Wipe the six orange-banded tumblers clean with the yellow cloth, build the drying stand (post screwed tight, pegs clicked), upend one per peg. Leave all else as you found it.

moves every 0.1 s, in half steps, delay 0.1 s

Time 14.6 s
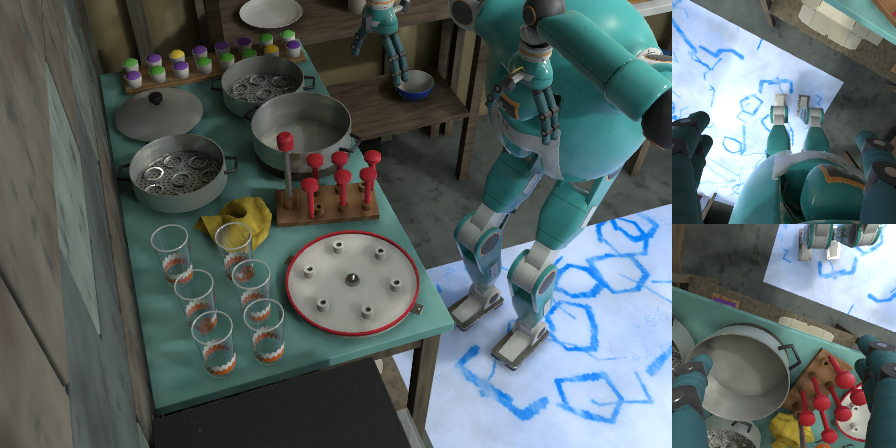C546 R522720582499600500566500425126t500425646i512574647m488574647e531652655 L590716524500600500434500575126t500575645i512426647m488426647e630669462

hold
R500492500 L502492501e494506498
R502474501499500502500e500484506 L501474502499500502500e487506501
R503454503497500503500e504468509 L501456502497500503500e486498504
R501446504e515448506 L501448502e493486510
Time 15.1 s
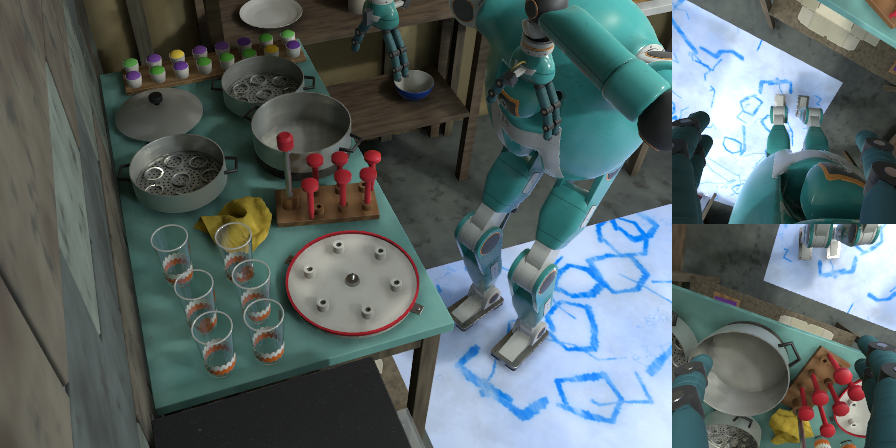C546 R523716582498600499566501425126t500425646i512574647m488574647e531651656 L590711524499600499434500575126t500575645i512426647m488426647e629670462

R499448502e521438500 L501448502e501482513
R500460500e521438491 L500460500e507486512
R499478498502500499500e523438486 L497476497502500499500e513492512
R497500497503500497500e509466484 L495498496503500497500e507512506
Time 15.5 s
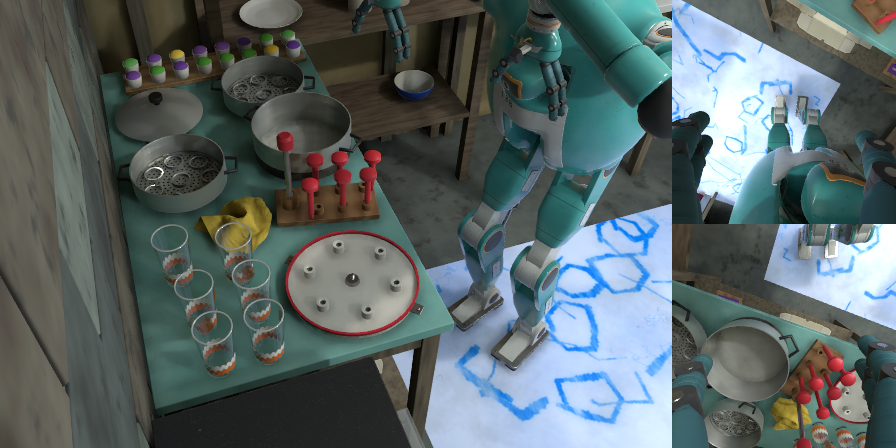C546 R523705582498600499566500425126t500425646i512574647m488574647e535639656 L590701524498600498434500575126t500575645i512426647m488426647e628666465

R497510497 L497510497e496520499
hold
hold
hold
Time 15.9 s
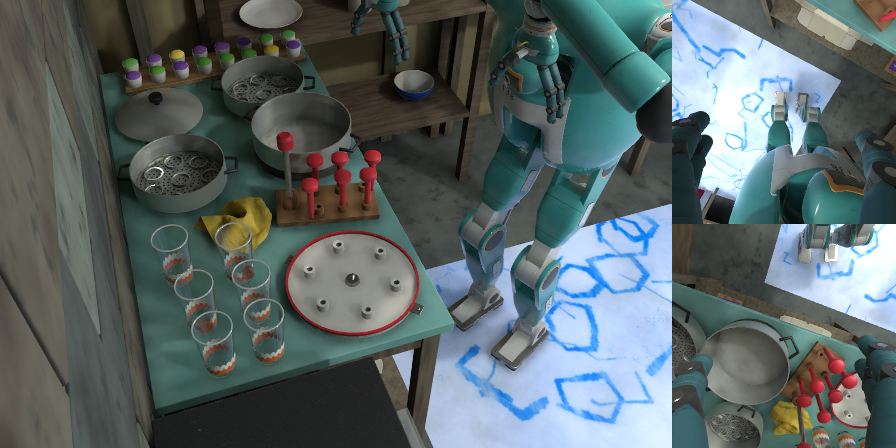C546 R522706581500600500566500425126t500425646i512574647m488574647e536634654 L590702523500600500434500575126t500575645i512426647m488426647e629669465

hold
R500500500500502500500
R500500500498504499500
R502498501495510496500
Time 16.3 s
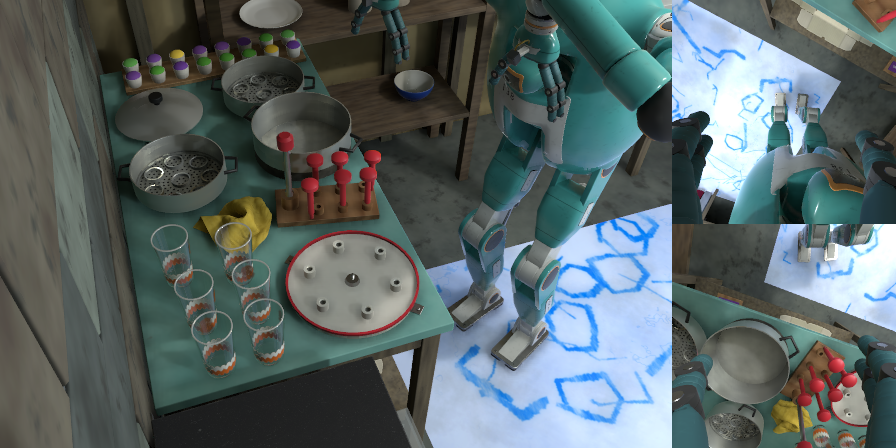C546 R522706581500600500565500424126t500425646i512574647m488574647e536634654 L590702524500600499434500575126t500575645i512426647m488426647e629668466

R504496501491516493500e503504518
R506496500488520490500
R507494498485526487500e503510528
R507492496482532482500
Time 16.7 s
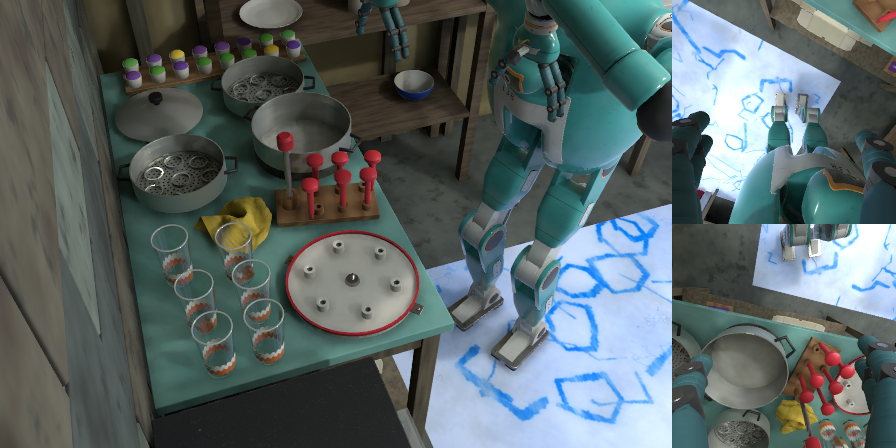C546 R523705581505600492555491417126t500425646i512574647m488574647e536636657 L590702524500600499434500575126t500575645i512426647m488426647e629668466

R508490494481536480500e501516534
R510490493480538476500e500520535
R512486487477542471500e499526539
R514486481477546464500e495534540
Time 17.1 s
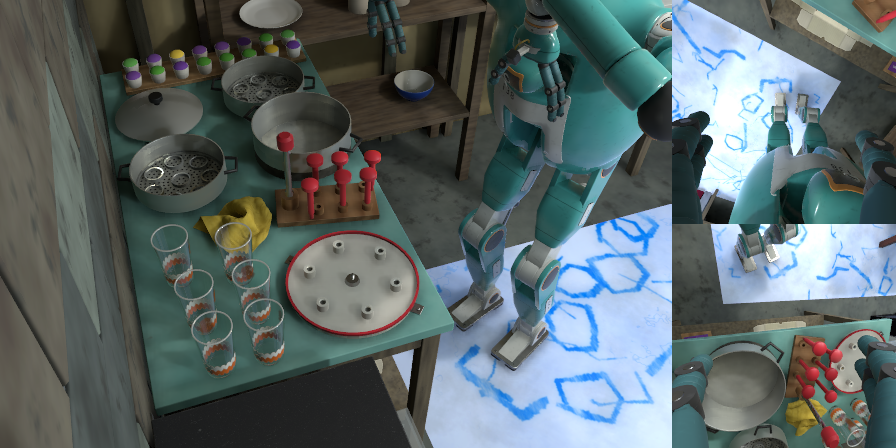C546 R526703579517595474527471408126t500425646i512574647m488574647e536639665 L590702524500600499434500575126t500575645i512426647m488426647e629668466

R515482477476548460500e493540540
R518478474476548454500e489546538
R517472469475548447500e486552535
R510466463475546441500e479560529
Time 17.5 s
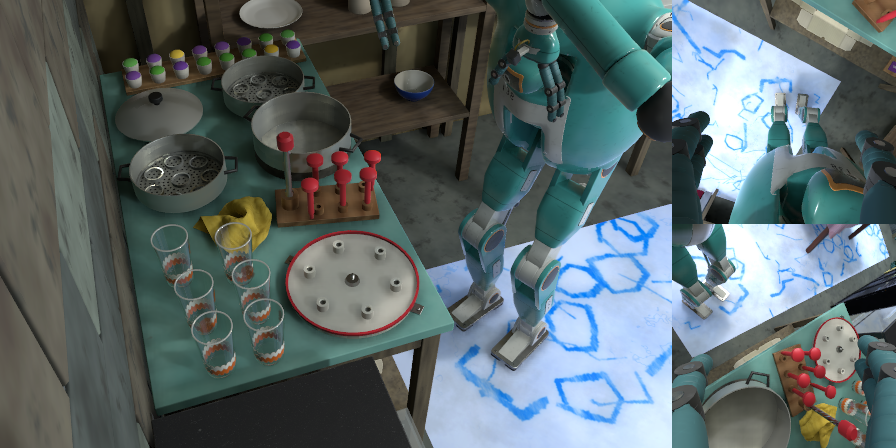C546 R530698573532580449481453414126t500425646i512574647m488574647e535648673 L590701524500600499434500575126t500575645i512426647m488426647e629668466

R500462456473540440500e471572523
R483458451470534446500e463584514
R465460448467528455500e458592503
R454462443466522465500e452592484
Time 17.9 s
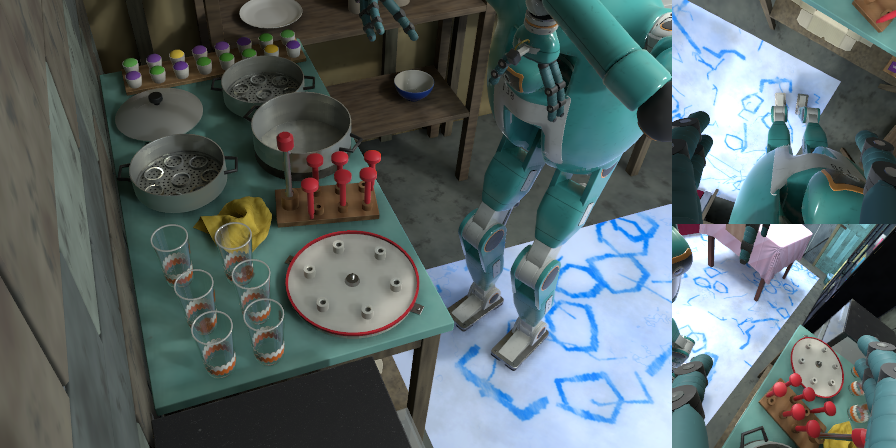C546 R528689564541550424438454436126t500425646i512574647m488574647e529663678 L590702524500600499434500575126t500575645i512426647m488426647e629668466

R453462439467516470500
R455466433469514470500
R462472429471512469500
R472474421473508470500
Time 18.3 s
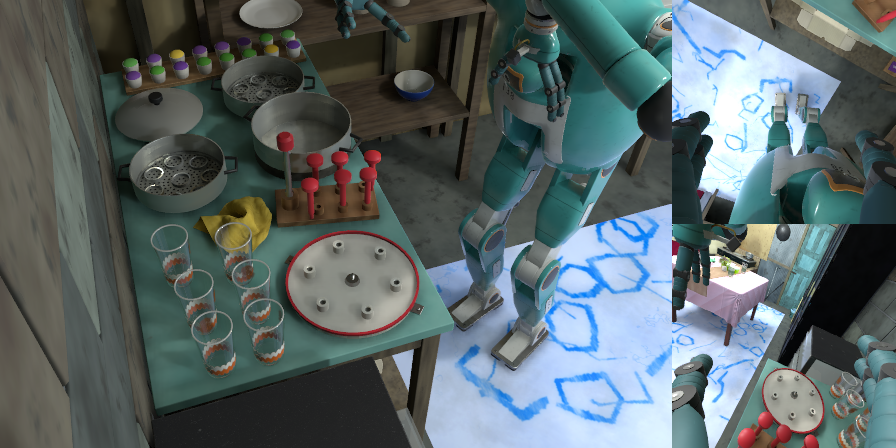C546 R518680550540520411421458455126t500425646i512574647m488574647e518683673 L590702524500600499434500575126t500575645i512426647m488426647e629668466

R485478415479502473500
R504492405483494485500
R528512402490484506500
R548532403499476527500
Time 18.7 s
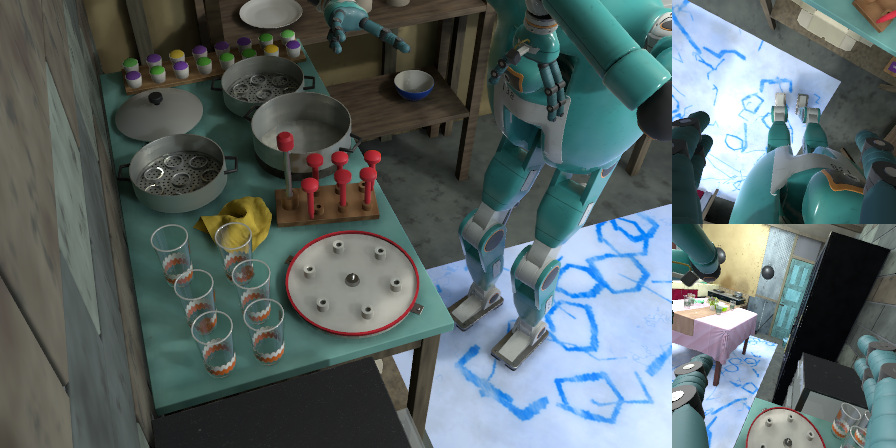C546 R516677530544500410416465459126t500425646i512574647m488574647e509699655 L590701524500600499434500575126t500575645i512426647m488426647e629668466

R560546411505470543500
R567554417509466550500
R569556424511464555500
R567558432513464556500e501458392
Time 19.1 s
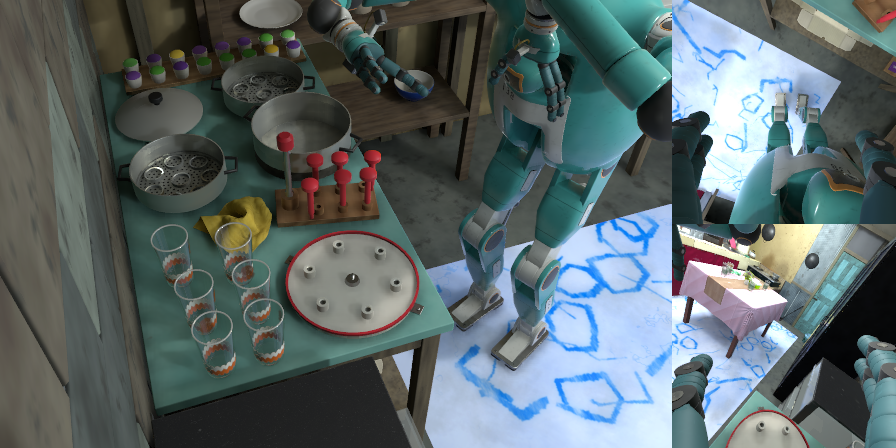C546 R530688511561520423443444440126t500425646i512574647m488574647e505701629 L590701524500600499434500575126t500575645i512426647m488426647e629668466

R562558443513466556500e507450400
R552556456517466557500e514446408
R539552474521468558500e519444418
R522546490523470557500e522440429
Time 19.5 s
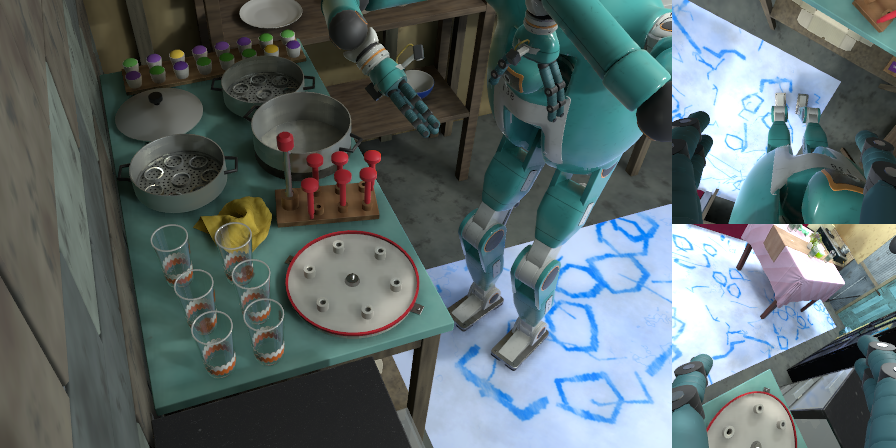C546 R542701500562555445487437423126t500425646i512574647m488574647e506692606 L590702524500600499434500575126t500575645i512426647m488426647e629668466

R506538502525472553500e525438441
R491530510525476551500
R482518514526480549500
R477510516527482545500
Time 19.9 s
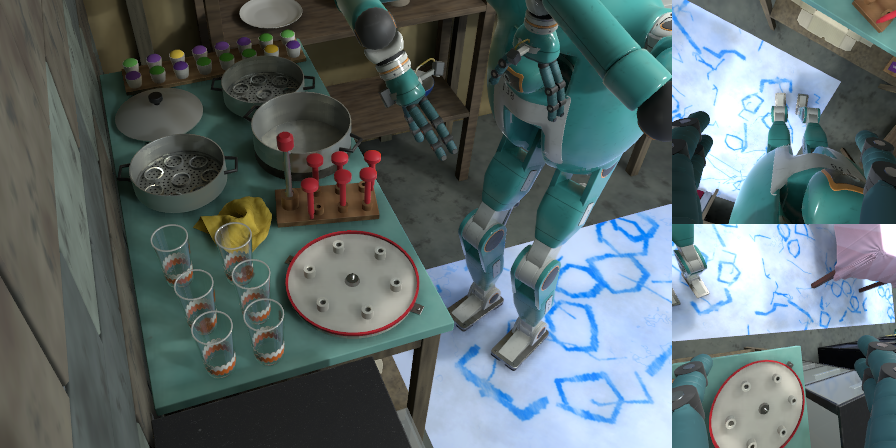C546 R542710501543585469526456414126t500425646i512574647m488574647e511679592 L590701524500600499434500575126t500575645i512426647m488426647e629668466

R472500517523486542500
R472492517521488537500e526450474
R475488516520490533500e525454478
R475486514517494528500e522464481
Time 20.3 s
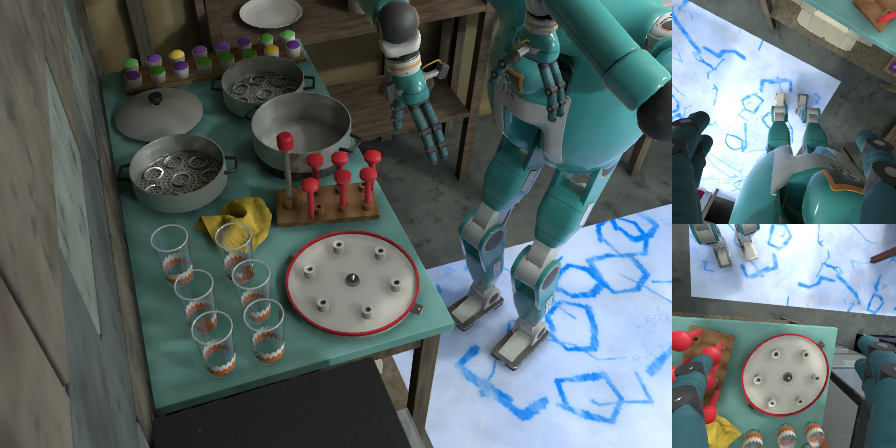C546 R536710505518598489544482412126t500425646i512574647m488574647e517669585 L590701524500600499434500575126t500575645i512426647m488426647e629668466

R478488512514496523500
R485484510510496517500
R490490507507498512500
R493494504504500507500
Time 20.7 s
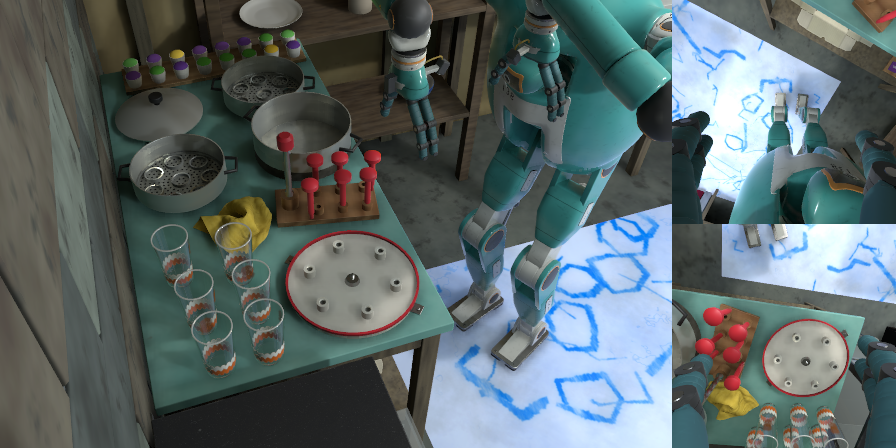C546 R532707508503600498549497413126t500425646i512574647m488574647e521663582 L590701524500600499434500575126t500575645i512426647m488426647e629668466

R498498501503500505500
hold
hold
hold
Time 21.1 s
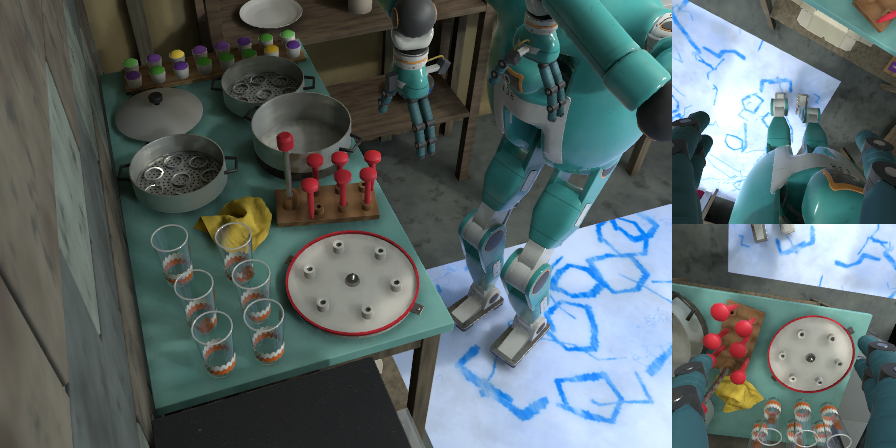C546 R531707508500600500549500413126t500425646i512574647m488574647e522661581 L590702524500600499434500575126t500575645i512426647m488426647e629668466

B504500497
B513500490
B525499480
R491504493501500498500 B537498471
R491504495 B547497464
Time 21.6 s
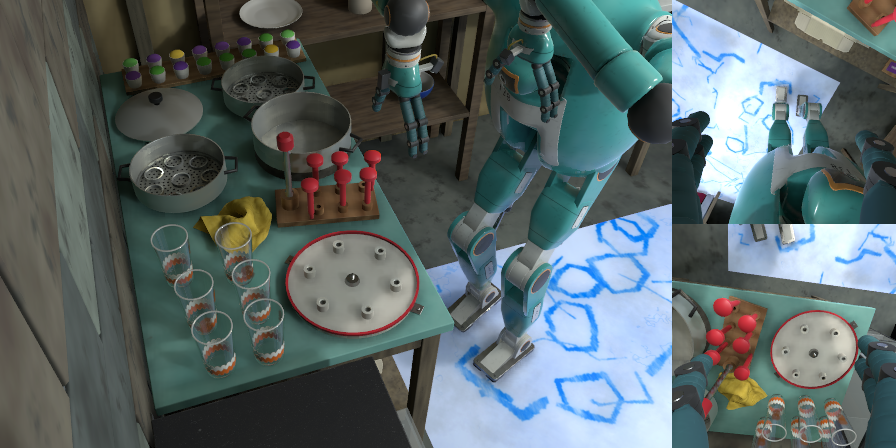C546 R525706508499600500546500411126t500425646i512574647m488574647e518661581 L585701522499600499436500577126t500575645i512426647m488426647e621668462

B555497458
B560497454
B563496451
B564495450
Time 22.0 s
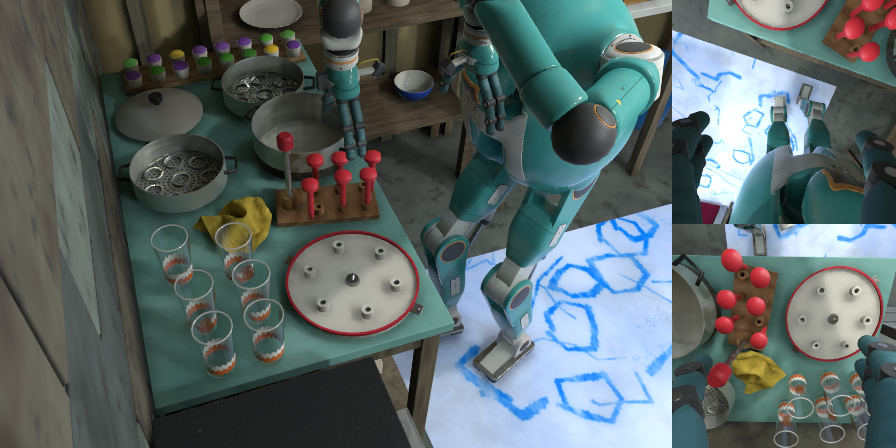C546 R497706508500600500535500406126t500425646i512574647m488574647e499661581 L558701514499600499446500584126t500575645i512426647m488426647e587668451

L498500501 B562496451
B558496454
B553497459
B545498465
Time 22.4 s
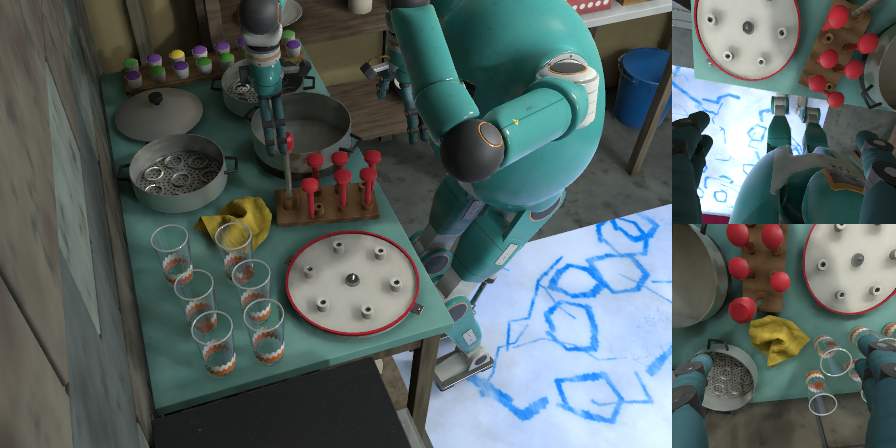C546 R464707513500600500521500402126t500425646i512574647m488574647e477661585 L524702510500600500459500591126t500575645i512426647m488426647e545668443

B535498473
B523499482
B511500491
hold
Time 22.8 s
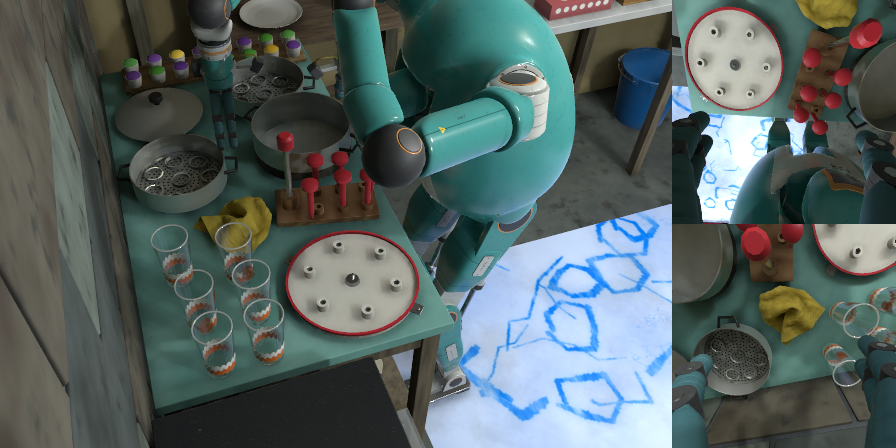C546 R444707518501600500512500401126t500425646i512574647m488574647e465661589 L505702510500600500467500594126t500575645i512426647m488426647e520668441

hold
hold
hold
hold
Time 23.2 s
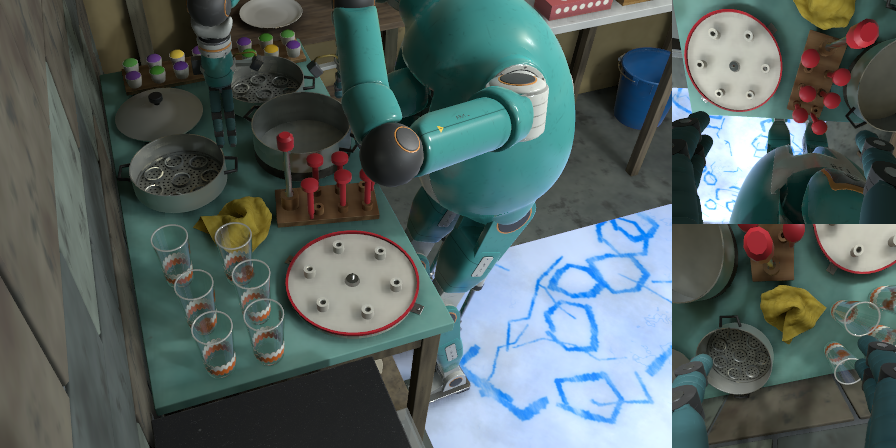C546 R445706518500600500512500401126t500425646i512574647m488574647e465661589 L505701510499600500468500595126t500575645i512426647m488426647e519668441

hold
hold
Rt500505500i500495500m500495500 Lt500495500i500505500m500505500
Rt500512500i500488500m500488500 Lt500488500i500512500m500512500
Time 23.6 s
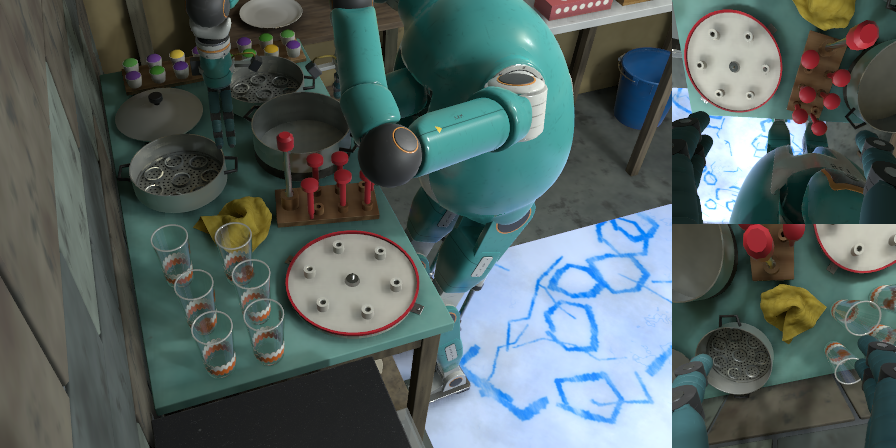C546 R445706518500600500512500401126t500425646i512574647m488574647e464661589 L505701510499600500468500595126t500575645i512426647m488426647e519668441

Lt500488500i500512500m500512500
Rt500510499i500489499m500489499 Lt500490500i500511500m500511500
Rt500507500i500489500m500489500 Lt500493500i500511500m500511500
Rt500506500i500489500m500489500 Lt500495500i500511500m500511500
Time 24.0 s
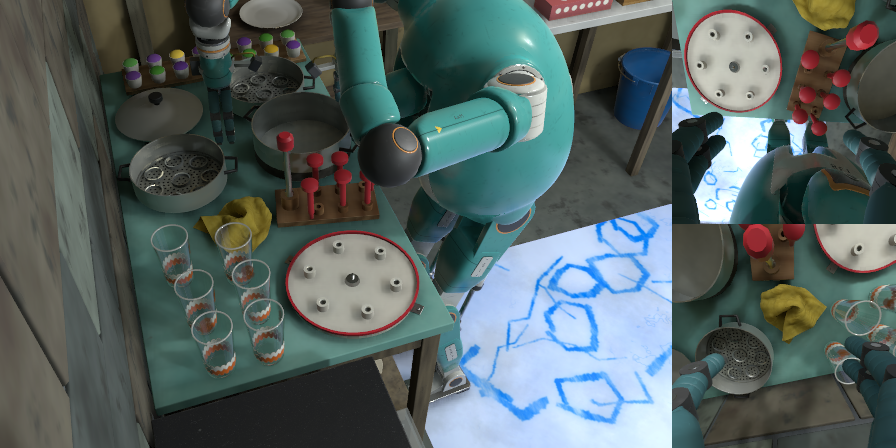C546 R445706518500600500512500401106t500437646i512561647m488561647e464661589 L505701510499600500468500595106t500562646i512439647m488439647e519668441

Rt500506500i500488500m500488500 Lt500495500i500504500m500504500
Rt500506500i500489500m500489500 Lt500494500i500504500m500504500
Rt500507500i500488500m500488500 Lt500499500i500501500m500501500
Rt500508500i500495500m500495500 Lt500494501i500509500m500509500
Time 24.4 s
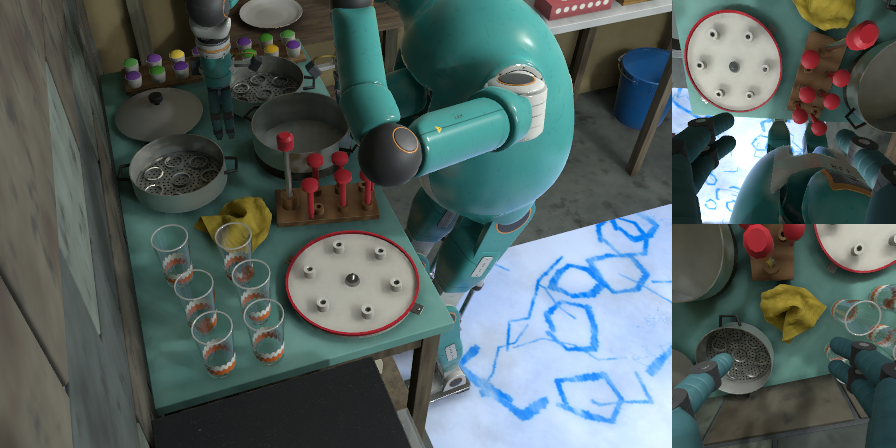C546 R445706518500600500512500401085t500445646i512547647m488547647e464661589 L505701510499600500468500595091t500556646i512448647m488448647e519668441

Rt500509500i500495500m500495500 Lt500499500i500502500m500502500
Rt500509500i500497500m500497500 Lt500497500i500502500m500502500
Rt500504500i500499500m500499500 Lt500485499i500510500m500510500
Rt500506499i500492499m500492499 Lt500498499i500498500m500498500
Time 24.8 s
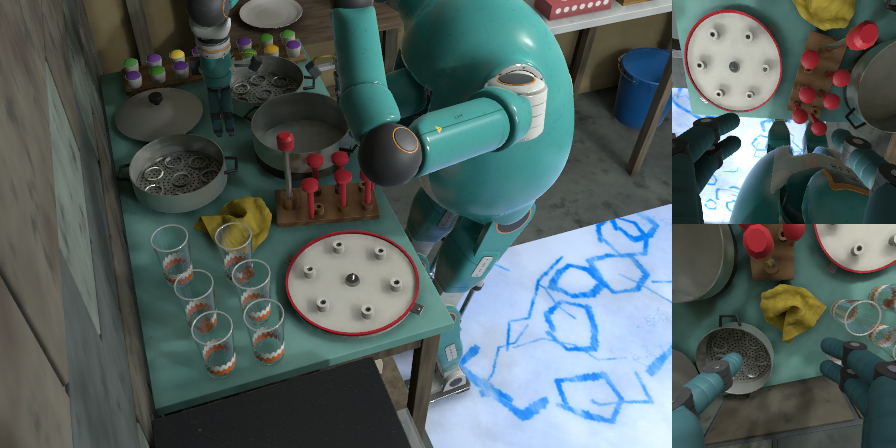C546 R445706518500600500512500401068t500455646i512540647m488540647e464661589 L505701510499600500468500595083t500553646i512452647m488452647e519668441

Rt500503500i500499500m500499500
Rt500508499i500494499m500494499
Rt500502500i500502500m500502500
hold
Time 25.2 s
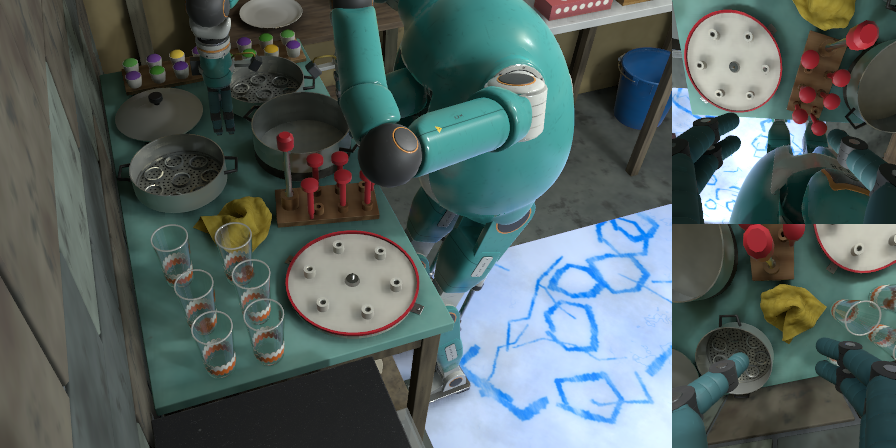C546 R445706518500600500512500401059t500460645i512536646m488536646e464661589 L505701510499600500468500595081t500549645i512451647m488451647e519668441

R500502500 L499502498t500501500
R501512498 L494504492500496500500e508496494
R502524494 L488508484500490500500e519488485
R505544491 L475512470498482501500e529480477
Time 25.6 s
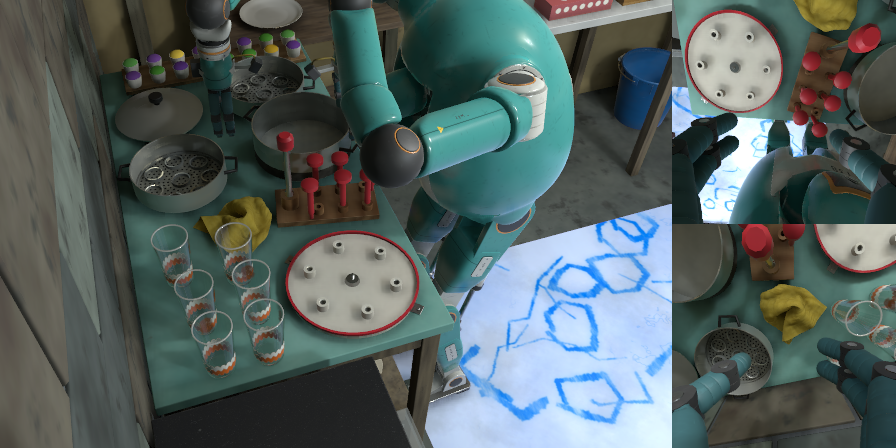C546 R445708518500600500512500401059t500461645i512538646m488538646e464662589 L504702509500600500466500594083t500551645i512450647m488450647e519668441

R506562487 L464518457498474501500e539478472
R507578483 L456522444499468502500e538494469
R507584483 L451526438499466504500e531510471
R509582484 L448530435497464503500
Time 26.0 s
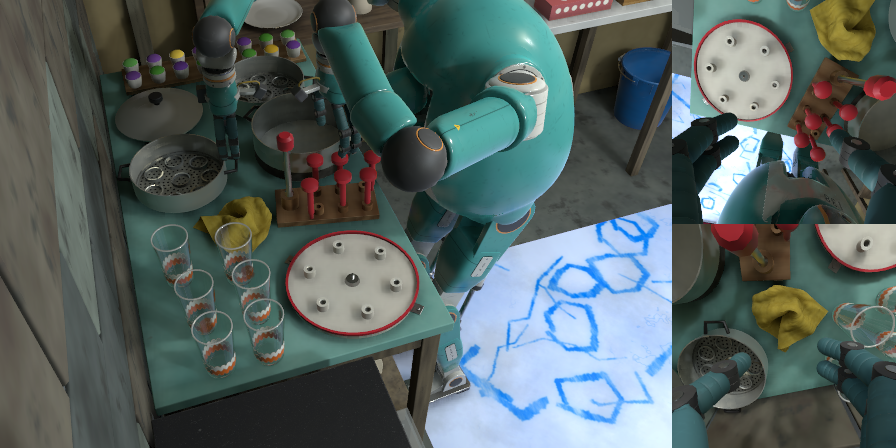C546 R446723515500600500512500401059t500461645i512538646m488538646e463668587 L496706498499600498447501585083t500551645i512450647m488450647e527665435

R506562487 L448524435497464503500
R505546491 L450526436498464501500
R502528494 L450528436498464501500
R499512498 L449526438497464503500
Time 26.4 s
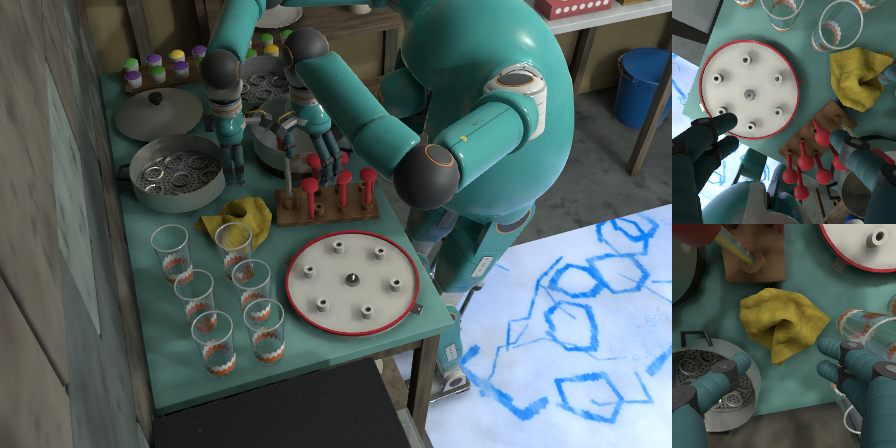C546 R447735512500600500512500401059t500461645i512538646m488538646e462676585 L485712484498600496426502567083t500551645i512450647m488450647e531669430

R500504500 L449528438497464503500
L449526438497464503500
L448528435495464503500
L448528435495464503500
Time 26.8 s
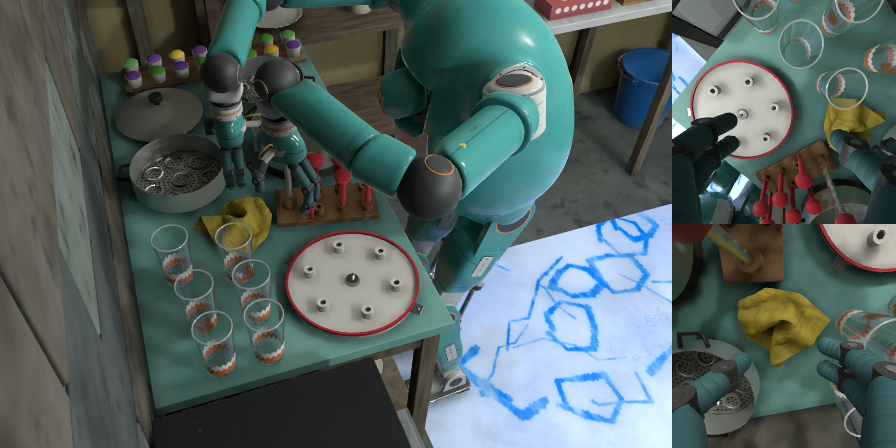C546 R447736512500600500512500401059t500461645i512538646m488538646e462677585 L473718470498600493410501544083t500551645i512450647m488450647e532672428

L449526438497464503500
L455524446497468503500
L461520454497472503500
L474514468498480501500
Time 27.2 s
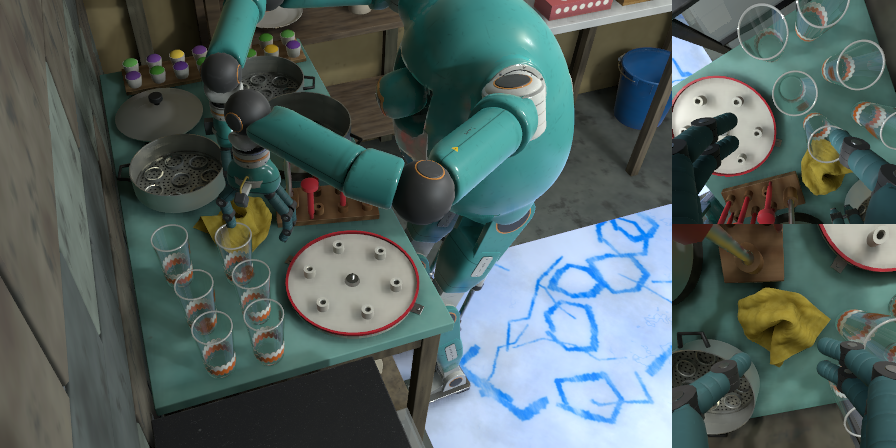C546 R447736512500600500512500401059t500461645i512538646m488538646e462677585 L463724457499600491402501520083t500551645i512450647m488450647e530675429

L485508481499490502500
L494502492499496502500
L499500498
hold
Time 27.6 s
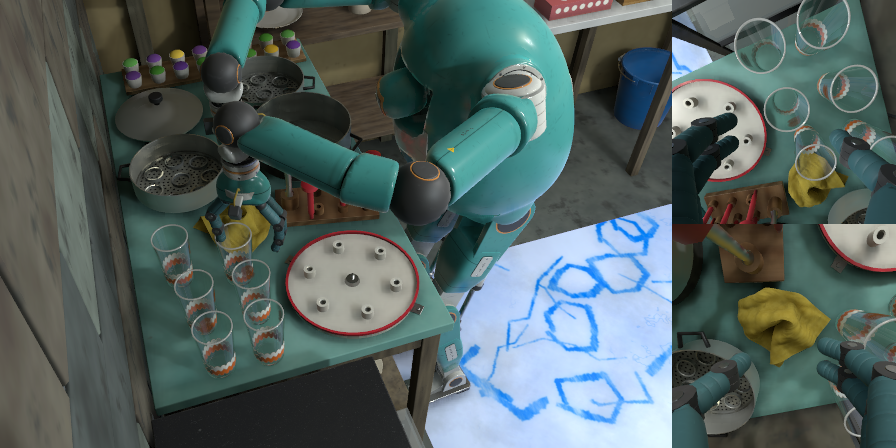C546 R447736512500600500512500401059t500461645i512538646m488538646e462677585 L460725453499600490401500512083t500551645i512450647m488450647e529677430

hold
R500510500
R500524500
R500548500
R500568500
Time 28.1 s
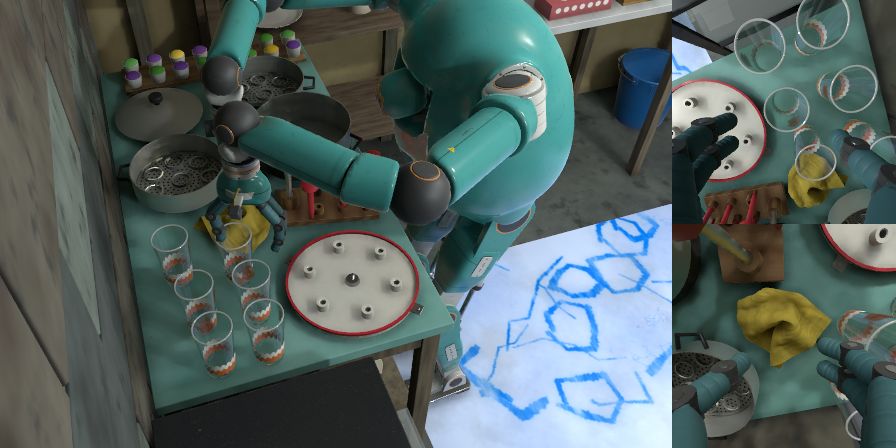C546 R447739512500600500511500401059t500461645i512538646m488538646e462678585 L460725453499599490401500513083t500551645i512450647m488450647e529677430

R500582500498498499500e496540499
R500588500e499542498
R500590500e501546496
R500584500
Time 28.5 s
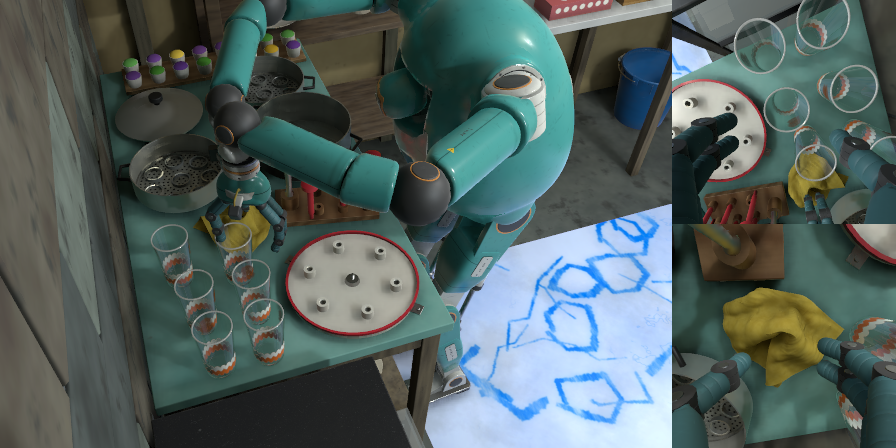C546 R447756512500600500512500401059t500461645i512538646m488538646e461687584 L460726453499599490401500513083t500551645i512450647m488450647e529677430

R502576501
R500562500
R500542500
R500522500
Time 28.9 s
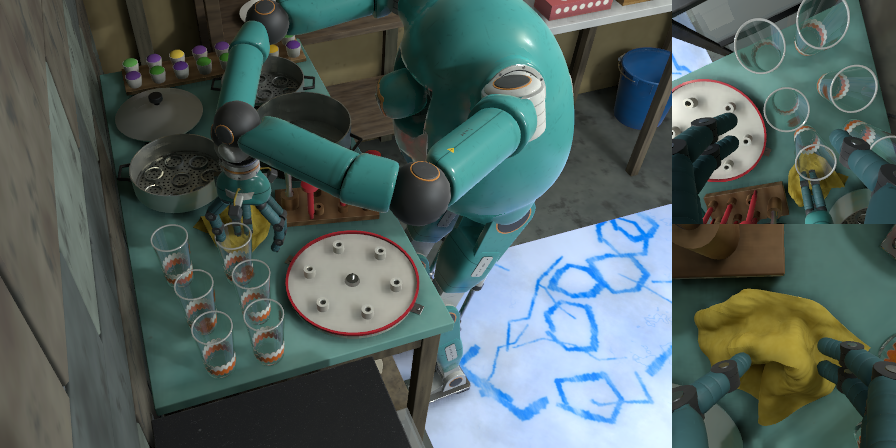C546 R447772512500600500512500401059t500461645i512538646m488538646e462696583 L460725453499599490401500513083t500551645i512450647m488450647e529677430

R500510500
R500508500
R500506500
hold
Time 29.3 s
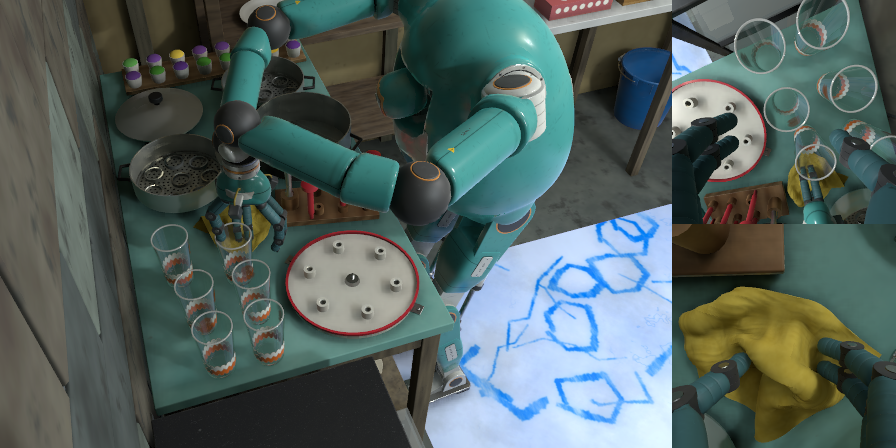C546 R447776512500600500512500401059t500461645i512538646m488538646e463698582 L460725453499599490401500513083t500551645i512450647m488450647e529677430

Rt500499500
hold
Rt500504500i500496500m500496500
Rt500505500i500495500m500495500
hold
Rt500505500i500495500m500495500
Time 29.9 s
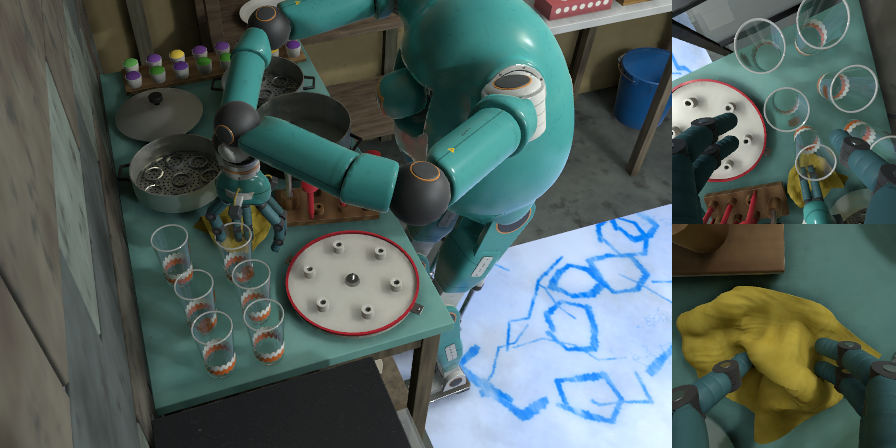C546 R447776512500600500512500401054t500464645i512535646m488535646e463699582 L460726453499599490401500513083t500551645i512450647m488450647e529677430

Rt500505500i500495500m500495500
Rt500505500
Rt500505500i500495500m500495500
Rt500505500i500495500m500495500
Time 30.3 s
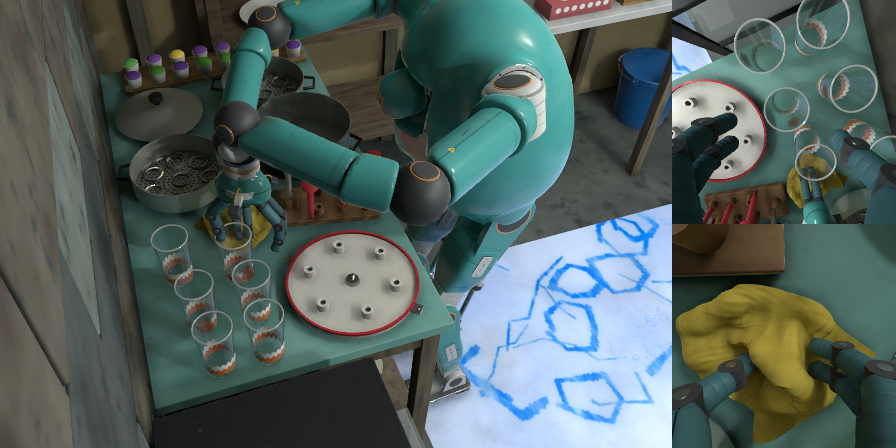C546 R447776512500600500512500401045t500468645i512530646m488530646e463699582 L460725453499599490401500513083t500551645i512450647m488450647e529677430

Rt500505500i500495500m500495500
Rt500505500i500495500m500495500
Rt500505500i500495500m500495500
Rt500505500i500496500m500495500
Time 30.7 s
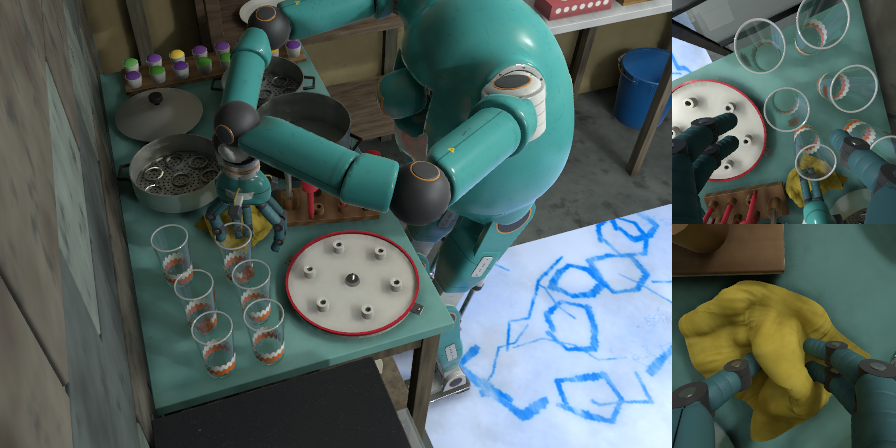C546 R447776512500600500512500401034t500474645i512524646m488525646e463699582 L460725453499599490401500513083t500551645i512450647m488450647e529677430

Rt500505500i500496500m500495500
Rt500505500i500496500m500495500
Rt500505500i500496500m500495500
Rt500505500i500496500m500495500
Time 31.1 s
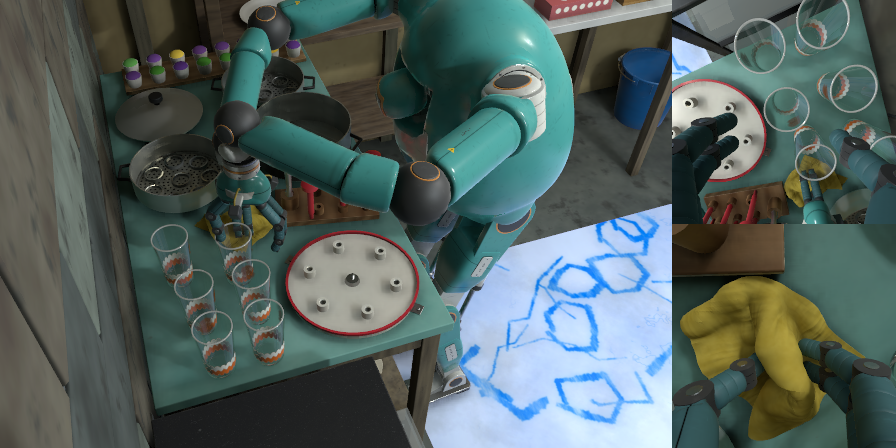C546 R447776512500600500512500401024t500479645i512520646m488520647e463699582 L460725453499599490401500513083t500551645i512450647m488450647e529677430

Rt500505500i500496500m500495500
Rt500505500i500495500m500494500
Rt500506500i500495500m500494500
Ri500495500m500494499
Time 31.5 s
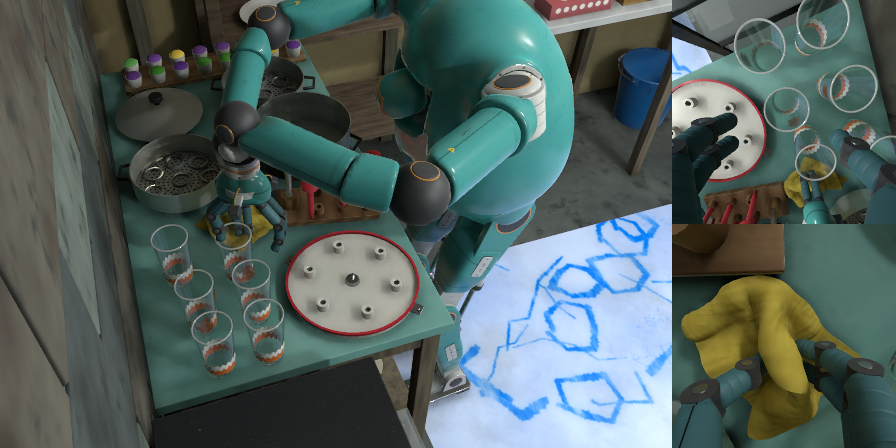C546 R447776512500600500512500401016t500482646i512515647m488516647e463699582 L460725453499599490401500513083t500551645i512450647m488450647e529677430

Rt500502499i500495500m500493499
Ri500494500m500492499
Ri500494499
Ri500493499m500492499
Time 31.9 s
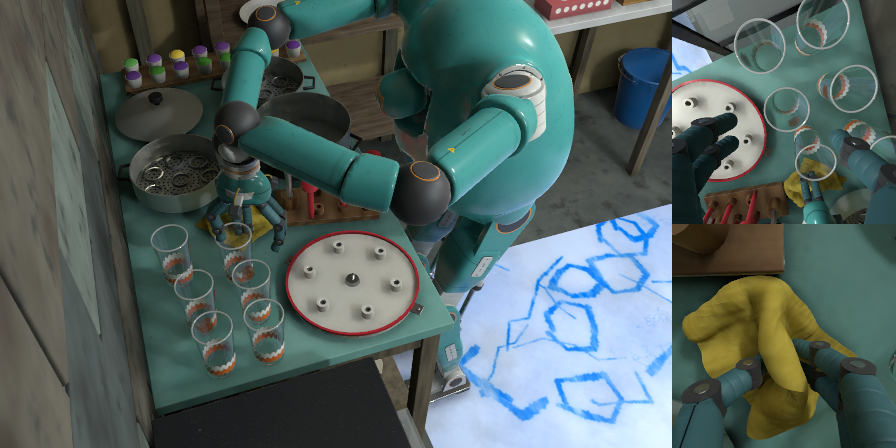C546 R447776512500600500512500401013t500482646i512512647m488513648e463698582 L460725453499599490401500513083t500551645i512450647m488450647e529677430

Rt500502499i500493499m500496498
hold
Ri500493499
Rt500502499i500493499m500497499
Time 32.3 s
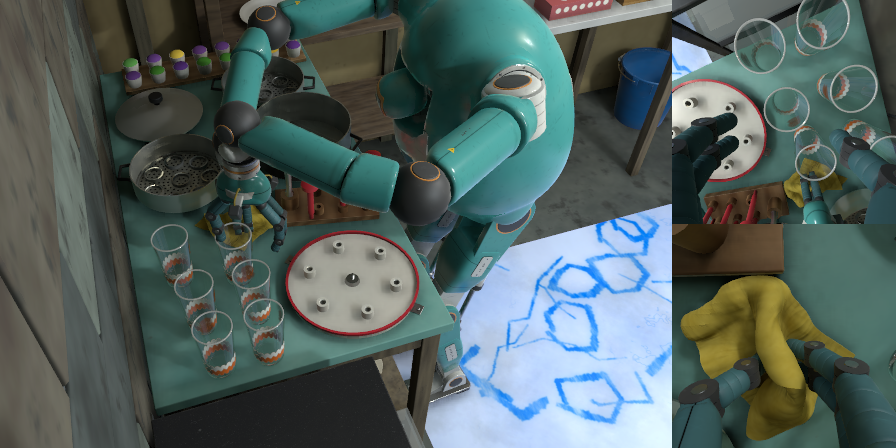C546 R447776512500600500512500401012t500480646i512508648m488512647e463698582 L460725453499599490401500513083t500551645i512450647m488450647e529677430

Ri500497499m500498499
Rt500515494i500489494m500488495
Rt500527488i500480489m500480491
Rt500534481i500474484m500474486
Ri500475485
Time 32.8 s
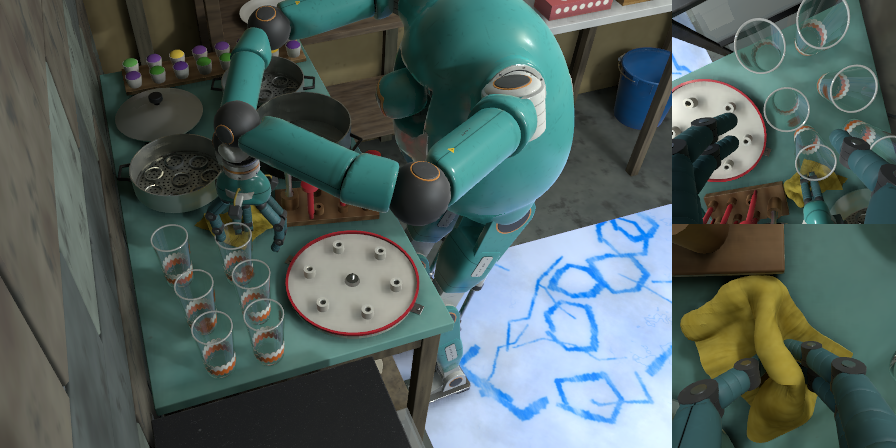C546 R447776512500600500512500401008t500482645i512505647m488509646e463699582 L460725453499599490401500513083t500551645i512450647m488450647e529677430

hold
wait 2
R501490498t500531483 L498508499
R500474500 L498518499
R500450500 L496536499
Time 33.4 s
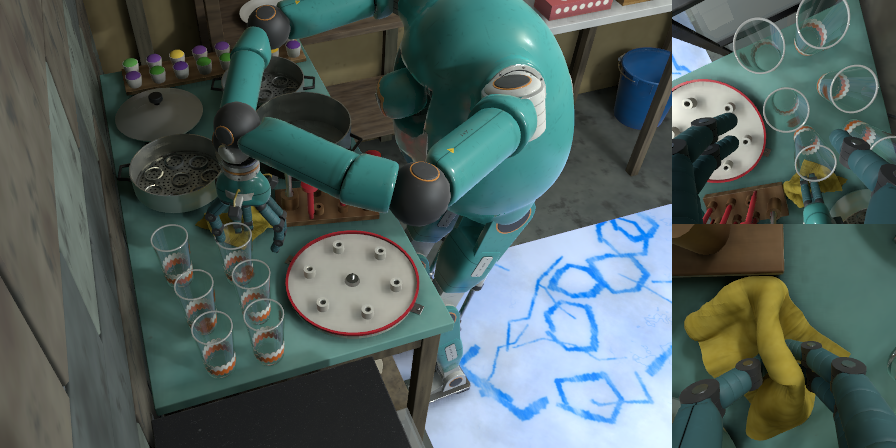C546 R447774512500600500512500401007t500483645i512505647m488509646e463698582 L460727453499599490401500513083t500551645i512450647m488450647e529677430

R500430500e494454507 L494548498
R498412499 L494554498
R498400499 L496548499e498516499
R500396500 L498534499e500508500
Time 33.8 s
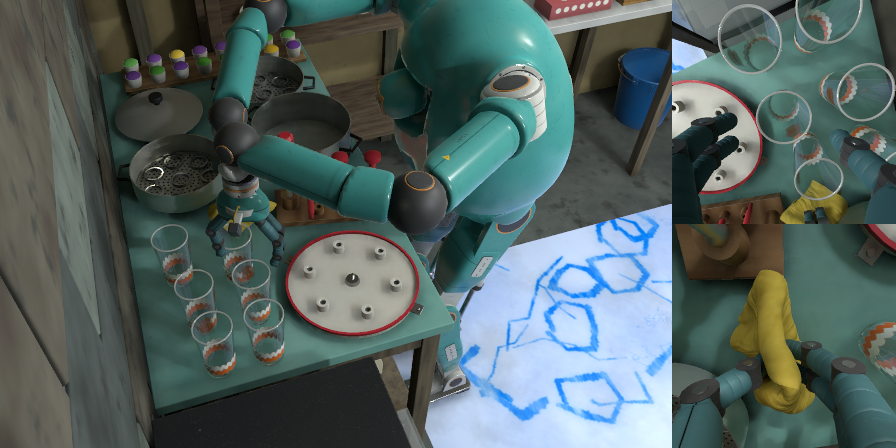C546 R447758512500600499512499401007t500483645i512505647m488509646e461689584 L459737453499599490401500513083t500551645i512450647m488450647e528681430

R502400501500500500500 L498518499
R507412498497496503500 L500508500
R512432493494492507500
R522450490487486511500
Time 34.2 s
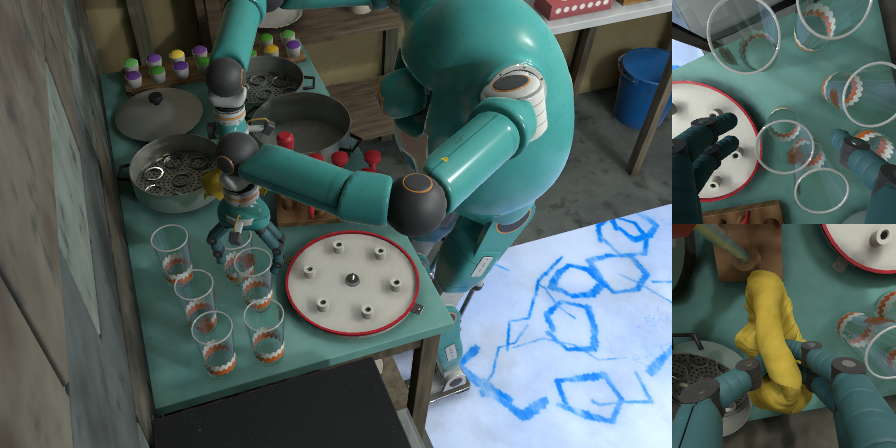C546 R448737512498600497514498401006t500483645i512505647m488509646e461678586 L459740452499599490401500513083t500551645i512450647m488450647e528683430

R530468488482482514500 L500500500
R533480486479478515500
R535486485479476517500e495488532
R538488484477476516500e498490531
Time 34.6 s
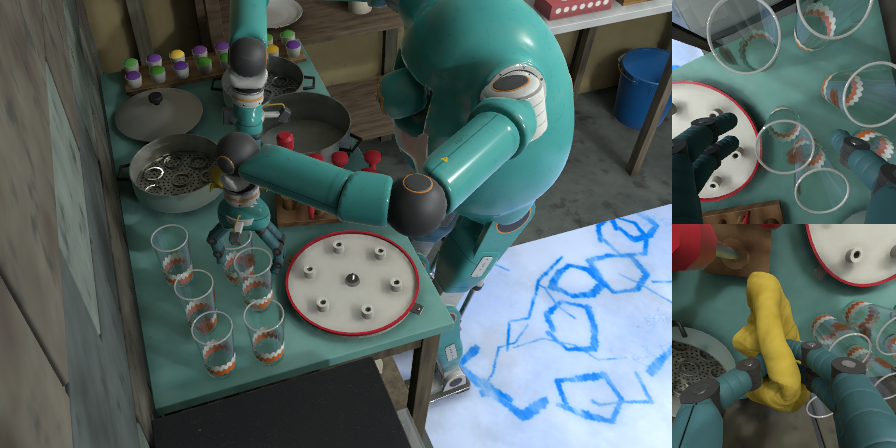C546 R454731508488598483529487405006t500483645i512505647m488509646e461674592 L459740452499599490401500513083t500551645i512450647m488450647e528683430

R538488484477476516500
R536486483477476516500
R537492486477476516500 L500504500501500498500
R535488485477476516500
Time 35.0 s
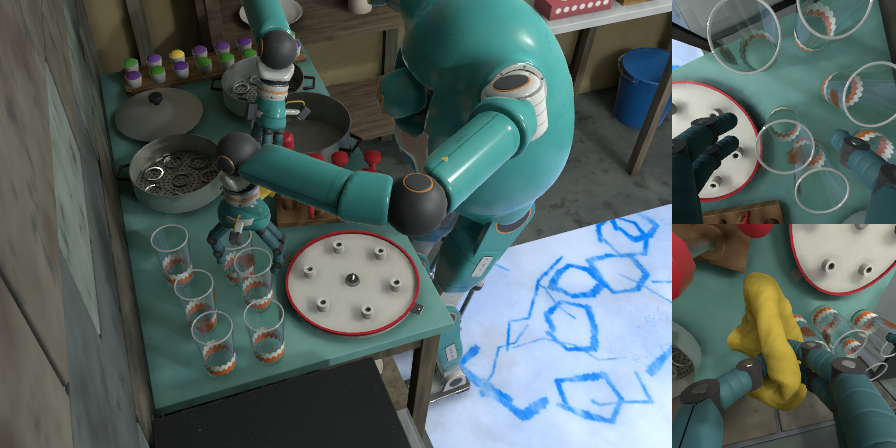C546 R462728504480591464547476415006t500484645i512505647m488509646e460673598 L459741452499599490401500513083t500551645i512450647m488450647e528683430

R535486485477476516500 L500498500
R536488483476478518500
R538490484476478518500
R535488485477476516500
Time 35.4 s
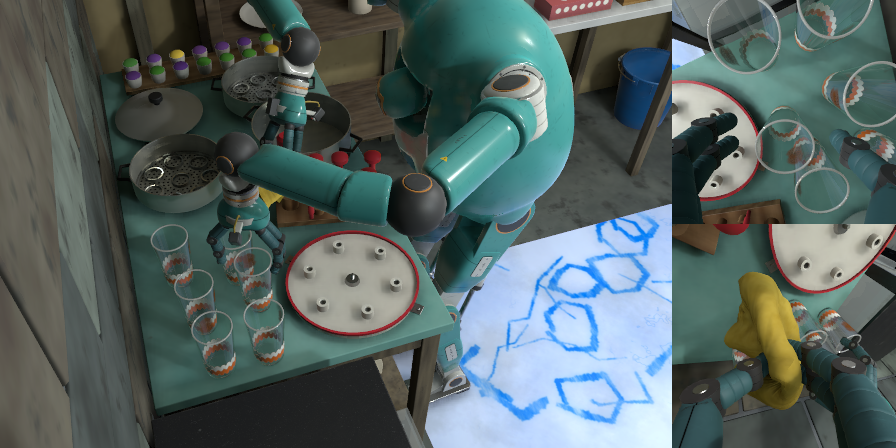C546 R469725500476580445564470430005t500484644i512505647m488509646e460675603 L459740452499600490401500513083t500551645i512450647m488450647e528683430

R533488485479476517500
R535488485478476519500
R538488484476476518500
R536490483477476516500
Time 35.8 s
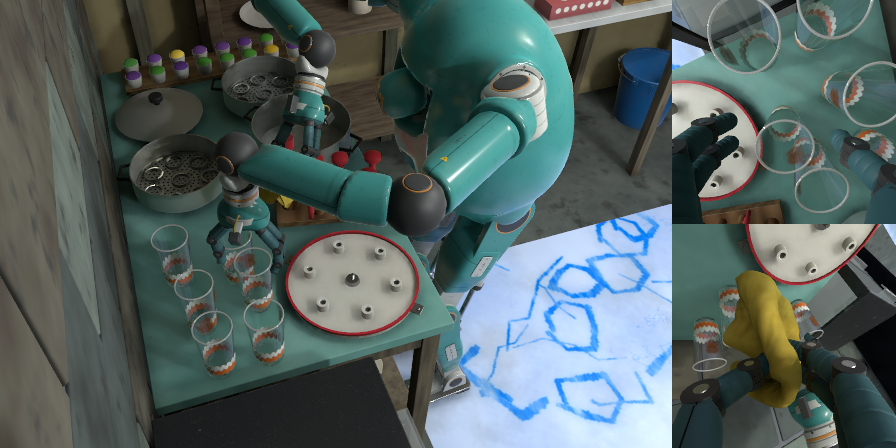C546 R477722496477566428580470447005t500485644i512505647m488509646e459679606 L459740452499600490401500513083t500551645i512450647m488450647e528683430

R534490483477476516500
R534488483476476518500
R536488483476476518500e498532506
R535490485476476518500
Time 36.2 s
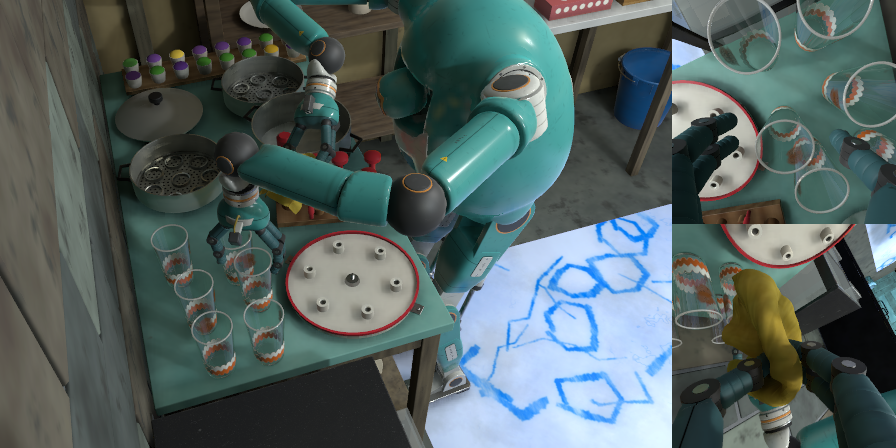C546 R485719492483549415591474467005t500485644i512505647m488509646e459686607 L459740452499600490401500513083t500551645i512450647m488450647e528683430

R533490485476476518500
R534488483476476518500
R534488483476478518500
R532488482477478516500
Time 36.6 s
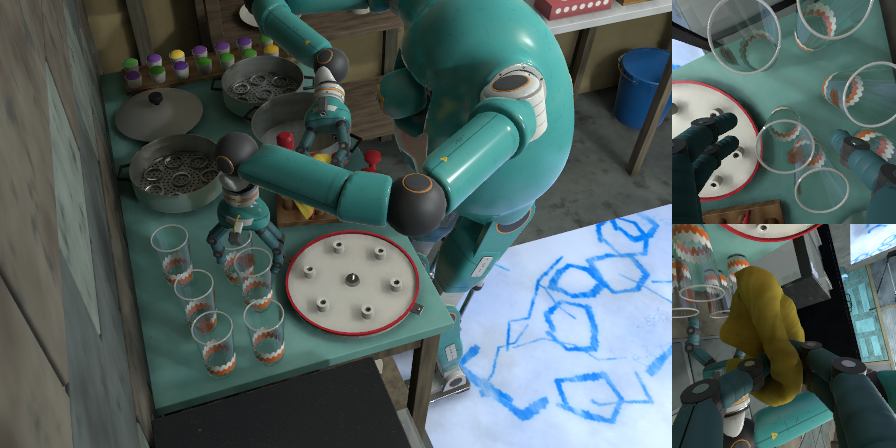C546 R492716488493532405598484488004t500485644i512505647m488509646e459694608 L459740452499600490401500513083t500551645i512450647m488450647e528683430

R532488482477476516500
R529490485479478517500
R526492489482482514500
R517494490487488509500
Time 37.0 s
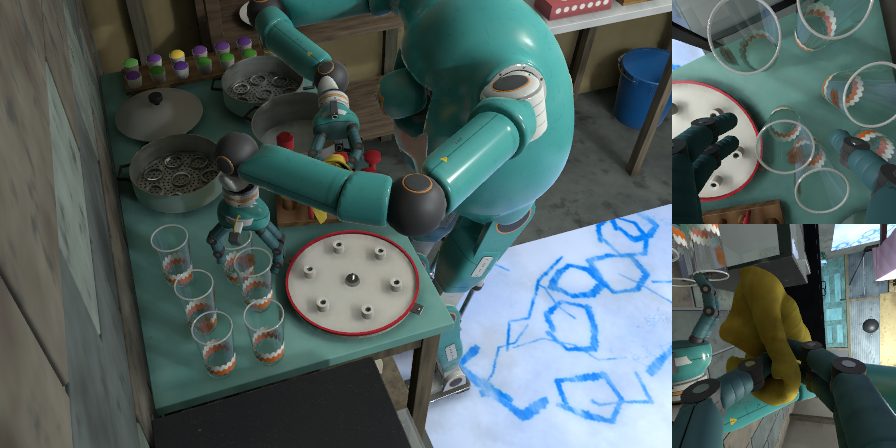C546 R499713485506516402600496505004t500486644i512505647m488509646e460703608 L459740452499600490401500513083t500551645i512450647m488450647e528683430

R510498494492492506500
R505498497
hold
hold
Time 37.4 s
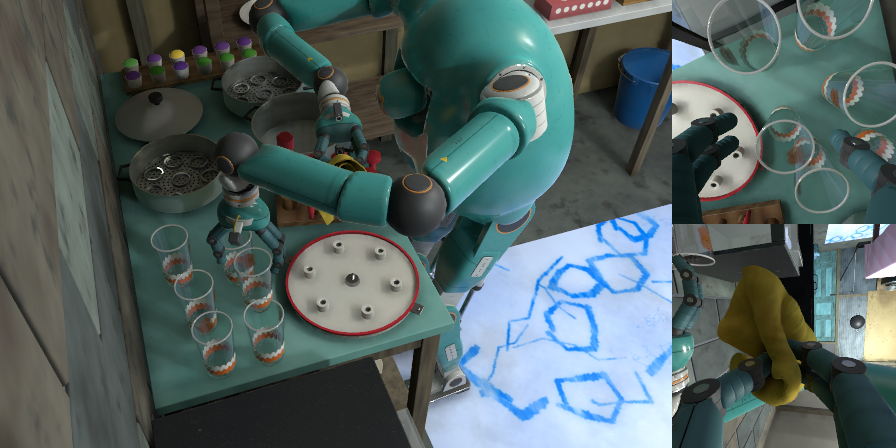C546 R501712483510512401599500510004t500486644i512505647m488509646e461707607 L459740452499600490401500513083t500551645i512450647m488450647e528683430

hold
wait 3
L500500506
L500500515
L501500525
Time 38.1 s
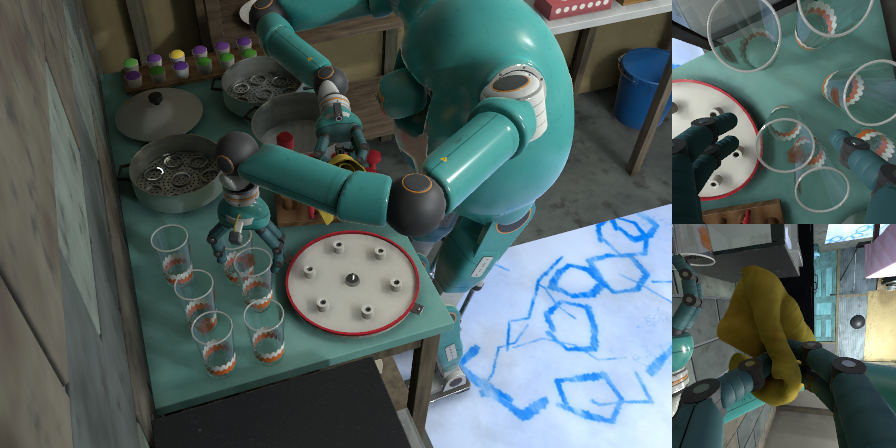C546 R501712483510512401599500510004t500486644i512505647m488509646e461707607 L459740453499600490401500513083t500551645i512450647m488450647e528683430

L501500532
L501500527
L501500519
L499500510
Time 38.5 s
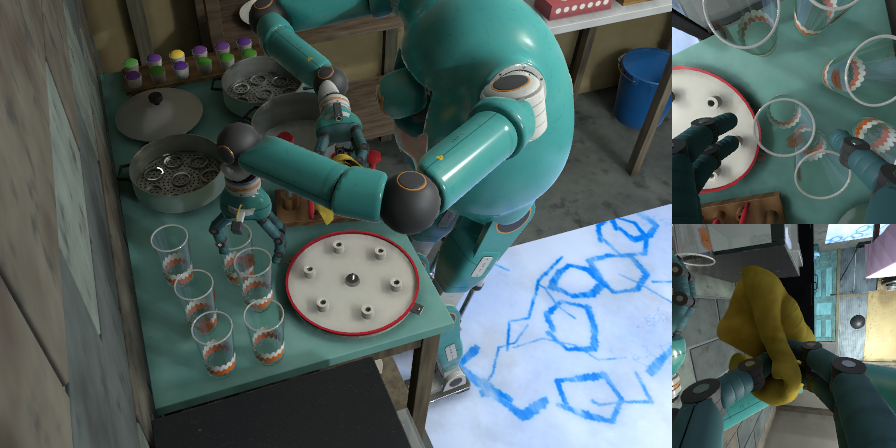C546 R501712483510512401599500510004t500486644i512505647m488509646e461707607 L459740459499599490401500513083t500551645i512450647m488450647e526683431

hold
hold
hold
L500508500
L500518500501498502500
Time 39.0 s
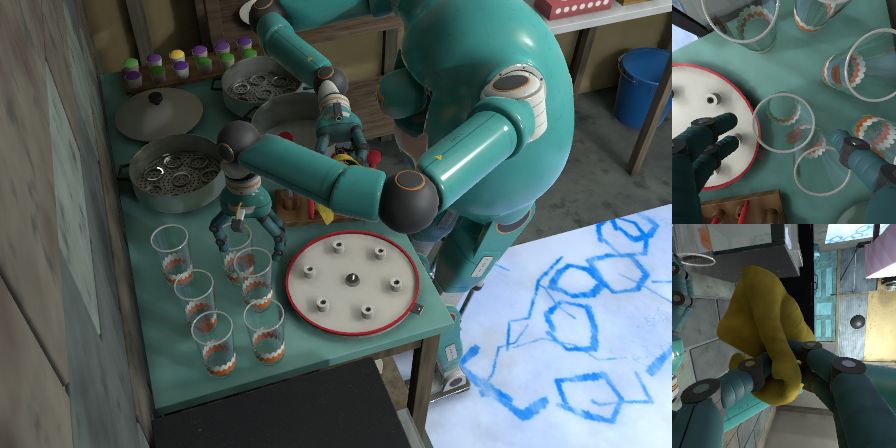C546 R501712483510512401599500510004t500486644i512505647m488509646e461707607 L459741460499600490401500513083t500551645i512450647m488450647e525683432

L500530500
L501538498
L500544500
L500544500
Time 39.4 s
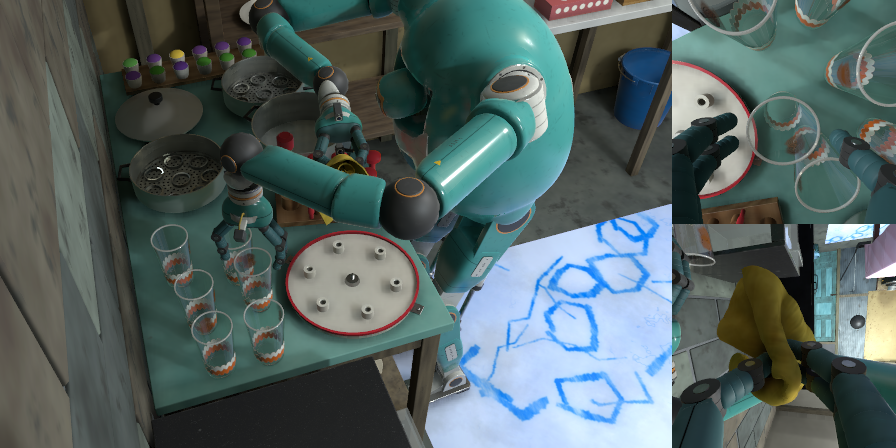C546 R501712483510512401599500510004t500486644i512505647m488509646e461707607 L459748460498600491401499512083t500551645i512450647m488450647e526686431

L500534500
L500522500
hold
hold
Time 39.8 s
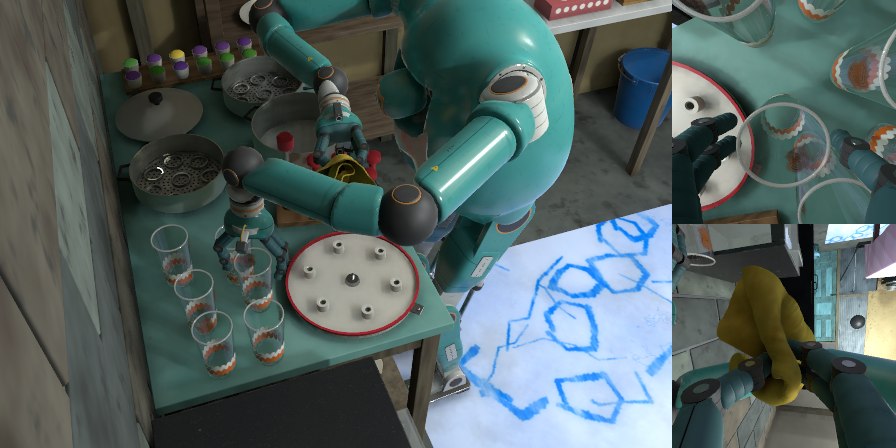C546 R501712483510512401599500510004t500486644i512505647m488509646e461707607 L459754460498600490401499512083t500551645i512450647m488450647e526689432

hold
L500500500
hold
Lt500495500i500504500m500504500
hold
Li500504500m500504500
Lt500498500i500504500m500504500
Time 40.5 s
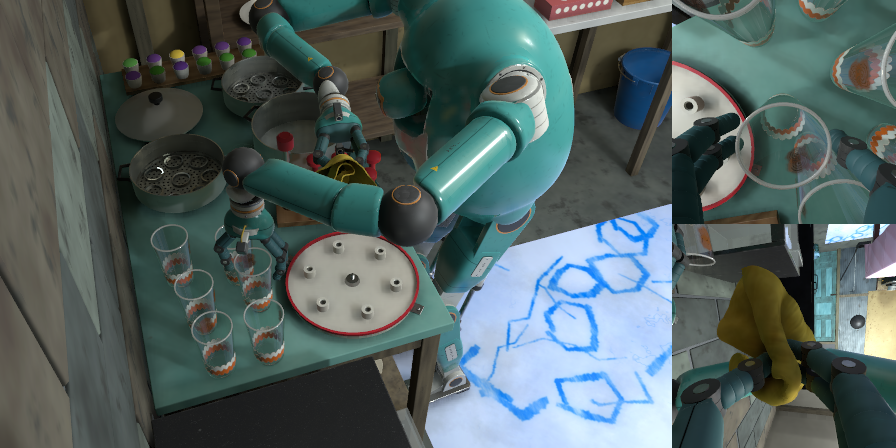C546 R501712483510512401599500510004t500486644i512505647m488509646e461707607 L459754460498600490401499512076t500546645i512454647m488454647e526690432

Li500504500m500504500
Lt500503500i500505500m500505500
Li500505500m500505500
Li500505500m500505500
Li500505500m500505500
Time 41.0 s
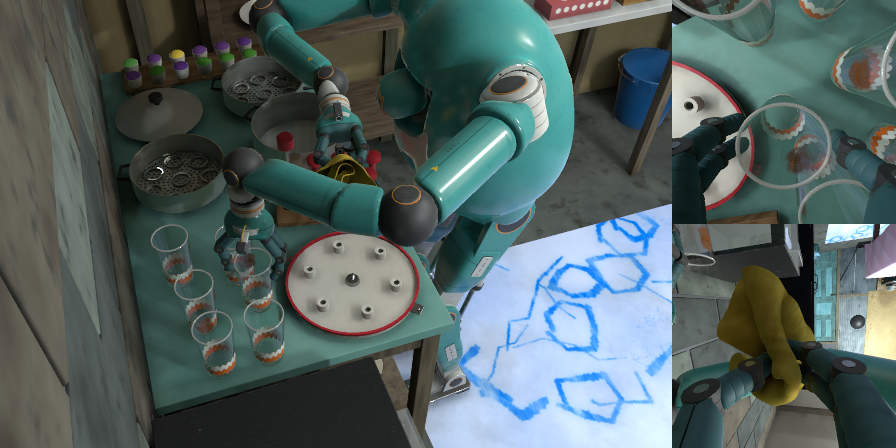C546 R501712483510512401599500510004t500486644i512505647m488509646e461707607 L459754460498600490401499512072t500548645i512459647m488459647e526690432

Li500505500m500505500
Li500505500m500505500
Li500505500m500505500
Li500505500m500505500
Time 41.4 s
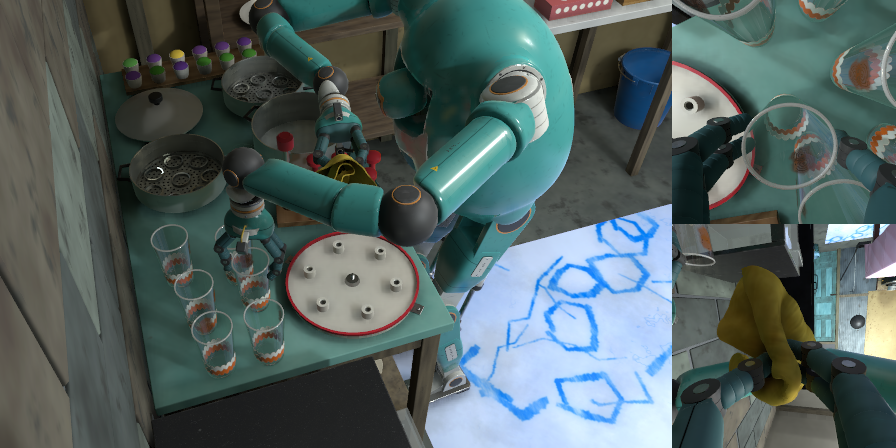C546 R501712483510512401599500510004t500486644i512505647m488509646e461707607 L459754460498600490401499512067t500549645i512465647m488464647e526690432

Li500505500m500505500
Li500506499m500506499
Lt500492500
Lt500477498i500513497m500513497
Lt500464494i500522494m500522494
L500494500t500462492i500526492m500526492
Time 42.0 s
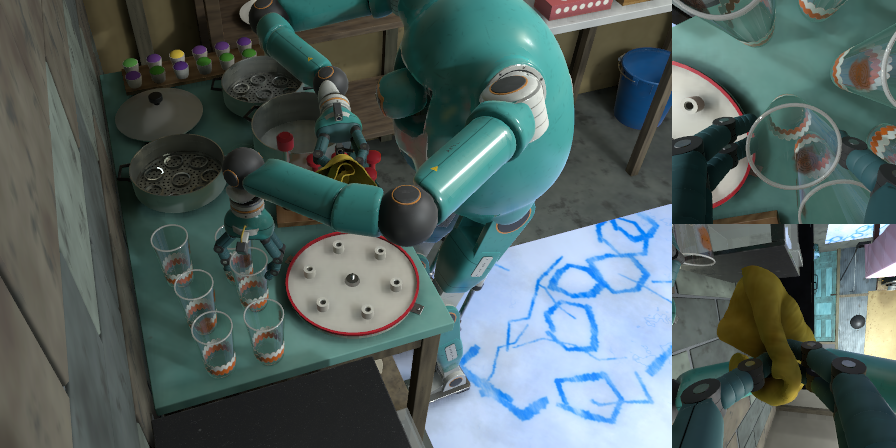C546 R501712483510512401599500510004t500486644i512505647m488509646e461707607 L459754460498600490401499512062t500548645i512469647m488469647e526690432

L500486500t500463491i500528491m500528491
L504468499500504500500
L513450497500508500500
L527434493500512500500
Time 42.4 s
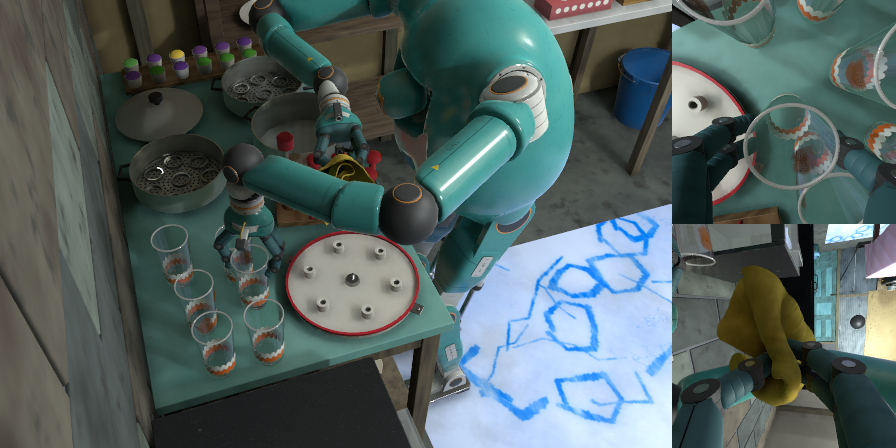C546 R501712483510512401599500510004t500486644i512505647m488509646e461707607 L459751460498600491401499513060t500545645i512468647m488469647e526688431

L543424489500520500500
R498502499499500502500 L553420488500524500500
R492502498499502502500 L560418488500528500500
R482500497500506500500 L562418486499530498500
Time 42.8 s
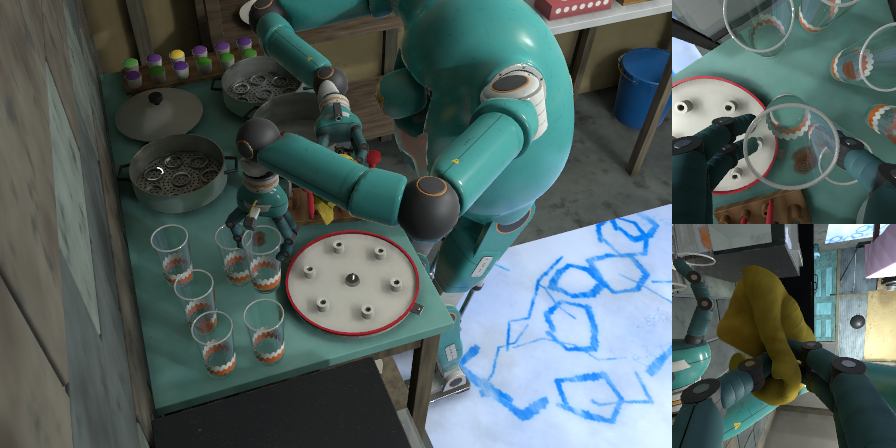C546 R501712483510512401599500510004t500486644i512505647m488509646e461707607 L467735458496600491404499526060t500545645i512468647m488469647e534680426

R470500496500510500500 L563418484499530498500
R464500496500514500500 L558424487501528498500
R462500495499514502500 L551432488501524498500
R466500495499512502500 L540446491500518500500
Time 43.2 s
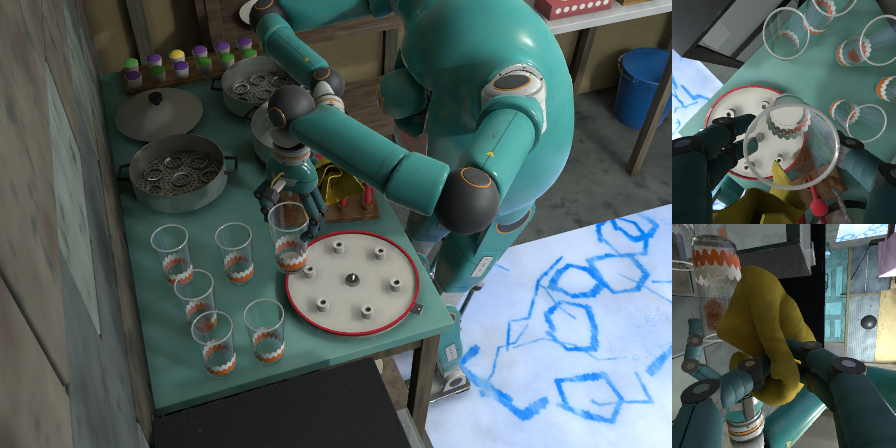C546 R495712483503512401600500503004t500486644i512505647m488509646e461708608 L481718455495600491412500547060t500545645i512468647m488469647e546672421

R476500495500510500500 L524464494500512500500e526480495
R488500497 L513482497501508498500e513486499
hold
hold
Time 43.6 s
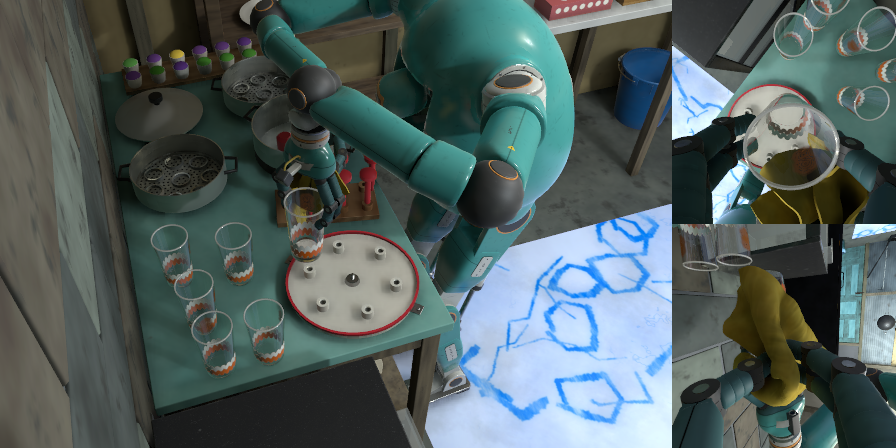C546 R489713482496512401600500496004t500485644i512505647m488508646e461708608 L487709454494600492417500556060t500545645i512468647m488469647e552667420

L500500500
hold
hold
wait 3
R497500482
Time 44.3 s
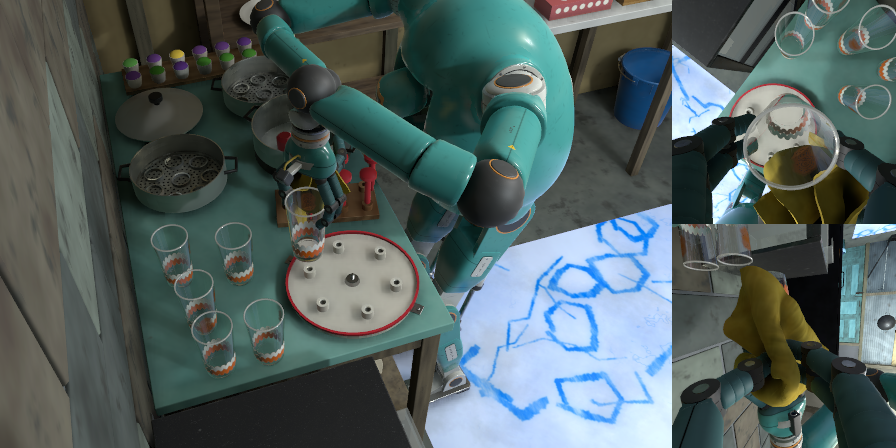C546 R489712482496512401600500496004t500485644i512505647m488508646e461708608 L487709453495600492417500556060t500545645i512468647m488469647e552667420

R494500461502502501500
R494500448
R494500448
R496500463
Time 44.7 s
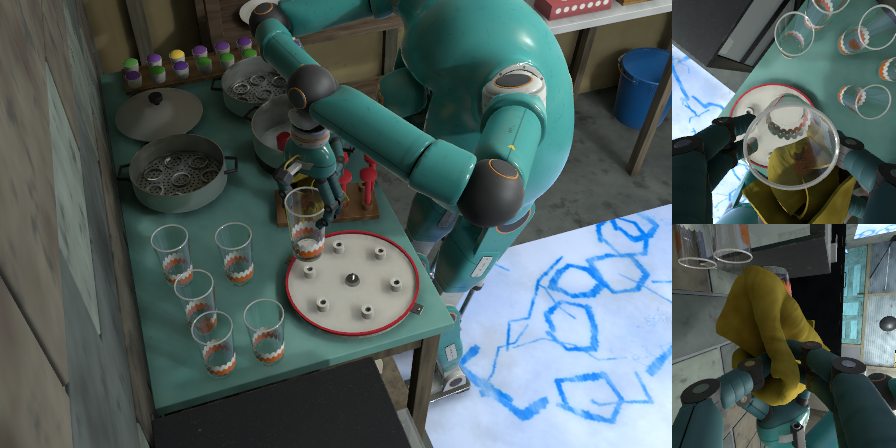C546 R488712475495512401600500495004t500485644i512505647m488508646e461708601 L487709454495600492417500556060t500545645i512468647m488469647e552667420

R497496481m500477488
R498478493
R497464497 L501500504500500500500
R493490496 L501500504
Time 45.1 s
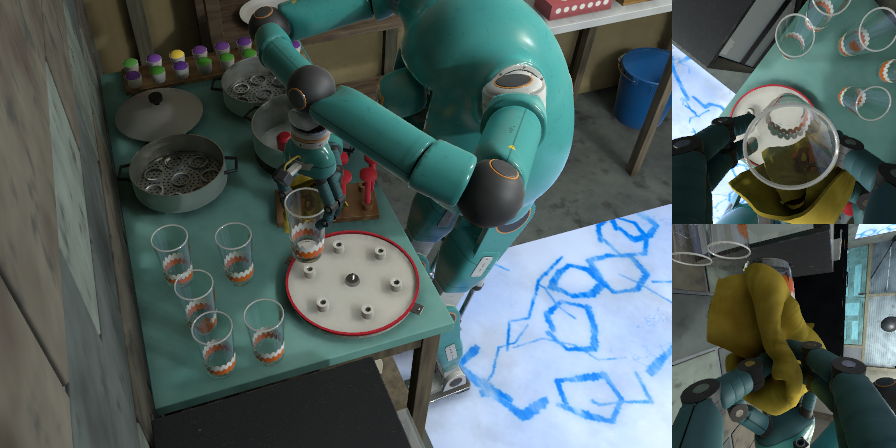C546 R488711470495513401600500495004t500486644i512505647m488508646e461706596 L487709453495600492417500556060t500545645i512468647m488468647e552667420

R489530495
R495550495
R510546494e510540494
R519510497499500502500e503508490
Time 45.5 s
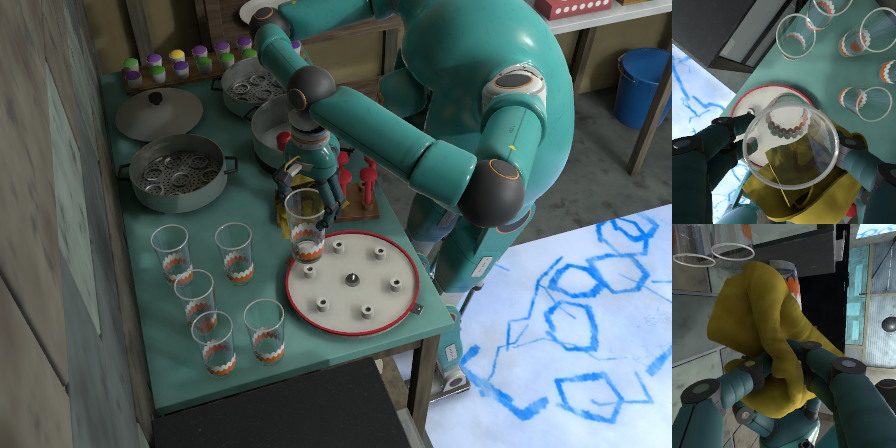C546 R486714469495513401600500495004t500485644i512505647m488508646e462709597 L487709453495600492417501556060t500545645i512468647m488468647e552667420

R517470499
R504446501
R489452501
R482490499
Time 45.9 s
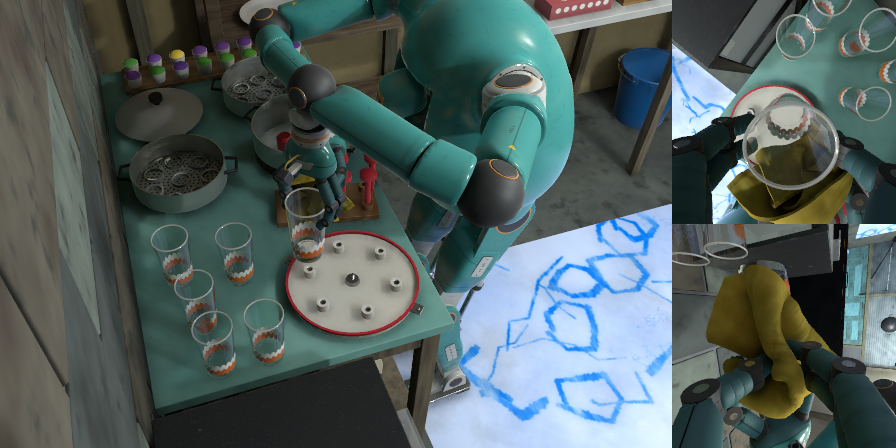C546 R489711469495512401600500495004t500486644i512505647m488508646e461706595 L487709453495599491417500556060t500545645i512468647m488468647e552667420

R482530497
R495550496
R510544494
R518508495
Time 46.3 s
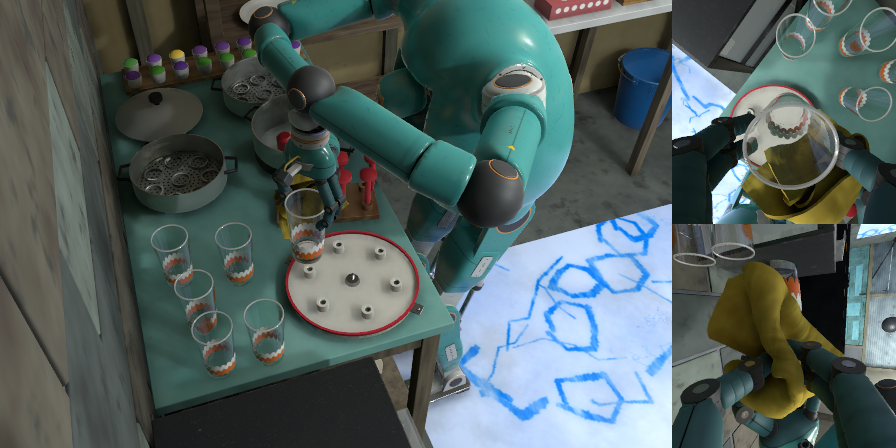C546 R486714469495512401600501495004t500485644i512505647m488508646e462708597 L487709453495600492417501556060t500545645i512468647m488468647e552667420

R517470499
R504448501
R489452501
R482488499
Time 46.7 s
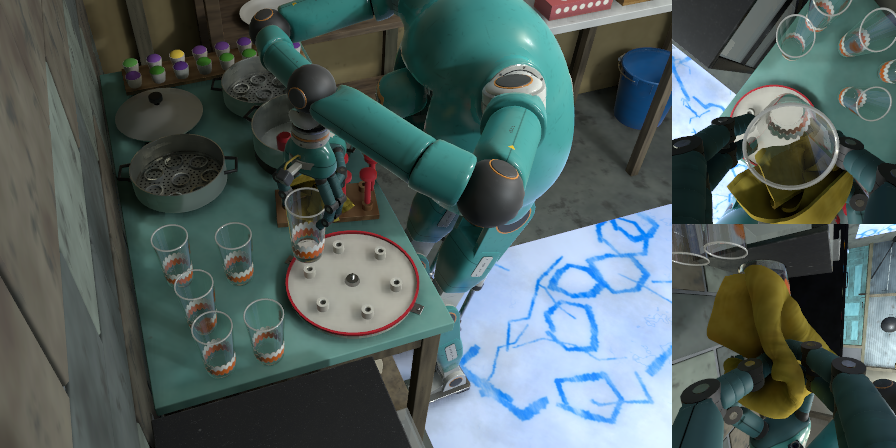C546 R489711469495512401600500495004t500486644i512505647m488508646e461706595 L487709453495599491417500556060t500545645i512468647m488468647e552667420

R482530497
R495550496
R510546494
R511510497
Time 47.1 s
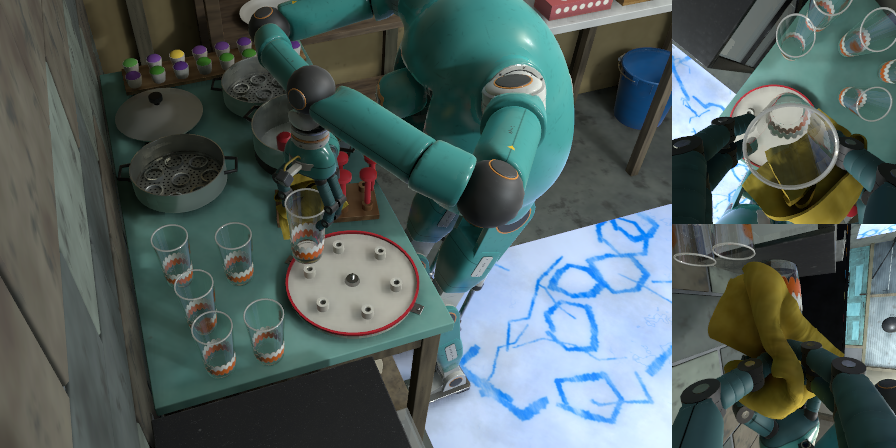C546 R486714469495512401600501495004t500485644i512505647m488508646e462708597 L487709453495600492417501556060t500545645i512468647m488468647e552667420

R504474499
R502470501
R500486500
hold
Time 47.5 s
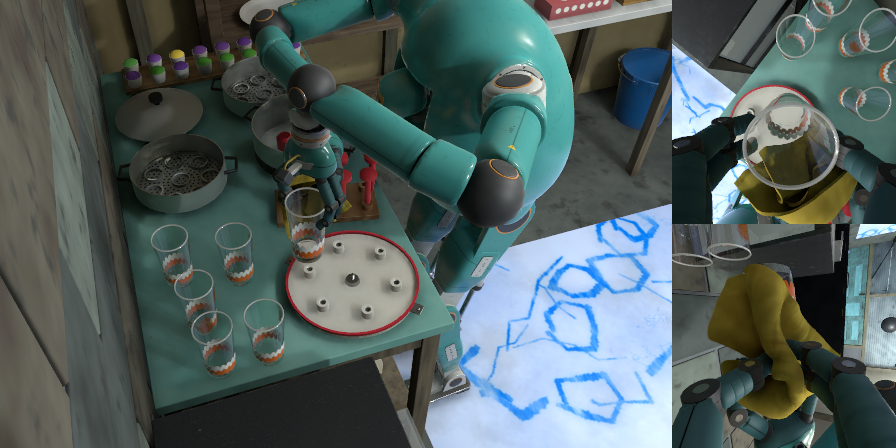C546 R488713469495512401600501495004t500485644i512505647m488508646e462708596 L487709453495599491417500556060t500545645i512468647m488468647e552667420

hold
hold
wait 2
R498498506
R499498516 L499502504
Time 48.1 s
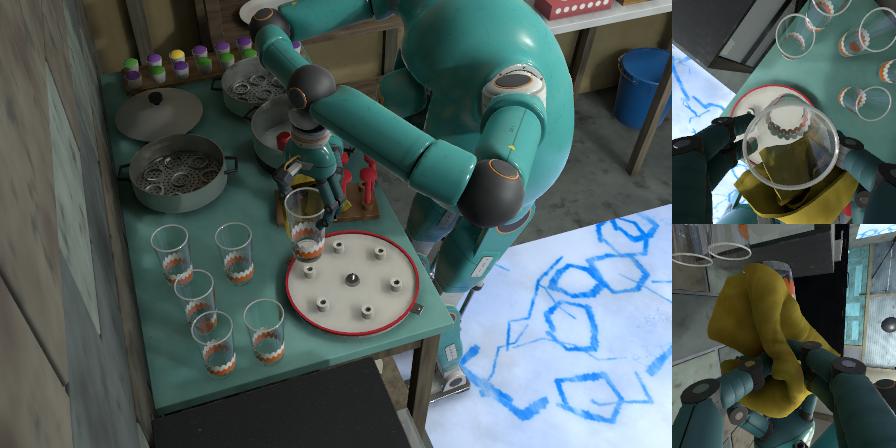C546 R488713470495513401600500495004t500485644i512505647m488508646e461708596 L487709453495600492417500556060t500545645i512468647m488468647e552667420

R495498532500502500500 L493508504500498500500
R487496544500506500500 L484514504500492500500
R472494548500514500500 L471528506500484500500
R458490544500520500500 L458542509500478500500
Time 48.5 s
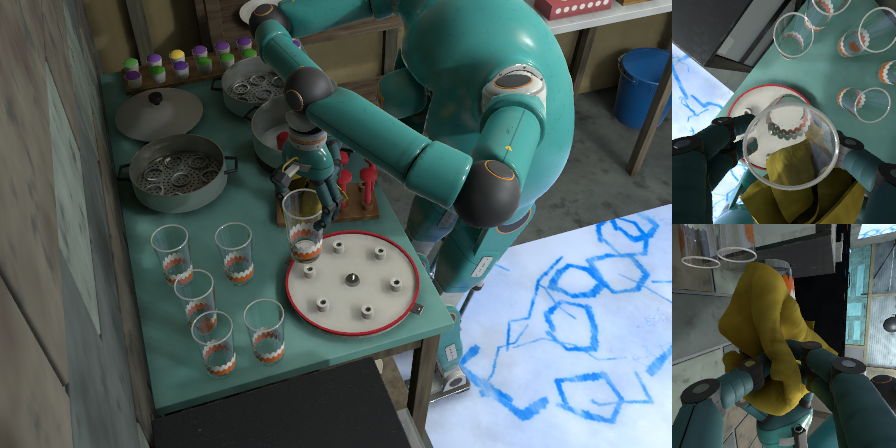C546 R487712476493513401600500493004t500485644i512505647m488508646e461708602 L485711454495600492416500554060t500545645i512468647m488468647e550668420

R442488538500526500500 L447554512500474500500
R431484530499532502500e498494520 L438562514499470502500
R428484525499534502500i500476486e499494512 L435564515499468502500
R428484525500534500500e500494508 L438564514499468502500
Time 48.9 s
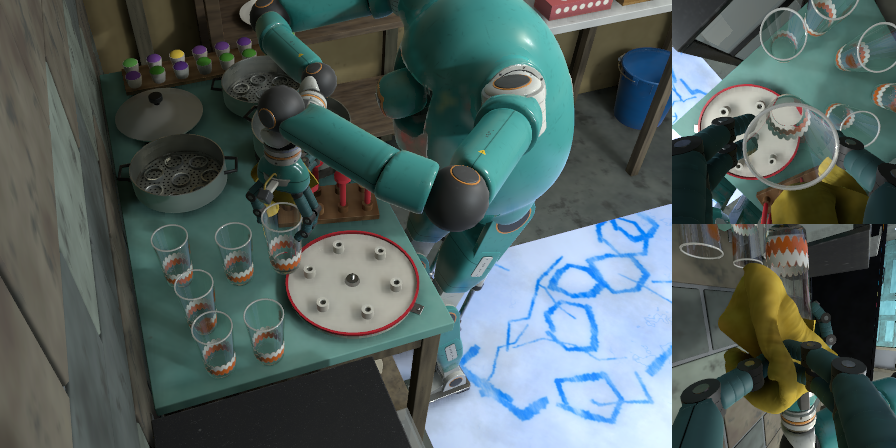C546 R474710485474512404597501474004t500485644i512505646m488508646e461707609 L474722456497600491407500537060t500545645i512468647m488468647e540674424

R428484525500534500500e499496504 L445564511499472502500
R426484525500534500500e498496499 L453566512499478502500
R426484525500536500500e499494498 L469570508500486500500
R428482525499534502500e499492496 L482568503500492500500
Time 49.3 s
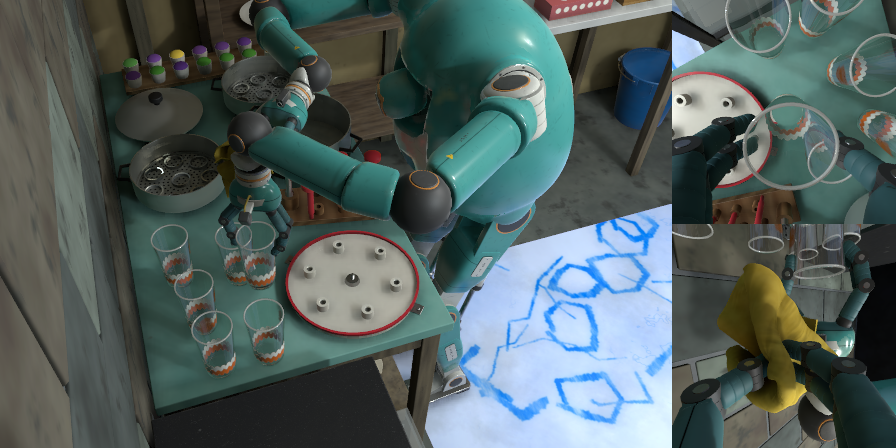C546 R458706491451513414587500451004t500485644i512504646m488507646e460706611 L462737459498599490401500516060t500545645i512468647m488468647e529681429

R435484523499530502500e498494493 L491564502499496502500
R445492520500528500500e498496491 L498558501
R461492514500520500500 L500536500
R477492506500512500500 L500516500
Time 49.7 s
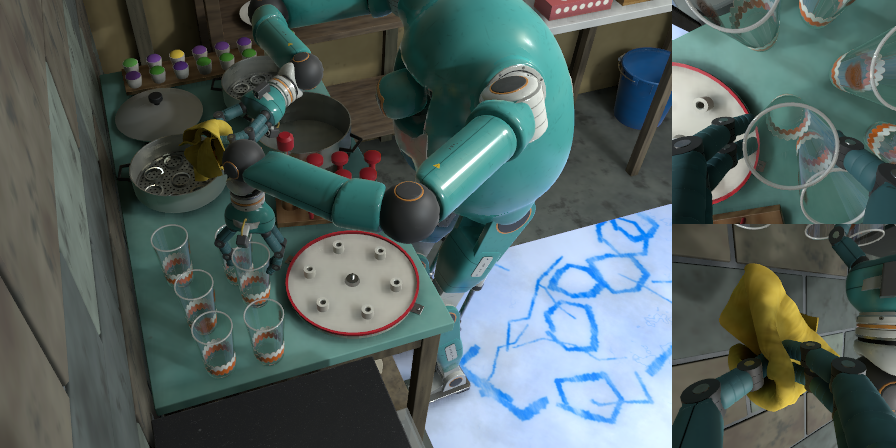C546 R443703497432512427573501432003t500485644i512504646m488507645e460705610 L460751459499599490401500512060t500545645i512468647m488468647e526688431

R489500503 L502512501
L500508500
hold
hold
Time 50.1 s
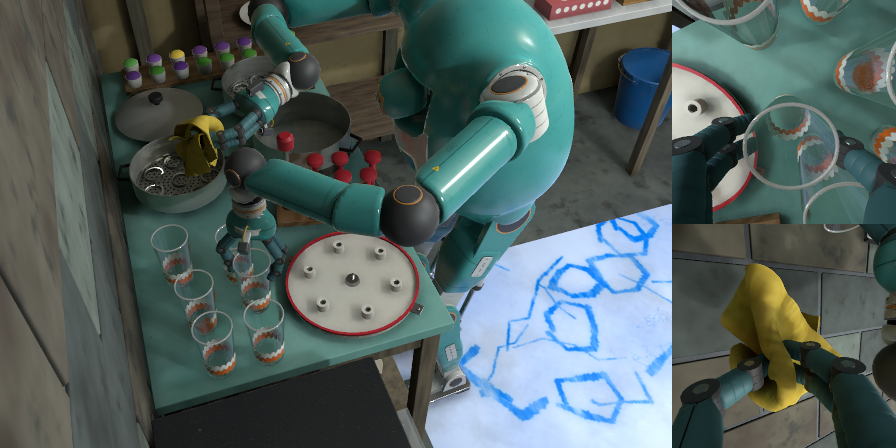C546 R440702498429512431570501428003t500485644i512504646m488507645e460704609 L460754459498599489401500512060t500545645i512468647m488468647e526689431

hold
Lt500481498i500515497m500515497
Lt500499500i500501500m500501500
Lt500501500i500499500m500499500
Lt500502500i500497500m500497500
Lt500503500i500497500m500497500
Lt500507500i500488500m500488500
Lt500510501i500484500m500484500
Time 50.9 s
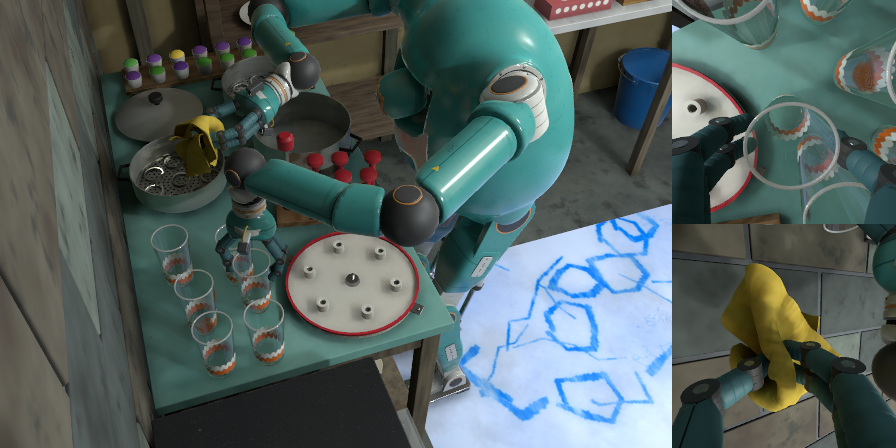C546 R440702498429512431570501428003t500485644i512504646m488507645e460704609 L460754459498599489401500512066t500548645i512465647m488465647e526690431

L500500500t500505501i500487500m500487500
Lt500499500i500493499
Lt500495500
L500494500
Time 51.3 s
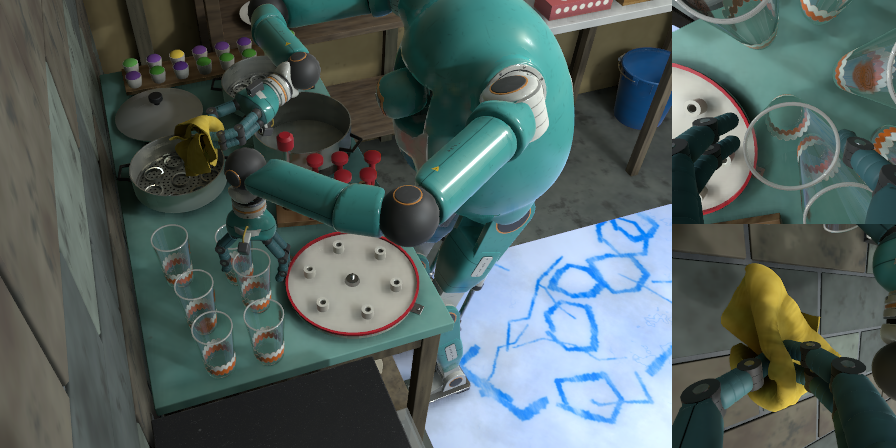C546 R440702498429512431570501428003t500485644i512504646m488507645e460704609 L460755459498599489401500512087t500555646i512451647m488451647e526690431

L500486500
L500470500t500499500
L501452498
L502444492500506500500
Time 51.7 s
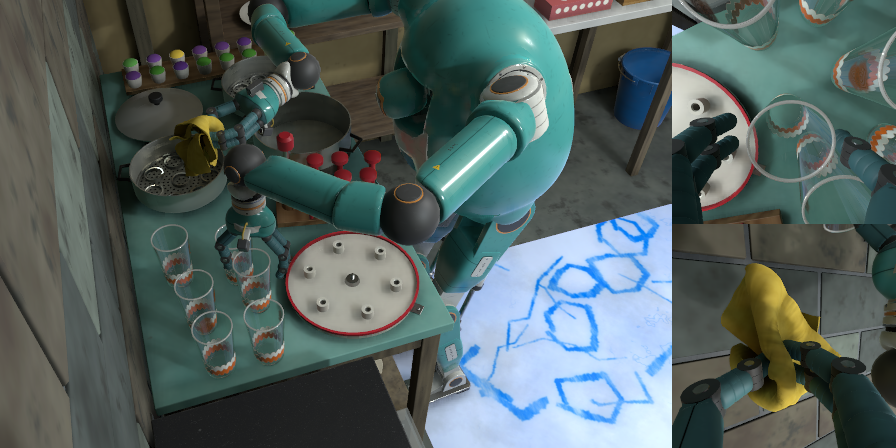C546 R440702498429512431570501428003t500485644i512504646m488507645e460704609 L460751459498599489401500512084t500552646i512450646m488450647e526688431

L504448485498512501500
R500500500 L507464477495520503500
L507480467493528504500
L511492462492532506500
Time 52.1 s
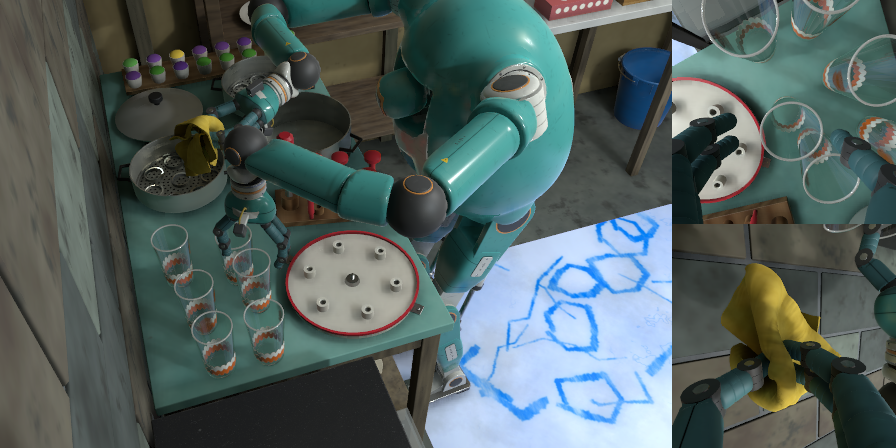C546 R440702498429512431570501428003t500485644i512504646m488507645e460704609 L460741456496599488402499521084t500551645i512450646m488450647e529683429

L512498458492534506500
L513500456490536506500
L510500457490536506500
L510502457490536506500
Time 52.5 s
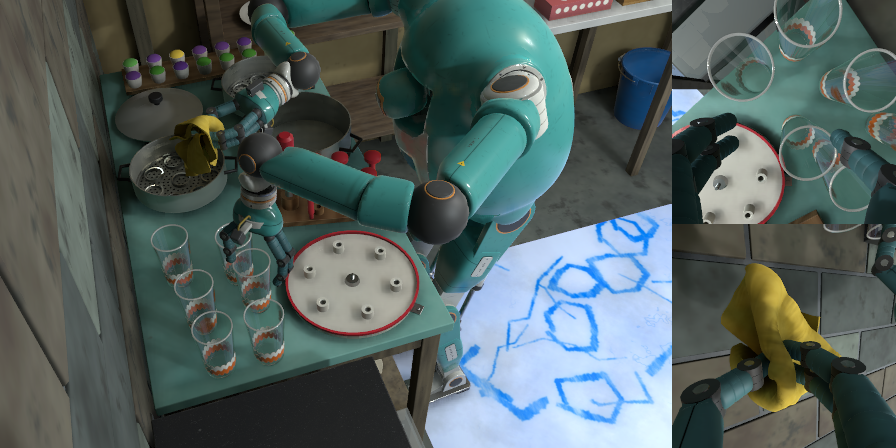C546 R440702498429512431570501428003t500485644i512504646m488507645e460704609 L463739447488598484411497546084t500551645i512450646m488450647e536681424

L512500458492536506500
L513500456492536506500
L513500456492536506500
L509502461492534506500
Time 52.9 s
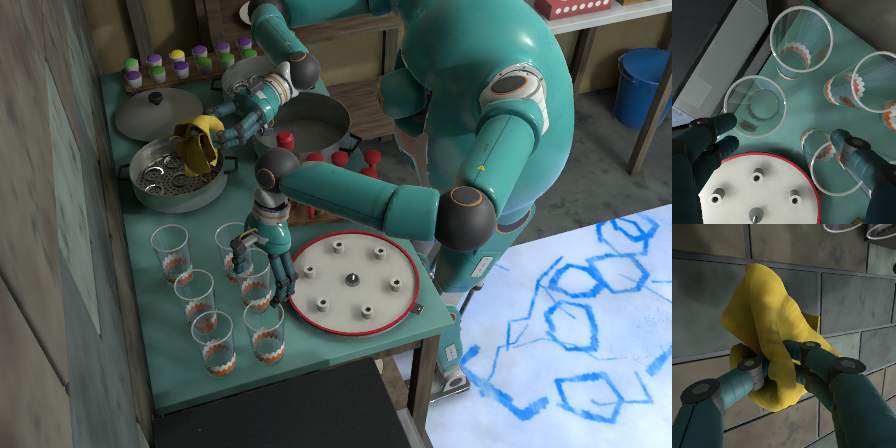C546 R440702498429512431570501428003t500485644i512504646m488507645e460704609 L465740437480596482427498568084t500551645i512450646m488450647e546680420

L507504467492528506500
L505506476495520505500
L504506487498512501500e514492496
L502504492498506499500
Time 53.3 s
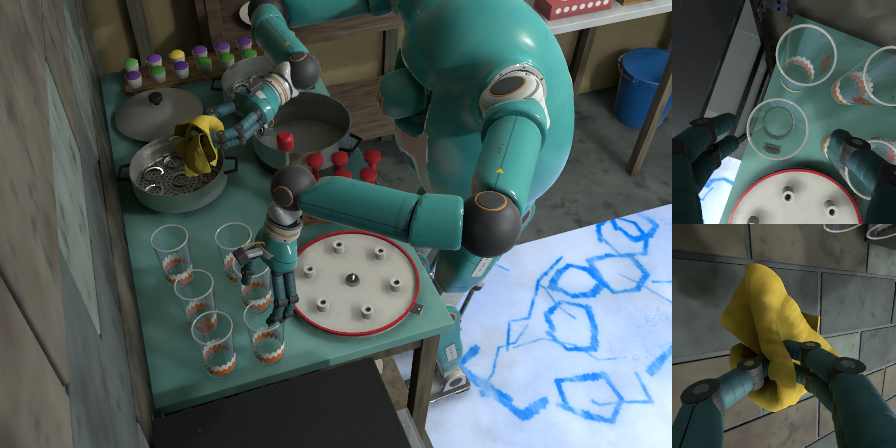C546 R440702498429512431570501428003t500485644i512504646m488507645e460704609 L467740430472594482443499582084t500551645i512450646m488450647e553680417

hold
hold
hold
hold
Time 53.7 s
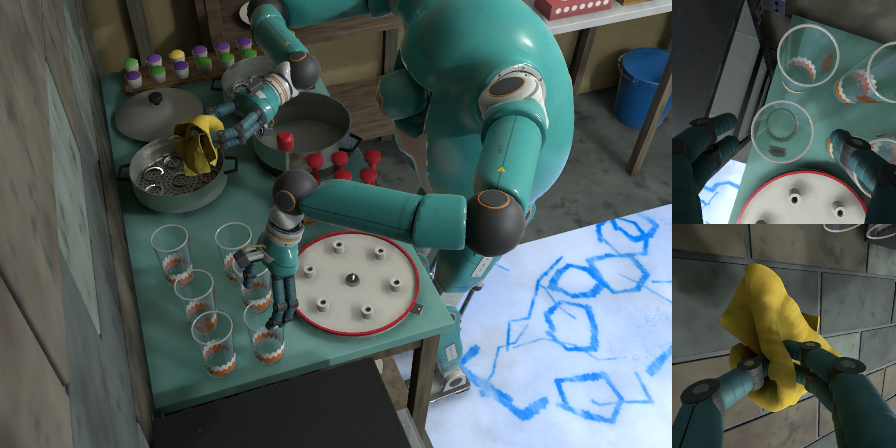C546 R440702498429512431570501428003t500485644i512504646m488507645e460704609 L467741429472594482446500584084t500551645i512450646m488450647e554679417

hold
L500508500
L500516500499502502500
L502530501
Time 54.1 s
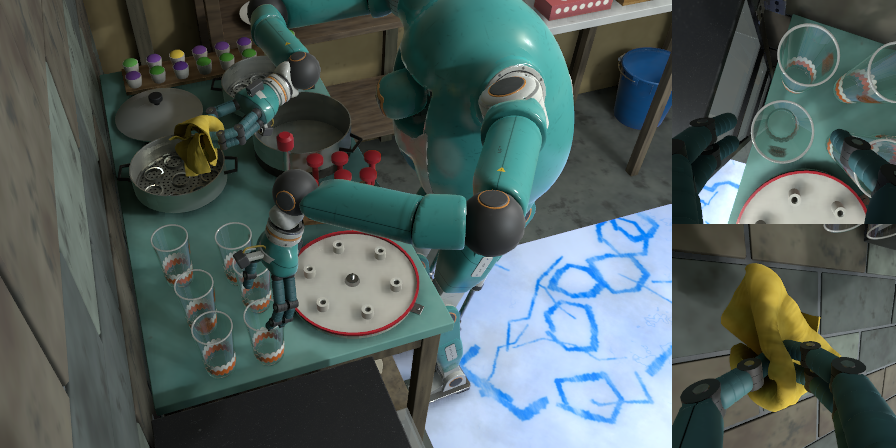C546 R440702498429512431570501428003t500485644i512504646m488507645e460704609 L467741429472594482446500584084t500551645i512450646m488450647e554679417

L502540501
L500544500
L500542500
L500532500
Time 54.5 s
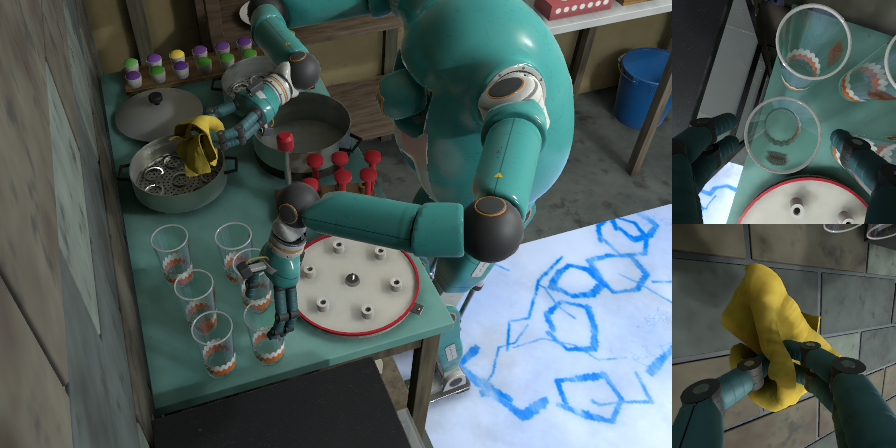C546 R440702498429512431570501428003t500485644i512504646m488507645e460704609 L467749429471594481446500584084t500551645i512450646m488450647e554682417

L500520500
L500510500
hold
hold
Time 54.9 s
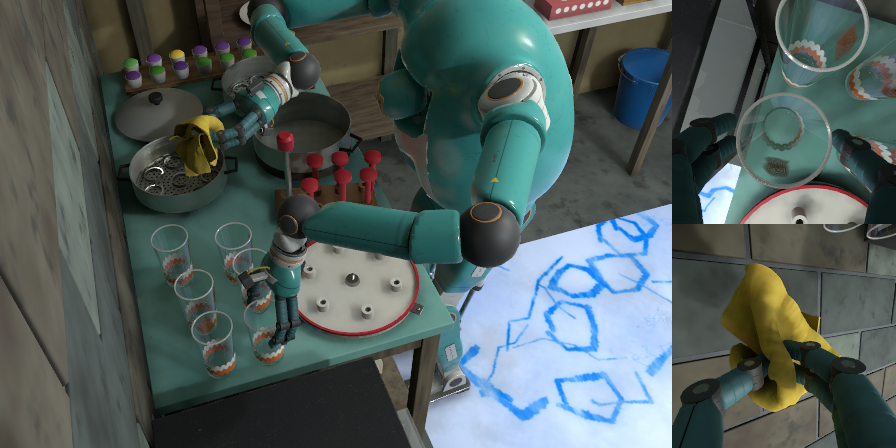C546 R440702498429512431570501428003t500485644i512504646m488507645e460704609 L467754429471594481446500584084t500551645i512450646m488450647e553685417

Lt500496500i500505500m500503499
Lt500495500m500504499
Li500506500m500504500
Lt500497500i500506500m500505500
Li500505500m500505500
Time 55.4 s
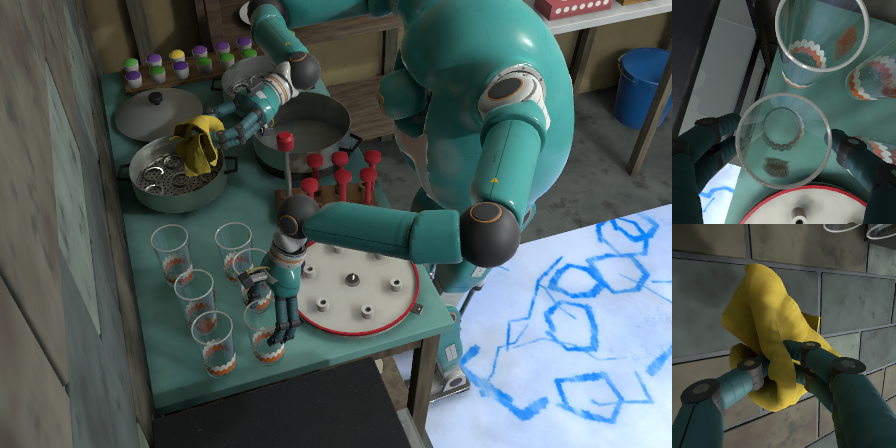C546 R440702498429512431570501428003t500485644i512504646m488507645e460704609 L467754429471594481446500584075t500547645i512455646m488454646e553685417

Lt500498500i500505500m500505500
Lt500497500i500505500m500505500
Lt500497500i500505500m500505500
Lt500495500i500505500m500505500
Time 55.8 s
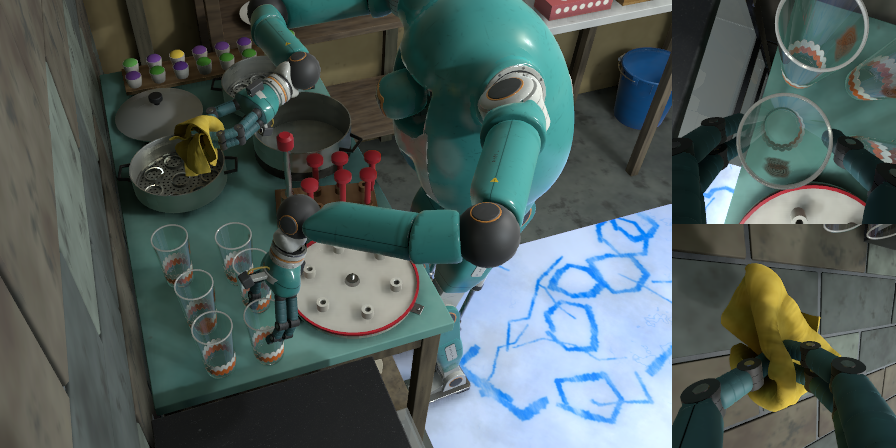C546 R440702498429512431570501428003t500485644i512504646m488507645e460704609 L467754429471594481446500584067t500544645i512461646m488460646e553685417

Lt500495500i500505500m500505500
Lt500499500i500501500m500501500
Lt500487499i500510499m500509499
Lt500474494i500519496m500519496
Lt500464490i500527494m500527494
R501500498 Li500527493
R508502492 L500490500t500465490i500529493m500529493
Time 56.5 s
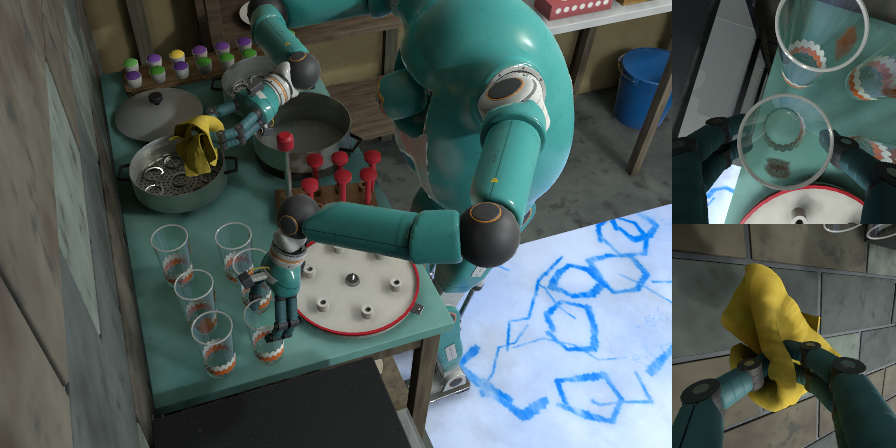C546 R440702498429512431570501428003t500485644i512504646m488507645e460704609 L467754429471594481446500584060t500540645i512463646m488463646e553685417

R517504484 L500478500
R532506468 L500454500500494500500
R547508451 L500432500500488500500
R561512438 L498412499500482500500
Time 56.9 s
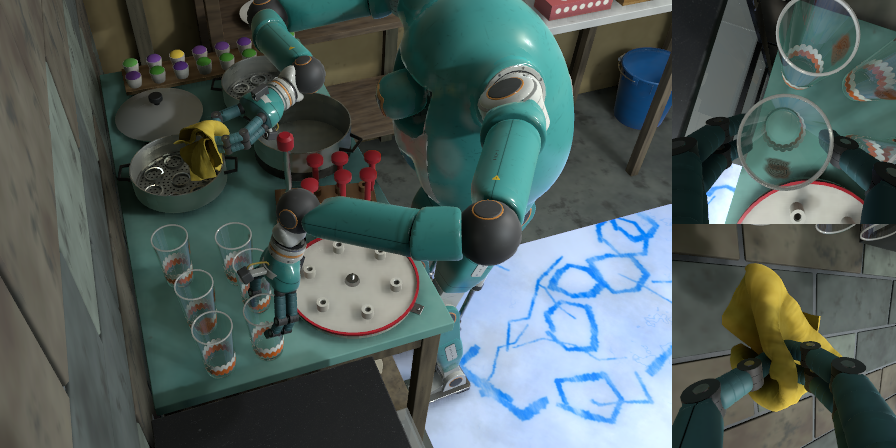C546 R444703494429512431570501428003t500485644i512504646m488507645e460706604 L467749429471594481445500583060t500540645i512464646m488463646e553683417

R568516430e520514406 L498402499501476498500
R571514426e527510404 L498396499501472498500
R573514427498500499500e533510405 L498396499500470500500
R573516427e538512409 L498404499500472500500
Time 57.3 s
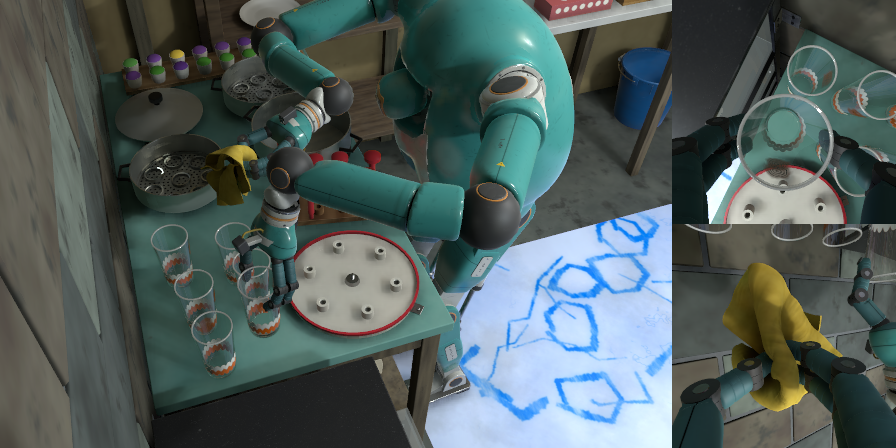C546 R458706479429512431570500428003t500485644i512504646m488507645e464709584 L467729429475594477431500573060t500540645i512464646m488463646e552675418

R571516426e546510411 L500420500501476498500
R570514428e551506415 L499442502501482498500
R570514430499500502500e554504420 L498464499500490500500
R564514435e553504430 L500486500500496500500
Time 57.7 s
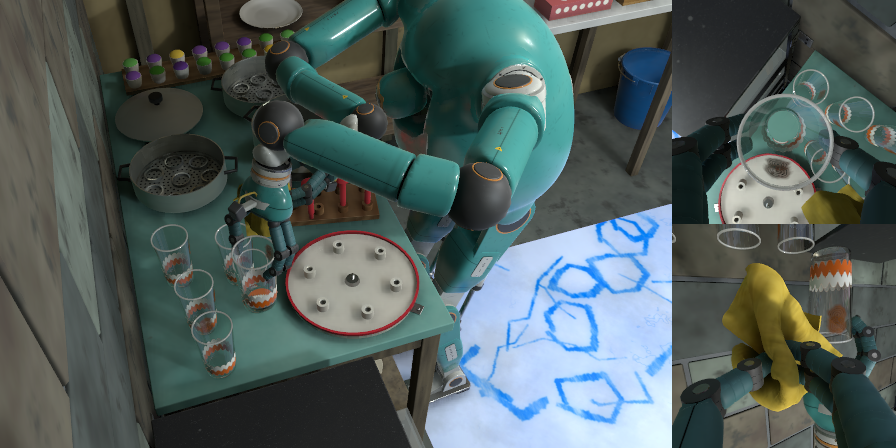C546 R473709462429512431570500428003t500485644i512504646m488507645e474710565 L467711429480594473419500559060t500540645i512464646m488463646e548669421

R555510445e549500443 L500494500
R540506461
R523504477
R509502490
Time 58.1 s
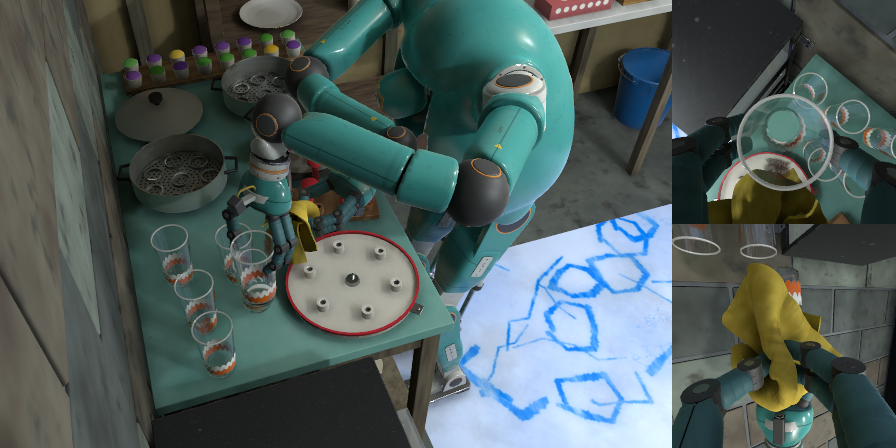C546 R485712450429512431570500428003t500485644i512504646m488507645e484711552 L467709429480594473418499558060t500540645i512464646m488463646e547668421

hold
hold
hold
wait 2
R498502501
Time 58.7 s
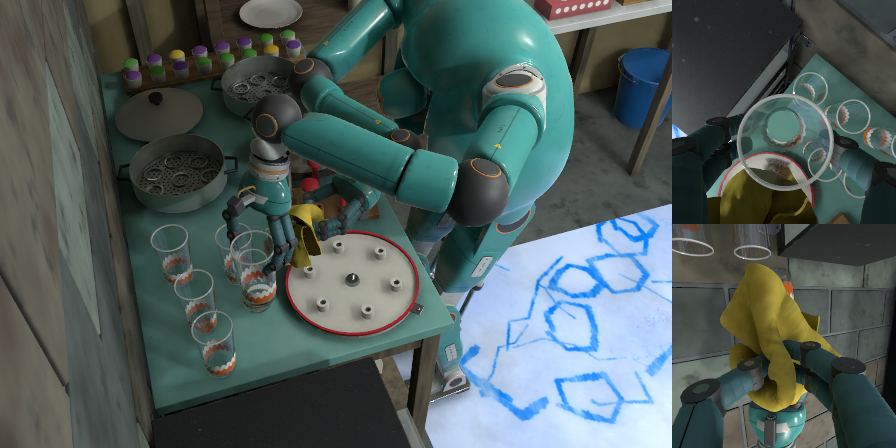C546 R486712449429512431570500428003t500485644i512504646m488507645e485711551 L467709429480594473418500558060t500540645i512464646m488463646e547668421

hold
hold
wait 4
R485500485
R471500471
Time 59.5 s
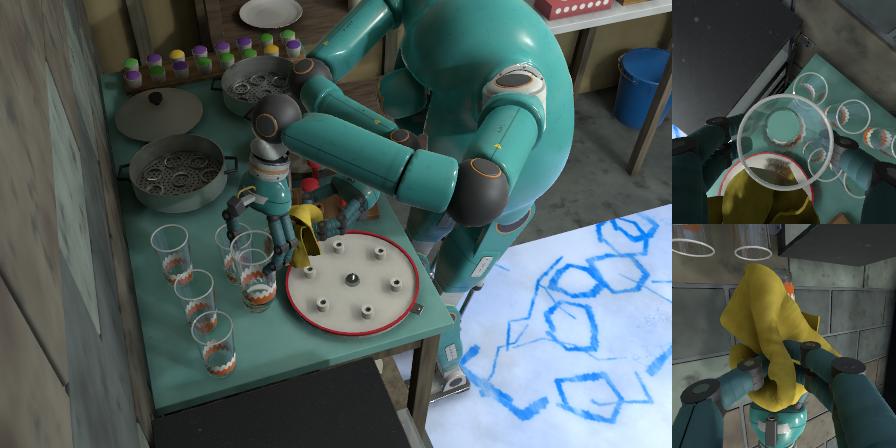C546 R486712449429512431570500428003t500485644i512504646m488507645e485711551 L467709429480594473418500558060t500540645i512464646m488463646e547668421

R463500462
R463500461
R473500471
R485496485
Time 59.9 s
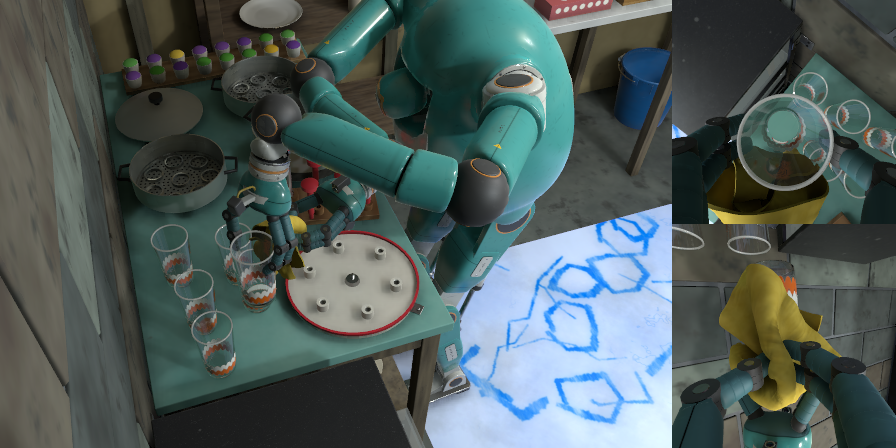C546 R478712442429512431570500428003t500485644i512504646m488507645e487709549 L467709429480594473418500558060t500540645i512464646m488463646e547668421

R493478494
R496466499
R492492506
R488530507
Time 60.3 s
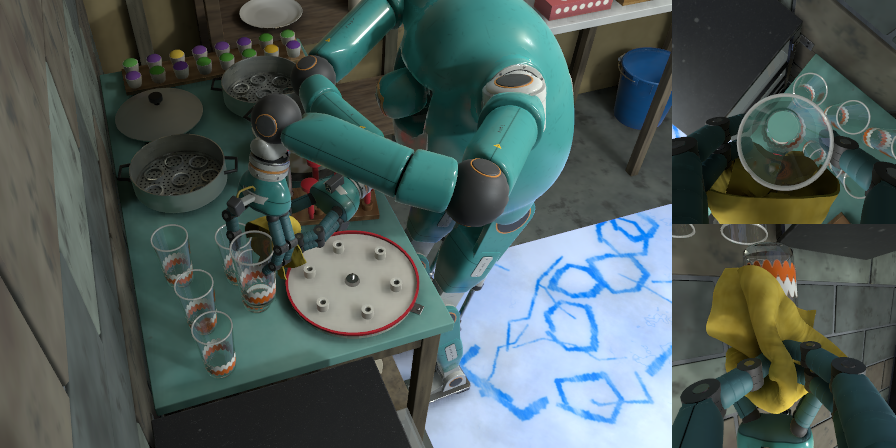C546 R477709440429512431570500428003t500485644i512504646m488507645e487707548 L466709429480594473418500558060t500540645i512464646m488463646e547668421

R494552500e501520504
R505546491
R512510487
R512468489
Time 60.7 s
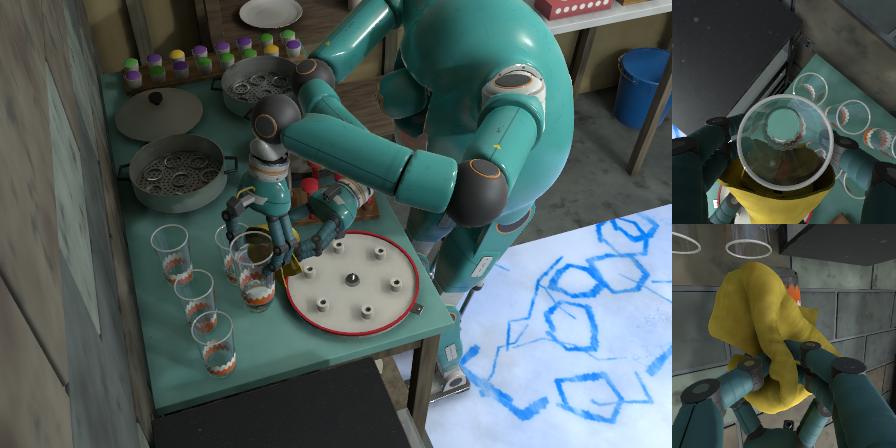C546 R476717440429512431570500428003t500485644i512504646m488507645e487710548 L466710429480594473418500558060t500540645i512464646m488463646e547669421

R504448499
R495454511
R484492514
R483532510
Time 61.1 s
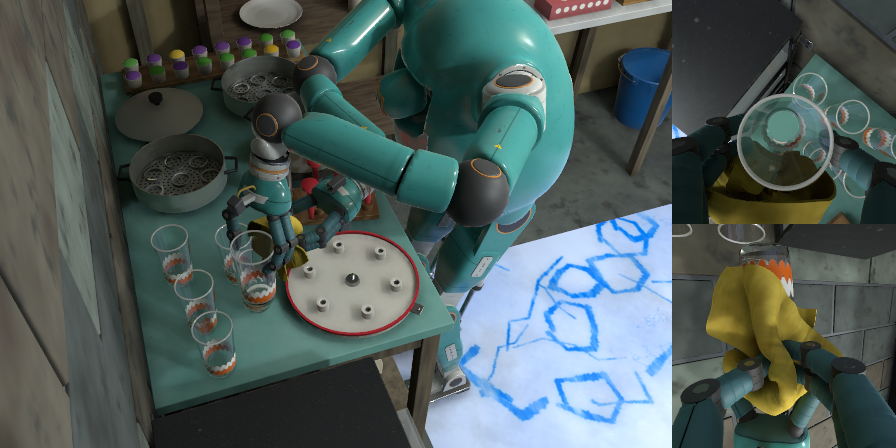C546 R477708439429512431570500428003t500485644i512504646m488507645e487707547 L467709429480594473418500558060t500540645i512464646m488463646e547668421

R494552500
R505546489
R512510487
R512470489
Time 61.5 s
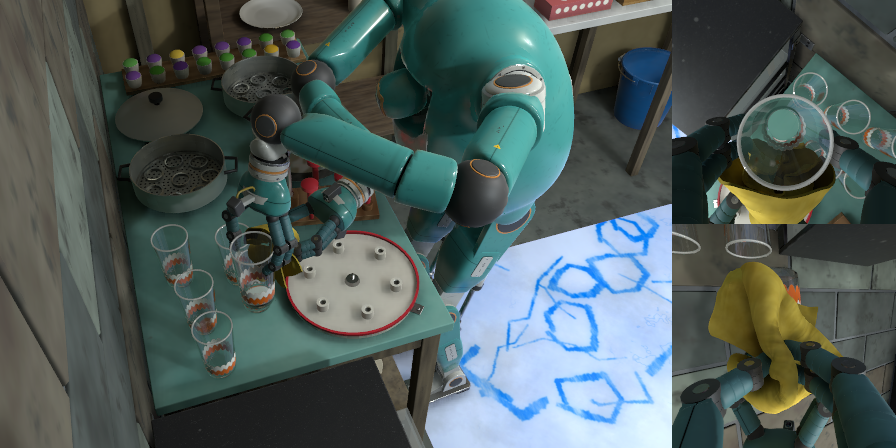C546 R476716440429512431570500428003t500485644i512504646m488507645e488711548 L466709429480594473418500558060t500540645i512464646m488463646e547669421

R504450499e493468496
R493454510
R485490515
R485532510
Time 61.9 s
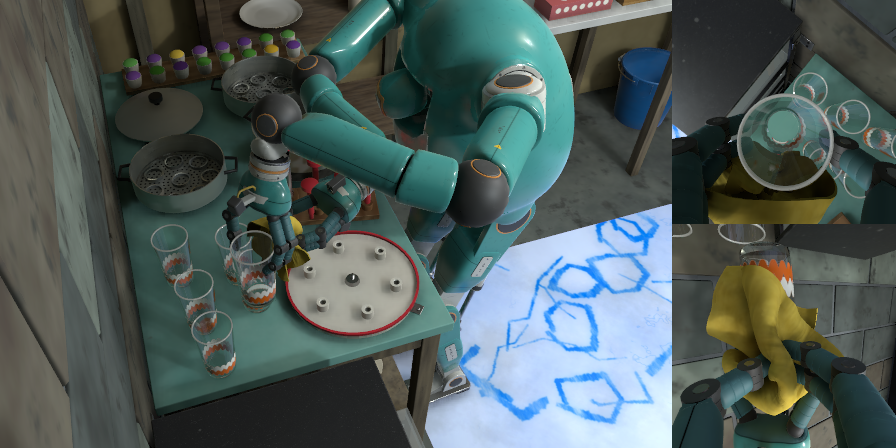C546 R477708439429512431570500428003t500485644i512504646m488507645e487706547 L467709429480594473418500558060t500540645i512464646m488463646e547668421

R494552500
R503548490
R507510491
R502472499
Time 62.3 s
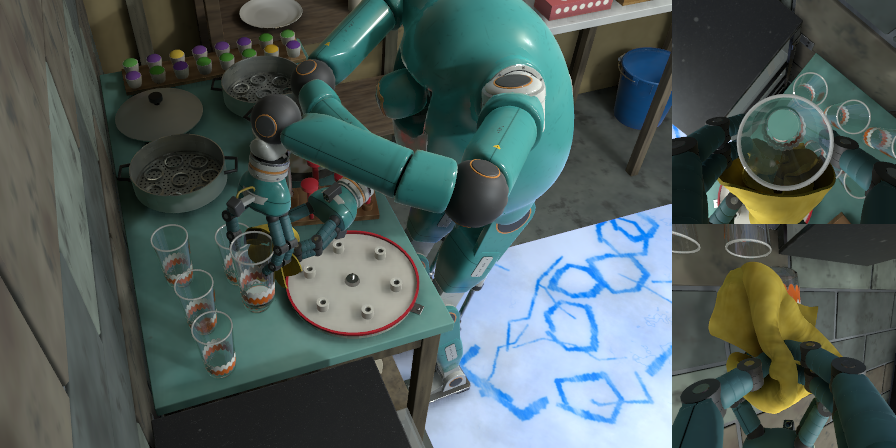C546 R476716440429512431570500428003t500485644i512504646m488507645e487711548 L466709429480594473418500558060t500540645i512464646m488463646e547669421

R499470502
hold
hold
hold
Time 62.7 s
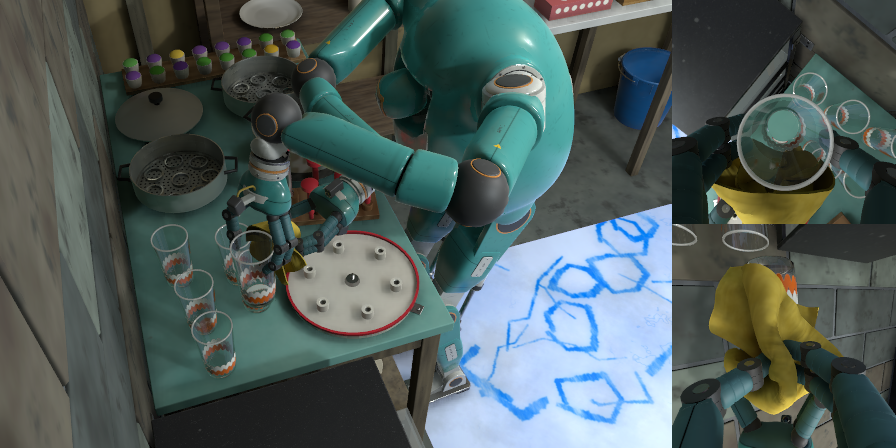C546 R476712440429512431570500428003t500485644i512504646m488507645e487709548 L467709429480594473418500558060t500540645i512464646m488463646e547668421

hold
R507500506
R513500514 L502500501
R517500530 L502506501500502500500
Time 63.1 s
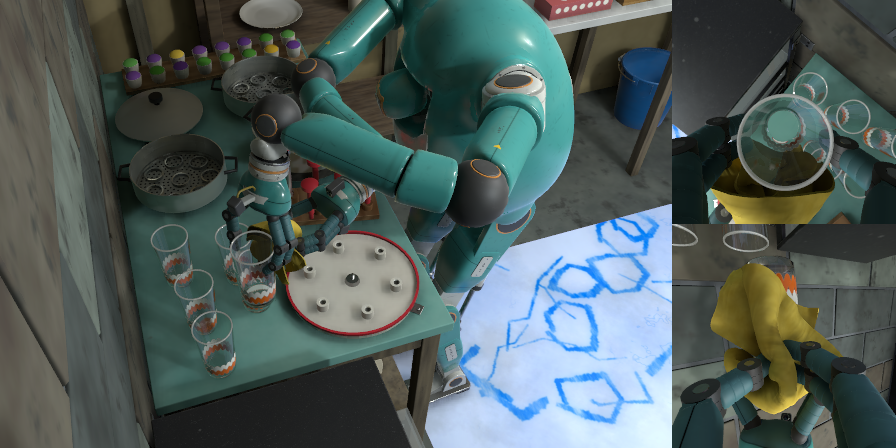C546 R477712441429512431570500428003t500485644i512504646m488507645e487709548 L467709429480594473418500558060t500540645i512464646m488463646e547669421

R519500545 L500514500500508500500
R508502560e467508536 L500528500500516500500
R492500573e457506550 L500540500500522500500
R473502582501500498500e450510565 L501552498500528500500
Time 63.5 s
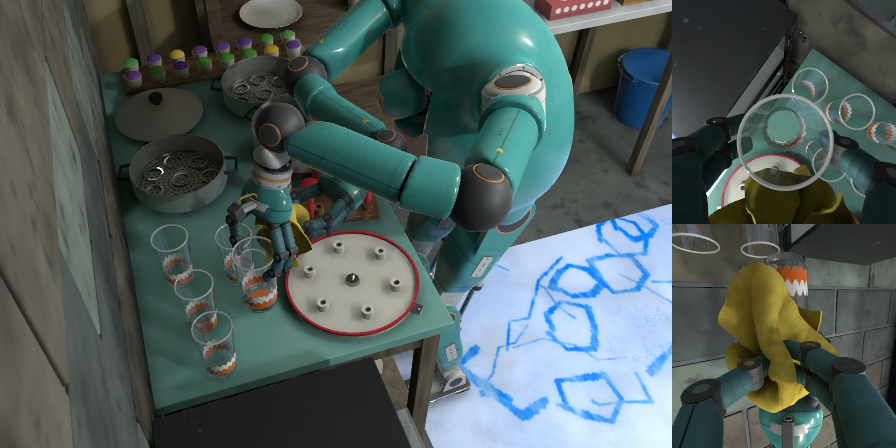C546 R480712451429512431570500429003t500485644i512504646m488507645e482711553 L467714429478594475423500564060t500540645i512464646m488463646e548670420

R460500584e449510577 L501558498500534500500
R453500586e452508582 L502562499500536500500
R455500585e458504584 L502562501502534501500
R459502578e465502579 L502564501502534501500
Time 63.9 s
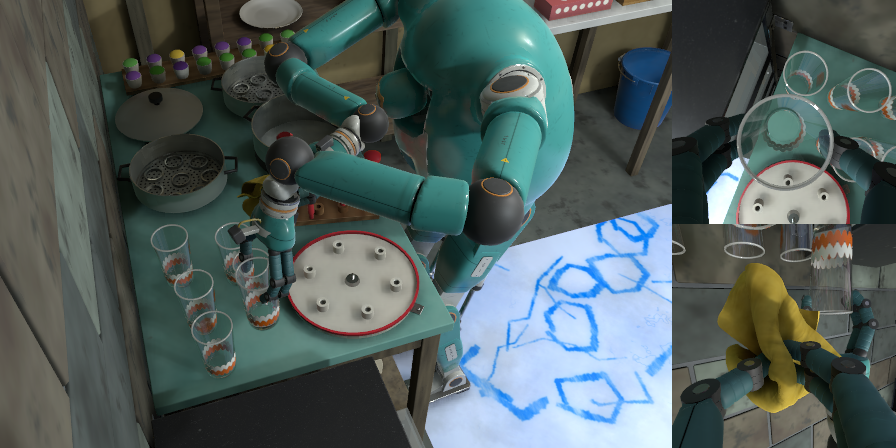C546 R471712470429512430570500429003t500485644i512504646m488507645e472713570 L467727429473594481442500581060t500540645i512464646m488463646e553674418

R465500565e472500569 L502560499499534502500
R475500545 L502562499500534500500
R486502527 L502562499500534500500
R495500511 L501556498500528500500
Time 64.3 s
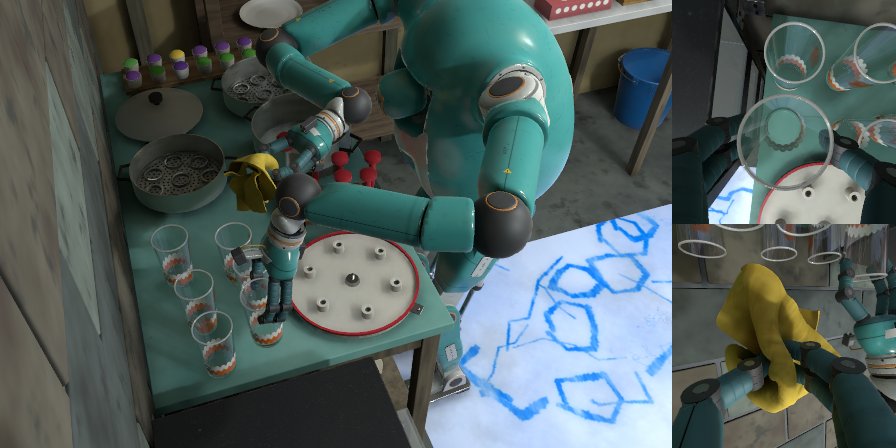C546 R465713483429512430570500429003t500485644i512504646m488507645e465713585 L467741429469595489465500594060t500540645i512464646m488463646e556679416

L501552498502522501500
R500500500 L500542500502514501500
L500532500500508500500
L500520500
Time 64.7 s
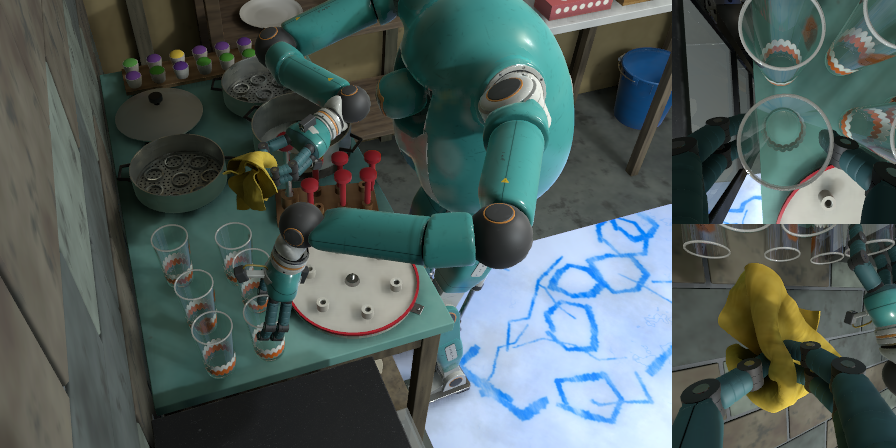C546 R464713484429512430570500429003t500485644i512504646m488507645e465713586 L467752429468595494479499598060t500540645i512464646m488463646e557684416

L500512500
L500504500
hold
hold
hold
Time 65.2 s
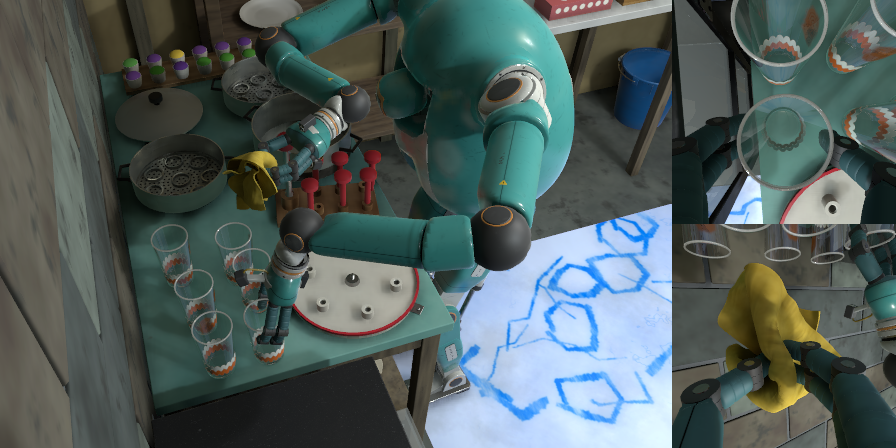C546 R464713484429512430570500429003t500485644i512504646m488507645e465713586 L467754429468595494480500598060t500540645i512464646m488463646e557685416

Lt500481497i500515498m500515498
Lt500500501i500501500m500501500
Lt500501500i500499500m500499500
L500502500t500502500i500497500m500497500
Lt500503499i500496500m500496500
Lt500507500i500490500m500491500
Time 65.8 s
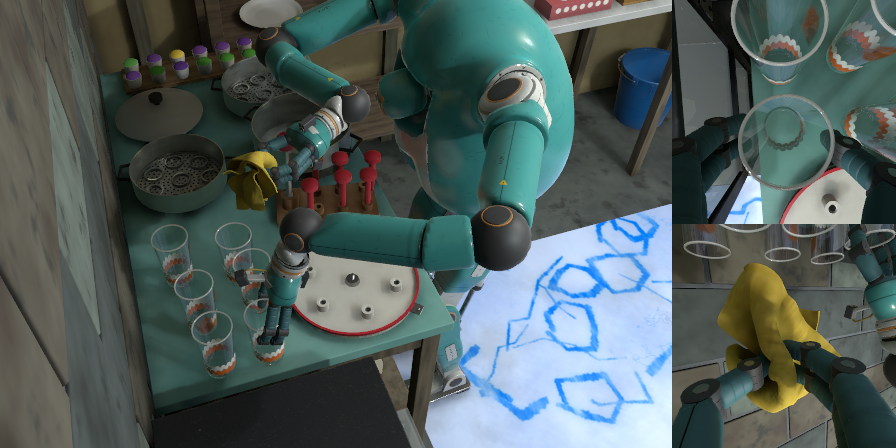C546 R464713484429512430570500429003t500485644i512504646m488507645e465714586 L467754429468595494480500598065t500543645i512462647m488461647e557685416

R500498500 Lt500509500i500489500m500490500
Lt500506500
Lt500502500i500496500
hold
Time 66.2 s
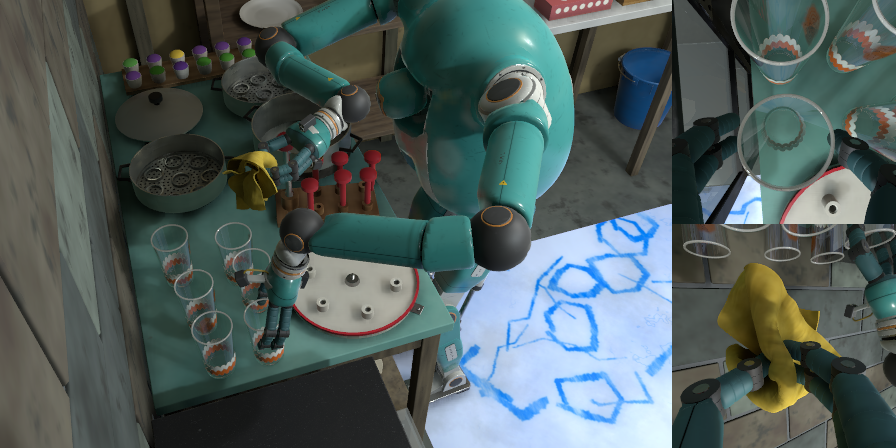C546 R464713484429512430570500429003t500485644i512504646m488507645e465713586 L467755429468595494480500598082t500551645i512452647m488452647e557686416

L500494500e500490500
L500486500
L498470499
L498452501500502500500
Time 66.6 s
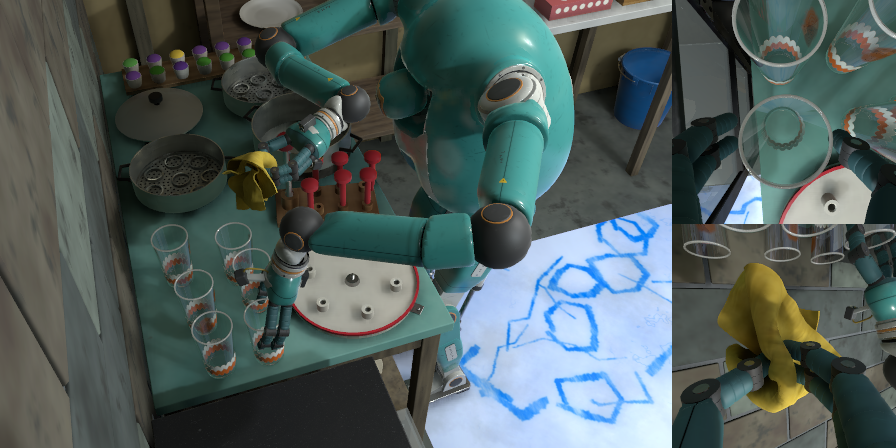C546 R464713484429512430570500429003t500485644i512504646m488507645e465714586 L467753429468595494480500598083t500551645i512450647m488451647e557684416

L488444507499504498500
L468448516500510494500
L447462527501518490500
L425478537500524485500
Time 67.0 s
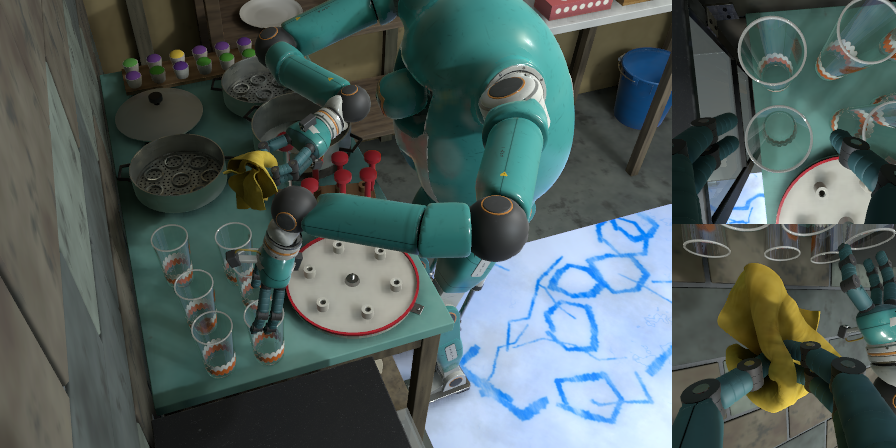C546 R464712484429512430570500429003t500485644i512504646m488507645e465714586 L464742430470595495484500599083t500551645i512450647m488450647e554681417

L413490544499526483500
L405498548499528483500
L413500544499528483500
L425504537498524485500
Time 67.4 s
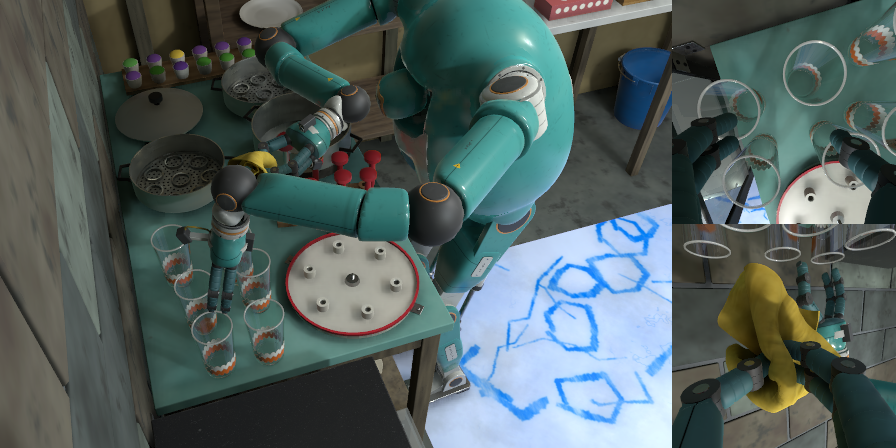C546 R464713484429512431570500429003t500485644i512504646m488507645e465714586 L446739440481598500503500600083t500551645i512450647m488450647e530683428

L447504527498516491500
L468506516499510496500
L486504506
hold
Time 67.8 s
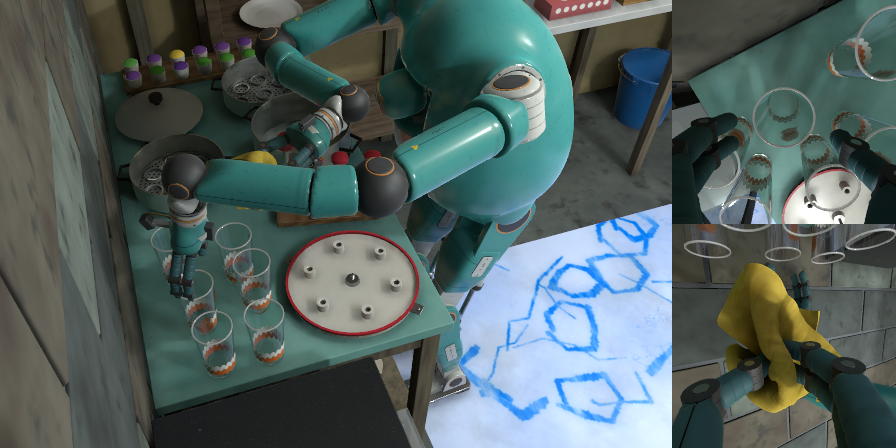C546 R464713484429512431570500429003t500485644i512504646m488507645e465714586 L434740446490599502517500598083t500551645i512450647m488450647e514685443

L499500498
L499500498500500500500
hold
hold
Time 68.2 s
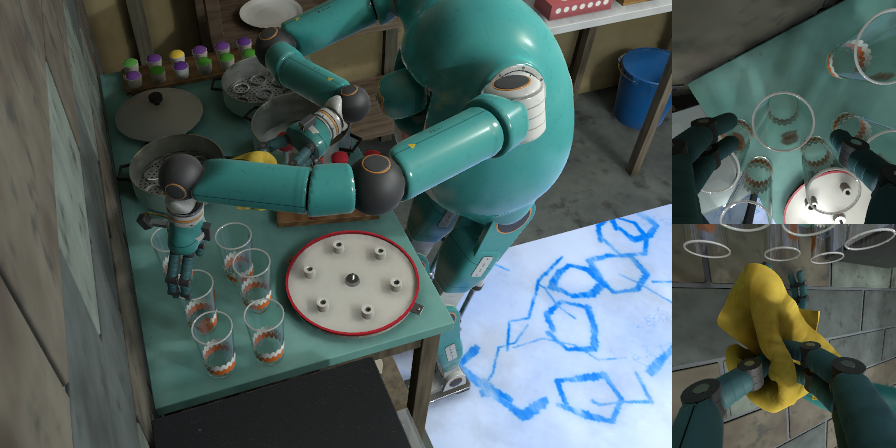C546 R464712484429512430570500429003t500485644i512504646m488507645e465714586 L433741446490599502518500598083t500551645i512450647m488450647e514685444

L500508500
L500518500
L499530502
L498538501
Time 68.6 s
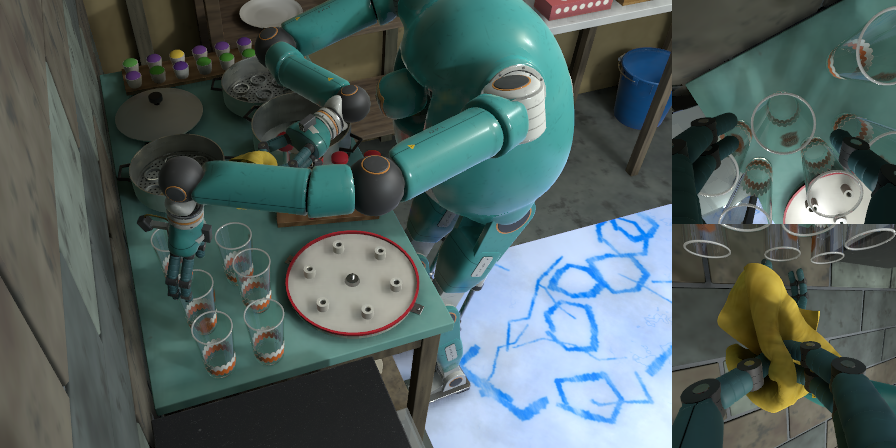C546 R464712484429512430570500429003t500485644i512504646m488507645e465714586 L433742446490599502518500598083t500551645i512450647m488450647e514686444

L498544501
L500544500
L502534499
L500520500
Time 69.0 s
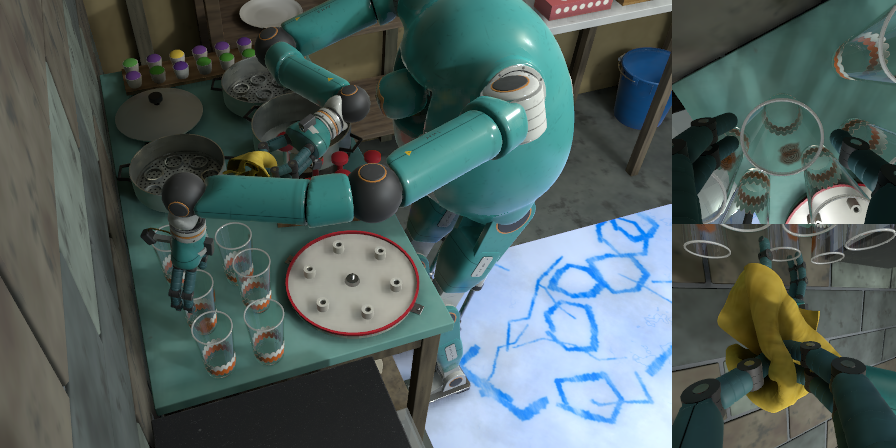C546 R464713484429512430570500429003t500485644i512504646m488507645e465714586 L433751447490600502518500598083t500551645i512450647m488450647e513690444

L500510500
hold
hold
hold
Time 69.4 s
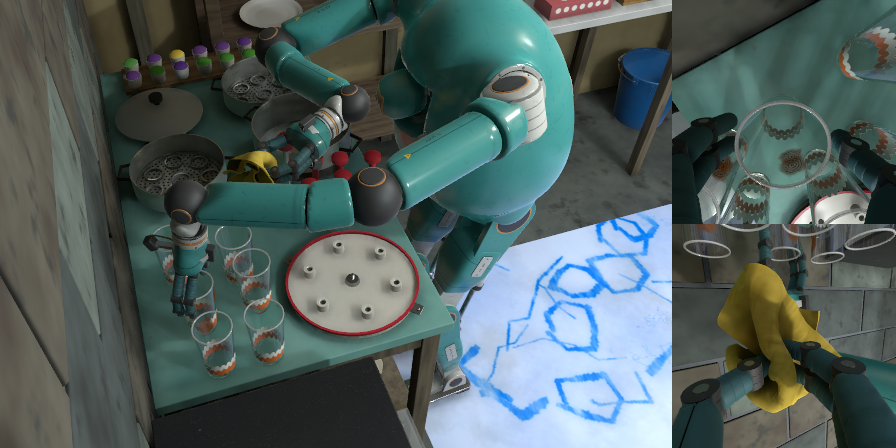C546 R464712484429512430570500429003t500485644i512504646m488507645e465714586 L433754446490600502518500598083t500551645i512450647m488450647e513692444

Lt500493500i500504500m500505500
hold
Li500505500m500505500
Lt500498500i500505500m500505500
Li500505500m500505500
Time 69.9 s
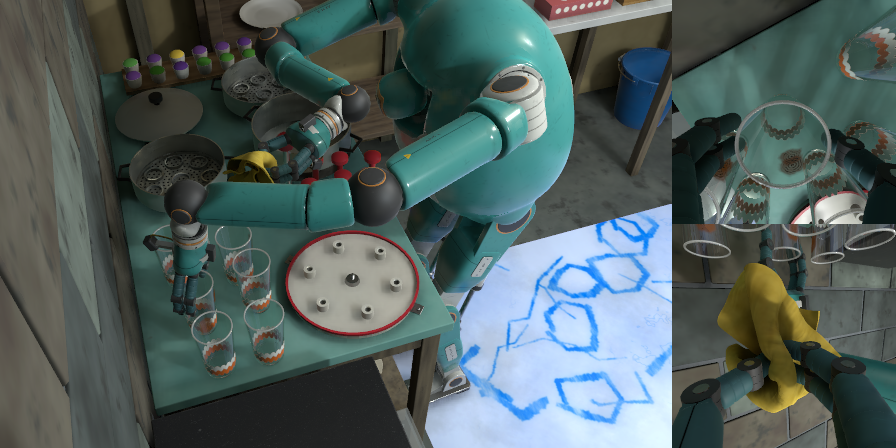C546 R464713484429512430570500429003t500485644i512504646m488507645e465714586 L433754447490600502518500598073t500545645i512455647m488455647e513692444

Lt500499500i500505500m500505500
Lt500496500i500505500m500505500
Lt500495500i500505500m500505500
Lt500495500i500505500m500505500
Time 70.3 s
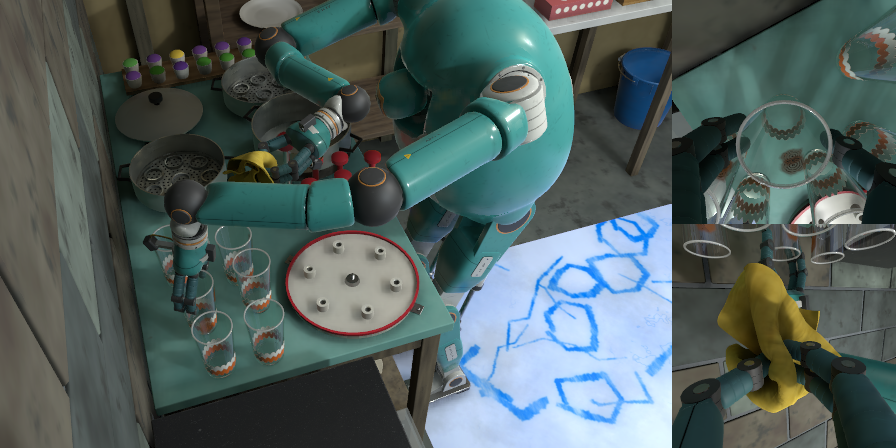C546 R464713484429512430570500429003t500485644i512504646m488507645e465714586 L433754446490600502518500598065t500543645i512460647m488460647e513692444

Lt500501500i500505500m500500499
Lt500493499i500505499m500505499
Lt500479497i500514498m500515498
Lt500466491i500523495m500524495
Lt500465490i500526494m500526495
L500496500t500464489i500528493m500529493
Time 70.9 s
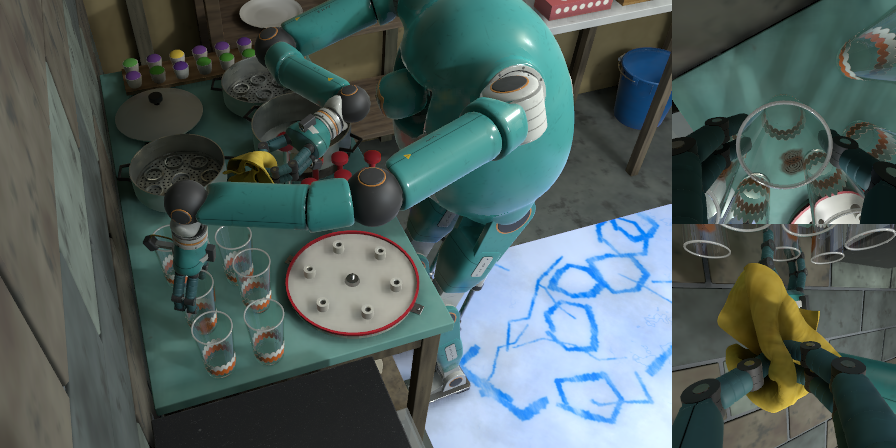C546 R464713484429512430570500429003t500485644i512504646m488507645e465714586 L433754446490600502518500598060t500540645i512463647m488462646e513692444

L500488500t500465489
L502472501
L506454502500498500500
R501500496500502500500 L510436503500492500500
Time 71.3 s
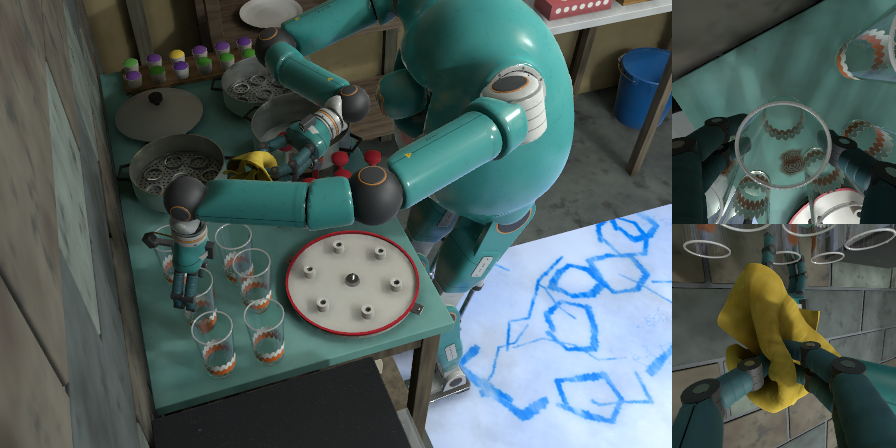C546 R464713484429512430570500429003t500485644i512504646m488507645e465714586 L433752447490599502518500598059t500539645i512463647m488462646e514690444

R503500490500504500500 L515424506500488500500
R506500479500510500500 L523418507500486500500
R510500465500516500500 L527416508500484500500
R514500450500520500500 L527416508501482498500
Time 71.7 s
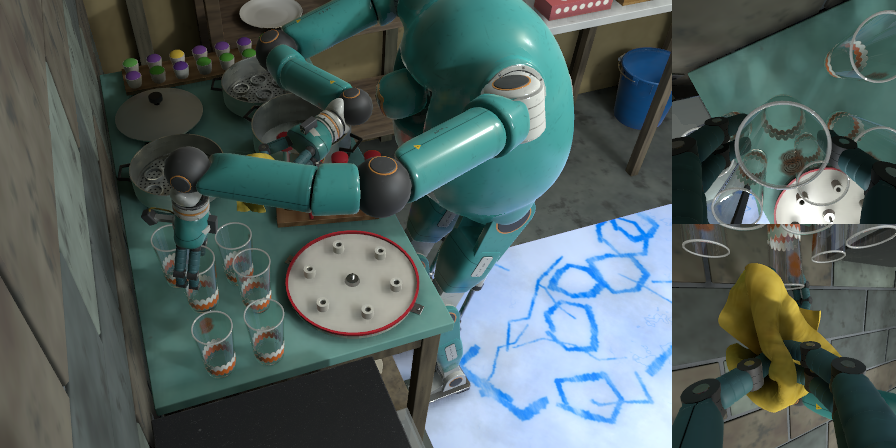C546 R465712482427512433567500426003t500485644i512504646m488507645e466714582 L436736448490599501510500599059t500539645i512463647m488462646e517682440

R516498442500524500500e547494407 L526416510501482498500
R516498442500526500500e551490408 L524420509500484500500
R517498449500524500500 L523428508500486500500
R513502462500518500500 L519448505501488498500
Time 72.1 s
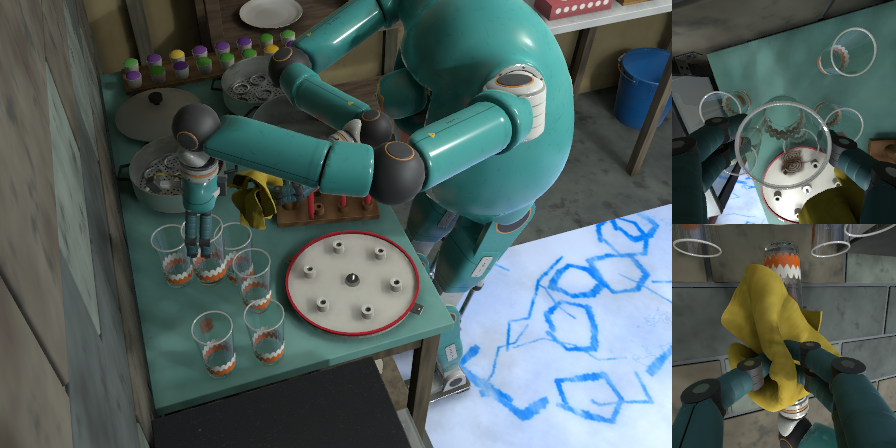C546 R468712470416512446554500416003t500484645i512504646m488506645e476713563 L442718450489599499497500600059t500539645i512463647m488462646e521673438

R507496475499512502500 L512462503500492500500
R502498486 L506480502500496500500
hold
hold
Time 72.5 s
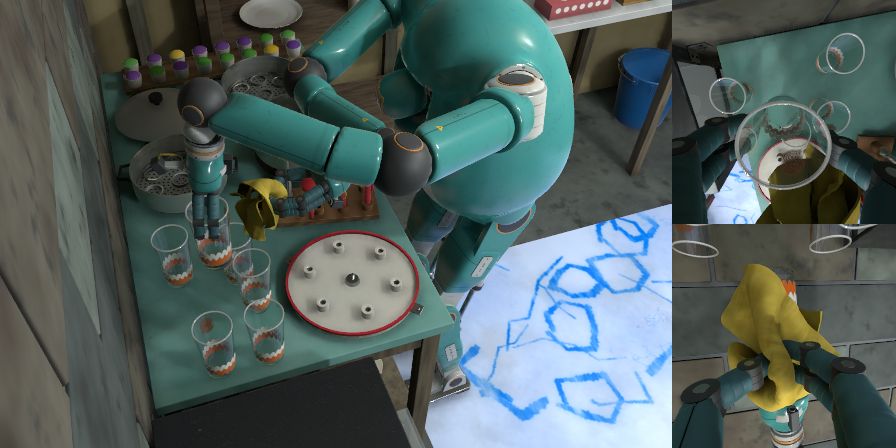C546 R469712464412512455545500411003t500484645i512503646m488506645e482712554 L445709450490599499490500600059t500539645i512463647m488462646e522669437

hold
hold
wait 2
R482502491
R462502479
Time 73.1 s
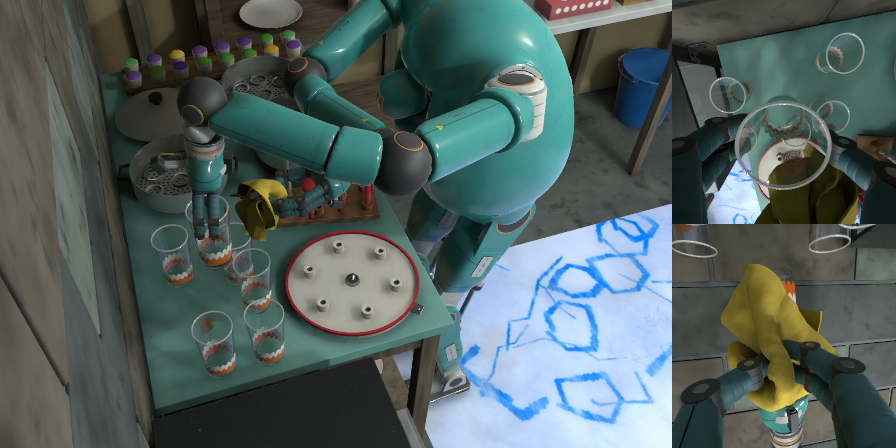C546 R469712464412512454546500411003t500484645i512503646m488506645e482712554 L445709450490599499490500600059t500539645i512463647m488462646e522669437

R451500474
R451498474
R462500481
R478496490
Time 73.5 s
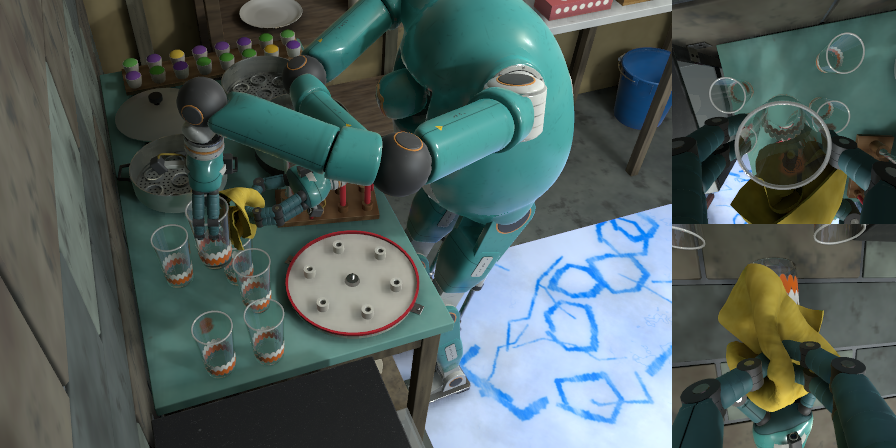C546 R459712458412512455546500411003t500484645i512503646m488506645e482711554 L445709450490599499490500600059t500539645i512463647m488462646e522669437

R493478496
R498464501 L501498502
R494492507
R489530509e495510511
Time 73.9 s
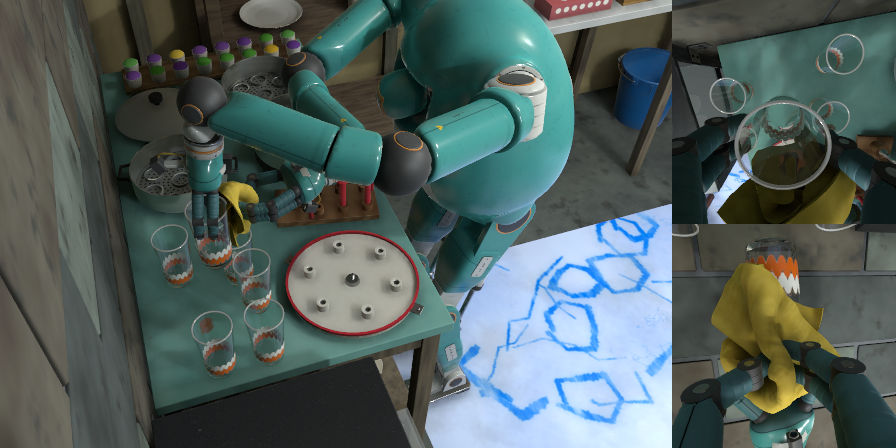C546 R458708458412512454546500411003t500484645i512503646m488506645e482709553 L445709450489599499490500600059t500539645i512463647m488462646e522669437

R493552502e502518507
R500546492
R506512485
R506468485
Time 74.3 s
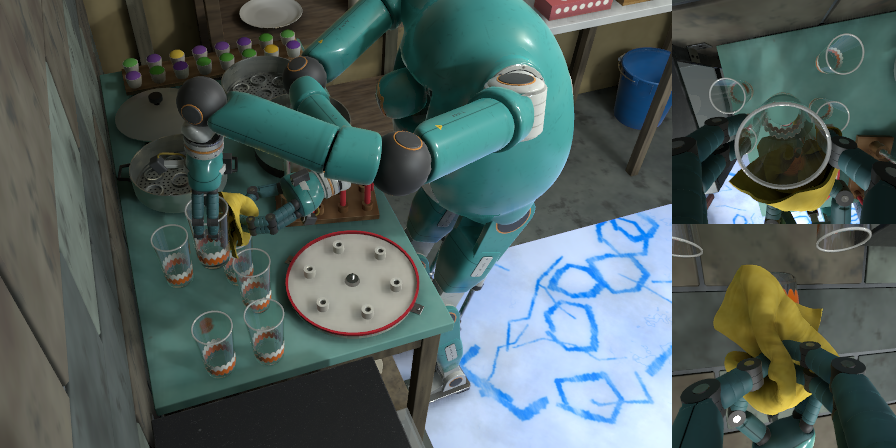C546 R457717457412512455546500411003t500484645i512503646m488506645e482712554 L445709451490599499490500600059t500539645i512463647m488462646e522669438

R502448499
R497454512
R489492518
R488530513
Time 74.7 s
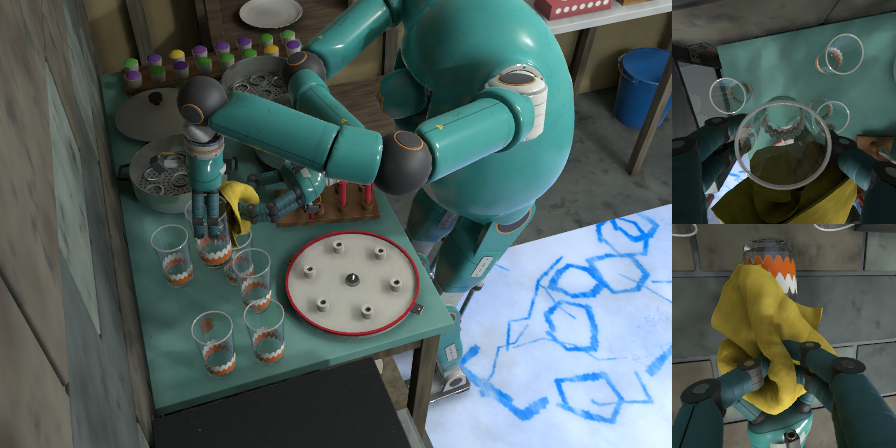C546 R458708458412512454546500411003t500484645i512503646m488506645e482708553 L445709451489599499490500600059t500539645i512463647m488462646e522669438

R493550502
R501546490
R504510485
R506470487
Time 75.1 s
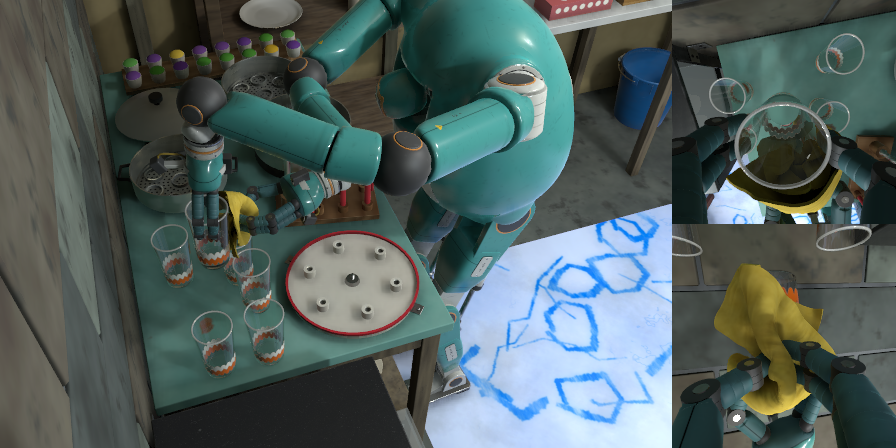C546 R457717457412512455546500411003t500484645i512503646m488506645e483713554 L445709450490599499490500600059t500539645i512463647m488462646e522669438

R502450499
R497454512e484474504
R489492518e484492512
R488530513
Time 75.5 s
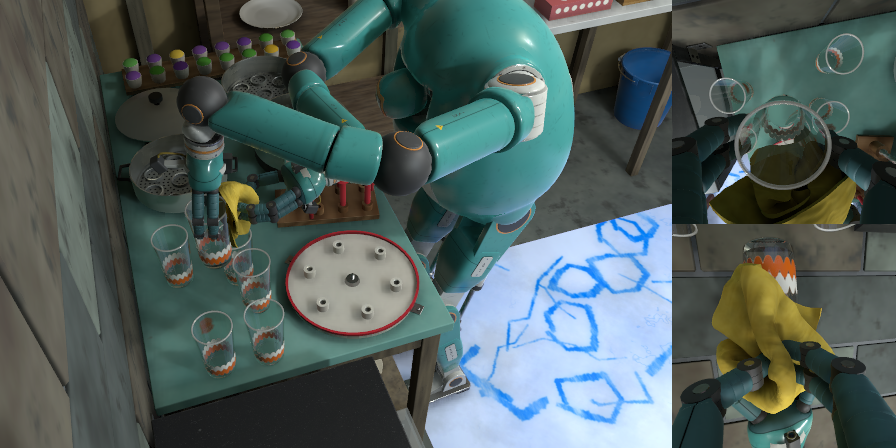C546 R458708458412512454546500411003t500484645i512503646m488506645e482708553 L445709451490599499490500600059t500539645i512463647m488462646e522669438

R493550502
R500546492
R502510492
R501472496
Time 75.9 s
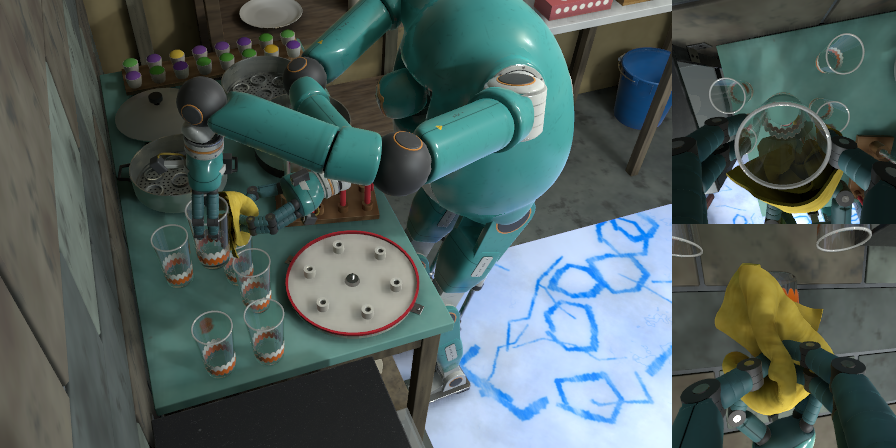C546 R457717458412512455546500411003t500484645i512503646m488506645e482712554 L445709450490599499490500600059t500539645i512463647m488462646e522669438

R500470500
hold
hold
hold
hold
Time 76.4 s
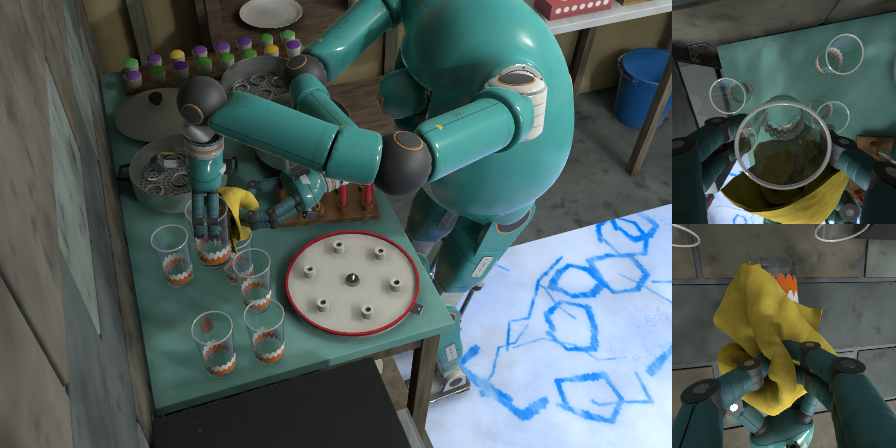C546 R457713457412512454546500411003t500484645i512503646m488506645e482711553 L445709450489599499490500600059t500539645i512463647m488462646e522669438

R505494504
R514490510 L502502501
R523484521499498498500 L498508499500504500500
R531480532499496498500 L492518498500508500500
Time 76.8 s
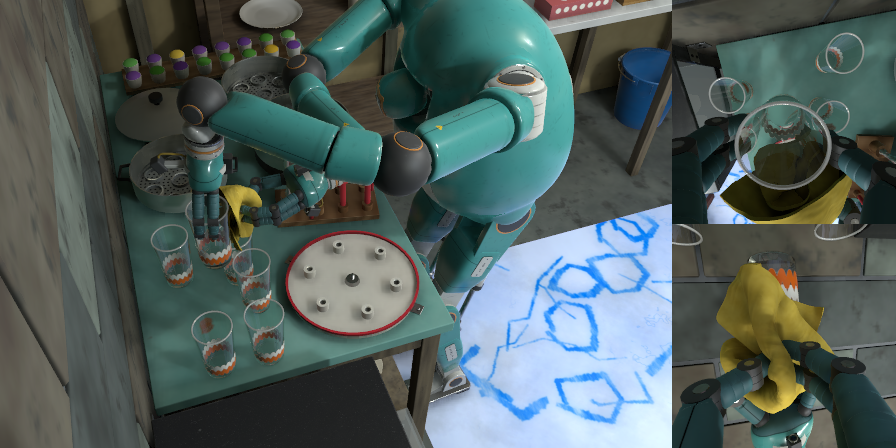C546 R459711459412512454546500411003t500484645i512503646m488506645e482711554 L445710451490599499491500600059t500539645i512463647m488462646e522669437

R524480548500490500500e466496538 L483538495500516500500
R514482562500482500500 L476556491500524500500
R495486576500474500500 L467570491500528500500
R482488584500468500500 L465576490500532500500
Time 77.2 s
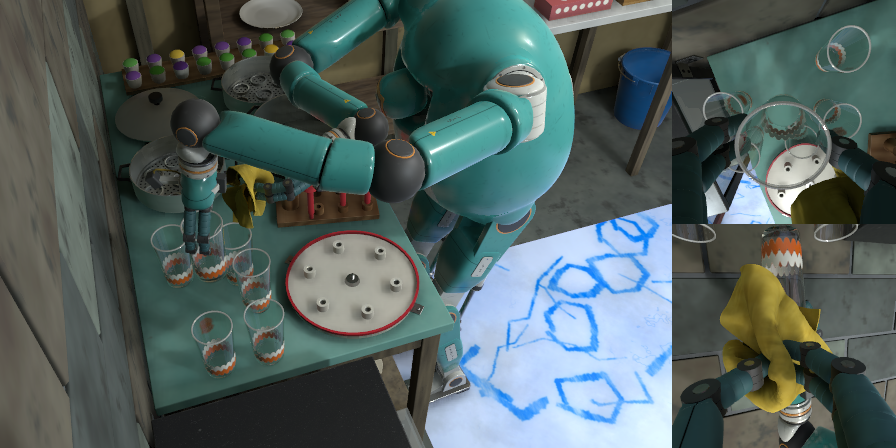C546 R464707470417512445555499417003t500485645i512504646m488506645e475710562 L441719449490600501505500600059t500539645i512463647m488462646e520673438

R477490589500466500500 L467580491500532500500
R476492591500466500500 L471582492500528500500
R477492589501466498500 L481582493500520500500
R475492587501466498500e483470664 L489580495499512502500
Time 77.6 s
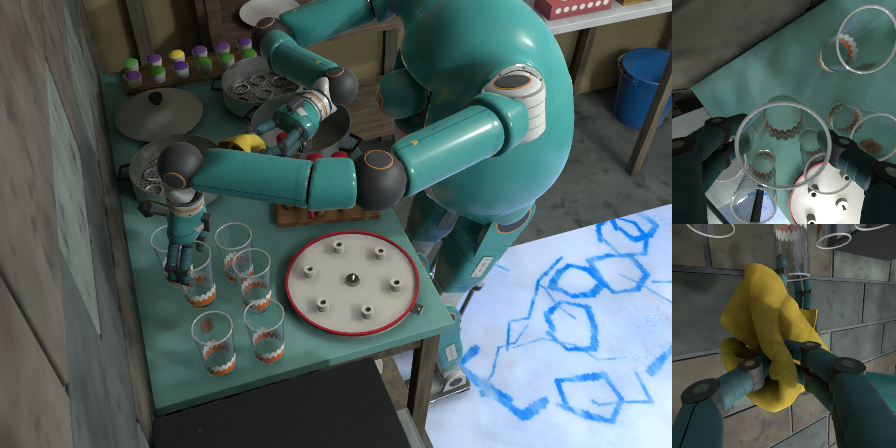C546 R459705489434512426575499433003t500485644i512504646m488507646e463711592 L434737447491600503527499596059t500539645i512463647m488462646e514682443

R475492587500466500500e499460666 L494572498
R475492587500466500500e516454663 L498560501
R480494579501468498500 L500540500
R483490568498474499500 L500518500
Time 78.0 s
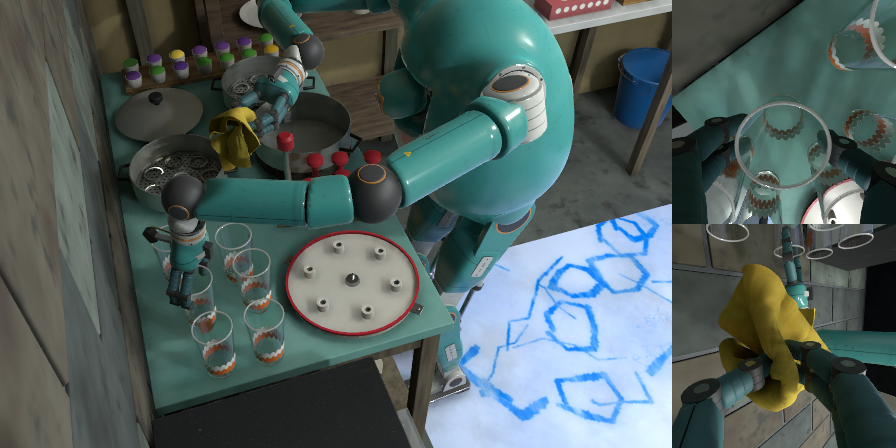C546 R455703507454512412589500454003t500486644i512505646m488507646e462703627 L433752447491600503530500595059t500539645i512463647m488462646e513691444

R486494548498480499500 L502510501
R492496527500488500500 L502508499
R497500512500494500500 L501504498
hold
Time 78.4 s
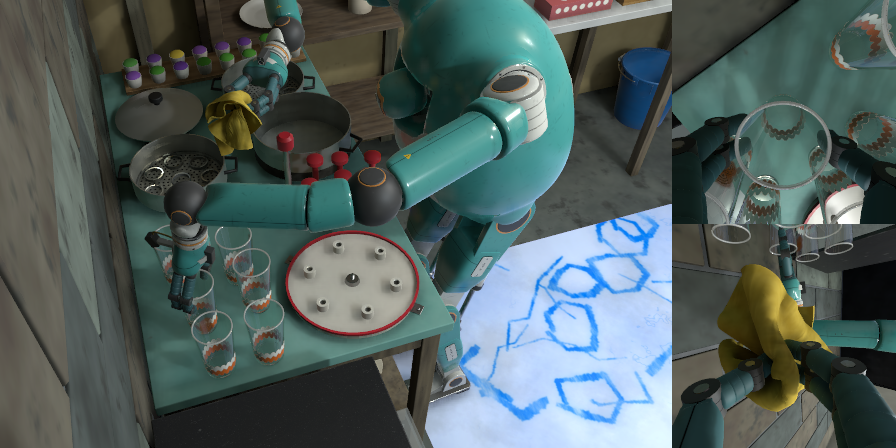C546 R453701516466512407594499466003t500486644i512505647m488507646e469696645 L433754447491600503530500595059t500539645i512463647m488462646e513692444

R498500499
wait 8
Lt500471492i500523495m500523495
Lt500489498i500509499m500509499
Lt500501500i500499500m500499500
Lt500502500i500498500m500498500
Lt500503500i500497500m500497500
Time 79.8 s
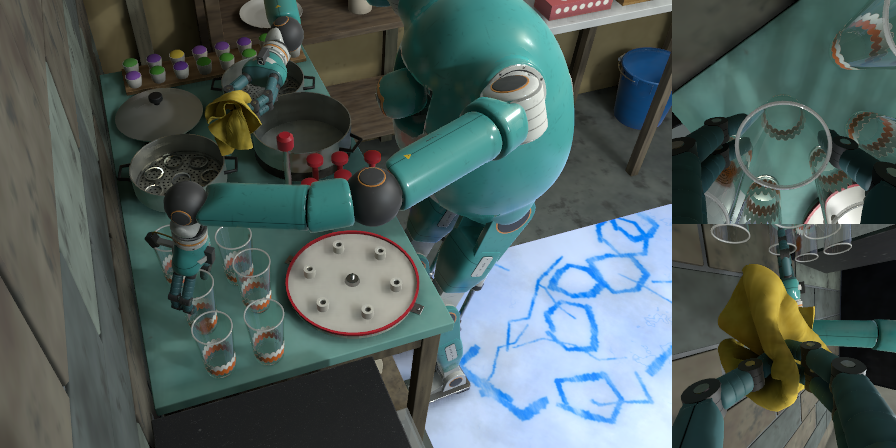C546 R453701516466512407594499466003t500486644i512505647m488507646e469696645 L433754447491600503530500595063t500541645i512461647m488461646e513692444

Lt500503500i500496500m500496500
Lt500510500i500489500m500490500
Lt500509500i500491500m500492500
Lt500506500
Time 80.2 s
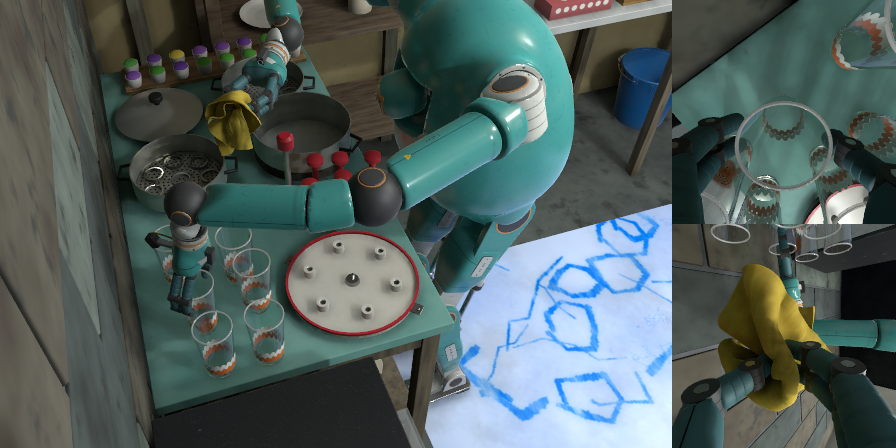C546 R453701516466512407594499466003t500486644i512505647m488507646e469696645 L433755447491600503530500595076t500547645i512454647m488454646e513692444

hold
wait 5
L500492500
L500482500
L498464499
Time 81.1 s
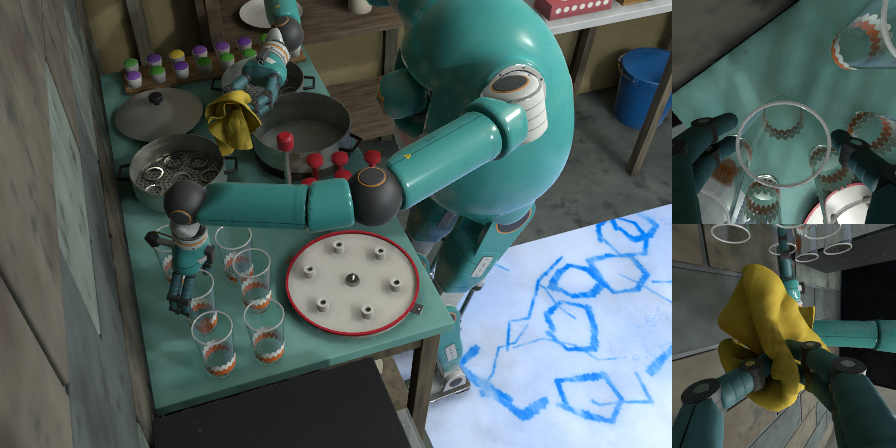C546 R453701516466512407594499466003t500486644i512505647m488507646e469696645 L433753447491600503530500595083t500551645i512451647m488451646e513692444

L497450503
L492446514499496502500
L486452529500492506500
L476468549503488511500
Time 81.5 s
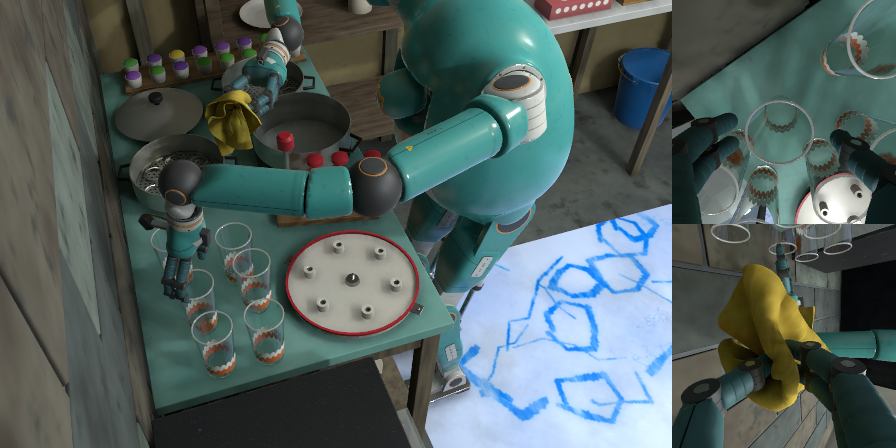C546 R453701516466512407594499466003t500486644i512505647m488507646e469696645 L432743449489599503528500596083t500551645i512451647m488451646e513687445

L466482567504484516500
L461494578503482519500
L460498584505480520500
L462502575505482518500
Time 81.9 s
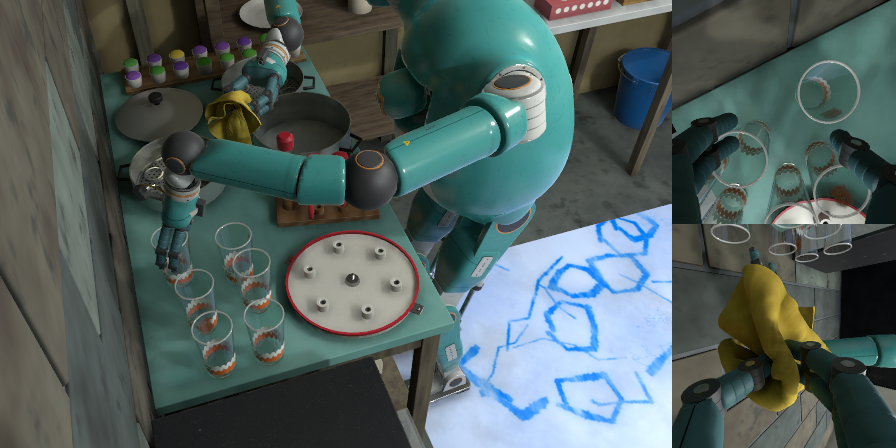C546 R453701516466512407594499466003t500486644i512505647m488507646e469696645 L424740464476597503516501599083t500551645i512451647m488451646e511685447

L469506560504484516500
L480506540501490511500
L490506522500496506500
L495502509501498502500
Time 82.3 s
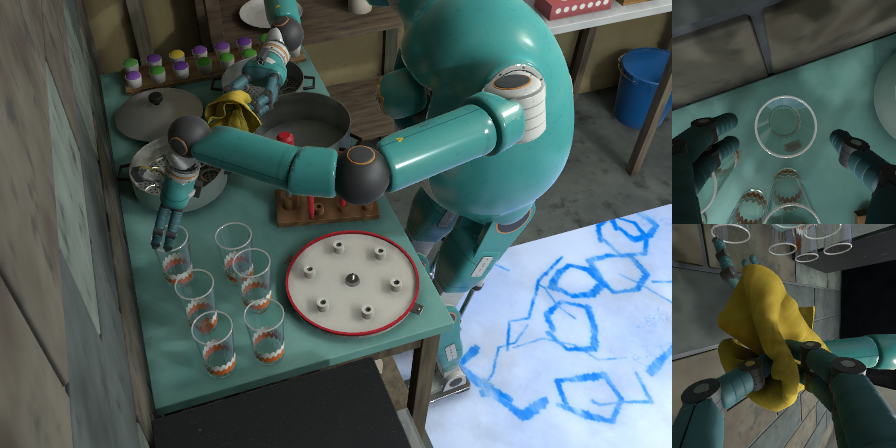C546 R453701516466512407594499466003t500486644i512505647m488507646e469696645 L418740475467594502506501600083t500551645i512451647m488451646e508687451

L499502502
hold
hold
L500508500
L499518498
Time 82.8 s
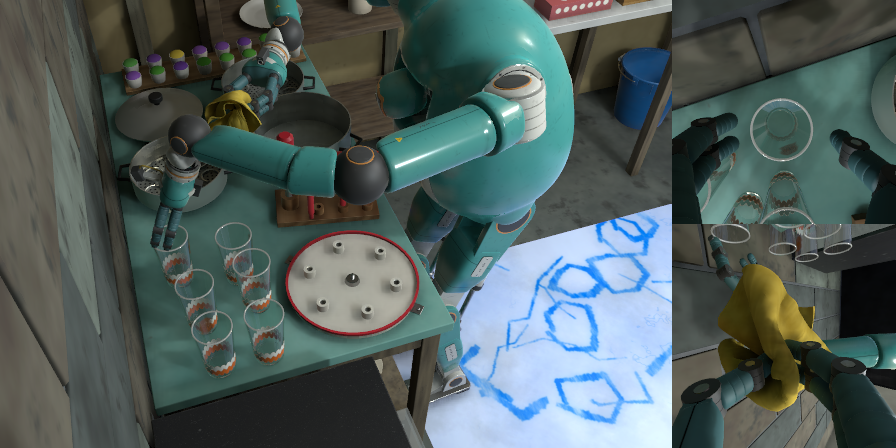C546 R453701516466512407594499466003t500486644i512505647m488507646e469696645 L418741476466594502506500600083t500551645i512451647m488451646e508687451

L499530498499500502500
L498538499
L500544500
L500542500
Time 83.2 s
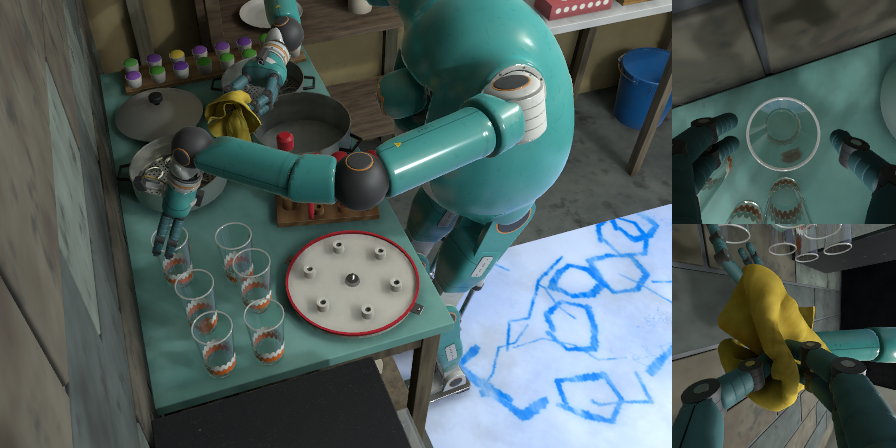C546 R453701516466512407594499466003t500486644i512505647m488507646e469696645 L417748475465594502506500600083t500551645i512451647m488451646e508690451

L500534500
L500520500
L500510500
L500504500
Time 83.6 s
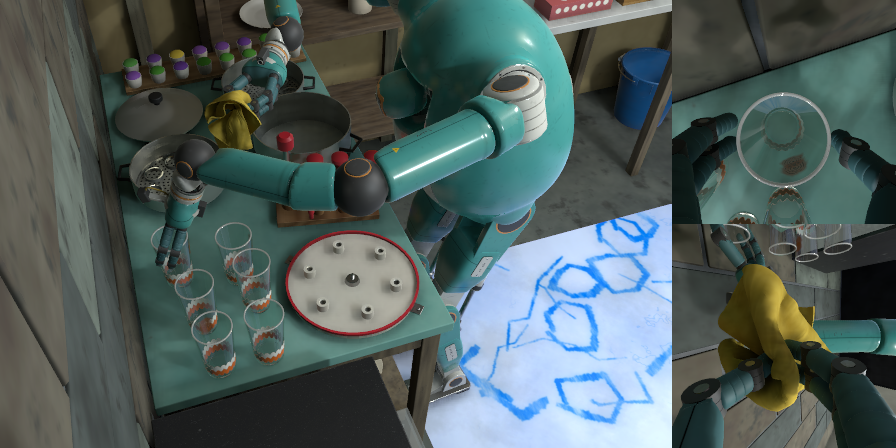C546 R453701516466512407594499466003t500486644i512505647m488507646e469696645 L417754475465594502506500600083t500551645i512451647m488451646e508694452

hold
hold
Lt500492500i500505500m500506500
hold
Li500505500
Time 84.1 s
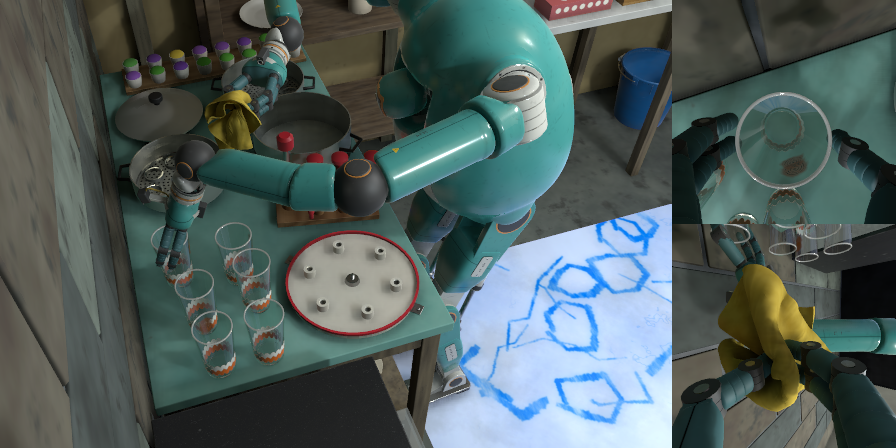C546 R453701516466512407594499466003t500486644i512505647m488507646e469696645 L417754476465594502506500600077t500547645i512453647m488453646e508694452

Lt500498500i500505500m500506500
Lt500499500i500505500m500505500
Lt500496500i500505500m500505500
Lt500495500i500505500m500505500
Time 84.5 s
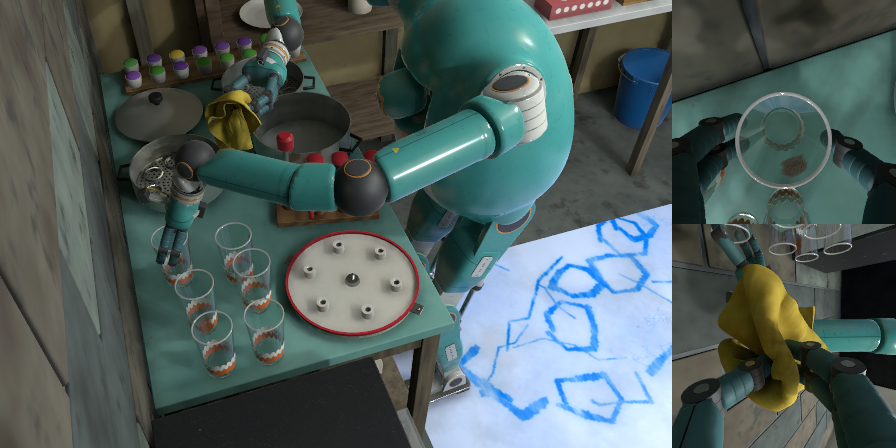C546 R453701516466512407594499466003t500486644i512505647m488507646e469696645 L417754476465594502506500600067t500543645i512458647m488460646e508694452

Lt500495500i500505500m500505500
Lt500499500i500501500m500501500
Lt500487498i500509499m500509499
Lt500473495i500519497m500519497
Lt500464490i500527494m500527494
L500494500t500466490m500527494
L500486500t500465489i500529493m500529493
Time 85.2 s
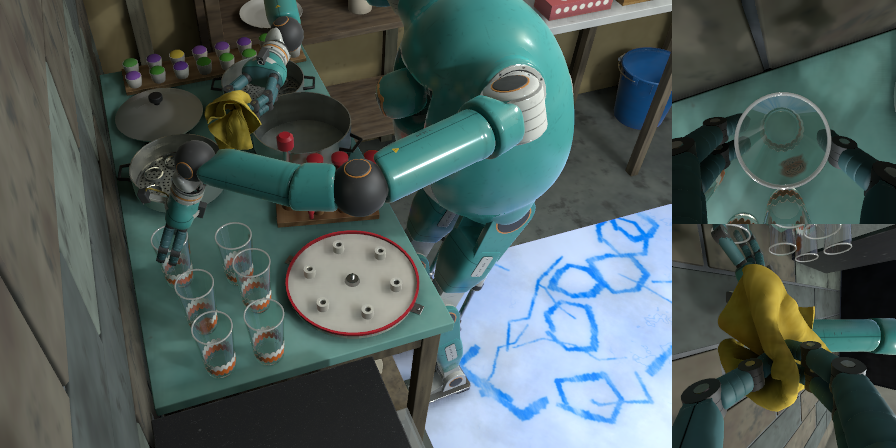C546 R453701516466512407594499466003t500486644i512505647m488507646e469696645 L417754475465594502506500600060t500539645i512461647m488461646e508694452

L502466501500496500500t500466489
L506442502500492500500
R501500498 L511420505500486500500
R498500493500504500500 L518406509501478498500
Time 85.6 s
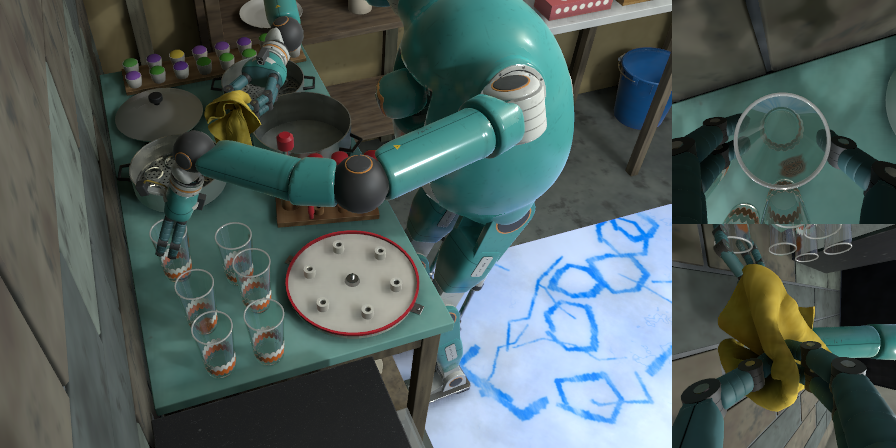C546 R453701516466512407594499466003t500486644i512505647m488507646e469696645 L418747475465594501503500600060t500538645i512461647m488461646e509690451

R494500486500510500500 L522398510501470498500e505434497
R490500476502514501500 L524396511500466500500
R486500467502520501500 L525396507498466499500
R483498458499524502500 L524394509501466498500
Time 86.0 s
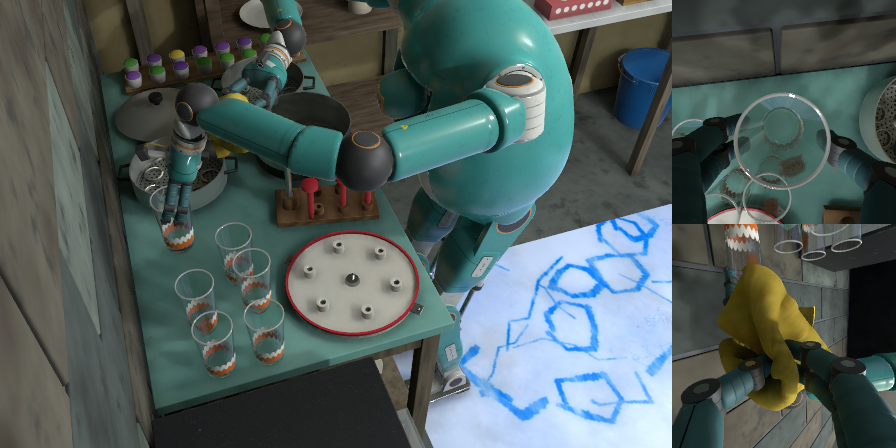C546 R451701513460512409592499460003t500486644i512505646m488507646e466698641 L422726477466594493481500598060t500538645i512461647m488461646e510677450

R483500458499524502500 L524402509501468498500
R485500465502522501500 L520412510501472498500
R489498472502518501500 L516430509500478500500
R493500481500512500500 L511454505500486500500
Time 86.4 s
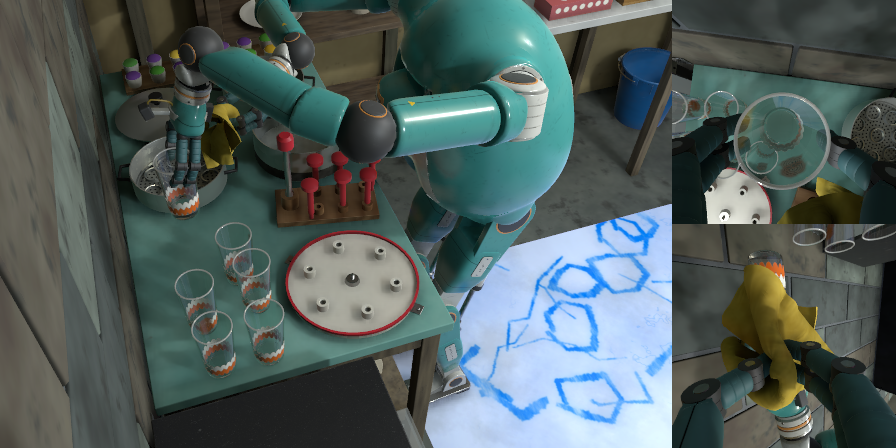C546 R447701505445512417583500445003t500486644i512504646m488507646e462703626 L427704479469594486459500591060t500538645i512461647m488461646e510665454

R494500490500506500500 L506478502500492500500
L502492501
R500500500
hold
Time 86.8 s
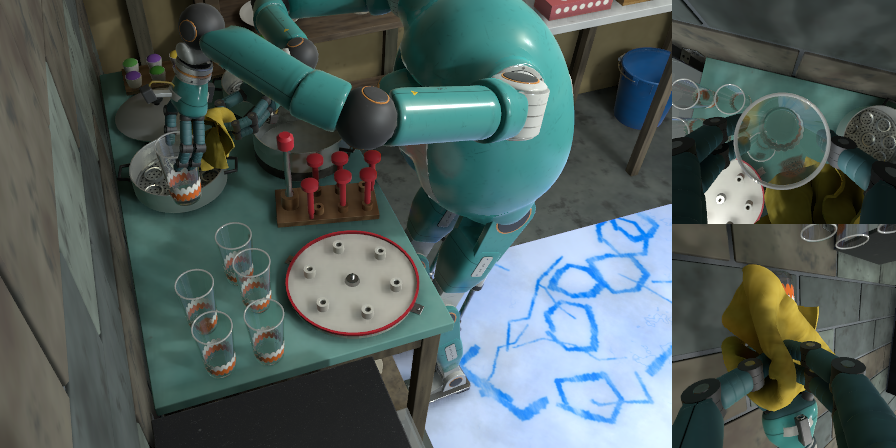C546 R446701503441512420580500440003t500485644i512504646m488507646e461704620 L429698480470594484452500588060t500538645i512461647m488461646e510662455

hold
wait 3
R488500482499502502500
R475500464
R468502451
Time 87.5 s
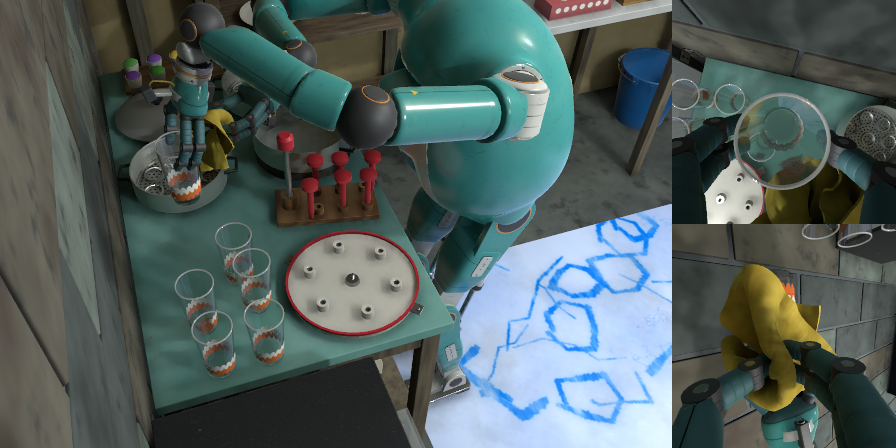C546 R444701500440512421580501440003t500485644i512504646m488507646e461704619 L429698480470594484452500588060t500538645i512461647m488461646e510662455

R466502451498500499500e497494460
R475500464e498494470 L500498500
R486494482
R493480494
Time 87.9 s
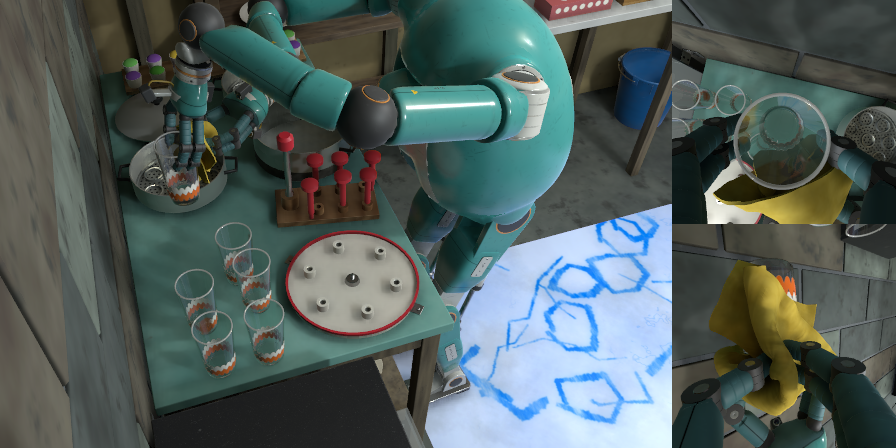C546 R438701491440511421580500440003t500485644i512504646m488507645e460703611 L429698479470594484452500588060t500538645i512461647m488461646e511661455

R496464501
R491488504
R487528503
R492550498
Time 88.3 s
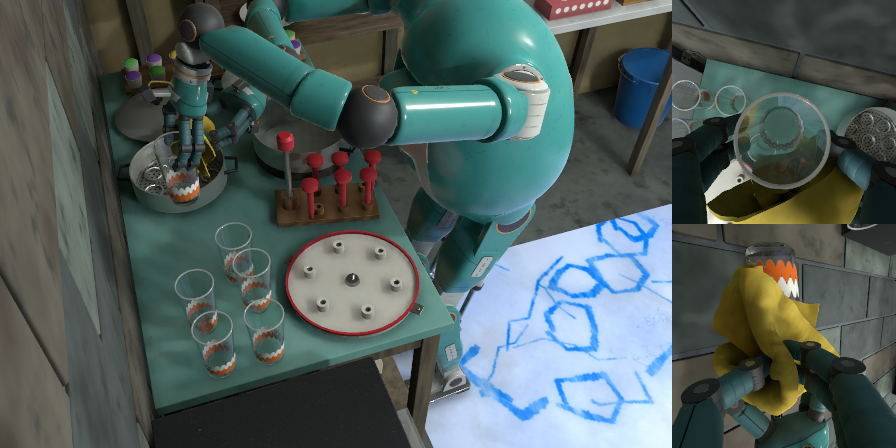C546 R437699492440511421580500440003t500485644i512504646m488507645e459701611 L429698479470594484452500588060t500538645i512461647m488461646e510661455

R505546491
R512508489
R511468491
R502448499
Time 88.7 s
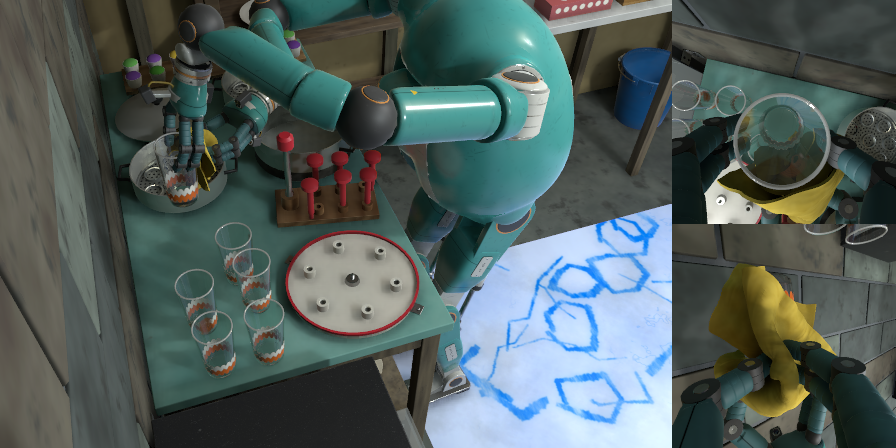C546 R438704490440511421580500440003t500485644i512504646m488507645e460707610 L429698479469594483452500588060t500538645i512461646m488461646e510662455

R492454508 L501500504501500498500
R485488510 L501502504
R483528508
R492550500
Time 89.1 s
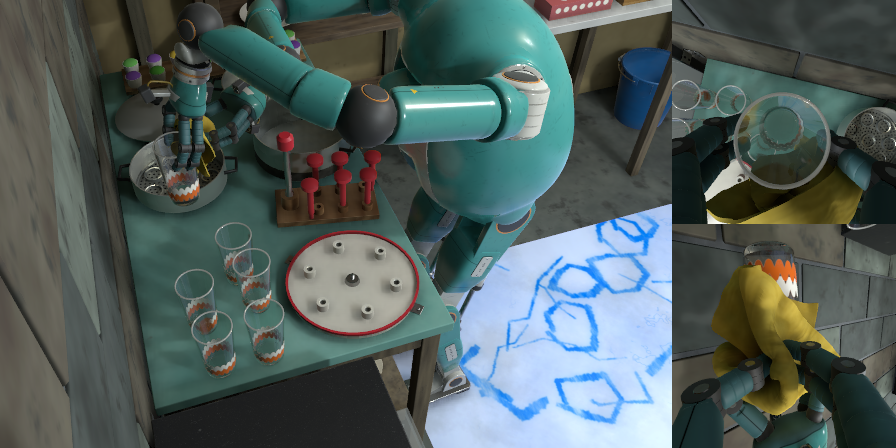C546 R437699491440511421580500440003t500485644i512504646m488507645e460702610 L429698479470594483452500587060t500538645i512461647m488461646e510661456

R505546491
R512510489e500502485
R511470491e494472486
R502448501
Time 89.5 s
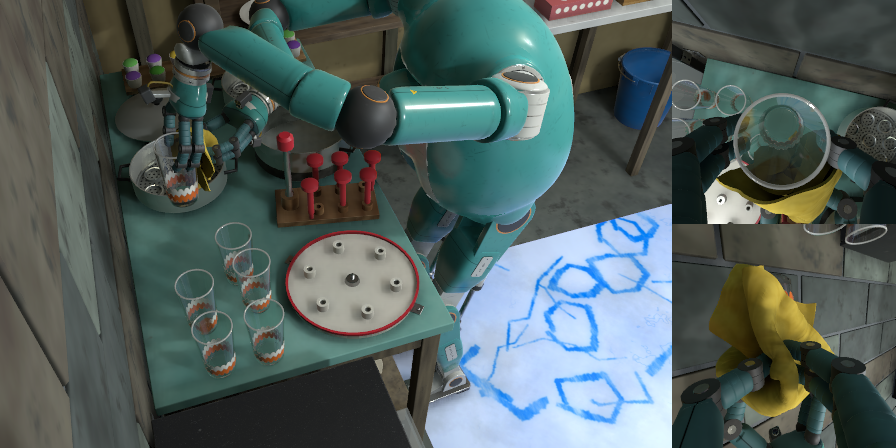C546 R438704490440511421580500440003t500485644i512504646m488507645e460707610 L429698479470594483452500588060t500538645i512461646m488461646e510662456

R492452508
R485488510
R483528508
R492550500
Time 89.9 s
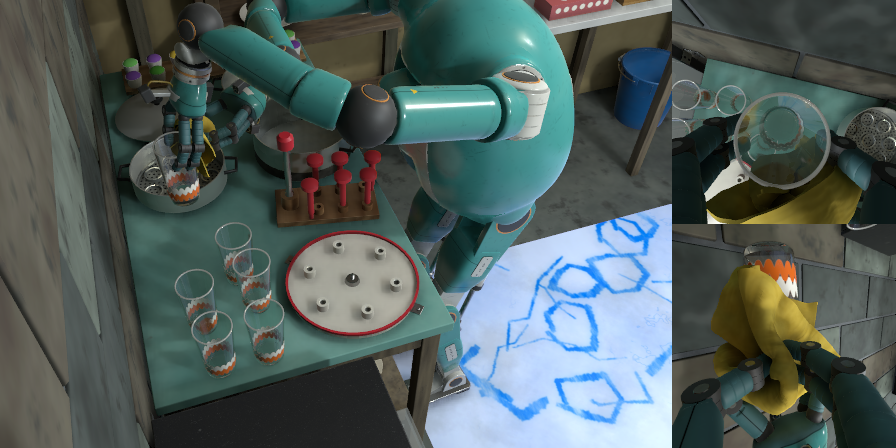C546 R437699491440511421580500440003t500485644i512504646m488507645e459701610 L429698479470594483452500587060t500538645i512461647m488461646e510661456

R502546492
R506508493
R502472499
R500470500
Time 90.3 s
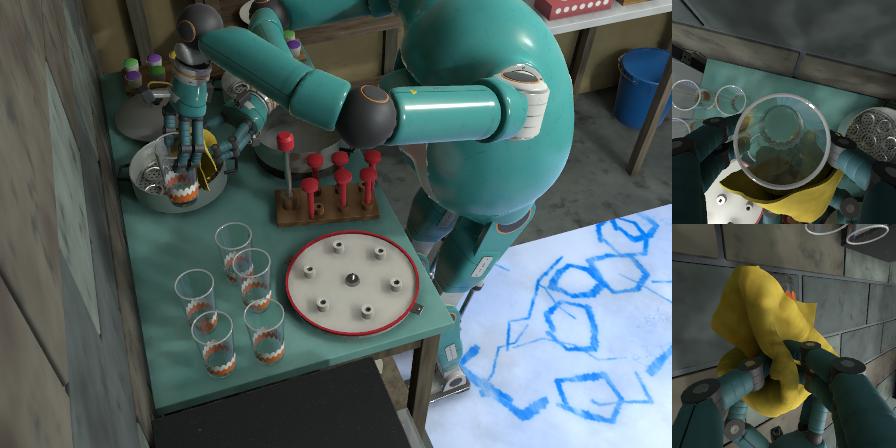C546 R437704491440511421580500440003t500485644i512504646m488507645e460707610 L429698479470594483452500588060t500538645i512461646m488461646e510662456

hold
hold
R498496499
hold
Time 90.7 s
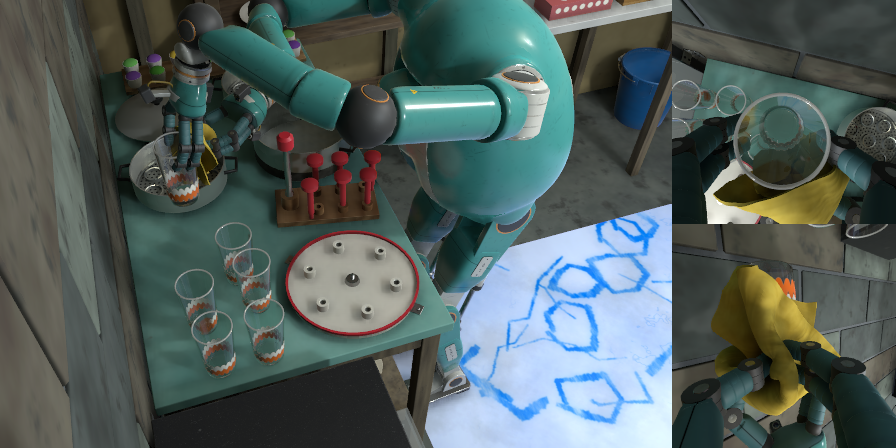C546 R438702491440512421580500440003t500485644i512504646m488507645e460704610 L429698479470594483452500588060t500538645i512461646m488461646e510661456

hold
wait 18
R502498507
R508498517 L503502505
R517498528499502498500 L499510502500504500500
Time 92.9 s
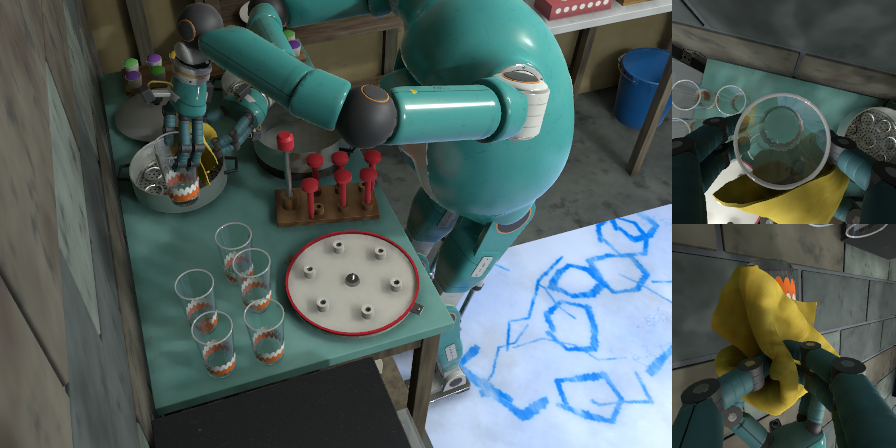C546 R438701491440511421580500440003t500485644i512504646m488507645e460704611 L429698479470594483452500588060t500538645i512461647m488461646e510661456

R523500538497506497500 L496522499500510500500
R522500541491510493500 L491544495500518500500
R516500540487514488500 L485564494501524498500
R507500533483518485500 L482580491501530498500
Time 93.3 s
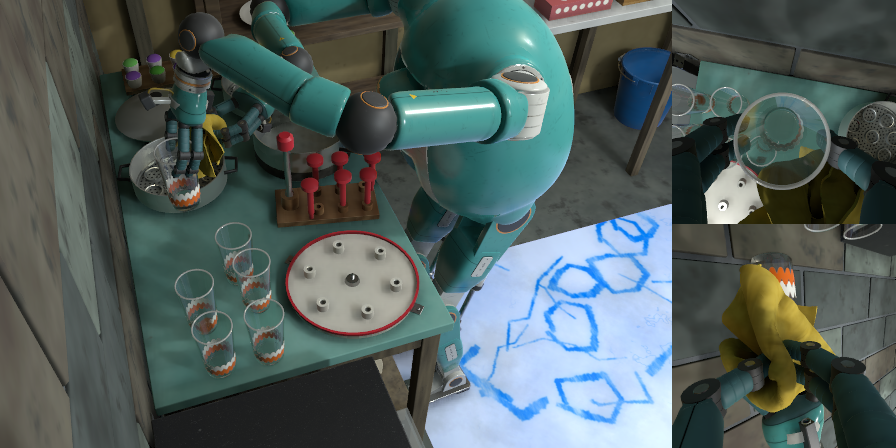C546 R442701499437511423577496437003t500485644i512504646m488507645e461707615 L428703480469594486459500591060t500538645i512461647m488461646e510665454

R501502527480522484500 L480590490500534500500
R499502525480524484500e510534486 L480596490500536500500
R499502525480524482500e509528484 L477596492502538501500
R499498527478524481500 L477594492502538501500
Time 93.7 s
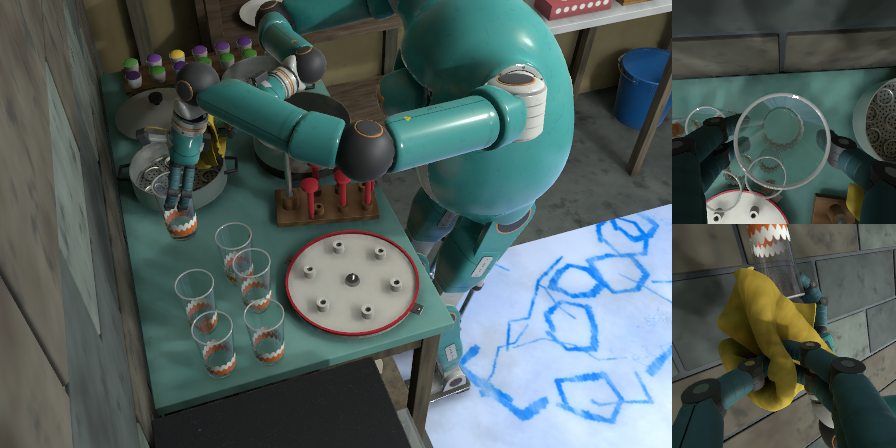C546 R443702506427509432565478428002t500485644i512504646m488507645e463714615 L423723478468594494482501598060t500538645i512461647m488461646e510676451

R499502527478522481500 L479596492501536498500
R497500526480522484500 L481586493500530500500
R497500526480524484500 L485576494500526500500
R500500523482522484500 L491560495500518500500
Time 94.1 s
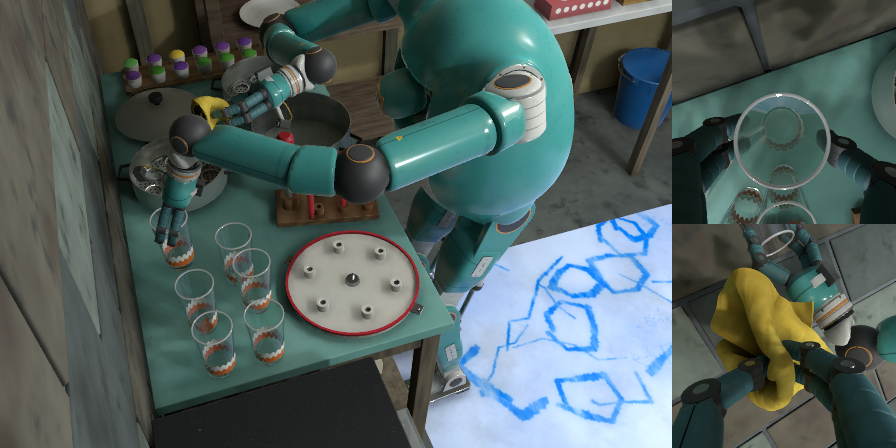C546 R442702512418509444548458423002t500485644i512503646m488507645e465721611 L419744476468595503509500600060t500538645i512461647m488461646e508688452

R499500518485518487500 L494542498500510500500
R499500512488512490500 L496524499
R500500508493508494500 L500512500
R499500504497504497500 L500504500
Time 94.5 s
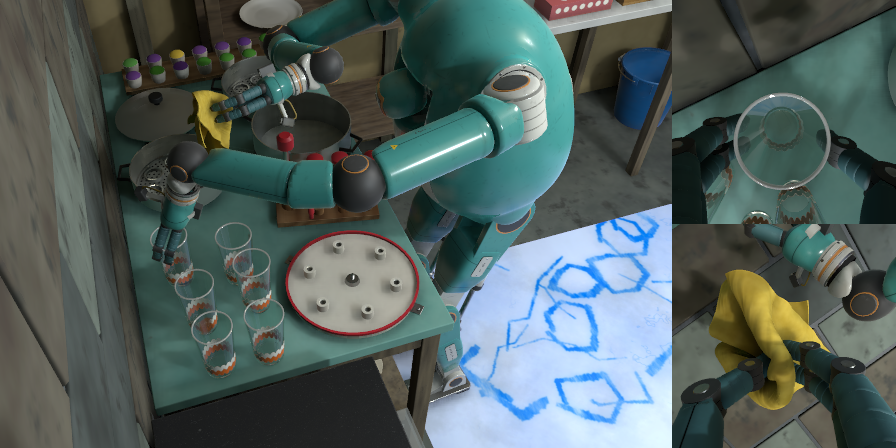C546 R442702516412511453534445423002t500485644i512503645m488506645e467725607 L417754475469595506518500598060t500538645i512461647m488461646e507693454

hold
R500500500
hold
hold
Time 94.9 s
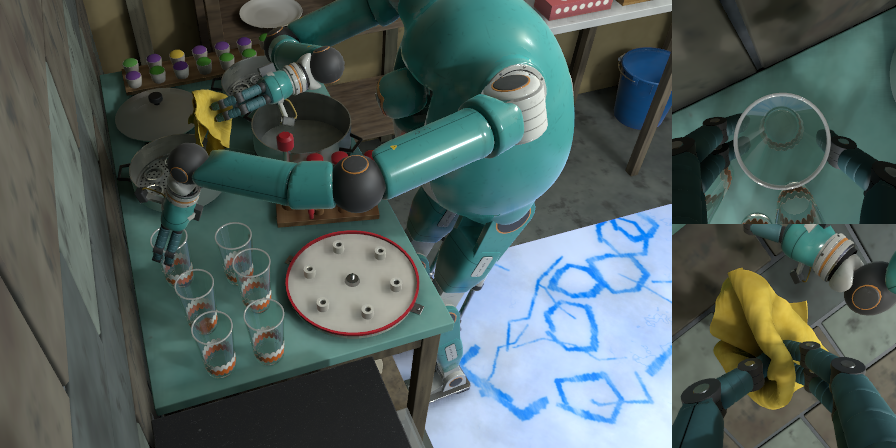C546 R442702517412512455532444424002t500485644i512503645m488506645e467726607 L417754475469595506518500598060t500538645i512461646m488461646e507694454

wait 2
R500500500
hold
L500502500t500478495i500518497m500518497
Lt500496500i500503500m500503500
Lt500501500i500499500m500499500
Lt500502500i500498500m500498500
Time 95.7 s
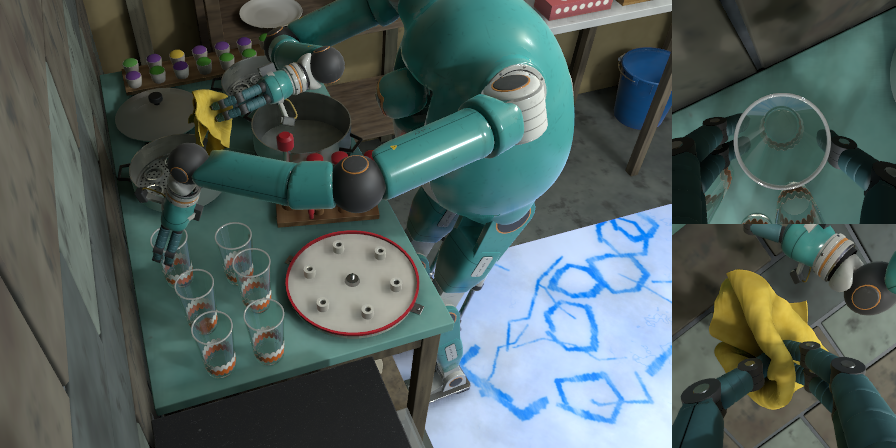C546 R442702517412512455532444424002t500485644i512503645m488506645e467726607 L417754475469595506518500598061t500539645i512461647m488461646e507694454

Lt500503500i500497500m500497500
L500500500t500506500i500494500m500494500
Lt500511500i500490500m500490500
Lt500508500i500493500m500493500
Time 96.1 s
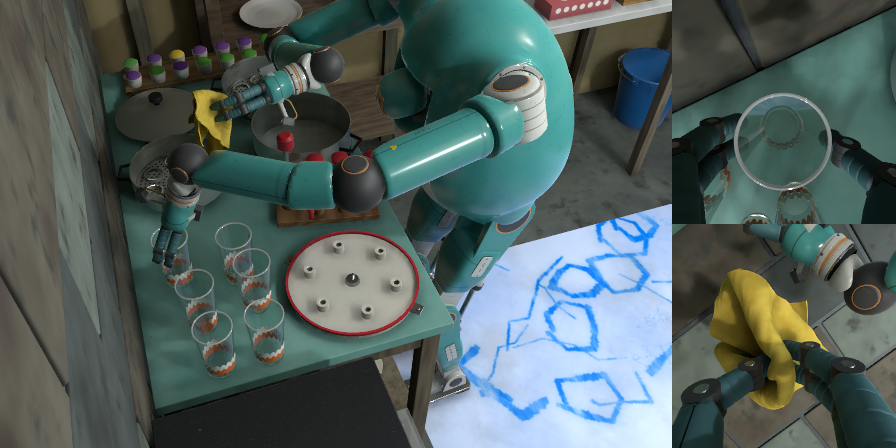C546 R442703517412512455532444424002t500485644i512503645m488506645e467726607 L417755475469595506518500598069t500543645i512457647m488457646e507694454

hold
hold
L500496500
L500490500
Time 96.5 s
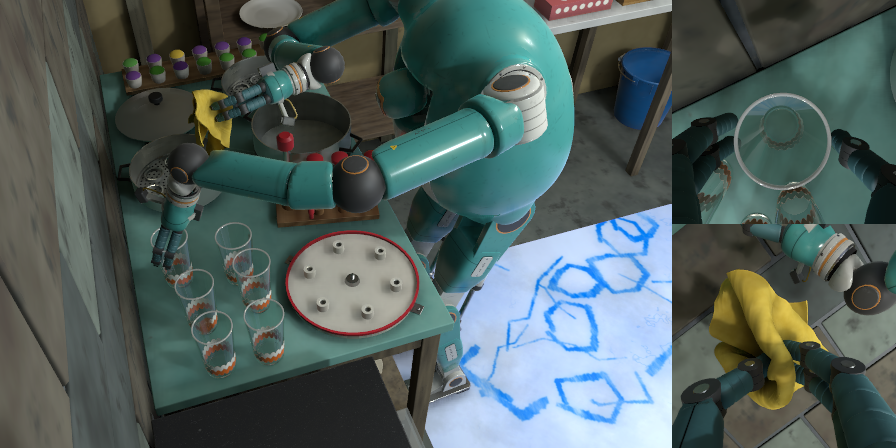C546 R442702517412512455532444424002t500485644i512503645m488506645e467726607 L417755475469595506518500598083t500551645i512451647m488451646e507694454

L500476500
L502458501
L506448500
L518448501499504496500
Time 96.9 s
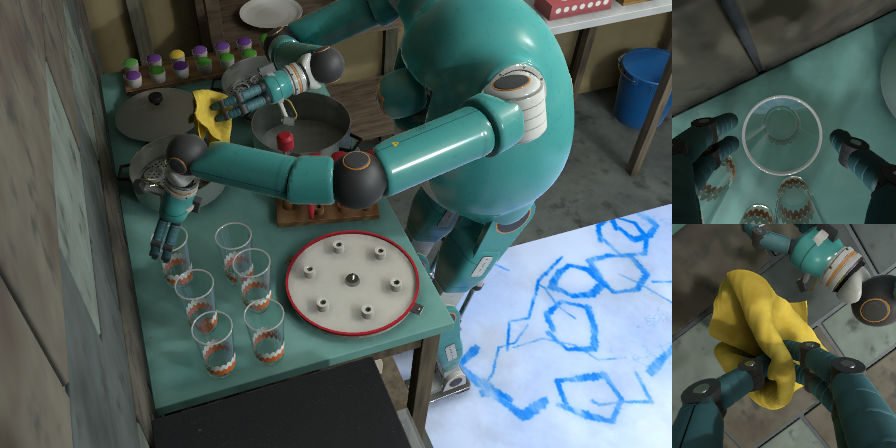C546 R442702517412512455532444424002t500485644i512503646m488506645e467726607 L417748476469595506518500598083t500551645i512451647m488451646e507691453

L539456501496510491500
L560472502495514488500
L577488501496518486500
L587496502495520482500
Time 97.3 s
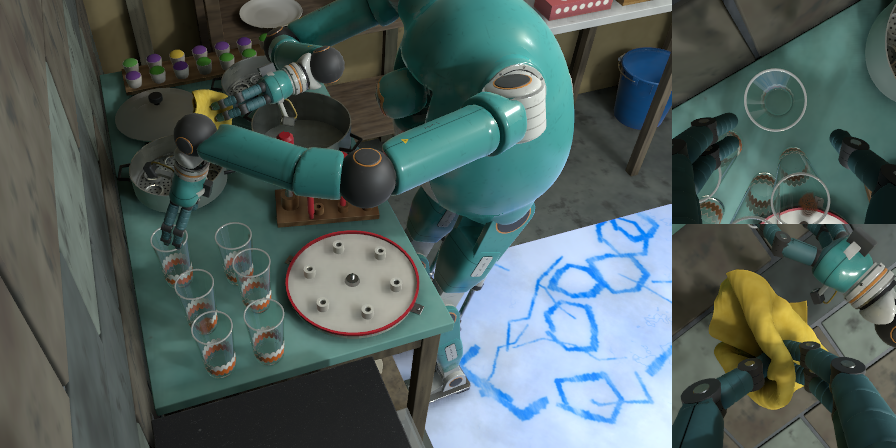C546 R442702517412512455532444424002t500485644i512503646m488506645e467726607 L428740476476597505526501597083t500551645i512451647m488451646e511685448

L584498503495520482500
L574504504496518484500
L557506504497514487500
L535506502498508491500
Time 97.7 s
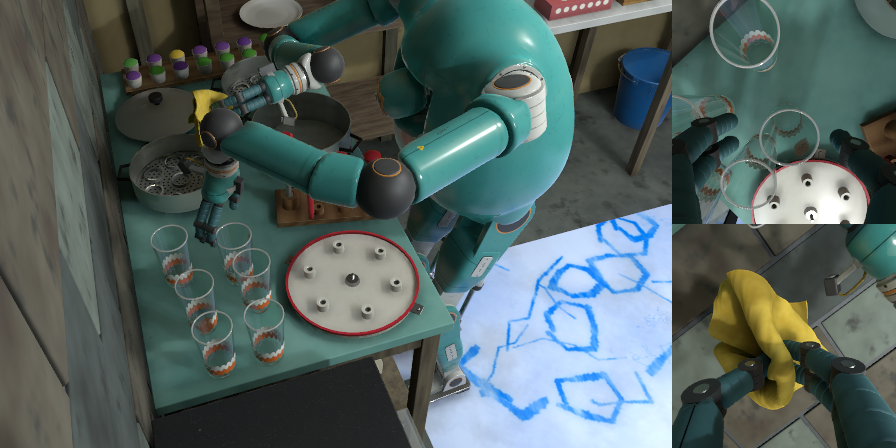C546 R442702517412512455532444424002t500485644i512503646m488506645e467726607 L445740477487599505539501592083t500551645i512451647m488451646e517683440

L516504501499504496500
hold
hold
L500508500
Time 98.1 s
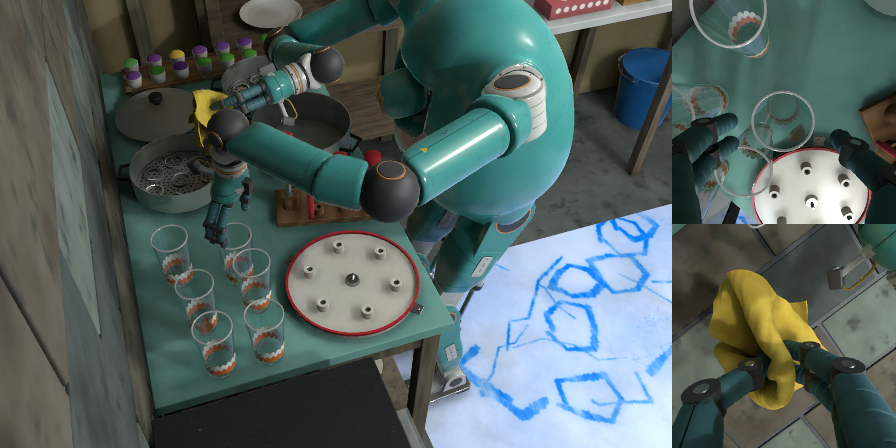C546 R442702517412512455532444424002t500485644i512503646m488506645e467726607 L448741477490599504542500591083t500551645i512451647m488451646e519683438

L499518502
L499530502501500498500
L499540502
L500546500
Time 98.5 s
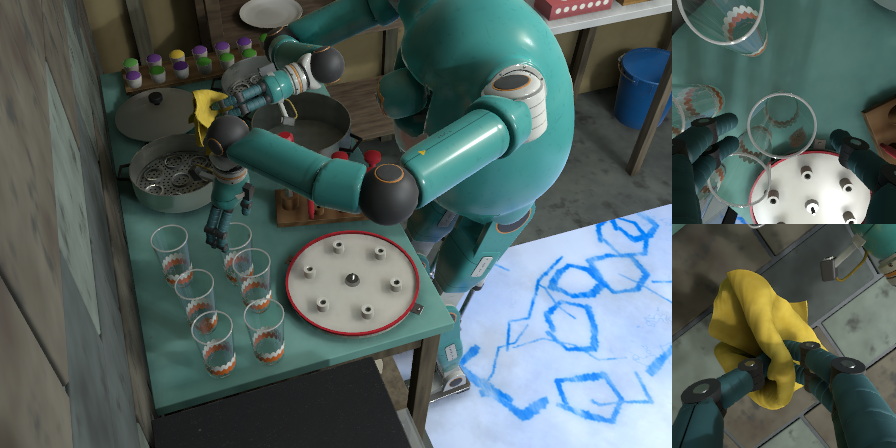C546 R442702517412512455532444424002t500485644i512503646m488506645e467726607 L448745477491600505542499591083t500551645i512451647m488451646e519685438

L500542500
L500532500
L500522500
hold
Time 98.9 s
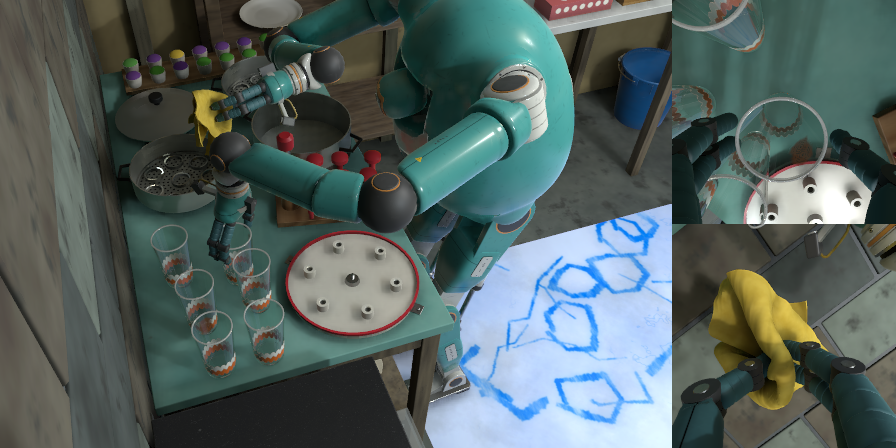C546 R442702517412512455532444424002t500485644i512503646m488506645e467726607 L448754477491600505542499591083t500551645i512451647m488451646e518690438

L500504500
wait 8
Lt500494500i500503500m500504500
Lt500492500i500505500m500506500
Lt500494500
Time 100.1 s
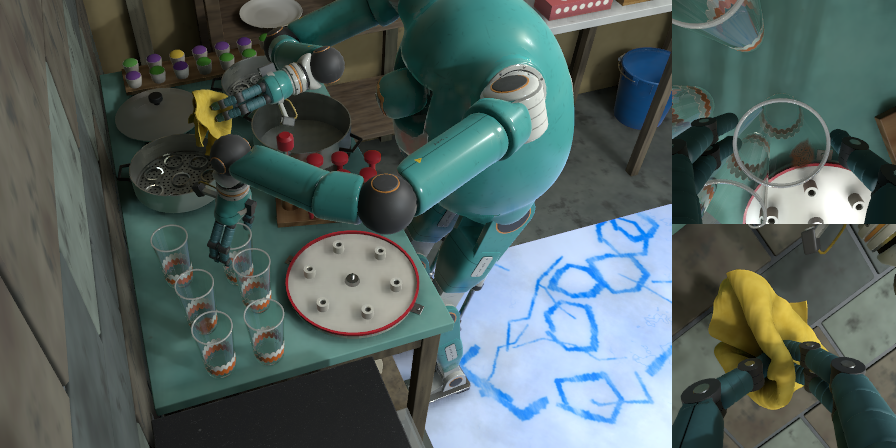C546 R442702517412512455532444424002t500485644i512503646m488506645e467726607 L448755477491600505542500591079t500548645i512452647m488452646e518690439

Li500505500m500505500
Li500505500m500505500
Lt500499500i500505500m500505500
Lt500495500i500505500m500505500
Li500505500m500505500
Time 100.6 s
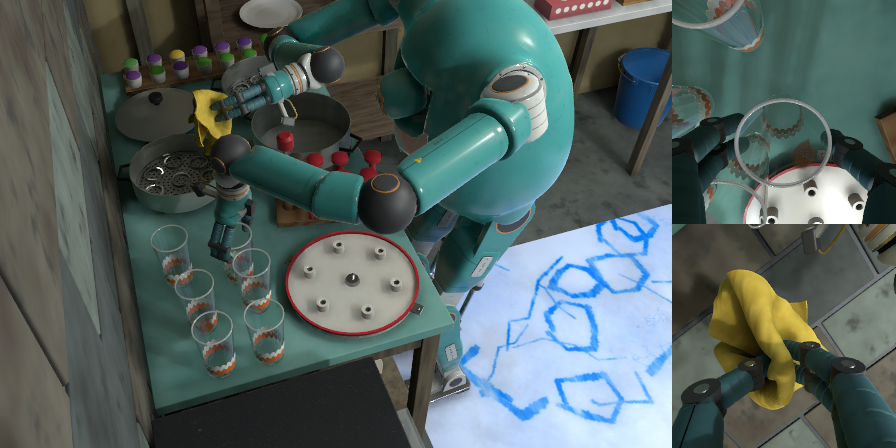C546 R442702517412512455532444424002t500485644i512503646m488506645e467726607 L448755477491600504542500591067t500544645i512459647m488460646e518690439

Lt500495500i500505500m500505500
Li500503500m500503500
Lt500482497i500513498m500513498
Lt500469492i500522495m500522495
Lt500465490i500527494m500527494
L500492500t500465489i500528493m500529493
L498480499
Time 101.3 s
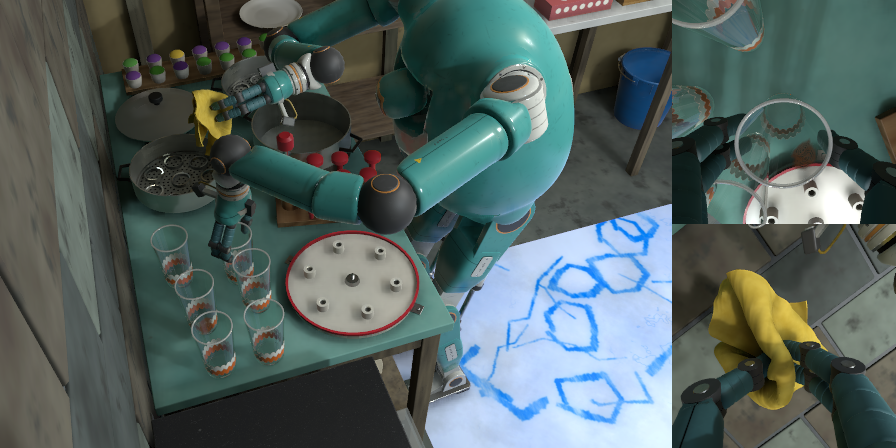C546 R442702517412512455532444424002t500485644i512503646m488506645e467726607 L448755477491600504542500591060t500539645i512462646m488462646e518690439

L490460497
L483442493500498500500
R504502493 L470428487498496499500
R509504482 L459422482498494499500
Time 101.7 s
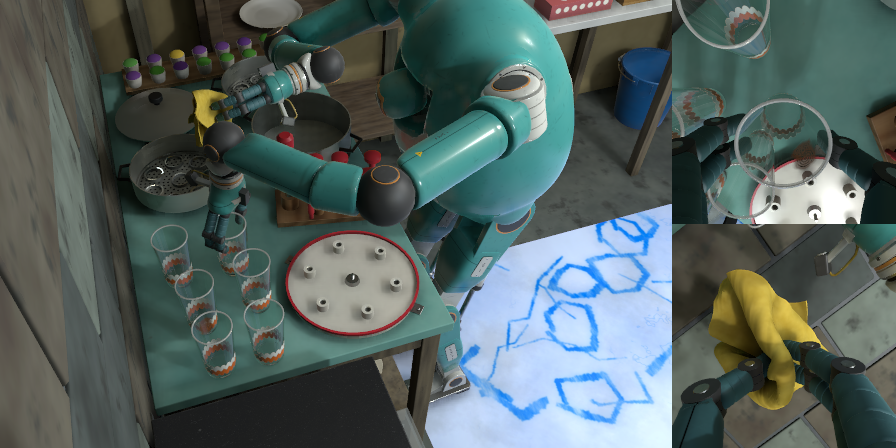C546 R442702517412512455532444424002t500485644i512503646m488506645e467726607 L446745476491600504541500591060t500539645i512462646m488462646e518687439

R521508464e501500459 L459418476500492500500
R529512448e504500441 L465418469499492502500
R538514432 L482418462499494502500
R543516423 L500418454500494500500
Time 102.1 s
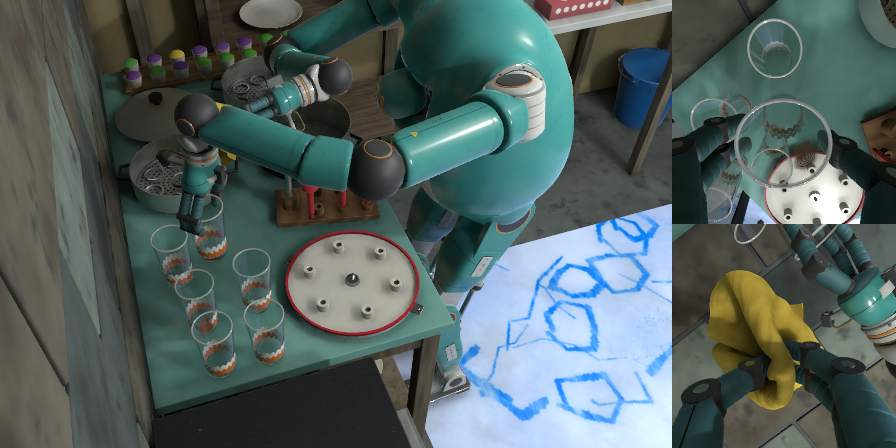C546 R446705508412512455532444424002t500485644i512503646m488506645e468726598 L438727470491600504536500593060t500539645i512462646m488462646e513679445

R546516419 L514424452498492499500
R546516419e528498416 L516436459498494501500
R546518419e531496421 L513454468499496502500
R545518421e536496425 L510472480500496500500
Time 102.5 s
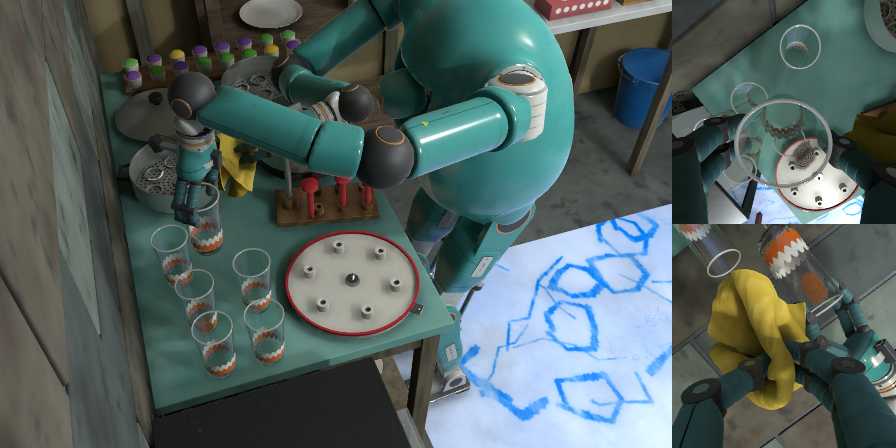C546 R456708490411512455531444423002t500485644i512503646m488506645e473727580 L440712461490599503531501595060t500539645i512462646m488462646e516671443

R542516427e536496433 L505486491
R534512437
R525510455
R516504473
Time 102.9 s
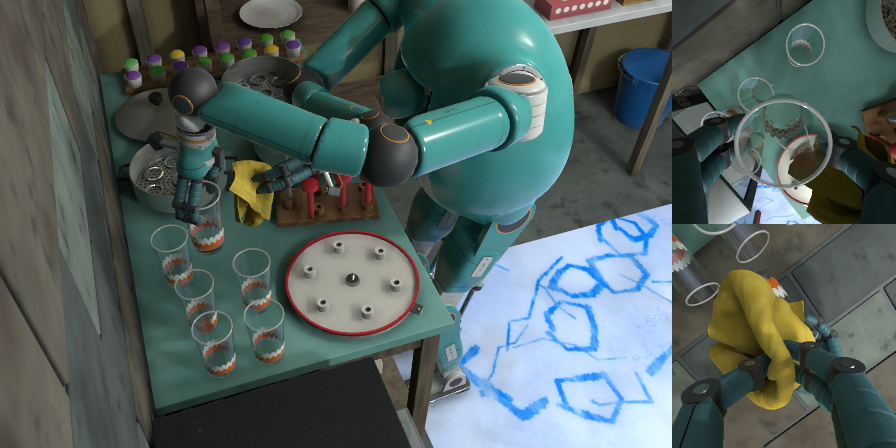C546 R464712475411512455531444423002t500485644i512503646m488506645e481726565 L441709459490599503530500595060t500539645i512462646m488462646e517669442

R508502488
hold
hold
hold
hold
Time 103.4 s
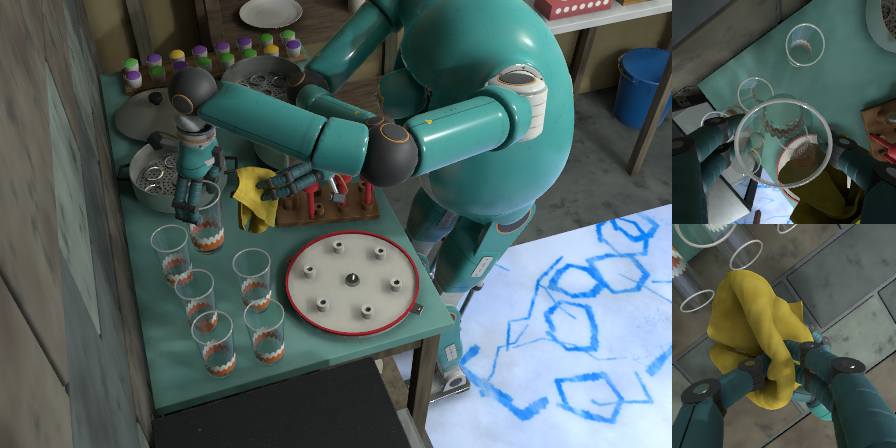C546 R466712472412512455531444423002t500485644i512503646m488506645e483726561 L441709459490599503530500595060t500539645i512462646m488462646e517669442

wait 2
Re492486500
R500502500e475458499
Re468436497
R498502501e470428496
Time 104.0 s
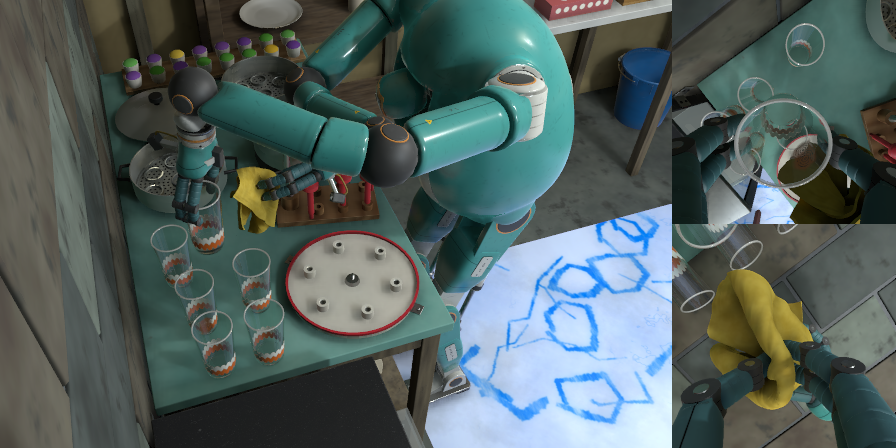C546 R466712472412512455532444424002t500485644i512503646m488506645e481722561 L441709459490600503530500595060t500539645i512462646m488462646e517669442

R498502501e474426495
R499502502501500498500e481426493
R499502502e486426490
R498500501e493424488
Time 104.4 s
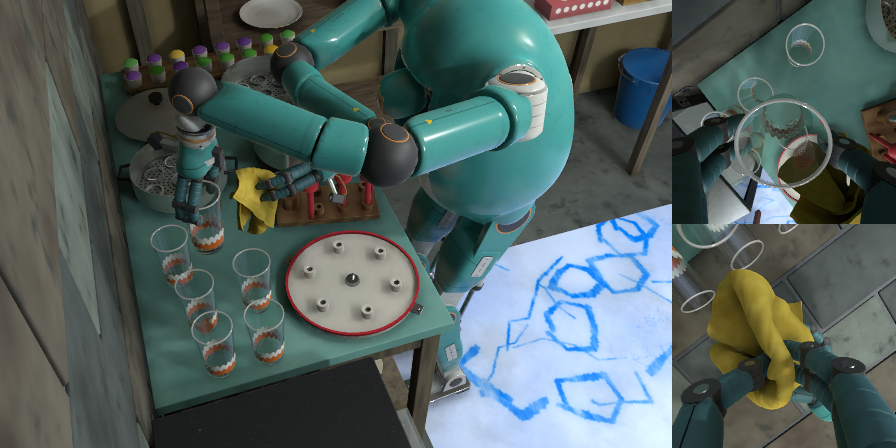C546 R466712472412512455532444424002t500485644i512503646m488506645e475706560 L441709459490600503530500595060t500539645i512462646m488462646e517669442

Re497434489
hold
R500502500
hold
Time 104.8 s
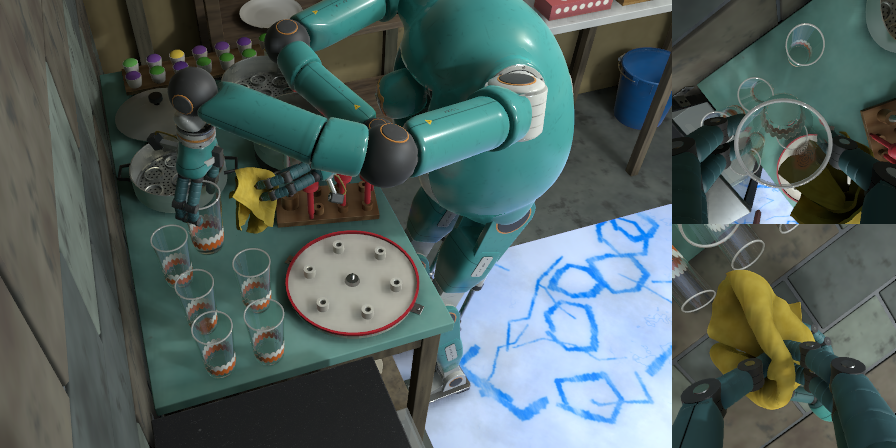C546 R466712472412511454532444424002t500485644i512503646m488506645e474693558 L441709459490600503530500595060t500539645i512462646m488462646e517669442

hold
hold
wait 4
R481500493
R461500483
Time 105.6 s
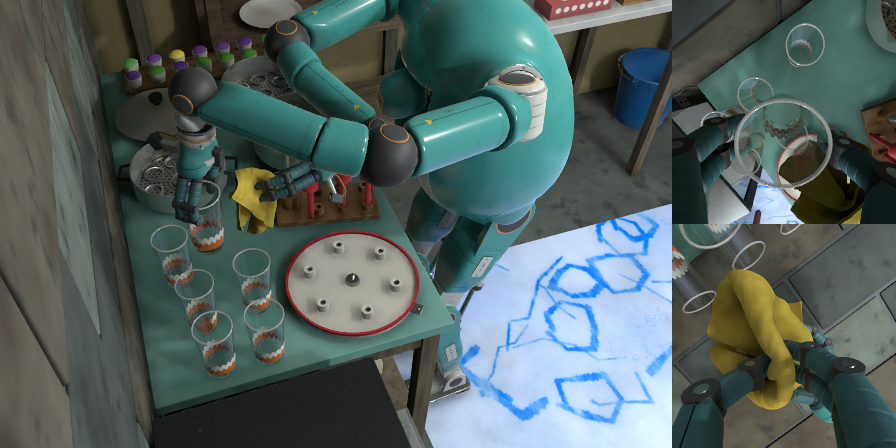C546 R466712472412512454532444424002t500485644i512503646m488506645e474693558 L441709459490599503530500595060t500539645i512462646m488462646e517669442

R446500477e497492503
R445500474
R460500480500500500500
R480498490 L500500500
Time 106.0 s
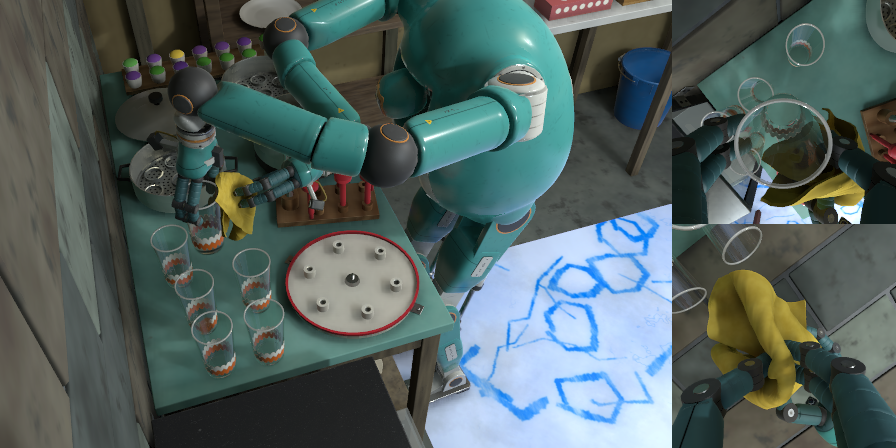C546 R455712468412512455532443424002t500485644i512503646m488506645e473692559 L441709459490599502530501595060t500539645i512462646m488462646e517669442

R493478496
R498462499
R498490499
R496530499
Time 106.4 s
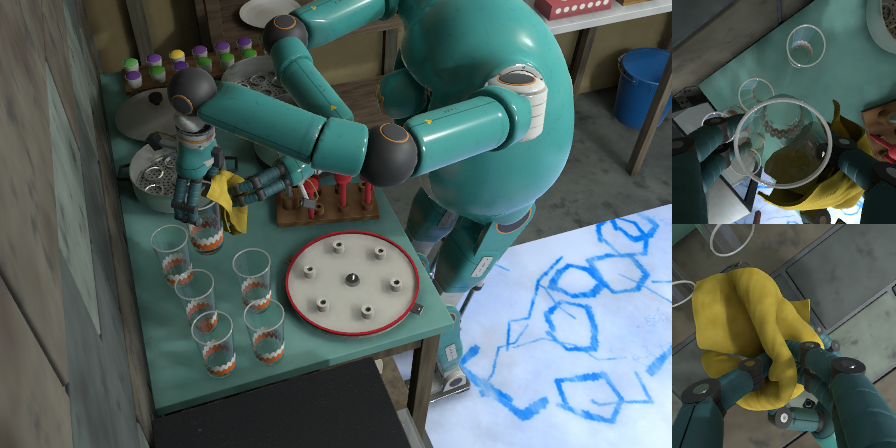C546 R453708466412512454532444424002t500485644i512503646m488506645e473690559 L441709459490599502530501596059t500539645i512462646m488462646e517669442

R494552498e503524497
R494546498
R500508494
R505468491
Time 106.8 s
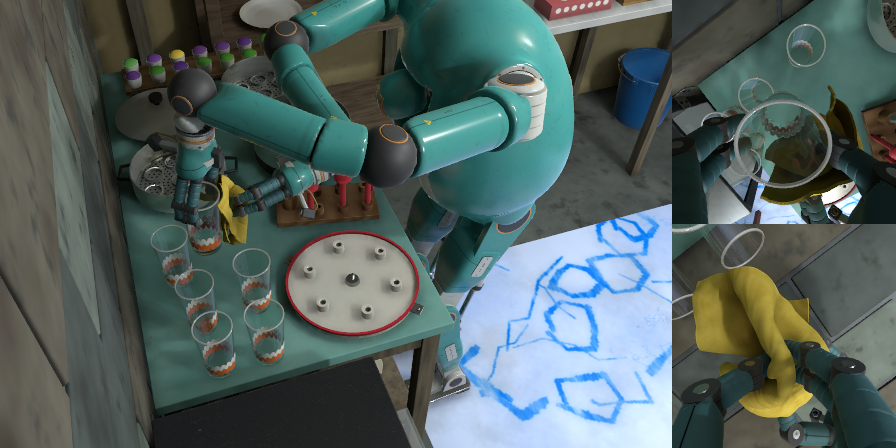C546 R452716466412512454532444424002t500485644i512503646m488506645e474694559 L441710459490599502530501595060t500539645i512462646m488462646e517669442

R502448499
R497454510
R493490510
R493528504
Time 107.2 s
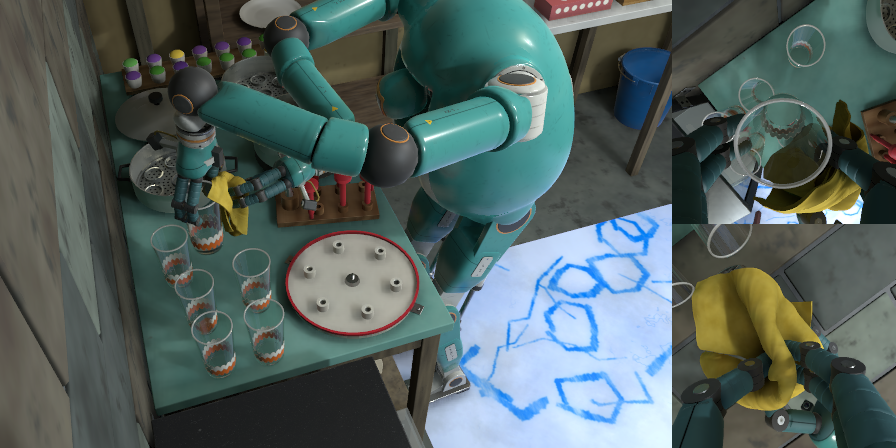C546 R453709466412512454532444424002t500485644i512503646m488506645e473691559 L441709459490599502530501595059t500539645i512462646m488462646e517669442

R494550498e505522497
R497548497
R502508494
R504470493
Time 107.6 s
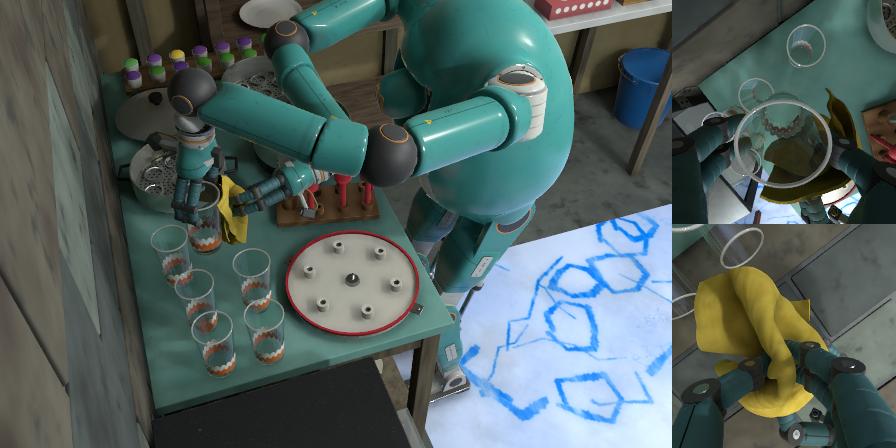C546 R453716466412512454532444424002t500485644i512503646m488506645e474694559 L441709459490599502530501595060t500539645i512462646m488462646e517669442

R501448498
R495454509
R493490509
R495530503
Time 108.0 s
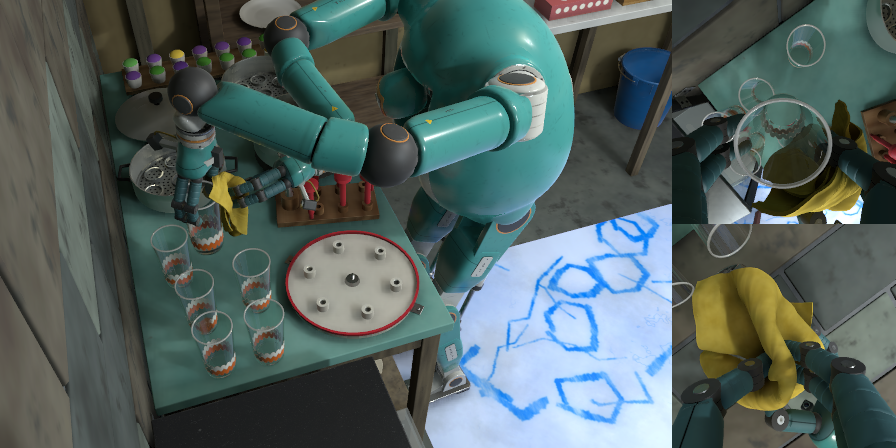C546 R453708466412512454532444424002t500485644i512503646m488506645e473691559 L441709459490599502530501595059t500539645i512462646m488462646e517669442

R494550500e502522499
R496546499
R498508499
R499474502
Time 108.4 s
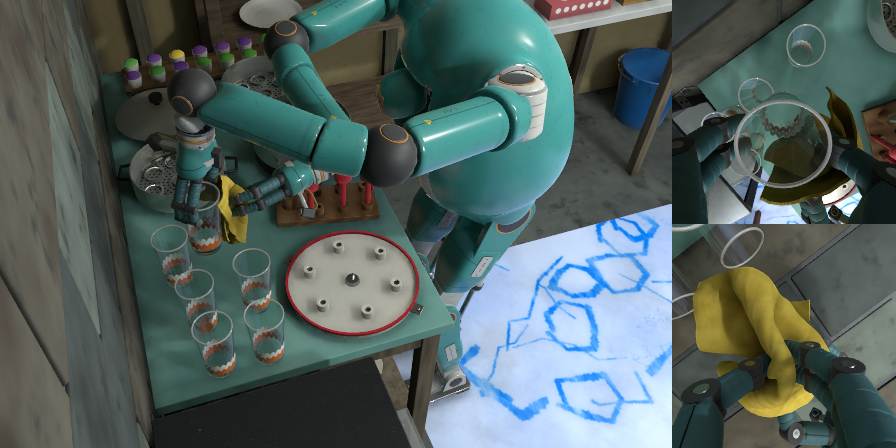C546 R453716466412512454532444424002t500485644i512503646m488506645e474694559 L441710459490599502530501595060t500539645i512462646m488462646e517669442

R499470502
hold
hold
hold
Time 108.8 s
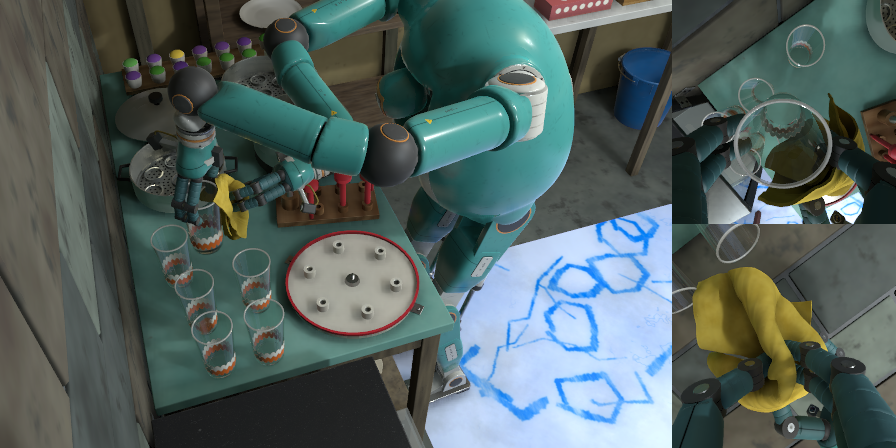C546 R453713466412512455532444424002t500485644i512503646m488506645e473693559 L441709459490599502530501595059t500539645i512462646m488462646e517669442

hold
hold
hold
hold
R505494504
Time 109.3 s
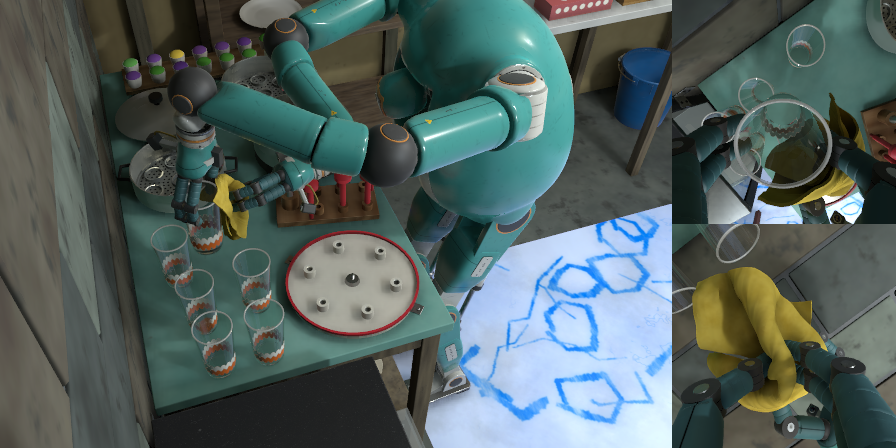C546 R453713466412512455532444424002t500485644i512503646m488506645e473693559 L441709459490599502530501595059t500539645i512462646m488462646e517669442

R514488510 L501500502
R523482523501498502500 L498506508500502500500
R527480537503494503500 L494514515500504500500
R516480554509490507500e470472546 L488530528500508500500
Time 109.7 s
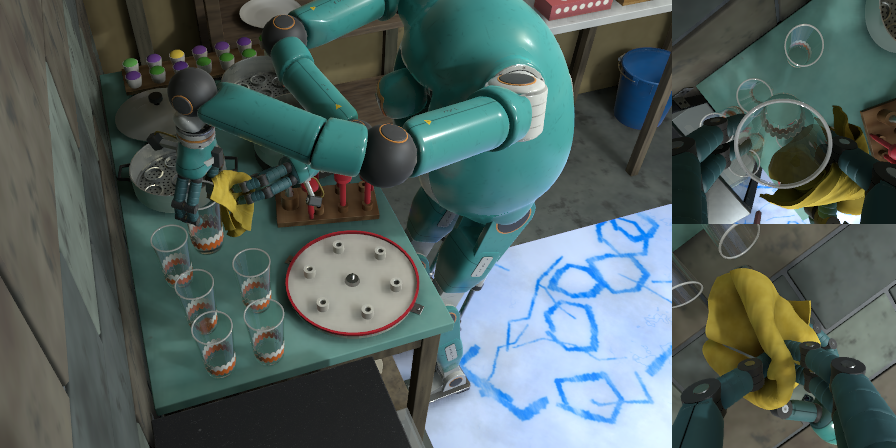C546 R457710469412511453533445424002t500485644i512503646m488506645e473692560 L441710460490599503531500595060t500539645i512462646m488462646e517669443

R499482568511484512500e460464570 L485542539500512500500
R479486581515478515500e453460599 L489554547500514500500
R465490588518476516500e453458622 L497562549500516500500
R460490590520474518500e464456633 L515562542502518501500
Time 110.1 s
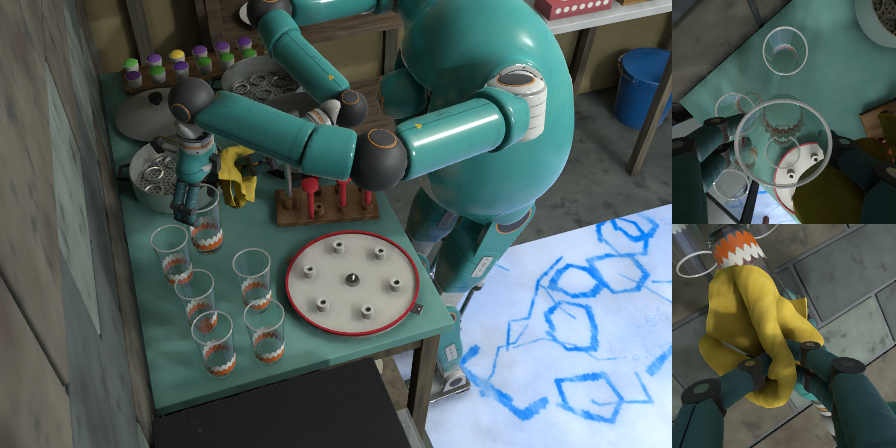C546 R455706485419509443549456425002t500486644i512504646m488506645e464685576 L438721468491600503539501592060t500539645i512462646m488462646e514674445

R460494590520474518500e476456643 L534566533502516501500
R460492590520474518500e492456647 L543564523502514501500
R460492590520472518500e509458652 L543566518500512500500
R460492590520472518500e525462653 L532570513501508498500
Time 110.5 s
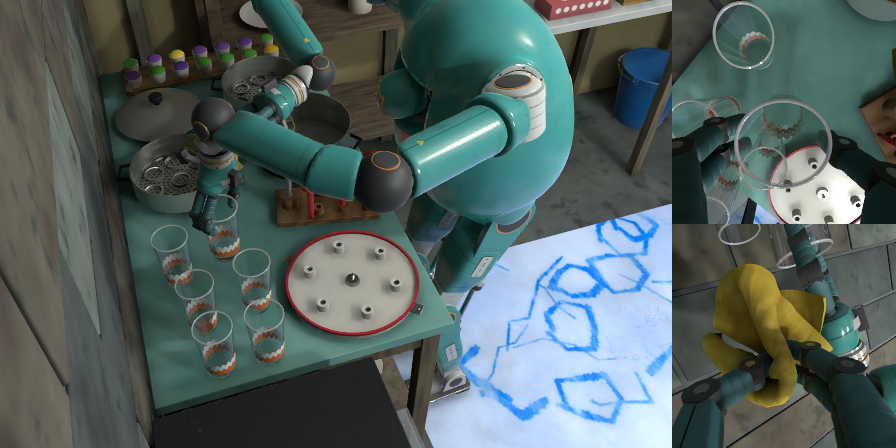C546 R447704504431508428568475431002t500486644i512504646m488506645e459675606 L445735475491599505550500587060t500539645i512462646m488462646e516681441

R460488589518474518500e539466642 L517568507502506499500
R463492581517476515500 L507566504
R468494568515478513500 L504558501500500500500
R478494548512484510500 L500534500
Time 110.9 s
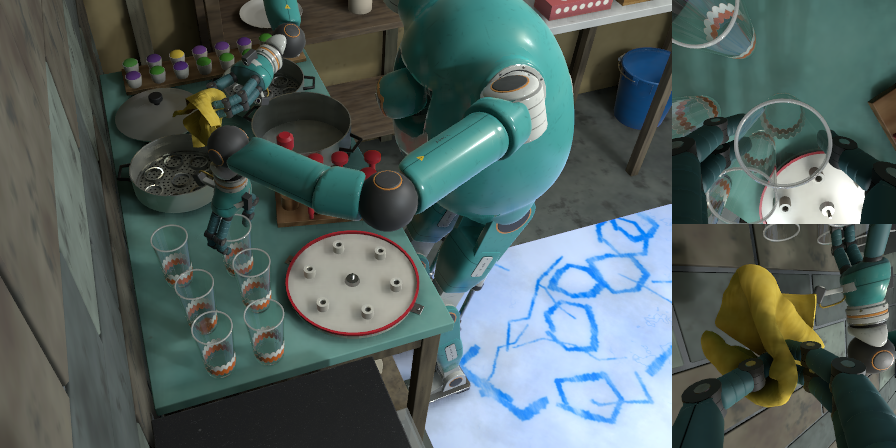C546 R439702522444510418582494443001t500486644i512504646m488506645e467668637 L449750477492600506553499585060t500539645i512462646m488462646e519688438

R487498530509490507500 L500518500
R494500513 L498510499
L500508500
L500504500
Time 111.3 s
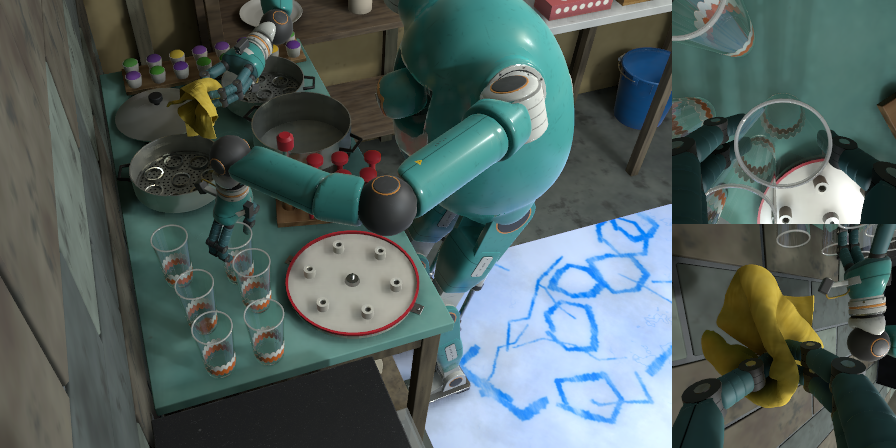C546 R437701528449512415586500448001t500486644i512504646m488506645e472667647 L448755477492600505553500585059t500539645i512462646m488462646e518691438

hold
hold
hold
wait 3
R500500500499500502500
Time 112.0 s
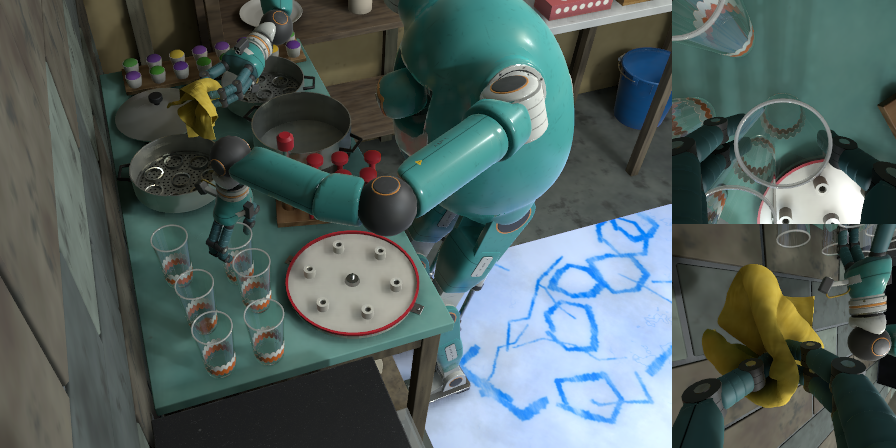C546 R437701528449512415585500448001t500486644i512504646m488506645e472667647 L448755477492600505553500585059t500539645i512462646m488462646e518691438

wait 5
Lt500482497i500515498m500515498
Lt500501500i500501500m500501500
Lt500501500i500499500m500499500
Lt500502500i500497500m500497500
Lt500502500i500496500m500496500
Lt500507500i500492500m500492500
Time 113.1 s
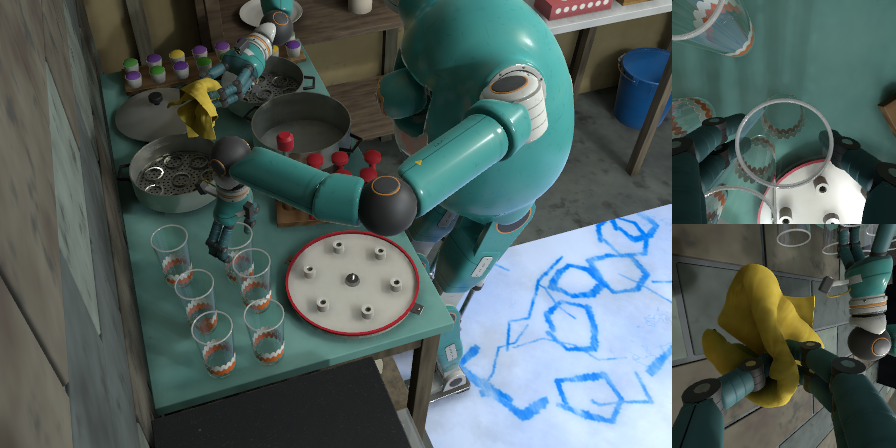C546 R437701528448512415585500448001t500486644i512504646m488506645e472668647 L448755477492600505553500585064t500542645i512460646m488460646e518691438

Lt500510500i500491500m500491500
Lt500508500
Lt500504500
hold
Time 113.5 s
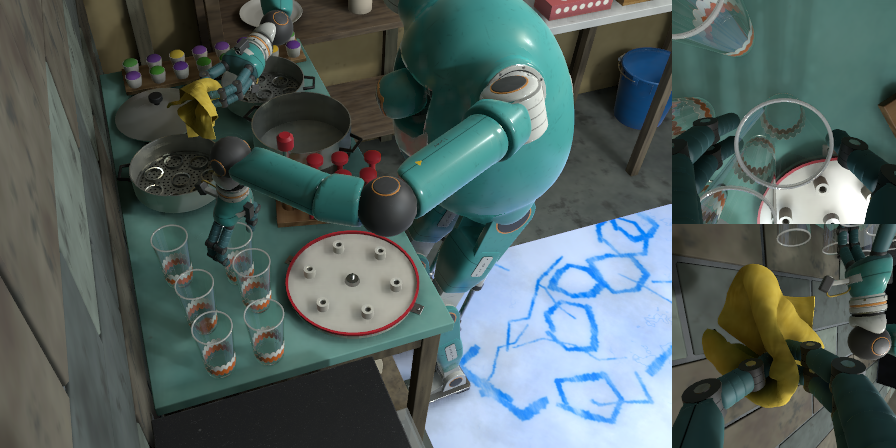C546 R437701528448511415585500448001t500486644i512504646m488506645e472668647 L449755477492600505553500585081t500550645i512452647m488452646e518691438

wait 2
L500496500
L500486500
L500468500
L500450500
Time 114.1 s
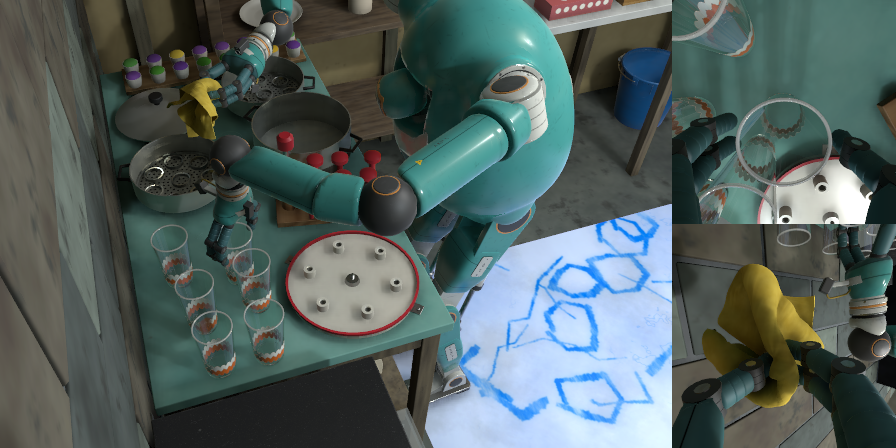C546 R437701528448511415585500448001t500486644i512504646m488506645e472668647 L448754477492600506553500585083t500551645i512450646m488451646e519691438

L500438494
L500434485501498502500e511460491
L499446466504496507500
L497464443506494514500
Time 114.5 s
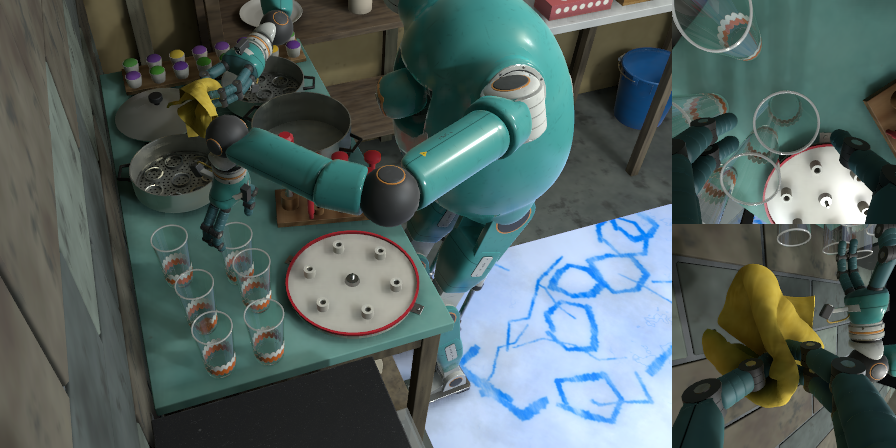C546 R437701528448511415585500448001t500486644i512504646m488506645e472668647 L448741475491599506552500585083t500551645i512450646m488451646e520684437

L495484422507490519500
L496500403510486522500
L496510397512486522500
L495512395512486524500
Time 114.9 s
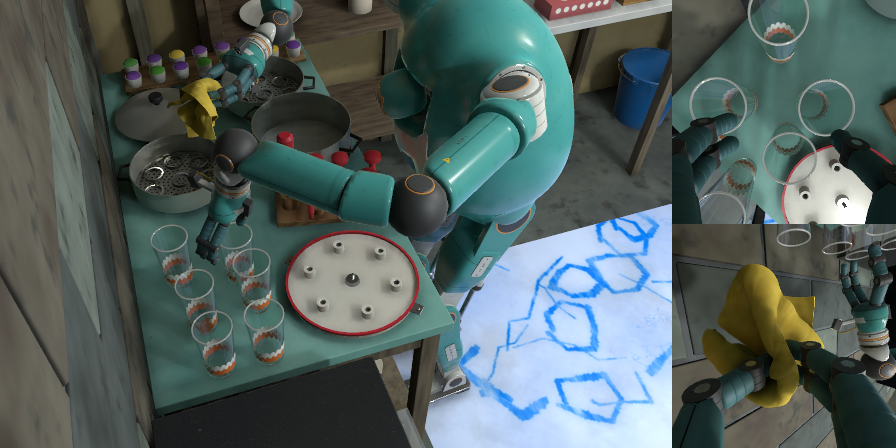C546 R437701528448511415585500448001t500486644i512504646m488506645e472668647 L447736460477597511546501589083t500551645i512450646m488451646e530683428

L493510394509486526500
L495510395509486526500
L496512405510488522500
L496512418509490519500
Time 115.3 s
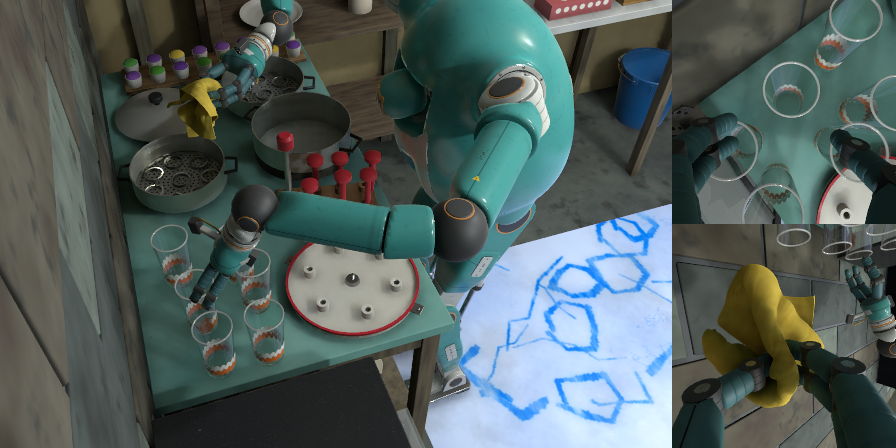C546 R437701528448511415585500448001t500486644i512504646m488506645e472668647 L446739436459590515536501593083t500551645i512450646m488451646e544687420

L497510439506492514500
L498510464504494509500
L499506483
hold
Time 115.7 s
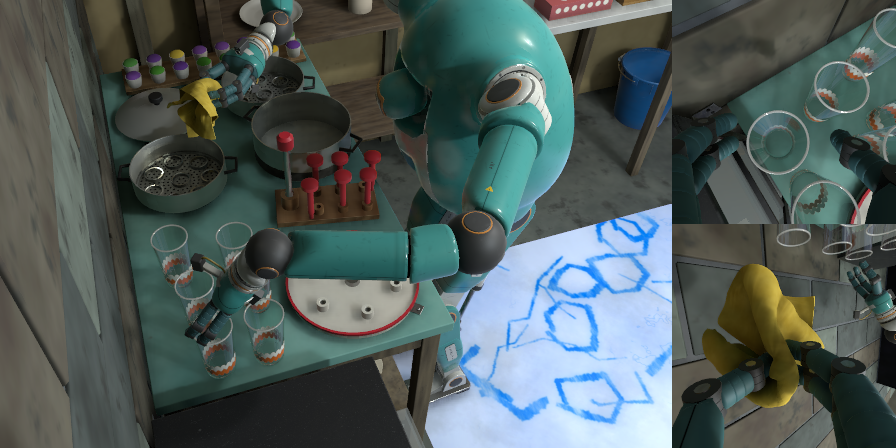C546 R437701528448511415585500448001t500486644i512504646m488506645e472668647 L445741423448584517531500595084t500551645i512450646m488451646e549690418

hold
hold
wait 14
L500502500
L500508500
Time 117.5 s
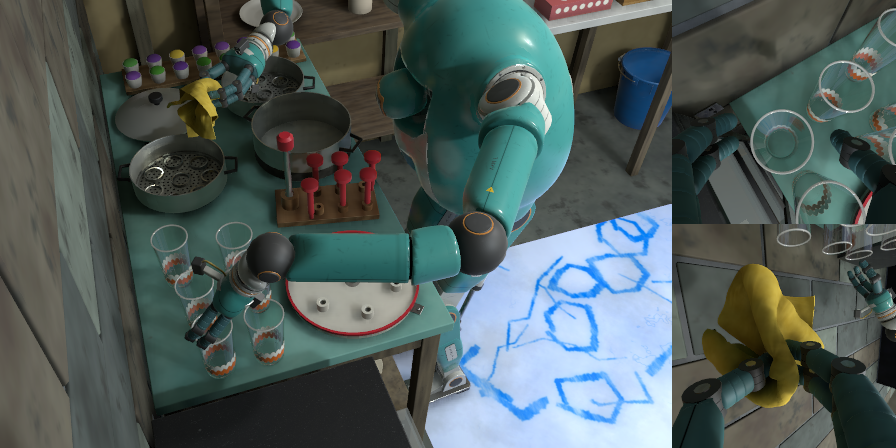C546 R437701528448511415585500448001t500486644i512504646m488506645e472668647 L445741422448584517530500595084t500551645i512450646m488451646e550691418

L502516501
L504530499
L504540499
L502544501
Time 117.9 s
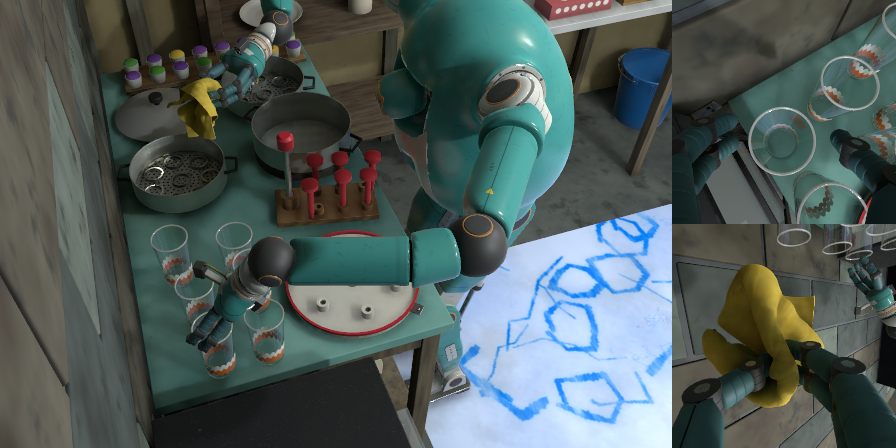C546 R437701528448511415585500448001t500486644i512504646m488506645e472668647 L445745422448584517530500595084t500551645i512450646m488451646e550692418

L500542500
L500534500500498500500
L500522500
hold
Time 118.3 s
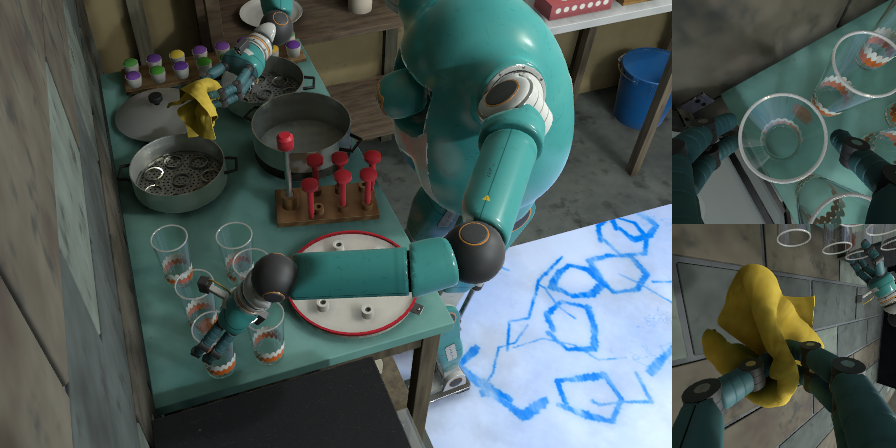C546 R437701528448512415585500448001t500486644i512504646m488506645e472668647 L446753422448584516530500595084t500551645i512450646m488451646e550696418

hold
hold
L500500500
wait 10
Lt500492500i500505500m500506500
hold
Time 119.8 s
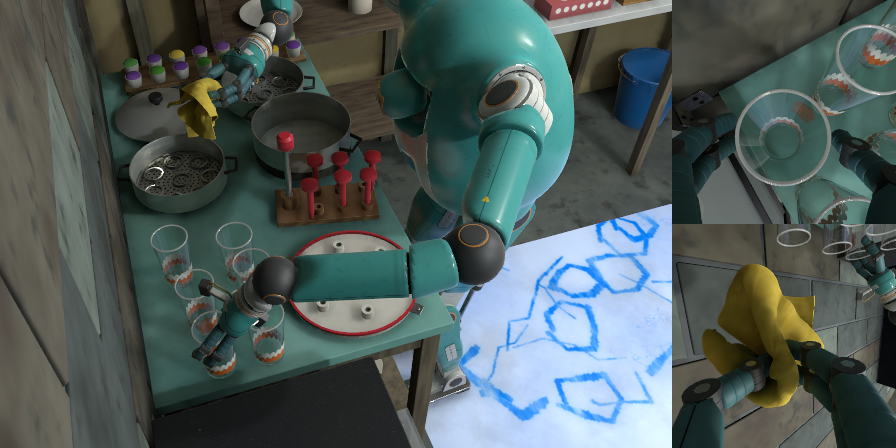C546 R437701528448511415585500448001t500486644i512504646m488506645e472668647 L446755422448584516530500596083t500551645i512450646m488451646e550697418

Lt500494500i500505500
Li500505500m500505500
Li500505500m500505500
Lt500497500i500505500m500505500
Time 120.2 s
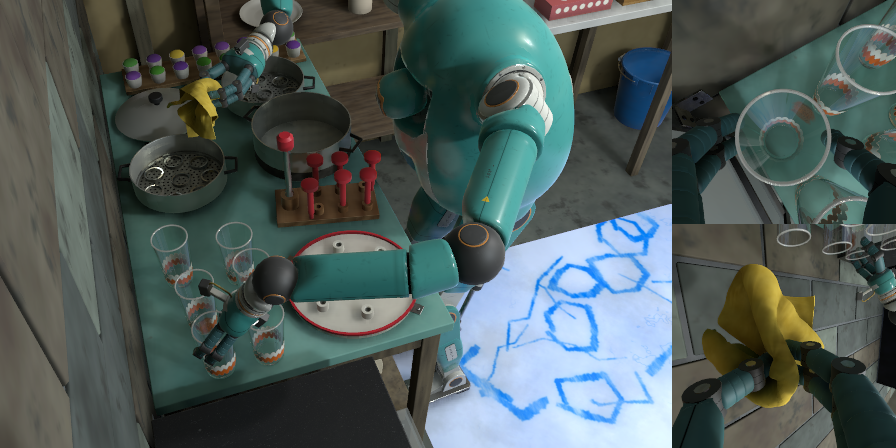C546 R437701528448511415585500448001t500486644i512504646m488506645e472668647 L446755422448584516530500596070t500544645i512456646m488457646e550697418

Lt500495500i500505500m500505500
Lt500495500i500505500m500505500
Lt500500501i500501500m500500501
Lt500489499i500508499m500508499
Lt500475495i500518497m500518497
Lt500464489i500527494m500527493
R501500496 L500496500t500466490
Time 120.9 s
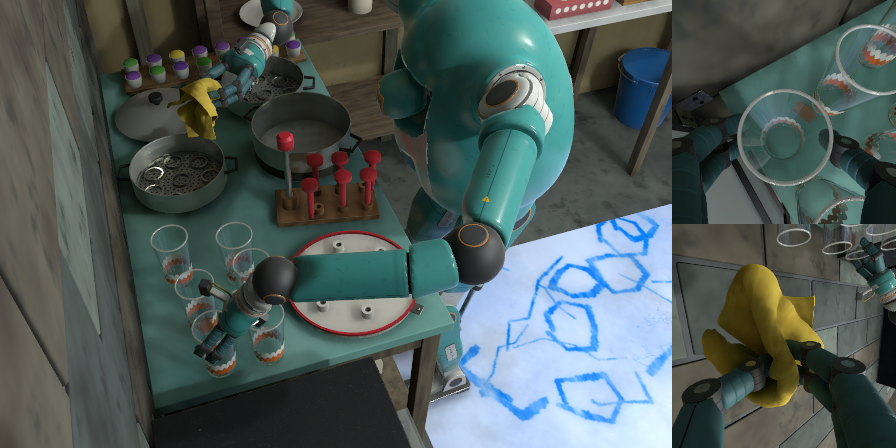C546 R437701528448511415585500448001t500486644i512504646m488506645e472668647 L446755422448584516530500596062t500540645i512461646m488462646e550697418

R508498488500498500500 L500488500t500465489i500529493m500529493
R516498473500496500500 L498472499
R526500453500492500500e480492459 L500452500e502472499
R533500435502490501500 L502436499500502500500e505464497
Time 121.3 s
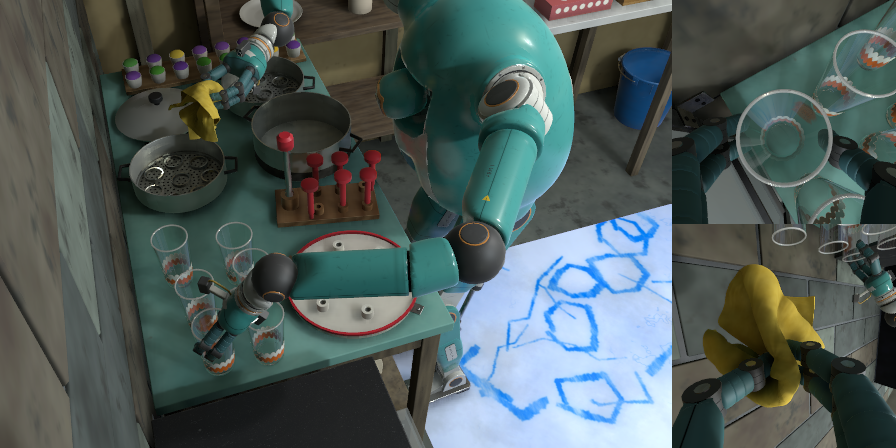C546 R438701525450512414586500449001t500486644i512504646m488506645e471667644 L445752422448584516530500596060t500539645i512461646m488462646e550695418

R541498420502488501500 L504422501500504500500
R547502414500488500500 L512418503500508500500
R550500412500488500500 L517408505500512500500
R550500412500486500500e481496414 L527408506500518500500
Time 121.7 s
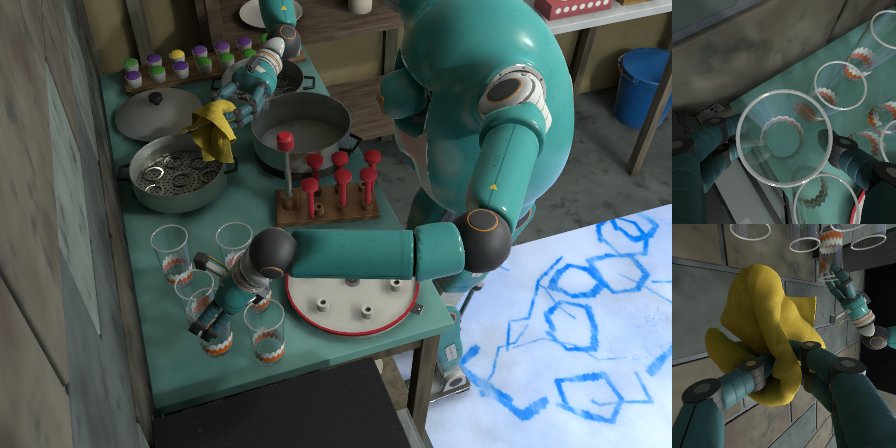C546 R447701508457512410590500457001t500487644i512505646m488506645e465666629 L447736423448584518533500595060t500539645i512461646m488462646e551688417

R548500410500486500500 L533406509500524500500
R548500412500486500500 L538410511500528500500
R548500412500486500500 L540416511500530500500
R548500412500486500500e502498411 L542426512500532500500
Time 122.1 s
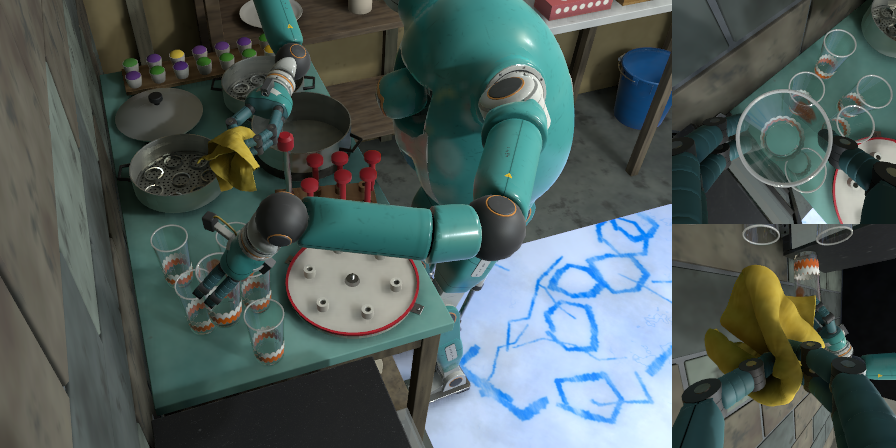C546 R458701488466512407594500466001t500487643i512505647m488506645e461667610 L454716425452584526548500588060t500539645i512461646m488462646e555680417

R548500410501486502500 L544440513500534500500
R547500414501488502500 L544454513500532500500
R542500425500490500500 L540466511500530500500
R534500439500490500500 L533474509500526500500
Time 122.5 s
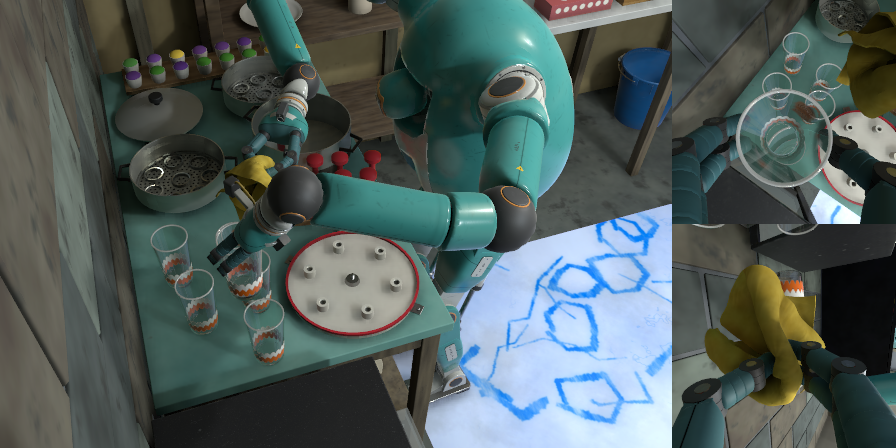C546 R468701468476512404597500476001t500487643i512505647m488506646e462667591 L463703428459584537568500574060t500539645i512461646m488462646e557676416

R522500458500492500500 L523482507500518500500
R512498479 L513490506500510500500
R504500493
hold
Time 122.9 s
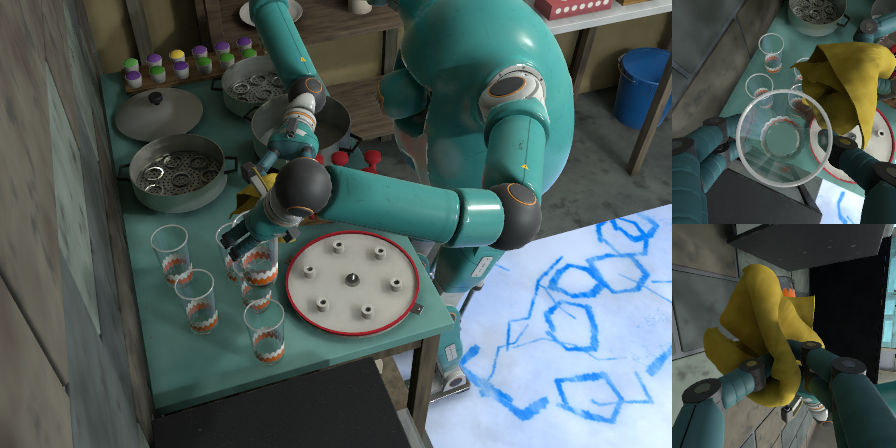C546 R474701458481513403598500480001t500487643i512505647m488506646e464669582 L469698429465584542578501563060t500539645i512461646m488462646e559675416

R500500500 L500500500
hold
hold
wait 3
R495500480e507498483
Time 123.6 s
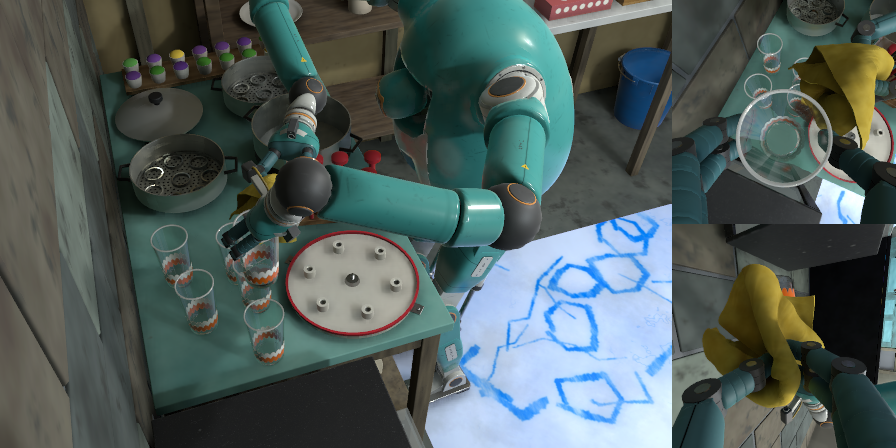C546 R474701458481512403598500480001t500487643i512505647m488506646e464669582 L469698430465584542578501563060t500539645i512461646m488462646e559675416

R489500459e512502466
R487500444e514510456
R487502442e515514454
R492500456e514508465
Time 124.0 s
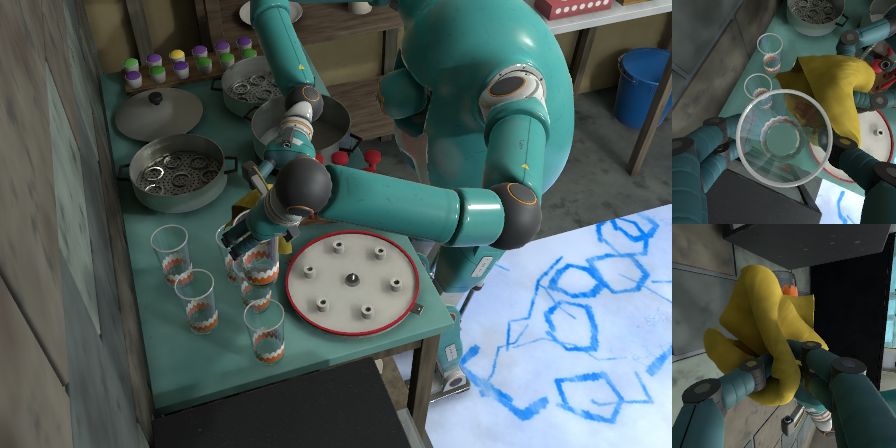C546 R472701451481512403598500480001t500487643i512505647m488506646e466670576 L469699430465584542578500563060t500539645i512461646m488462646e559675416

R496496476e510500480
R498476491e508482494
R498464499e506472502
R494488498e502494501
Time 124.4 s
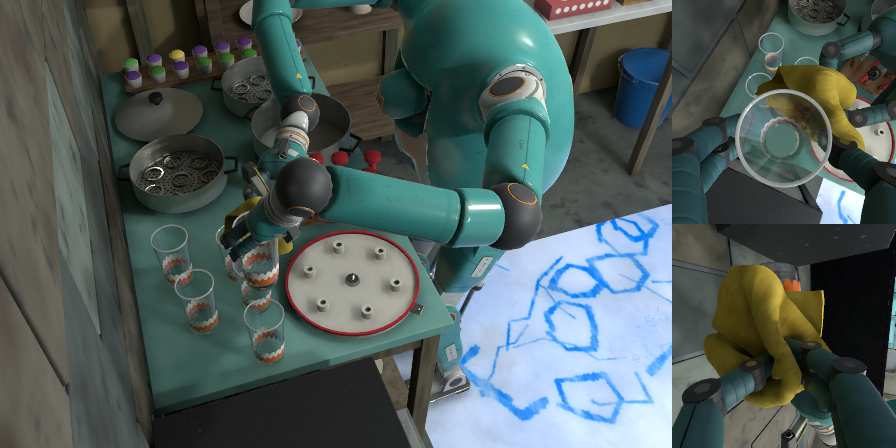C546 R471700445481513403598500481001t500487643i512505647m488506646e468669571 L469698429465584542577501563060t500539645i512461646m488462646e559675416

R493528496e495528496
R497550495e494546492
R502548494e496542491
R503506497e501508496
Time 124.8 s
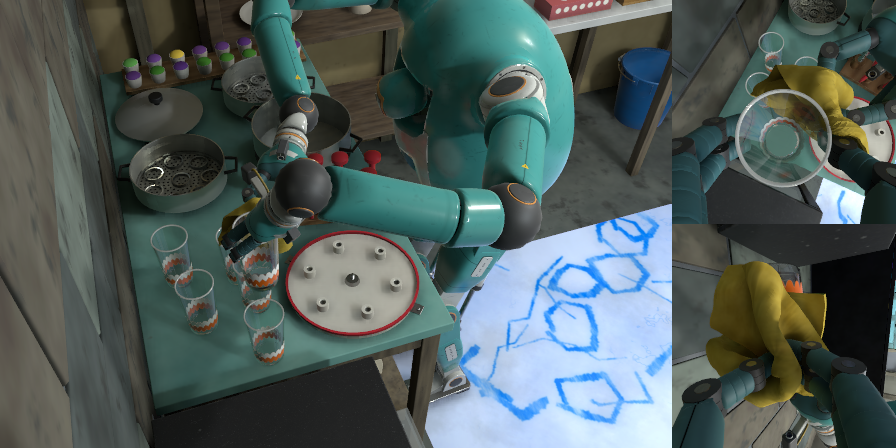C546 R470703444481513403598499481001t500487643i512505647m488506646e468672571 L469699429465584542577501563060t500539645i512461646m488462646e559675416

R502470501e504474501
R499448502e507456506
R498452501e507460504
R494486498e502492501
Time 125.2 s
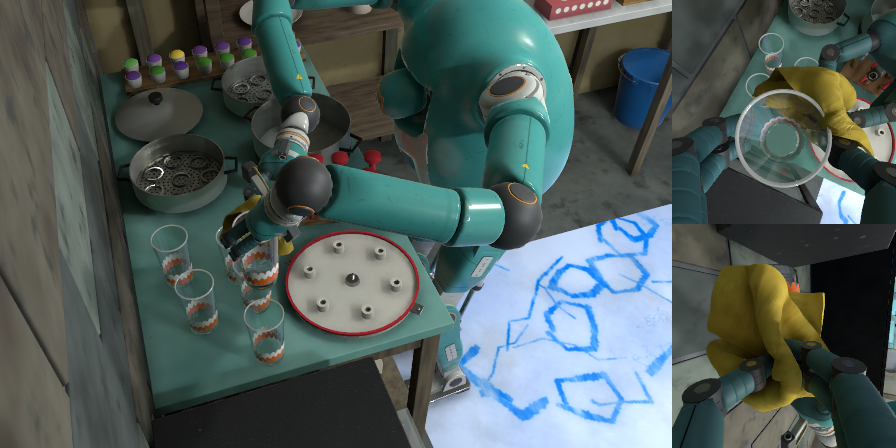C546 R471700445481513403598500481001t500487643i512505647m488506646e468670571 L469698429465584542577501563060t500539645i512461646m488462646e559675416

R493530496e495530496
R495550495e491546493
R501546496e496542493
R505510497e501508496
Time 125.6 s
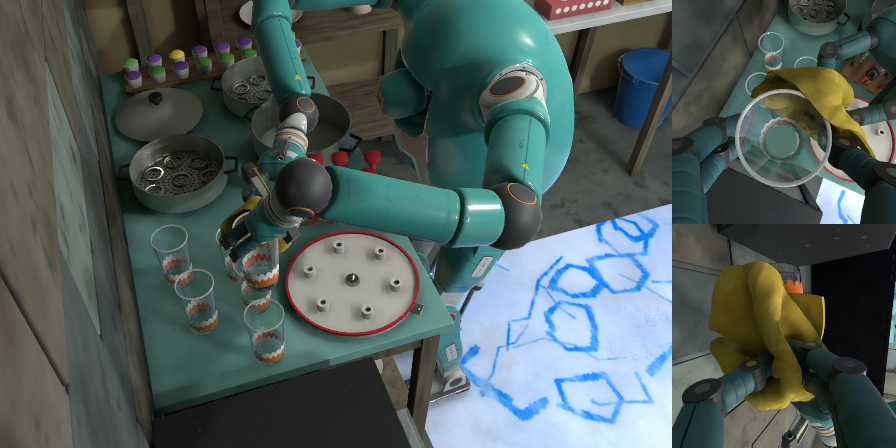C546 R470703444481513403598500481001t500487643i512505647m488506646e468672571 L469699429465584542577501563060t500539645i512461646m488462646e559675416

R502466501e506472502
R499450502e505458505
R498452501e507460504
R494490498e502492501
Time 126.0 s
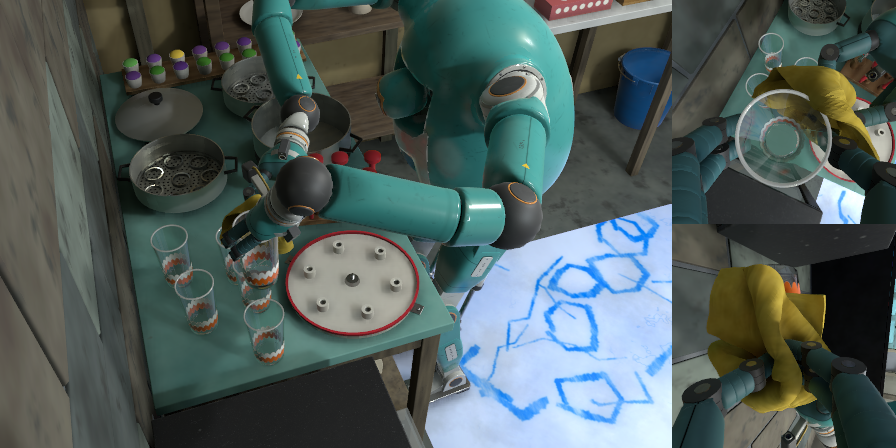C546 R471700445481513403598500481001t500487643i512505647m488506646e468669571 L469698429465584542577501563060t500539645i512461646m488462646e559675416

R493524496e495526496
R497552495e491548493
R501546496e496542493
R503506497e501508496
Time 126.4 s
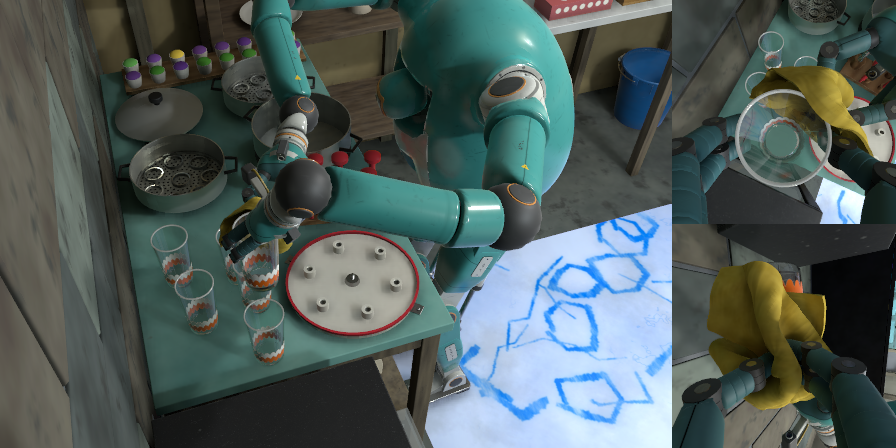C546 R470703444481513403598499481001t500487643i512505647m488506646e468673571 L469699429465584542577501563060t500539645i512461646m488462646e558675416

R502474501e504478501
R500472500e503476503
Re502488501
hold
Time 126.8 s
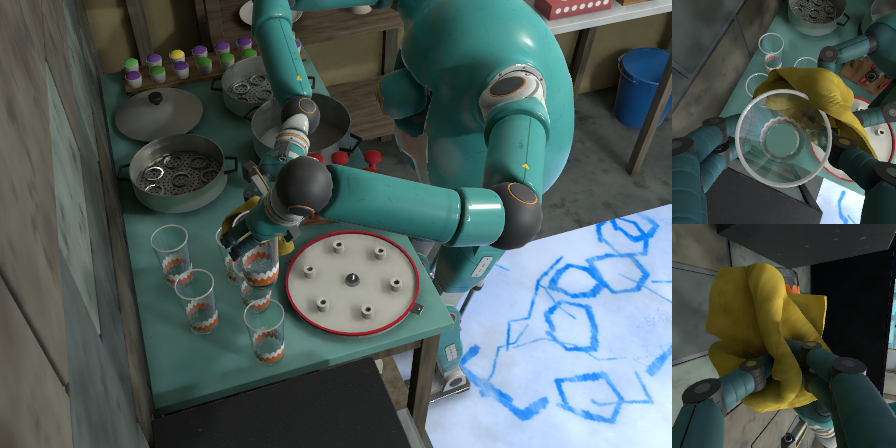C546 R471702444481513403598500481001t500487643i512505647m488506646e468671571 L469698429465584542577501563060t500539645i512461646m488462646e559675416

hold
hold
hold
R498496499
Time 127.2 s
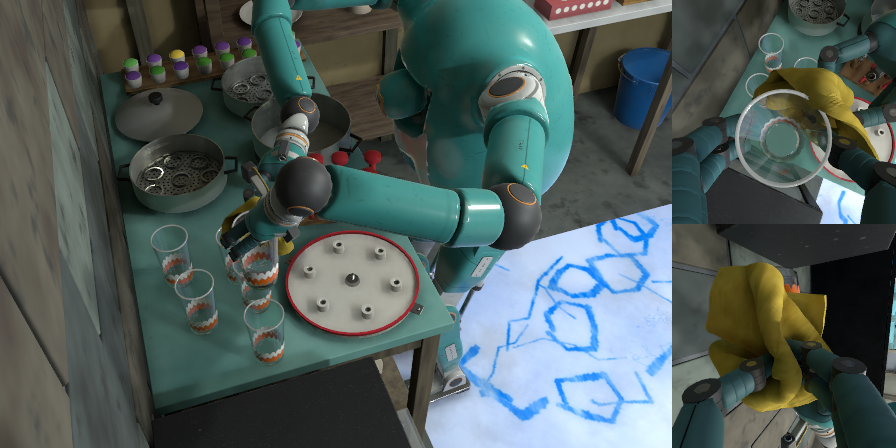C546 R471702444481513403598500481001t500487643i512505647m488506646e468671571 L469698429465584542577501563060t500539645i512461646m488462646e559675416

R498496499
R498496506
R502496515
R506498531 L495506503502496499500
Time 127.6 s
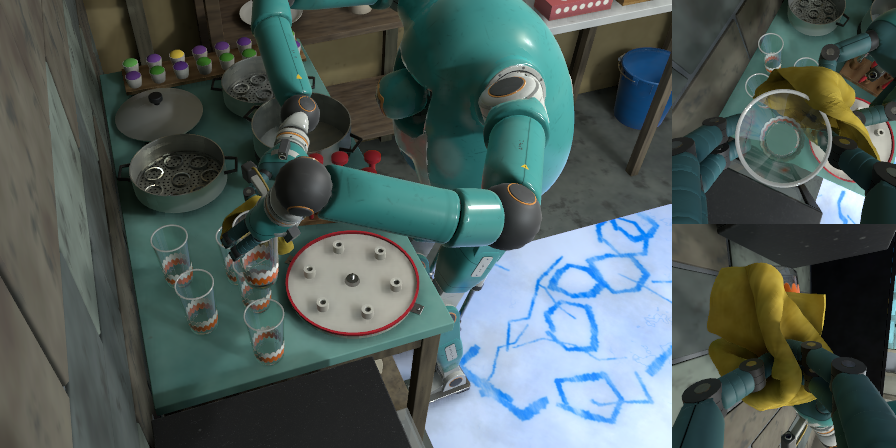C546 R471701445481513403598500481001t500487643i512505647m488506646e468671571 L469698429465584542578501563060t500539645i512461646m488462646e559675416

R508500544 L490512499502492501500
R510500553 L481524495500484500500
R511498551 L474534490501476498500
R510498538e492490529 L465544490501468498500
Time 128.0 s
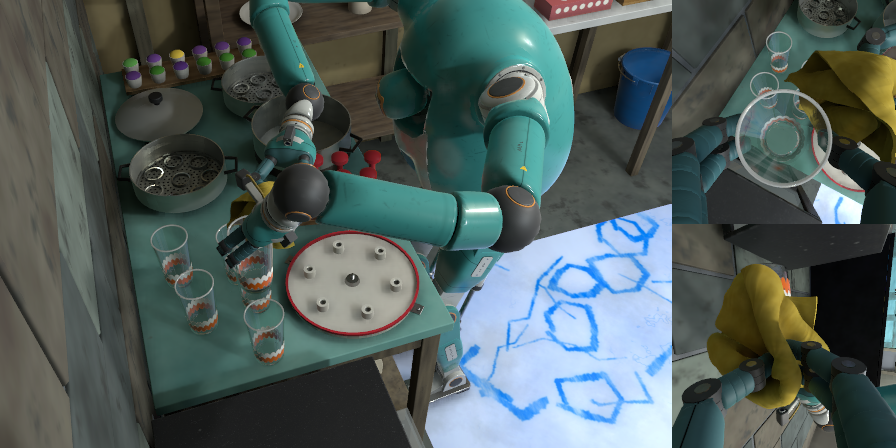C546 R473701455481512403598500480001t500487643i512505647m488506646e465669578 L466702429462584539572500570060t500539645i512461646m488462646e558676416

R507500525e497492518 L462548489500464500500e498506499
Re500498508 L460550487500464500500
L460548489502464501500
L460554489502464499500
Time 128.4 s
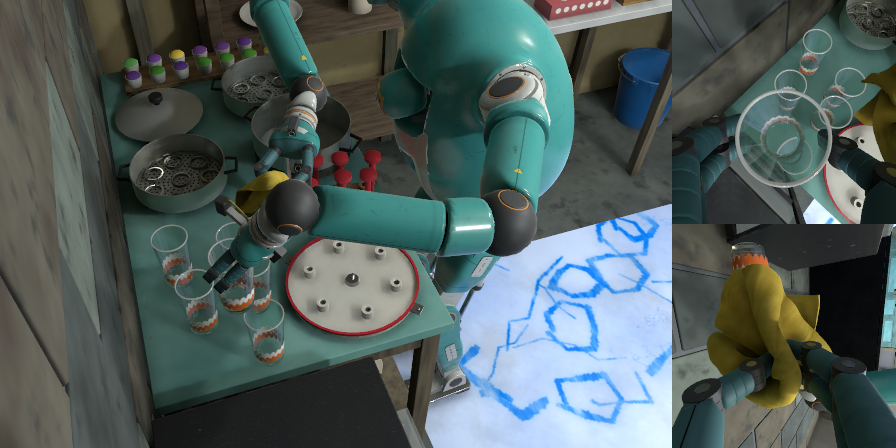C546 R474701459481512403598500480001t500487643i512505647m488506646e464668583 L457713426453584528551499586060t500539645i512461646m488462646e557678416

L460552489501464498500
L463552490501466498500
L469556493500470500500
L477566493500478500500
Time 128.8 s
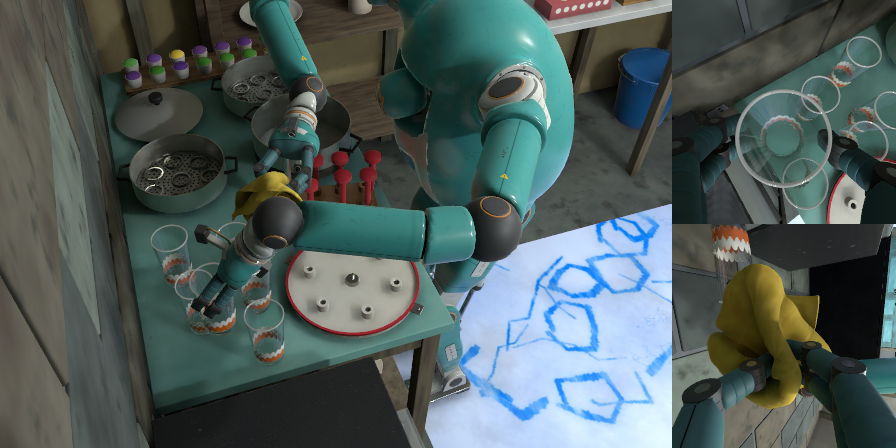C546 R474701459481512403598500480001t500487643i512505647m488506646e464668583 L449725423449584516527498596060t500539645i512461646m488462646e553682417

L485572496500486500500
L492580498
L498580499
L502574501
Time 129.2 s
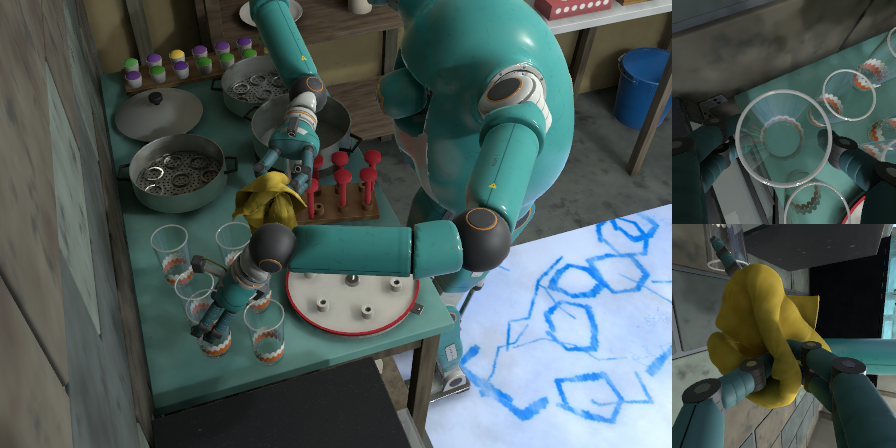C546 R474701459481512403598500480001t500487643i512505647m488506646e464668583 L445742422447584512518498598060t500539645i512461646m488462646e551688418

L502564501
L500542500
L500522500
L499510502
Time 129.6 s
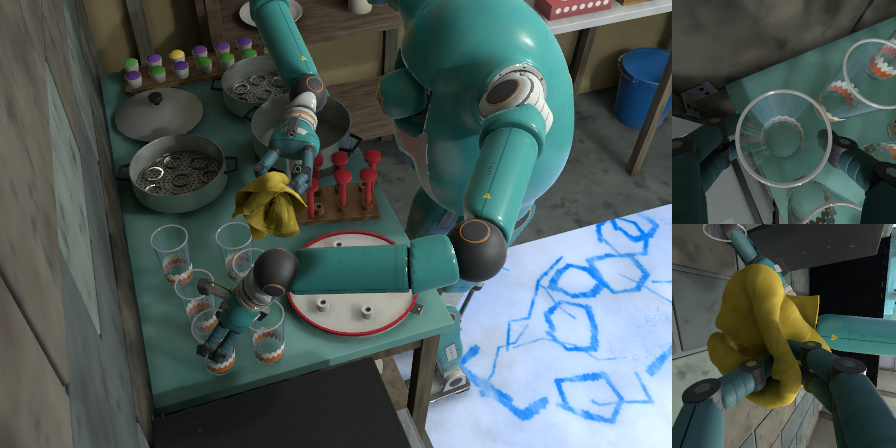C546 R474701459481512403598500480001t500487643i512505647m488506646e464668583 L446754422447584512518498598060t500539645i512461646m488462646e550694418

L502506501500498500500
L500502500
hold
hold
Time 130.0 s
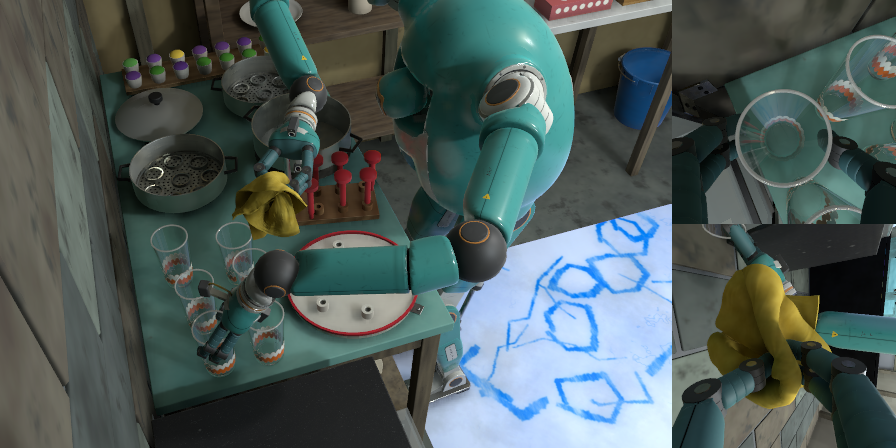C546 R474701459481512403598500480001t500487643i512505647m488506646e464668583 L445755422447584511517498598060t500539645i512461646m488462646e550695418

L502502501
Lt500473494i500522496m500522496
Lt500491499i500508499m500508499
Lt500501500i500499500m500499500
Lt500502500i500498500m500498500
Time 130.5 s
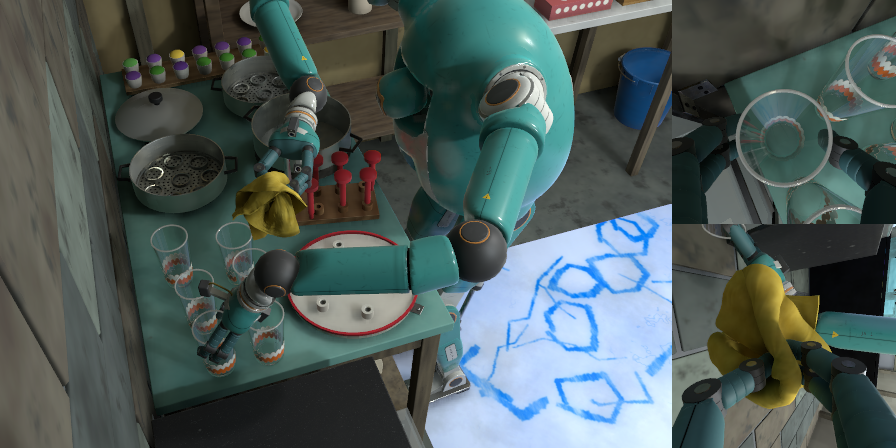C546 R474701459481512403598500480001t500487643i512505647m488506646e464668583 L446755422447584511517498598062t500540645i512461646m488461646e550695418

Lt500502500i500497500m500497500
Lt500503500i500496500m500496500
L498500499t500510500i500490500m500490500
Li500492500
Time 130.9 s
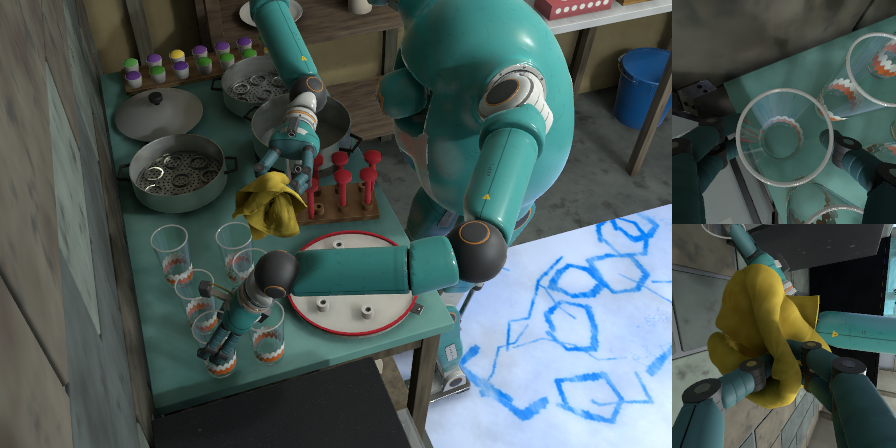C546 R474701459481512403598500480001t500487643i512505647m488506646e464668583 L446755422447584511517498598069t500543645i512457646m488458646e550695418

Lt500506500m500494500
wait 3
R499500502 L500498500
R498502506501502498500 L500490500
R495506509505504495500 L500478500
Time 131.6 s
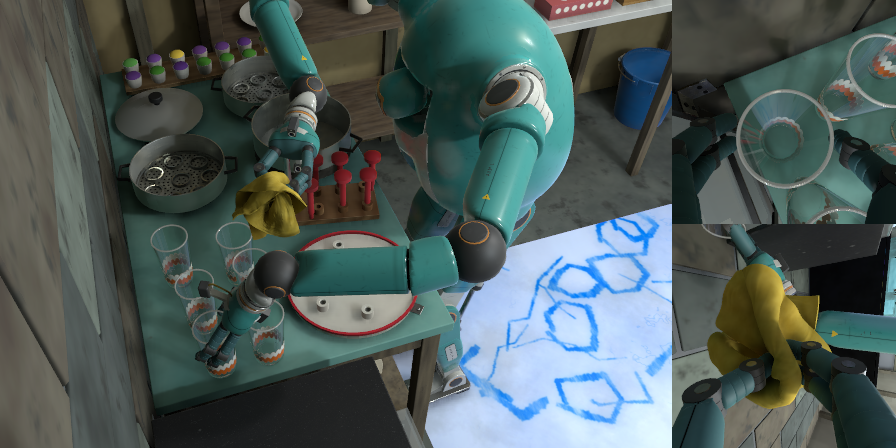C546 R474701459481512403598500480001t500487643i512505647m488506646e464668583 L446755422447584511517498598083t500551645i512450646m488450646e550695418

R491508516511510491500 L500458500
R487512525515514485500 L500440500
R482516532518518480500 L500422500
R479518536521522477500 L501410498
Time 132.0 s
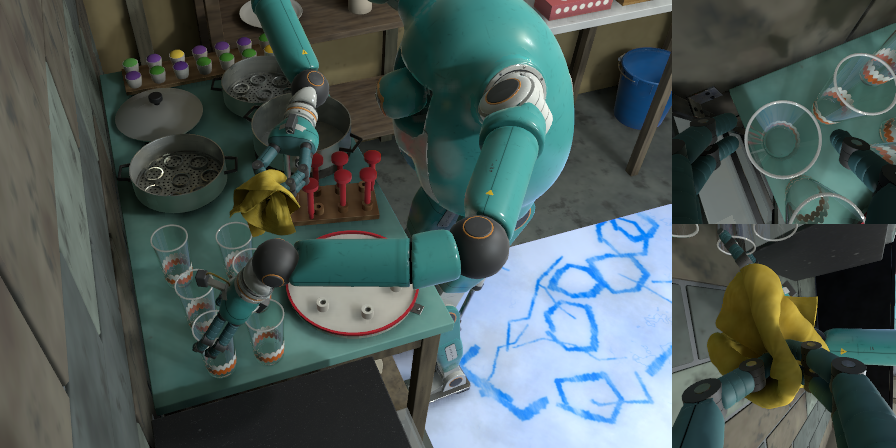C546 R472703463475520405596494474001t500487643i512505647m488506646e465663584 L446746422447584511517498598083t500551645i512450646m488450646e551691418

R481516536523522477500 L500402500e502454501
R481518536523522477500 L500400500
R479518538521522477500e529442500 L500408500500502500500
R479518538521522477500e532442499 L499420498
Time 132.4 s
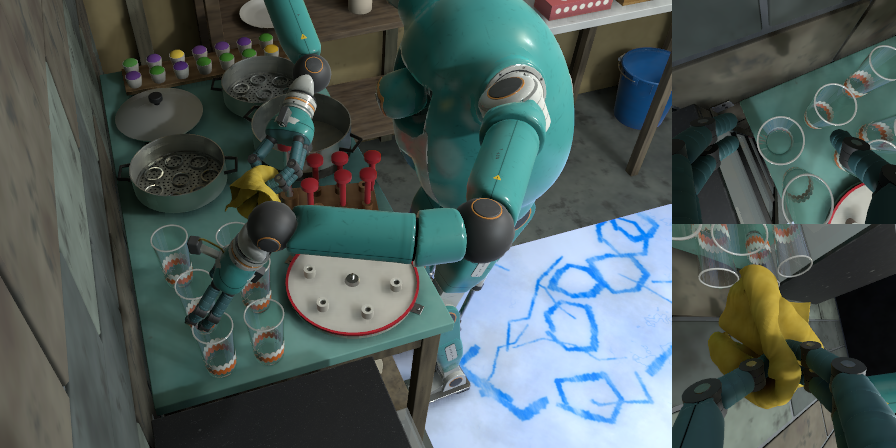C546 R468708471467540415589484457001t500487643i512505647m488506645e469651585 L446726422447584511517498598083t500551645i512450646m488450646e551682418

R479518536523522477500e532446499 L501444498
R479520536524522475500e533452493 L500470500
R479516536523522477500 L498482499
R478518535523522477500
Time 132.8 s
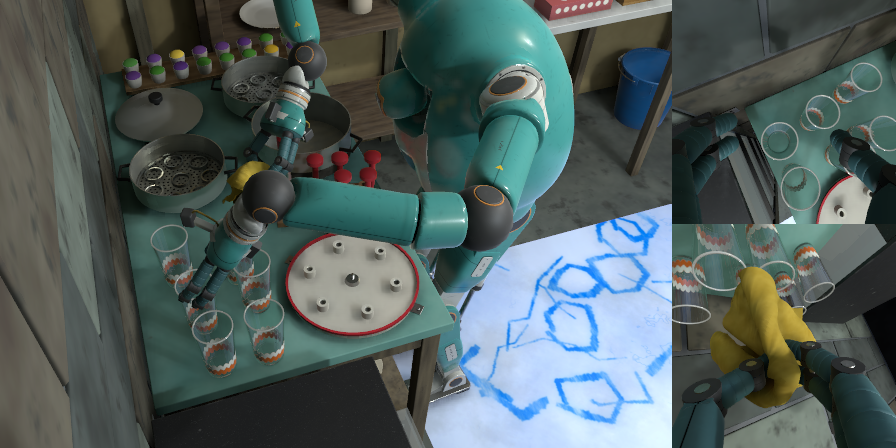C546 R464712479463559428578477441001t500487643i512504646m488506645e476640585 L446713422447584512518498598083t500551645i512450646m488450646e550678419

R478518535523524477500
R478518535521524477500 L500500500
R479520536521522477500
R479520536521522477500
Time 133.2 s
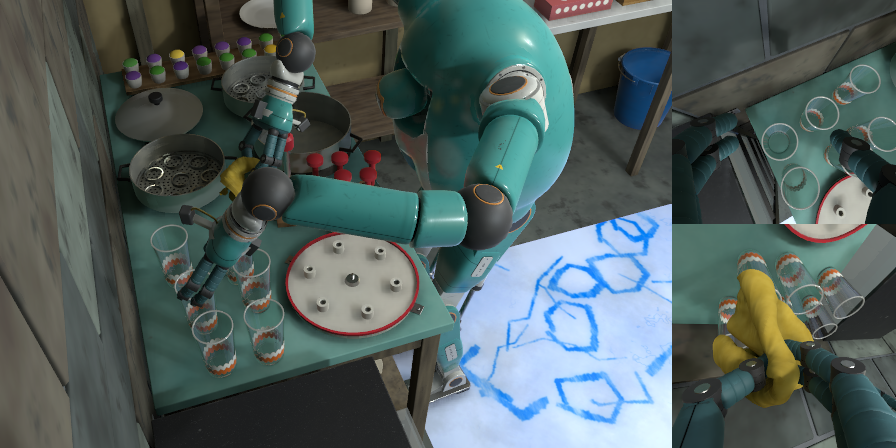C546 R459717488464576445563476426001t500487643i512504646m488506645e483633582 L446712422447584512518498598083t500551645i512450646m488450646e549678419

R479520536522522475500
R479522536524522475500
R479522536524524475500
R480522534523522477500
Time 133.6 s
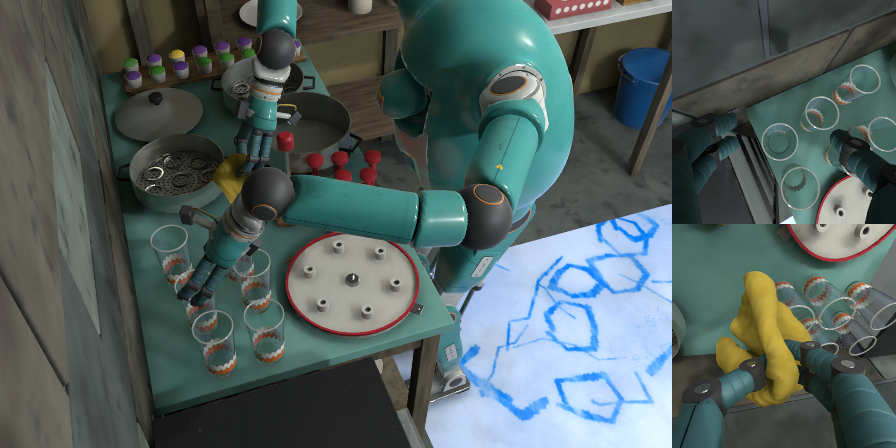C546 R455722496472589464546479413001t500487643i512504646m488506645e479637583 L446712422447584512518498598083t500551645i512450646m488450646e549678419

R480522534521522477500
R479522536521522477500
R478522535523522477500
R478524533522522479500
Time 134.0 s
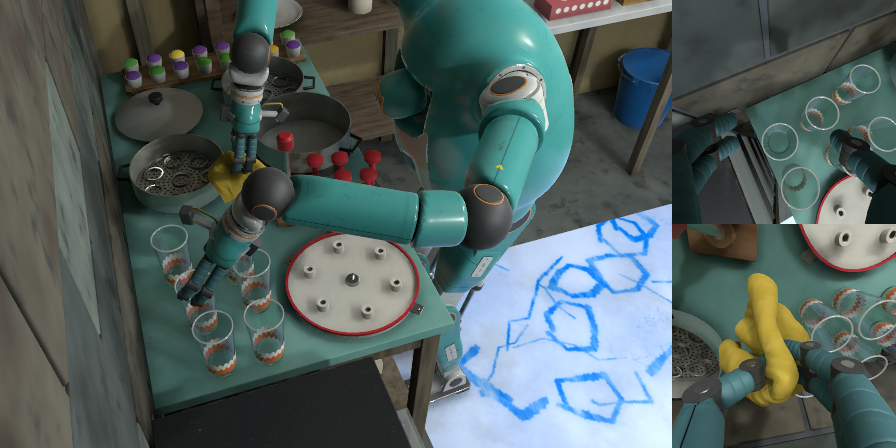C546 R451727504485597483528488405001t500487643i512504646m488506645e474644582 L446712422447584512518498598083t500551645i512450646m488450646e549678419

R482534528518518482500
R485546523515514485500e490534483
R491564516508508492500e490536483
R496576507505504497500e488542484
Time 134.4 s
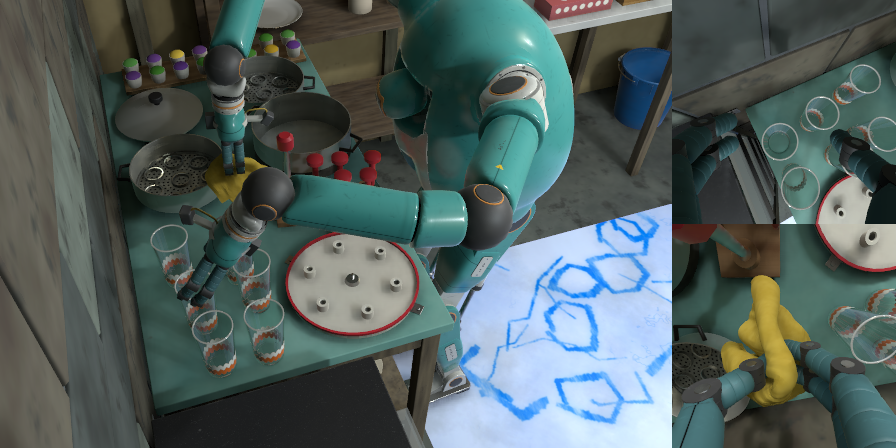C546 R447734511498600498514498401001t500487643i512504646m488505645e471652579 L446712422447584512518498598083t500551645i512450646m488450646e549678419

R499584502502502499500e488546484
R502590501e488548482
R498586499e492546485 L500496500
R500588500e492552483
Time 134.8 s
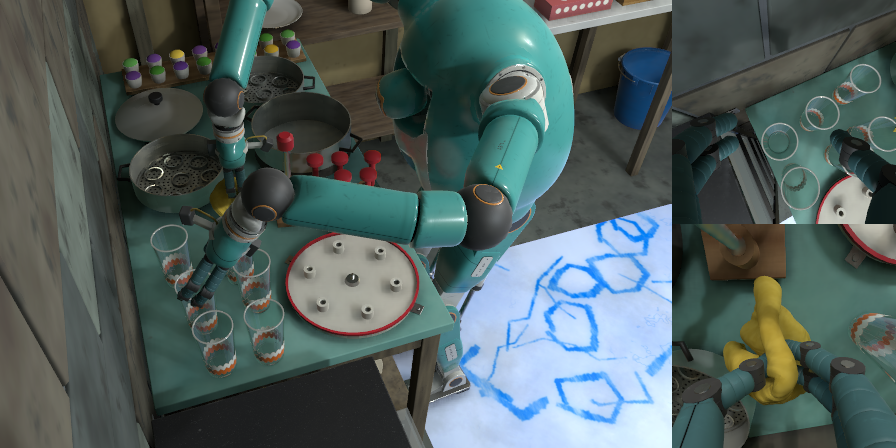C546 R447752512500600500512500401001t500487643i512504646m488505645e468662575 L445712422447584512518498598083t500551645i512450646m488450646e549678419

R500580500e496548486
R500568500e497544489
R501548498e500530492
R502530501
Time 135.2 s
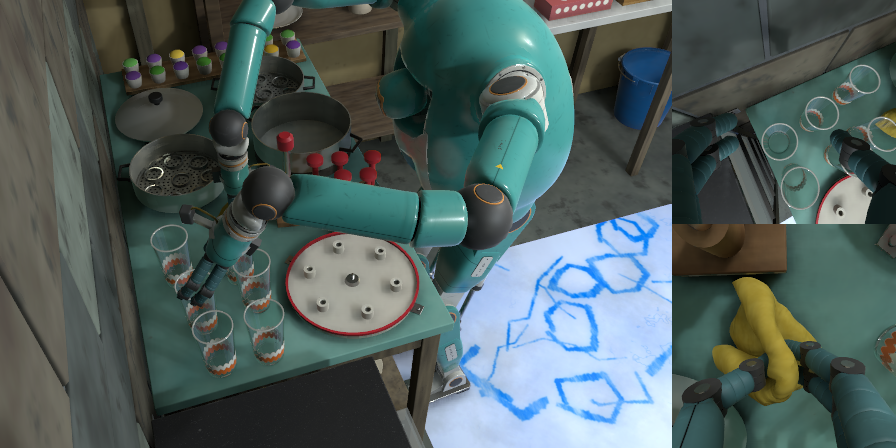C546 R446770512500600500512500401001t500487643i512504646m488505645e467673572 L446712422447584512518498598083t500551645i512450646m488450646e549677419

R500512500
hold
R501504502
hold
hold
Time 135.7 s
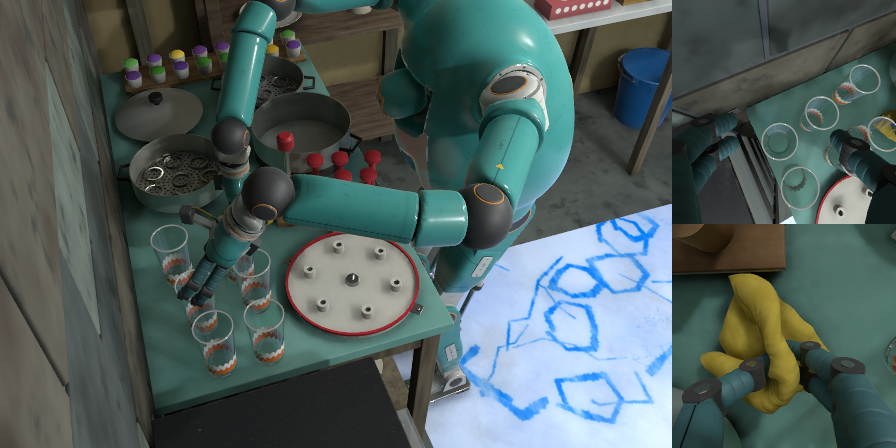C546 R447773512499600500512500401001t500487643i512504646m488505645e467675571 L446712422447584512518498598083t500551645i512450646m488450646e549677419

Rt500526485m500481489
Rt500516492i500489493m500491495
Rt500494500i500513499m500513501
Rt500478502i500528500m500527502
Rt500475503i500528501m500530502
Rt500475501i500526500m500527500
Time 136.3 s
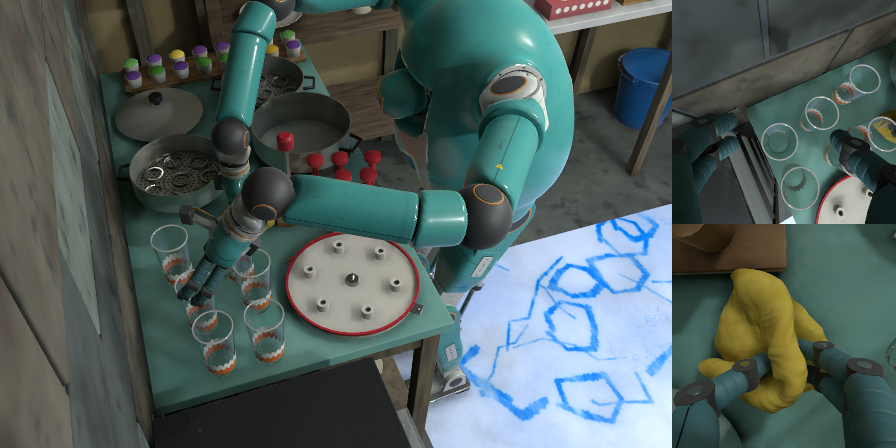C546 R447774512500600500512500401027t500476644i512520646m488521646e467675571 L446712422447584512518498598083t500551645i512450646m488450646e549678419

Rt500486500i500512500m500515500
Rt500497500i500504500m500503500
R500498500i500498500
R498490499t500512499i500491499m500490499
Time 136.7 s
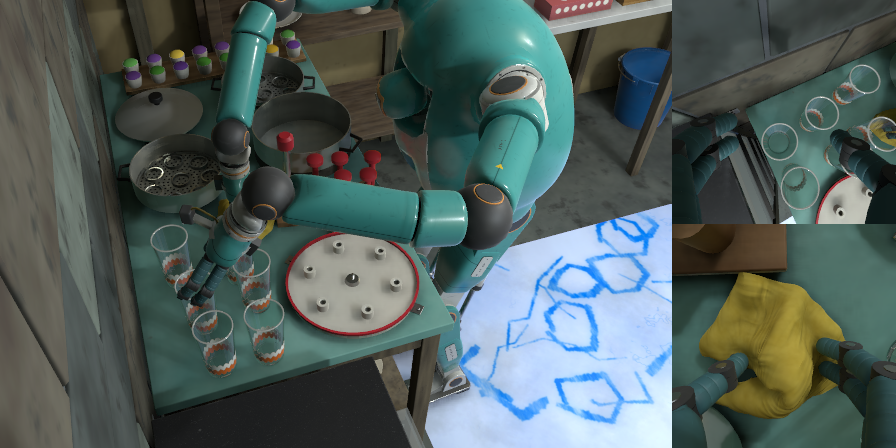C546 R447774512500600500512500401061t500459645i512537646m488539646e467675571 L446712422447584512518498598083t500551645i512450646m488450646e549677419

R498480499t500521496i500484497m500484498
R500462500t500524494i500482496m500482496
R500446500t500494501i500506501m500504501
R498430499e505454512
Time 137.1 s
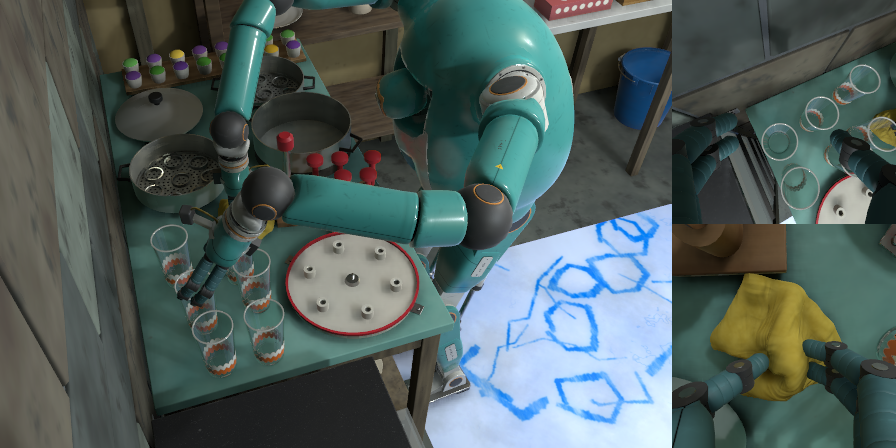C546 R447767512500600500512500401024t500481642i512521644m488523644e467672572 L446712422447584512518498598083t500551645i512450646m488450646e549677419

R500422500e507450512
R499420502e508450517
R497422503e507456519
R491428516m500501500e504460528
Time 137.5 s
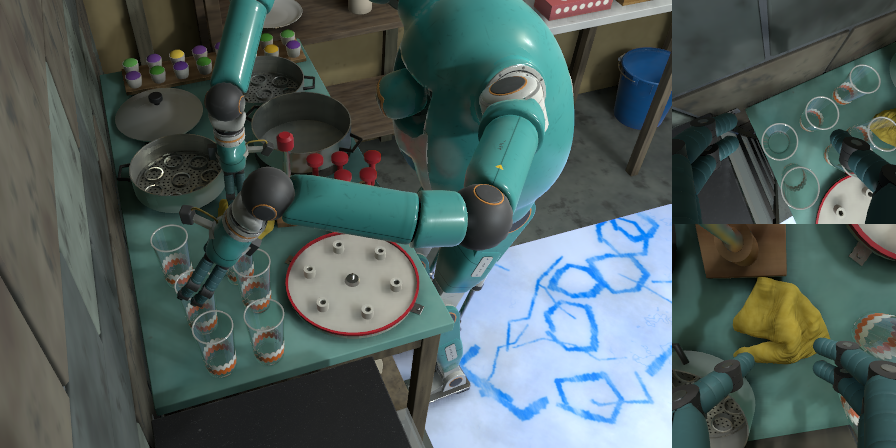C546 R446751512499600500512500401053t500464645i512534646m488534647e468662576 L446712422447584512518498598083t500551645i512450646m488450646e549678419

R486436534i500501500e501462540
R478448556e497464553
R472460571e494470565
R467464580e494476573
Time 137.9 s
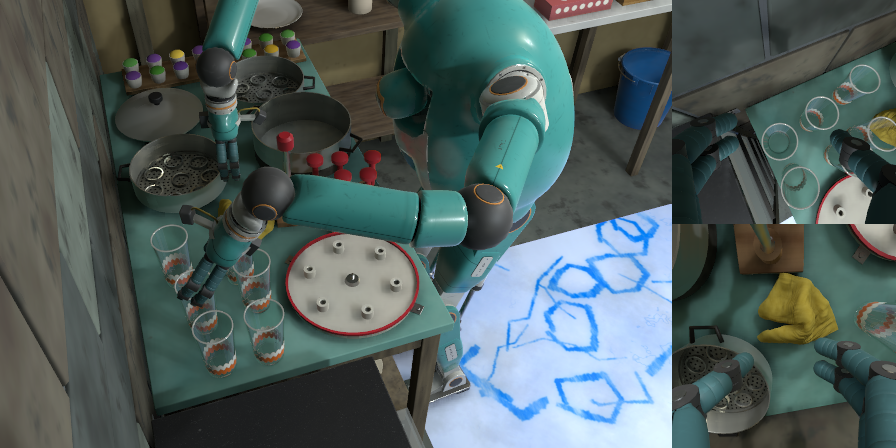C546 R443737521499600500512500401054t500464645i512535646m488535647e469653584 L446712422447584512518498598083t500551645i512450646m488450646e549677419

R466464584501500498500e497478576
R465464586e501480571
R467468586e503484569
R468466584e507486571
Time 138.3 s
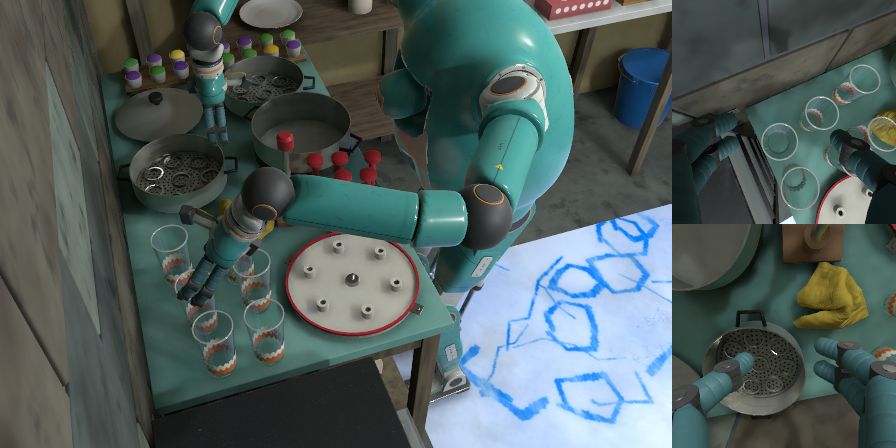C546 R435730540500600500512500401054t500464645i512535646m488535647e468648600 L446712422447584512518498598083t500551645i512450646m488450646e549678419

R465466586e508490567
R465464586e511490563
R466468584e510496559
R471470575e509498548
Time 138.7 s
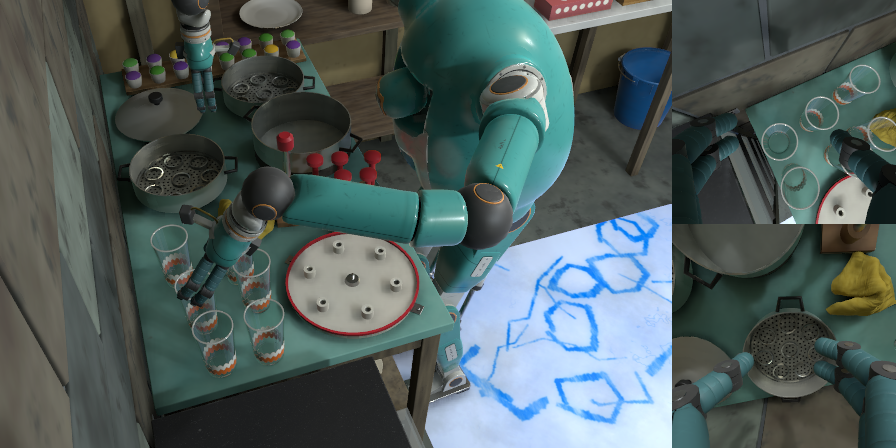C546 R428722559500600500512500401054t500464645i512535646m488535647e470645616 L446712422447584512518498598083t500551645i512450646m488450646e549677419

R474472563e511496541
R481482545
R488490528
R495492511
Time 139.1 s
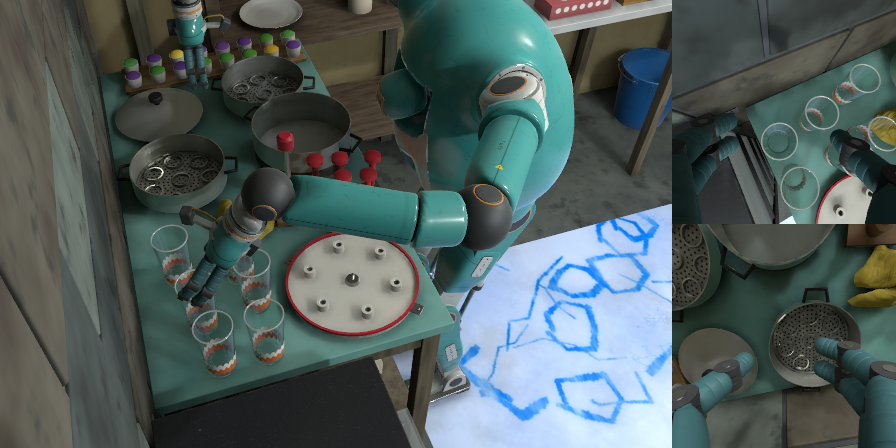C546 R423717571500600500512500401054t500464645i512535646m488535647e472645625 L446712422447584512518498598083t500551645i512450646m488450646e549678419

hold
hold
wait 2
B498502500
B496507500
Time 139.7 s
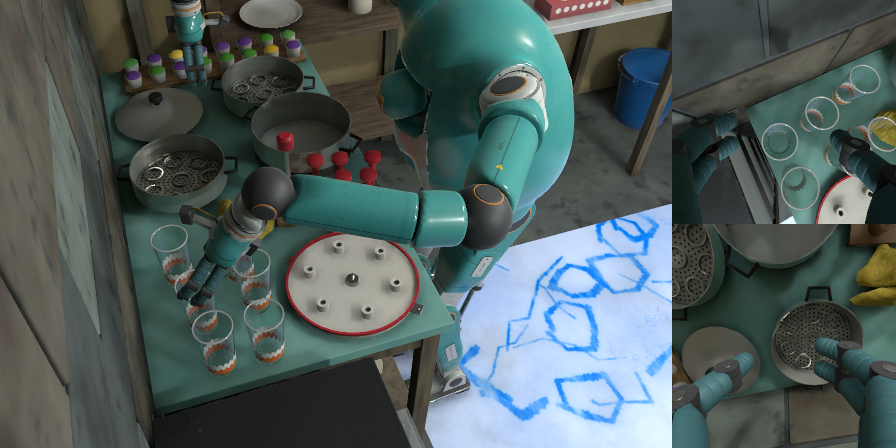C546 R423717572500600500512500401054t500464645i512535646m488535647e473645626 L446712422447584512518498598083t500551645i512450646m488450646e549678419

B493512500
B490517500
B488522500
B486526500
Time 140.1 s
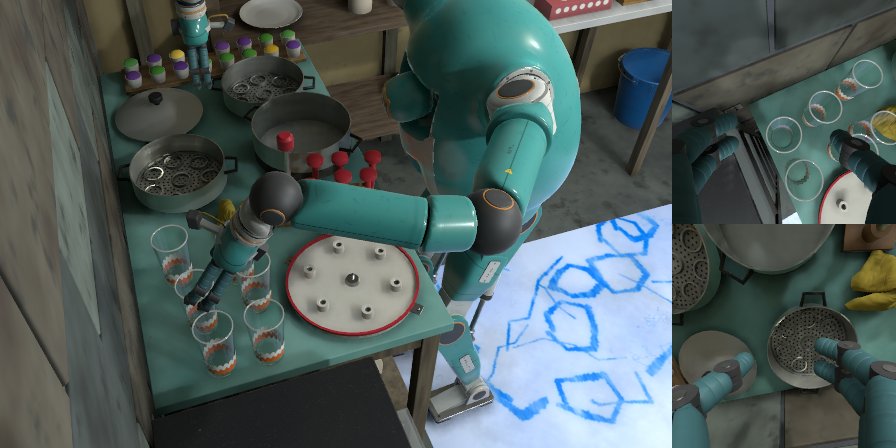C546 R427717568500600500512500401054t500464645i512535646m488535647e477645622 L450712419447584512518498598083t500551645i512450646m488450646e554678415

B484529500
B483531499
B481533499
B480535500
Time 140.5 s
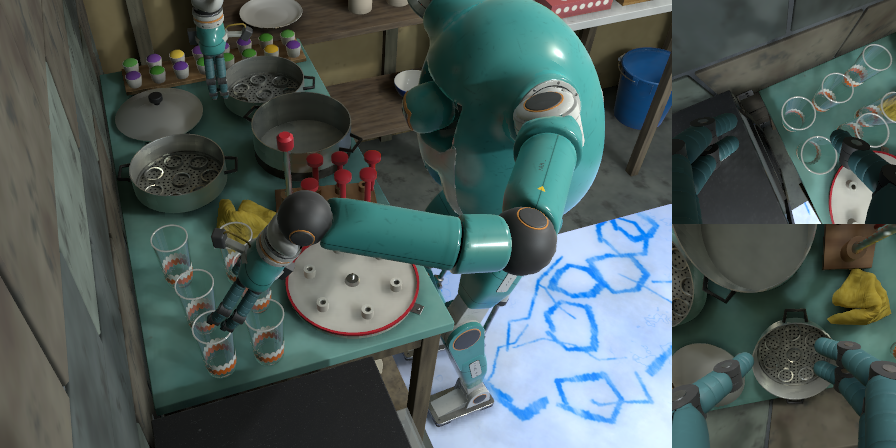C546 R437717559500600500512500401054t500464645i512535646m488535647e487645613 L460712409447584512518498598083t500551645i512450646m488450646e564678405

B480537500
B480537500
B480536500
B480535499
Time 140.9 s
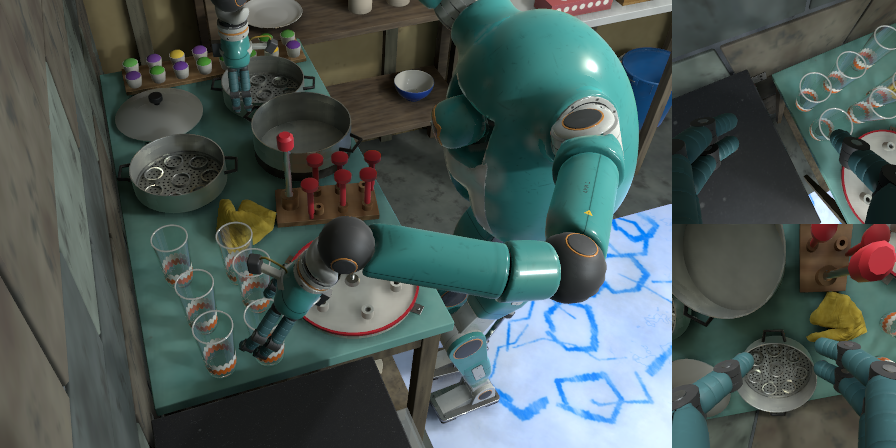C546 R451717547500600500512500401054t500464645i512535646m488535647e501645601 L473712397447584512518498598083t500551645i512450646m488450646e577678393

B481533499
B483530500
B485528500
B487524500
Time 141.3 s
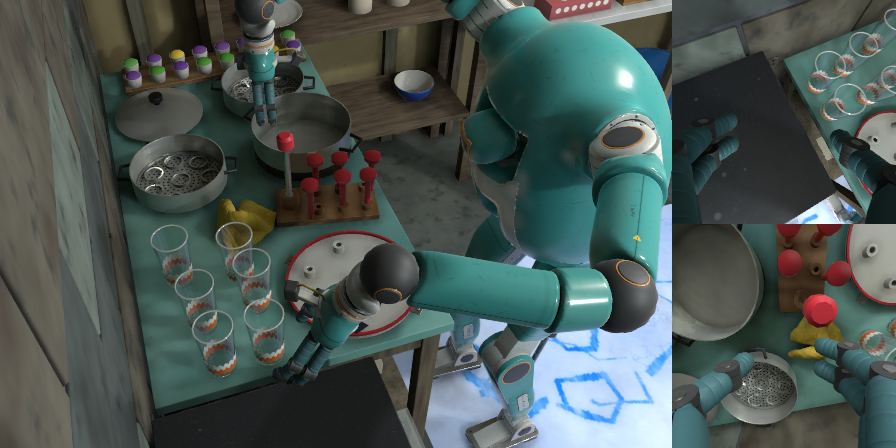C546 R464717536500600500512500401054t500464645i512535646m488535647e513645589 L486712386447584512518498598083t500551645i512450646m488450646e589678382

B489520500
B491516500
B493511500
B496506500
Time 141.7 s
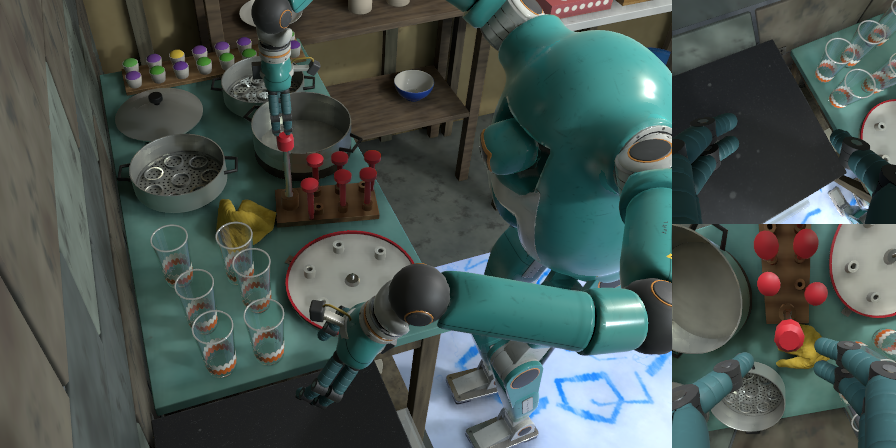C546 R471717528500600500512500401054t500464645i512535646m488535647e521645582 L494712379447584512518498598083t500551645i512450646m488450646e597678375

hold
hold
hold
hold
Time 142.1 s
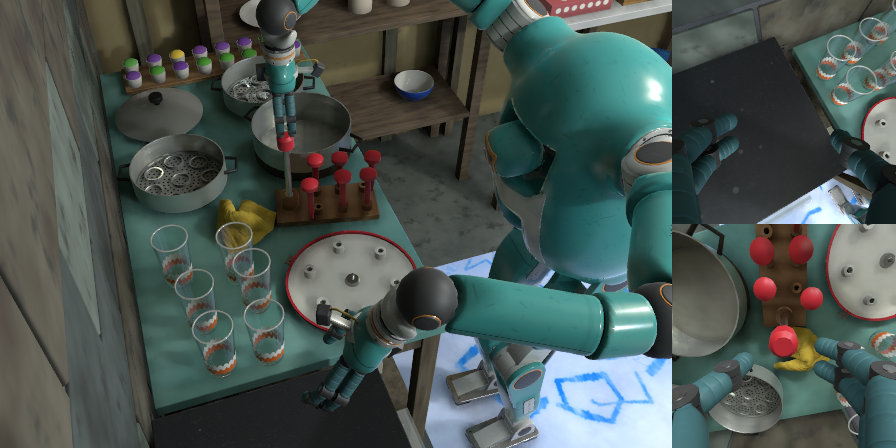C546 R472717527500600500512500401054t500464645i512535646m488535647e522645581 L495712378447584512518498598083t500551645i512450646m488450646e599678374

hold
hold
hold
hold
Re493516509
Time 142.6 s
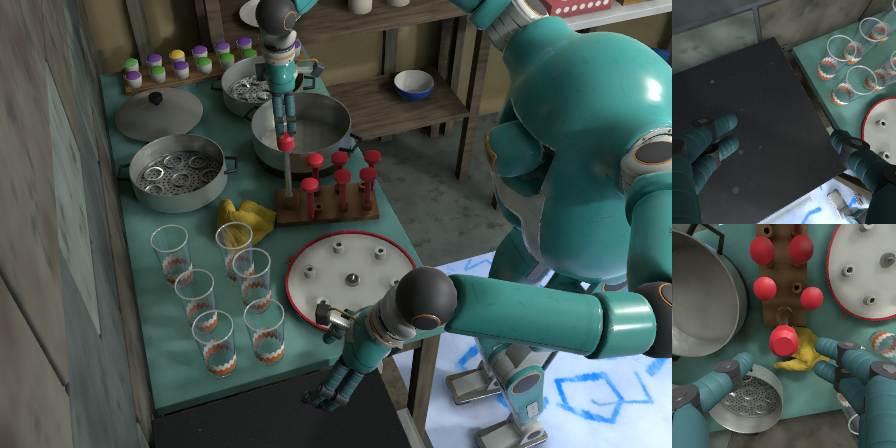C546 R472717527500600500512500401054t500464645i512535646m488535647e522645581 L495712378447584512518498598083t500551645i512450646m488450646e599678374

R501500498e489528516
Re485534515
Re485540517
R501500498e489534516
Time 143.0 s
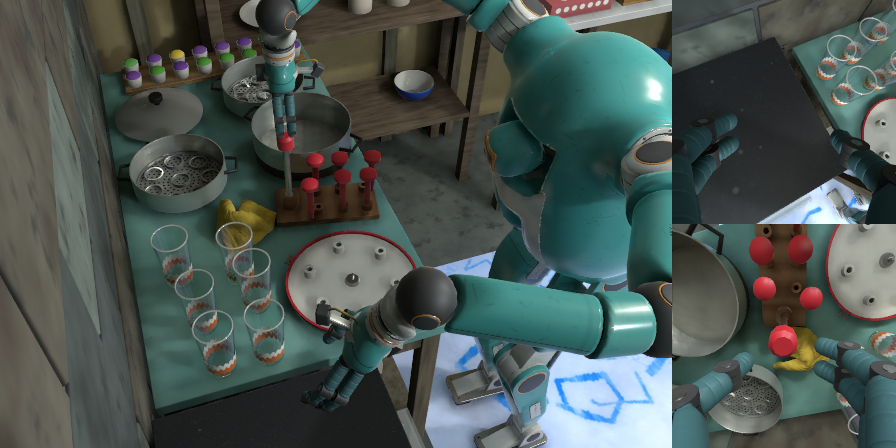C546 R472717527500600500512500401054t500464645i512535646m488535647e520650584 L495712378447584512518498598083t500551645i512450646m488450646e598678374

Re488534511
Re487540511
Re487540509
Re490538507
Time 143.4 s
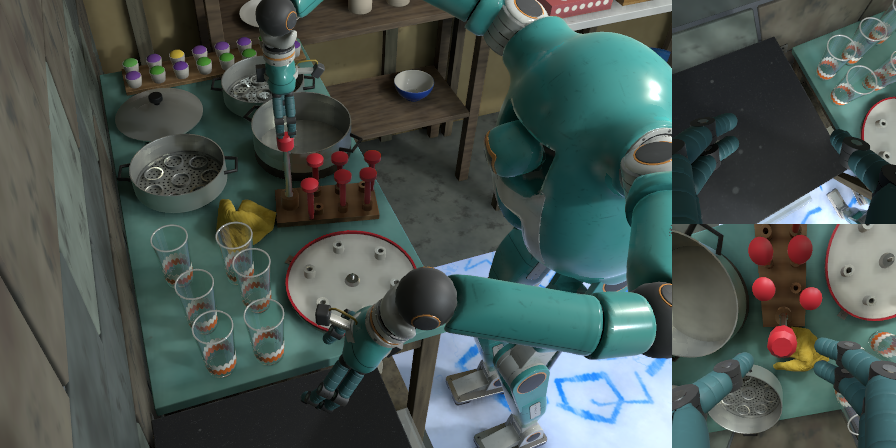C546 R473717527500600500512500401054t500464645i512535646m488535647e518658587 L495712378447584512518498598083t500551645i512450646m488450646e599678374

R501498498e490538506
Re489542503
Re491534502
hold
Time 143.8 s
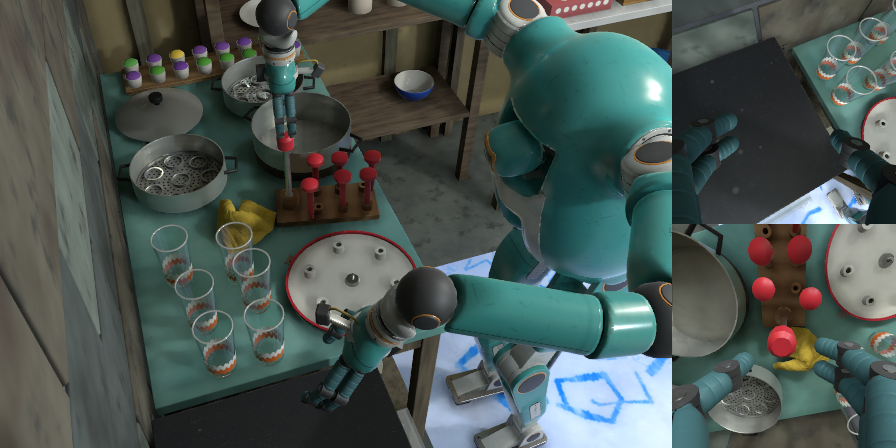C546 R473717527500600500512500401054t500464645i512535646m488535647e515667588 L495712378447584512518498598083t500551645i512450646m488450646e599678374

hold
hold
R499508502
R499516504
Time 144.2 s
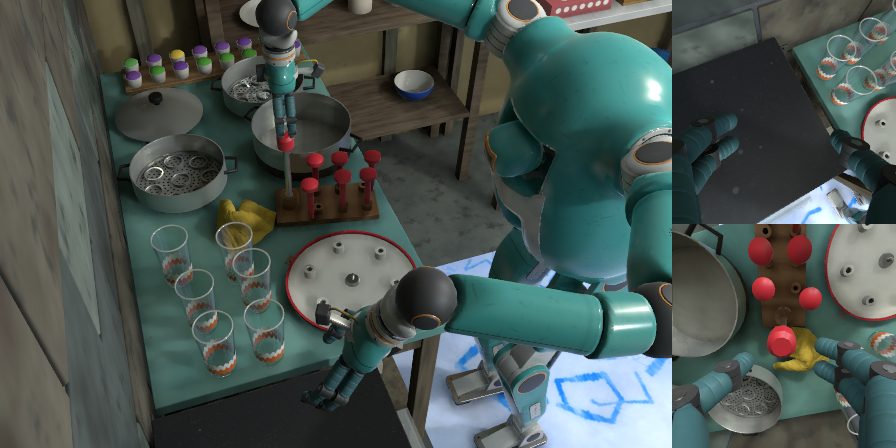C546 R473717527500600500512500401054t500464645i512535646m488535647e515669588 L495712378447584512518498598083t500551645i512450646m488450646e599678374

R498526506
R498536506
R499540502
R500540500
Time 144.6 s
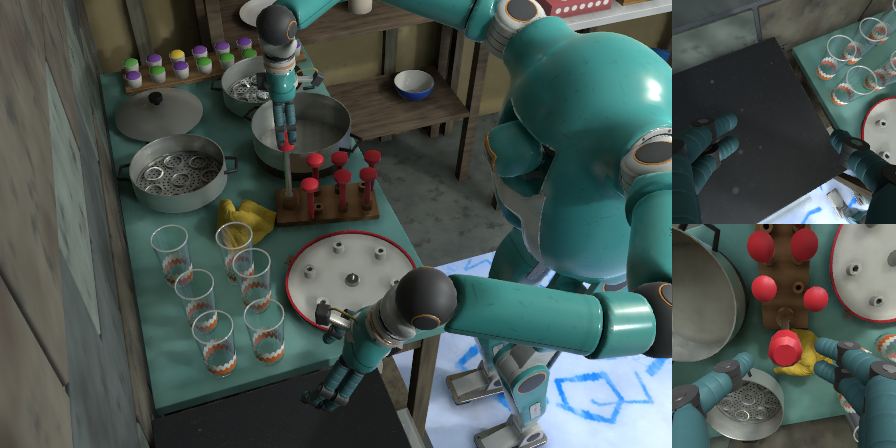C546 R472723529500600500512500401054t500464645i512535646m488535647e515671589 L495712378447584512518498598083t500551645i512450646m488450646e599678374

R500532500
R500520500
R500508500
hold
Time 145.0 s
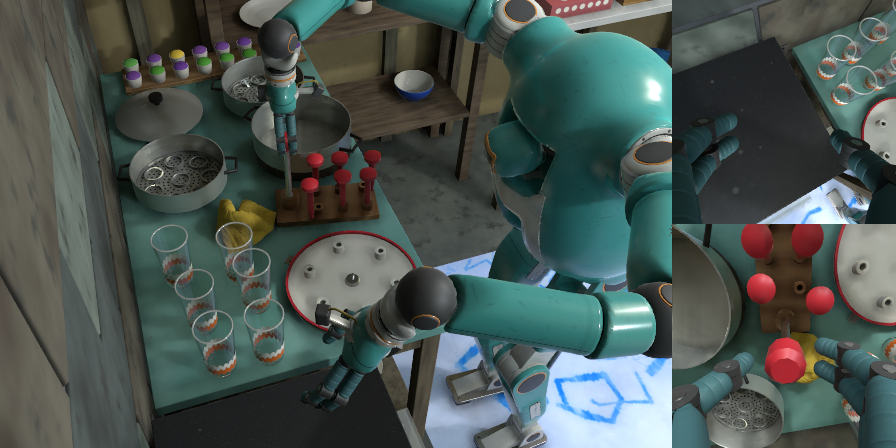C546 R472729528500600500512500401054t500464645i512535646m488535647e514674590 L495712378447584512518498598083t500551645i512450646m488450646e599678374

R500500500
hold
Rt500504500i500496500m500496500
Rt500505500i500495500m500495500
Rt500505500m500495500
Rt500505500i500495500m500495500
Rt500505500i500495500m500495500
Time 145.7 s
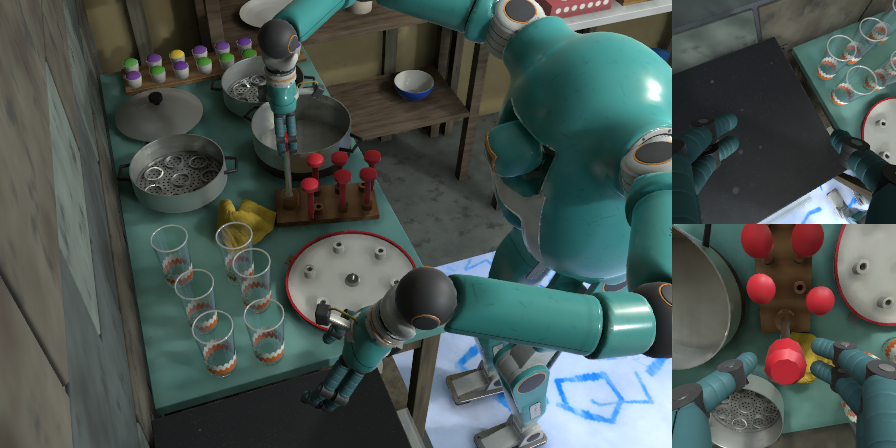C546 R472729528500600500512500401046t500468645i512531646m488531647e514674590 L495712378447584512518498598083t500551645i512450646m488450646e599678374

Rt500505500i500495500m500495500
Rt500505500i500495500m500495500
Rt500505500i500495500m500495500
Rt500505500i500495500m500495500
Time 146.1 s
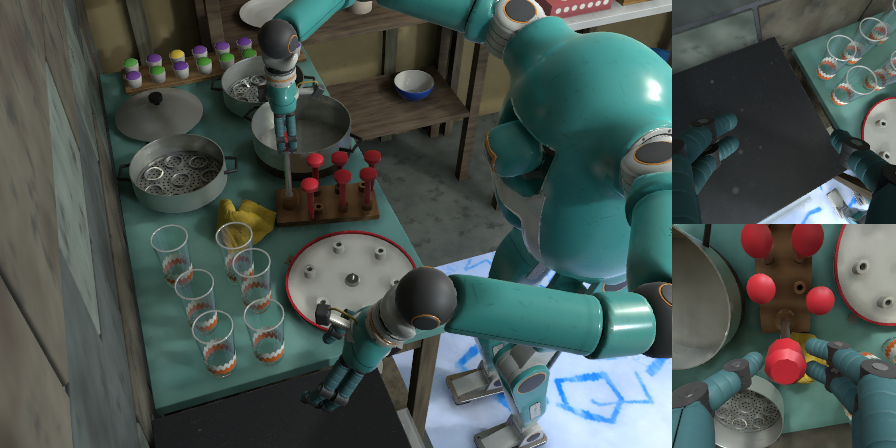C546 R472729528500600500512500401035t500473645i512526646m488526647e514674590 L495712378447584512518498598083t500551645i512450646m488450646e599678374

Rt500505500i500495500m500495500
Rt500499500i500495500m500500499
Rt500506498i500496499m500495498
Rt500519492i500487495m500485495
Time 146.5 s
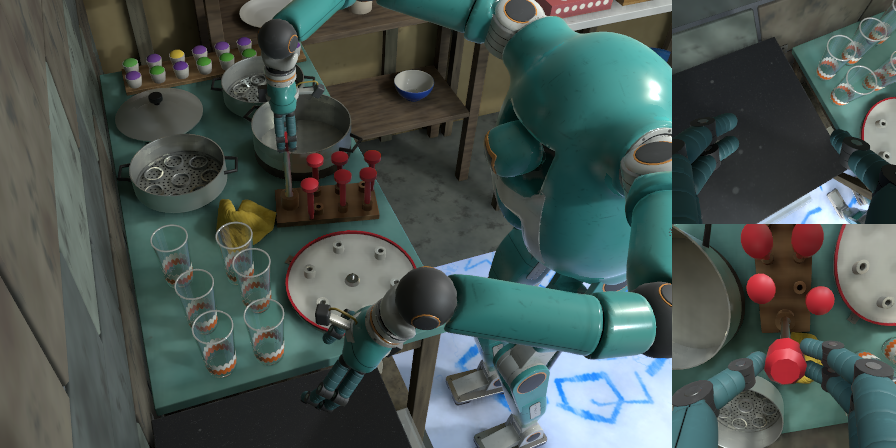C546 R472729528500600500512500401030t500476646i512522647m488523647e514674590 L495712378447584512518498598083t500551645i512450646m488450646e599678374

Rt500530486i500480492m500478492
Rt500524490i500484494m500482494
R500494500
R500486500t500522491
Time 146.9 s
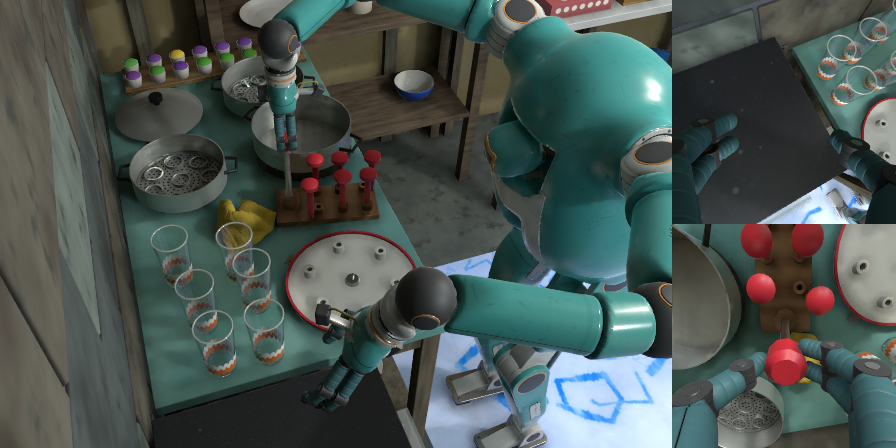C546 R472729528500600500512500401026t500478645i512521646m488522646e514674590 L495712378447584512518498598083t500551645i512450646m488450646e599678374

R500470500i500484494
R501460498500498500500
R500456485500496500500t500524490i500483494m500481494
R500460469500492500500
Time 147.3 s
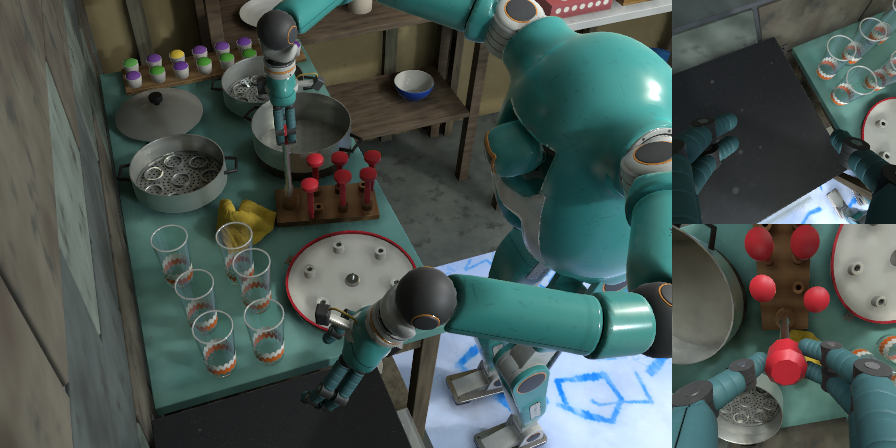C546 R472723528500600500512500401026t500478645i512521646m488522646e515672589 L495712378447584512518498598083t500551645i512450646m488450646e599678374

R501472446500486500500e487484451
R501486423500480500500e484490433
R501496409500476500500e482498418
R501502401500474500500e486502411
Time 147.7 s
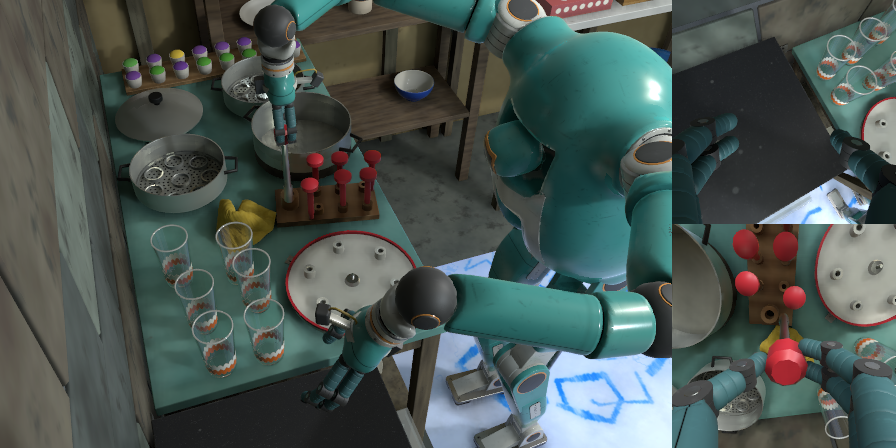C546 R472717517500600500522500402026t500478645i512521646m488522646e512669579 L495712378447584512518498598083t500551645i512450646m488450646e599678374

R507504400500474500500
R515502404499472502500
R534502416499472502500
R553502430500474500500
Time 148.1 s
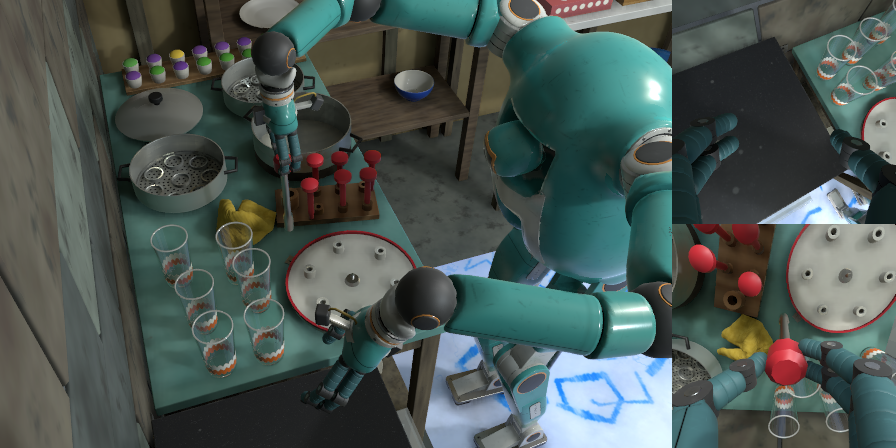C546 R474718496500600500542500409026t500478645i512521646m488522646e510670560 L495712378447584512518498598083t500551645i512450646m488450646e599678374

R572502444500474500500
R585504449498472499500e502494484
R590504453498472499500e502492484
R589506457500474500500e504496478
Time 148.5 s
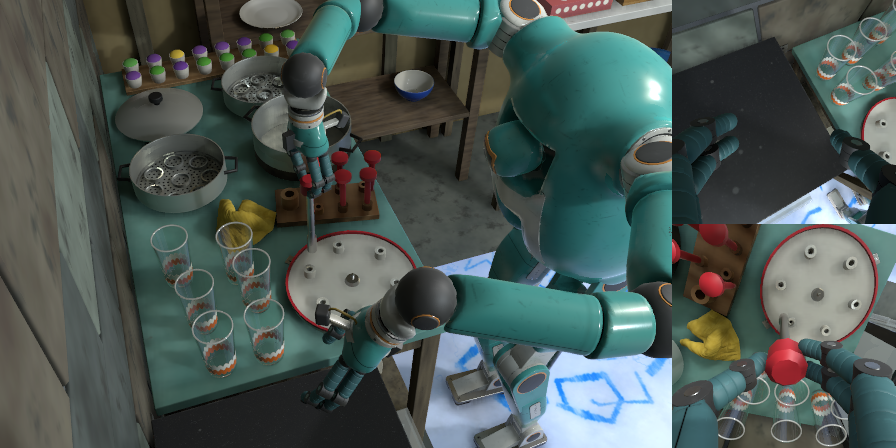C546 R488718482500600500559500420026t500478645i512521646m488522646e510670553 L495712378447584512518498598083t500551645i512450646m488450646e599678374

R574508465500480500500
R558510473499484498500
R535514485499490498500
R515510492
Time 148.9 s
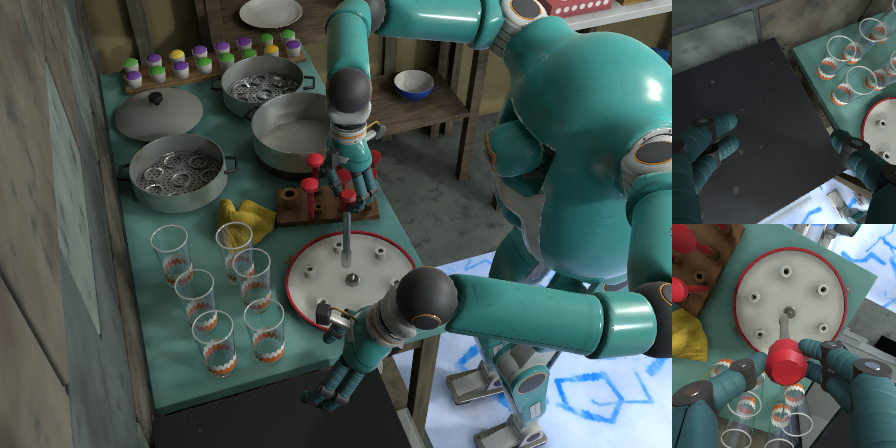C546 R505720474500600500572500430026t500478645i512521646m488522646e511670548 L495712378447584512518498598083t500551645i512450646m488450646e599678374

R505504497500498500500
hold
hold
hold
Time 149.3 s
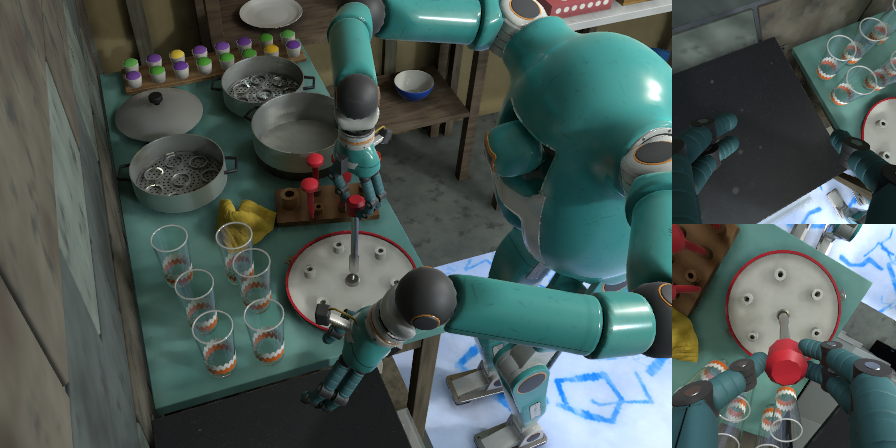C546 R507722473500600500573500432026t500478645i512521646m488522646e511671547 L495712378447584512518498598083t500551645i512450646m488450646e599678374

R498504499
R496508499
R496510499
R498508501i500482493m500480493
R499506502
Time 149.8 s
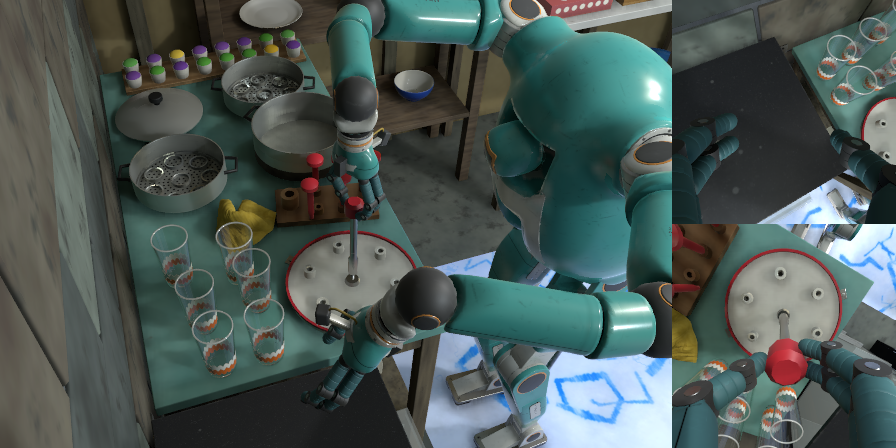C546 R506723473500600500573500432026t500478645i512521646m488522646e511671547 L495712378447584512518498598083t500551645i512450646m488450646e599678374

R500502500
hold
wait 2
R498500499
R498502499
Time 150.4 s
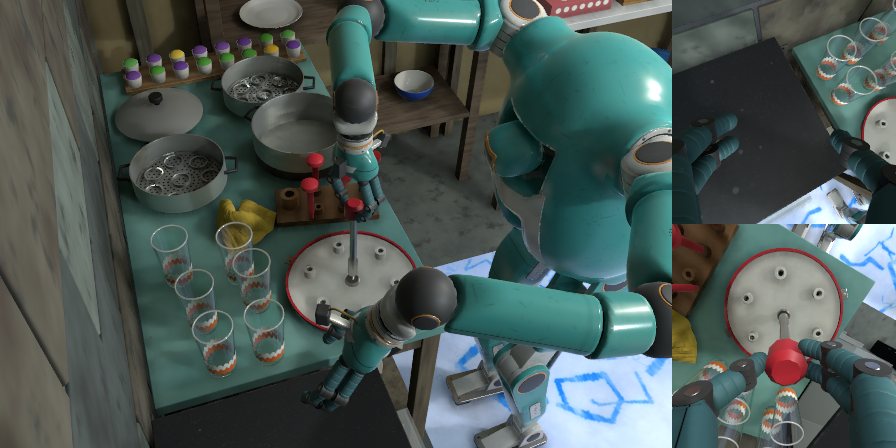C546 R506724473500600500573500432026t500478645i512521646m488522646e511672547 L495712378447584512518498598083t500551645i512450646m488450646e599678374

R498506499
R500508500
R500510500
R500510500
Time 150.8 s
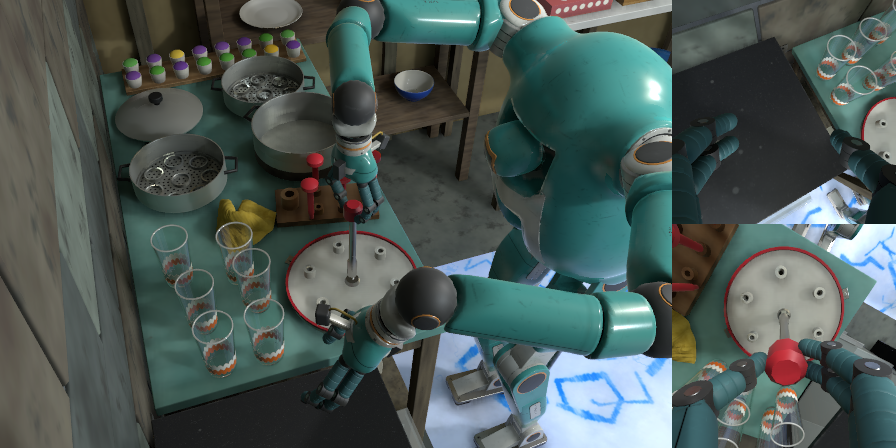C546 R506725473500600500573500432026t500478645i512521646m488522646e511673547 L495712378447584512518498598083t500551645i512450646m488450646e599678374

R500508500
hold
hold
hold
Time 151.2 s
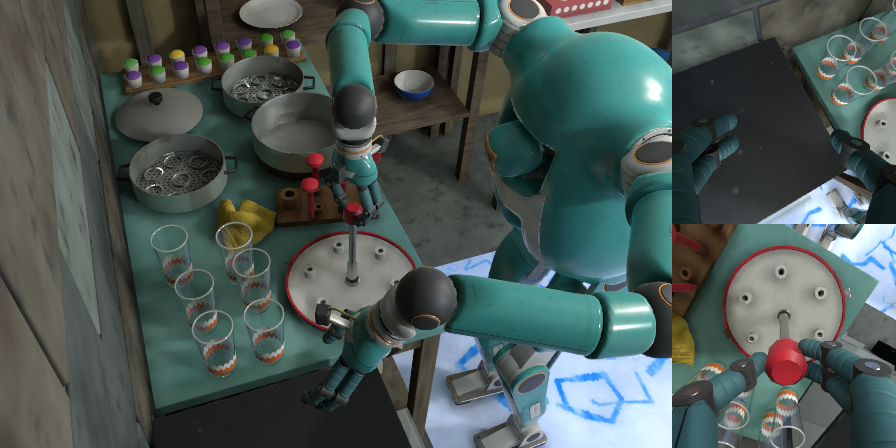C546 R506726473500600500573500432026t500478645i512521646m488522646e510673547 L495712378447584512518498598083t500551645i512450646m488450646e599678374

R500502500
R500504500
R499506502
R501506502501508498500
R501504502502546501500
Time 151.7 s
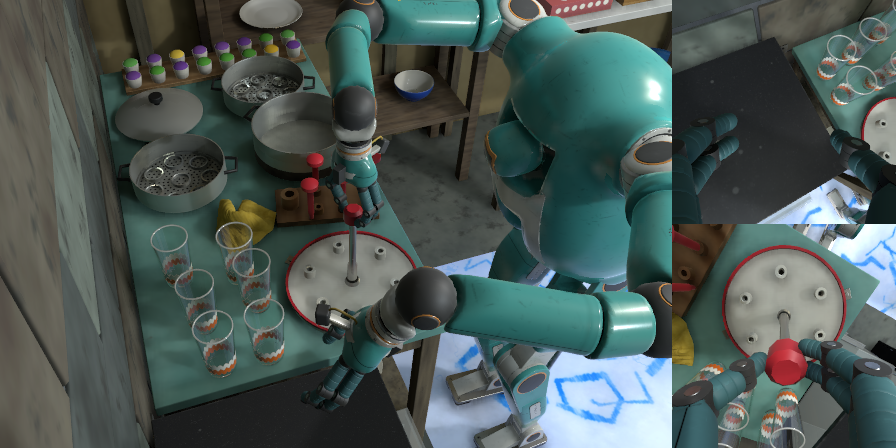C546 R506728473500600500573500431026t500478645i512520646m488522646e510674547 L495712378447584512518498598083t500551645i512450646m488450646e599678374

R501502498502586501500t500527488i500480492m500478492e502488499
R501502498500602500500t500528487i500479491m500477491
R500502500500608500500t500531485i500477490m500475490
R500502500500608500500e502488501
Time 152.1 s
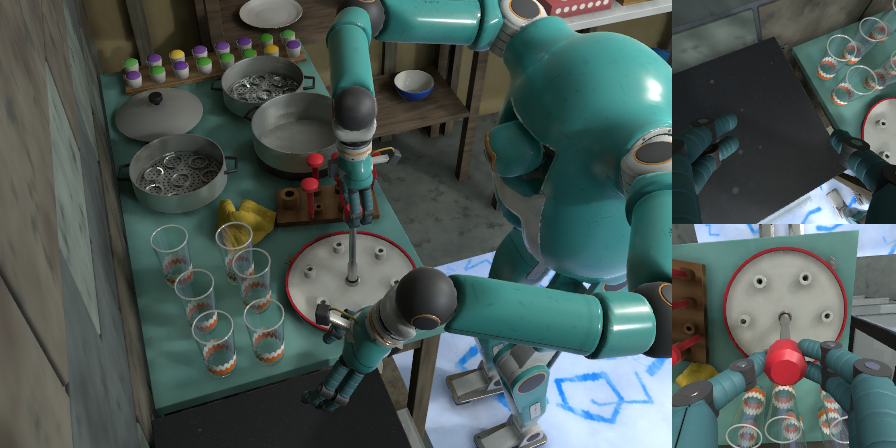C546 R506728473500600500519500402026t500478645i512520646m488522646e510672547 L495712378447584512518498598083t500551645i512450646m488450646e598678374

R498502499500608500500
R498502499501608502500
R498502499502608501500
R498502499500608500500e504486499
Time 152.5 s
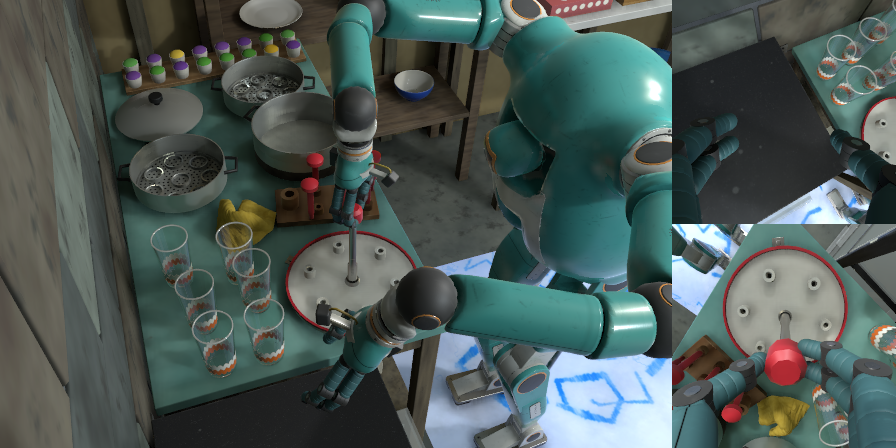C546 R506728473500600500442500418026t500478645i512520646m488522646e511670547 L495712378447584512518498598083t500551645i512450646m488450646e599678374

R498502501500608500500
R499502502500608500500
R499502502502608501500e502486499
R498502501502610501500
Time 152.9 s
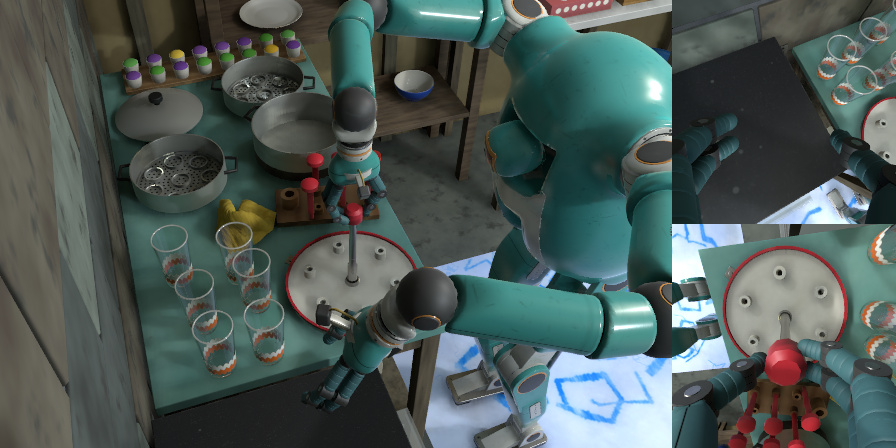C546 R506728473501600500401500486026t500478645i512520646m488522646e512668547 L495712378447584512518498598083t500551645i512450646m488450646e599677374

R499502504502610501500
R499502504499608502500e504484501
R499502504499608502500
R499502504500608500500
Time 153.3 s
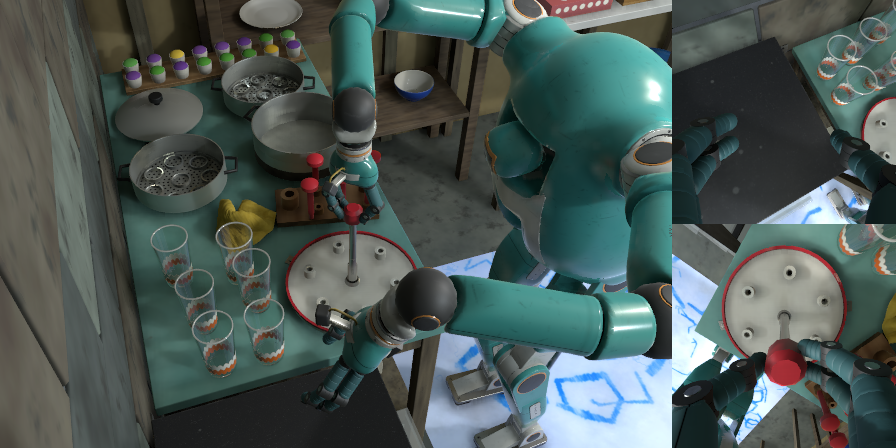C546 R506728472500600500422500562026t500478645i512520646m488522646e512664547 L495712378447584512518498598083t500551645i512450646m488450646e599678374

R499502504500600500500e505484495
R501502504502564501500
hold
hold
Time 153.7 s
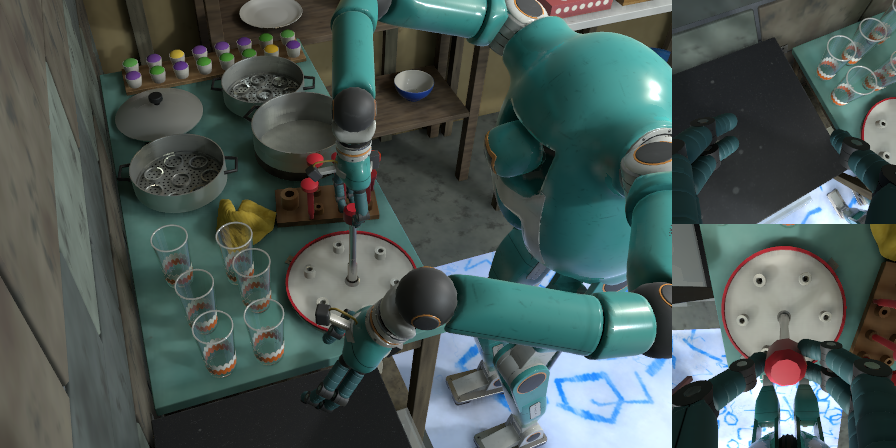C546 R506728472500600500469500595026t500478645i512520646m488522646e514661546 L495712378447584512518498598083t500551645i512450646m488450646e599678374

hold
Rt500524490i500482493m500481493
Rt500508497i500494498m500493498
Rt500499500i500501500m500501500
Rt500498500i500502500m500502500
Rt500498500i500503500m500504500
Rt500497500i500504500m500504500
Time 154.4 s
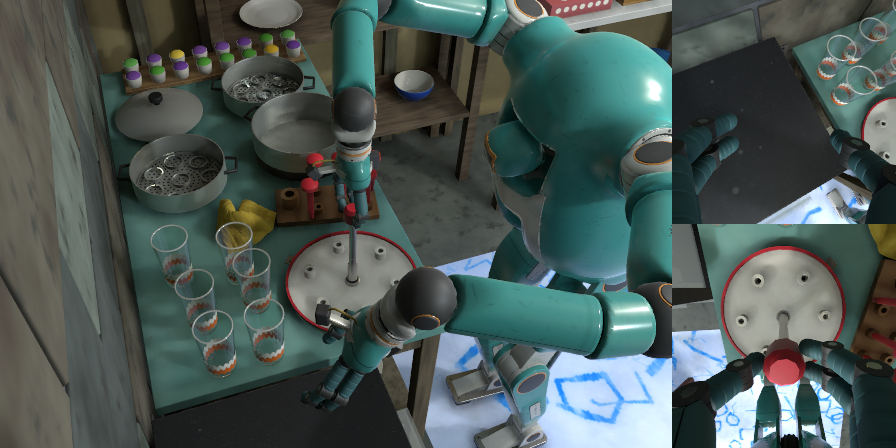C546 R506728473500600500470500595031t500474645i512522646m488523646e514661546 L495712378447584512518498598083t500551645i512450646m488450646e599678374

Rt500493500i500509500m500507500
R500500500t500492500m500506500
Rt500495500
Rt500499500
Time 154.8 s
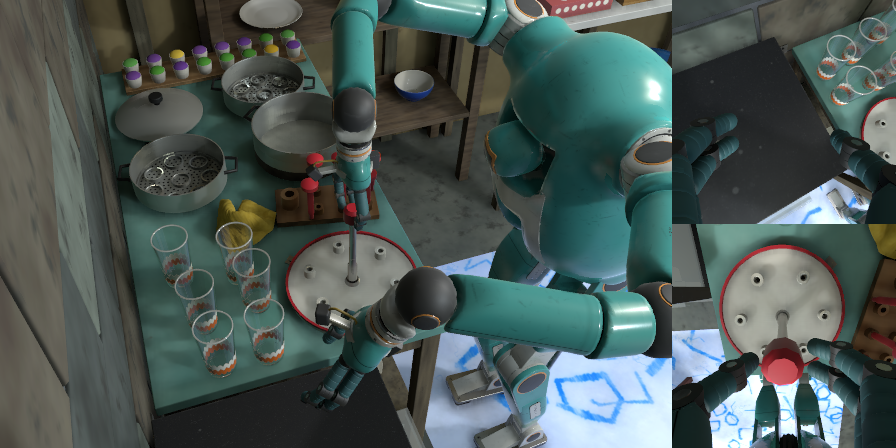C546 R506728473500600500469500595045t500467645i512530646m488530646e513661546 L495712378447584512518498598083t500551645i512450646m488450646e599678374

R501500498500494500500
R500500500500456500500
R500500500501414498500
R500500500501396498500
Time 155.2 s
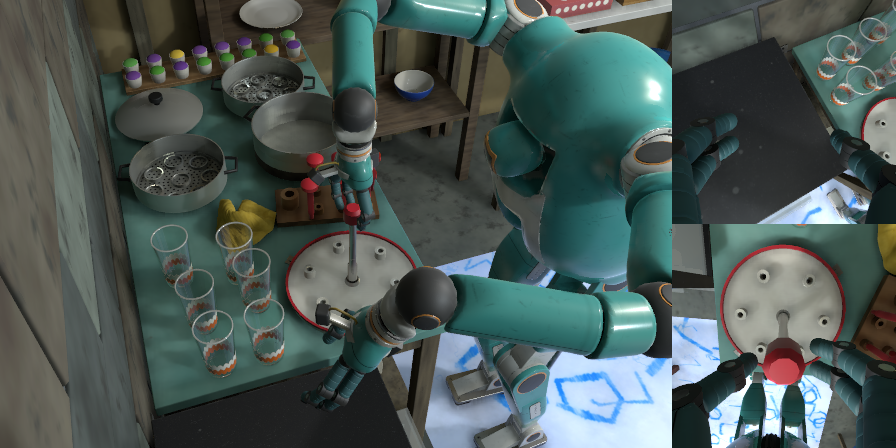C546 R506728473500600500448500586046t500467645i512531646m488531646e513662546 L495712378447584512518498598083t500551645i512450646m488450646e599678374

R502500501499392498500e496510505
R502500501498392499500
R500500500500392500500
R500502500500392500500
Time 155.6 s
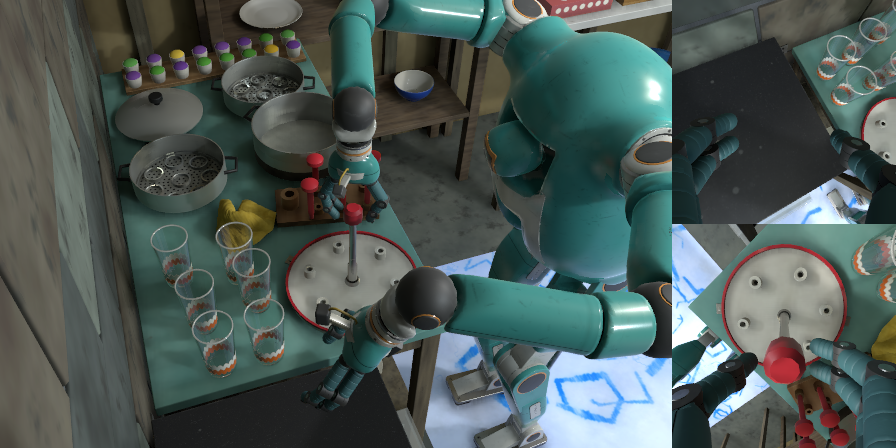C546 R506728473500600500402500522046t500468645i512531646m488531646e512665547 L495712378447584512518498598083t500551645i512450646m488450646e599678374

R500500500500392500500e498512501
R499500502501392498500
R500500500501392498500
R500502500500392500500e496510501
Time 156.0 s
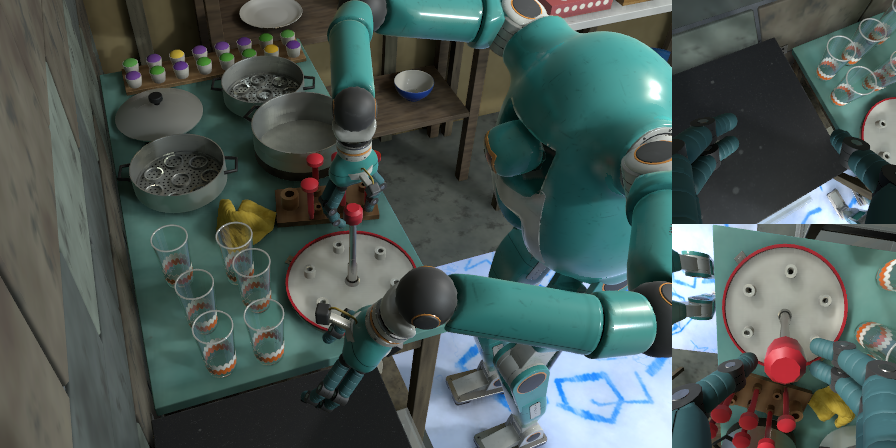C546 R506728473500600500417501444046t500468645i512531646m488531646e511668547 L495712378447584512518498598083t500551645i512450646m488450646e599677374

R500500500500392500500
R500500500501392498500
R498498499501392498500
R498500499500392500500e500506500
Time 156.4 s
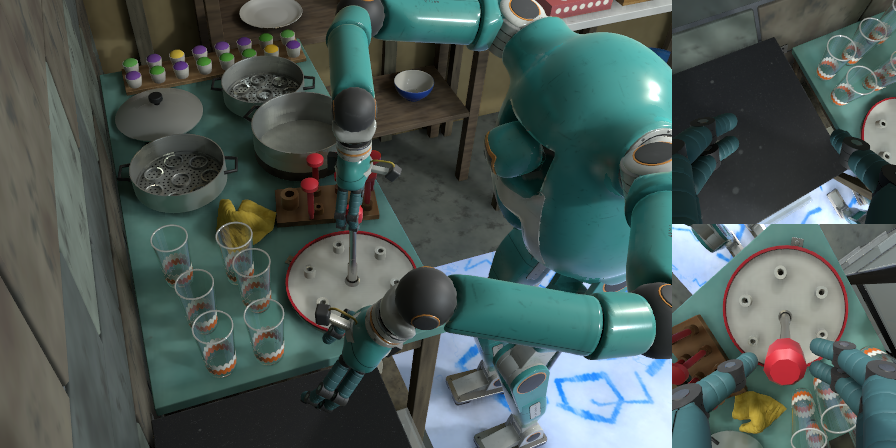C546 R506728473500600500484501401046t500468645i512531646m488531646e511671547 L495712378447584512518498598083t500551645i512450646m488450646e599678374

R500500500498392499500
R500500500500392500500
R500502500501392498500
R499500498501392498500e501504498
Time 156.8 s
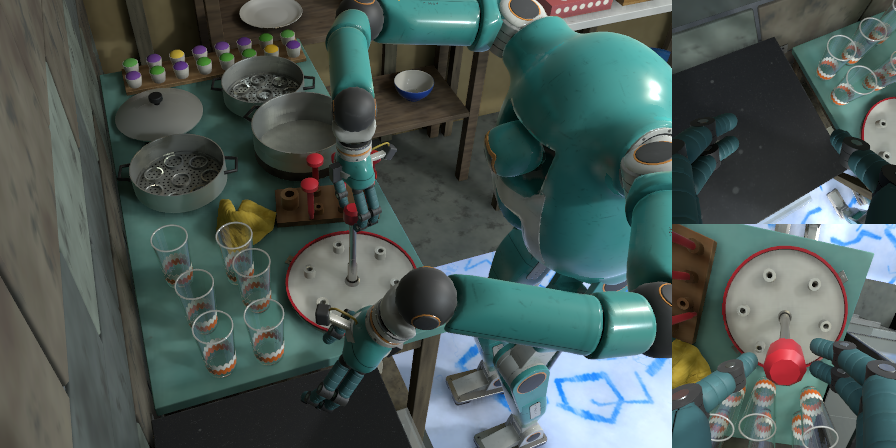C546 R506728473500600500561500420046t500468645i512531646m488531646e510674547 L495712378447584512518498598083t500551645i512450646m488450646e599678374

R498500499500392500500
R500500500500392500500
R502502499500392500500
R501500498500392500500e498504499
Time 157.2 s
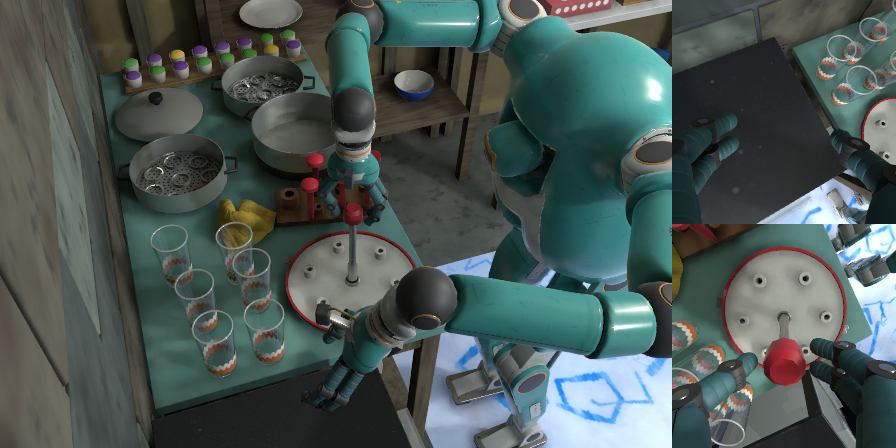C546 R506728473500600500599500489046t500468645i512531646m488531646e510675547 L495712378447584512518498598083t500551645i512450646m488450646e599678374

R501500498500392500500
R500500500501392498500
R500498500501398498500
R500500500500436500500
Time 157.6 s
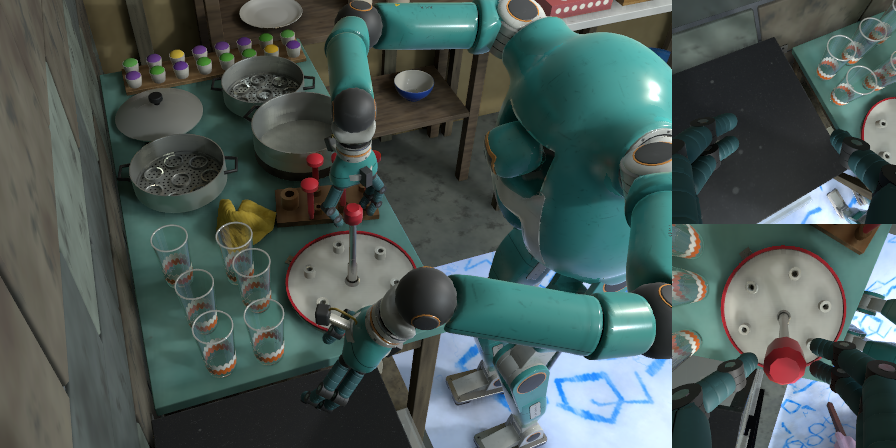C546 R506728473500600500577499564046t500468645i512531646m488531646e510677547 L495712378447584512518498598083t500551645i512450646m488450646e599678374

hold
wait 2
Rt500504500i500496500m500496500
hold
Rt500504500m500496500
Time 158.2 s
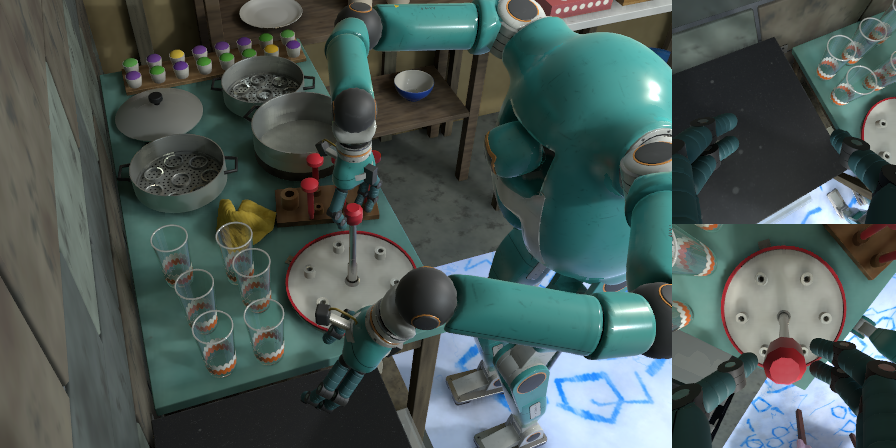C546 R506728473500600500563500577045t500468645i512531646m488531646e510678546 L495712378447584512518498598083t500551645i512450646m488450646e599678374

Rt500504500i500496500m500496500
Rt500504500m500496500
Rt500504500i500496500m500496500
Rt500504500i500496500m500496500
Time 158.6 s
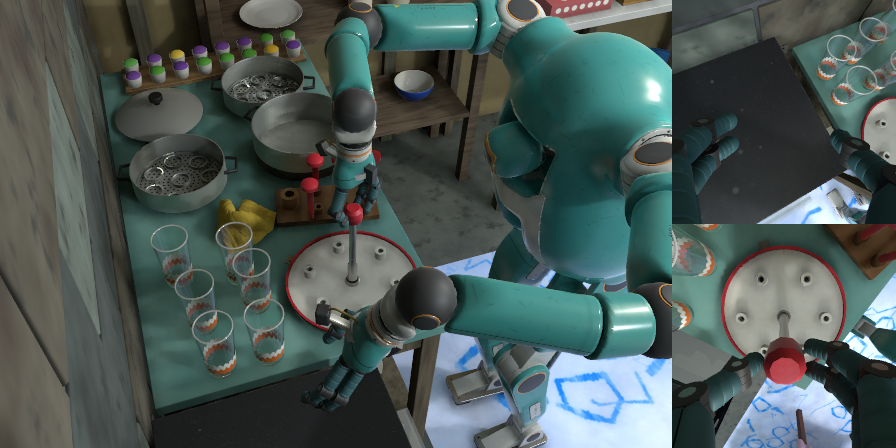C546 R506728473500600500563500577034t500474645i512525646m488525646e510678547 L495712378447584512518498598083t500551645i512450646m488450646e599678374

Rt500504500m500496500
Rt500499500i500496500m500496500
Rt500506498m500496499
Rt500518493i500488496m500487496
Rt500530486i500480492m500479491
R500500500500524500500t500531485i500477491m500477491e502492501
R500500500500566500500t500531485i500476491m500476491
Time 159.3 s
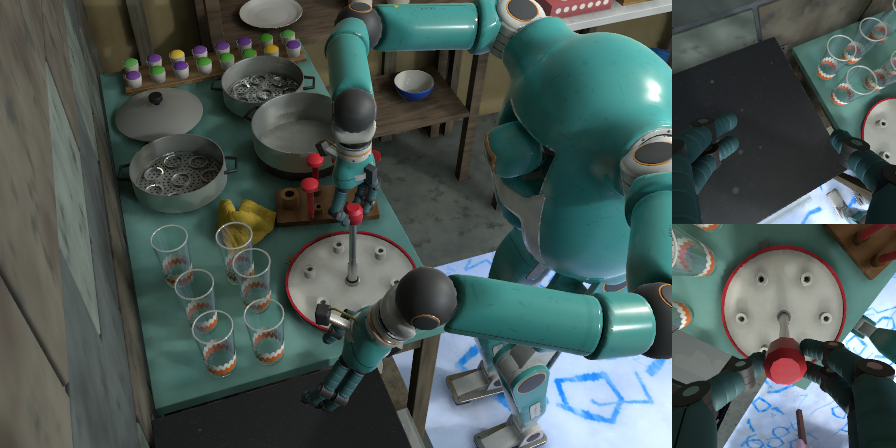C546 R506728473500600500563500577027t500477645i512522646m488521646e510678546 L495712378447584512518498598083t500551645i512450646m488450646e599678374

R499500502500596500500
R501500502500606500500e501492502
R501500502499608502500i500477491
R502500501499608502500
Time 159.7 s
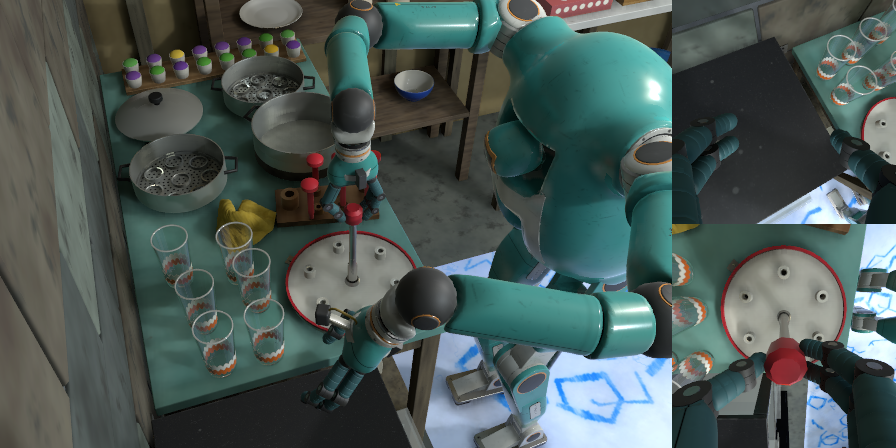C546 R506728473501600500597499525026t500478644i512521646m488521646e510676547 L495712378447584512518498598083t500551645i512450646m488450646e599678374

R502500501500610500500e500490500
R502500501500608500500
R502500501502608501500
R502500501500608500500
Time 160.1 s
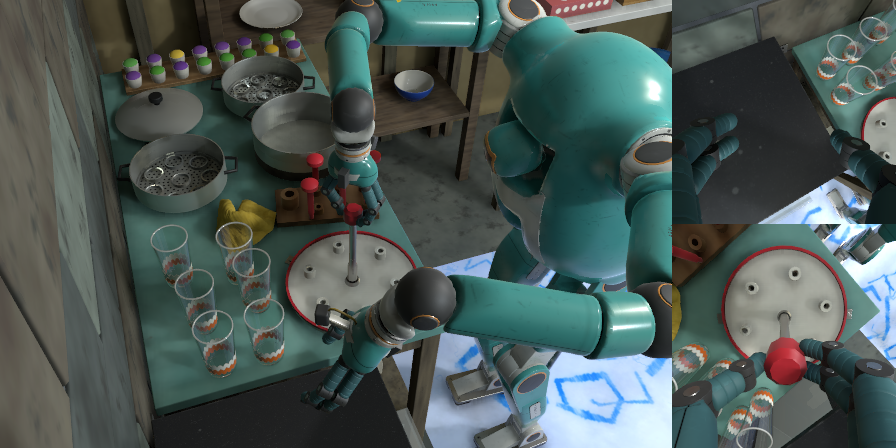C546 R506728473500600500585500447026t500478644i512521646m488521646e510675547 L495712378447584512518498598083t500551645i512450646m488450646e598678374

R502500501499608502500e502486501
R502500501501608502500
R502500501502608501500
R502500501500608500500e502488501
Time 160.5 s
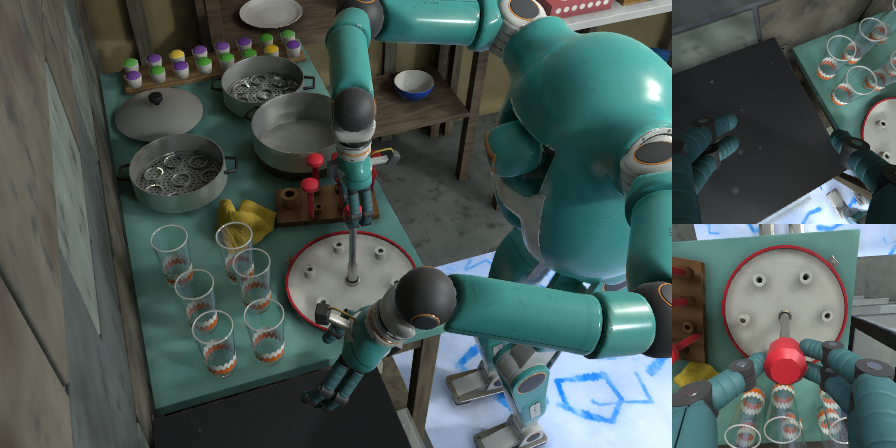C546 R506728473500600500520500402026t500478644i512521646m488521646e510673547 L495712378447584512518498598083t500551645i512450646m488450646e599678374

R502500501500608500500
R502500499502608501500
R501500498502608501500e504486499
R501500498500608500500
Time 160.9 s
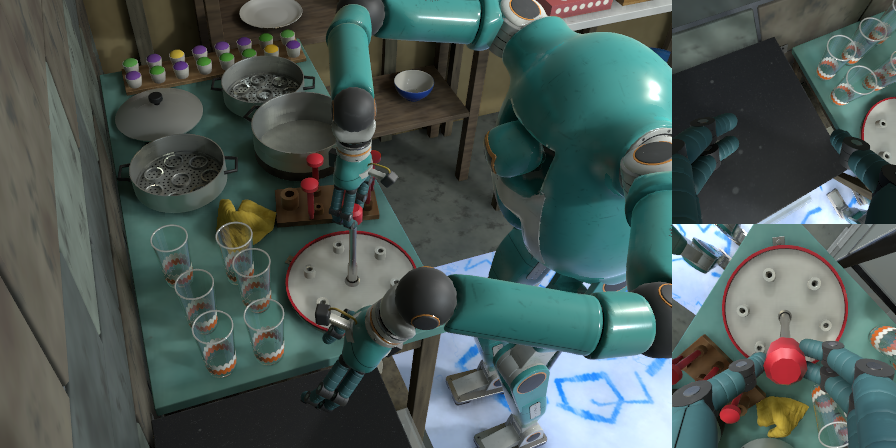C546 R506728473500600500443500418026t500478644i512521646m488521646e511671547 L495712378447584512518498598083t500551645i512450646m488450646e599678374

R500500500500608500500
R500500500502608501500
R500500500502608501500e505482495
R500500500500610500500
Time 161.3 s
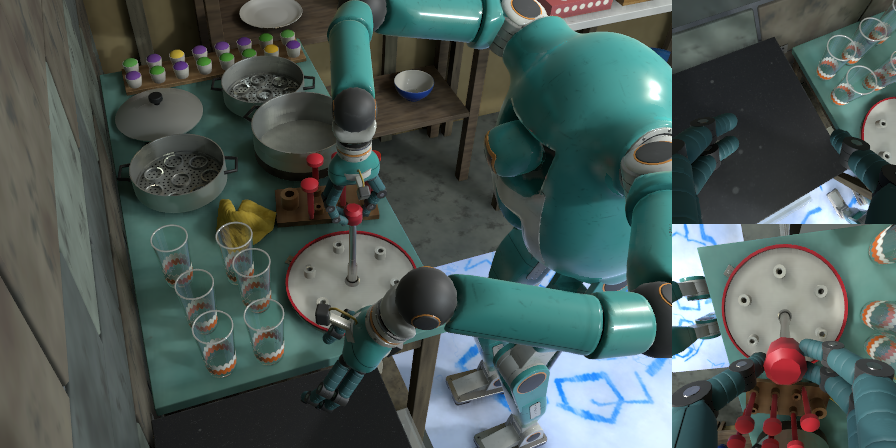C546 R506728473500600500401500485026t500478644i512521646m488521646e511668547 L495712378447584512518498598083t500551645i512450646m488450646e599678374

R498500499500610500500
R498500499500608500500
R498500499500608500500e505482497
R498500501500608500500
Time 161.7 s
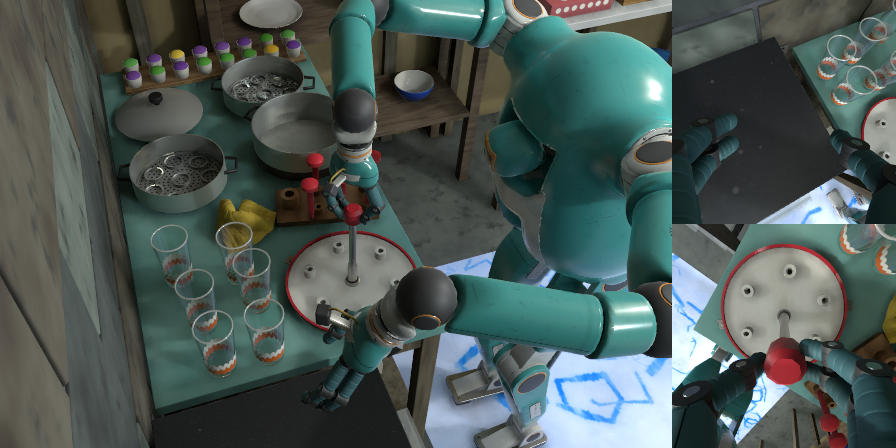C546 R506728473500600500421500562026t500478644i512521646m488521646e512665547 L495712378447584512518498598083t500551645i512450646m488450646e599678374

R498500501500584500500
R498500501500542500500
hold
hold
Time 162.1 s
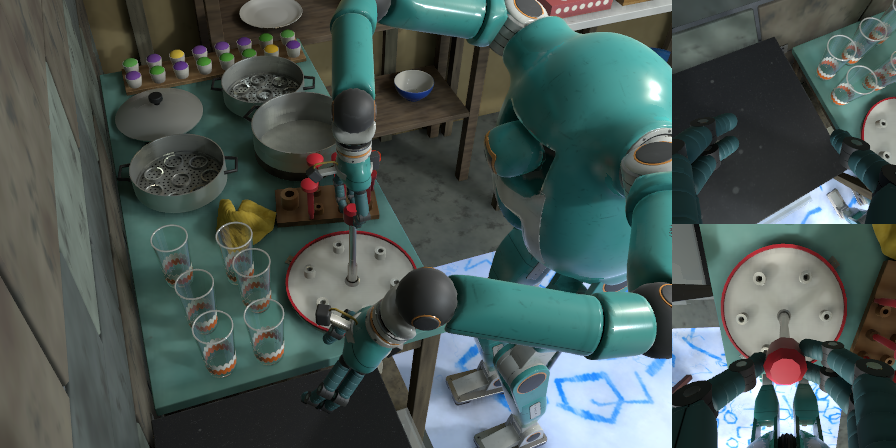C546 R506728472501600500469500595026t500478644i512521646m488521646e513662546 L495712378447584512518498598083t500551645i512450646m488450646e599678374

Rt500523490i500482493m500482493
Rt500508497i500494498m500494498
Rt500499500i500501500m500501500
Rt500498500i500502500m500502500
Rt500498500i500503500m500503500
Rt500497500i500504500m500504500
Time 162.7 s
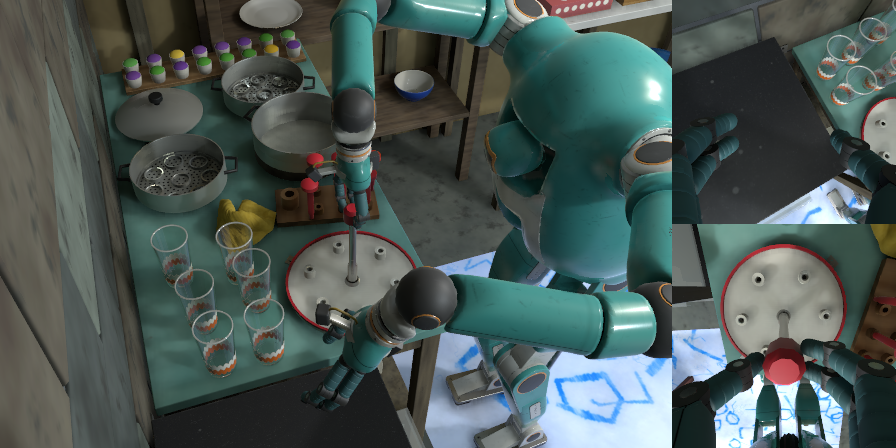C546 R506728473500600500469500595031t500475645i512523646m488523646e513662546 L495712378447584512518498598083t500551645i512450646m488450646e599678374

Rt500493500i500507500m500509500
Rt500492500m500507500
Rt500496500i500505500
Rt500499501i500503501
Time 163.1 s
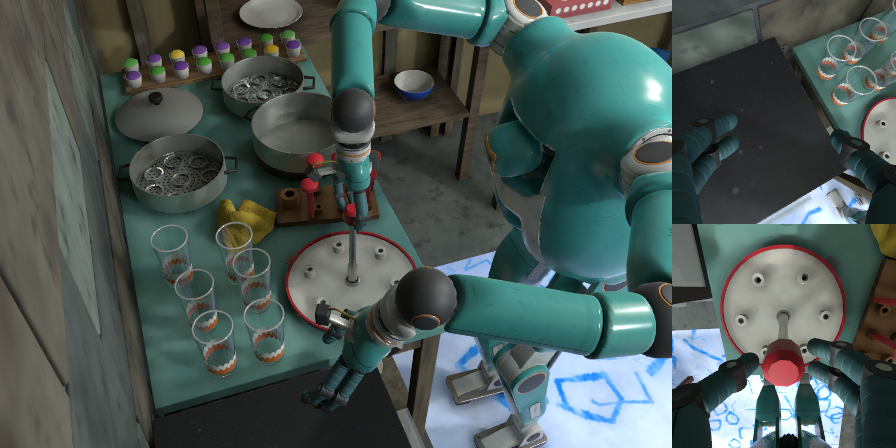C546 R506728473500600500469500595045t500468645i512529646m488530646e513662546 L495712378447584512518498598083t500551645i512450646m488450646e599678374

R502500501500492500500
R502500501500454500500
R500500500500414500500e498508499
R500500500500396500500
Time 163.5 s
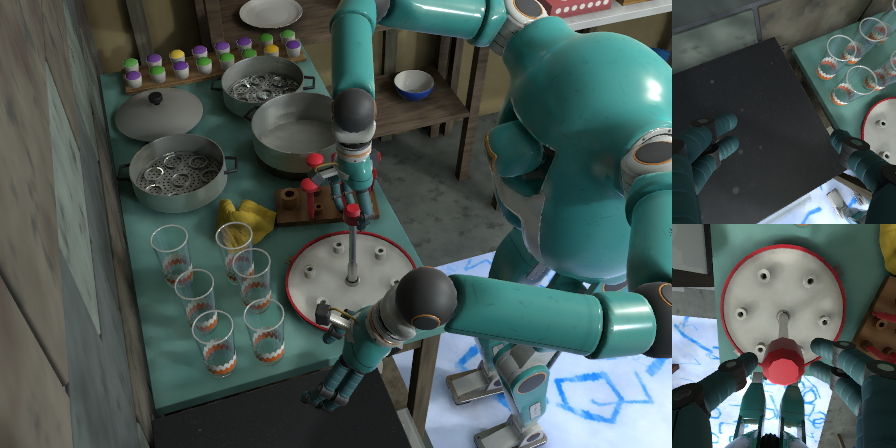C546 R506728473500600500448500585046t500468646i512532647m488531646e513663547 L495712378447584512518498598083t500551645i512450646m488450646e599678374

R502500501500392500500
R502502501501390498500
R500500500501390498500e496512499
R500500500500392500500
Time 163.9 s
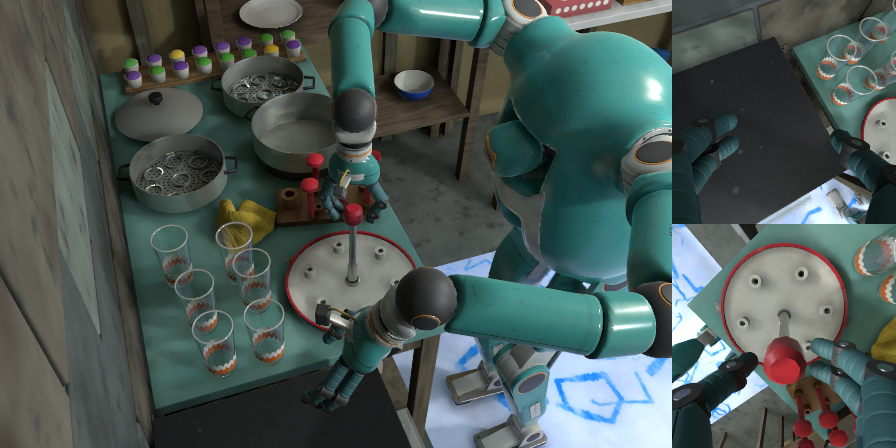C546 R506728473501600500402500520046t500468646i512532647m488531646e512667547 L495712378447584512518498598083t500551645i512450646m488450646e599678374

R500500500500392500500
R500500500501390498500
R500500500501392498500e498508501
R500500500500392500500
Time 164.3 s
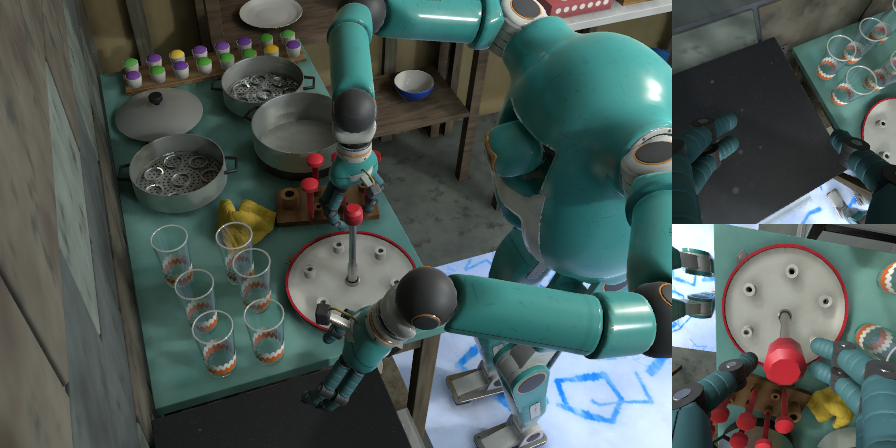C546 R506728473500600500418501442046t500468646i512532647m488531646e511670547 L495712378447584512518498598083t500551645i512450646m488450646e599678374

R500500500500392500500
R500500500501392498500
R498500499501392498500e500508500
R498500499498392499500
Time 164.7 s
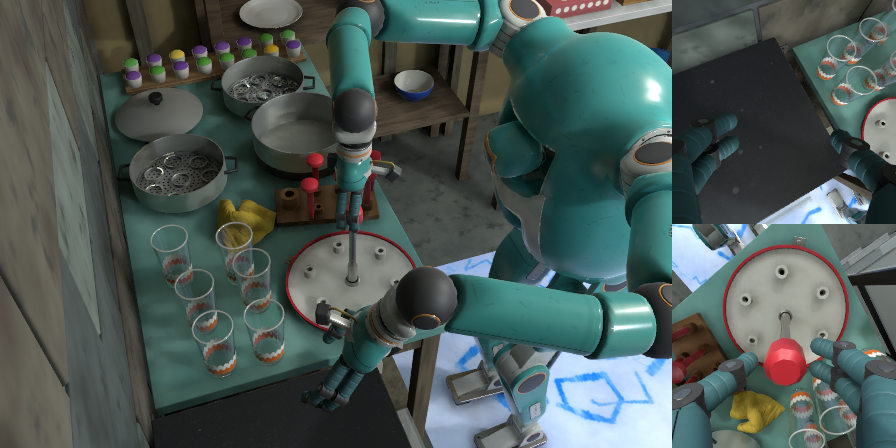C546 R506728473500600501485501401046t500468646i512532647m488531646e510672547 L495712378447584512518498598083t500551645i512450646m488450646e599678374

R500500500498390499500
R500502500501390498500
R500498500500392500500e499504498
R500500500500392500500
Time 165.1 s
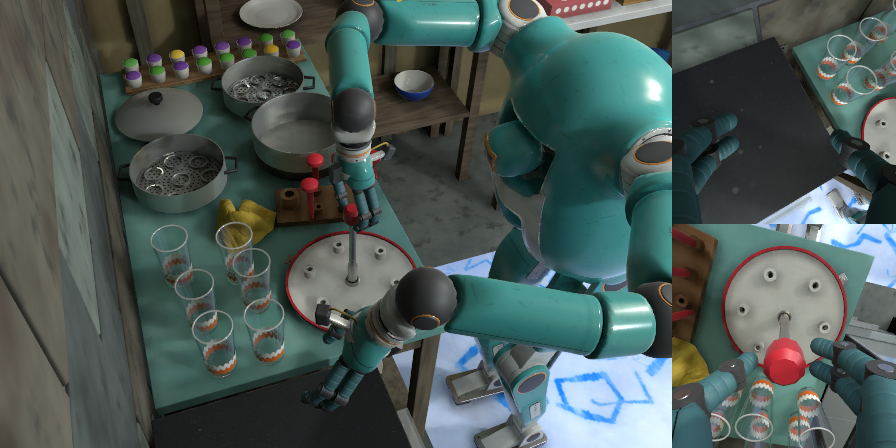C546 R506728473501600500562500422046t500468646i512532647m488531646e510675547 L495712378447584512518498598083t500551645i512450646m488450646e599678374

R500500500500392500500
R501500498500392500500e501506496
R499500498500390500500
R501500498500390500500
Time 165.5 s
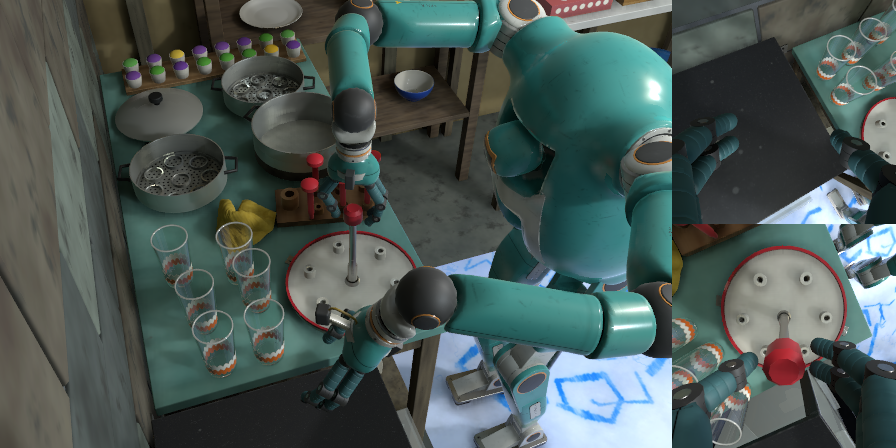C546 R506728473500600500600500492046t500468646i512532647m488531646e510676547 L495712378447584512518498598083t500551645i512450646m488450646e599678374

R502502501501392498500
R500500500500392500500e498502499
R498500499500398500500
R500500500500436500500
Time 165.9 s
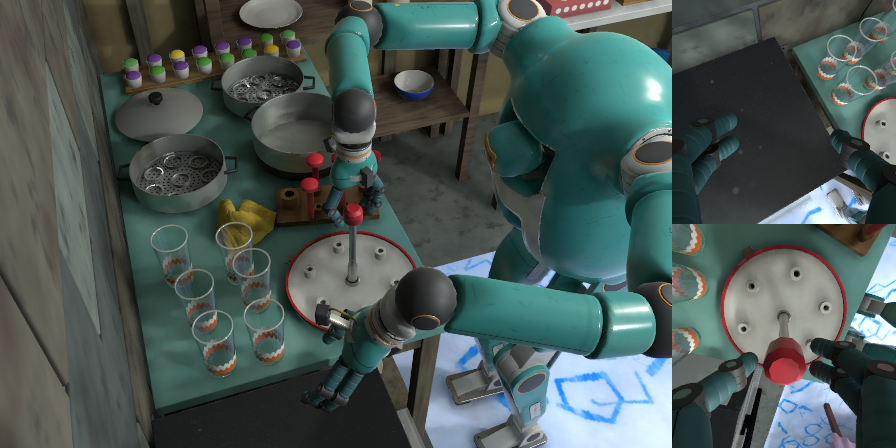C546 R506728473500600500574500567046t500468646i512532647m488531646e510677547 L495712378447584512518498598083t500551645i512450646m488450646e599678374

hold
R500500500500496500500
hold
hold
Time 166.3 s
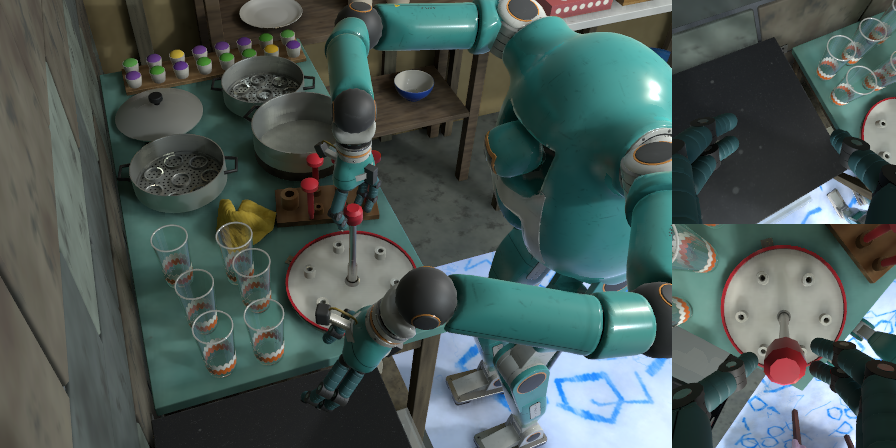C546 R506728473500600500560500580046t500468646i512532647m488531646e510678547 L495712378447584512518498598083t500551645i512450646m488450646e599678374

Rt500505500i500495500m500496501
hold
Rt500506500i500495500m500495500
Rt500506500i500495500m500494500
Rt500506500i500495500m500494500
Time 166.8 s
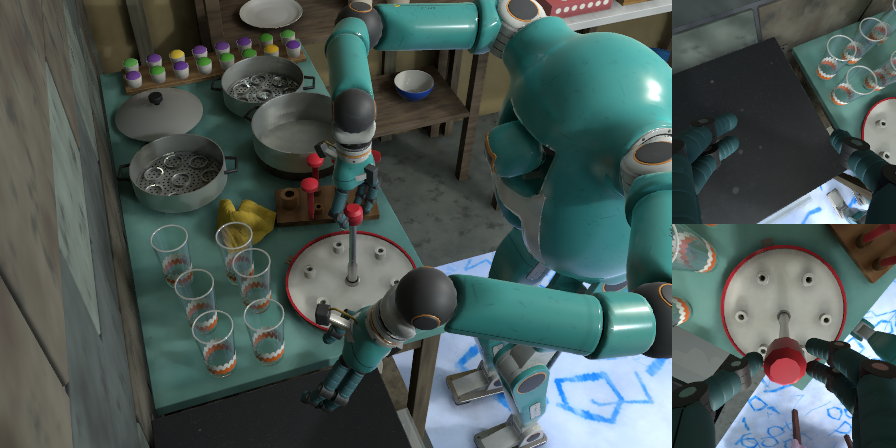C546 R506728473500600500560500580036t500473646i512527647m488527647e510678547 L495712378447584512518498598083t500551645i512450646m488450646e599678374

Rt500506500i500495500m500495500
Rt500500499i500495500m500494500
Rt500507498i500495499m500495499
Rt500520492i500486495m500486495
Rt500531486i500478491m500478491
R500500500500508500500t500533483i500475490m500475489
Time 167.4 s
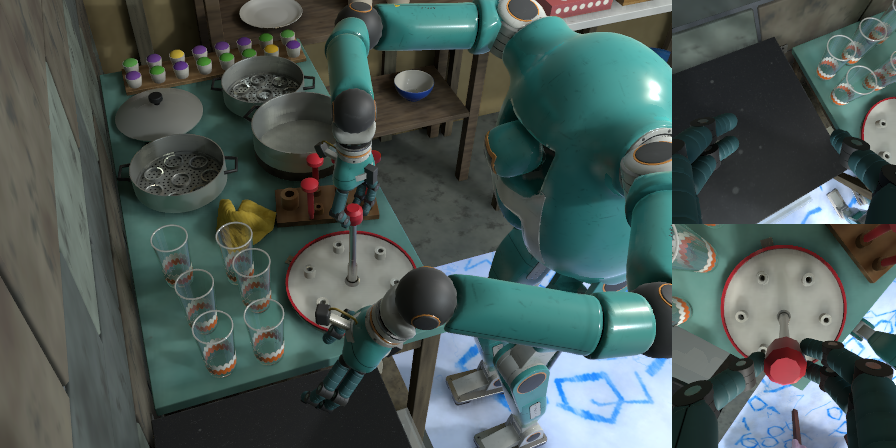C546 R506728473500600500560500580027t500477645i512522647m488521647e510678547 L495712378447584512518498598083t500551645i512450646m488450646e599678374

R500498500500546500500i500475490
R499498502500586500500t500532484e502490501
R501498502499604502500
R501498502499608502500
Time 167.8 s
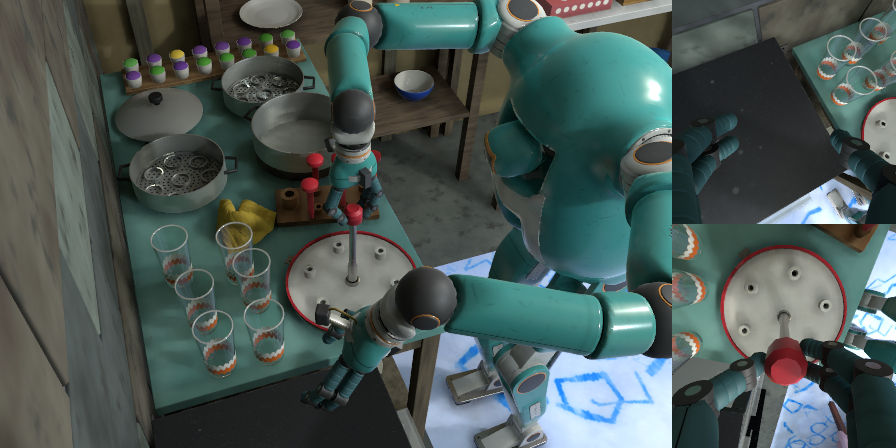C546 R506728473500600500588500547026t500478645i512522646m488521646e510677547 L495712378447584512518498598083t500551645i512450646m488450646e599678374

R502498501500610500500
R502498501500610500500e500488500
R502498501500608500500
R502498501500608500500
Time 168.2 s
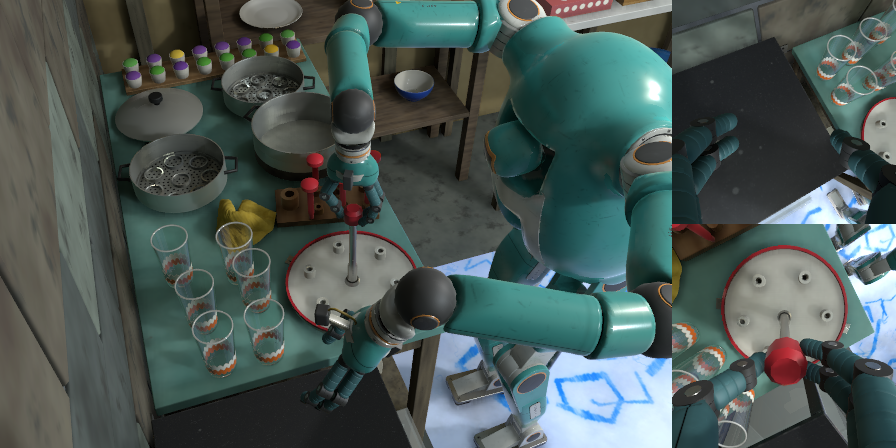C546 R506729473500600500595500467026t500478645i512522646m488521646e510676547 L495712378447584512518498598083t500551645i512450646m488450646e599678374

R502498501499610502500e502488501
R504498501499610502500
R504500501500608500500
R502500501502608501500e502488499
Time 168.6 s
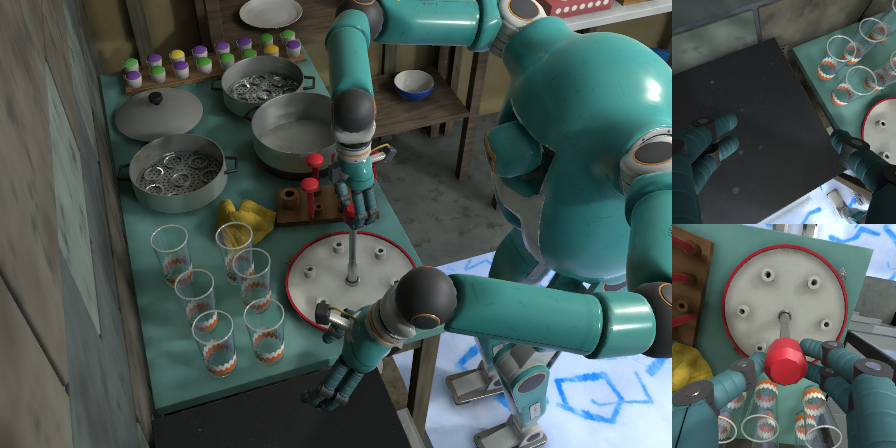C546 R506729473500600500541500409026t500478645i512522646m488521646e510674548 L495712378447584512518498598083t500551645i512450646m488450646e599678374

R502498499502610501500
R502498499500610500500
R502500499500608500500e504488499
R502500499502608501500
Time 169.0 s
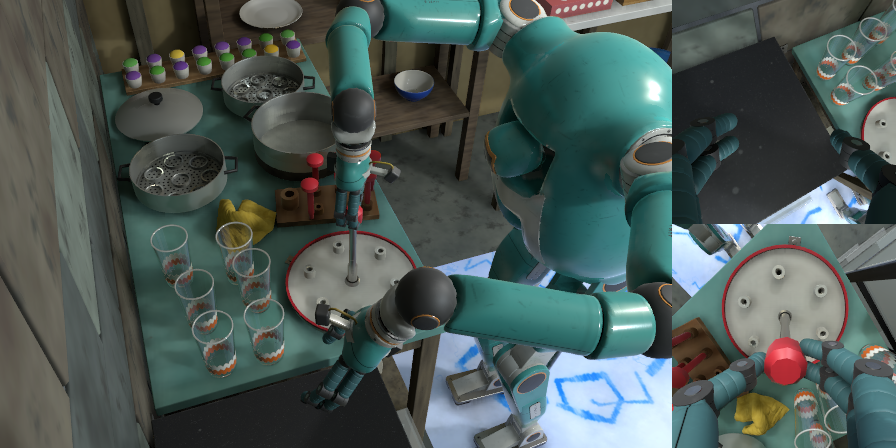C546 R506729473501600500461500408026t500478645i512522646m488521646e510672548 L495712378447584512518498598083t500551645i512450646m488450646e599678374

R501500498502610501500
R501500498500610500500
R501498498499610502500e502482499
R501500498502608501500
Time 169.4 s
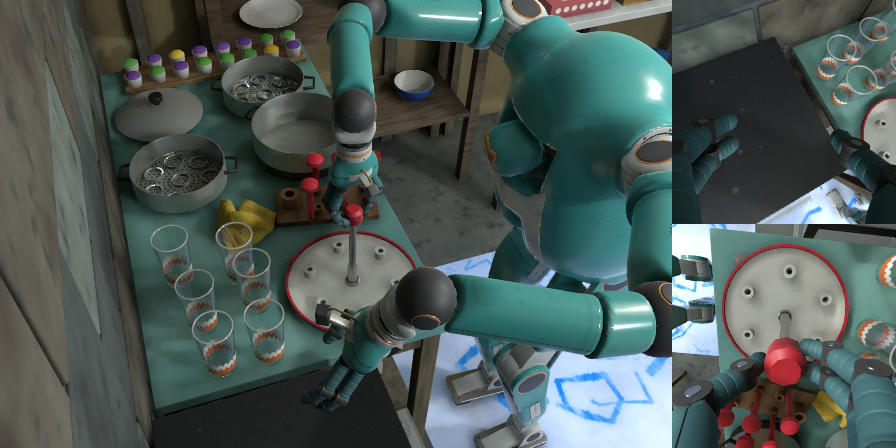C546 R506729473500600500406500465026t500478645i512522646m488521646e511670547 L495712378447584512518498598083t500551645i512450646m488450646e599677374

R501500498500608500500
R498498499500610500500e504484499
R498500499500610500500
R498500499500610500500
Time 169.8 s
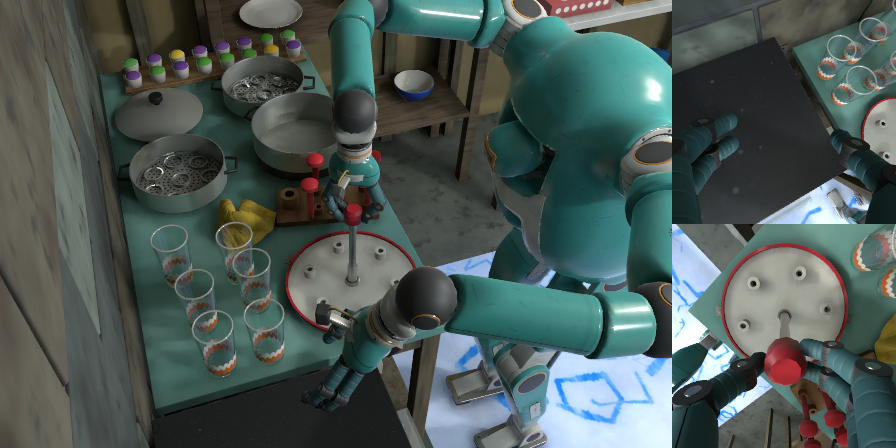C546 R506729473500600500411500545026t500478645i512522646m488521646e512666547 L495712378447584512518498598083t500551645i512450646m488450646e599678374

R498500501500608500500e505484497
R498500501502600501500
R498500501502564501500
R498500501500524500500
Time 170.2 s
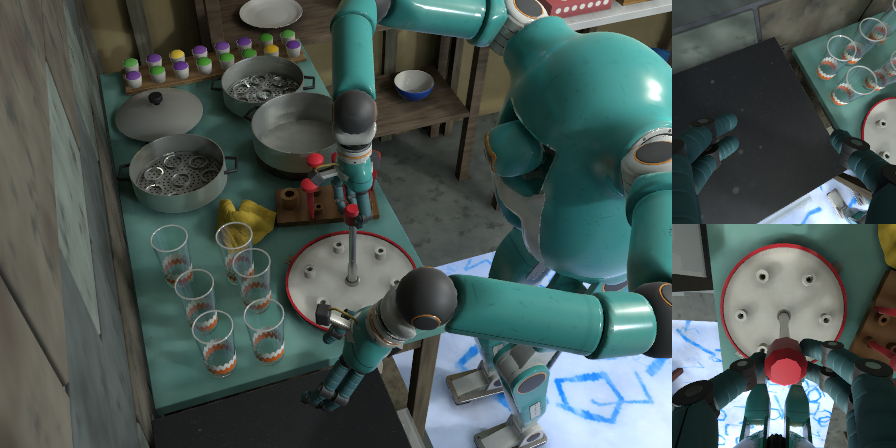C546 R506729472500600500465500594026t500478645i512522646m488521646e513663546 L495712378447584512518498598083t500551645i512450646m488450646e599678374

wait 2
Rt500525489i500481493m500481493
Rt500509497i500493498m500493498
Rt500499500i500501500m500501500
Rt500498500i500502500m500502500
Rt500498500i500503500m500503500
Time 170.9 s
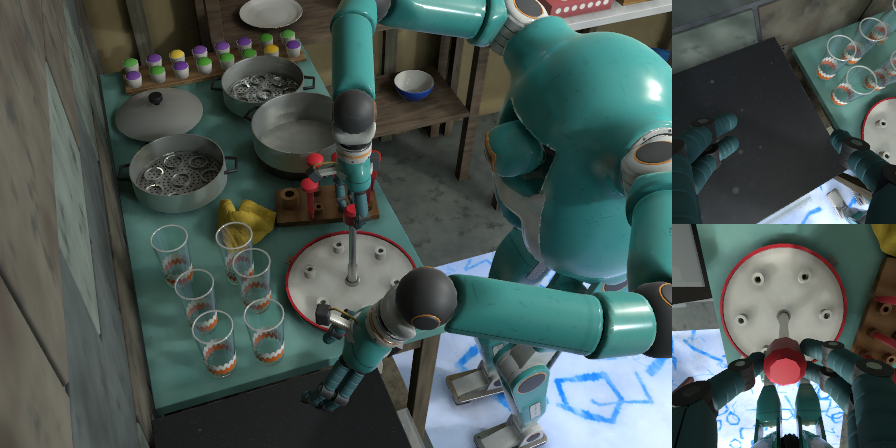C546 R506729473500600500470500595029t500476645i512523647m488522647e513663546 L495712378447584512518498598083t500551645i512450646m488450646e599678374

Rt500497500i500504500m500504500
Rt500492500i500508500m500509500
Rt500491500
Rt500495500
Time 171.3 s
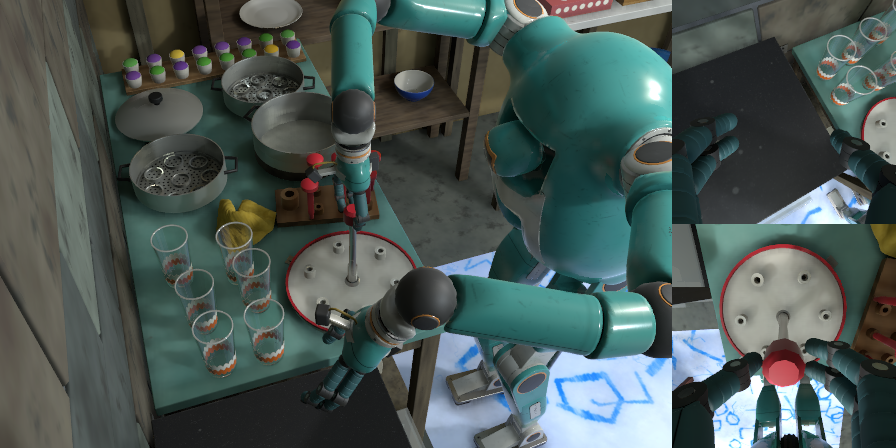C546 R506729473500600500470500595041t500470645i512528647m488528647e513663546 L495712378447584512518498598083t500551645i512450646m488450646e599678374

Rt500499500m500502500
R500500500500492500500
R502500501500458500500
R502500501500420500500
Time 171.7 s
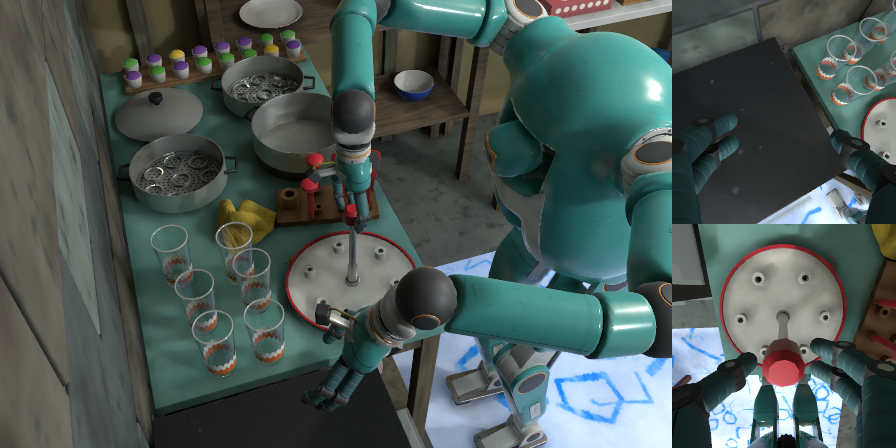C546 R506729473500600500464500593047t500467645i512532647m488531647e513663546 L495712378447584512518498598083t500551645i512450646m488450646e599678374

R500500500500400500500e496510501
R500500500500398500500
R502498501501398498500
R502498501501398498500
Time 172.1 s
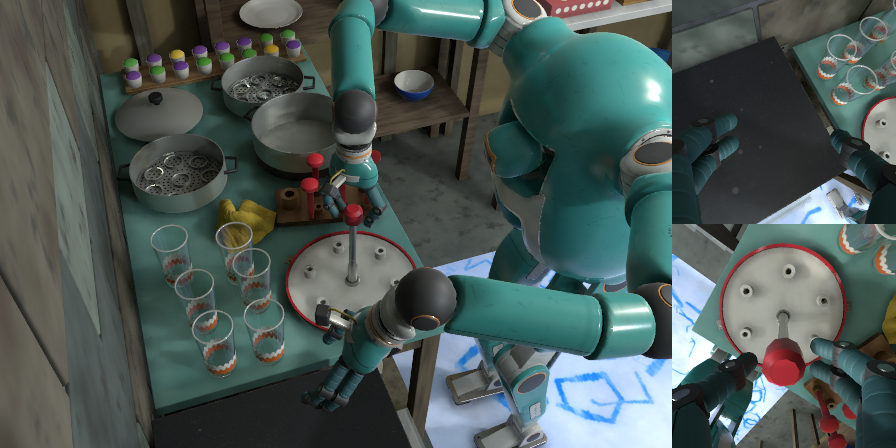C546 R506729473500600500411500545047t500467645i512532647m488531647e512666547 L495712378447584512518498598083t500551645i512450646m488450646e598678374

R500500500498398499500e498510501
R500500500500398500500
R500500500500398500500
R500504500501398498500
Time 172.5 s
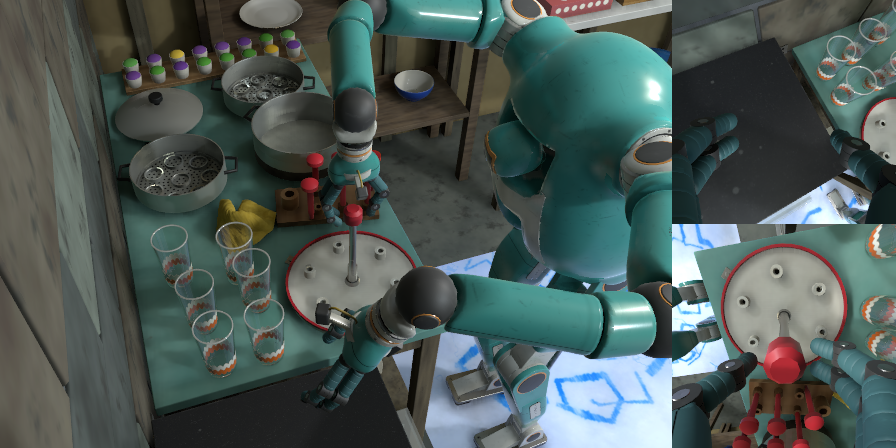C546 R506728473500600500404500470047t500467645i512532647m488531647e511668547 L495712378447584512518498598083t500551645i512450646m488450646e599678374

R500500500501398498500e498508499
R500500500500398500500
R500498500500398500500
R500500500501396498500
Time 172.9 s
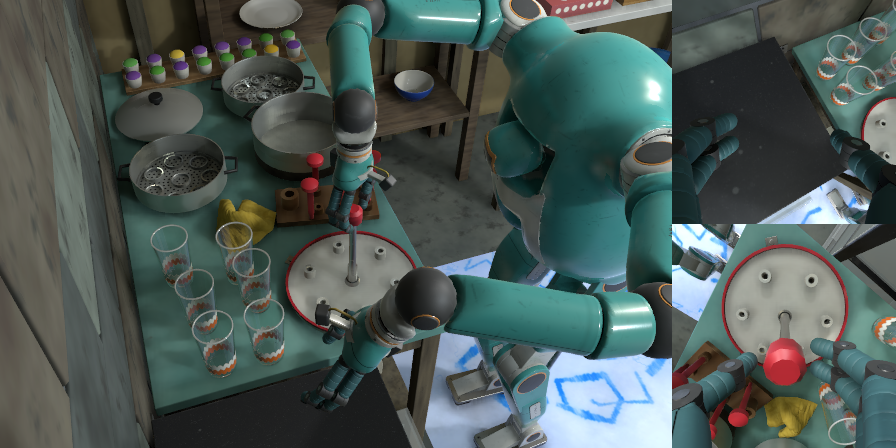C546 R506729473500600500452500412047t500467645i512532647m488531647e511671547 L495712378447584512518498598083t500551645i512450646m488450646e599678374

R498500499501396498500e500506500
R498500499500398500500
R498500499500400500500
R500502500501398498500
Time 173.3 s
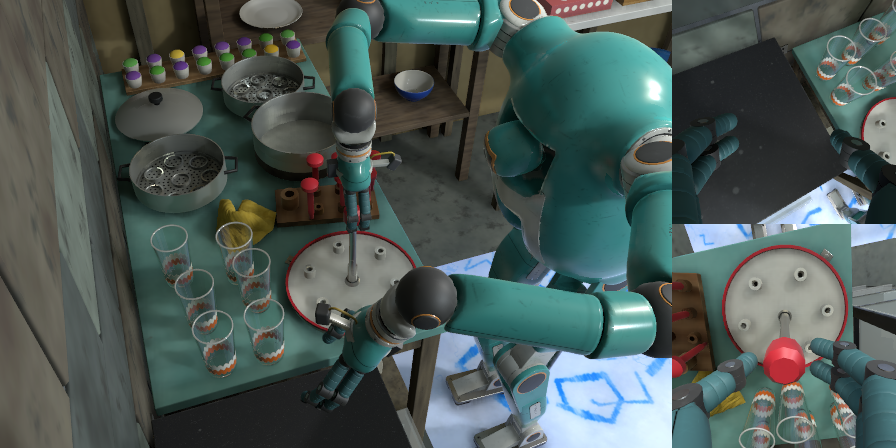C546 R506728473500600500527500404047t500467645i512532647m488531647e510673547 L495712378447584512518498598083t500551645i512450646m488450646e599677374

R500500500500398500500e498506499
R500500500500398500500
R500500500500398500500
R501500498501398498500
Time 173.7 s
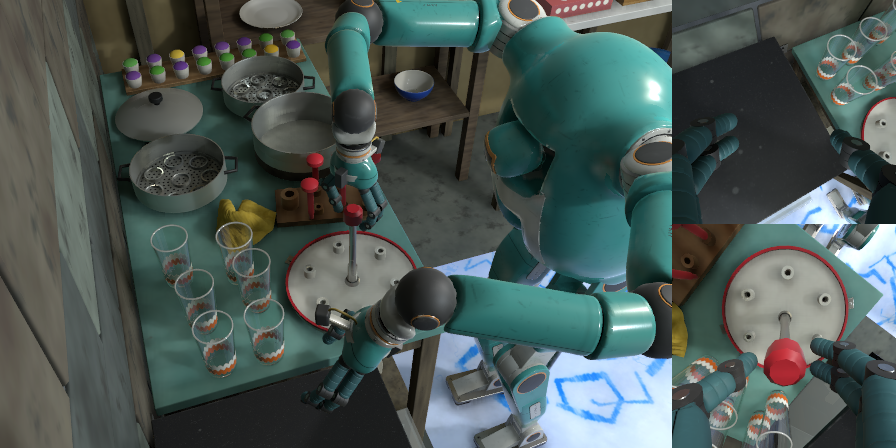C546 R506729473500600500586500449047t500467645i512532647m488531647e510675547 L495712378447584512518498598083t500551645i512450646m488450646e598678374

R501500498501398498500e501502498
R501500498500398500500
R500498500498398499500
R500500500501396498500
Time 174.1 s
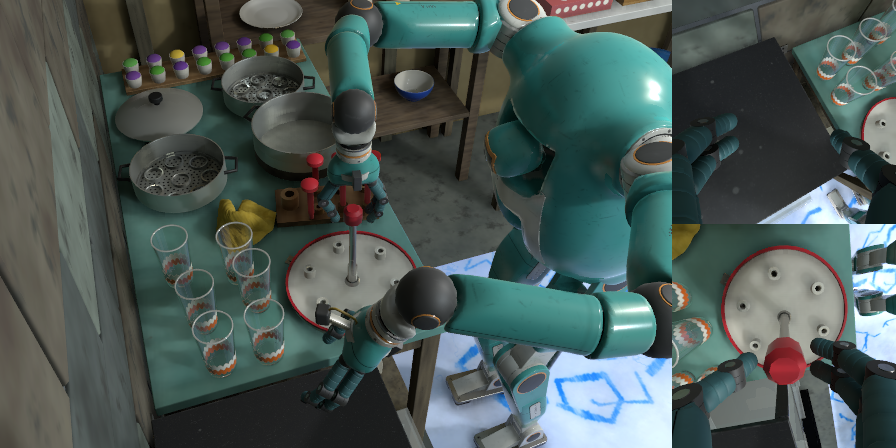C546 R506729473500600500597500523047t500467645i512532647m488531647e510676547 L495712378447584512518498598083t500551645i512450646m488450646e599678374

R500500500500396500500e501504498
R501502498500406500500
R500500500500442500500
R500502500500478500500
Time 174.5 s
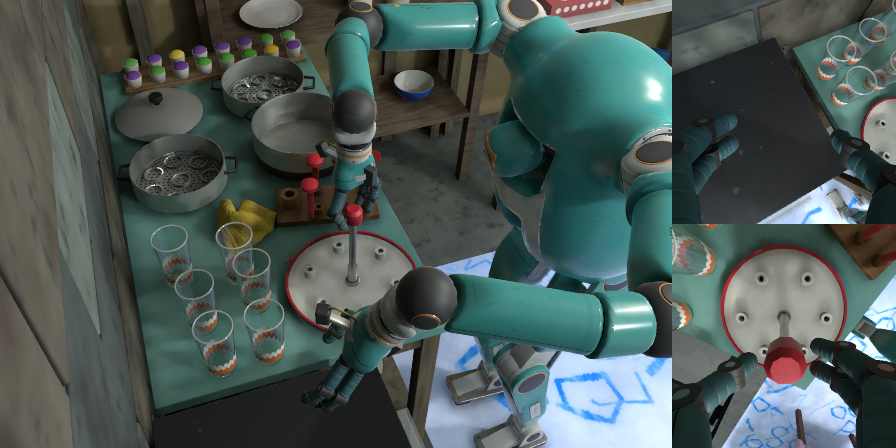C546 R506729473500600500559500581047t500467645i512532647m488531647e510678547 L495712378447584512518498598083t500551645i512450646m488450646e599677374

hold
hold
Rt500504500i500496500m500496500
Rt500505500i500495500m500495500
Rt500505500i500495500m500495500
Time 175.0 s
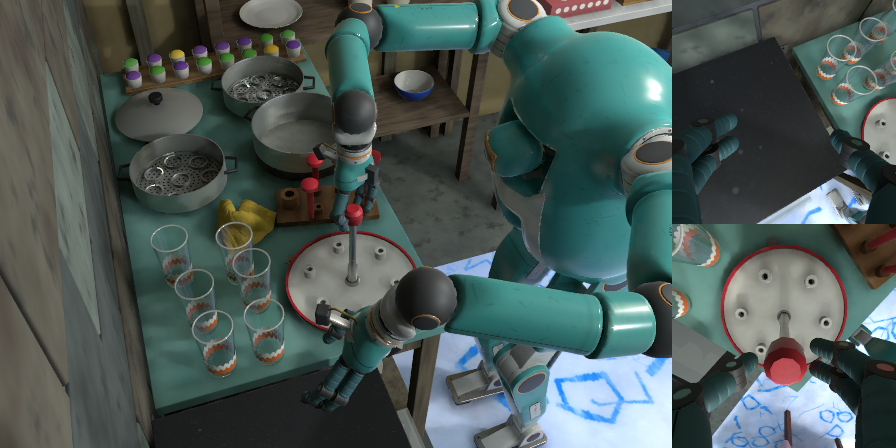C546 R506729473500600500555500584044t500469645i512530647m488530647e510678546 L495712378447584512518498598083t500551645i512450646m488450646e599678374

Rt500505500i500495500m500495500
Rt500505500i500495500m500495500
Rt500505500i500495500m500495500
Rt500505500i500495500m500495500
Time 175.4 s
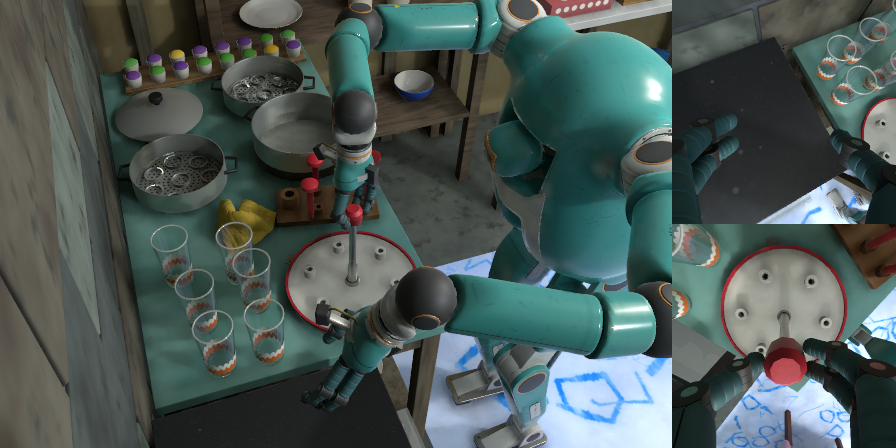C546 R506729473500600500555500583032t500475645i512524647m488524647e510678547 L495712378447584512518498598083t500551645i512450646m488450646e599678374

Rt500500499i500499500m500495500
Rt500512496i500491497m500491497
Rt500524490i500482493m500483493
R500500500500508500500t500533484i500475490m500476490
R500498500500544500500
R500498500500584500500i500475490m500476490e499490502
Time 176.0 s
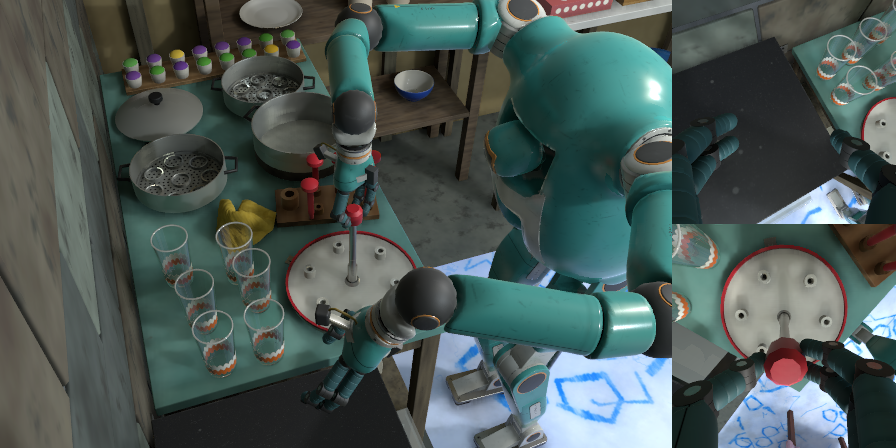C546 R506729473500600500561500580026t500478645i512522646m488521646e510678547 L495712378447584512518498598083t500551645i512450646m488450646e599678374

R499498502500604500500
R501498502500606500500
R502498501499606502500
R502498501499608502500e502488501
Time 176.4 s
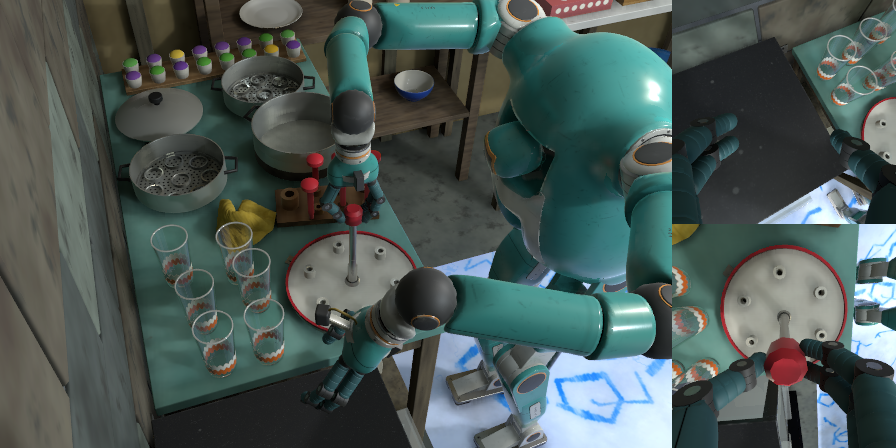C546 R506729473500600500599500516026t500478645i512522646m488521646e510677547 L495712378447584512518498598083t500551645i512450646m488450646e599678374

R502498501500608500500
R502498501500606500500
R502498501500606500500e502490501
R502498501500608500500
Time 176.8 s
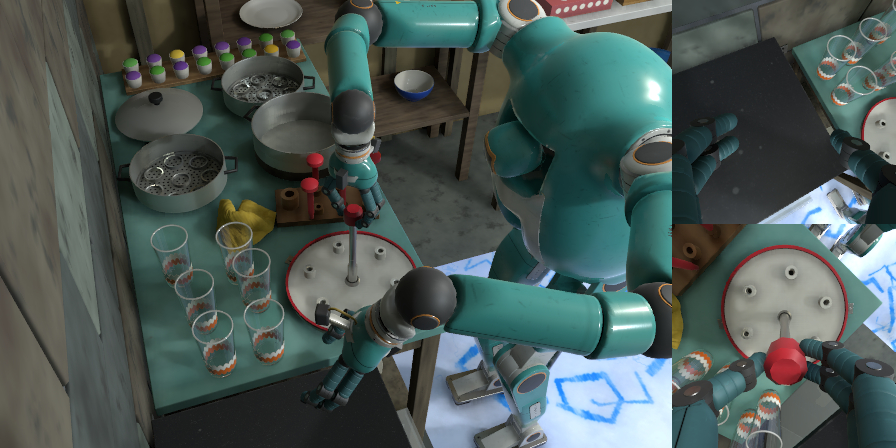C546 R506729473500600500580500440026t500478645i512522646m488521646e510676547 L495712378447584512518498598083t500551645i512450646m488450646e599678374

R502498501500608500500
R504498501502606501500e502488499
R502498499501606502500
R502498499499608502500
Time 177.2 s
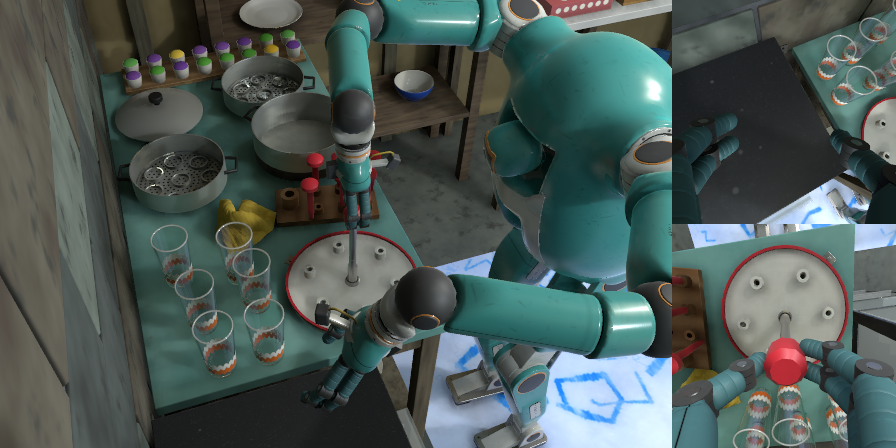C546 R506729473501600500512500401026t500478645i512522646m488521646e510674547 L495712378447584512518498598083t500551645i512450646m488450646e599678374

R502498499500608500500e502486501
R502498499500606500500
R502498499502606501500
R501498498502608501500
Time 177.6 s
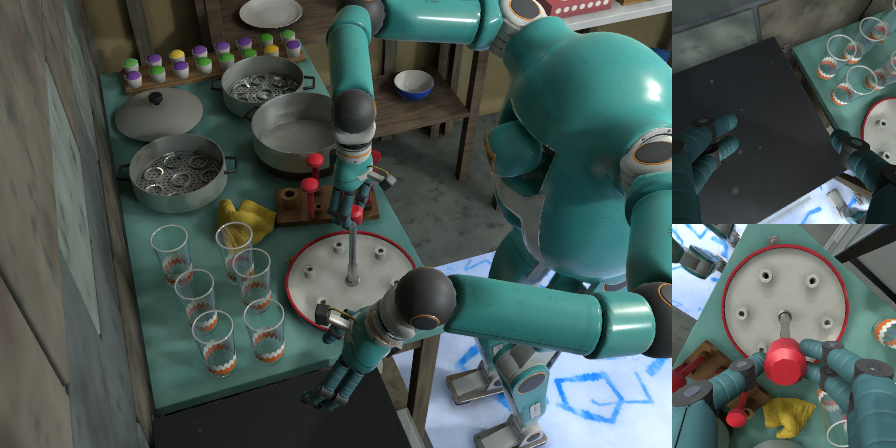C546 R506729473500600500437500422026t500478645i512522646m488521646e511671548 L495712378447584512518498598083t500551645i512450646m488450646e598678374

R501498498500608500500e505484497
R501498498499608502500
R501498498499606502500
R499498498500606500500
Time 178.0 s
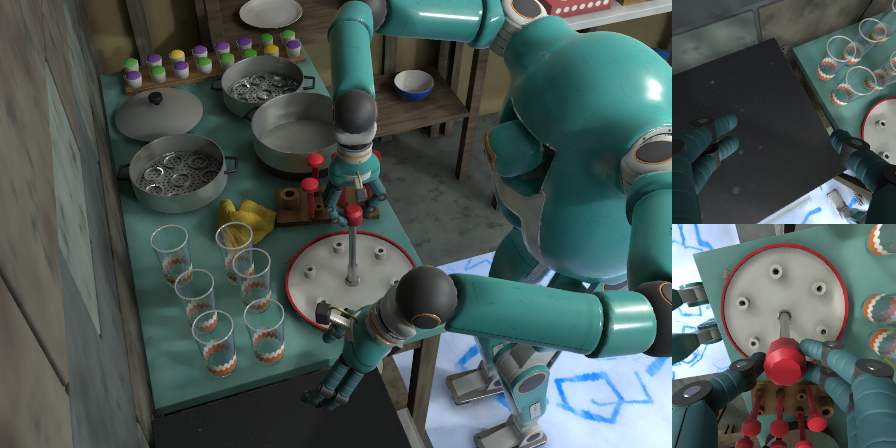C546 R506729473500600500400500492026t500478645i512522646m488521646e511668547 L495712378447584512518498598083t500551645i512450646m488450646e599677374

R498498499500608500500e503484497
R498498499500600500500
R498498499500564500500
hold
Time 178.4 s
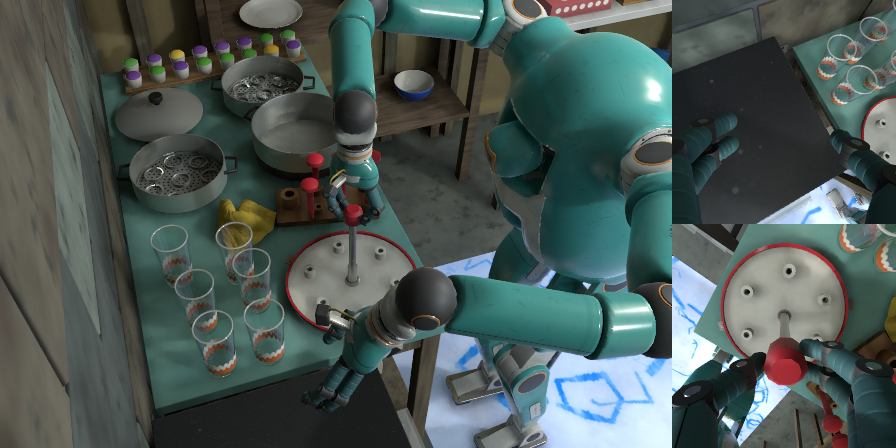C546 R506729473500600500420500560026t500478645i512521646m488521646e512666547 L495712378447584512518498598083t500551645i512450646m488450646e598678374

hold
hold
R499500502500504500500t500516494i500488496m500487496
Rt500501500i500499500m500499500
Rt500499500i500501500m500501500
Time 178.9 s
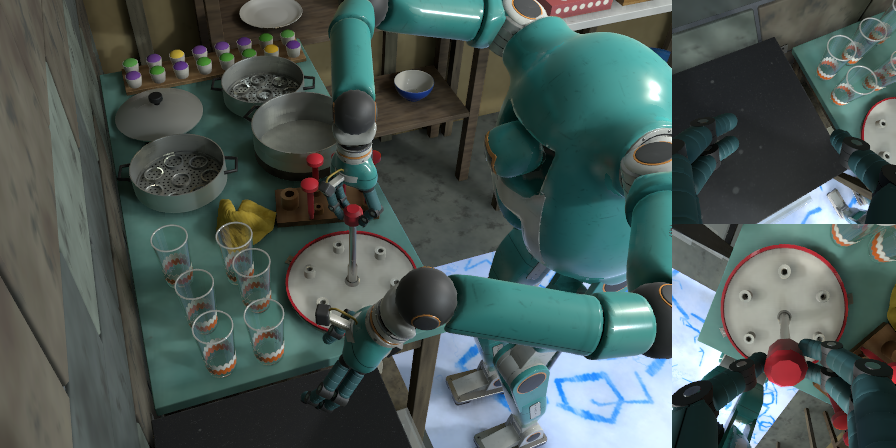C546 R506729472500600500422500563027t500477645i512521646m488522646e512666547 L495712378447584512518498598083t500551645i512450646m488450646e599678374

Rt500498500i500503500m500503500
Rt500497500i500504500m500504500
R500500500t500493500i500509500m500508500
Rt500490500i500510500m500508500
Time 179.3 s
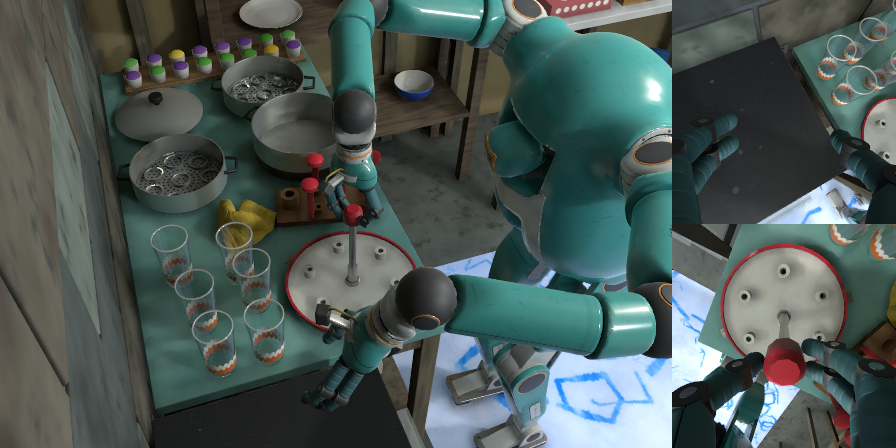C546 R506729473500600500423500564034t500474645i512524646m488525647e512666547 L495712378447584512518498598083t500551645i512450646m488450646e599678374

Rt500493500i500507500
Rt500497500m500504500
Rm500502500
R500494500
R500486500
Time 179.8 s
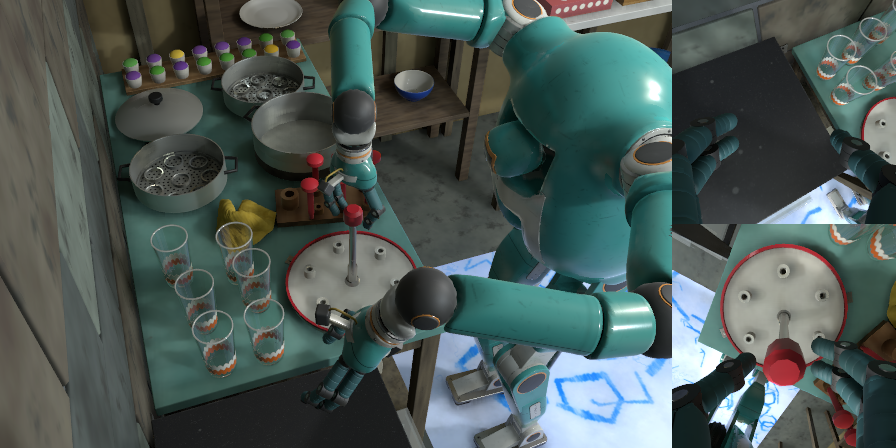C546 R506729473500600500423500564049t500466645i512532646m488533647e512666547 L495712378447584512518498598083t500551645i512450646m488450646e599678374

R500470500
R500452500
R494446507
R488456521500498500500
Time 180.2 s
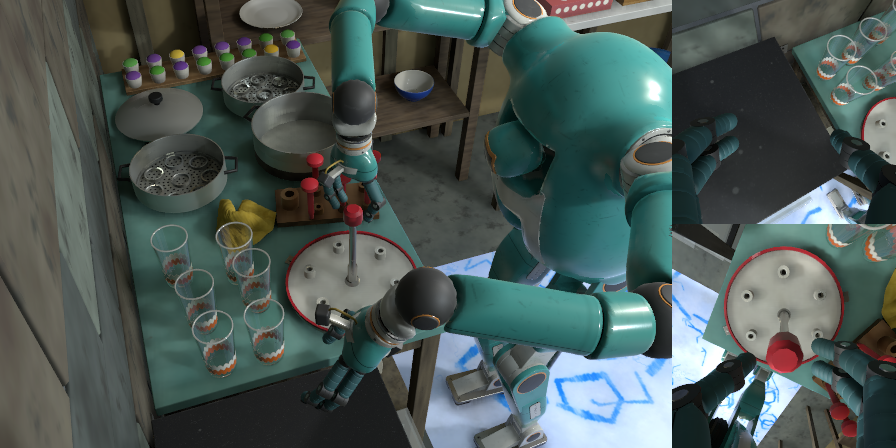C546 R506723473500600500423500564049t500466645i512532646m488533647e513663547 L495712378447584512518498598083t500551645i512450646m488450646e599678374

R480480540500494500500e498488535
R471508558500492500500e494500552
R465532571501492498500e490514564
R461546578501490498500
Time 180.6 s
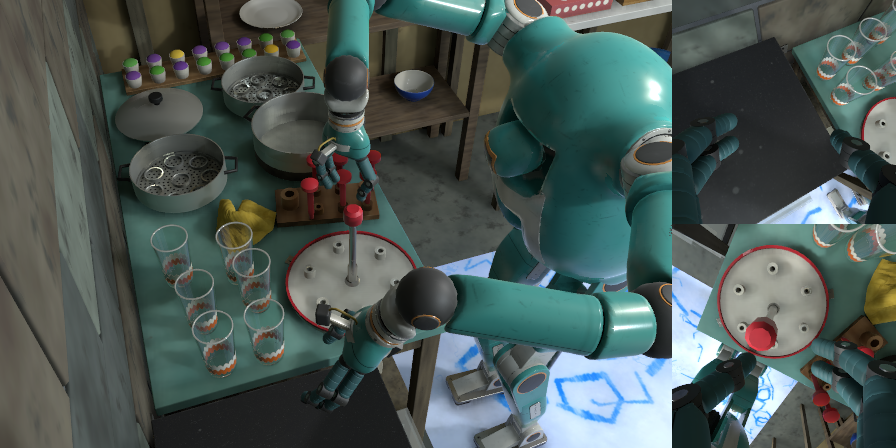C546 R502718481500600500421500561049t500466645i512532646m488533647e513660555 L495712378447584512518498598083t500551645i512450646m488450646e599678374

R460550582500488500500
R460550582500488500500
R463548581500490500500
R463550579500490500500
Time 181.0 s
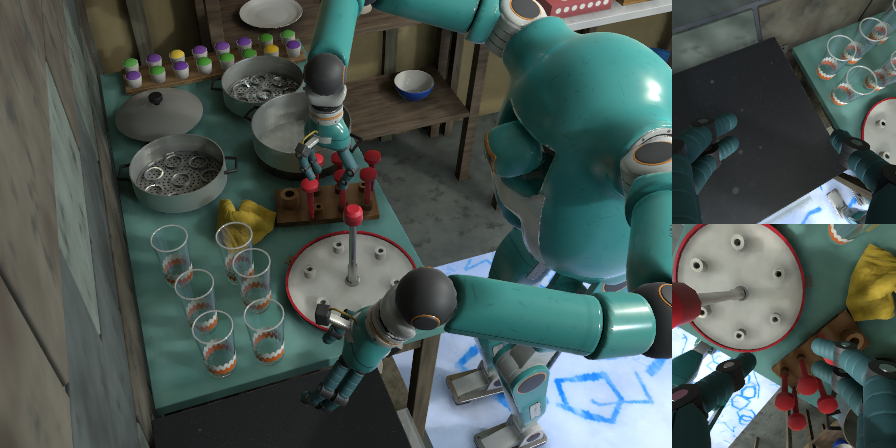C546 R493728499501600500416501555049t500466645i512532646m488533647e511666571 L495712378447584512518498598083t500551645i512450646m488450646e599678374

R465548571502490501500e508518552
R471544558502492501500
R481532538500496500500
R490524520500498500500
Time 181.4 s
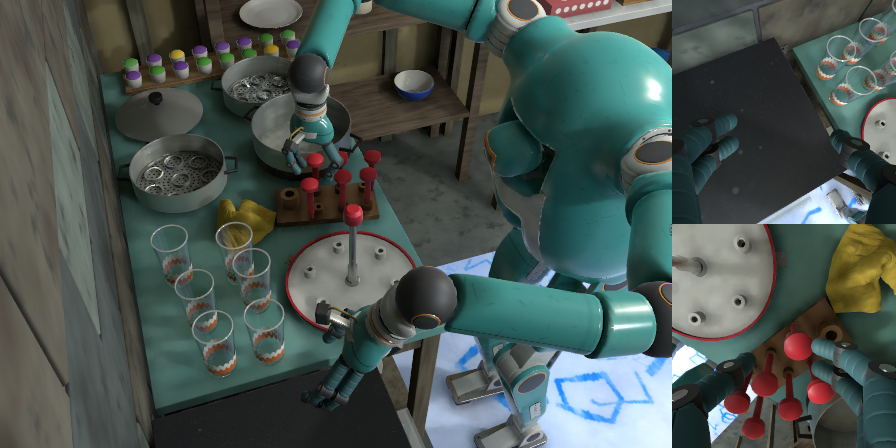C546 R486738514500600500413500549049t500466645i512532646m488533647e513671583 L495711378447584512518498598083t500551645i512450646m488450646e599677374

R495512509
hold
hold
hold
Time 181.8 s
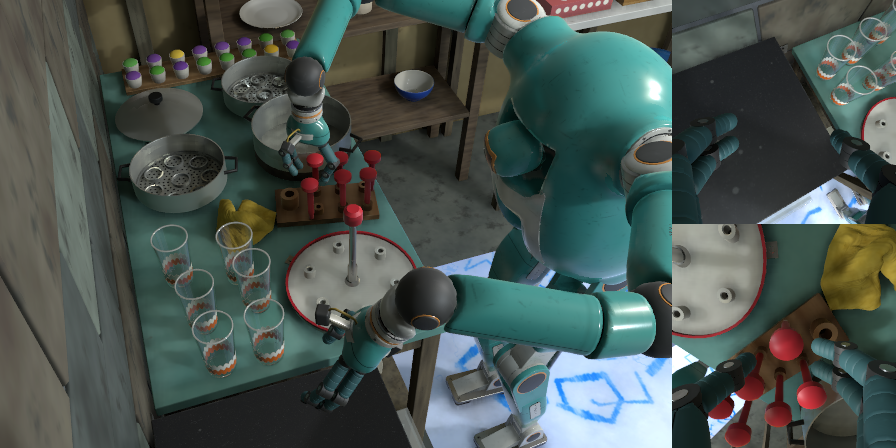C546 R485742517500600500412500548049t500466645i512532646m488533647e513673585 L495712378447584512518498598083t500551645i512450646m488450646e599678374

R499506498
R497516497
R496526499
R498532499
R500528500
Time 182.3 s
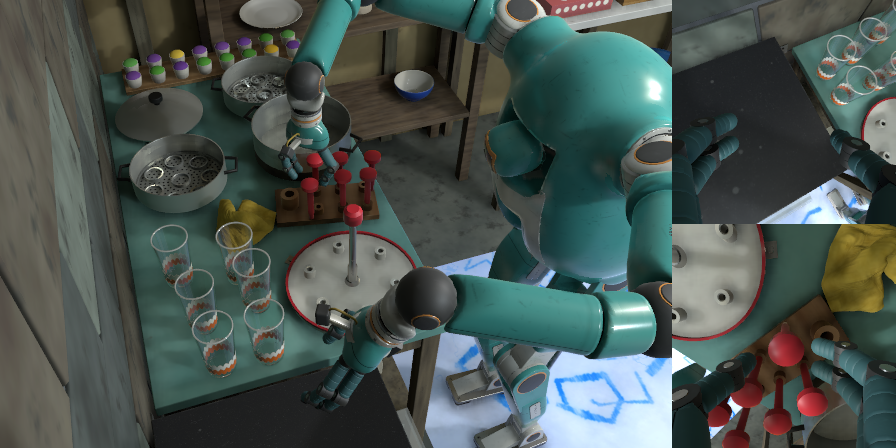C546 R484745517500600500412500548049t500466645i512532646m488533647e512674584 L495712378447584512518498598083t500551645i512450646m488450646e599678374

R500520500
hold
hold
hold
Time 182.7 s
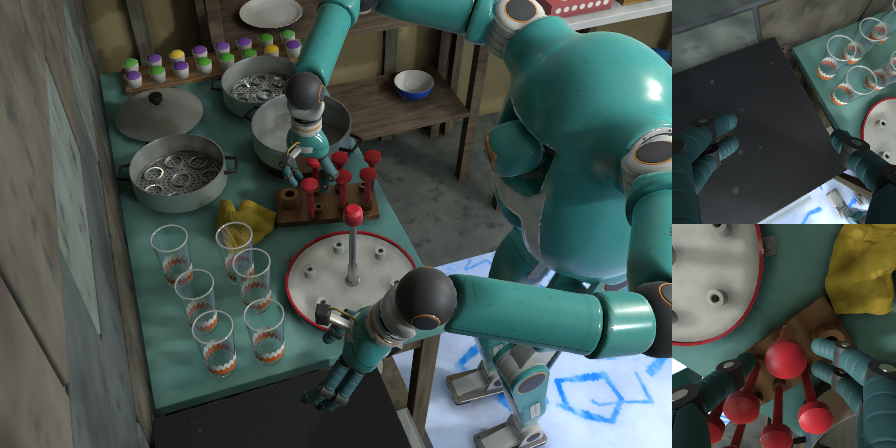C546 R484750517500600500412500548049t500466645i512532646m488533647e512677584 L495712378447584512518498598083t500551645i512450646m488450646e599678374

R500500500
Rt500504500i500496500m500496500
Rt500505500i500495500m500495500
Rm500495500
Rt500505500i500495500m500495500
Rt500505500i500496500m500495500
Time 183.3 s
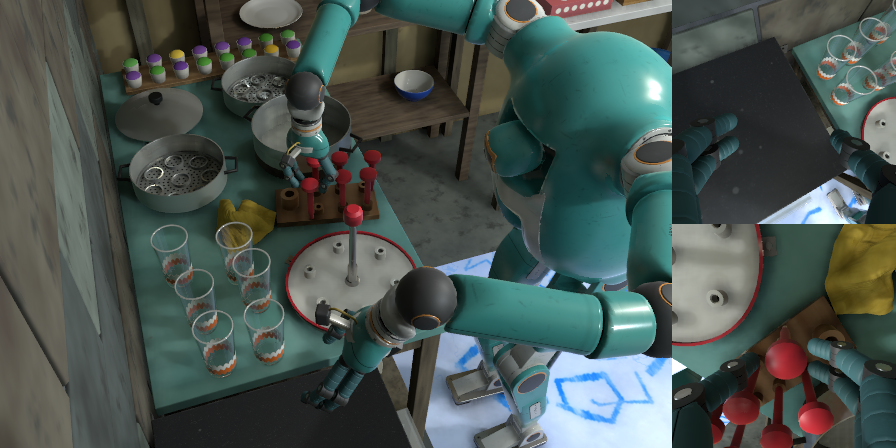C546 R484750517500600500412500548041t500470645i512529646m488529647e512677584 L495712378447584512518498598083t500551645i512450646m488450646e599677374

Ri500496500m500495500
Rt500505500i500496500m500495500
Rt500499500i500496500m500499500
Rt500499500i500496500
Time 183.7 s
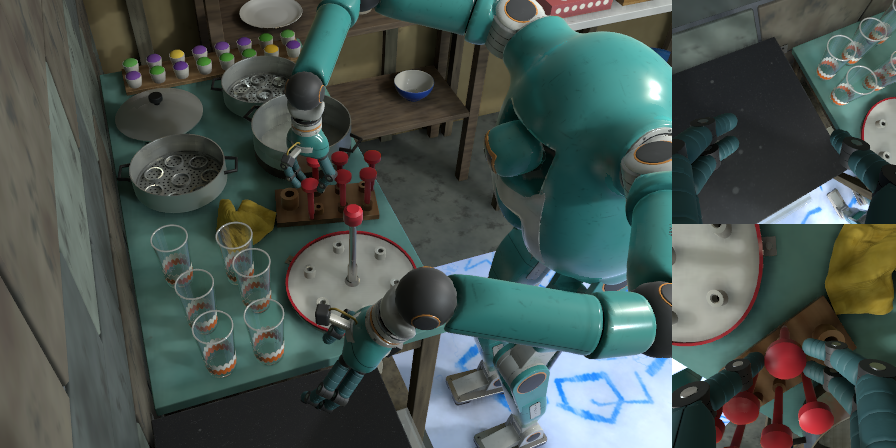C546 R484750517500600500412500548033t500474645i512524646m488525647e512677584 L495712378447584512518498598083t500551645i512450646m488450646e599677374

Rt500507498i500496499m500494498
Rt500521493i500488496m500485495
Rt500526490i500485495m500482494
Rt500523491i500484494m500482494
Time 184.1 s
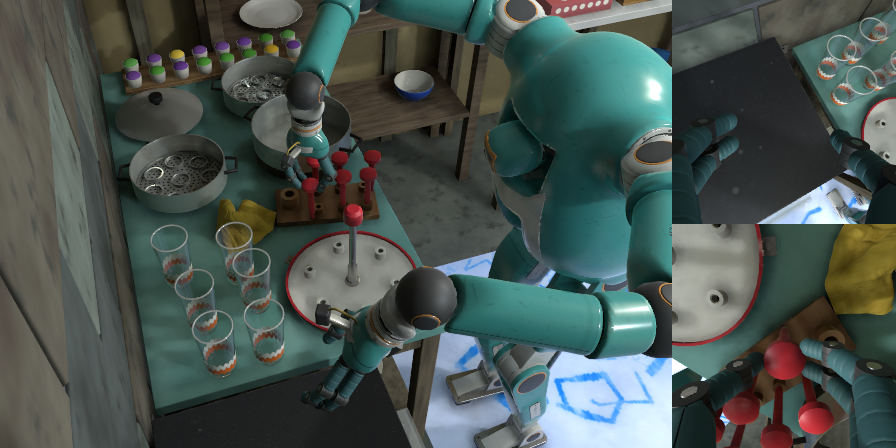C546 R484750517500600500412500548030t500476645i512522646m488523646e512677584 L495712378447584512518498598083t500551645i512450646m488450646e599678374

R500494500i500483494m500481494
R500486500t500522491
R499472498t500523491m500480494
R499462496
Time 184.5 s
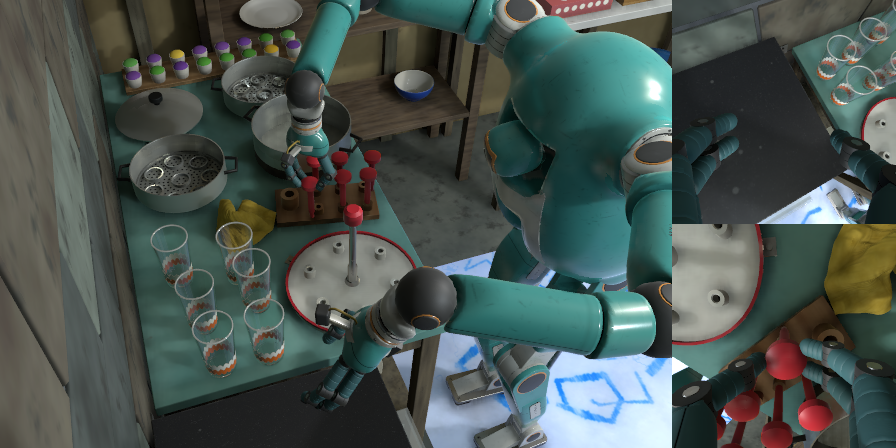C546 R484748516500600500412500548028t500477645i512522646m488523646e512676584 L495712378447584512518498598083t500551645i512450646m488450646e599678374

R494460486500498500500
R488464468500496500500t500524490i500482494m500479493
R482476445500494500500t500525489i500481493m500479492e487490442
R476488425500494500500m500478492e486496423
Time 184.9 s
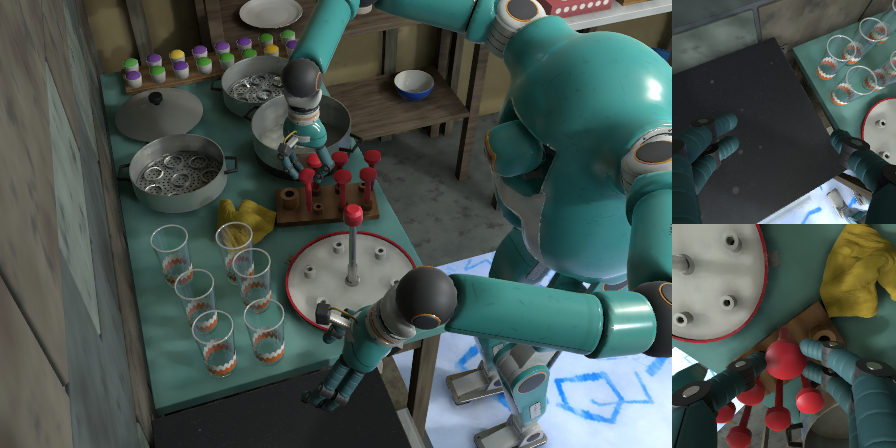C546 R483740513500600500412500547028t500477645i512522646m488523647e512673581 L495712378447584512518498598083t500551645i512450646m488450646e599677374

R471496413500492500500t500526489i500480493
R468498406499490502500t500527488m500477491
R469502404499490502500t500528487i500478492m500476491
R471500404501492502500t500531485i500476490m500474489
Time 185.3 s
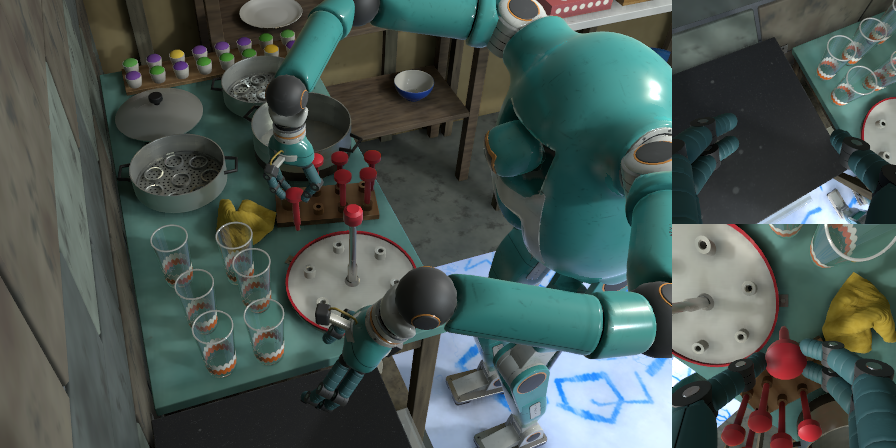C546 R477739495501600500409501541028t500477645i512522646m488523646e509674561 L495712378447584512518498598083t500551645i512450646m488450646e599677374

R478500409501492502500
R490500416499492502500
R516500428498492501500
R542500439499490502500e516494459
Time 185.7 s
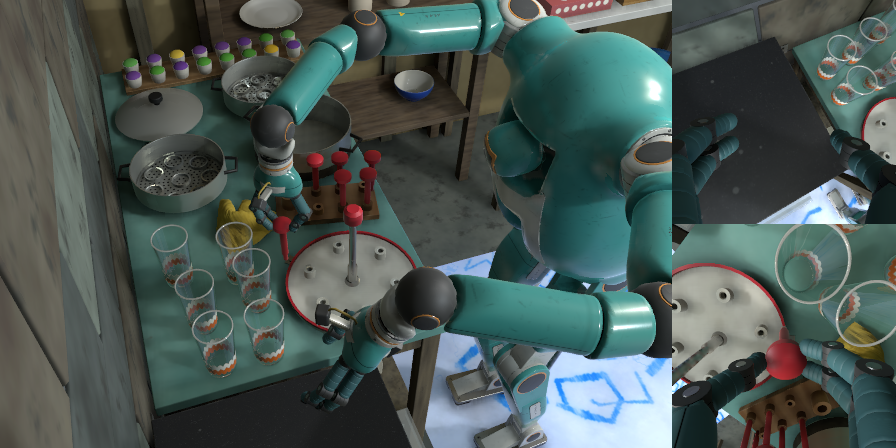C546 R472739475501600501406501535028t500477645i512522646m488523646e512678538 L495712378447584512518498598083t500551645i512450646m488450646e599678374

R568502451499490502500e507486483
R585502457499492502500
R592502462498492499500
R592500462498492499500
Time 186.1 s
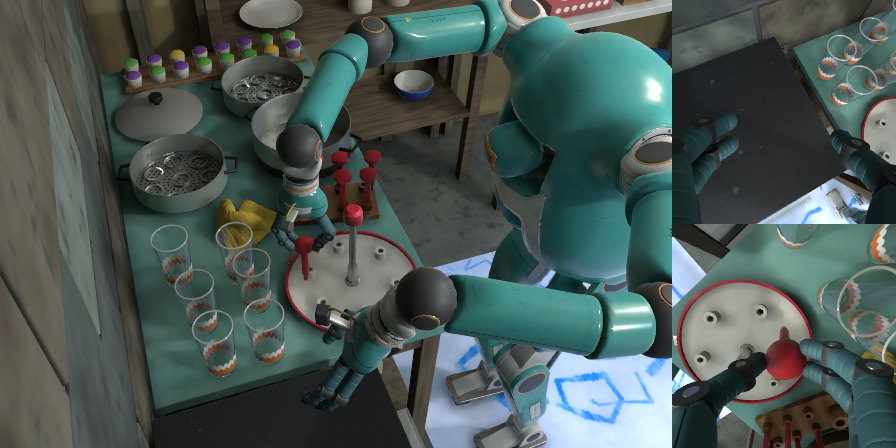C546 R486739463500600500404499528028t500477645i512522646m488523646e514677532 L495712378447584512518498598083t500551645i512450646m488450646e598678374

R589502463500492500500
R587506464501492498500
R571510470501492498500e510496478
R552512479e509496482
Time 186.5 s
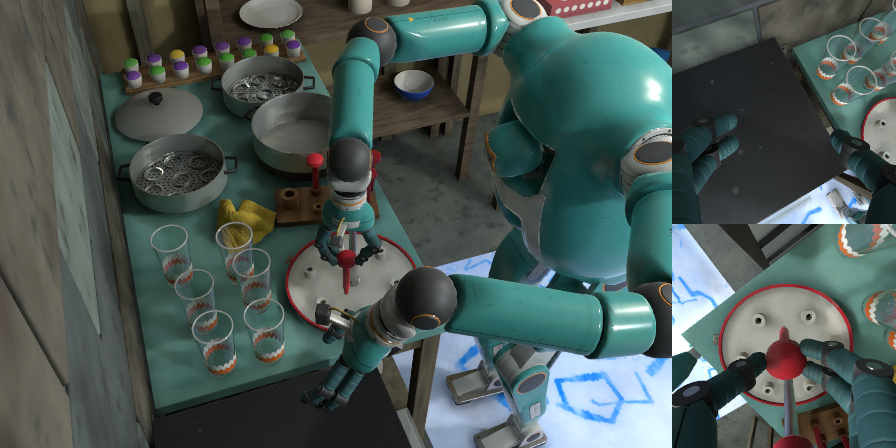C546 R505740455499600500403499522028t500477645i512522646m488523646e516676528 L495712378447584512518498598083t500551645i512450646m488450646e599678374

R530512488500498500500
R514510496
R504508499
hold
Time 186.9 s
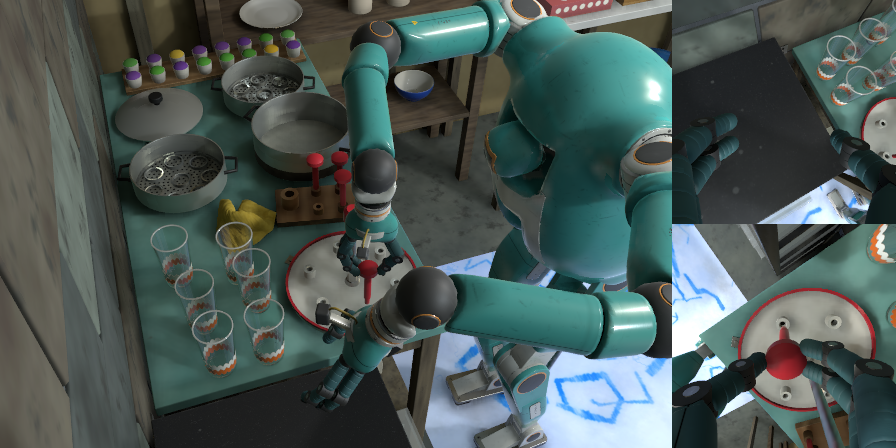C546 R513742452499600500402499520028t500477645i512522646m488523646e517676525 L495712378447584512518498598083t500551645i512450646m488450646e599678374

hold
hold
R498504499
R499508498
R501514496
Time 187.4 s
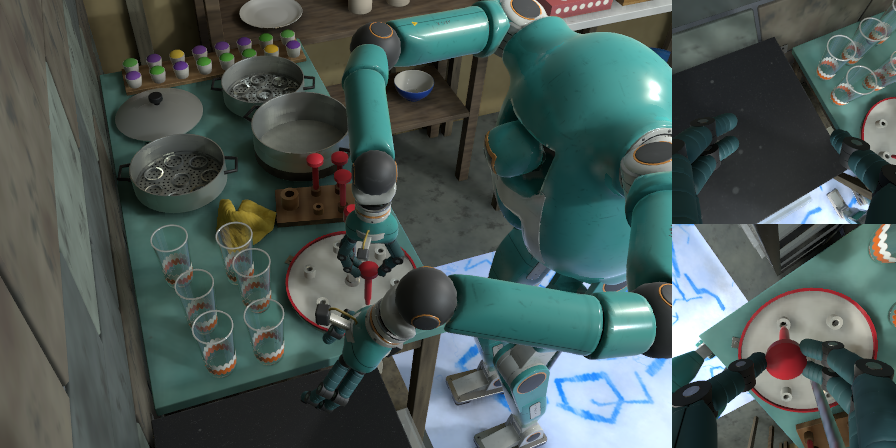C546 R513743451499600500402499520028t500477645i512522646m488523646e517676525 L495712378447584512518498598083t500551645i512450646m488450646e599678374

R501516496
R501518498
R500518500498500499500
R502522501
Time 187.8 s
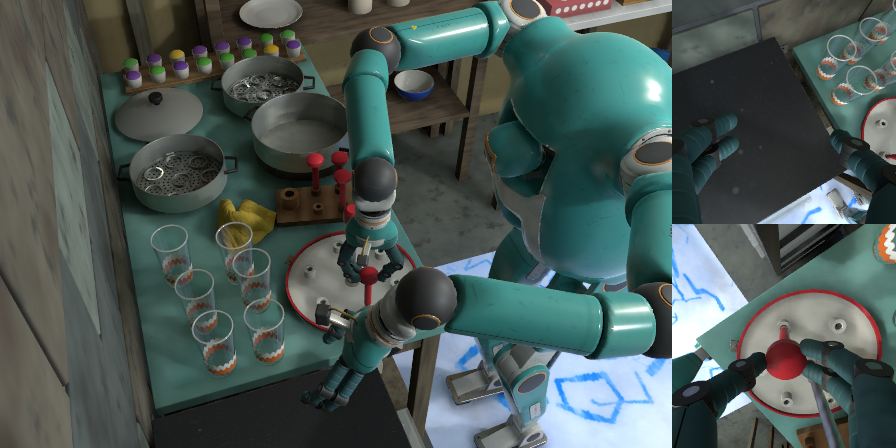C546 R513746451500600500402499520028t500477645i512522646m488523646e517678524 L495712378447584512518498598083t500551645i512450646m488450646e599678374

R501526502
R502530501500498500500
R502534501
R501532502
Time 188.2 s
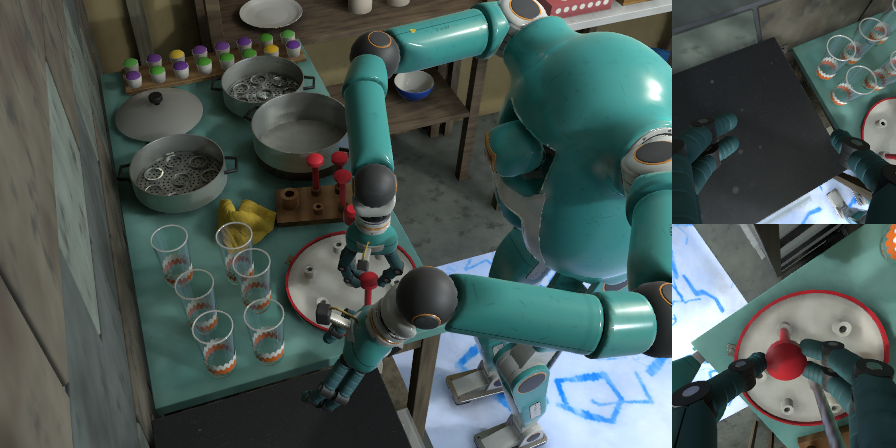C546 R513750451499600499402500520028t500477644i512522646m488523646e517680525 L495712378447584512518498598083t500551645i512450646m488450646e599678374

R499530504
R499526504
R499514502
R499508502
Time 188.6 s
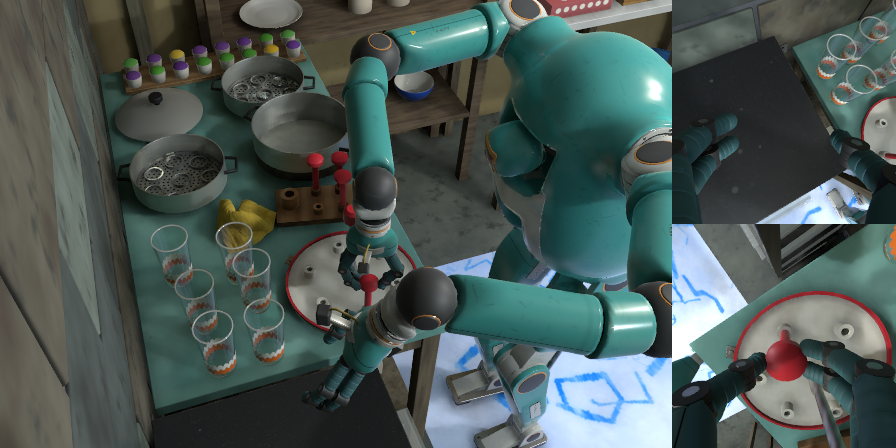C546 R513751451499600499402500519027t500478644i512522645m488523645e517681525 L495712378447584512518498598083t500551645i512450646m488450646e598678374

R499502502
R499502502
R499502502
hold
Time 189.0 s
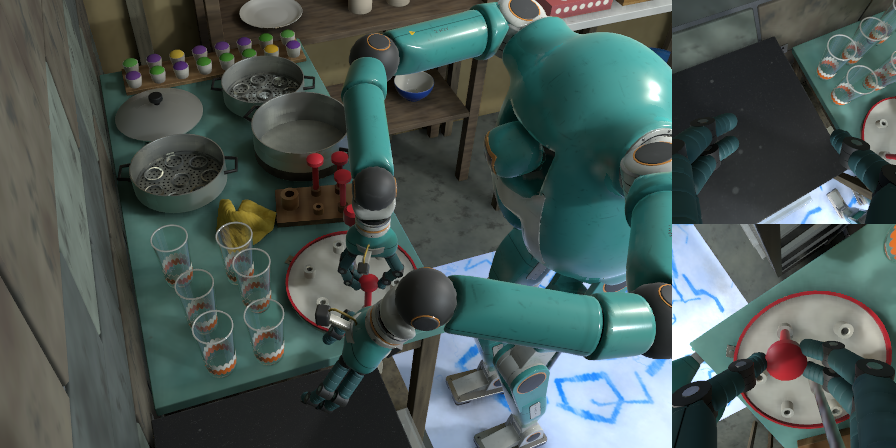C546 R513751451500600499402500519028t500477644i512522646m488523646e517681525 L495712378447584512518498598083t500551645i512450646m488450646e598678374

hold
Rt500524490i500482494m500480494
Rt500508498i500494499m500493499
Rt500499500i500501500m500501500
Rt500498500i500502500m500502500
Rt500497500i500503500m500503500
Rt500497500i500504500m500504500
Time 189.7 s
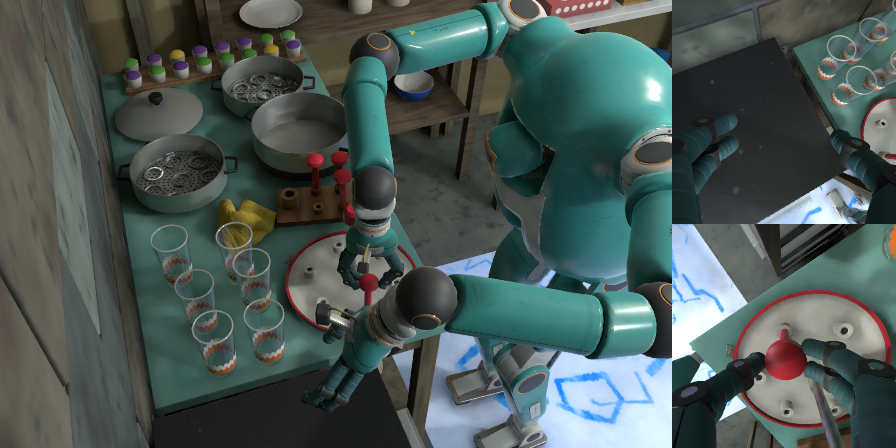C546 R513751451499600499402500519032t500475645i512524646m488525646e517681525 L495712378447584512518498598083t500551645i512450646m488450646e599678374

Rt500492500i500509500m500507500
hold
Ri500505500
hold
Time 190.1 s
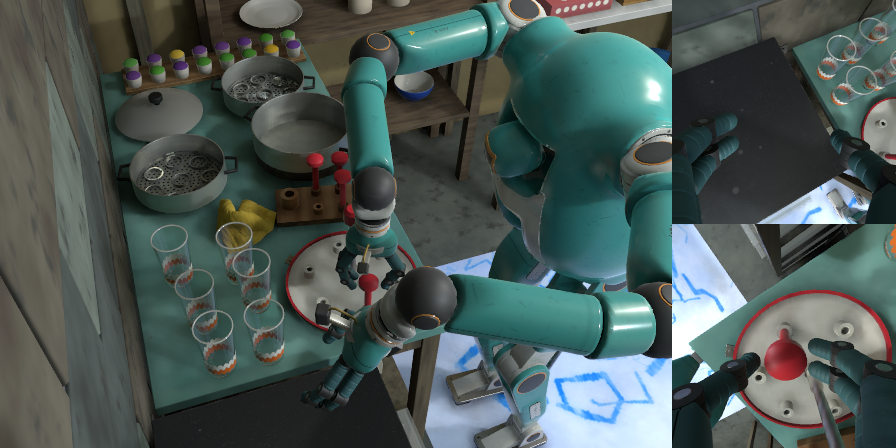C546 R513751451500600499402500519045t500469645i512531646m488531646e517681525 L495712378447584512518498598083t500551645i512450646m488450646e599678374

R500498500
R500492500t500499501
R500480500
R500460500e504472501
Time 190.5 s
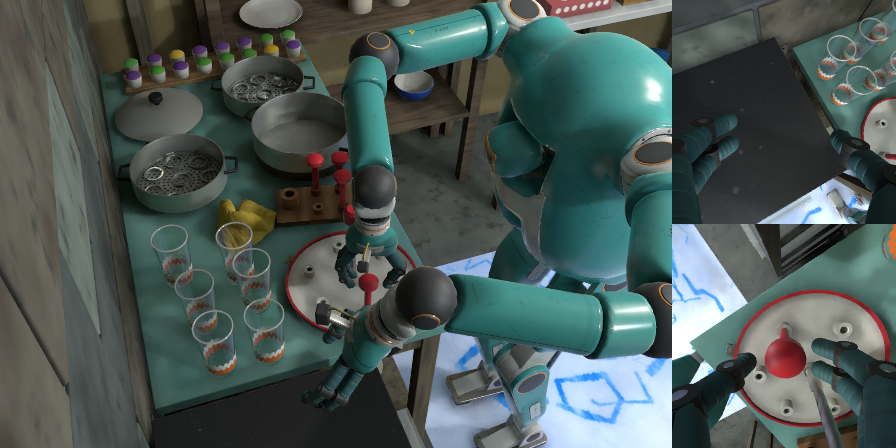C546 R513750451500600499402500519049t500466645i512532646m488533646e517681525 L495712378447584512518498598083t500551645i512450646m488450646e599678374

R500442500
R498426499
R498420499500502500500
R498414501
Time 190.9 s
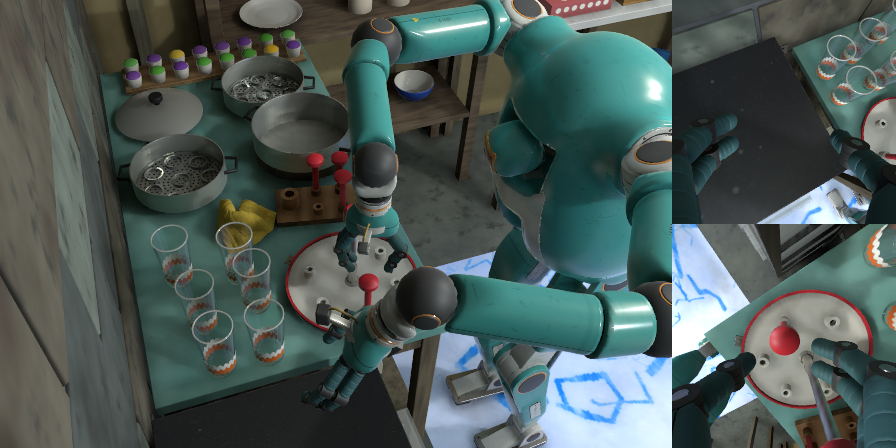C546 R513736451500600499402500519050t500466646i512532646m488533646e517674526 L495712378447584512518498598083t500551645i512450646m488450646e599677374

R500420508
R501436525502504501500
R501452546501508498500e490464543
R503474569501512498500
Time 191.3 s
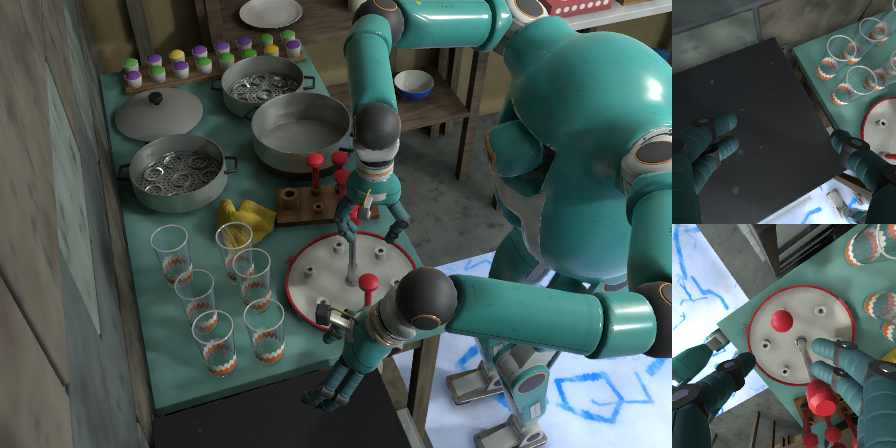C546 R514720455499600499402499522050t500466646i512532646m488533646e518666528 L495712378447584512518498598083t500551645i512450646m488450646e599677374

R504490590501514498500
R505498601501516498500
R504502603501518498500
R504504603501518498500e493490600
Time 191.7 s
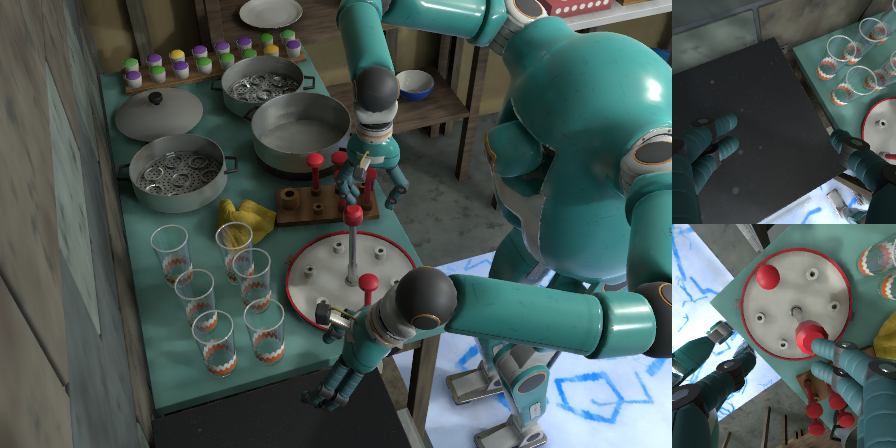C546 R514718475499600499405500532050t500466646i512532646m488533646e513661547 L495712378447584512518498598083t500551645i512450646m488450646e599678374

R504508603502516499500
R507516602502516499500
R505524599501516498500
R504532597501516498500
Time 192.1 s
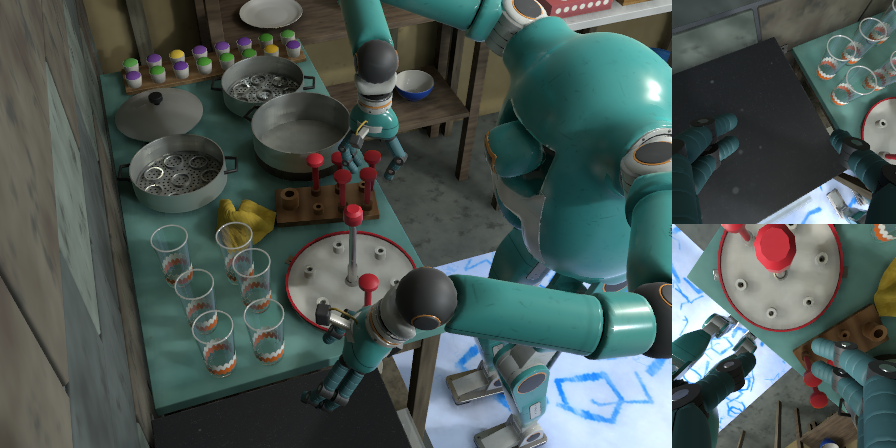C546 R516721497499600499410500544050t500466646i512532646m488533646e513660569 L495712378447584512518498598083t500551645i512450646m488450646e599678374

R504538595501516498500
R505542593501516498500
R505544593502514499500
R505544593502514499500e538510586
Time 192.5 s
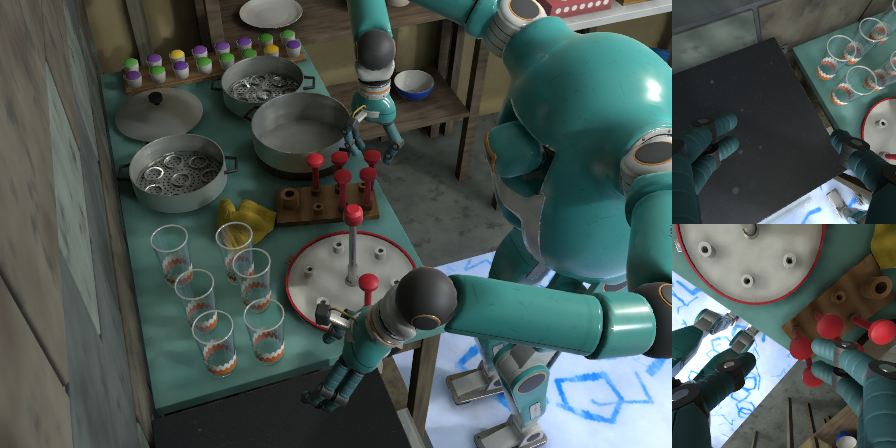C546 R516729518500600499416501555050t500466646i512532646m488533646e517664590 L495712378447584512518498598083t500551645i512450646m488450646e599678374

R504544588501514498500e544508581
R504540574500512500500
R505538557500510500500
R503526534
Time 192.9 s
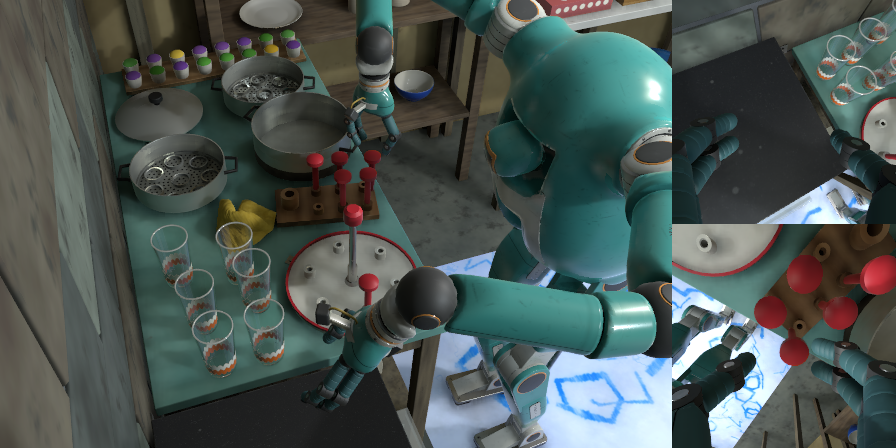C546 R517739536500600499422501563050t500466646i512532646m488533646e526667607 L495712378447584512518498598083t500551645i512450646m488450646e599678374

R499516516
hold
R500502500
R500500500500502500500
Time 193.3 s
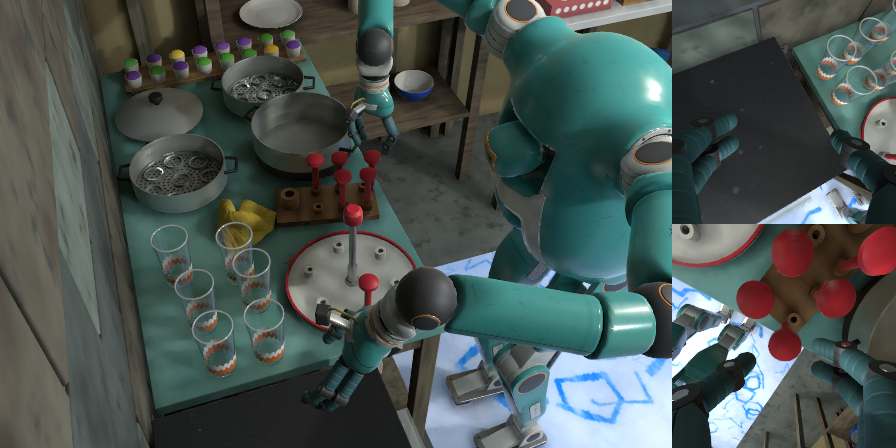C546 R517742539500600499423501564050t500466646i512532646m488533646e529668612 L495712378447584512518498598083t500551645i512450646m488450646e599678374

R500500500
hold
hold
R500508500
R500518500
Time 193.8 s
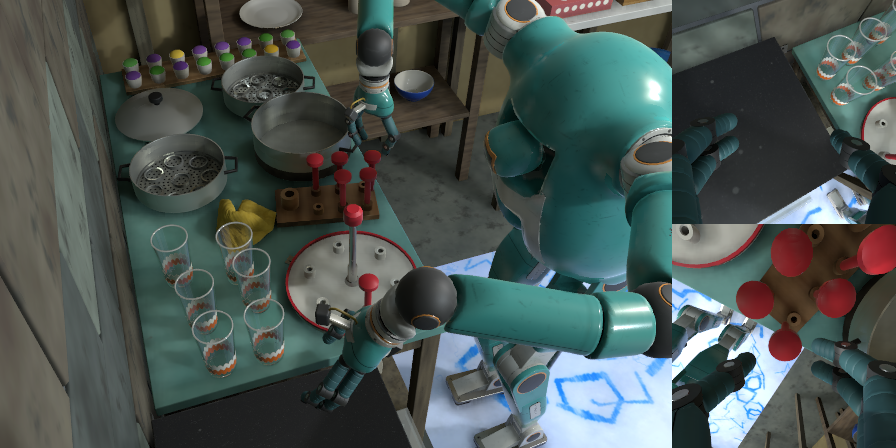C546 R517742539500600499424501564050t500466646i512532646m488533646e529668612 L495712378447584512518498598083t500551645i512450646m488450646e599678374

R501528498502500501500
R501536498
R500532500
R499522502
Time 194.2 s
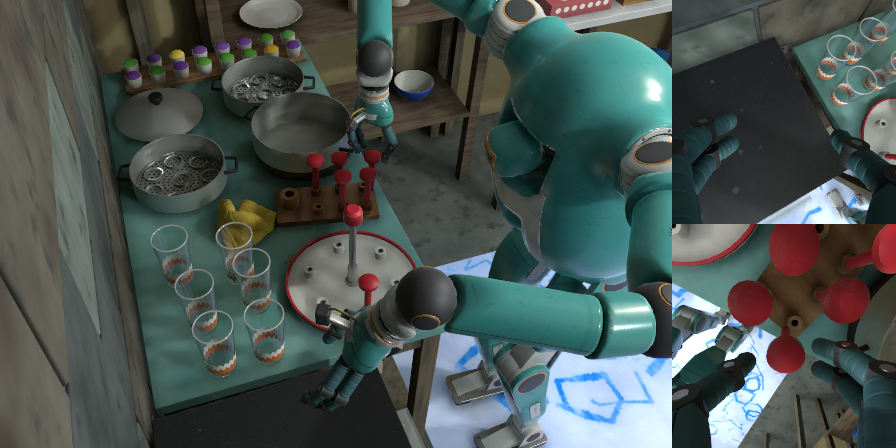C546 R517748539500600500424500564050t500466646i512532646m488533646e527671610 L495712378447584512518498598083t500551645i512450646m488450646e599678374

R500510500
hold
hold
Rt500505500i500496501m500496501
hold
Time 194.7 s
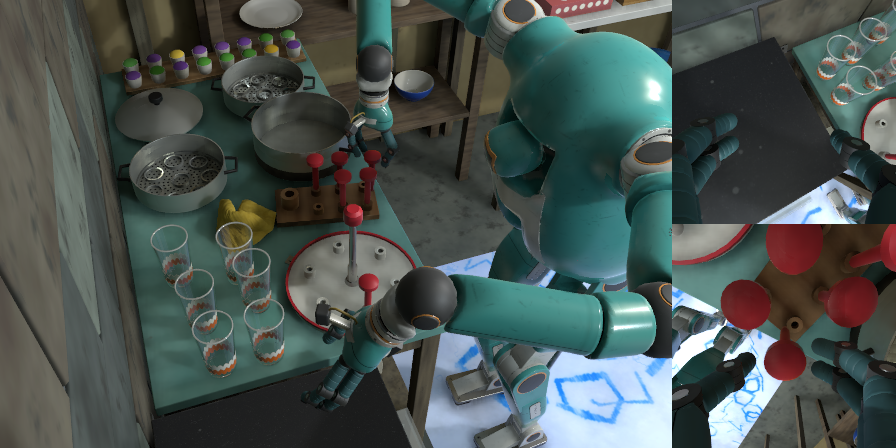C546 R517750539500600500424500565049t500466646i512532646m488533646e526672610 L495712378447584512518498598083t500551645i512450646m488450646e599678374

Rt500505500i500495500m500495500
Rt500506500i500494500m500494500
Rt500506500i500494500m500494500
Rt500506500i500495500m500495500
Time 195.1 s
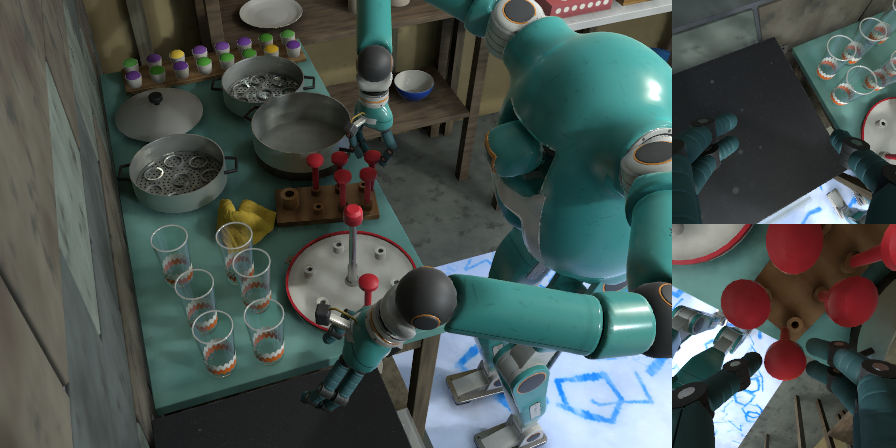C546 R517750539500600500424500564037t500473646i512527647m488527647e526672610 L495712378447584512518498598083t500551645i512450646m488450646e599678374

Rt500506500i500494500m500495500
Rt500500499i500494500m500500499
Rt500513496i500491497m500490497
Rt500525489i500482493m500481493
Rt500528488i500481492m500480493
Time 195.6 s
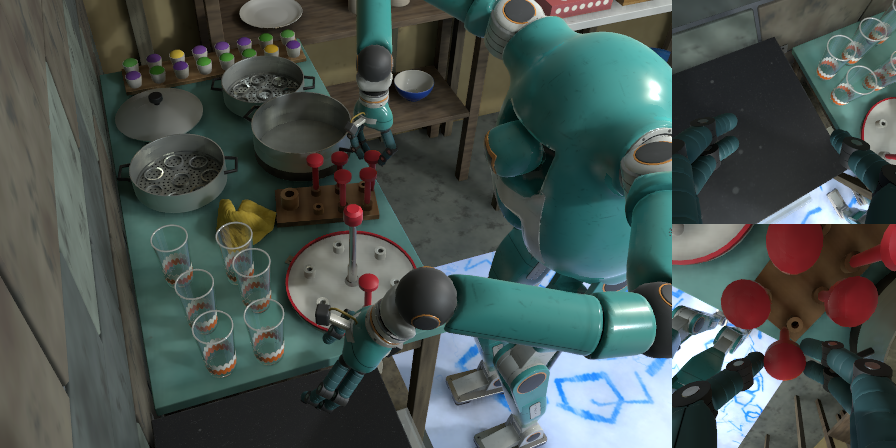C546 R517750539500600500424500564031t500475646i512522647m488524646e526672610 L495712378447584512518498598083t500551645i512450646m488450646e599678374

R500494500t500524490i500483494m500482494
R500486500m500481494
R500470500i500482494
R500458500
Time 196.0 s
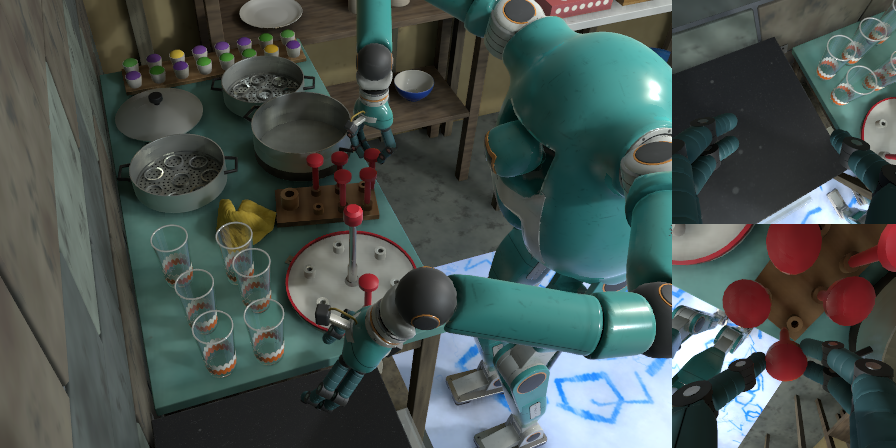C546 R517749539500600500424500565029t500477645i512522647m488524646e527671610 L495712378447584512518498598083t500551645i512450646m488450646e599678374

R500448500
R498440499
R498438499
R498438499
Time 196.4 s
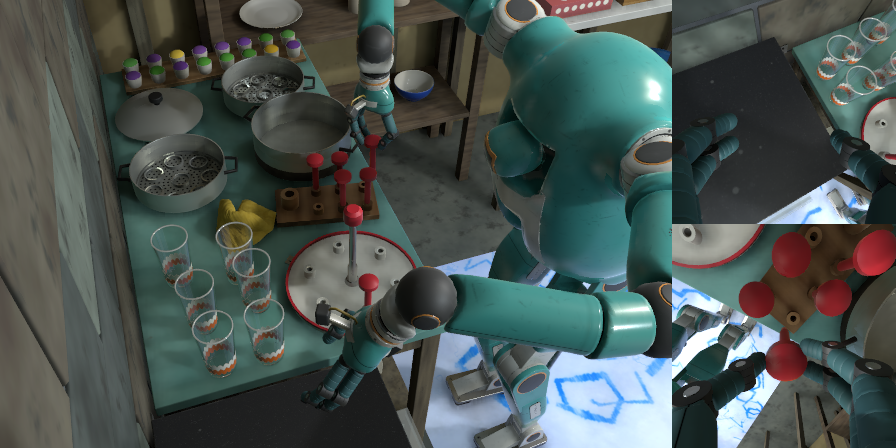C546 R517738539500600500424500564029t500477645i512522647m488524646e529667612 L495712378447584512518498598083t500551645i512450646m488450646e599678374

R500438500e512472501
R499440498
R495446488500498500500
R493458475
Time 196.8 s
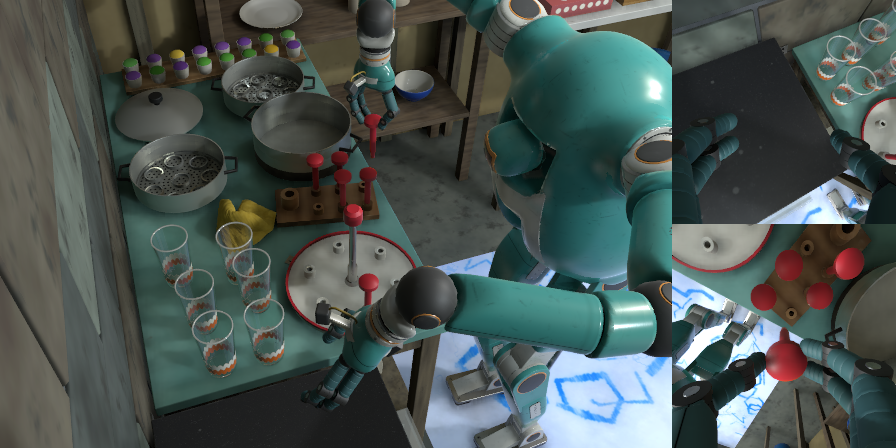C546 R517724539500600500424500564029t500477645i512522647m488524646e532661612 L495711378447584512518498598083t500551645i512450646m488450646e599677374

R483468449500496500500
R476482429500496500500
R473494411500494500500
R470500402500494500500e451496403
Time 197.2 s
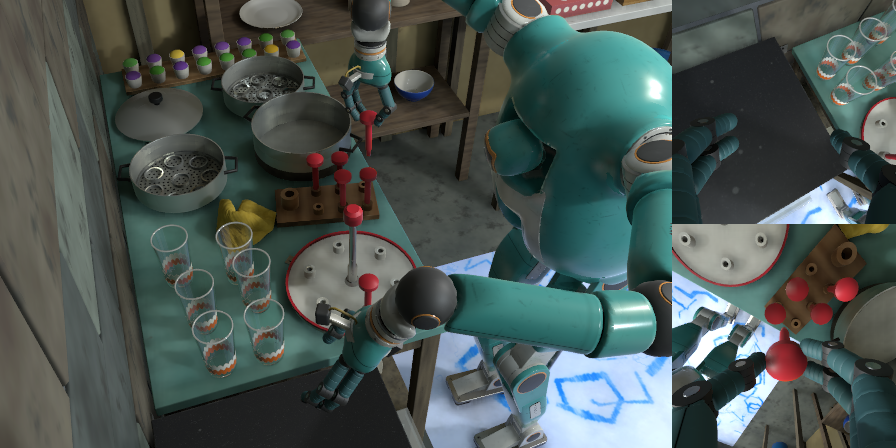C546 R514717529500600500422500562029t500477645i512522647m488524646e525660603 L495712378447584512518498598083t500551645i512450646m488450646e599677374

R469500398499494502500t500525490i500481493m500480494e458496399
R469500398499492502500t500526489i500480492m500479493e466500401
R469498398499492502500t500529487i500477491m500476492
R468504400499494502500t500532484i500475489m500474490
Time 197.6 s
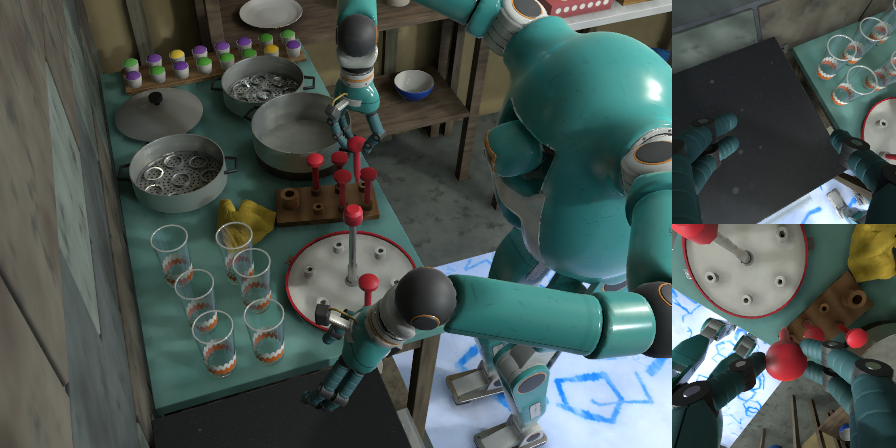C546 R507716507500600500419500558029t500477645i512522647m488524646e516659581 L495712378447584512518498598083t500551645i512450646m488450646e599677374

R468502400499494502500
R468500400499492502500
R468500400499492502500t500531485
R468500400498492501500
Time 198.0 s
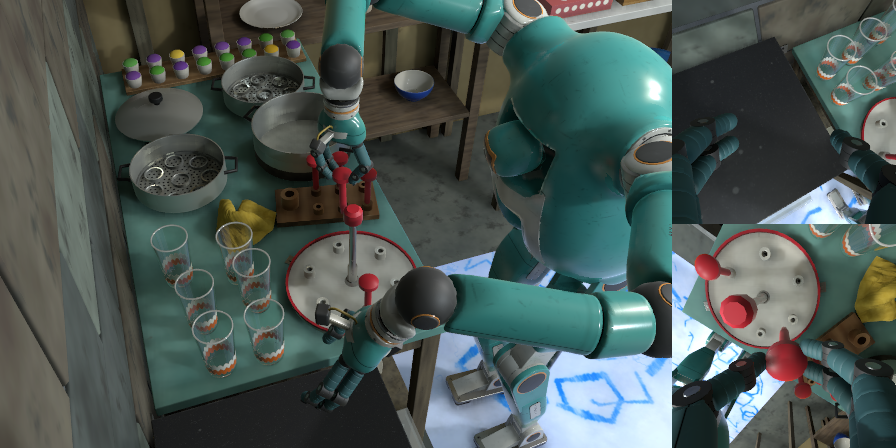C546 R500717485501600501416500554028t500477645i512522646m488523646e512661558 L495712378447584512518498598083t500551645i512450646m488450646e599677374

R470504402498494501500e519510395
R472510409499494502500
R476526429499496504500
R483544449497496503500
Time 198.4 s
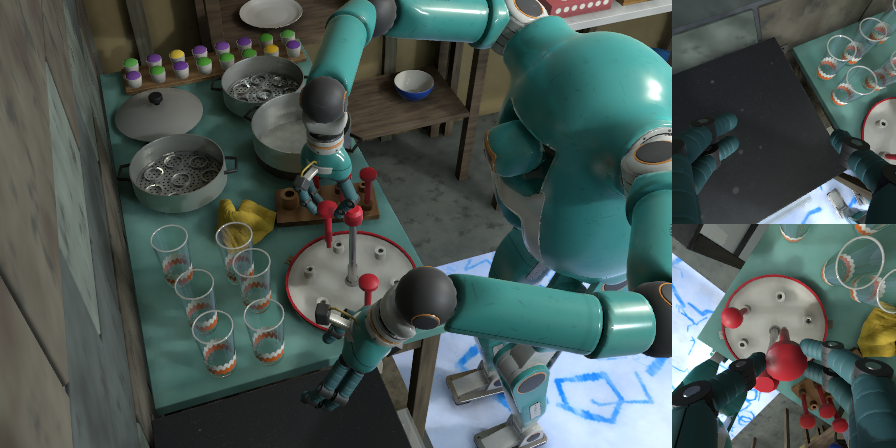C546 R494718463501600500413501549028t500477645i512522646m488523646e516664534 L495712378447584512518498598083t500551645i512450646m488450646e599677374

R489564474498498501500
R494578490
R499576498
R500566500
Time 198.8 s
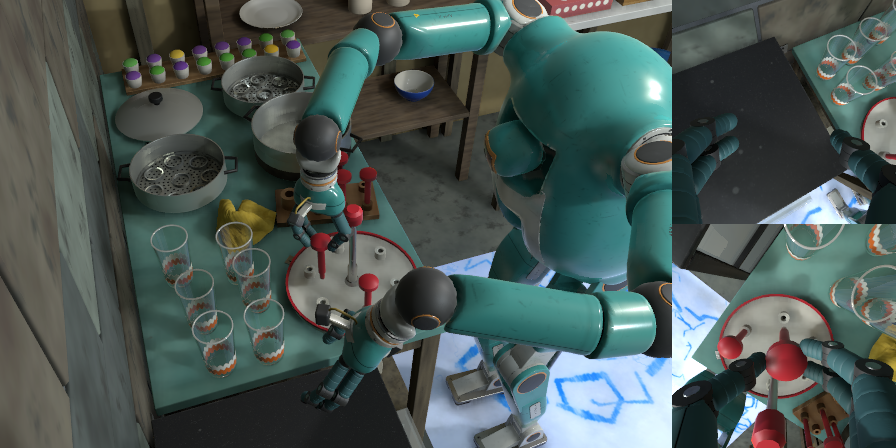C546 R492731456500600500412500548028t500477645i512522646m488523646e517673526 L495712378447584512518498598083t500551645i512450646m488450646e599677374

R502548501e496518501
R500530500
R500510500
hold
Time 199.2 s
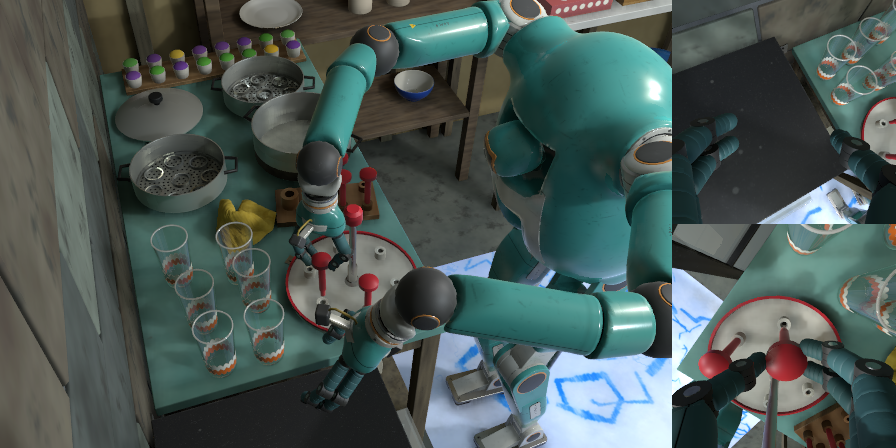C546 R492742456500600500412500548028t500477645i512522646m488523646e516678526 L495712378447584512518498598083t500551645i512450646m488450646e599678374

hold
R500500500
hold
R498504499
R498510499
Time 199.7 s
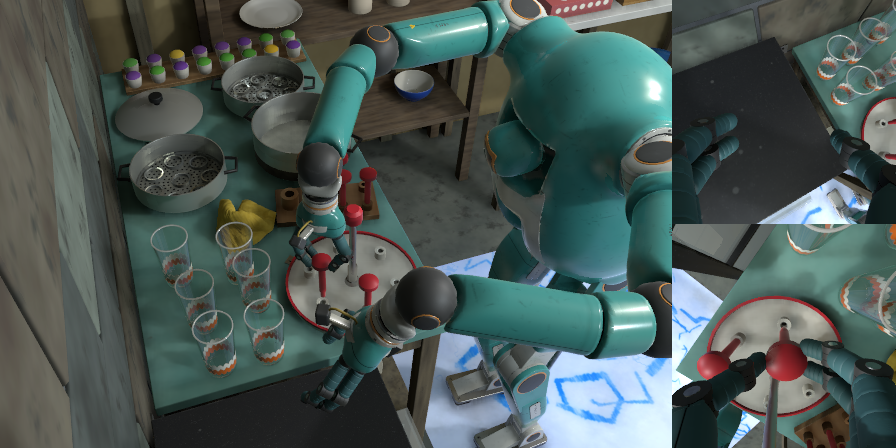C546 R492743456500600499412500548028t500477645i512522646m488523646e516678526 L495712378447584512518498598083t500551645i512450646m488450646e599678374

R499516498
R499518498
R500520500
R500520500
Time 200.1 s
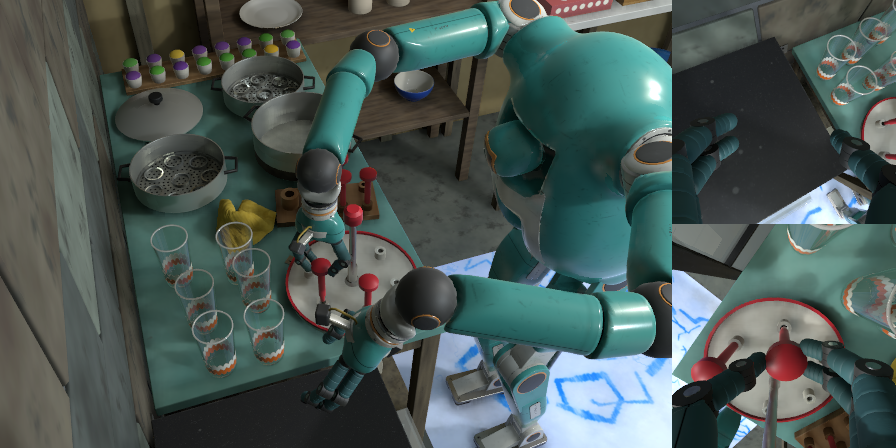C546 R491746456500600499412500548028t500477645i512522646m488523646e516680526 L495712378447584512518498598083t500551645i512450646m488450646e599678374

R502522501
R502524499501498502500
R502530501
R500538500
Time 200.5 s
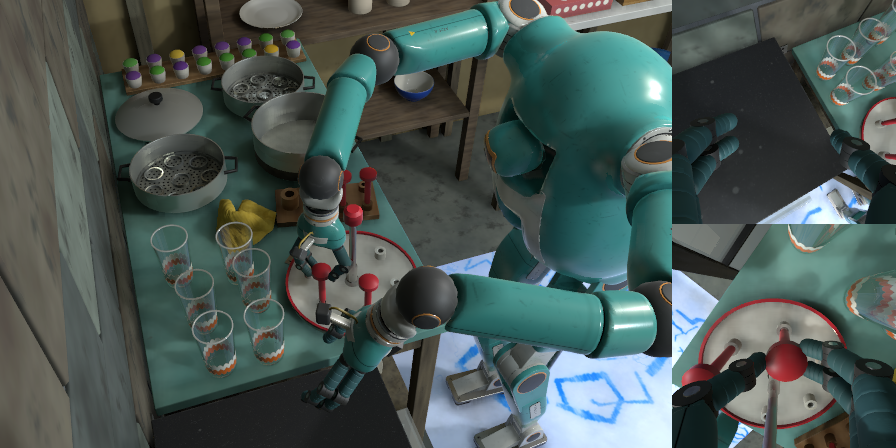C546 R492750455499600500412499547028t500477645i512522646m488523646e517682525 L495712378447584512518498598083t500551645i512450646m488450646e599677374

R499532502
R501532504
R501528504
R499516502
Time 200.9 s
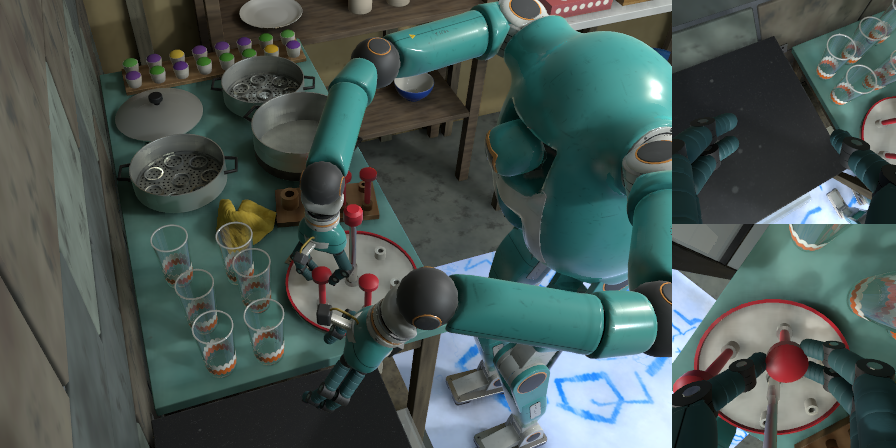C546 R492752455498600500412499547028t500478644i512522646m488524646e517684525 L495712378447584512518498598083t500551645i512450646m488450646e598678374

R499510502
R499504502
R499504502
R499504502
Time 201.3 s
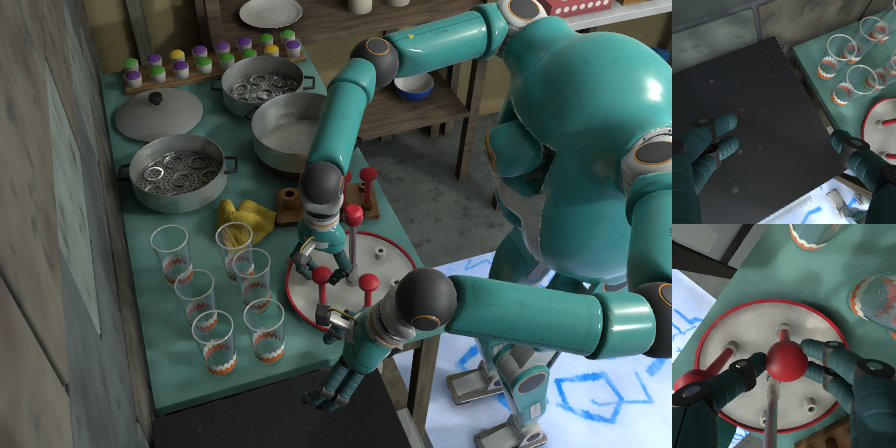C546 R492752455499600500412499547028t500478644i512522646m488524646e516684525 L495712378447584512518498598083t500551645i512450646m488450646e598678374

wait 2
Rt500524490i500481494m500480494
Rt500508497i500493498m500493498
Rt500499500i500501500m500501500
Rt500498500i500502500m500502500
Rt500498500i500503500m500503500
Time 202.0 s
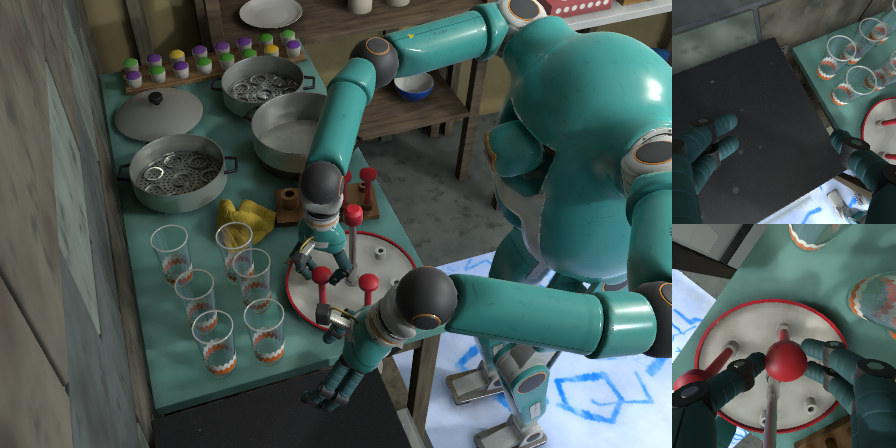C546 R491752455499600500412499547031t500476645i512524646m488525646e516684525 L495712378447584512518498598083t500551645i512450646m488450646e599677374

Rt500497500i500504500m500504500
Rt500491500i500509500m500508500
Ri500507500m500506500
Rt500494500
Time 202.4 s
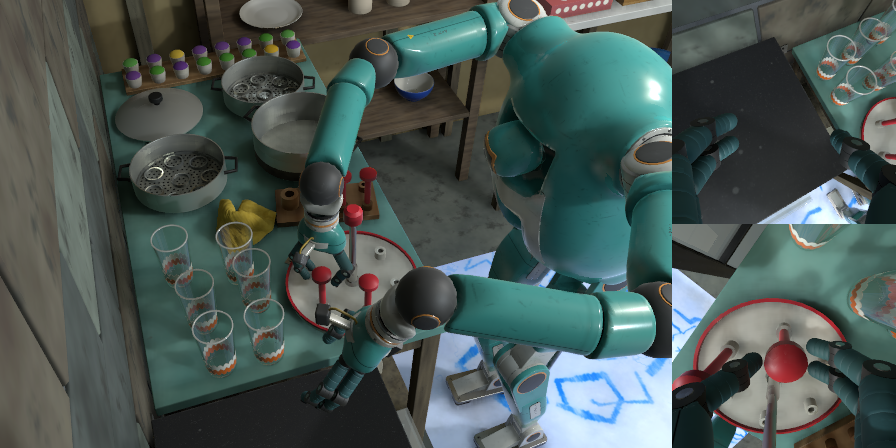C546 R491752456499600500412499547043t500470645i512530646m488531646e516684525 L495712378447584512518498598083t500551645i512450646m488450646e599678374

hold
R500498500t500499501
R500492500
R500482500
R497468503
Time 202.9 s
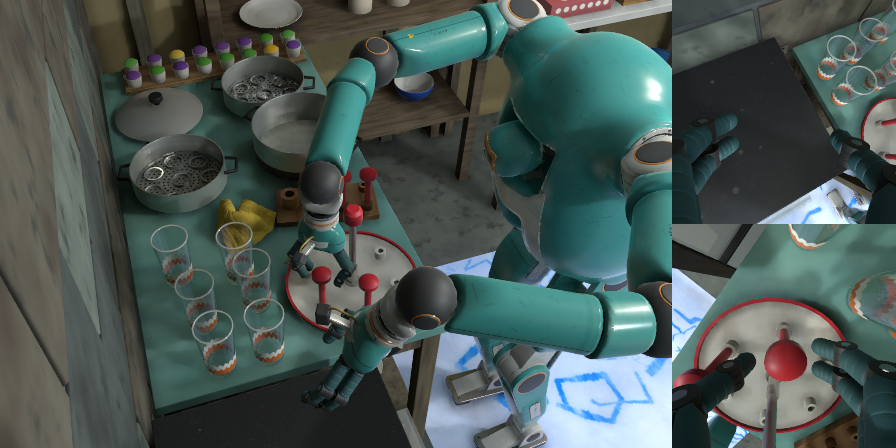C546 R491751456499600500412499547050t500466645i512533646m488533646e516683525 L495712378447584512518498598083t500551645i512450646m488450646e599677374

R493458510500496500500
R483458524500486500500e492472521
R471466537501480498500e489476532
R461482551501474498500e484488543
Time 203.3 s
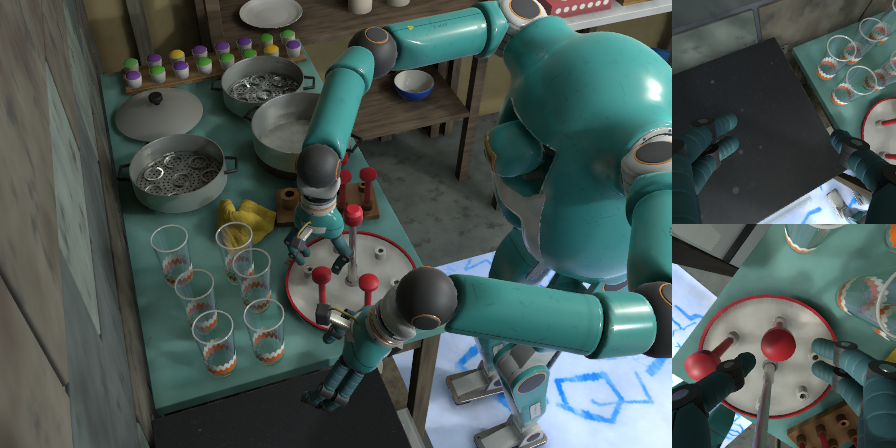C546 R490743458498600500410499543050t500466646i512533646m488533646e515679528 L495712378447584512518498598083t500551645i512450646m488450646e599677374

R455496562501468498500
R452498567500464500500
R452500567502464501500
R452500567502464499500
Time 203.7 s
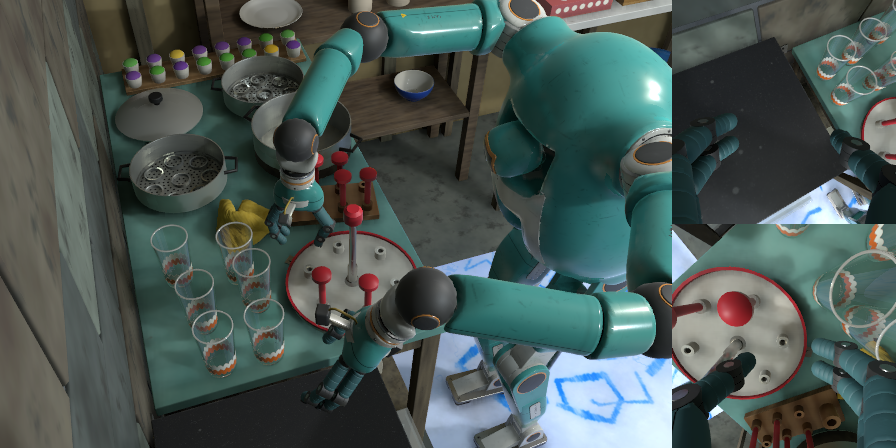C546 R480740471499600499402499521050t500466646i512533646m488533646e512677539 L495712378447584512518498598083t500551645i512450646m488450646e599678374

R452500567501464498500
R454500566500466500500
R463500564500466500500e494496544
R482500564502464499500
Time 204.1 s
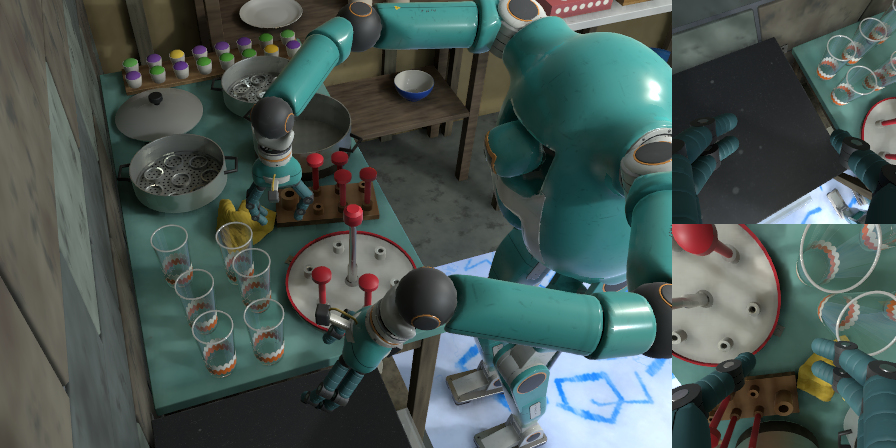C546 R470740486499600500400499495050t500466646i512533646m488533646e509679550 L495712378447584512518498598083t500551645i512450646m488450646e599678374

R506498560502464499500
R534500557501464498500
R551498554498466499500
R562500553500466500500
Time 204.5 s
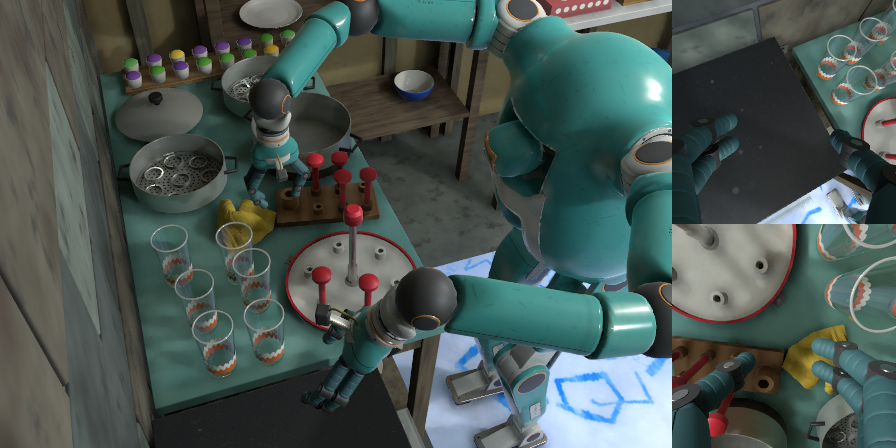C546 R471740499500600500405500468050t500466646i512533646m488533646e509677563 L495712378447584512518498598083t500551645i512450646m488450646e599678374

R566500552501464498500e511484572
R566498552501464496500
R564498551501466496500
R562498551501466498500
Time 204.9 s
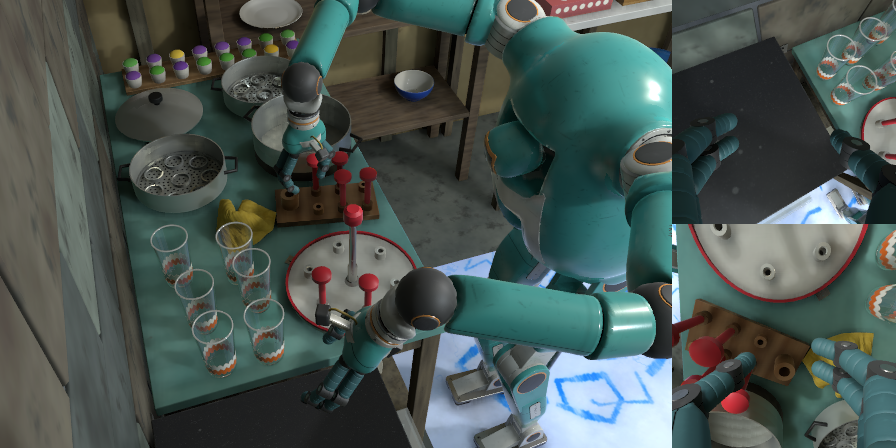C546 R485740511499600500417500444050t500466646i512533646m488533646e511674580 L495712378447584512518498598083t500551645i512450646m488450646e598678374

R563502549501468498500
R553506540501472498500
R539508530501478498500
R522510519501488498500
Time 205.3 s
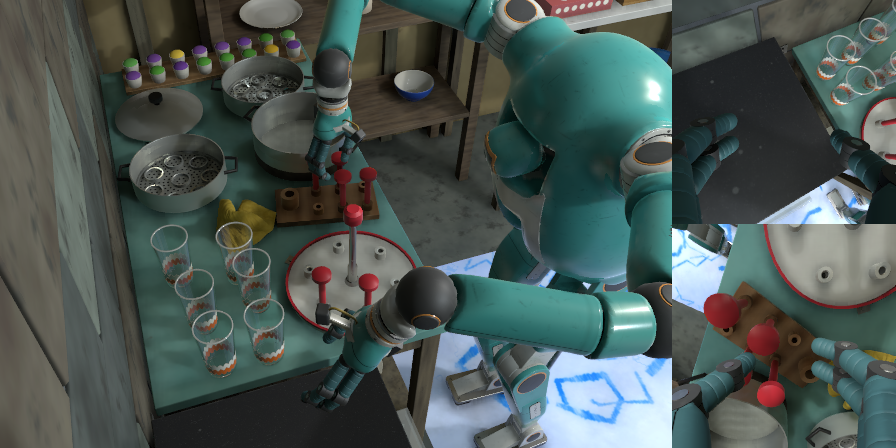C546 R498740521499600500433500426050t500466646i512533646m488533646e516673593 L495712378447584512518498598083t500551645i512450646m488450646e599678374

R510510509501494498500
hold
hold
hold
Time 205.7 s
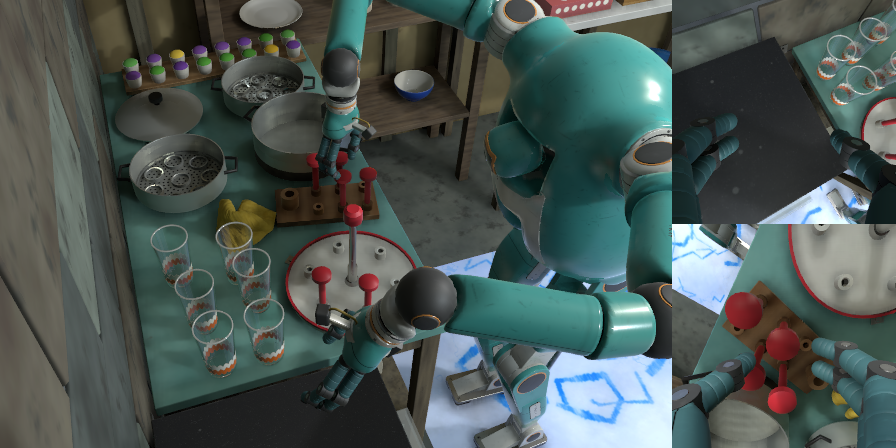C546 R501742524500600500438500421050t500466646i512533646m488533646e517674595 L495712378447584512518498598083t500551645i512450646m488450646e599678374

R502508501
R504516501
R506528502
R504534499
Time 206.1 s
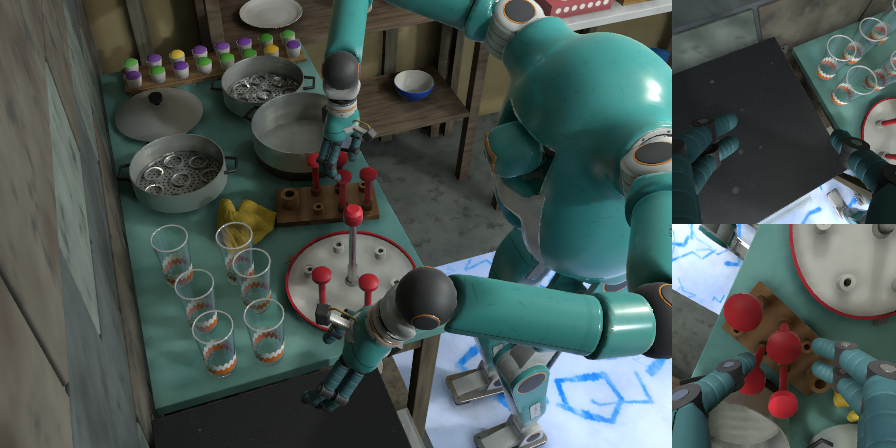C546 R501744524500600500438500421050t500466646i512533646m488533646e517674595 L495712378447584512518498598083t500551645i512450646m488450646e599678374

R502530499e499508498
R500520500e500502500
R499510502
hold
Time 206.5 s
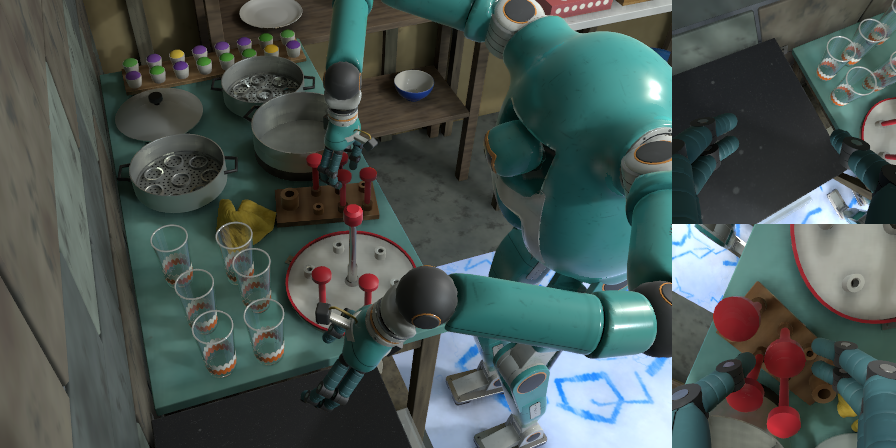C546 R502750524500600501438501421050t500466646i512533646m488533646e516676595 L495712378447584512518498598083t500551645i512450646m488450646e599677374

hold
hold
Rt500504500i500496500m500496500
Rt500505500
Rt500505500i500495500m500496500
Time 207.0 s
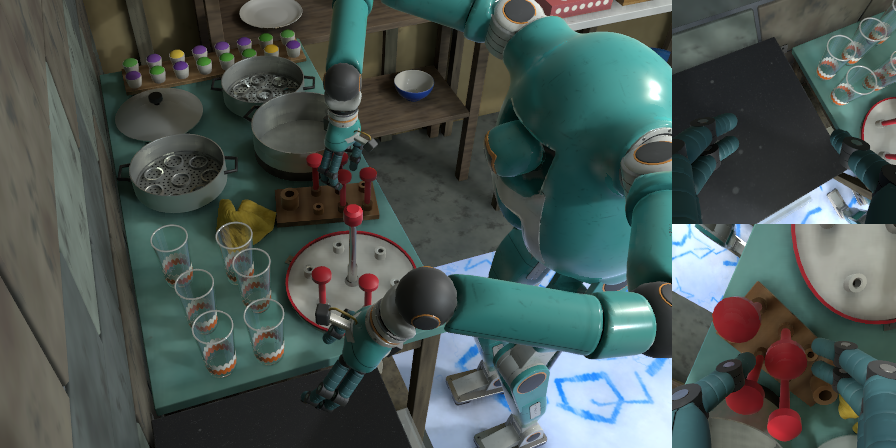C546 R502750524500600501438501421049t500466646i512532646m488533646e516677595 L495712378447584512518498598083t500551645i512450646m488450646e599678374

Rt500505500i500496500m500496500
Rt500505500i500496500m500496500
Rt500505500i500496500m500496500
Rt500505500i500496500m500496500
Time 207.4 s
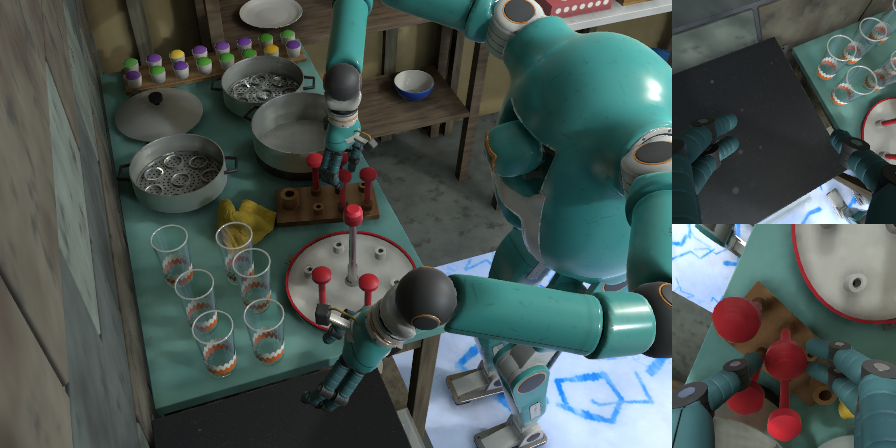C546 R502750524500600501438501421037t500473646i512527646m488528646e516677595 L495712378447584512518498598083t500551645i512450646m488450646e599678374

Rt500505500i500496500m500496500
Rt500500499i500496500m500501500
Rt500507498i500496499m500496499
Rt500519493i500487496m500486496
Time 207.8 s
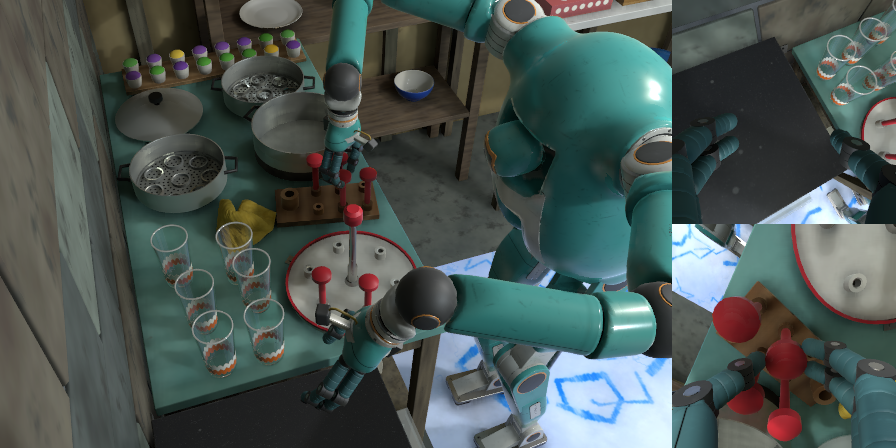C546 R502750524500600501438501421032t500475646i512524647m488526647e516677595 L495712378447584512518498598083t500551645i512450646m488450646e599678374

Rt500525490i500483494m500482494
hold
R500494500i500482494m500481494
R501486498
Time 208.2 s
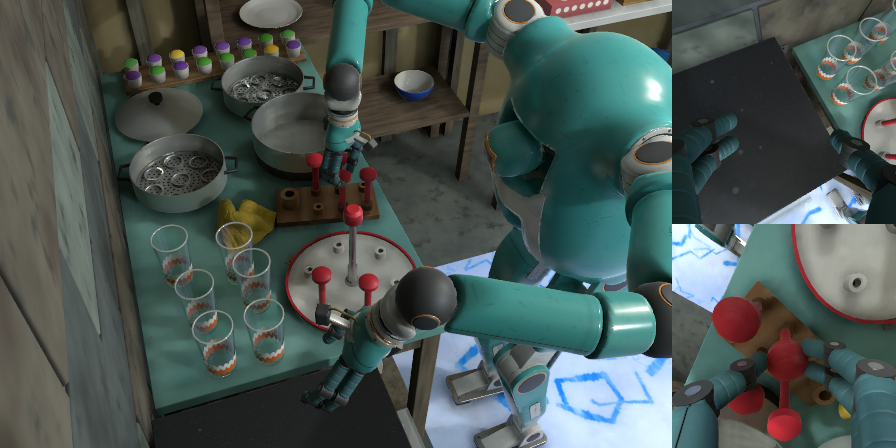C546 R502750524500600501438501421028t500478645i512523646m488525646e516677595 L495712378447584512518498598083t500551645i512450646m488450646e599678374

R501472498
R501460496
R509452484
R516450465
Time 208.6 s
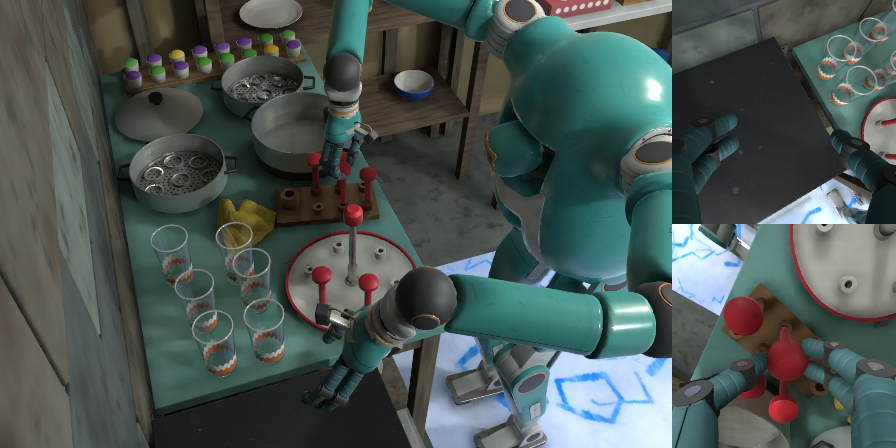C546 R502743523500600500438500421028t500478645i512523646m488525646e517674595 L495712378447584512518498598083t500551645i512450646m488450646e599678374

R527454443
R533462428
R538464417e482478424
R542464412e484476417
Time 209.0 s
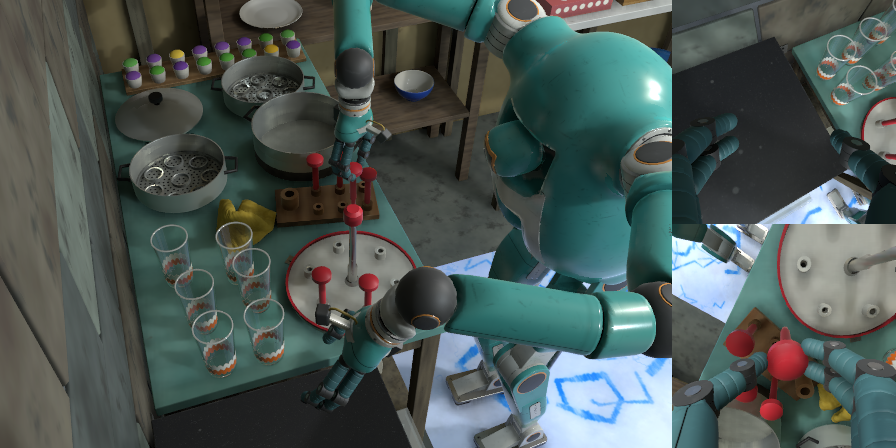C546 R508734510500600500438501421028t500478645i512523646m488525646e514671586 L495712378447584512518498598083t500551645i512450646m488450646e599678374

R542466410e489478414
R544468411498500499500
R542464410498500501500
R542468410
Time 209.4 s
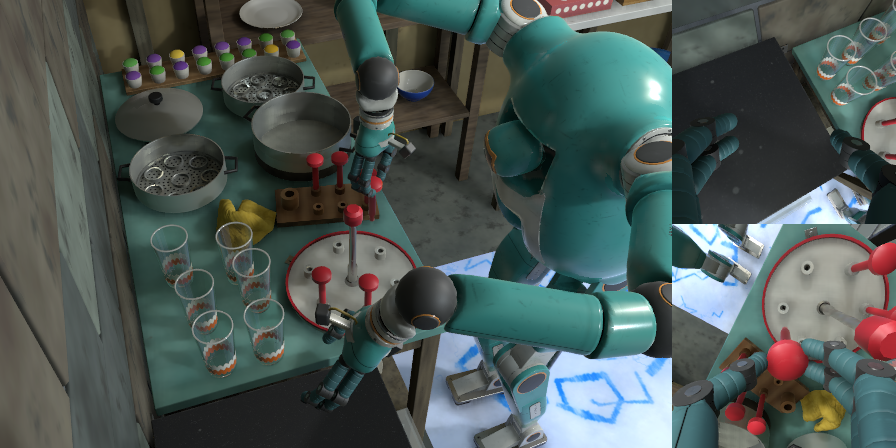C546 R518726490500600500438500421028t500478645i512523646m488525646e511666567 L495712378447584512518498598083t500551645i512450646m488450646e599677374

R541470414
R539480420
R530502438e512494435
R521528456
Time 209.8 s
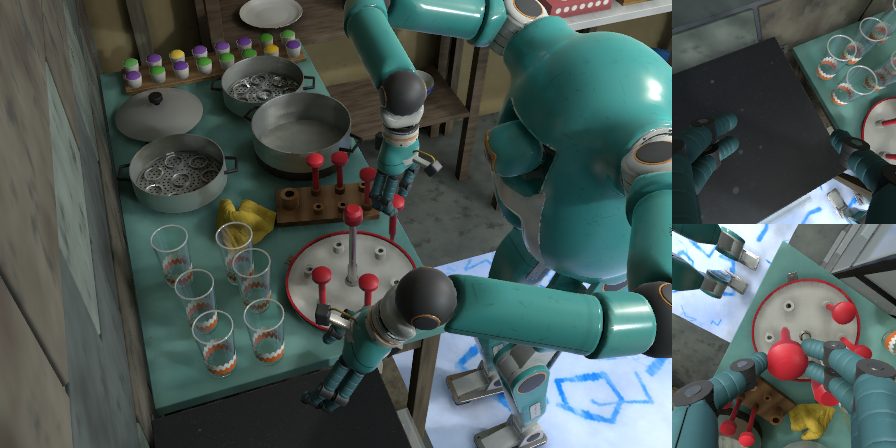C546 R526721472500600500438500421028t500478645i512523646m488525646e513663547 L495712378447584512518498598083t500551645i512450646m488450646e599677374

R510556478
R502572492
R500576500
R502566501
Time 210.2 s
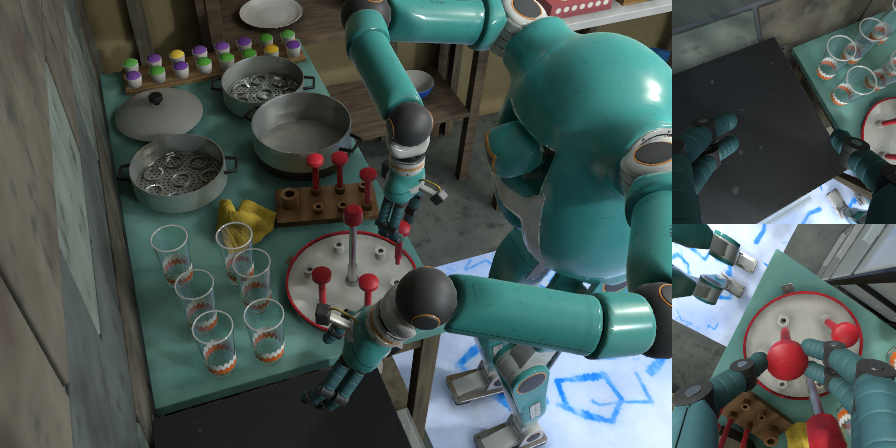C546 R528733467500600500438500421028t500478645i512523646m488525646e513668540 L495712378447584512518498598083t500551645i512450646m488450646e599678374

R502548501
R500530500
hold
hold
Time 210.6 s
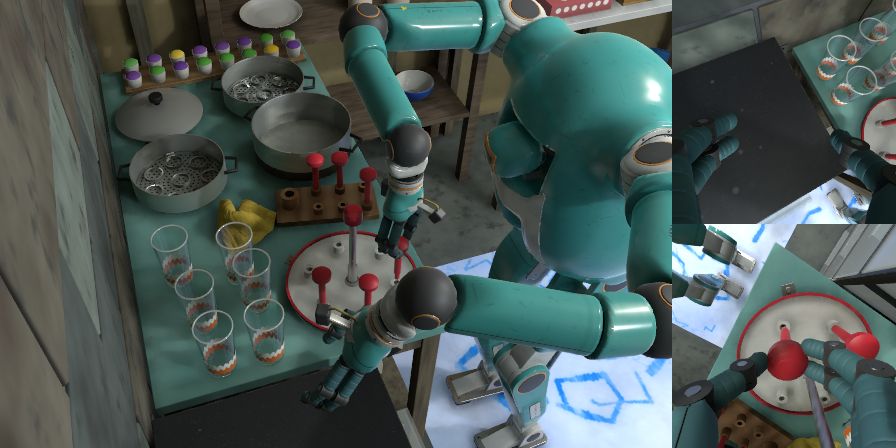C546 R528743467500600500438500421028t500478645i512523646m488525646e512674539 L495712378447584512518498598083t500551645i512450646m488450646e599678374

R500500500
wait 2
R499504502
R499508504
R499514504e499500502
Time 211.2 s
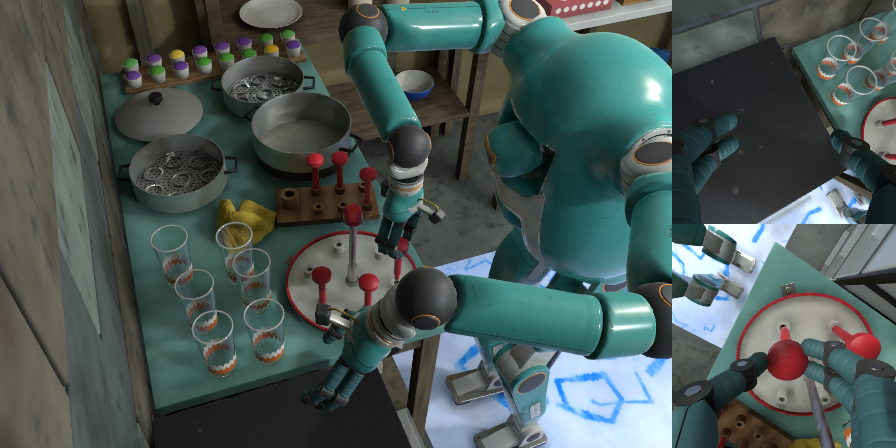C546 R528743467500600500438500421028t500478645i512523646m488525646e512675539 L495712378447584512518498598083t500551645i512450646m488450646e599678374

R499518504
R501518502
R501518502499500502500
R503520503498500501500
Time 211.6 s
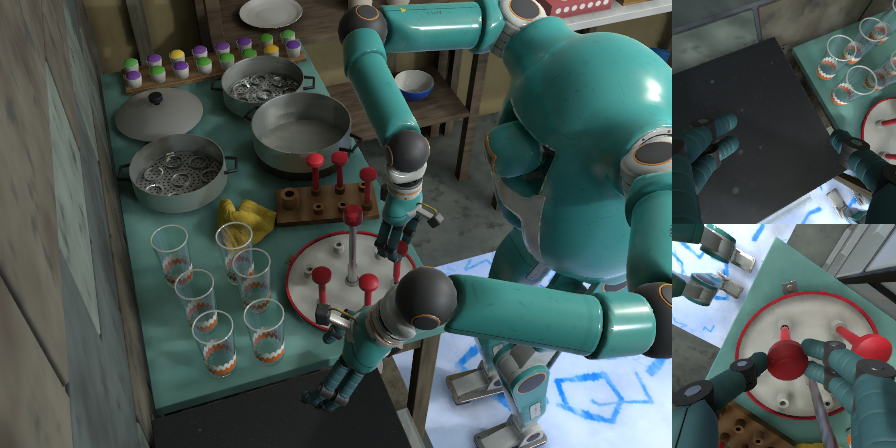C546 R528747468500600500438500421028t500478645i512523646m488525646e512676540 L495712378447584512518498598083t500551645i512450646m488450646e599678374

R503524503498500501500
R501530502t500523491i500480493m500480494
R499532502t500526489i500478492m500477493
R499532502500500500500t500528487i500475490m500475491
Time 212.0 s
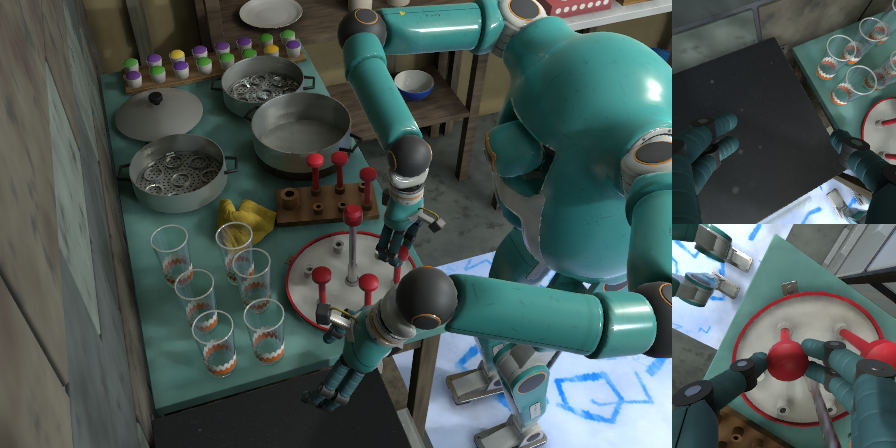C546 R529750468499600498438497421028t500479645i512523646m488525646e511678540 L495712378447584512518498598083t500551645i512450646m488450646e599678374

R499530502t500531485i500476491
R499522502
R499516502
R499510502
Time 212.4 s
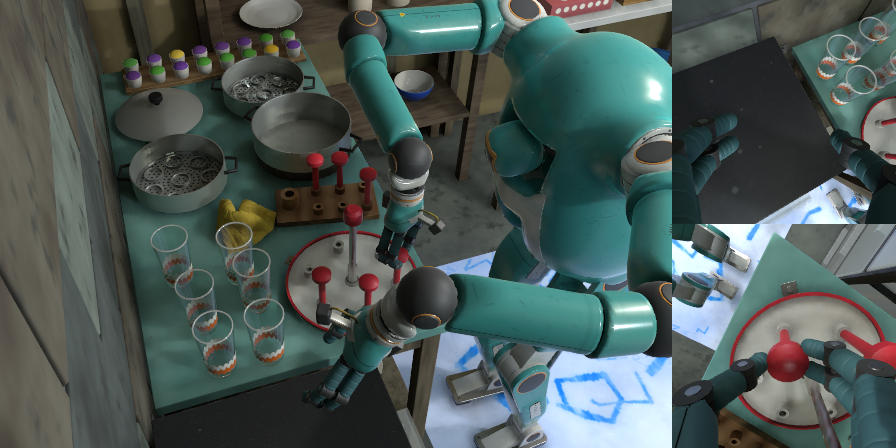C546 R529752468498600497438497421027t500479644i512523646m488525646e511678540 L495712378447584512518498598083t500551645i512450646m488450646e598678374

R499504502
R499504502
hold
hold
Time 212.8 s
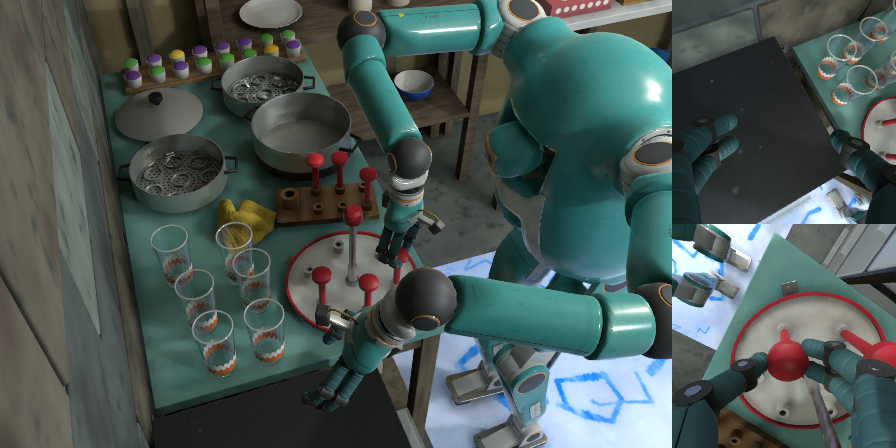C546 R529751468499600498438497421028t500479644i512523646m488525646e511678540 L495712378447584512518498598083t500551645i512450646m488450646e598678374

hold
Rt500523490i500481494m500480494
Rt500508497i500493498m500493498
Rt500499500i500501500m500501500
Rt500498500i500502500m500502500
Rt500497500i500503500m500503500
Rt500496500i500504500m500504500
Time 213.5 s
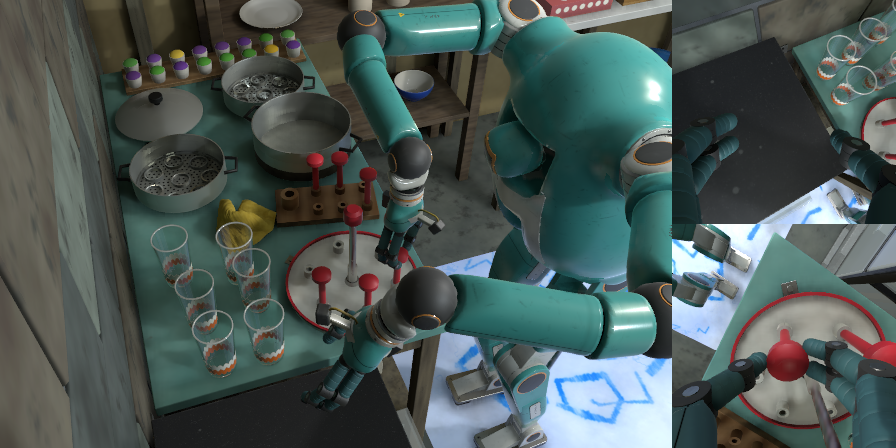C546 R529751468498600497438497421032t500477645i512525646m488527646e511678540 L495712378447584512518498598083t500551645i512450646m488450646e599678374

Rt500490500i500508500m500508500
Rt500491501m500506500
Ri500504500m500502500
hold
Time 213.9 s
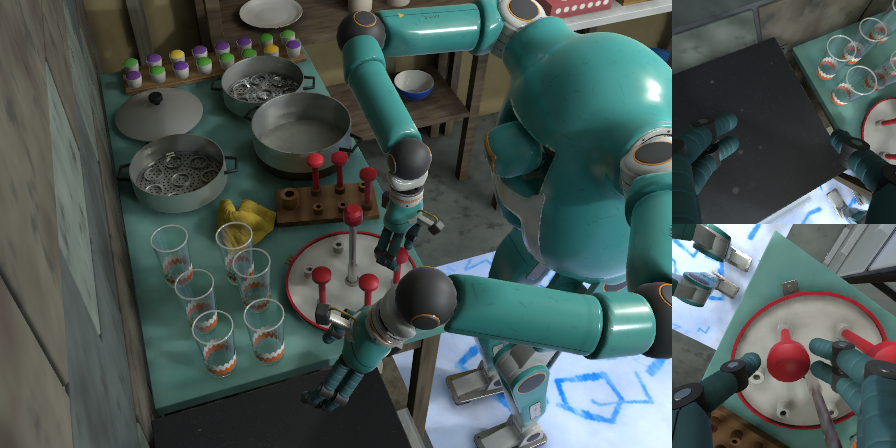C546 R529752468499600498438497421046t500469645i512532646m488533646e511679540 L495712378447584512518498598083t500551645i512450646m488450646e599678374

R500498500
R500492500
R500482500
R503466505
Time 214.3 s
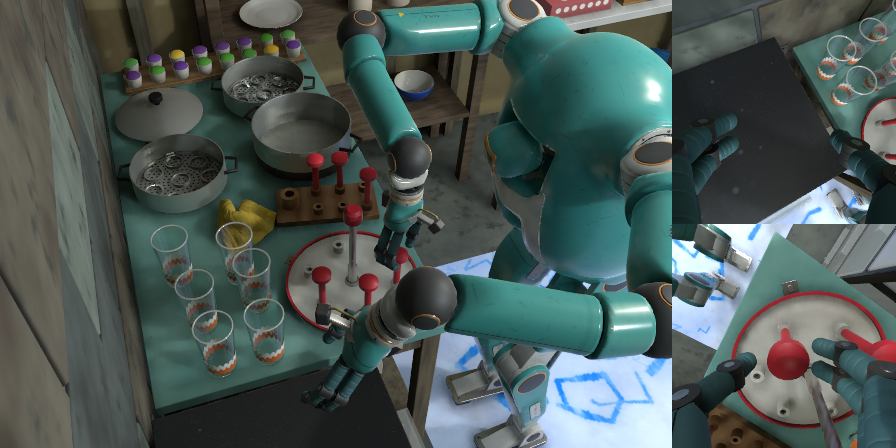C546 R529751468499600498438497421049t500466645i512533646m488533646e511678540 L495712378447584512518498598083t500551645i512450646m488450646e599678374

R504456514
R513458535
R520468555e498470545
R527482574502500499500
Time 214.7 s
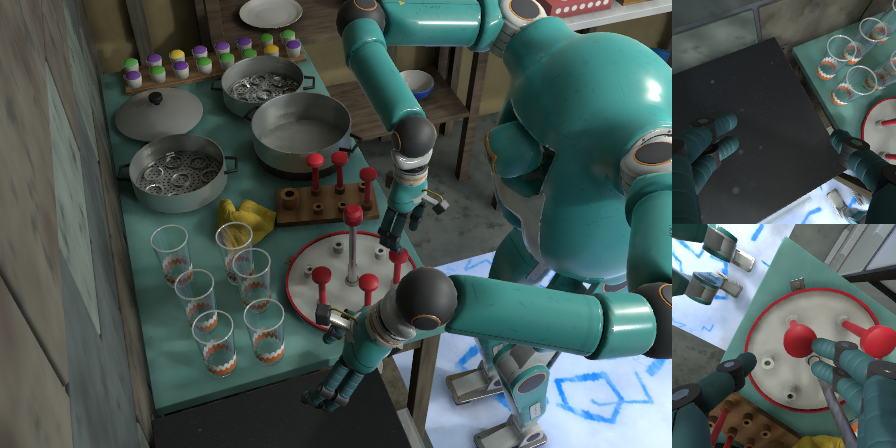C546 R531742474498600498438497421049t500466645i512533646m488533646e511673545 L495712378447584512518498598083t500551645i512450646m488450646e599678374

R534492586
R532498592
R524498590
R507498587
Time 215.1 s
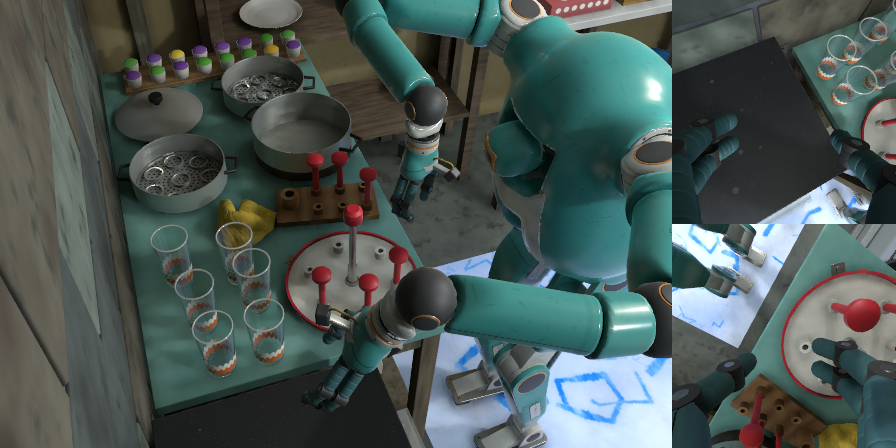C546 R537740493498600498438497421049t500466645i512533646m488533646e510669559 L495712378447584512518498598083t500551645i512450646m488450646e599678374

R483498581503500497500
R456498573
R437500569e522496591
R429500567
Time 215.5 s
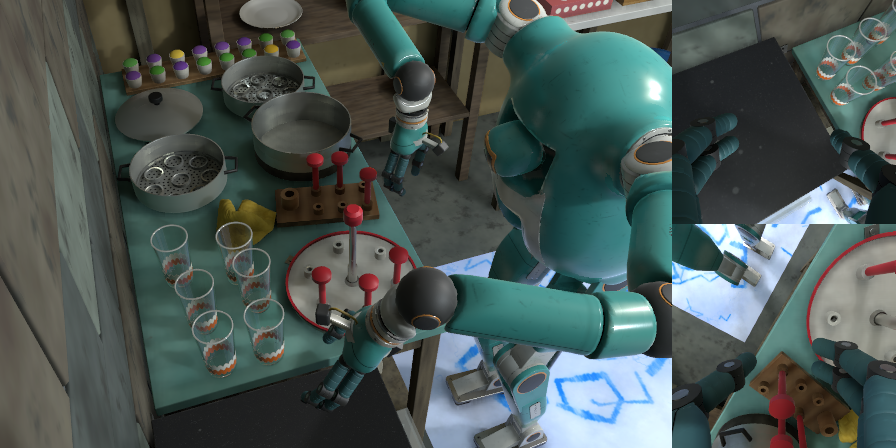C546 R532740510499600499438499421049t500466645i512533646m488533646e512669579 L495712378447584512518498598083t500551645i512450646m488450646e599678374

R431500561
R442506552
R454510539
R471510523
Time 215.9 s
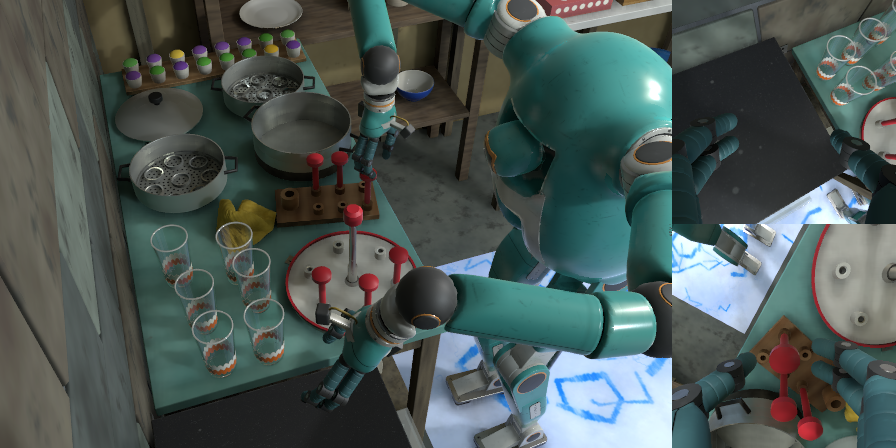C546 R518741523500600499438499421049t500466645i512533646m488533646e518669595 L495712378447584512518498598083t500551645i512450646m488450646e599678374

R487508511
R497506503
hold
hold
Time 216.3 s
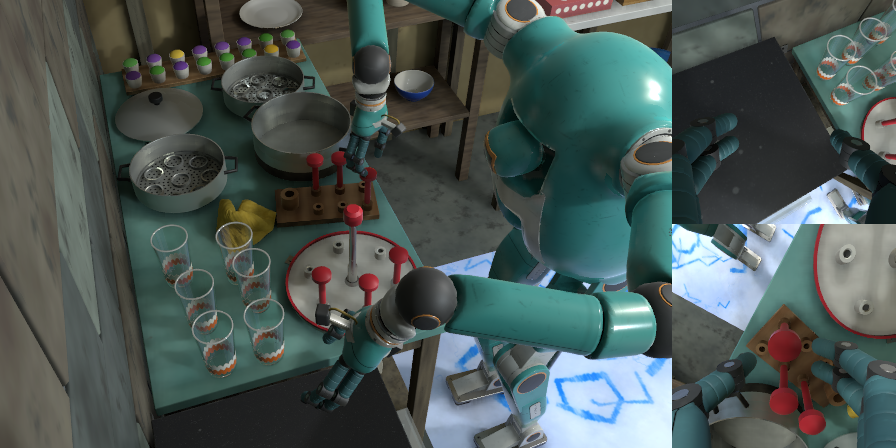C546 R515742525500600500438499421049t500466645i512533646m488533646e519670599 L495712378447584512518498598083t500551645i512450646m488450646e599678374

R500506500
R501516498
R502528499
R502534501
R502530501501500498500
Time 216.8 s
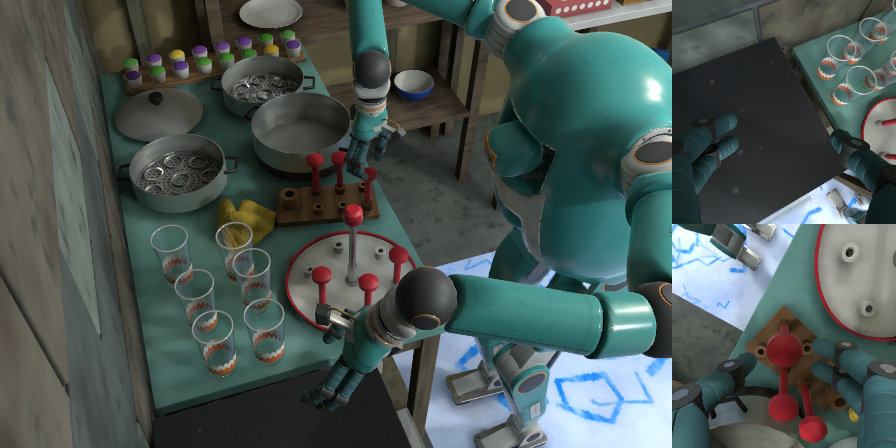C546 R515745525499600500438499421049t500466645i512533646m488533646e519672598 L495712378447584512518498598083t500551645i512450646m488450646e599678374

R500520500
hold
R500502500
hold
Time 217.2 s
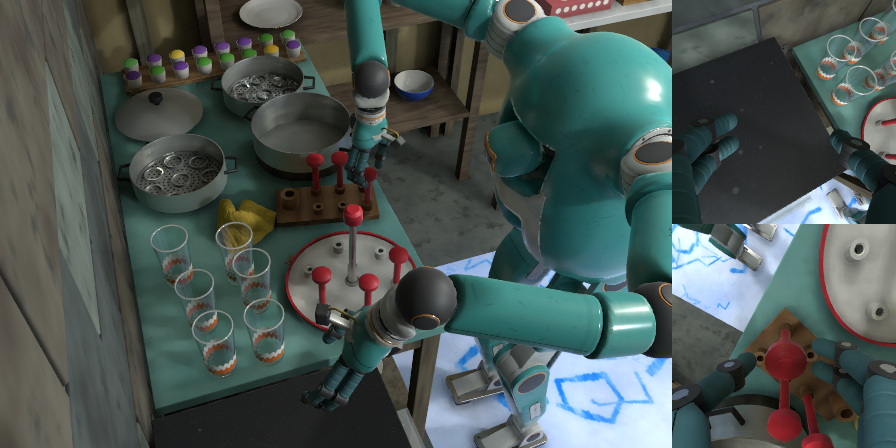C546 R515750525500600500438500421049t500466645i512533646m488533646e518675597 L495712378447584512518498598083t500551645i512450646m488450646e599678374

hold
Rt500505500i500496500m500496500
hold
Rt500505500i500495500m500496500
Rt500505500i500496500m500496500
Rt500505500i500496500m500496500
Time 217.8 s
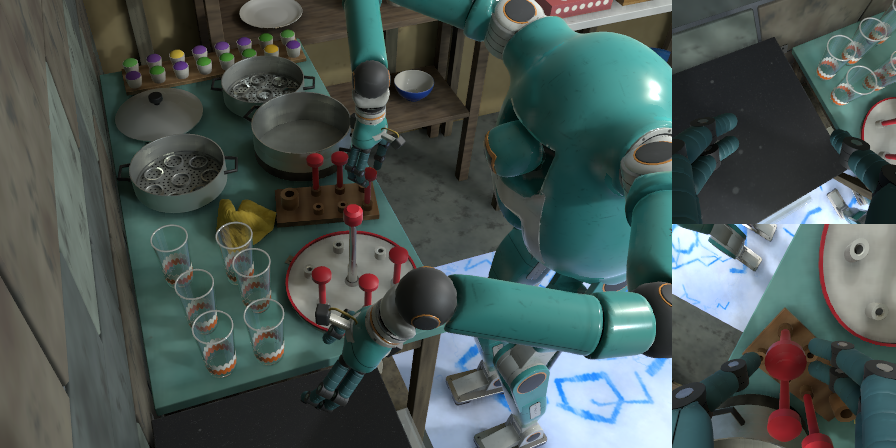C546 R515750525500600500438500421041t500471646i512529646m488529646e518675597 L495712378447584512518498598083t500551645i512450646m488450646e599678374

Rt500505500i500496500m500496500
Rt500505500i500496500m500496500
Rt500501500i500496500m500501500
Ri500496500
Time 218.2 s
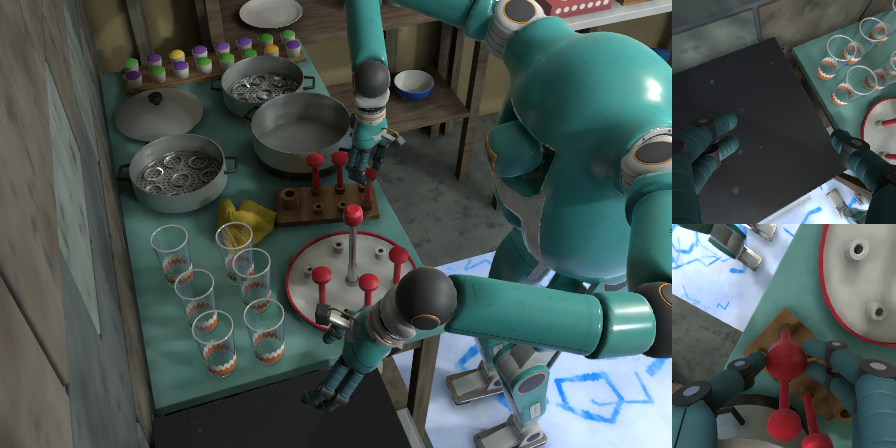C546 R515750525500600500438500421032t500476646i512525646m488526647e518674598 L495712378447584512518498598083t500551645i512450646m488450646e599678374

Rt500507498i500497499m500495499
Rt500519493i500488496m500486496
Rt500521492i500487496m500484496
R500498500t500522491i500484495m500483495
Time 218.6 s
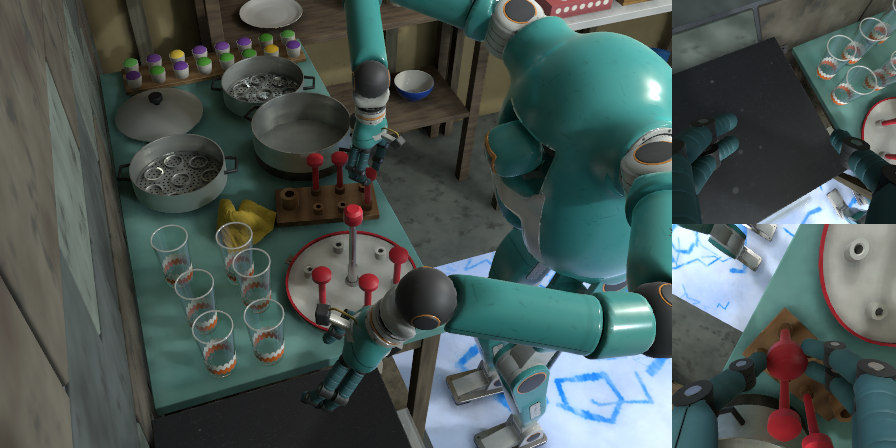C546 R515750525500600500438500421029t500478645i512523646m488526646e518674598 L495712378447584512518498598083t500551645i512450646m488450646e599678374

R500490500t500522491i500483495m500482495
R498478499i500483494
R499466498e504476499
R493460490502502501500
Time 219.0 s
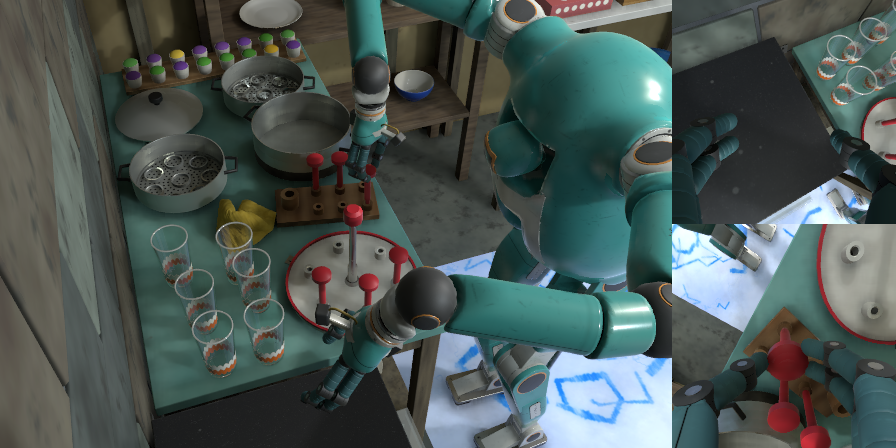C546 R515747525500600500438500421028t500478645i512523646m488525646e518673598 L495712378447584512518498598083t500551645i512450646m488450646e599678374

R484462477502504501500
R471472456500506500500
R458486436500508500500
R450496421500510500500
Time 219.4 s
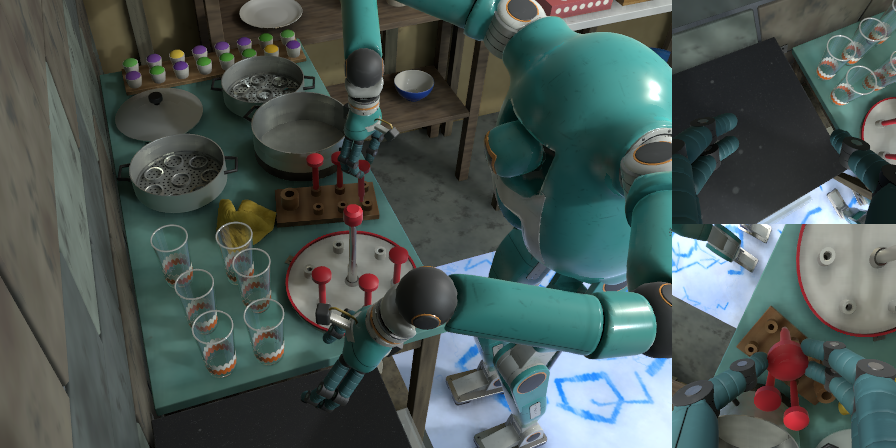C546 R510739518500600500436500424028t500478645i512523646m488525646e517670593 L495712378447584512518498598083t500551645i512450646m488450646e599678374

R443500413499510502500
R442502411499510502500t500523490i500482494m500481494
R442502411499510502500t500524489i500481493m500479493e485508406
R442504413499510502500t500527487i500479492m500477492e491506406
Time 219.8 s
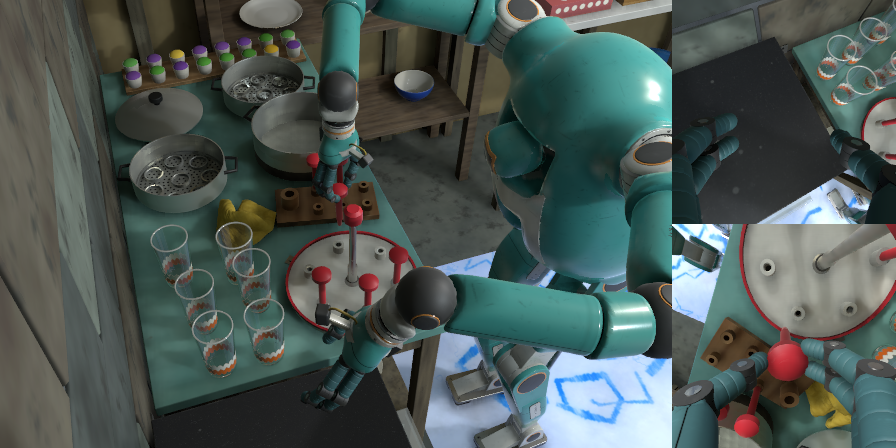C546 R498739499501600500430501429028t500478645i512523646m488525646e510672574 L495712378447584512518498598083t500551645i512450646m488450646e599678374

R443504415499510504500t500530485i500476491m500475491
R450510426499510502500
R459510439499508502500
R474512459m500474491
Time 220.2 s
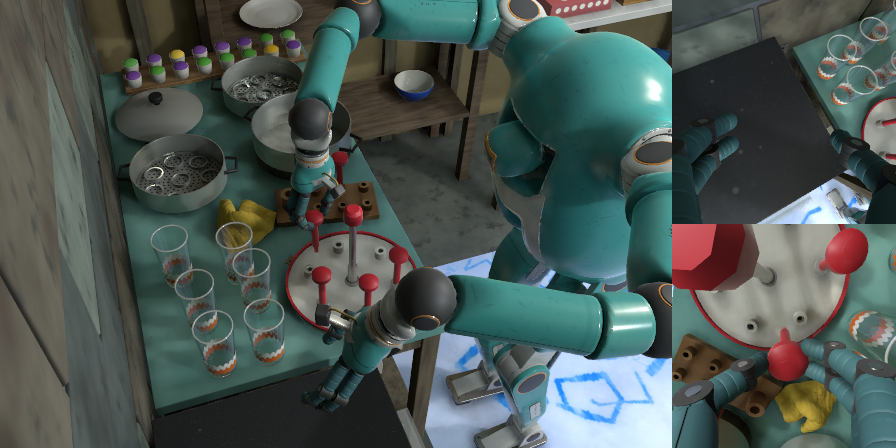C546 R487741482501600500425501434028t500479644i512523646m488525646e509675554 L495712378447584512518498598083t500551645i512450646m488450646e599678374

R487514480
R493510494
R498504499499500502500
hold
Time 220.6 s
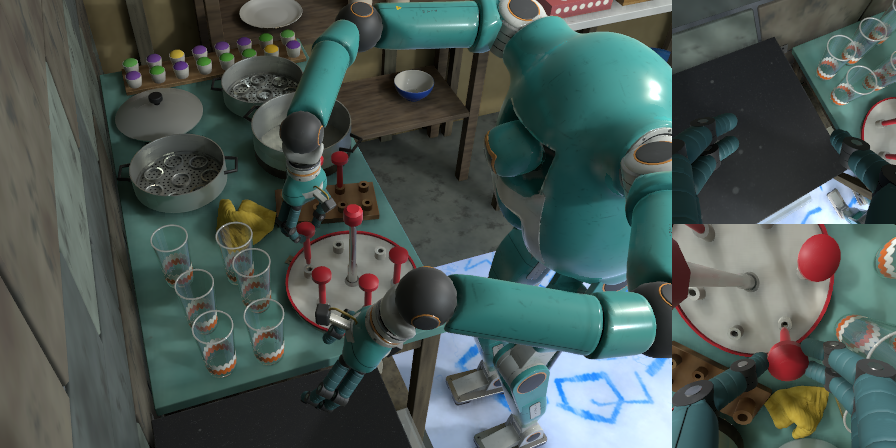C546 R484743478500600500424500435028t500479644i512523646m488525646e510678547 L495712378447584512518498598083t500551645i512450646m488450646e599678374

R500500500
hold
R501502498
R501506496
R501512496
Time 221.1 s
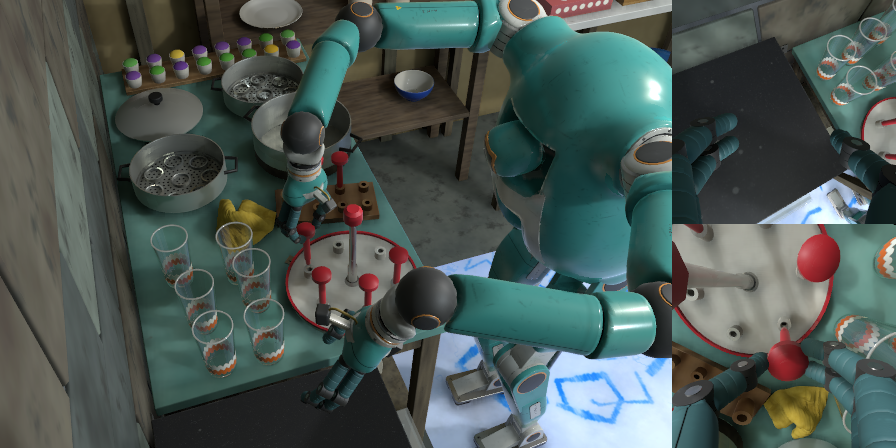C546 R484743477500600500424500435028t500479644i512523646m488525646e510678547 L495712378447584512518498598083t500551645i512450646m488450646e599678374

R503516497
R502516499
R502518501
R501520502498500501500
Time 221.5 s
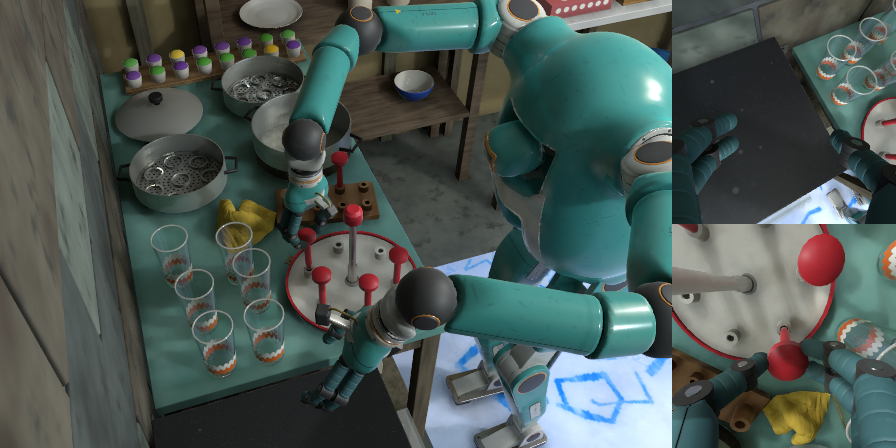C546 R485747477500600500424500435028t500479644i512523646m488525646e510679546 L495712378447584512518498598083t500551645i512450646m488450646e599678374

R503522503496500501500
R501528504496500501500
R501536504t500528486i500476490m500474490
R499532502
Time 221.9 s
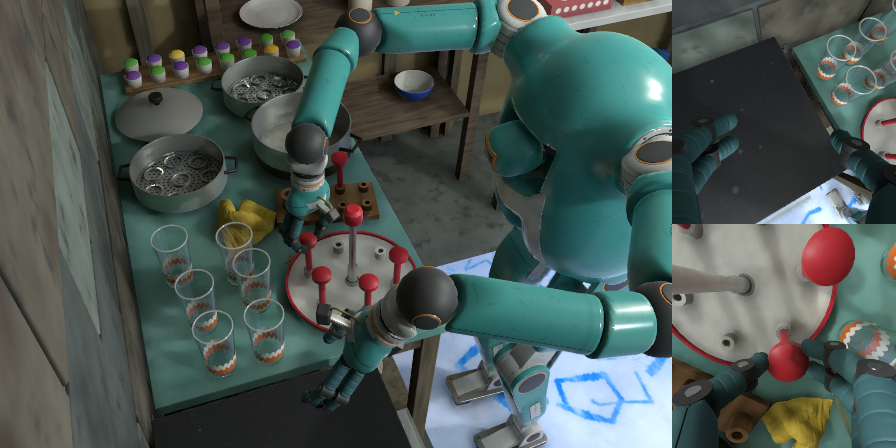C546 R485750477498600497424497435027t500480644i512523646m488526646e509682548 L495712378447584512518498598083t500551645i512450646m488450646e599678374

R501534502t500529486i500476491m500475491
hold
R499520504
R499514504
R499508502e501496498
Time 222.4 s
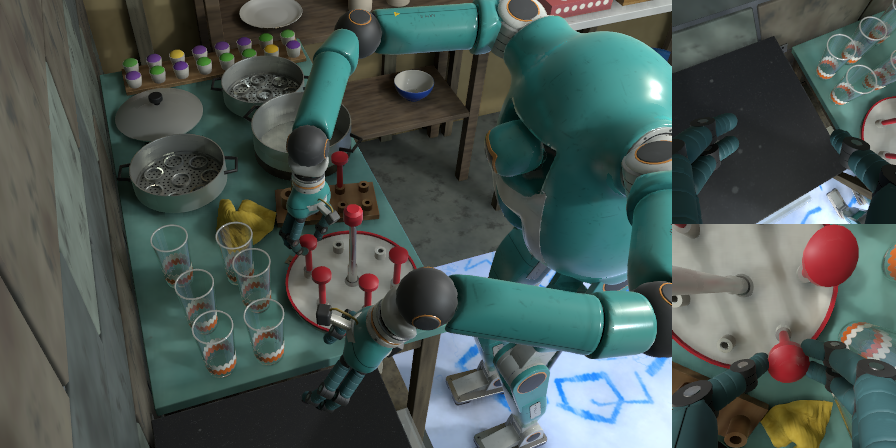C546 R485751477498600497424497435027t500480644i512523646m488526646e509683549 L495712378447584512518498598083t500551645i512450646m488450646e598678374

R499506502
R499506502
hold
hold
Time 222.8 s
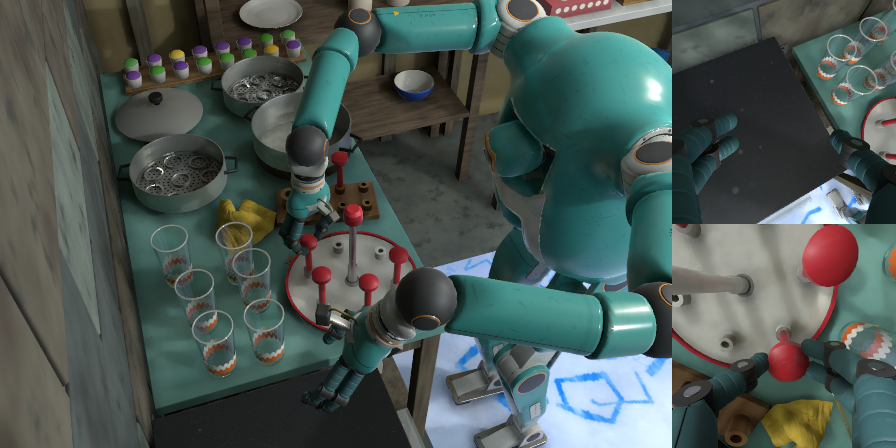C546 R485751477498600497424497435028t500479644i512523646m488526646e509682548 L495712378447584512518498598083t500551645i512450646m488450646e599678374

R499506502
Rt500516495i500488497m500487497
Rt500500499i500499500m500499500
Rt500499500i500501500m500501500
Rt500498500i500502500m500502500
Rt500497500i500503500m500503500
Rt500491501i500507500m500507500
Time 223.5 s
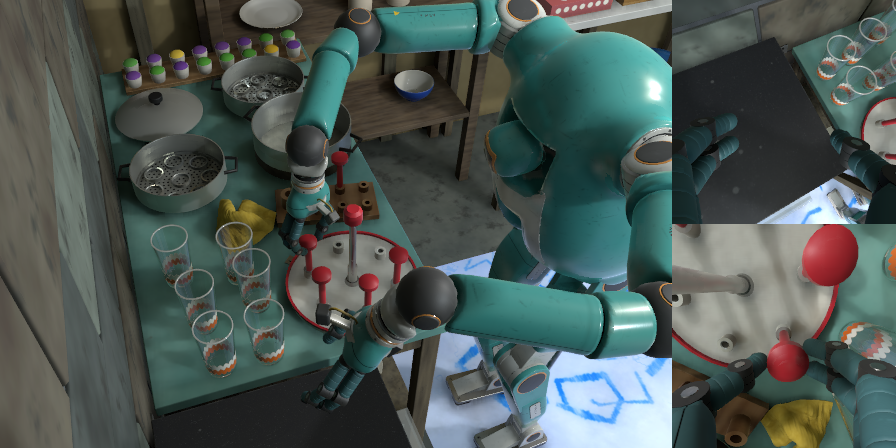C546 R485751477498600497424497435032t500477644i512525646m488528646e509682548 L495712378447584512518498598083t500551645i512450646m488450646e599677374

Rt500490501i500508500m500508500
Ri500506500m500504500
Ri500503500m500500501
hold
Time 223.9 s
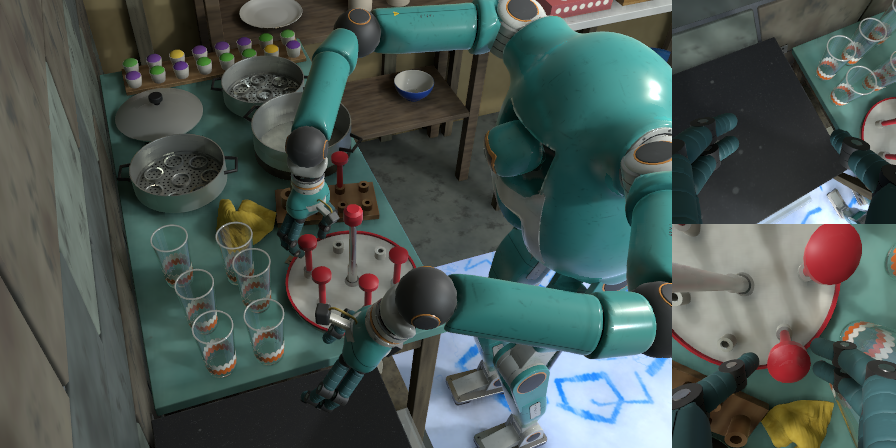C546 R485752477499600498424497435048t500468645i512532646m488534646e509682548 L495712378447584512518498598083t500551645i512450646m488450646e599677374

R500496500m500499500
R500488500
R499474504
R499460510
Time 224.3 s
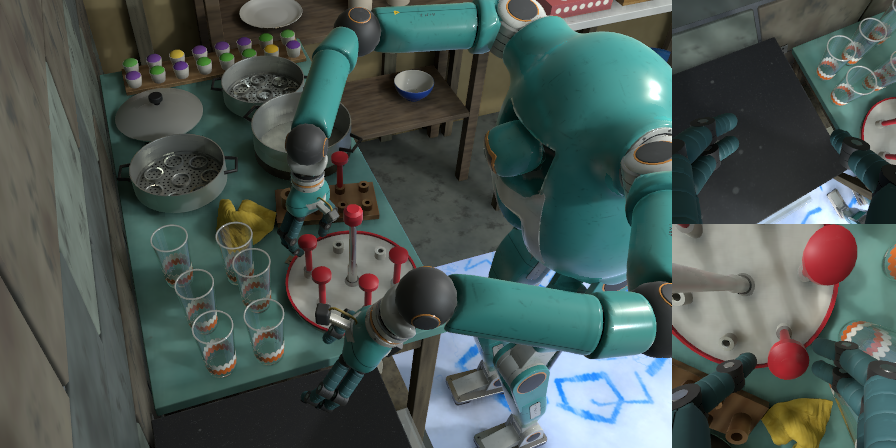C546 R485750477499600498424497435049t500467645i512533646m488533646e509681548 L495712378447584512518498598083t500551645i512450646m488450646e599677374

R501456525500498500500
R501462546501496498500
R501476569502494499500
R503488586502492499500e500482581
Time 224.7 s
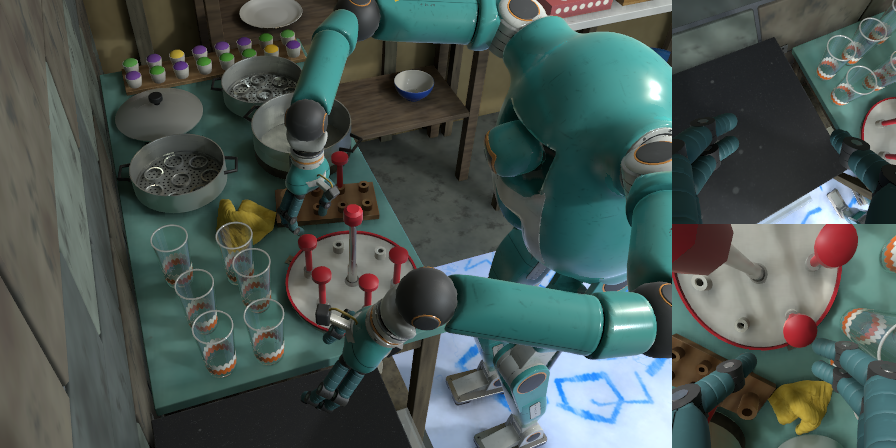C546 R485741485499600498425498433049t500467645i512533646m488533646e509677555 L495712378447584512518498598083t500551645i512450646m488450646e599677374

R501496598501490498500e505486591
R503498601501490498500e511490593
R503498601502490499500
R503502601502490499500
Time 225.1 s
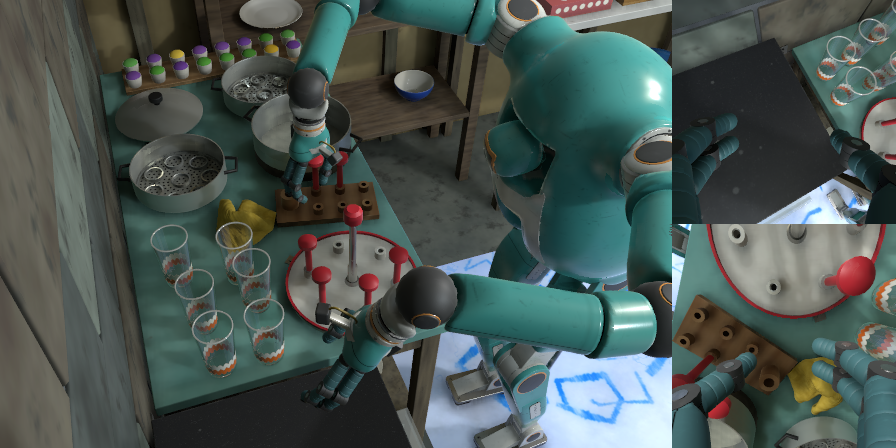C546 R486740506499600498430498428049t500467645i512533646m488533646e510673574 L495712378447584512518498598083t500551645i512450646m488450646e599677374

R501500598501492498500
R502498596501492498500
R502502588502492499500
R501506569502492499500
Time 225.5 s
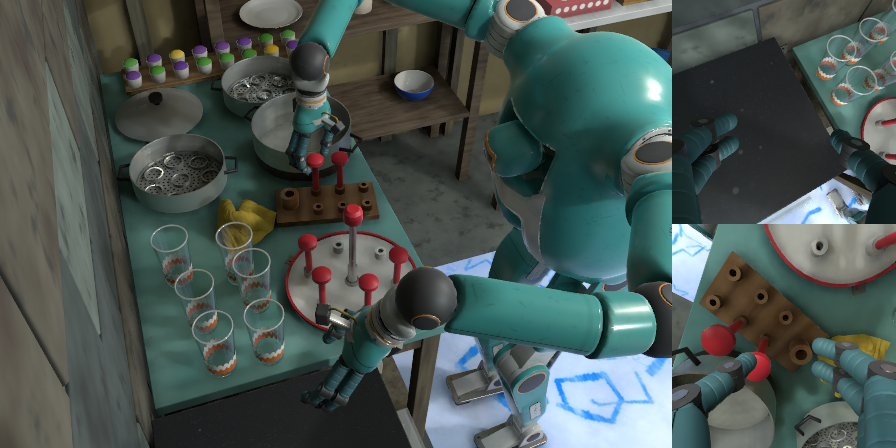C546 R486740528499600499435499424049t500467645i512533646m488533646e516673593 L495712378447584512518498598083t500551645i512450646m488450646e599678374

R501510548
R501510525
R499508510
hold
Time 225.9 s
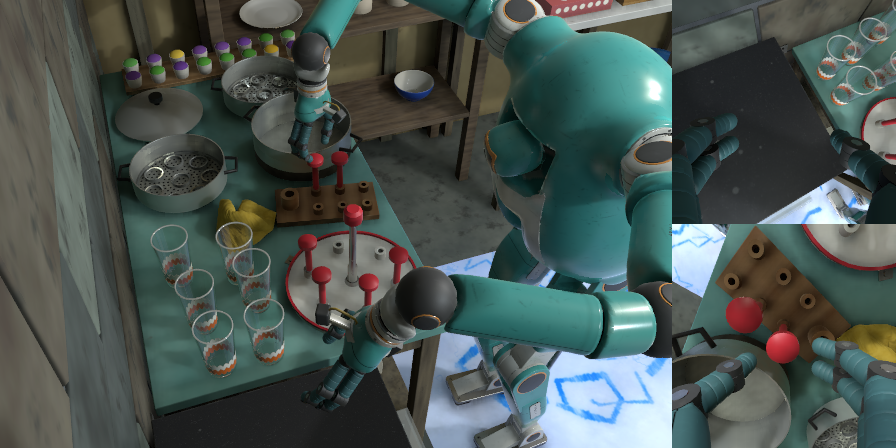C546 R486742537500600500438500422049t500467645i512533646m488533646e521673602 L495712378447584512518498598083t500551645i512450646m488450646e599678374

R500502500500498500500
R500500500e499492496
hold
hold
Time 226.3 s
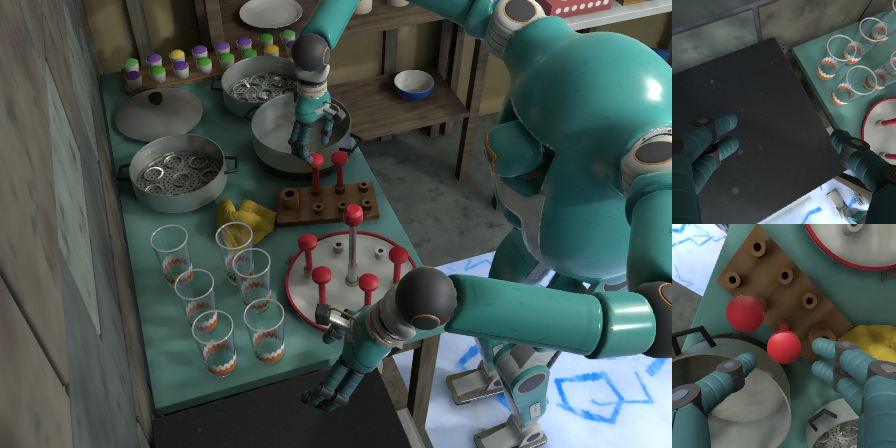C546 R486742537500600500438500421049t500467645i512533646m488533646e521672602 L495712378447584512518498598083t500551645i512450646m488450646e599678374

hold
R500508500
R502516501
R501526502
R501532502
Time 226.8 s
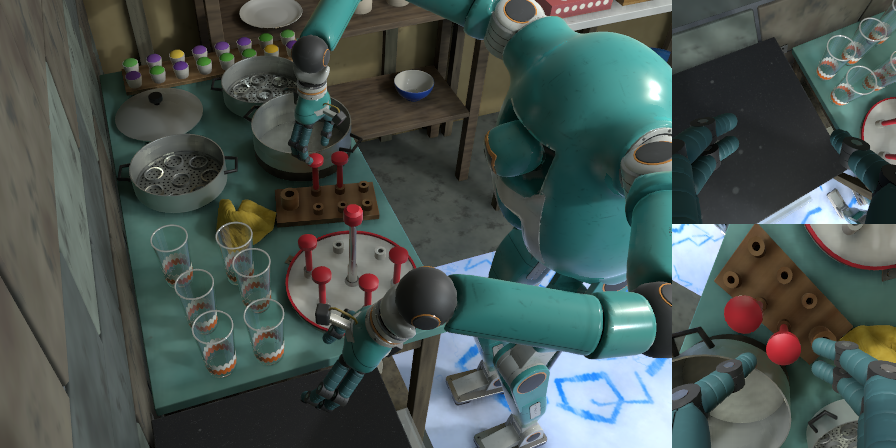C546 R486743537500600500438500421049t500467645i512533646m488533646e521673602 L495712378447584512518498598083t500551645i512450646m488450646e599678374

R500528500
R500518500
R500510500
hold
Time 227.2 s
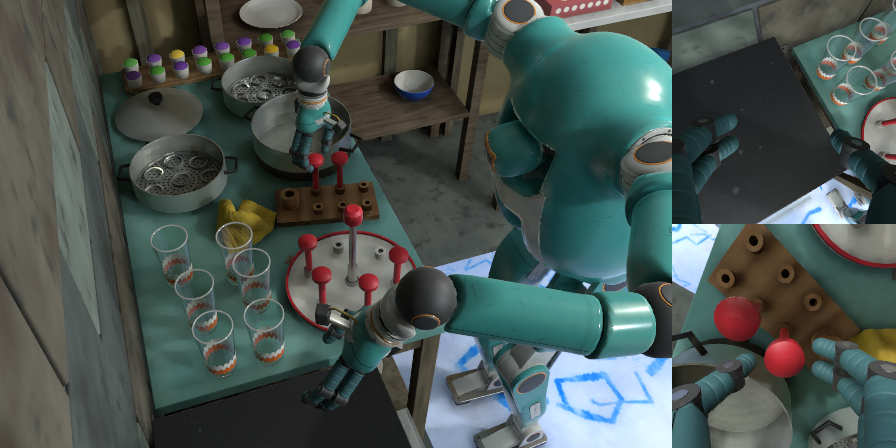C546 R486749537500600500438500421049t500467645i512533646m488533646e520675602 L495712378447584512518498598083t500551645i512450646m488450646e599678374

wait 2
Rt500504500i500496500m500495500
hold
Rt500504500i500496500
Rt500504500i500496500m500495500
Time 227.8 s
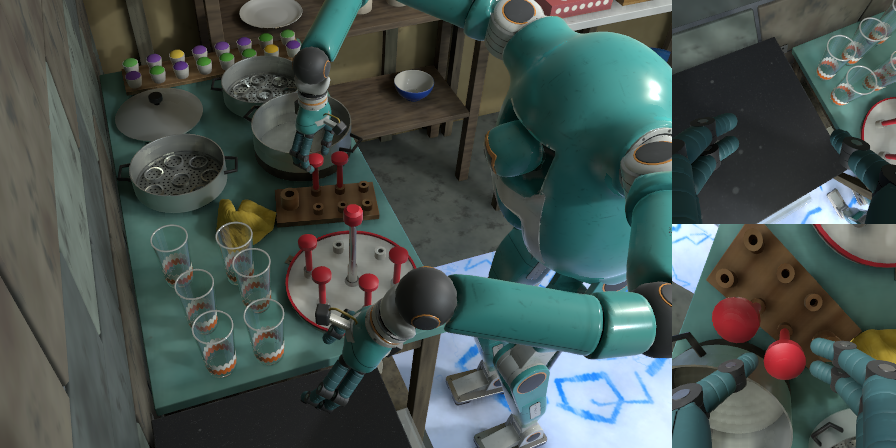C546 R486750537500600500438500421044t500469645i512531646m488530646e520675602 L495712378447584512518498598083t500551645i512450646m488450646e599678374

Rt500504500i500496500m500495500
Rt500504500i500496500m500495500
Rt500504500i500496500m500495500
Rt500504500i500496500m500499500
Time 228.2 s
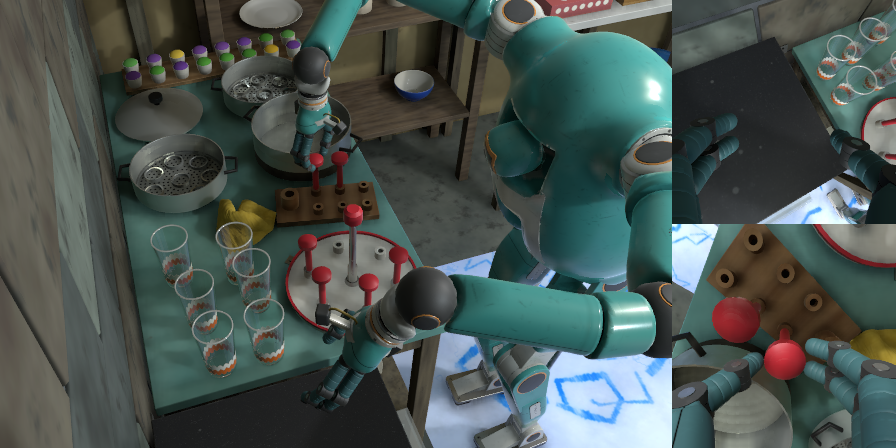C546 R486750537500600500438500421035t500473645i512527646m488525646e520675602 L495712378447584512518498598083t500551645i512450646m488450646e599678374

Rt500499500i500496500m500501500
Ri500496500
Rt500505499m500495499
Rt500519494i500490497m500486496
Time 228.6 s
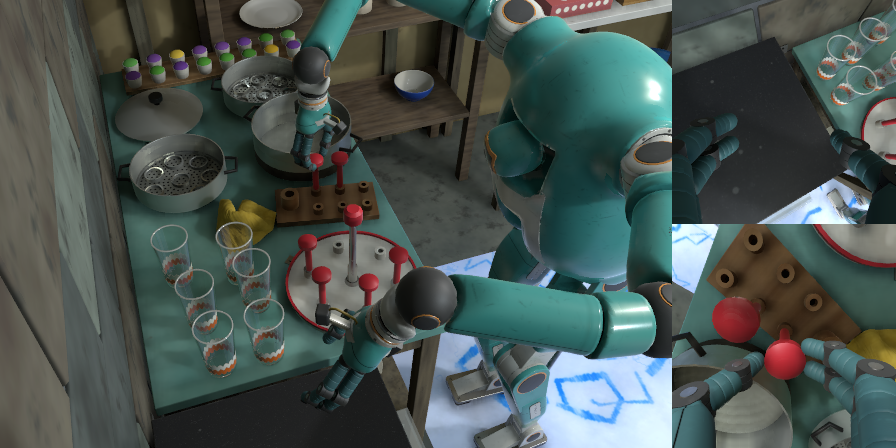C546 R486749537500600500438500421034t500473645i512523646m488526647e520675602 L495712378447584512518498598083t500551645i512450646m488450646e599678374

Rt500521493i500488496m500485496
Rt500521492i500485495m500483495
R500496500t500522491i500484494m500481494
R500490500t500523491i500482494m500480494
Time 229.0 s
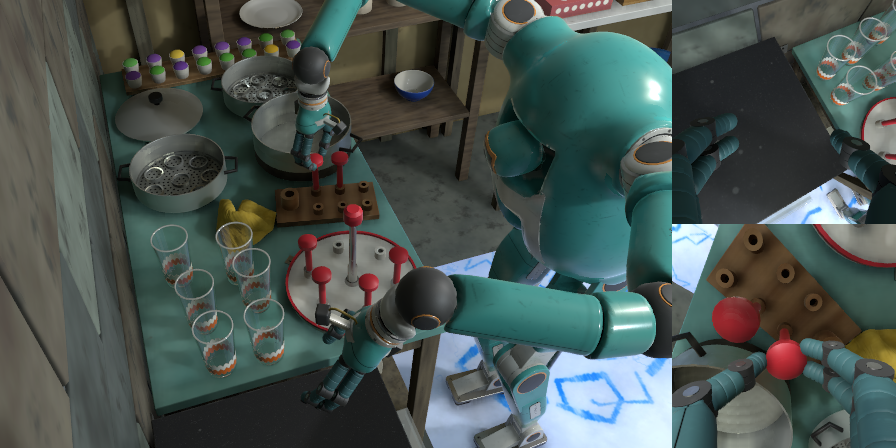C546 R486750537500600500438500421029t500477645i512522646m488524646e520675602 L495712378447584512518498598083t500551645i512450646m488450646e599678374

R500480500t500524490m500479493
R501468498i500482494
R507460491500498500500t500525489i500481493
R514456481502494501500m500478492
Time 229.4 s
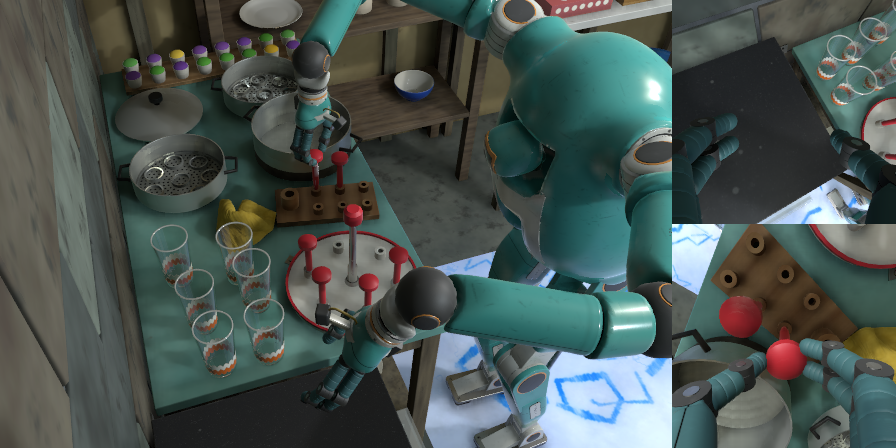C546 R486745537500600500438500421028t500477645i512522646m488524646e520674602 L495712378447584512518498598083t500551645i512450646m488450646e599678374

R524460465502488499500t500526489i500480493
R538470446501480498500m500477492
R548478433500476500500t500527488i500479492e482486460
R555480424500474500500m500476491e479484448
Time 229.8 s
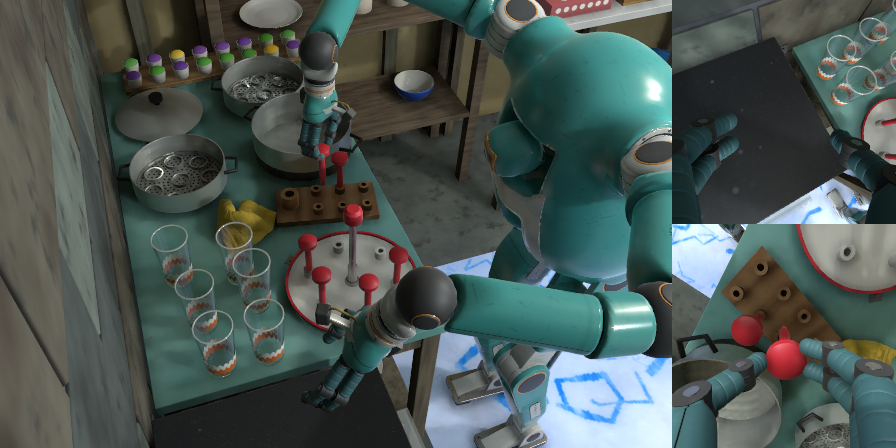C546 R492737529500600500446500416028t500477645i512522646m488524646e519671598 L495712378447584512518498598083t500551645i512450646m488450646e599678374

R558480421500472500500t500528488
R558482421501472498500
R558482421499472498500t500529486i500478491m500475490
R557482423498472499500i500477491m500474490
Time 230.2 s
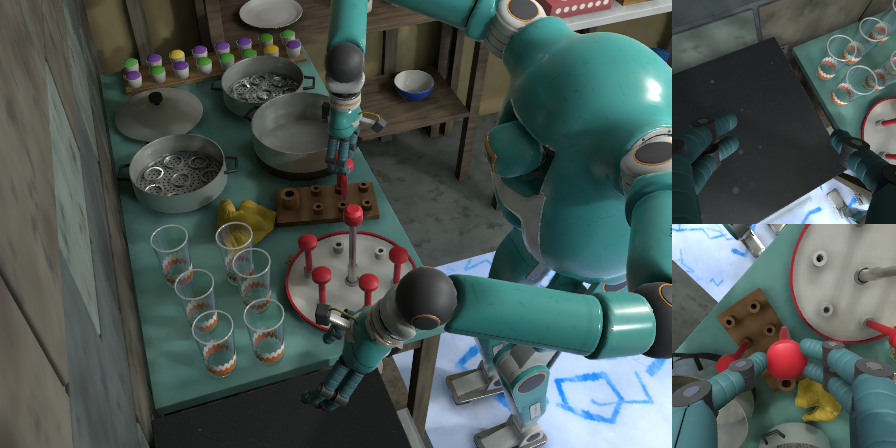C546 R504733512500600501464501407028t500477645i512522646m488524646e514668585 L495712378447584512518498598083t500551645i512450646m488450646e599678374

R557484425500472500500t500530486e488488426
R554490426500474500500i500476491m500473490e492488425
R543506437498478499500
R531526455498484499500
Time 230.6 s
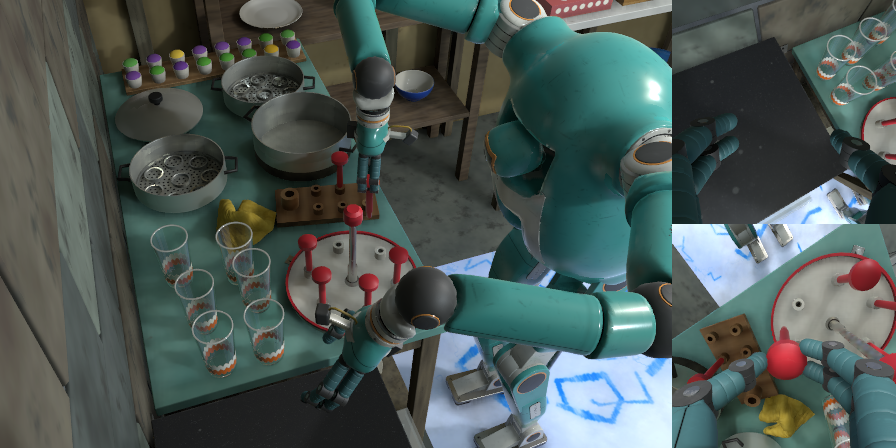C546 R516730496500600501484501401028t500478645i512522646m488524646e511666569 L495712378447584512518498598083t500551645i512450646m488450646e599678374

R520544474500490500500
R509552490
R502550499498498499500
R502536501
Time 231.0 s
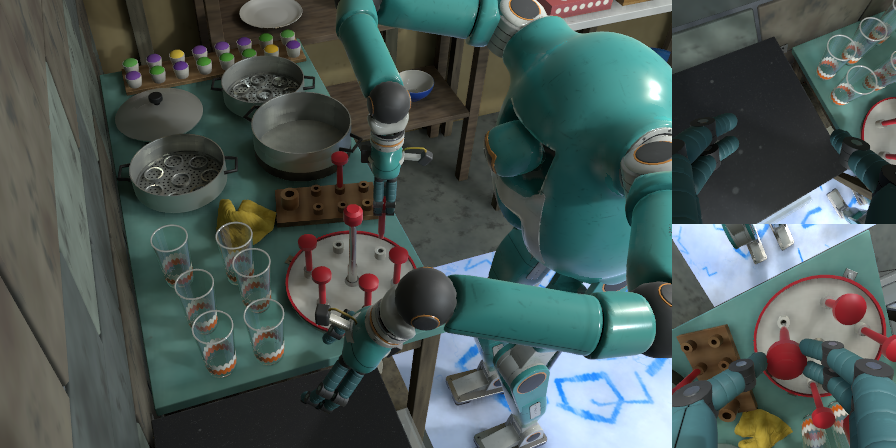C546 R521738489500600501493501400028t500478645i512521646m488524646e510671561 L495712378447584512518498598083t500551645i512450646m488450646e599678374

R502518501
R500506500
hold
hold
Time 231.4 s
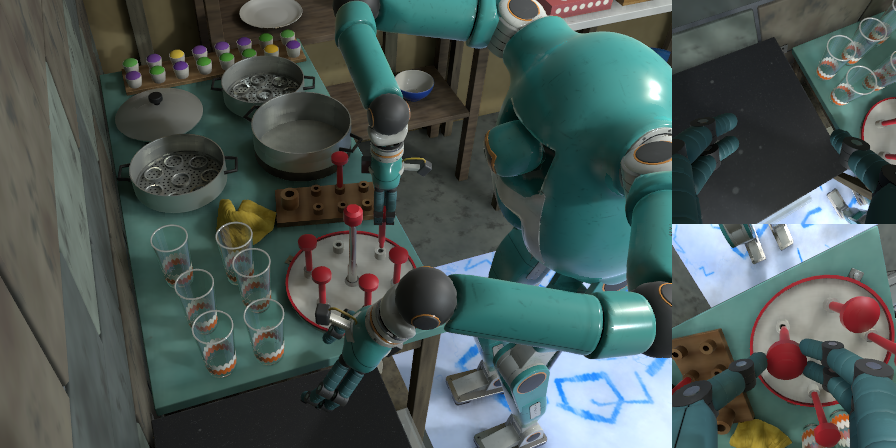C546 R521743489500600500493500400028t500478645i512521646m488524646e509674561 L495712378447584512518498598083t500551645i512450646m488450646e599677374

hold
R499504502
R499508504
R499514504
R498516501
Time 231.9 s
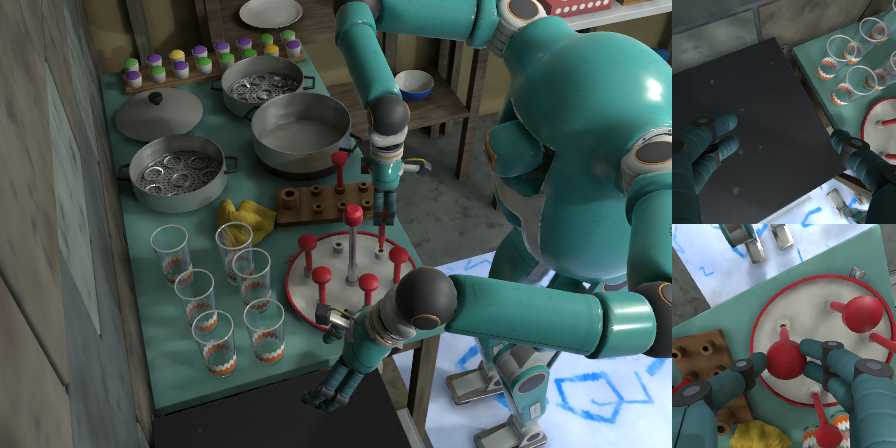C546 R521744489500600500493500400028t500478645i512521646m488524646e509675562 L495712378447584512518498598083t500551645i512450646m488450646e599678374

R499518502
R501518502498500501500
R503520503
R503524505498500501500e499506504
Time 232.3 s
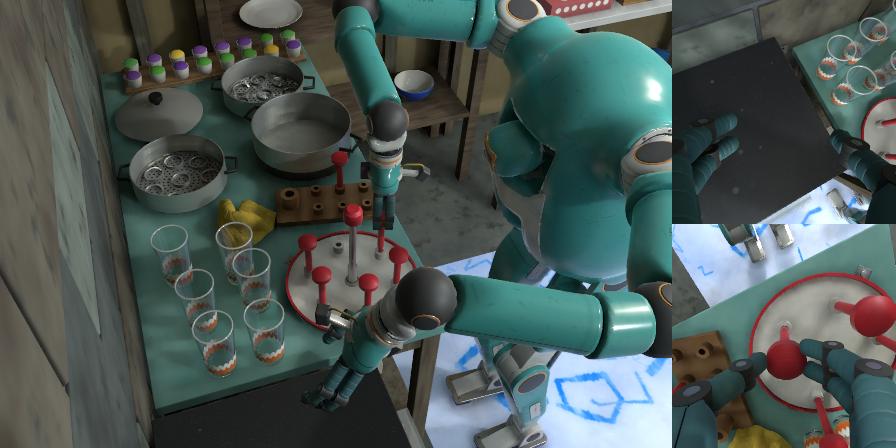C546 R521748489500600499493499400028t500478645i512521646m488524646e509677562 L495712378447584512518498598083t500551645i512450646m488450646e599678374

R501532504
R499532502
R501532502
R501530504
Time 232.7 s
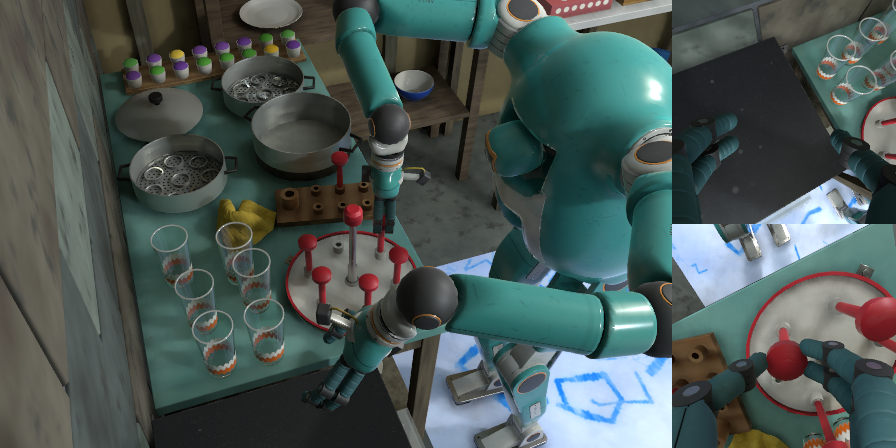C546 R521750490498600497493497400028t500478644i512522646m488524646e509678563 L495712378447584512518498598083t500551645i512450646m488450646e599678374

R499522504
R499516504
R499510502
R499504502
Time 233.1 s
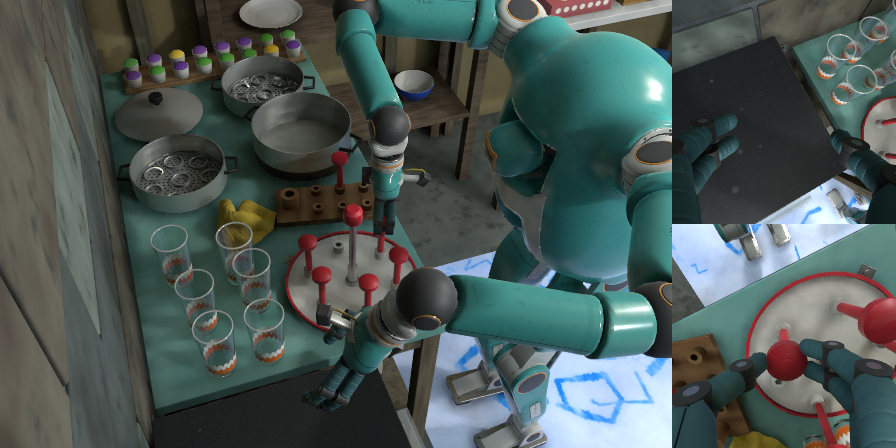C546 R521751490499600497493497400027t500478644i512522646m488524646e509678563 L495712378447584512518498598083t500551645i512450646m488450646e598678374

hold
hold
hold
hold
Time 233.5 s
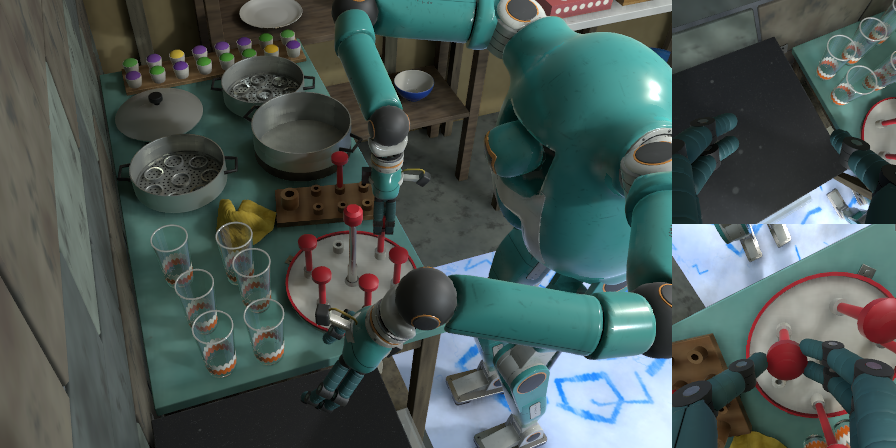C546 R521751490499600498493498400028t500478644i512522646m488524646e508678563 L495712378447584512518498598083t500551645i512450646m488450646e599678374

Rt500523490i500482493m500480493
Rt500508497i500494498m500493498
Rt500499500i500501500m500501500
Rt500498500i500502500m500502500
Rt500497500i500503500m500503500
R499504502t500496500i500503500m500503500
Rt500491501i500509500m500507500
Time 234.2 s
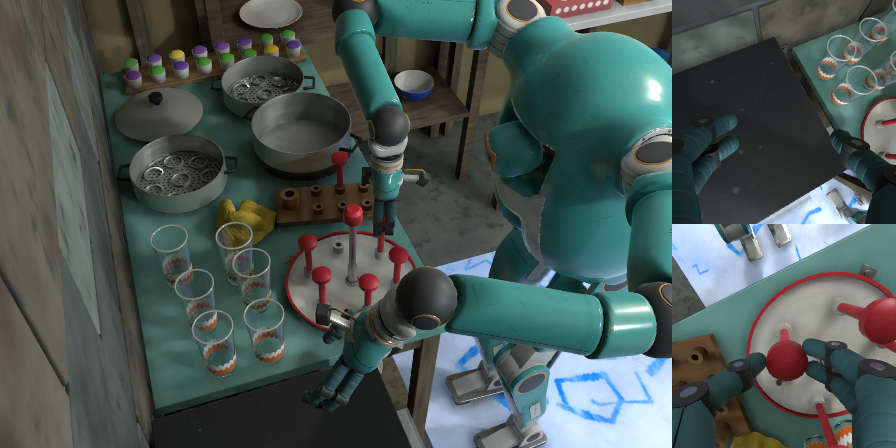C546 R521751490499600498493498400033t500475644i512525646m488527647e508678563 L495712378447584512518498598083t500551645i512450646m488450646e599678374

Ri500510500
Ri500506500m500504500
Rm500501500
R500498500
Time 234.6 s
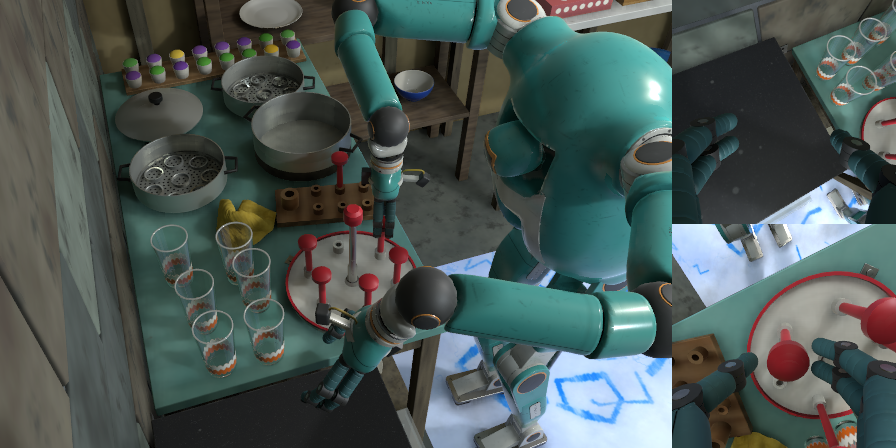C546 R521751490499600498493498400049t500467645i512533646m488533647e508678563 L495712378447584512518498598083t500551645i512450646m488450646e599678374

R500490500
R499480502
R496466507
R491458516
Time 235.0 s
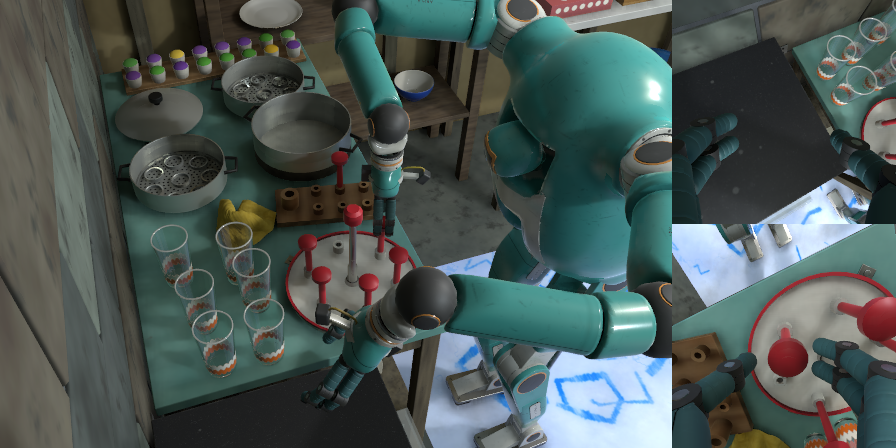C546 R521749490499600498493498400049t500467645i512534646m488533647e509677563 L495712378447584512518498598083t500551645i512450646m488450646e599678374

R483460537
R473468559
R465480579501500498500t500499500
R459492592502500499500e522488591
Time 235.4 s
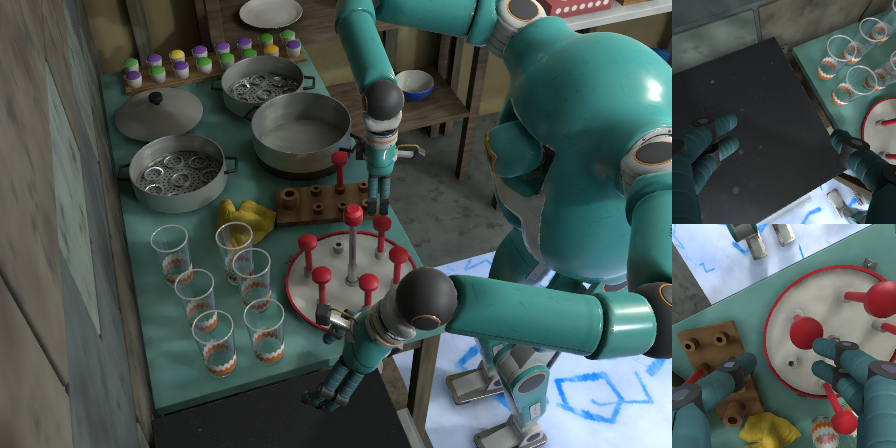C546 R518741498499600498493498400049t500467645i512534646m488533647e510673573 L495712378447584512518498598083t500551645i512450646m488450646e599678374

R456498598e528490591
R456498596502500499500e533494588
R458500596e537496581
R457500592
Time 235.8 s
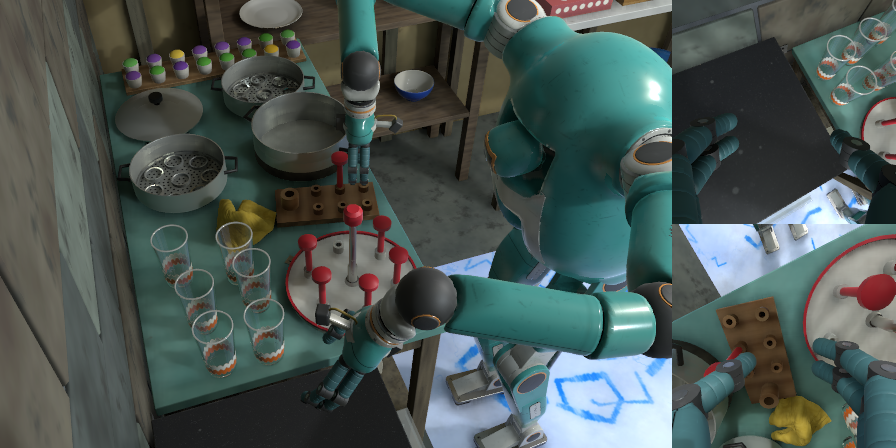C546 R508739519500600499493499400050t500466645i512534646m488533647e516671593 L495712378447584512518498598083t500551645i512450646m488450646e599678374

R466506578
R473508559
R484510535502500501500
R491510516
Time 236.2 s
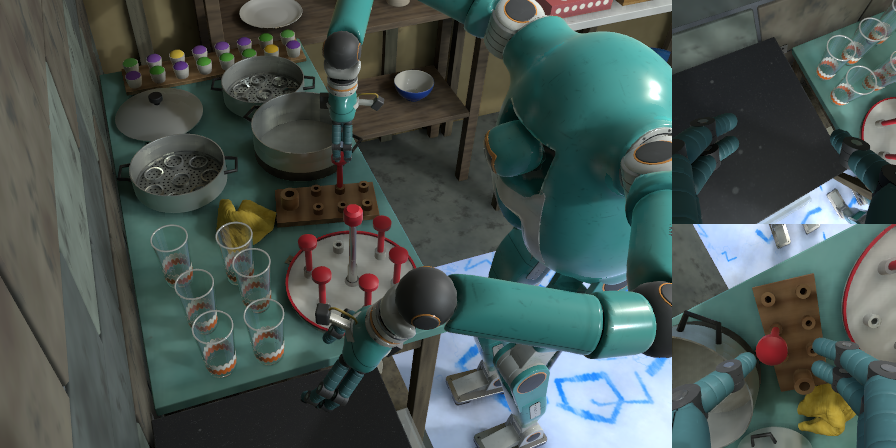C546 R501740536500600499493499400050t500466645i512534646m488533647e524671606 L495712378447584512518498598083t500551645i512450646m488450646e599678374

R496506505
hold
hold
R502508501
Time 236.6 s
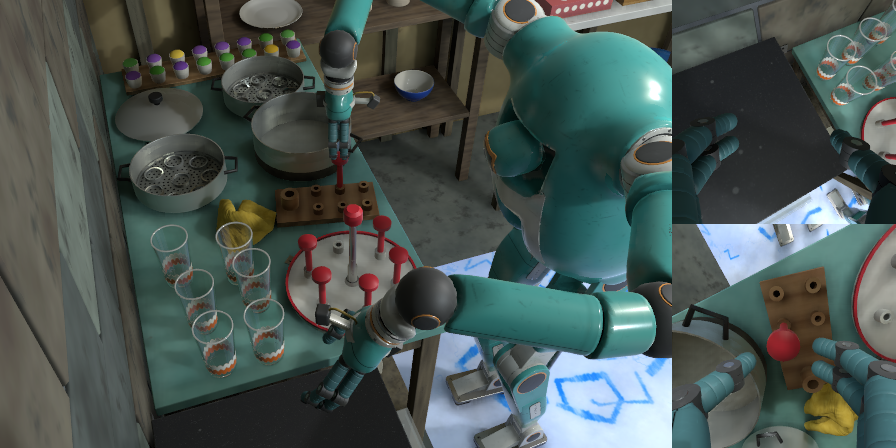C546 R500741538500600500493500400050t500466645i512534646m488533647e525671608 L495712378447584512518498598083t500551645i512450646m488450646e599678374

R501518502
R501528504
R501536504
R501532502
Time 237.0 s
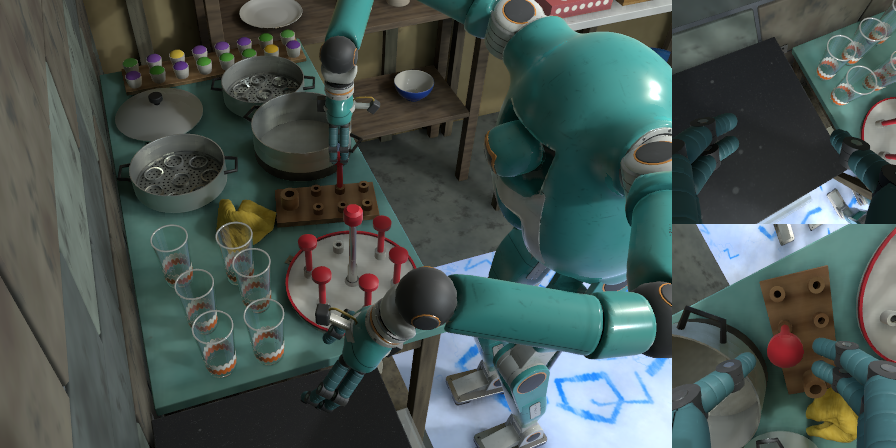C546 R500746539500600500493500400050t500466645i512534646m488533647e524673608 L495712378447584512518498598083t500551645i512450646m488450646e599678374

R500522500
hold
hold
hold
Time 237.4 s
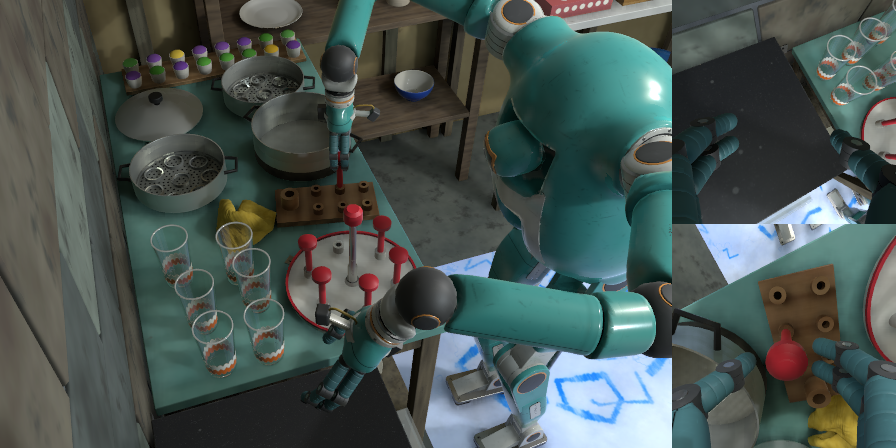C546 R500750539500600500493500400050t500466645i512534646m488533647e524675608 L495712378447584512518498598083t500551645i512450646m488450646e599678374

R500500500
Rt500504500i500496500m500496500
Rt500505500m500495500
Ri500495500m500495500
Rt500505500i500495500m500495500
Rt500505500i500495500m500495500
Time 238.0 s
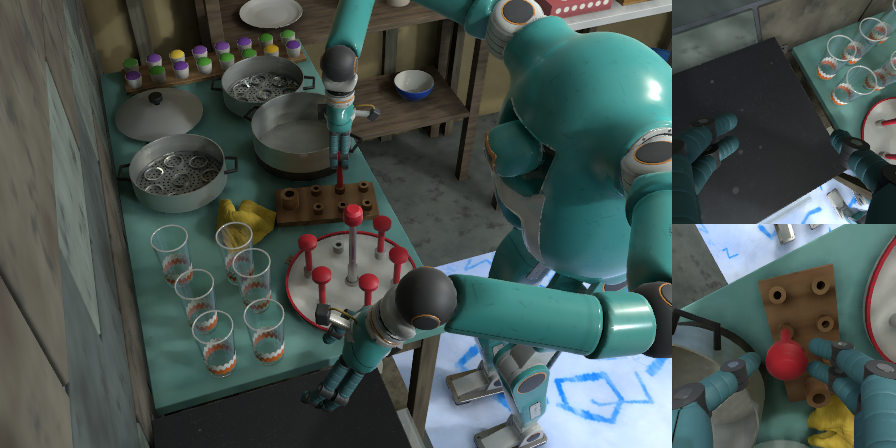C546 R500750539500600500493500400042t500470645i512529646m488529647e524675608 L495712378447584512518498598083t500551645i512450646m488450646e599678374

Rt500505500i500496500m500495500
Rt500505500i500496500m500495500
Rt500499500i500496500m500499500
Rt500499500i500496500
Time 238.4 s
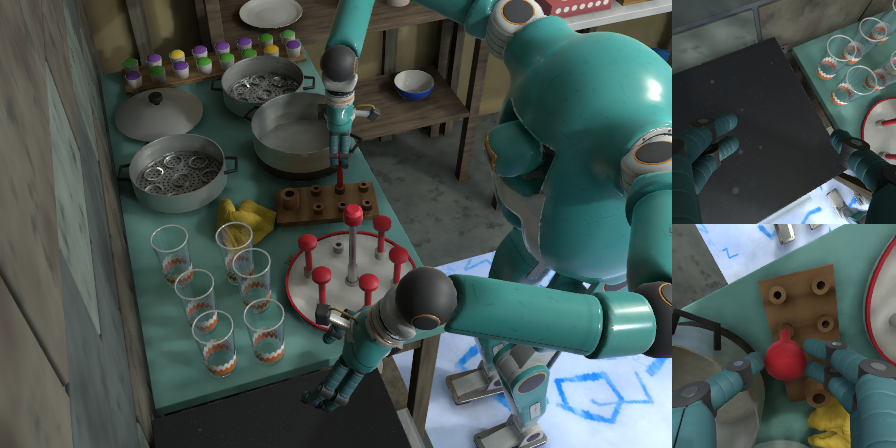C546 R500750539500600500493500400033t500475646i512525646m488525647e524675608 L495712378447584512518498598083t500551645i512450646m488450646e599678374

Ri500496500
Ri500499500
Rt500513496i500492498m500490497
Rt500523492i500485495m500483495
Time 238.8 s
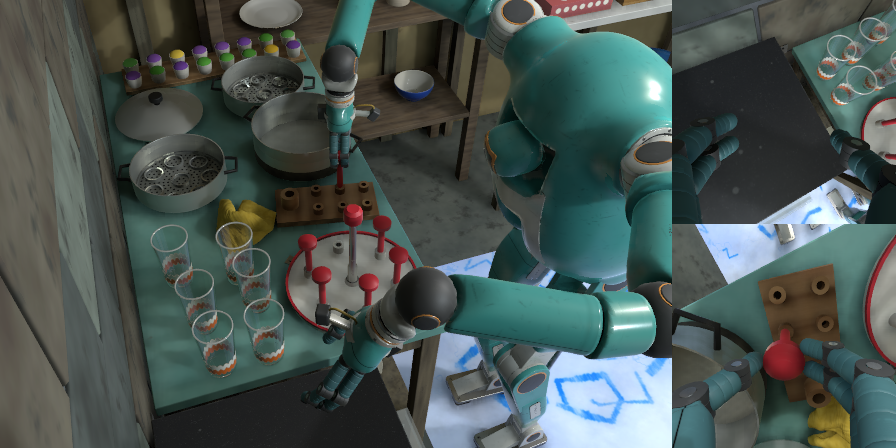C546 R500750539500600500493500400033t500473646i512522647m488525647e524675608 L495712378447584512518498598083t500551645i512450646m488450646e599678374

Rt500521493
Rt500522492i500483494m500482494
R500494500
R500484500
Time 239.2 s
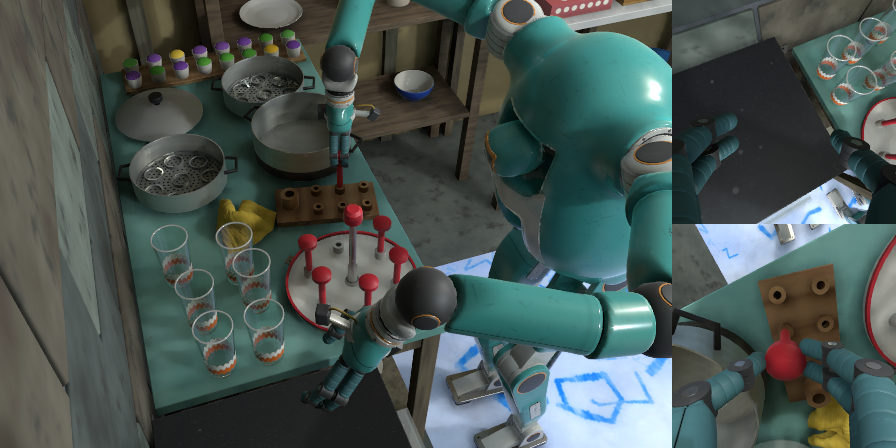C546 R500750539500600500493500400029t500476645i512521646m488523646e524675608 L495712378447584512518498598083t500551645i512450646m488450646e599678374

R499470498
R500462494500502500500
R500462479501506498500
R499466460501510498500e482484468
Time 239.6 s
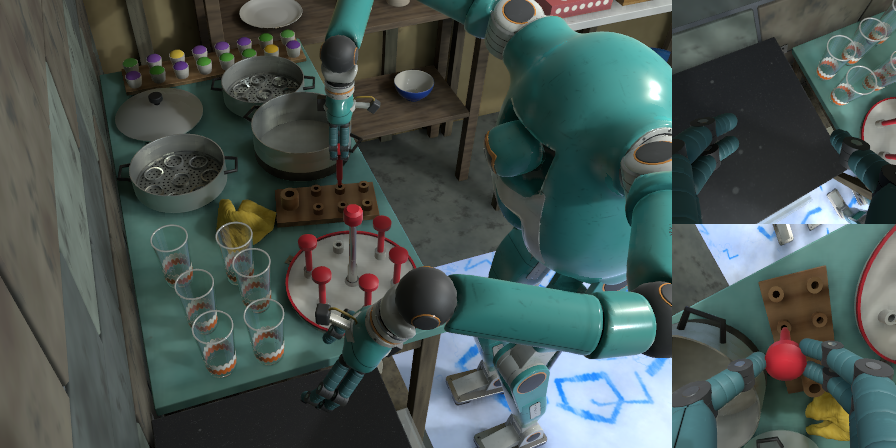C546 R500743538500600500492500400029t500476645i512521646m488523646e524673608 L495712378447584512518498598083t500551645i512450646m488450646e599678374

R498478435500516500500e470488446
R499490415502522501500
R499500402502526501500
R498502398499526502500
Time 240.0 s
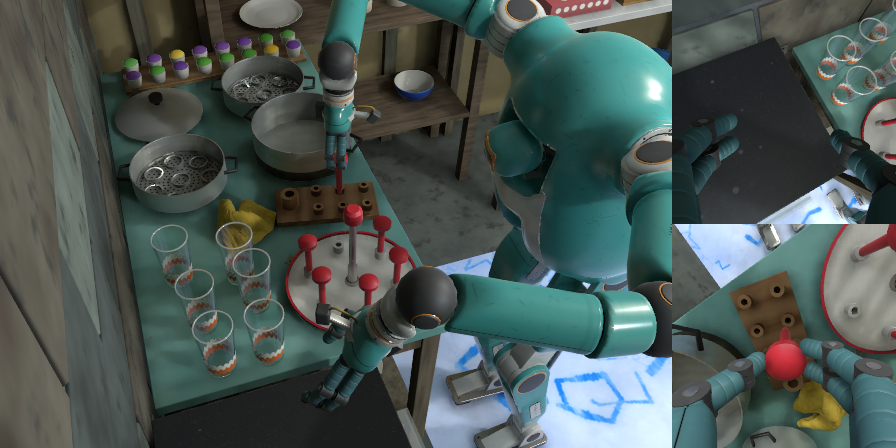C546 R500739523501600501479501402029t500476645i512521646m488523646e518671596 L495712378447584512518498598083t500551645i512450646m488450646e599677374

R498504398498526501500
R499506402499524502500e476504408
R498510418500520500500e485502421
R498512439500516500500
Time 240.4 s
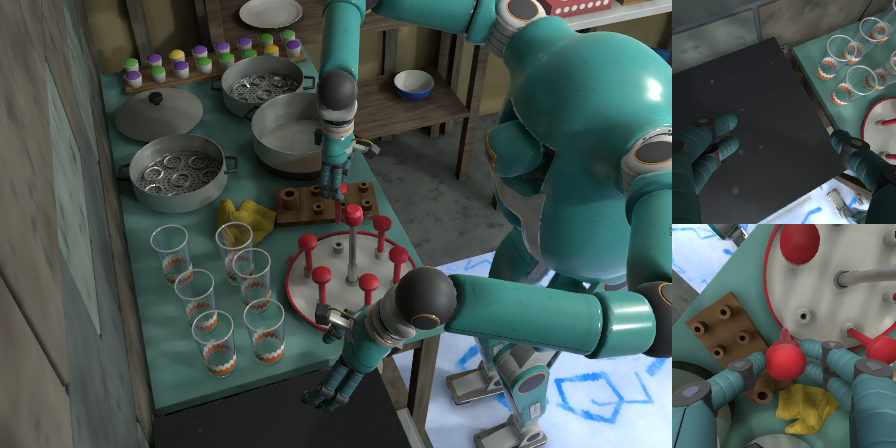C546 R499740501500600501461501408029t500476645i512521646m488523646e511673576 L495712378447584512518498598083t500551645i512450646m488450646e599678374

R500512465498510501500
R500512485
hold
R500502500500500500500
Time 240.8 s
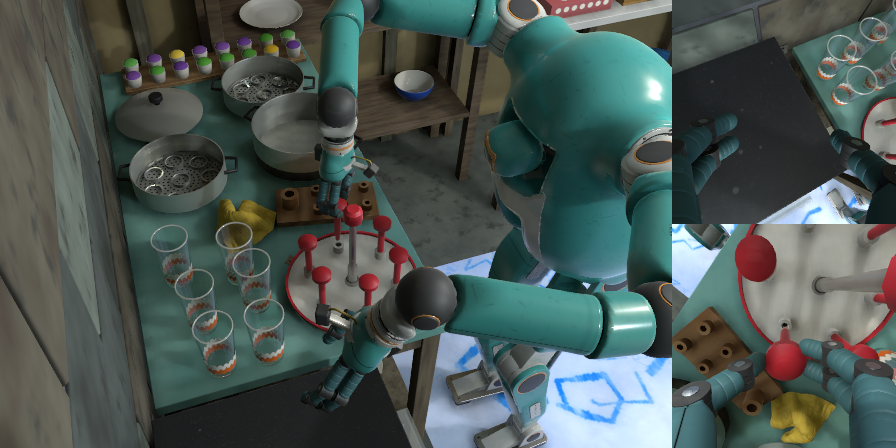C546 R499743494500600500455500411029t500476645i512521646m488523646e509674567 L495712378447584512518498598083t500551645i512450646m488450646e599677374

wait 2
R502504501
R502510501
R502514501
R502518501
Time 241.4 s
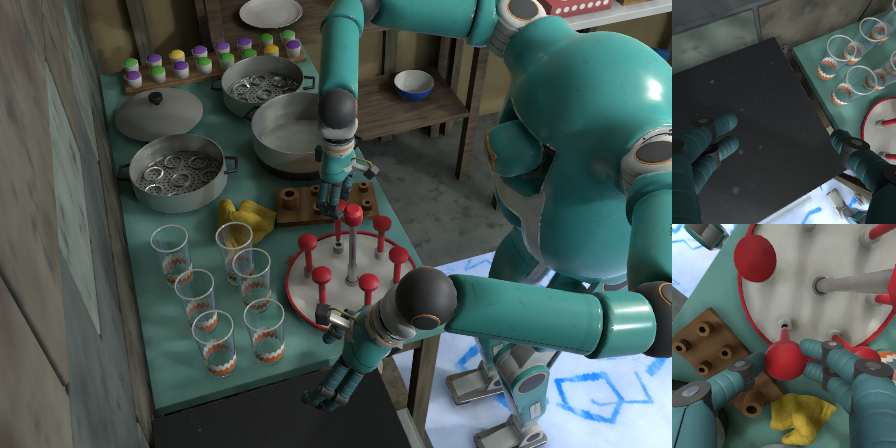C546 R499744494500600500455500411029t500476645i512521646m488523646e509675567 L495712378447584512518498598083t500551645i512450646m488450646e599677374

R502520501
R502520501
R500520500498500499500
R499524502
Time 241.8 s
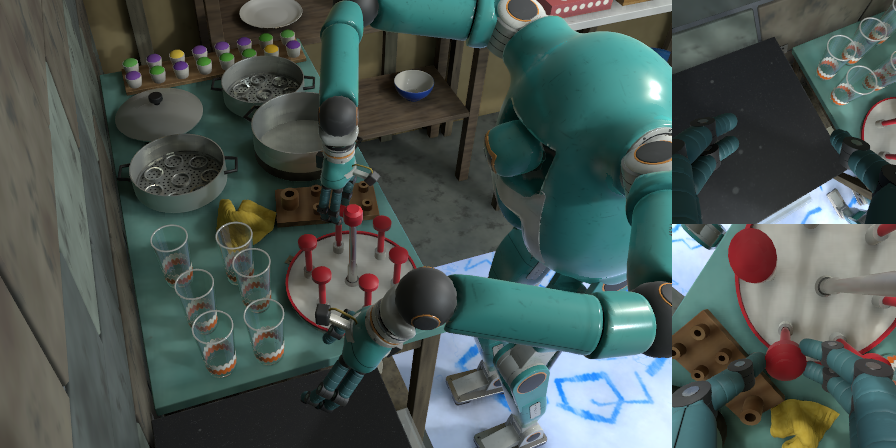C546 R500748494500600500455500411029t500476645i512521646m488523646e509677567 L495712378447584512518498598083t500551645i512450646m488450646e599677374

R499532504t500524490i500480493m500479493
R499534502t500527488i500478491m500477491
R499534502t500530486i500477491m500475491
R499532504
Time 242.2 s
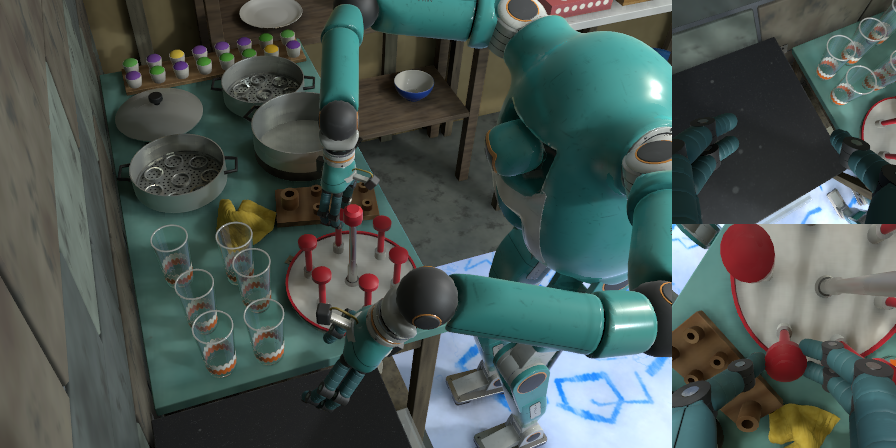C546 R499751494500600499455499411028t500477644i512521646m488523646e509679567 L495712378447584512518498598083t500551645i512450646m488450646e599677374

R499524502
R501518504
R499512504
R499506502
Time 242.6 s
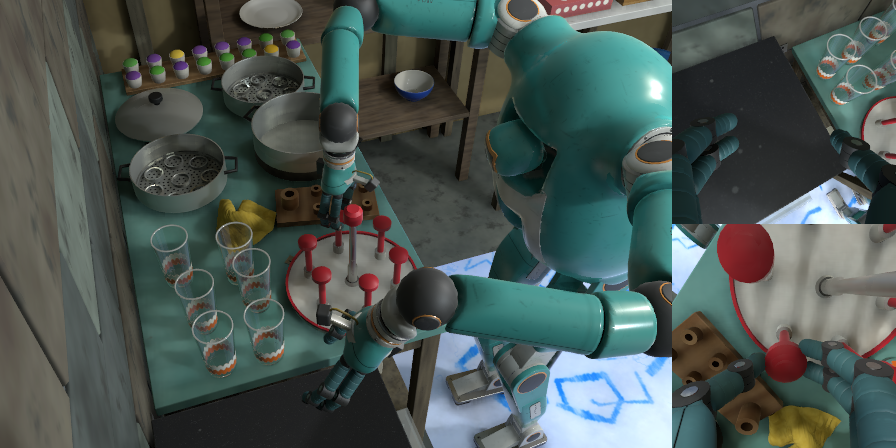C546 R499752494500600499455499411028t500477644i512521646m488523646e509680567 L495712378447584512518498598083t500551645i512450646m488450646e598678374

hold
R499506502
hold
hold
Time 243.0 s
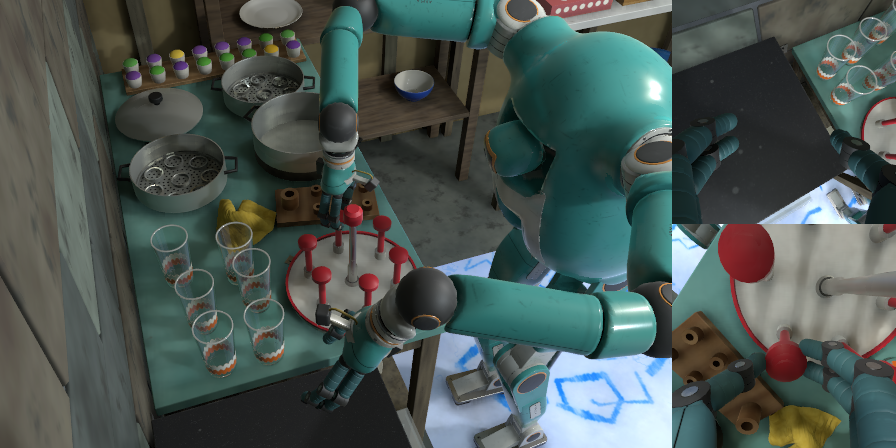C546 R499751494500600499455499411028t500477644i512521646m488523646e509679567 L495712378447584512518498598083t500551645i512450646m488450646e599678374

Rt500523491i500482494m500481494
Rt500508498i500494499m500493499
Rt500499500i500501500m500501500
Rt500498500i500502500m500502500
Rt500497500i500503500m500503500
Rt500496500i500504500m500504500
R499502502t500492501i500509500m500507500
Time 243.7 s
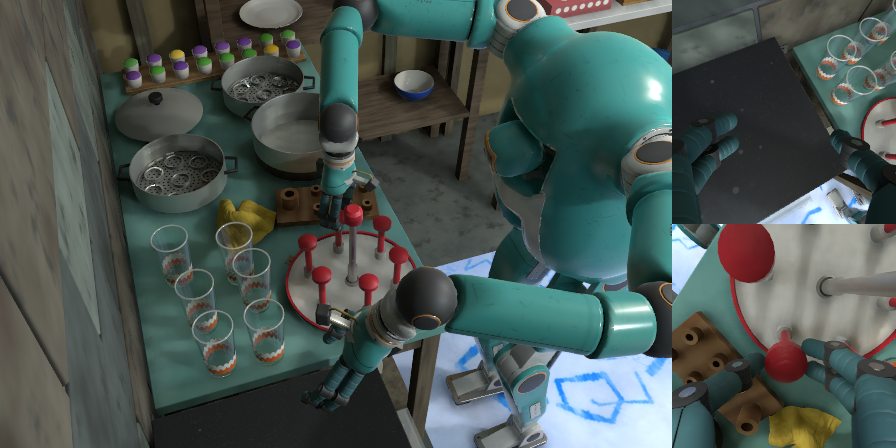C546 R499752494500600499455499411034t500474644i512524646m488526646e509680567 L495712378447584512518498598083t500551645i512450646m488450646e599677374

Ri500509500
Ri500506500
hold
R500500500
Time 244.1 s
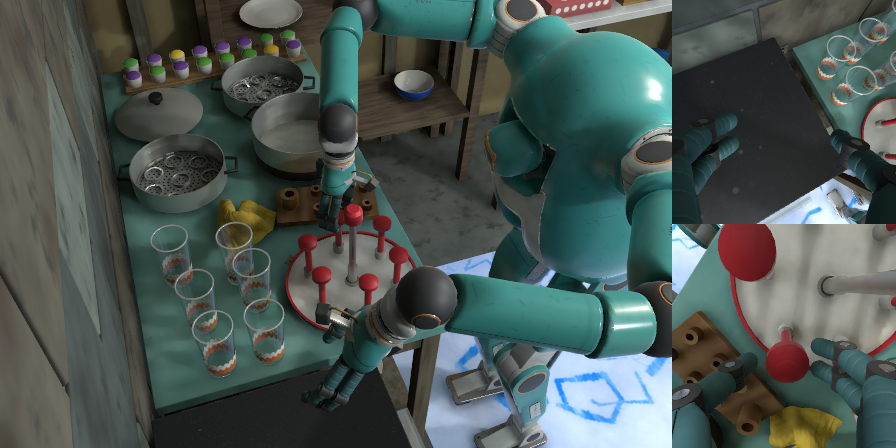C546 R499752494500600499455500411049t500467645i512533646m488533646e509680567 L495712378447584512518498598083t500551645i512450646m488450646e599677374

R500492500
R500482500
R499466502
R498452506e504470507
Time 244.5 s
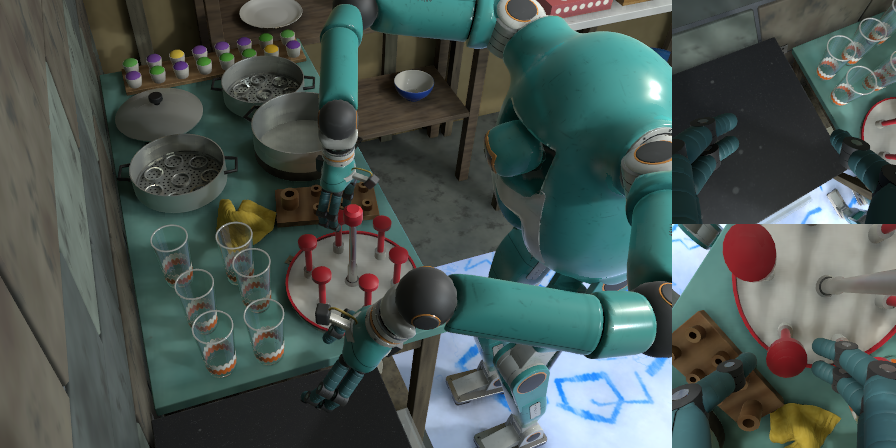C546 R499749494500600499455499411049t500467645i512533646m488533646e509679567 L495712378447584512518498598083t500551645i512450646m488450646e599677374

R494438513e506462514
R492430523e508462523
R488426534
R484428543
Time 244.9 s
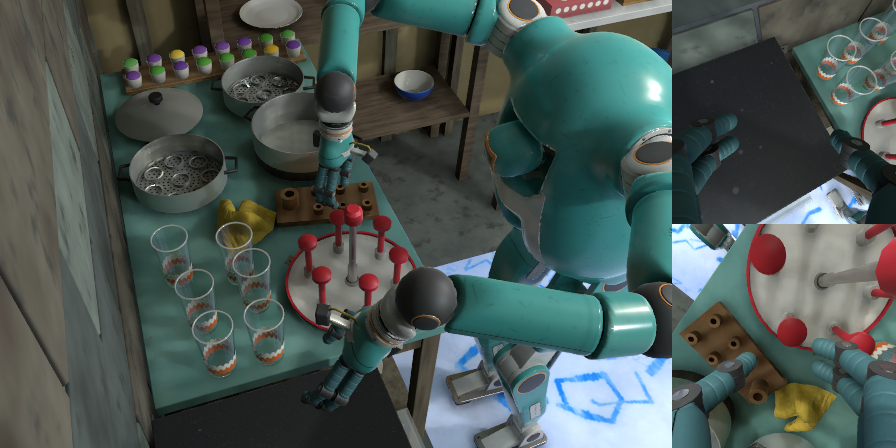C546 R498735498500600499455499411049t500467645i512533646m488533646e510671571 L495712378447584512518498598083t500551645i512450646m488450646e599678374

R483428547
R483428545
R484434541
R488446536
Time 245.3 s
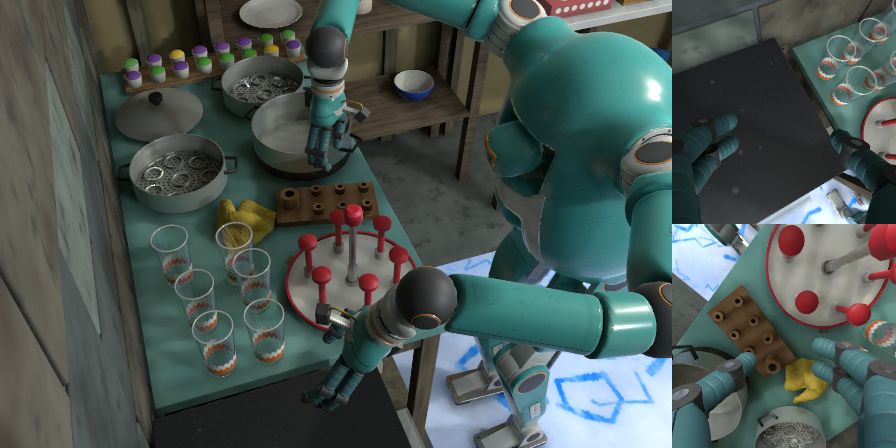C546 R495719508500600499455499411049t500467645i512533646m488533646e513665580 L495712378447584512518498598083t500551645i512450646m488450646e599678374

R491462524
R494476515
hold
R499498502
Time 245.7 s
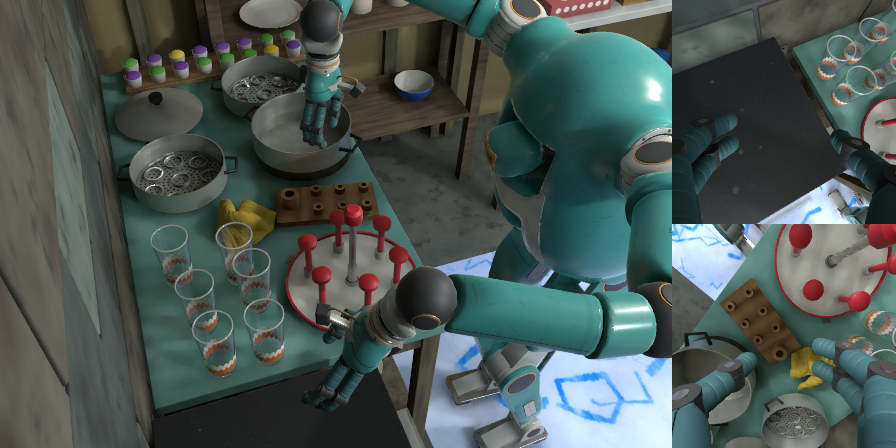C546 R493711513500600499455499411049t500467645i512533646m488533646e516662584 L495712378447584512518498598083t500551645i512450646m488450646e599678374

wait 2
B502498500
B507493500
B515486500
B522479500
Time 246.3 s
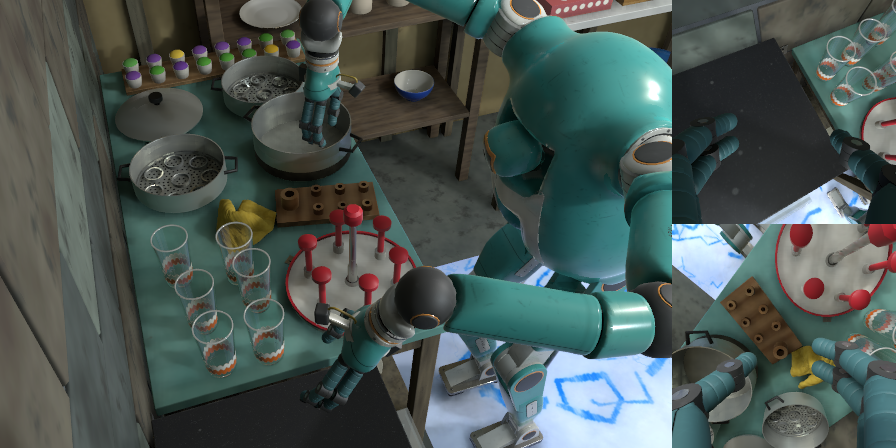C546 R492711514500600499455499411049t500467645i512533646m488533646e514661585 L494712378447584512518498598083t500551645i512450646m488450646e597678374

B528473499
B532470499
B535468499
B535468500
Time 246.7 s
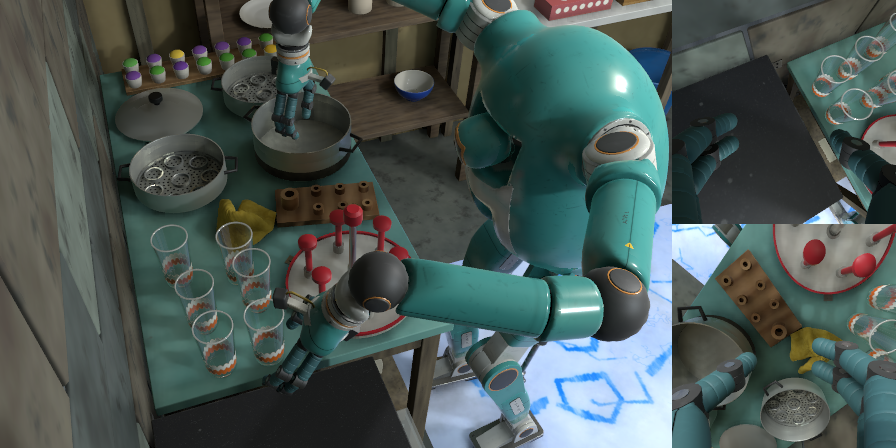C546 R477712521500600499455499411049t500467645i512533646m488533646e500661592 L479712385447584512519498598083t500551645i512450646m488450646e582678381

B533469500
B529472500
B524477499
B517484499
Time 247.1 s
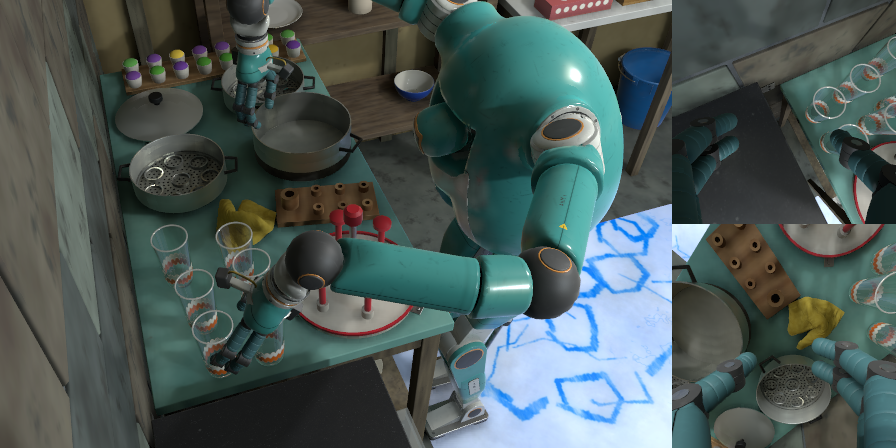C546 R459712530501600499455499411049t500467645i512533646m488533646e482661600 L460712394447584512519498598083t500551645i512450646m488450646e564678390

B510491500
hold
hold
hold
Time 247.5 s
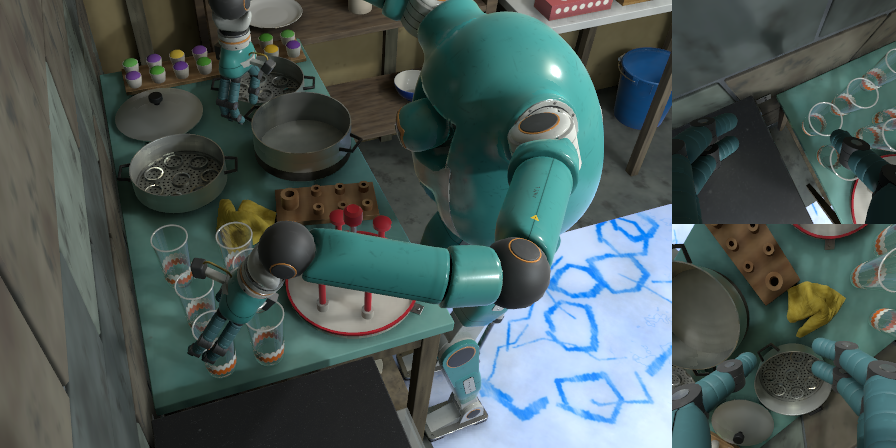C546 R452712533501600499455499411049t500467645i512533646m488533646e476661603 L453712397447584512519498598083t500551645i512450646m488450646e558678393

hold
hold
hold
hold
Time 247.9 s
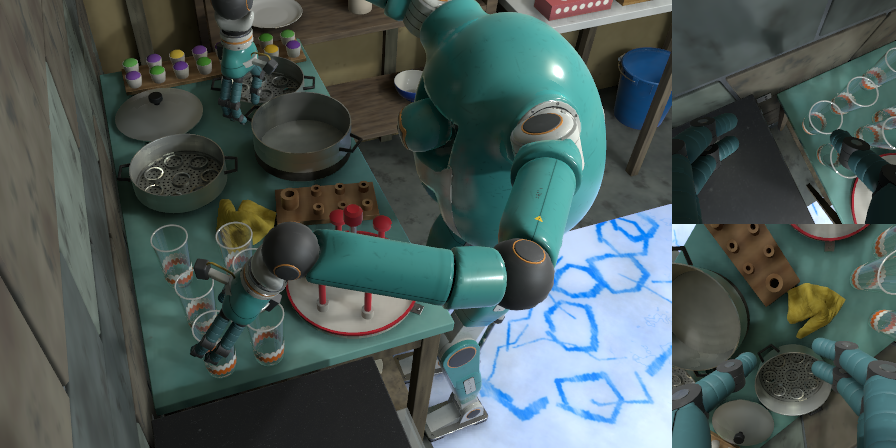C546 R453712532500600499455499411049t500467645i512533646m488533646e476661603 L454712397447584512519498598083t500551645i512450646m488450646e558678392

hold
L498504506500496500500
L494508515500492500500
L490516528500484500500
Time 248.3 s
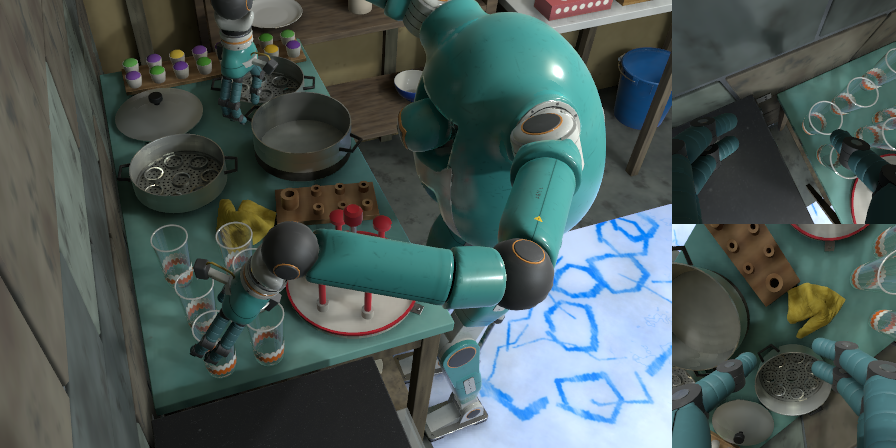C546 R453711532500600499455499411049t500467645i512533646m488533646e476661603 L454712397447584511518498598083t500551645i512450646m488450646e558678392

L484522543500478500500
L481528553500472500500
L477530558500468500500
L477532560498466499500
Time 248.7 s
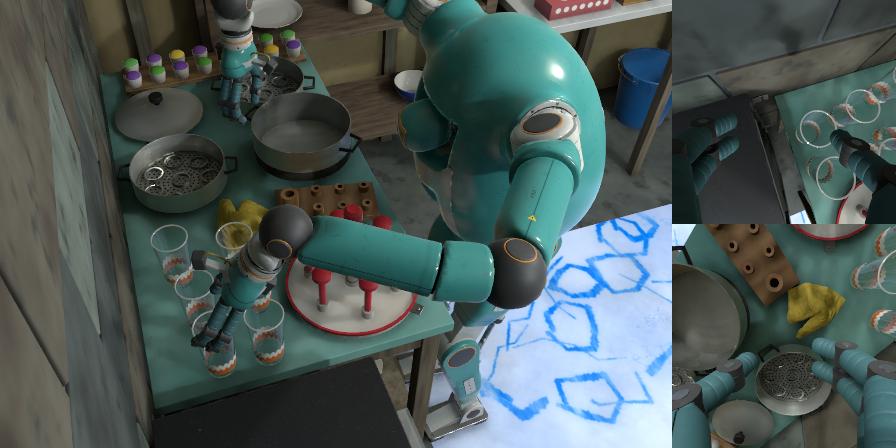C546 R453712532500600499455499411049t500467645i512533646m488533646e476661603 L451717405446584503502498600083t500551645i512450646m488450646e555678393

L478534562498466499500
L478534562500466500500
L476532562500466500500
L474532561500466500500
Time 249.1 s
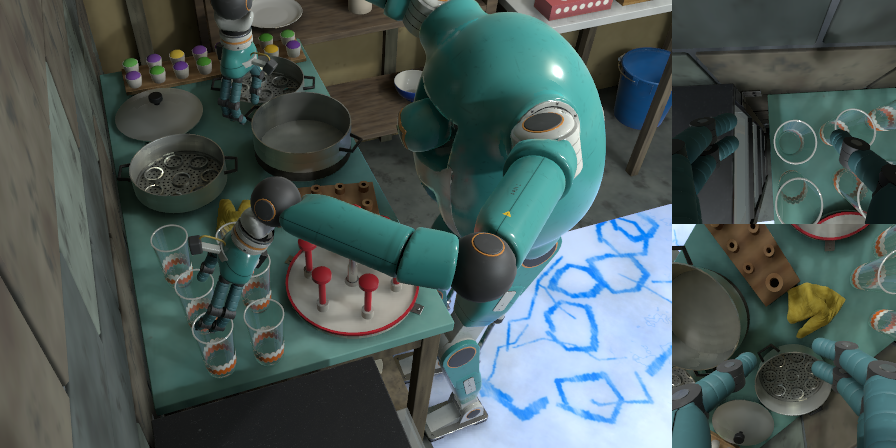C546 R453712532500600499455499411049t500467645i512533646m488533646e476661603 L446724418447584488476499597084t500551645i512450646m488450646e546680398

L477532560500466500500
L477534560501466498500
L475532559500466500500
L477534560498466499500
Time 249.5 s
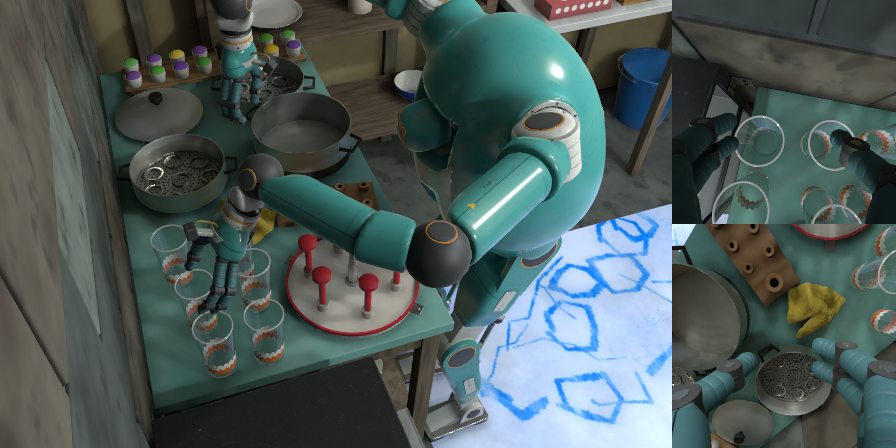C546 R453712532500600499455500411049t500467645i512533646m488533646e476661603 L440731431452584475453499588084t500551645i512450646m488450646e532683407

L477532558498466499500
L479530552500470500500
L484526541500476500500
L490520526500486500500
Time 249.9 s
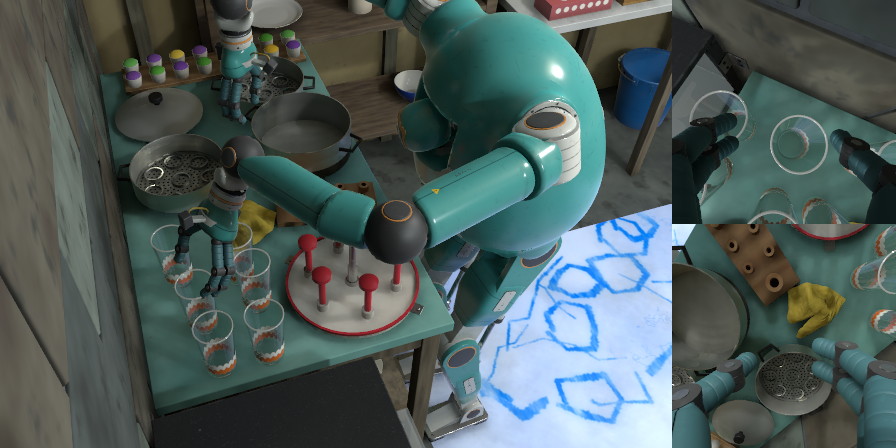C546 R453712532500600499455499411049t500467645i512533646m488533646e476661603 L435738443460584463432500574084t500551645i512450646m488450646e519687421

L494514513500492500500
hold
L499502502
hold
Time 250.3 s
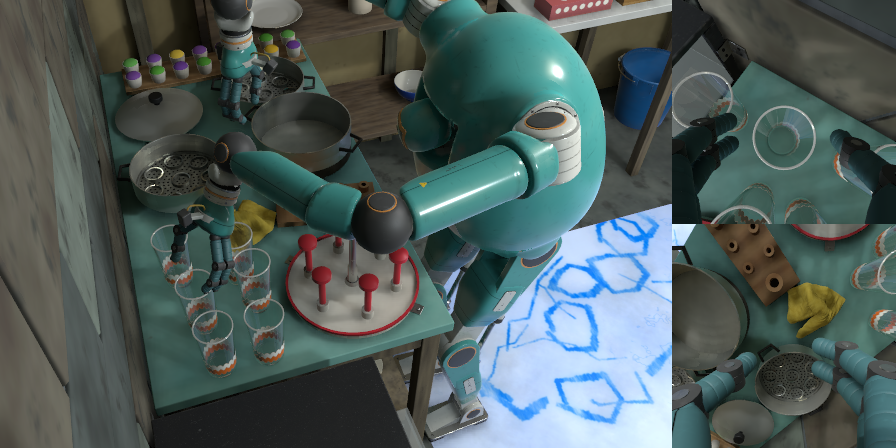C546 R453712532500600499455499411049t500467645i512533646m488533646e476661603 L434741447463584460427500568084t500551645i512450646m488450646e516689427

hold
L498506499
L496516499
L496530499
L498538499
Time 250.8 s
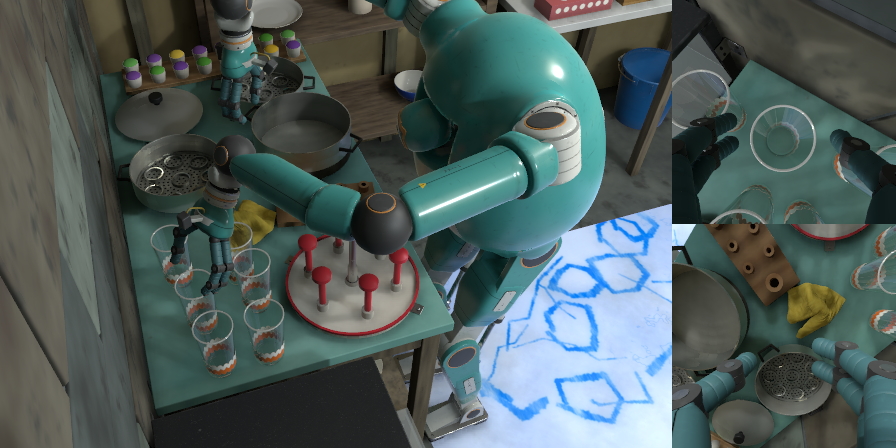C546 R453712532500600499455499411049t500467645i512533646m488533646e476661603 L434743447463584460427500568084t500551645i512450646m488450646e516690427

L499542502
L499542502
L500534500
L500520500
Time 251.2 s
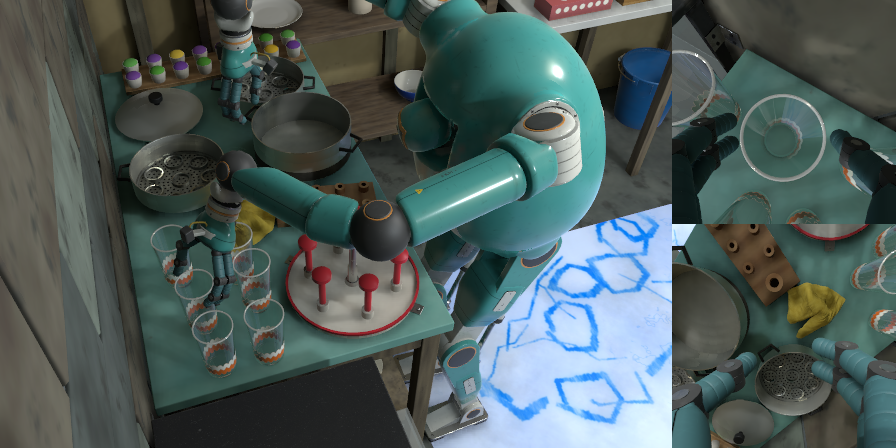C546 R453712532500600499455499411049t500467645i512533646m488533646e476661603 L433752447463584460427500568084t500551645i512450646m488450646e515694428

L500508500
hold
hold
Rt500495500i500504500m500504500 Lt500493500i500505500m500505500
Rt500487500i500512500m500512500 Lt500492500
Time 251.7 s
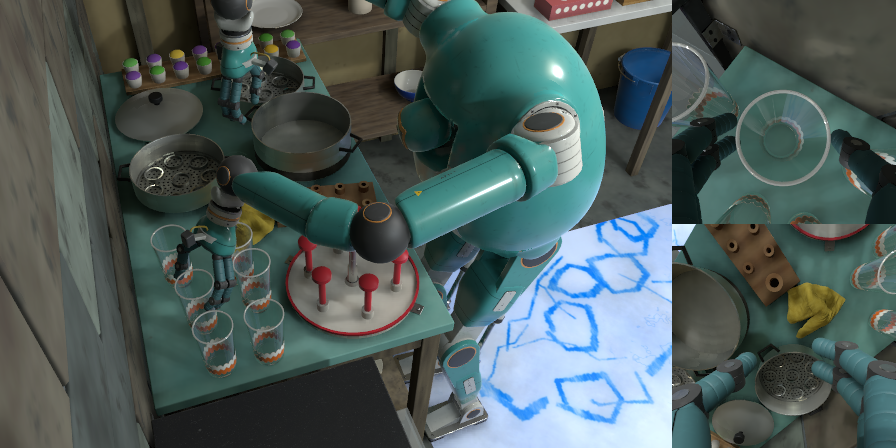C546 R453712532500600499455499411049t500466645i512533646m488533646e476661603 L433754447463584460427500568083t500551645i512450646m488450646e516696428

Rt500488500 Li500506500m500505500
Lt500498500i500505500m500505500
Li500505500m500505500
Lt500497500i500505500m500505500
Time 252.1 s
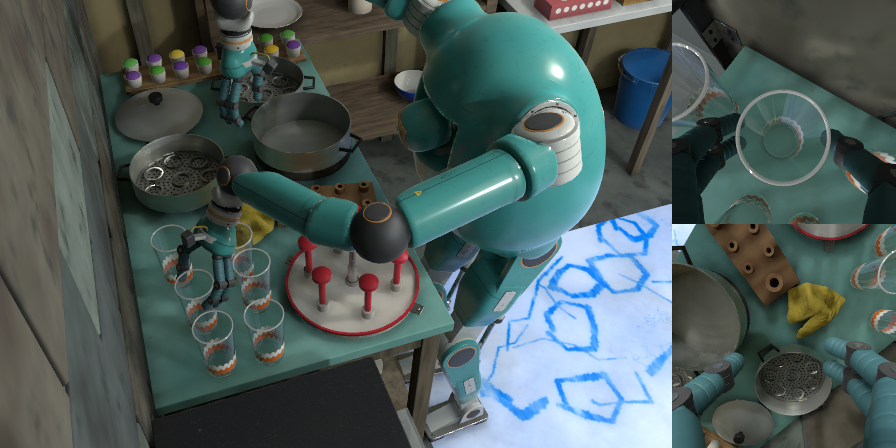C546 R453712532500600499455499411072t500455645i512544646m488544647e476661603 L433754447463584460427500568070t500544645i512457646m488457646e516696428

Lt500495500i500505500m500505500
Li500505500m500505500
Lt500500501i500500501m500505500
Lt500493500i500505500
Lt500479497i500515498m500514498
L500502500t500466491i500525495m500523495
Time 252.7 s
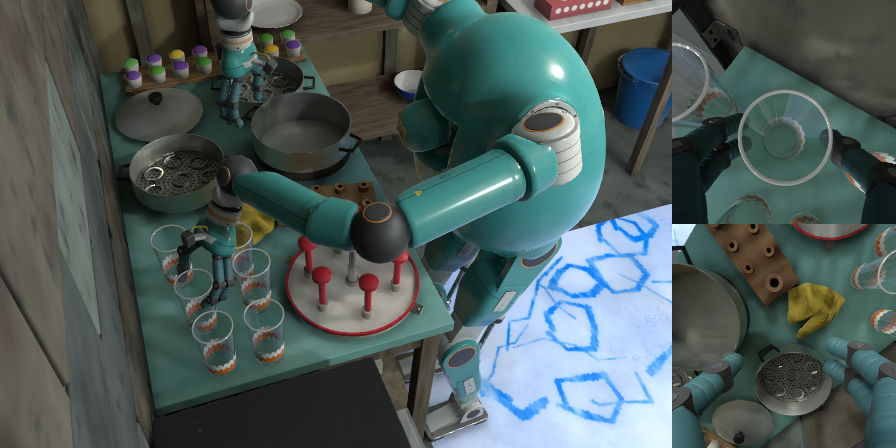C546 R453712532500600499455499411073t500454645i512545646m488545646e476661603 L433754447463584460427500568064t500542646i512460647m488462647e516696428

L500500500t500465489i500527494m500526494
R501500496498500501500 L500492500t500465488i500529493m500528493
R505500491493498504500 L500480500502502501500t500465489
R507498483483496508500 L502464499506504502500i500530493
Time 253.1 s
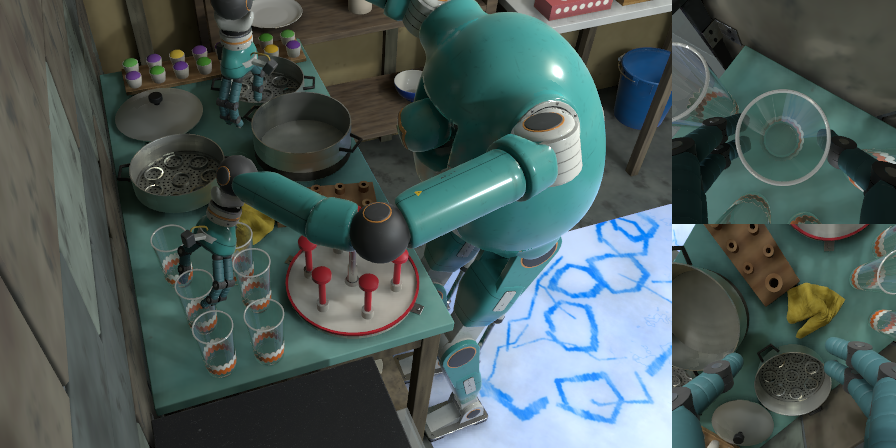C546 R453712532500600498455499411073t500454645i512545646m488545646e476662603 L433754447463584460427500568060t500538645i512461647m488462646e516695428

R511498476476494512500 L507454498510504503500
R513498470471494515500 L511450499517508505500
R514498466468494516500 L515450498524512505500
R515498463467492515500 L518454495527514506500
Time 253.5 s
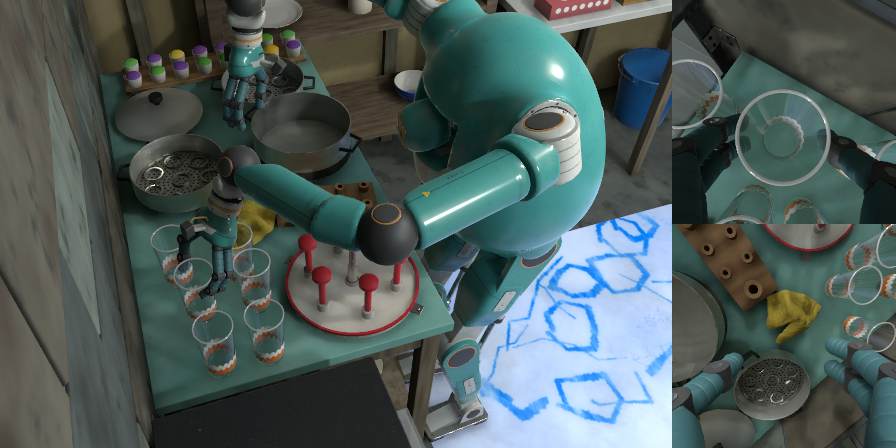C546 R455711527492598482459480411073t500454645i512545646m488545646e477663609 L434745447459586468430493571060t500538645i512461647m488462646e519691422

R515498463467492515500 L520458495531514507500
R515500463466492517500 L520460495531516507500
R515500463466492517500 L518458497531516507500
R514500465467494515500 L518460497532516505500
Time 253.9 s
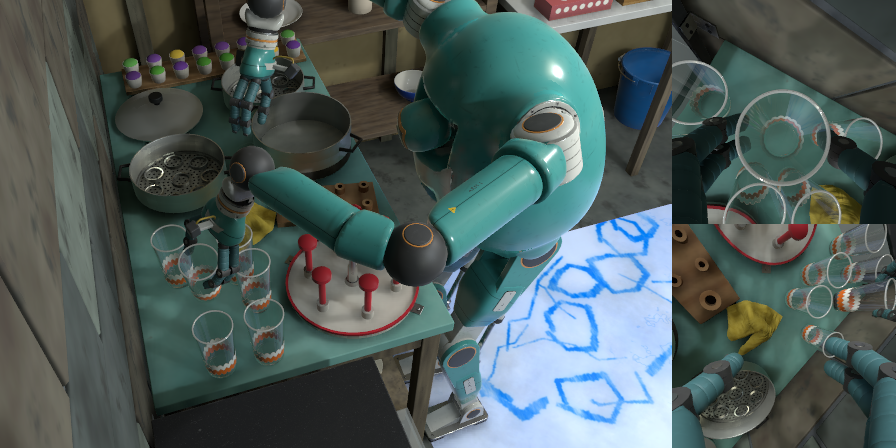C546 R457711518481589458469454417073t500454645i512545646m488545646e480666616 L438736447453588492439474575060t500538645i512461647m488462646e528689411

R514500465467492515500 L518460497534516505500
R514500465466492517500 L518460495533514507500
R515500463464492517500e505522518 L518460495531514507500
R515500463466492517500 L518462495531516507500e536504475
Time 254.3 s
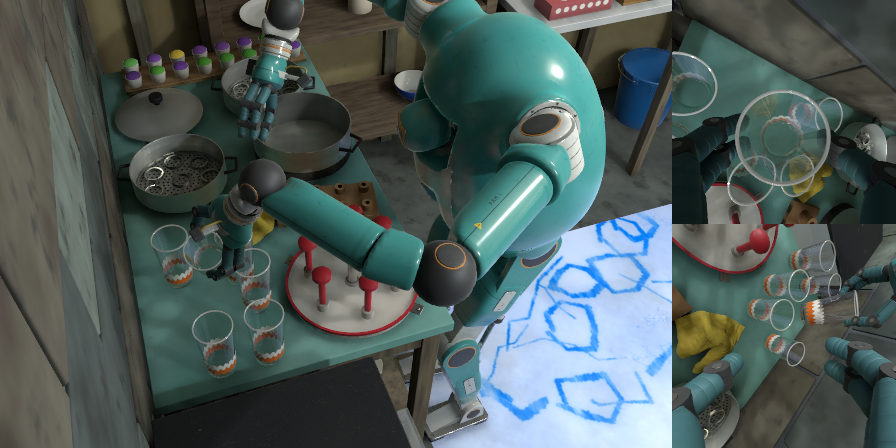C546 R460710509473572436480431430073t500454645i512545646m488545646e481671621 L442727447449584519449453572060t500538645i512461647m488462646e538690403

R515500463466492517500 L518464495531516507500
R515500463466492517500 L518466495531514507500
R515502463467492515500 L518476497531516507500
R515502461466492517500 L518482497533516507500
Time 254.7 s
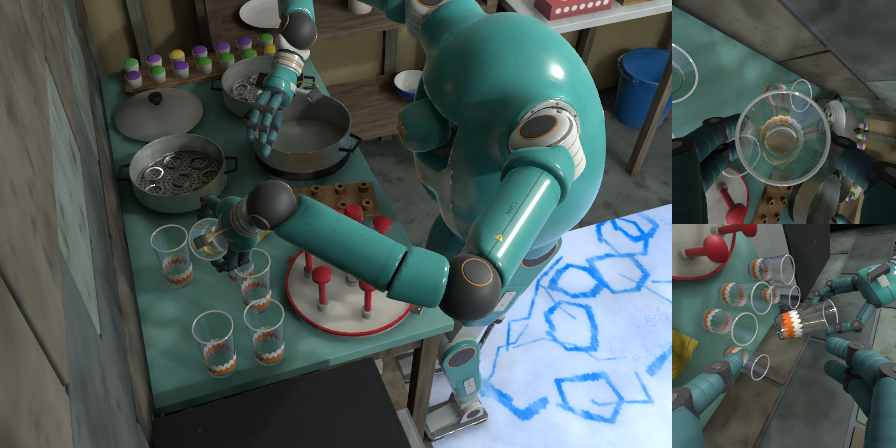C546 R463710501469550419494414449073t500454645i512545646m488545646e481679622 L446719447449574544460434564060t500538645i512461647m488462646e545692398

R513500460466492517500 L516486496533516507500
R513500462466492517500 L516490496531516507500
R513498462466494517500 L518490497531514507500
R510500465468494516500 L518490497531514507500
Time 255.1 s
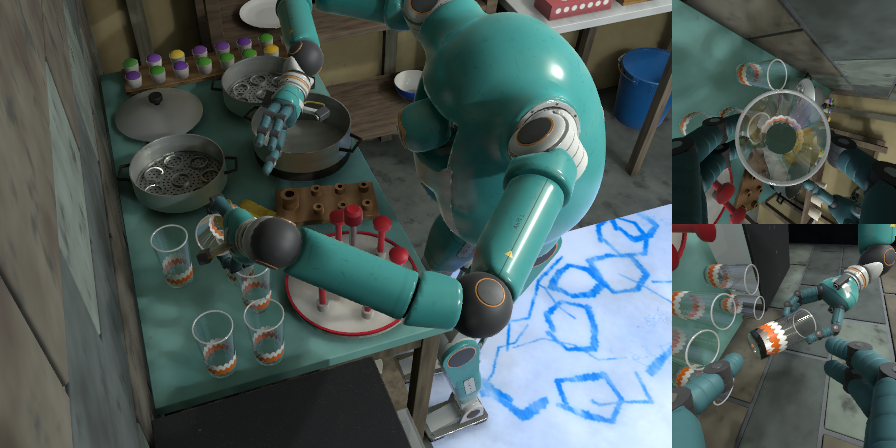C546 R466709492470524408508404472073t500454645i512545646m488545646e479698620 L450715446452558566472418550060t500538645i512461647m488462646e549700396

R509500469473494515500 L518490497531516507500
R506500479480496511500 L517490499533516507500
R505500489488498507500 L517492499533516507500
R502500494 L517490499531516507500
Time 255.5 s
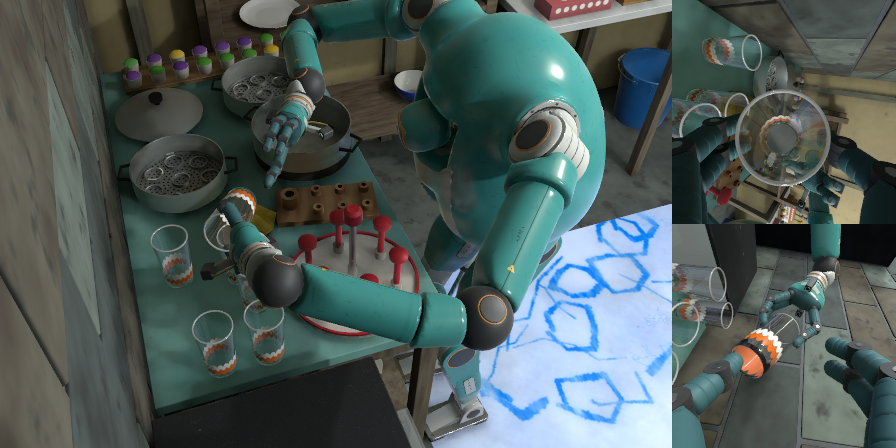C546 R468709485472503404519402492073t500454645i512545646m488545646e482718615 L454713446458537583481407532060t500538645i512461647m488462646e551709397

L515492498531516507500
L513492497529514506500
L513494499524512505500
L510496501516508502500
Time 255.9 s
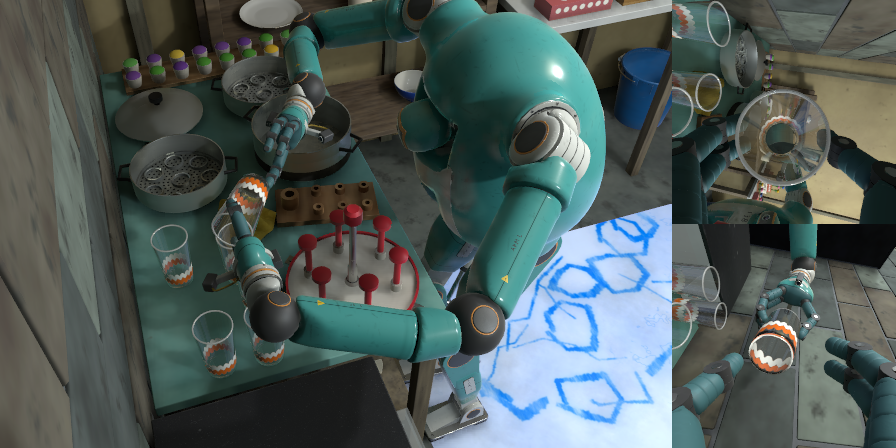C546 R468709484472500404520402494073t500454645i512545646m488545646e482721614 L458710446467514593488401511060t500538645i512461647m488462646e550717400

L506496500512506501500
hold
hold
hold
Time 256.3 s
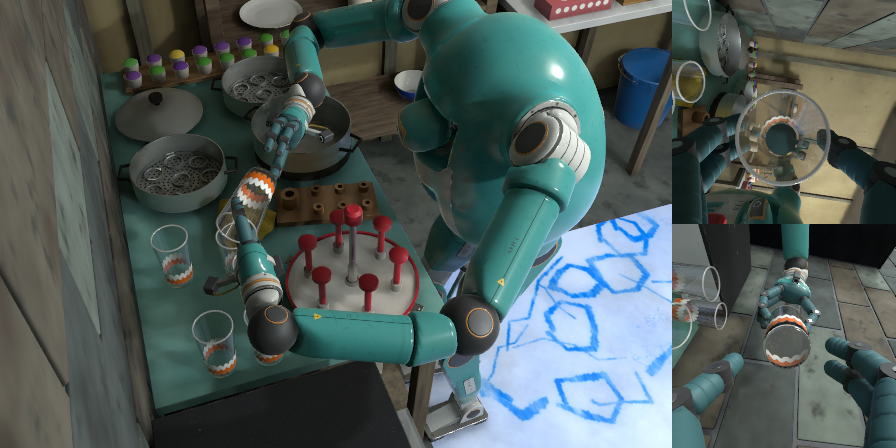C546 R468709485472500404520402494073t500454645i512545646m488545646e482721614 L459709446471505596490401503060t500538645i512461647m488462646e549719402

R498500493498500499500
R496498484
R491498473498500501500
R488498463
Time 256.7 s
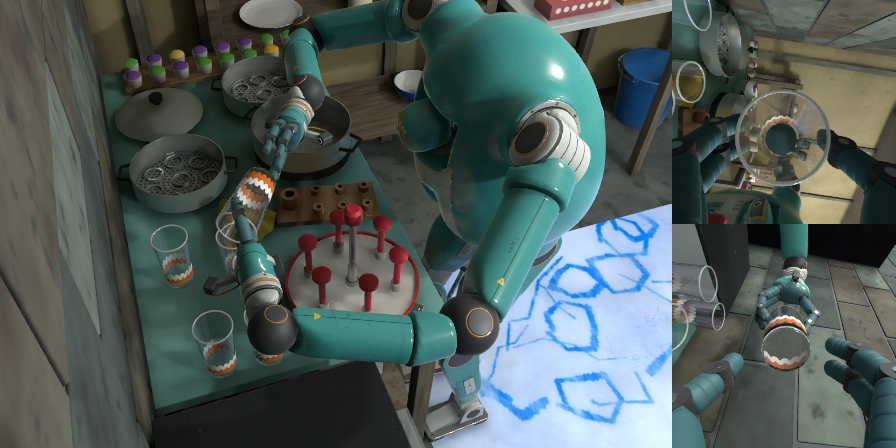C546 R467708482473499404521402495073t500454645i512545646m488545646e482722613 L459709446471505596490401503060t500538645i512461647m488462646e549719402

R489500459
R491498460
R492500469
R493500479
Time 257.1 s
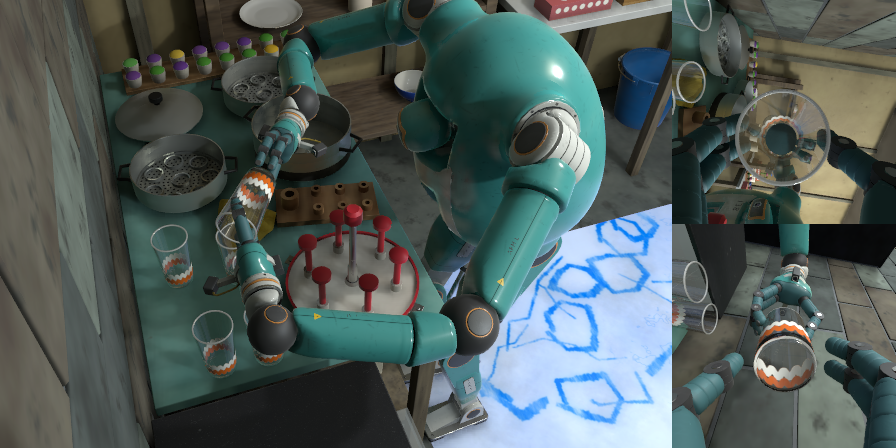C546 R464708474473498404521402496073t500454645i512545646m488545646e479723604 L459709446471506596490401503060t500538645i512461647m488462646e549719402

R496500491
hold
R502500501
hold
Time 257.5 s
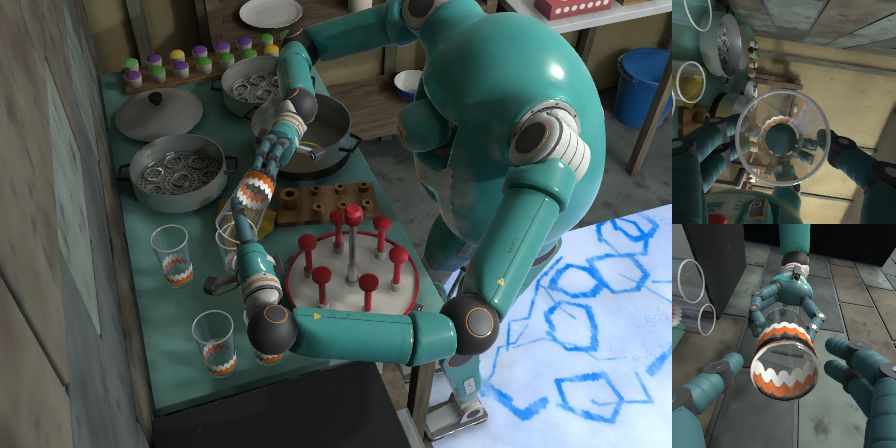C546 R464708472472499404521402496073t500454645i512545646m488545646e478723601 L459709446471506596490401503060t500538645i512461647m488462646e549719402

Rt500504500i500495500m500496500
Rt500505500m500495500
Rt500505500i500495500m500495500
Rt500505500i500495500m500495500
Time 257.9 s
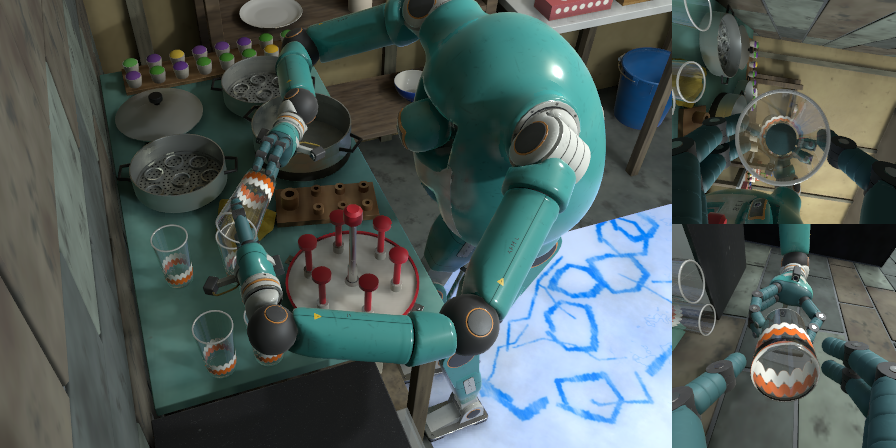C546 R464708472472499404521402496066t500457645i512541646m488541646e478723601 L459709446471506596490401503060t500538645i512461647m488462646e549719402

Rt500505500i500495500m500495500
Rt500505500i500495500m500495500
Rt500505500i500495500m500495500
Rt500505500i500495500m500495500
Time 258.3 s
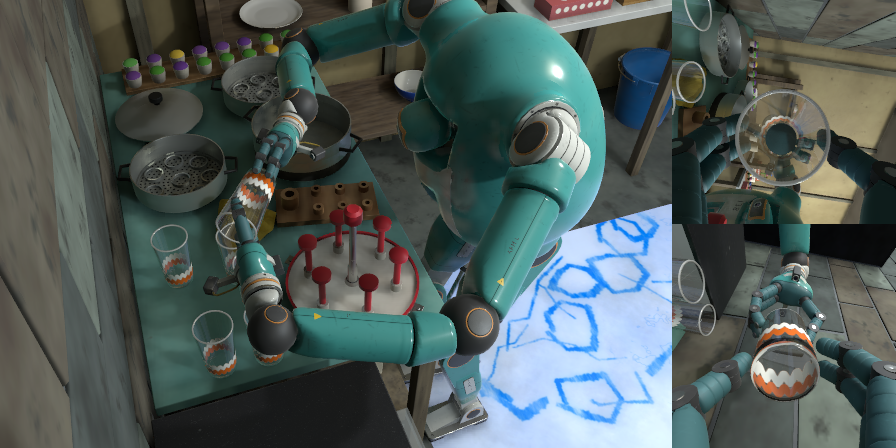C546 R464708472472499404521402496056t500463645i512536646m488536646e478723601 L459709446471506596490401503060t500538645i512461647m488462646e549719402

Rt500505500i500495500m500495500
Rt500499500i500495500m500501500
Rt500506499m500496500
Rt500519495i500487497m500486497
Rt500532489i500479494m500476494
Rt500534487i500475492m500473492
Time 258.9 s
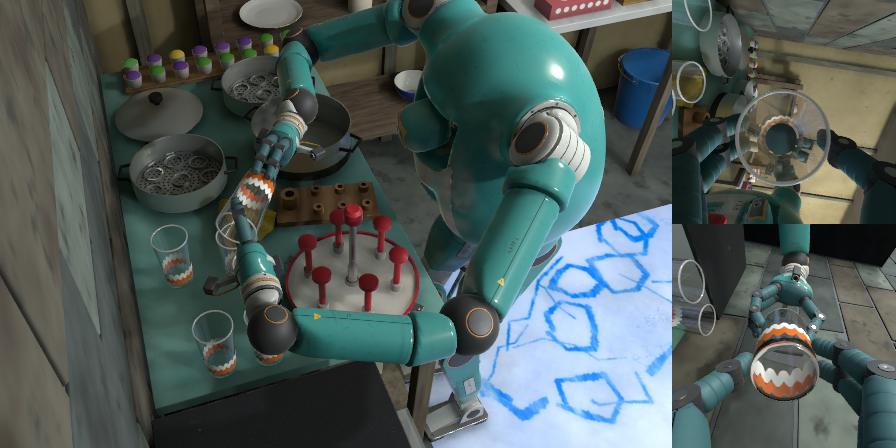C546 R464708472472499404521402496050t500466645i512532647m488534647e478723601 L459709446471506596490401503060t500538645i512461647m488462646e549719402

Rt500534487i500474492m500472492
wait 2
R500500500 Lt500482497i500515498m500515498
Lt500499500i500501500m500501500
Lt500501500i500499500m500499500
L500500500t500503500i500498500m500498500
Lt500503500i500497500m500497500
Lt500508500i500493500m500493500
Lt500510500i500490500m500489500
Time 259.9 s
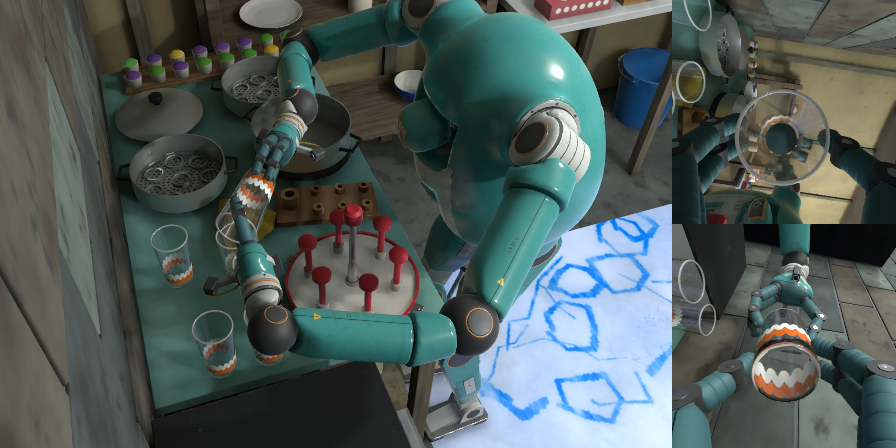C546 R464708472472499404521402496047t500468645i512531646m488533646e479723601 L459709446471505596490401503067t500542645i512458647m488459647e549719402

Lt500508500i500493500m500493500
Lt500504500i500497500
hold
R501498502 L499500496i500501500
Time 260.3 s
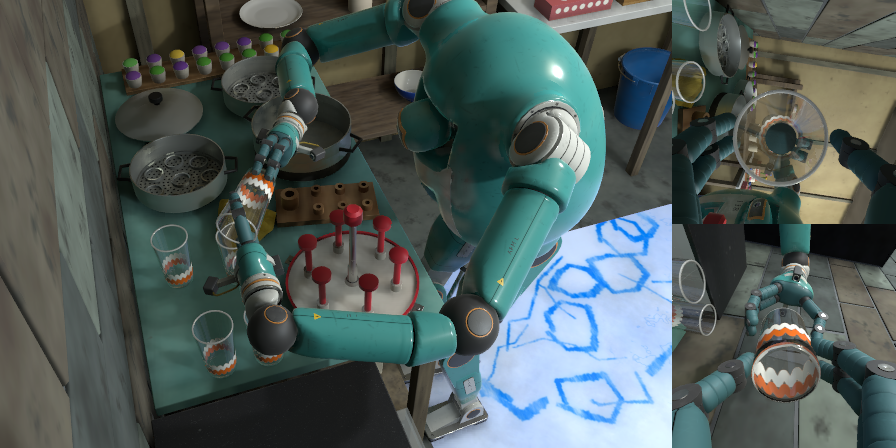C546 R464708472472499404521402495047t500468645i512531646m488533646e478723601 L459709446471505596490401503084t500551645i512450647m488450647e549719402

R502498509 L497500489
R506498516 L493500479498500501500
R511498526502500499500 L489502472
R517494530507500498500e496464530 L483504472492498500500
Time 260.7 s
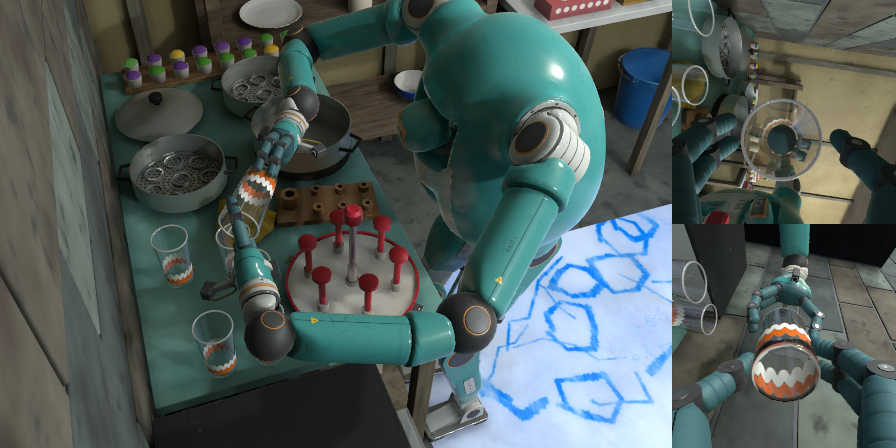C546 R465708474472499404521402495047t500468645i512531646m488533646e479723603 L458709443471506596491400503084t500551645i512450647m488450647e548718402

R525486528514500496500e484436527 L476508481484496499500
R533476522523500492500e477410516 L474512497477494502500
R539472517532500490500e472388503 L472520517470492502500
R540468511534500491500e474374490 L471518529465490500500
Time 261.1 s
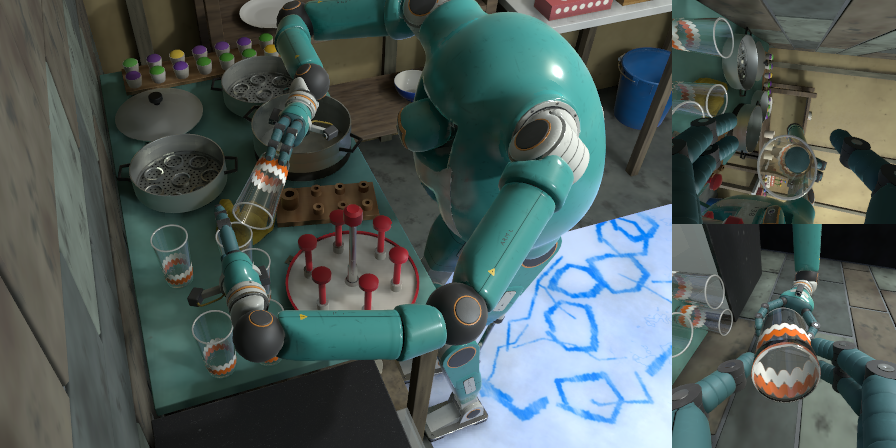C546 R471705480473513405516403482047t500468645i512531646m488533646e476710608 L453712440468518593491402516084t500551645i512450647m488450647e544714403

R541470510536500489500e481374480 L470522531463490500500
R543468510536500489500 L470518531464490502500
R543466508536498489500 L472520534464490502500
R542468508536498489500 L472522534465490500500
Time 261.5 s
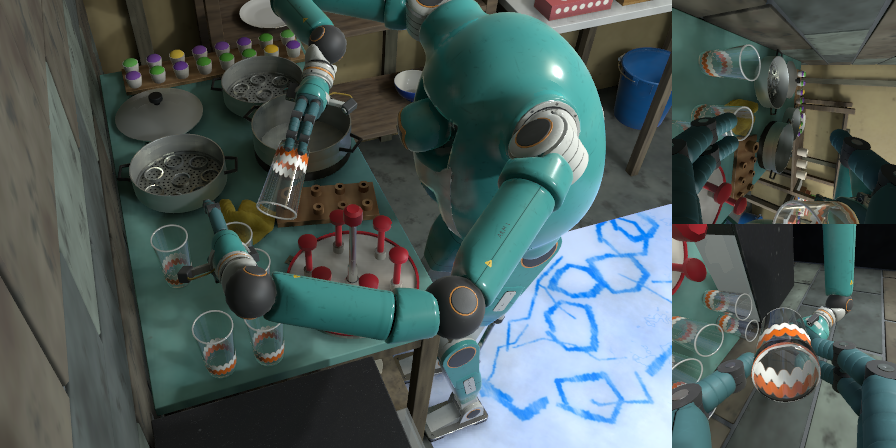C546 R481699482475540412508410457047t500468645i512531646m488533646e472684605 L446717447462542582490410542084t500551645i512450647m488450647e542709403

R543466508536500489500 L470520533465490500500
R543470508536500489500 L470522533464490502500
R544474506536500489500 L471520536464490502500
R546480507536500489500 L471522536463490500500
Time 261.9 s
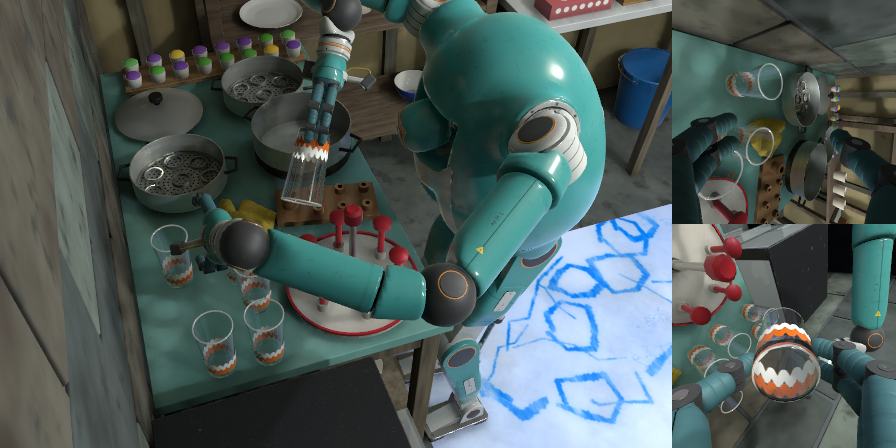C546 R491692484480564426502425434047t500468645i512531646m488533646e473664597 L440722454456562565487424564084t500551645i512450647m488450647e538703404

R544488506534498489500 L469522535463492500500
R544494506534498489500 L469522535464492502500
R544498506536500489500 L469522535464490502500
R544500506536500491500 L471522536464490502500
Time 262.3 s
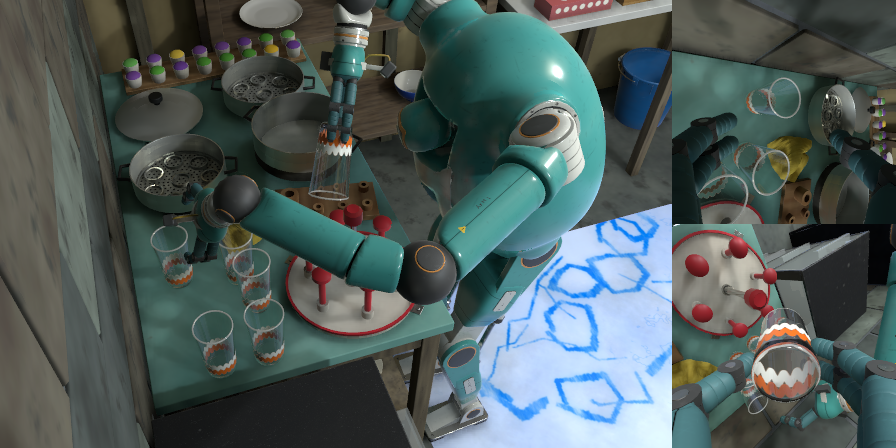C546 R501691486487583446497445416047t500468645i512531646m488533646e476653585 L433727461451577542482444581084t500551645i512450647m488450647e531696409

R542502506534500491500 L472524534465490500500
R542502506534500489500 L471524536465490500500
R542502506534500489500 L469524535463492500500
R542504506534500491500 L469526535462492502500
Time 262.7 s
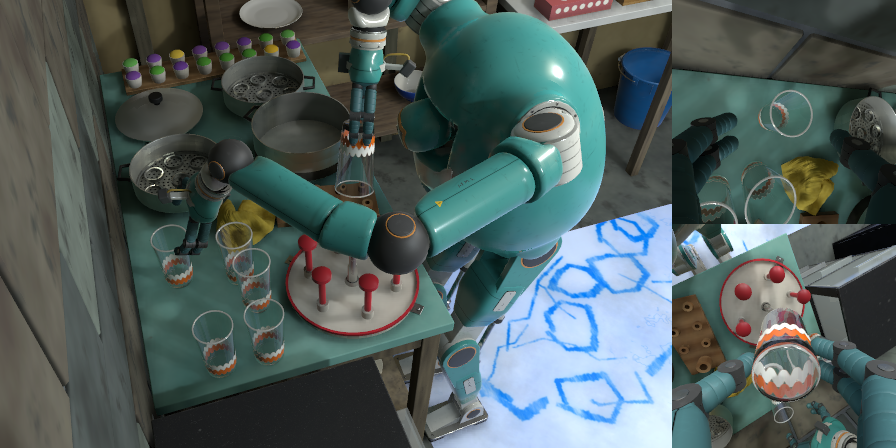C546 R511692488494595470494470405047t500468645i512531646m488533646e479647572 L426733468449584516476468592084t500551645i512450647m488450647e521691419

R542506506534500491500e525480443 L472526534464490502500
R536518504529500492500 L472524532468490501500
R528534504521500493500 L476522526473492501500
R516556502514500496500 L484522520479496500500
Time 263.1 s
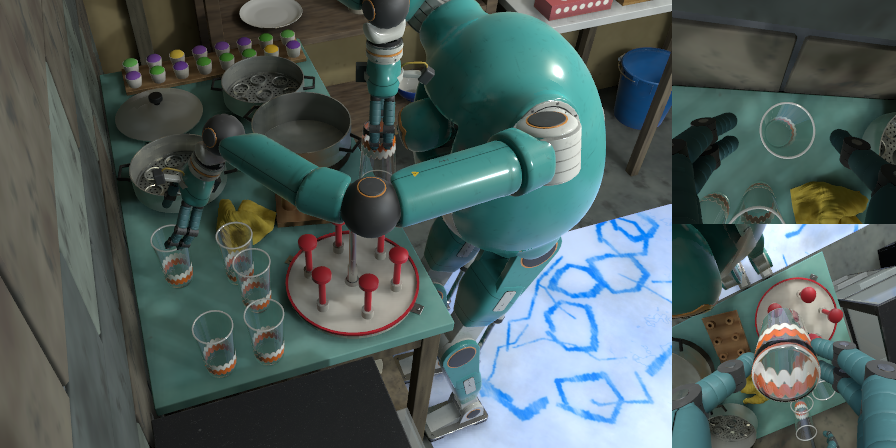C546 R520695489501600493493493400047t500468645i512531646m488533646e483643559 L420738474448585491470492595084t500551645i512450647m488450647e512688435

R508572502 L490514512487498501500
R504576501 L495508505494498500500
R502570501501500498500
R500556500
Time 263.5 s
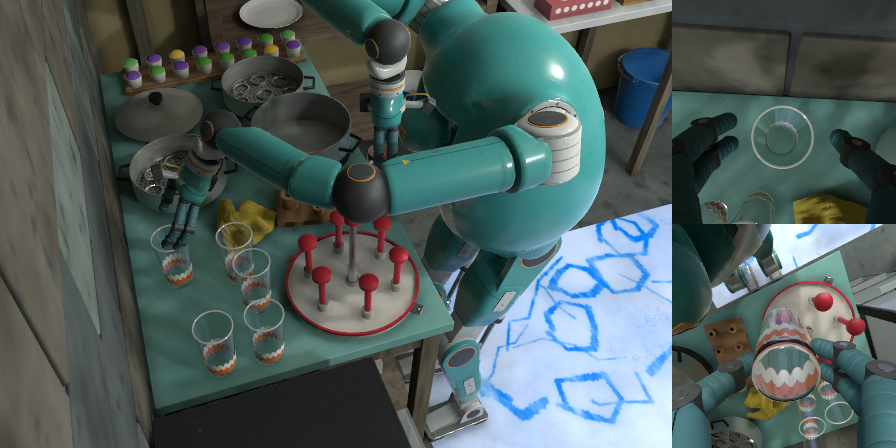C546 R521710490502600498493498400047t500468645i512531646m488533646e481650554 L418740476448584483468500595084t500551645i512450647m488450647e509688443

R500536500
R500518500
hold
hold
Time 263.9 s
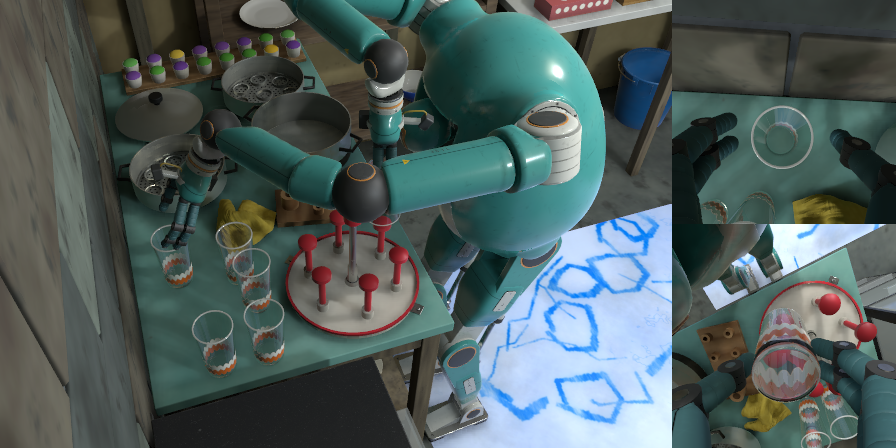C546 R521717489503600498493498400047t500468645i512531646m488533646e479655553 L418740476448584483468500595084t500551645i512450647m488450647e509688443

R500500500
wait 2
R500504500499500502500 L498508499
R502514501e503498497 L498516499
R502534501499500502500e500506494 L498530499
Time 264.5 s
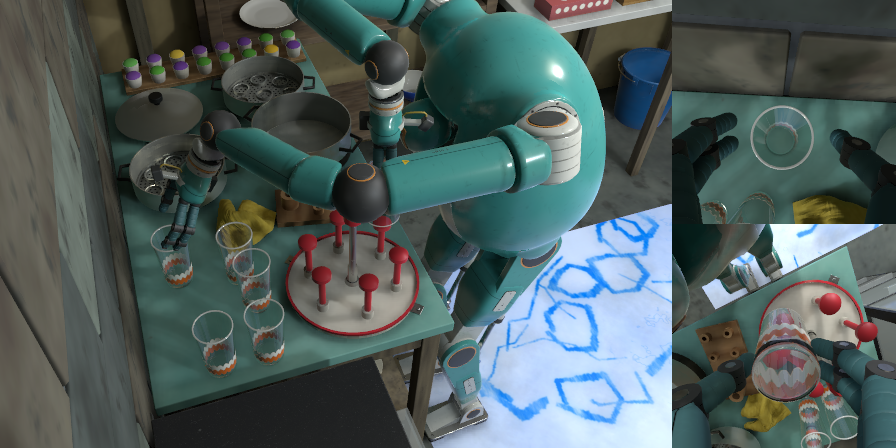C546 R521718489502600498493498400047t500468645i512531646m488533646e479655553 L417742476448584483468500595084t500551645i512450647m488450647e509689443

R502552499497500503500 L496540499
R502572501 L498548499
R502578501 L498540499499502502500
R502582501 L500534500
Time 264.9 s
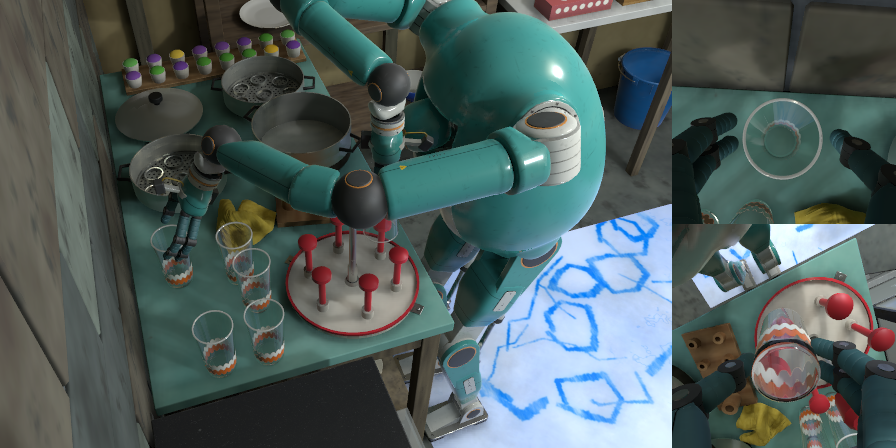C546 R521731489500600497493497400047t500468645i512531646m488533646e478659551 L417750476448584483468500595084t500551645i512450647m488450647e509693444

R502580501 L500522500
R499564502
R499546502t500532488m500472491 L502504501
R500528500e500512494
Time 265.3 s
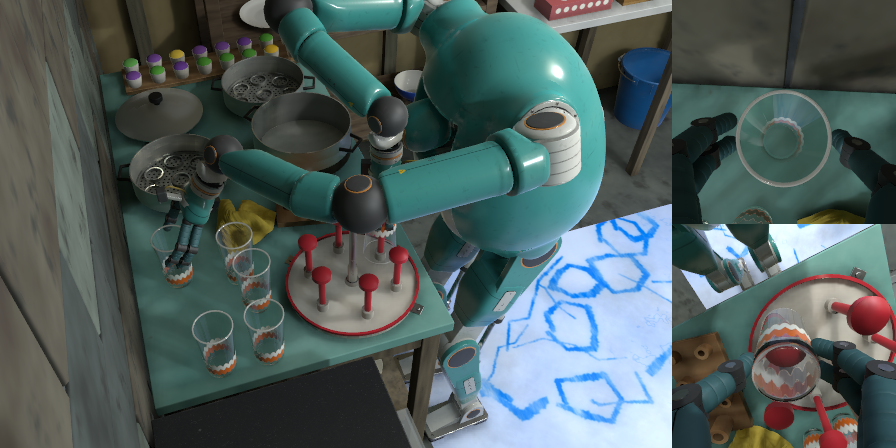C546 R521747489500600497493497400047t500468645i512531646m488533646e477669548 L417754476447583483469500595084t500551645i512450647m488450647e509696444

R500516500e501502496
hold
hold
hold
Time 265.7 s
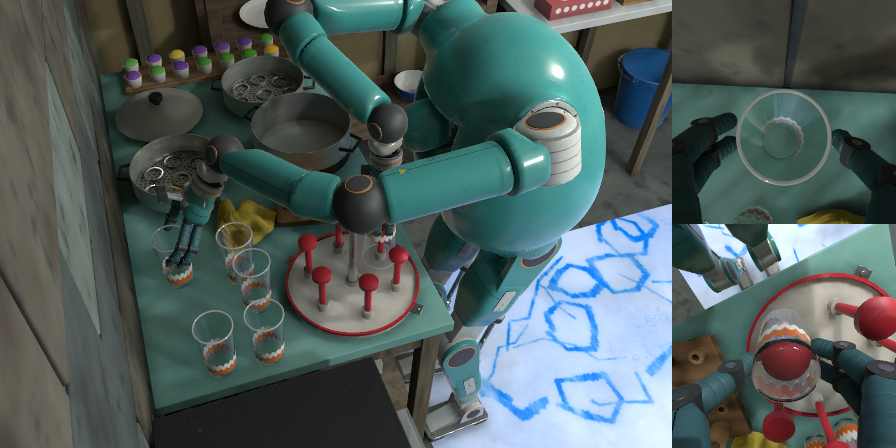C546 R521750489500600497493497400047t500468645i512531646m488533646e477670547 L417754476447583483469500595084t500551645i512450647m488450647e509696444

hold
Rt500525493i500480495m500478495 Lt500496500i500503500m500504500
Rt500509498i500493499m500492499 Lt500495500i500504500m500505500
Rt500499500i500501500m500501500 Li500504500m500505500
Rt500498500i500502500m500502500 Li500504500m500505500
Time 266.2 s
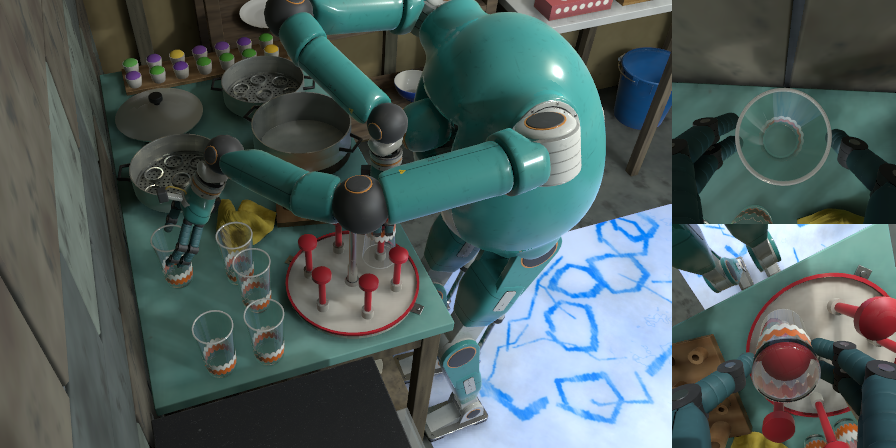C546 R521750489500600497493497400049t500467645i512532646m488534646e477670547 L417754476448583483469500595077t500547645i512453647m488453647e509696444

Rt500497500i500503500m500503500 Lt500498500i500505500m500505500
Rt500496500i500504500m500504500 Lm500505500
Rt500488500i500512500m500511500 Lt500497500i500505500m500505500
Rt500490500m500509500 Lt500495500i500505500m500505500
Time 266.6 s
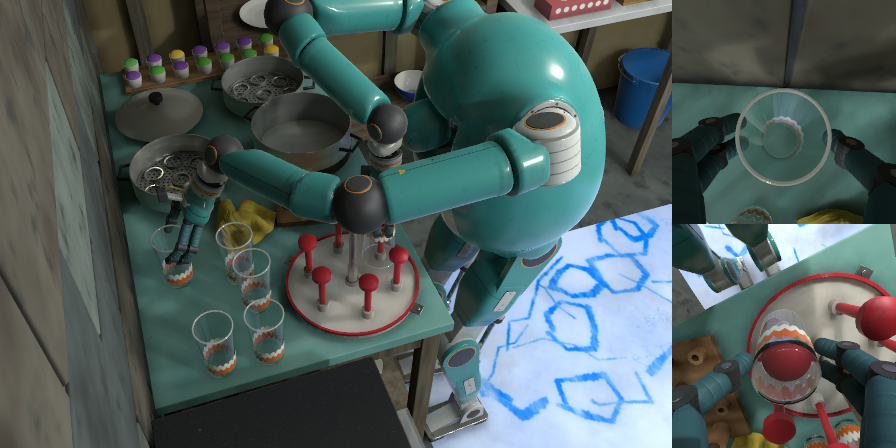C546 R521750489500600497493497400056t500463645i512535646m488538646e477671547 L417754476448583483469500595070t500545645i512457647m488459647e509696444

Ri500508500m500505500 Lt500495500i500505500m500505500
Rt500498500i500503500m500501500 Lt500495500i500505500m500505500
Rt500499501 Lt500499500i500501500m500501500
L500500500t500486498i500510498m500510498
Lt500473494i500519496m500520496
Lt500464490i500527494m500527494
L500498500i500526494
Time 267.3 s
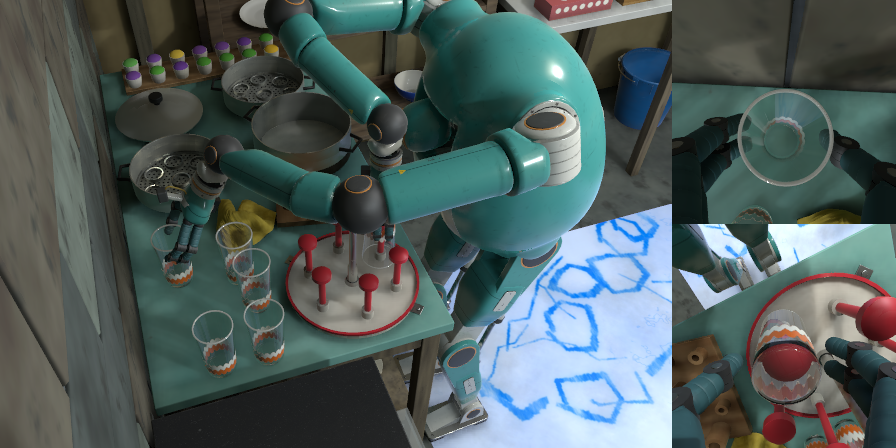C546 R521750489500600497493497400074t500454646i512545646m488545647e477671547 L417754476448583483469500595061t500541645i512462646m488463646e509696444

R500492500 L500490500t500465489i500528493m500529493
R500480500 L501478498
R500460500 L504462493506500500500
R500442500 L508452486513502499500
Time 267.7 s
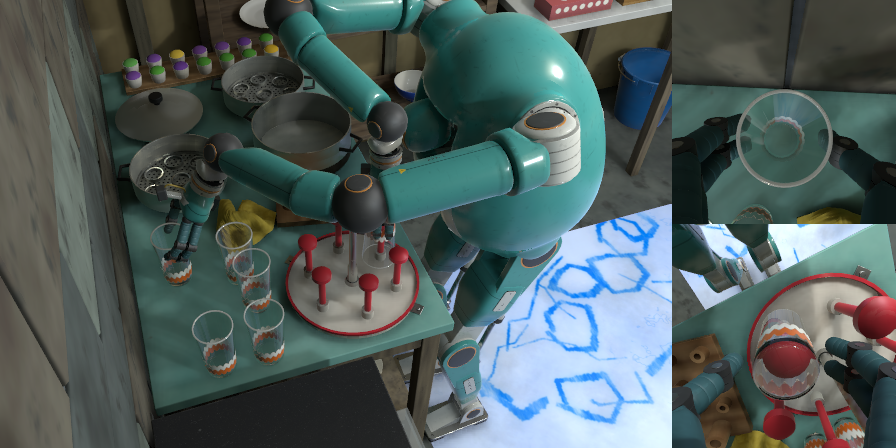C546 R521748489500600497493497400074t500454646i512545646m488545647e477669547 L417752475448583483469500595060t500539645i512462646m488463646e509695444

R501428498 L513444475521506500500
R501418498 L519444468529508500500
R501414498 L523448463534508499500
R499418498 L524452461536508498500
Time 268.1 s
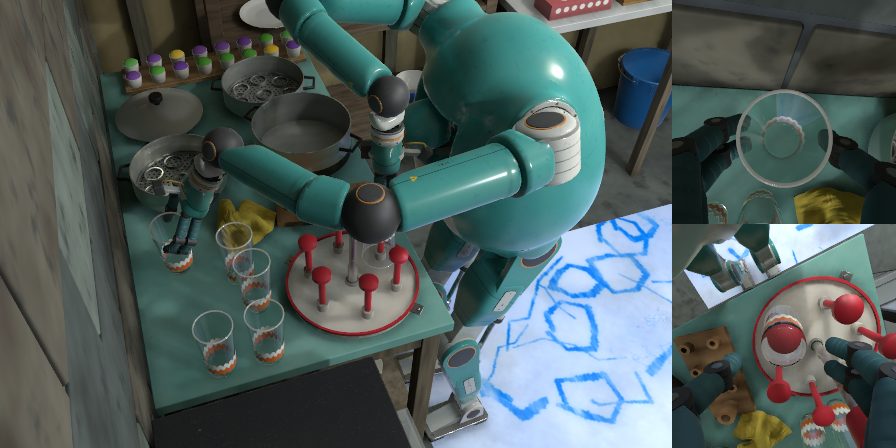C546 R521733489500600496493496400074t500454646i512545646m488545647e478661550 L420741471447585498472486595060t500539645i512462646m488463646e513691432

R493428496496500501500e509460519 L524452459536510498500
R487440494489502501500e505466526 L524452459538510498500
R478458490481502503500 L524452459538510498500
R470474487474502505500 L524454459537510500500
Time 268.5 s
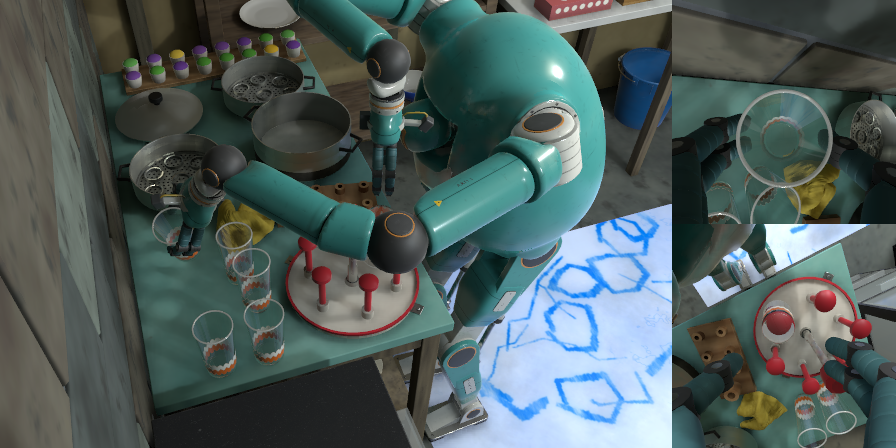C546 R520717489500600493492493401074t500454646i512545646m488545647e479653555 L425731463449583525479460589060t500539645i512462646m488463646e522691418

R465488486469504506500 L524454459535508500500
R461496483467504507500 L525458461536508498500
R459498482465502507500 L528464468538510498500
R459498482463502506500 L533470472538510498500
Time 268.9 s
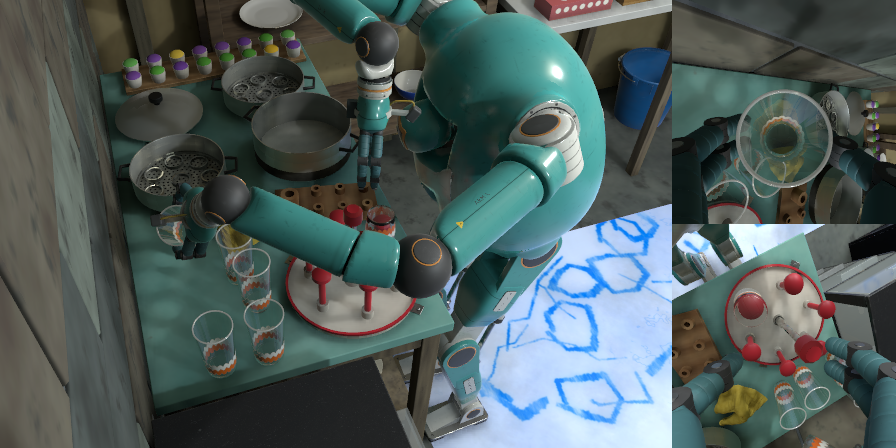C546 R512713485495595471491470405074t500454646i512545646m488545647e476654565 L431721455452573550484437576060t500539645i512462646m488462646e530694409

R461496483463504506500 L537478479538510498500
R461496485465504507500 L540484484538510498500
R461498485465504507500 L541488487538510498500
R461498485465504505500 L541488487536508498500
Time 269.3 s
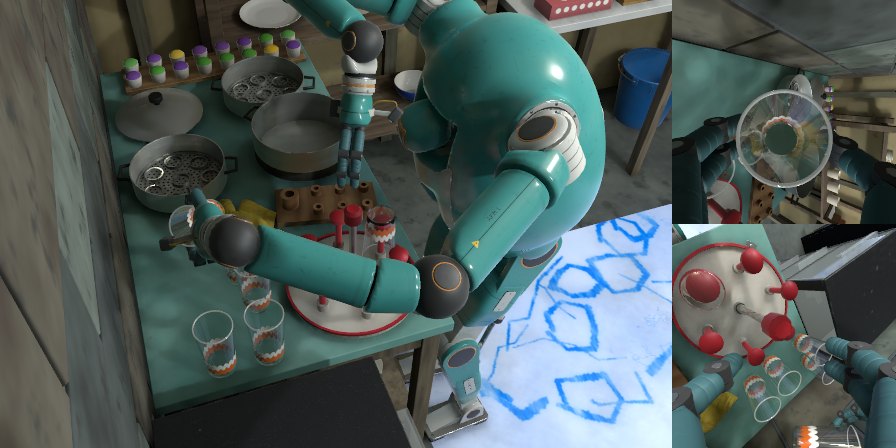C546 R503712480489583446491445417074t500454646i512545646m488545647e473659577 L439715451458556572488418556060t500539645i512462646m488462646e536701405

R459498490465502505500 L541488487536508498500
R459498497463502506500 L543488487538510498500
R459498505463504506500e495554563 L543490489537510500500
R458498509463504506500e500558565 L541490489537510500500
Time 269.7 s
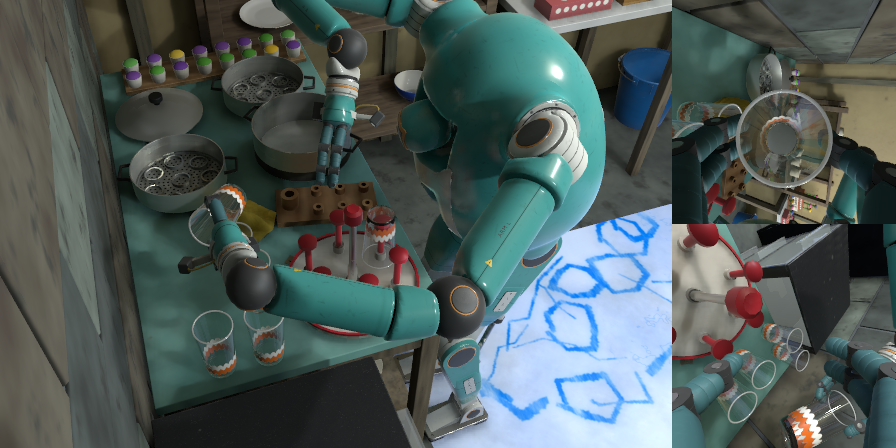C546 R494711478484566426492425435074t500454646i512545646m488545647e470670588 L448712448463534587490406532060t500539645i512462646m488462646e543709402

R457498511465504507500 L538490490534510499500
R457498513465504507500 L531492492528508497500
R455498512463504506500 L522496496521506498500
R455498512462504508500 L513496497513504499500
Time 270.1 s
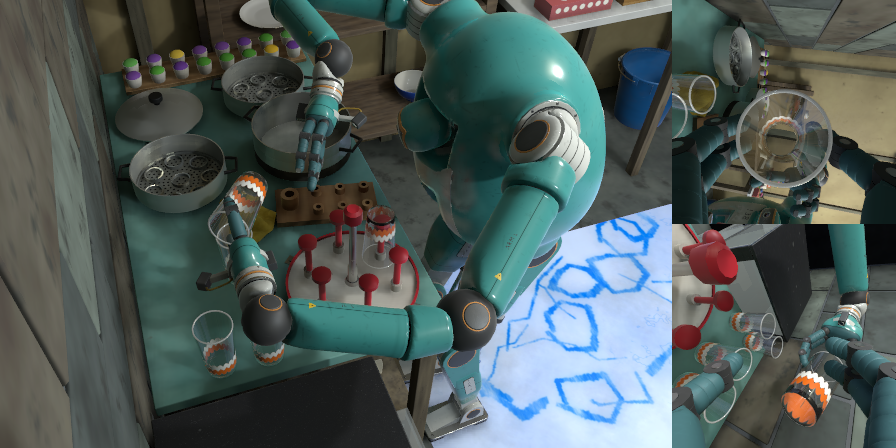C546 R484710480479543412494410457074t500454646i512545646m488545647e471684601 L457710447469512594491401509060t500539645i512462646m488462646e547717402

R456498510462504508500 L506498500506502500500
R457498511465504507500
R462500510467502505500 L500500500
R467500507471502506500
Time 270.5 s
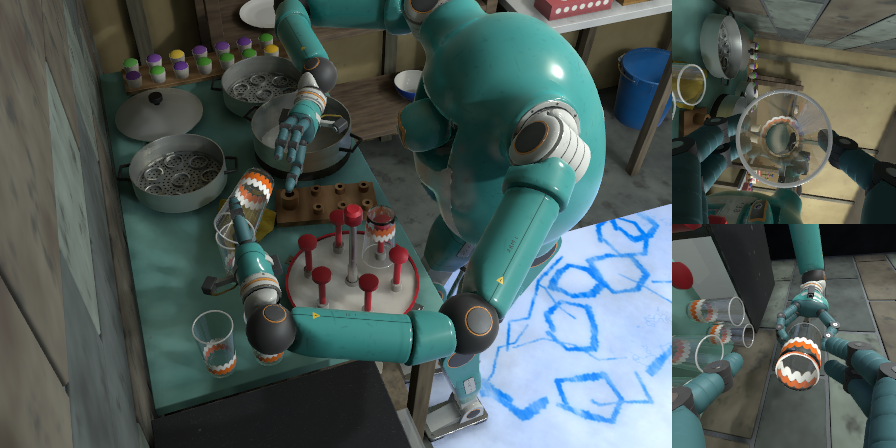C546 R474709483474517405499401483074t500454646i512545646m488545647e476703612 L459709446471506595490401503060t500539645i512462646m488462646e548719402

R476500506480502505500
R484498504487502503500
hold
hold
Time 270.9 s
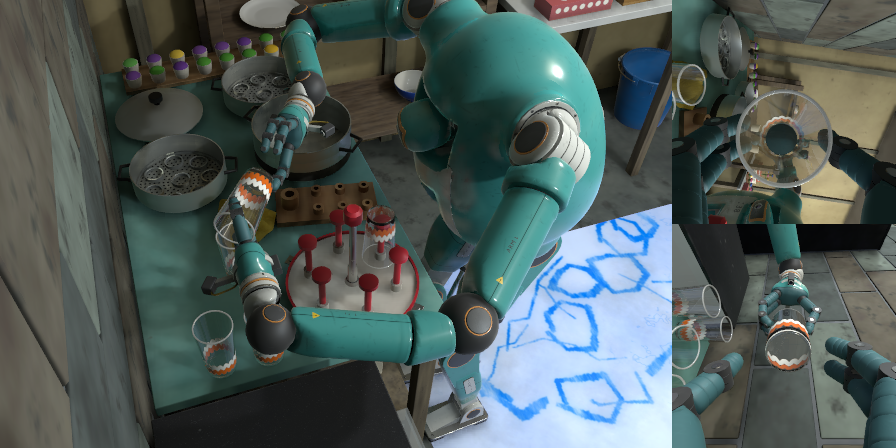C546 R468709484473501404502400499074t500454646i512545646m488545647e481717615 L459709446471506595491401503060t500539645i512462646m488462646e548718402

hold
hold
R496500493498500499500
R490500483
R485498471498500501500
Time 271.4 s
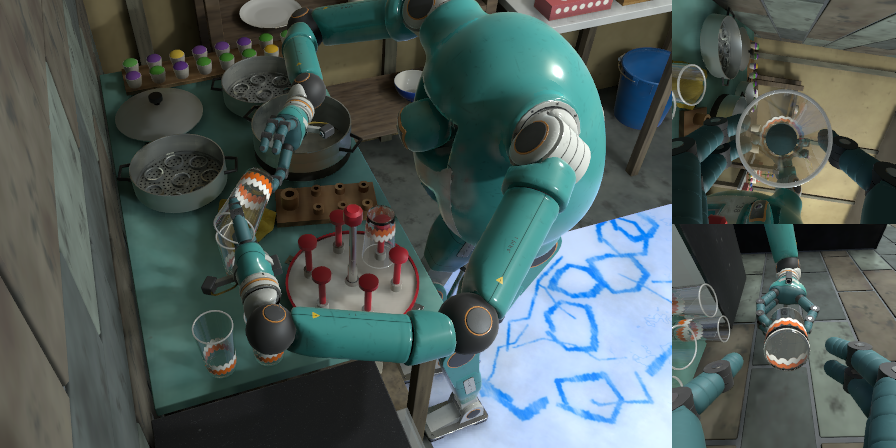C546 R468709484473499404502400500074t500454646i512545646m488545647e481719614 L459709446471506595491401503060t500539645i512462646m488462646e548718402

R482496460498500501500
R484498454e481500455
R486498454e483496456
R489498464e489500466
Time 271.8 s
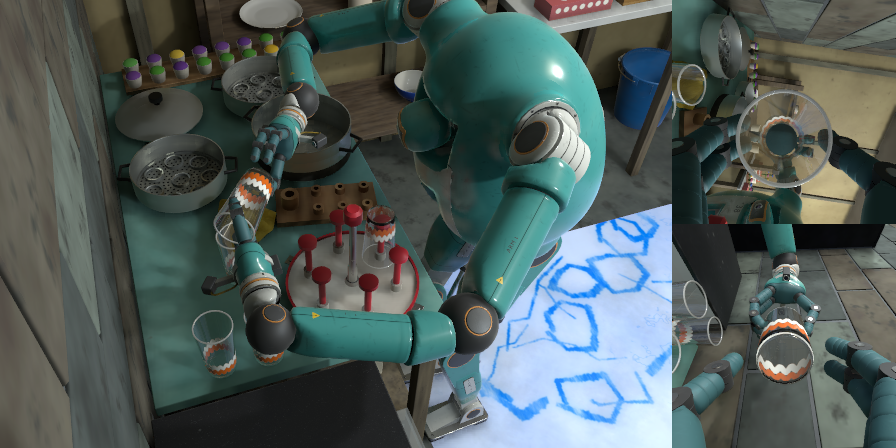C546 R464708476473498404502400502074t500454646i512545646m488545647e478720606 L459709446471506595490401503060t500539645i512462646m488462646e548719402

R494498477e494500477
R497502489e497500489
Re499500498
hold
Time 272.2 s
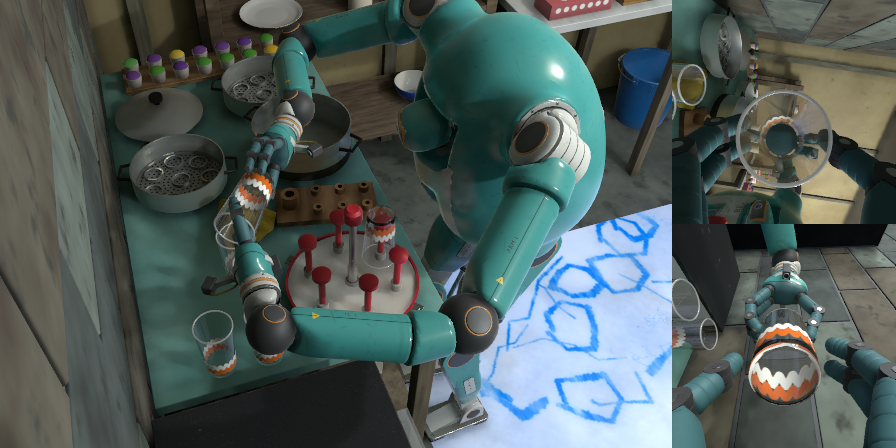C546 R462708470473498404502400502074t500454646i512545646m488545647e477720600 L459709446471506595490401503060t500539645i512462646m488462646e548718402

hold
Rt500504500i500496500m500496500
Ri500495500m500495500
Rt500504500i500495500m500495500
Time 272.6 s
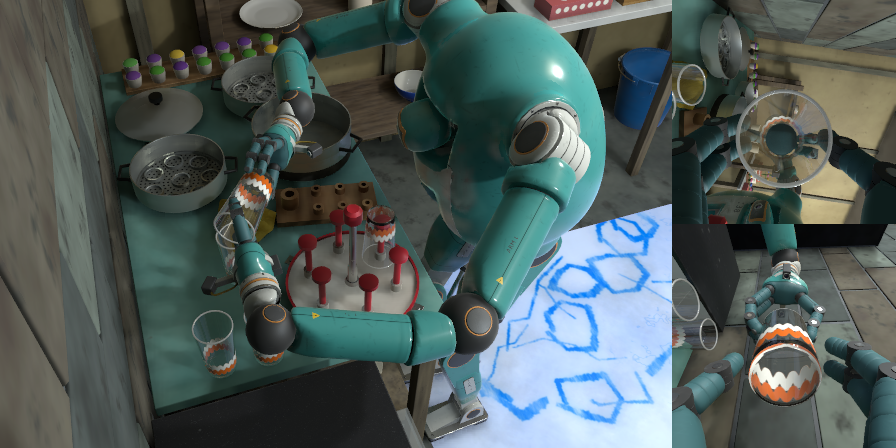C546 R462708470473498404502400502071t500455646i512543646m488543647e477720600 L459709446471506595491401503060t500539645i512462646m488462646e548719402

Rt500505500i500495500m500495500
Ri500495500m500495500
Rt500505500i500495500m500495500
Rt500505500i500495500m500495500
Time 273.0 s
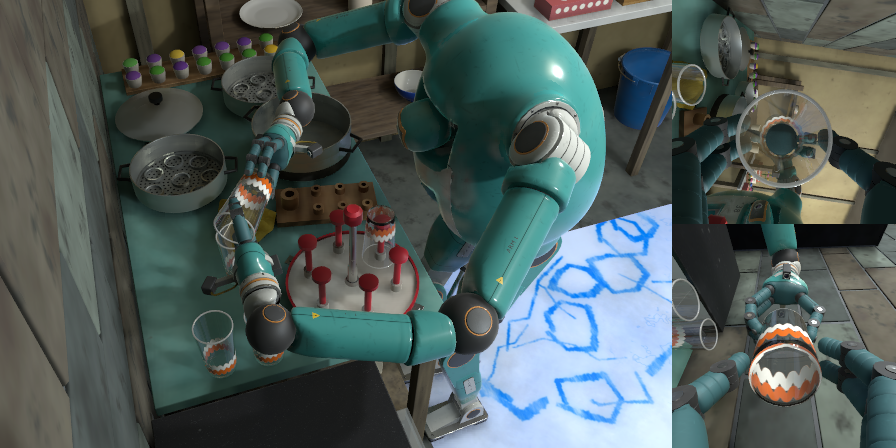C546 R462708470473498404502400502060t500460646i512538646m488537647e477720600 L459709446471506595491401503060t500539645i512462646m488462646e548718402

Rt500505500i500495500m500495500
Rt500505500i500495500m500495500
Rt500500499i500495500m500501500
Rt500506498m500496499
Rt500520495i500487497m500485497
Rt500532490i500478494m500476494
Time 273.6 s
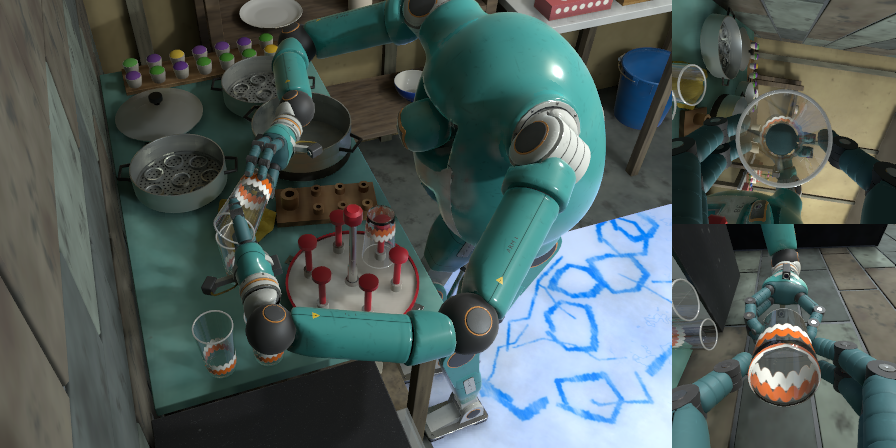C546 R462708470473498404502400502053t500464645i512533647m488535647e477720600 L459709446471506595491401503060t500539645i512462646m488462646e548718402

Rt500534488i500474492m500473493
Rt500534487i500473492m500472492
hold
Rt500533488
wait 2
Lt500482497i500515498m500515498
Lt500499500i500501500m500501500
Lt500502500i500499500m500499500
Lt500503500i500498500m500498500
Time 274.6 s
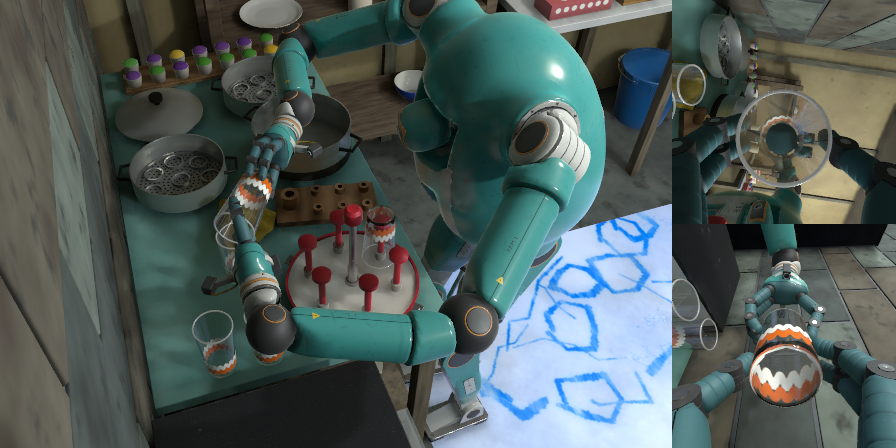C546 R462708470473498404502400502048t500467645i512532646m488534646e477720600 L459709446471506595491400503063t500541645i512461647m488461647e548719402

Lt500503500i500497500m500497500
Lt500507500i500493500m500492500
Lt500509500i500489500m500490500
Lt500507500i500492500m500492500
Li500496500m500496500
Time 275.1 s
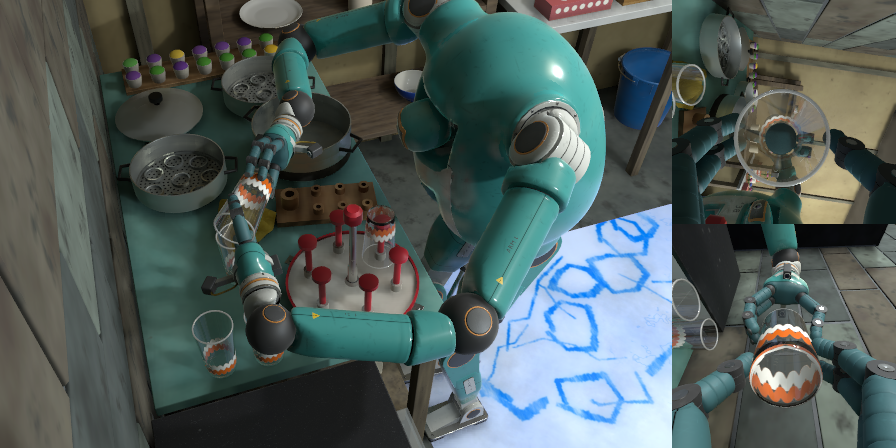C546 R462708470473498404502400502048t500467645i512532646m488534646e477720600 L459709446471506595491400503077t500548645i512454647m488454647e548719402

hold
R501498502 L499500496
R502498509 L499500489
R506500516 L495500480
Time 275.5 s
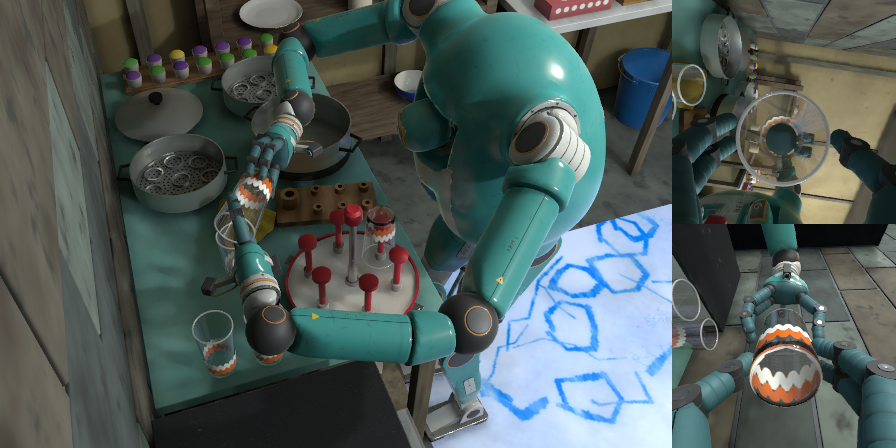C546 R463708470473498404502400502048t500467645i512532646m488534646e477719600 L458709446471506596490401503084t500551645i512450647m488450647e548718402

R510500524501500498500 L490502468498500501500
R514500525507500498500 L491504464493500502500
R522500517514498496500 L493506465486500504500
R530502504523498494500 L499514473477502508500
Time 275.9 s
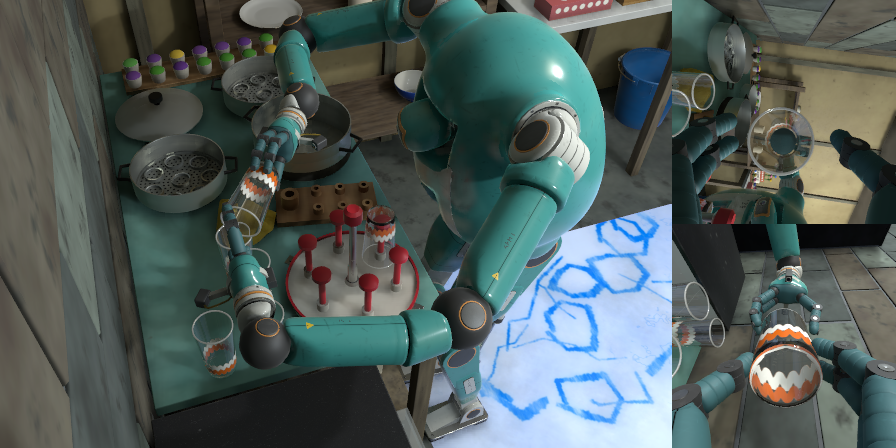C546 R465708475473502404501400498048t500467645i512532646m488534646e477717605 L457710439471509595492401507084t500551645i512450647m488450647e546716403

R534502491529500492500 L505518483470502510500
R536502483534500491500 L507520490468502512500
R538504482536500491500 L508522494468502512500
R538502482536500491500 L509522496466502511500
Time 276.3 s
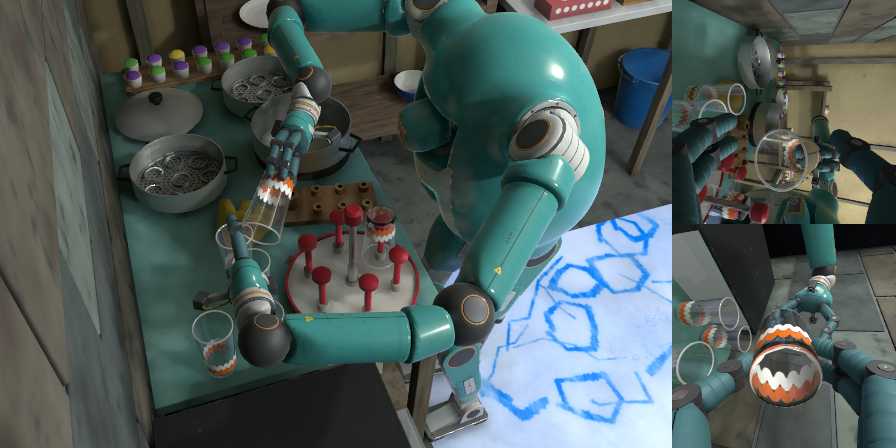C546 R473709473474525407494403476048t500467645i512532646m488534646e472700601 L458714435471527592500404528084t500551645i512450647m488450647e546711401

R537502479536500491500e488402438 L509522496465502513500
R537502479536500491500 L510520494465502513500
R537502479536500489500 L510524494468502512500
R537502479536500489500 L510522494468502512500
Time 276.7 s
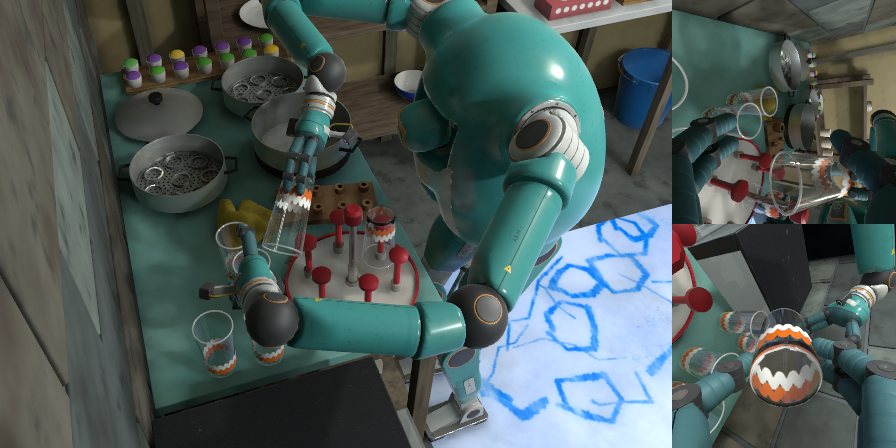C546 R482711468477550417487414451048t500467645i512532646m488534646e469680588 L460719434469547583509415552084t500551645i512450647m488450647e549708398

R537502479536500491500 L508522494466502511500
R538502477536500491500 L509520496465502513500
R538502477536500491500 L509522496467502514500
R538502477534500489500 L510522494468502512500
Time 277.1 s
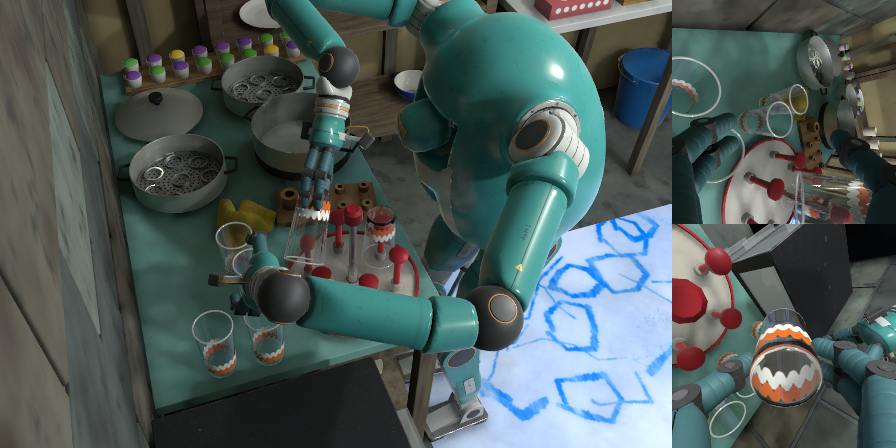C546 R490712464482573434481431430048t500467645i512532646m488534646e471665573 L462725432465564569517432571084t500551645i512450647m488450647e554705395

R538504477534500489500 L509522496466502511500
R538504477534500491500 L509522498466502511500
R538502477534500491500 L509524496468502512500
R538502475534500491500 L509524496467502514500
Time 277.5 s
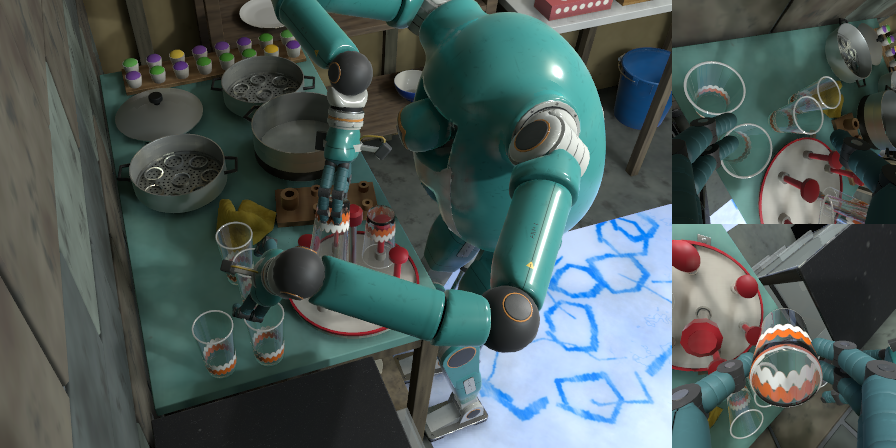C546 R499713459489589455477454414048t500467645i512532646m488534646e476659556 L463730431460576552524454586084t500551645i512450647m488450647e558702392

R538504475536500491500 L509524496465502513500
R538504477536500491500 L509522496468502512500
R536506477534500491500e550498425 L509524496468502512500
R533508478529500492500 L509524496470500510500
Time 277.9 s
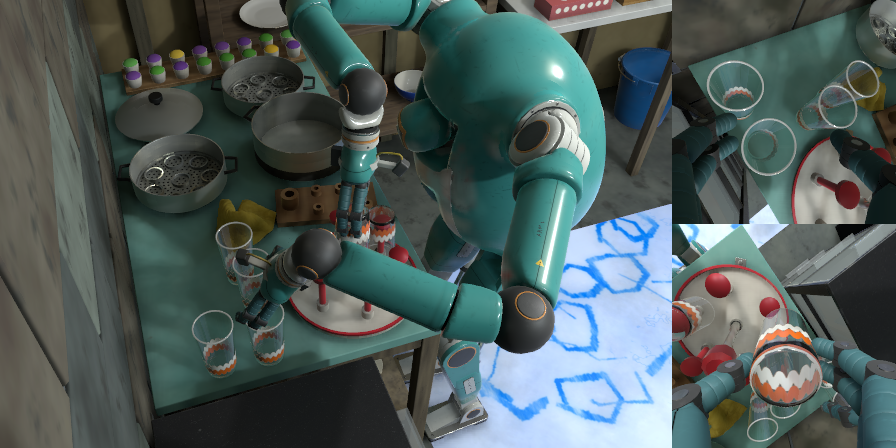C546 R508715455497598481475481405048t500467645i512532646m488534646e485658539 L465735429453582532528480594084t500551645i512450647m488450647e563700391

R528510483523500494500 L509522498474500509500
R518512488516500496500 L506518500481502507500
R508512494509500498500 L502514499488502505500
R502508499 L501508498
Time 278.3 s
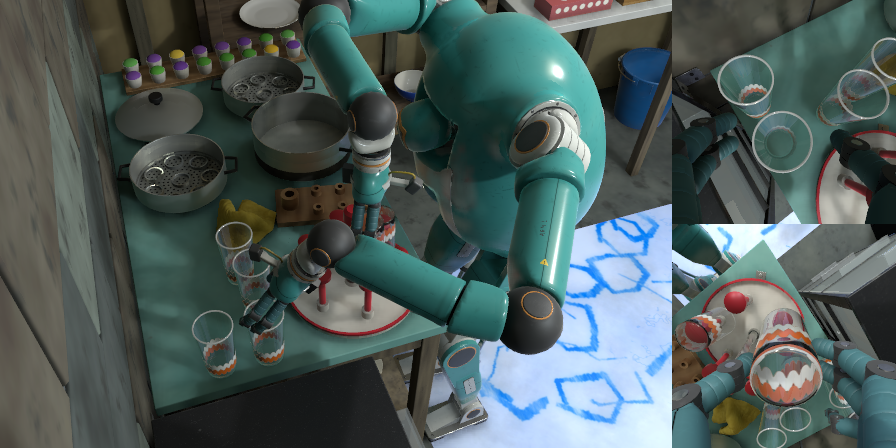C546 R513717452501600497475498403048t500467645i512532646m488534646e494659526 L467740428448583518530498595084t500551645i512450647m488450647e565700390

L500504500498500499500
hold
hold
hold
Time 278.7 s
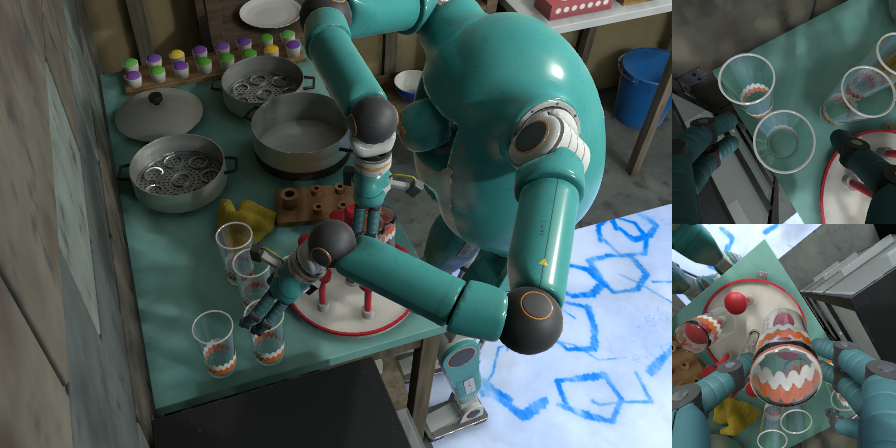C546 R513718452501600497475498403048t500467645i512532646m488534646e495660526 L467741428448584516530500595084t500551645i512450647m488450647e565700390

R502506499 L502506501
R502514499502500501500 L503516503
R502534499502500499500 L505530504
R502552499 L503540503
R502570499 L501546502
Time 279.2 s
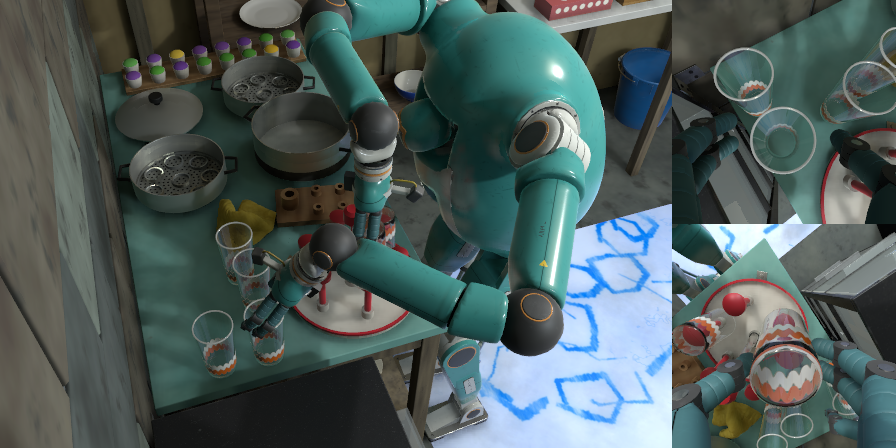C546 R514722452502600498475499403048t500467645i512532646m488534646e495662525 L467744429448584516530500595084t500551645i512450647m488450647e566701390

R502580501e493536494 L500544500
R501582502e495536495 L500536500500498500500
R502576501e495538495 L500522500
R500562500e497534495 L500510500
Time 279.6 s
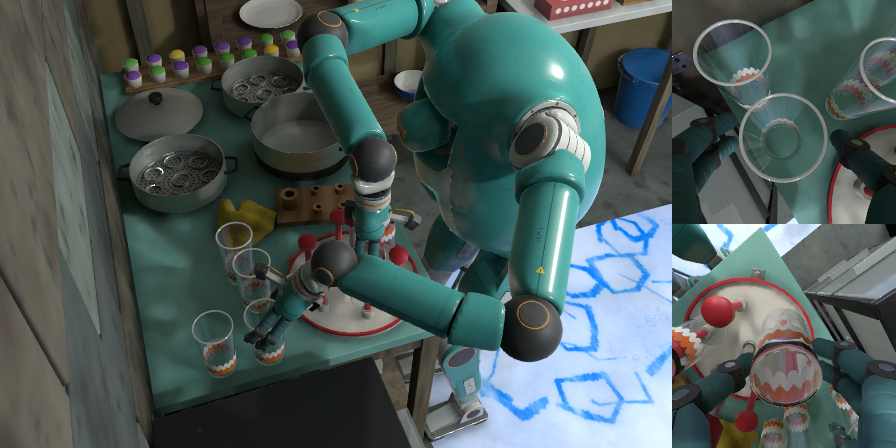C546 R514739451502600499474499403048t500467645i512532646m488534646e493671523 L467753429448584516530500595084t500551645i512450647m488450647e567706390

R499548502e499526496
R500526500e501512498 L500498500
R500516500
hold
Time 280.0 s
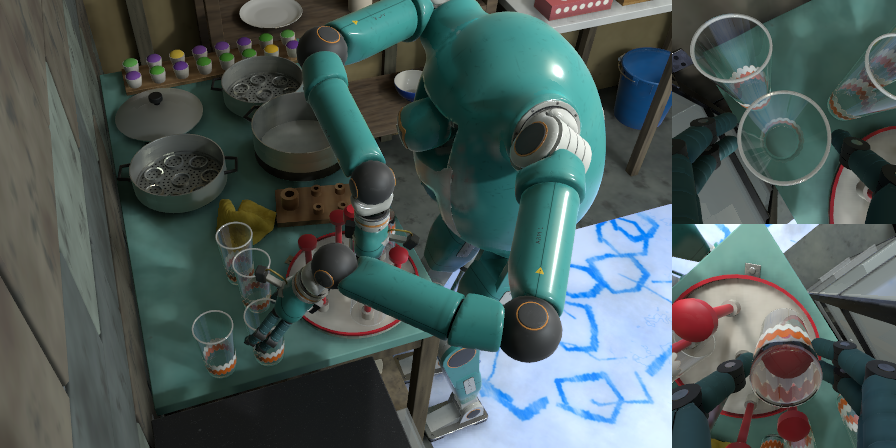C546 R514750451502600499474499403048t500467645i512532646m488534646e493676522 L467755429448584516529500596084t500551645i512450647m488450647e567706391

hold
hold
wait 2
R500502500
R500504500
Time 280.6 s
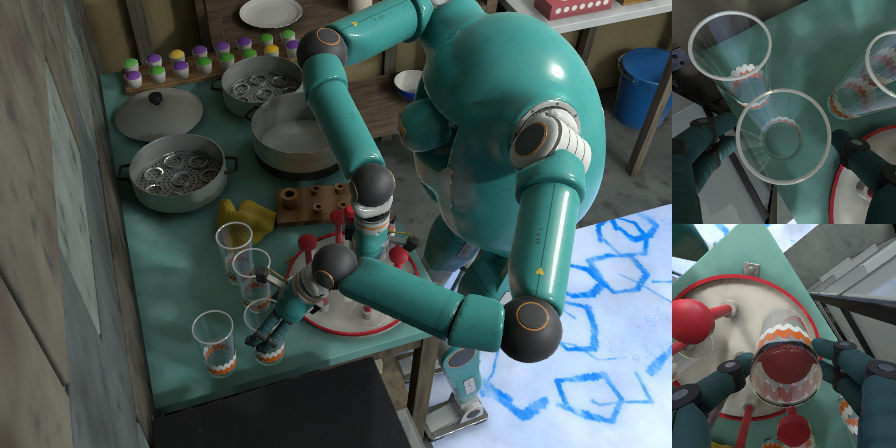C546 R514750451502600498474499403048t500467645i512532646m488534646e493677522 L467755429448584516529500596084t500551645i512450647m488450647e567706391

hold
hold
R502504501
R500506500
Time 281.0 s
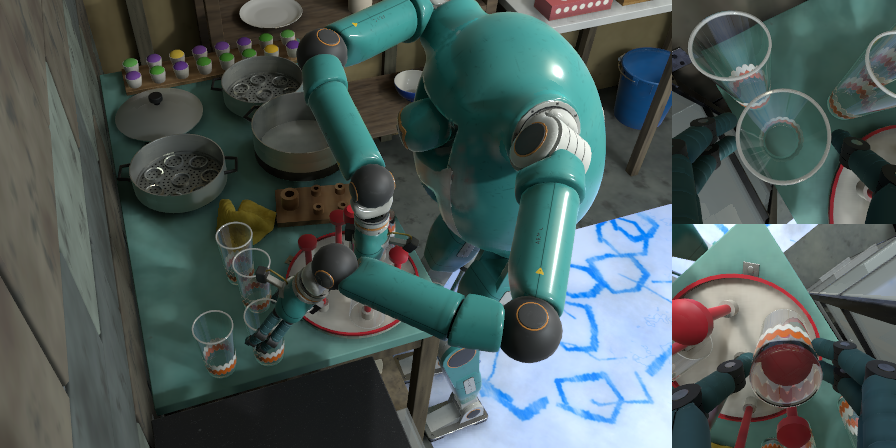C546 R514751451502600498474499403048t500467645i512532646m488534646e493677522 L467755429448584516529500596084t500551645i512450647m488450647e567706391

hold
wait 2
Rt500525493i500479494m500478495 Lt500493501i500504500m500504500
Rt500509499i500493499m500492499 Li500505500
Rt500499500i500501500m500501500 Lt500494500m500505500
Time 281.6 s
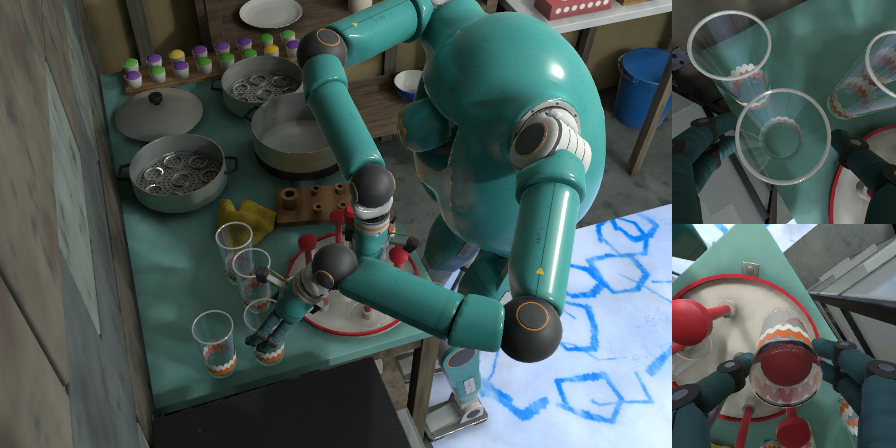C546 R514751451502600498474499403049t500467645i512532646m488534646e493677522 L467755429448584516529500596079t500548645i512452647m488452647e567706391

Rt500498500i500502500m500502500 Lt500498500i500505500m500505500
Rt500497500i500503500m500503500 Li500505500m500505500
Rt500497500i500504500m500504500 Li500505500m500505500
Rt500489500i500512500m500511500 Lt500496500i500505500m500505500
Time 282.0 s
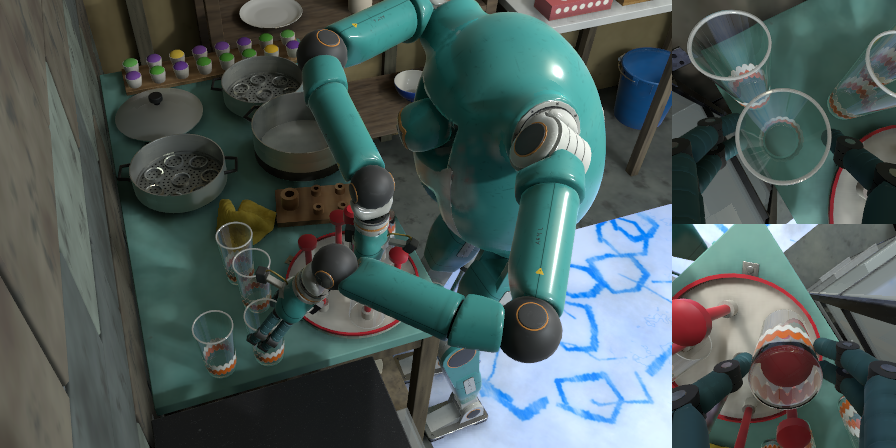C546 R514752451502600498474499403055t500463645i512535646m488537646e493678522 L467755429448584516529500596070t500545646i512457647m488457647e567706391

Rt500491500i500510500m500508500 Li500505500m500505500
Lt500495500i500505500m500505500
Lt500501500i500500499m500505500
Lt500488499i500509499m500509499
Lt500474495i500519497m500518497
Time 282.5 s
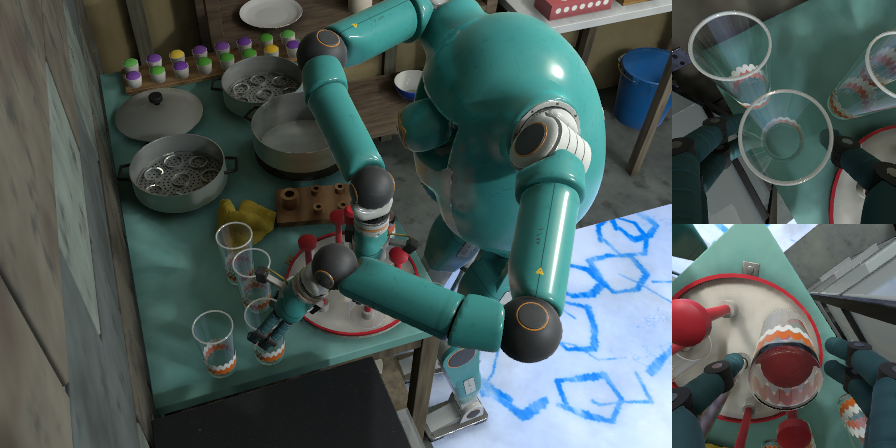C546 R514752451502600498474499403073t500454645i512545646m488545646e493678522 L467755429448584516529500596064t500543646i512461646m488462647e567706391

L500498500t500463489i500526494m500525494
R500490500 L500490500i500526494m500526493
R500478500 L500478500t500464489i500528494m500528493
R500458500 L500458500502500501500t500465489m500529493
R500442500 L500444500504500499500
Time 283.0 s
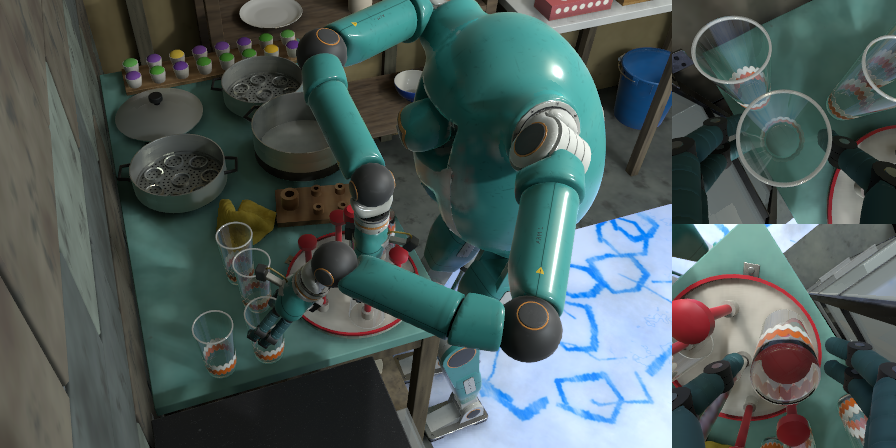C546 R514749451502600498474499403073t500454645i512545646m488545646e493676522 L467753429448584516529500596060t500539645i512462646m488462647e567705390

R500426500 L497436503511500497500
R500418500e507454506 L496436505521502493500
R498414499e509452505 L496440507527502491500
R498414499e510452507 L496448507532500490500
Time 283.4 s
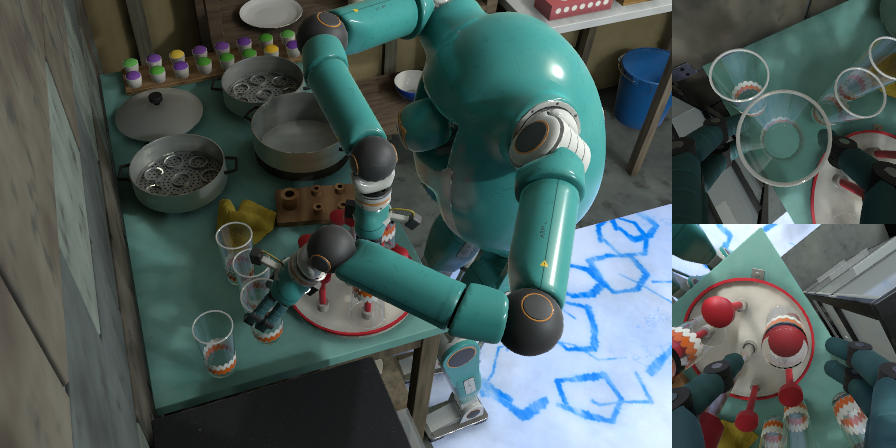C546 R514734451502600498475499403073t500454645i512545646m488545646e493668524 L467740430450583524530490595060t500539645i512462646m488462647e566700390

R492420506495500503500 L493452509536500489500
R482426512488498505500 L493450509536500489500
R471438521481498507500 L493452510536500489500
R461446528474496509500 L493452510536500489500
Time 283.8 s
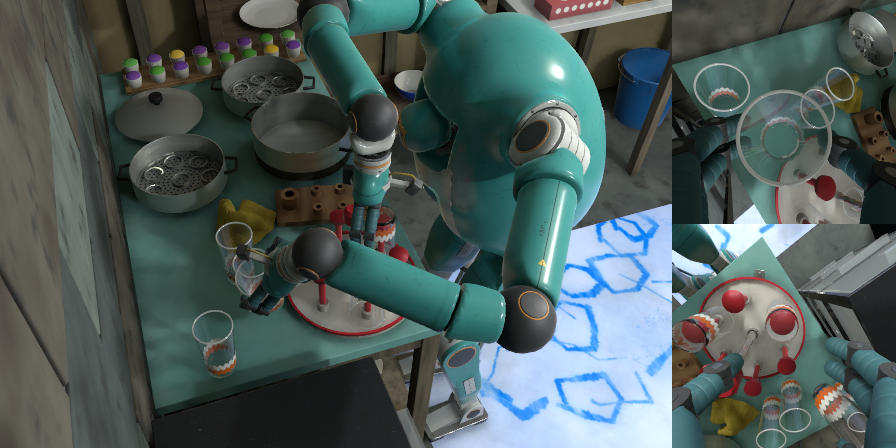C546 R512716453500600494475494403073t500454645i512545646m488545646e493658528 L466728432456578545528464589060t500539645i512462646m488462647e563700391

R455450535470496512500 L493452509536500489500
R452454536467496514500 L493452509536500489500
R452456536465496513500 L495454511536500491500
R452456536466494511500 L495454509534500489500
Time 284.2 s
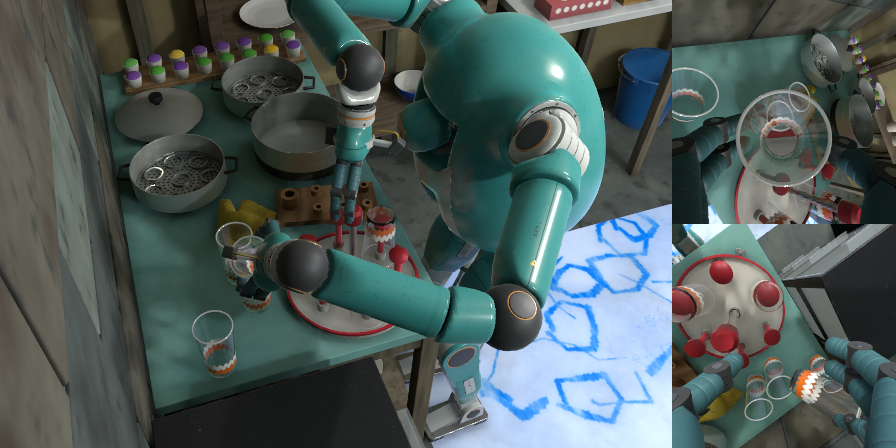C546 R502705459491595472479470407073t500454645i512545646m488545646e484652546 L465718435462565565524439575060t500539645i512462646m488462647e558701392

R452456538468494512500 L493456509536500489500
R450456536467496514500e479496598 L493458510536500489500
R450456536465496513500 L495466511536500489500
R452456536465496513500 L495468511536500489500
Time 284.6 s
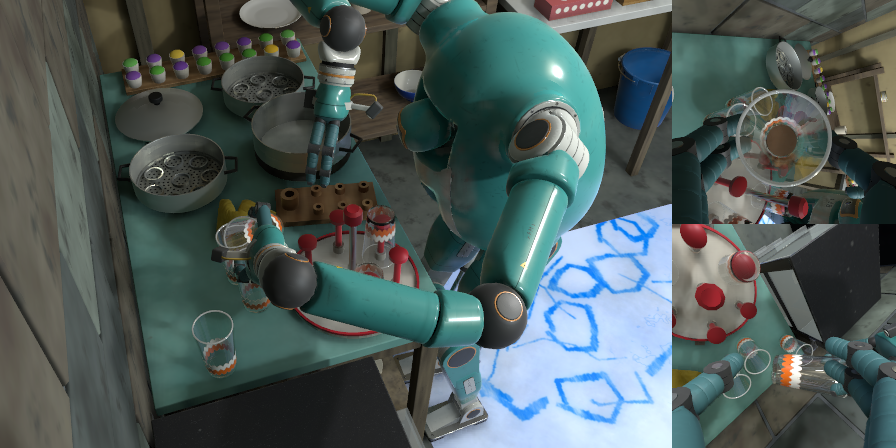C546 R491695467483584448487445417073t500454645i512545646m488545646e477651568 L464708438466548581518419556060t500539645i512462646m488462647e554703394

R450458536467496514500 L495476511536500489500
R451456534467494514500 L495478511536500489500
R451456534465494513500 L495482511536500489500
R451458534465496513500 L495480511538500492500e493522510
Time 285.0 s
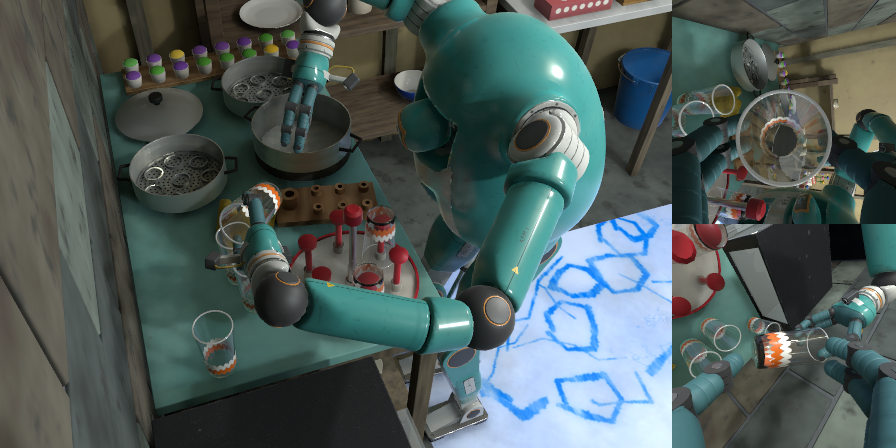C546 R480684474477565427497425434073t500454645i512545646m488545646e475655588 L463701440469527591511406532060t500539645i512462646m488462647e551708397

R456462531470496512500 L495480511538500490500e495524511
R463466527474496509500 L495480511536502489500
R472480519482498505500 L495484511536500489500
R483486510488498505500 L494482513536500489500
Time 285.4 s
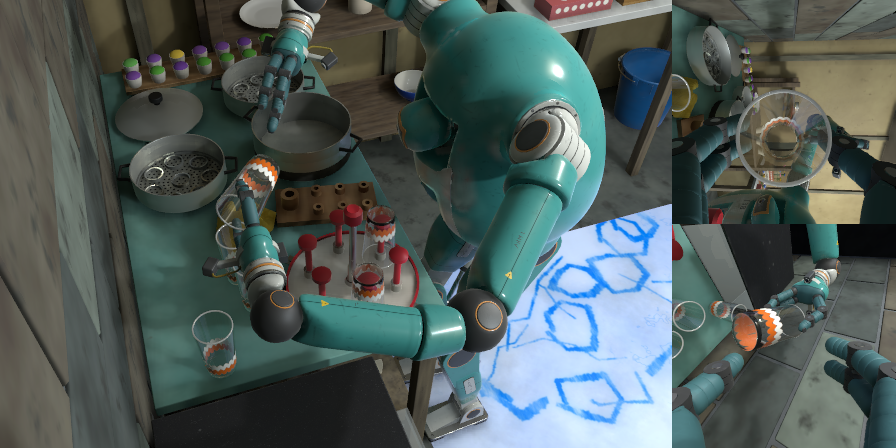C546 R471676481475545414506412453073t500454645i512545646m488545646e476662604 L461697443471504596504400505060t500539645i512462646m488462647e550713399

R493494504 L496480513536500489500
L497480512536500489500
L497482512534500491500
L497486510529500492500
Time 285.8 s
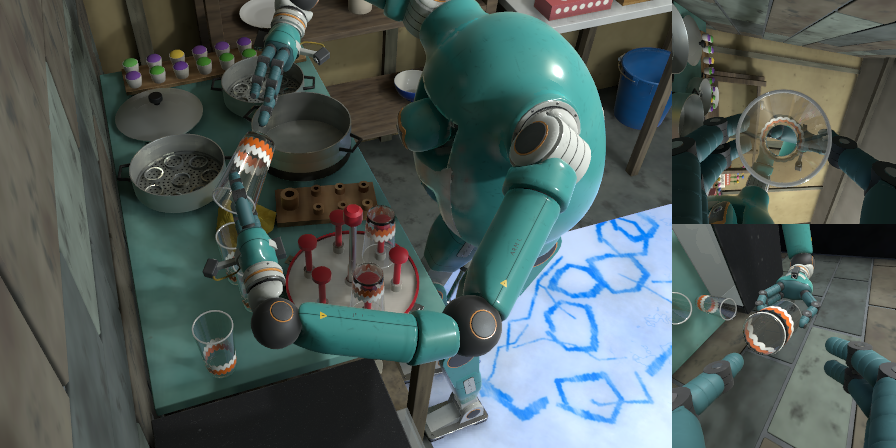C546 R468673483474539412508410457073t500454645i512545646m488545646e477663607 L460692446470480593496403478060t500539645i512462646m488462647e550721402

L498488508520500495500
L498492506513500497500
L499496502
hold
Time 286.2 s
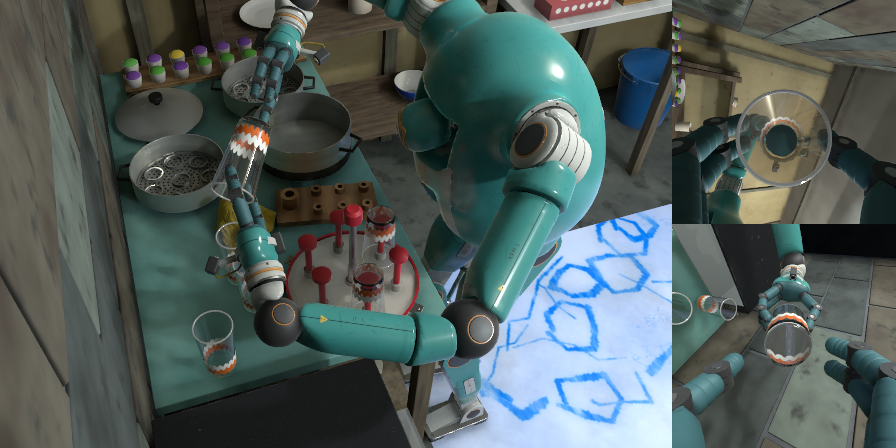C546 R468674483474539412508410457073t500454645i512545646m488545646e477663607 L460689448469467589492408462060t500539645i512462646m488462647e550726405

hold
hold
R498500491498500499500
R497502482
R494506469498502499500
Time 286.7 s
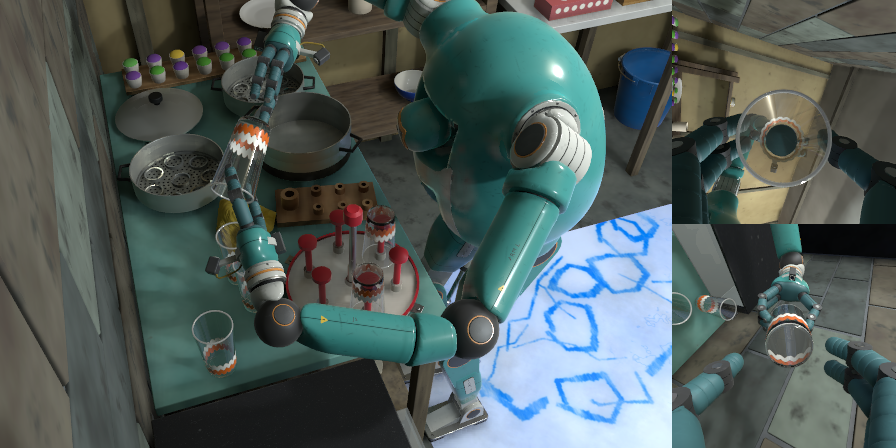C546 R468674482474539412508410458073t500454645i512545646m488545646e476664607 L460689448469466589492408462060t500539645i512462646m488462647e550726405

R490510462498502501500
R489514457
R489516459
R492512471
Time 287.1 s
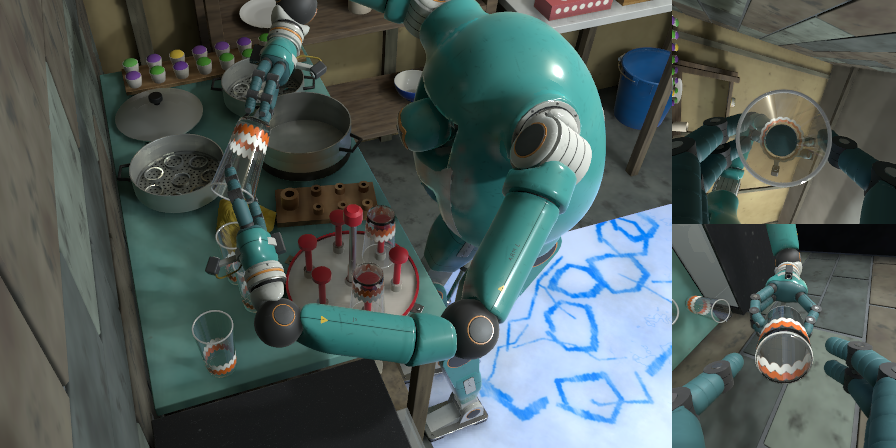C546 R466676474474538411508409459073t500454645i512545646m488545646e473666599 L460689447469466589492408462060t500539645i512462646m488462647e550726405

R495508482
R498504491
hold
R500500500
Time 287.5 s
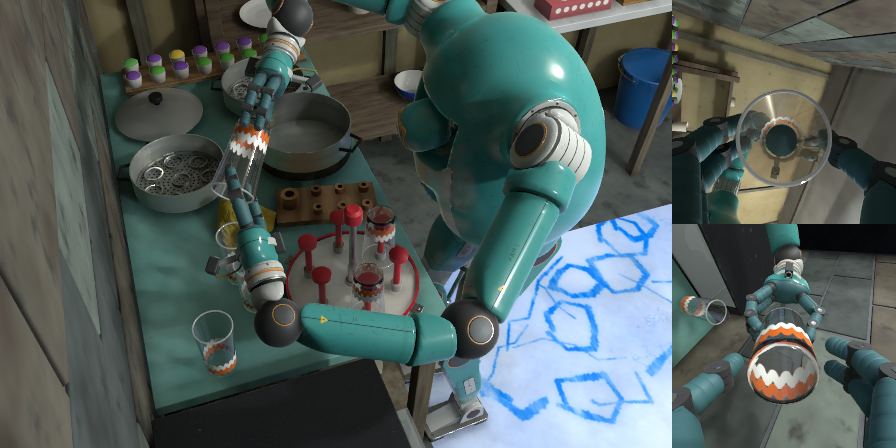C546 R465678469474538411508409459073t500454645i512545646m488545646e472667594 L460689447469466589492408462060t500539645i512462646m488462647e550726405

hold
Rt500505500i500496500m500495500
Ri500495500
Rt500505500i500495500m500495500
Rt500505500i500495500m500495500
Rt500505500i500495500m500495500
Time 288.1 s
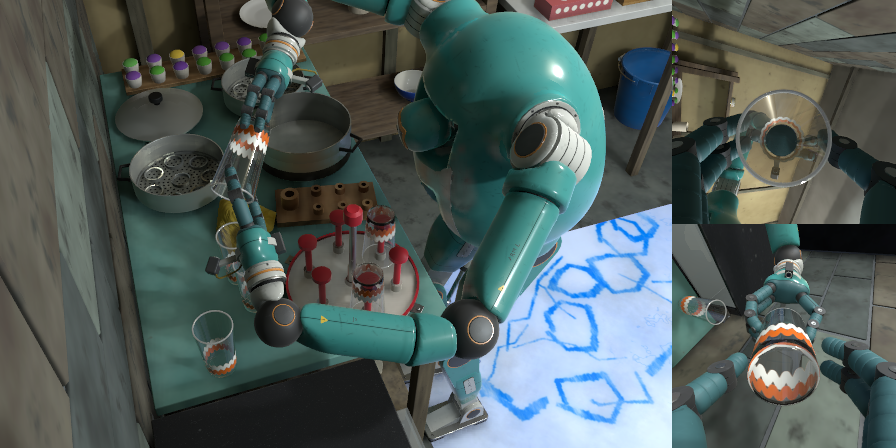C546 R465678469474538411508409459065t500459645i512541646m488541646e472668594 L460689447469466589492408462060t500539645i512462646m488462647e550726405

Rt500505500i500495500m500495500
Rt500505500i500495500m500495500
Rt500499500i500495500m500495500
Rt500499500i500495500m500495500
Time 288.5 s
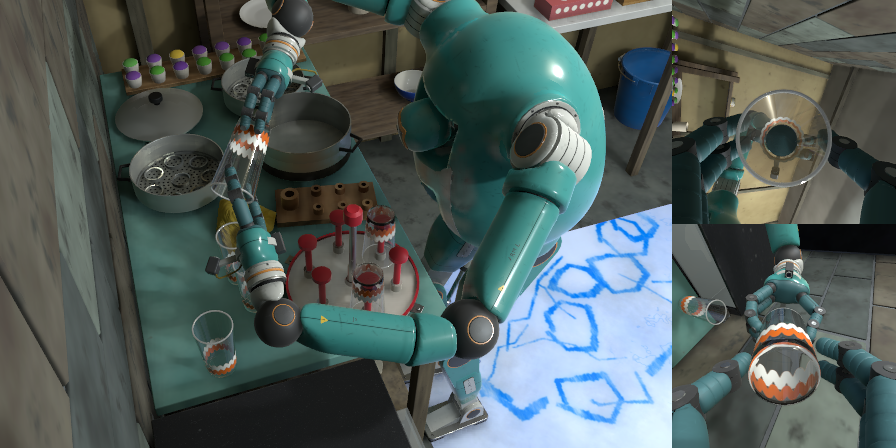C546 R465678469474538411508409459055t500463645i512536647m488535646e472667594 L460689447469466589492408462060t500539645i512462646m488462647e550726405

Ri500495500m500501500
Ri500495500m500501500
Rt500506499m500496499
Rt500519496i500487497m500485497
Rt500531491i500478494m500476494
Rt500534489i500474492m500474493
Rt500534488i500473491m500473492
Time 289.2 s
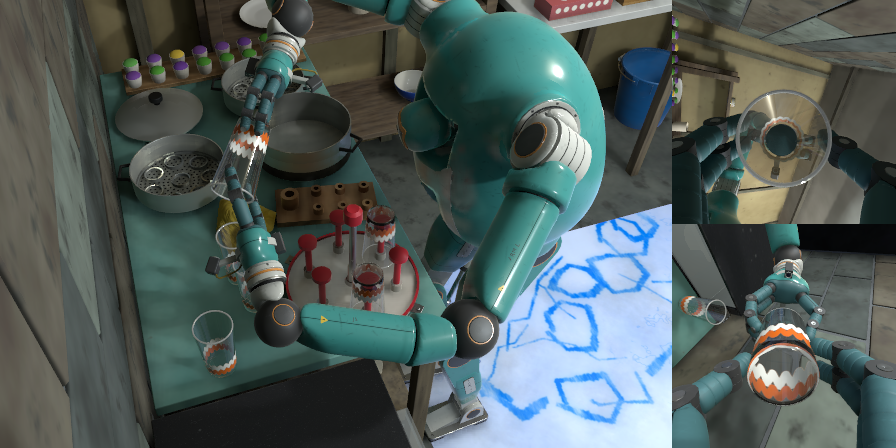C546 R465678469474538411508409459049t500465645i512530646m488532646e472667594 L460689447469466589492408462060t500539645i512462646m488462647e550726405

Rm500472492
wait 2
Lt500482497i500515498m500515498
Lt500501500i500501500m500501500
Lt500502500i500499500m500499500
Lt500502500i500498500m500498500
Lt500503500i500497500m500497500
Lt500507500i500493500m500492500
Lt500509500i500489500m500489500
Li500492500m500492500
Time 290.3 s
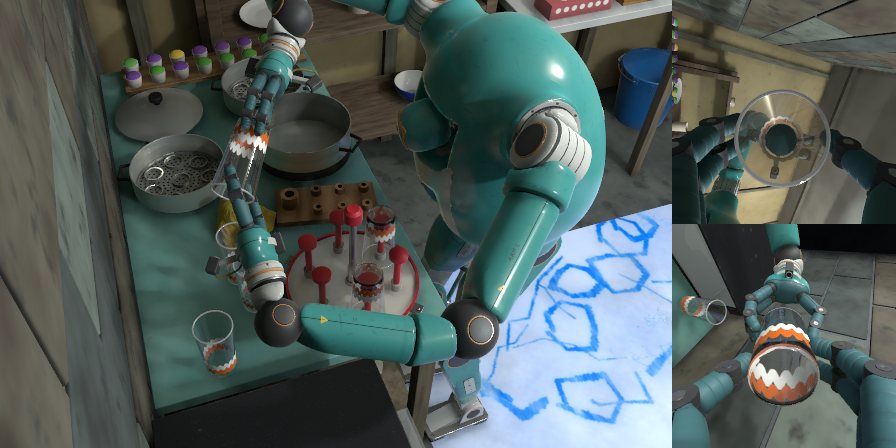C546 R465678469474538411508409459048t500465645i512530646m488532646e472668594 L460689447469466589492408462070t500544645i512457647m488457647e550726405

Li500496500m500496500
hold
R501498502 L499500496
R502496507 L497500489m500500499
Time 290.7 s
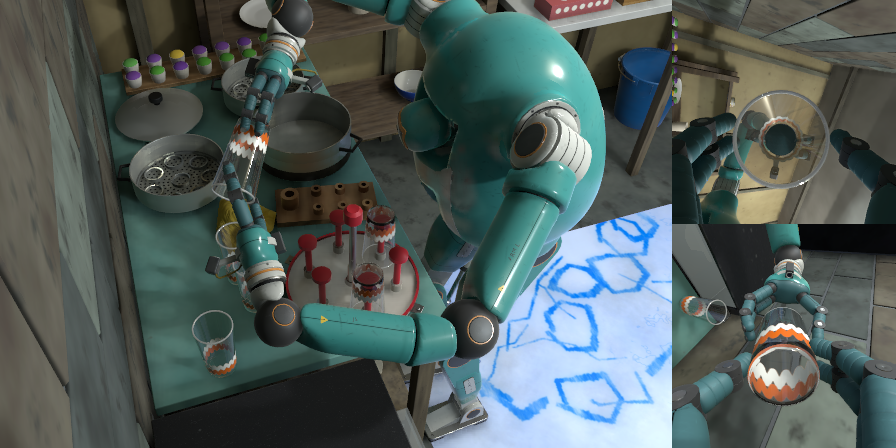C546 R465678469474538411508409459048t500465645i512530646m488532646e472667594 L460689447469466589492408462084t500551645i512450647m488450647e550726405

R506492514e506488514 L495498480498500499500
R511490520502498501500 L492498471496500501500
R520496512508494502500 L490502470491500504500
R529506494514490502500 L490512476482500503500
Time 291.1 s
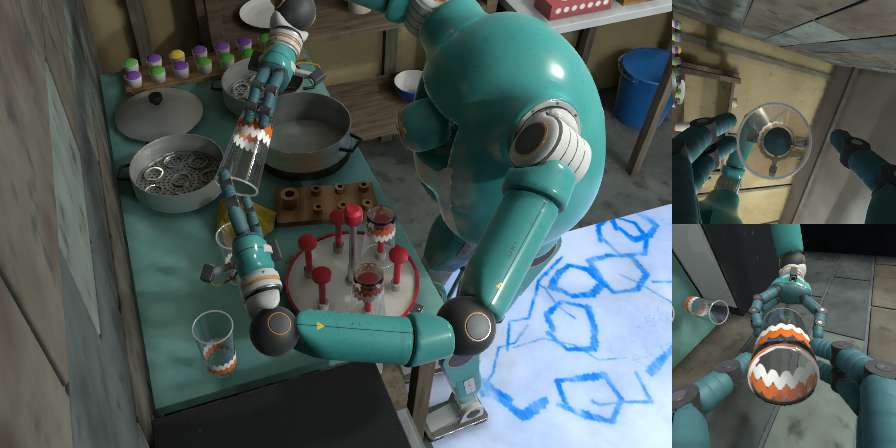C546 R467676472474539412509410458048t500465645i512530646m488532646e473665597 L458689442469468589492407464084t500551645i512450647m488449646e548724405

R539514472520484504500 L494520490474498505500
R547524453525480507500 L499528504467498507500
R550530439529478508500 L503530511464498509500
R551532436529478506500 L503530513462498508500
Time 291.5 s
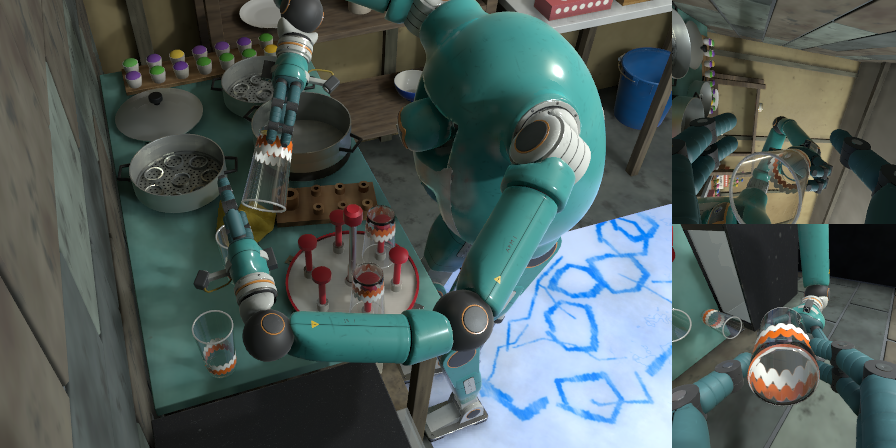C546 R476681465484553417518418445048t500465645i512530646m488532646e473661589 L457694441469486594497401484084t500551645i512450647m488450646e546718403

R551534436529478506500 L502530515462498508500
R553532436529478506500 L502532515462498508500
R553532438529478508500 L502532515462498508500
R552532440529478508500e530486400 L504530516462498508500
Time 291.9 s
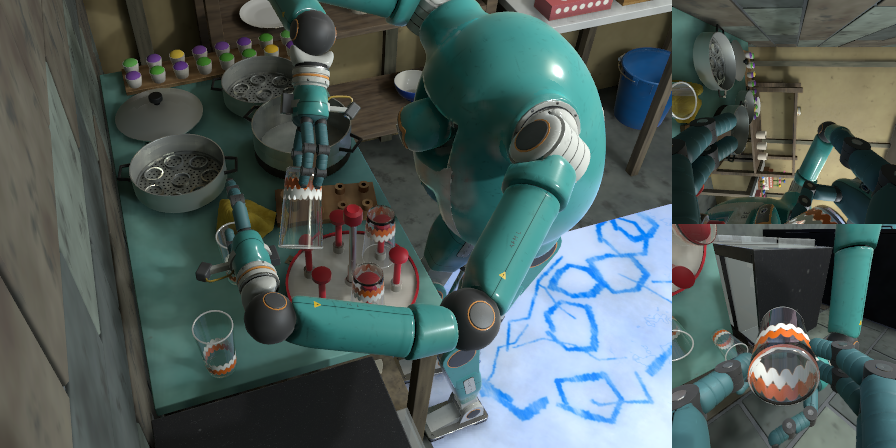C546 R488689451495570429532434432048t500465645i512530646m488532646e474658567 L458702444468510594503401512084t500551645i512450647m488450646e548714401

R552532455529478506500 L504530516462498508500
R552532477529478506500 L504532516462500508500
R553532505529478508500 L501530517464500509500
R553532527529478508500 L501532517464498509500
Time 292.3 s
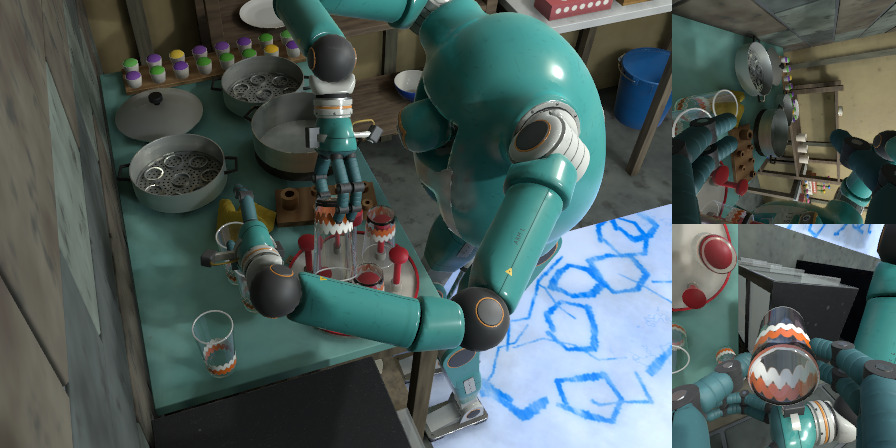C546 R500697443502585447547452426048t500465645i512530646m488532646e481656548 L458709447466534588509409539084t500551645i512450647m488450646e550709398

R553534540529478506500 L503532518462498508500
R553534546529478506500 L503530518462498508500
R553534548529478506500e516490480 L504532516462498508500
R555534549531478507500e519490476 L503532518462498508500
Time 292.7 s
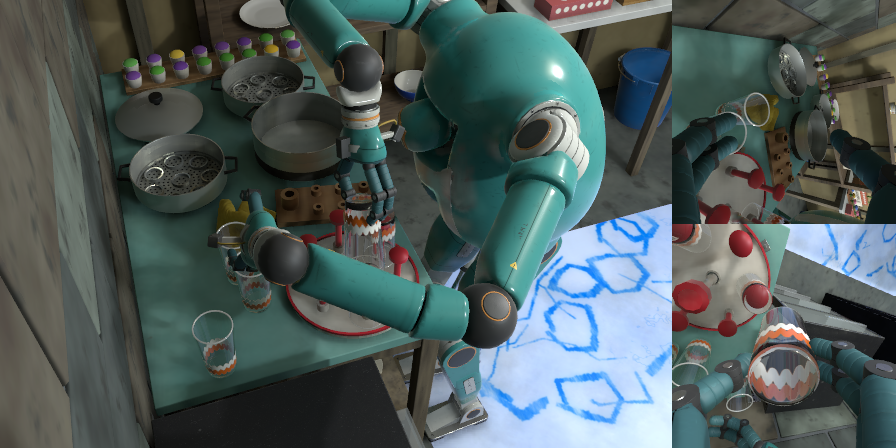C546 R512705453504594467562472427048t500465645i512530646m488532646e484655542 L459717451462555574514424563084t500551645i512450647m488450646e552705396

R555534549531478507500e520494472 L503532518464498509500
R553534546530478504500e521498471 L503534518464498509500
R549534541526480503500 L503532518462498508500
R540532534522484504500 L503532518462498508500
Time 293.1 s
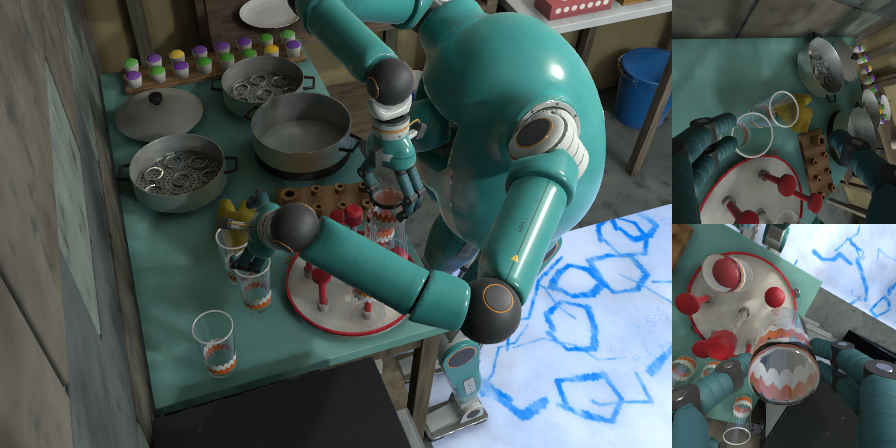C546 R523713463504599490575491434048t500465645i512530646m488532646e488654537 L459724454457571556517445582084t500551645i512450647m488450646e552701395

R526526524515490504500 L503534518465498507500
R515518513508494502500 L503534518465498507500
R507512506504498499500 L503534518462498508500
L503536519462498508500
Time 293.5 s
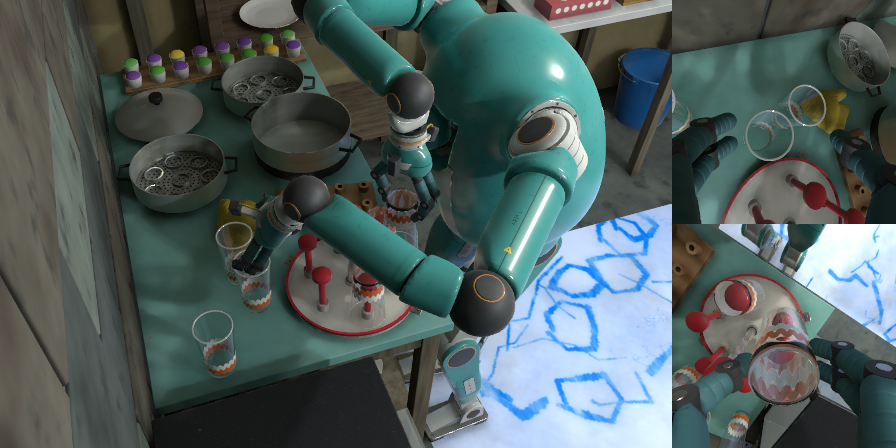C546 R529718468502600500579499439048t500465645i512530646m488532646e491655532 L460732457452581534518471594084t500551645i512450647m488450646e549697396

R500500500500500500500 L501534517467500507500
R500498500 L503530513471500506500
L502524509478498504500
L500516506487498503500
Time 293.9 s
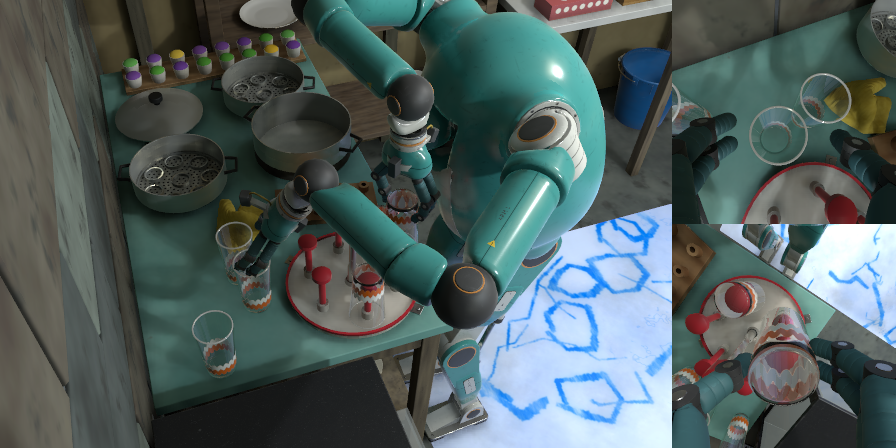C546 R529718468502600501579499439048t500465645i512530646m488532646e491655532 L460739460447584514519495598084t500551645i512450647m488450646e544697399

L501510502493500502500
hold
hold
L500500500
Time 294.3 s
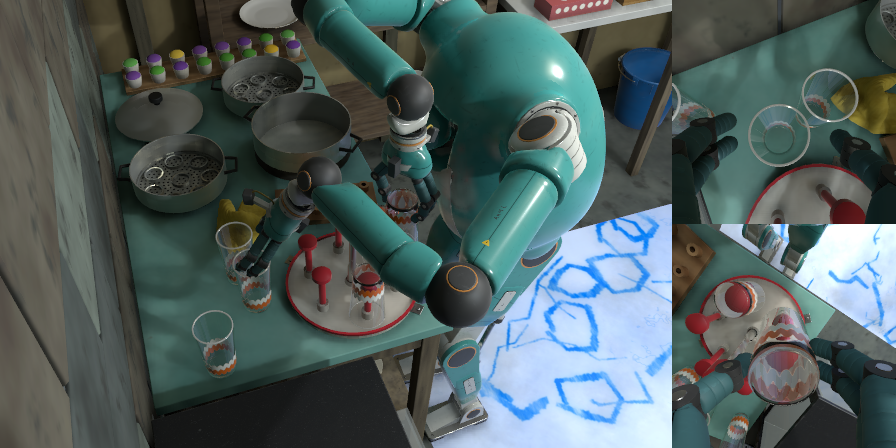C546 R529718468502600501579499439048t500465645i512530646m488532646e491655532 L460741460446584510518500598084t500551645i512450647m488450646e542698400

hold
R500502500 L498504499
R500508500 L494510498
R501524502498500499500 L494522498
R501544502498500501500 L495534496
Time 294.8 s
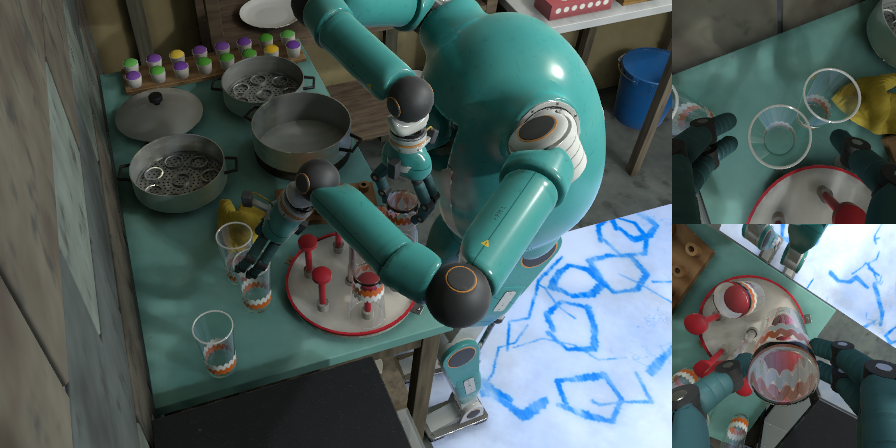C546 R529720468502600501579499439048t500465645i512530646m488532646e491656532 L459742460446584510518500598084t500551645i512450647m488450646e542699400

R499562502e493524494 L497544497
R502576501e494532492 L498546499502498499500e501518502
R502582501e493540490 L500540500
R501582502e494542490 L500528500500500500500
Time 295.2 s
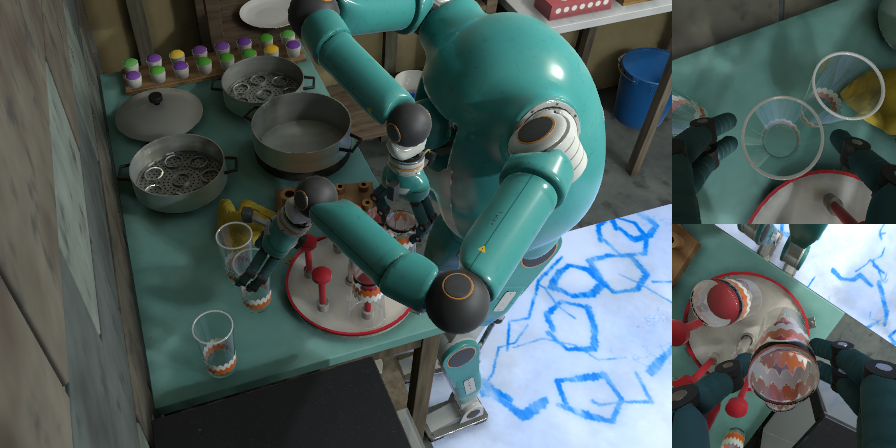C546 R529735468501600500579499439048t500465645i512530646m488532646e489662531 L459752459447584510518499598084t500551645i512450647m488450646e542703401

R499572502e496536491 L500518500
R500554500498498499500 L500504500
R500538500
R502520501500500500500
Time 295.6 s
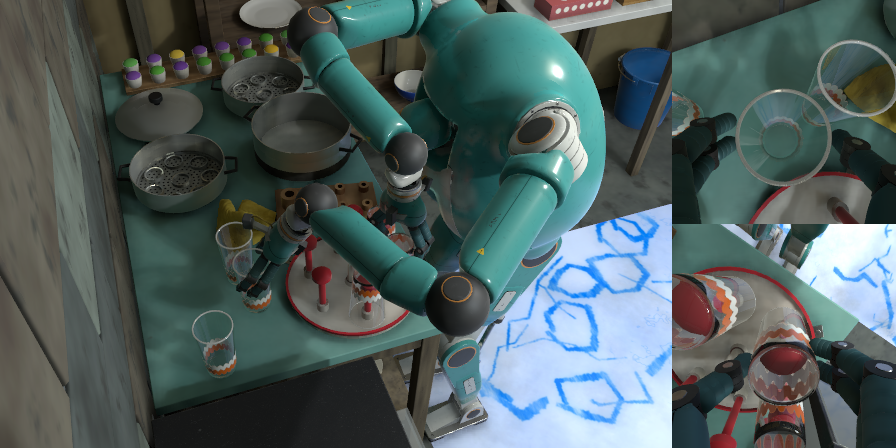C546 R529749468502600499579498439048t500465645i512530646m488532646e488670529 L459755459447584510518499598084t500551645i512450647m488450646e543705401

R500508500
R500502500
hold
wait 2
Rt500518496i500486497m500485497 Lt500495500i500505500m500506500
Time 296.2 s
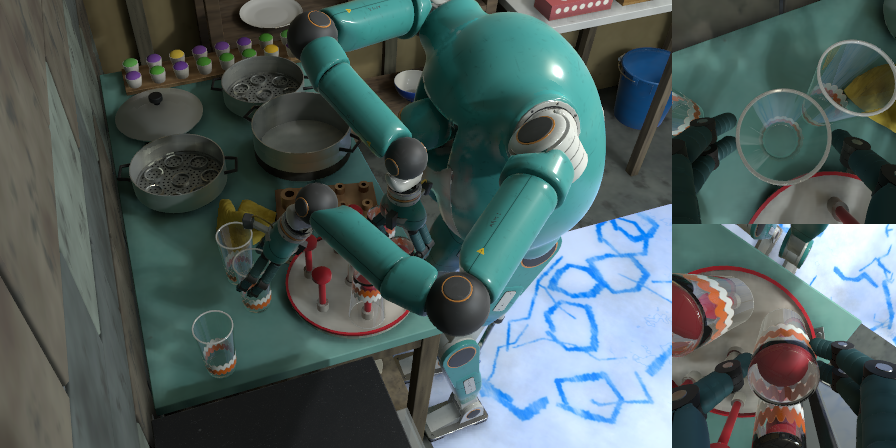C546 R529751468502600499579498439048t500465645i512530646m488532646e488672528 L459755459447584510518499598084t500551645i512450647m488450646e543705401

Rt500499500i500499500m500499500
Rt500499500i500501500m500501500 Li500505500m500506500
Rt500498500i500503500m500503500 Li500505500m500506500
Rt500498500i500504500m500504500 Lt500499500i500505500m500506500
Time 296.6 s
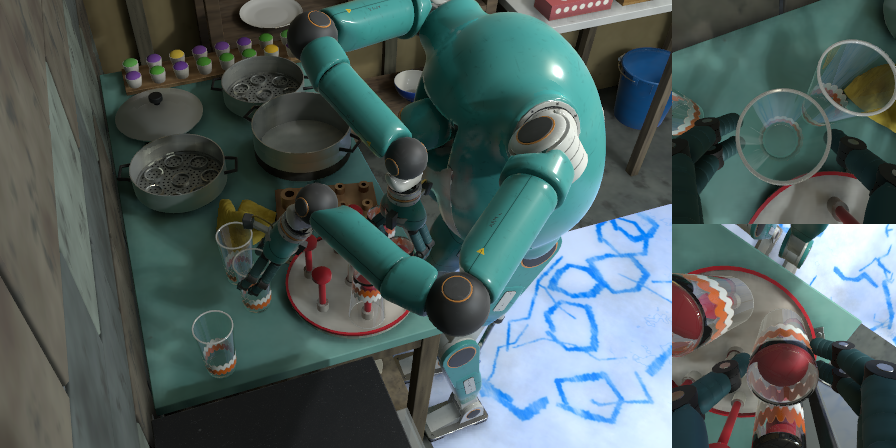C546 R529751468501600499579498439052t500462645i512531647m488533646e488672528 L459755459447584510518499598075t500546645i512454647m488455646e543705401

Rt500493500i500511500m500509500 Lt500498500i500505500m500505500
Rt500489500i500513500m500511500 Lt500497500i500505500m500505500
Rt500493500i500510500m500508500 Lt500495500i500505500m500505500
Rt500497500 Lt500495500i500505500m500505500
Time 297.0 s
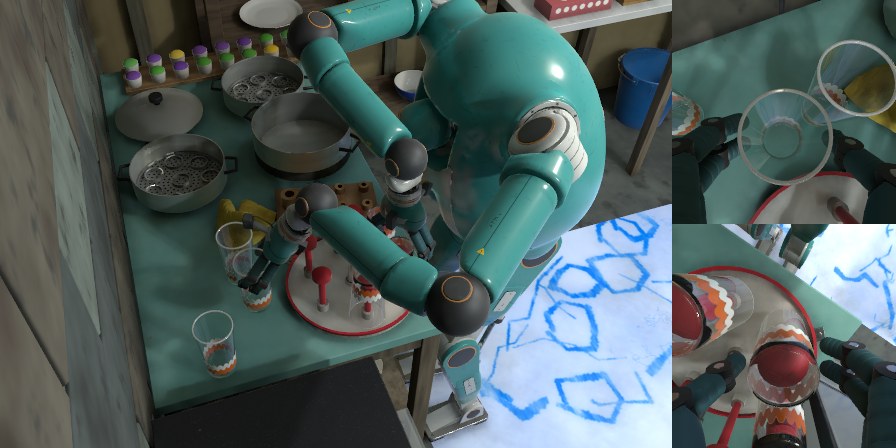C546 R529751468501600499579499439070t500455645i512542647m488542646e488672528 L459755459447584510518499598067t500544645i512460647m488461646e543705401

Lt500500501i500505500m500500501
Lt500493500m500505500
Lt500479497i500514498m500515498
Lt500466492i500523495m500524495
Lt500465490i500527494m500527494
R500496500 L500496500t500465489i500529492m500529492
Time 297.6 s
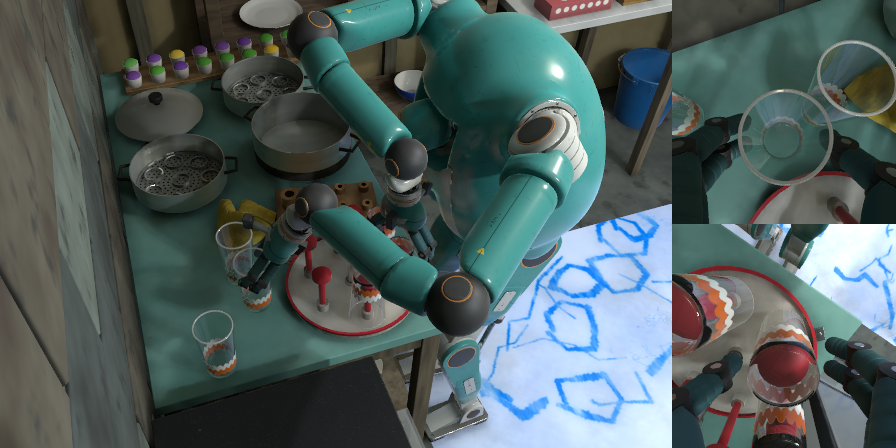C546 R529751468501600499579499439074t500453645i512545647m488544646e488672528 L459755459447584510518499598061t500541645i512462647m488463647e543705401

R500486500 L500486500
R500470500 L500472500502500501500
R500450500 L502462499509500498500
R500432500 L506458493516500496500
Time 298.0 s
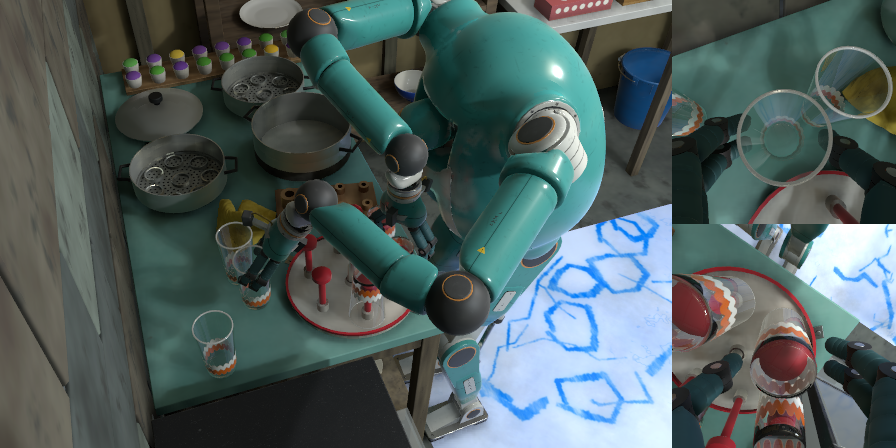C546 R529748468501600499579499439074t500453645i512545647m488544646e488670529 L459752459447584511518499598060t500540645i512462647m488463646e543703401

R498418499 L510458488523500492500
R499414498e506452514 L514462487530500490500
R499414498e511450513 L514466487534500491500
R496420501496502501500 L515466485536500491500
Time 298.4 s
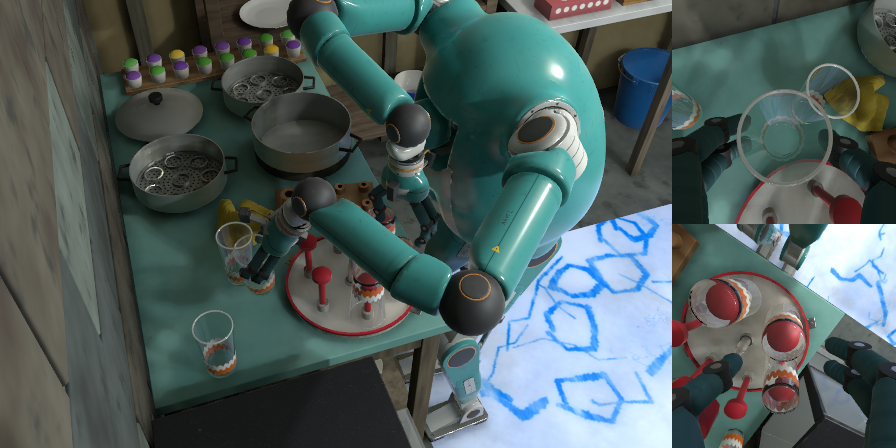C546 R529731468501600499579498439074t500453645i512545647m488544646e489661531 L461743458451584525517482597060t500540645i512462647m488463646e548699397

R488434505491504502500 L515468485536500491500
R477454508484504499500 L515472485534500489500
R466470511475506499500 L513470485534500489500
R456484515468508501500 L512468487536500489500
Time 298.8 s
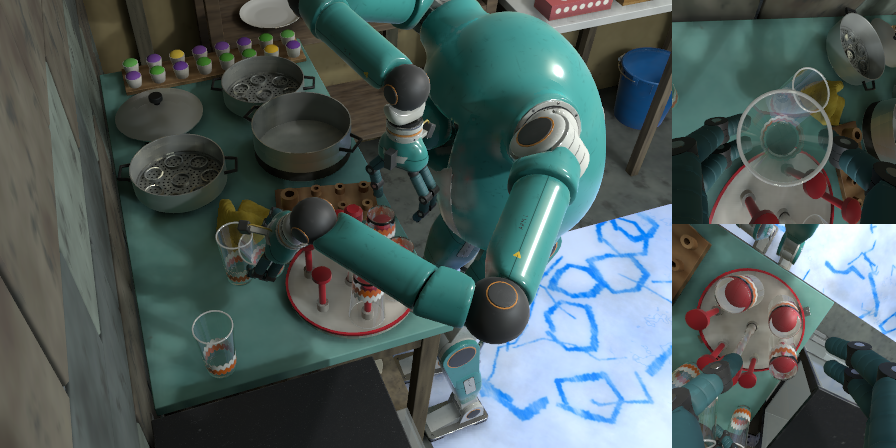C546 R526716469501600492578494438074t500453645i512545647m488544646e488654538 L465736455457577546515456588060t500540645i512462647m488463646e555699394

R454492516466508501500 L514470487536500489500
R456496517465508500500 L510472486534500489500
R454496516463508500500e465510586 L502472486534500489500
R452496516463508500500e472514584 L495472488536500489500
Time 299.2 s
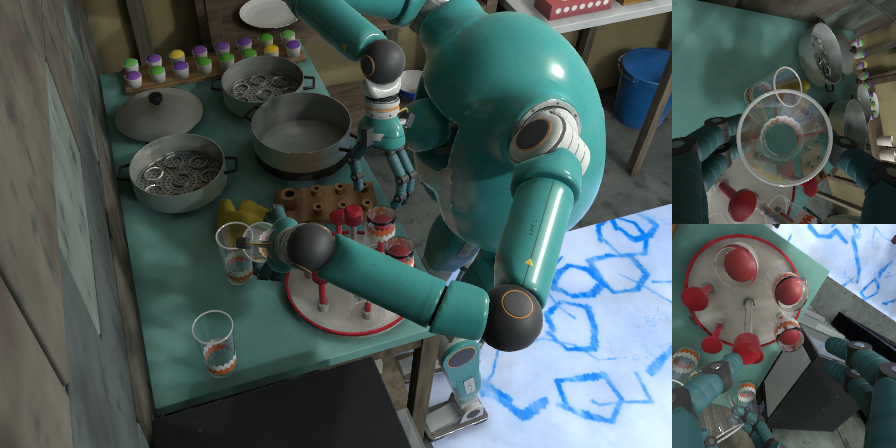C546 R516713472498594467574479437074t500453645i512545647m488544646e479655555 L467729453462566565510433573060t500540645i512462647m488463646e560702392

R452498516465510500500e475522582 L489472488536500489500
R454496516464510502500e479530581 L485468487536500491500
R454498516464508502500 L482474489534500489500
R454496514465508500500 L482472489534500489500
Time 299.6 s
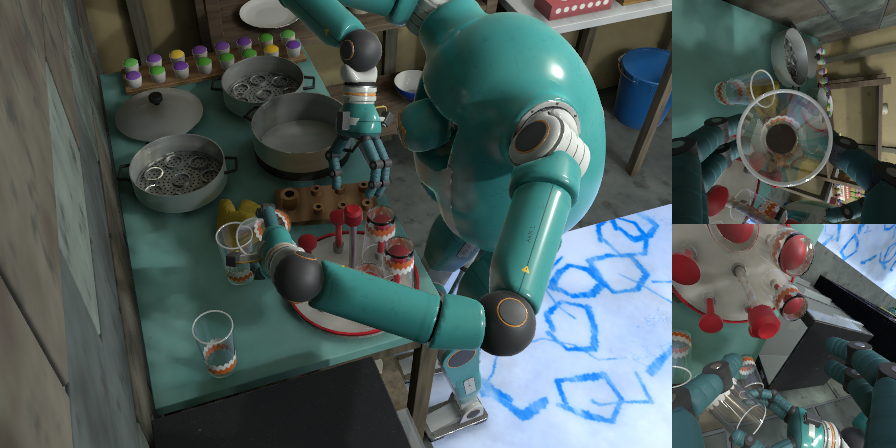C546 R505712475494582443570462439074t500453645i512545647m488544646e473659574 L465723450467548581504415552060t500540645i512462647m488463646e558707394

R454498516465508500500 L482472489536500491500
R454498514462508502500 L482472489536500491500
R454498514462510502500 L482472489536500489500
R454498514463510500500 L484474489534500489500
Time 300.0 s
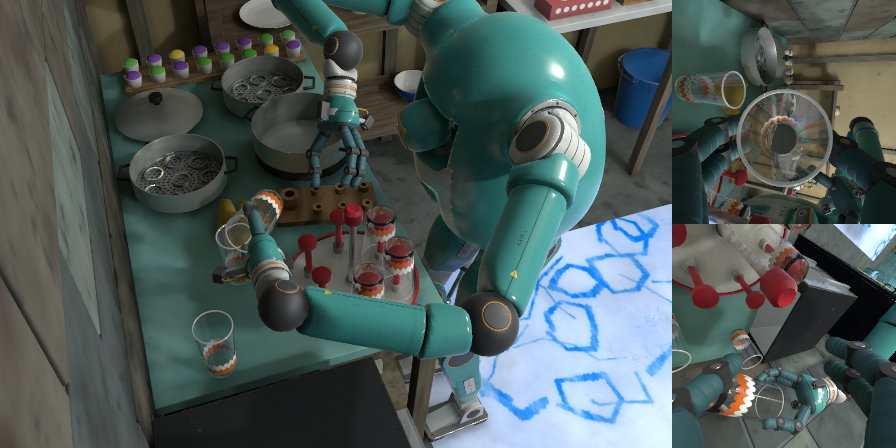C546 R495711478489563423567448448074t500453645i512545647m488544646e470671590 L462716448470527591498404528060t500540645i512462647m488463646e553712397

R453498512463508500500 L486478490529500492500
R453498512464508502500 L490482493523500494500
R453498512464510502500 L493488496516500496500
R455496512462510502500 L496492499509500498500
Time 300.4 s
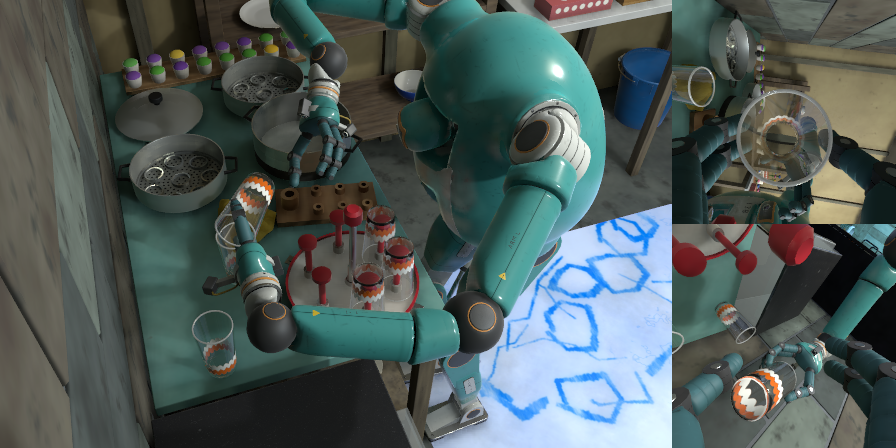C546 R484710480483539410564435459074t500453645i512545647m488544646e472687604 L459711446471509595491401506060t500540645i512462647m488463646e549715400

R453498512462510502500
R456498510464508502500
R460498509468508501500
R469498508475506501500
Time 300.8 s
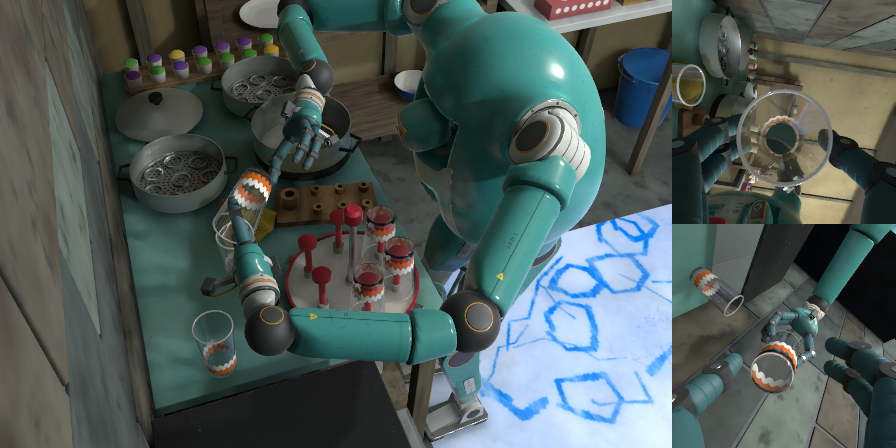C546 R474709483476514404563427474074t500453645i512545647m488544646e477708613 L458710446471505596490401502060t500540645i512462647m488463646e548716401

R480500505483504501500
R491500502489504501500
hold
R498500499
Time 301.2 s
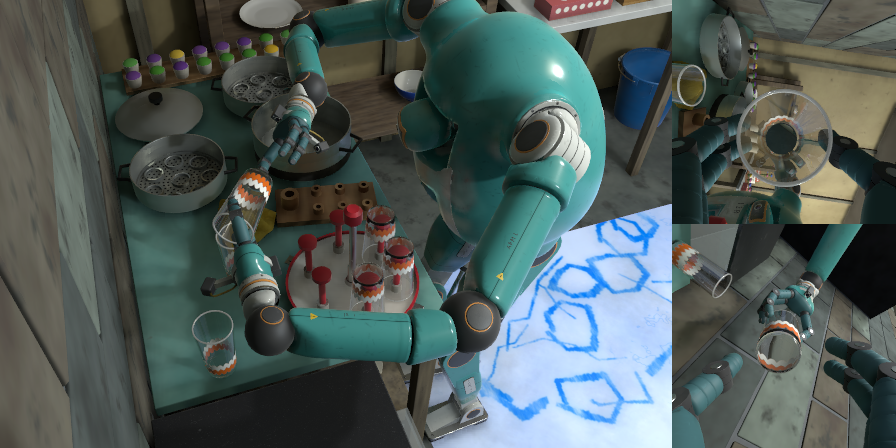C546 R469709485473500404563425482074t500453645i512545647m488544646e483721614 L458710446471505596490401503060t500540645i512462647m488463646e548716401

hold
hold
R495500495
R487500488498498499500
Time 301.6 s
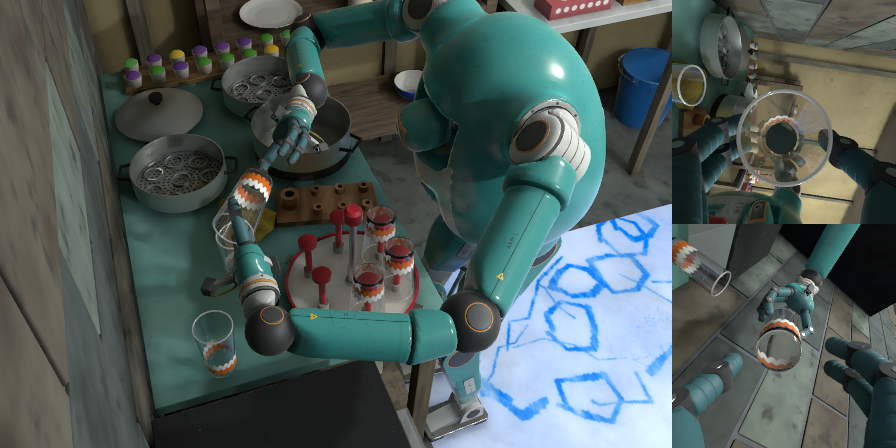C546 R468709484472500404563424482074t500453645i512545647m488544646e483721614 L458710446471505596490401503060t500540645i512462647m488463646e548716401

R482502476
R479502465498498501500
R481500457
R487500457
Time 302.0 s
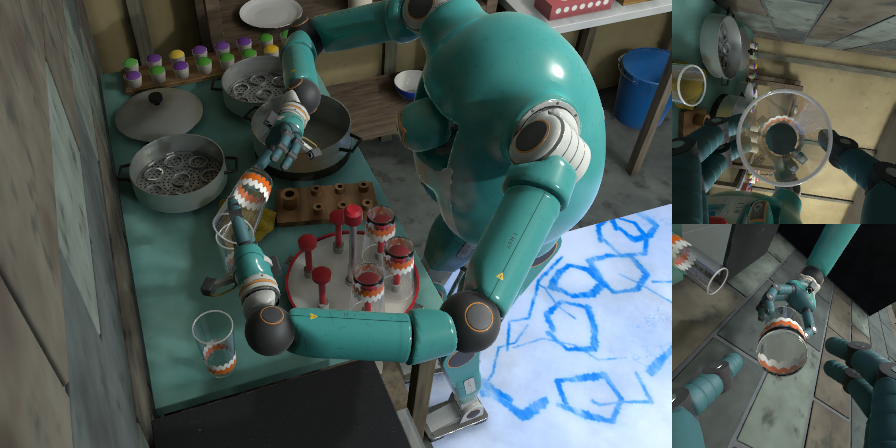C546 R465709480473498404563424484074t500453645i512545647m488544646e481722610 L458710446471505596490401503060t500540645i512462647m488463646e548716401

R491500466
R494500477e488492478
Re493492490
R499498498
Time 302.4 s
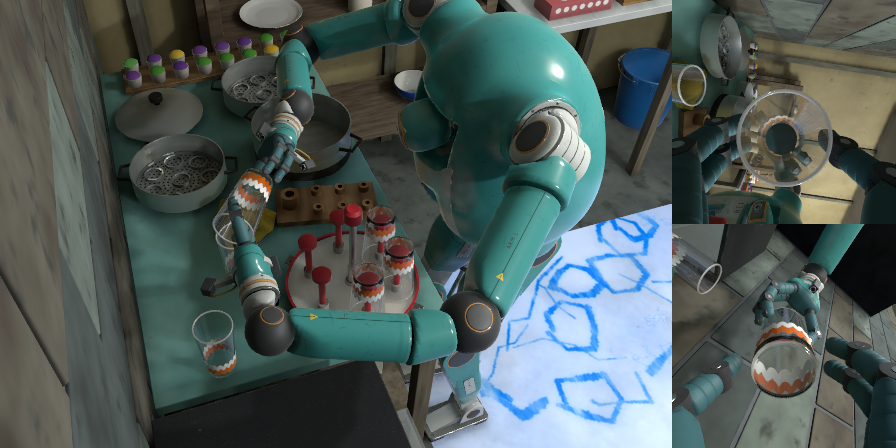C546 R462709472474498404563424484074t500453645i512545647m488544646e478722602 L458710446471505596490401503060t500540645i512462647m488463646e548716401

R500498500
hold
hold
hold
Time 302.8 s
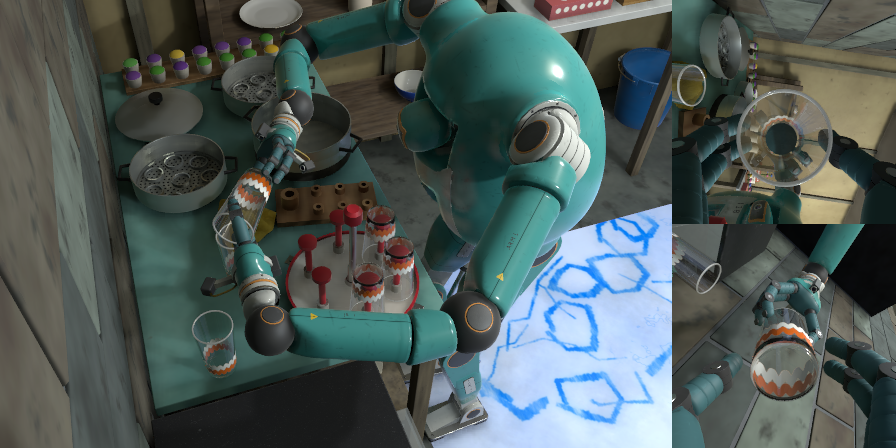C546 R462709472473498404563424484074t500453645i512545647m488544646e478722602 L458710446471505596490401503060t500540645i512462647m488463646e548716401

Rt500506500i500495500m500495500 L500500500
hold
Ri500495500m500495500
Rt500505500i500495500m500495500
Rt500505500i500495500m500495500
Rt500505500i500495500m500495500
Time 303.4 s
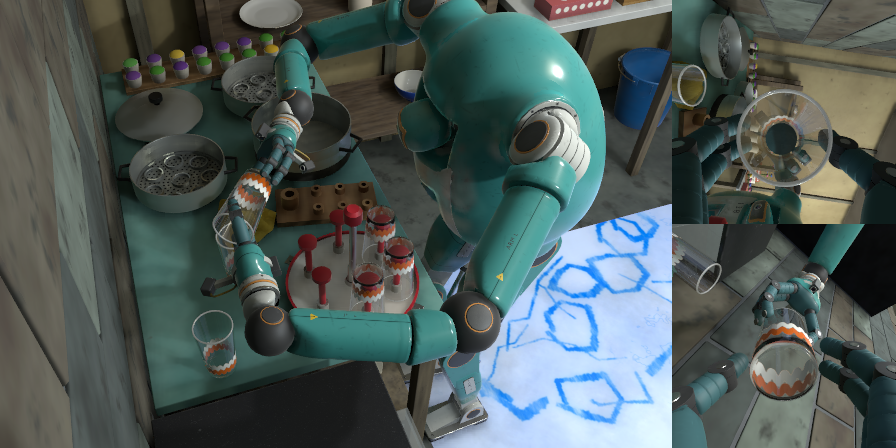C546 R462709472473498404563424484063t500459645i512539647m488539646e478722602 L458710446471505596490401503060t500540645i512462647m488463646e548716401

Rt500505500i500495500m500495500
Rt500505500i500495500m500495500
Rt500500501i500495500m500495500
Rt500499500i500495500m500501500
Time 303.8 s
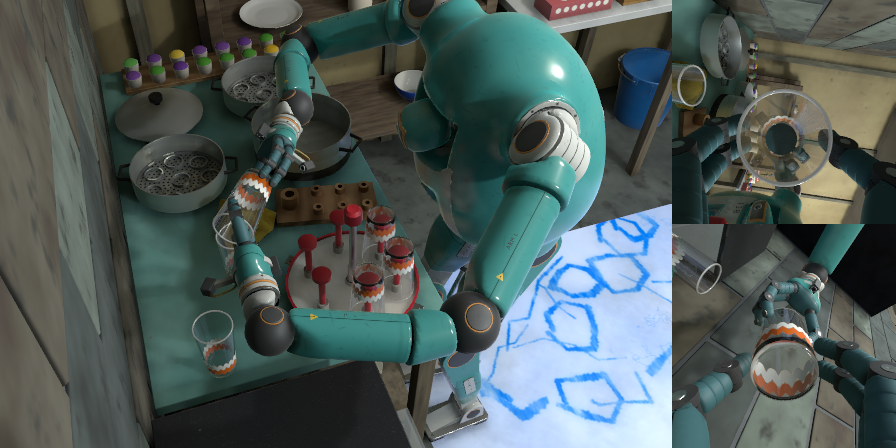C546 R462709472473498404563424484052t500464645i512534647m488535646e478722602 L458710446471505596490401503060t500540645i512462647m488463646e548716401

Ri500495500m500501500
Ri500495500
Rt500513498i500492498m500490499
Rt500526493i500483495m500480496
Rt500535487i500475491m500473492
Rt500534488
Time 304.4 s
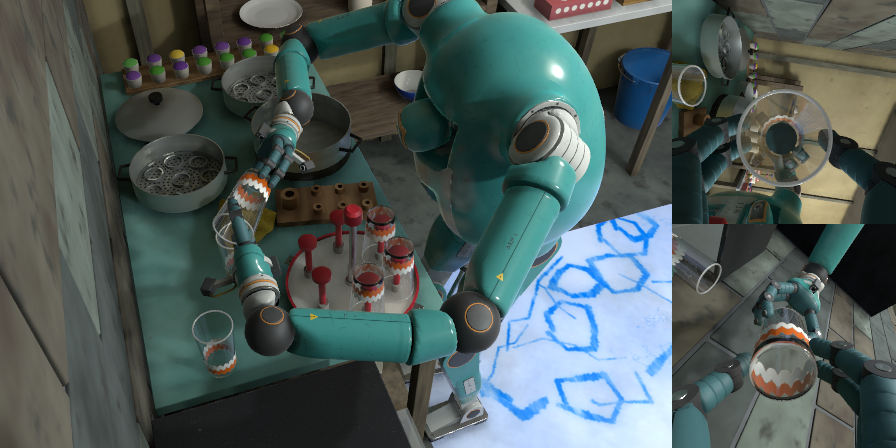C546 R462709472473498404563424484048t500466645i512529647m488532646e478722602 L458710446471505596490401503060t500540645i512462647m488463646e548716401

Rt500534488i500473491m500473492
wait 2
Lt500482497i500515498m500515498
Lt500500499i500501500m500501500
Lt500501500i500499500m500499500
Lt500502500i500498500m500497500
Lt500503500i500497500m500497500
Lt500507500i500492500m500492500
Lt500509500i500488500m500490500
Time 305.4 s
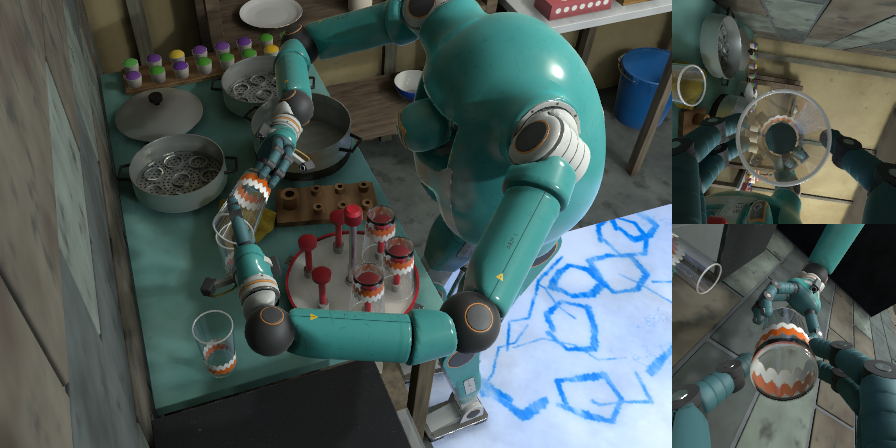C546 R462709472473498404563424484047t500466645i512529646m488532646e478722602 L458710446471505596490401503068t500544645i512459647m488459647e548716401

Lt500506501i500491500m500492500
Li500496500
Lt500501500
R501498502 L499500496i500501500
R502500509 L497500489
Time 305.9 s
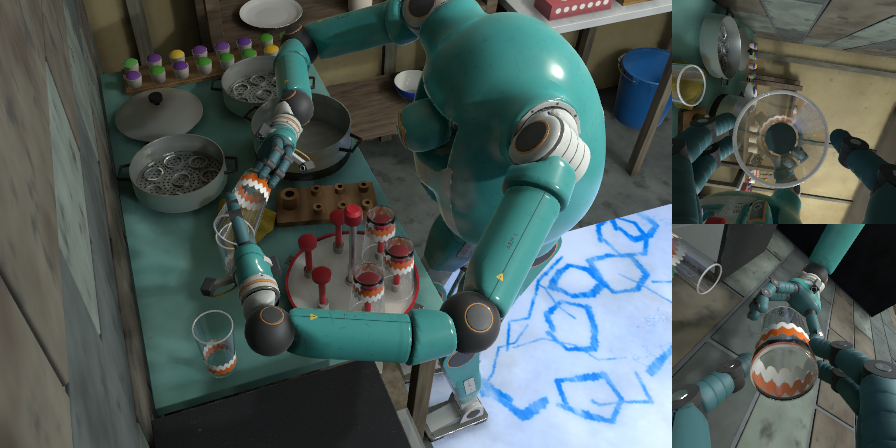C546 R462709472473498404563424484047t500466645i512529646m488532646e478722602 L458710446471505596490400502084t500551646i512449647m488450647e548716401

R506500516501500498500 L493500479498500499500
R507500525502500499500 L490502468
R512498524507502496500 L488504461494498500500
R516500517515504492500 L488508463485498502500
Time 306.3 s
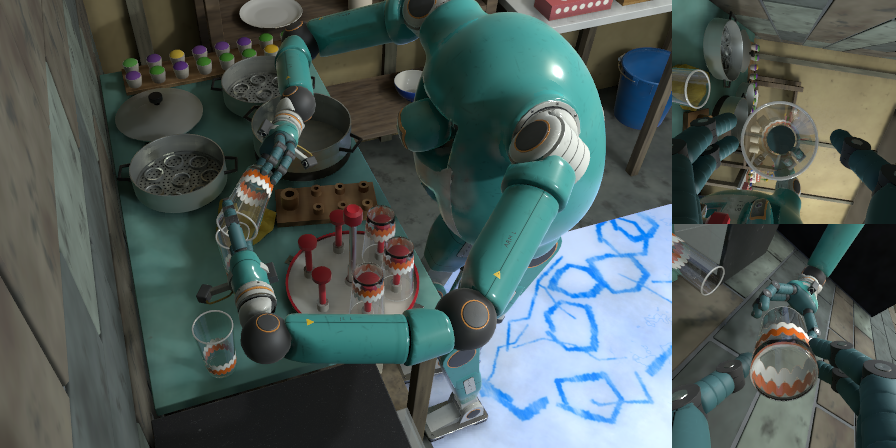C546 R463709475474499404563424483047t500466645i512529646m488532646e479720605 L457710441471506595490401503084t500551645i512450647m488450647e546715402

R520500504520506489500 L490512470476496504500
R521502491527508485500 L491518481469496506500
R521502483530508482500 L491520487465496505500
R521502483532508482500 L491520489465496505500
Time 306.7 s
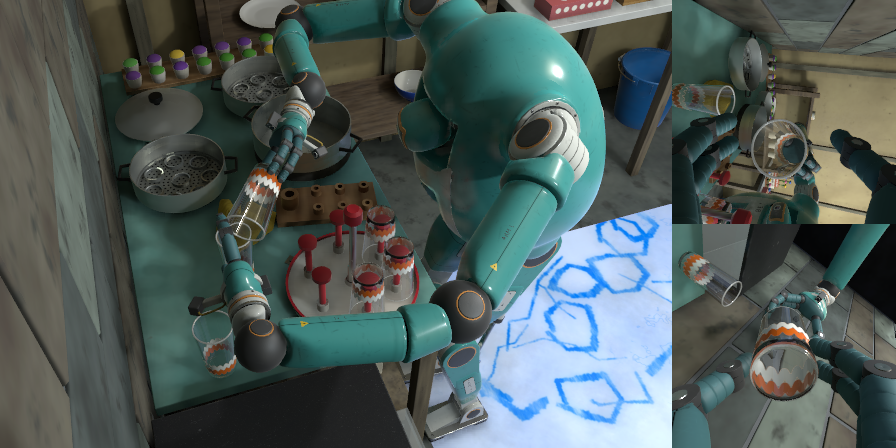C546 R467710476470516406555422469047t500466645i512529646m488532646e474709605 L454713435468521593492402519084t500551645i512450647m488450647e544709401

R522504481532508482500 L491522489463496506500
R522502481532508482500 L492522492463494506500
R520502481532508482500 L492520492465494507500
R520500481534508483500 L493520490465496505500
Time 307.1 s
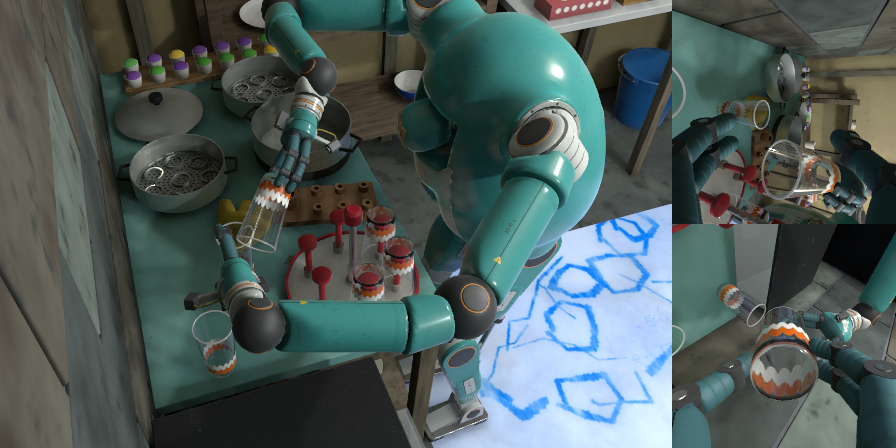C546 R472711472468542415541425448047t500466645i512529646m488532646e469693593 L452718432464543583495411545084t500551645i512450647m488450647e546704399

R520500481534510483500 L493520490465496505500
R520502481532510482500 L492522492463496506500
R520502481530508482500 L491522493463496506500
R520500481530508482500 L491522493465494507500
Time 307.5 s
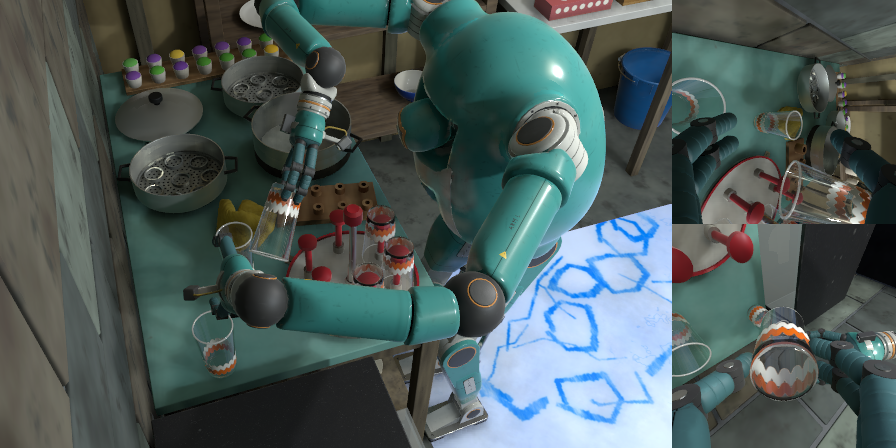C546 R477712468471565430527436428047t500466645i512529646m488532646e468681579 L450723430459562567497426567084t500551645i512450647m488450647e547700397

R520502481532510482500 L494524492465494505500
R521502479532510482500 L494522492465496505500
R521502479532508482500 L492522492465496505500
R521504479532508482500 L492524492463494504500
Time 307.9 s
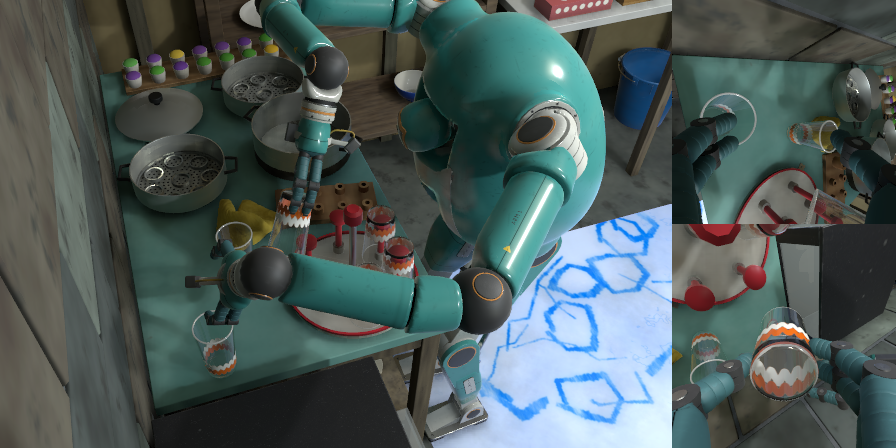C546 R482713464478584450513452413047t500466645i512529646m488532646e471673564 L449728427455576547497446584084t500551645i512450647m488450647e549696396

R521502479530510482500 L492524492463496506500
R521502479530510482500 L491524493465496507500
R518504480530508483500 L491524493465496505500
R516504480530508483500 L493524494465496505500
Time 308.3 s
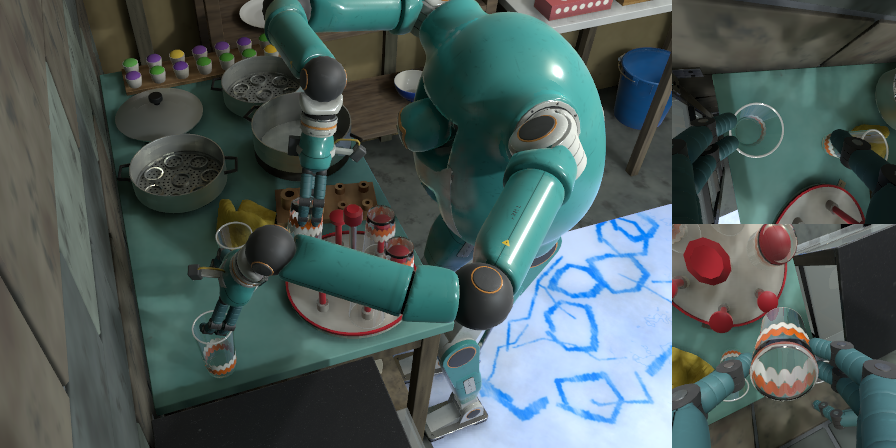C546 R487714460489596473502473404047t500466645i512529646m488532646e477669548 L447734425450583524496471595084t500551645i512450647m488450647e548694396

R516506482527508485500 L493524494467496505500e493488504
R515510483522506488500 L493522494472496504500
R511512491515504492500 L495518496480498505500
R505512495509504496500 L498514499489498503500
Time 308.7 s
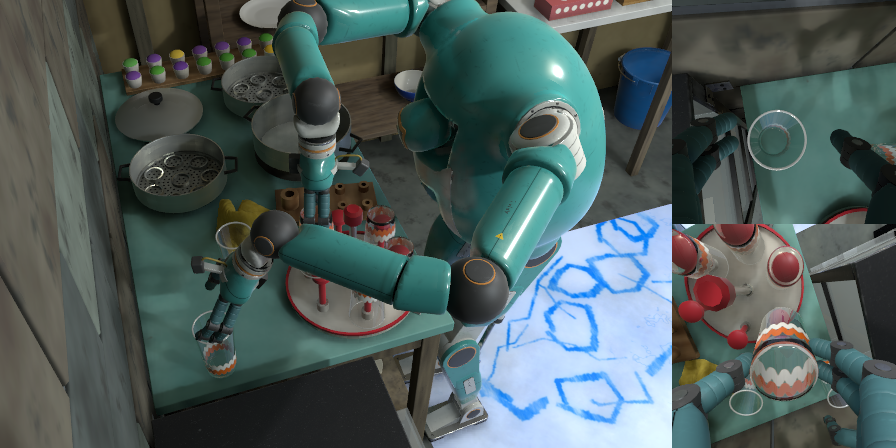C546 R491716457500600493495494400047t500466645i512529646m488532646e485669534 L445739423446584501494494600084t500551645i512450647m488450647e546692397

R501506498 L501508498494498500500
R500502500500500500500
R500500500
hold
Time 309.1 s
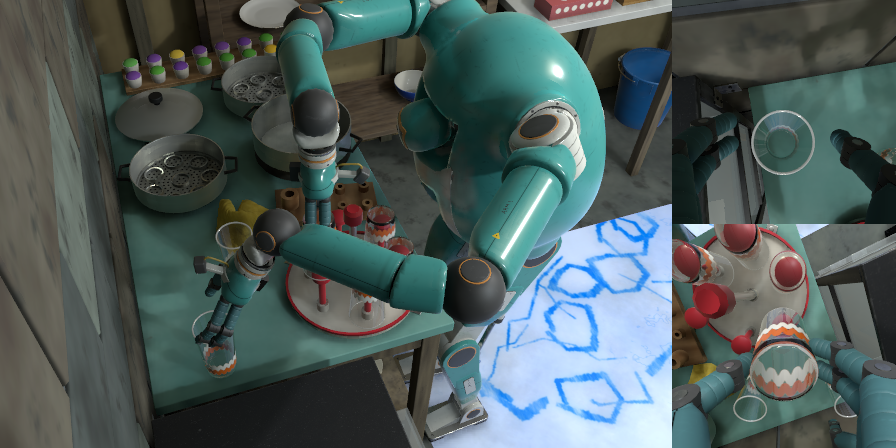C546 R492718456502600498493498400047t500466645i512529646m488532646e486670531 L445741422446584496492500600084t500551645i512450647m488450647e546692397

hold
hold
R500506500 L502506501
R500516500 L503516503500502500500
R500536500499500502500 L503530503
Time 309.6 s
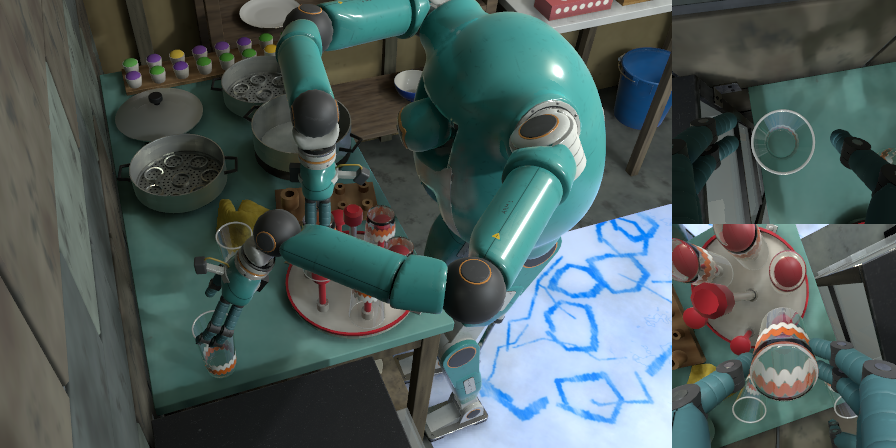C546 R492719456502600497493498400047t500466645i512529646m488532646e486670531 L445742422446584496493500600084t500551645i512450647m488450647e546692397

R501554498 L504540501
R501570498 L502546501
R500580500e494536500 L500542500
R501580502 L500534500
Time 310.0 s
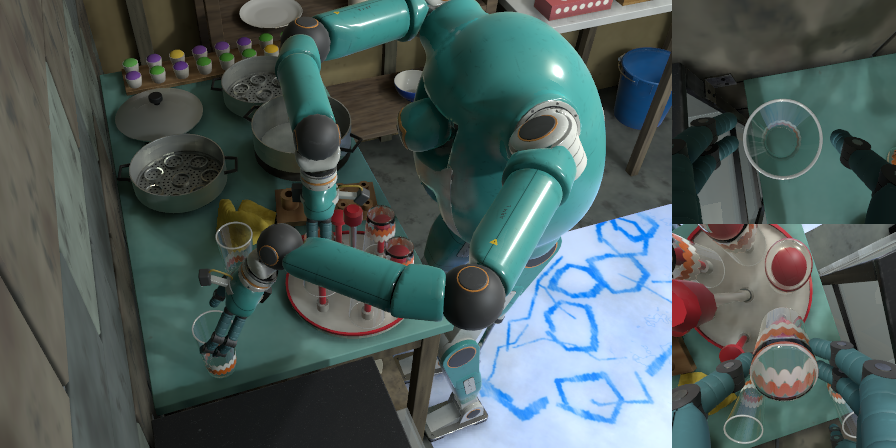C546 R492732456501600497493497400047t500466645i512529646m488532646e485677531 L445751423446584496493500600084t500551645i512450647m488450647e546696398

R501576502 L500520500
R502562501 L502510501
R500544500
R500526500 L500500500
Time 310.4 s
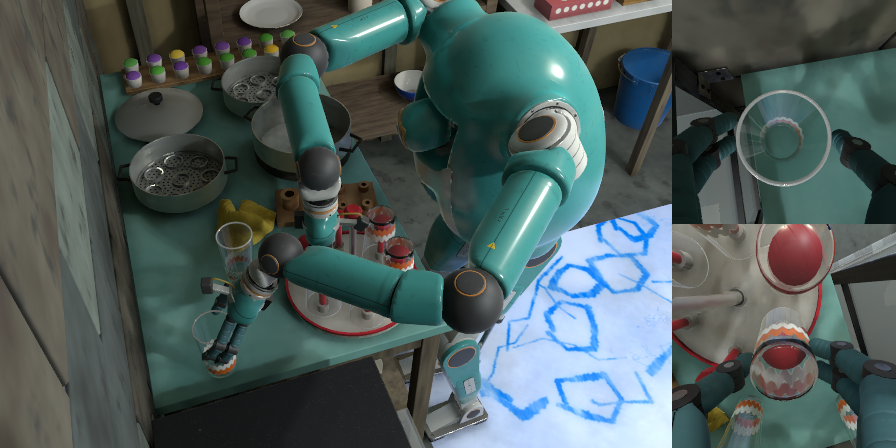C546 R492747456501600497493497400047t500466645i512529646m488532646e484685532 L445755423446584496493500600084t500551645i512450647m488450647e546699398

R500514500
R500506500
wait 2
Rt500517496i500486497m500486497 Lt500495500i500504500m500505500
Rt500499500i500499500m500499500
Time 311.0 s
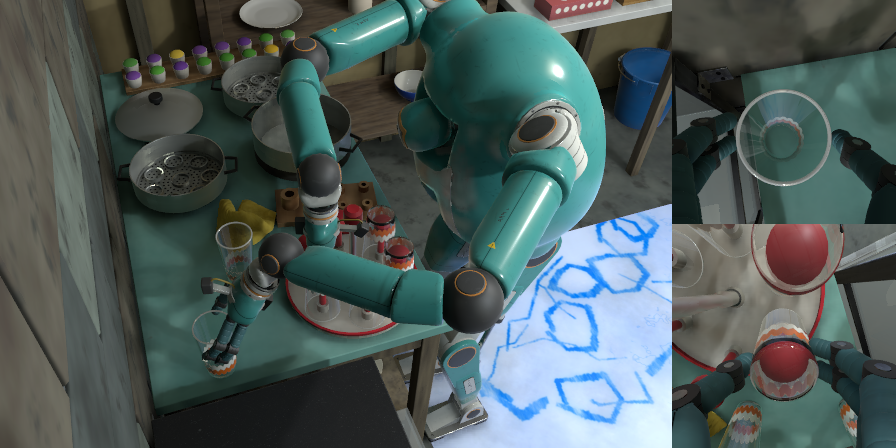C546 R492750456501600497493497400047t500466645i512529646m488532646e484687532 L445755422446584496493500600084t500551645i512450647m488450647e546699398

Rt500499500i500501500m500501500 Li500504500m500505500
Rt500498500i500503500m500503500 Lt500498500i500504500m500505500
Rt500497500i500504500m500504500 Lt500498500i500505500m500505500
Rt500493500i500511500m500508500 Lm500505500
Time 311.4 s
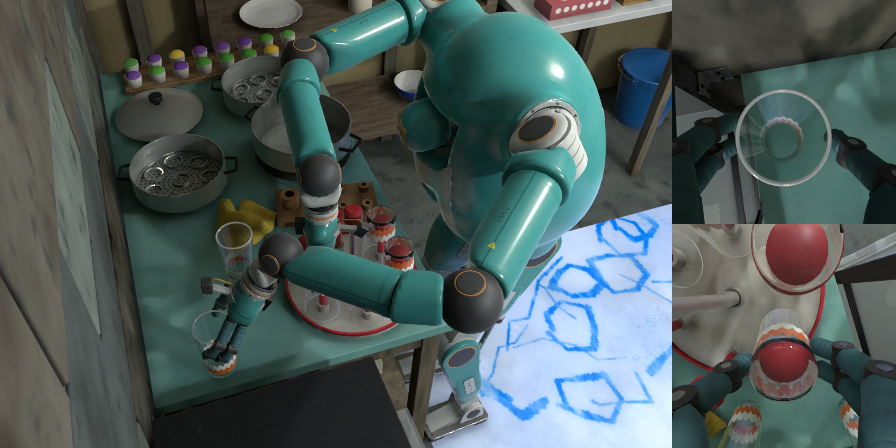C546 R492750456501600497493497400052t500464645i512531647m488534646e484687532 L445755423446584496493500600075t500547645i512454647m488455647e546699398

Rt500489500i500513500m500510500 Lt500497500i500505500m500505500
Rt500493500m500508500 Lt500495500i500505500m500505500
Lt500495500i500505500m500505500
Lt500499500i500505500m500505500
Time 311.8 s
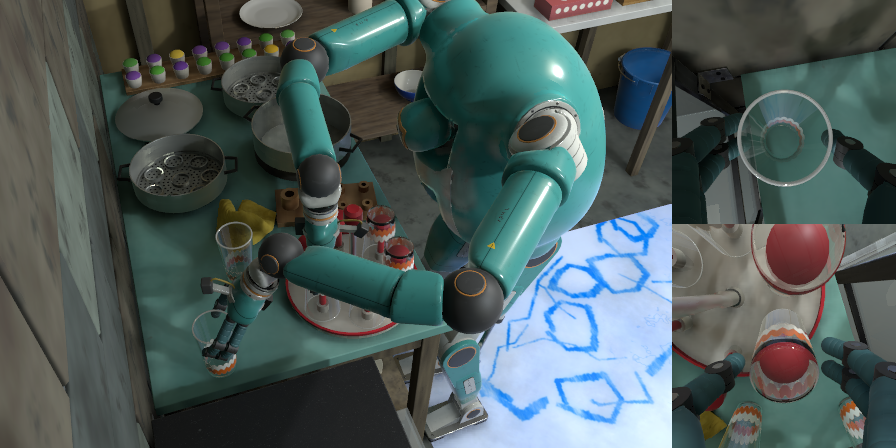C546 R492750456501600497493497400071t500455645i512543647m488543646e484687532 L445754422446584496493500600066t500544645i512460647m488461647e546699398

Li500501500m500501500
Lt500486499i500509499m500509499
Lt500472494i500518496m500519496
Lt500463490i500526494m500527494
R500494500 L500496500502500501500m500527493
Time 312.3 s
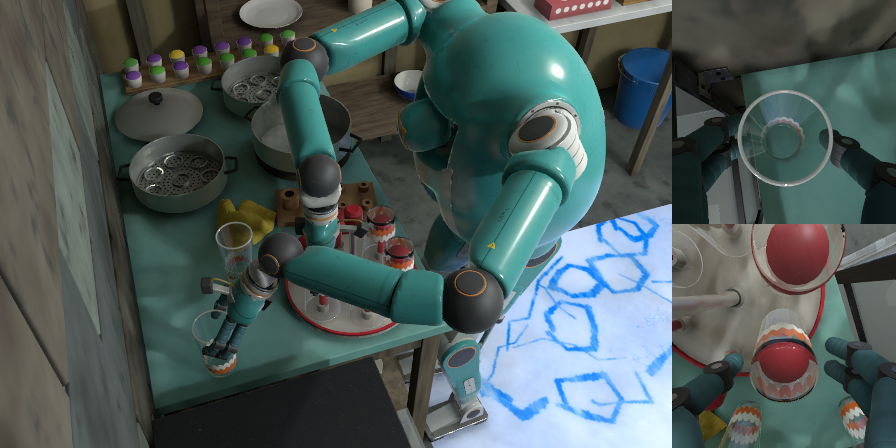C546 R492750456501600497493497400073t500454645i512545647m488545646e484687532 L445755422446584496493500600062t500541645i512462647m488462647e546699398

R500486500 L500486500t500465490i500528493m500529493
R500472500 L501472502504500501500
R500454500 L503460505508502500500
R497446503494500500500 L507456506515504498500
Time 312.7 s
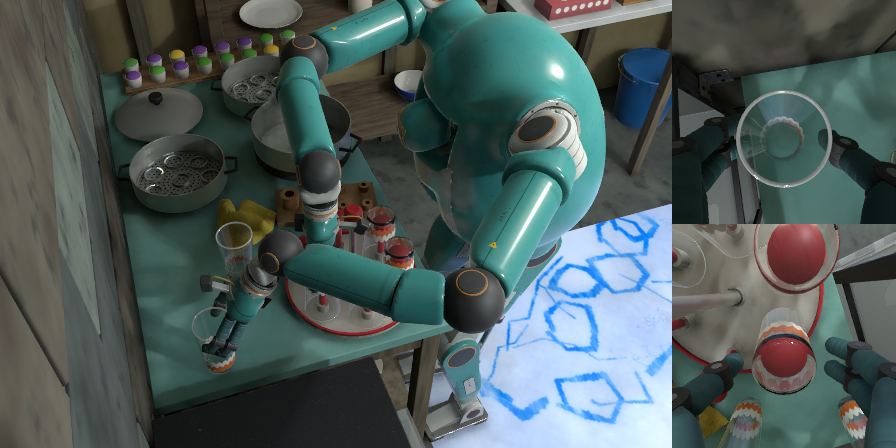C546 R492747456501600497493497400073t500454645i512545647m488545646e484686532 L445752423445584498493498600061t500540645i512462647m488463647e547697397

R493446509487502503500 L508456508525506499500
R489454516481504503500e469474551 L509460513532508499500
R486466521473506501500 L510466515535510500500
R485476525466508501500 L510468515535510500500
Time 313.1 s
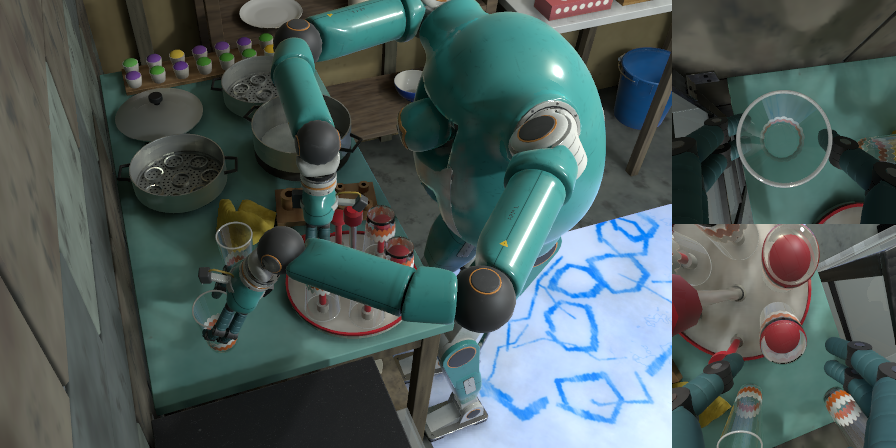C546 R490735458499599488492488401073t500454645i512545647m488545646e480680538 L447743425446583515498481598061t500540645i512462647m488463647e550695395

R484478527466508501500 L510468515535508500500
R485478525466506501500 L510470515538508498500
R483480524465506500500 L510470515538510498500
R483482524464506502500 L510470515538510498500
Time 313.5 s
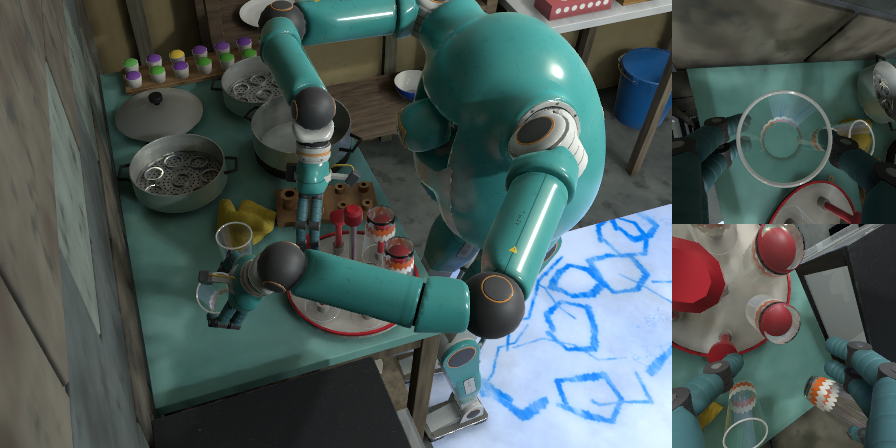C546 R487730462496593463487463408073t500454645i512545647m488545646e472681556 L449736429449576540504455589061t500540645i512462647m488463647e553697394

R482480526466506503500 L510470517538510498500
R485480525466506501500 L512472516538510498500
R485480525465508500500 L512472516537508500500
R483482524464508502500e497528576 L512472516535508500500
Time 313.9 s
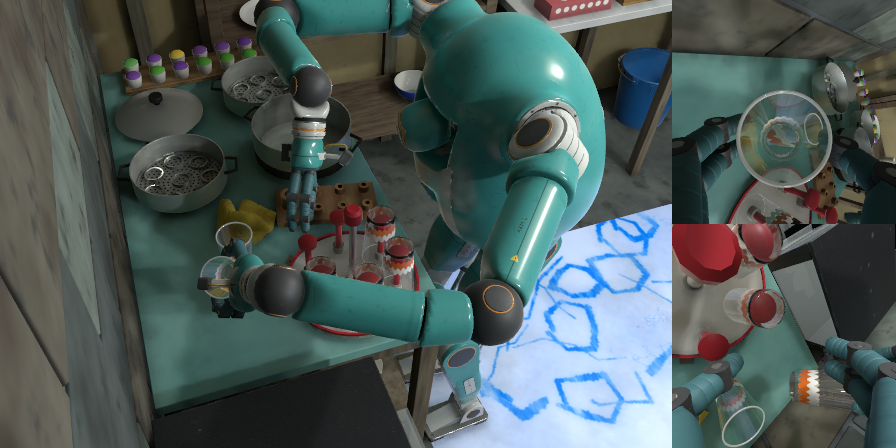C546 R483725467492580440484440422073t500454645i512545647m488545646e468686574 L452729434453561564509432572061t500540645i512462647m488463647e553702395

R483480524466506503500 L510472515536510498500
R485480523466506503500 L510472517538510498500
R483480522464508502500 L512472518538510498500
R483482522464508502500 L512474518538510498500
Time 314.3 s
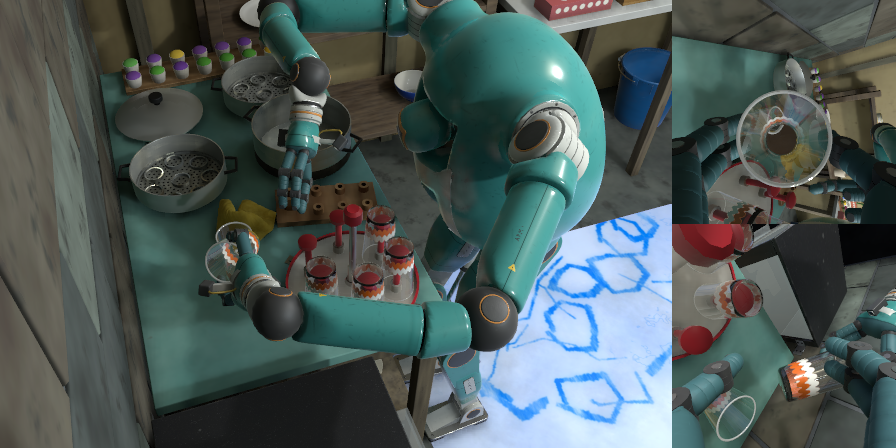C546 R479720472486561422482421441073t500454645i512545647m488545646e469693590 L454722438459541581513414550060t500540645i512462647m488463647e552708396

R483482522464506502500 L510474517538508498500
R483482522464506502500 L509472519537508500500
R483480522464506502500 L511472520537510500500
R483480522464508502500 L510474517534510499500
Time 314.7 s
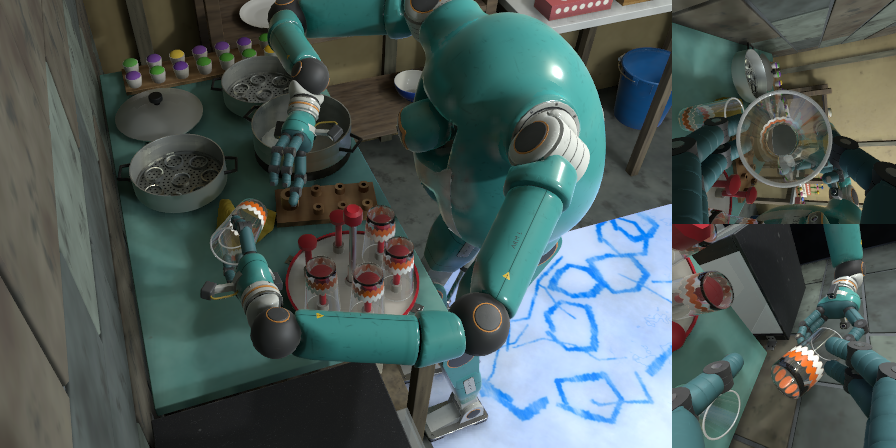C546 R475715477481538409481408466073t500454645i512545647m488545646e473706602 L457716442465517592515404523060t500540645i512462647m488463647e551715399

R483482522464508502500 L510478515532508499500
R486482519466506503500 L507482512525506499500
R487484517470506502500 L504488507517504499500
R488488513477506502500 L503494505509502498500
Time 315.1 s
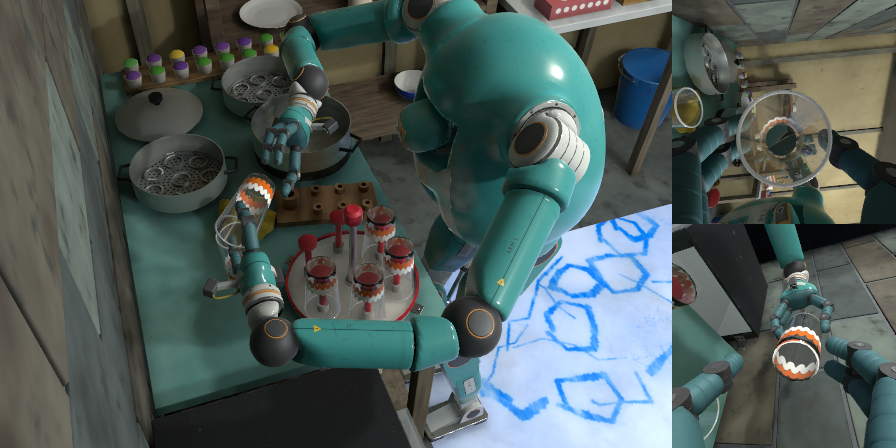C546 R471711482475513404482402491073t500454645i512545647m488545646e481721610 L459710446471495595515401500060t500540645i512462647m488463647e549720402

R491494510483504501500
R496496505 L500498500502500501500
hold
hold
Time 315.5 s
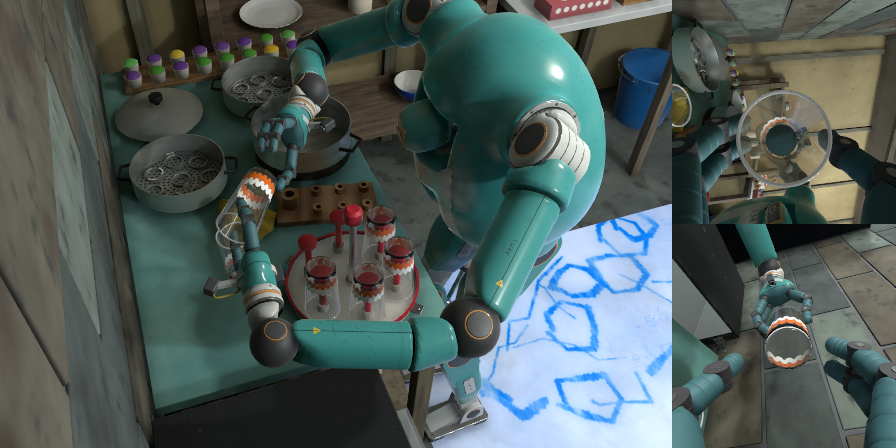C546 R469709484472501404483402504073t500454645i512545647m488545646e486730612 L459710446471492595514401496060t500540645i512462647m488463647e549722402

hold
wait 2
R501500498498500499500
hold
hold
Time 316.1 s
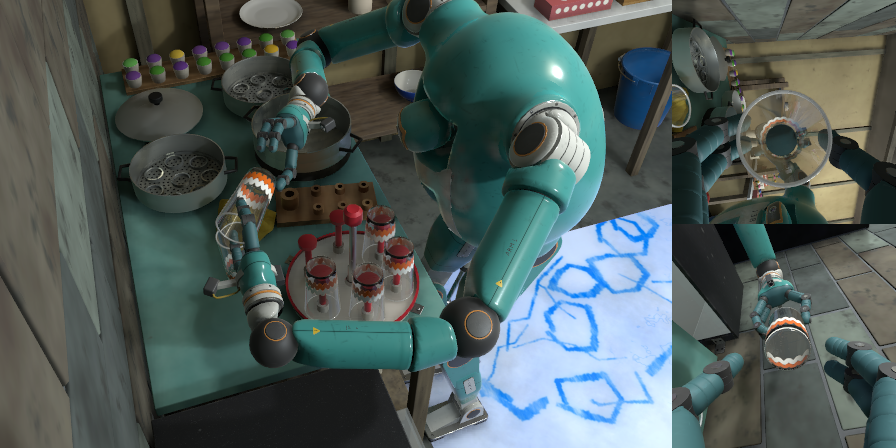C546 R469709484472500404483402505073t500454645i512545647m488545646e486731612 L459710446471492595514401496060t500540645i512462647m488463647e549722403

hold
R496500493
R492498483
R487498471
R482498462
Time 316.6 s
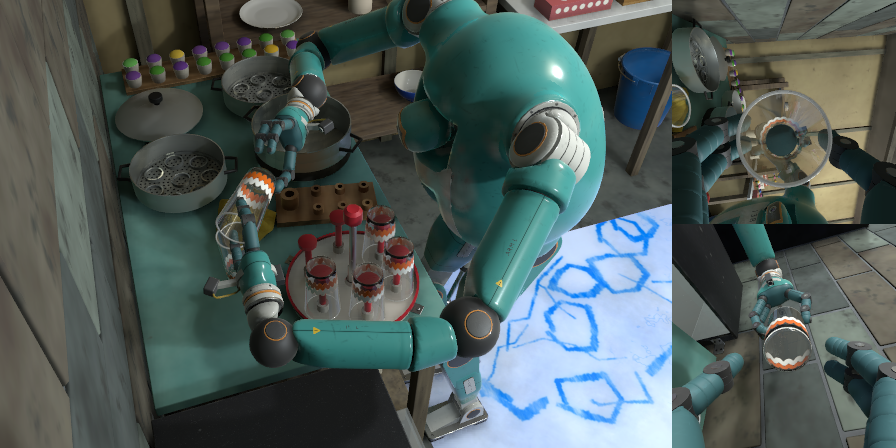C546 R468708483472500404483402505073t500454645i512545647m488545646e486731610 L459710446471492595514401496060t500540645i512462647m488463647e549722403

R483498456499502502500
R488498455e488498455
R491500464500500500500e488494468
R494498477
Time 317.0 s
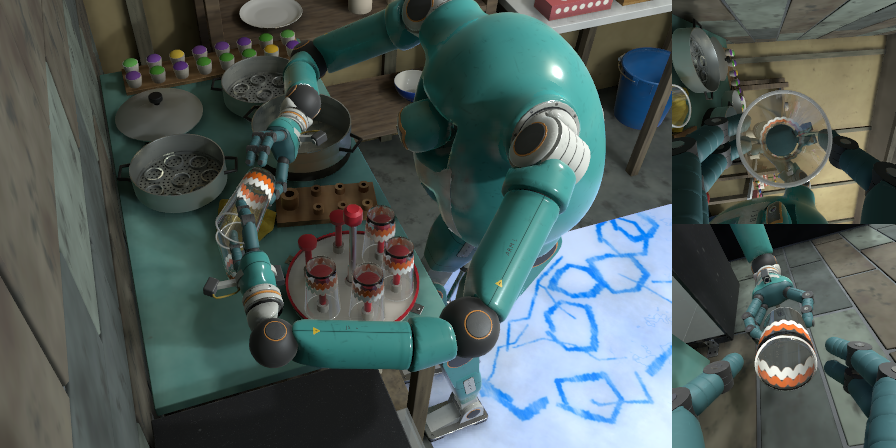C546 R464708473472499404483402506073t500454645i512545647m488545646e482731601 L459710446471492595514401496060t500540645i512462647m488463647e549721403

R496504491
hold
hold
hold
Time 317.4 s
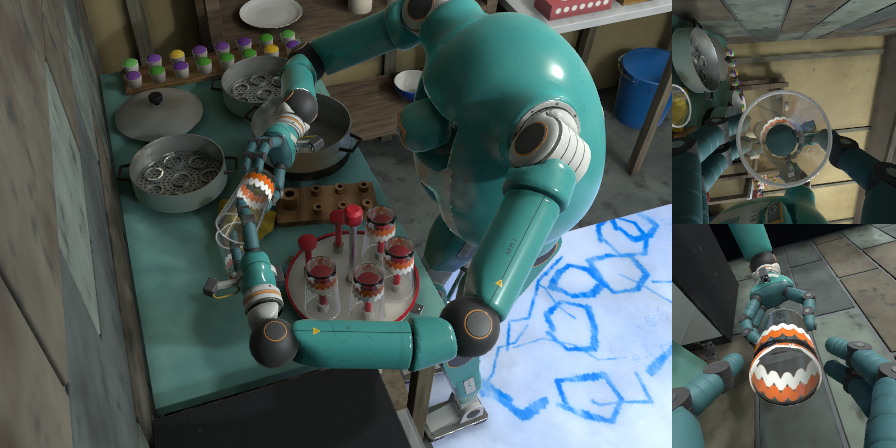C546 R464708470472499404483402506073t500454645i512545647m488545646e481731598 L459710446471492595514401496060t500540645i512462647m488463647e549721403

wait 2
Rt500506500i500495500m500495500
hold
Ri500495500m500495500
Rt500505500i500495500m500495500
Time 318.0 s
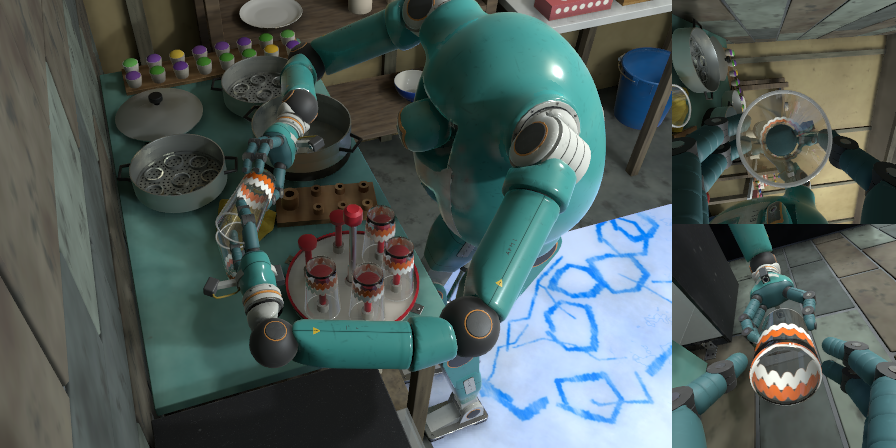C546 R464708470472499404483402506065t500459645i512541647m488541646e482731598 L459710446471492595514401496060t500540645i512462647m488463647e549721403

Rt500505500i500495500m500495500
Ri500495500m500495500
Rt500504500i500495500m500495500
Rt500504500i500495500m500495500
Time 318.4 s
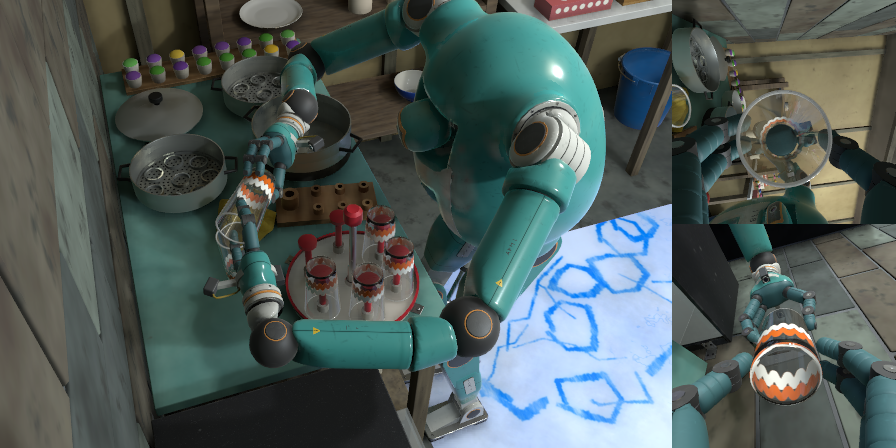C546 R463708470472499404483402506055t500464645i512536647m488536646e482731598 L459710446471492595514401496060t500540645i512462647m488463647e549721403

Rt500499500i500495500m500500501
Rt500500501i500499500m500499500
Rt500513498i500491498m500490498
Rt500527493i500482496m500480496
Rt500535487i500474493m500474493
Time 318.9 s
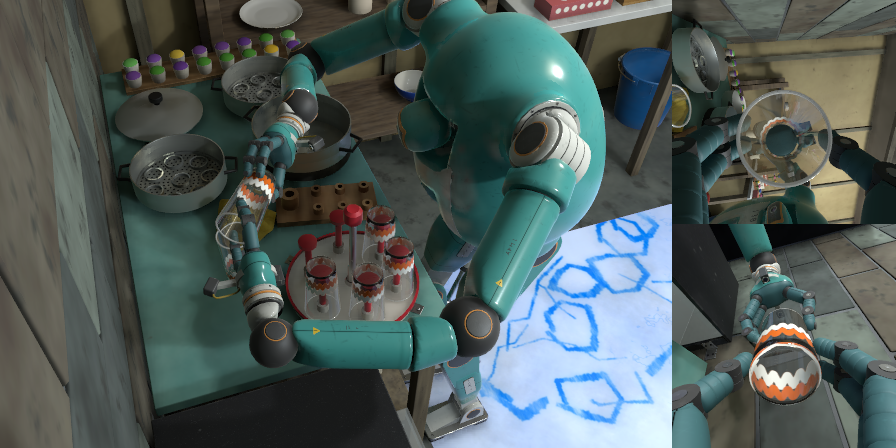C546 R464708470472499404483402506051t500465646i512533647m488534647e482731598 L459710446471492595514401496060t500540645i512462647m488463647e549721403

Ri500475493m500474493
Rt500534487i500473492m500472492
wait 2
Lt500482497i500515498m500515498
Lt500499500i500501500m500501500
Lt500501500i500499500m500499500
Lt500503500i500498500m500498500
Lt500503500i500497500m500497500
Lt500507500i500492500m500492500
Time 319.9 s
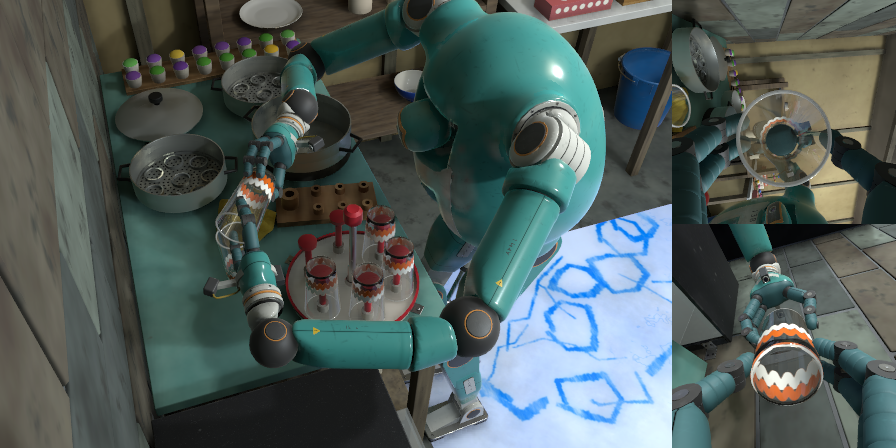C546 R463708470472499404483402506049t500467645i512532646m488534646e482731598 L459710446471491595514401495066t500543645i512460647m488460647e549721403

Lt500508500i500489500m500488500
Li500492500m500492500
Lt500503500
hold
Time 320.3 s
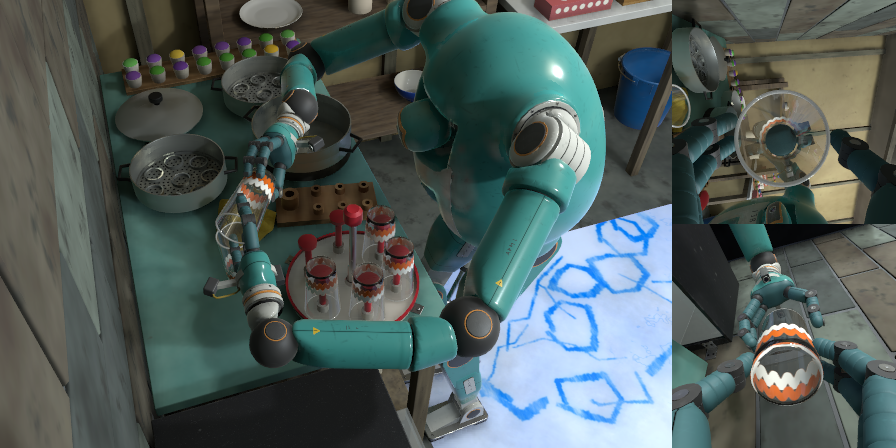C546 R464708470472500404483402505049t500467645i512532646m488534646e482731598 L459709446471491595514401495084t500551645i512450647m488450647e549721403

R501496502 L499500498
R502494507 L496500491
R504490514 L495500480498500499500
R508484523 L492502471498500501500
R511482528504500499500 L488504470493500502500
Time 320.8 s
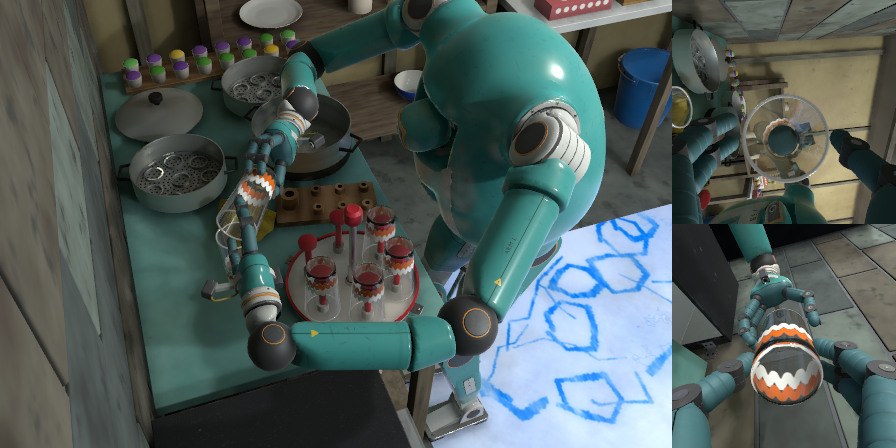C546 R464707472472499404483402506049t500467645i512532646m488534646e481730599 L459709444471492595514401496084t500551645i512450647m488450647e548721403

R514486531511500497500 L486508482484500504500
R520490526518500495500 L488514497477500506500
R523498521527500493500 L492518514471500508500
R527504516534500491500 L494520527468500510500
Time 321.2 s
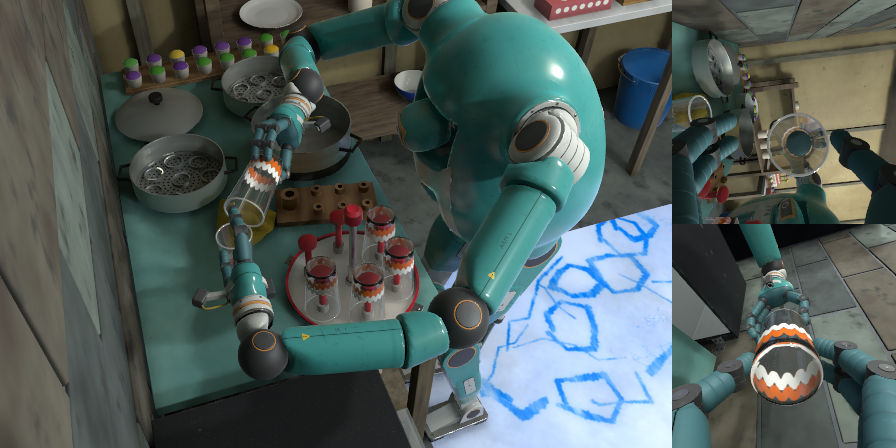C546 R467704478472508404481402498049t500467645i512532646m488534646e479722605 L456712440472501596517402506084t500551645i512450647m488450647e545716404

R527506514534498489500 L495520532466500509500
R527508514536498489500 L495522532464500511500e508476488
R527506516536500491500 L495520532464500511500
R527506514536500491500 L495520532466498511500
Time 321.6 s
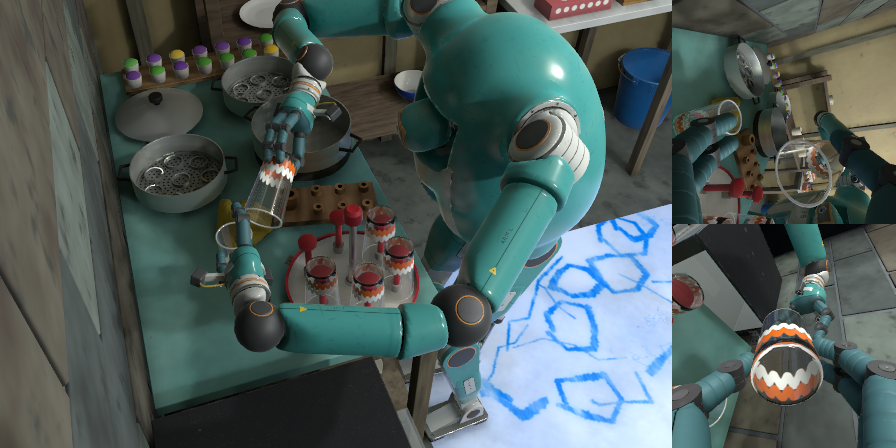C546 R474706481474534410473408473049t500467645i512532646m488534646e474705605 L455717446471523593525408530084t500551645i512450647m488450647e545712402

R525508513536500489500 L495522534466498509500
R526506511536500489500 L495520532466500509500
R528506512536500489500 L495520532466500511500
R526506511534500489500 L495522534466500511500
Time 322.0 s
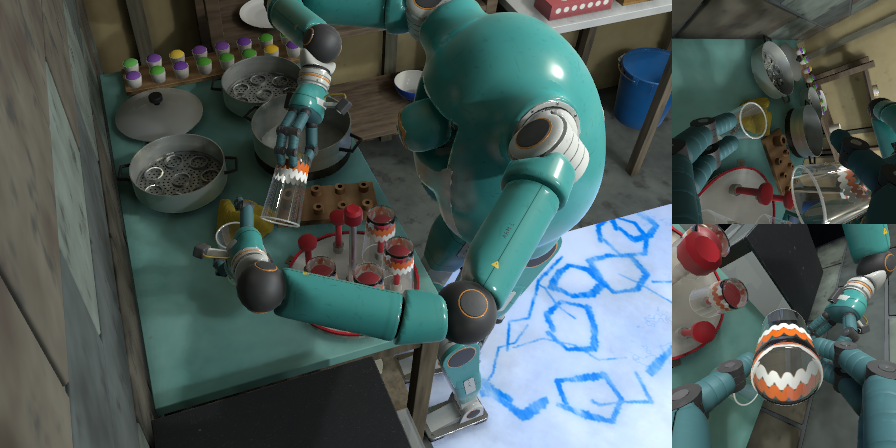C546 R480708485478559422466421449049t500467645i512532646m488534646e470691599 L453722453468544584531421553084t500551645i512450647m488450647e546708400

R526506511534498491500 L495522534464500509500
R526508511536498491500 L497522534464500509500
R526506511536500489500 L497522534466500509500
R528508512536500489500 L497522534466500509500
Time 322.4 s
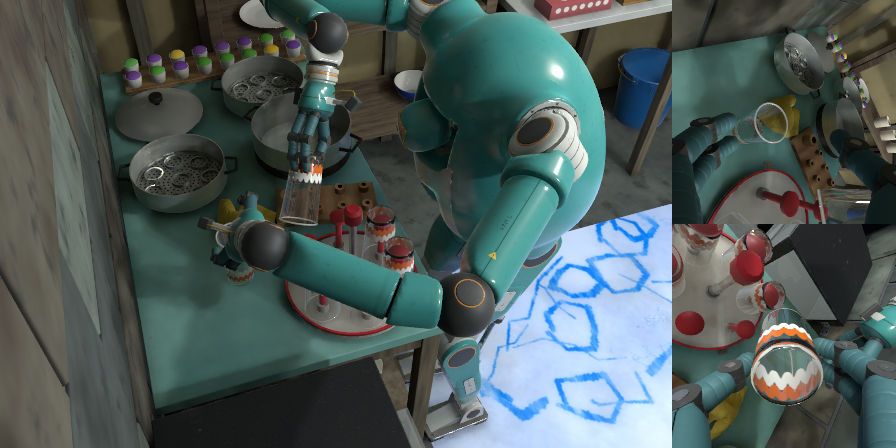C546 R486711488484579441461440430049t500467645i512532646m488534646e469681590 L452727460464562570536441572084t500551645i512450647m488450647e544703400

R528508512534500491500 L497522534466500511500
R526508511534500491500 L497522534466500511500
R526508510536500489500 L494524536466500509500
R526508510536500489500 L495524534466500509500
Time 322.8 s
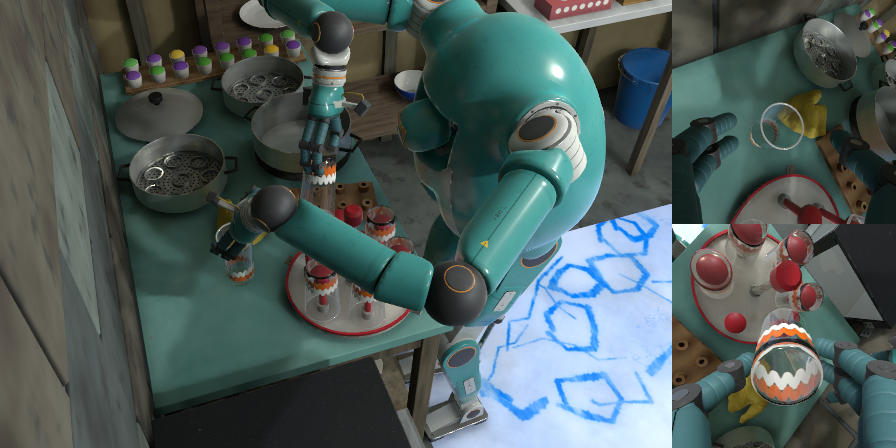C546 R492713491491593464457464417049t500467645i512532646m488534646e469674579 L451732467459575552540464584084t500551645i512450647m488450647e540698401

R526510511534500491500 L497524532466500511500
R523512508529500492500 L497522532468500510500
R519514507525500493500 L496520528473500509500
R513514506518500495500 L496518520479500507500
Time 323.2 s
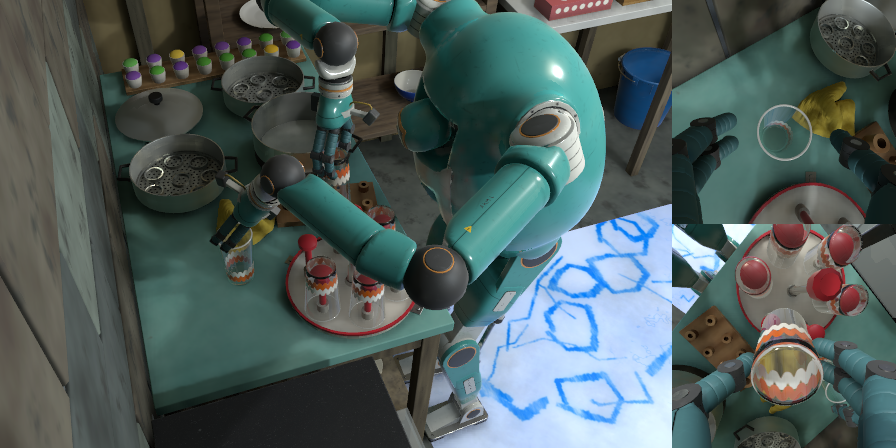C546 R498715493499599488456489411049t500467645i512532646m488534646e470671568 L450738474453582532542489590084t500551645i512450647m488450647e533694406

R508512502509500498500 L499514510489500503500
R504508501 L501508504496500501500
R502504501500500500500 L499504502
hold
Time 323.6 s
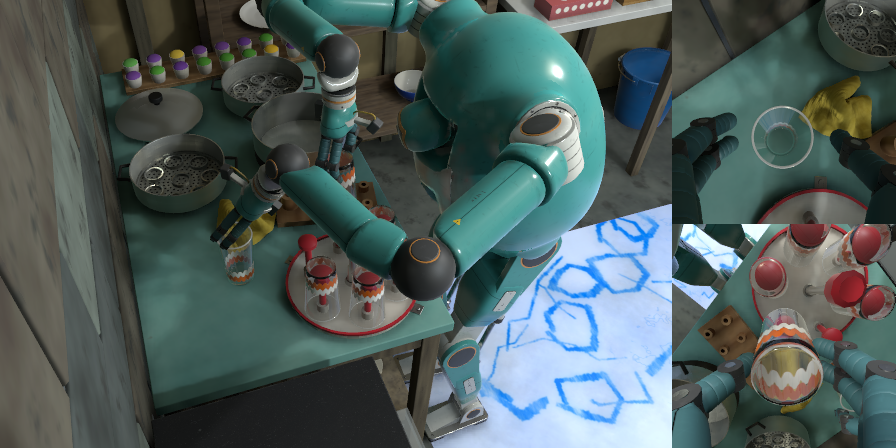C546 R500718494501600497456498410049t500467645i512532646m488534646e471671564 L449741476450583523542500591084t500551645i512450647m488450647e530694409

hold
hold
R498504499 L500508500
R498514499 L498516501498498499500
R498534501 L498530501
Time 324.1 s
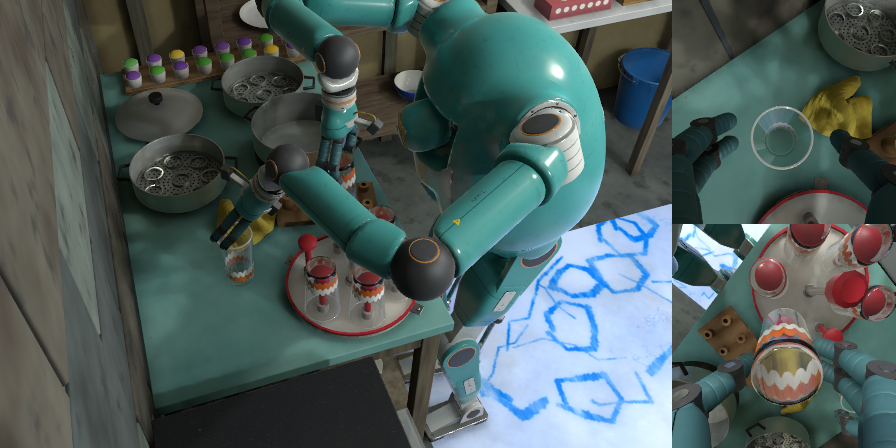C546 R500719494501600497456498410049t500467645i512532646m488534646e471672564 L449741476450583523542500591084t500551645i512450647m488450647e530695409

R498554501 L498540501500500500500
R498570499e496532501 L500546500
R500578500 L500542500
R502582501 L500532500
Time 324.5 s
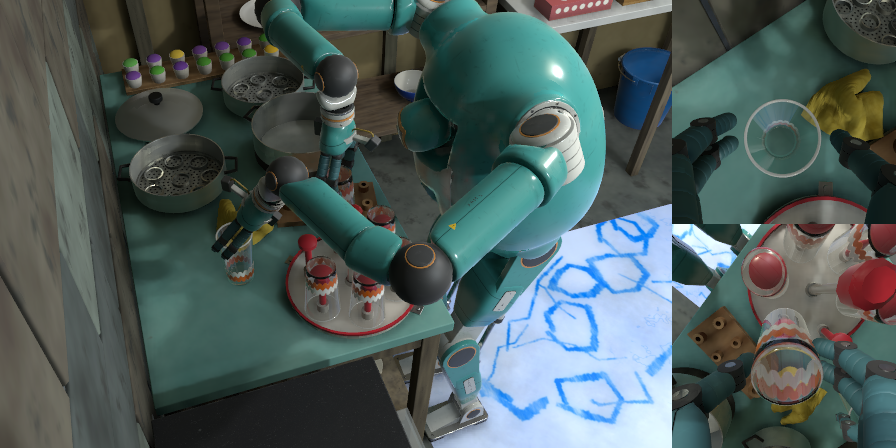C546 R500730494501600497456498410049t500467645i512532646m488534646e470678564 L449750477450584523542500591084t500551645i512450647m488450647e530699410

R502578501 L500522500
R502562501 L500510500
R502546501 L500504500
R502528501
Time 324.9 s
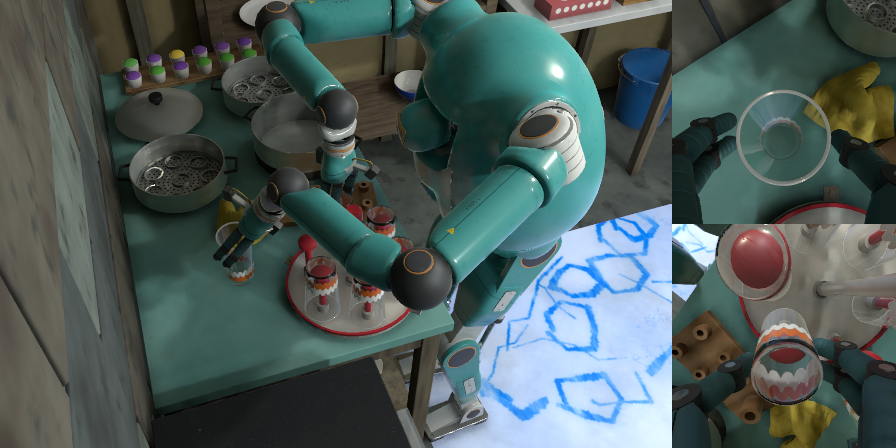C546 R500746494501600497455498411049t500467645i512532646m488534646e469687564 L449755477450584523542500591084t500551645i512450647m488450647e530702411

R500514500
R500506500
hold
hold
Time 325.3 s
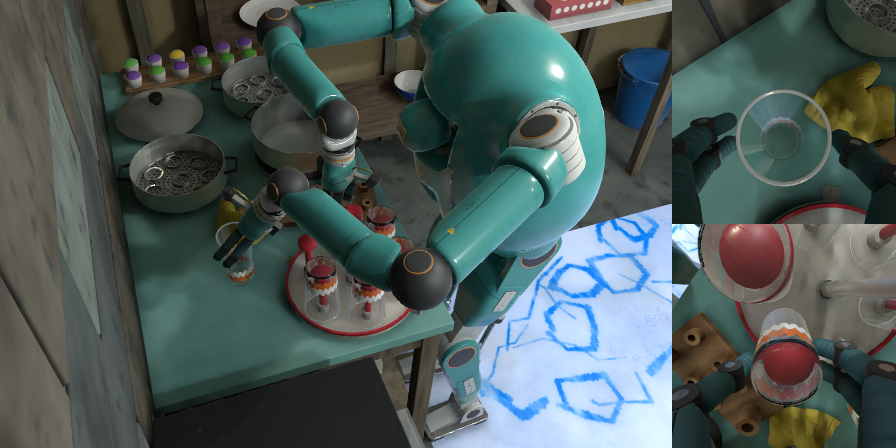C546 R500751494501600497455498411049t500467645i512532646m488534646e470690564 L449755477450584523542500591084t500551645i512450647m488450647e530702411

R499502502
R499504502
hold
R500504500
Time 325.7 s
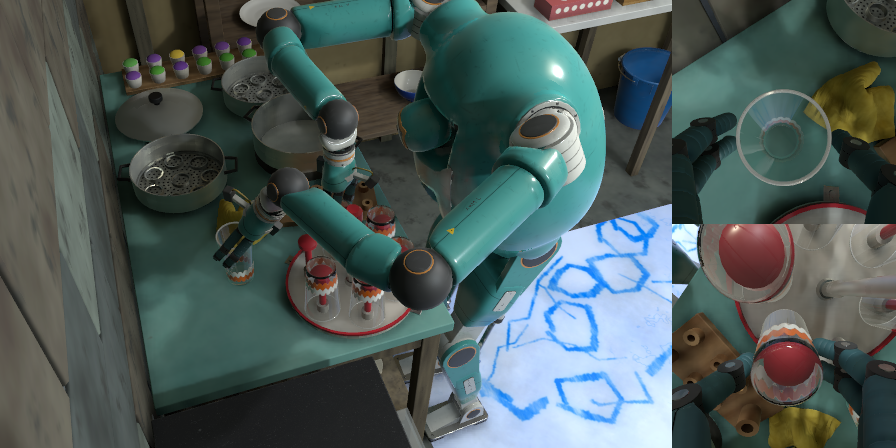C546 R500751494501600497455498411049t500467645i512532646m488534646e470690564 L449755477450584523542500591084t500551645i512450647m488450647e530702411

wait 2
Rt500526492i500479495m500478495 Lt500494500i500504500m500503500
Rt500509498i500493499m500492499 Lt500493500m500504500
Rt500499500i500501500m500501500 Li500504500m500504500
Rt500498500i500502500m500502500 Lt500498500i500504500m500504500
Rt500497500i500503500m500503500 Li500505500m500505500
Rt500497500i500504500m500504500
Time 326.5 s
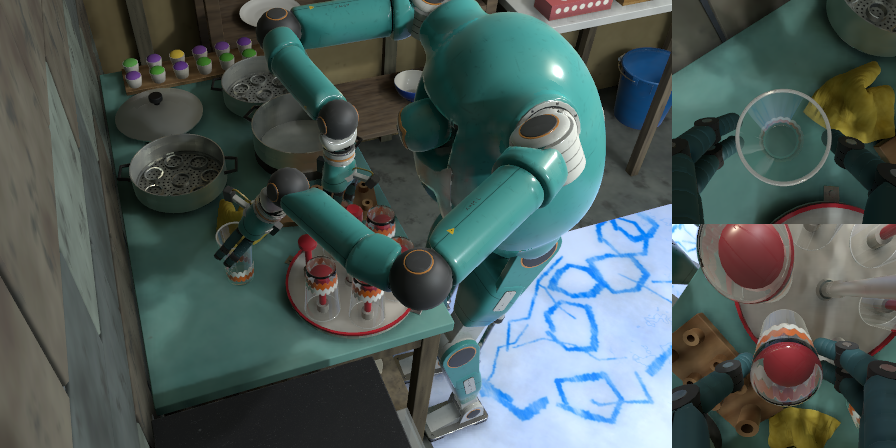C546 R500751494501600497455498411053t500465645i512534647m488536646e470690564 L449755477450584523542500591074t500545645i512454647m488454647e530702411

Rt500489500i500512500m500511500 Lt500497500i500505500m500505500
Ri500510500m500508500 L500500500t500495500i500505500m500505500
Rt500493500i500507500m500505500 Li500505500m500505500
Ri500502500 Lt500495500i500505500m500505500
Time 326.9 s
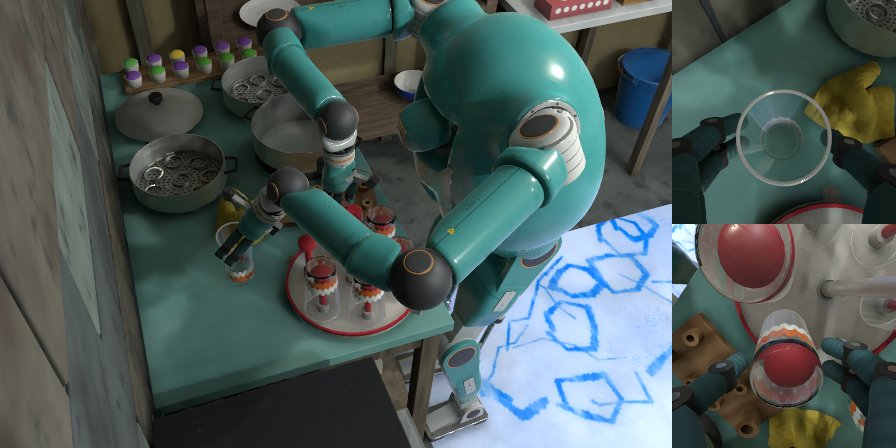C546 R500752494501600497455498411070t500456645i512543647m488544647e469690564 L449755477450584523542500591066t500543645i512459647m488459647e530702411

Lt500495500
Lt500481497i500514498m500513498
Lt500469492i500523495m500523495
Lt500465490i500527494m500527494
Lt500464489i500529493m500528493
R500492500
R500480500 L500498500
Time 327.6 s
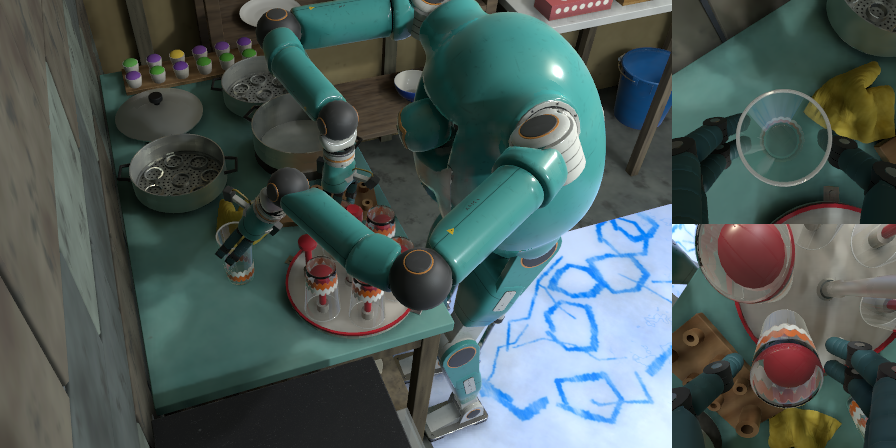C546 R500752494501600497455498411073t500454645i512545647m488545647e469690564 L449755477450584523542500591060t500539645i512461647m488462647e530702411

R498462499499500502500 L500490500t500465489
R499448498498500501500 L501480498502500501500
R495444495491500502500 L501466496506500500500
R492448492485502502500 L502458492511500497500
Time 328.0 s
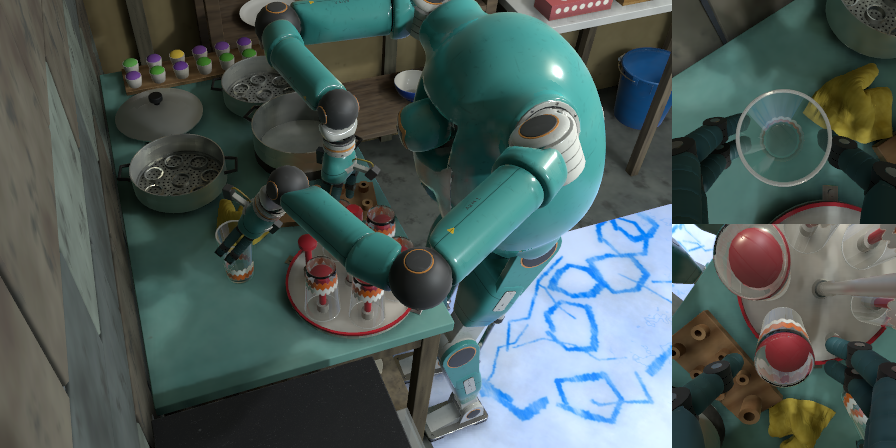C546 R500744494500600496455497411073t500454645i512545647m488545647e469686565 L449753476450584523542500591060t500539645i512461647m488462647e530701410

R487458486477504502500 L504456485519500493500
R482470482470504504500 L505460476527500491500
R481476480468506503500 L505464474532500490500
R483478479466506503500 L508468473534500491500
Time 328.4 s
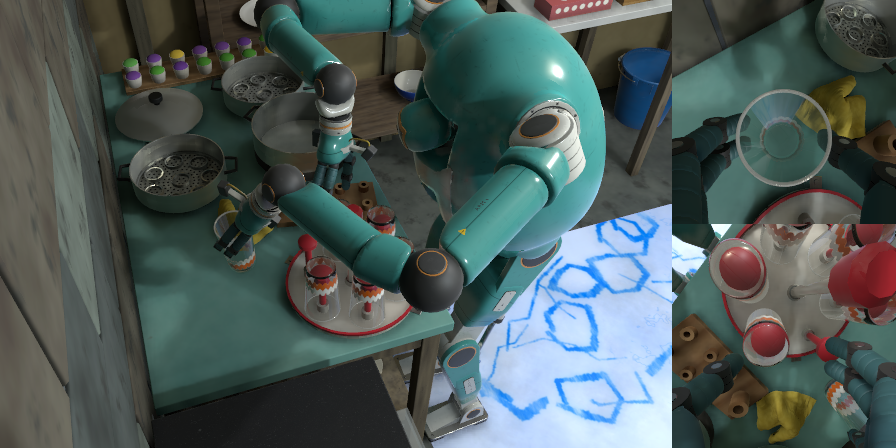C546 R497734491498598480454481413073t500454645i512545647m488545647e469683571 L450744474454582535541485590060t500539645i512461647m488462647e534698406

R483478481463506504500e498510545 L508468473536500491500
R483478481463504504500 L508470471536500489500
R483478481465504505500 L506470473536500489500
R481480478465506505500 L506472473536500491500
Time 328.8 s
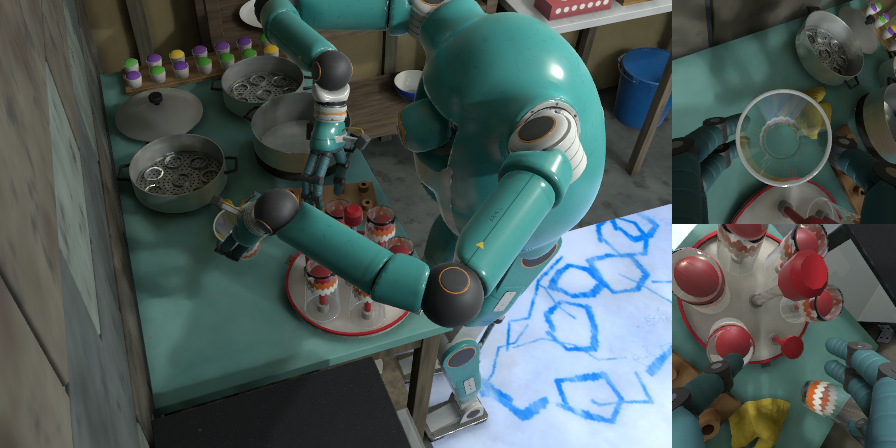C546 R493729486493589455451457424073t500454645i512545647m488545647e468686581 L451737468460573555539459582060t500539645i512461647m488462647e541701402

R481480480463506504500 L508472473534500491500
R482480484465504505500 L508472473534500489500
R480478490465504505500 L507470475536500489500
R476478495463506504500 L507472475536500489500
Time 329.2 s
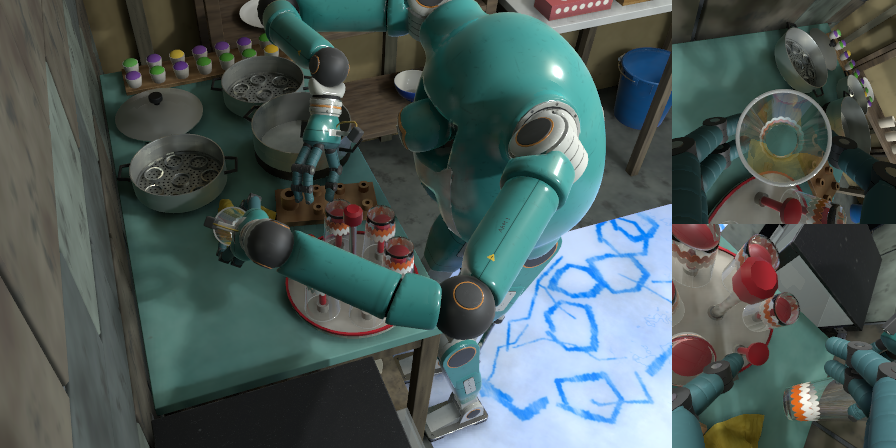C546 R488724481488574434451437440073t500454645i512545647m488545647e468692589 L453730463464559573535436569060t500539645i512461647m488462647e545706400

R475480501463506504500 L508472473536500489500
R471480506465506505500 L510472474536500489500
R471480506466504503500 L509472476534500489500
R473478507463504504500 L507472475534500491500e506516502
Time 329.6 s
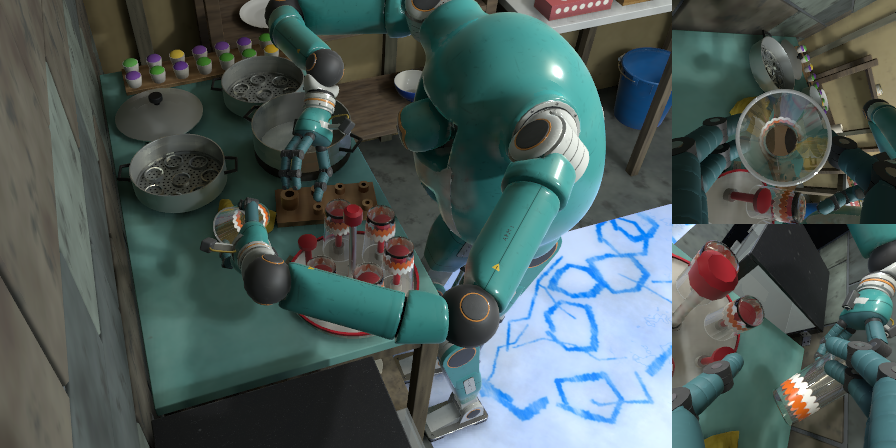C546 R482719481482553417451422460073t500454645i512545647m488545647e471701600 L455724457468539586529417548060t500539645i512461647m488462647e547711400

R473480509463506504500 L507474475536500491500e505516504
R473480507463506504500 L509474476536500489500
R471480506465506505500 L509472476536500489500
R472482504465506505500 L507474475536500489500
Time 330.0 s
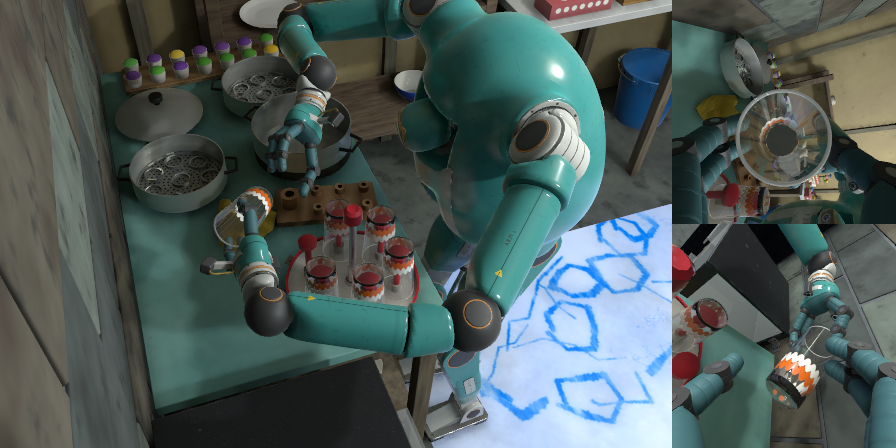C546 R476714483477529407453413485073t500454645i512545647m488545647e477713609 L457717452470517594523406525060t500539645i512461647m488462647e549715400

R474482505468504503500 L506476479532500490500
R477484506472504503500 L507480481527500493500
R486488504481504503500e520538502 L506484487520500495500
R491494502489502503500 L502490492513502497500
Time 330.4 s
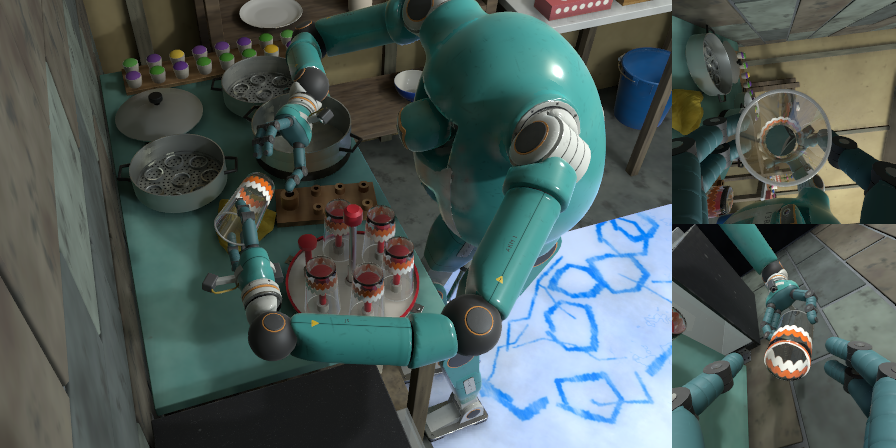C546 R470709484474506404456411507073t500454645i512545647m488545647e484727612 L459711448470497595516401502060t500539645i512461647m488462647e550719402

hold
R498500499498500499500 L500498500502500499500
hold
hold
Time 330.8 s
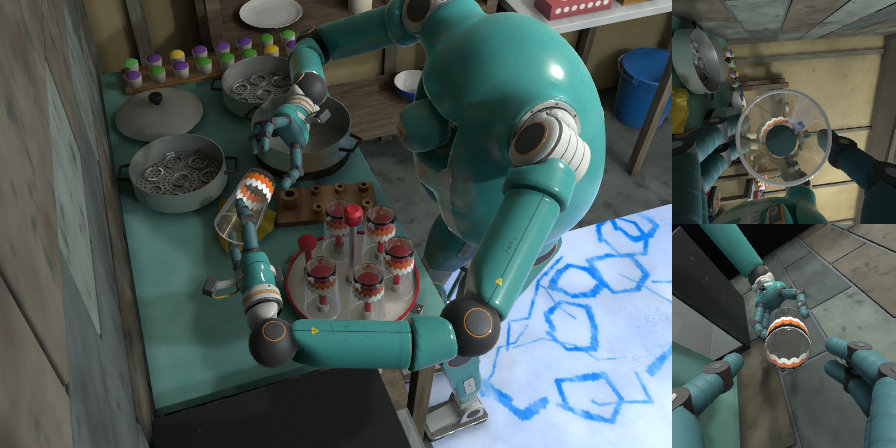C546 R468709484473501404457411512073t500454645i512545647m488545647e486729612 L459710447471492595514401496060t500539645i512461647m488462647e549720402

R496500493498502501500
R492500485
R487500471
R486498463498502501500
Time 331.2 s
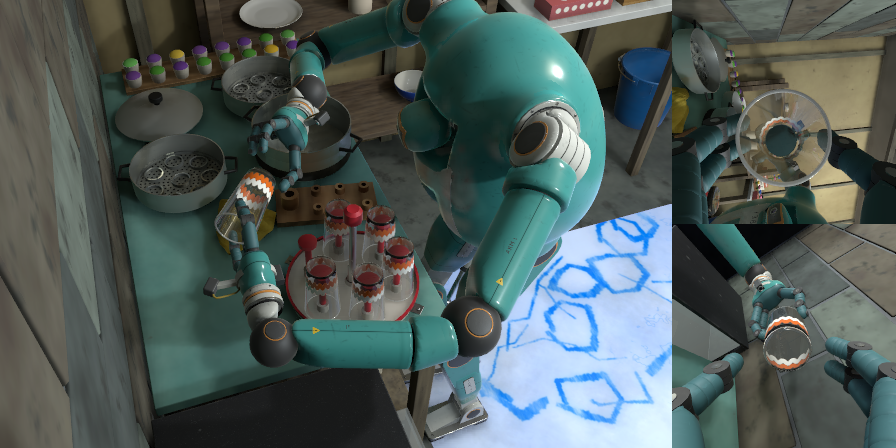C546 R468709483472499404457411513073t500454645i512545647m488545647e486731610 L459710447471492595514401496060t500539645i512461647m488462647e550720402

R485498456
R487500457
R490500468
R495500480
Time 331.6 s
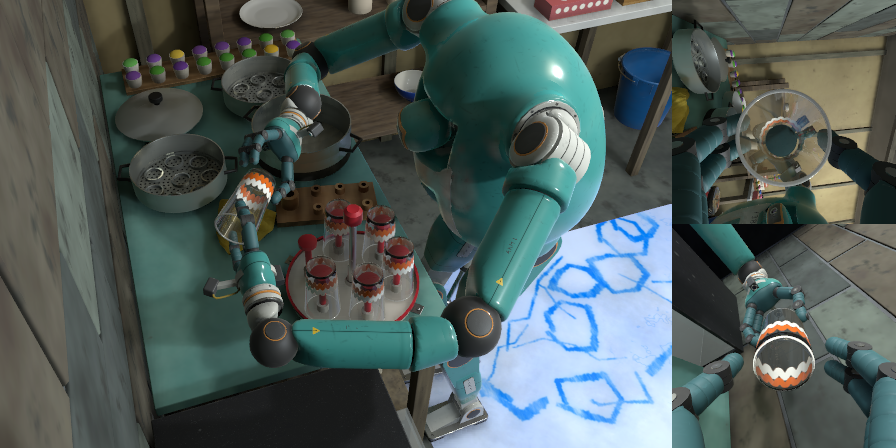C546 R464708474471498404458411515073t500454645i512545647m488545647e483733601 L459710447471492595514401496060t500539645i512461647m488462647e550720402

R499498489
R499500498
hold
hold
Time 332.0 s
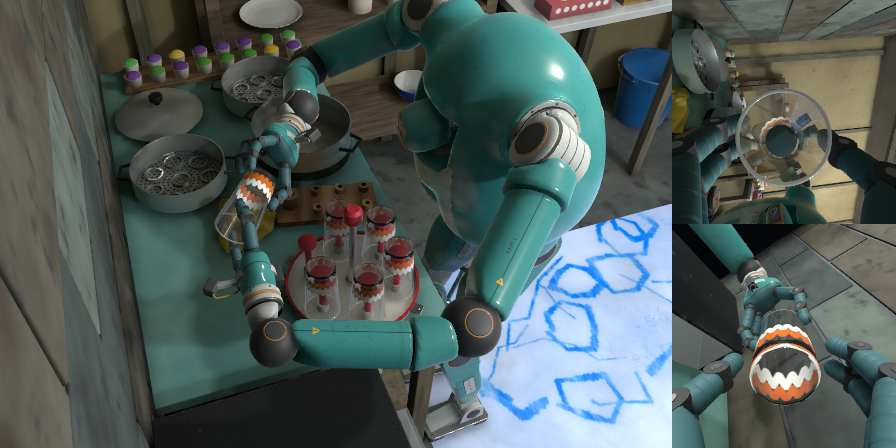C546 R463708471471498404458411515073t500454645i512545647m488545647e483733598 L459710447471492595514401496060t500539645i512461647m488462647e550720402

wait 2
Rt500506500i500495500m500495500
hold
Ri500495500m500495500
Rt500505500i500495500m500495500
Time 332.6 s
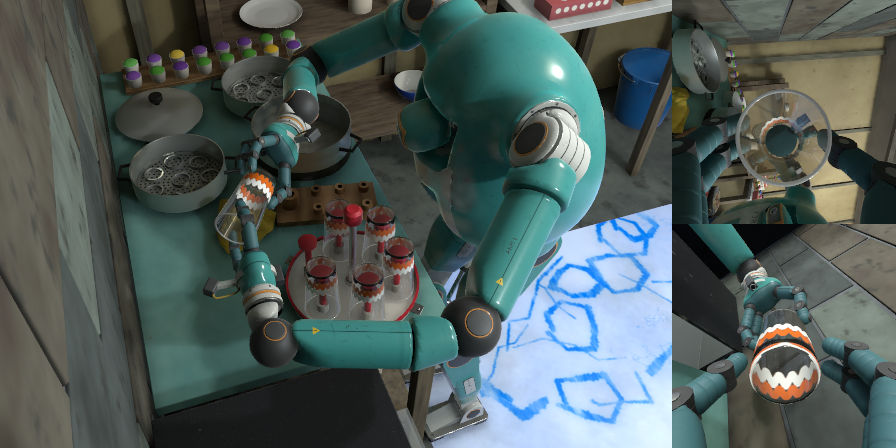C546 R463708471471498404458411515065t500459645i512541647m488541647e483733598 L459710447471492595514401496060t500539645i512461647m488462647e550720402

Rt500505500i500495500m500495500
Rt500505500i500495500m500495500
Rt500505500i500495500m500495500
Rt500504500i500495500m500495500
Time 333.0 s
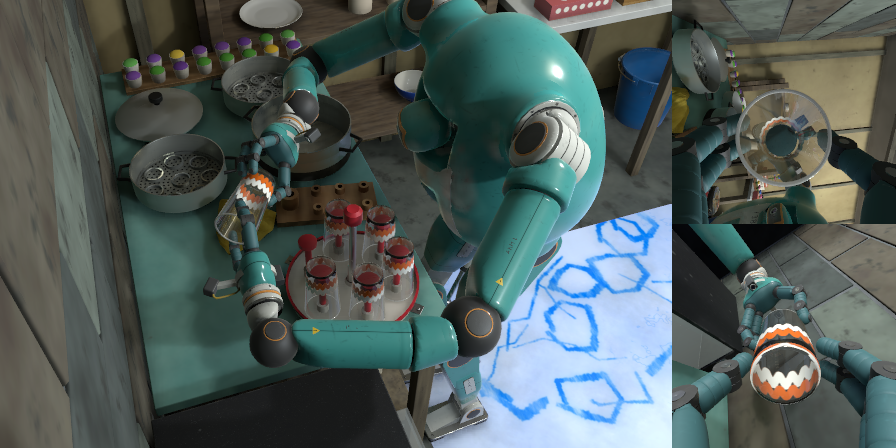C546 R463708471471498404458411515055t500464645i512536647m488536647e483733598 L459710447471492595514401496060t500539645i512461647m488462647e550720402

Rt500499500i500495500m500499500
Ri500495500
Rt500506499i500496499m500495499
Rt500521495i500487497m500485497
Rt500533490i500479494m500477494
Rt500534488i500475493m500474493
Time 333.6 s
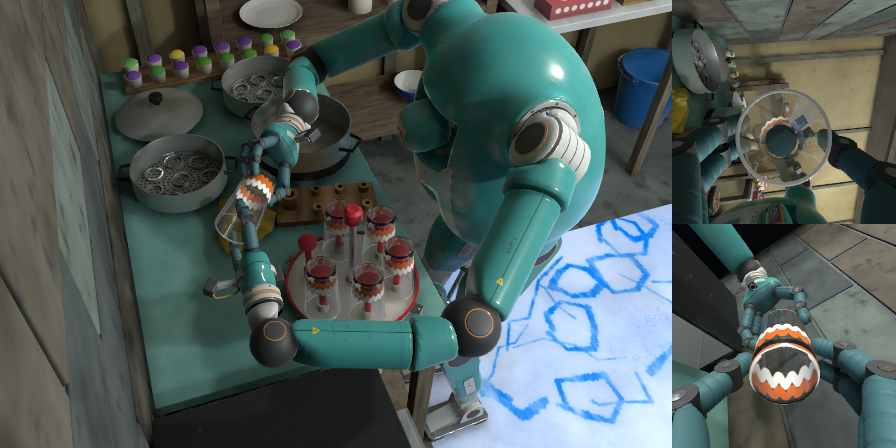C546 R463708471471498404458411515050t500466645i512532647m488534646e483733598 L459710447471492595514401496060t500539645i512461647m488462647e550720402

Rt500534487i500474492m500472492
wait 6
Lt500482497i500515498m500515498
Lt500499500i500501500m500501500
Lt500501500i500499500m500499500
Lt500503500i500498500m500498500
Lt500503500i500497500m500497500
Lt500508500i500492500m500492500
Lt500509500i500490500m500490500
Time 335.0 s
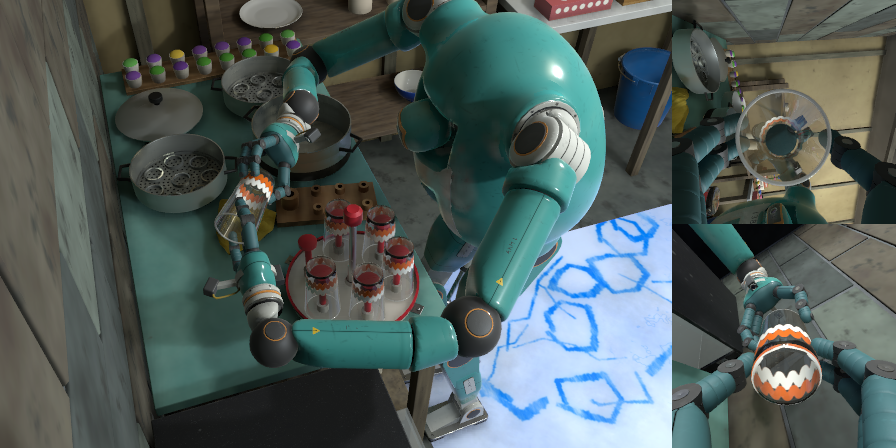C546 R463708471471498404457411515047t500468645i512531646m488534646e483733598 L459710447471491595514401496067t500542645i512458647m488459647e550720402

R500498500 Li500494500m500493500
hold
hold
R501498504 L499500498
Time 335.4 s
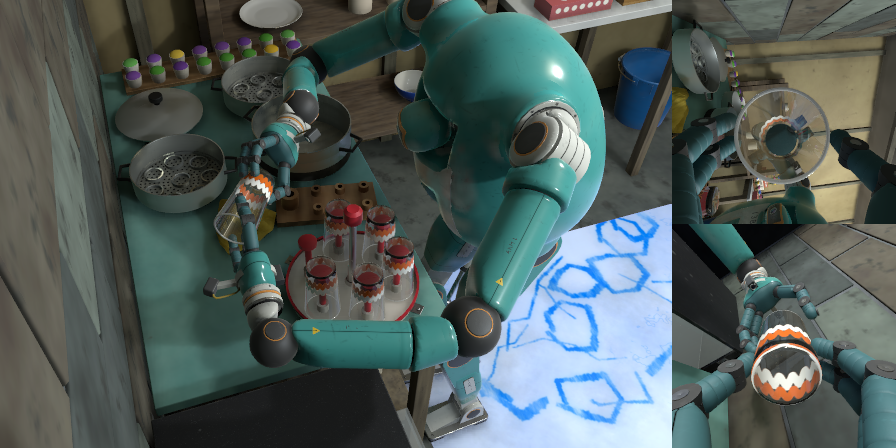C546 R463708471471498404457411515047t500468645i512531646m488534646e483733598 L459710447471491595514401495083t500551645i512450647m488451647e550720402

R502494509 L498496493
R504490514 L497490482
R506484523502500501500 L492484471
R509482526505502497500 L492476460
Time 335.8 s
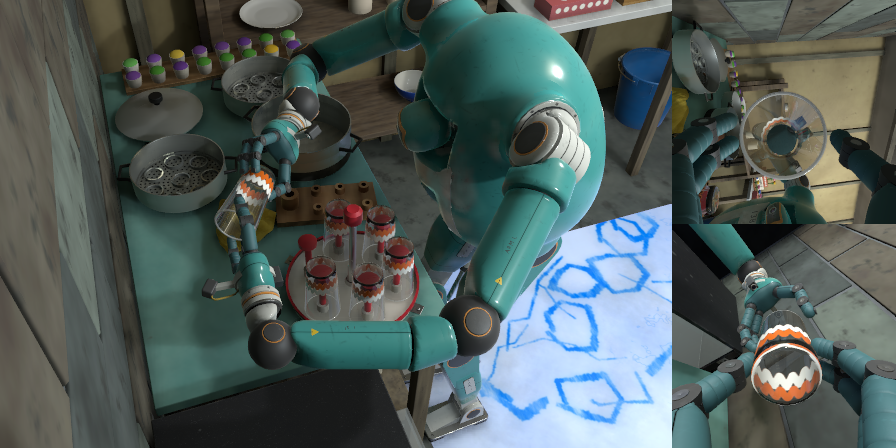C546 R464707473471498404458411515047t500468645i512531646m488534646e483732600 L458709445471491595514401495083t500551645i512450647m488451647e549719402

R514484525510504493500 L499468452
R516490517517504490500 L509462444
R514496508525506486500 L521458440
R514504502530508483500 L527458443
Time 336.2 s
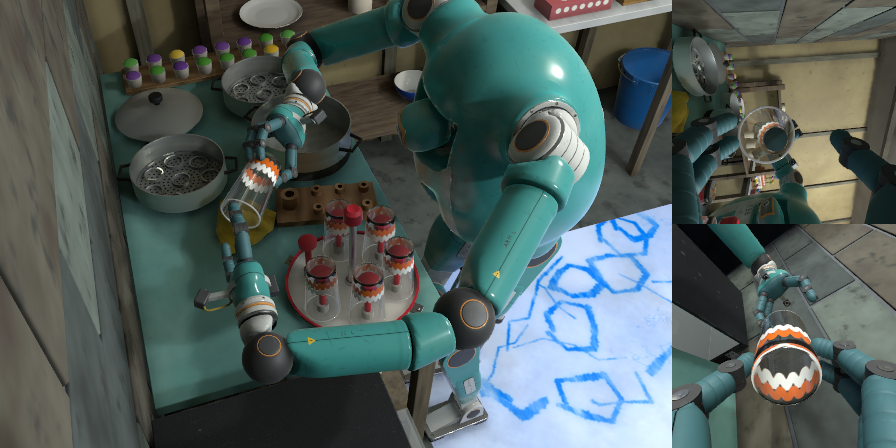C546 R467704478469507405454412508047t500468645i512531646m488534646e480725603 L458702434471491595514401495083t500551645i512450647m488451647e546714401

R517508499532510482500 L528466452
R517506499532510482500e471436465 L521478464
R515506498532508482500 L512488480
R513506499532508482500 L505494491
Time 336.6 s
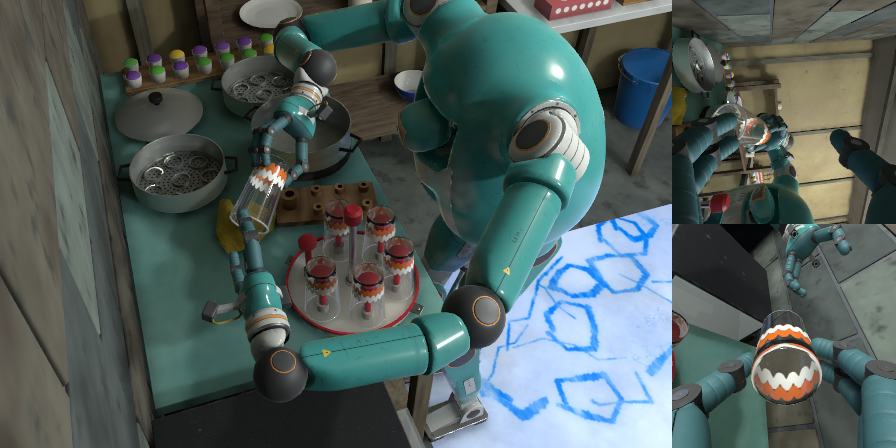C546 R470706478466533412442419492047t500468645i512531646m488534646e474713597 L464695424471491595514401495083t500551645i512450647m488451647e549709398

R513508497532510482500
R516506496532510482500 L500500500
R516506496532510482500
R513506497532510482500
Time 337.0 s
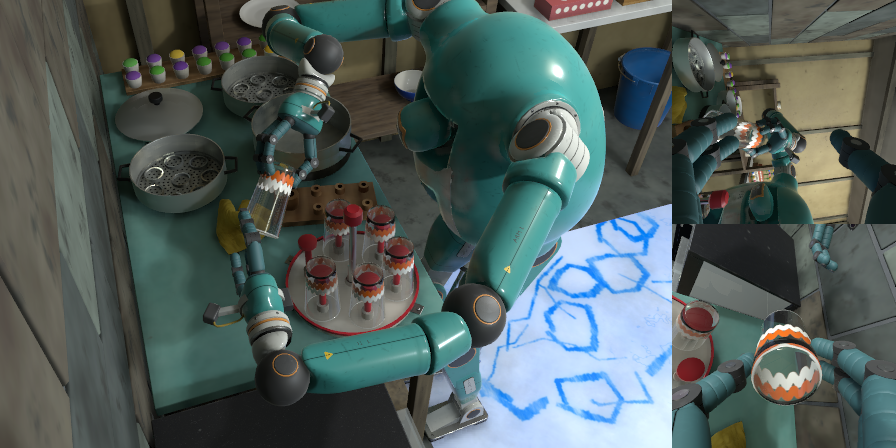C546 R473708478467558425430432479047t500468645i512531646m488534646e469701587 L464694423471491595514401495083t500551645i512450647m488451647e549708398

R513506497532508482500
R514506496530508482500
R514506496530510482500
R513506497532510482500
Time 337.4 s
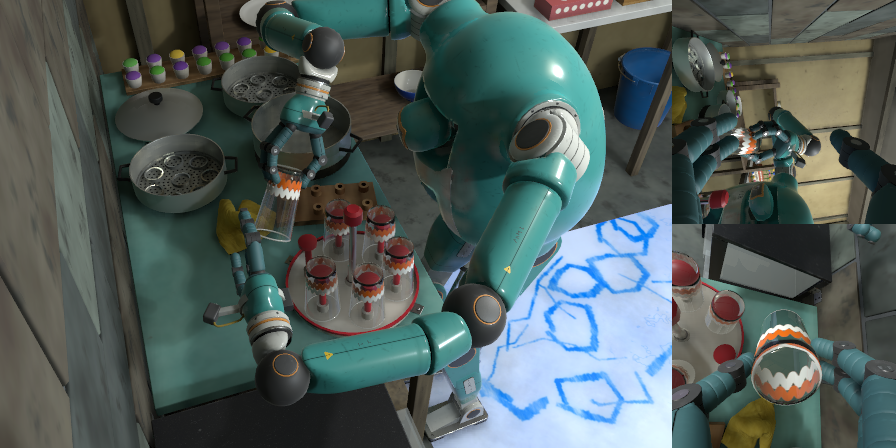C546 R477710478472578444420449469047t500468645i512531646m488534646e468692575 L464694423471491595514401495083t500551645i512450647m488451647e549708398

R514508496532510482500
R514508496532510482500
R514508496532508484500
R513508497532508484500e514470452
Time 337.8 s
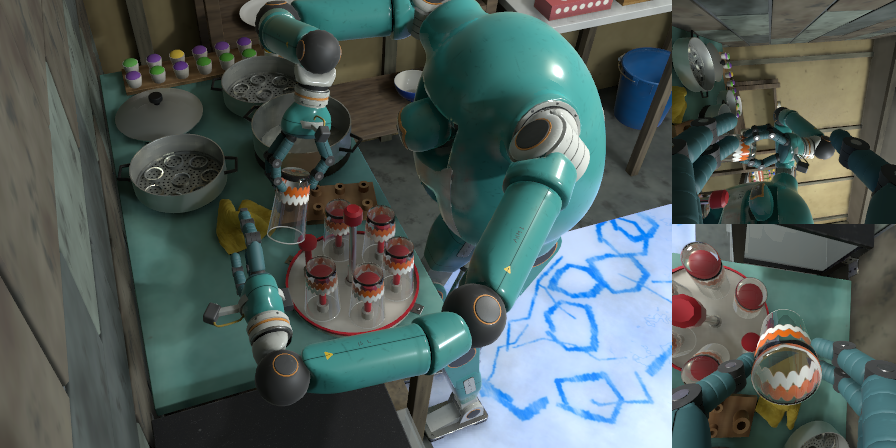C546 R480712477482592466411470466047t500468645i512531646m488534646e470685563 L464694423471491595514401495083t500551645i512450647m488451647e549708398

R513510497530510482500e514462456
R511510497527510485500e515460463
R509514496522506488500e514466471
R507514498515504492500e510478480
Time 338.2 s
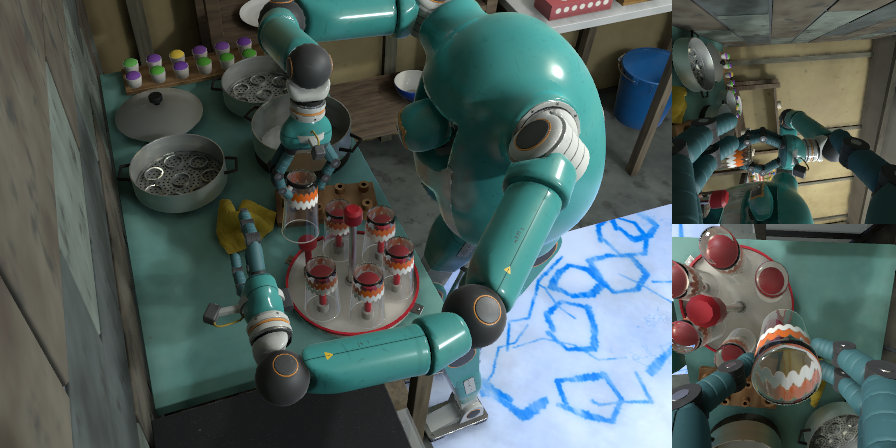C546 R484715477493599489406490467047t500468645i512531646m488534646e473678553 L464695423471491595514401495083t500551645i512450647m488451647e549709398

R502512501507502496500e505492491
R502508501
R500502500500500500500
hold
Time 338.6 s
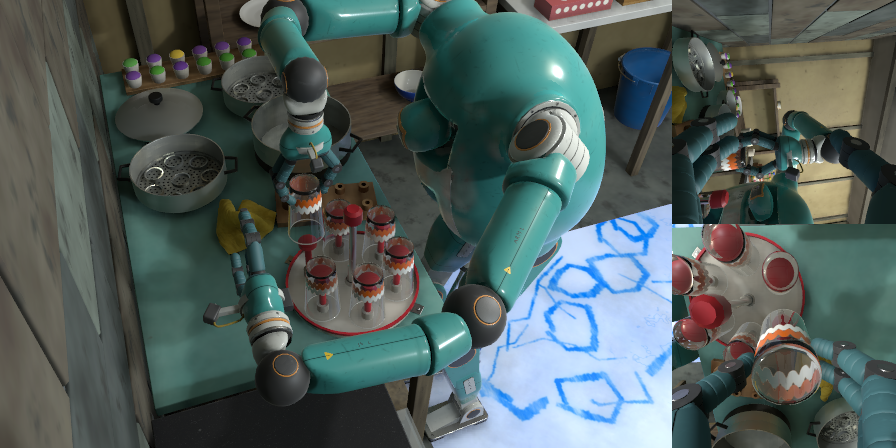C546 R485717477497600496405496468047t500468645i512531646m488534646e474675551 L464694423471491595514401495083t500551645i512450647m488451647e549708398

R500500500
hold
R500502500501500498500
R499508498
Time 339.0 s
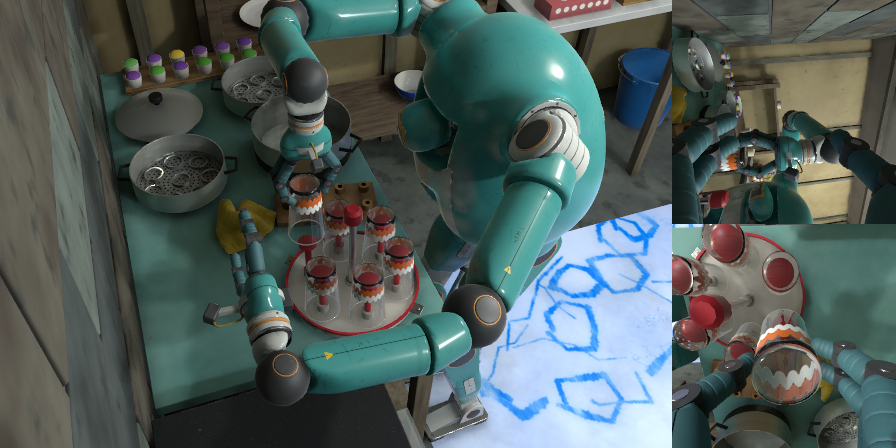C546 R485718477497600497405496468047t500468645i512531646m488534646e474676551 L464694423471491595514401495083t500551645i512450647m488451647e549708398

R497522495
R497542495501500498500
R499562498
R498576499
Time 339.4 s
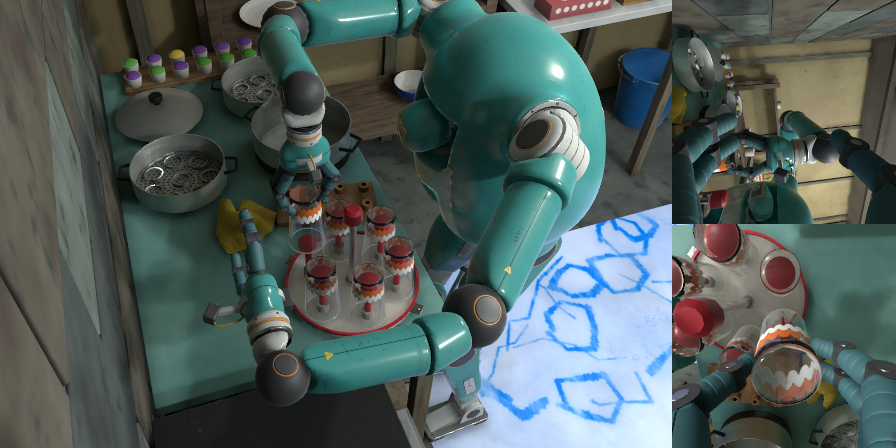C546 R484725476499600497405498468047t500468645i512531646m488534646e474679550 L464694423471491595514401495083t500551645i512450647m488451647e549708398

R500582500
R502584501
R502574501
R502556501500500500500
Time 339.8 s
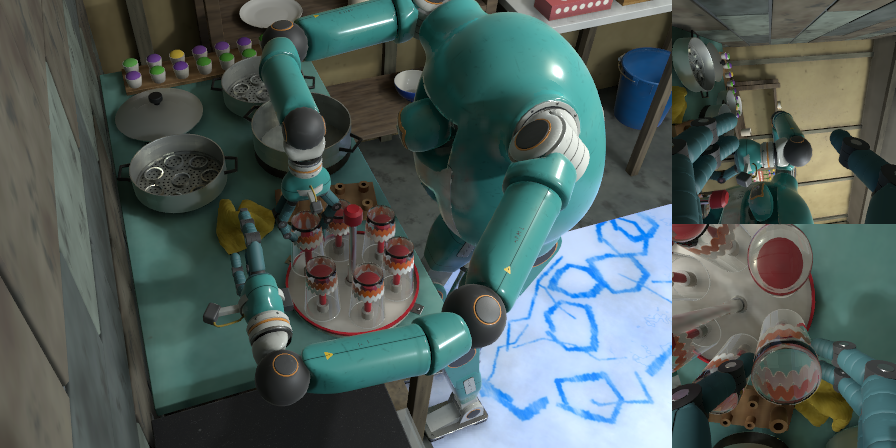C546 R484743476499600497405498468047t500468645i512531646m488534646e473689551 L464694423471491595514401495083t500551645i512450647m488451647e549708398

R502538501
R500522500
R500508500
R500502500
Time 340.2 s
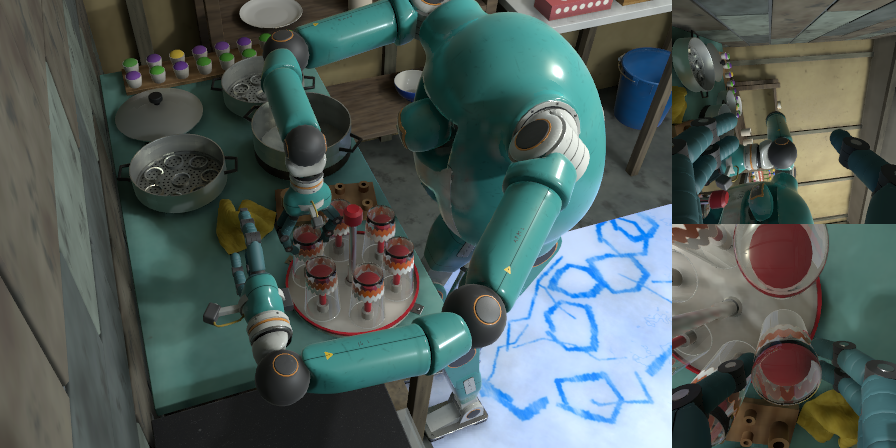C546 R484750476499600497405498468047t500468645i512531646m488534646e474695551 L464694423471491595514401495083t500551645i512450647m488451647e549708398

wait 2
Rt500525492i500480495m500478495
Rt500509498i500493499m500492499
Rt500499500i500501500m500501500
Rt500498500i500502500m500502500
Rt500498500i500503500m500503500
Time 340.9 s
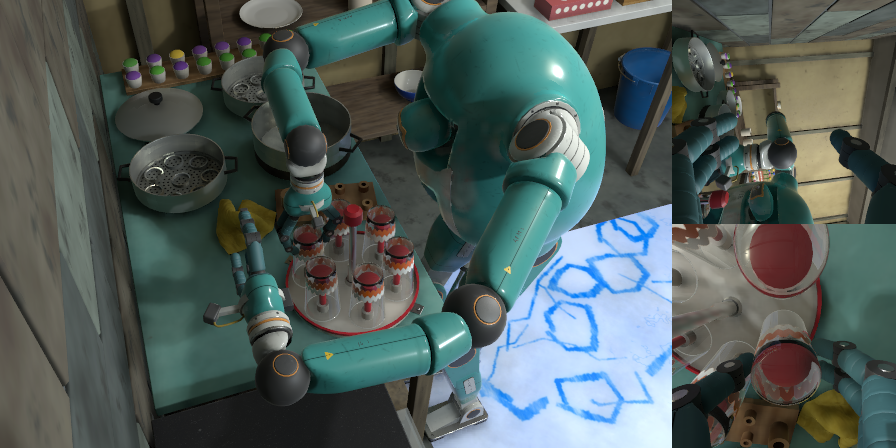C546 R484750476499600497405498468050t500466645i512532647m488535646e474695551 L464695423471491595514401495083t500551645i512450647m488451647e549708398

Rt500497500i500504500m500504500
Rt500488500i500513500m500512500
Ri500511500m500509500
R500500500t500492500i500508500m500505500
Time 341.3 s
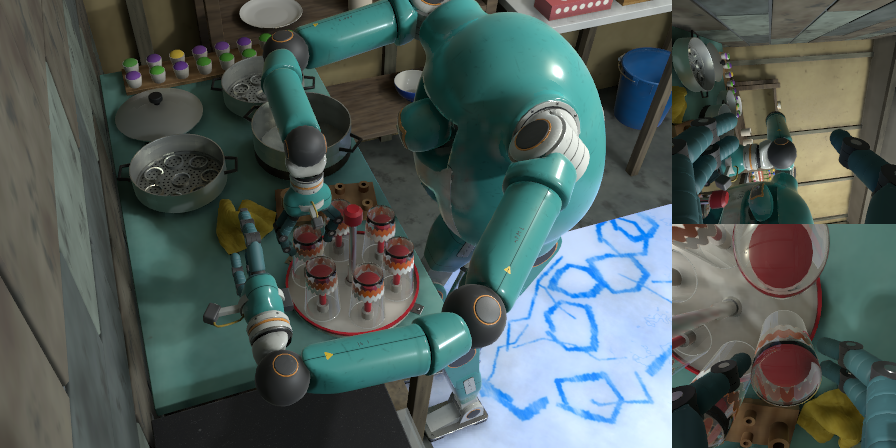C546 R484751476499600497405498468066t500459645i512540647m488543647e474695551 L464695423471491595514401495083t500551645i512450647m488451647e549709398

hold
R500498500
R500492500
R500480500
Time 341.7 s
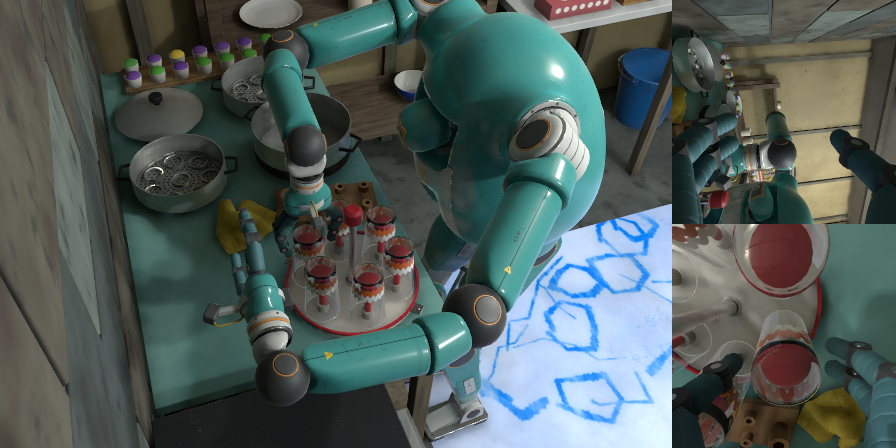C546 R484750476499600497405498468074t500454645i512545647m488545646e474695551 L464694423471491595514401495083t500551645i512450647m488451647e549708398

R498462499e498472499
R494444500e498462499
R484430506e496458505
R473424513
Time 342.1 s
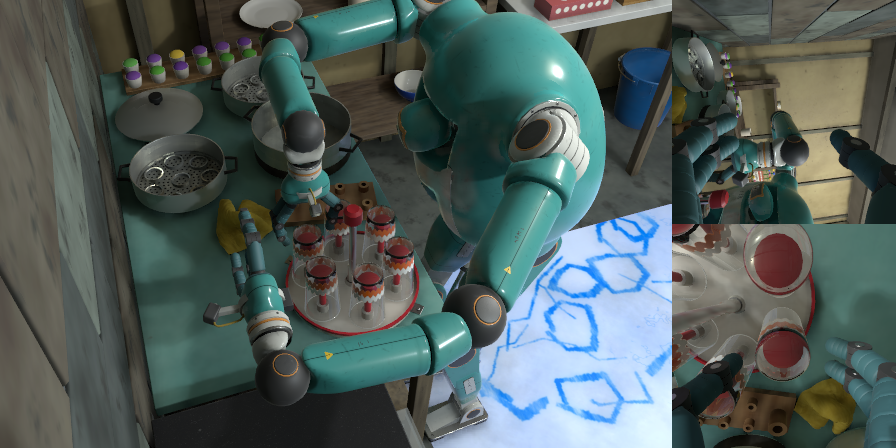C546 R483741476499600497405498468074t500454645i512545647m488545646e473690551 L464694423471491595514401495083t500551645i512450647m488451647e549708398

R461424520
R450426523
R450432523
R457444521
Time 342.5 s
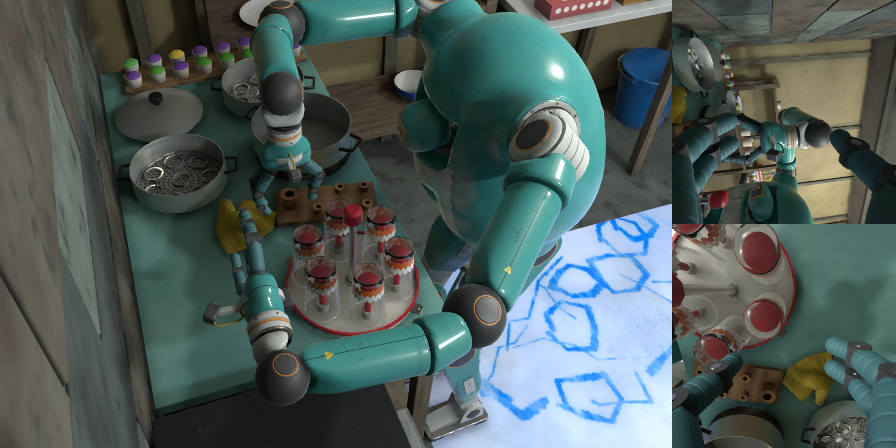C546 R474724481499600497405498468074t500454645i512545647m488545646e472681555 L464694423471491595514401495083t500551645i512450647m488451647e549709398

R467460515
R481476509
R491488504
hold
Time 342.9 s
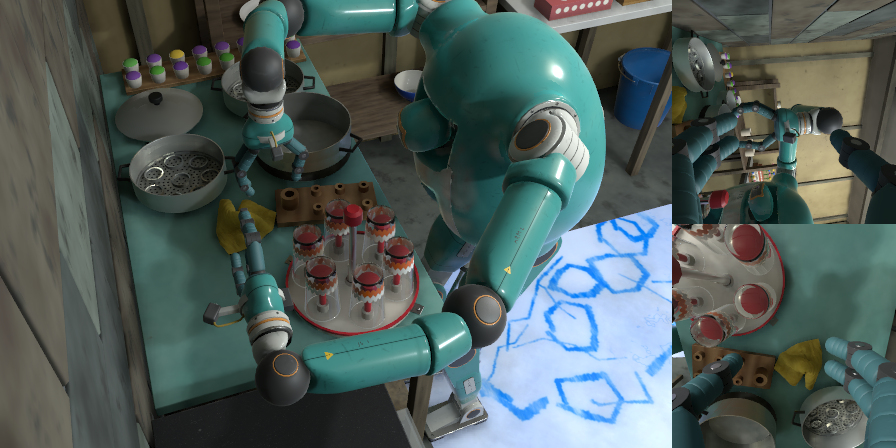C546 R469716484499600497405498468074t500454645i512545647m488545646e472676558 L464694423471491595514401495083t500551645i512450647m488451647e549709398

hold
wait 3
R501502498
hold
hold
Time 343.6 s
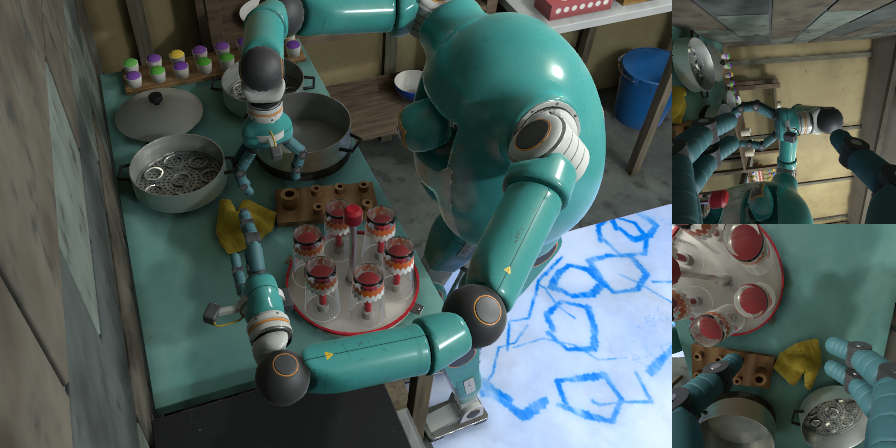C546 R468716484499600497405498468074t500454645i512545647m488545646e472676557 L464694423471491595514401495083t500551645i512450647m488451647e549709398

hold
hold
hold
hold
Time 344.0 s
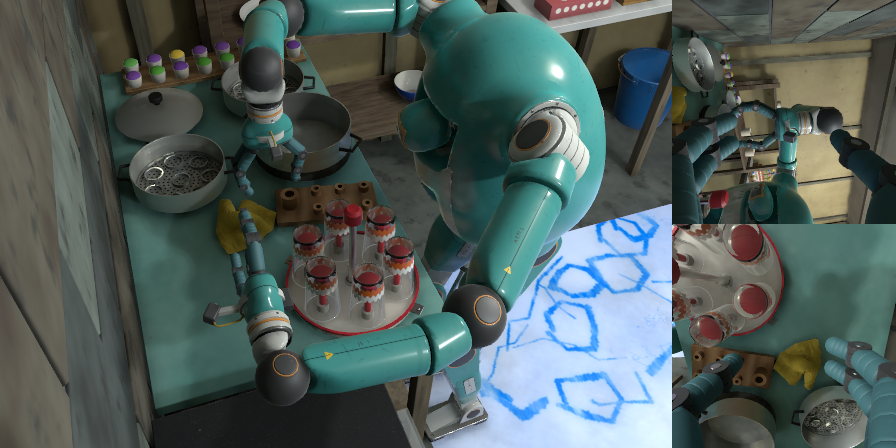C546 R468717484499600497405498468074t500454645i512545647m488545646e472676557 L464694423471491595514401495083t500551645i512450647m488451647e549709398

hold
hold
hold
hold
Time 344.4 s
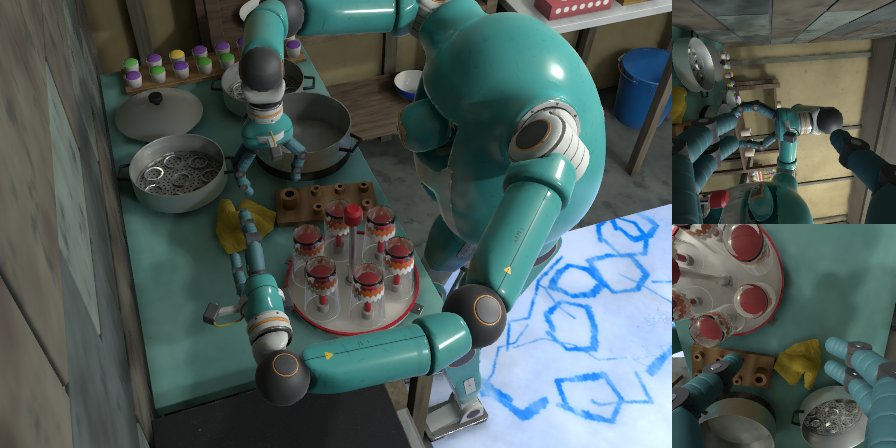C546 R468717484499600497405498468074t500454645i512545647m488545646e472676557 L464694423471491595514401495083t500551645i512450647m488451647e549709398

done
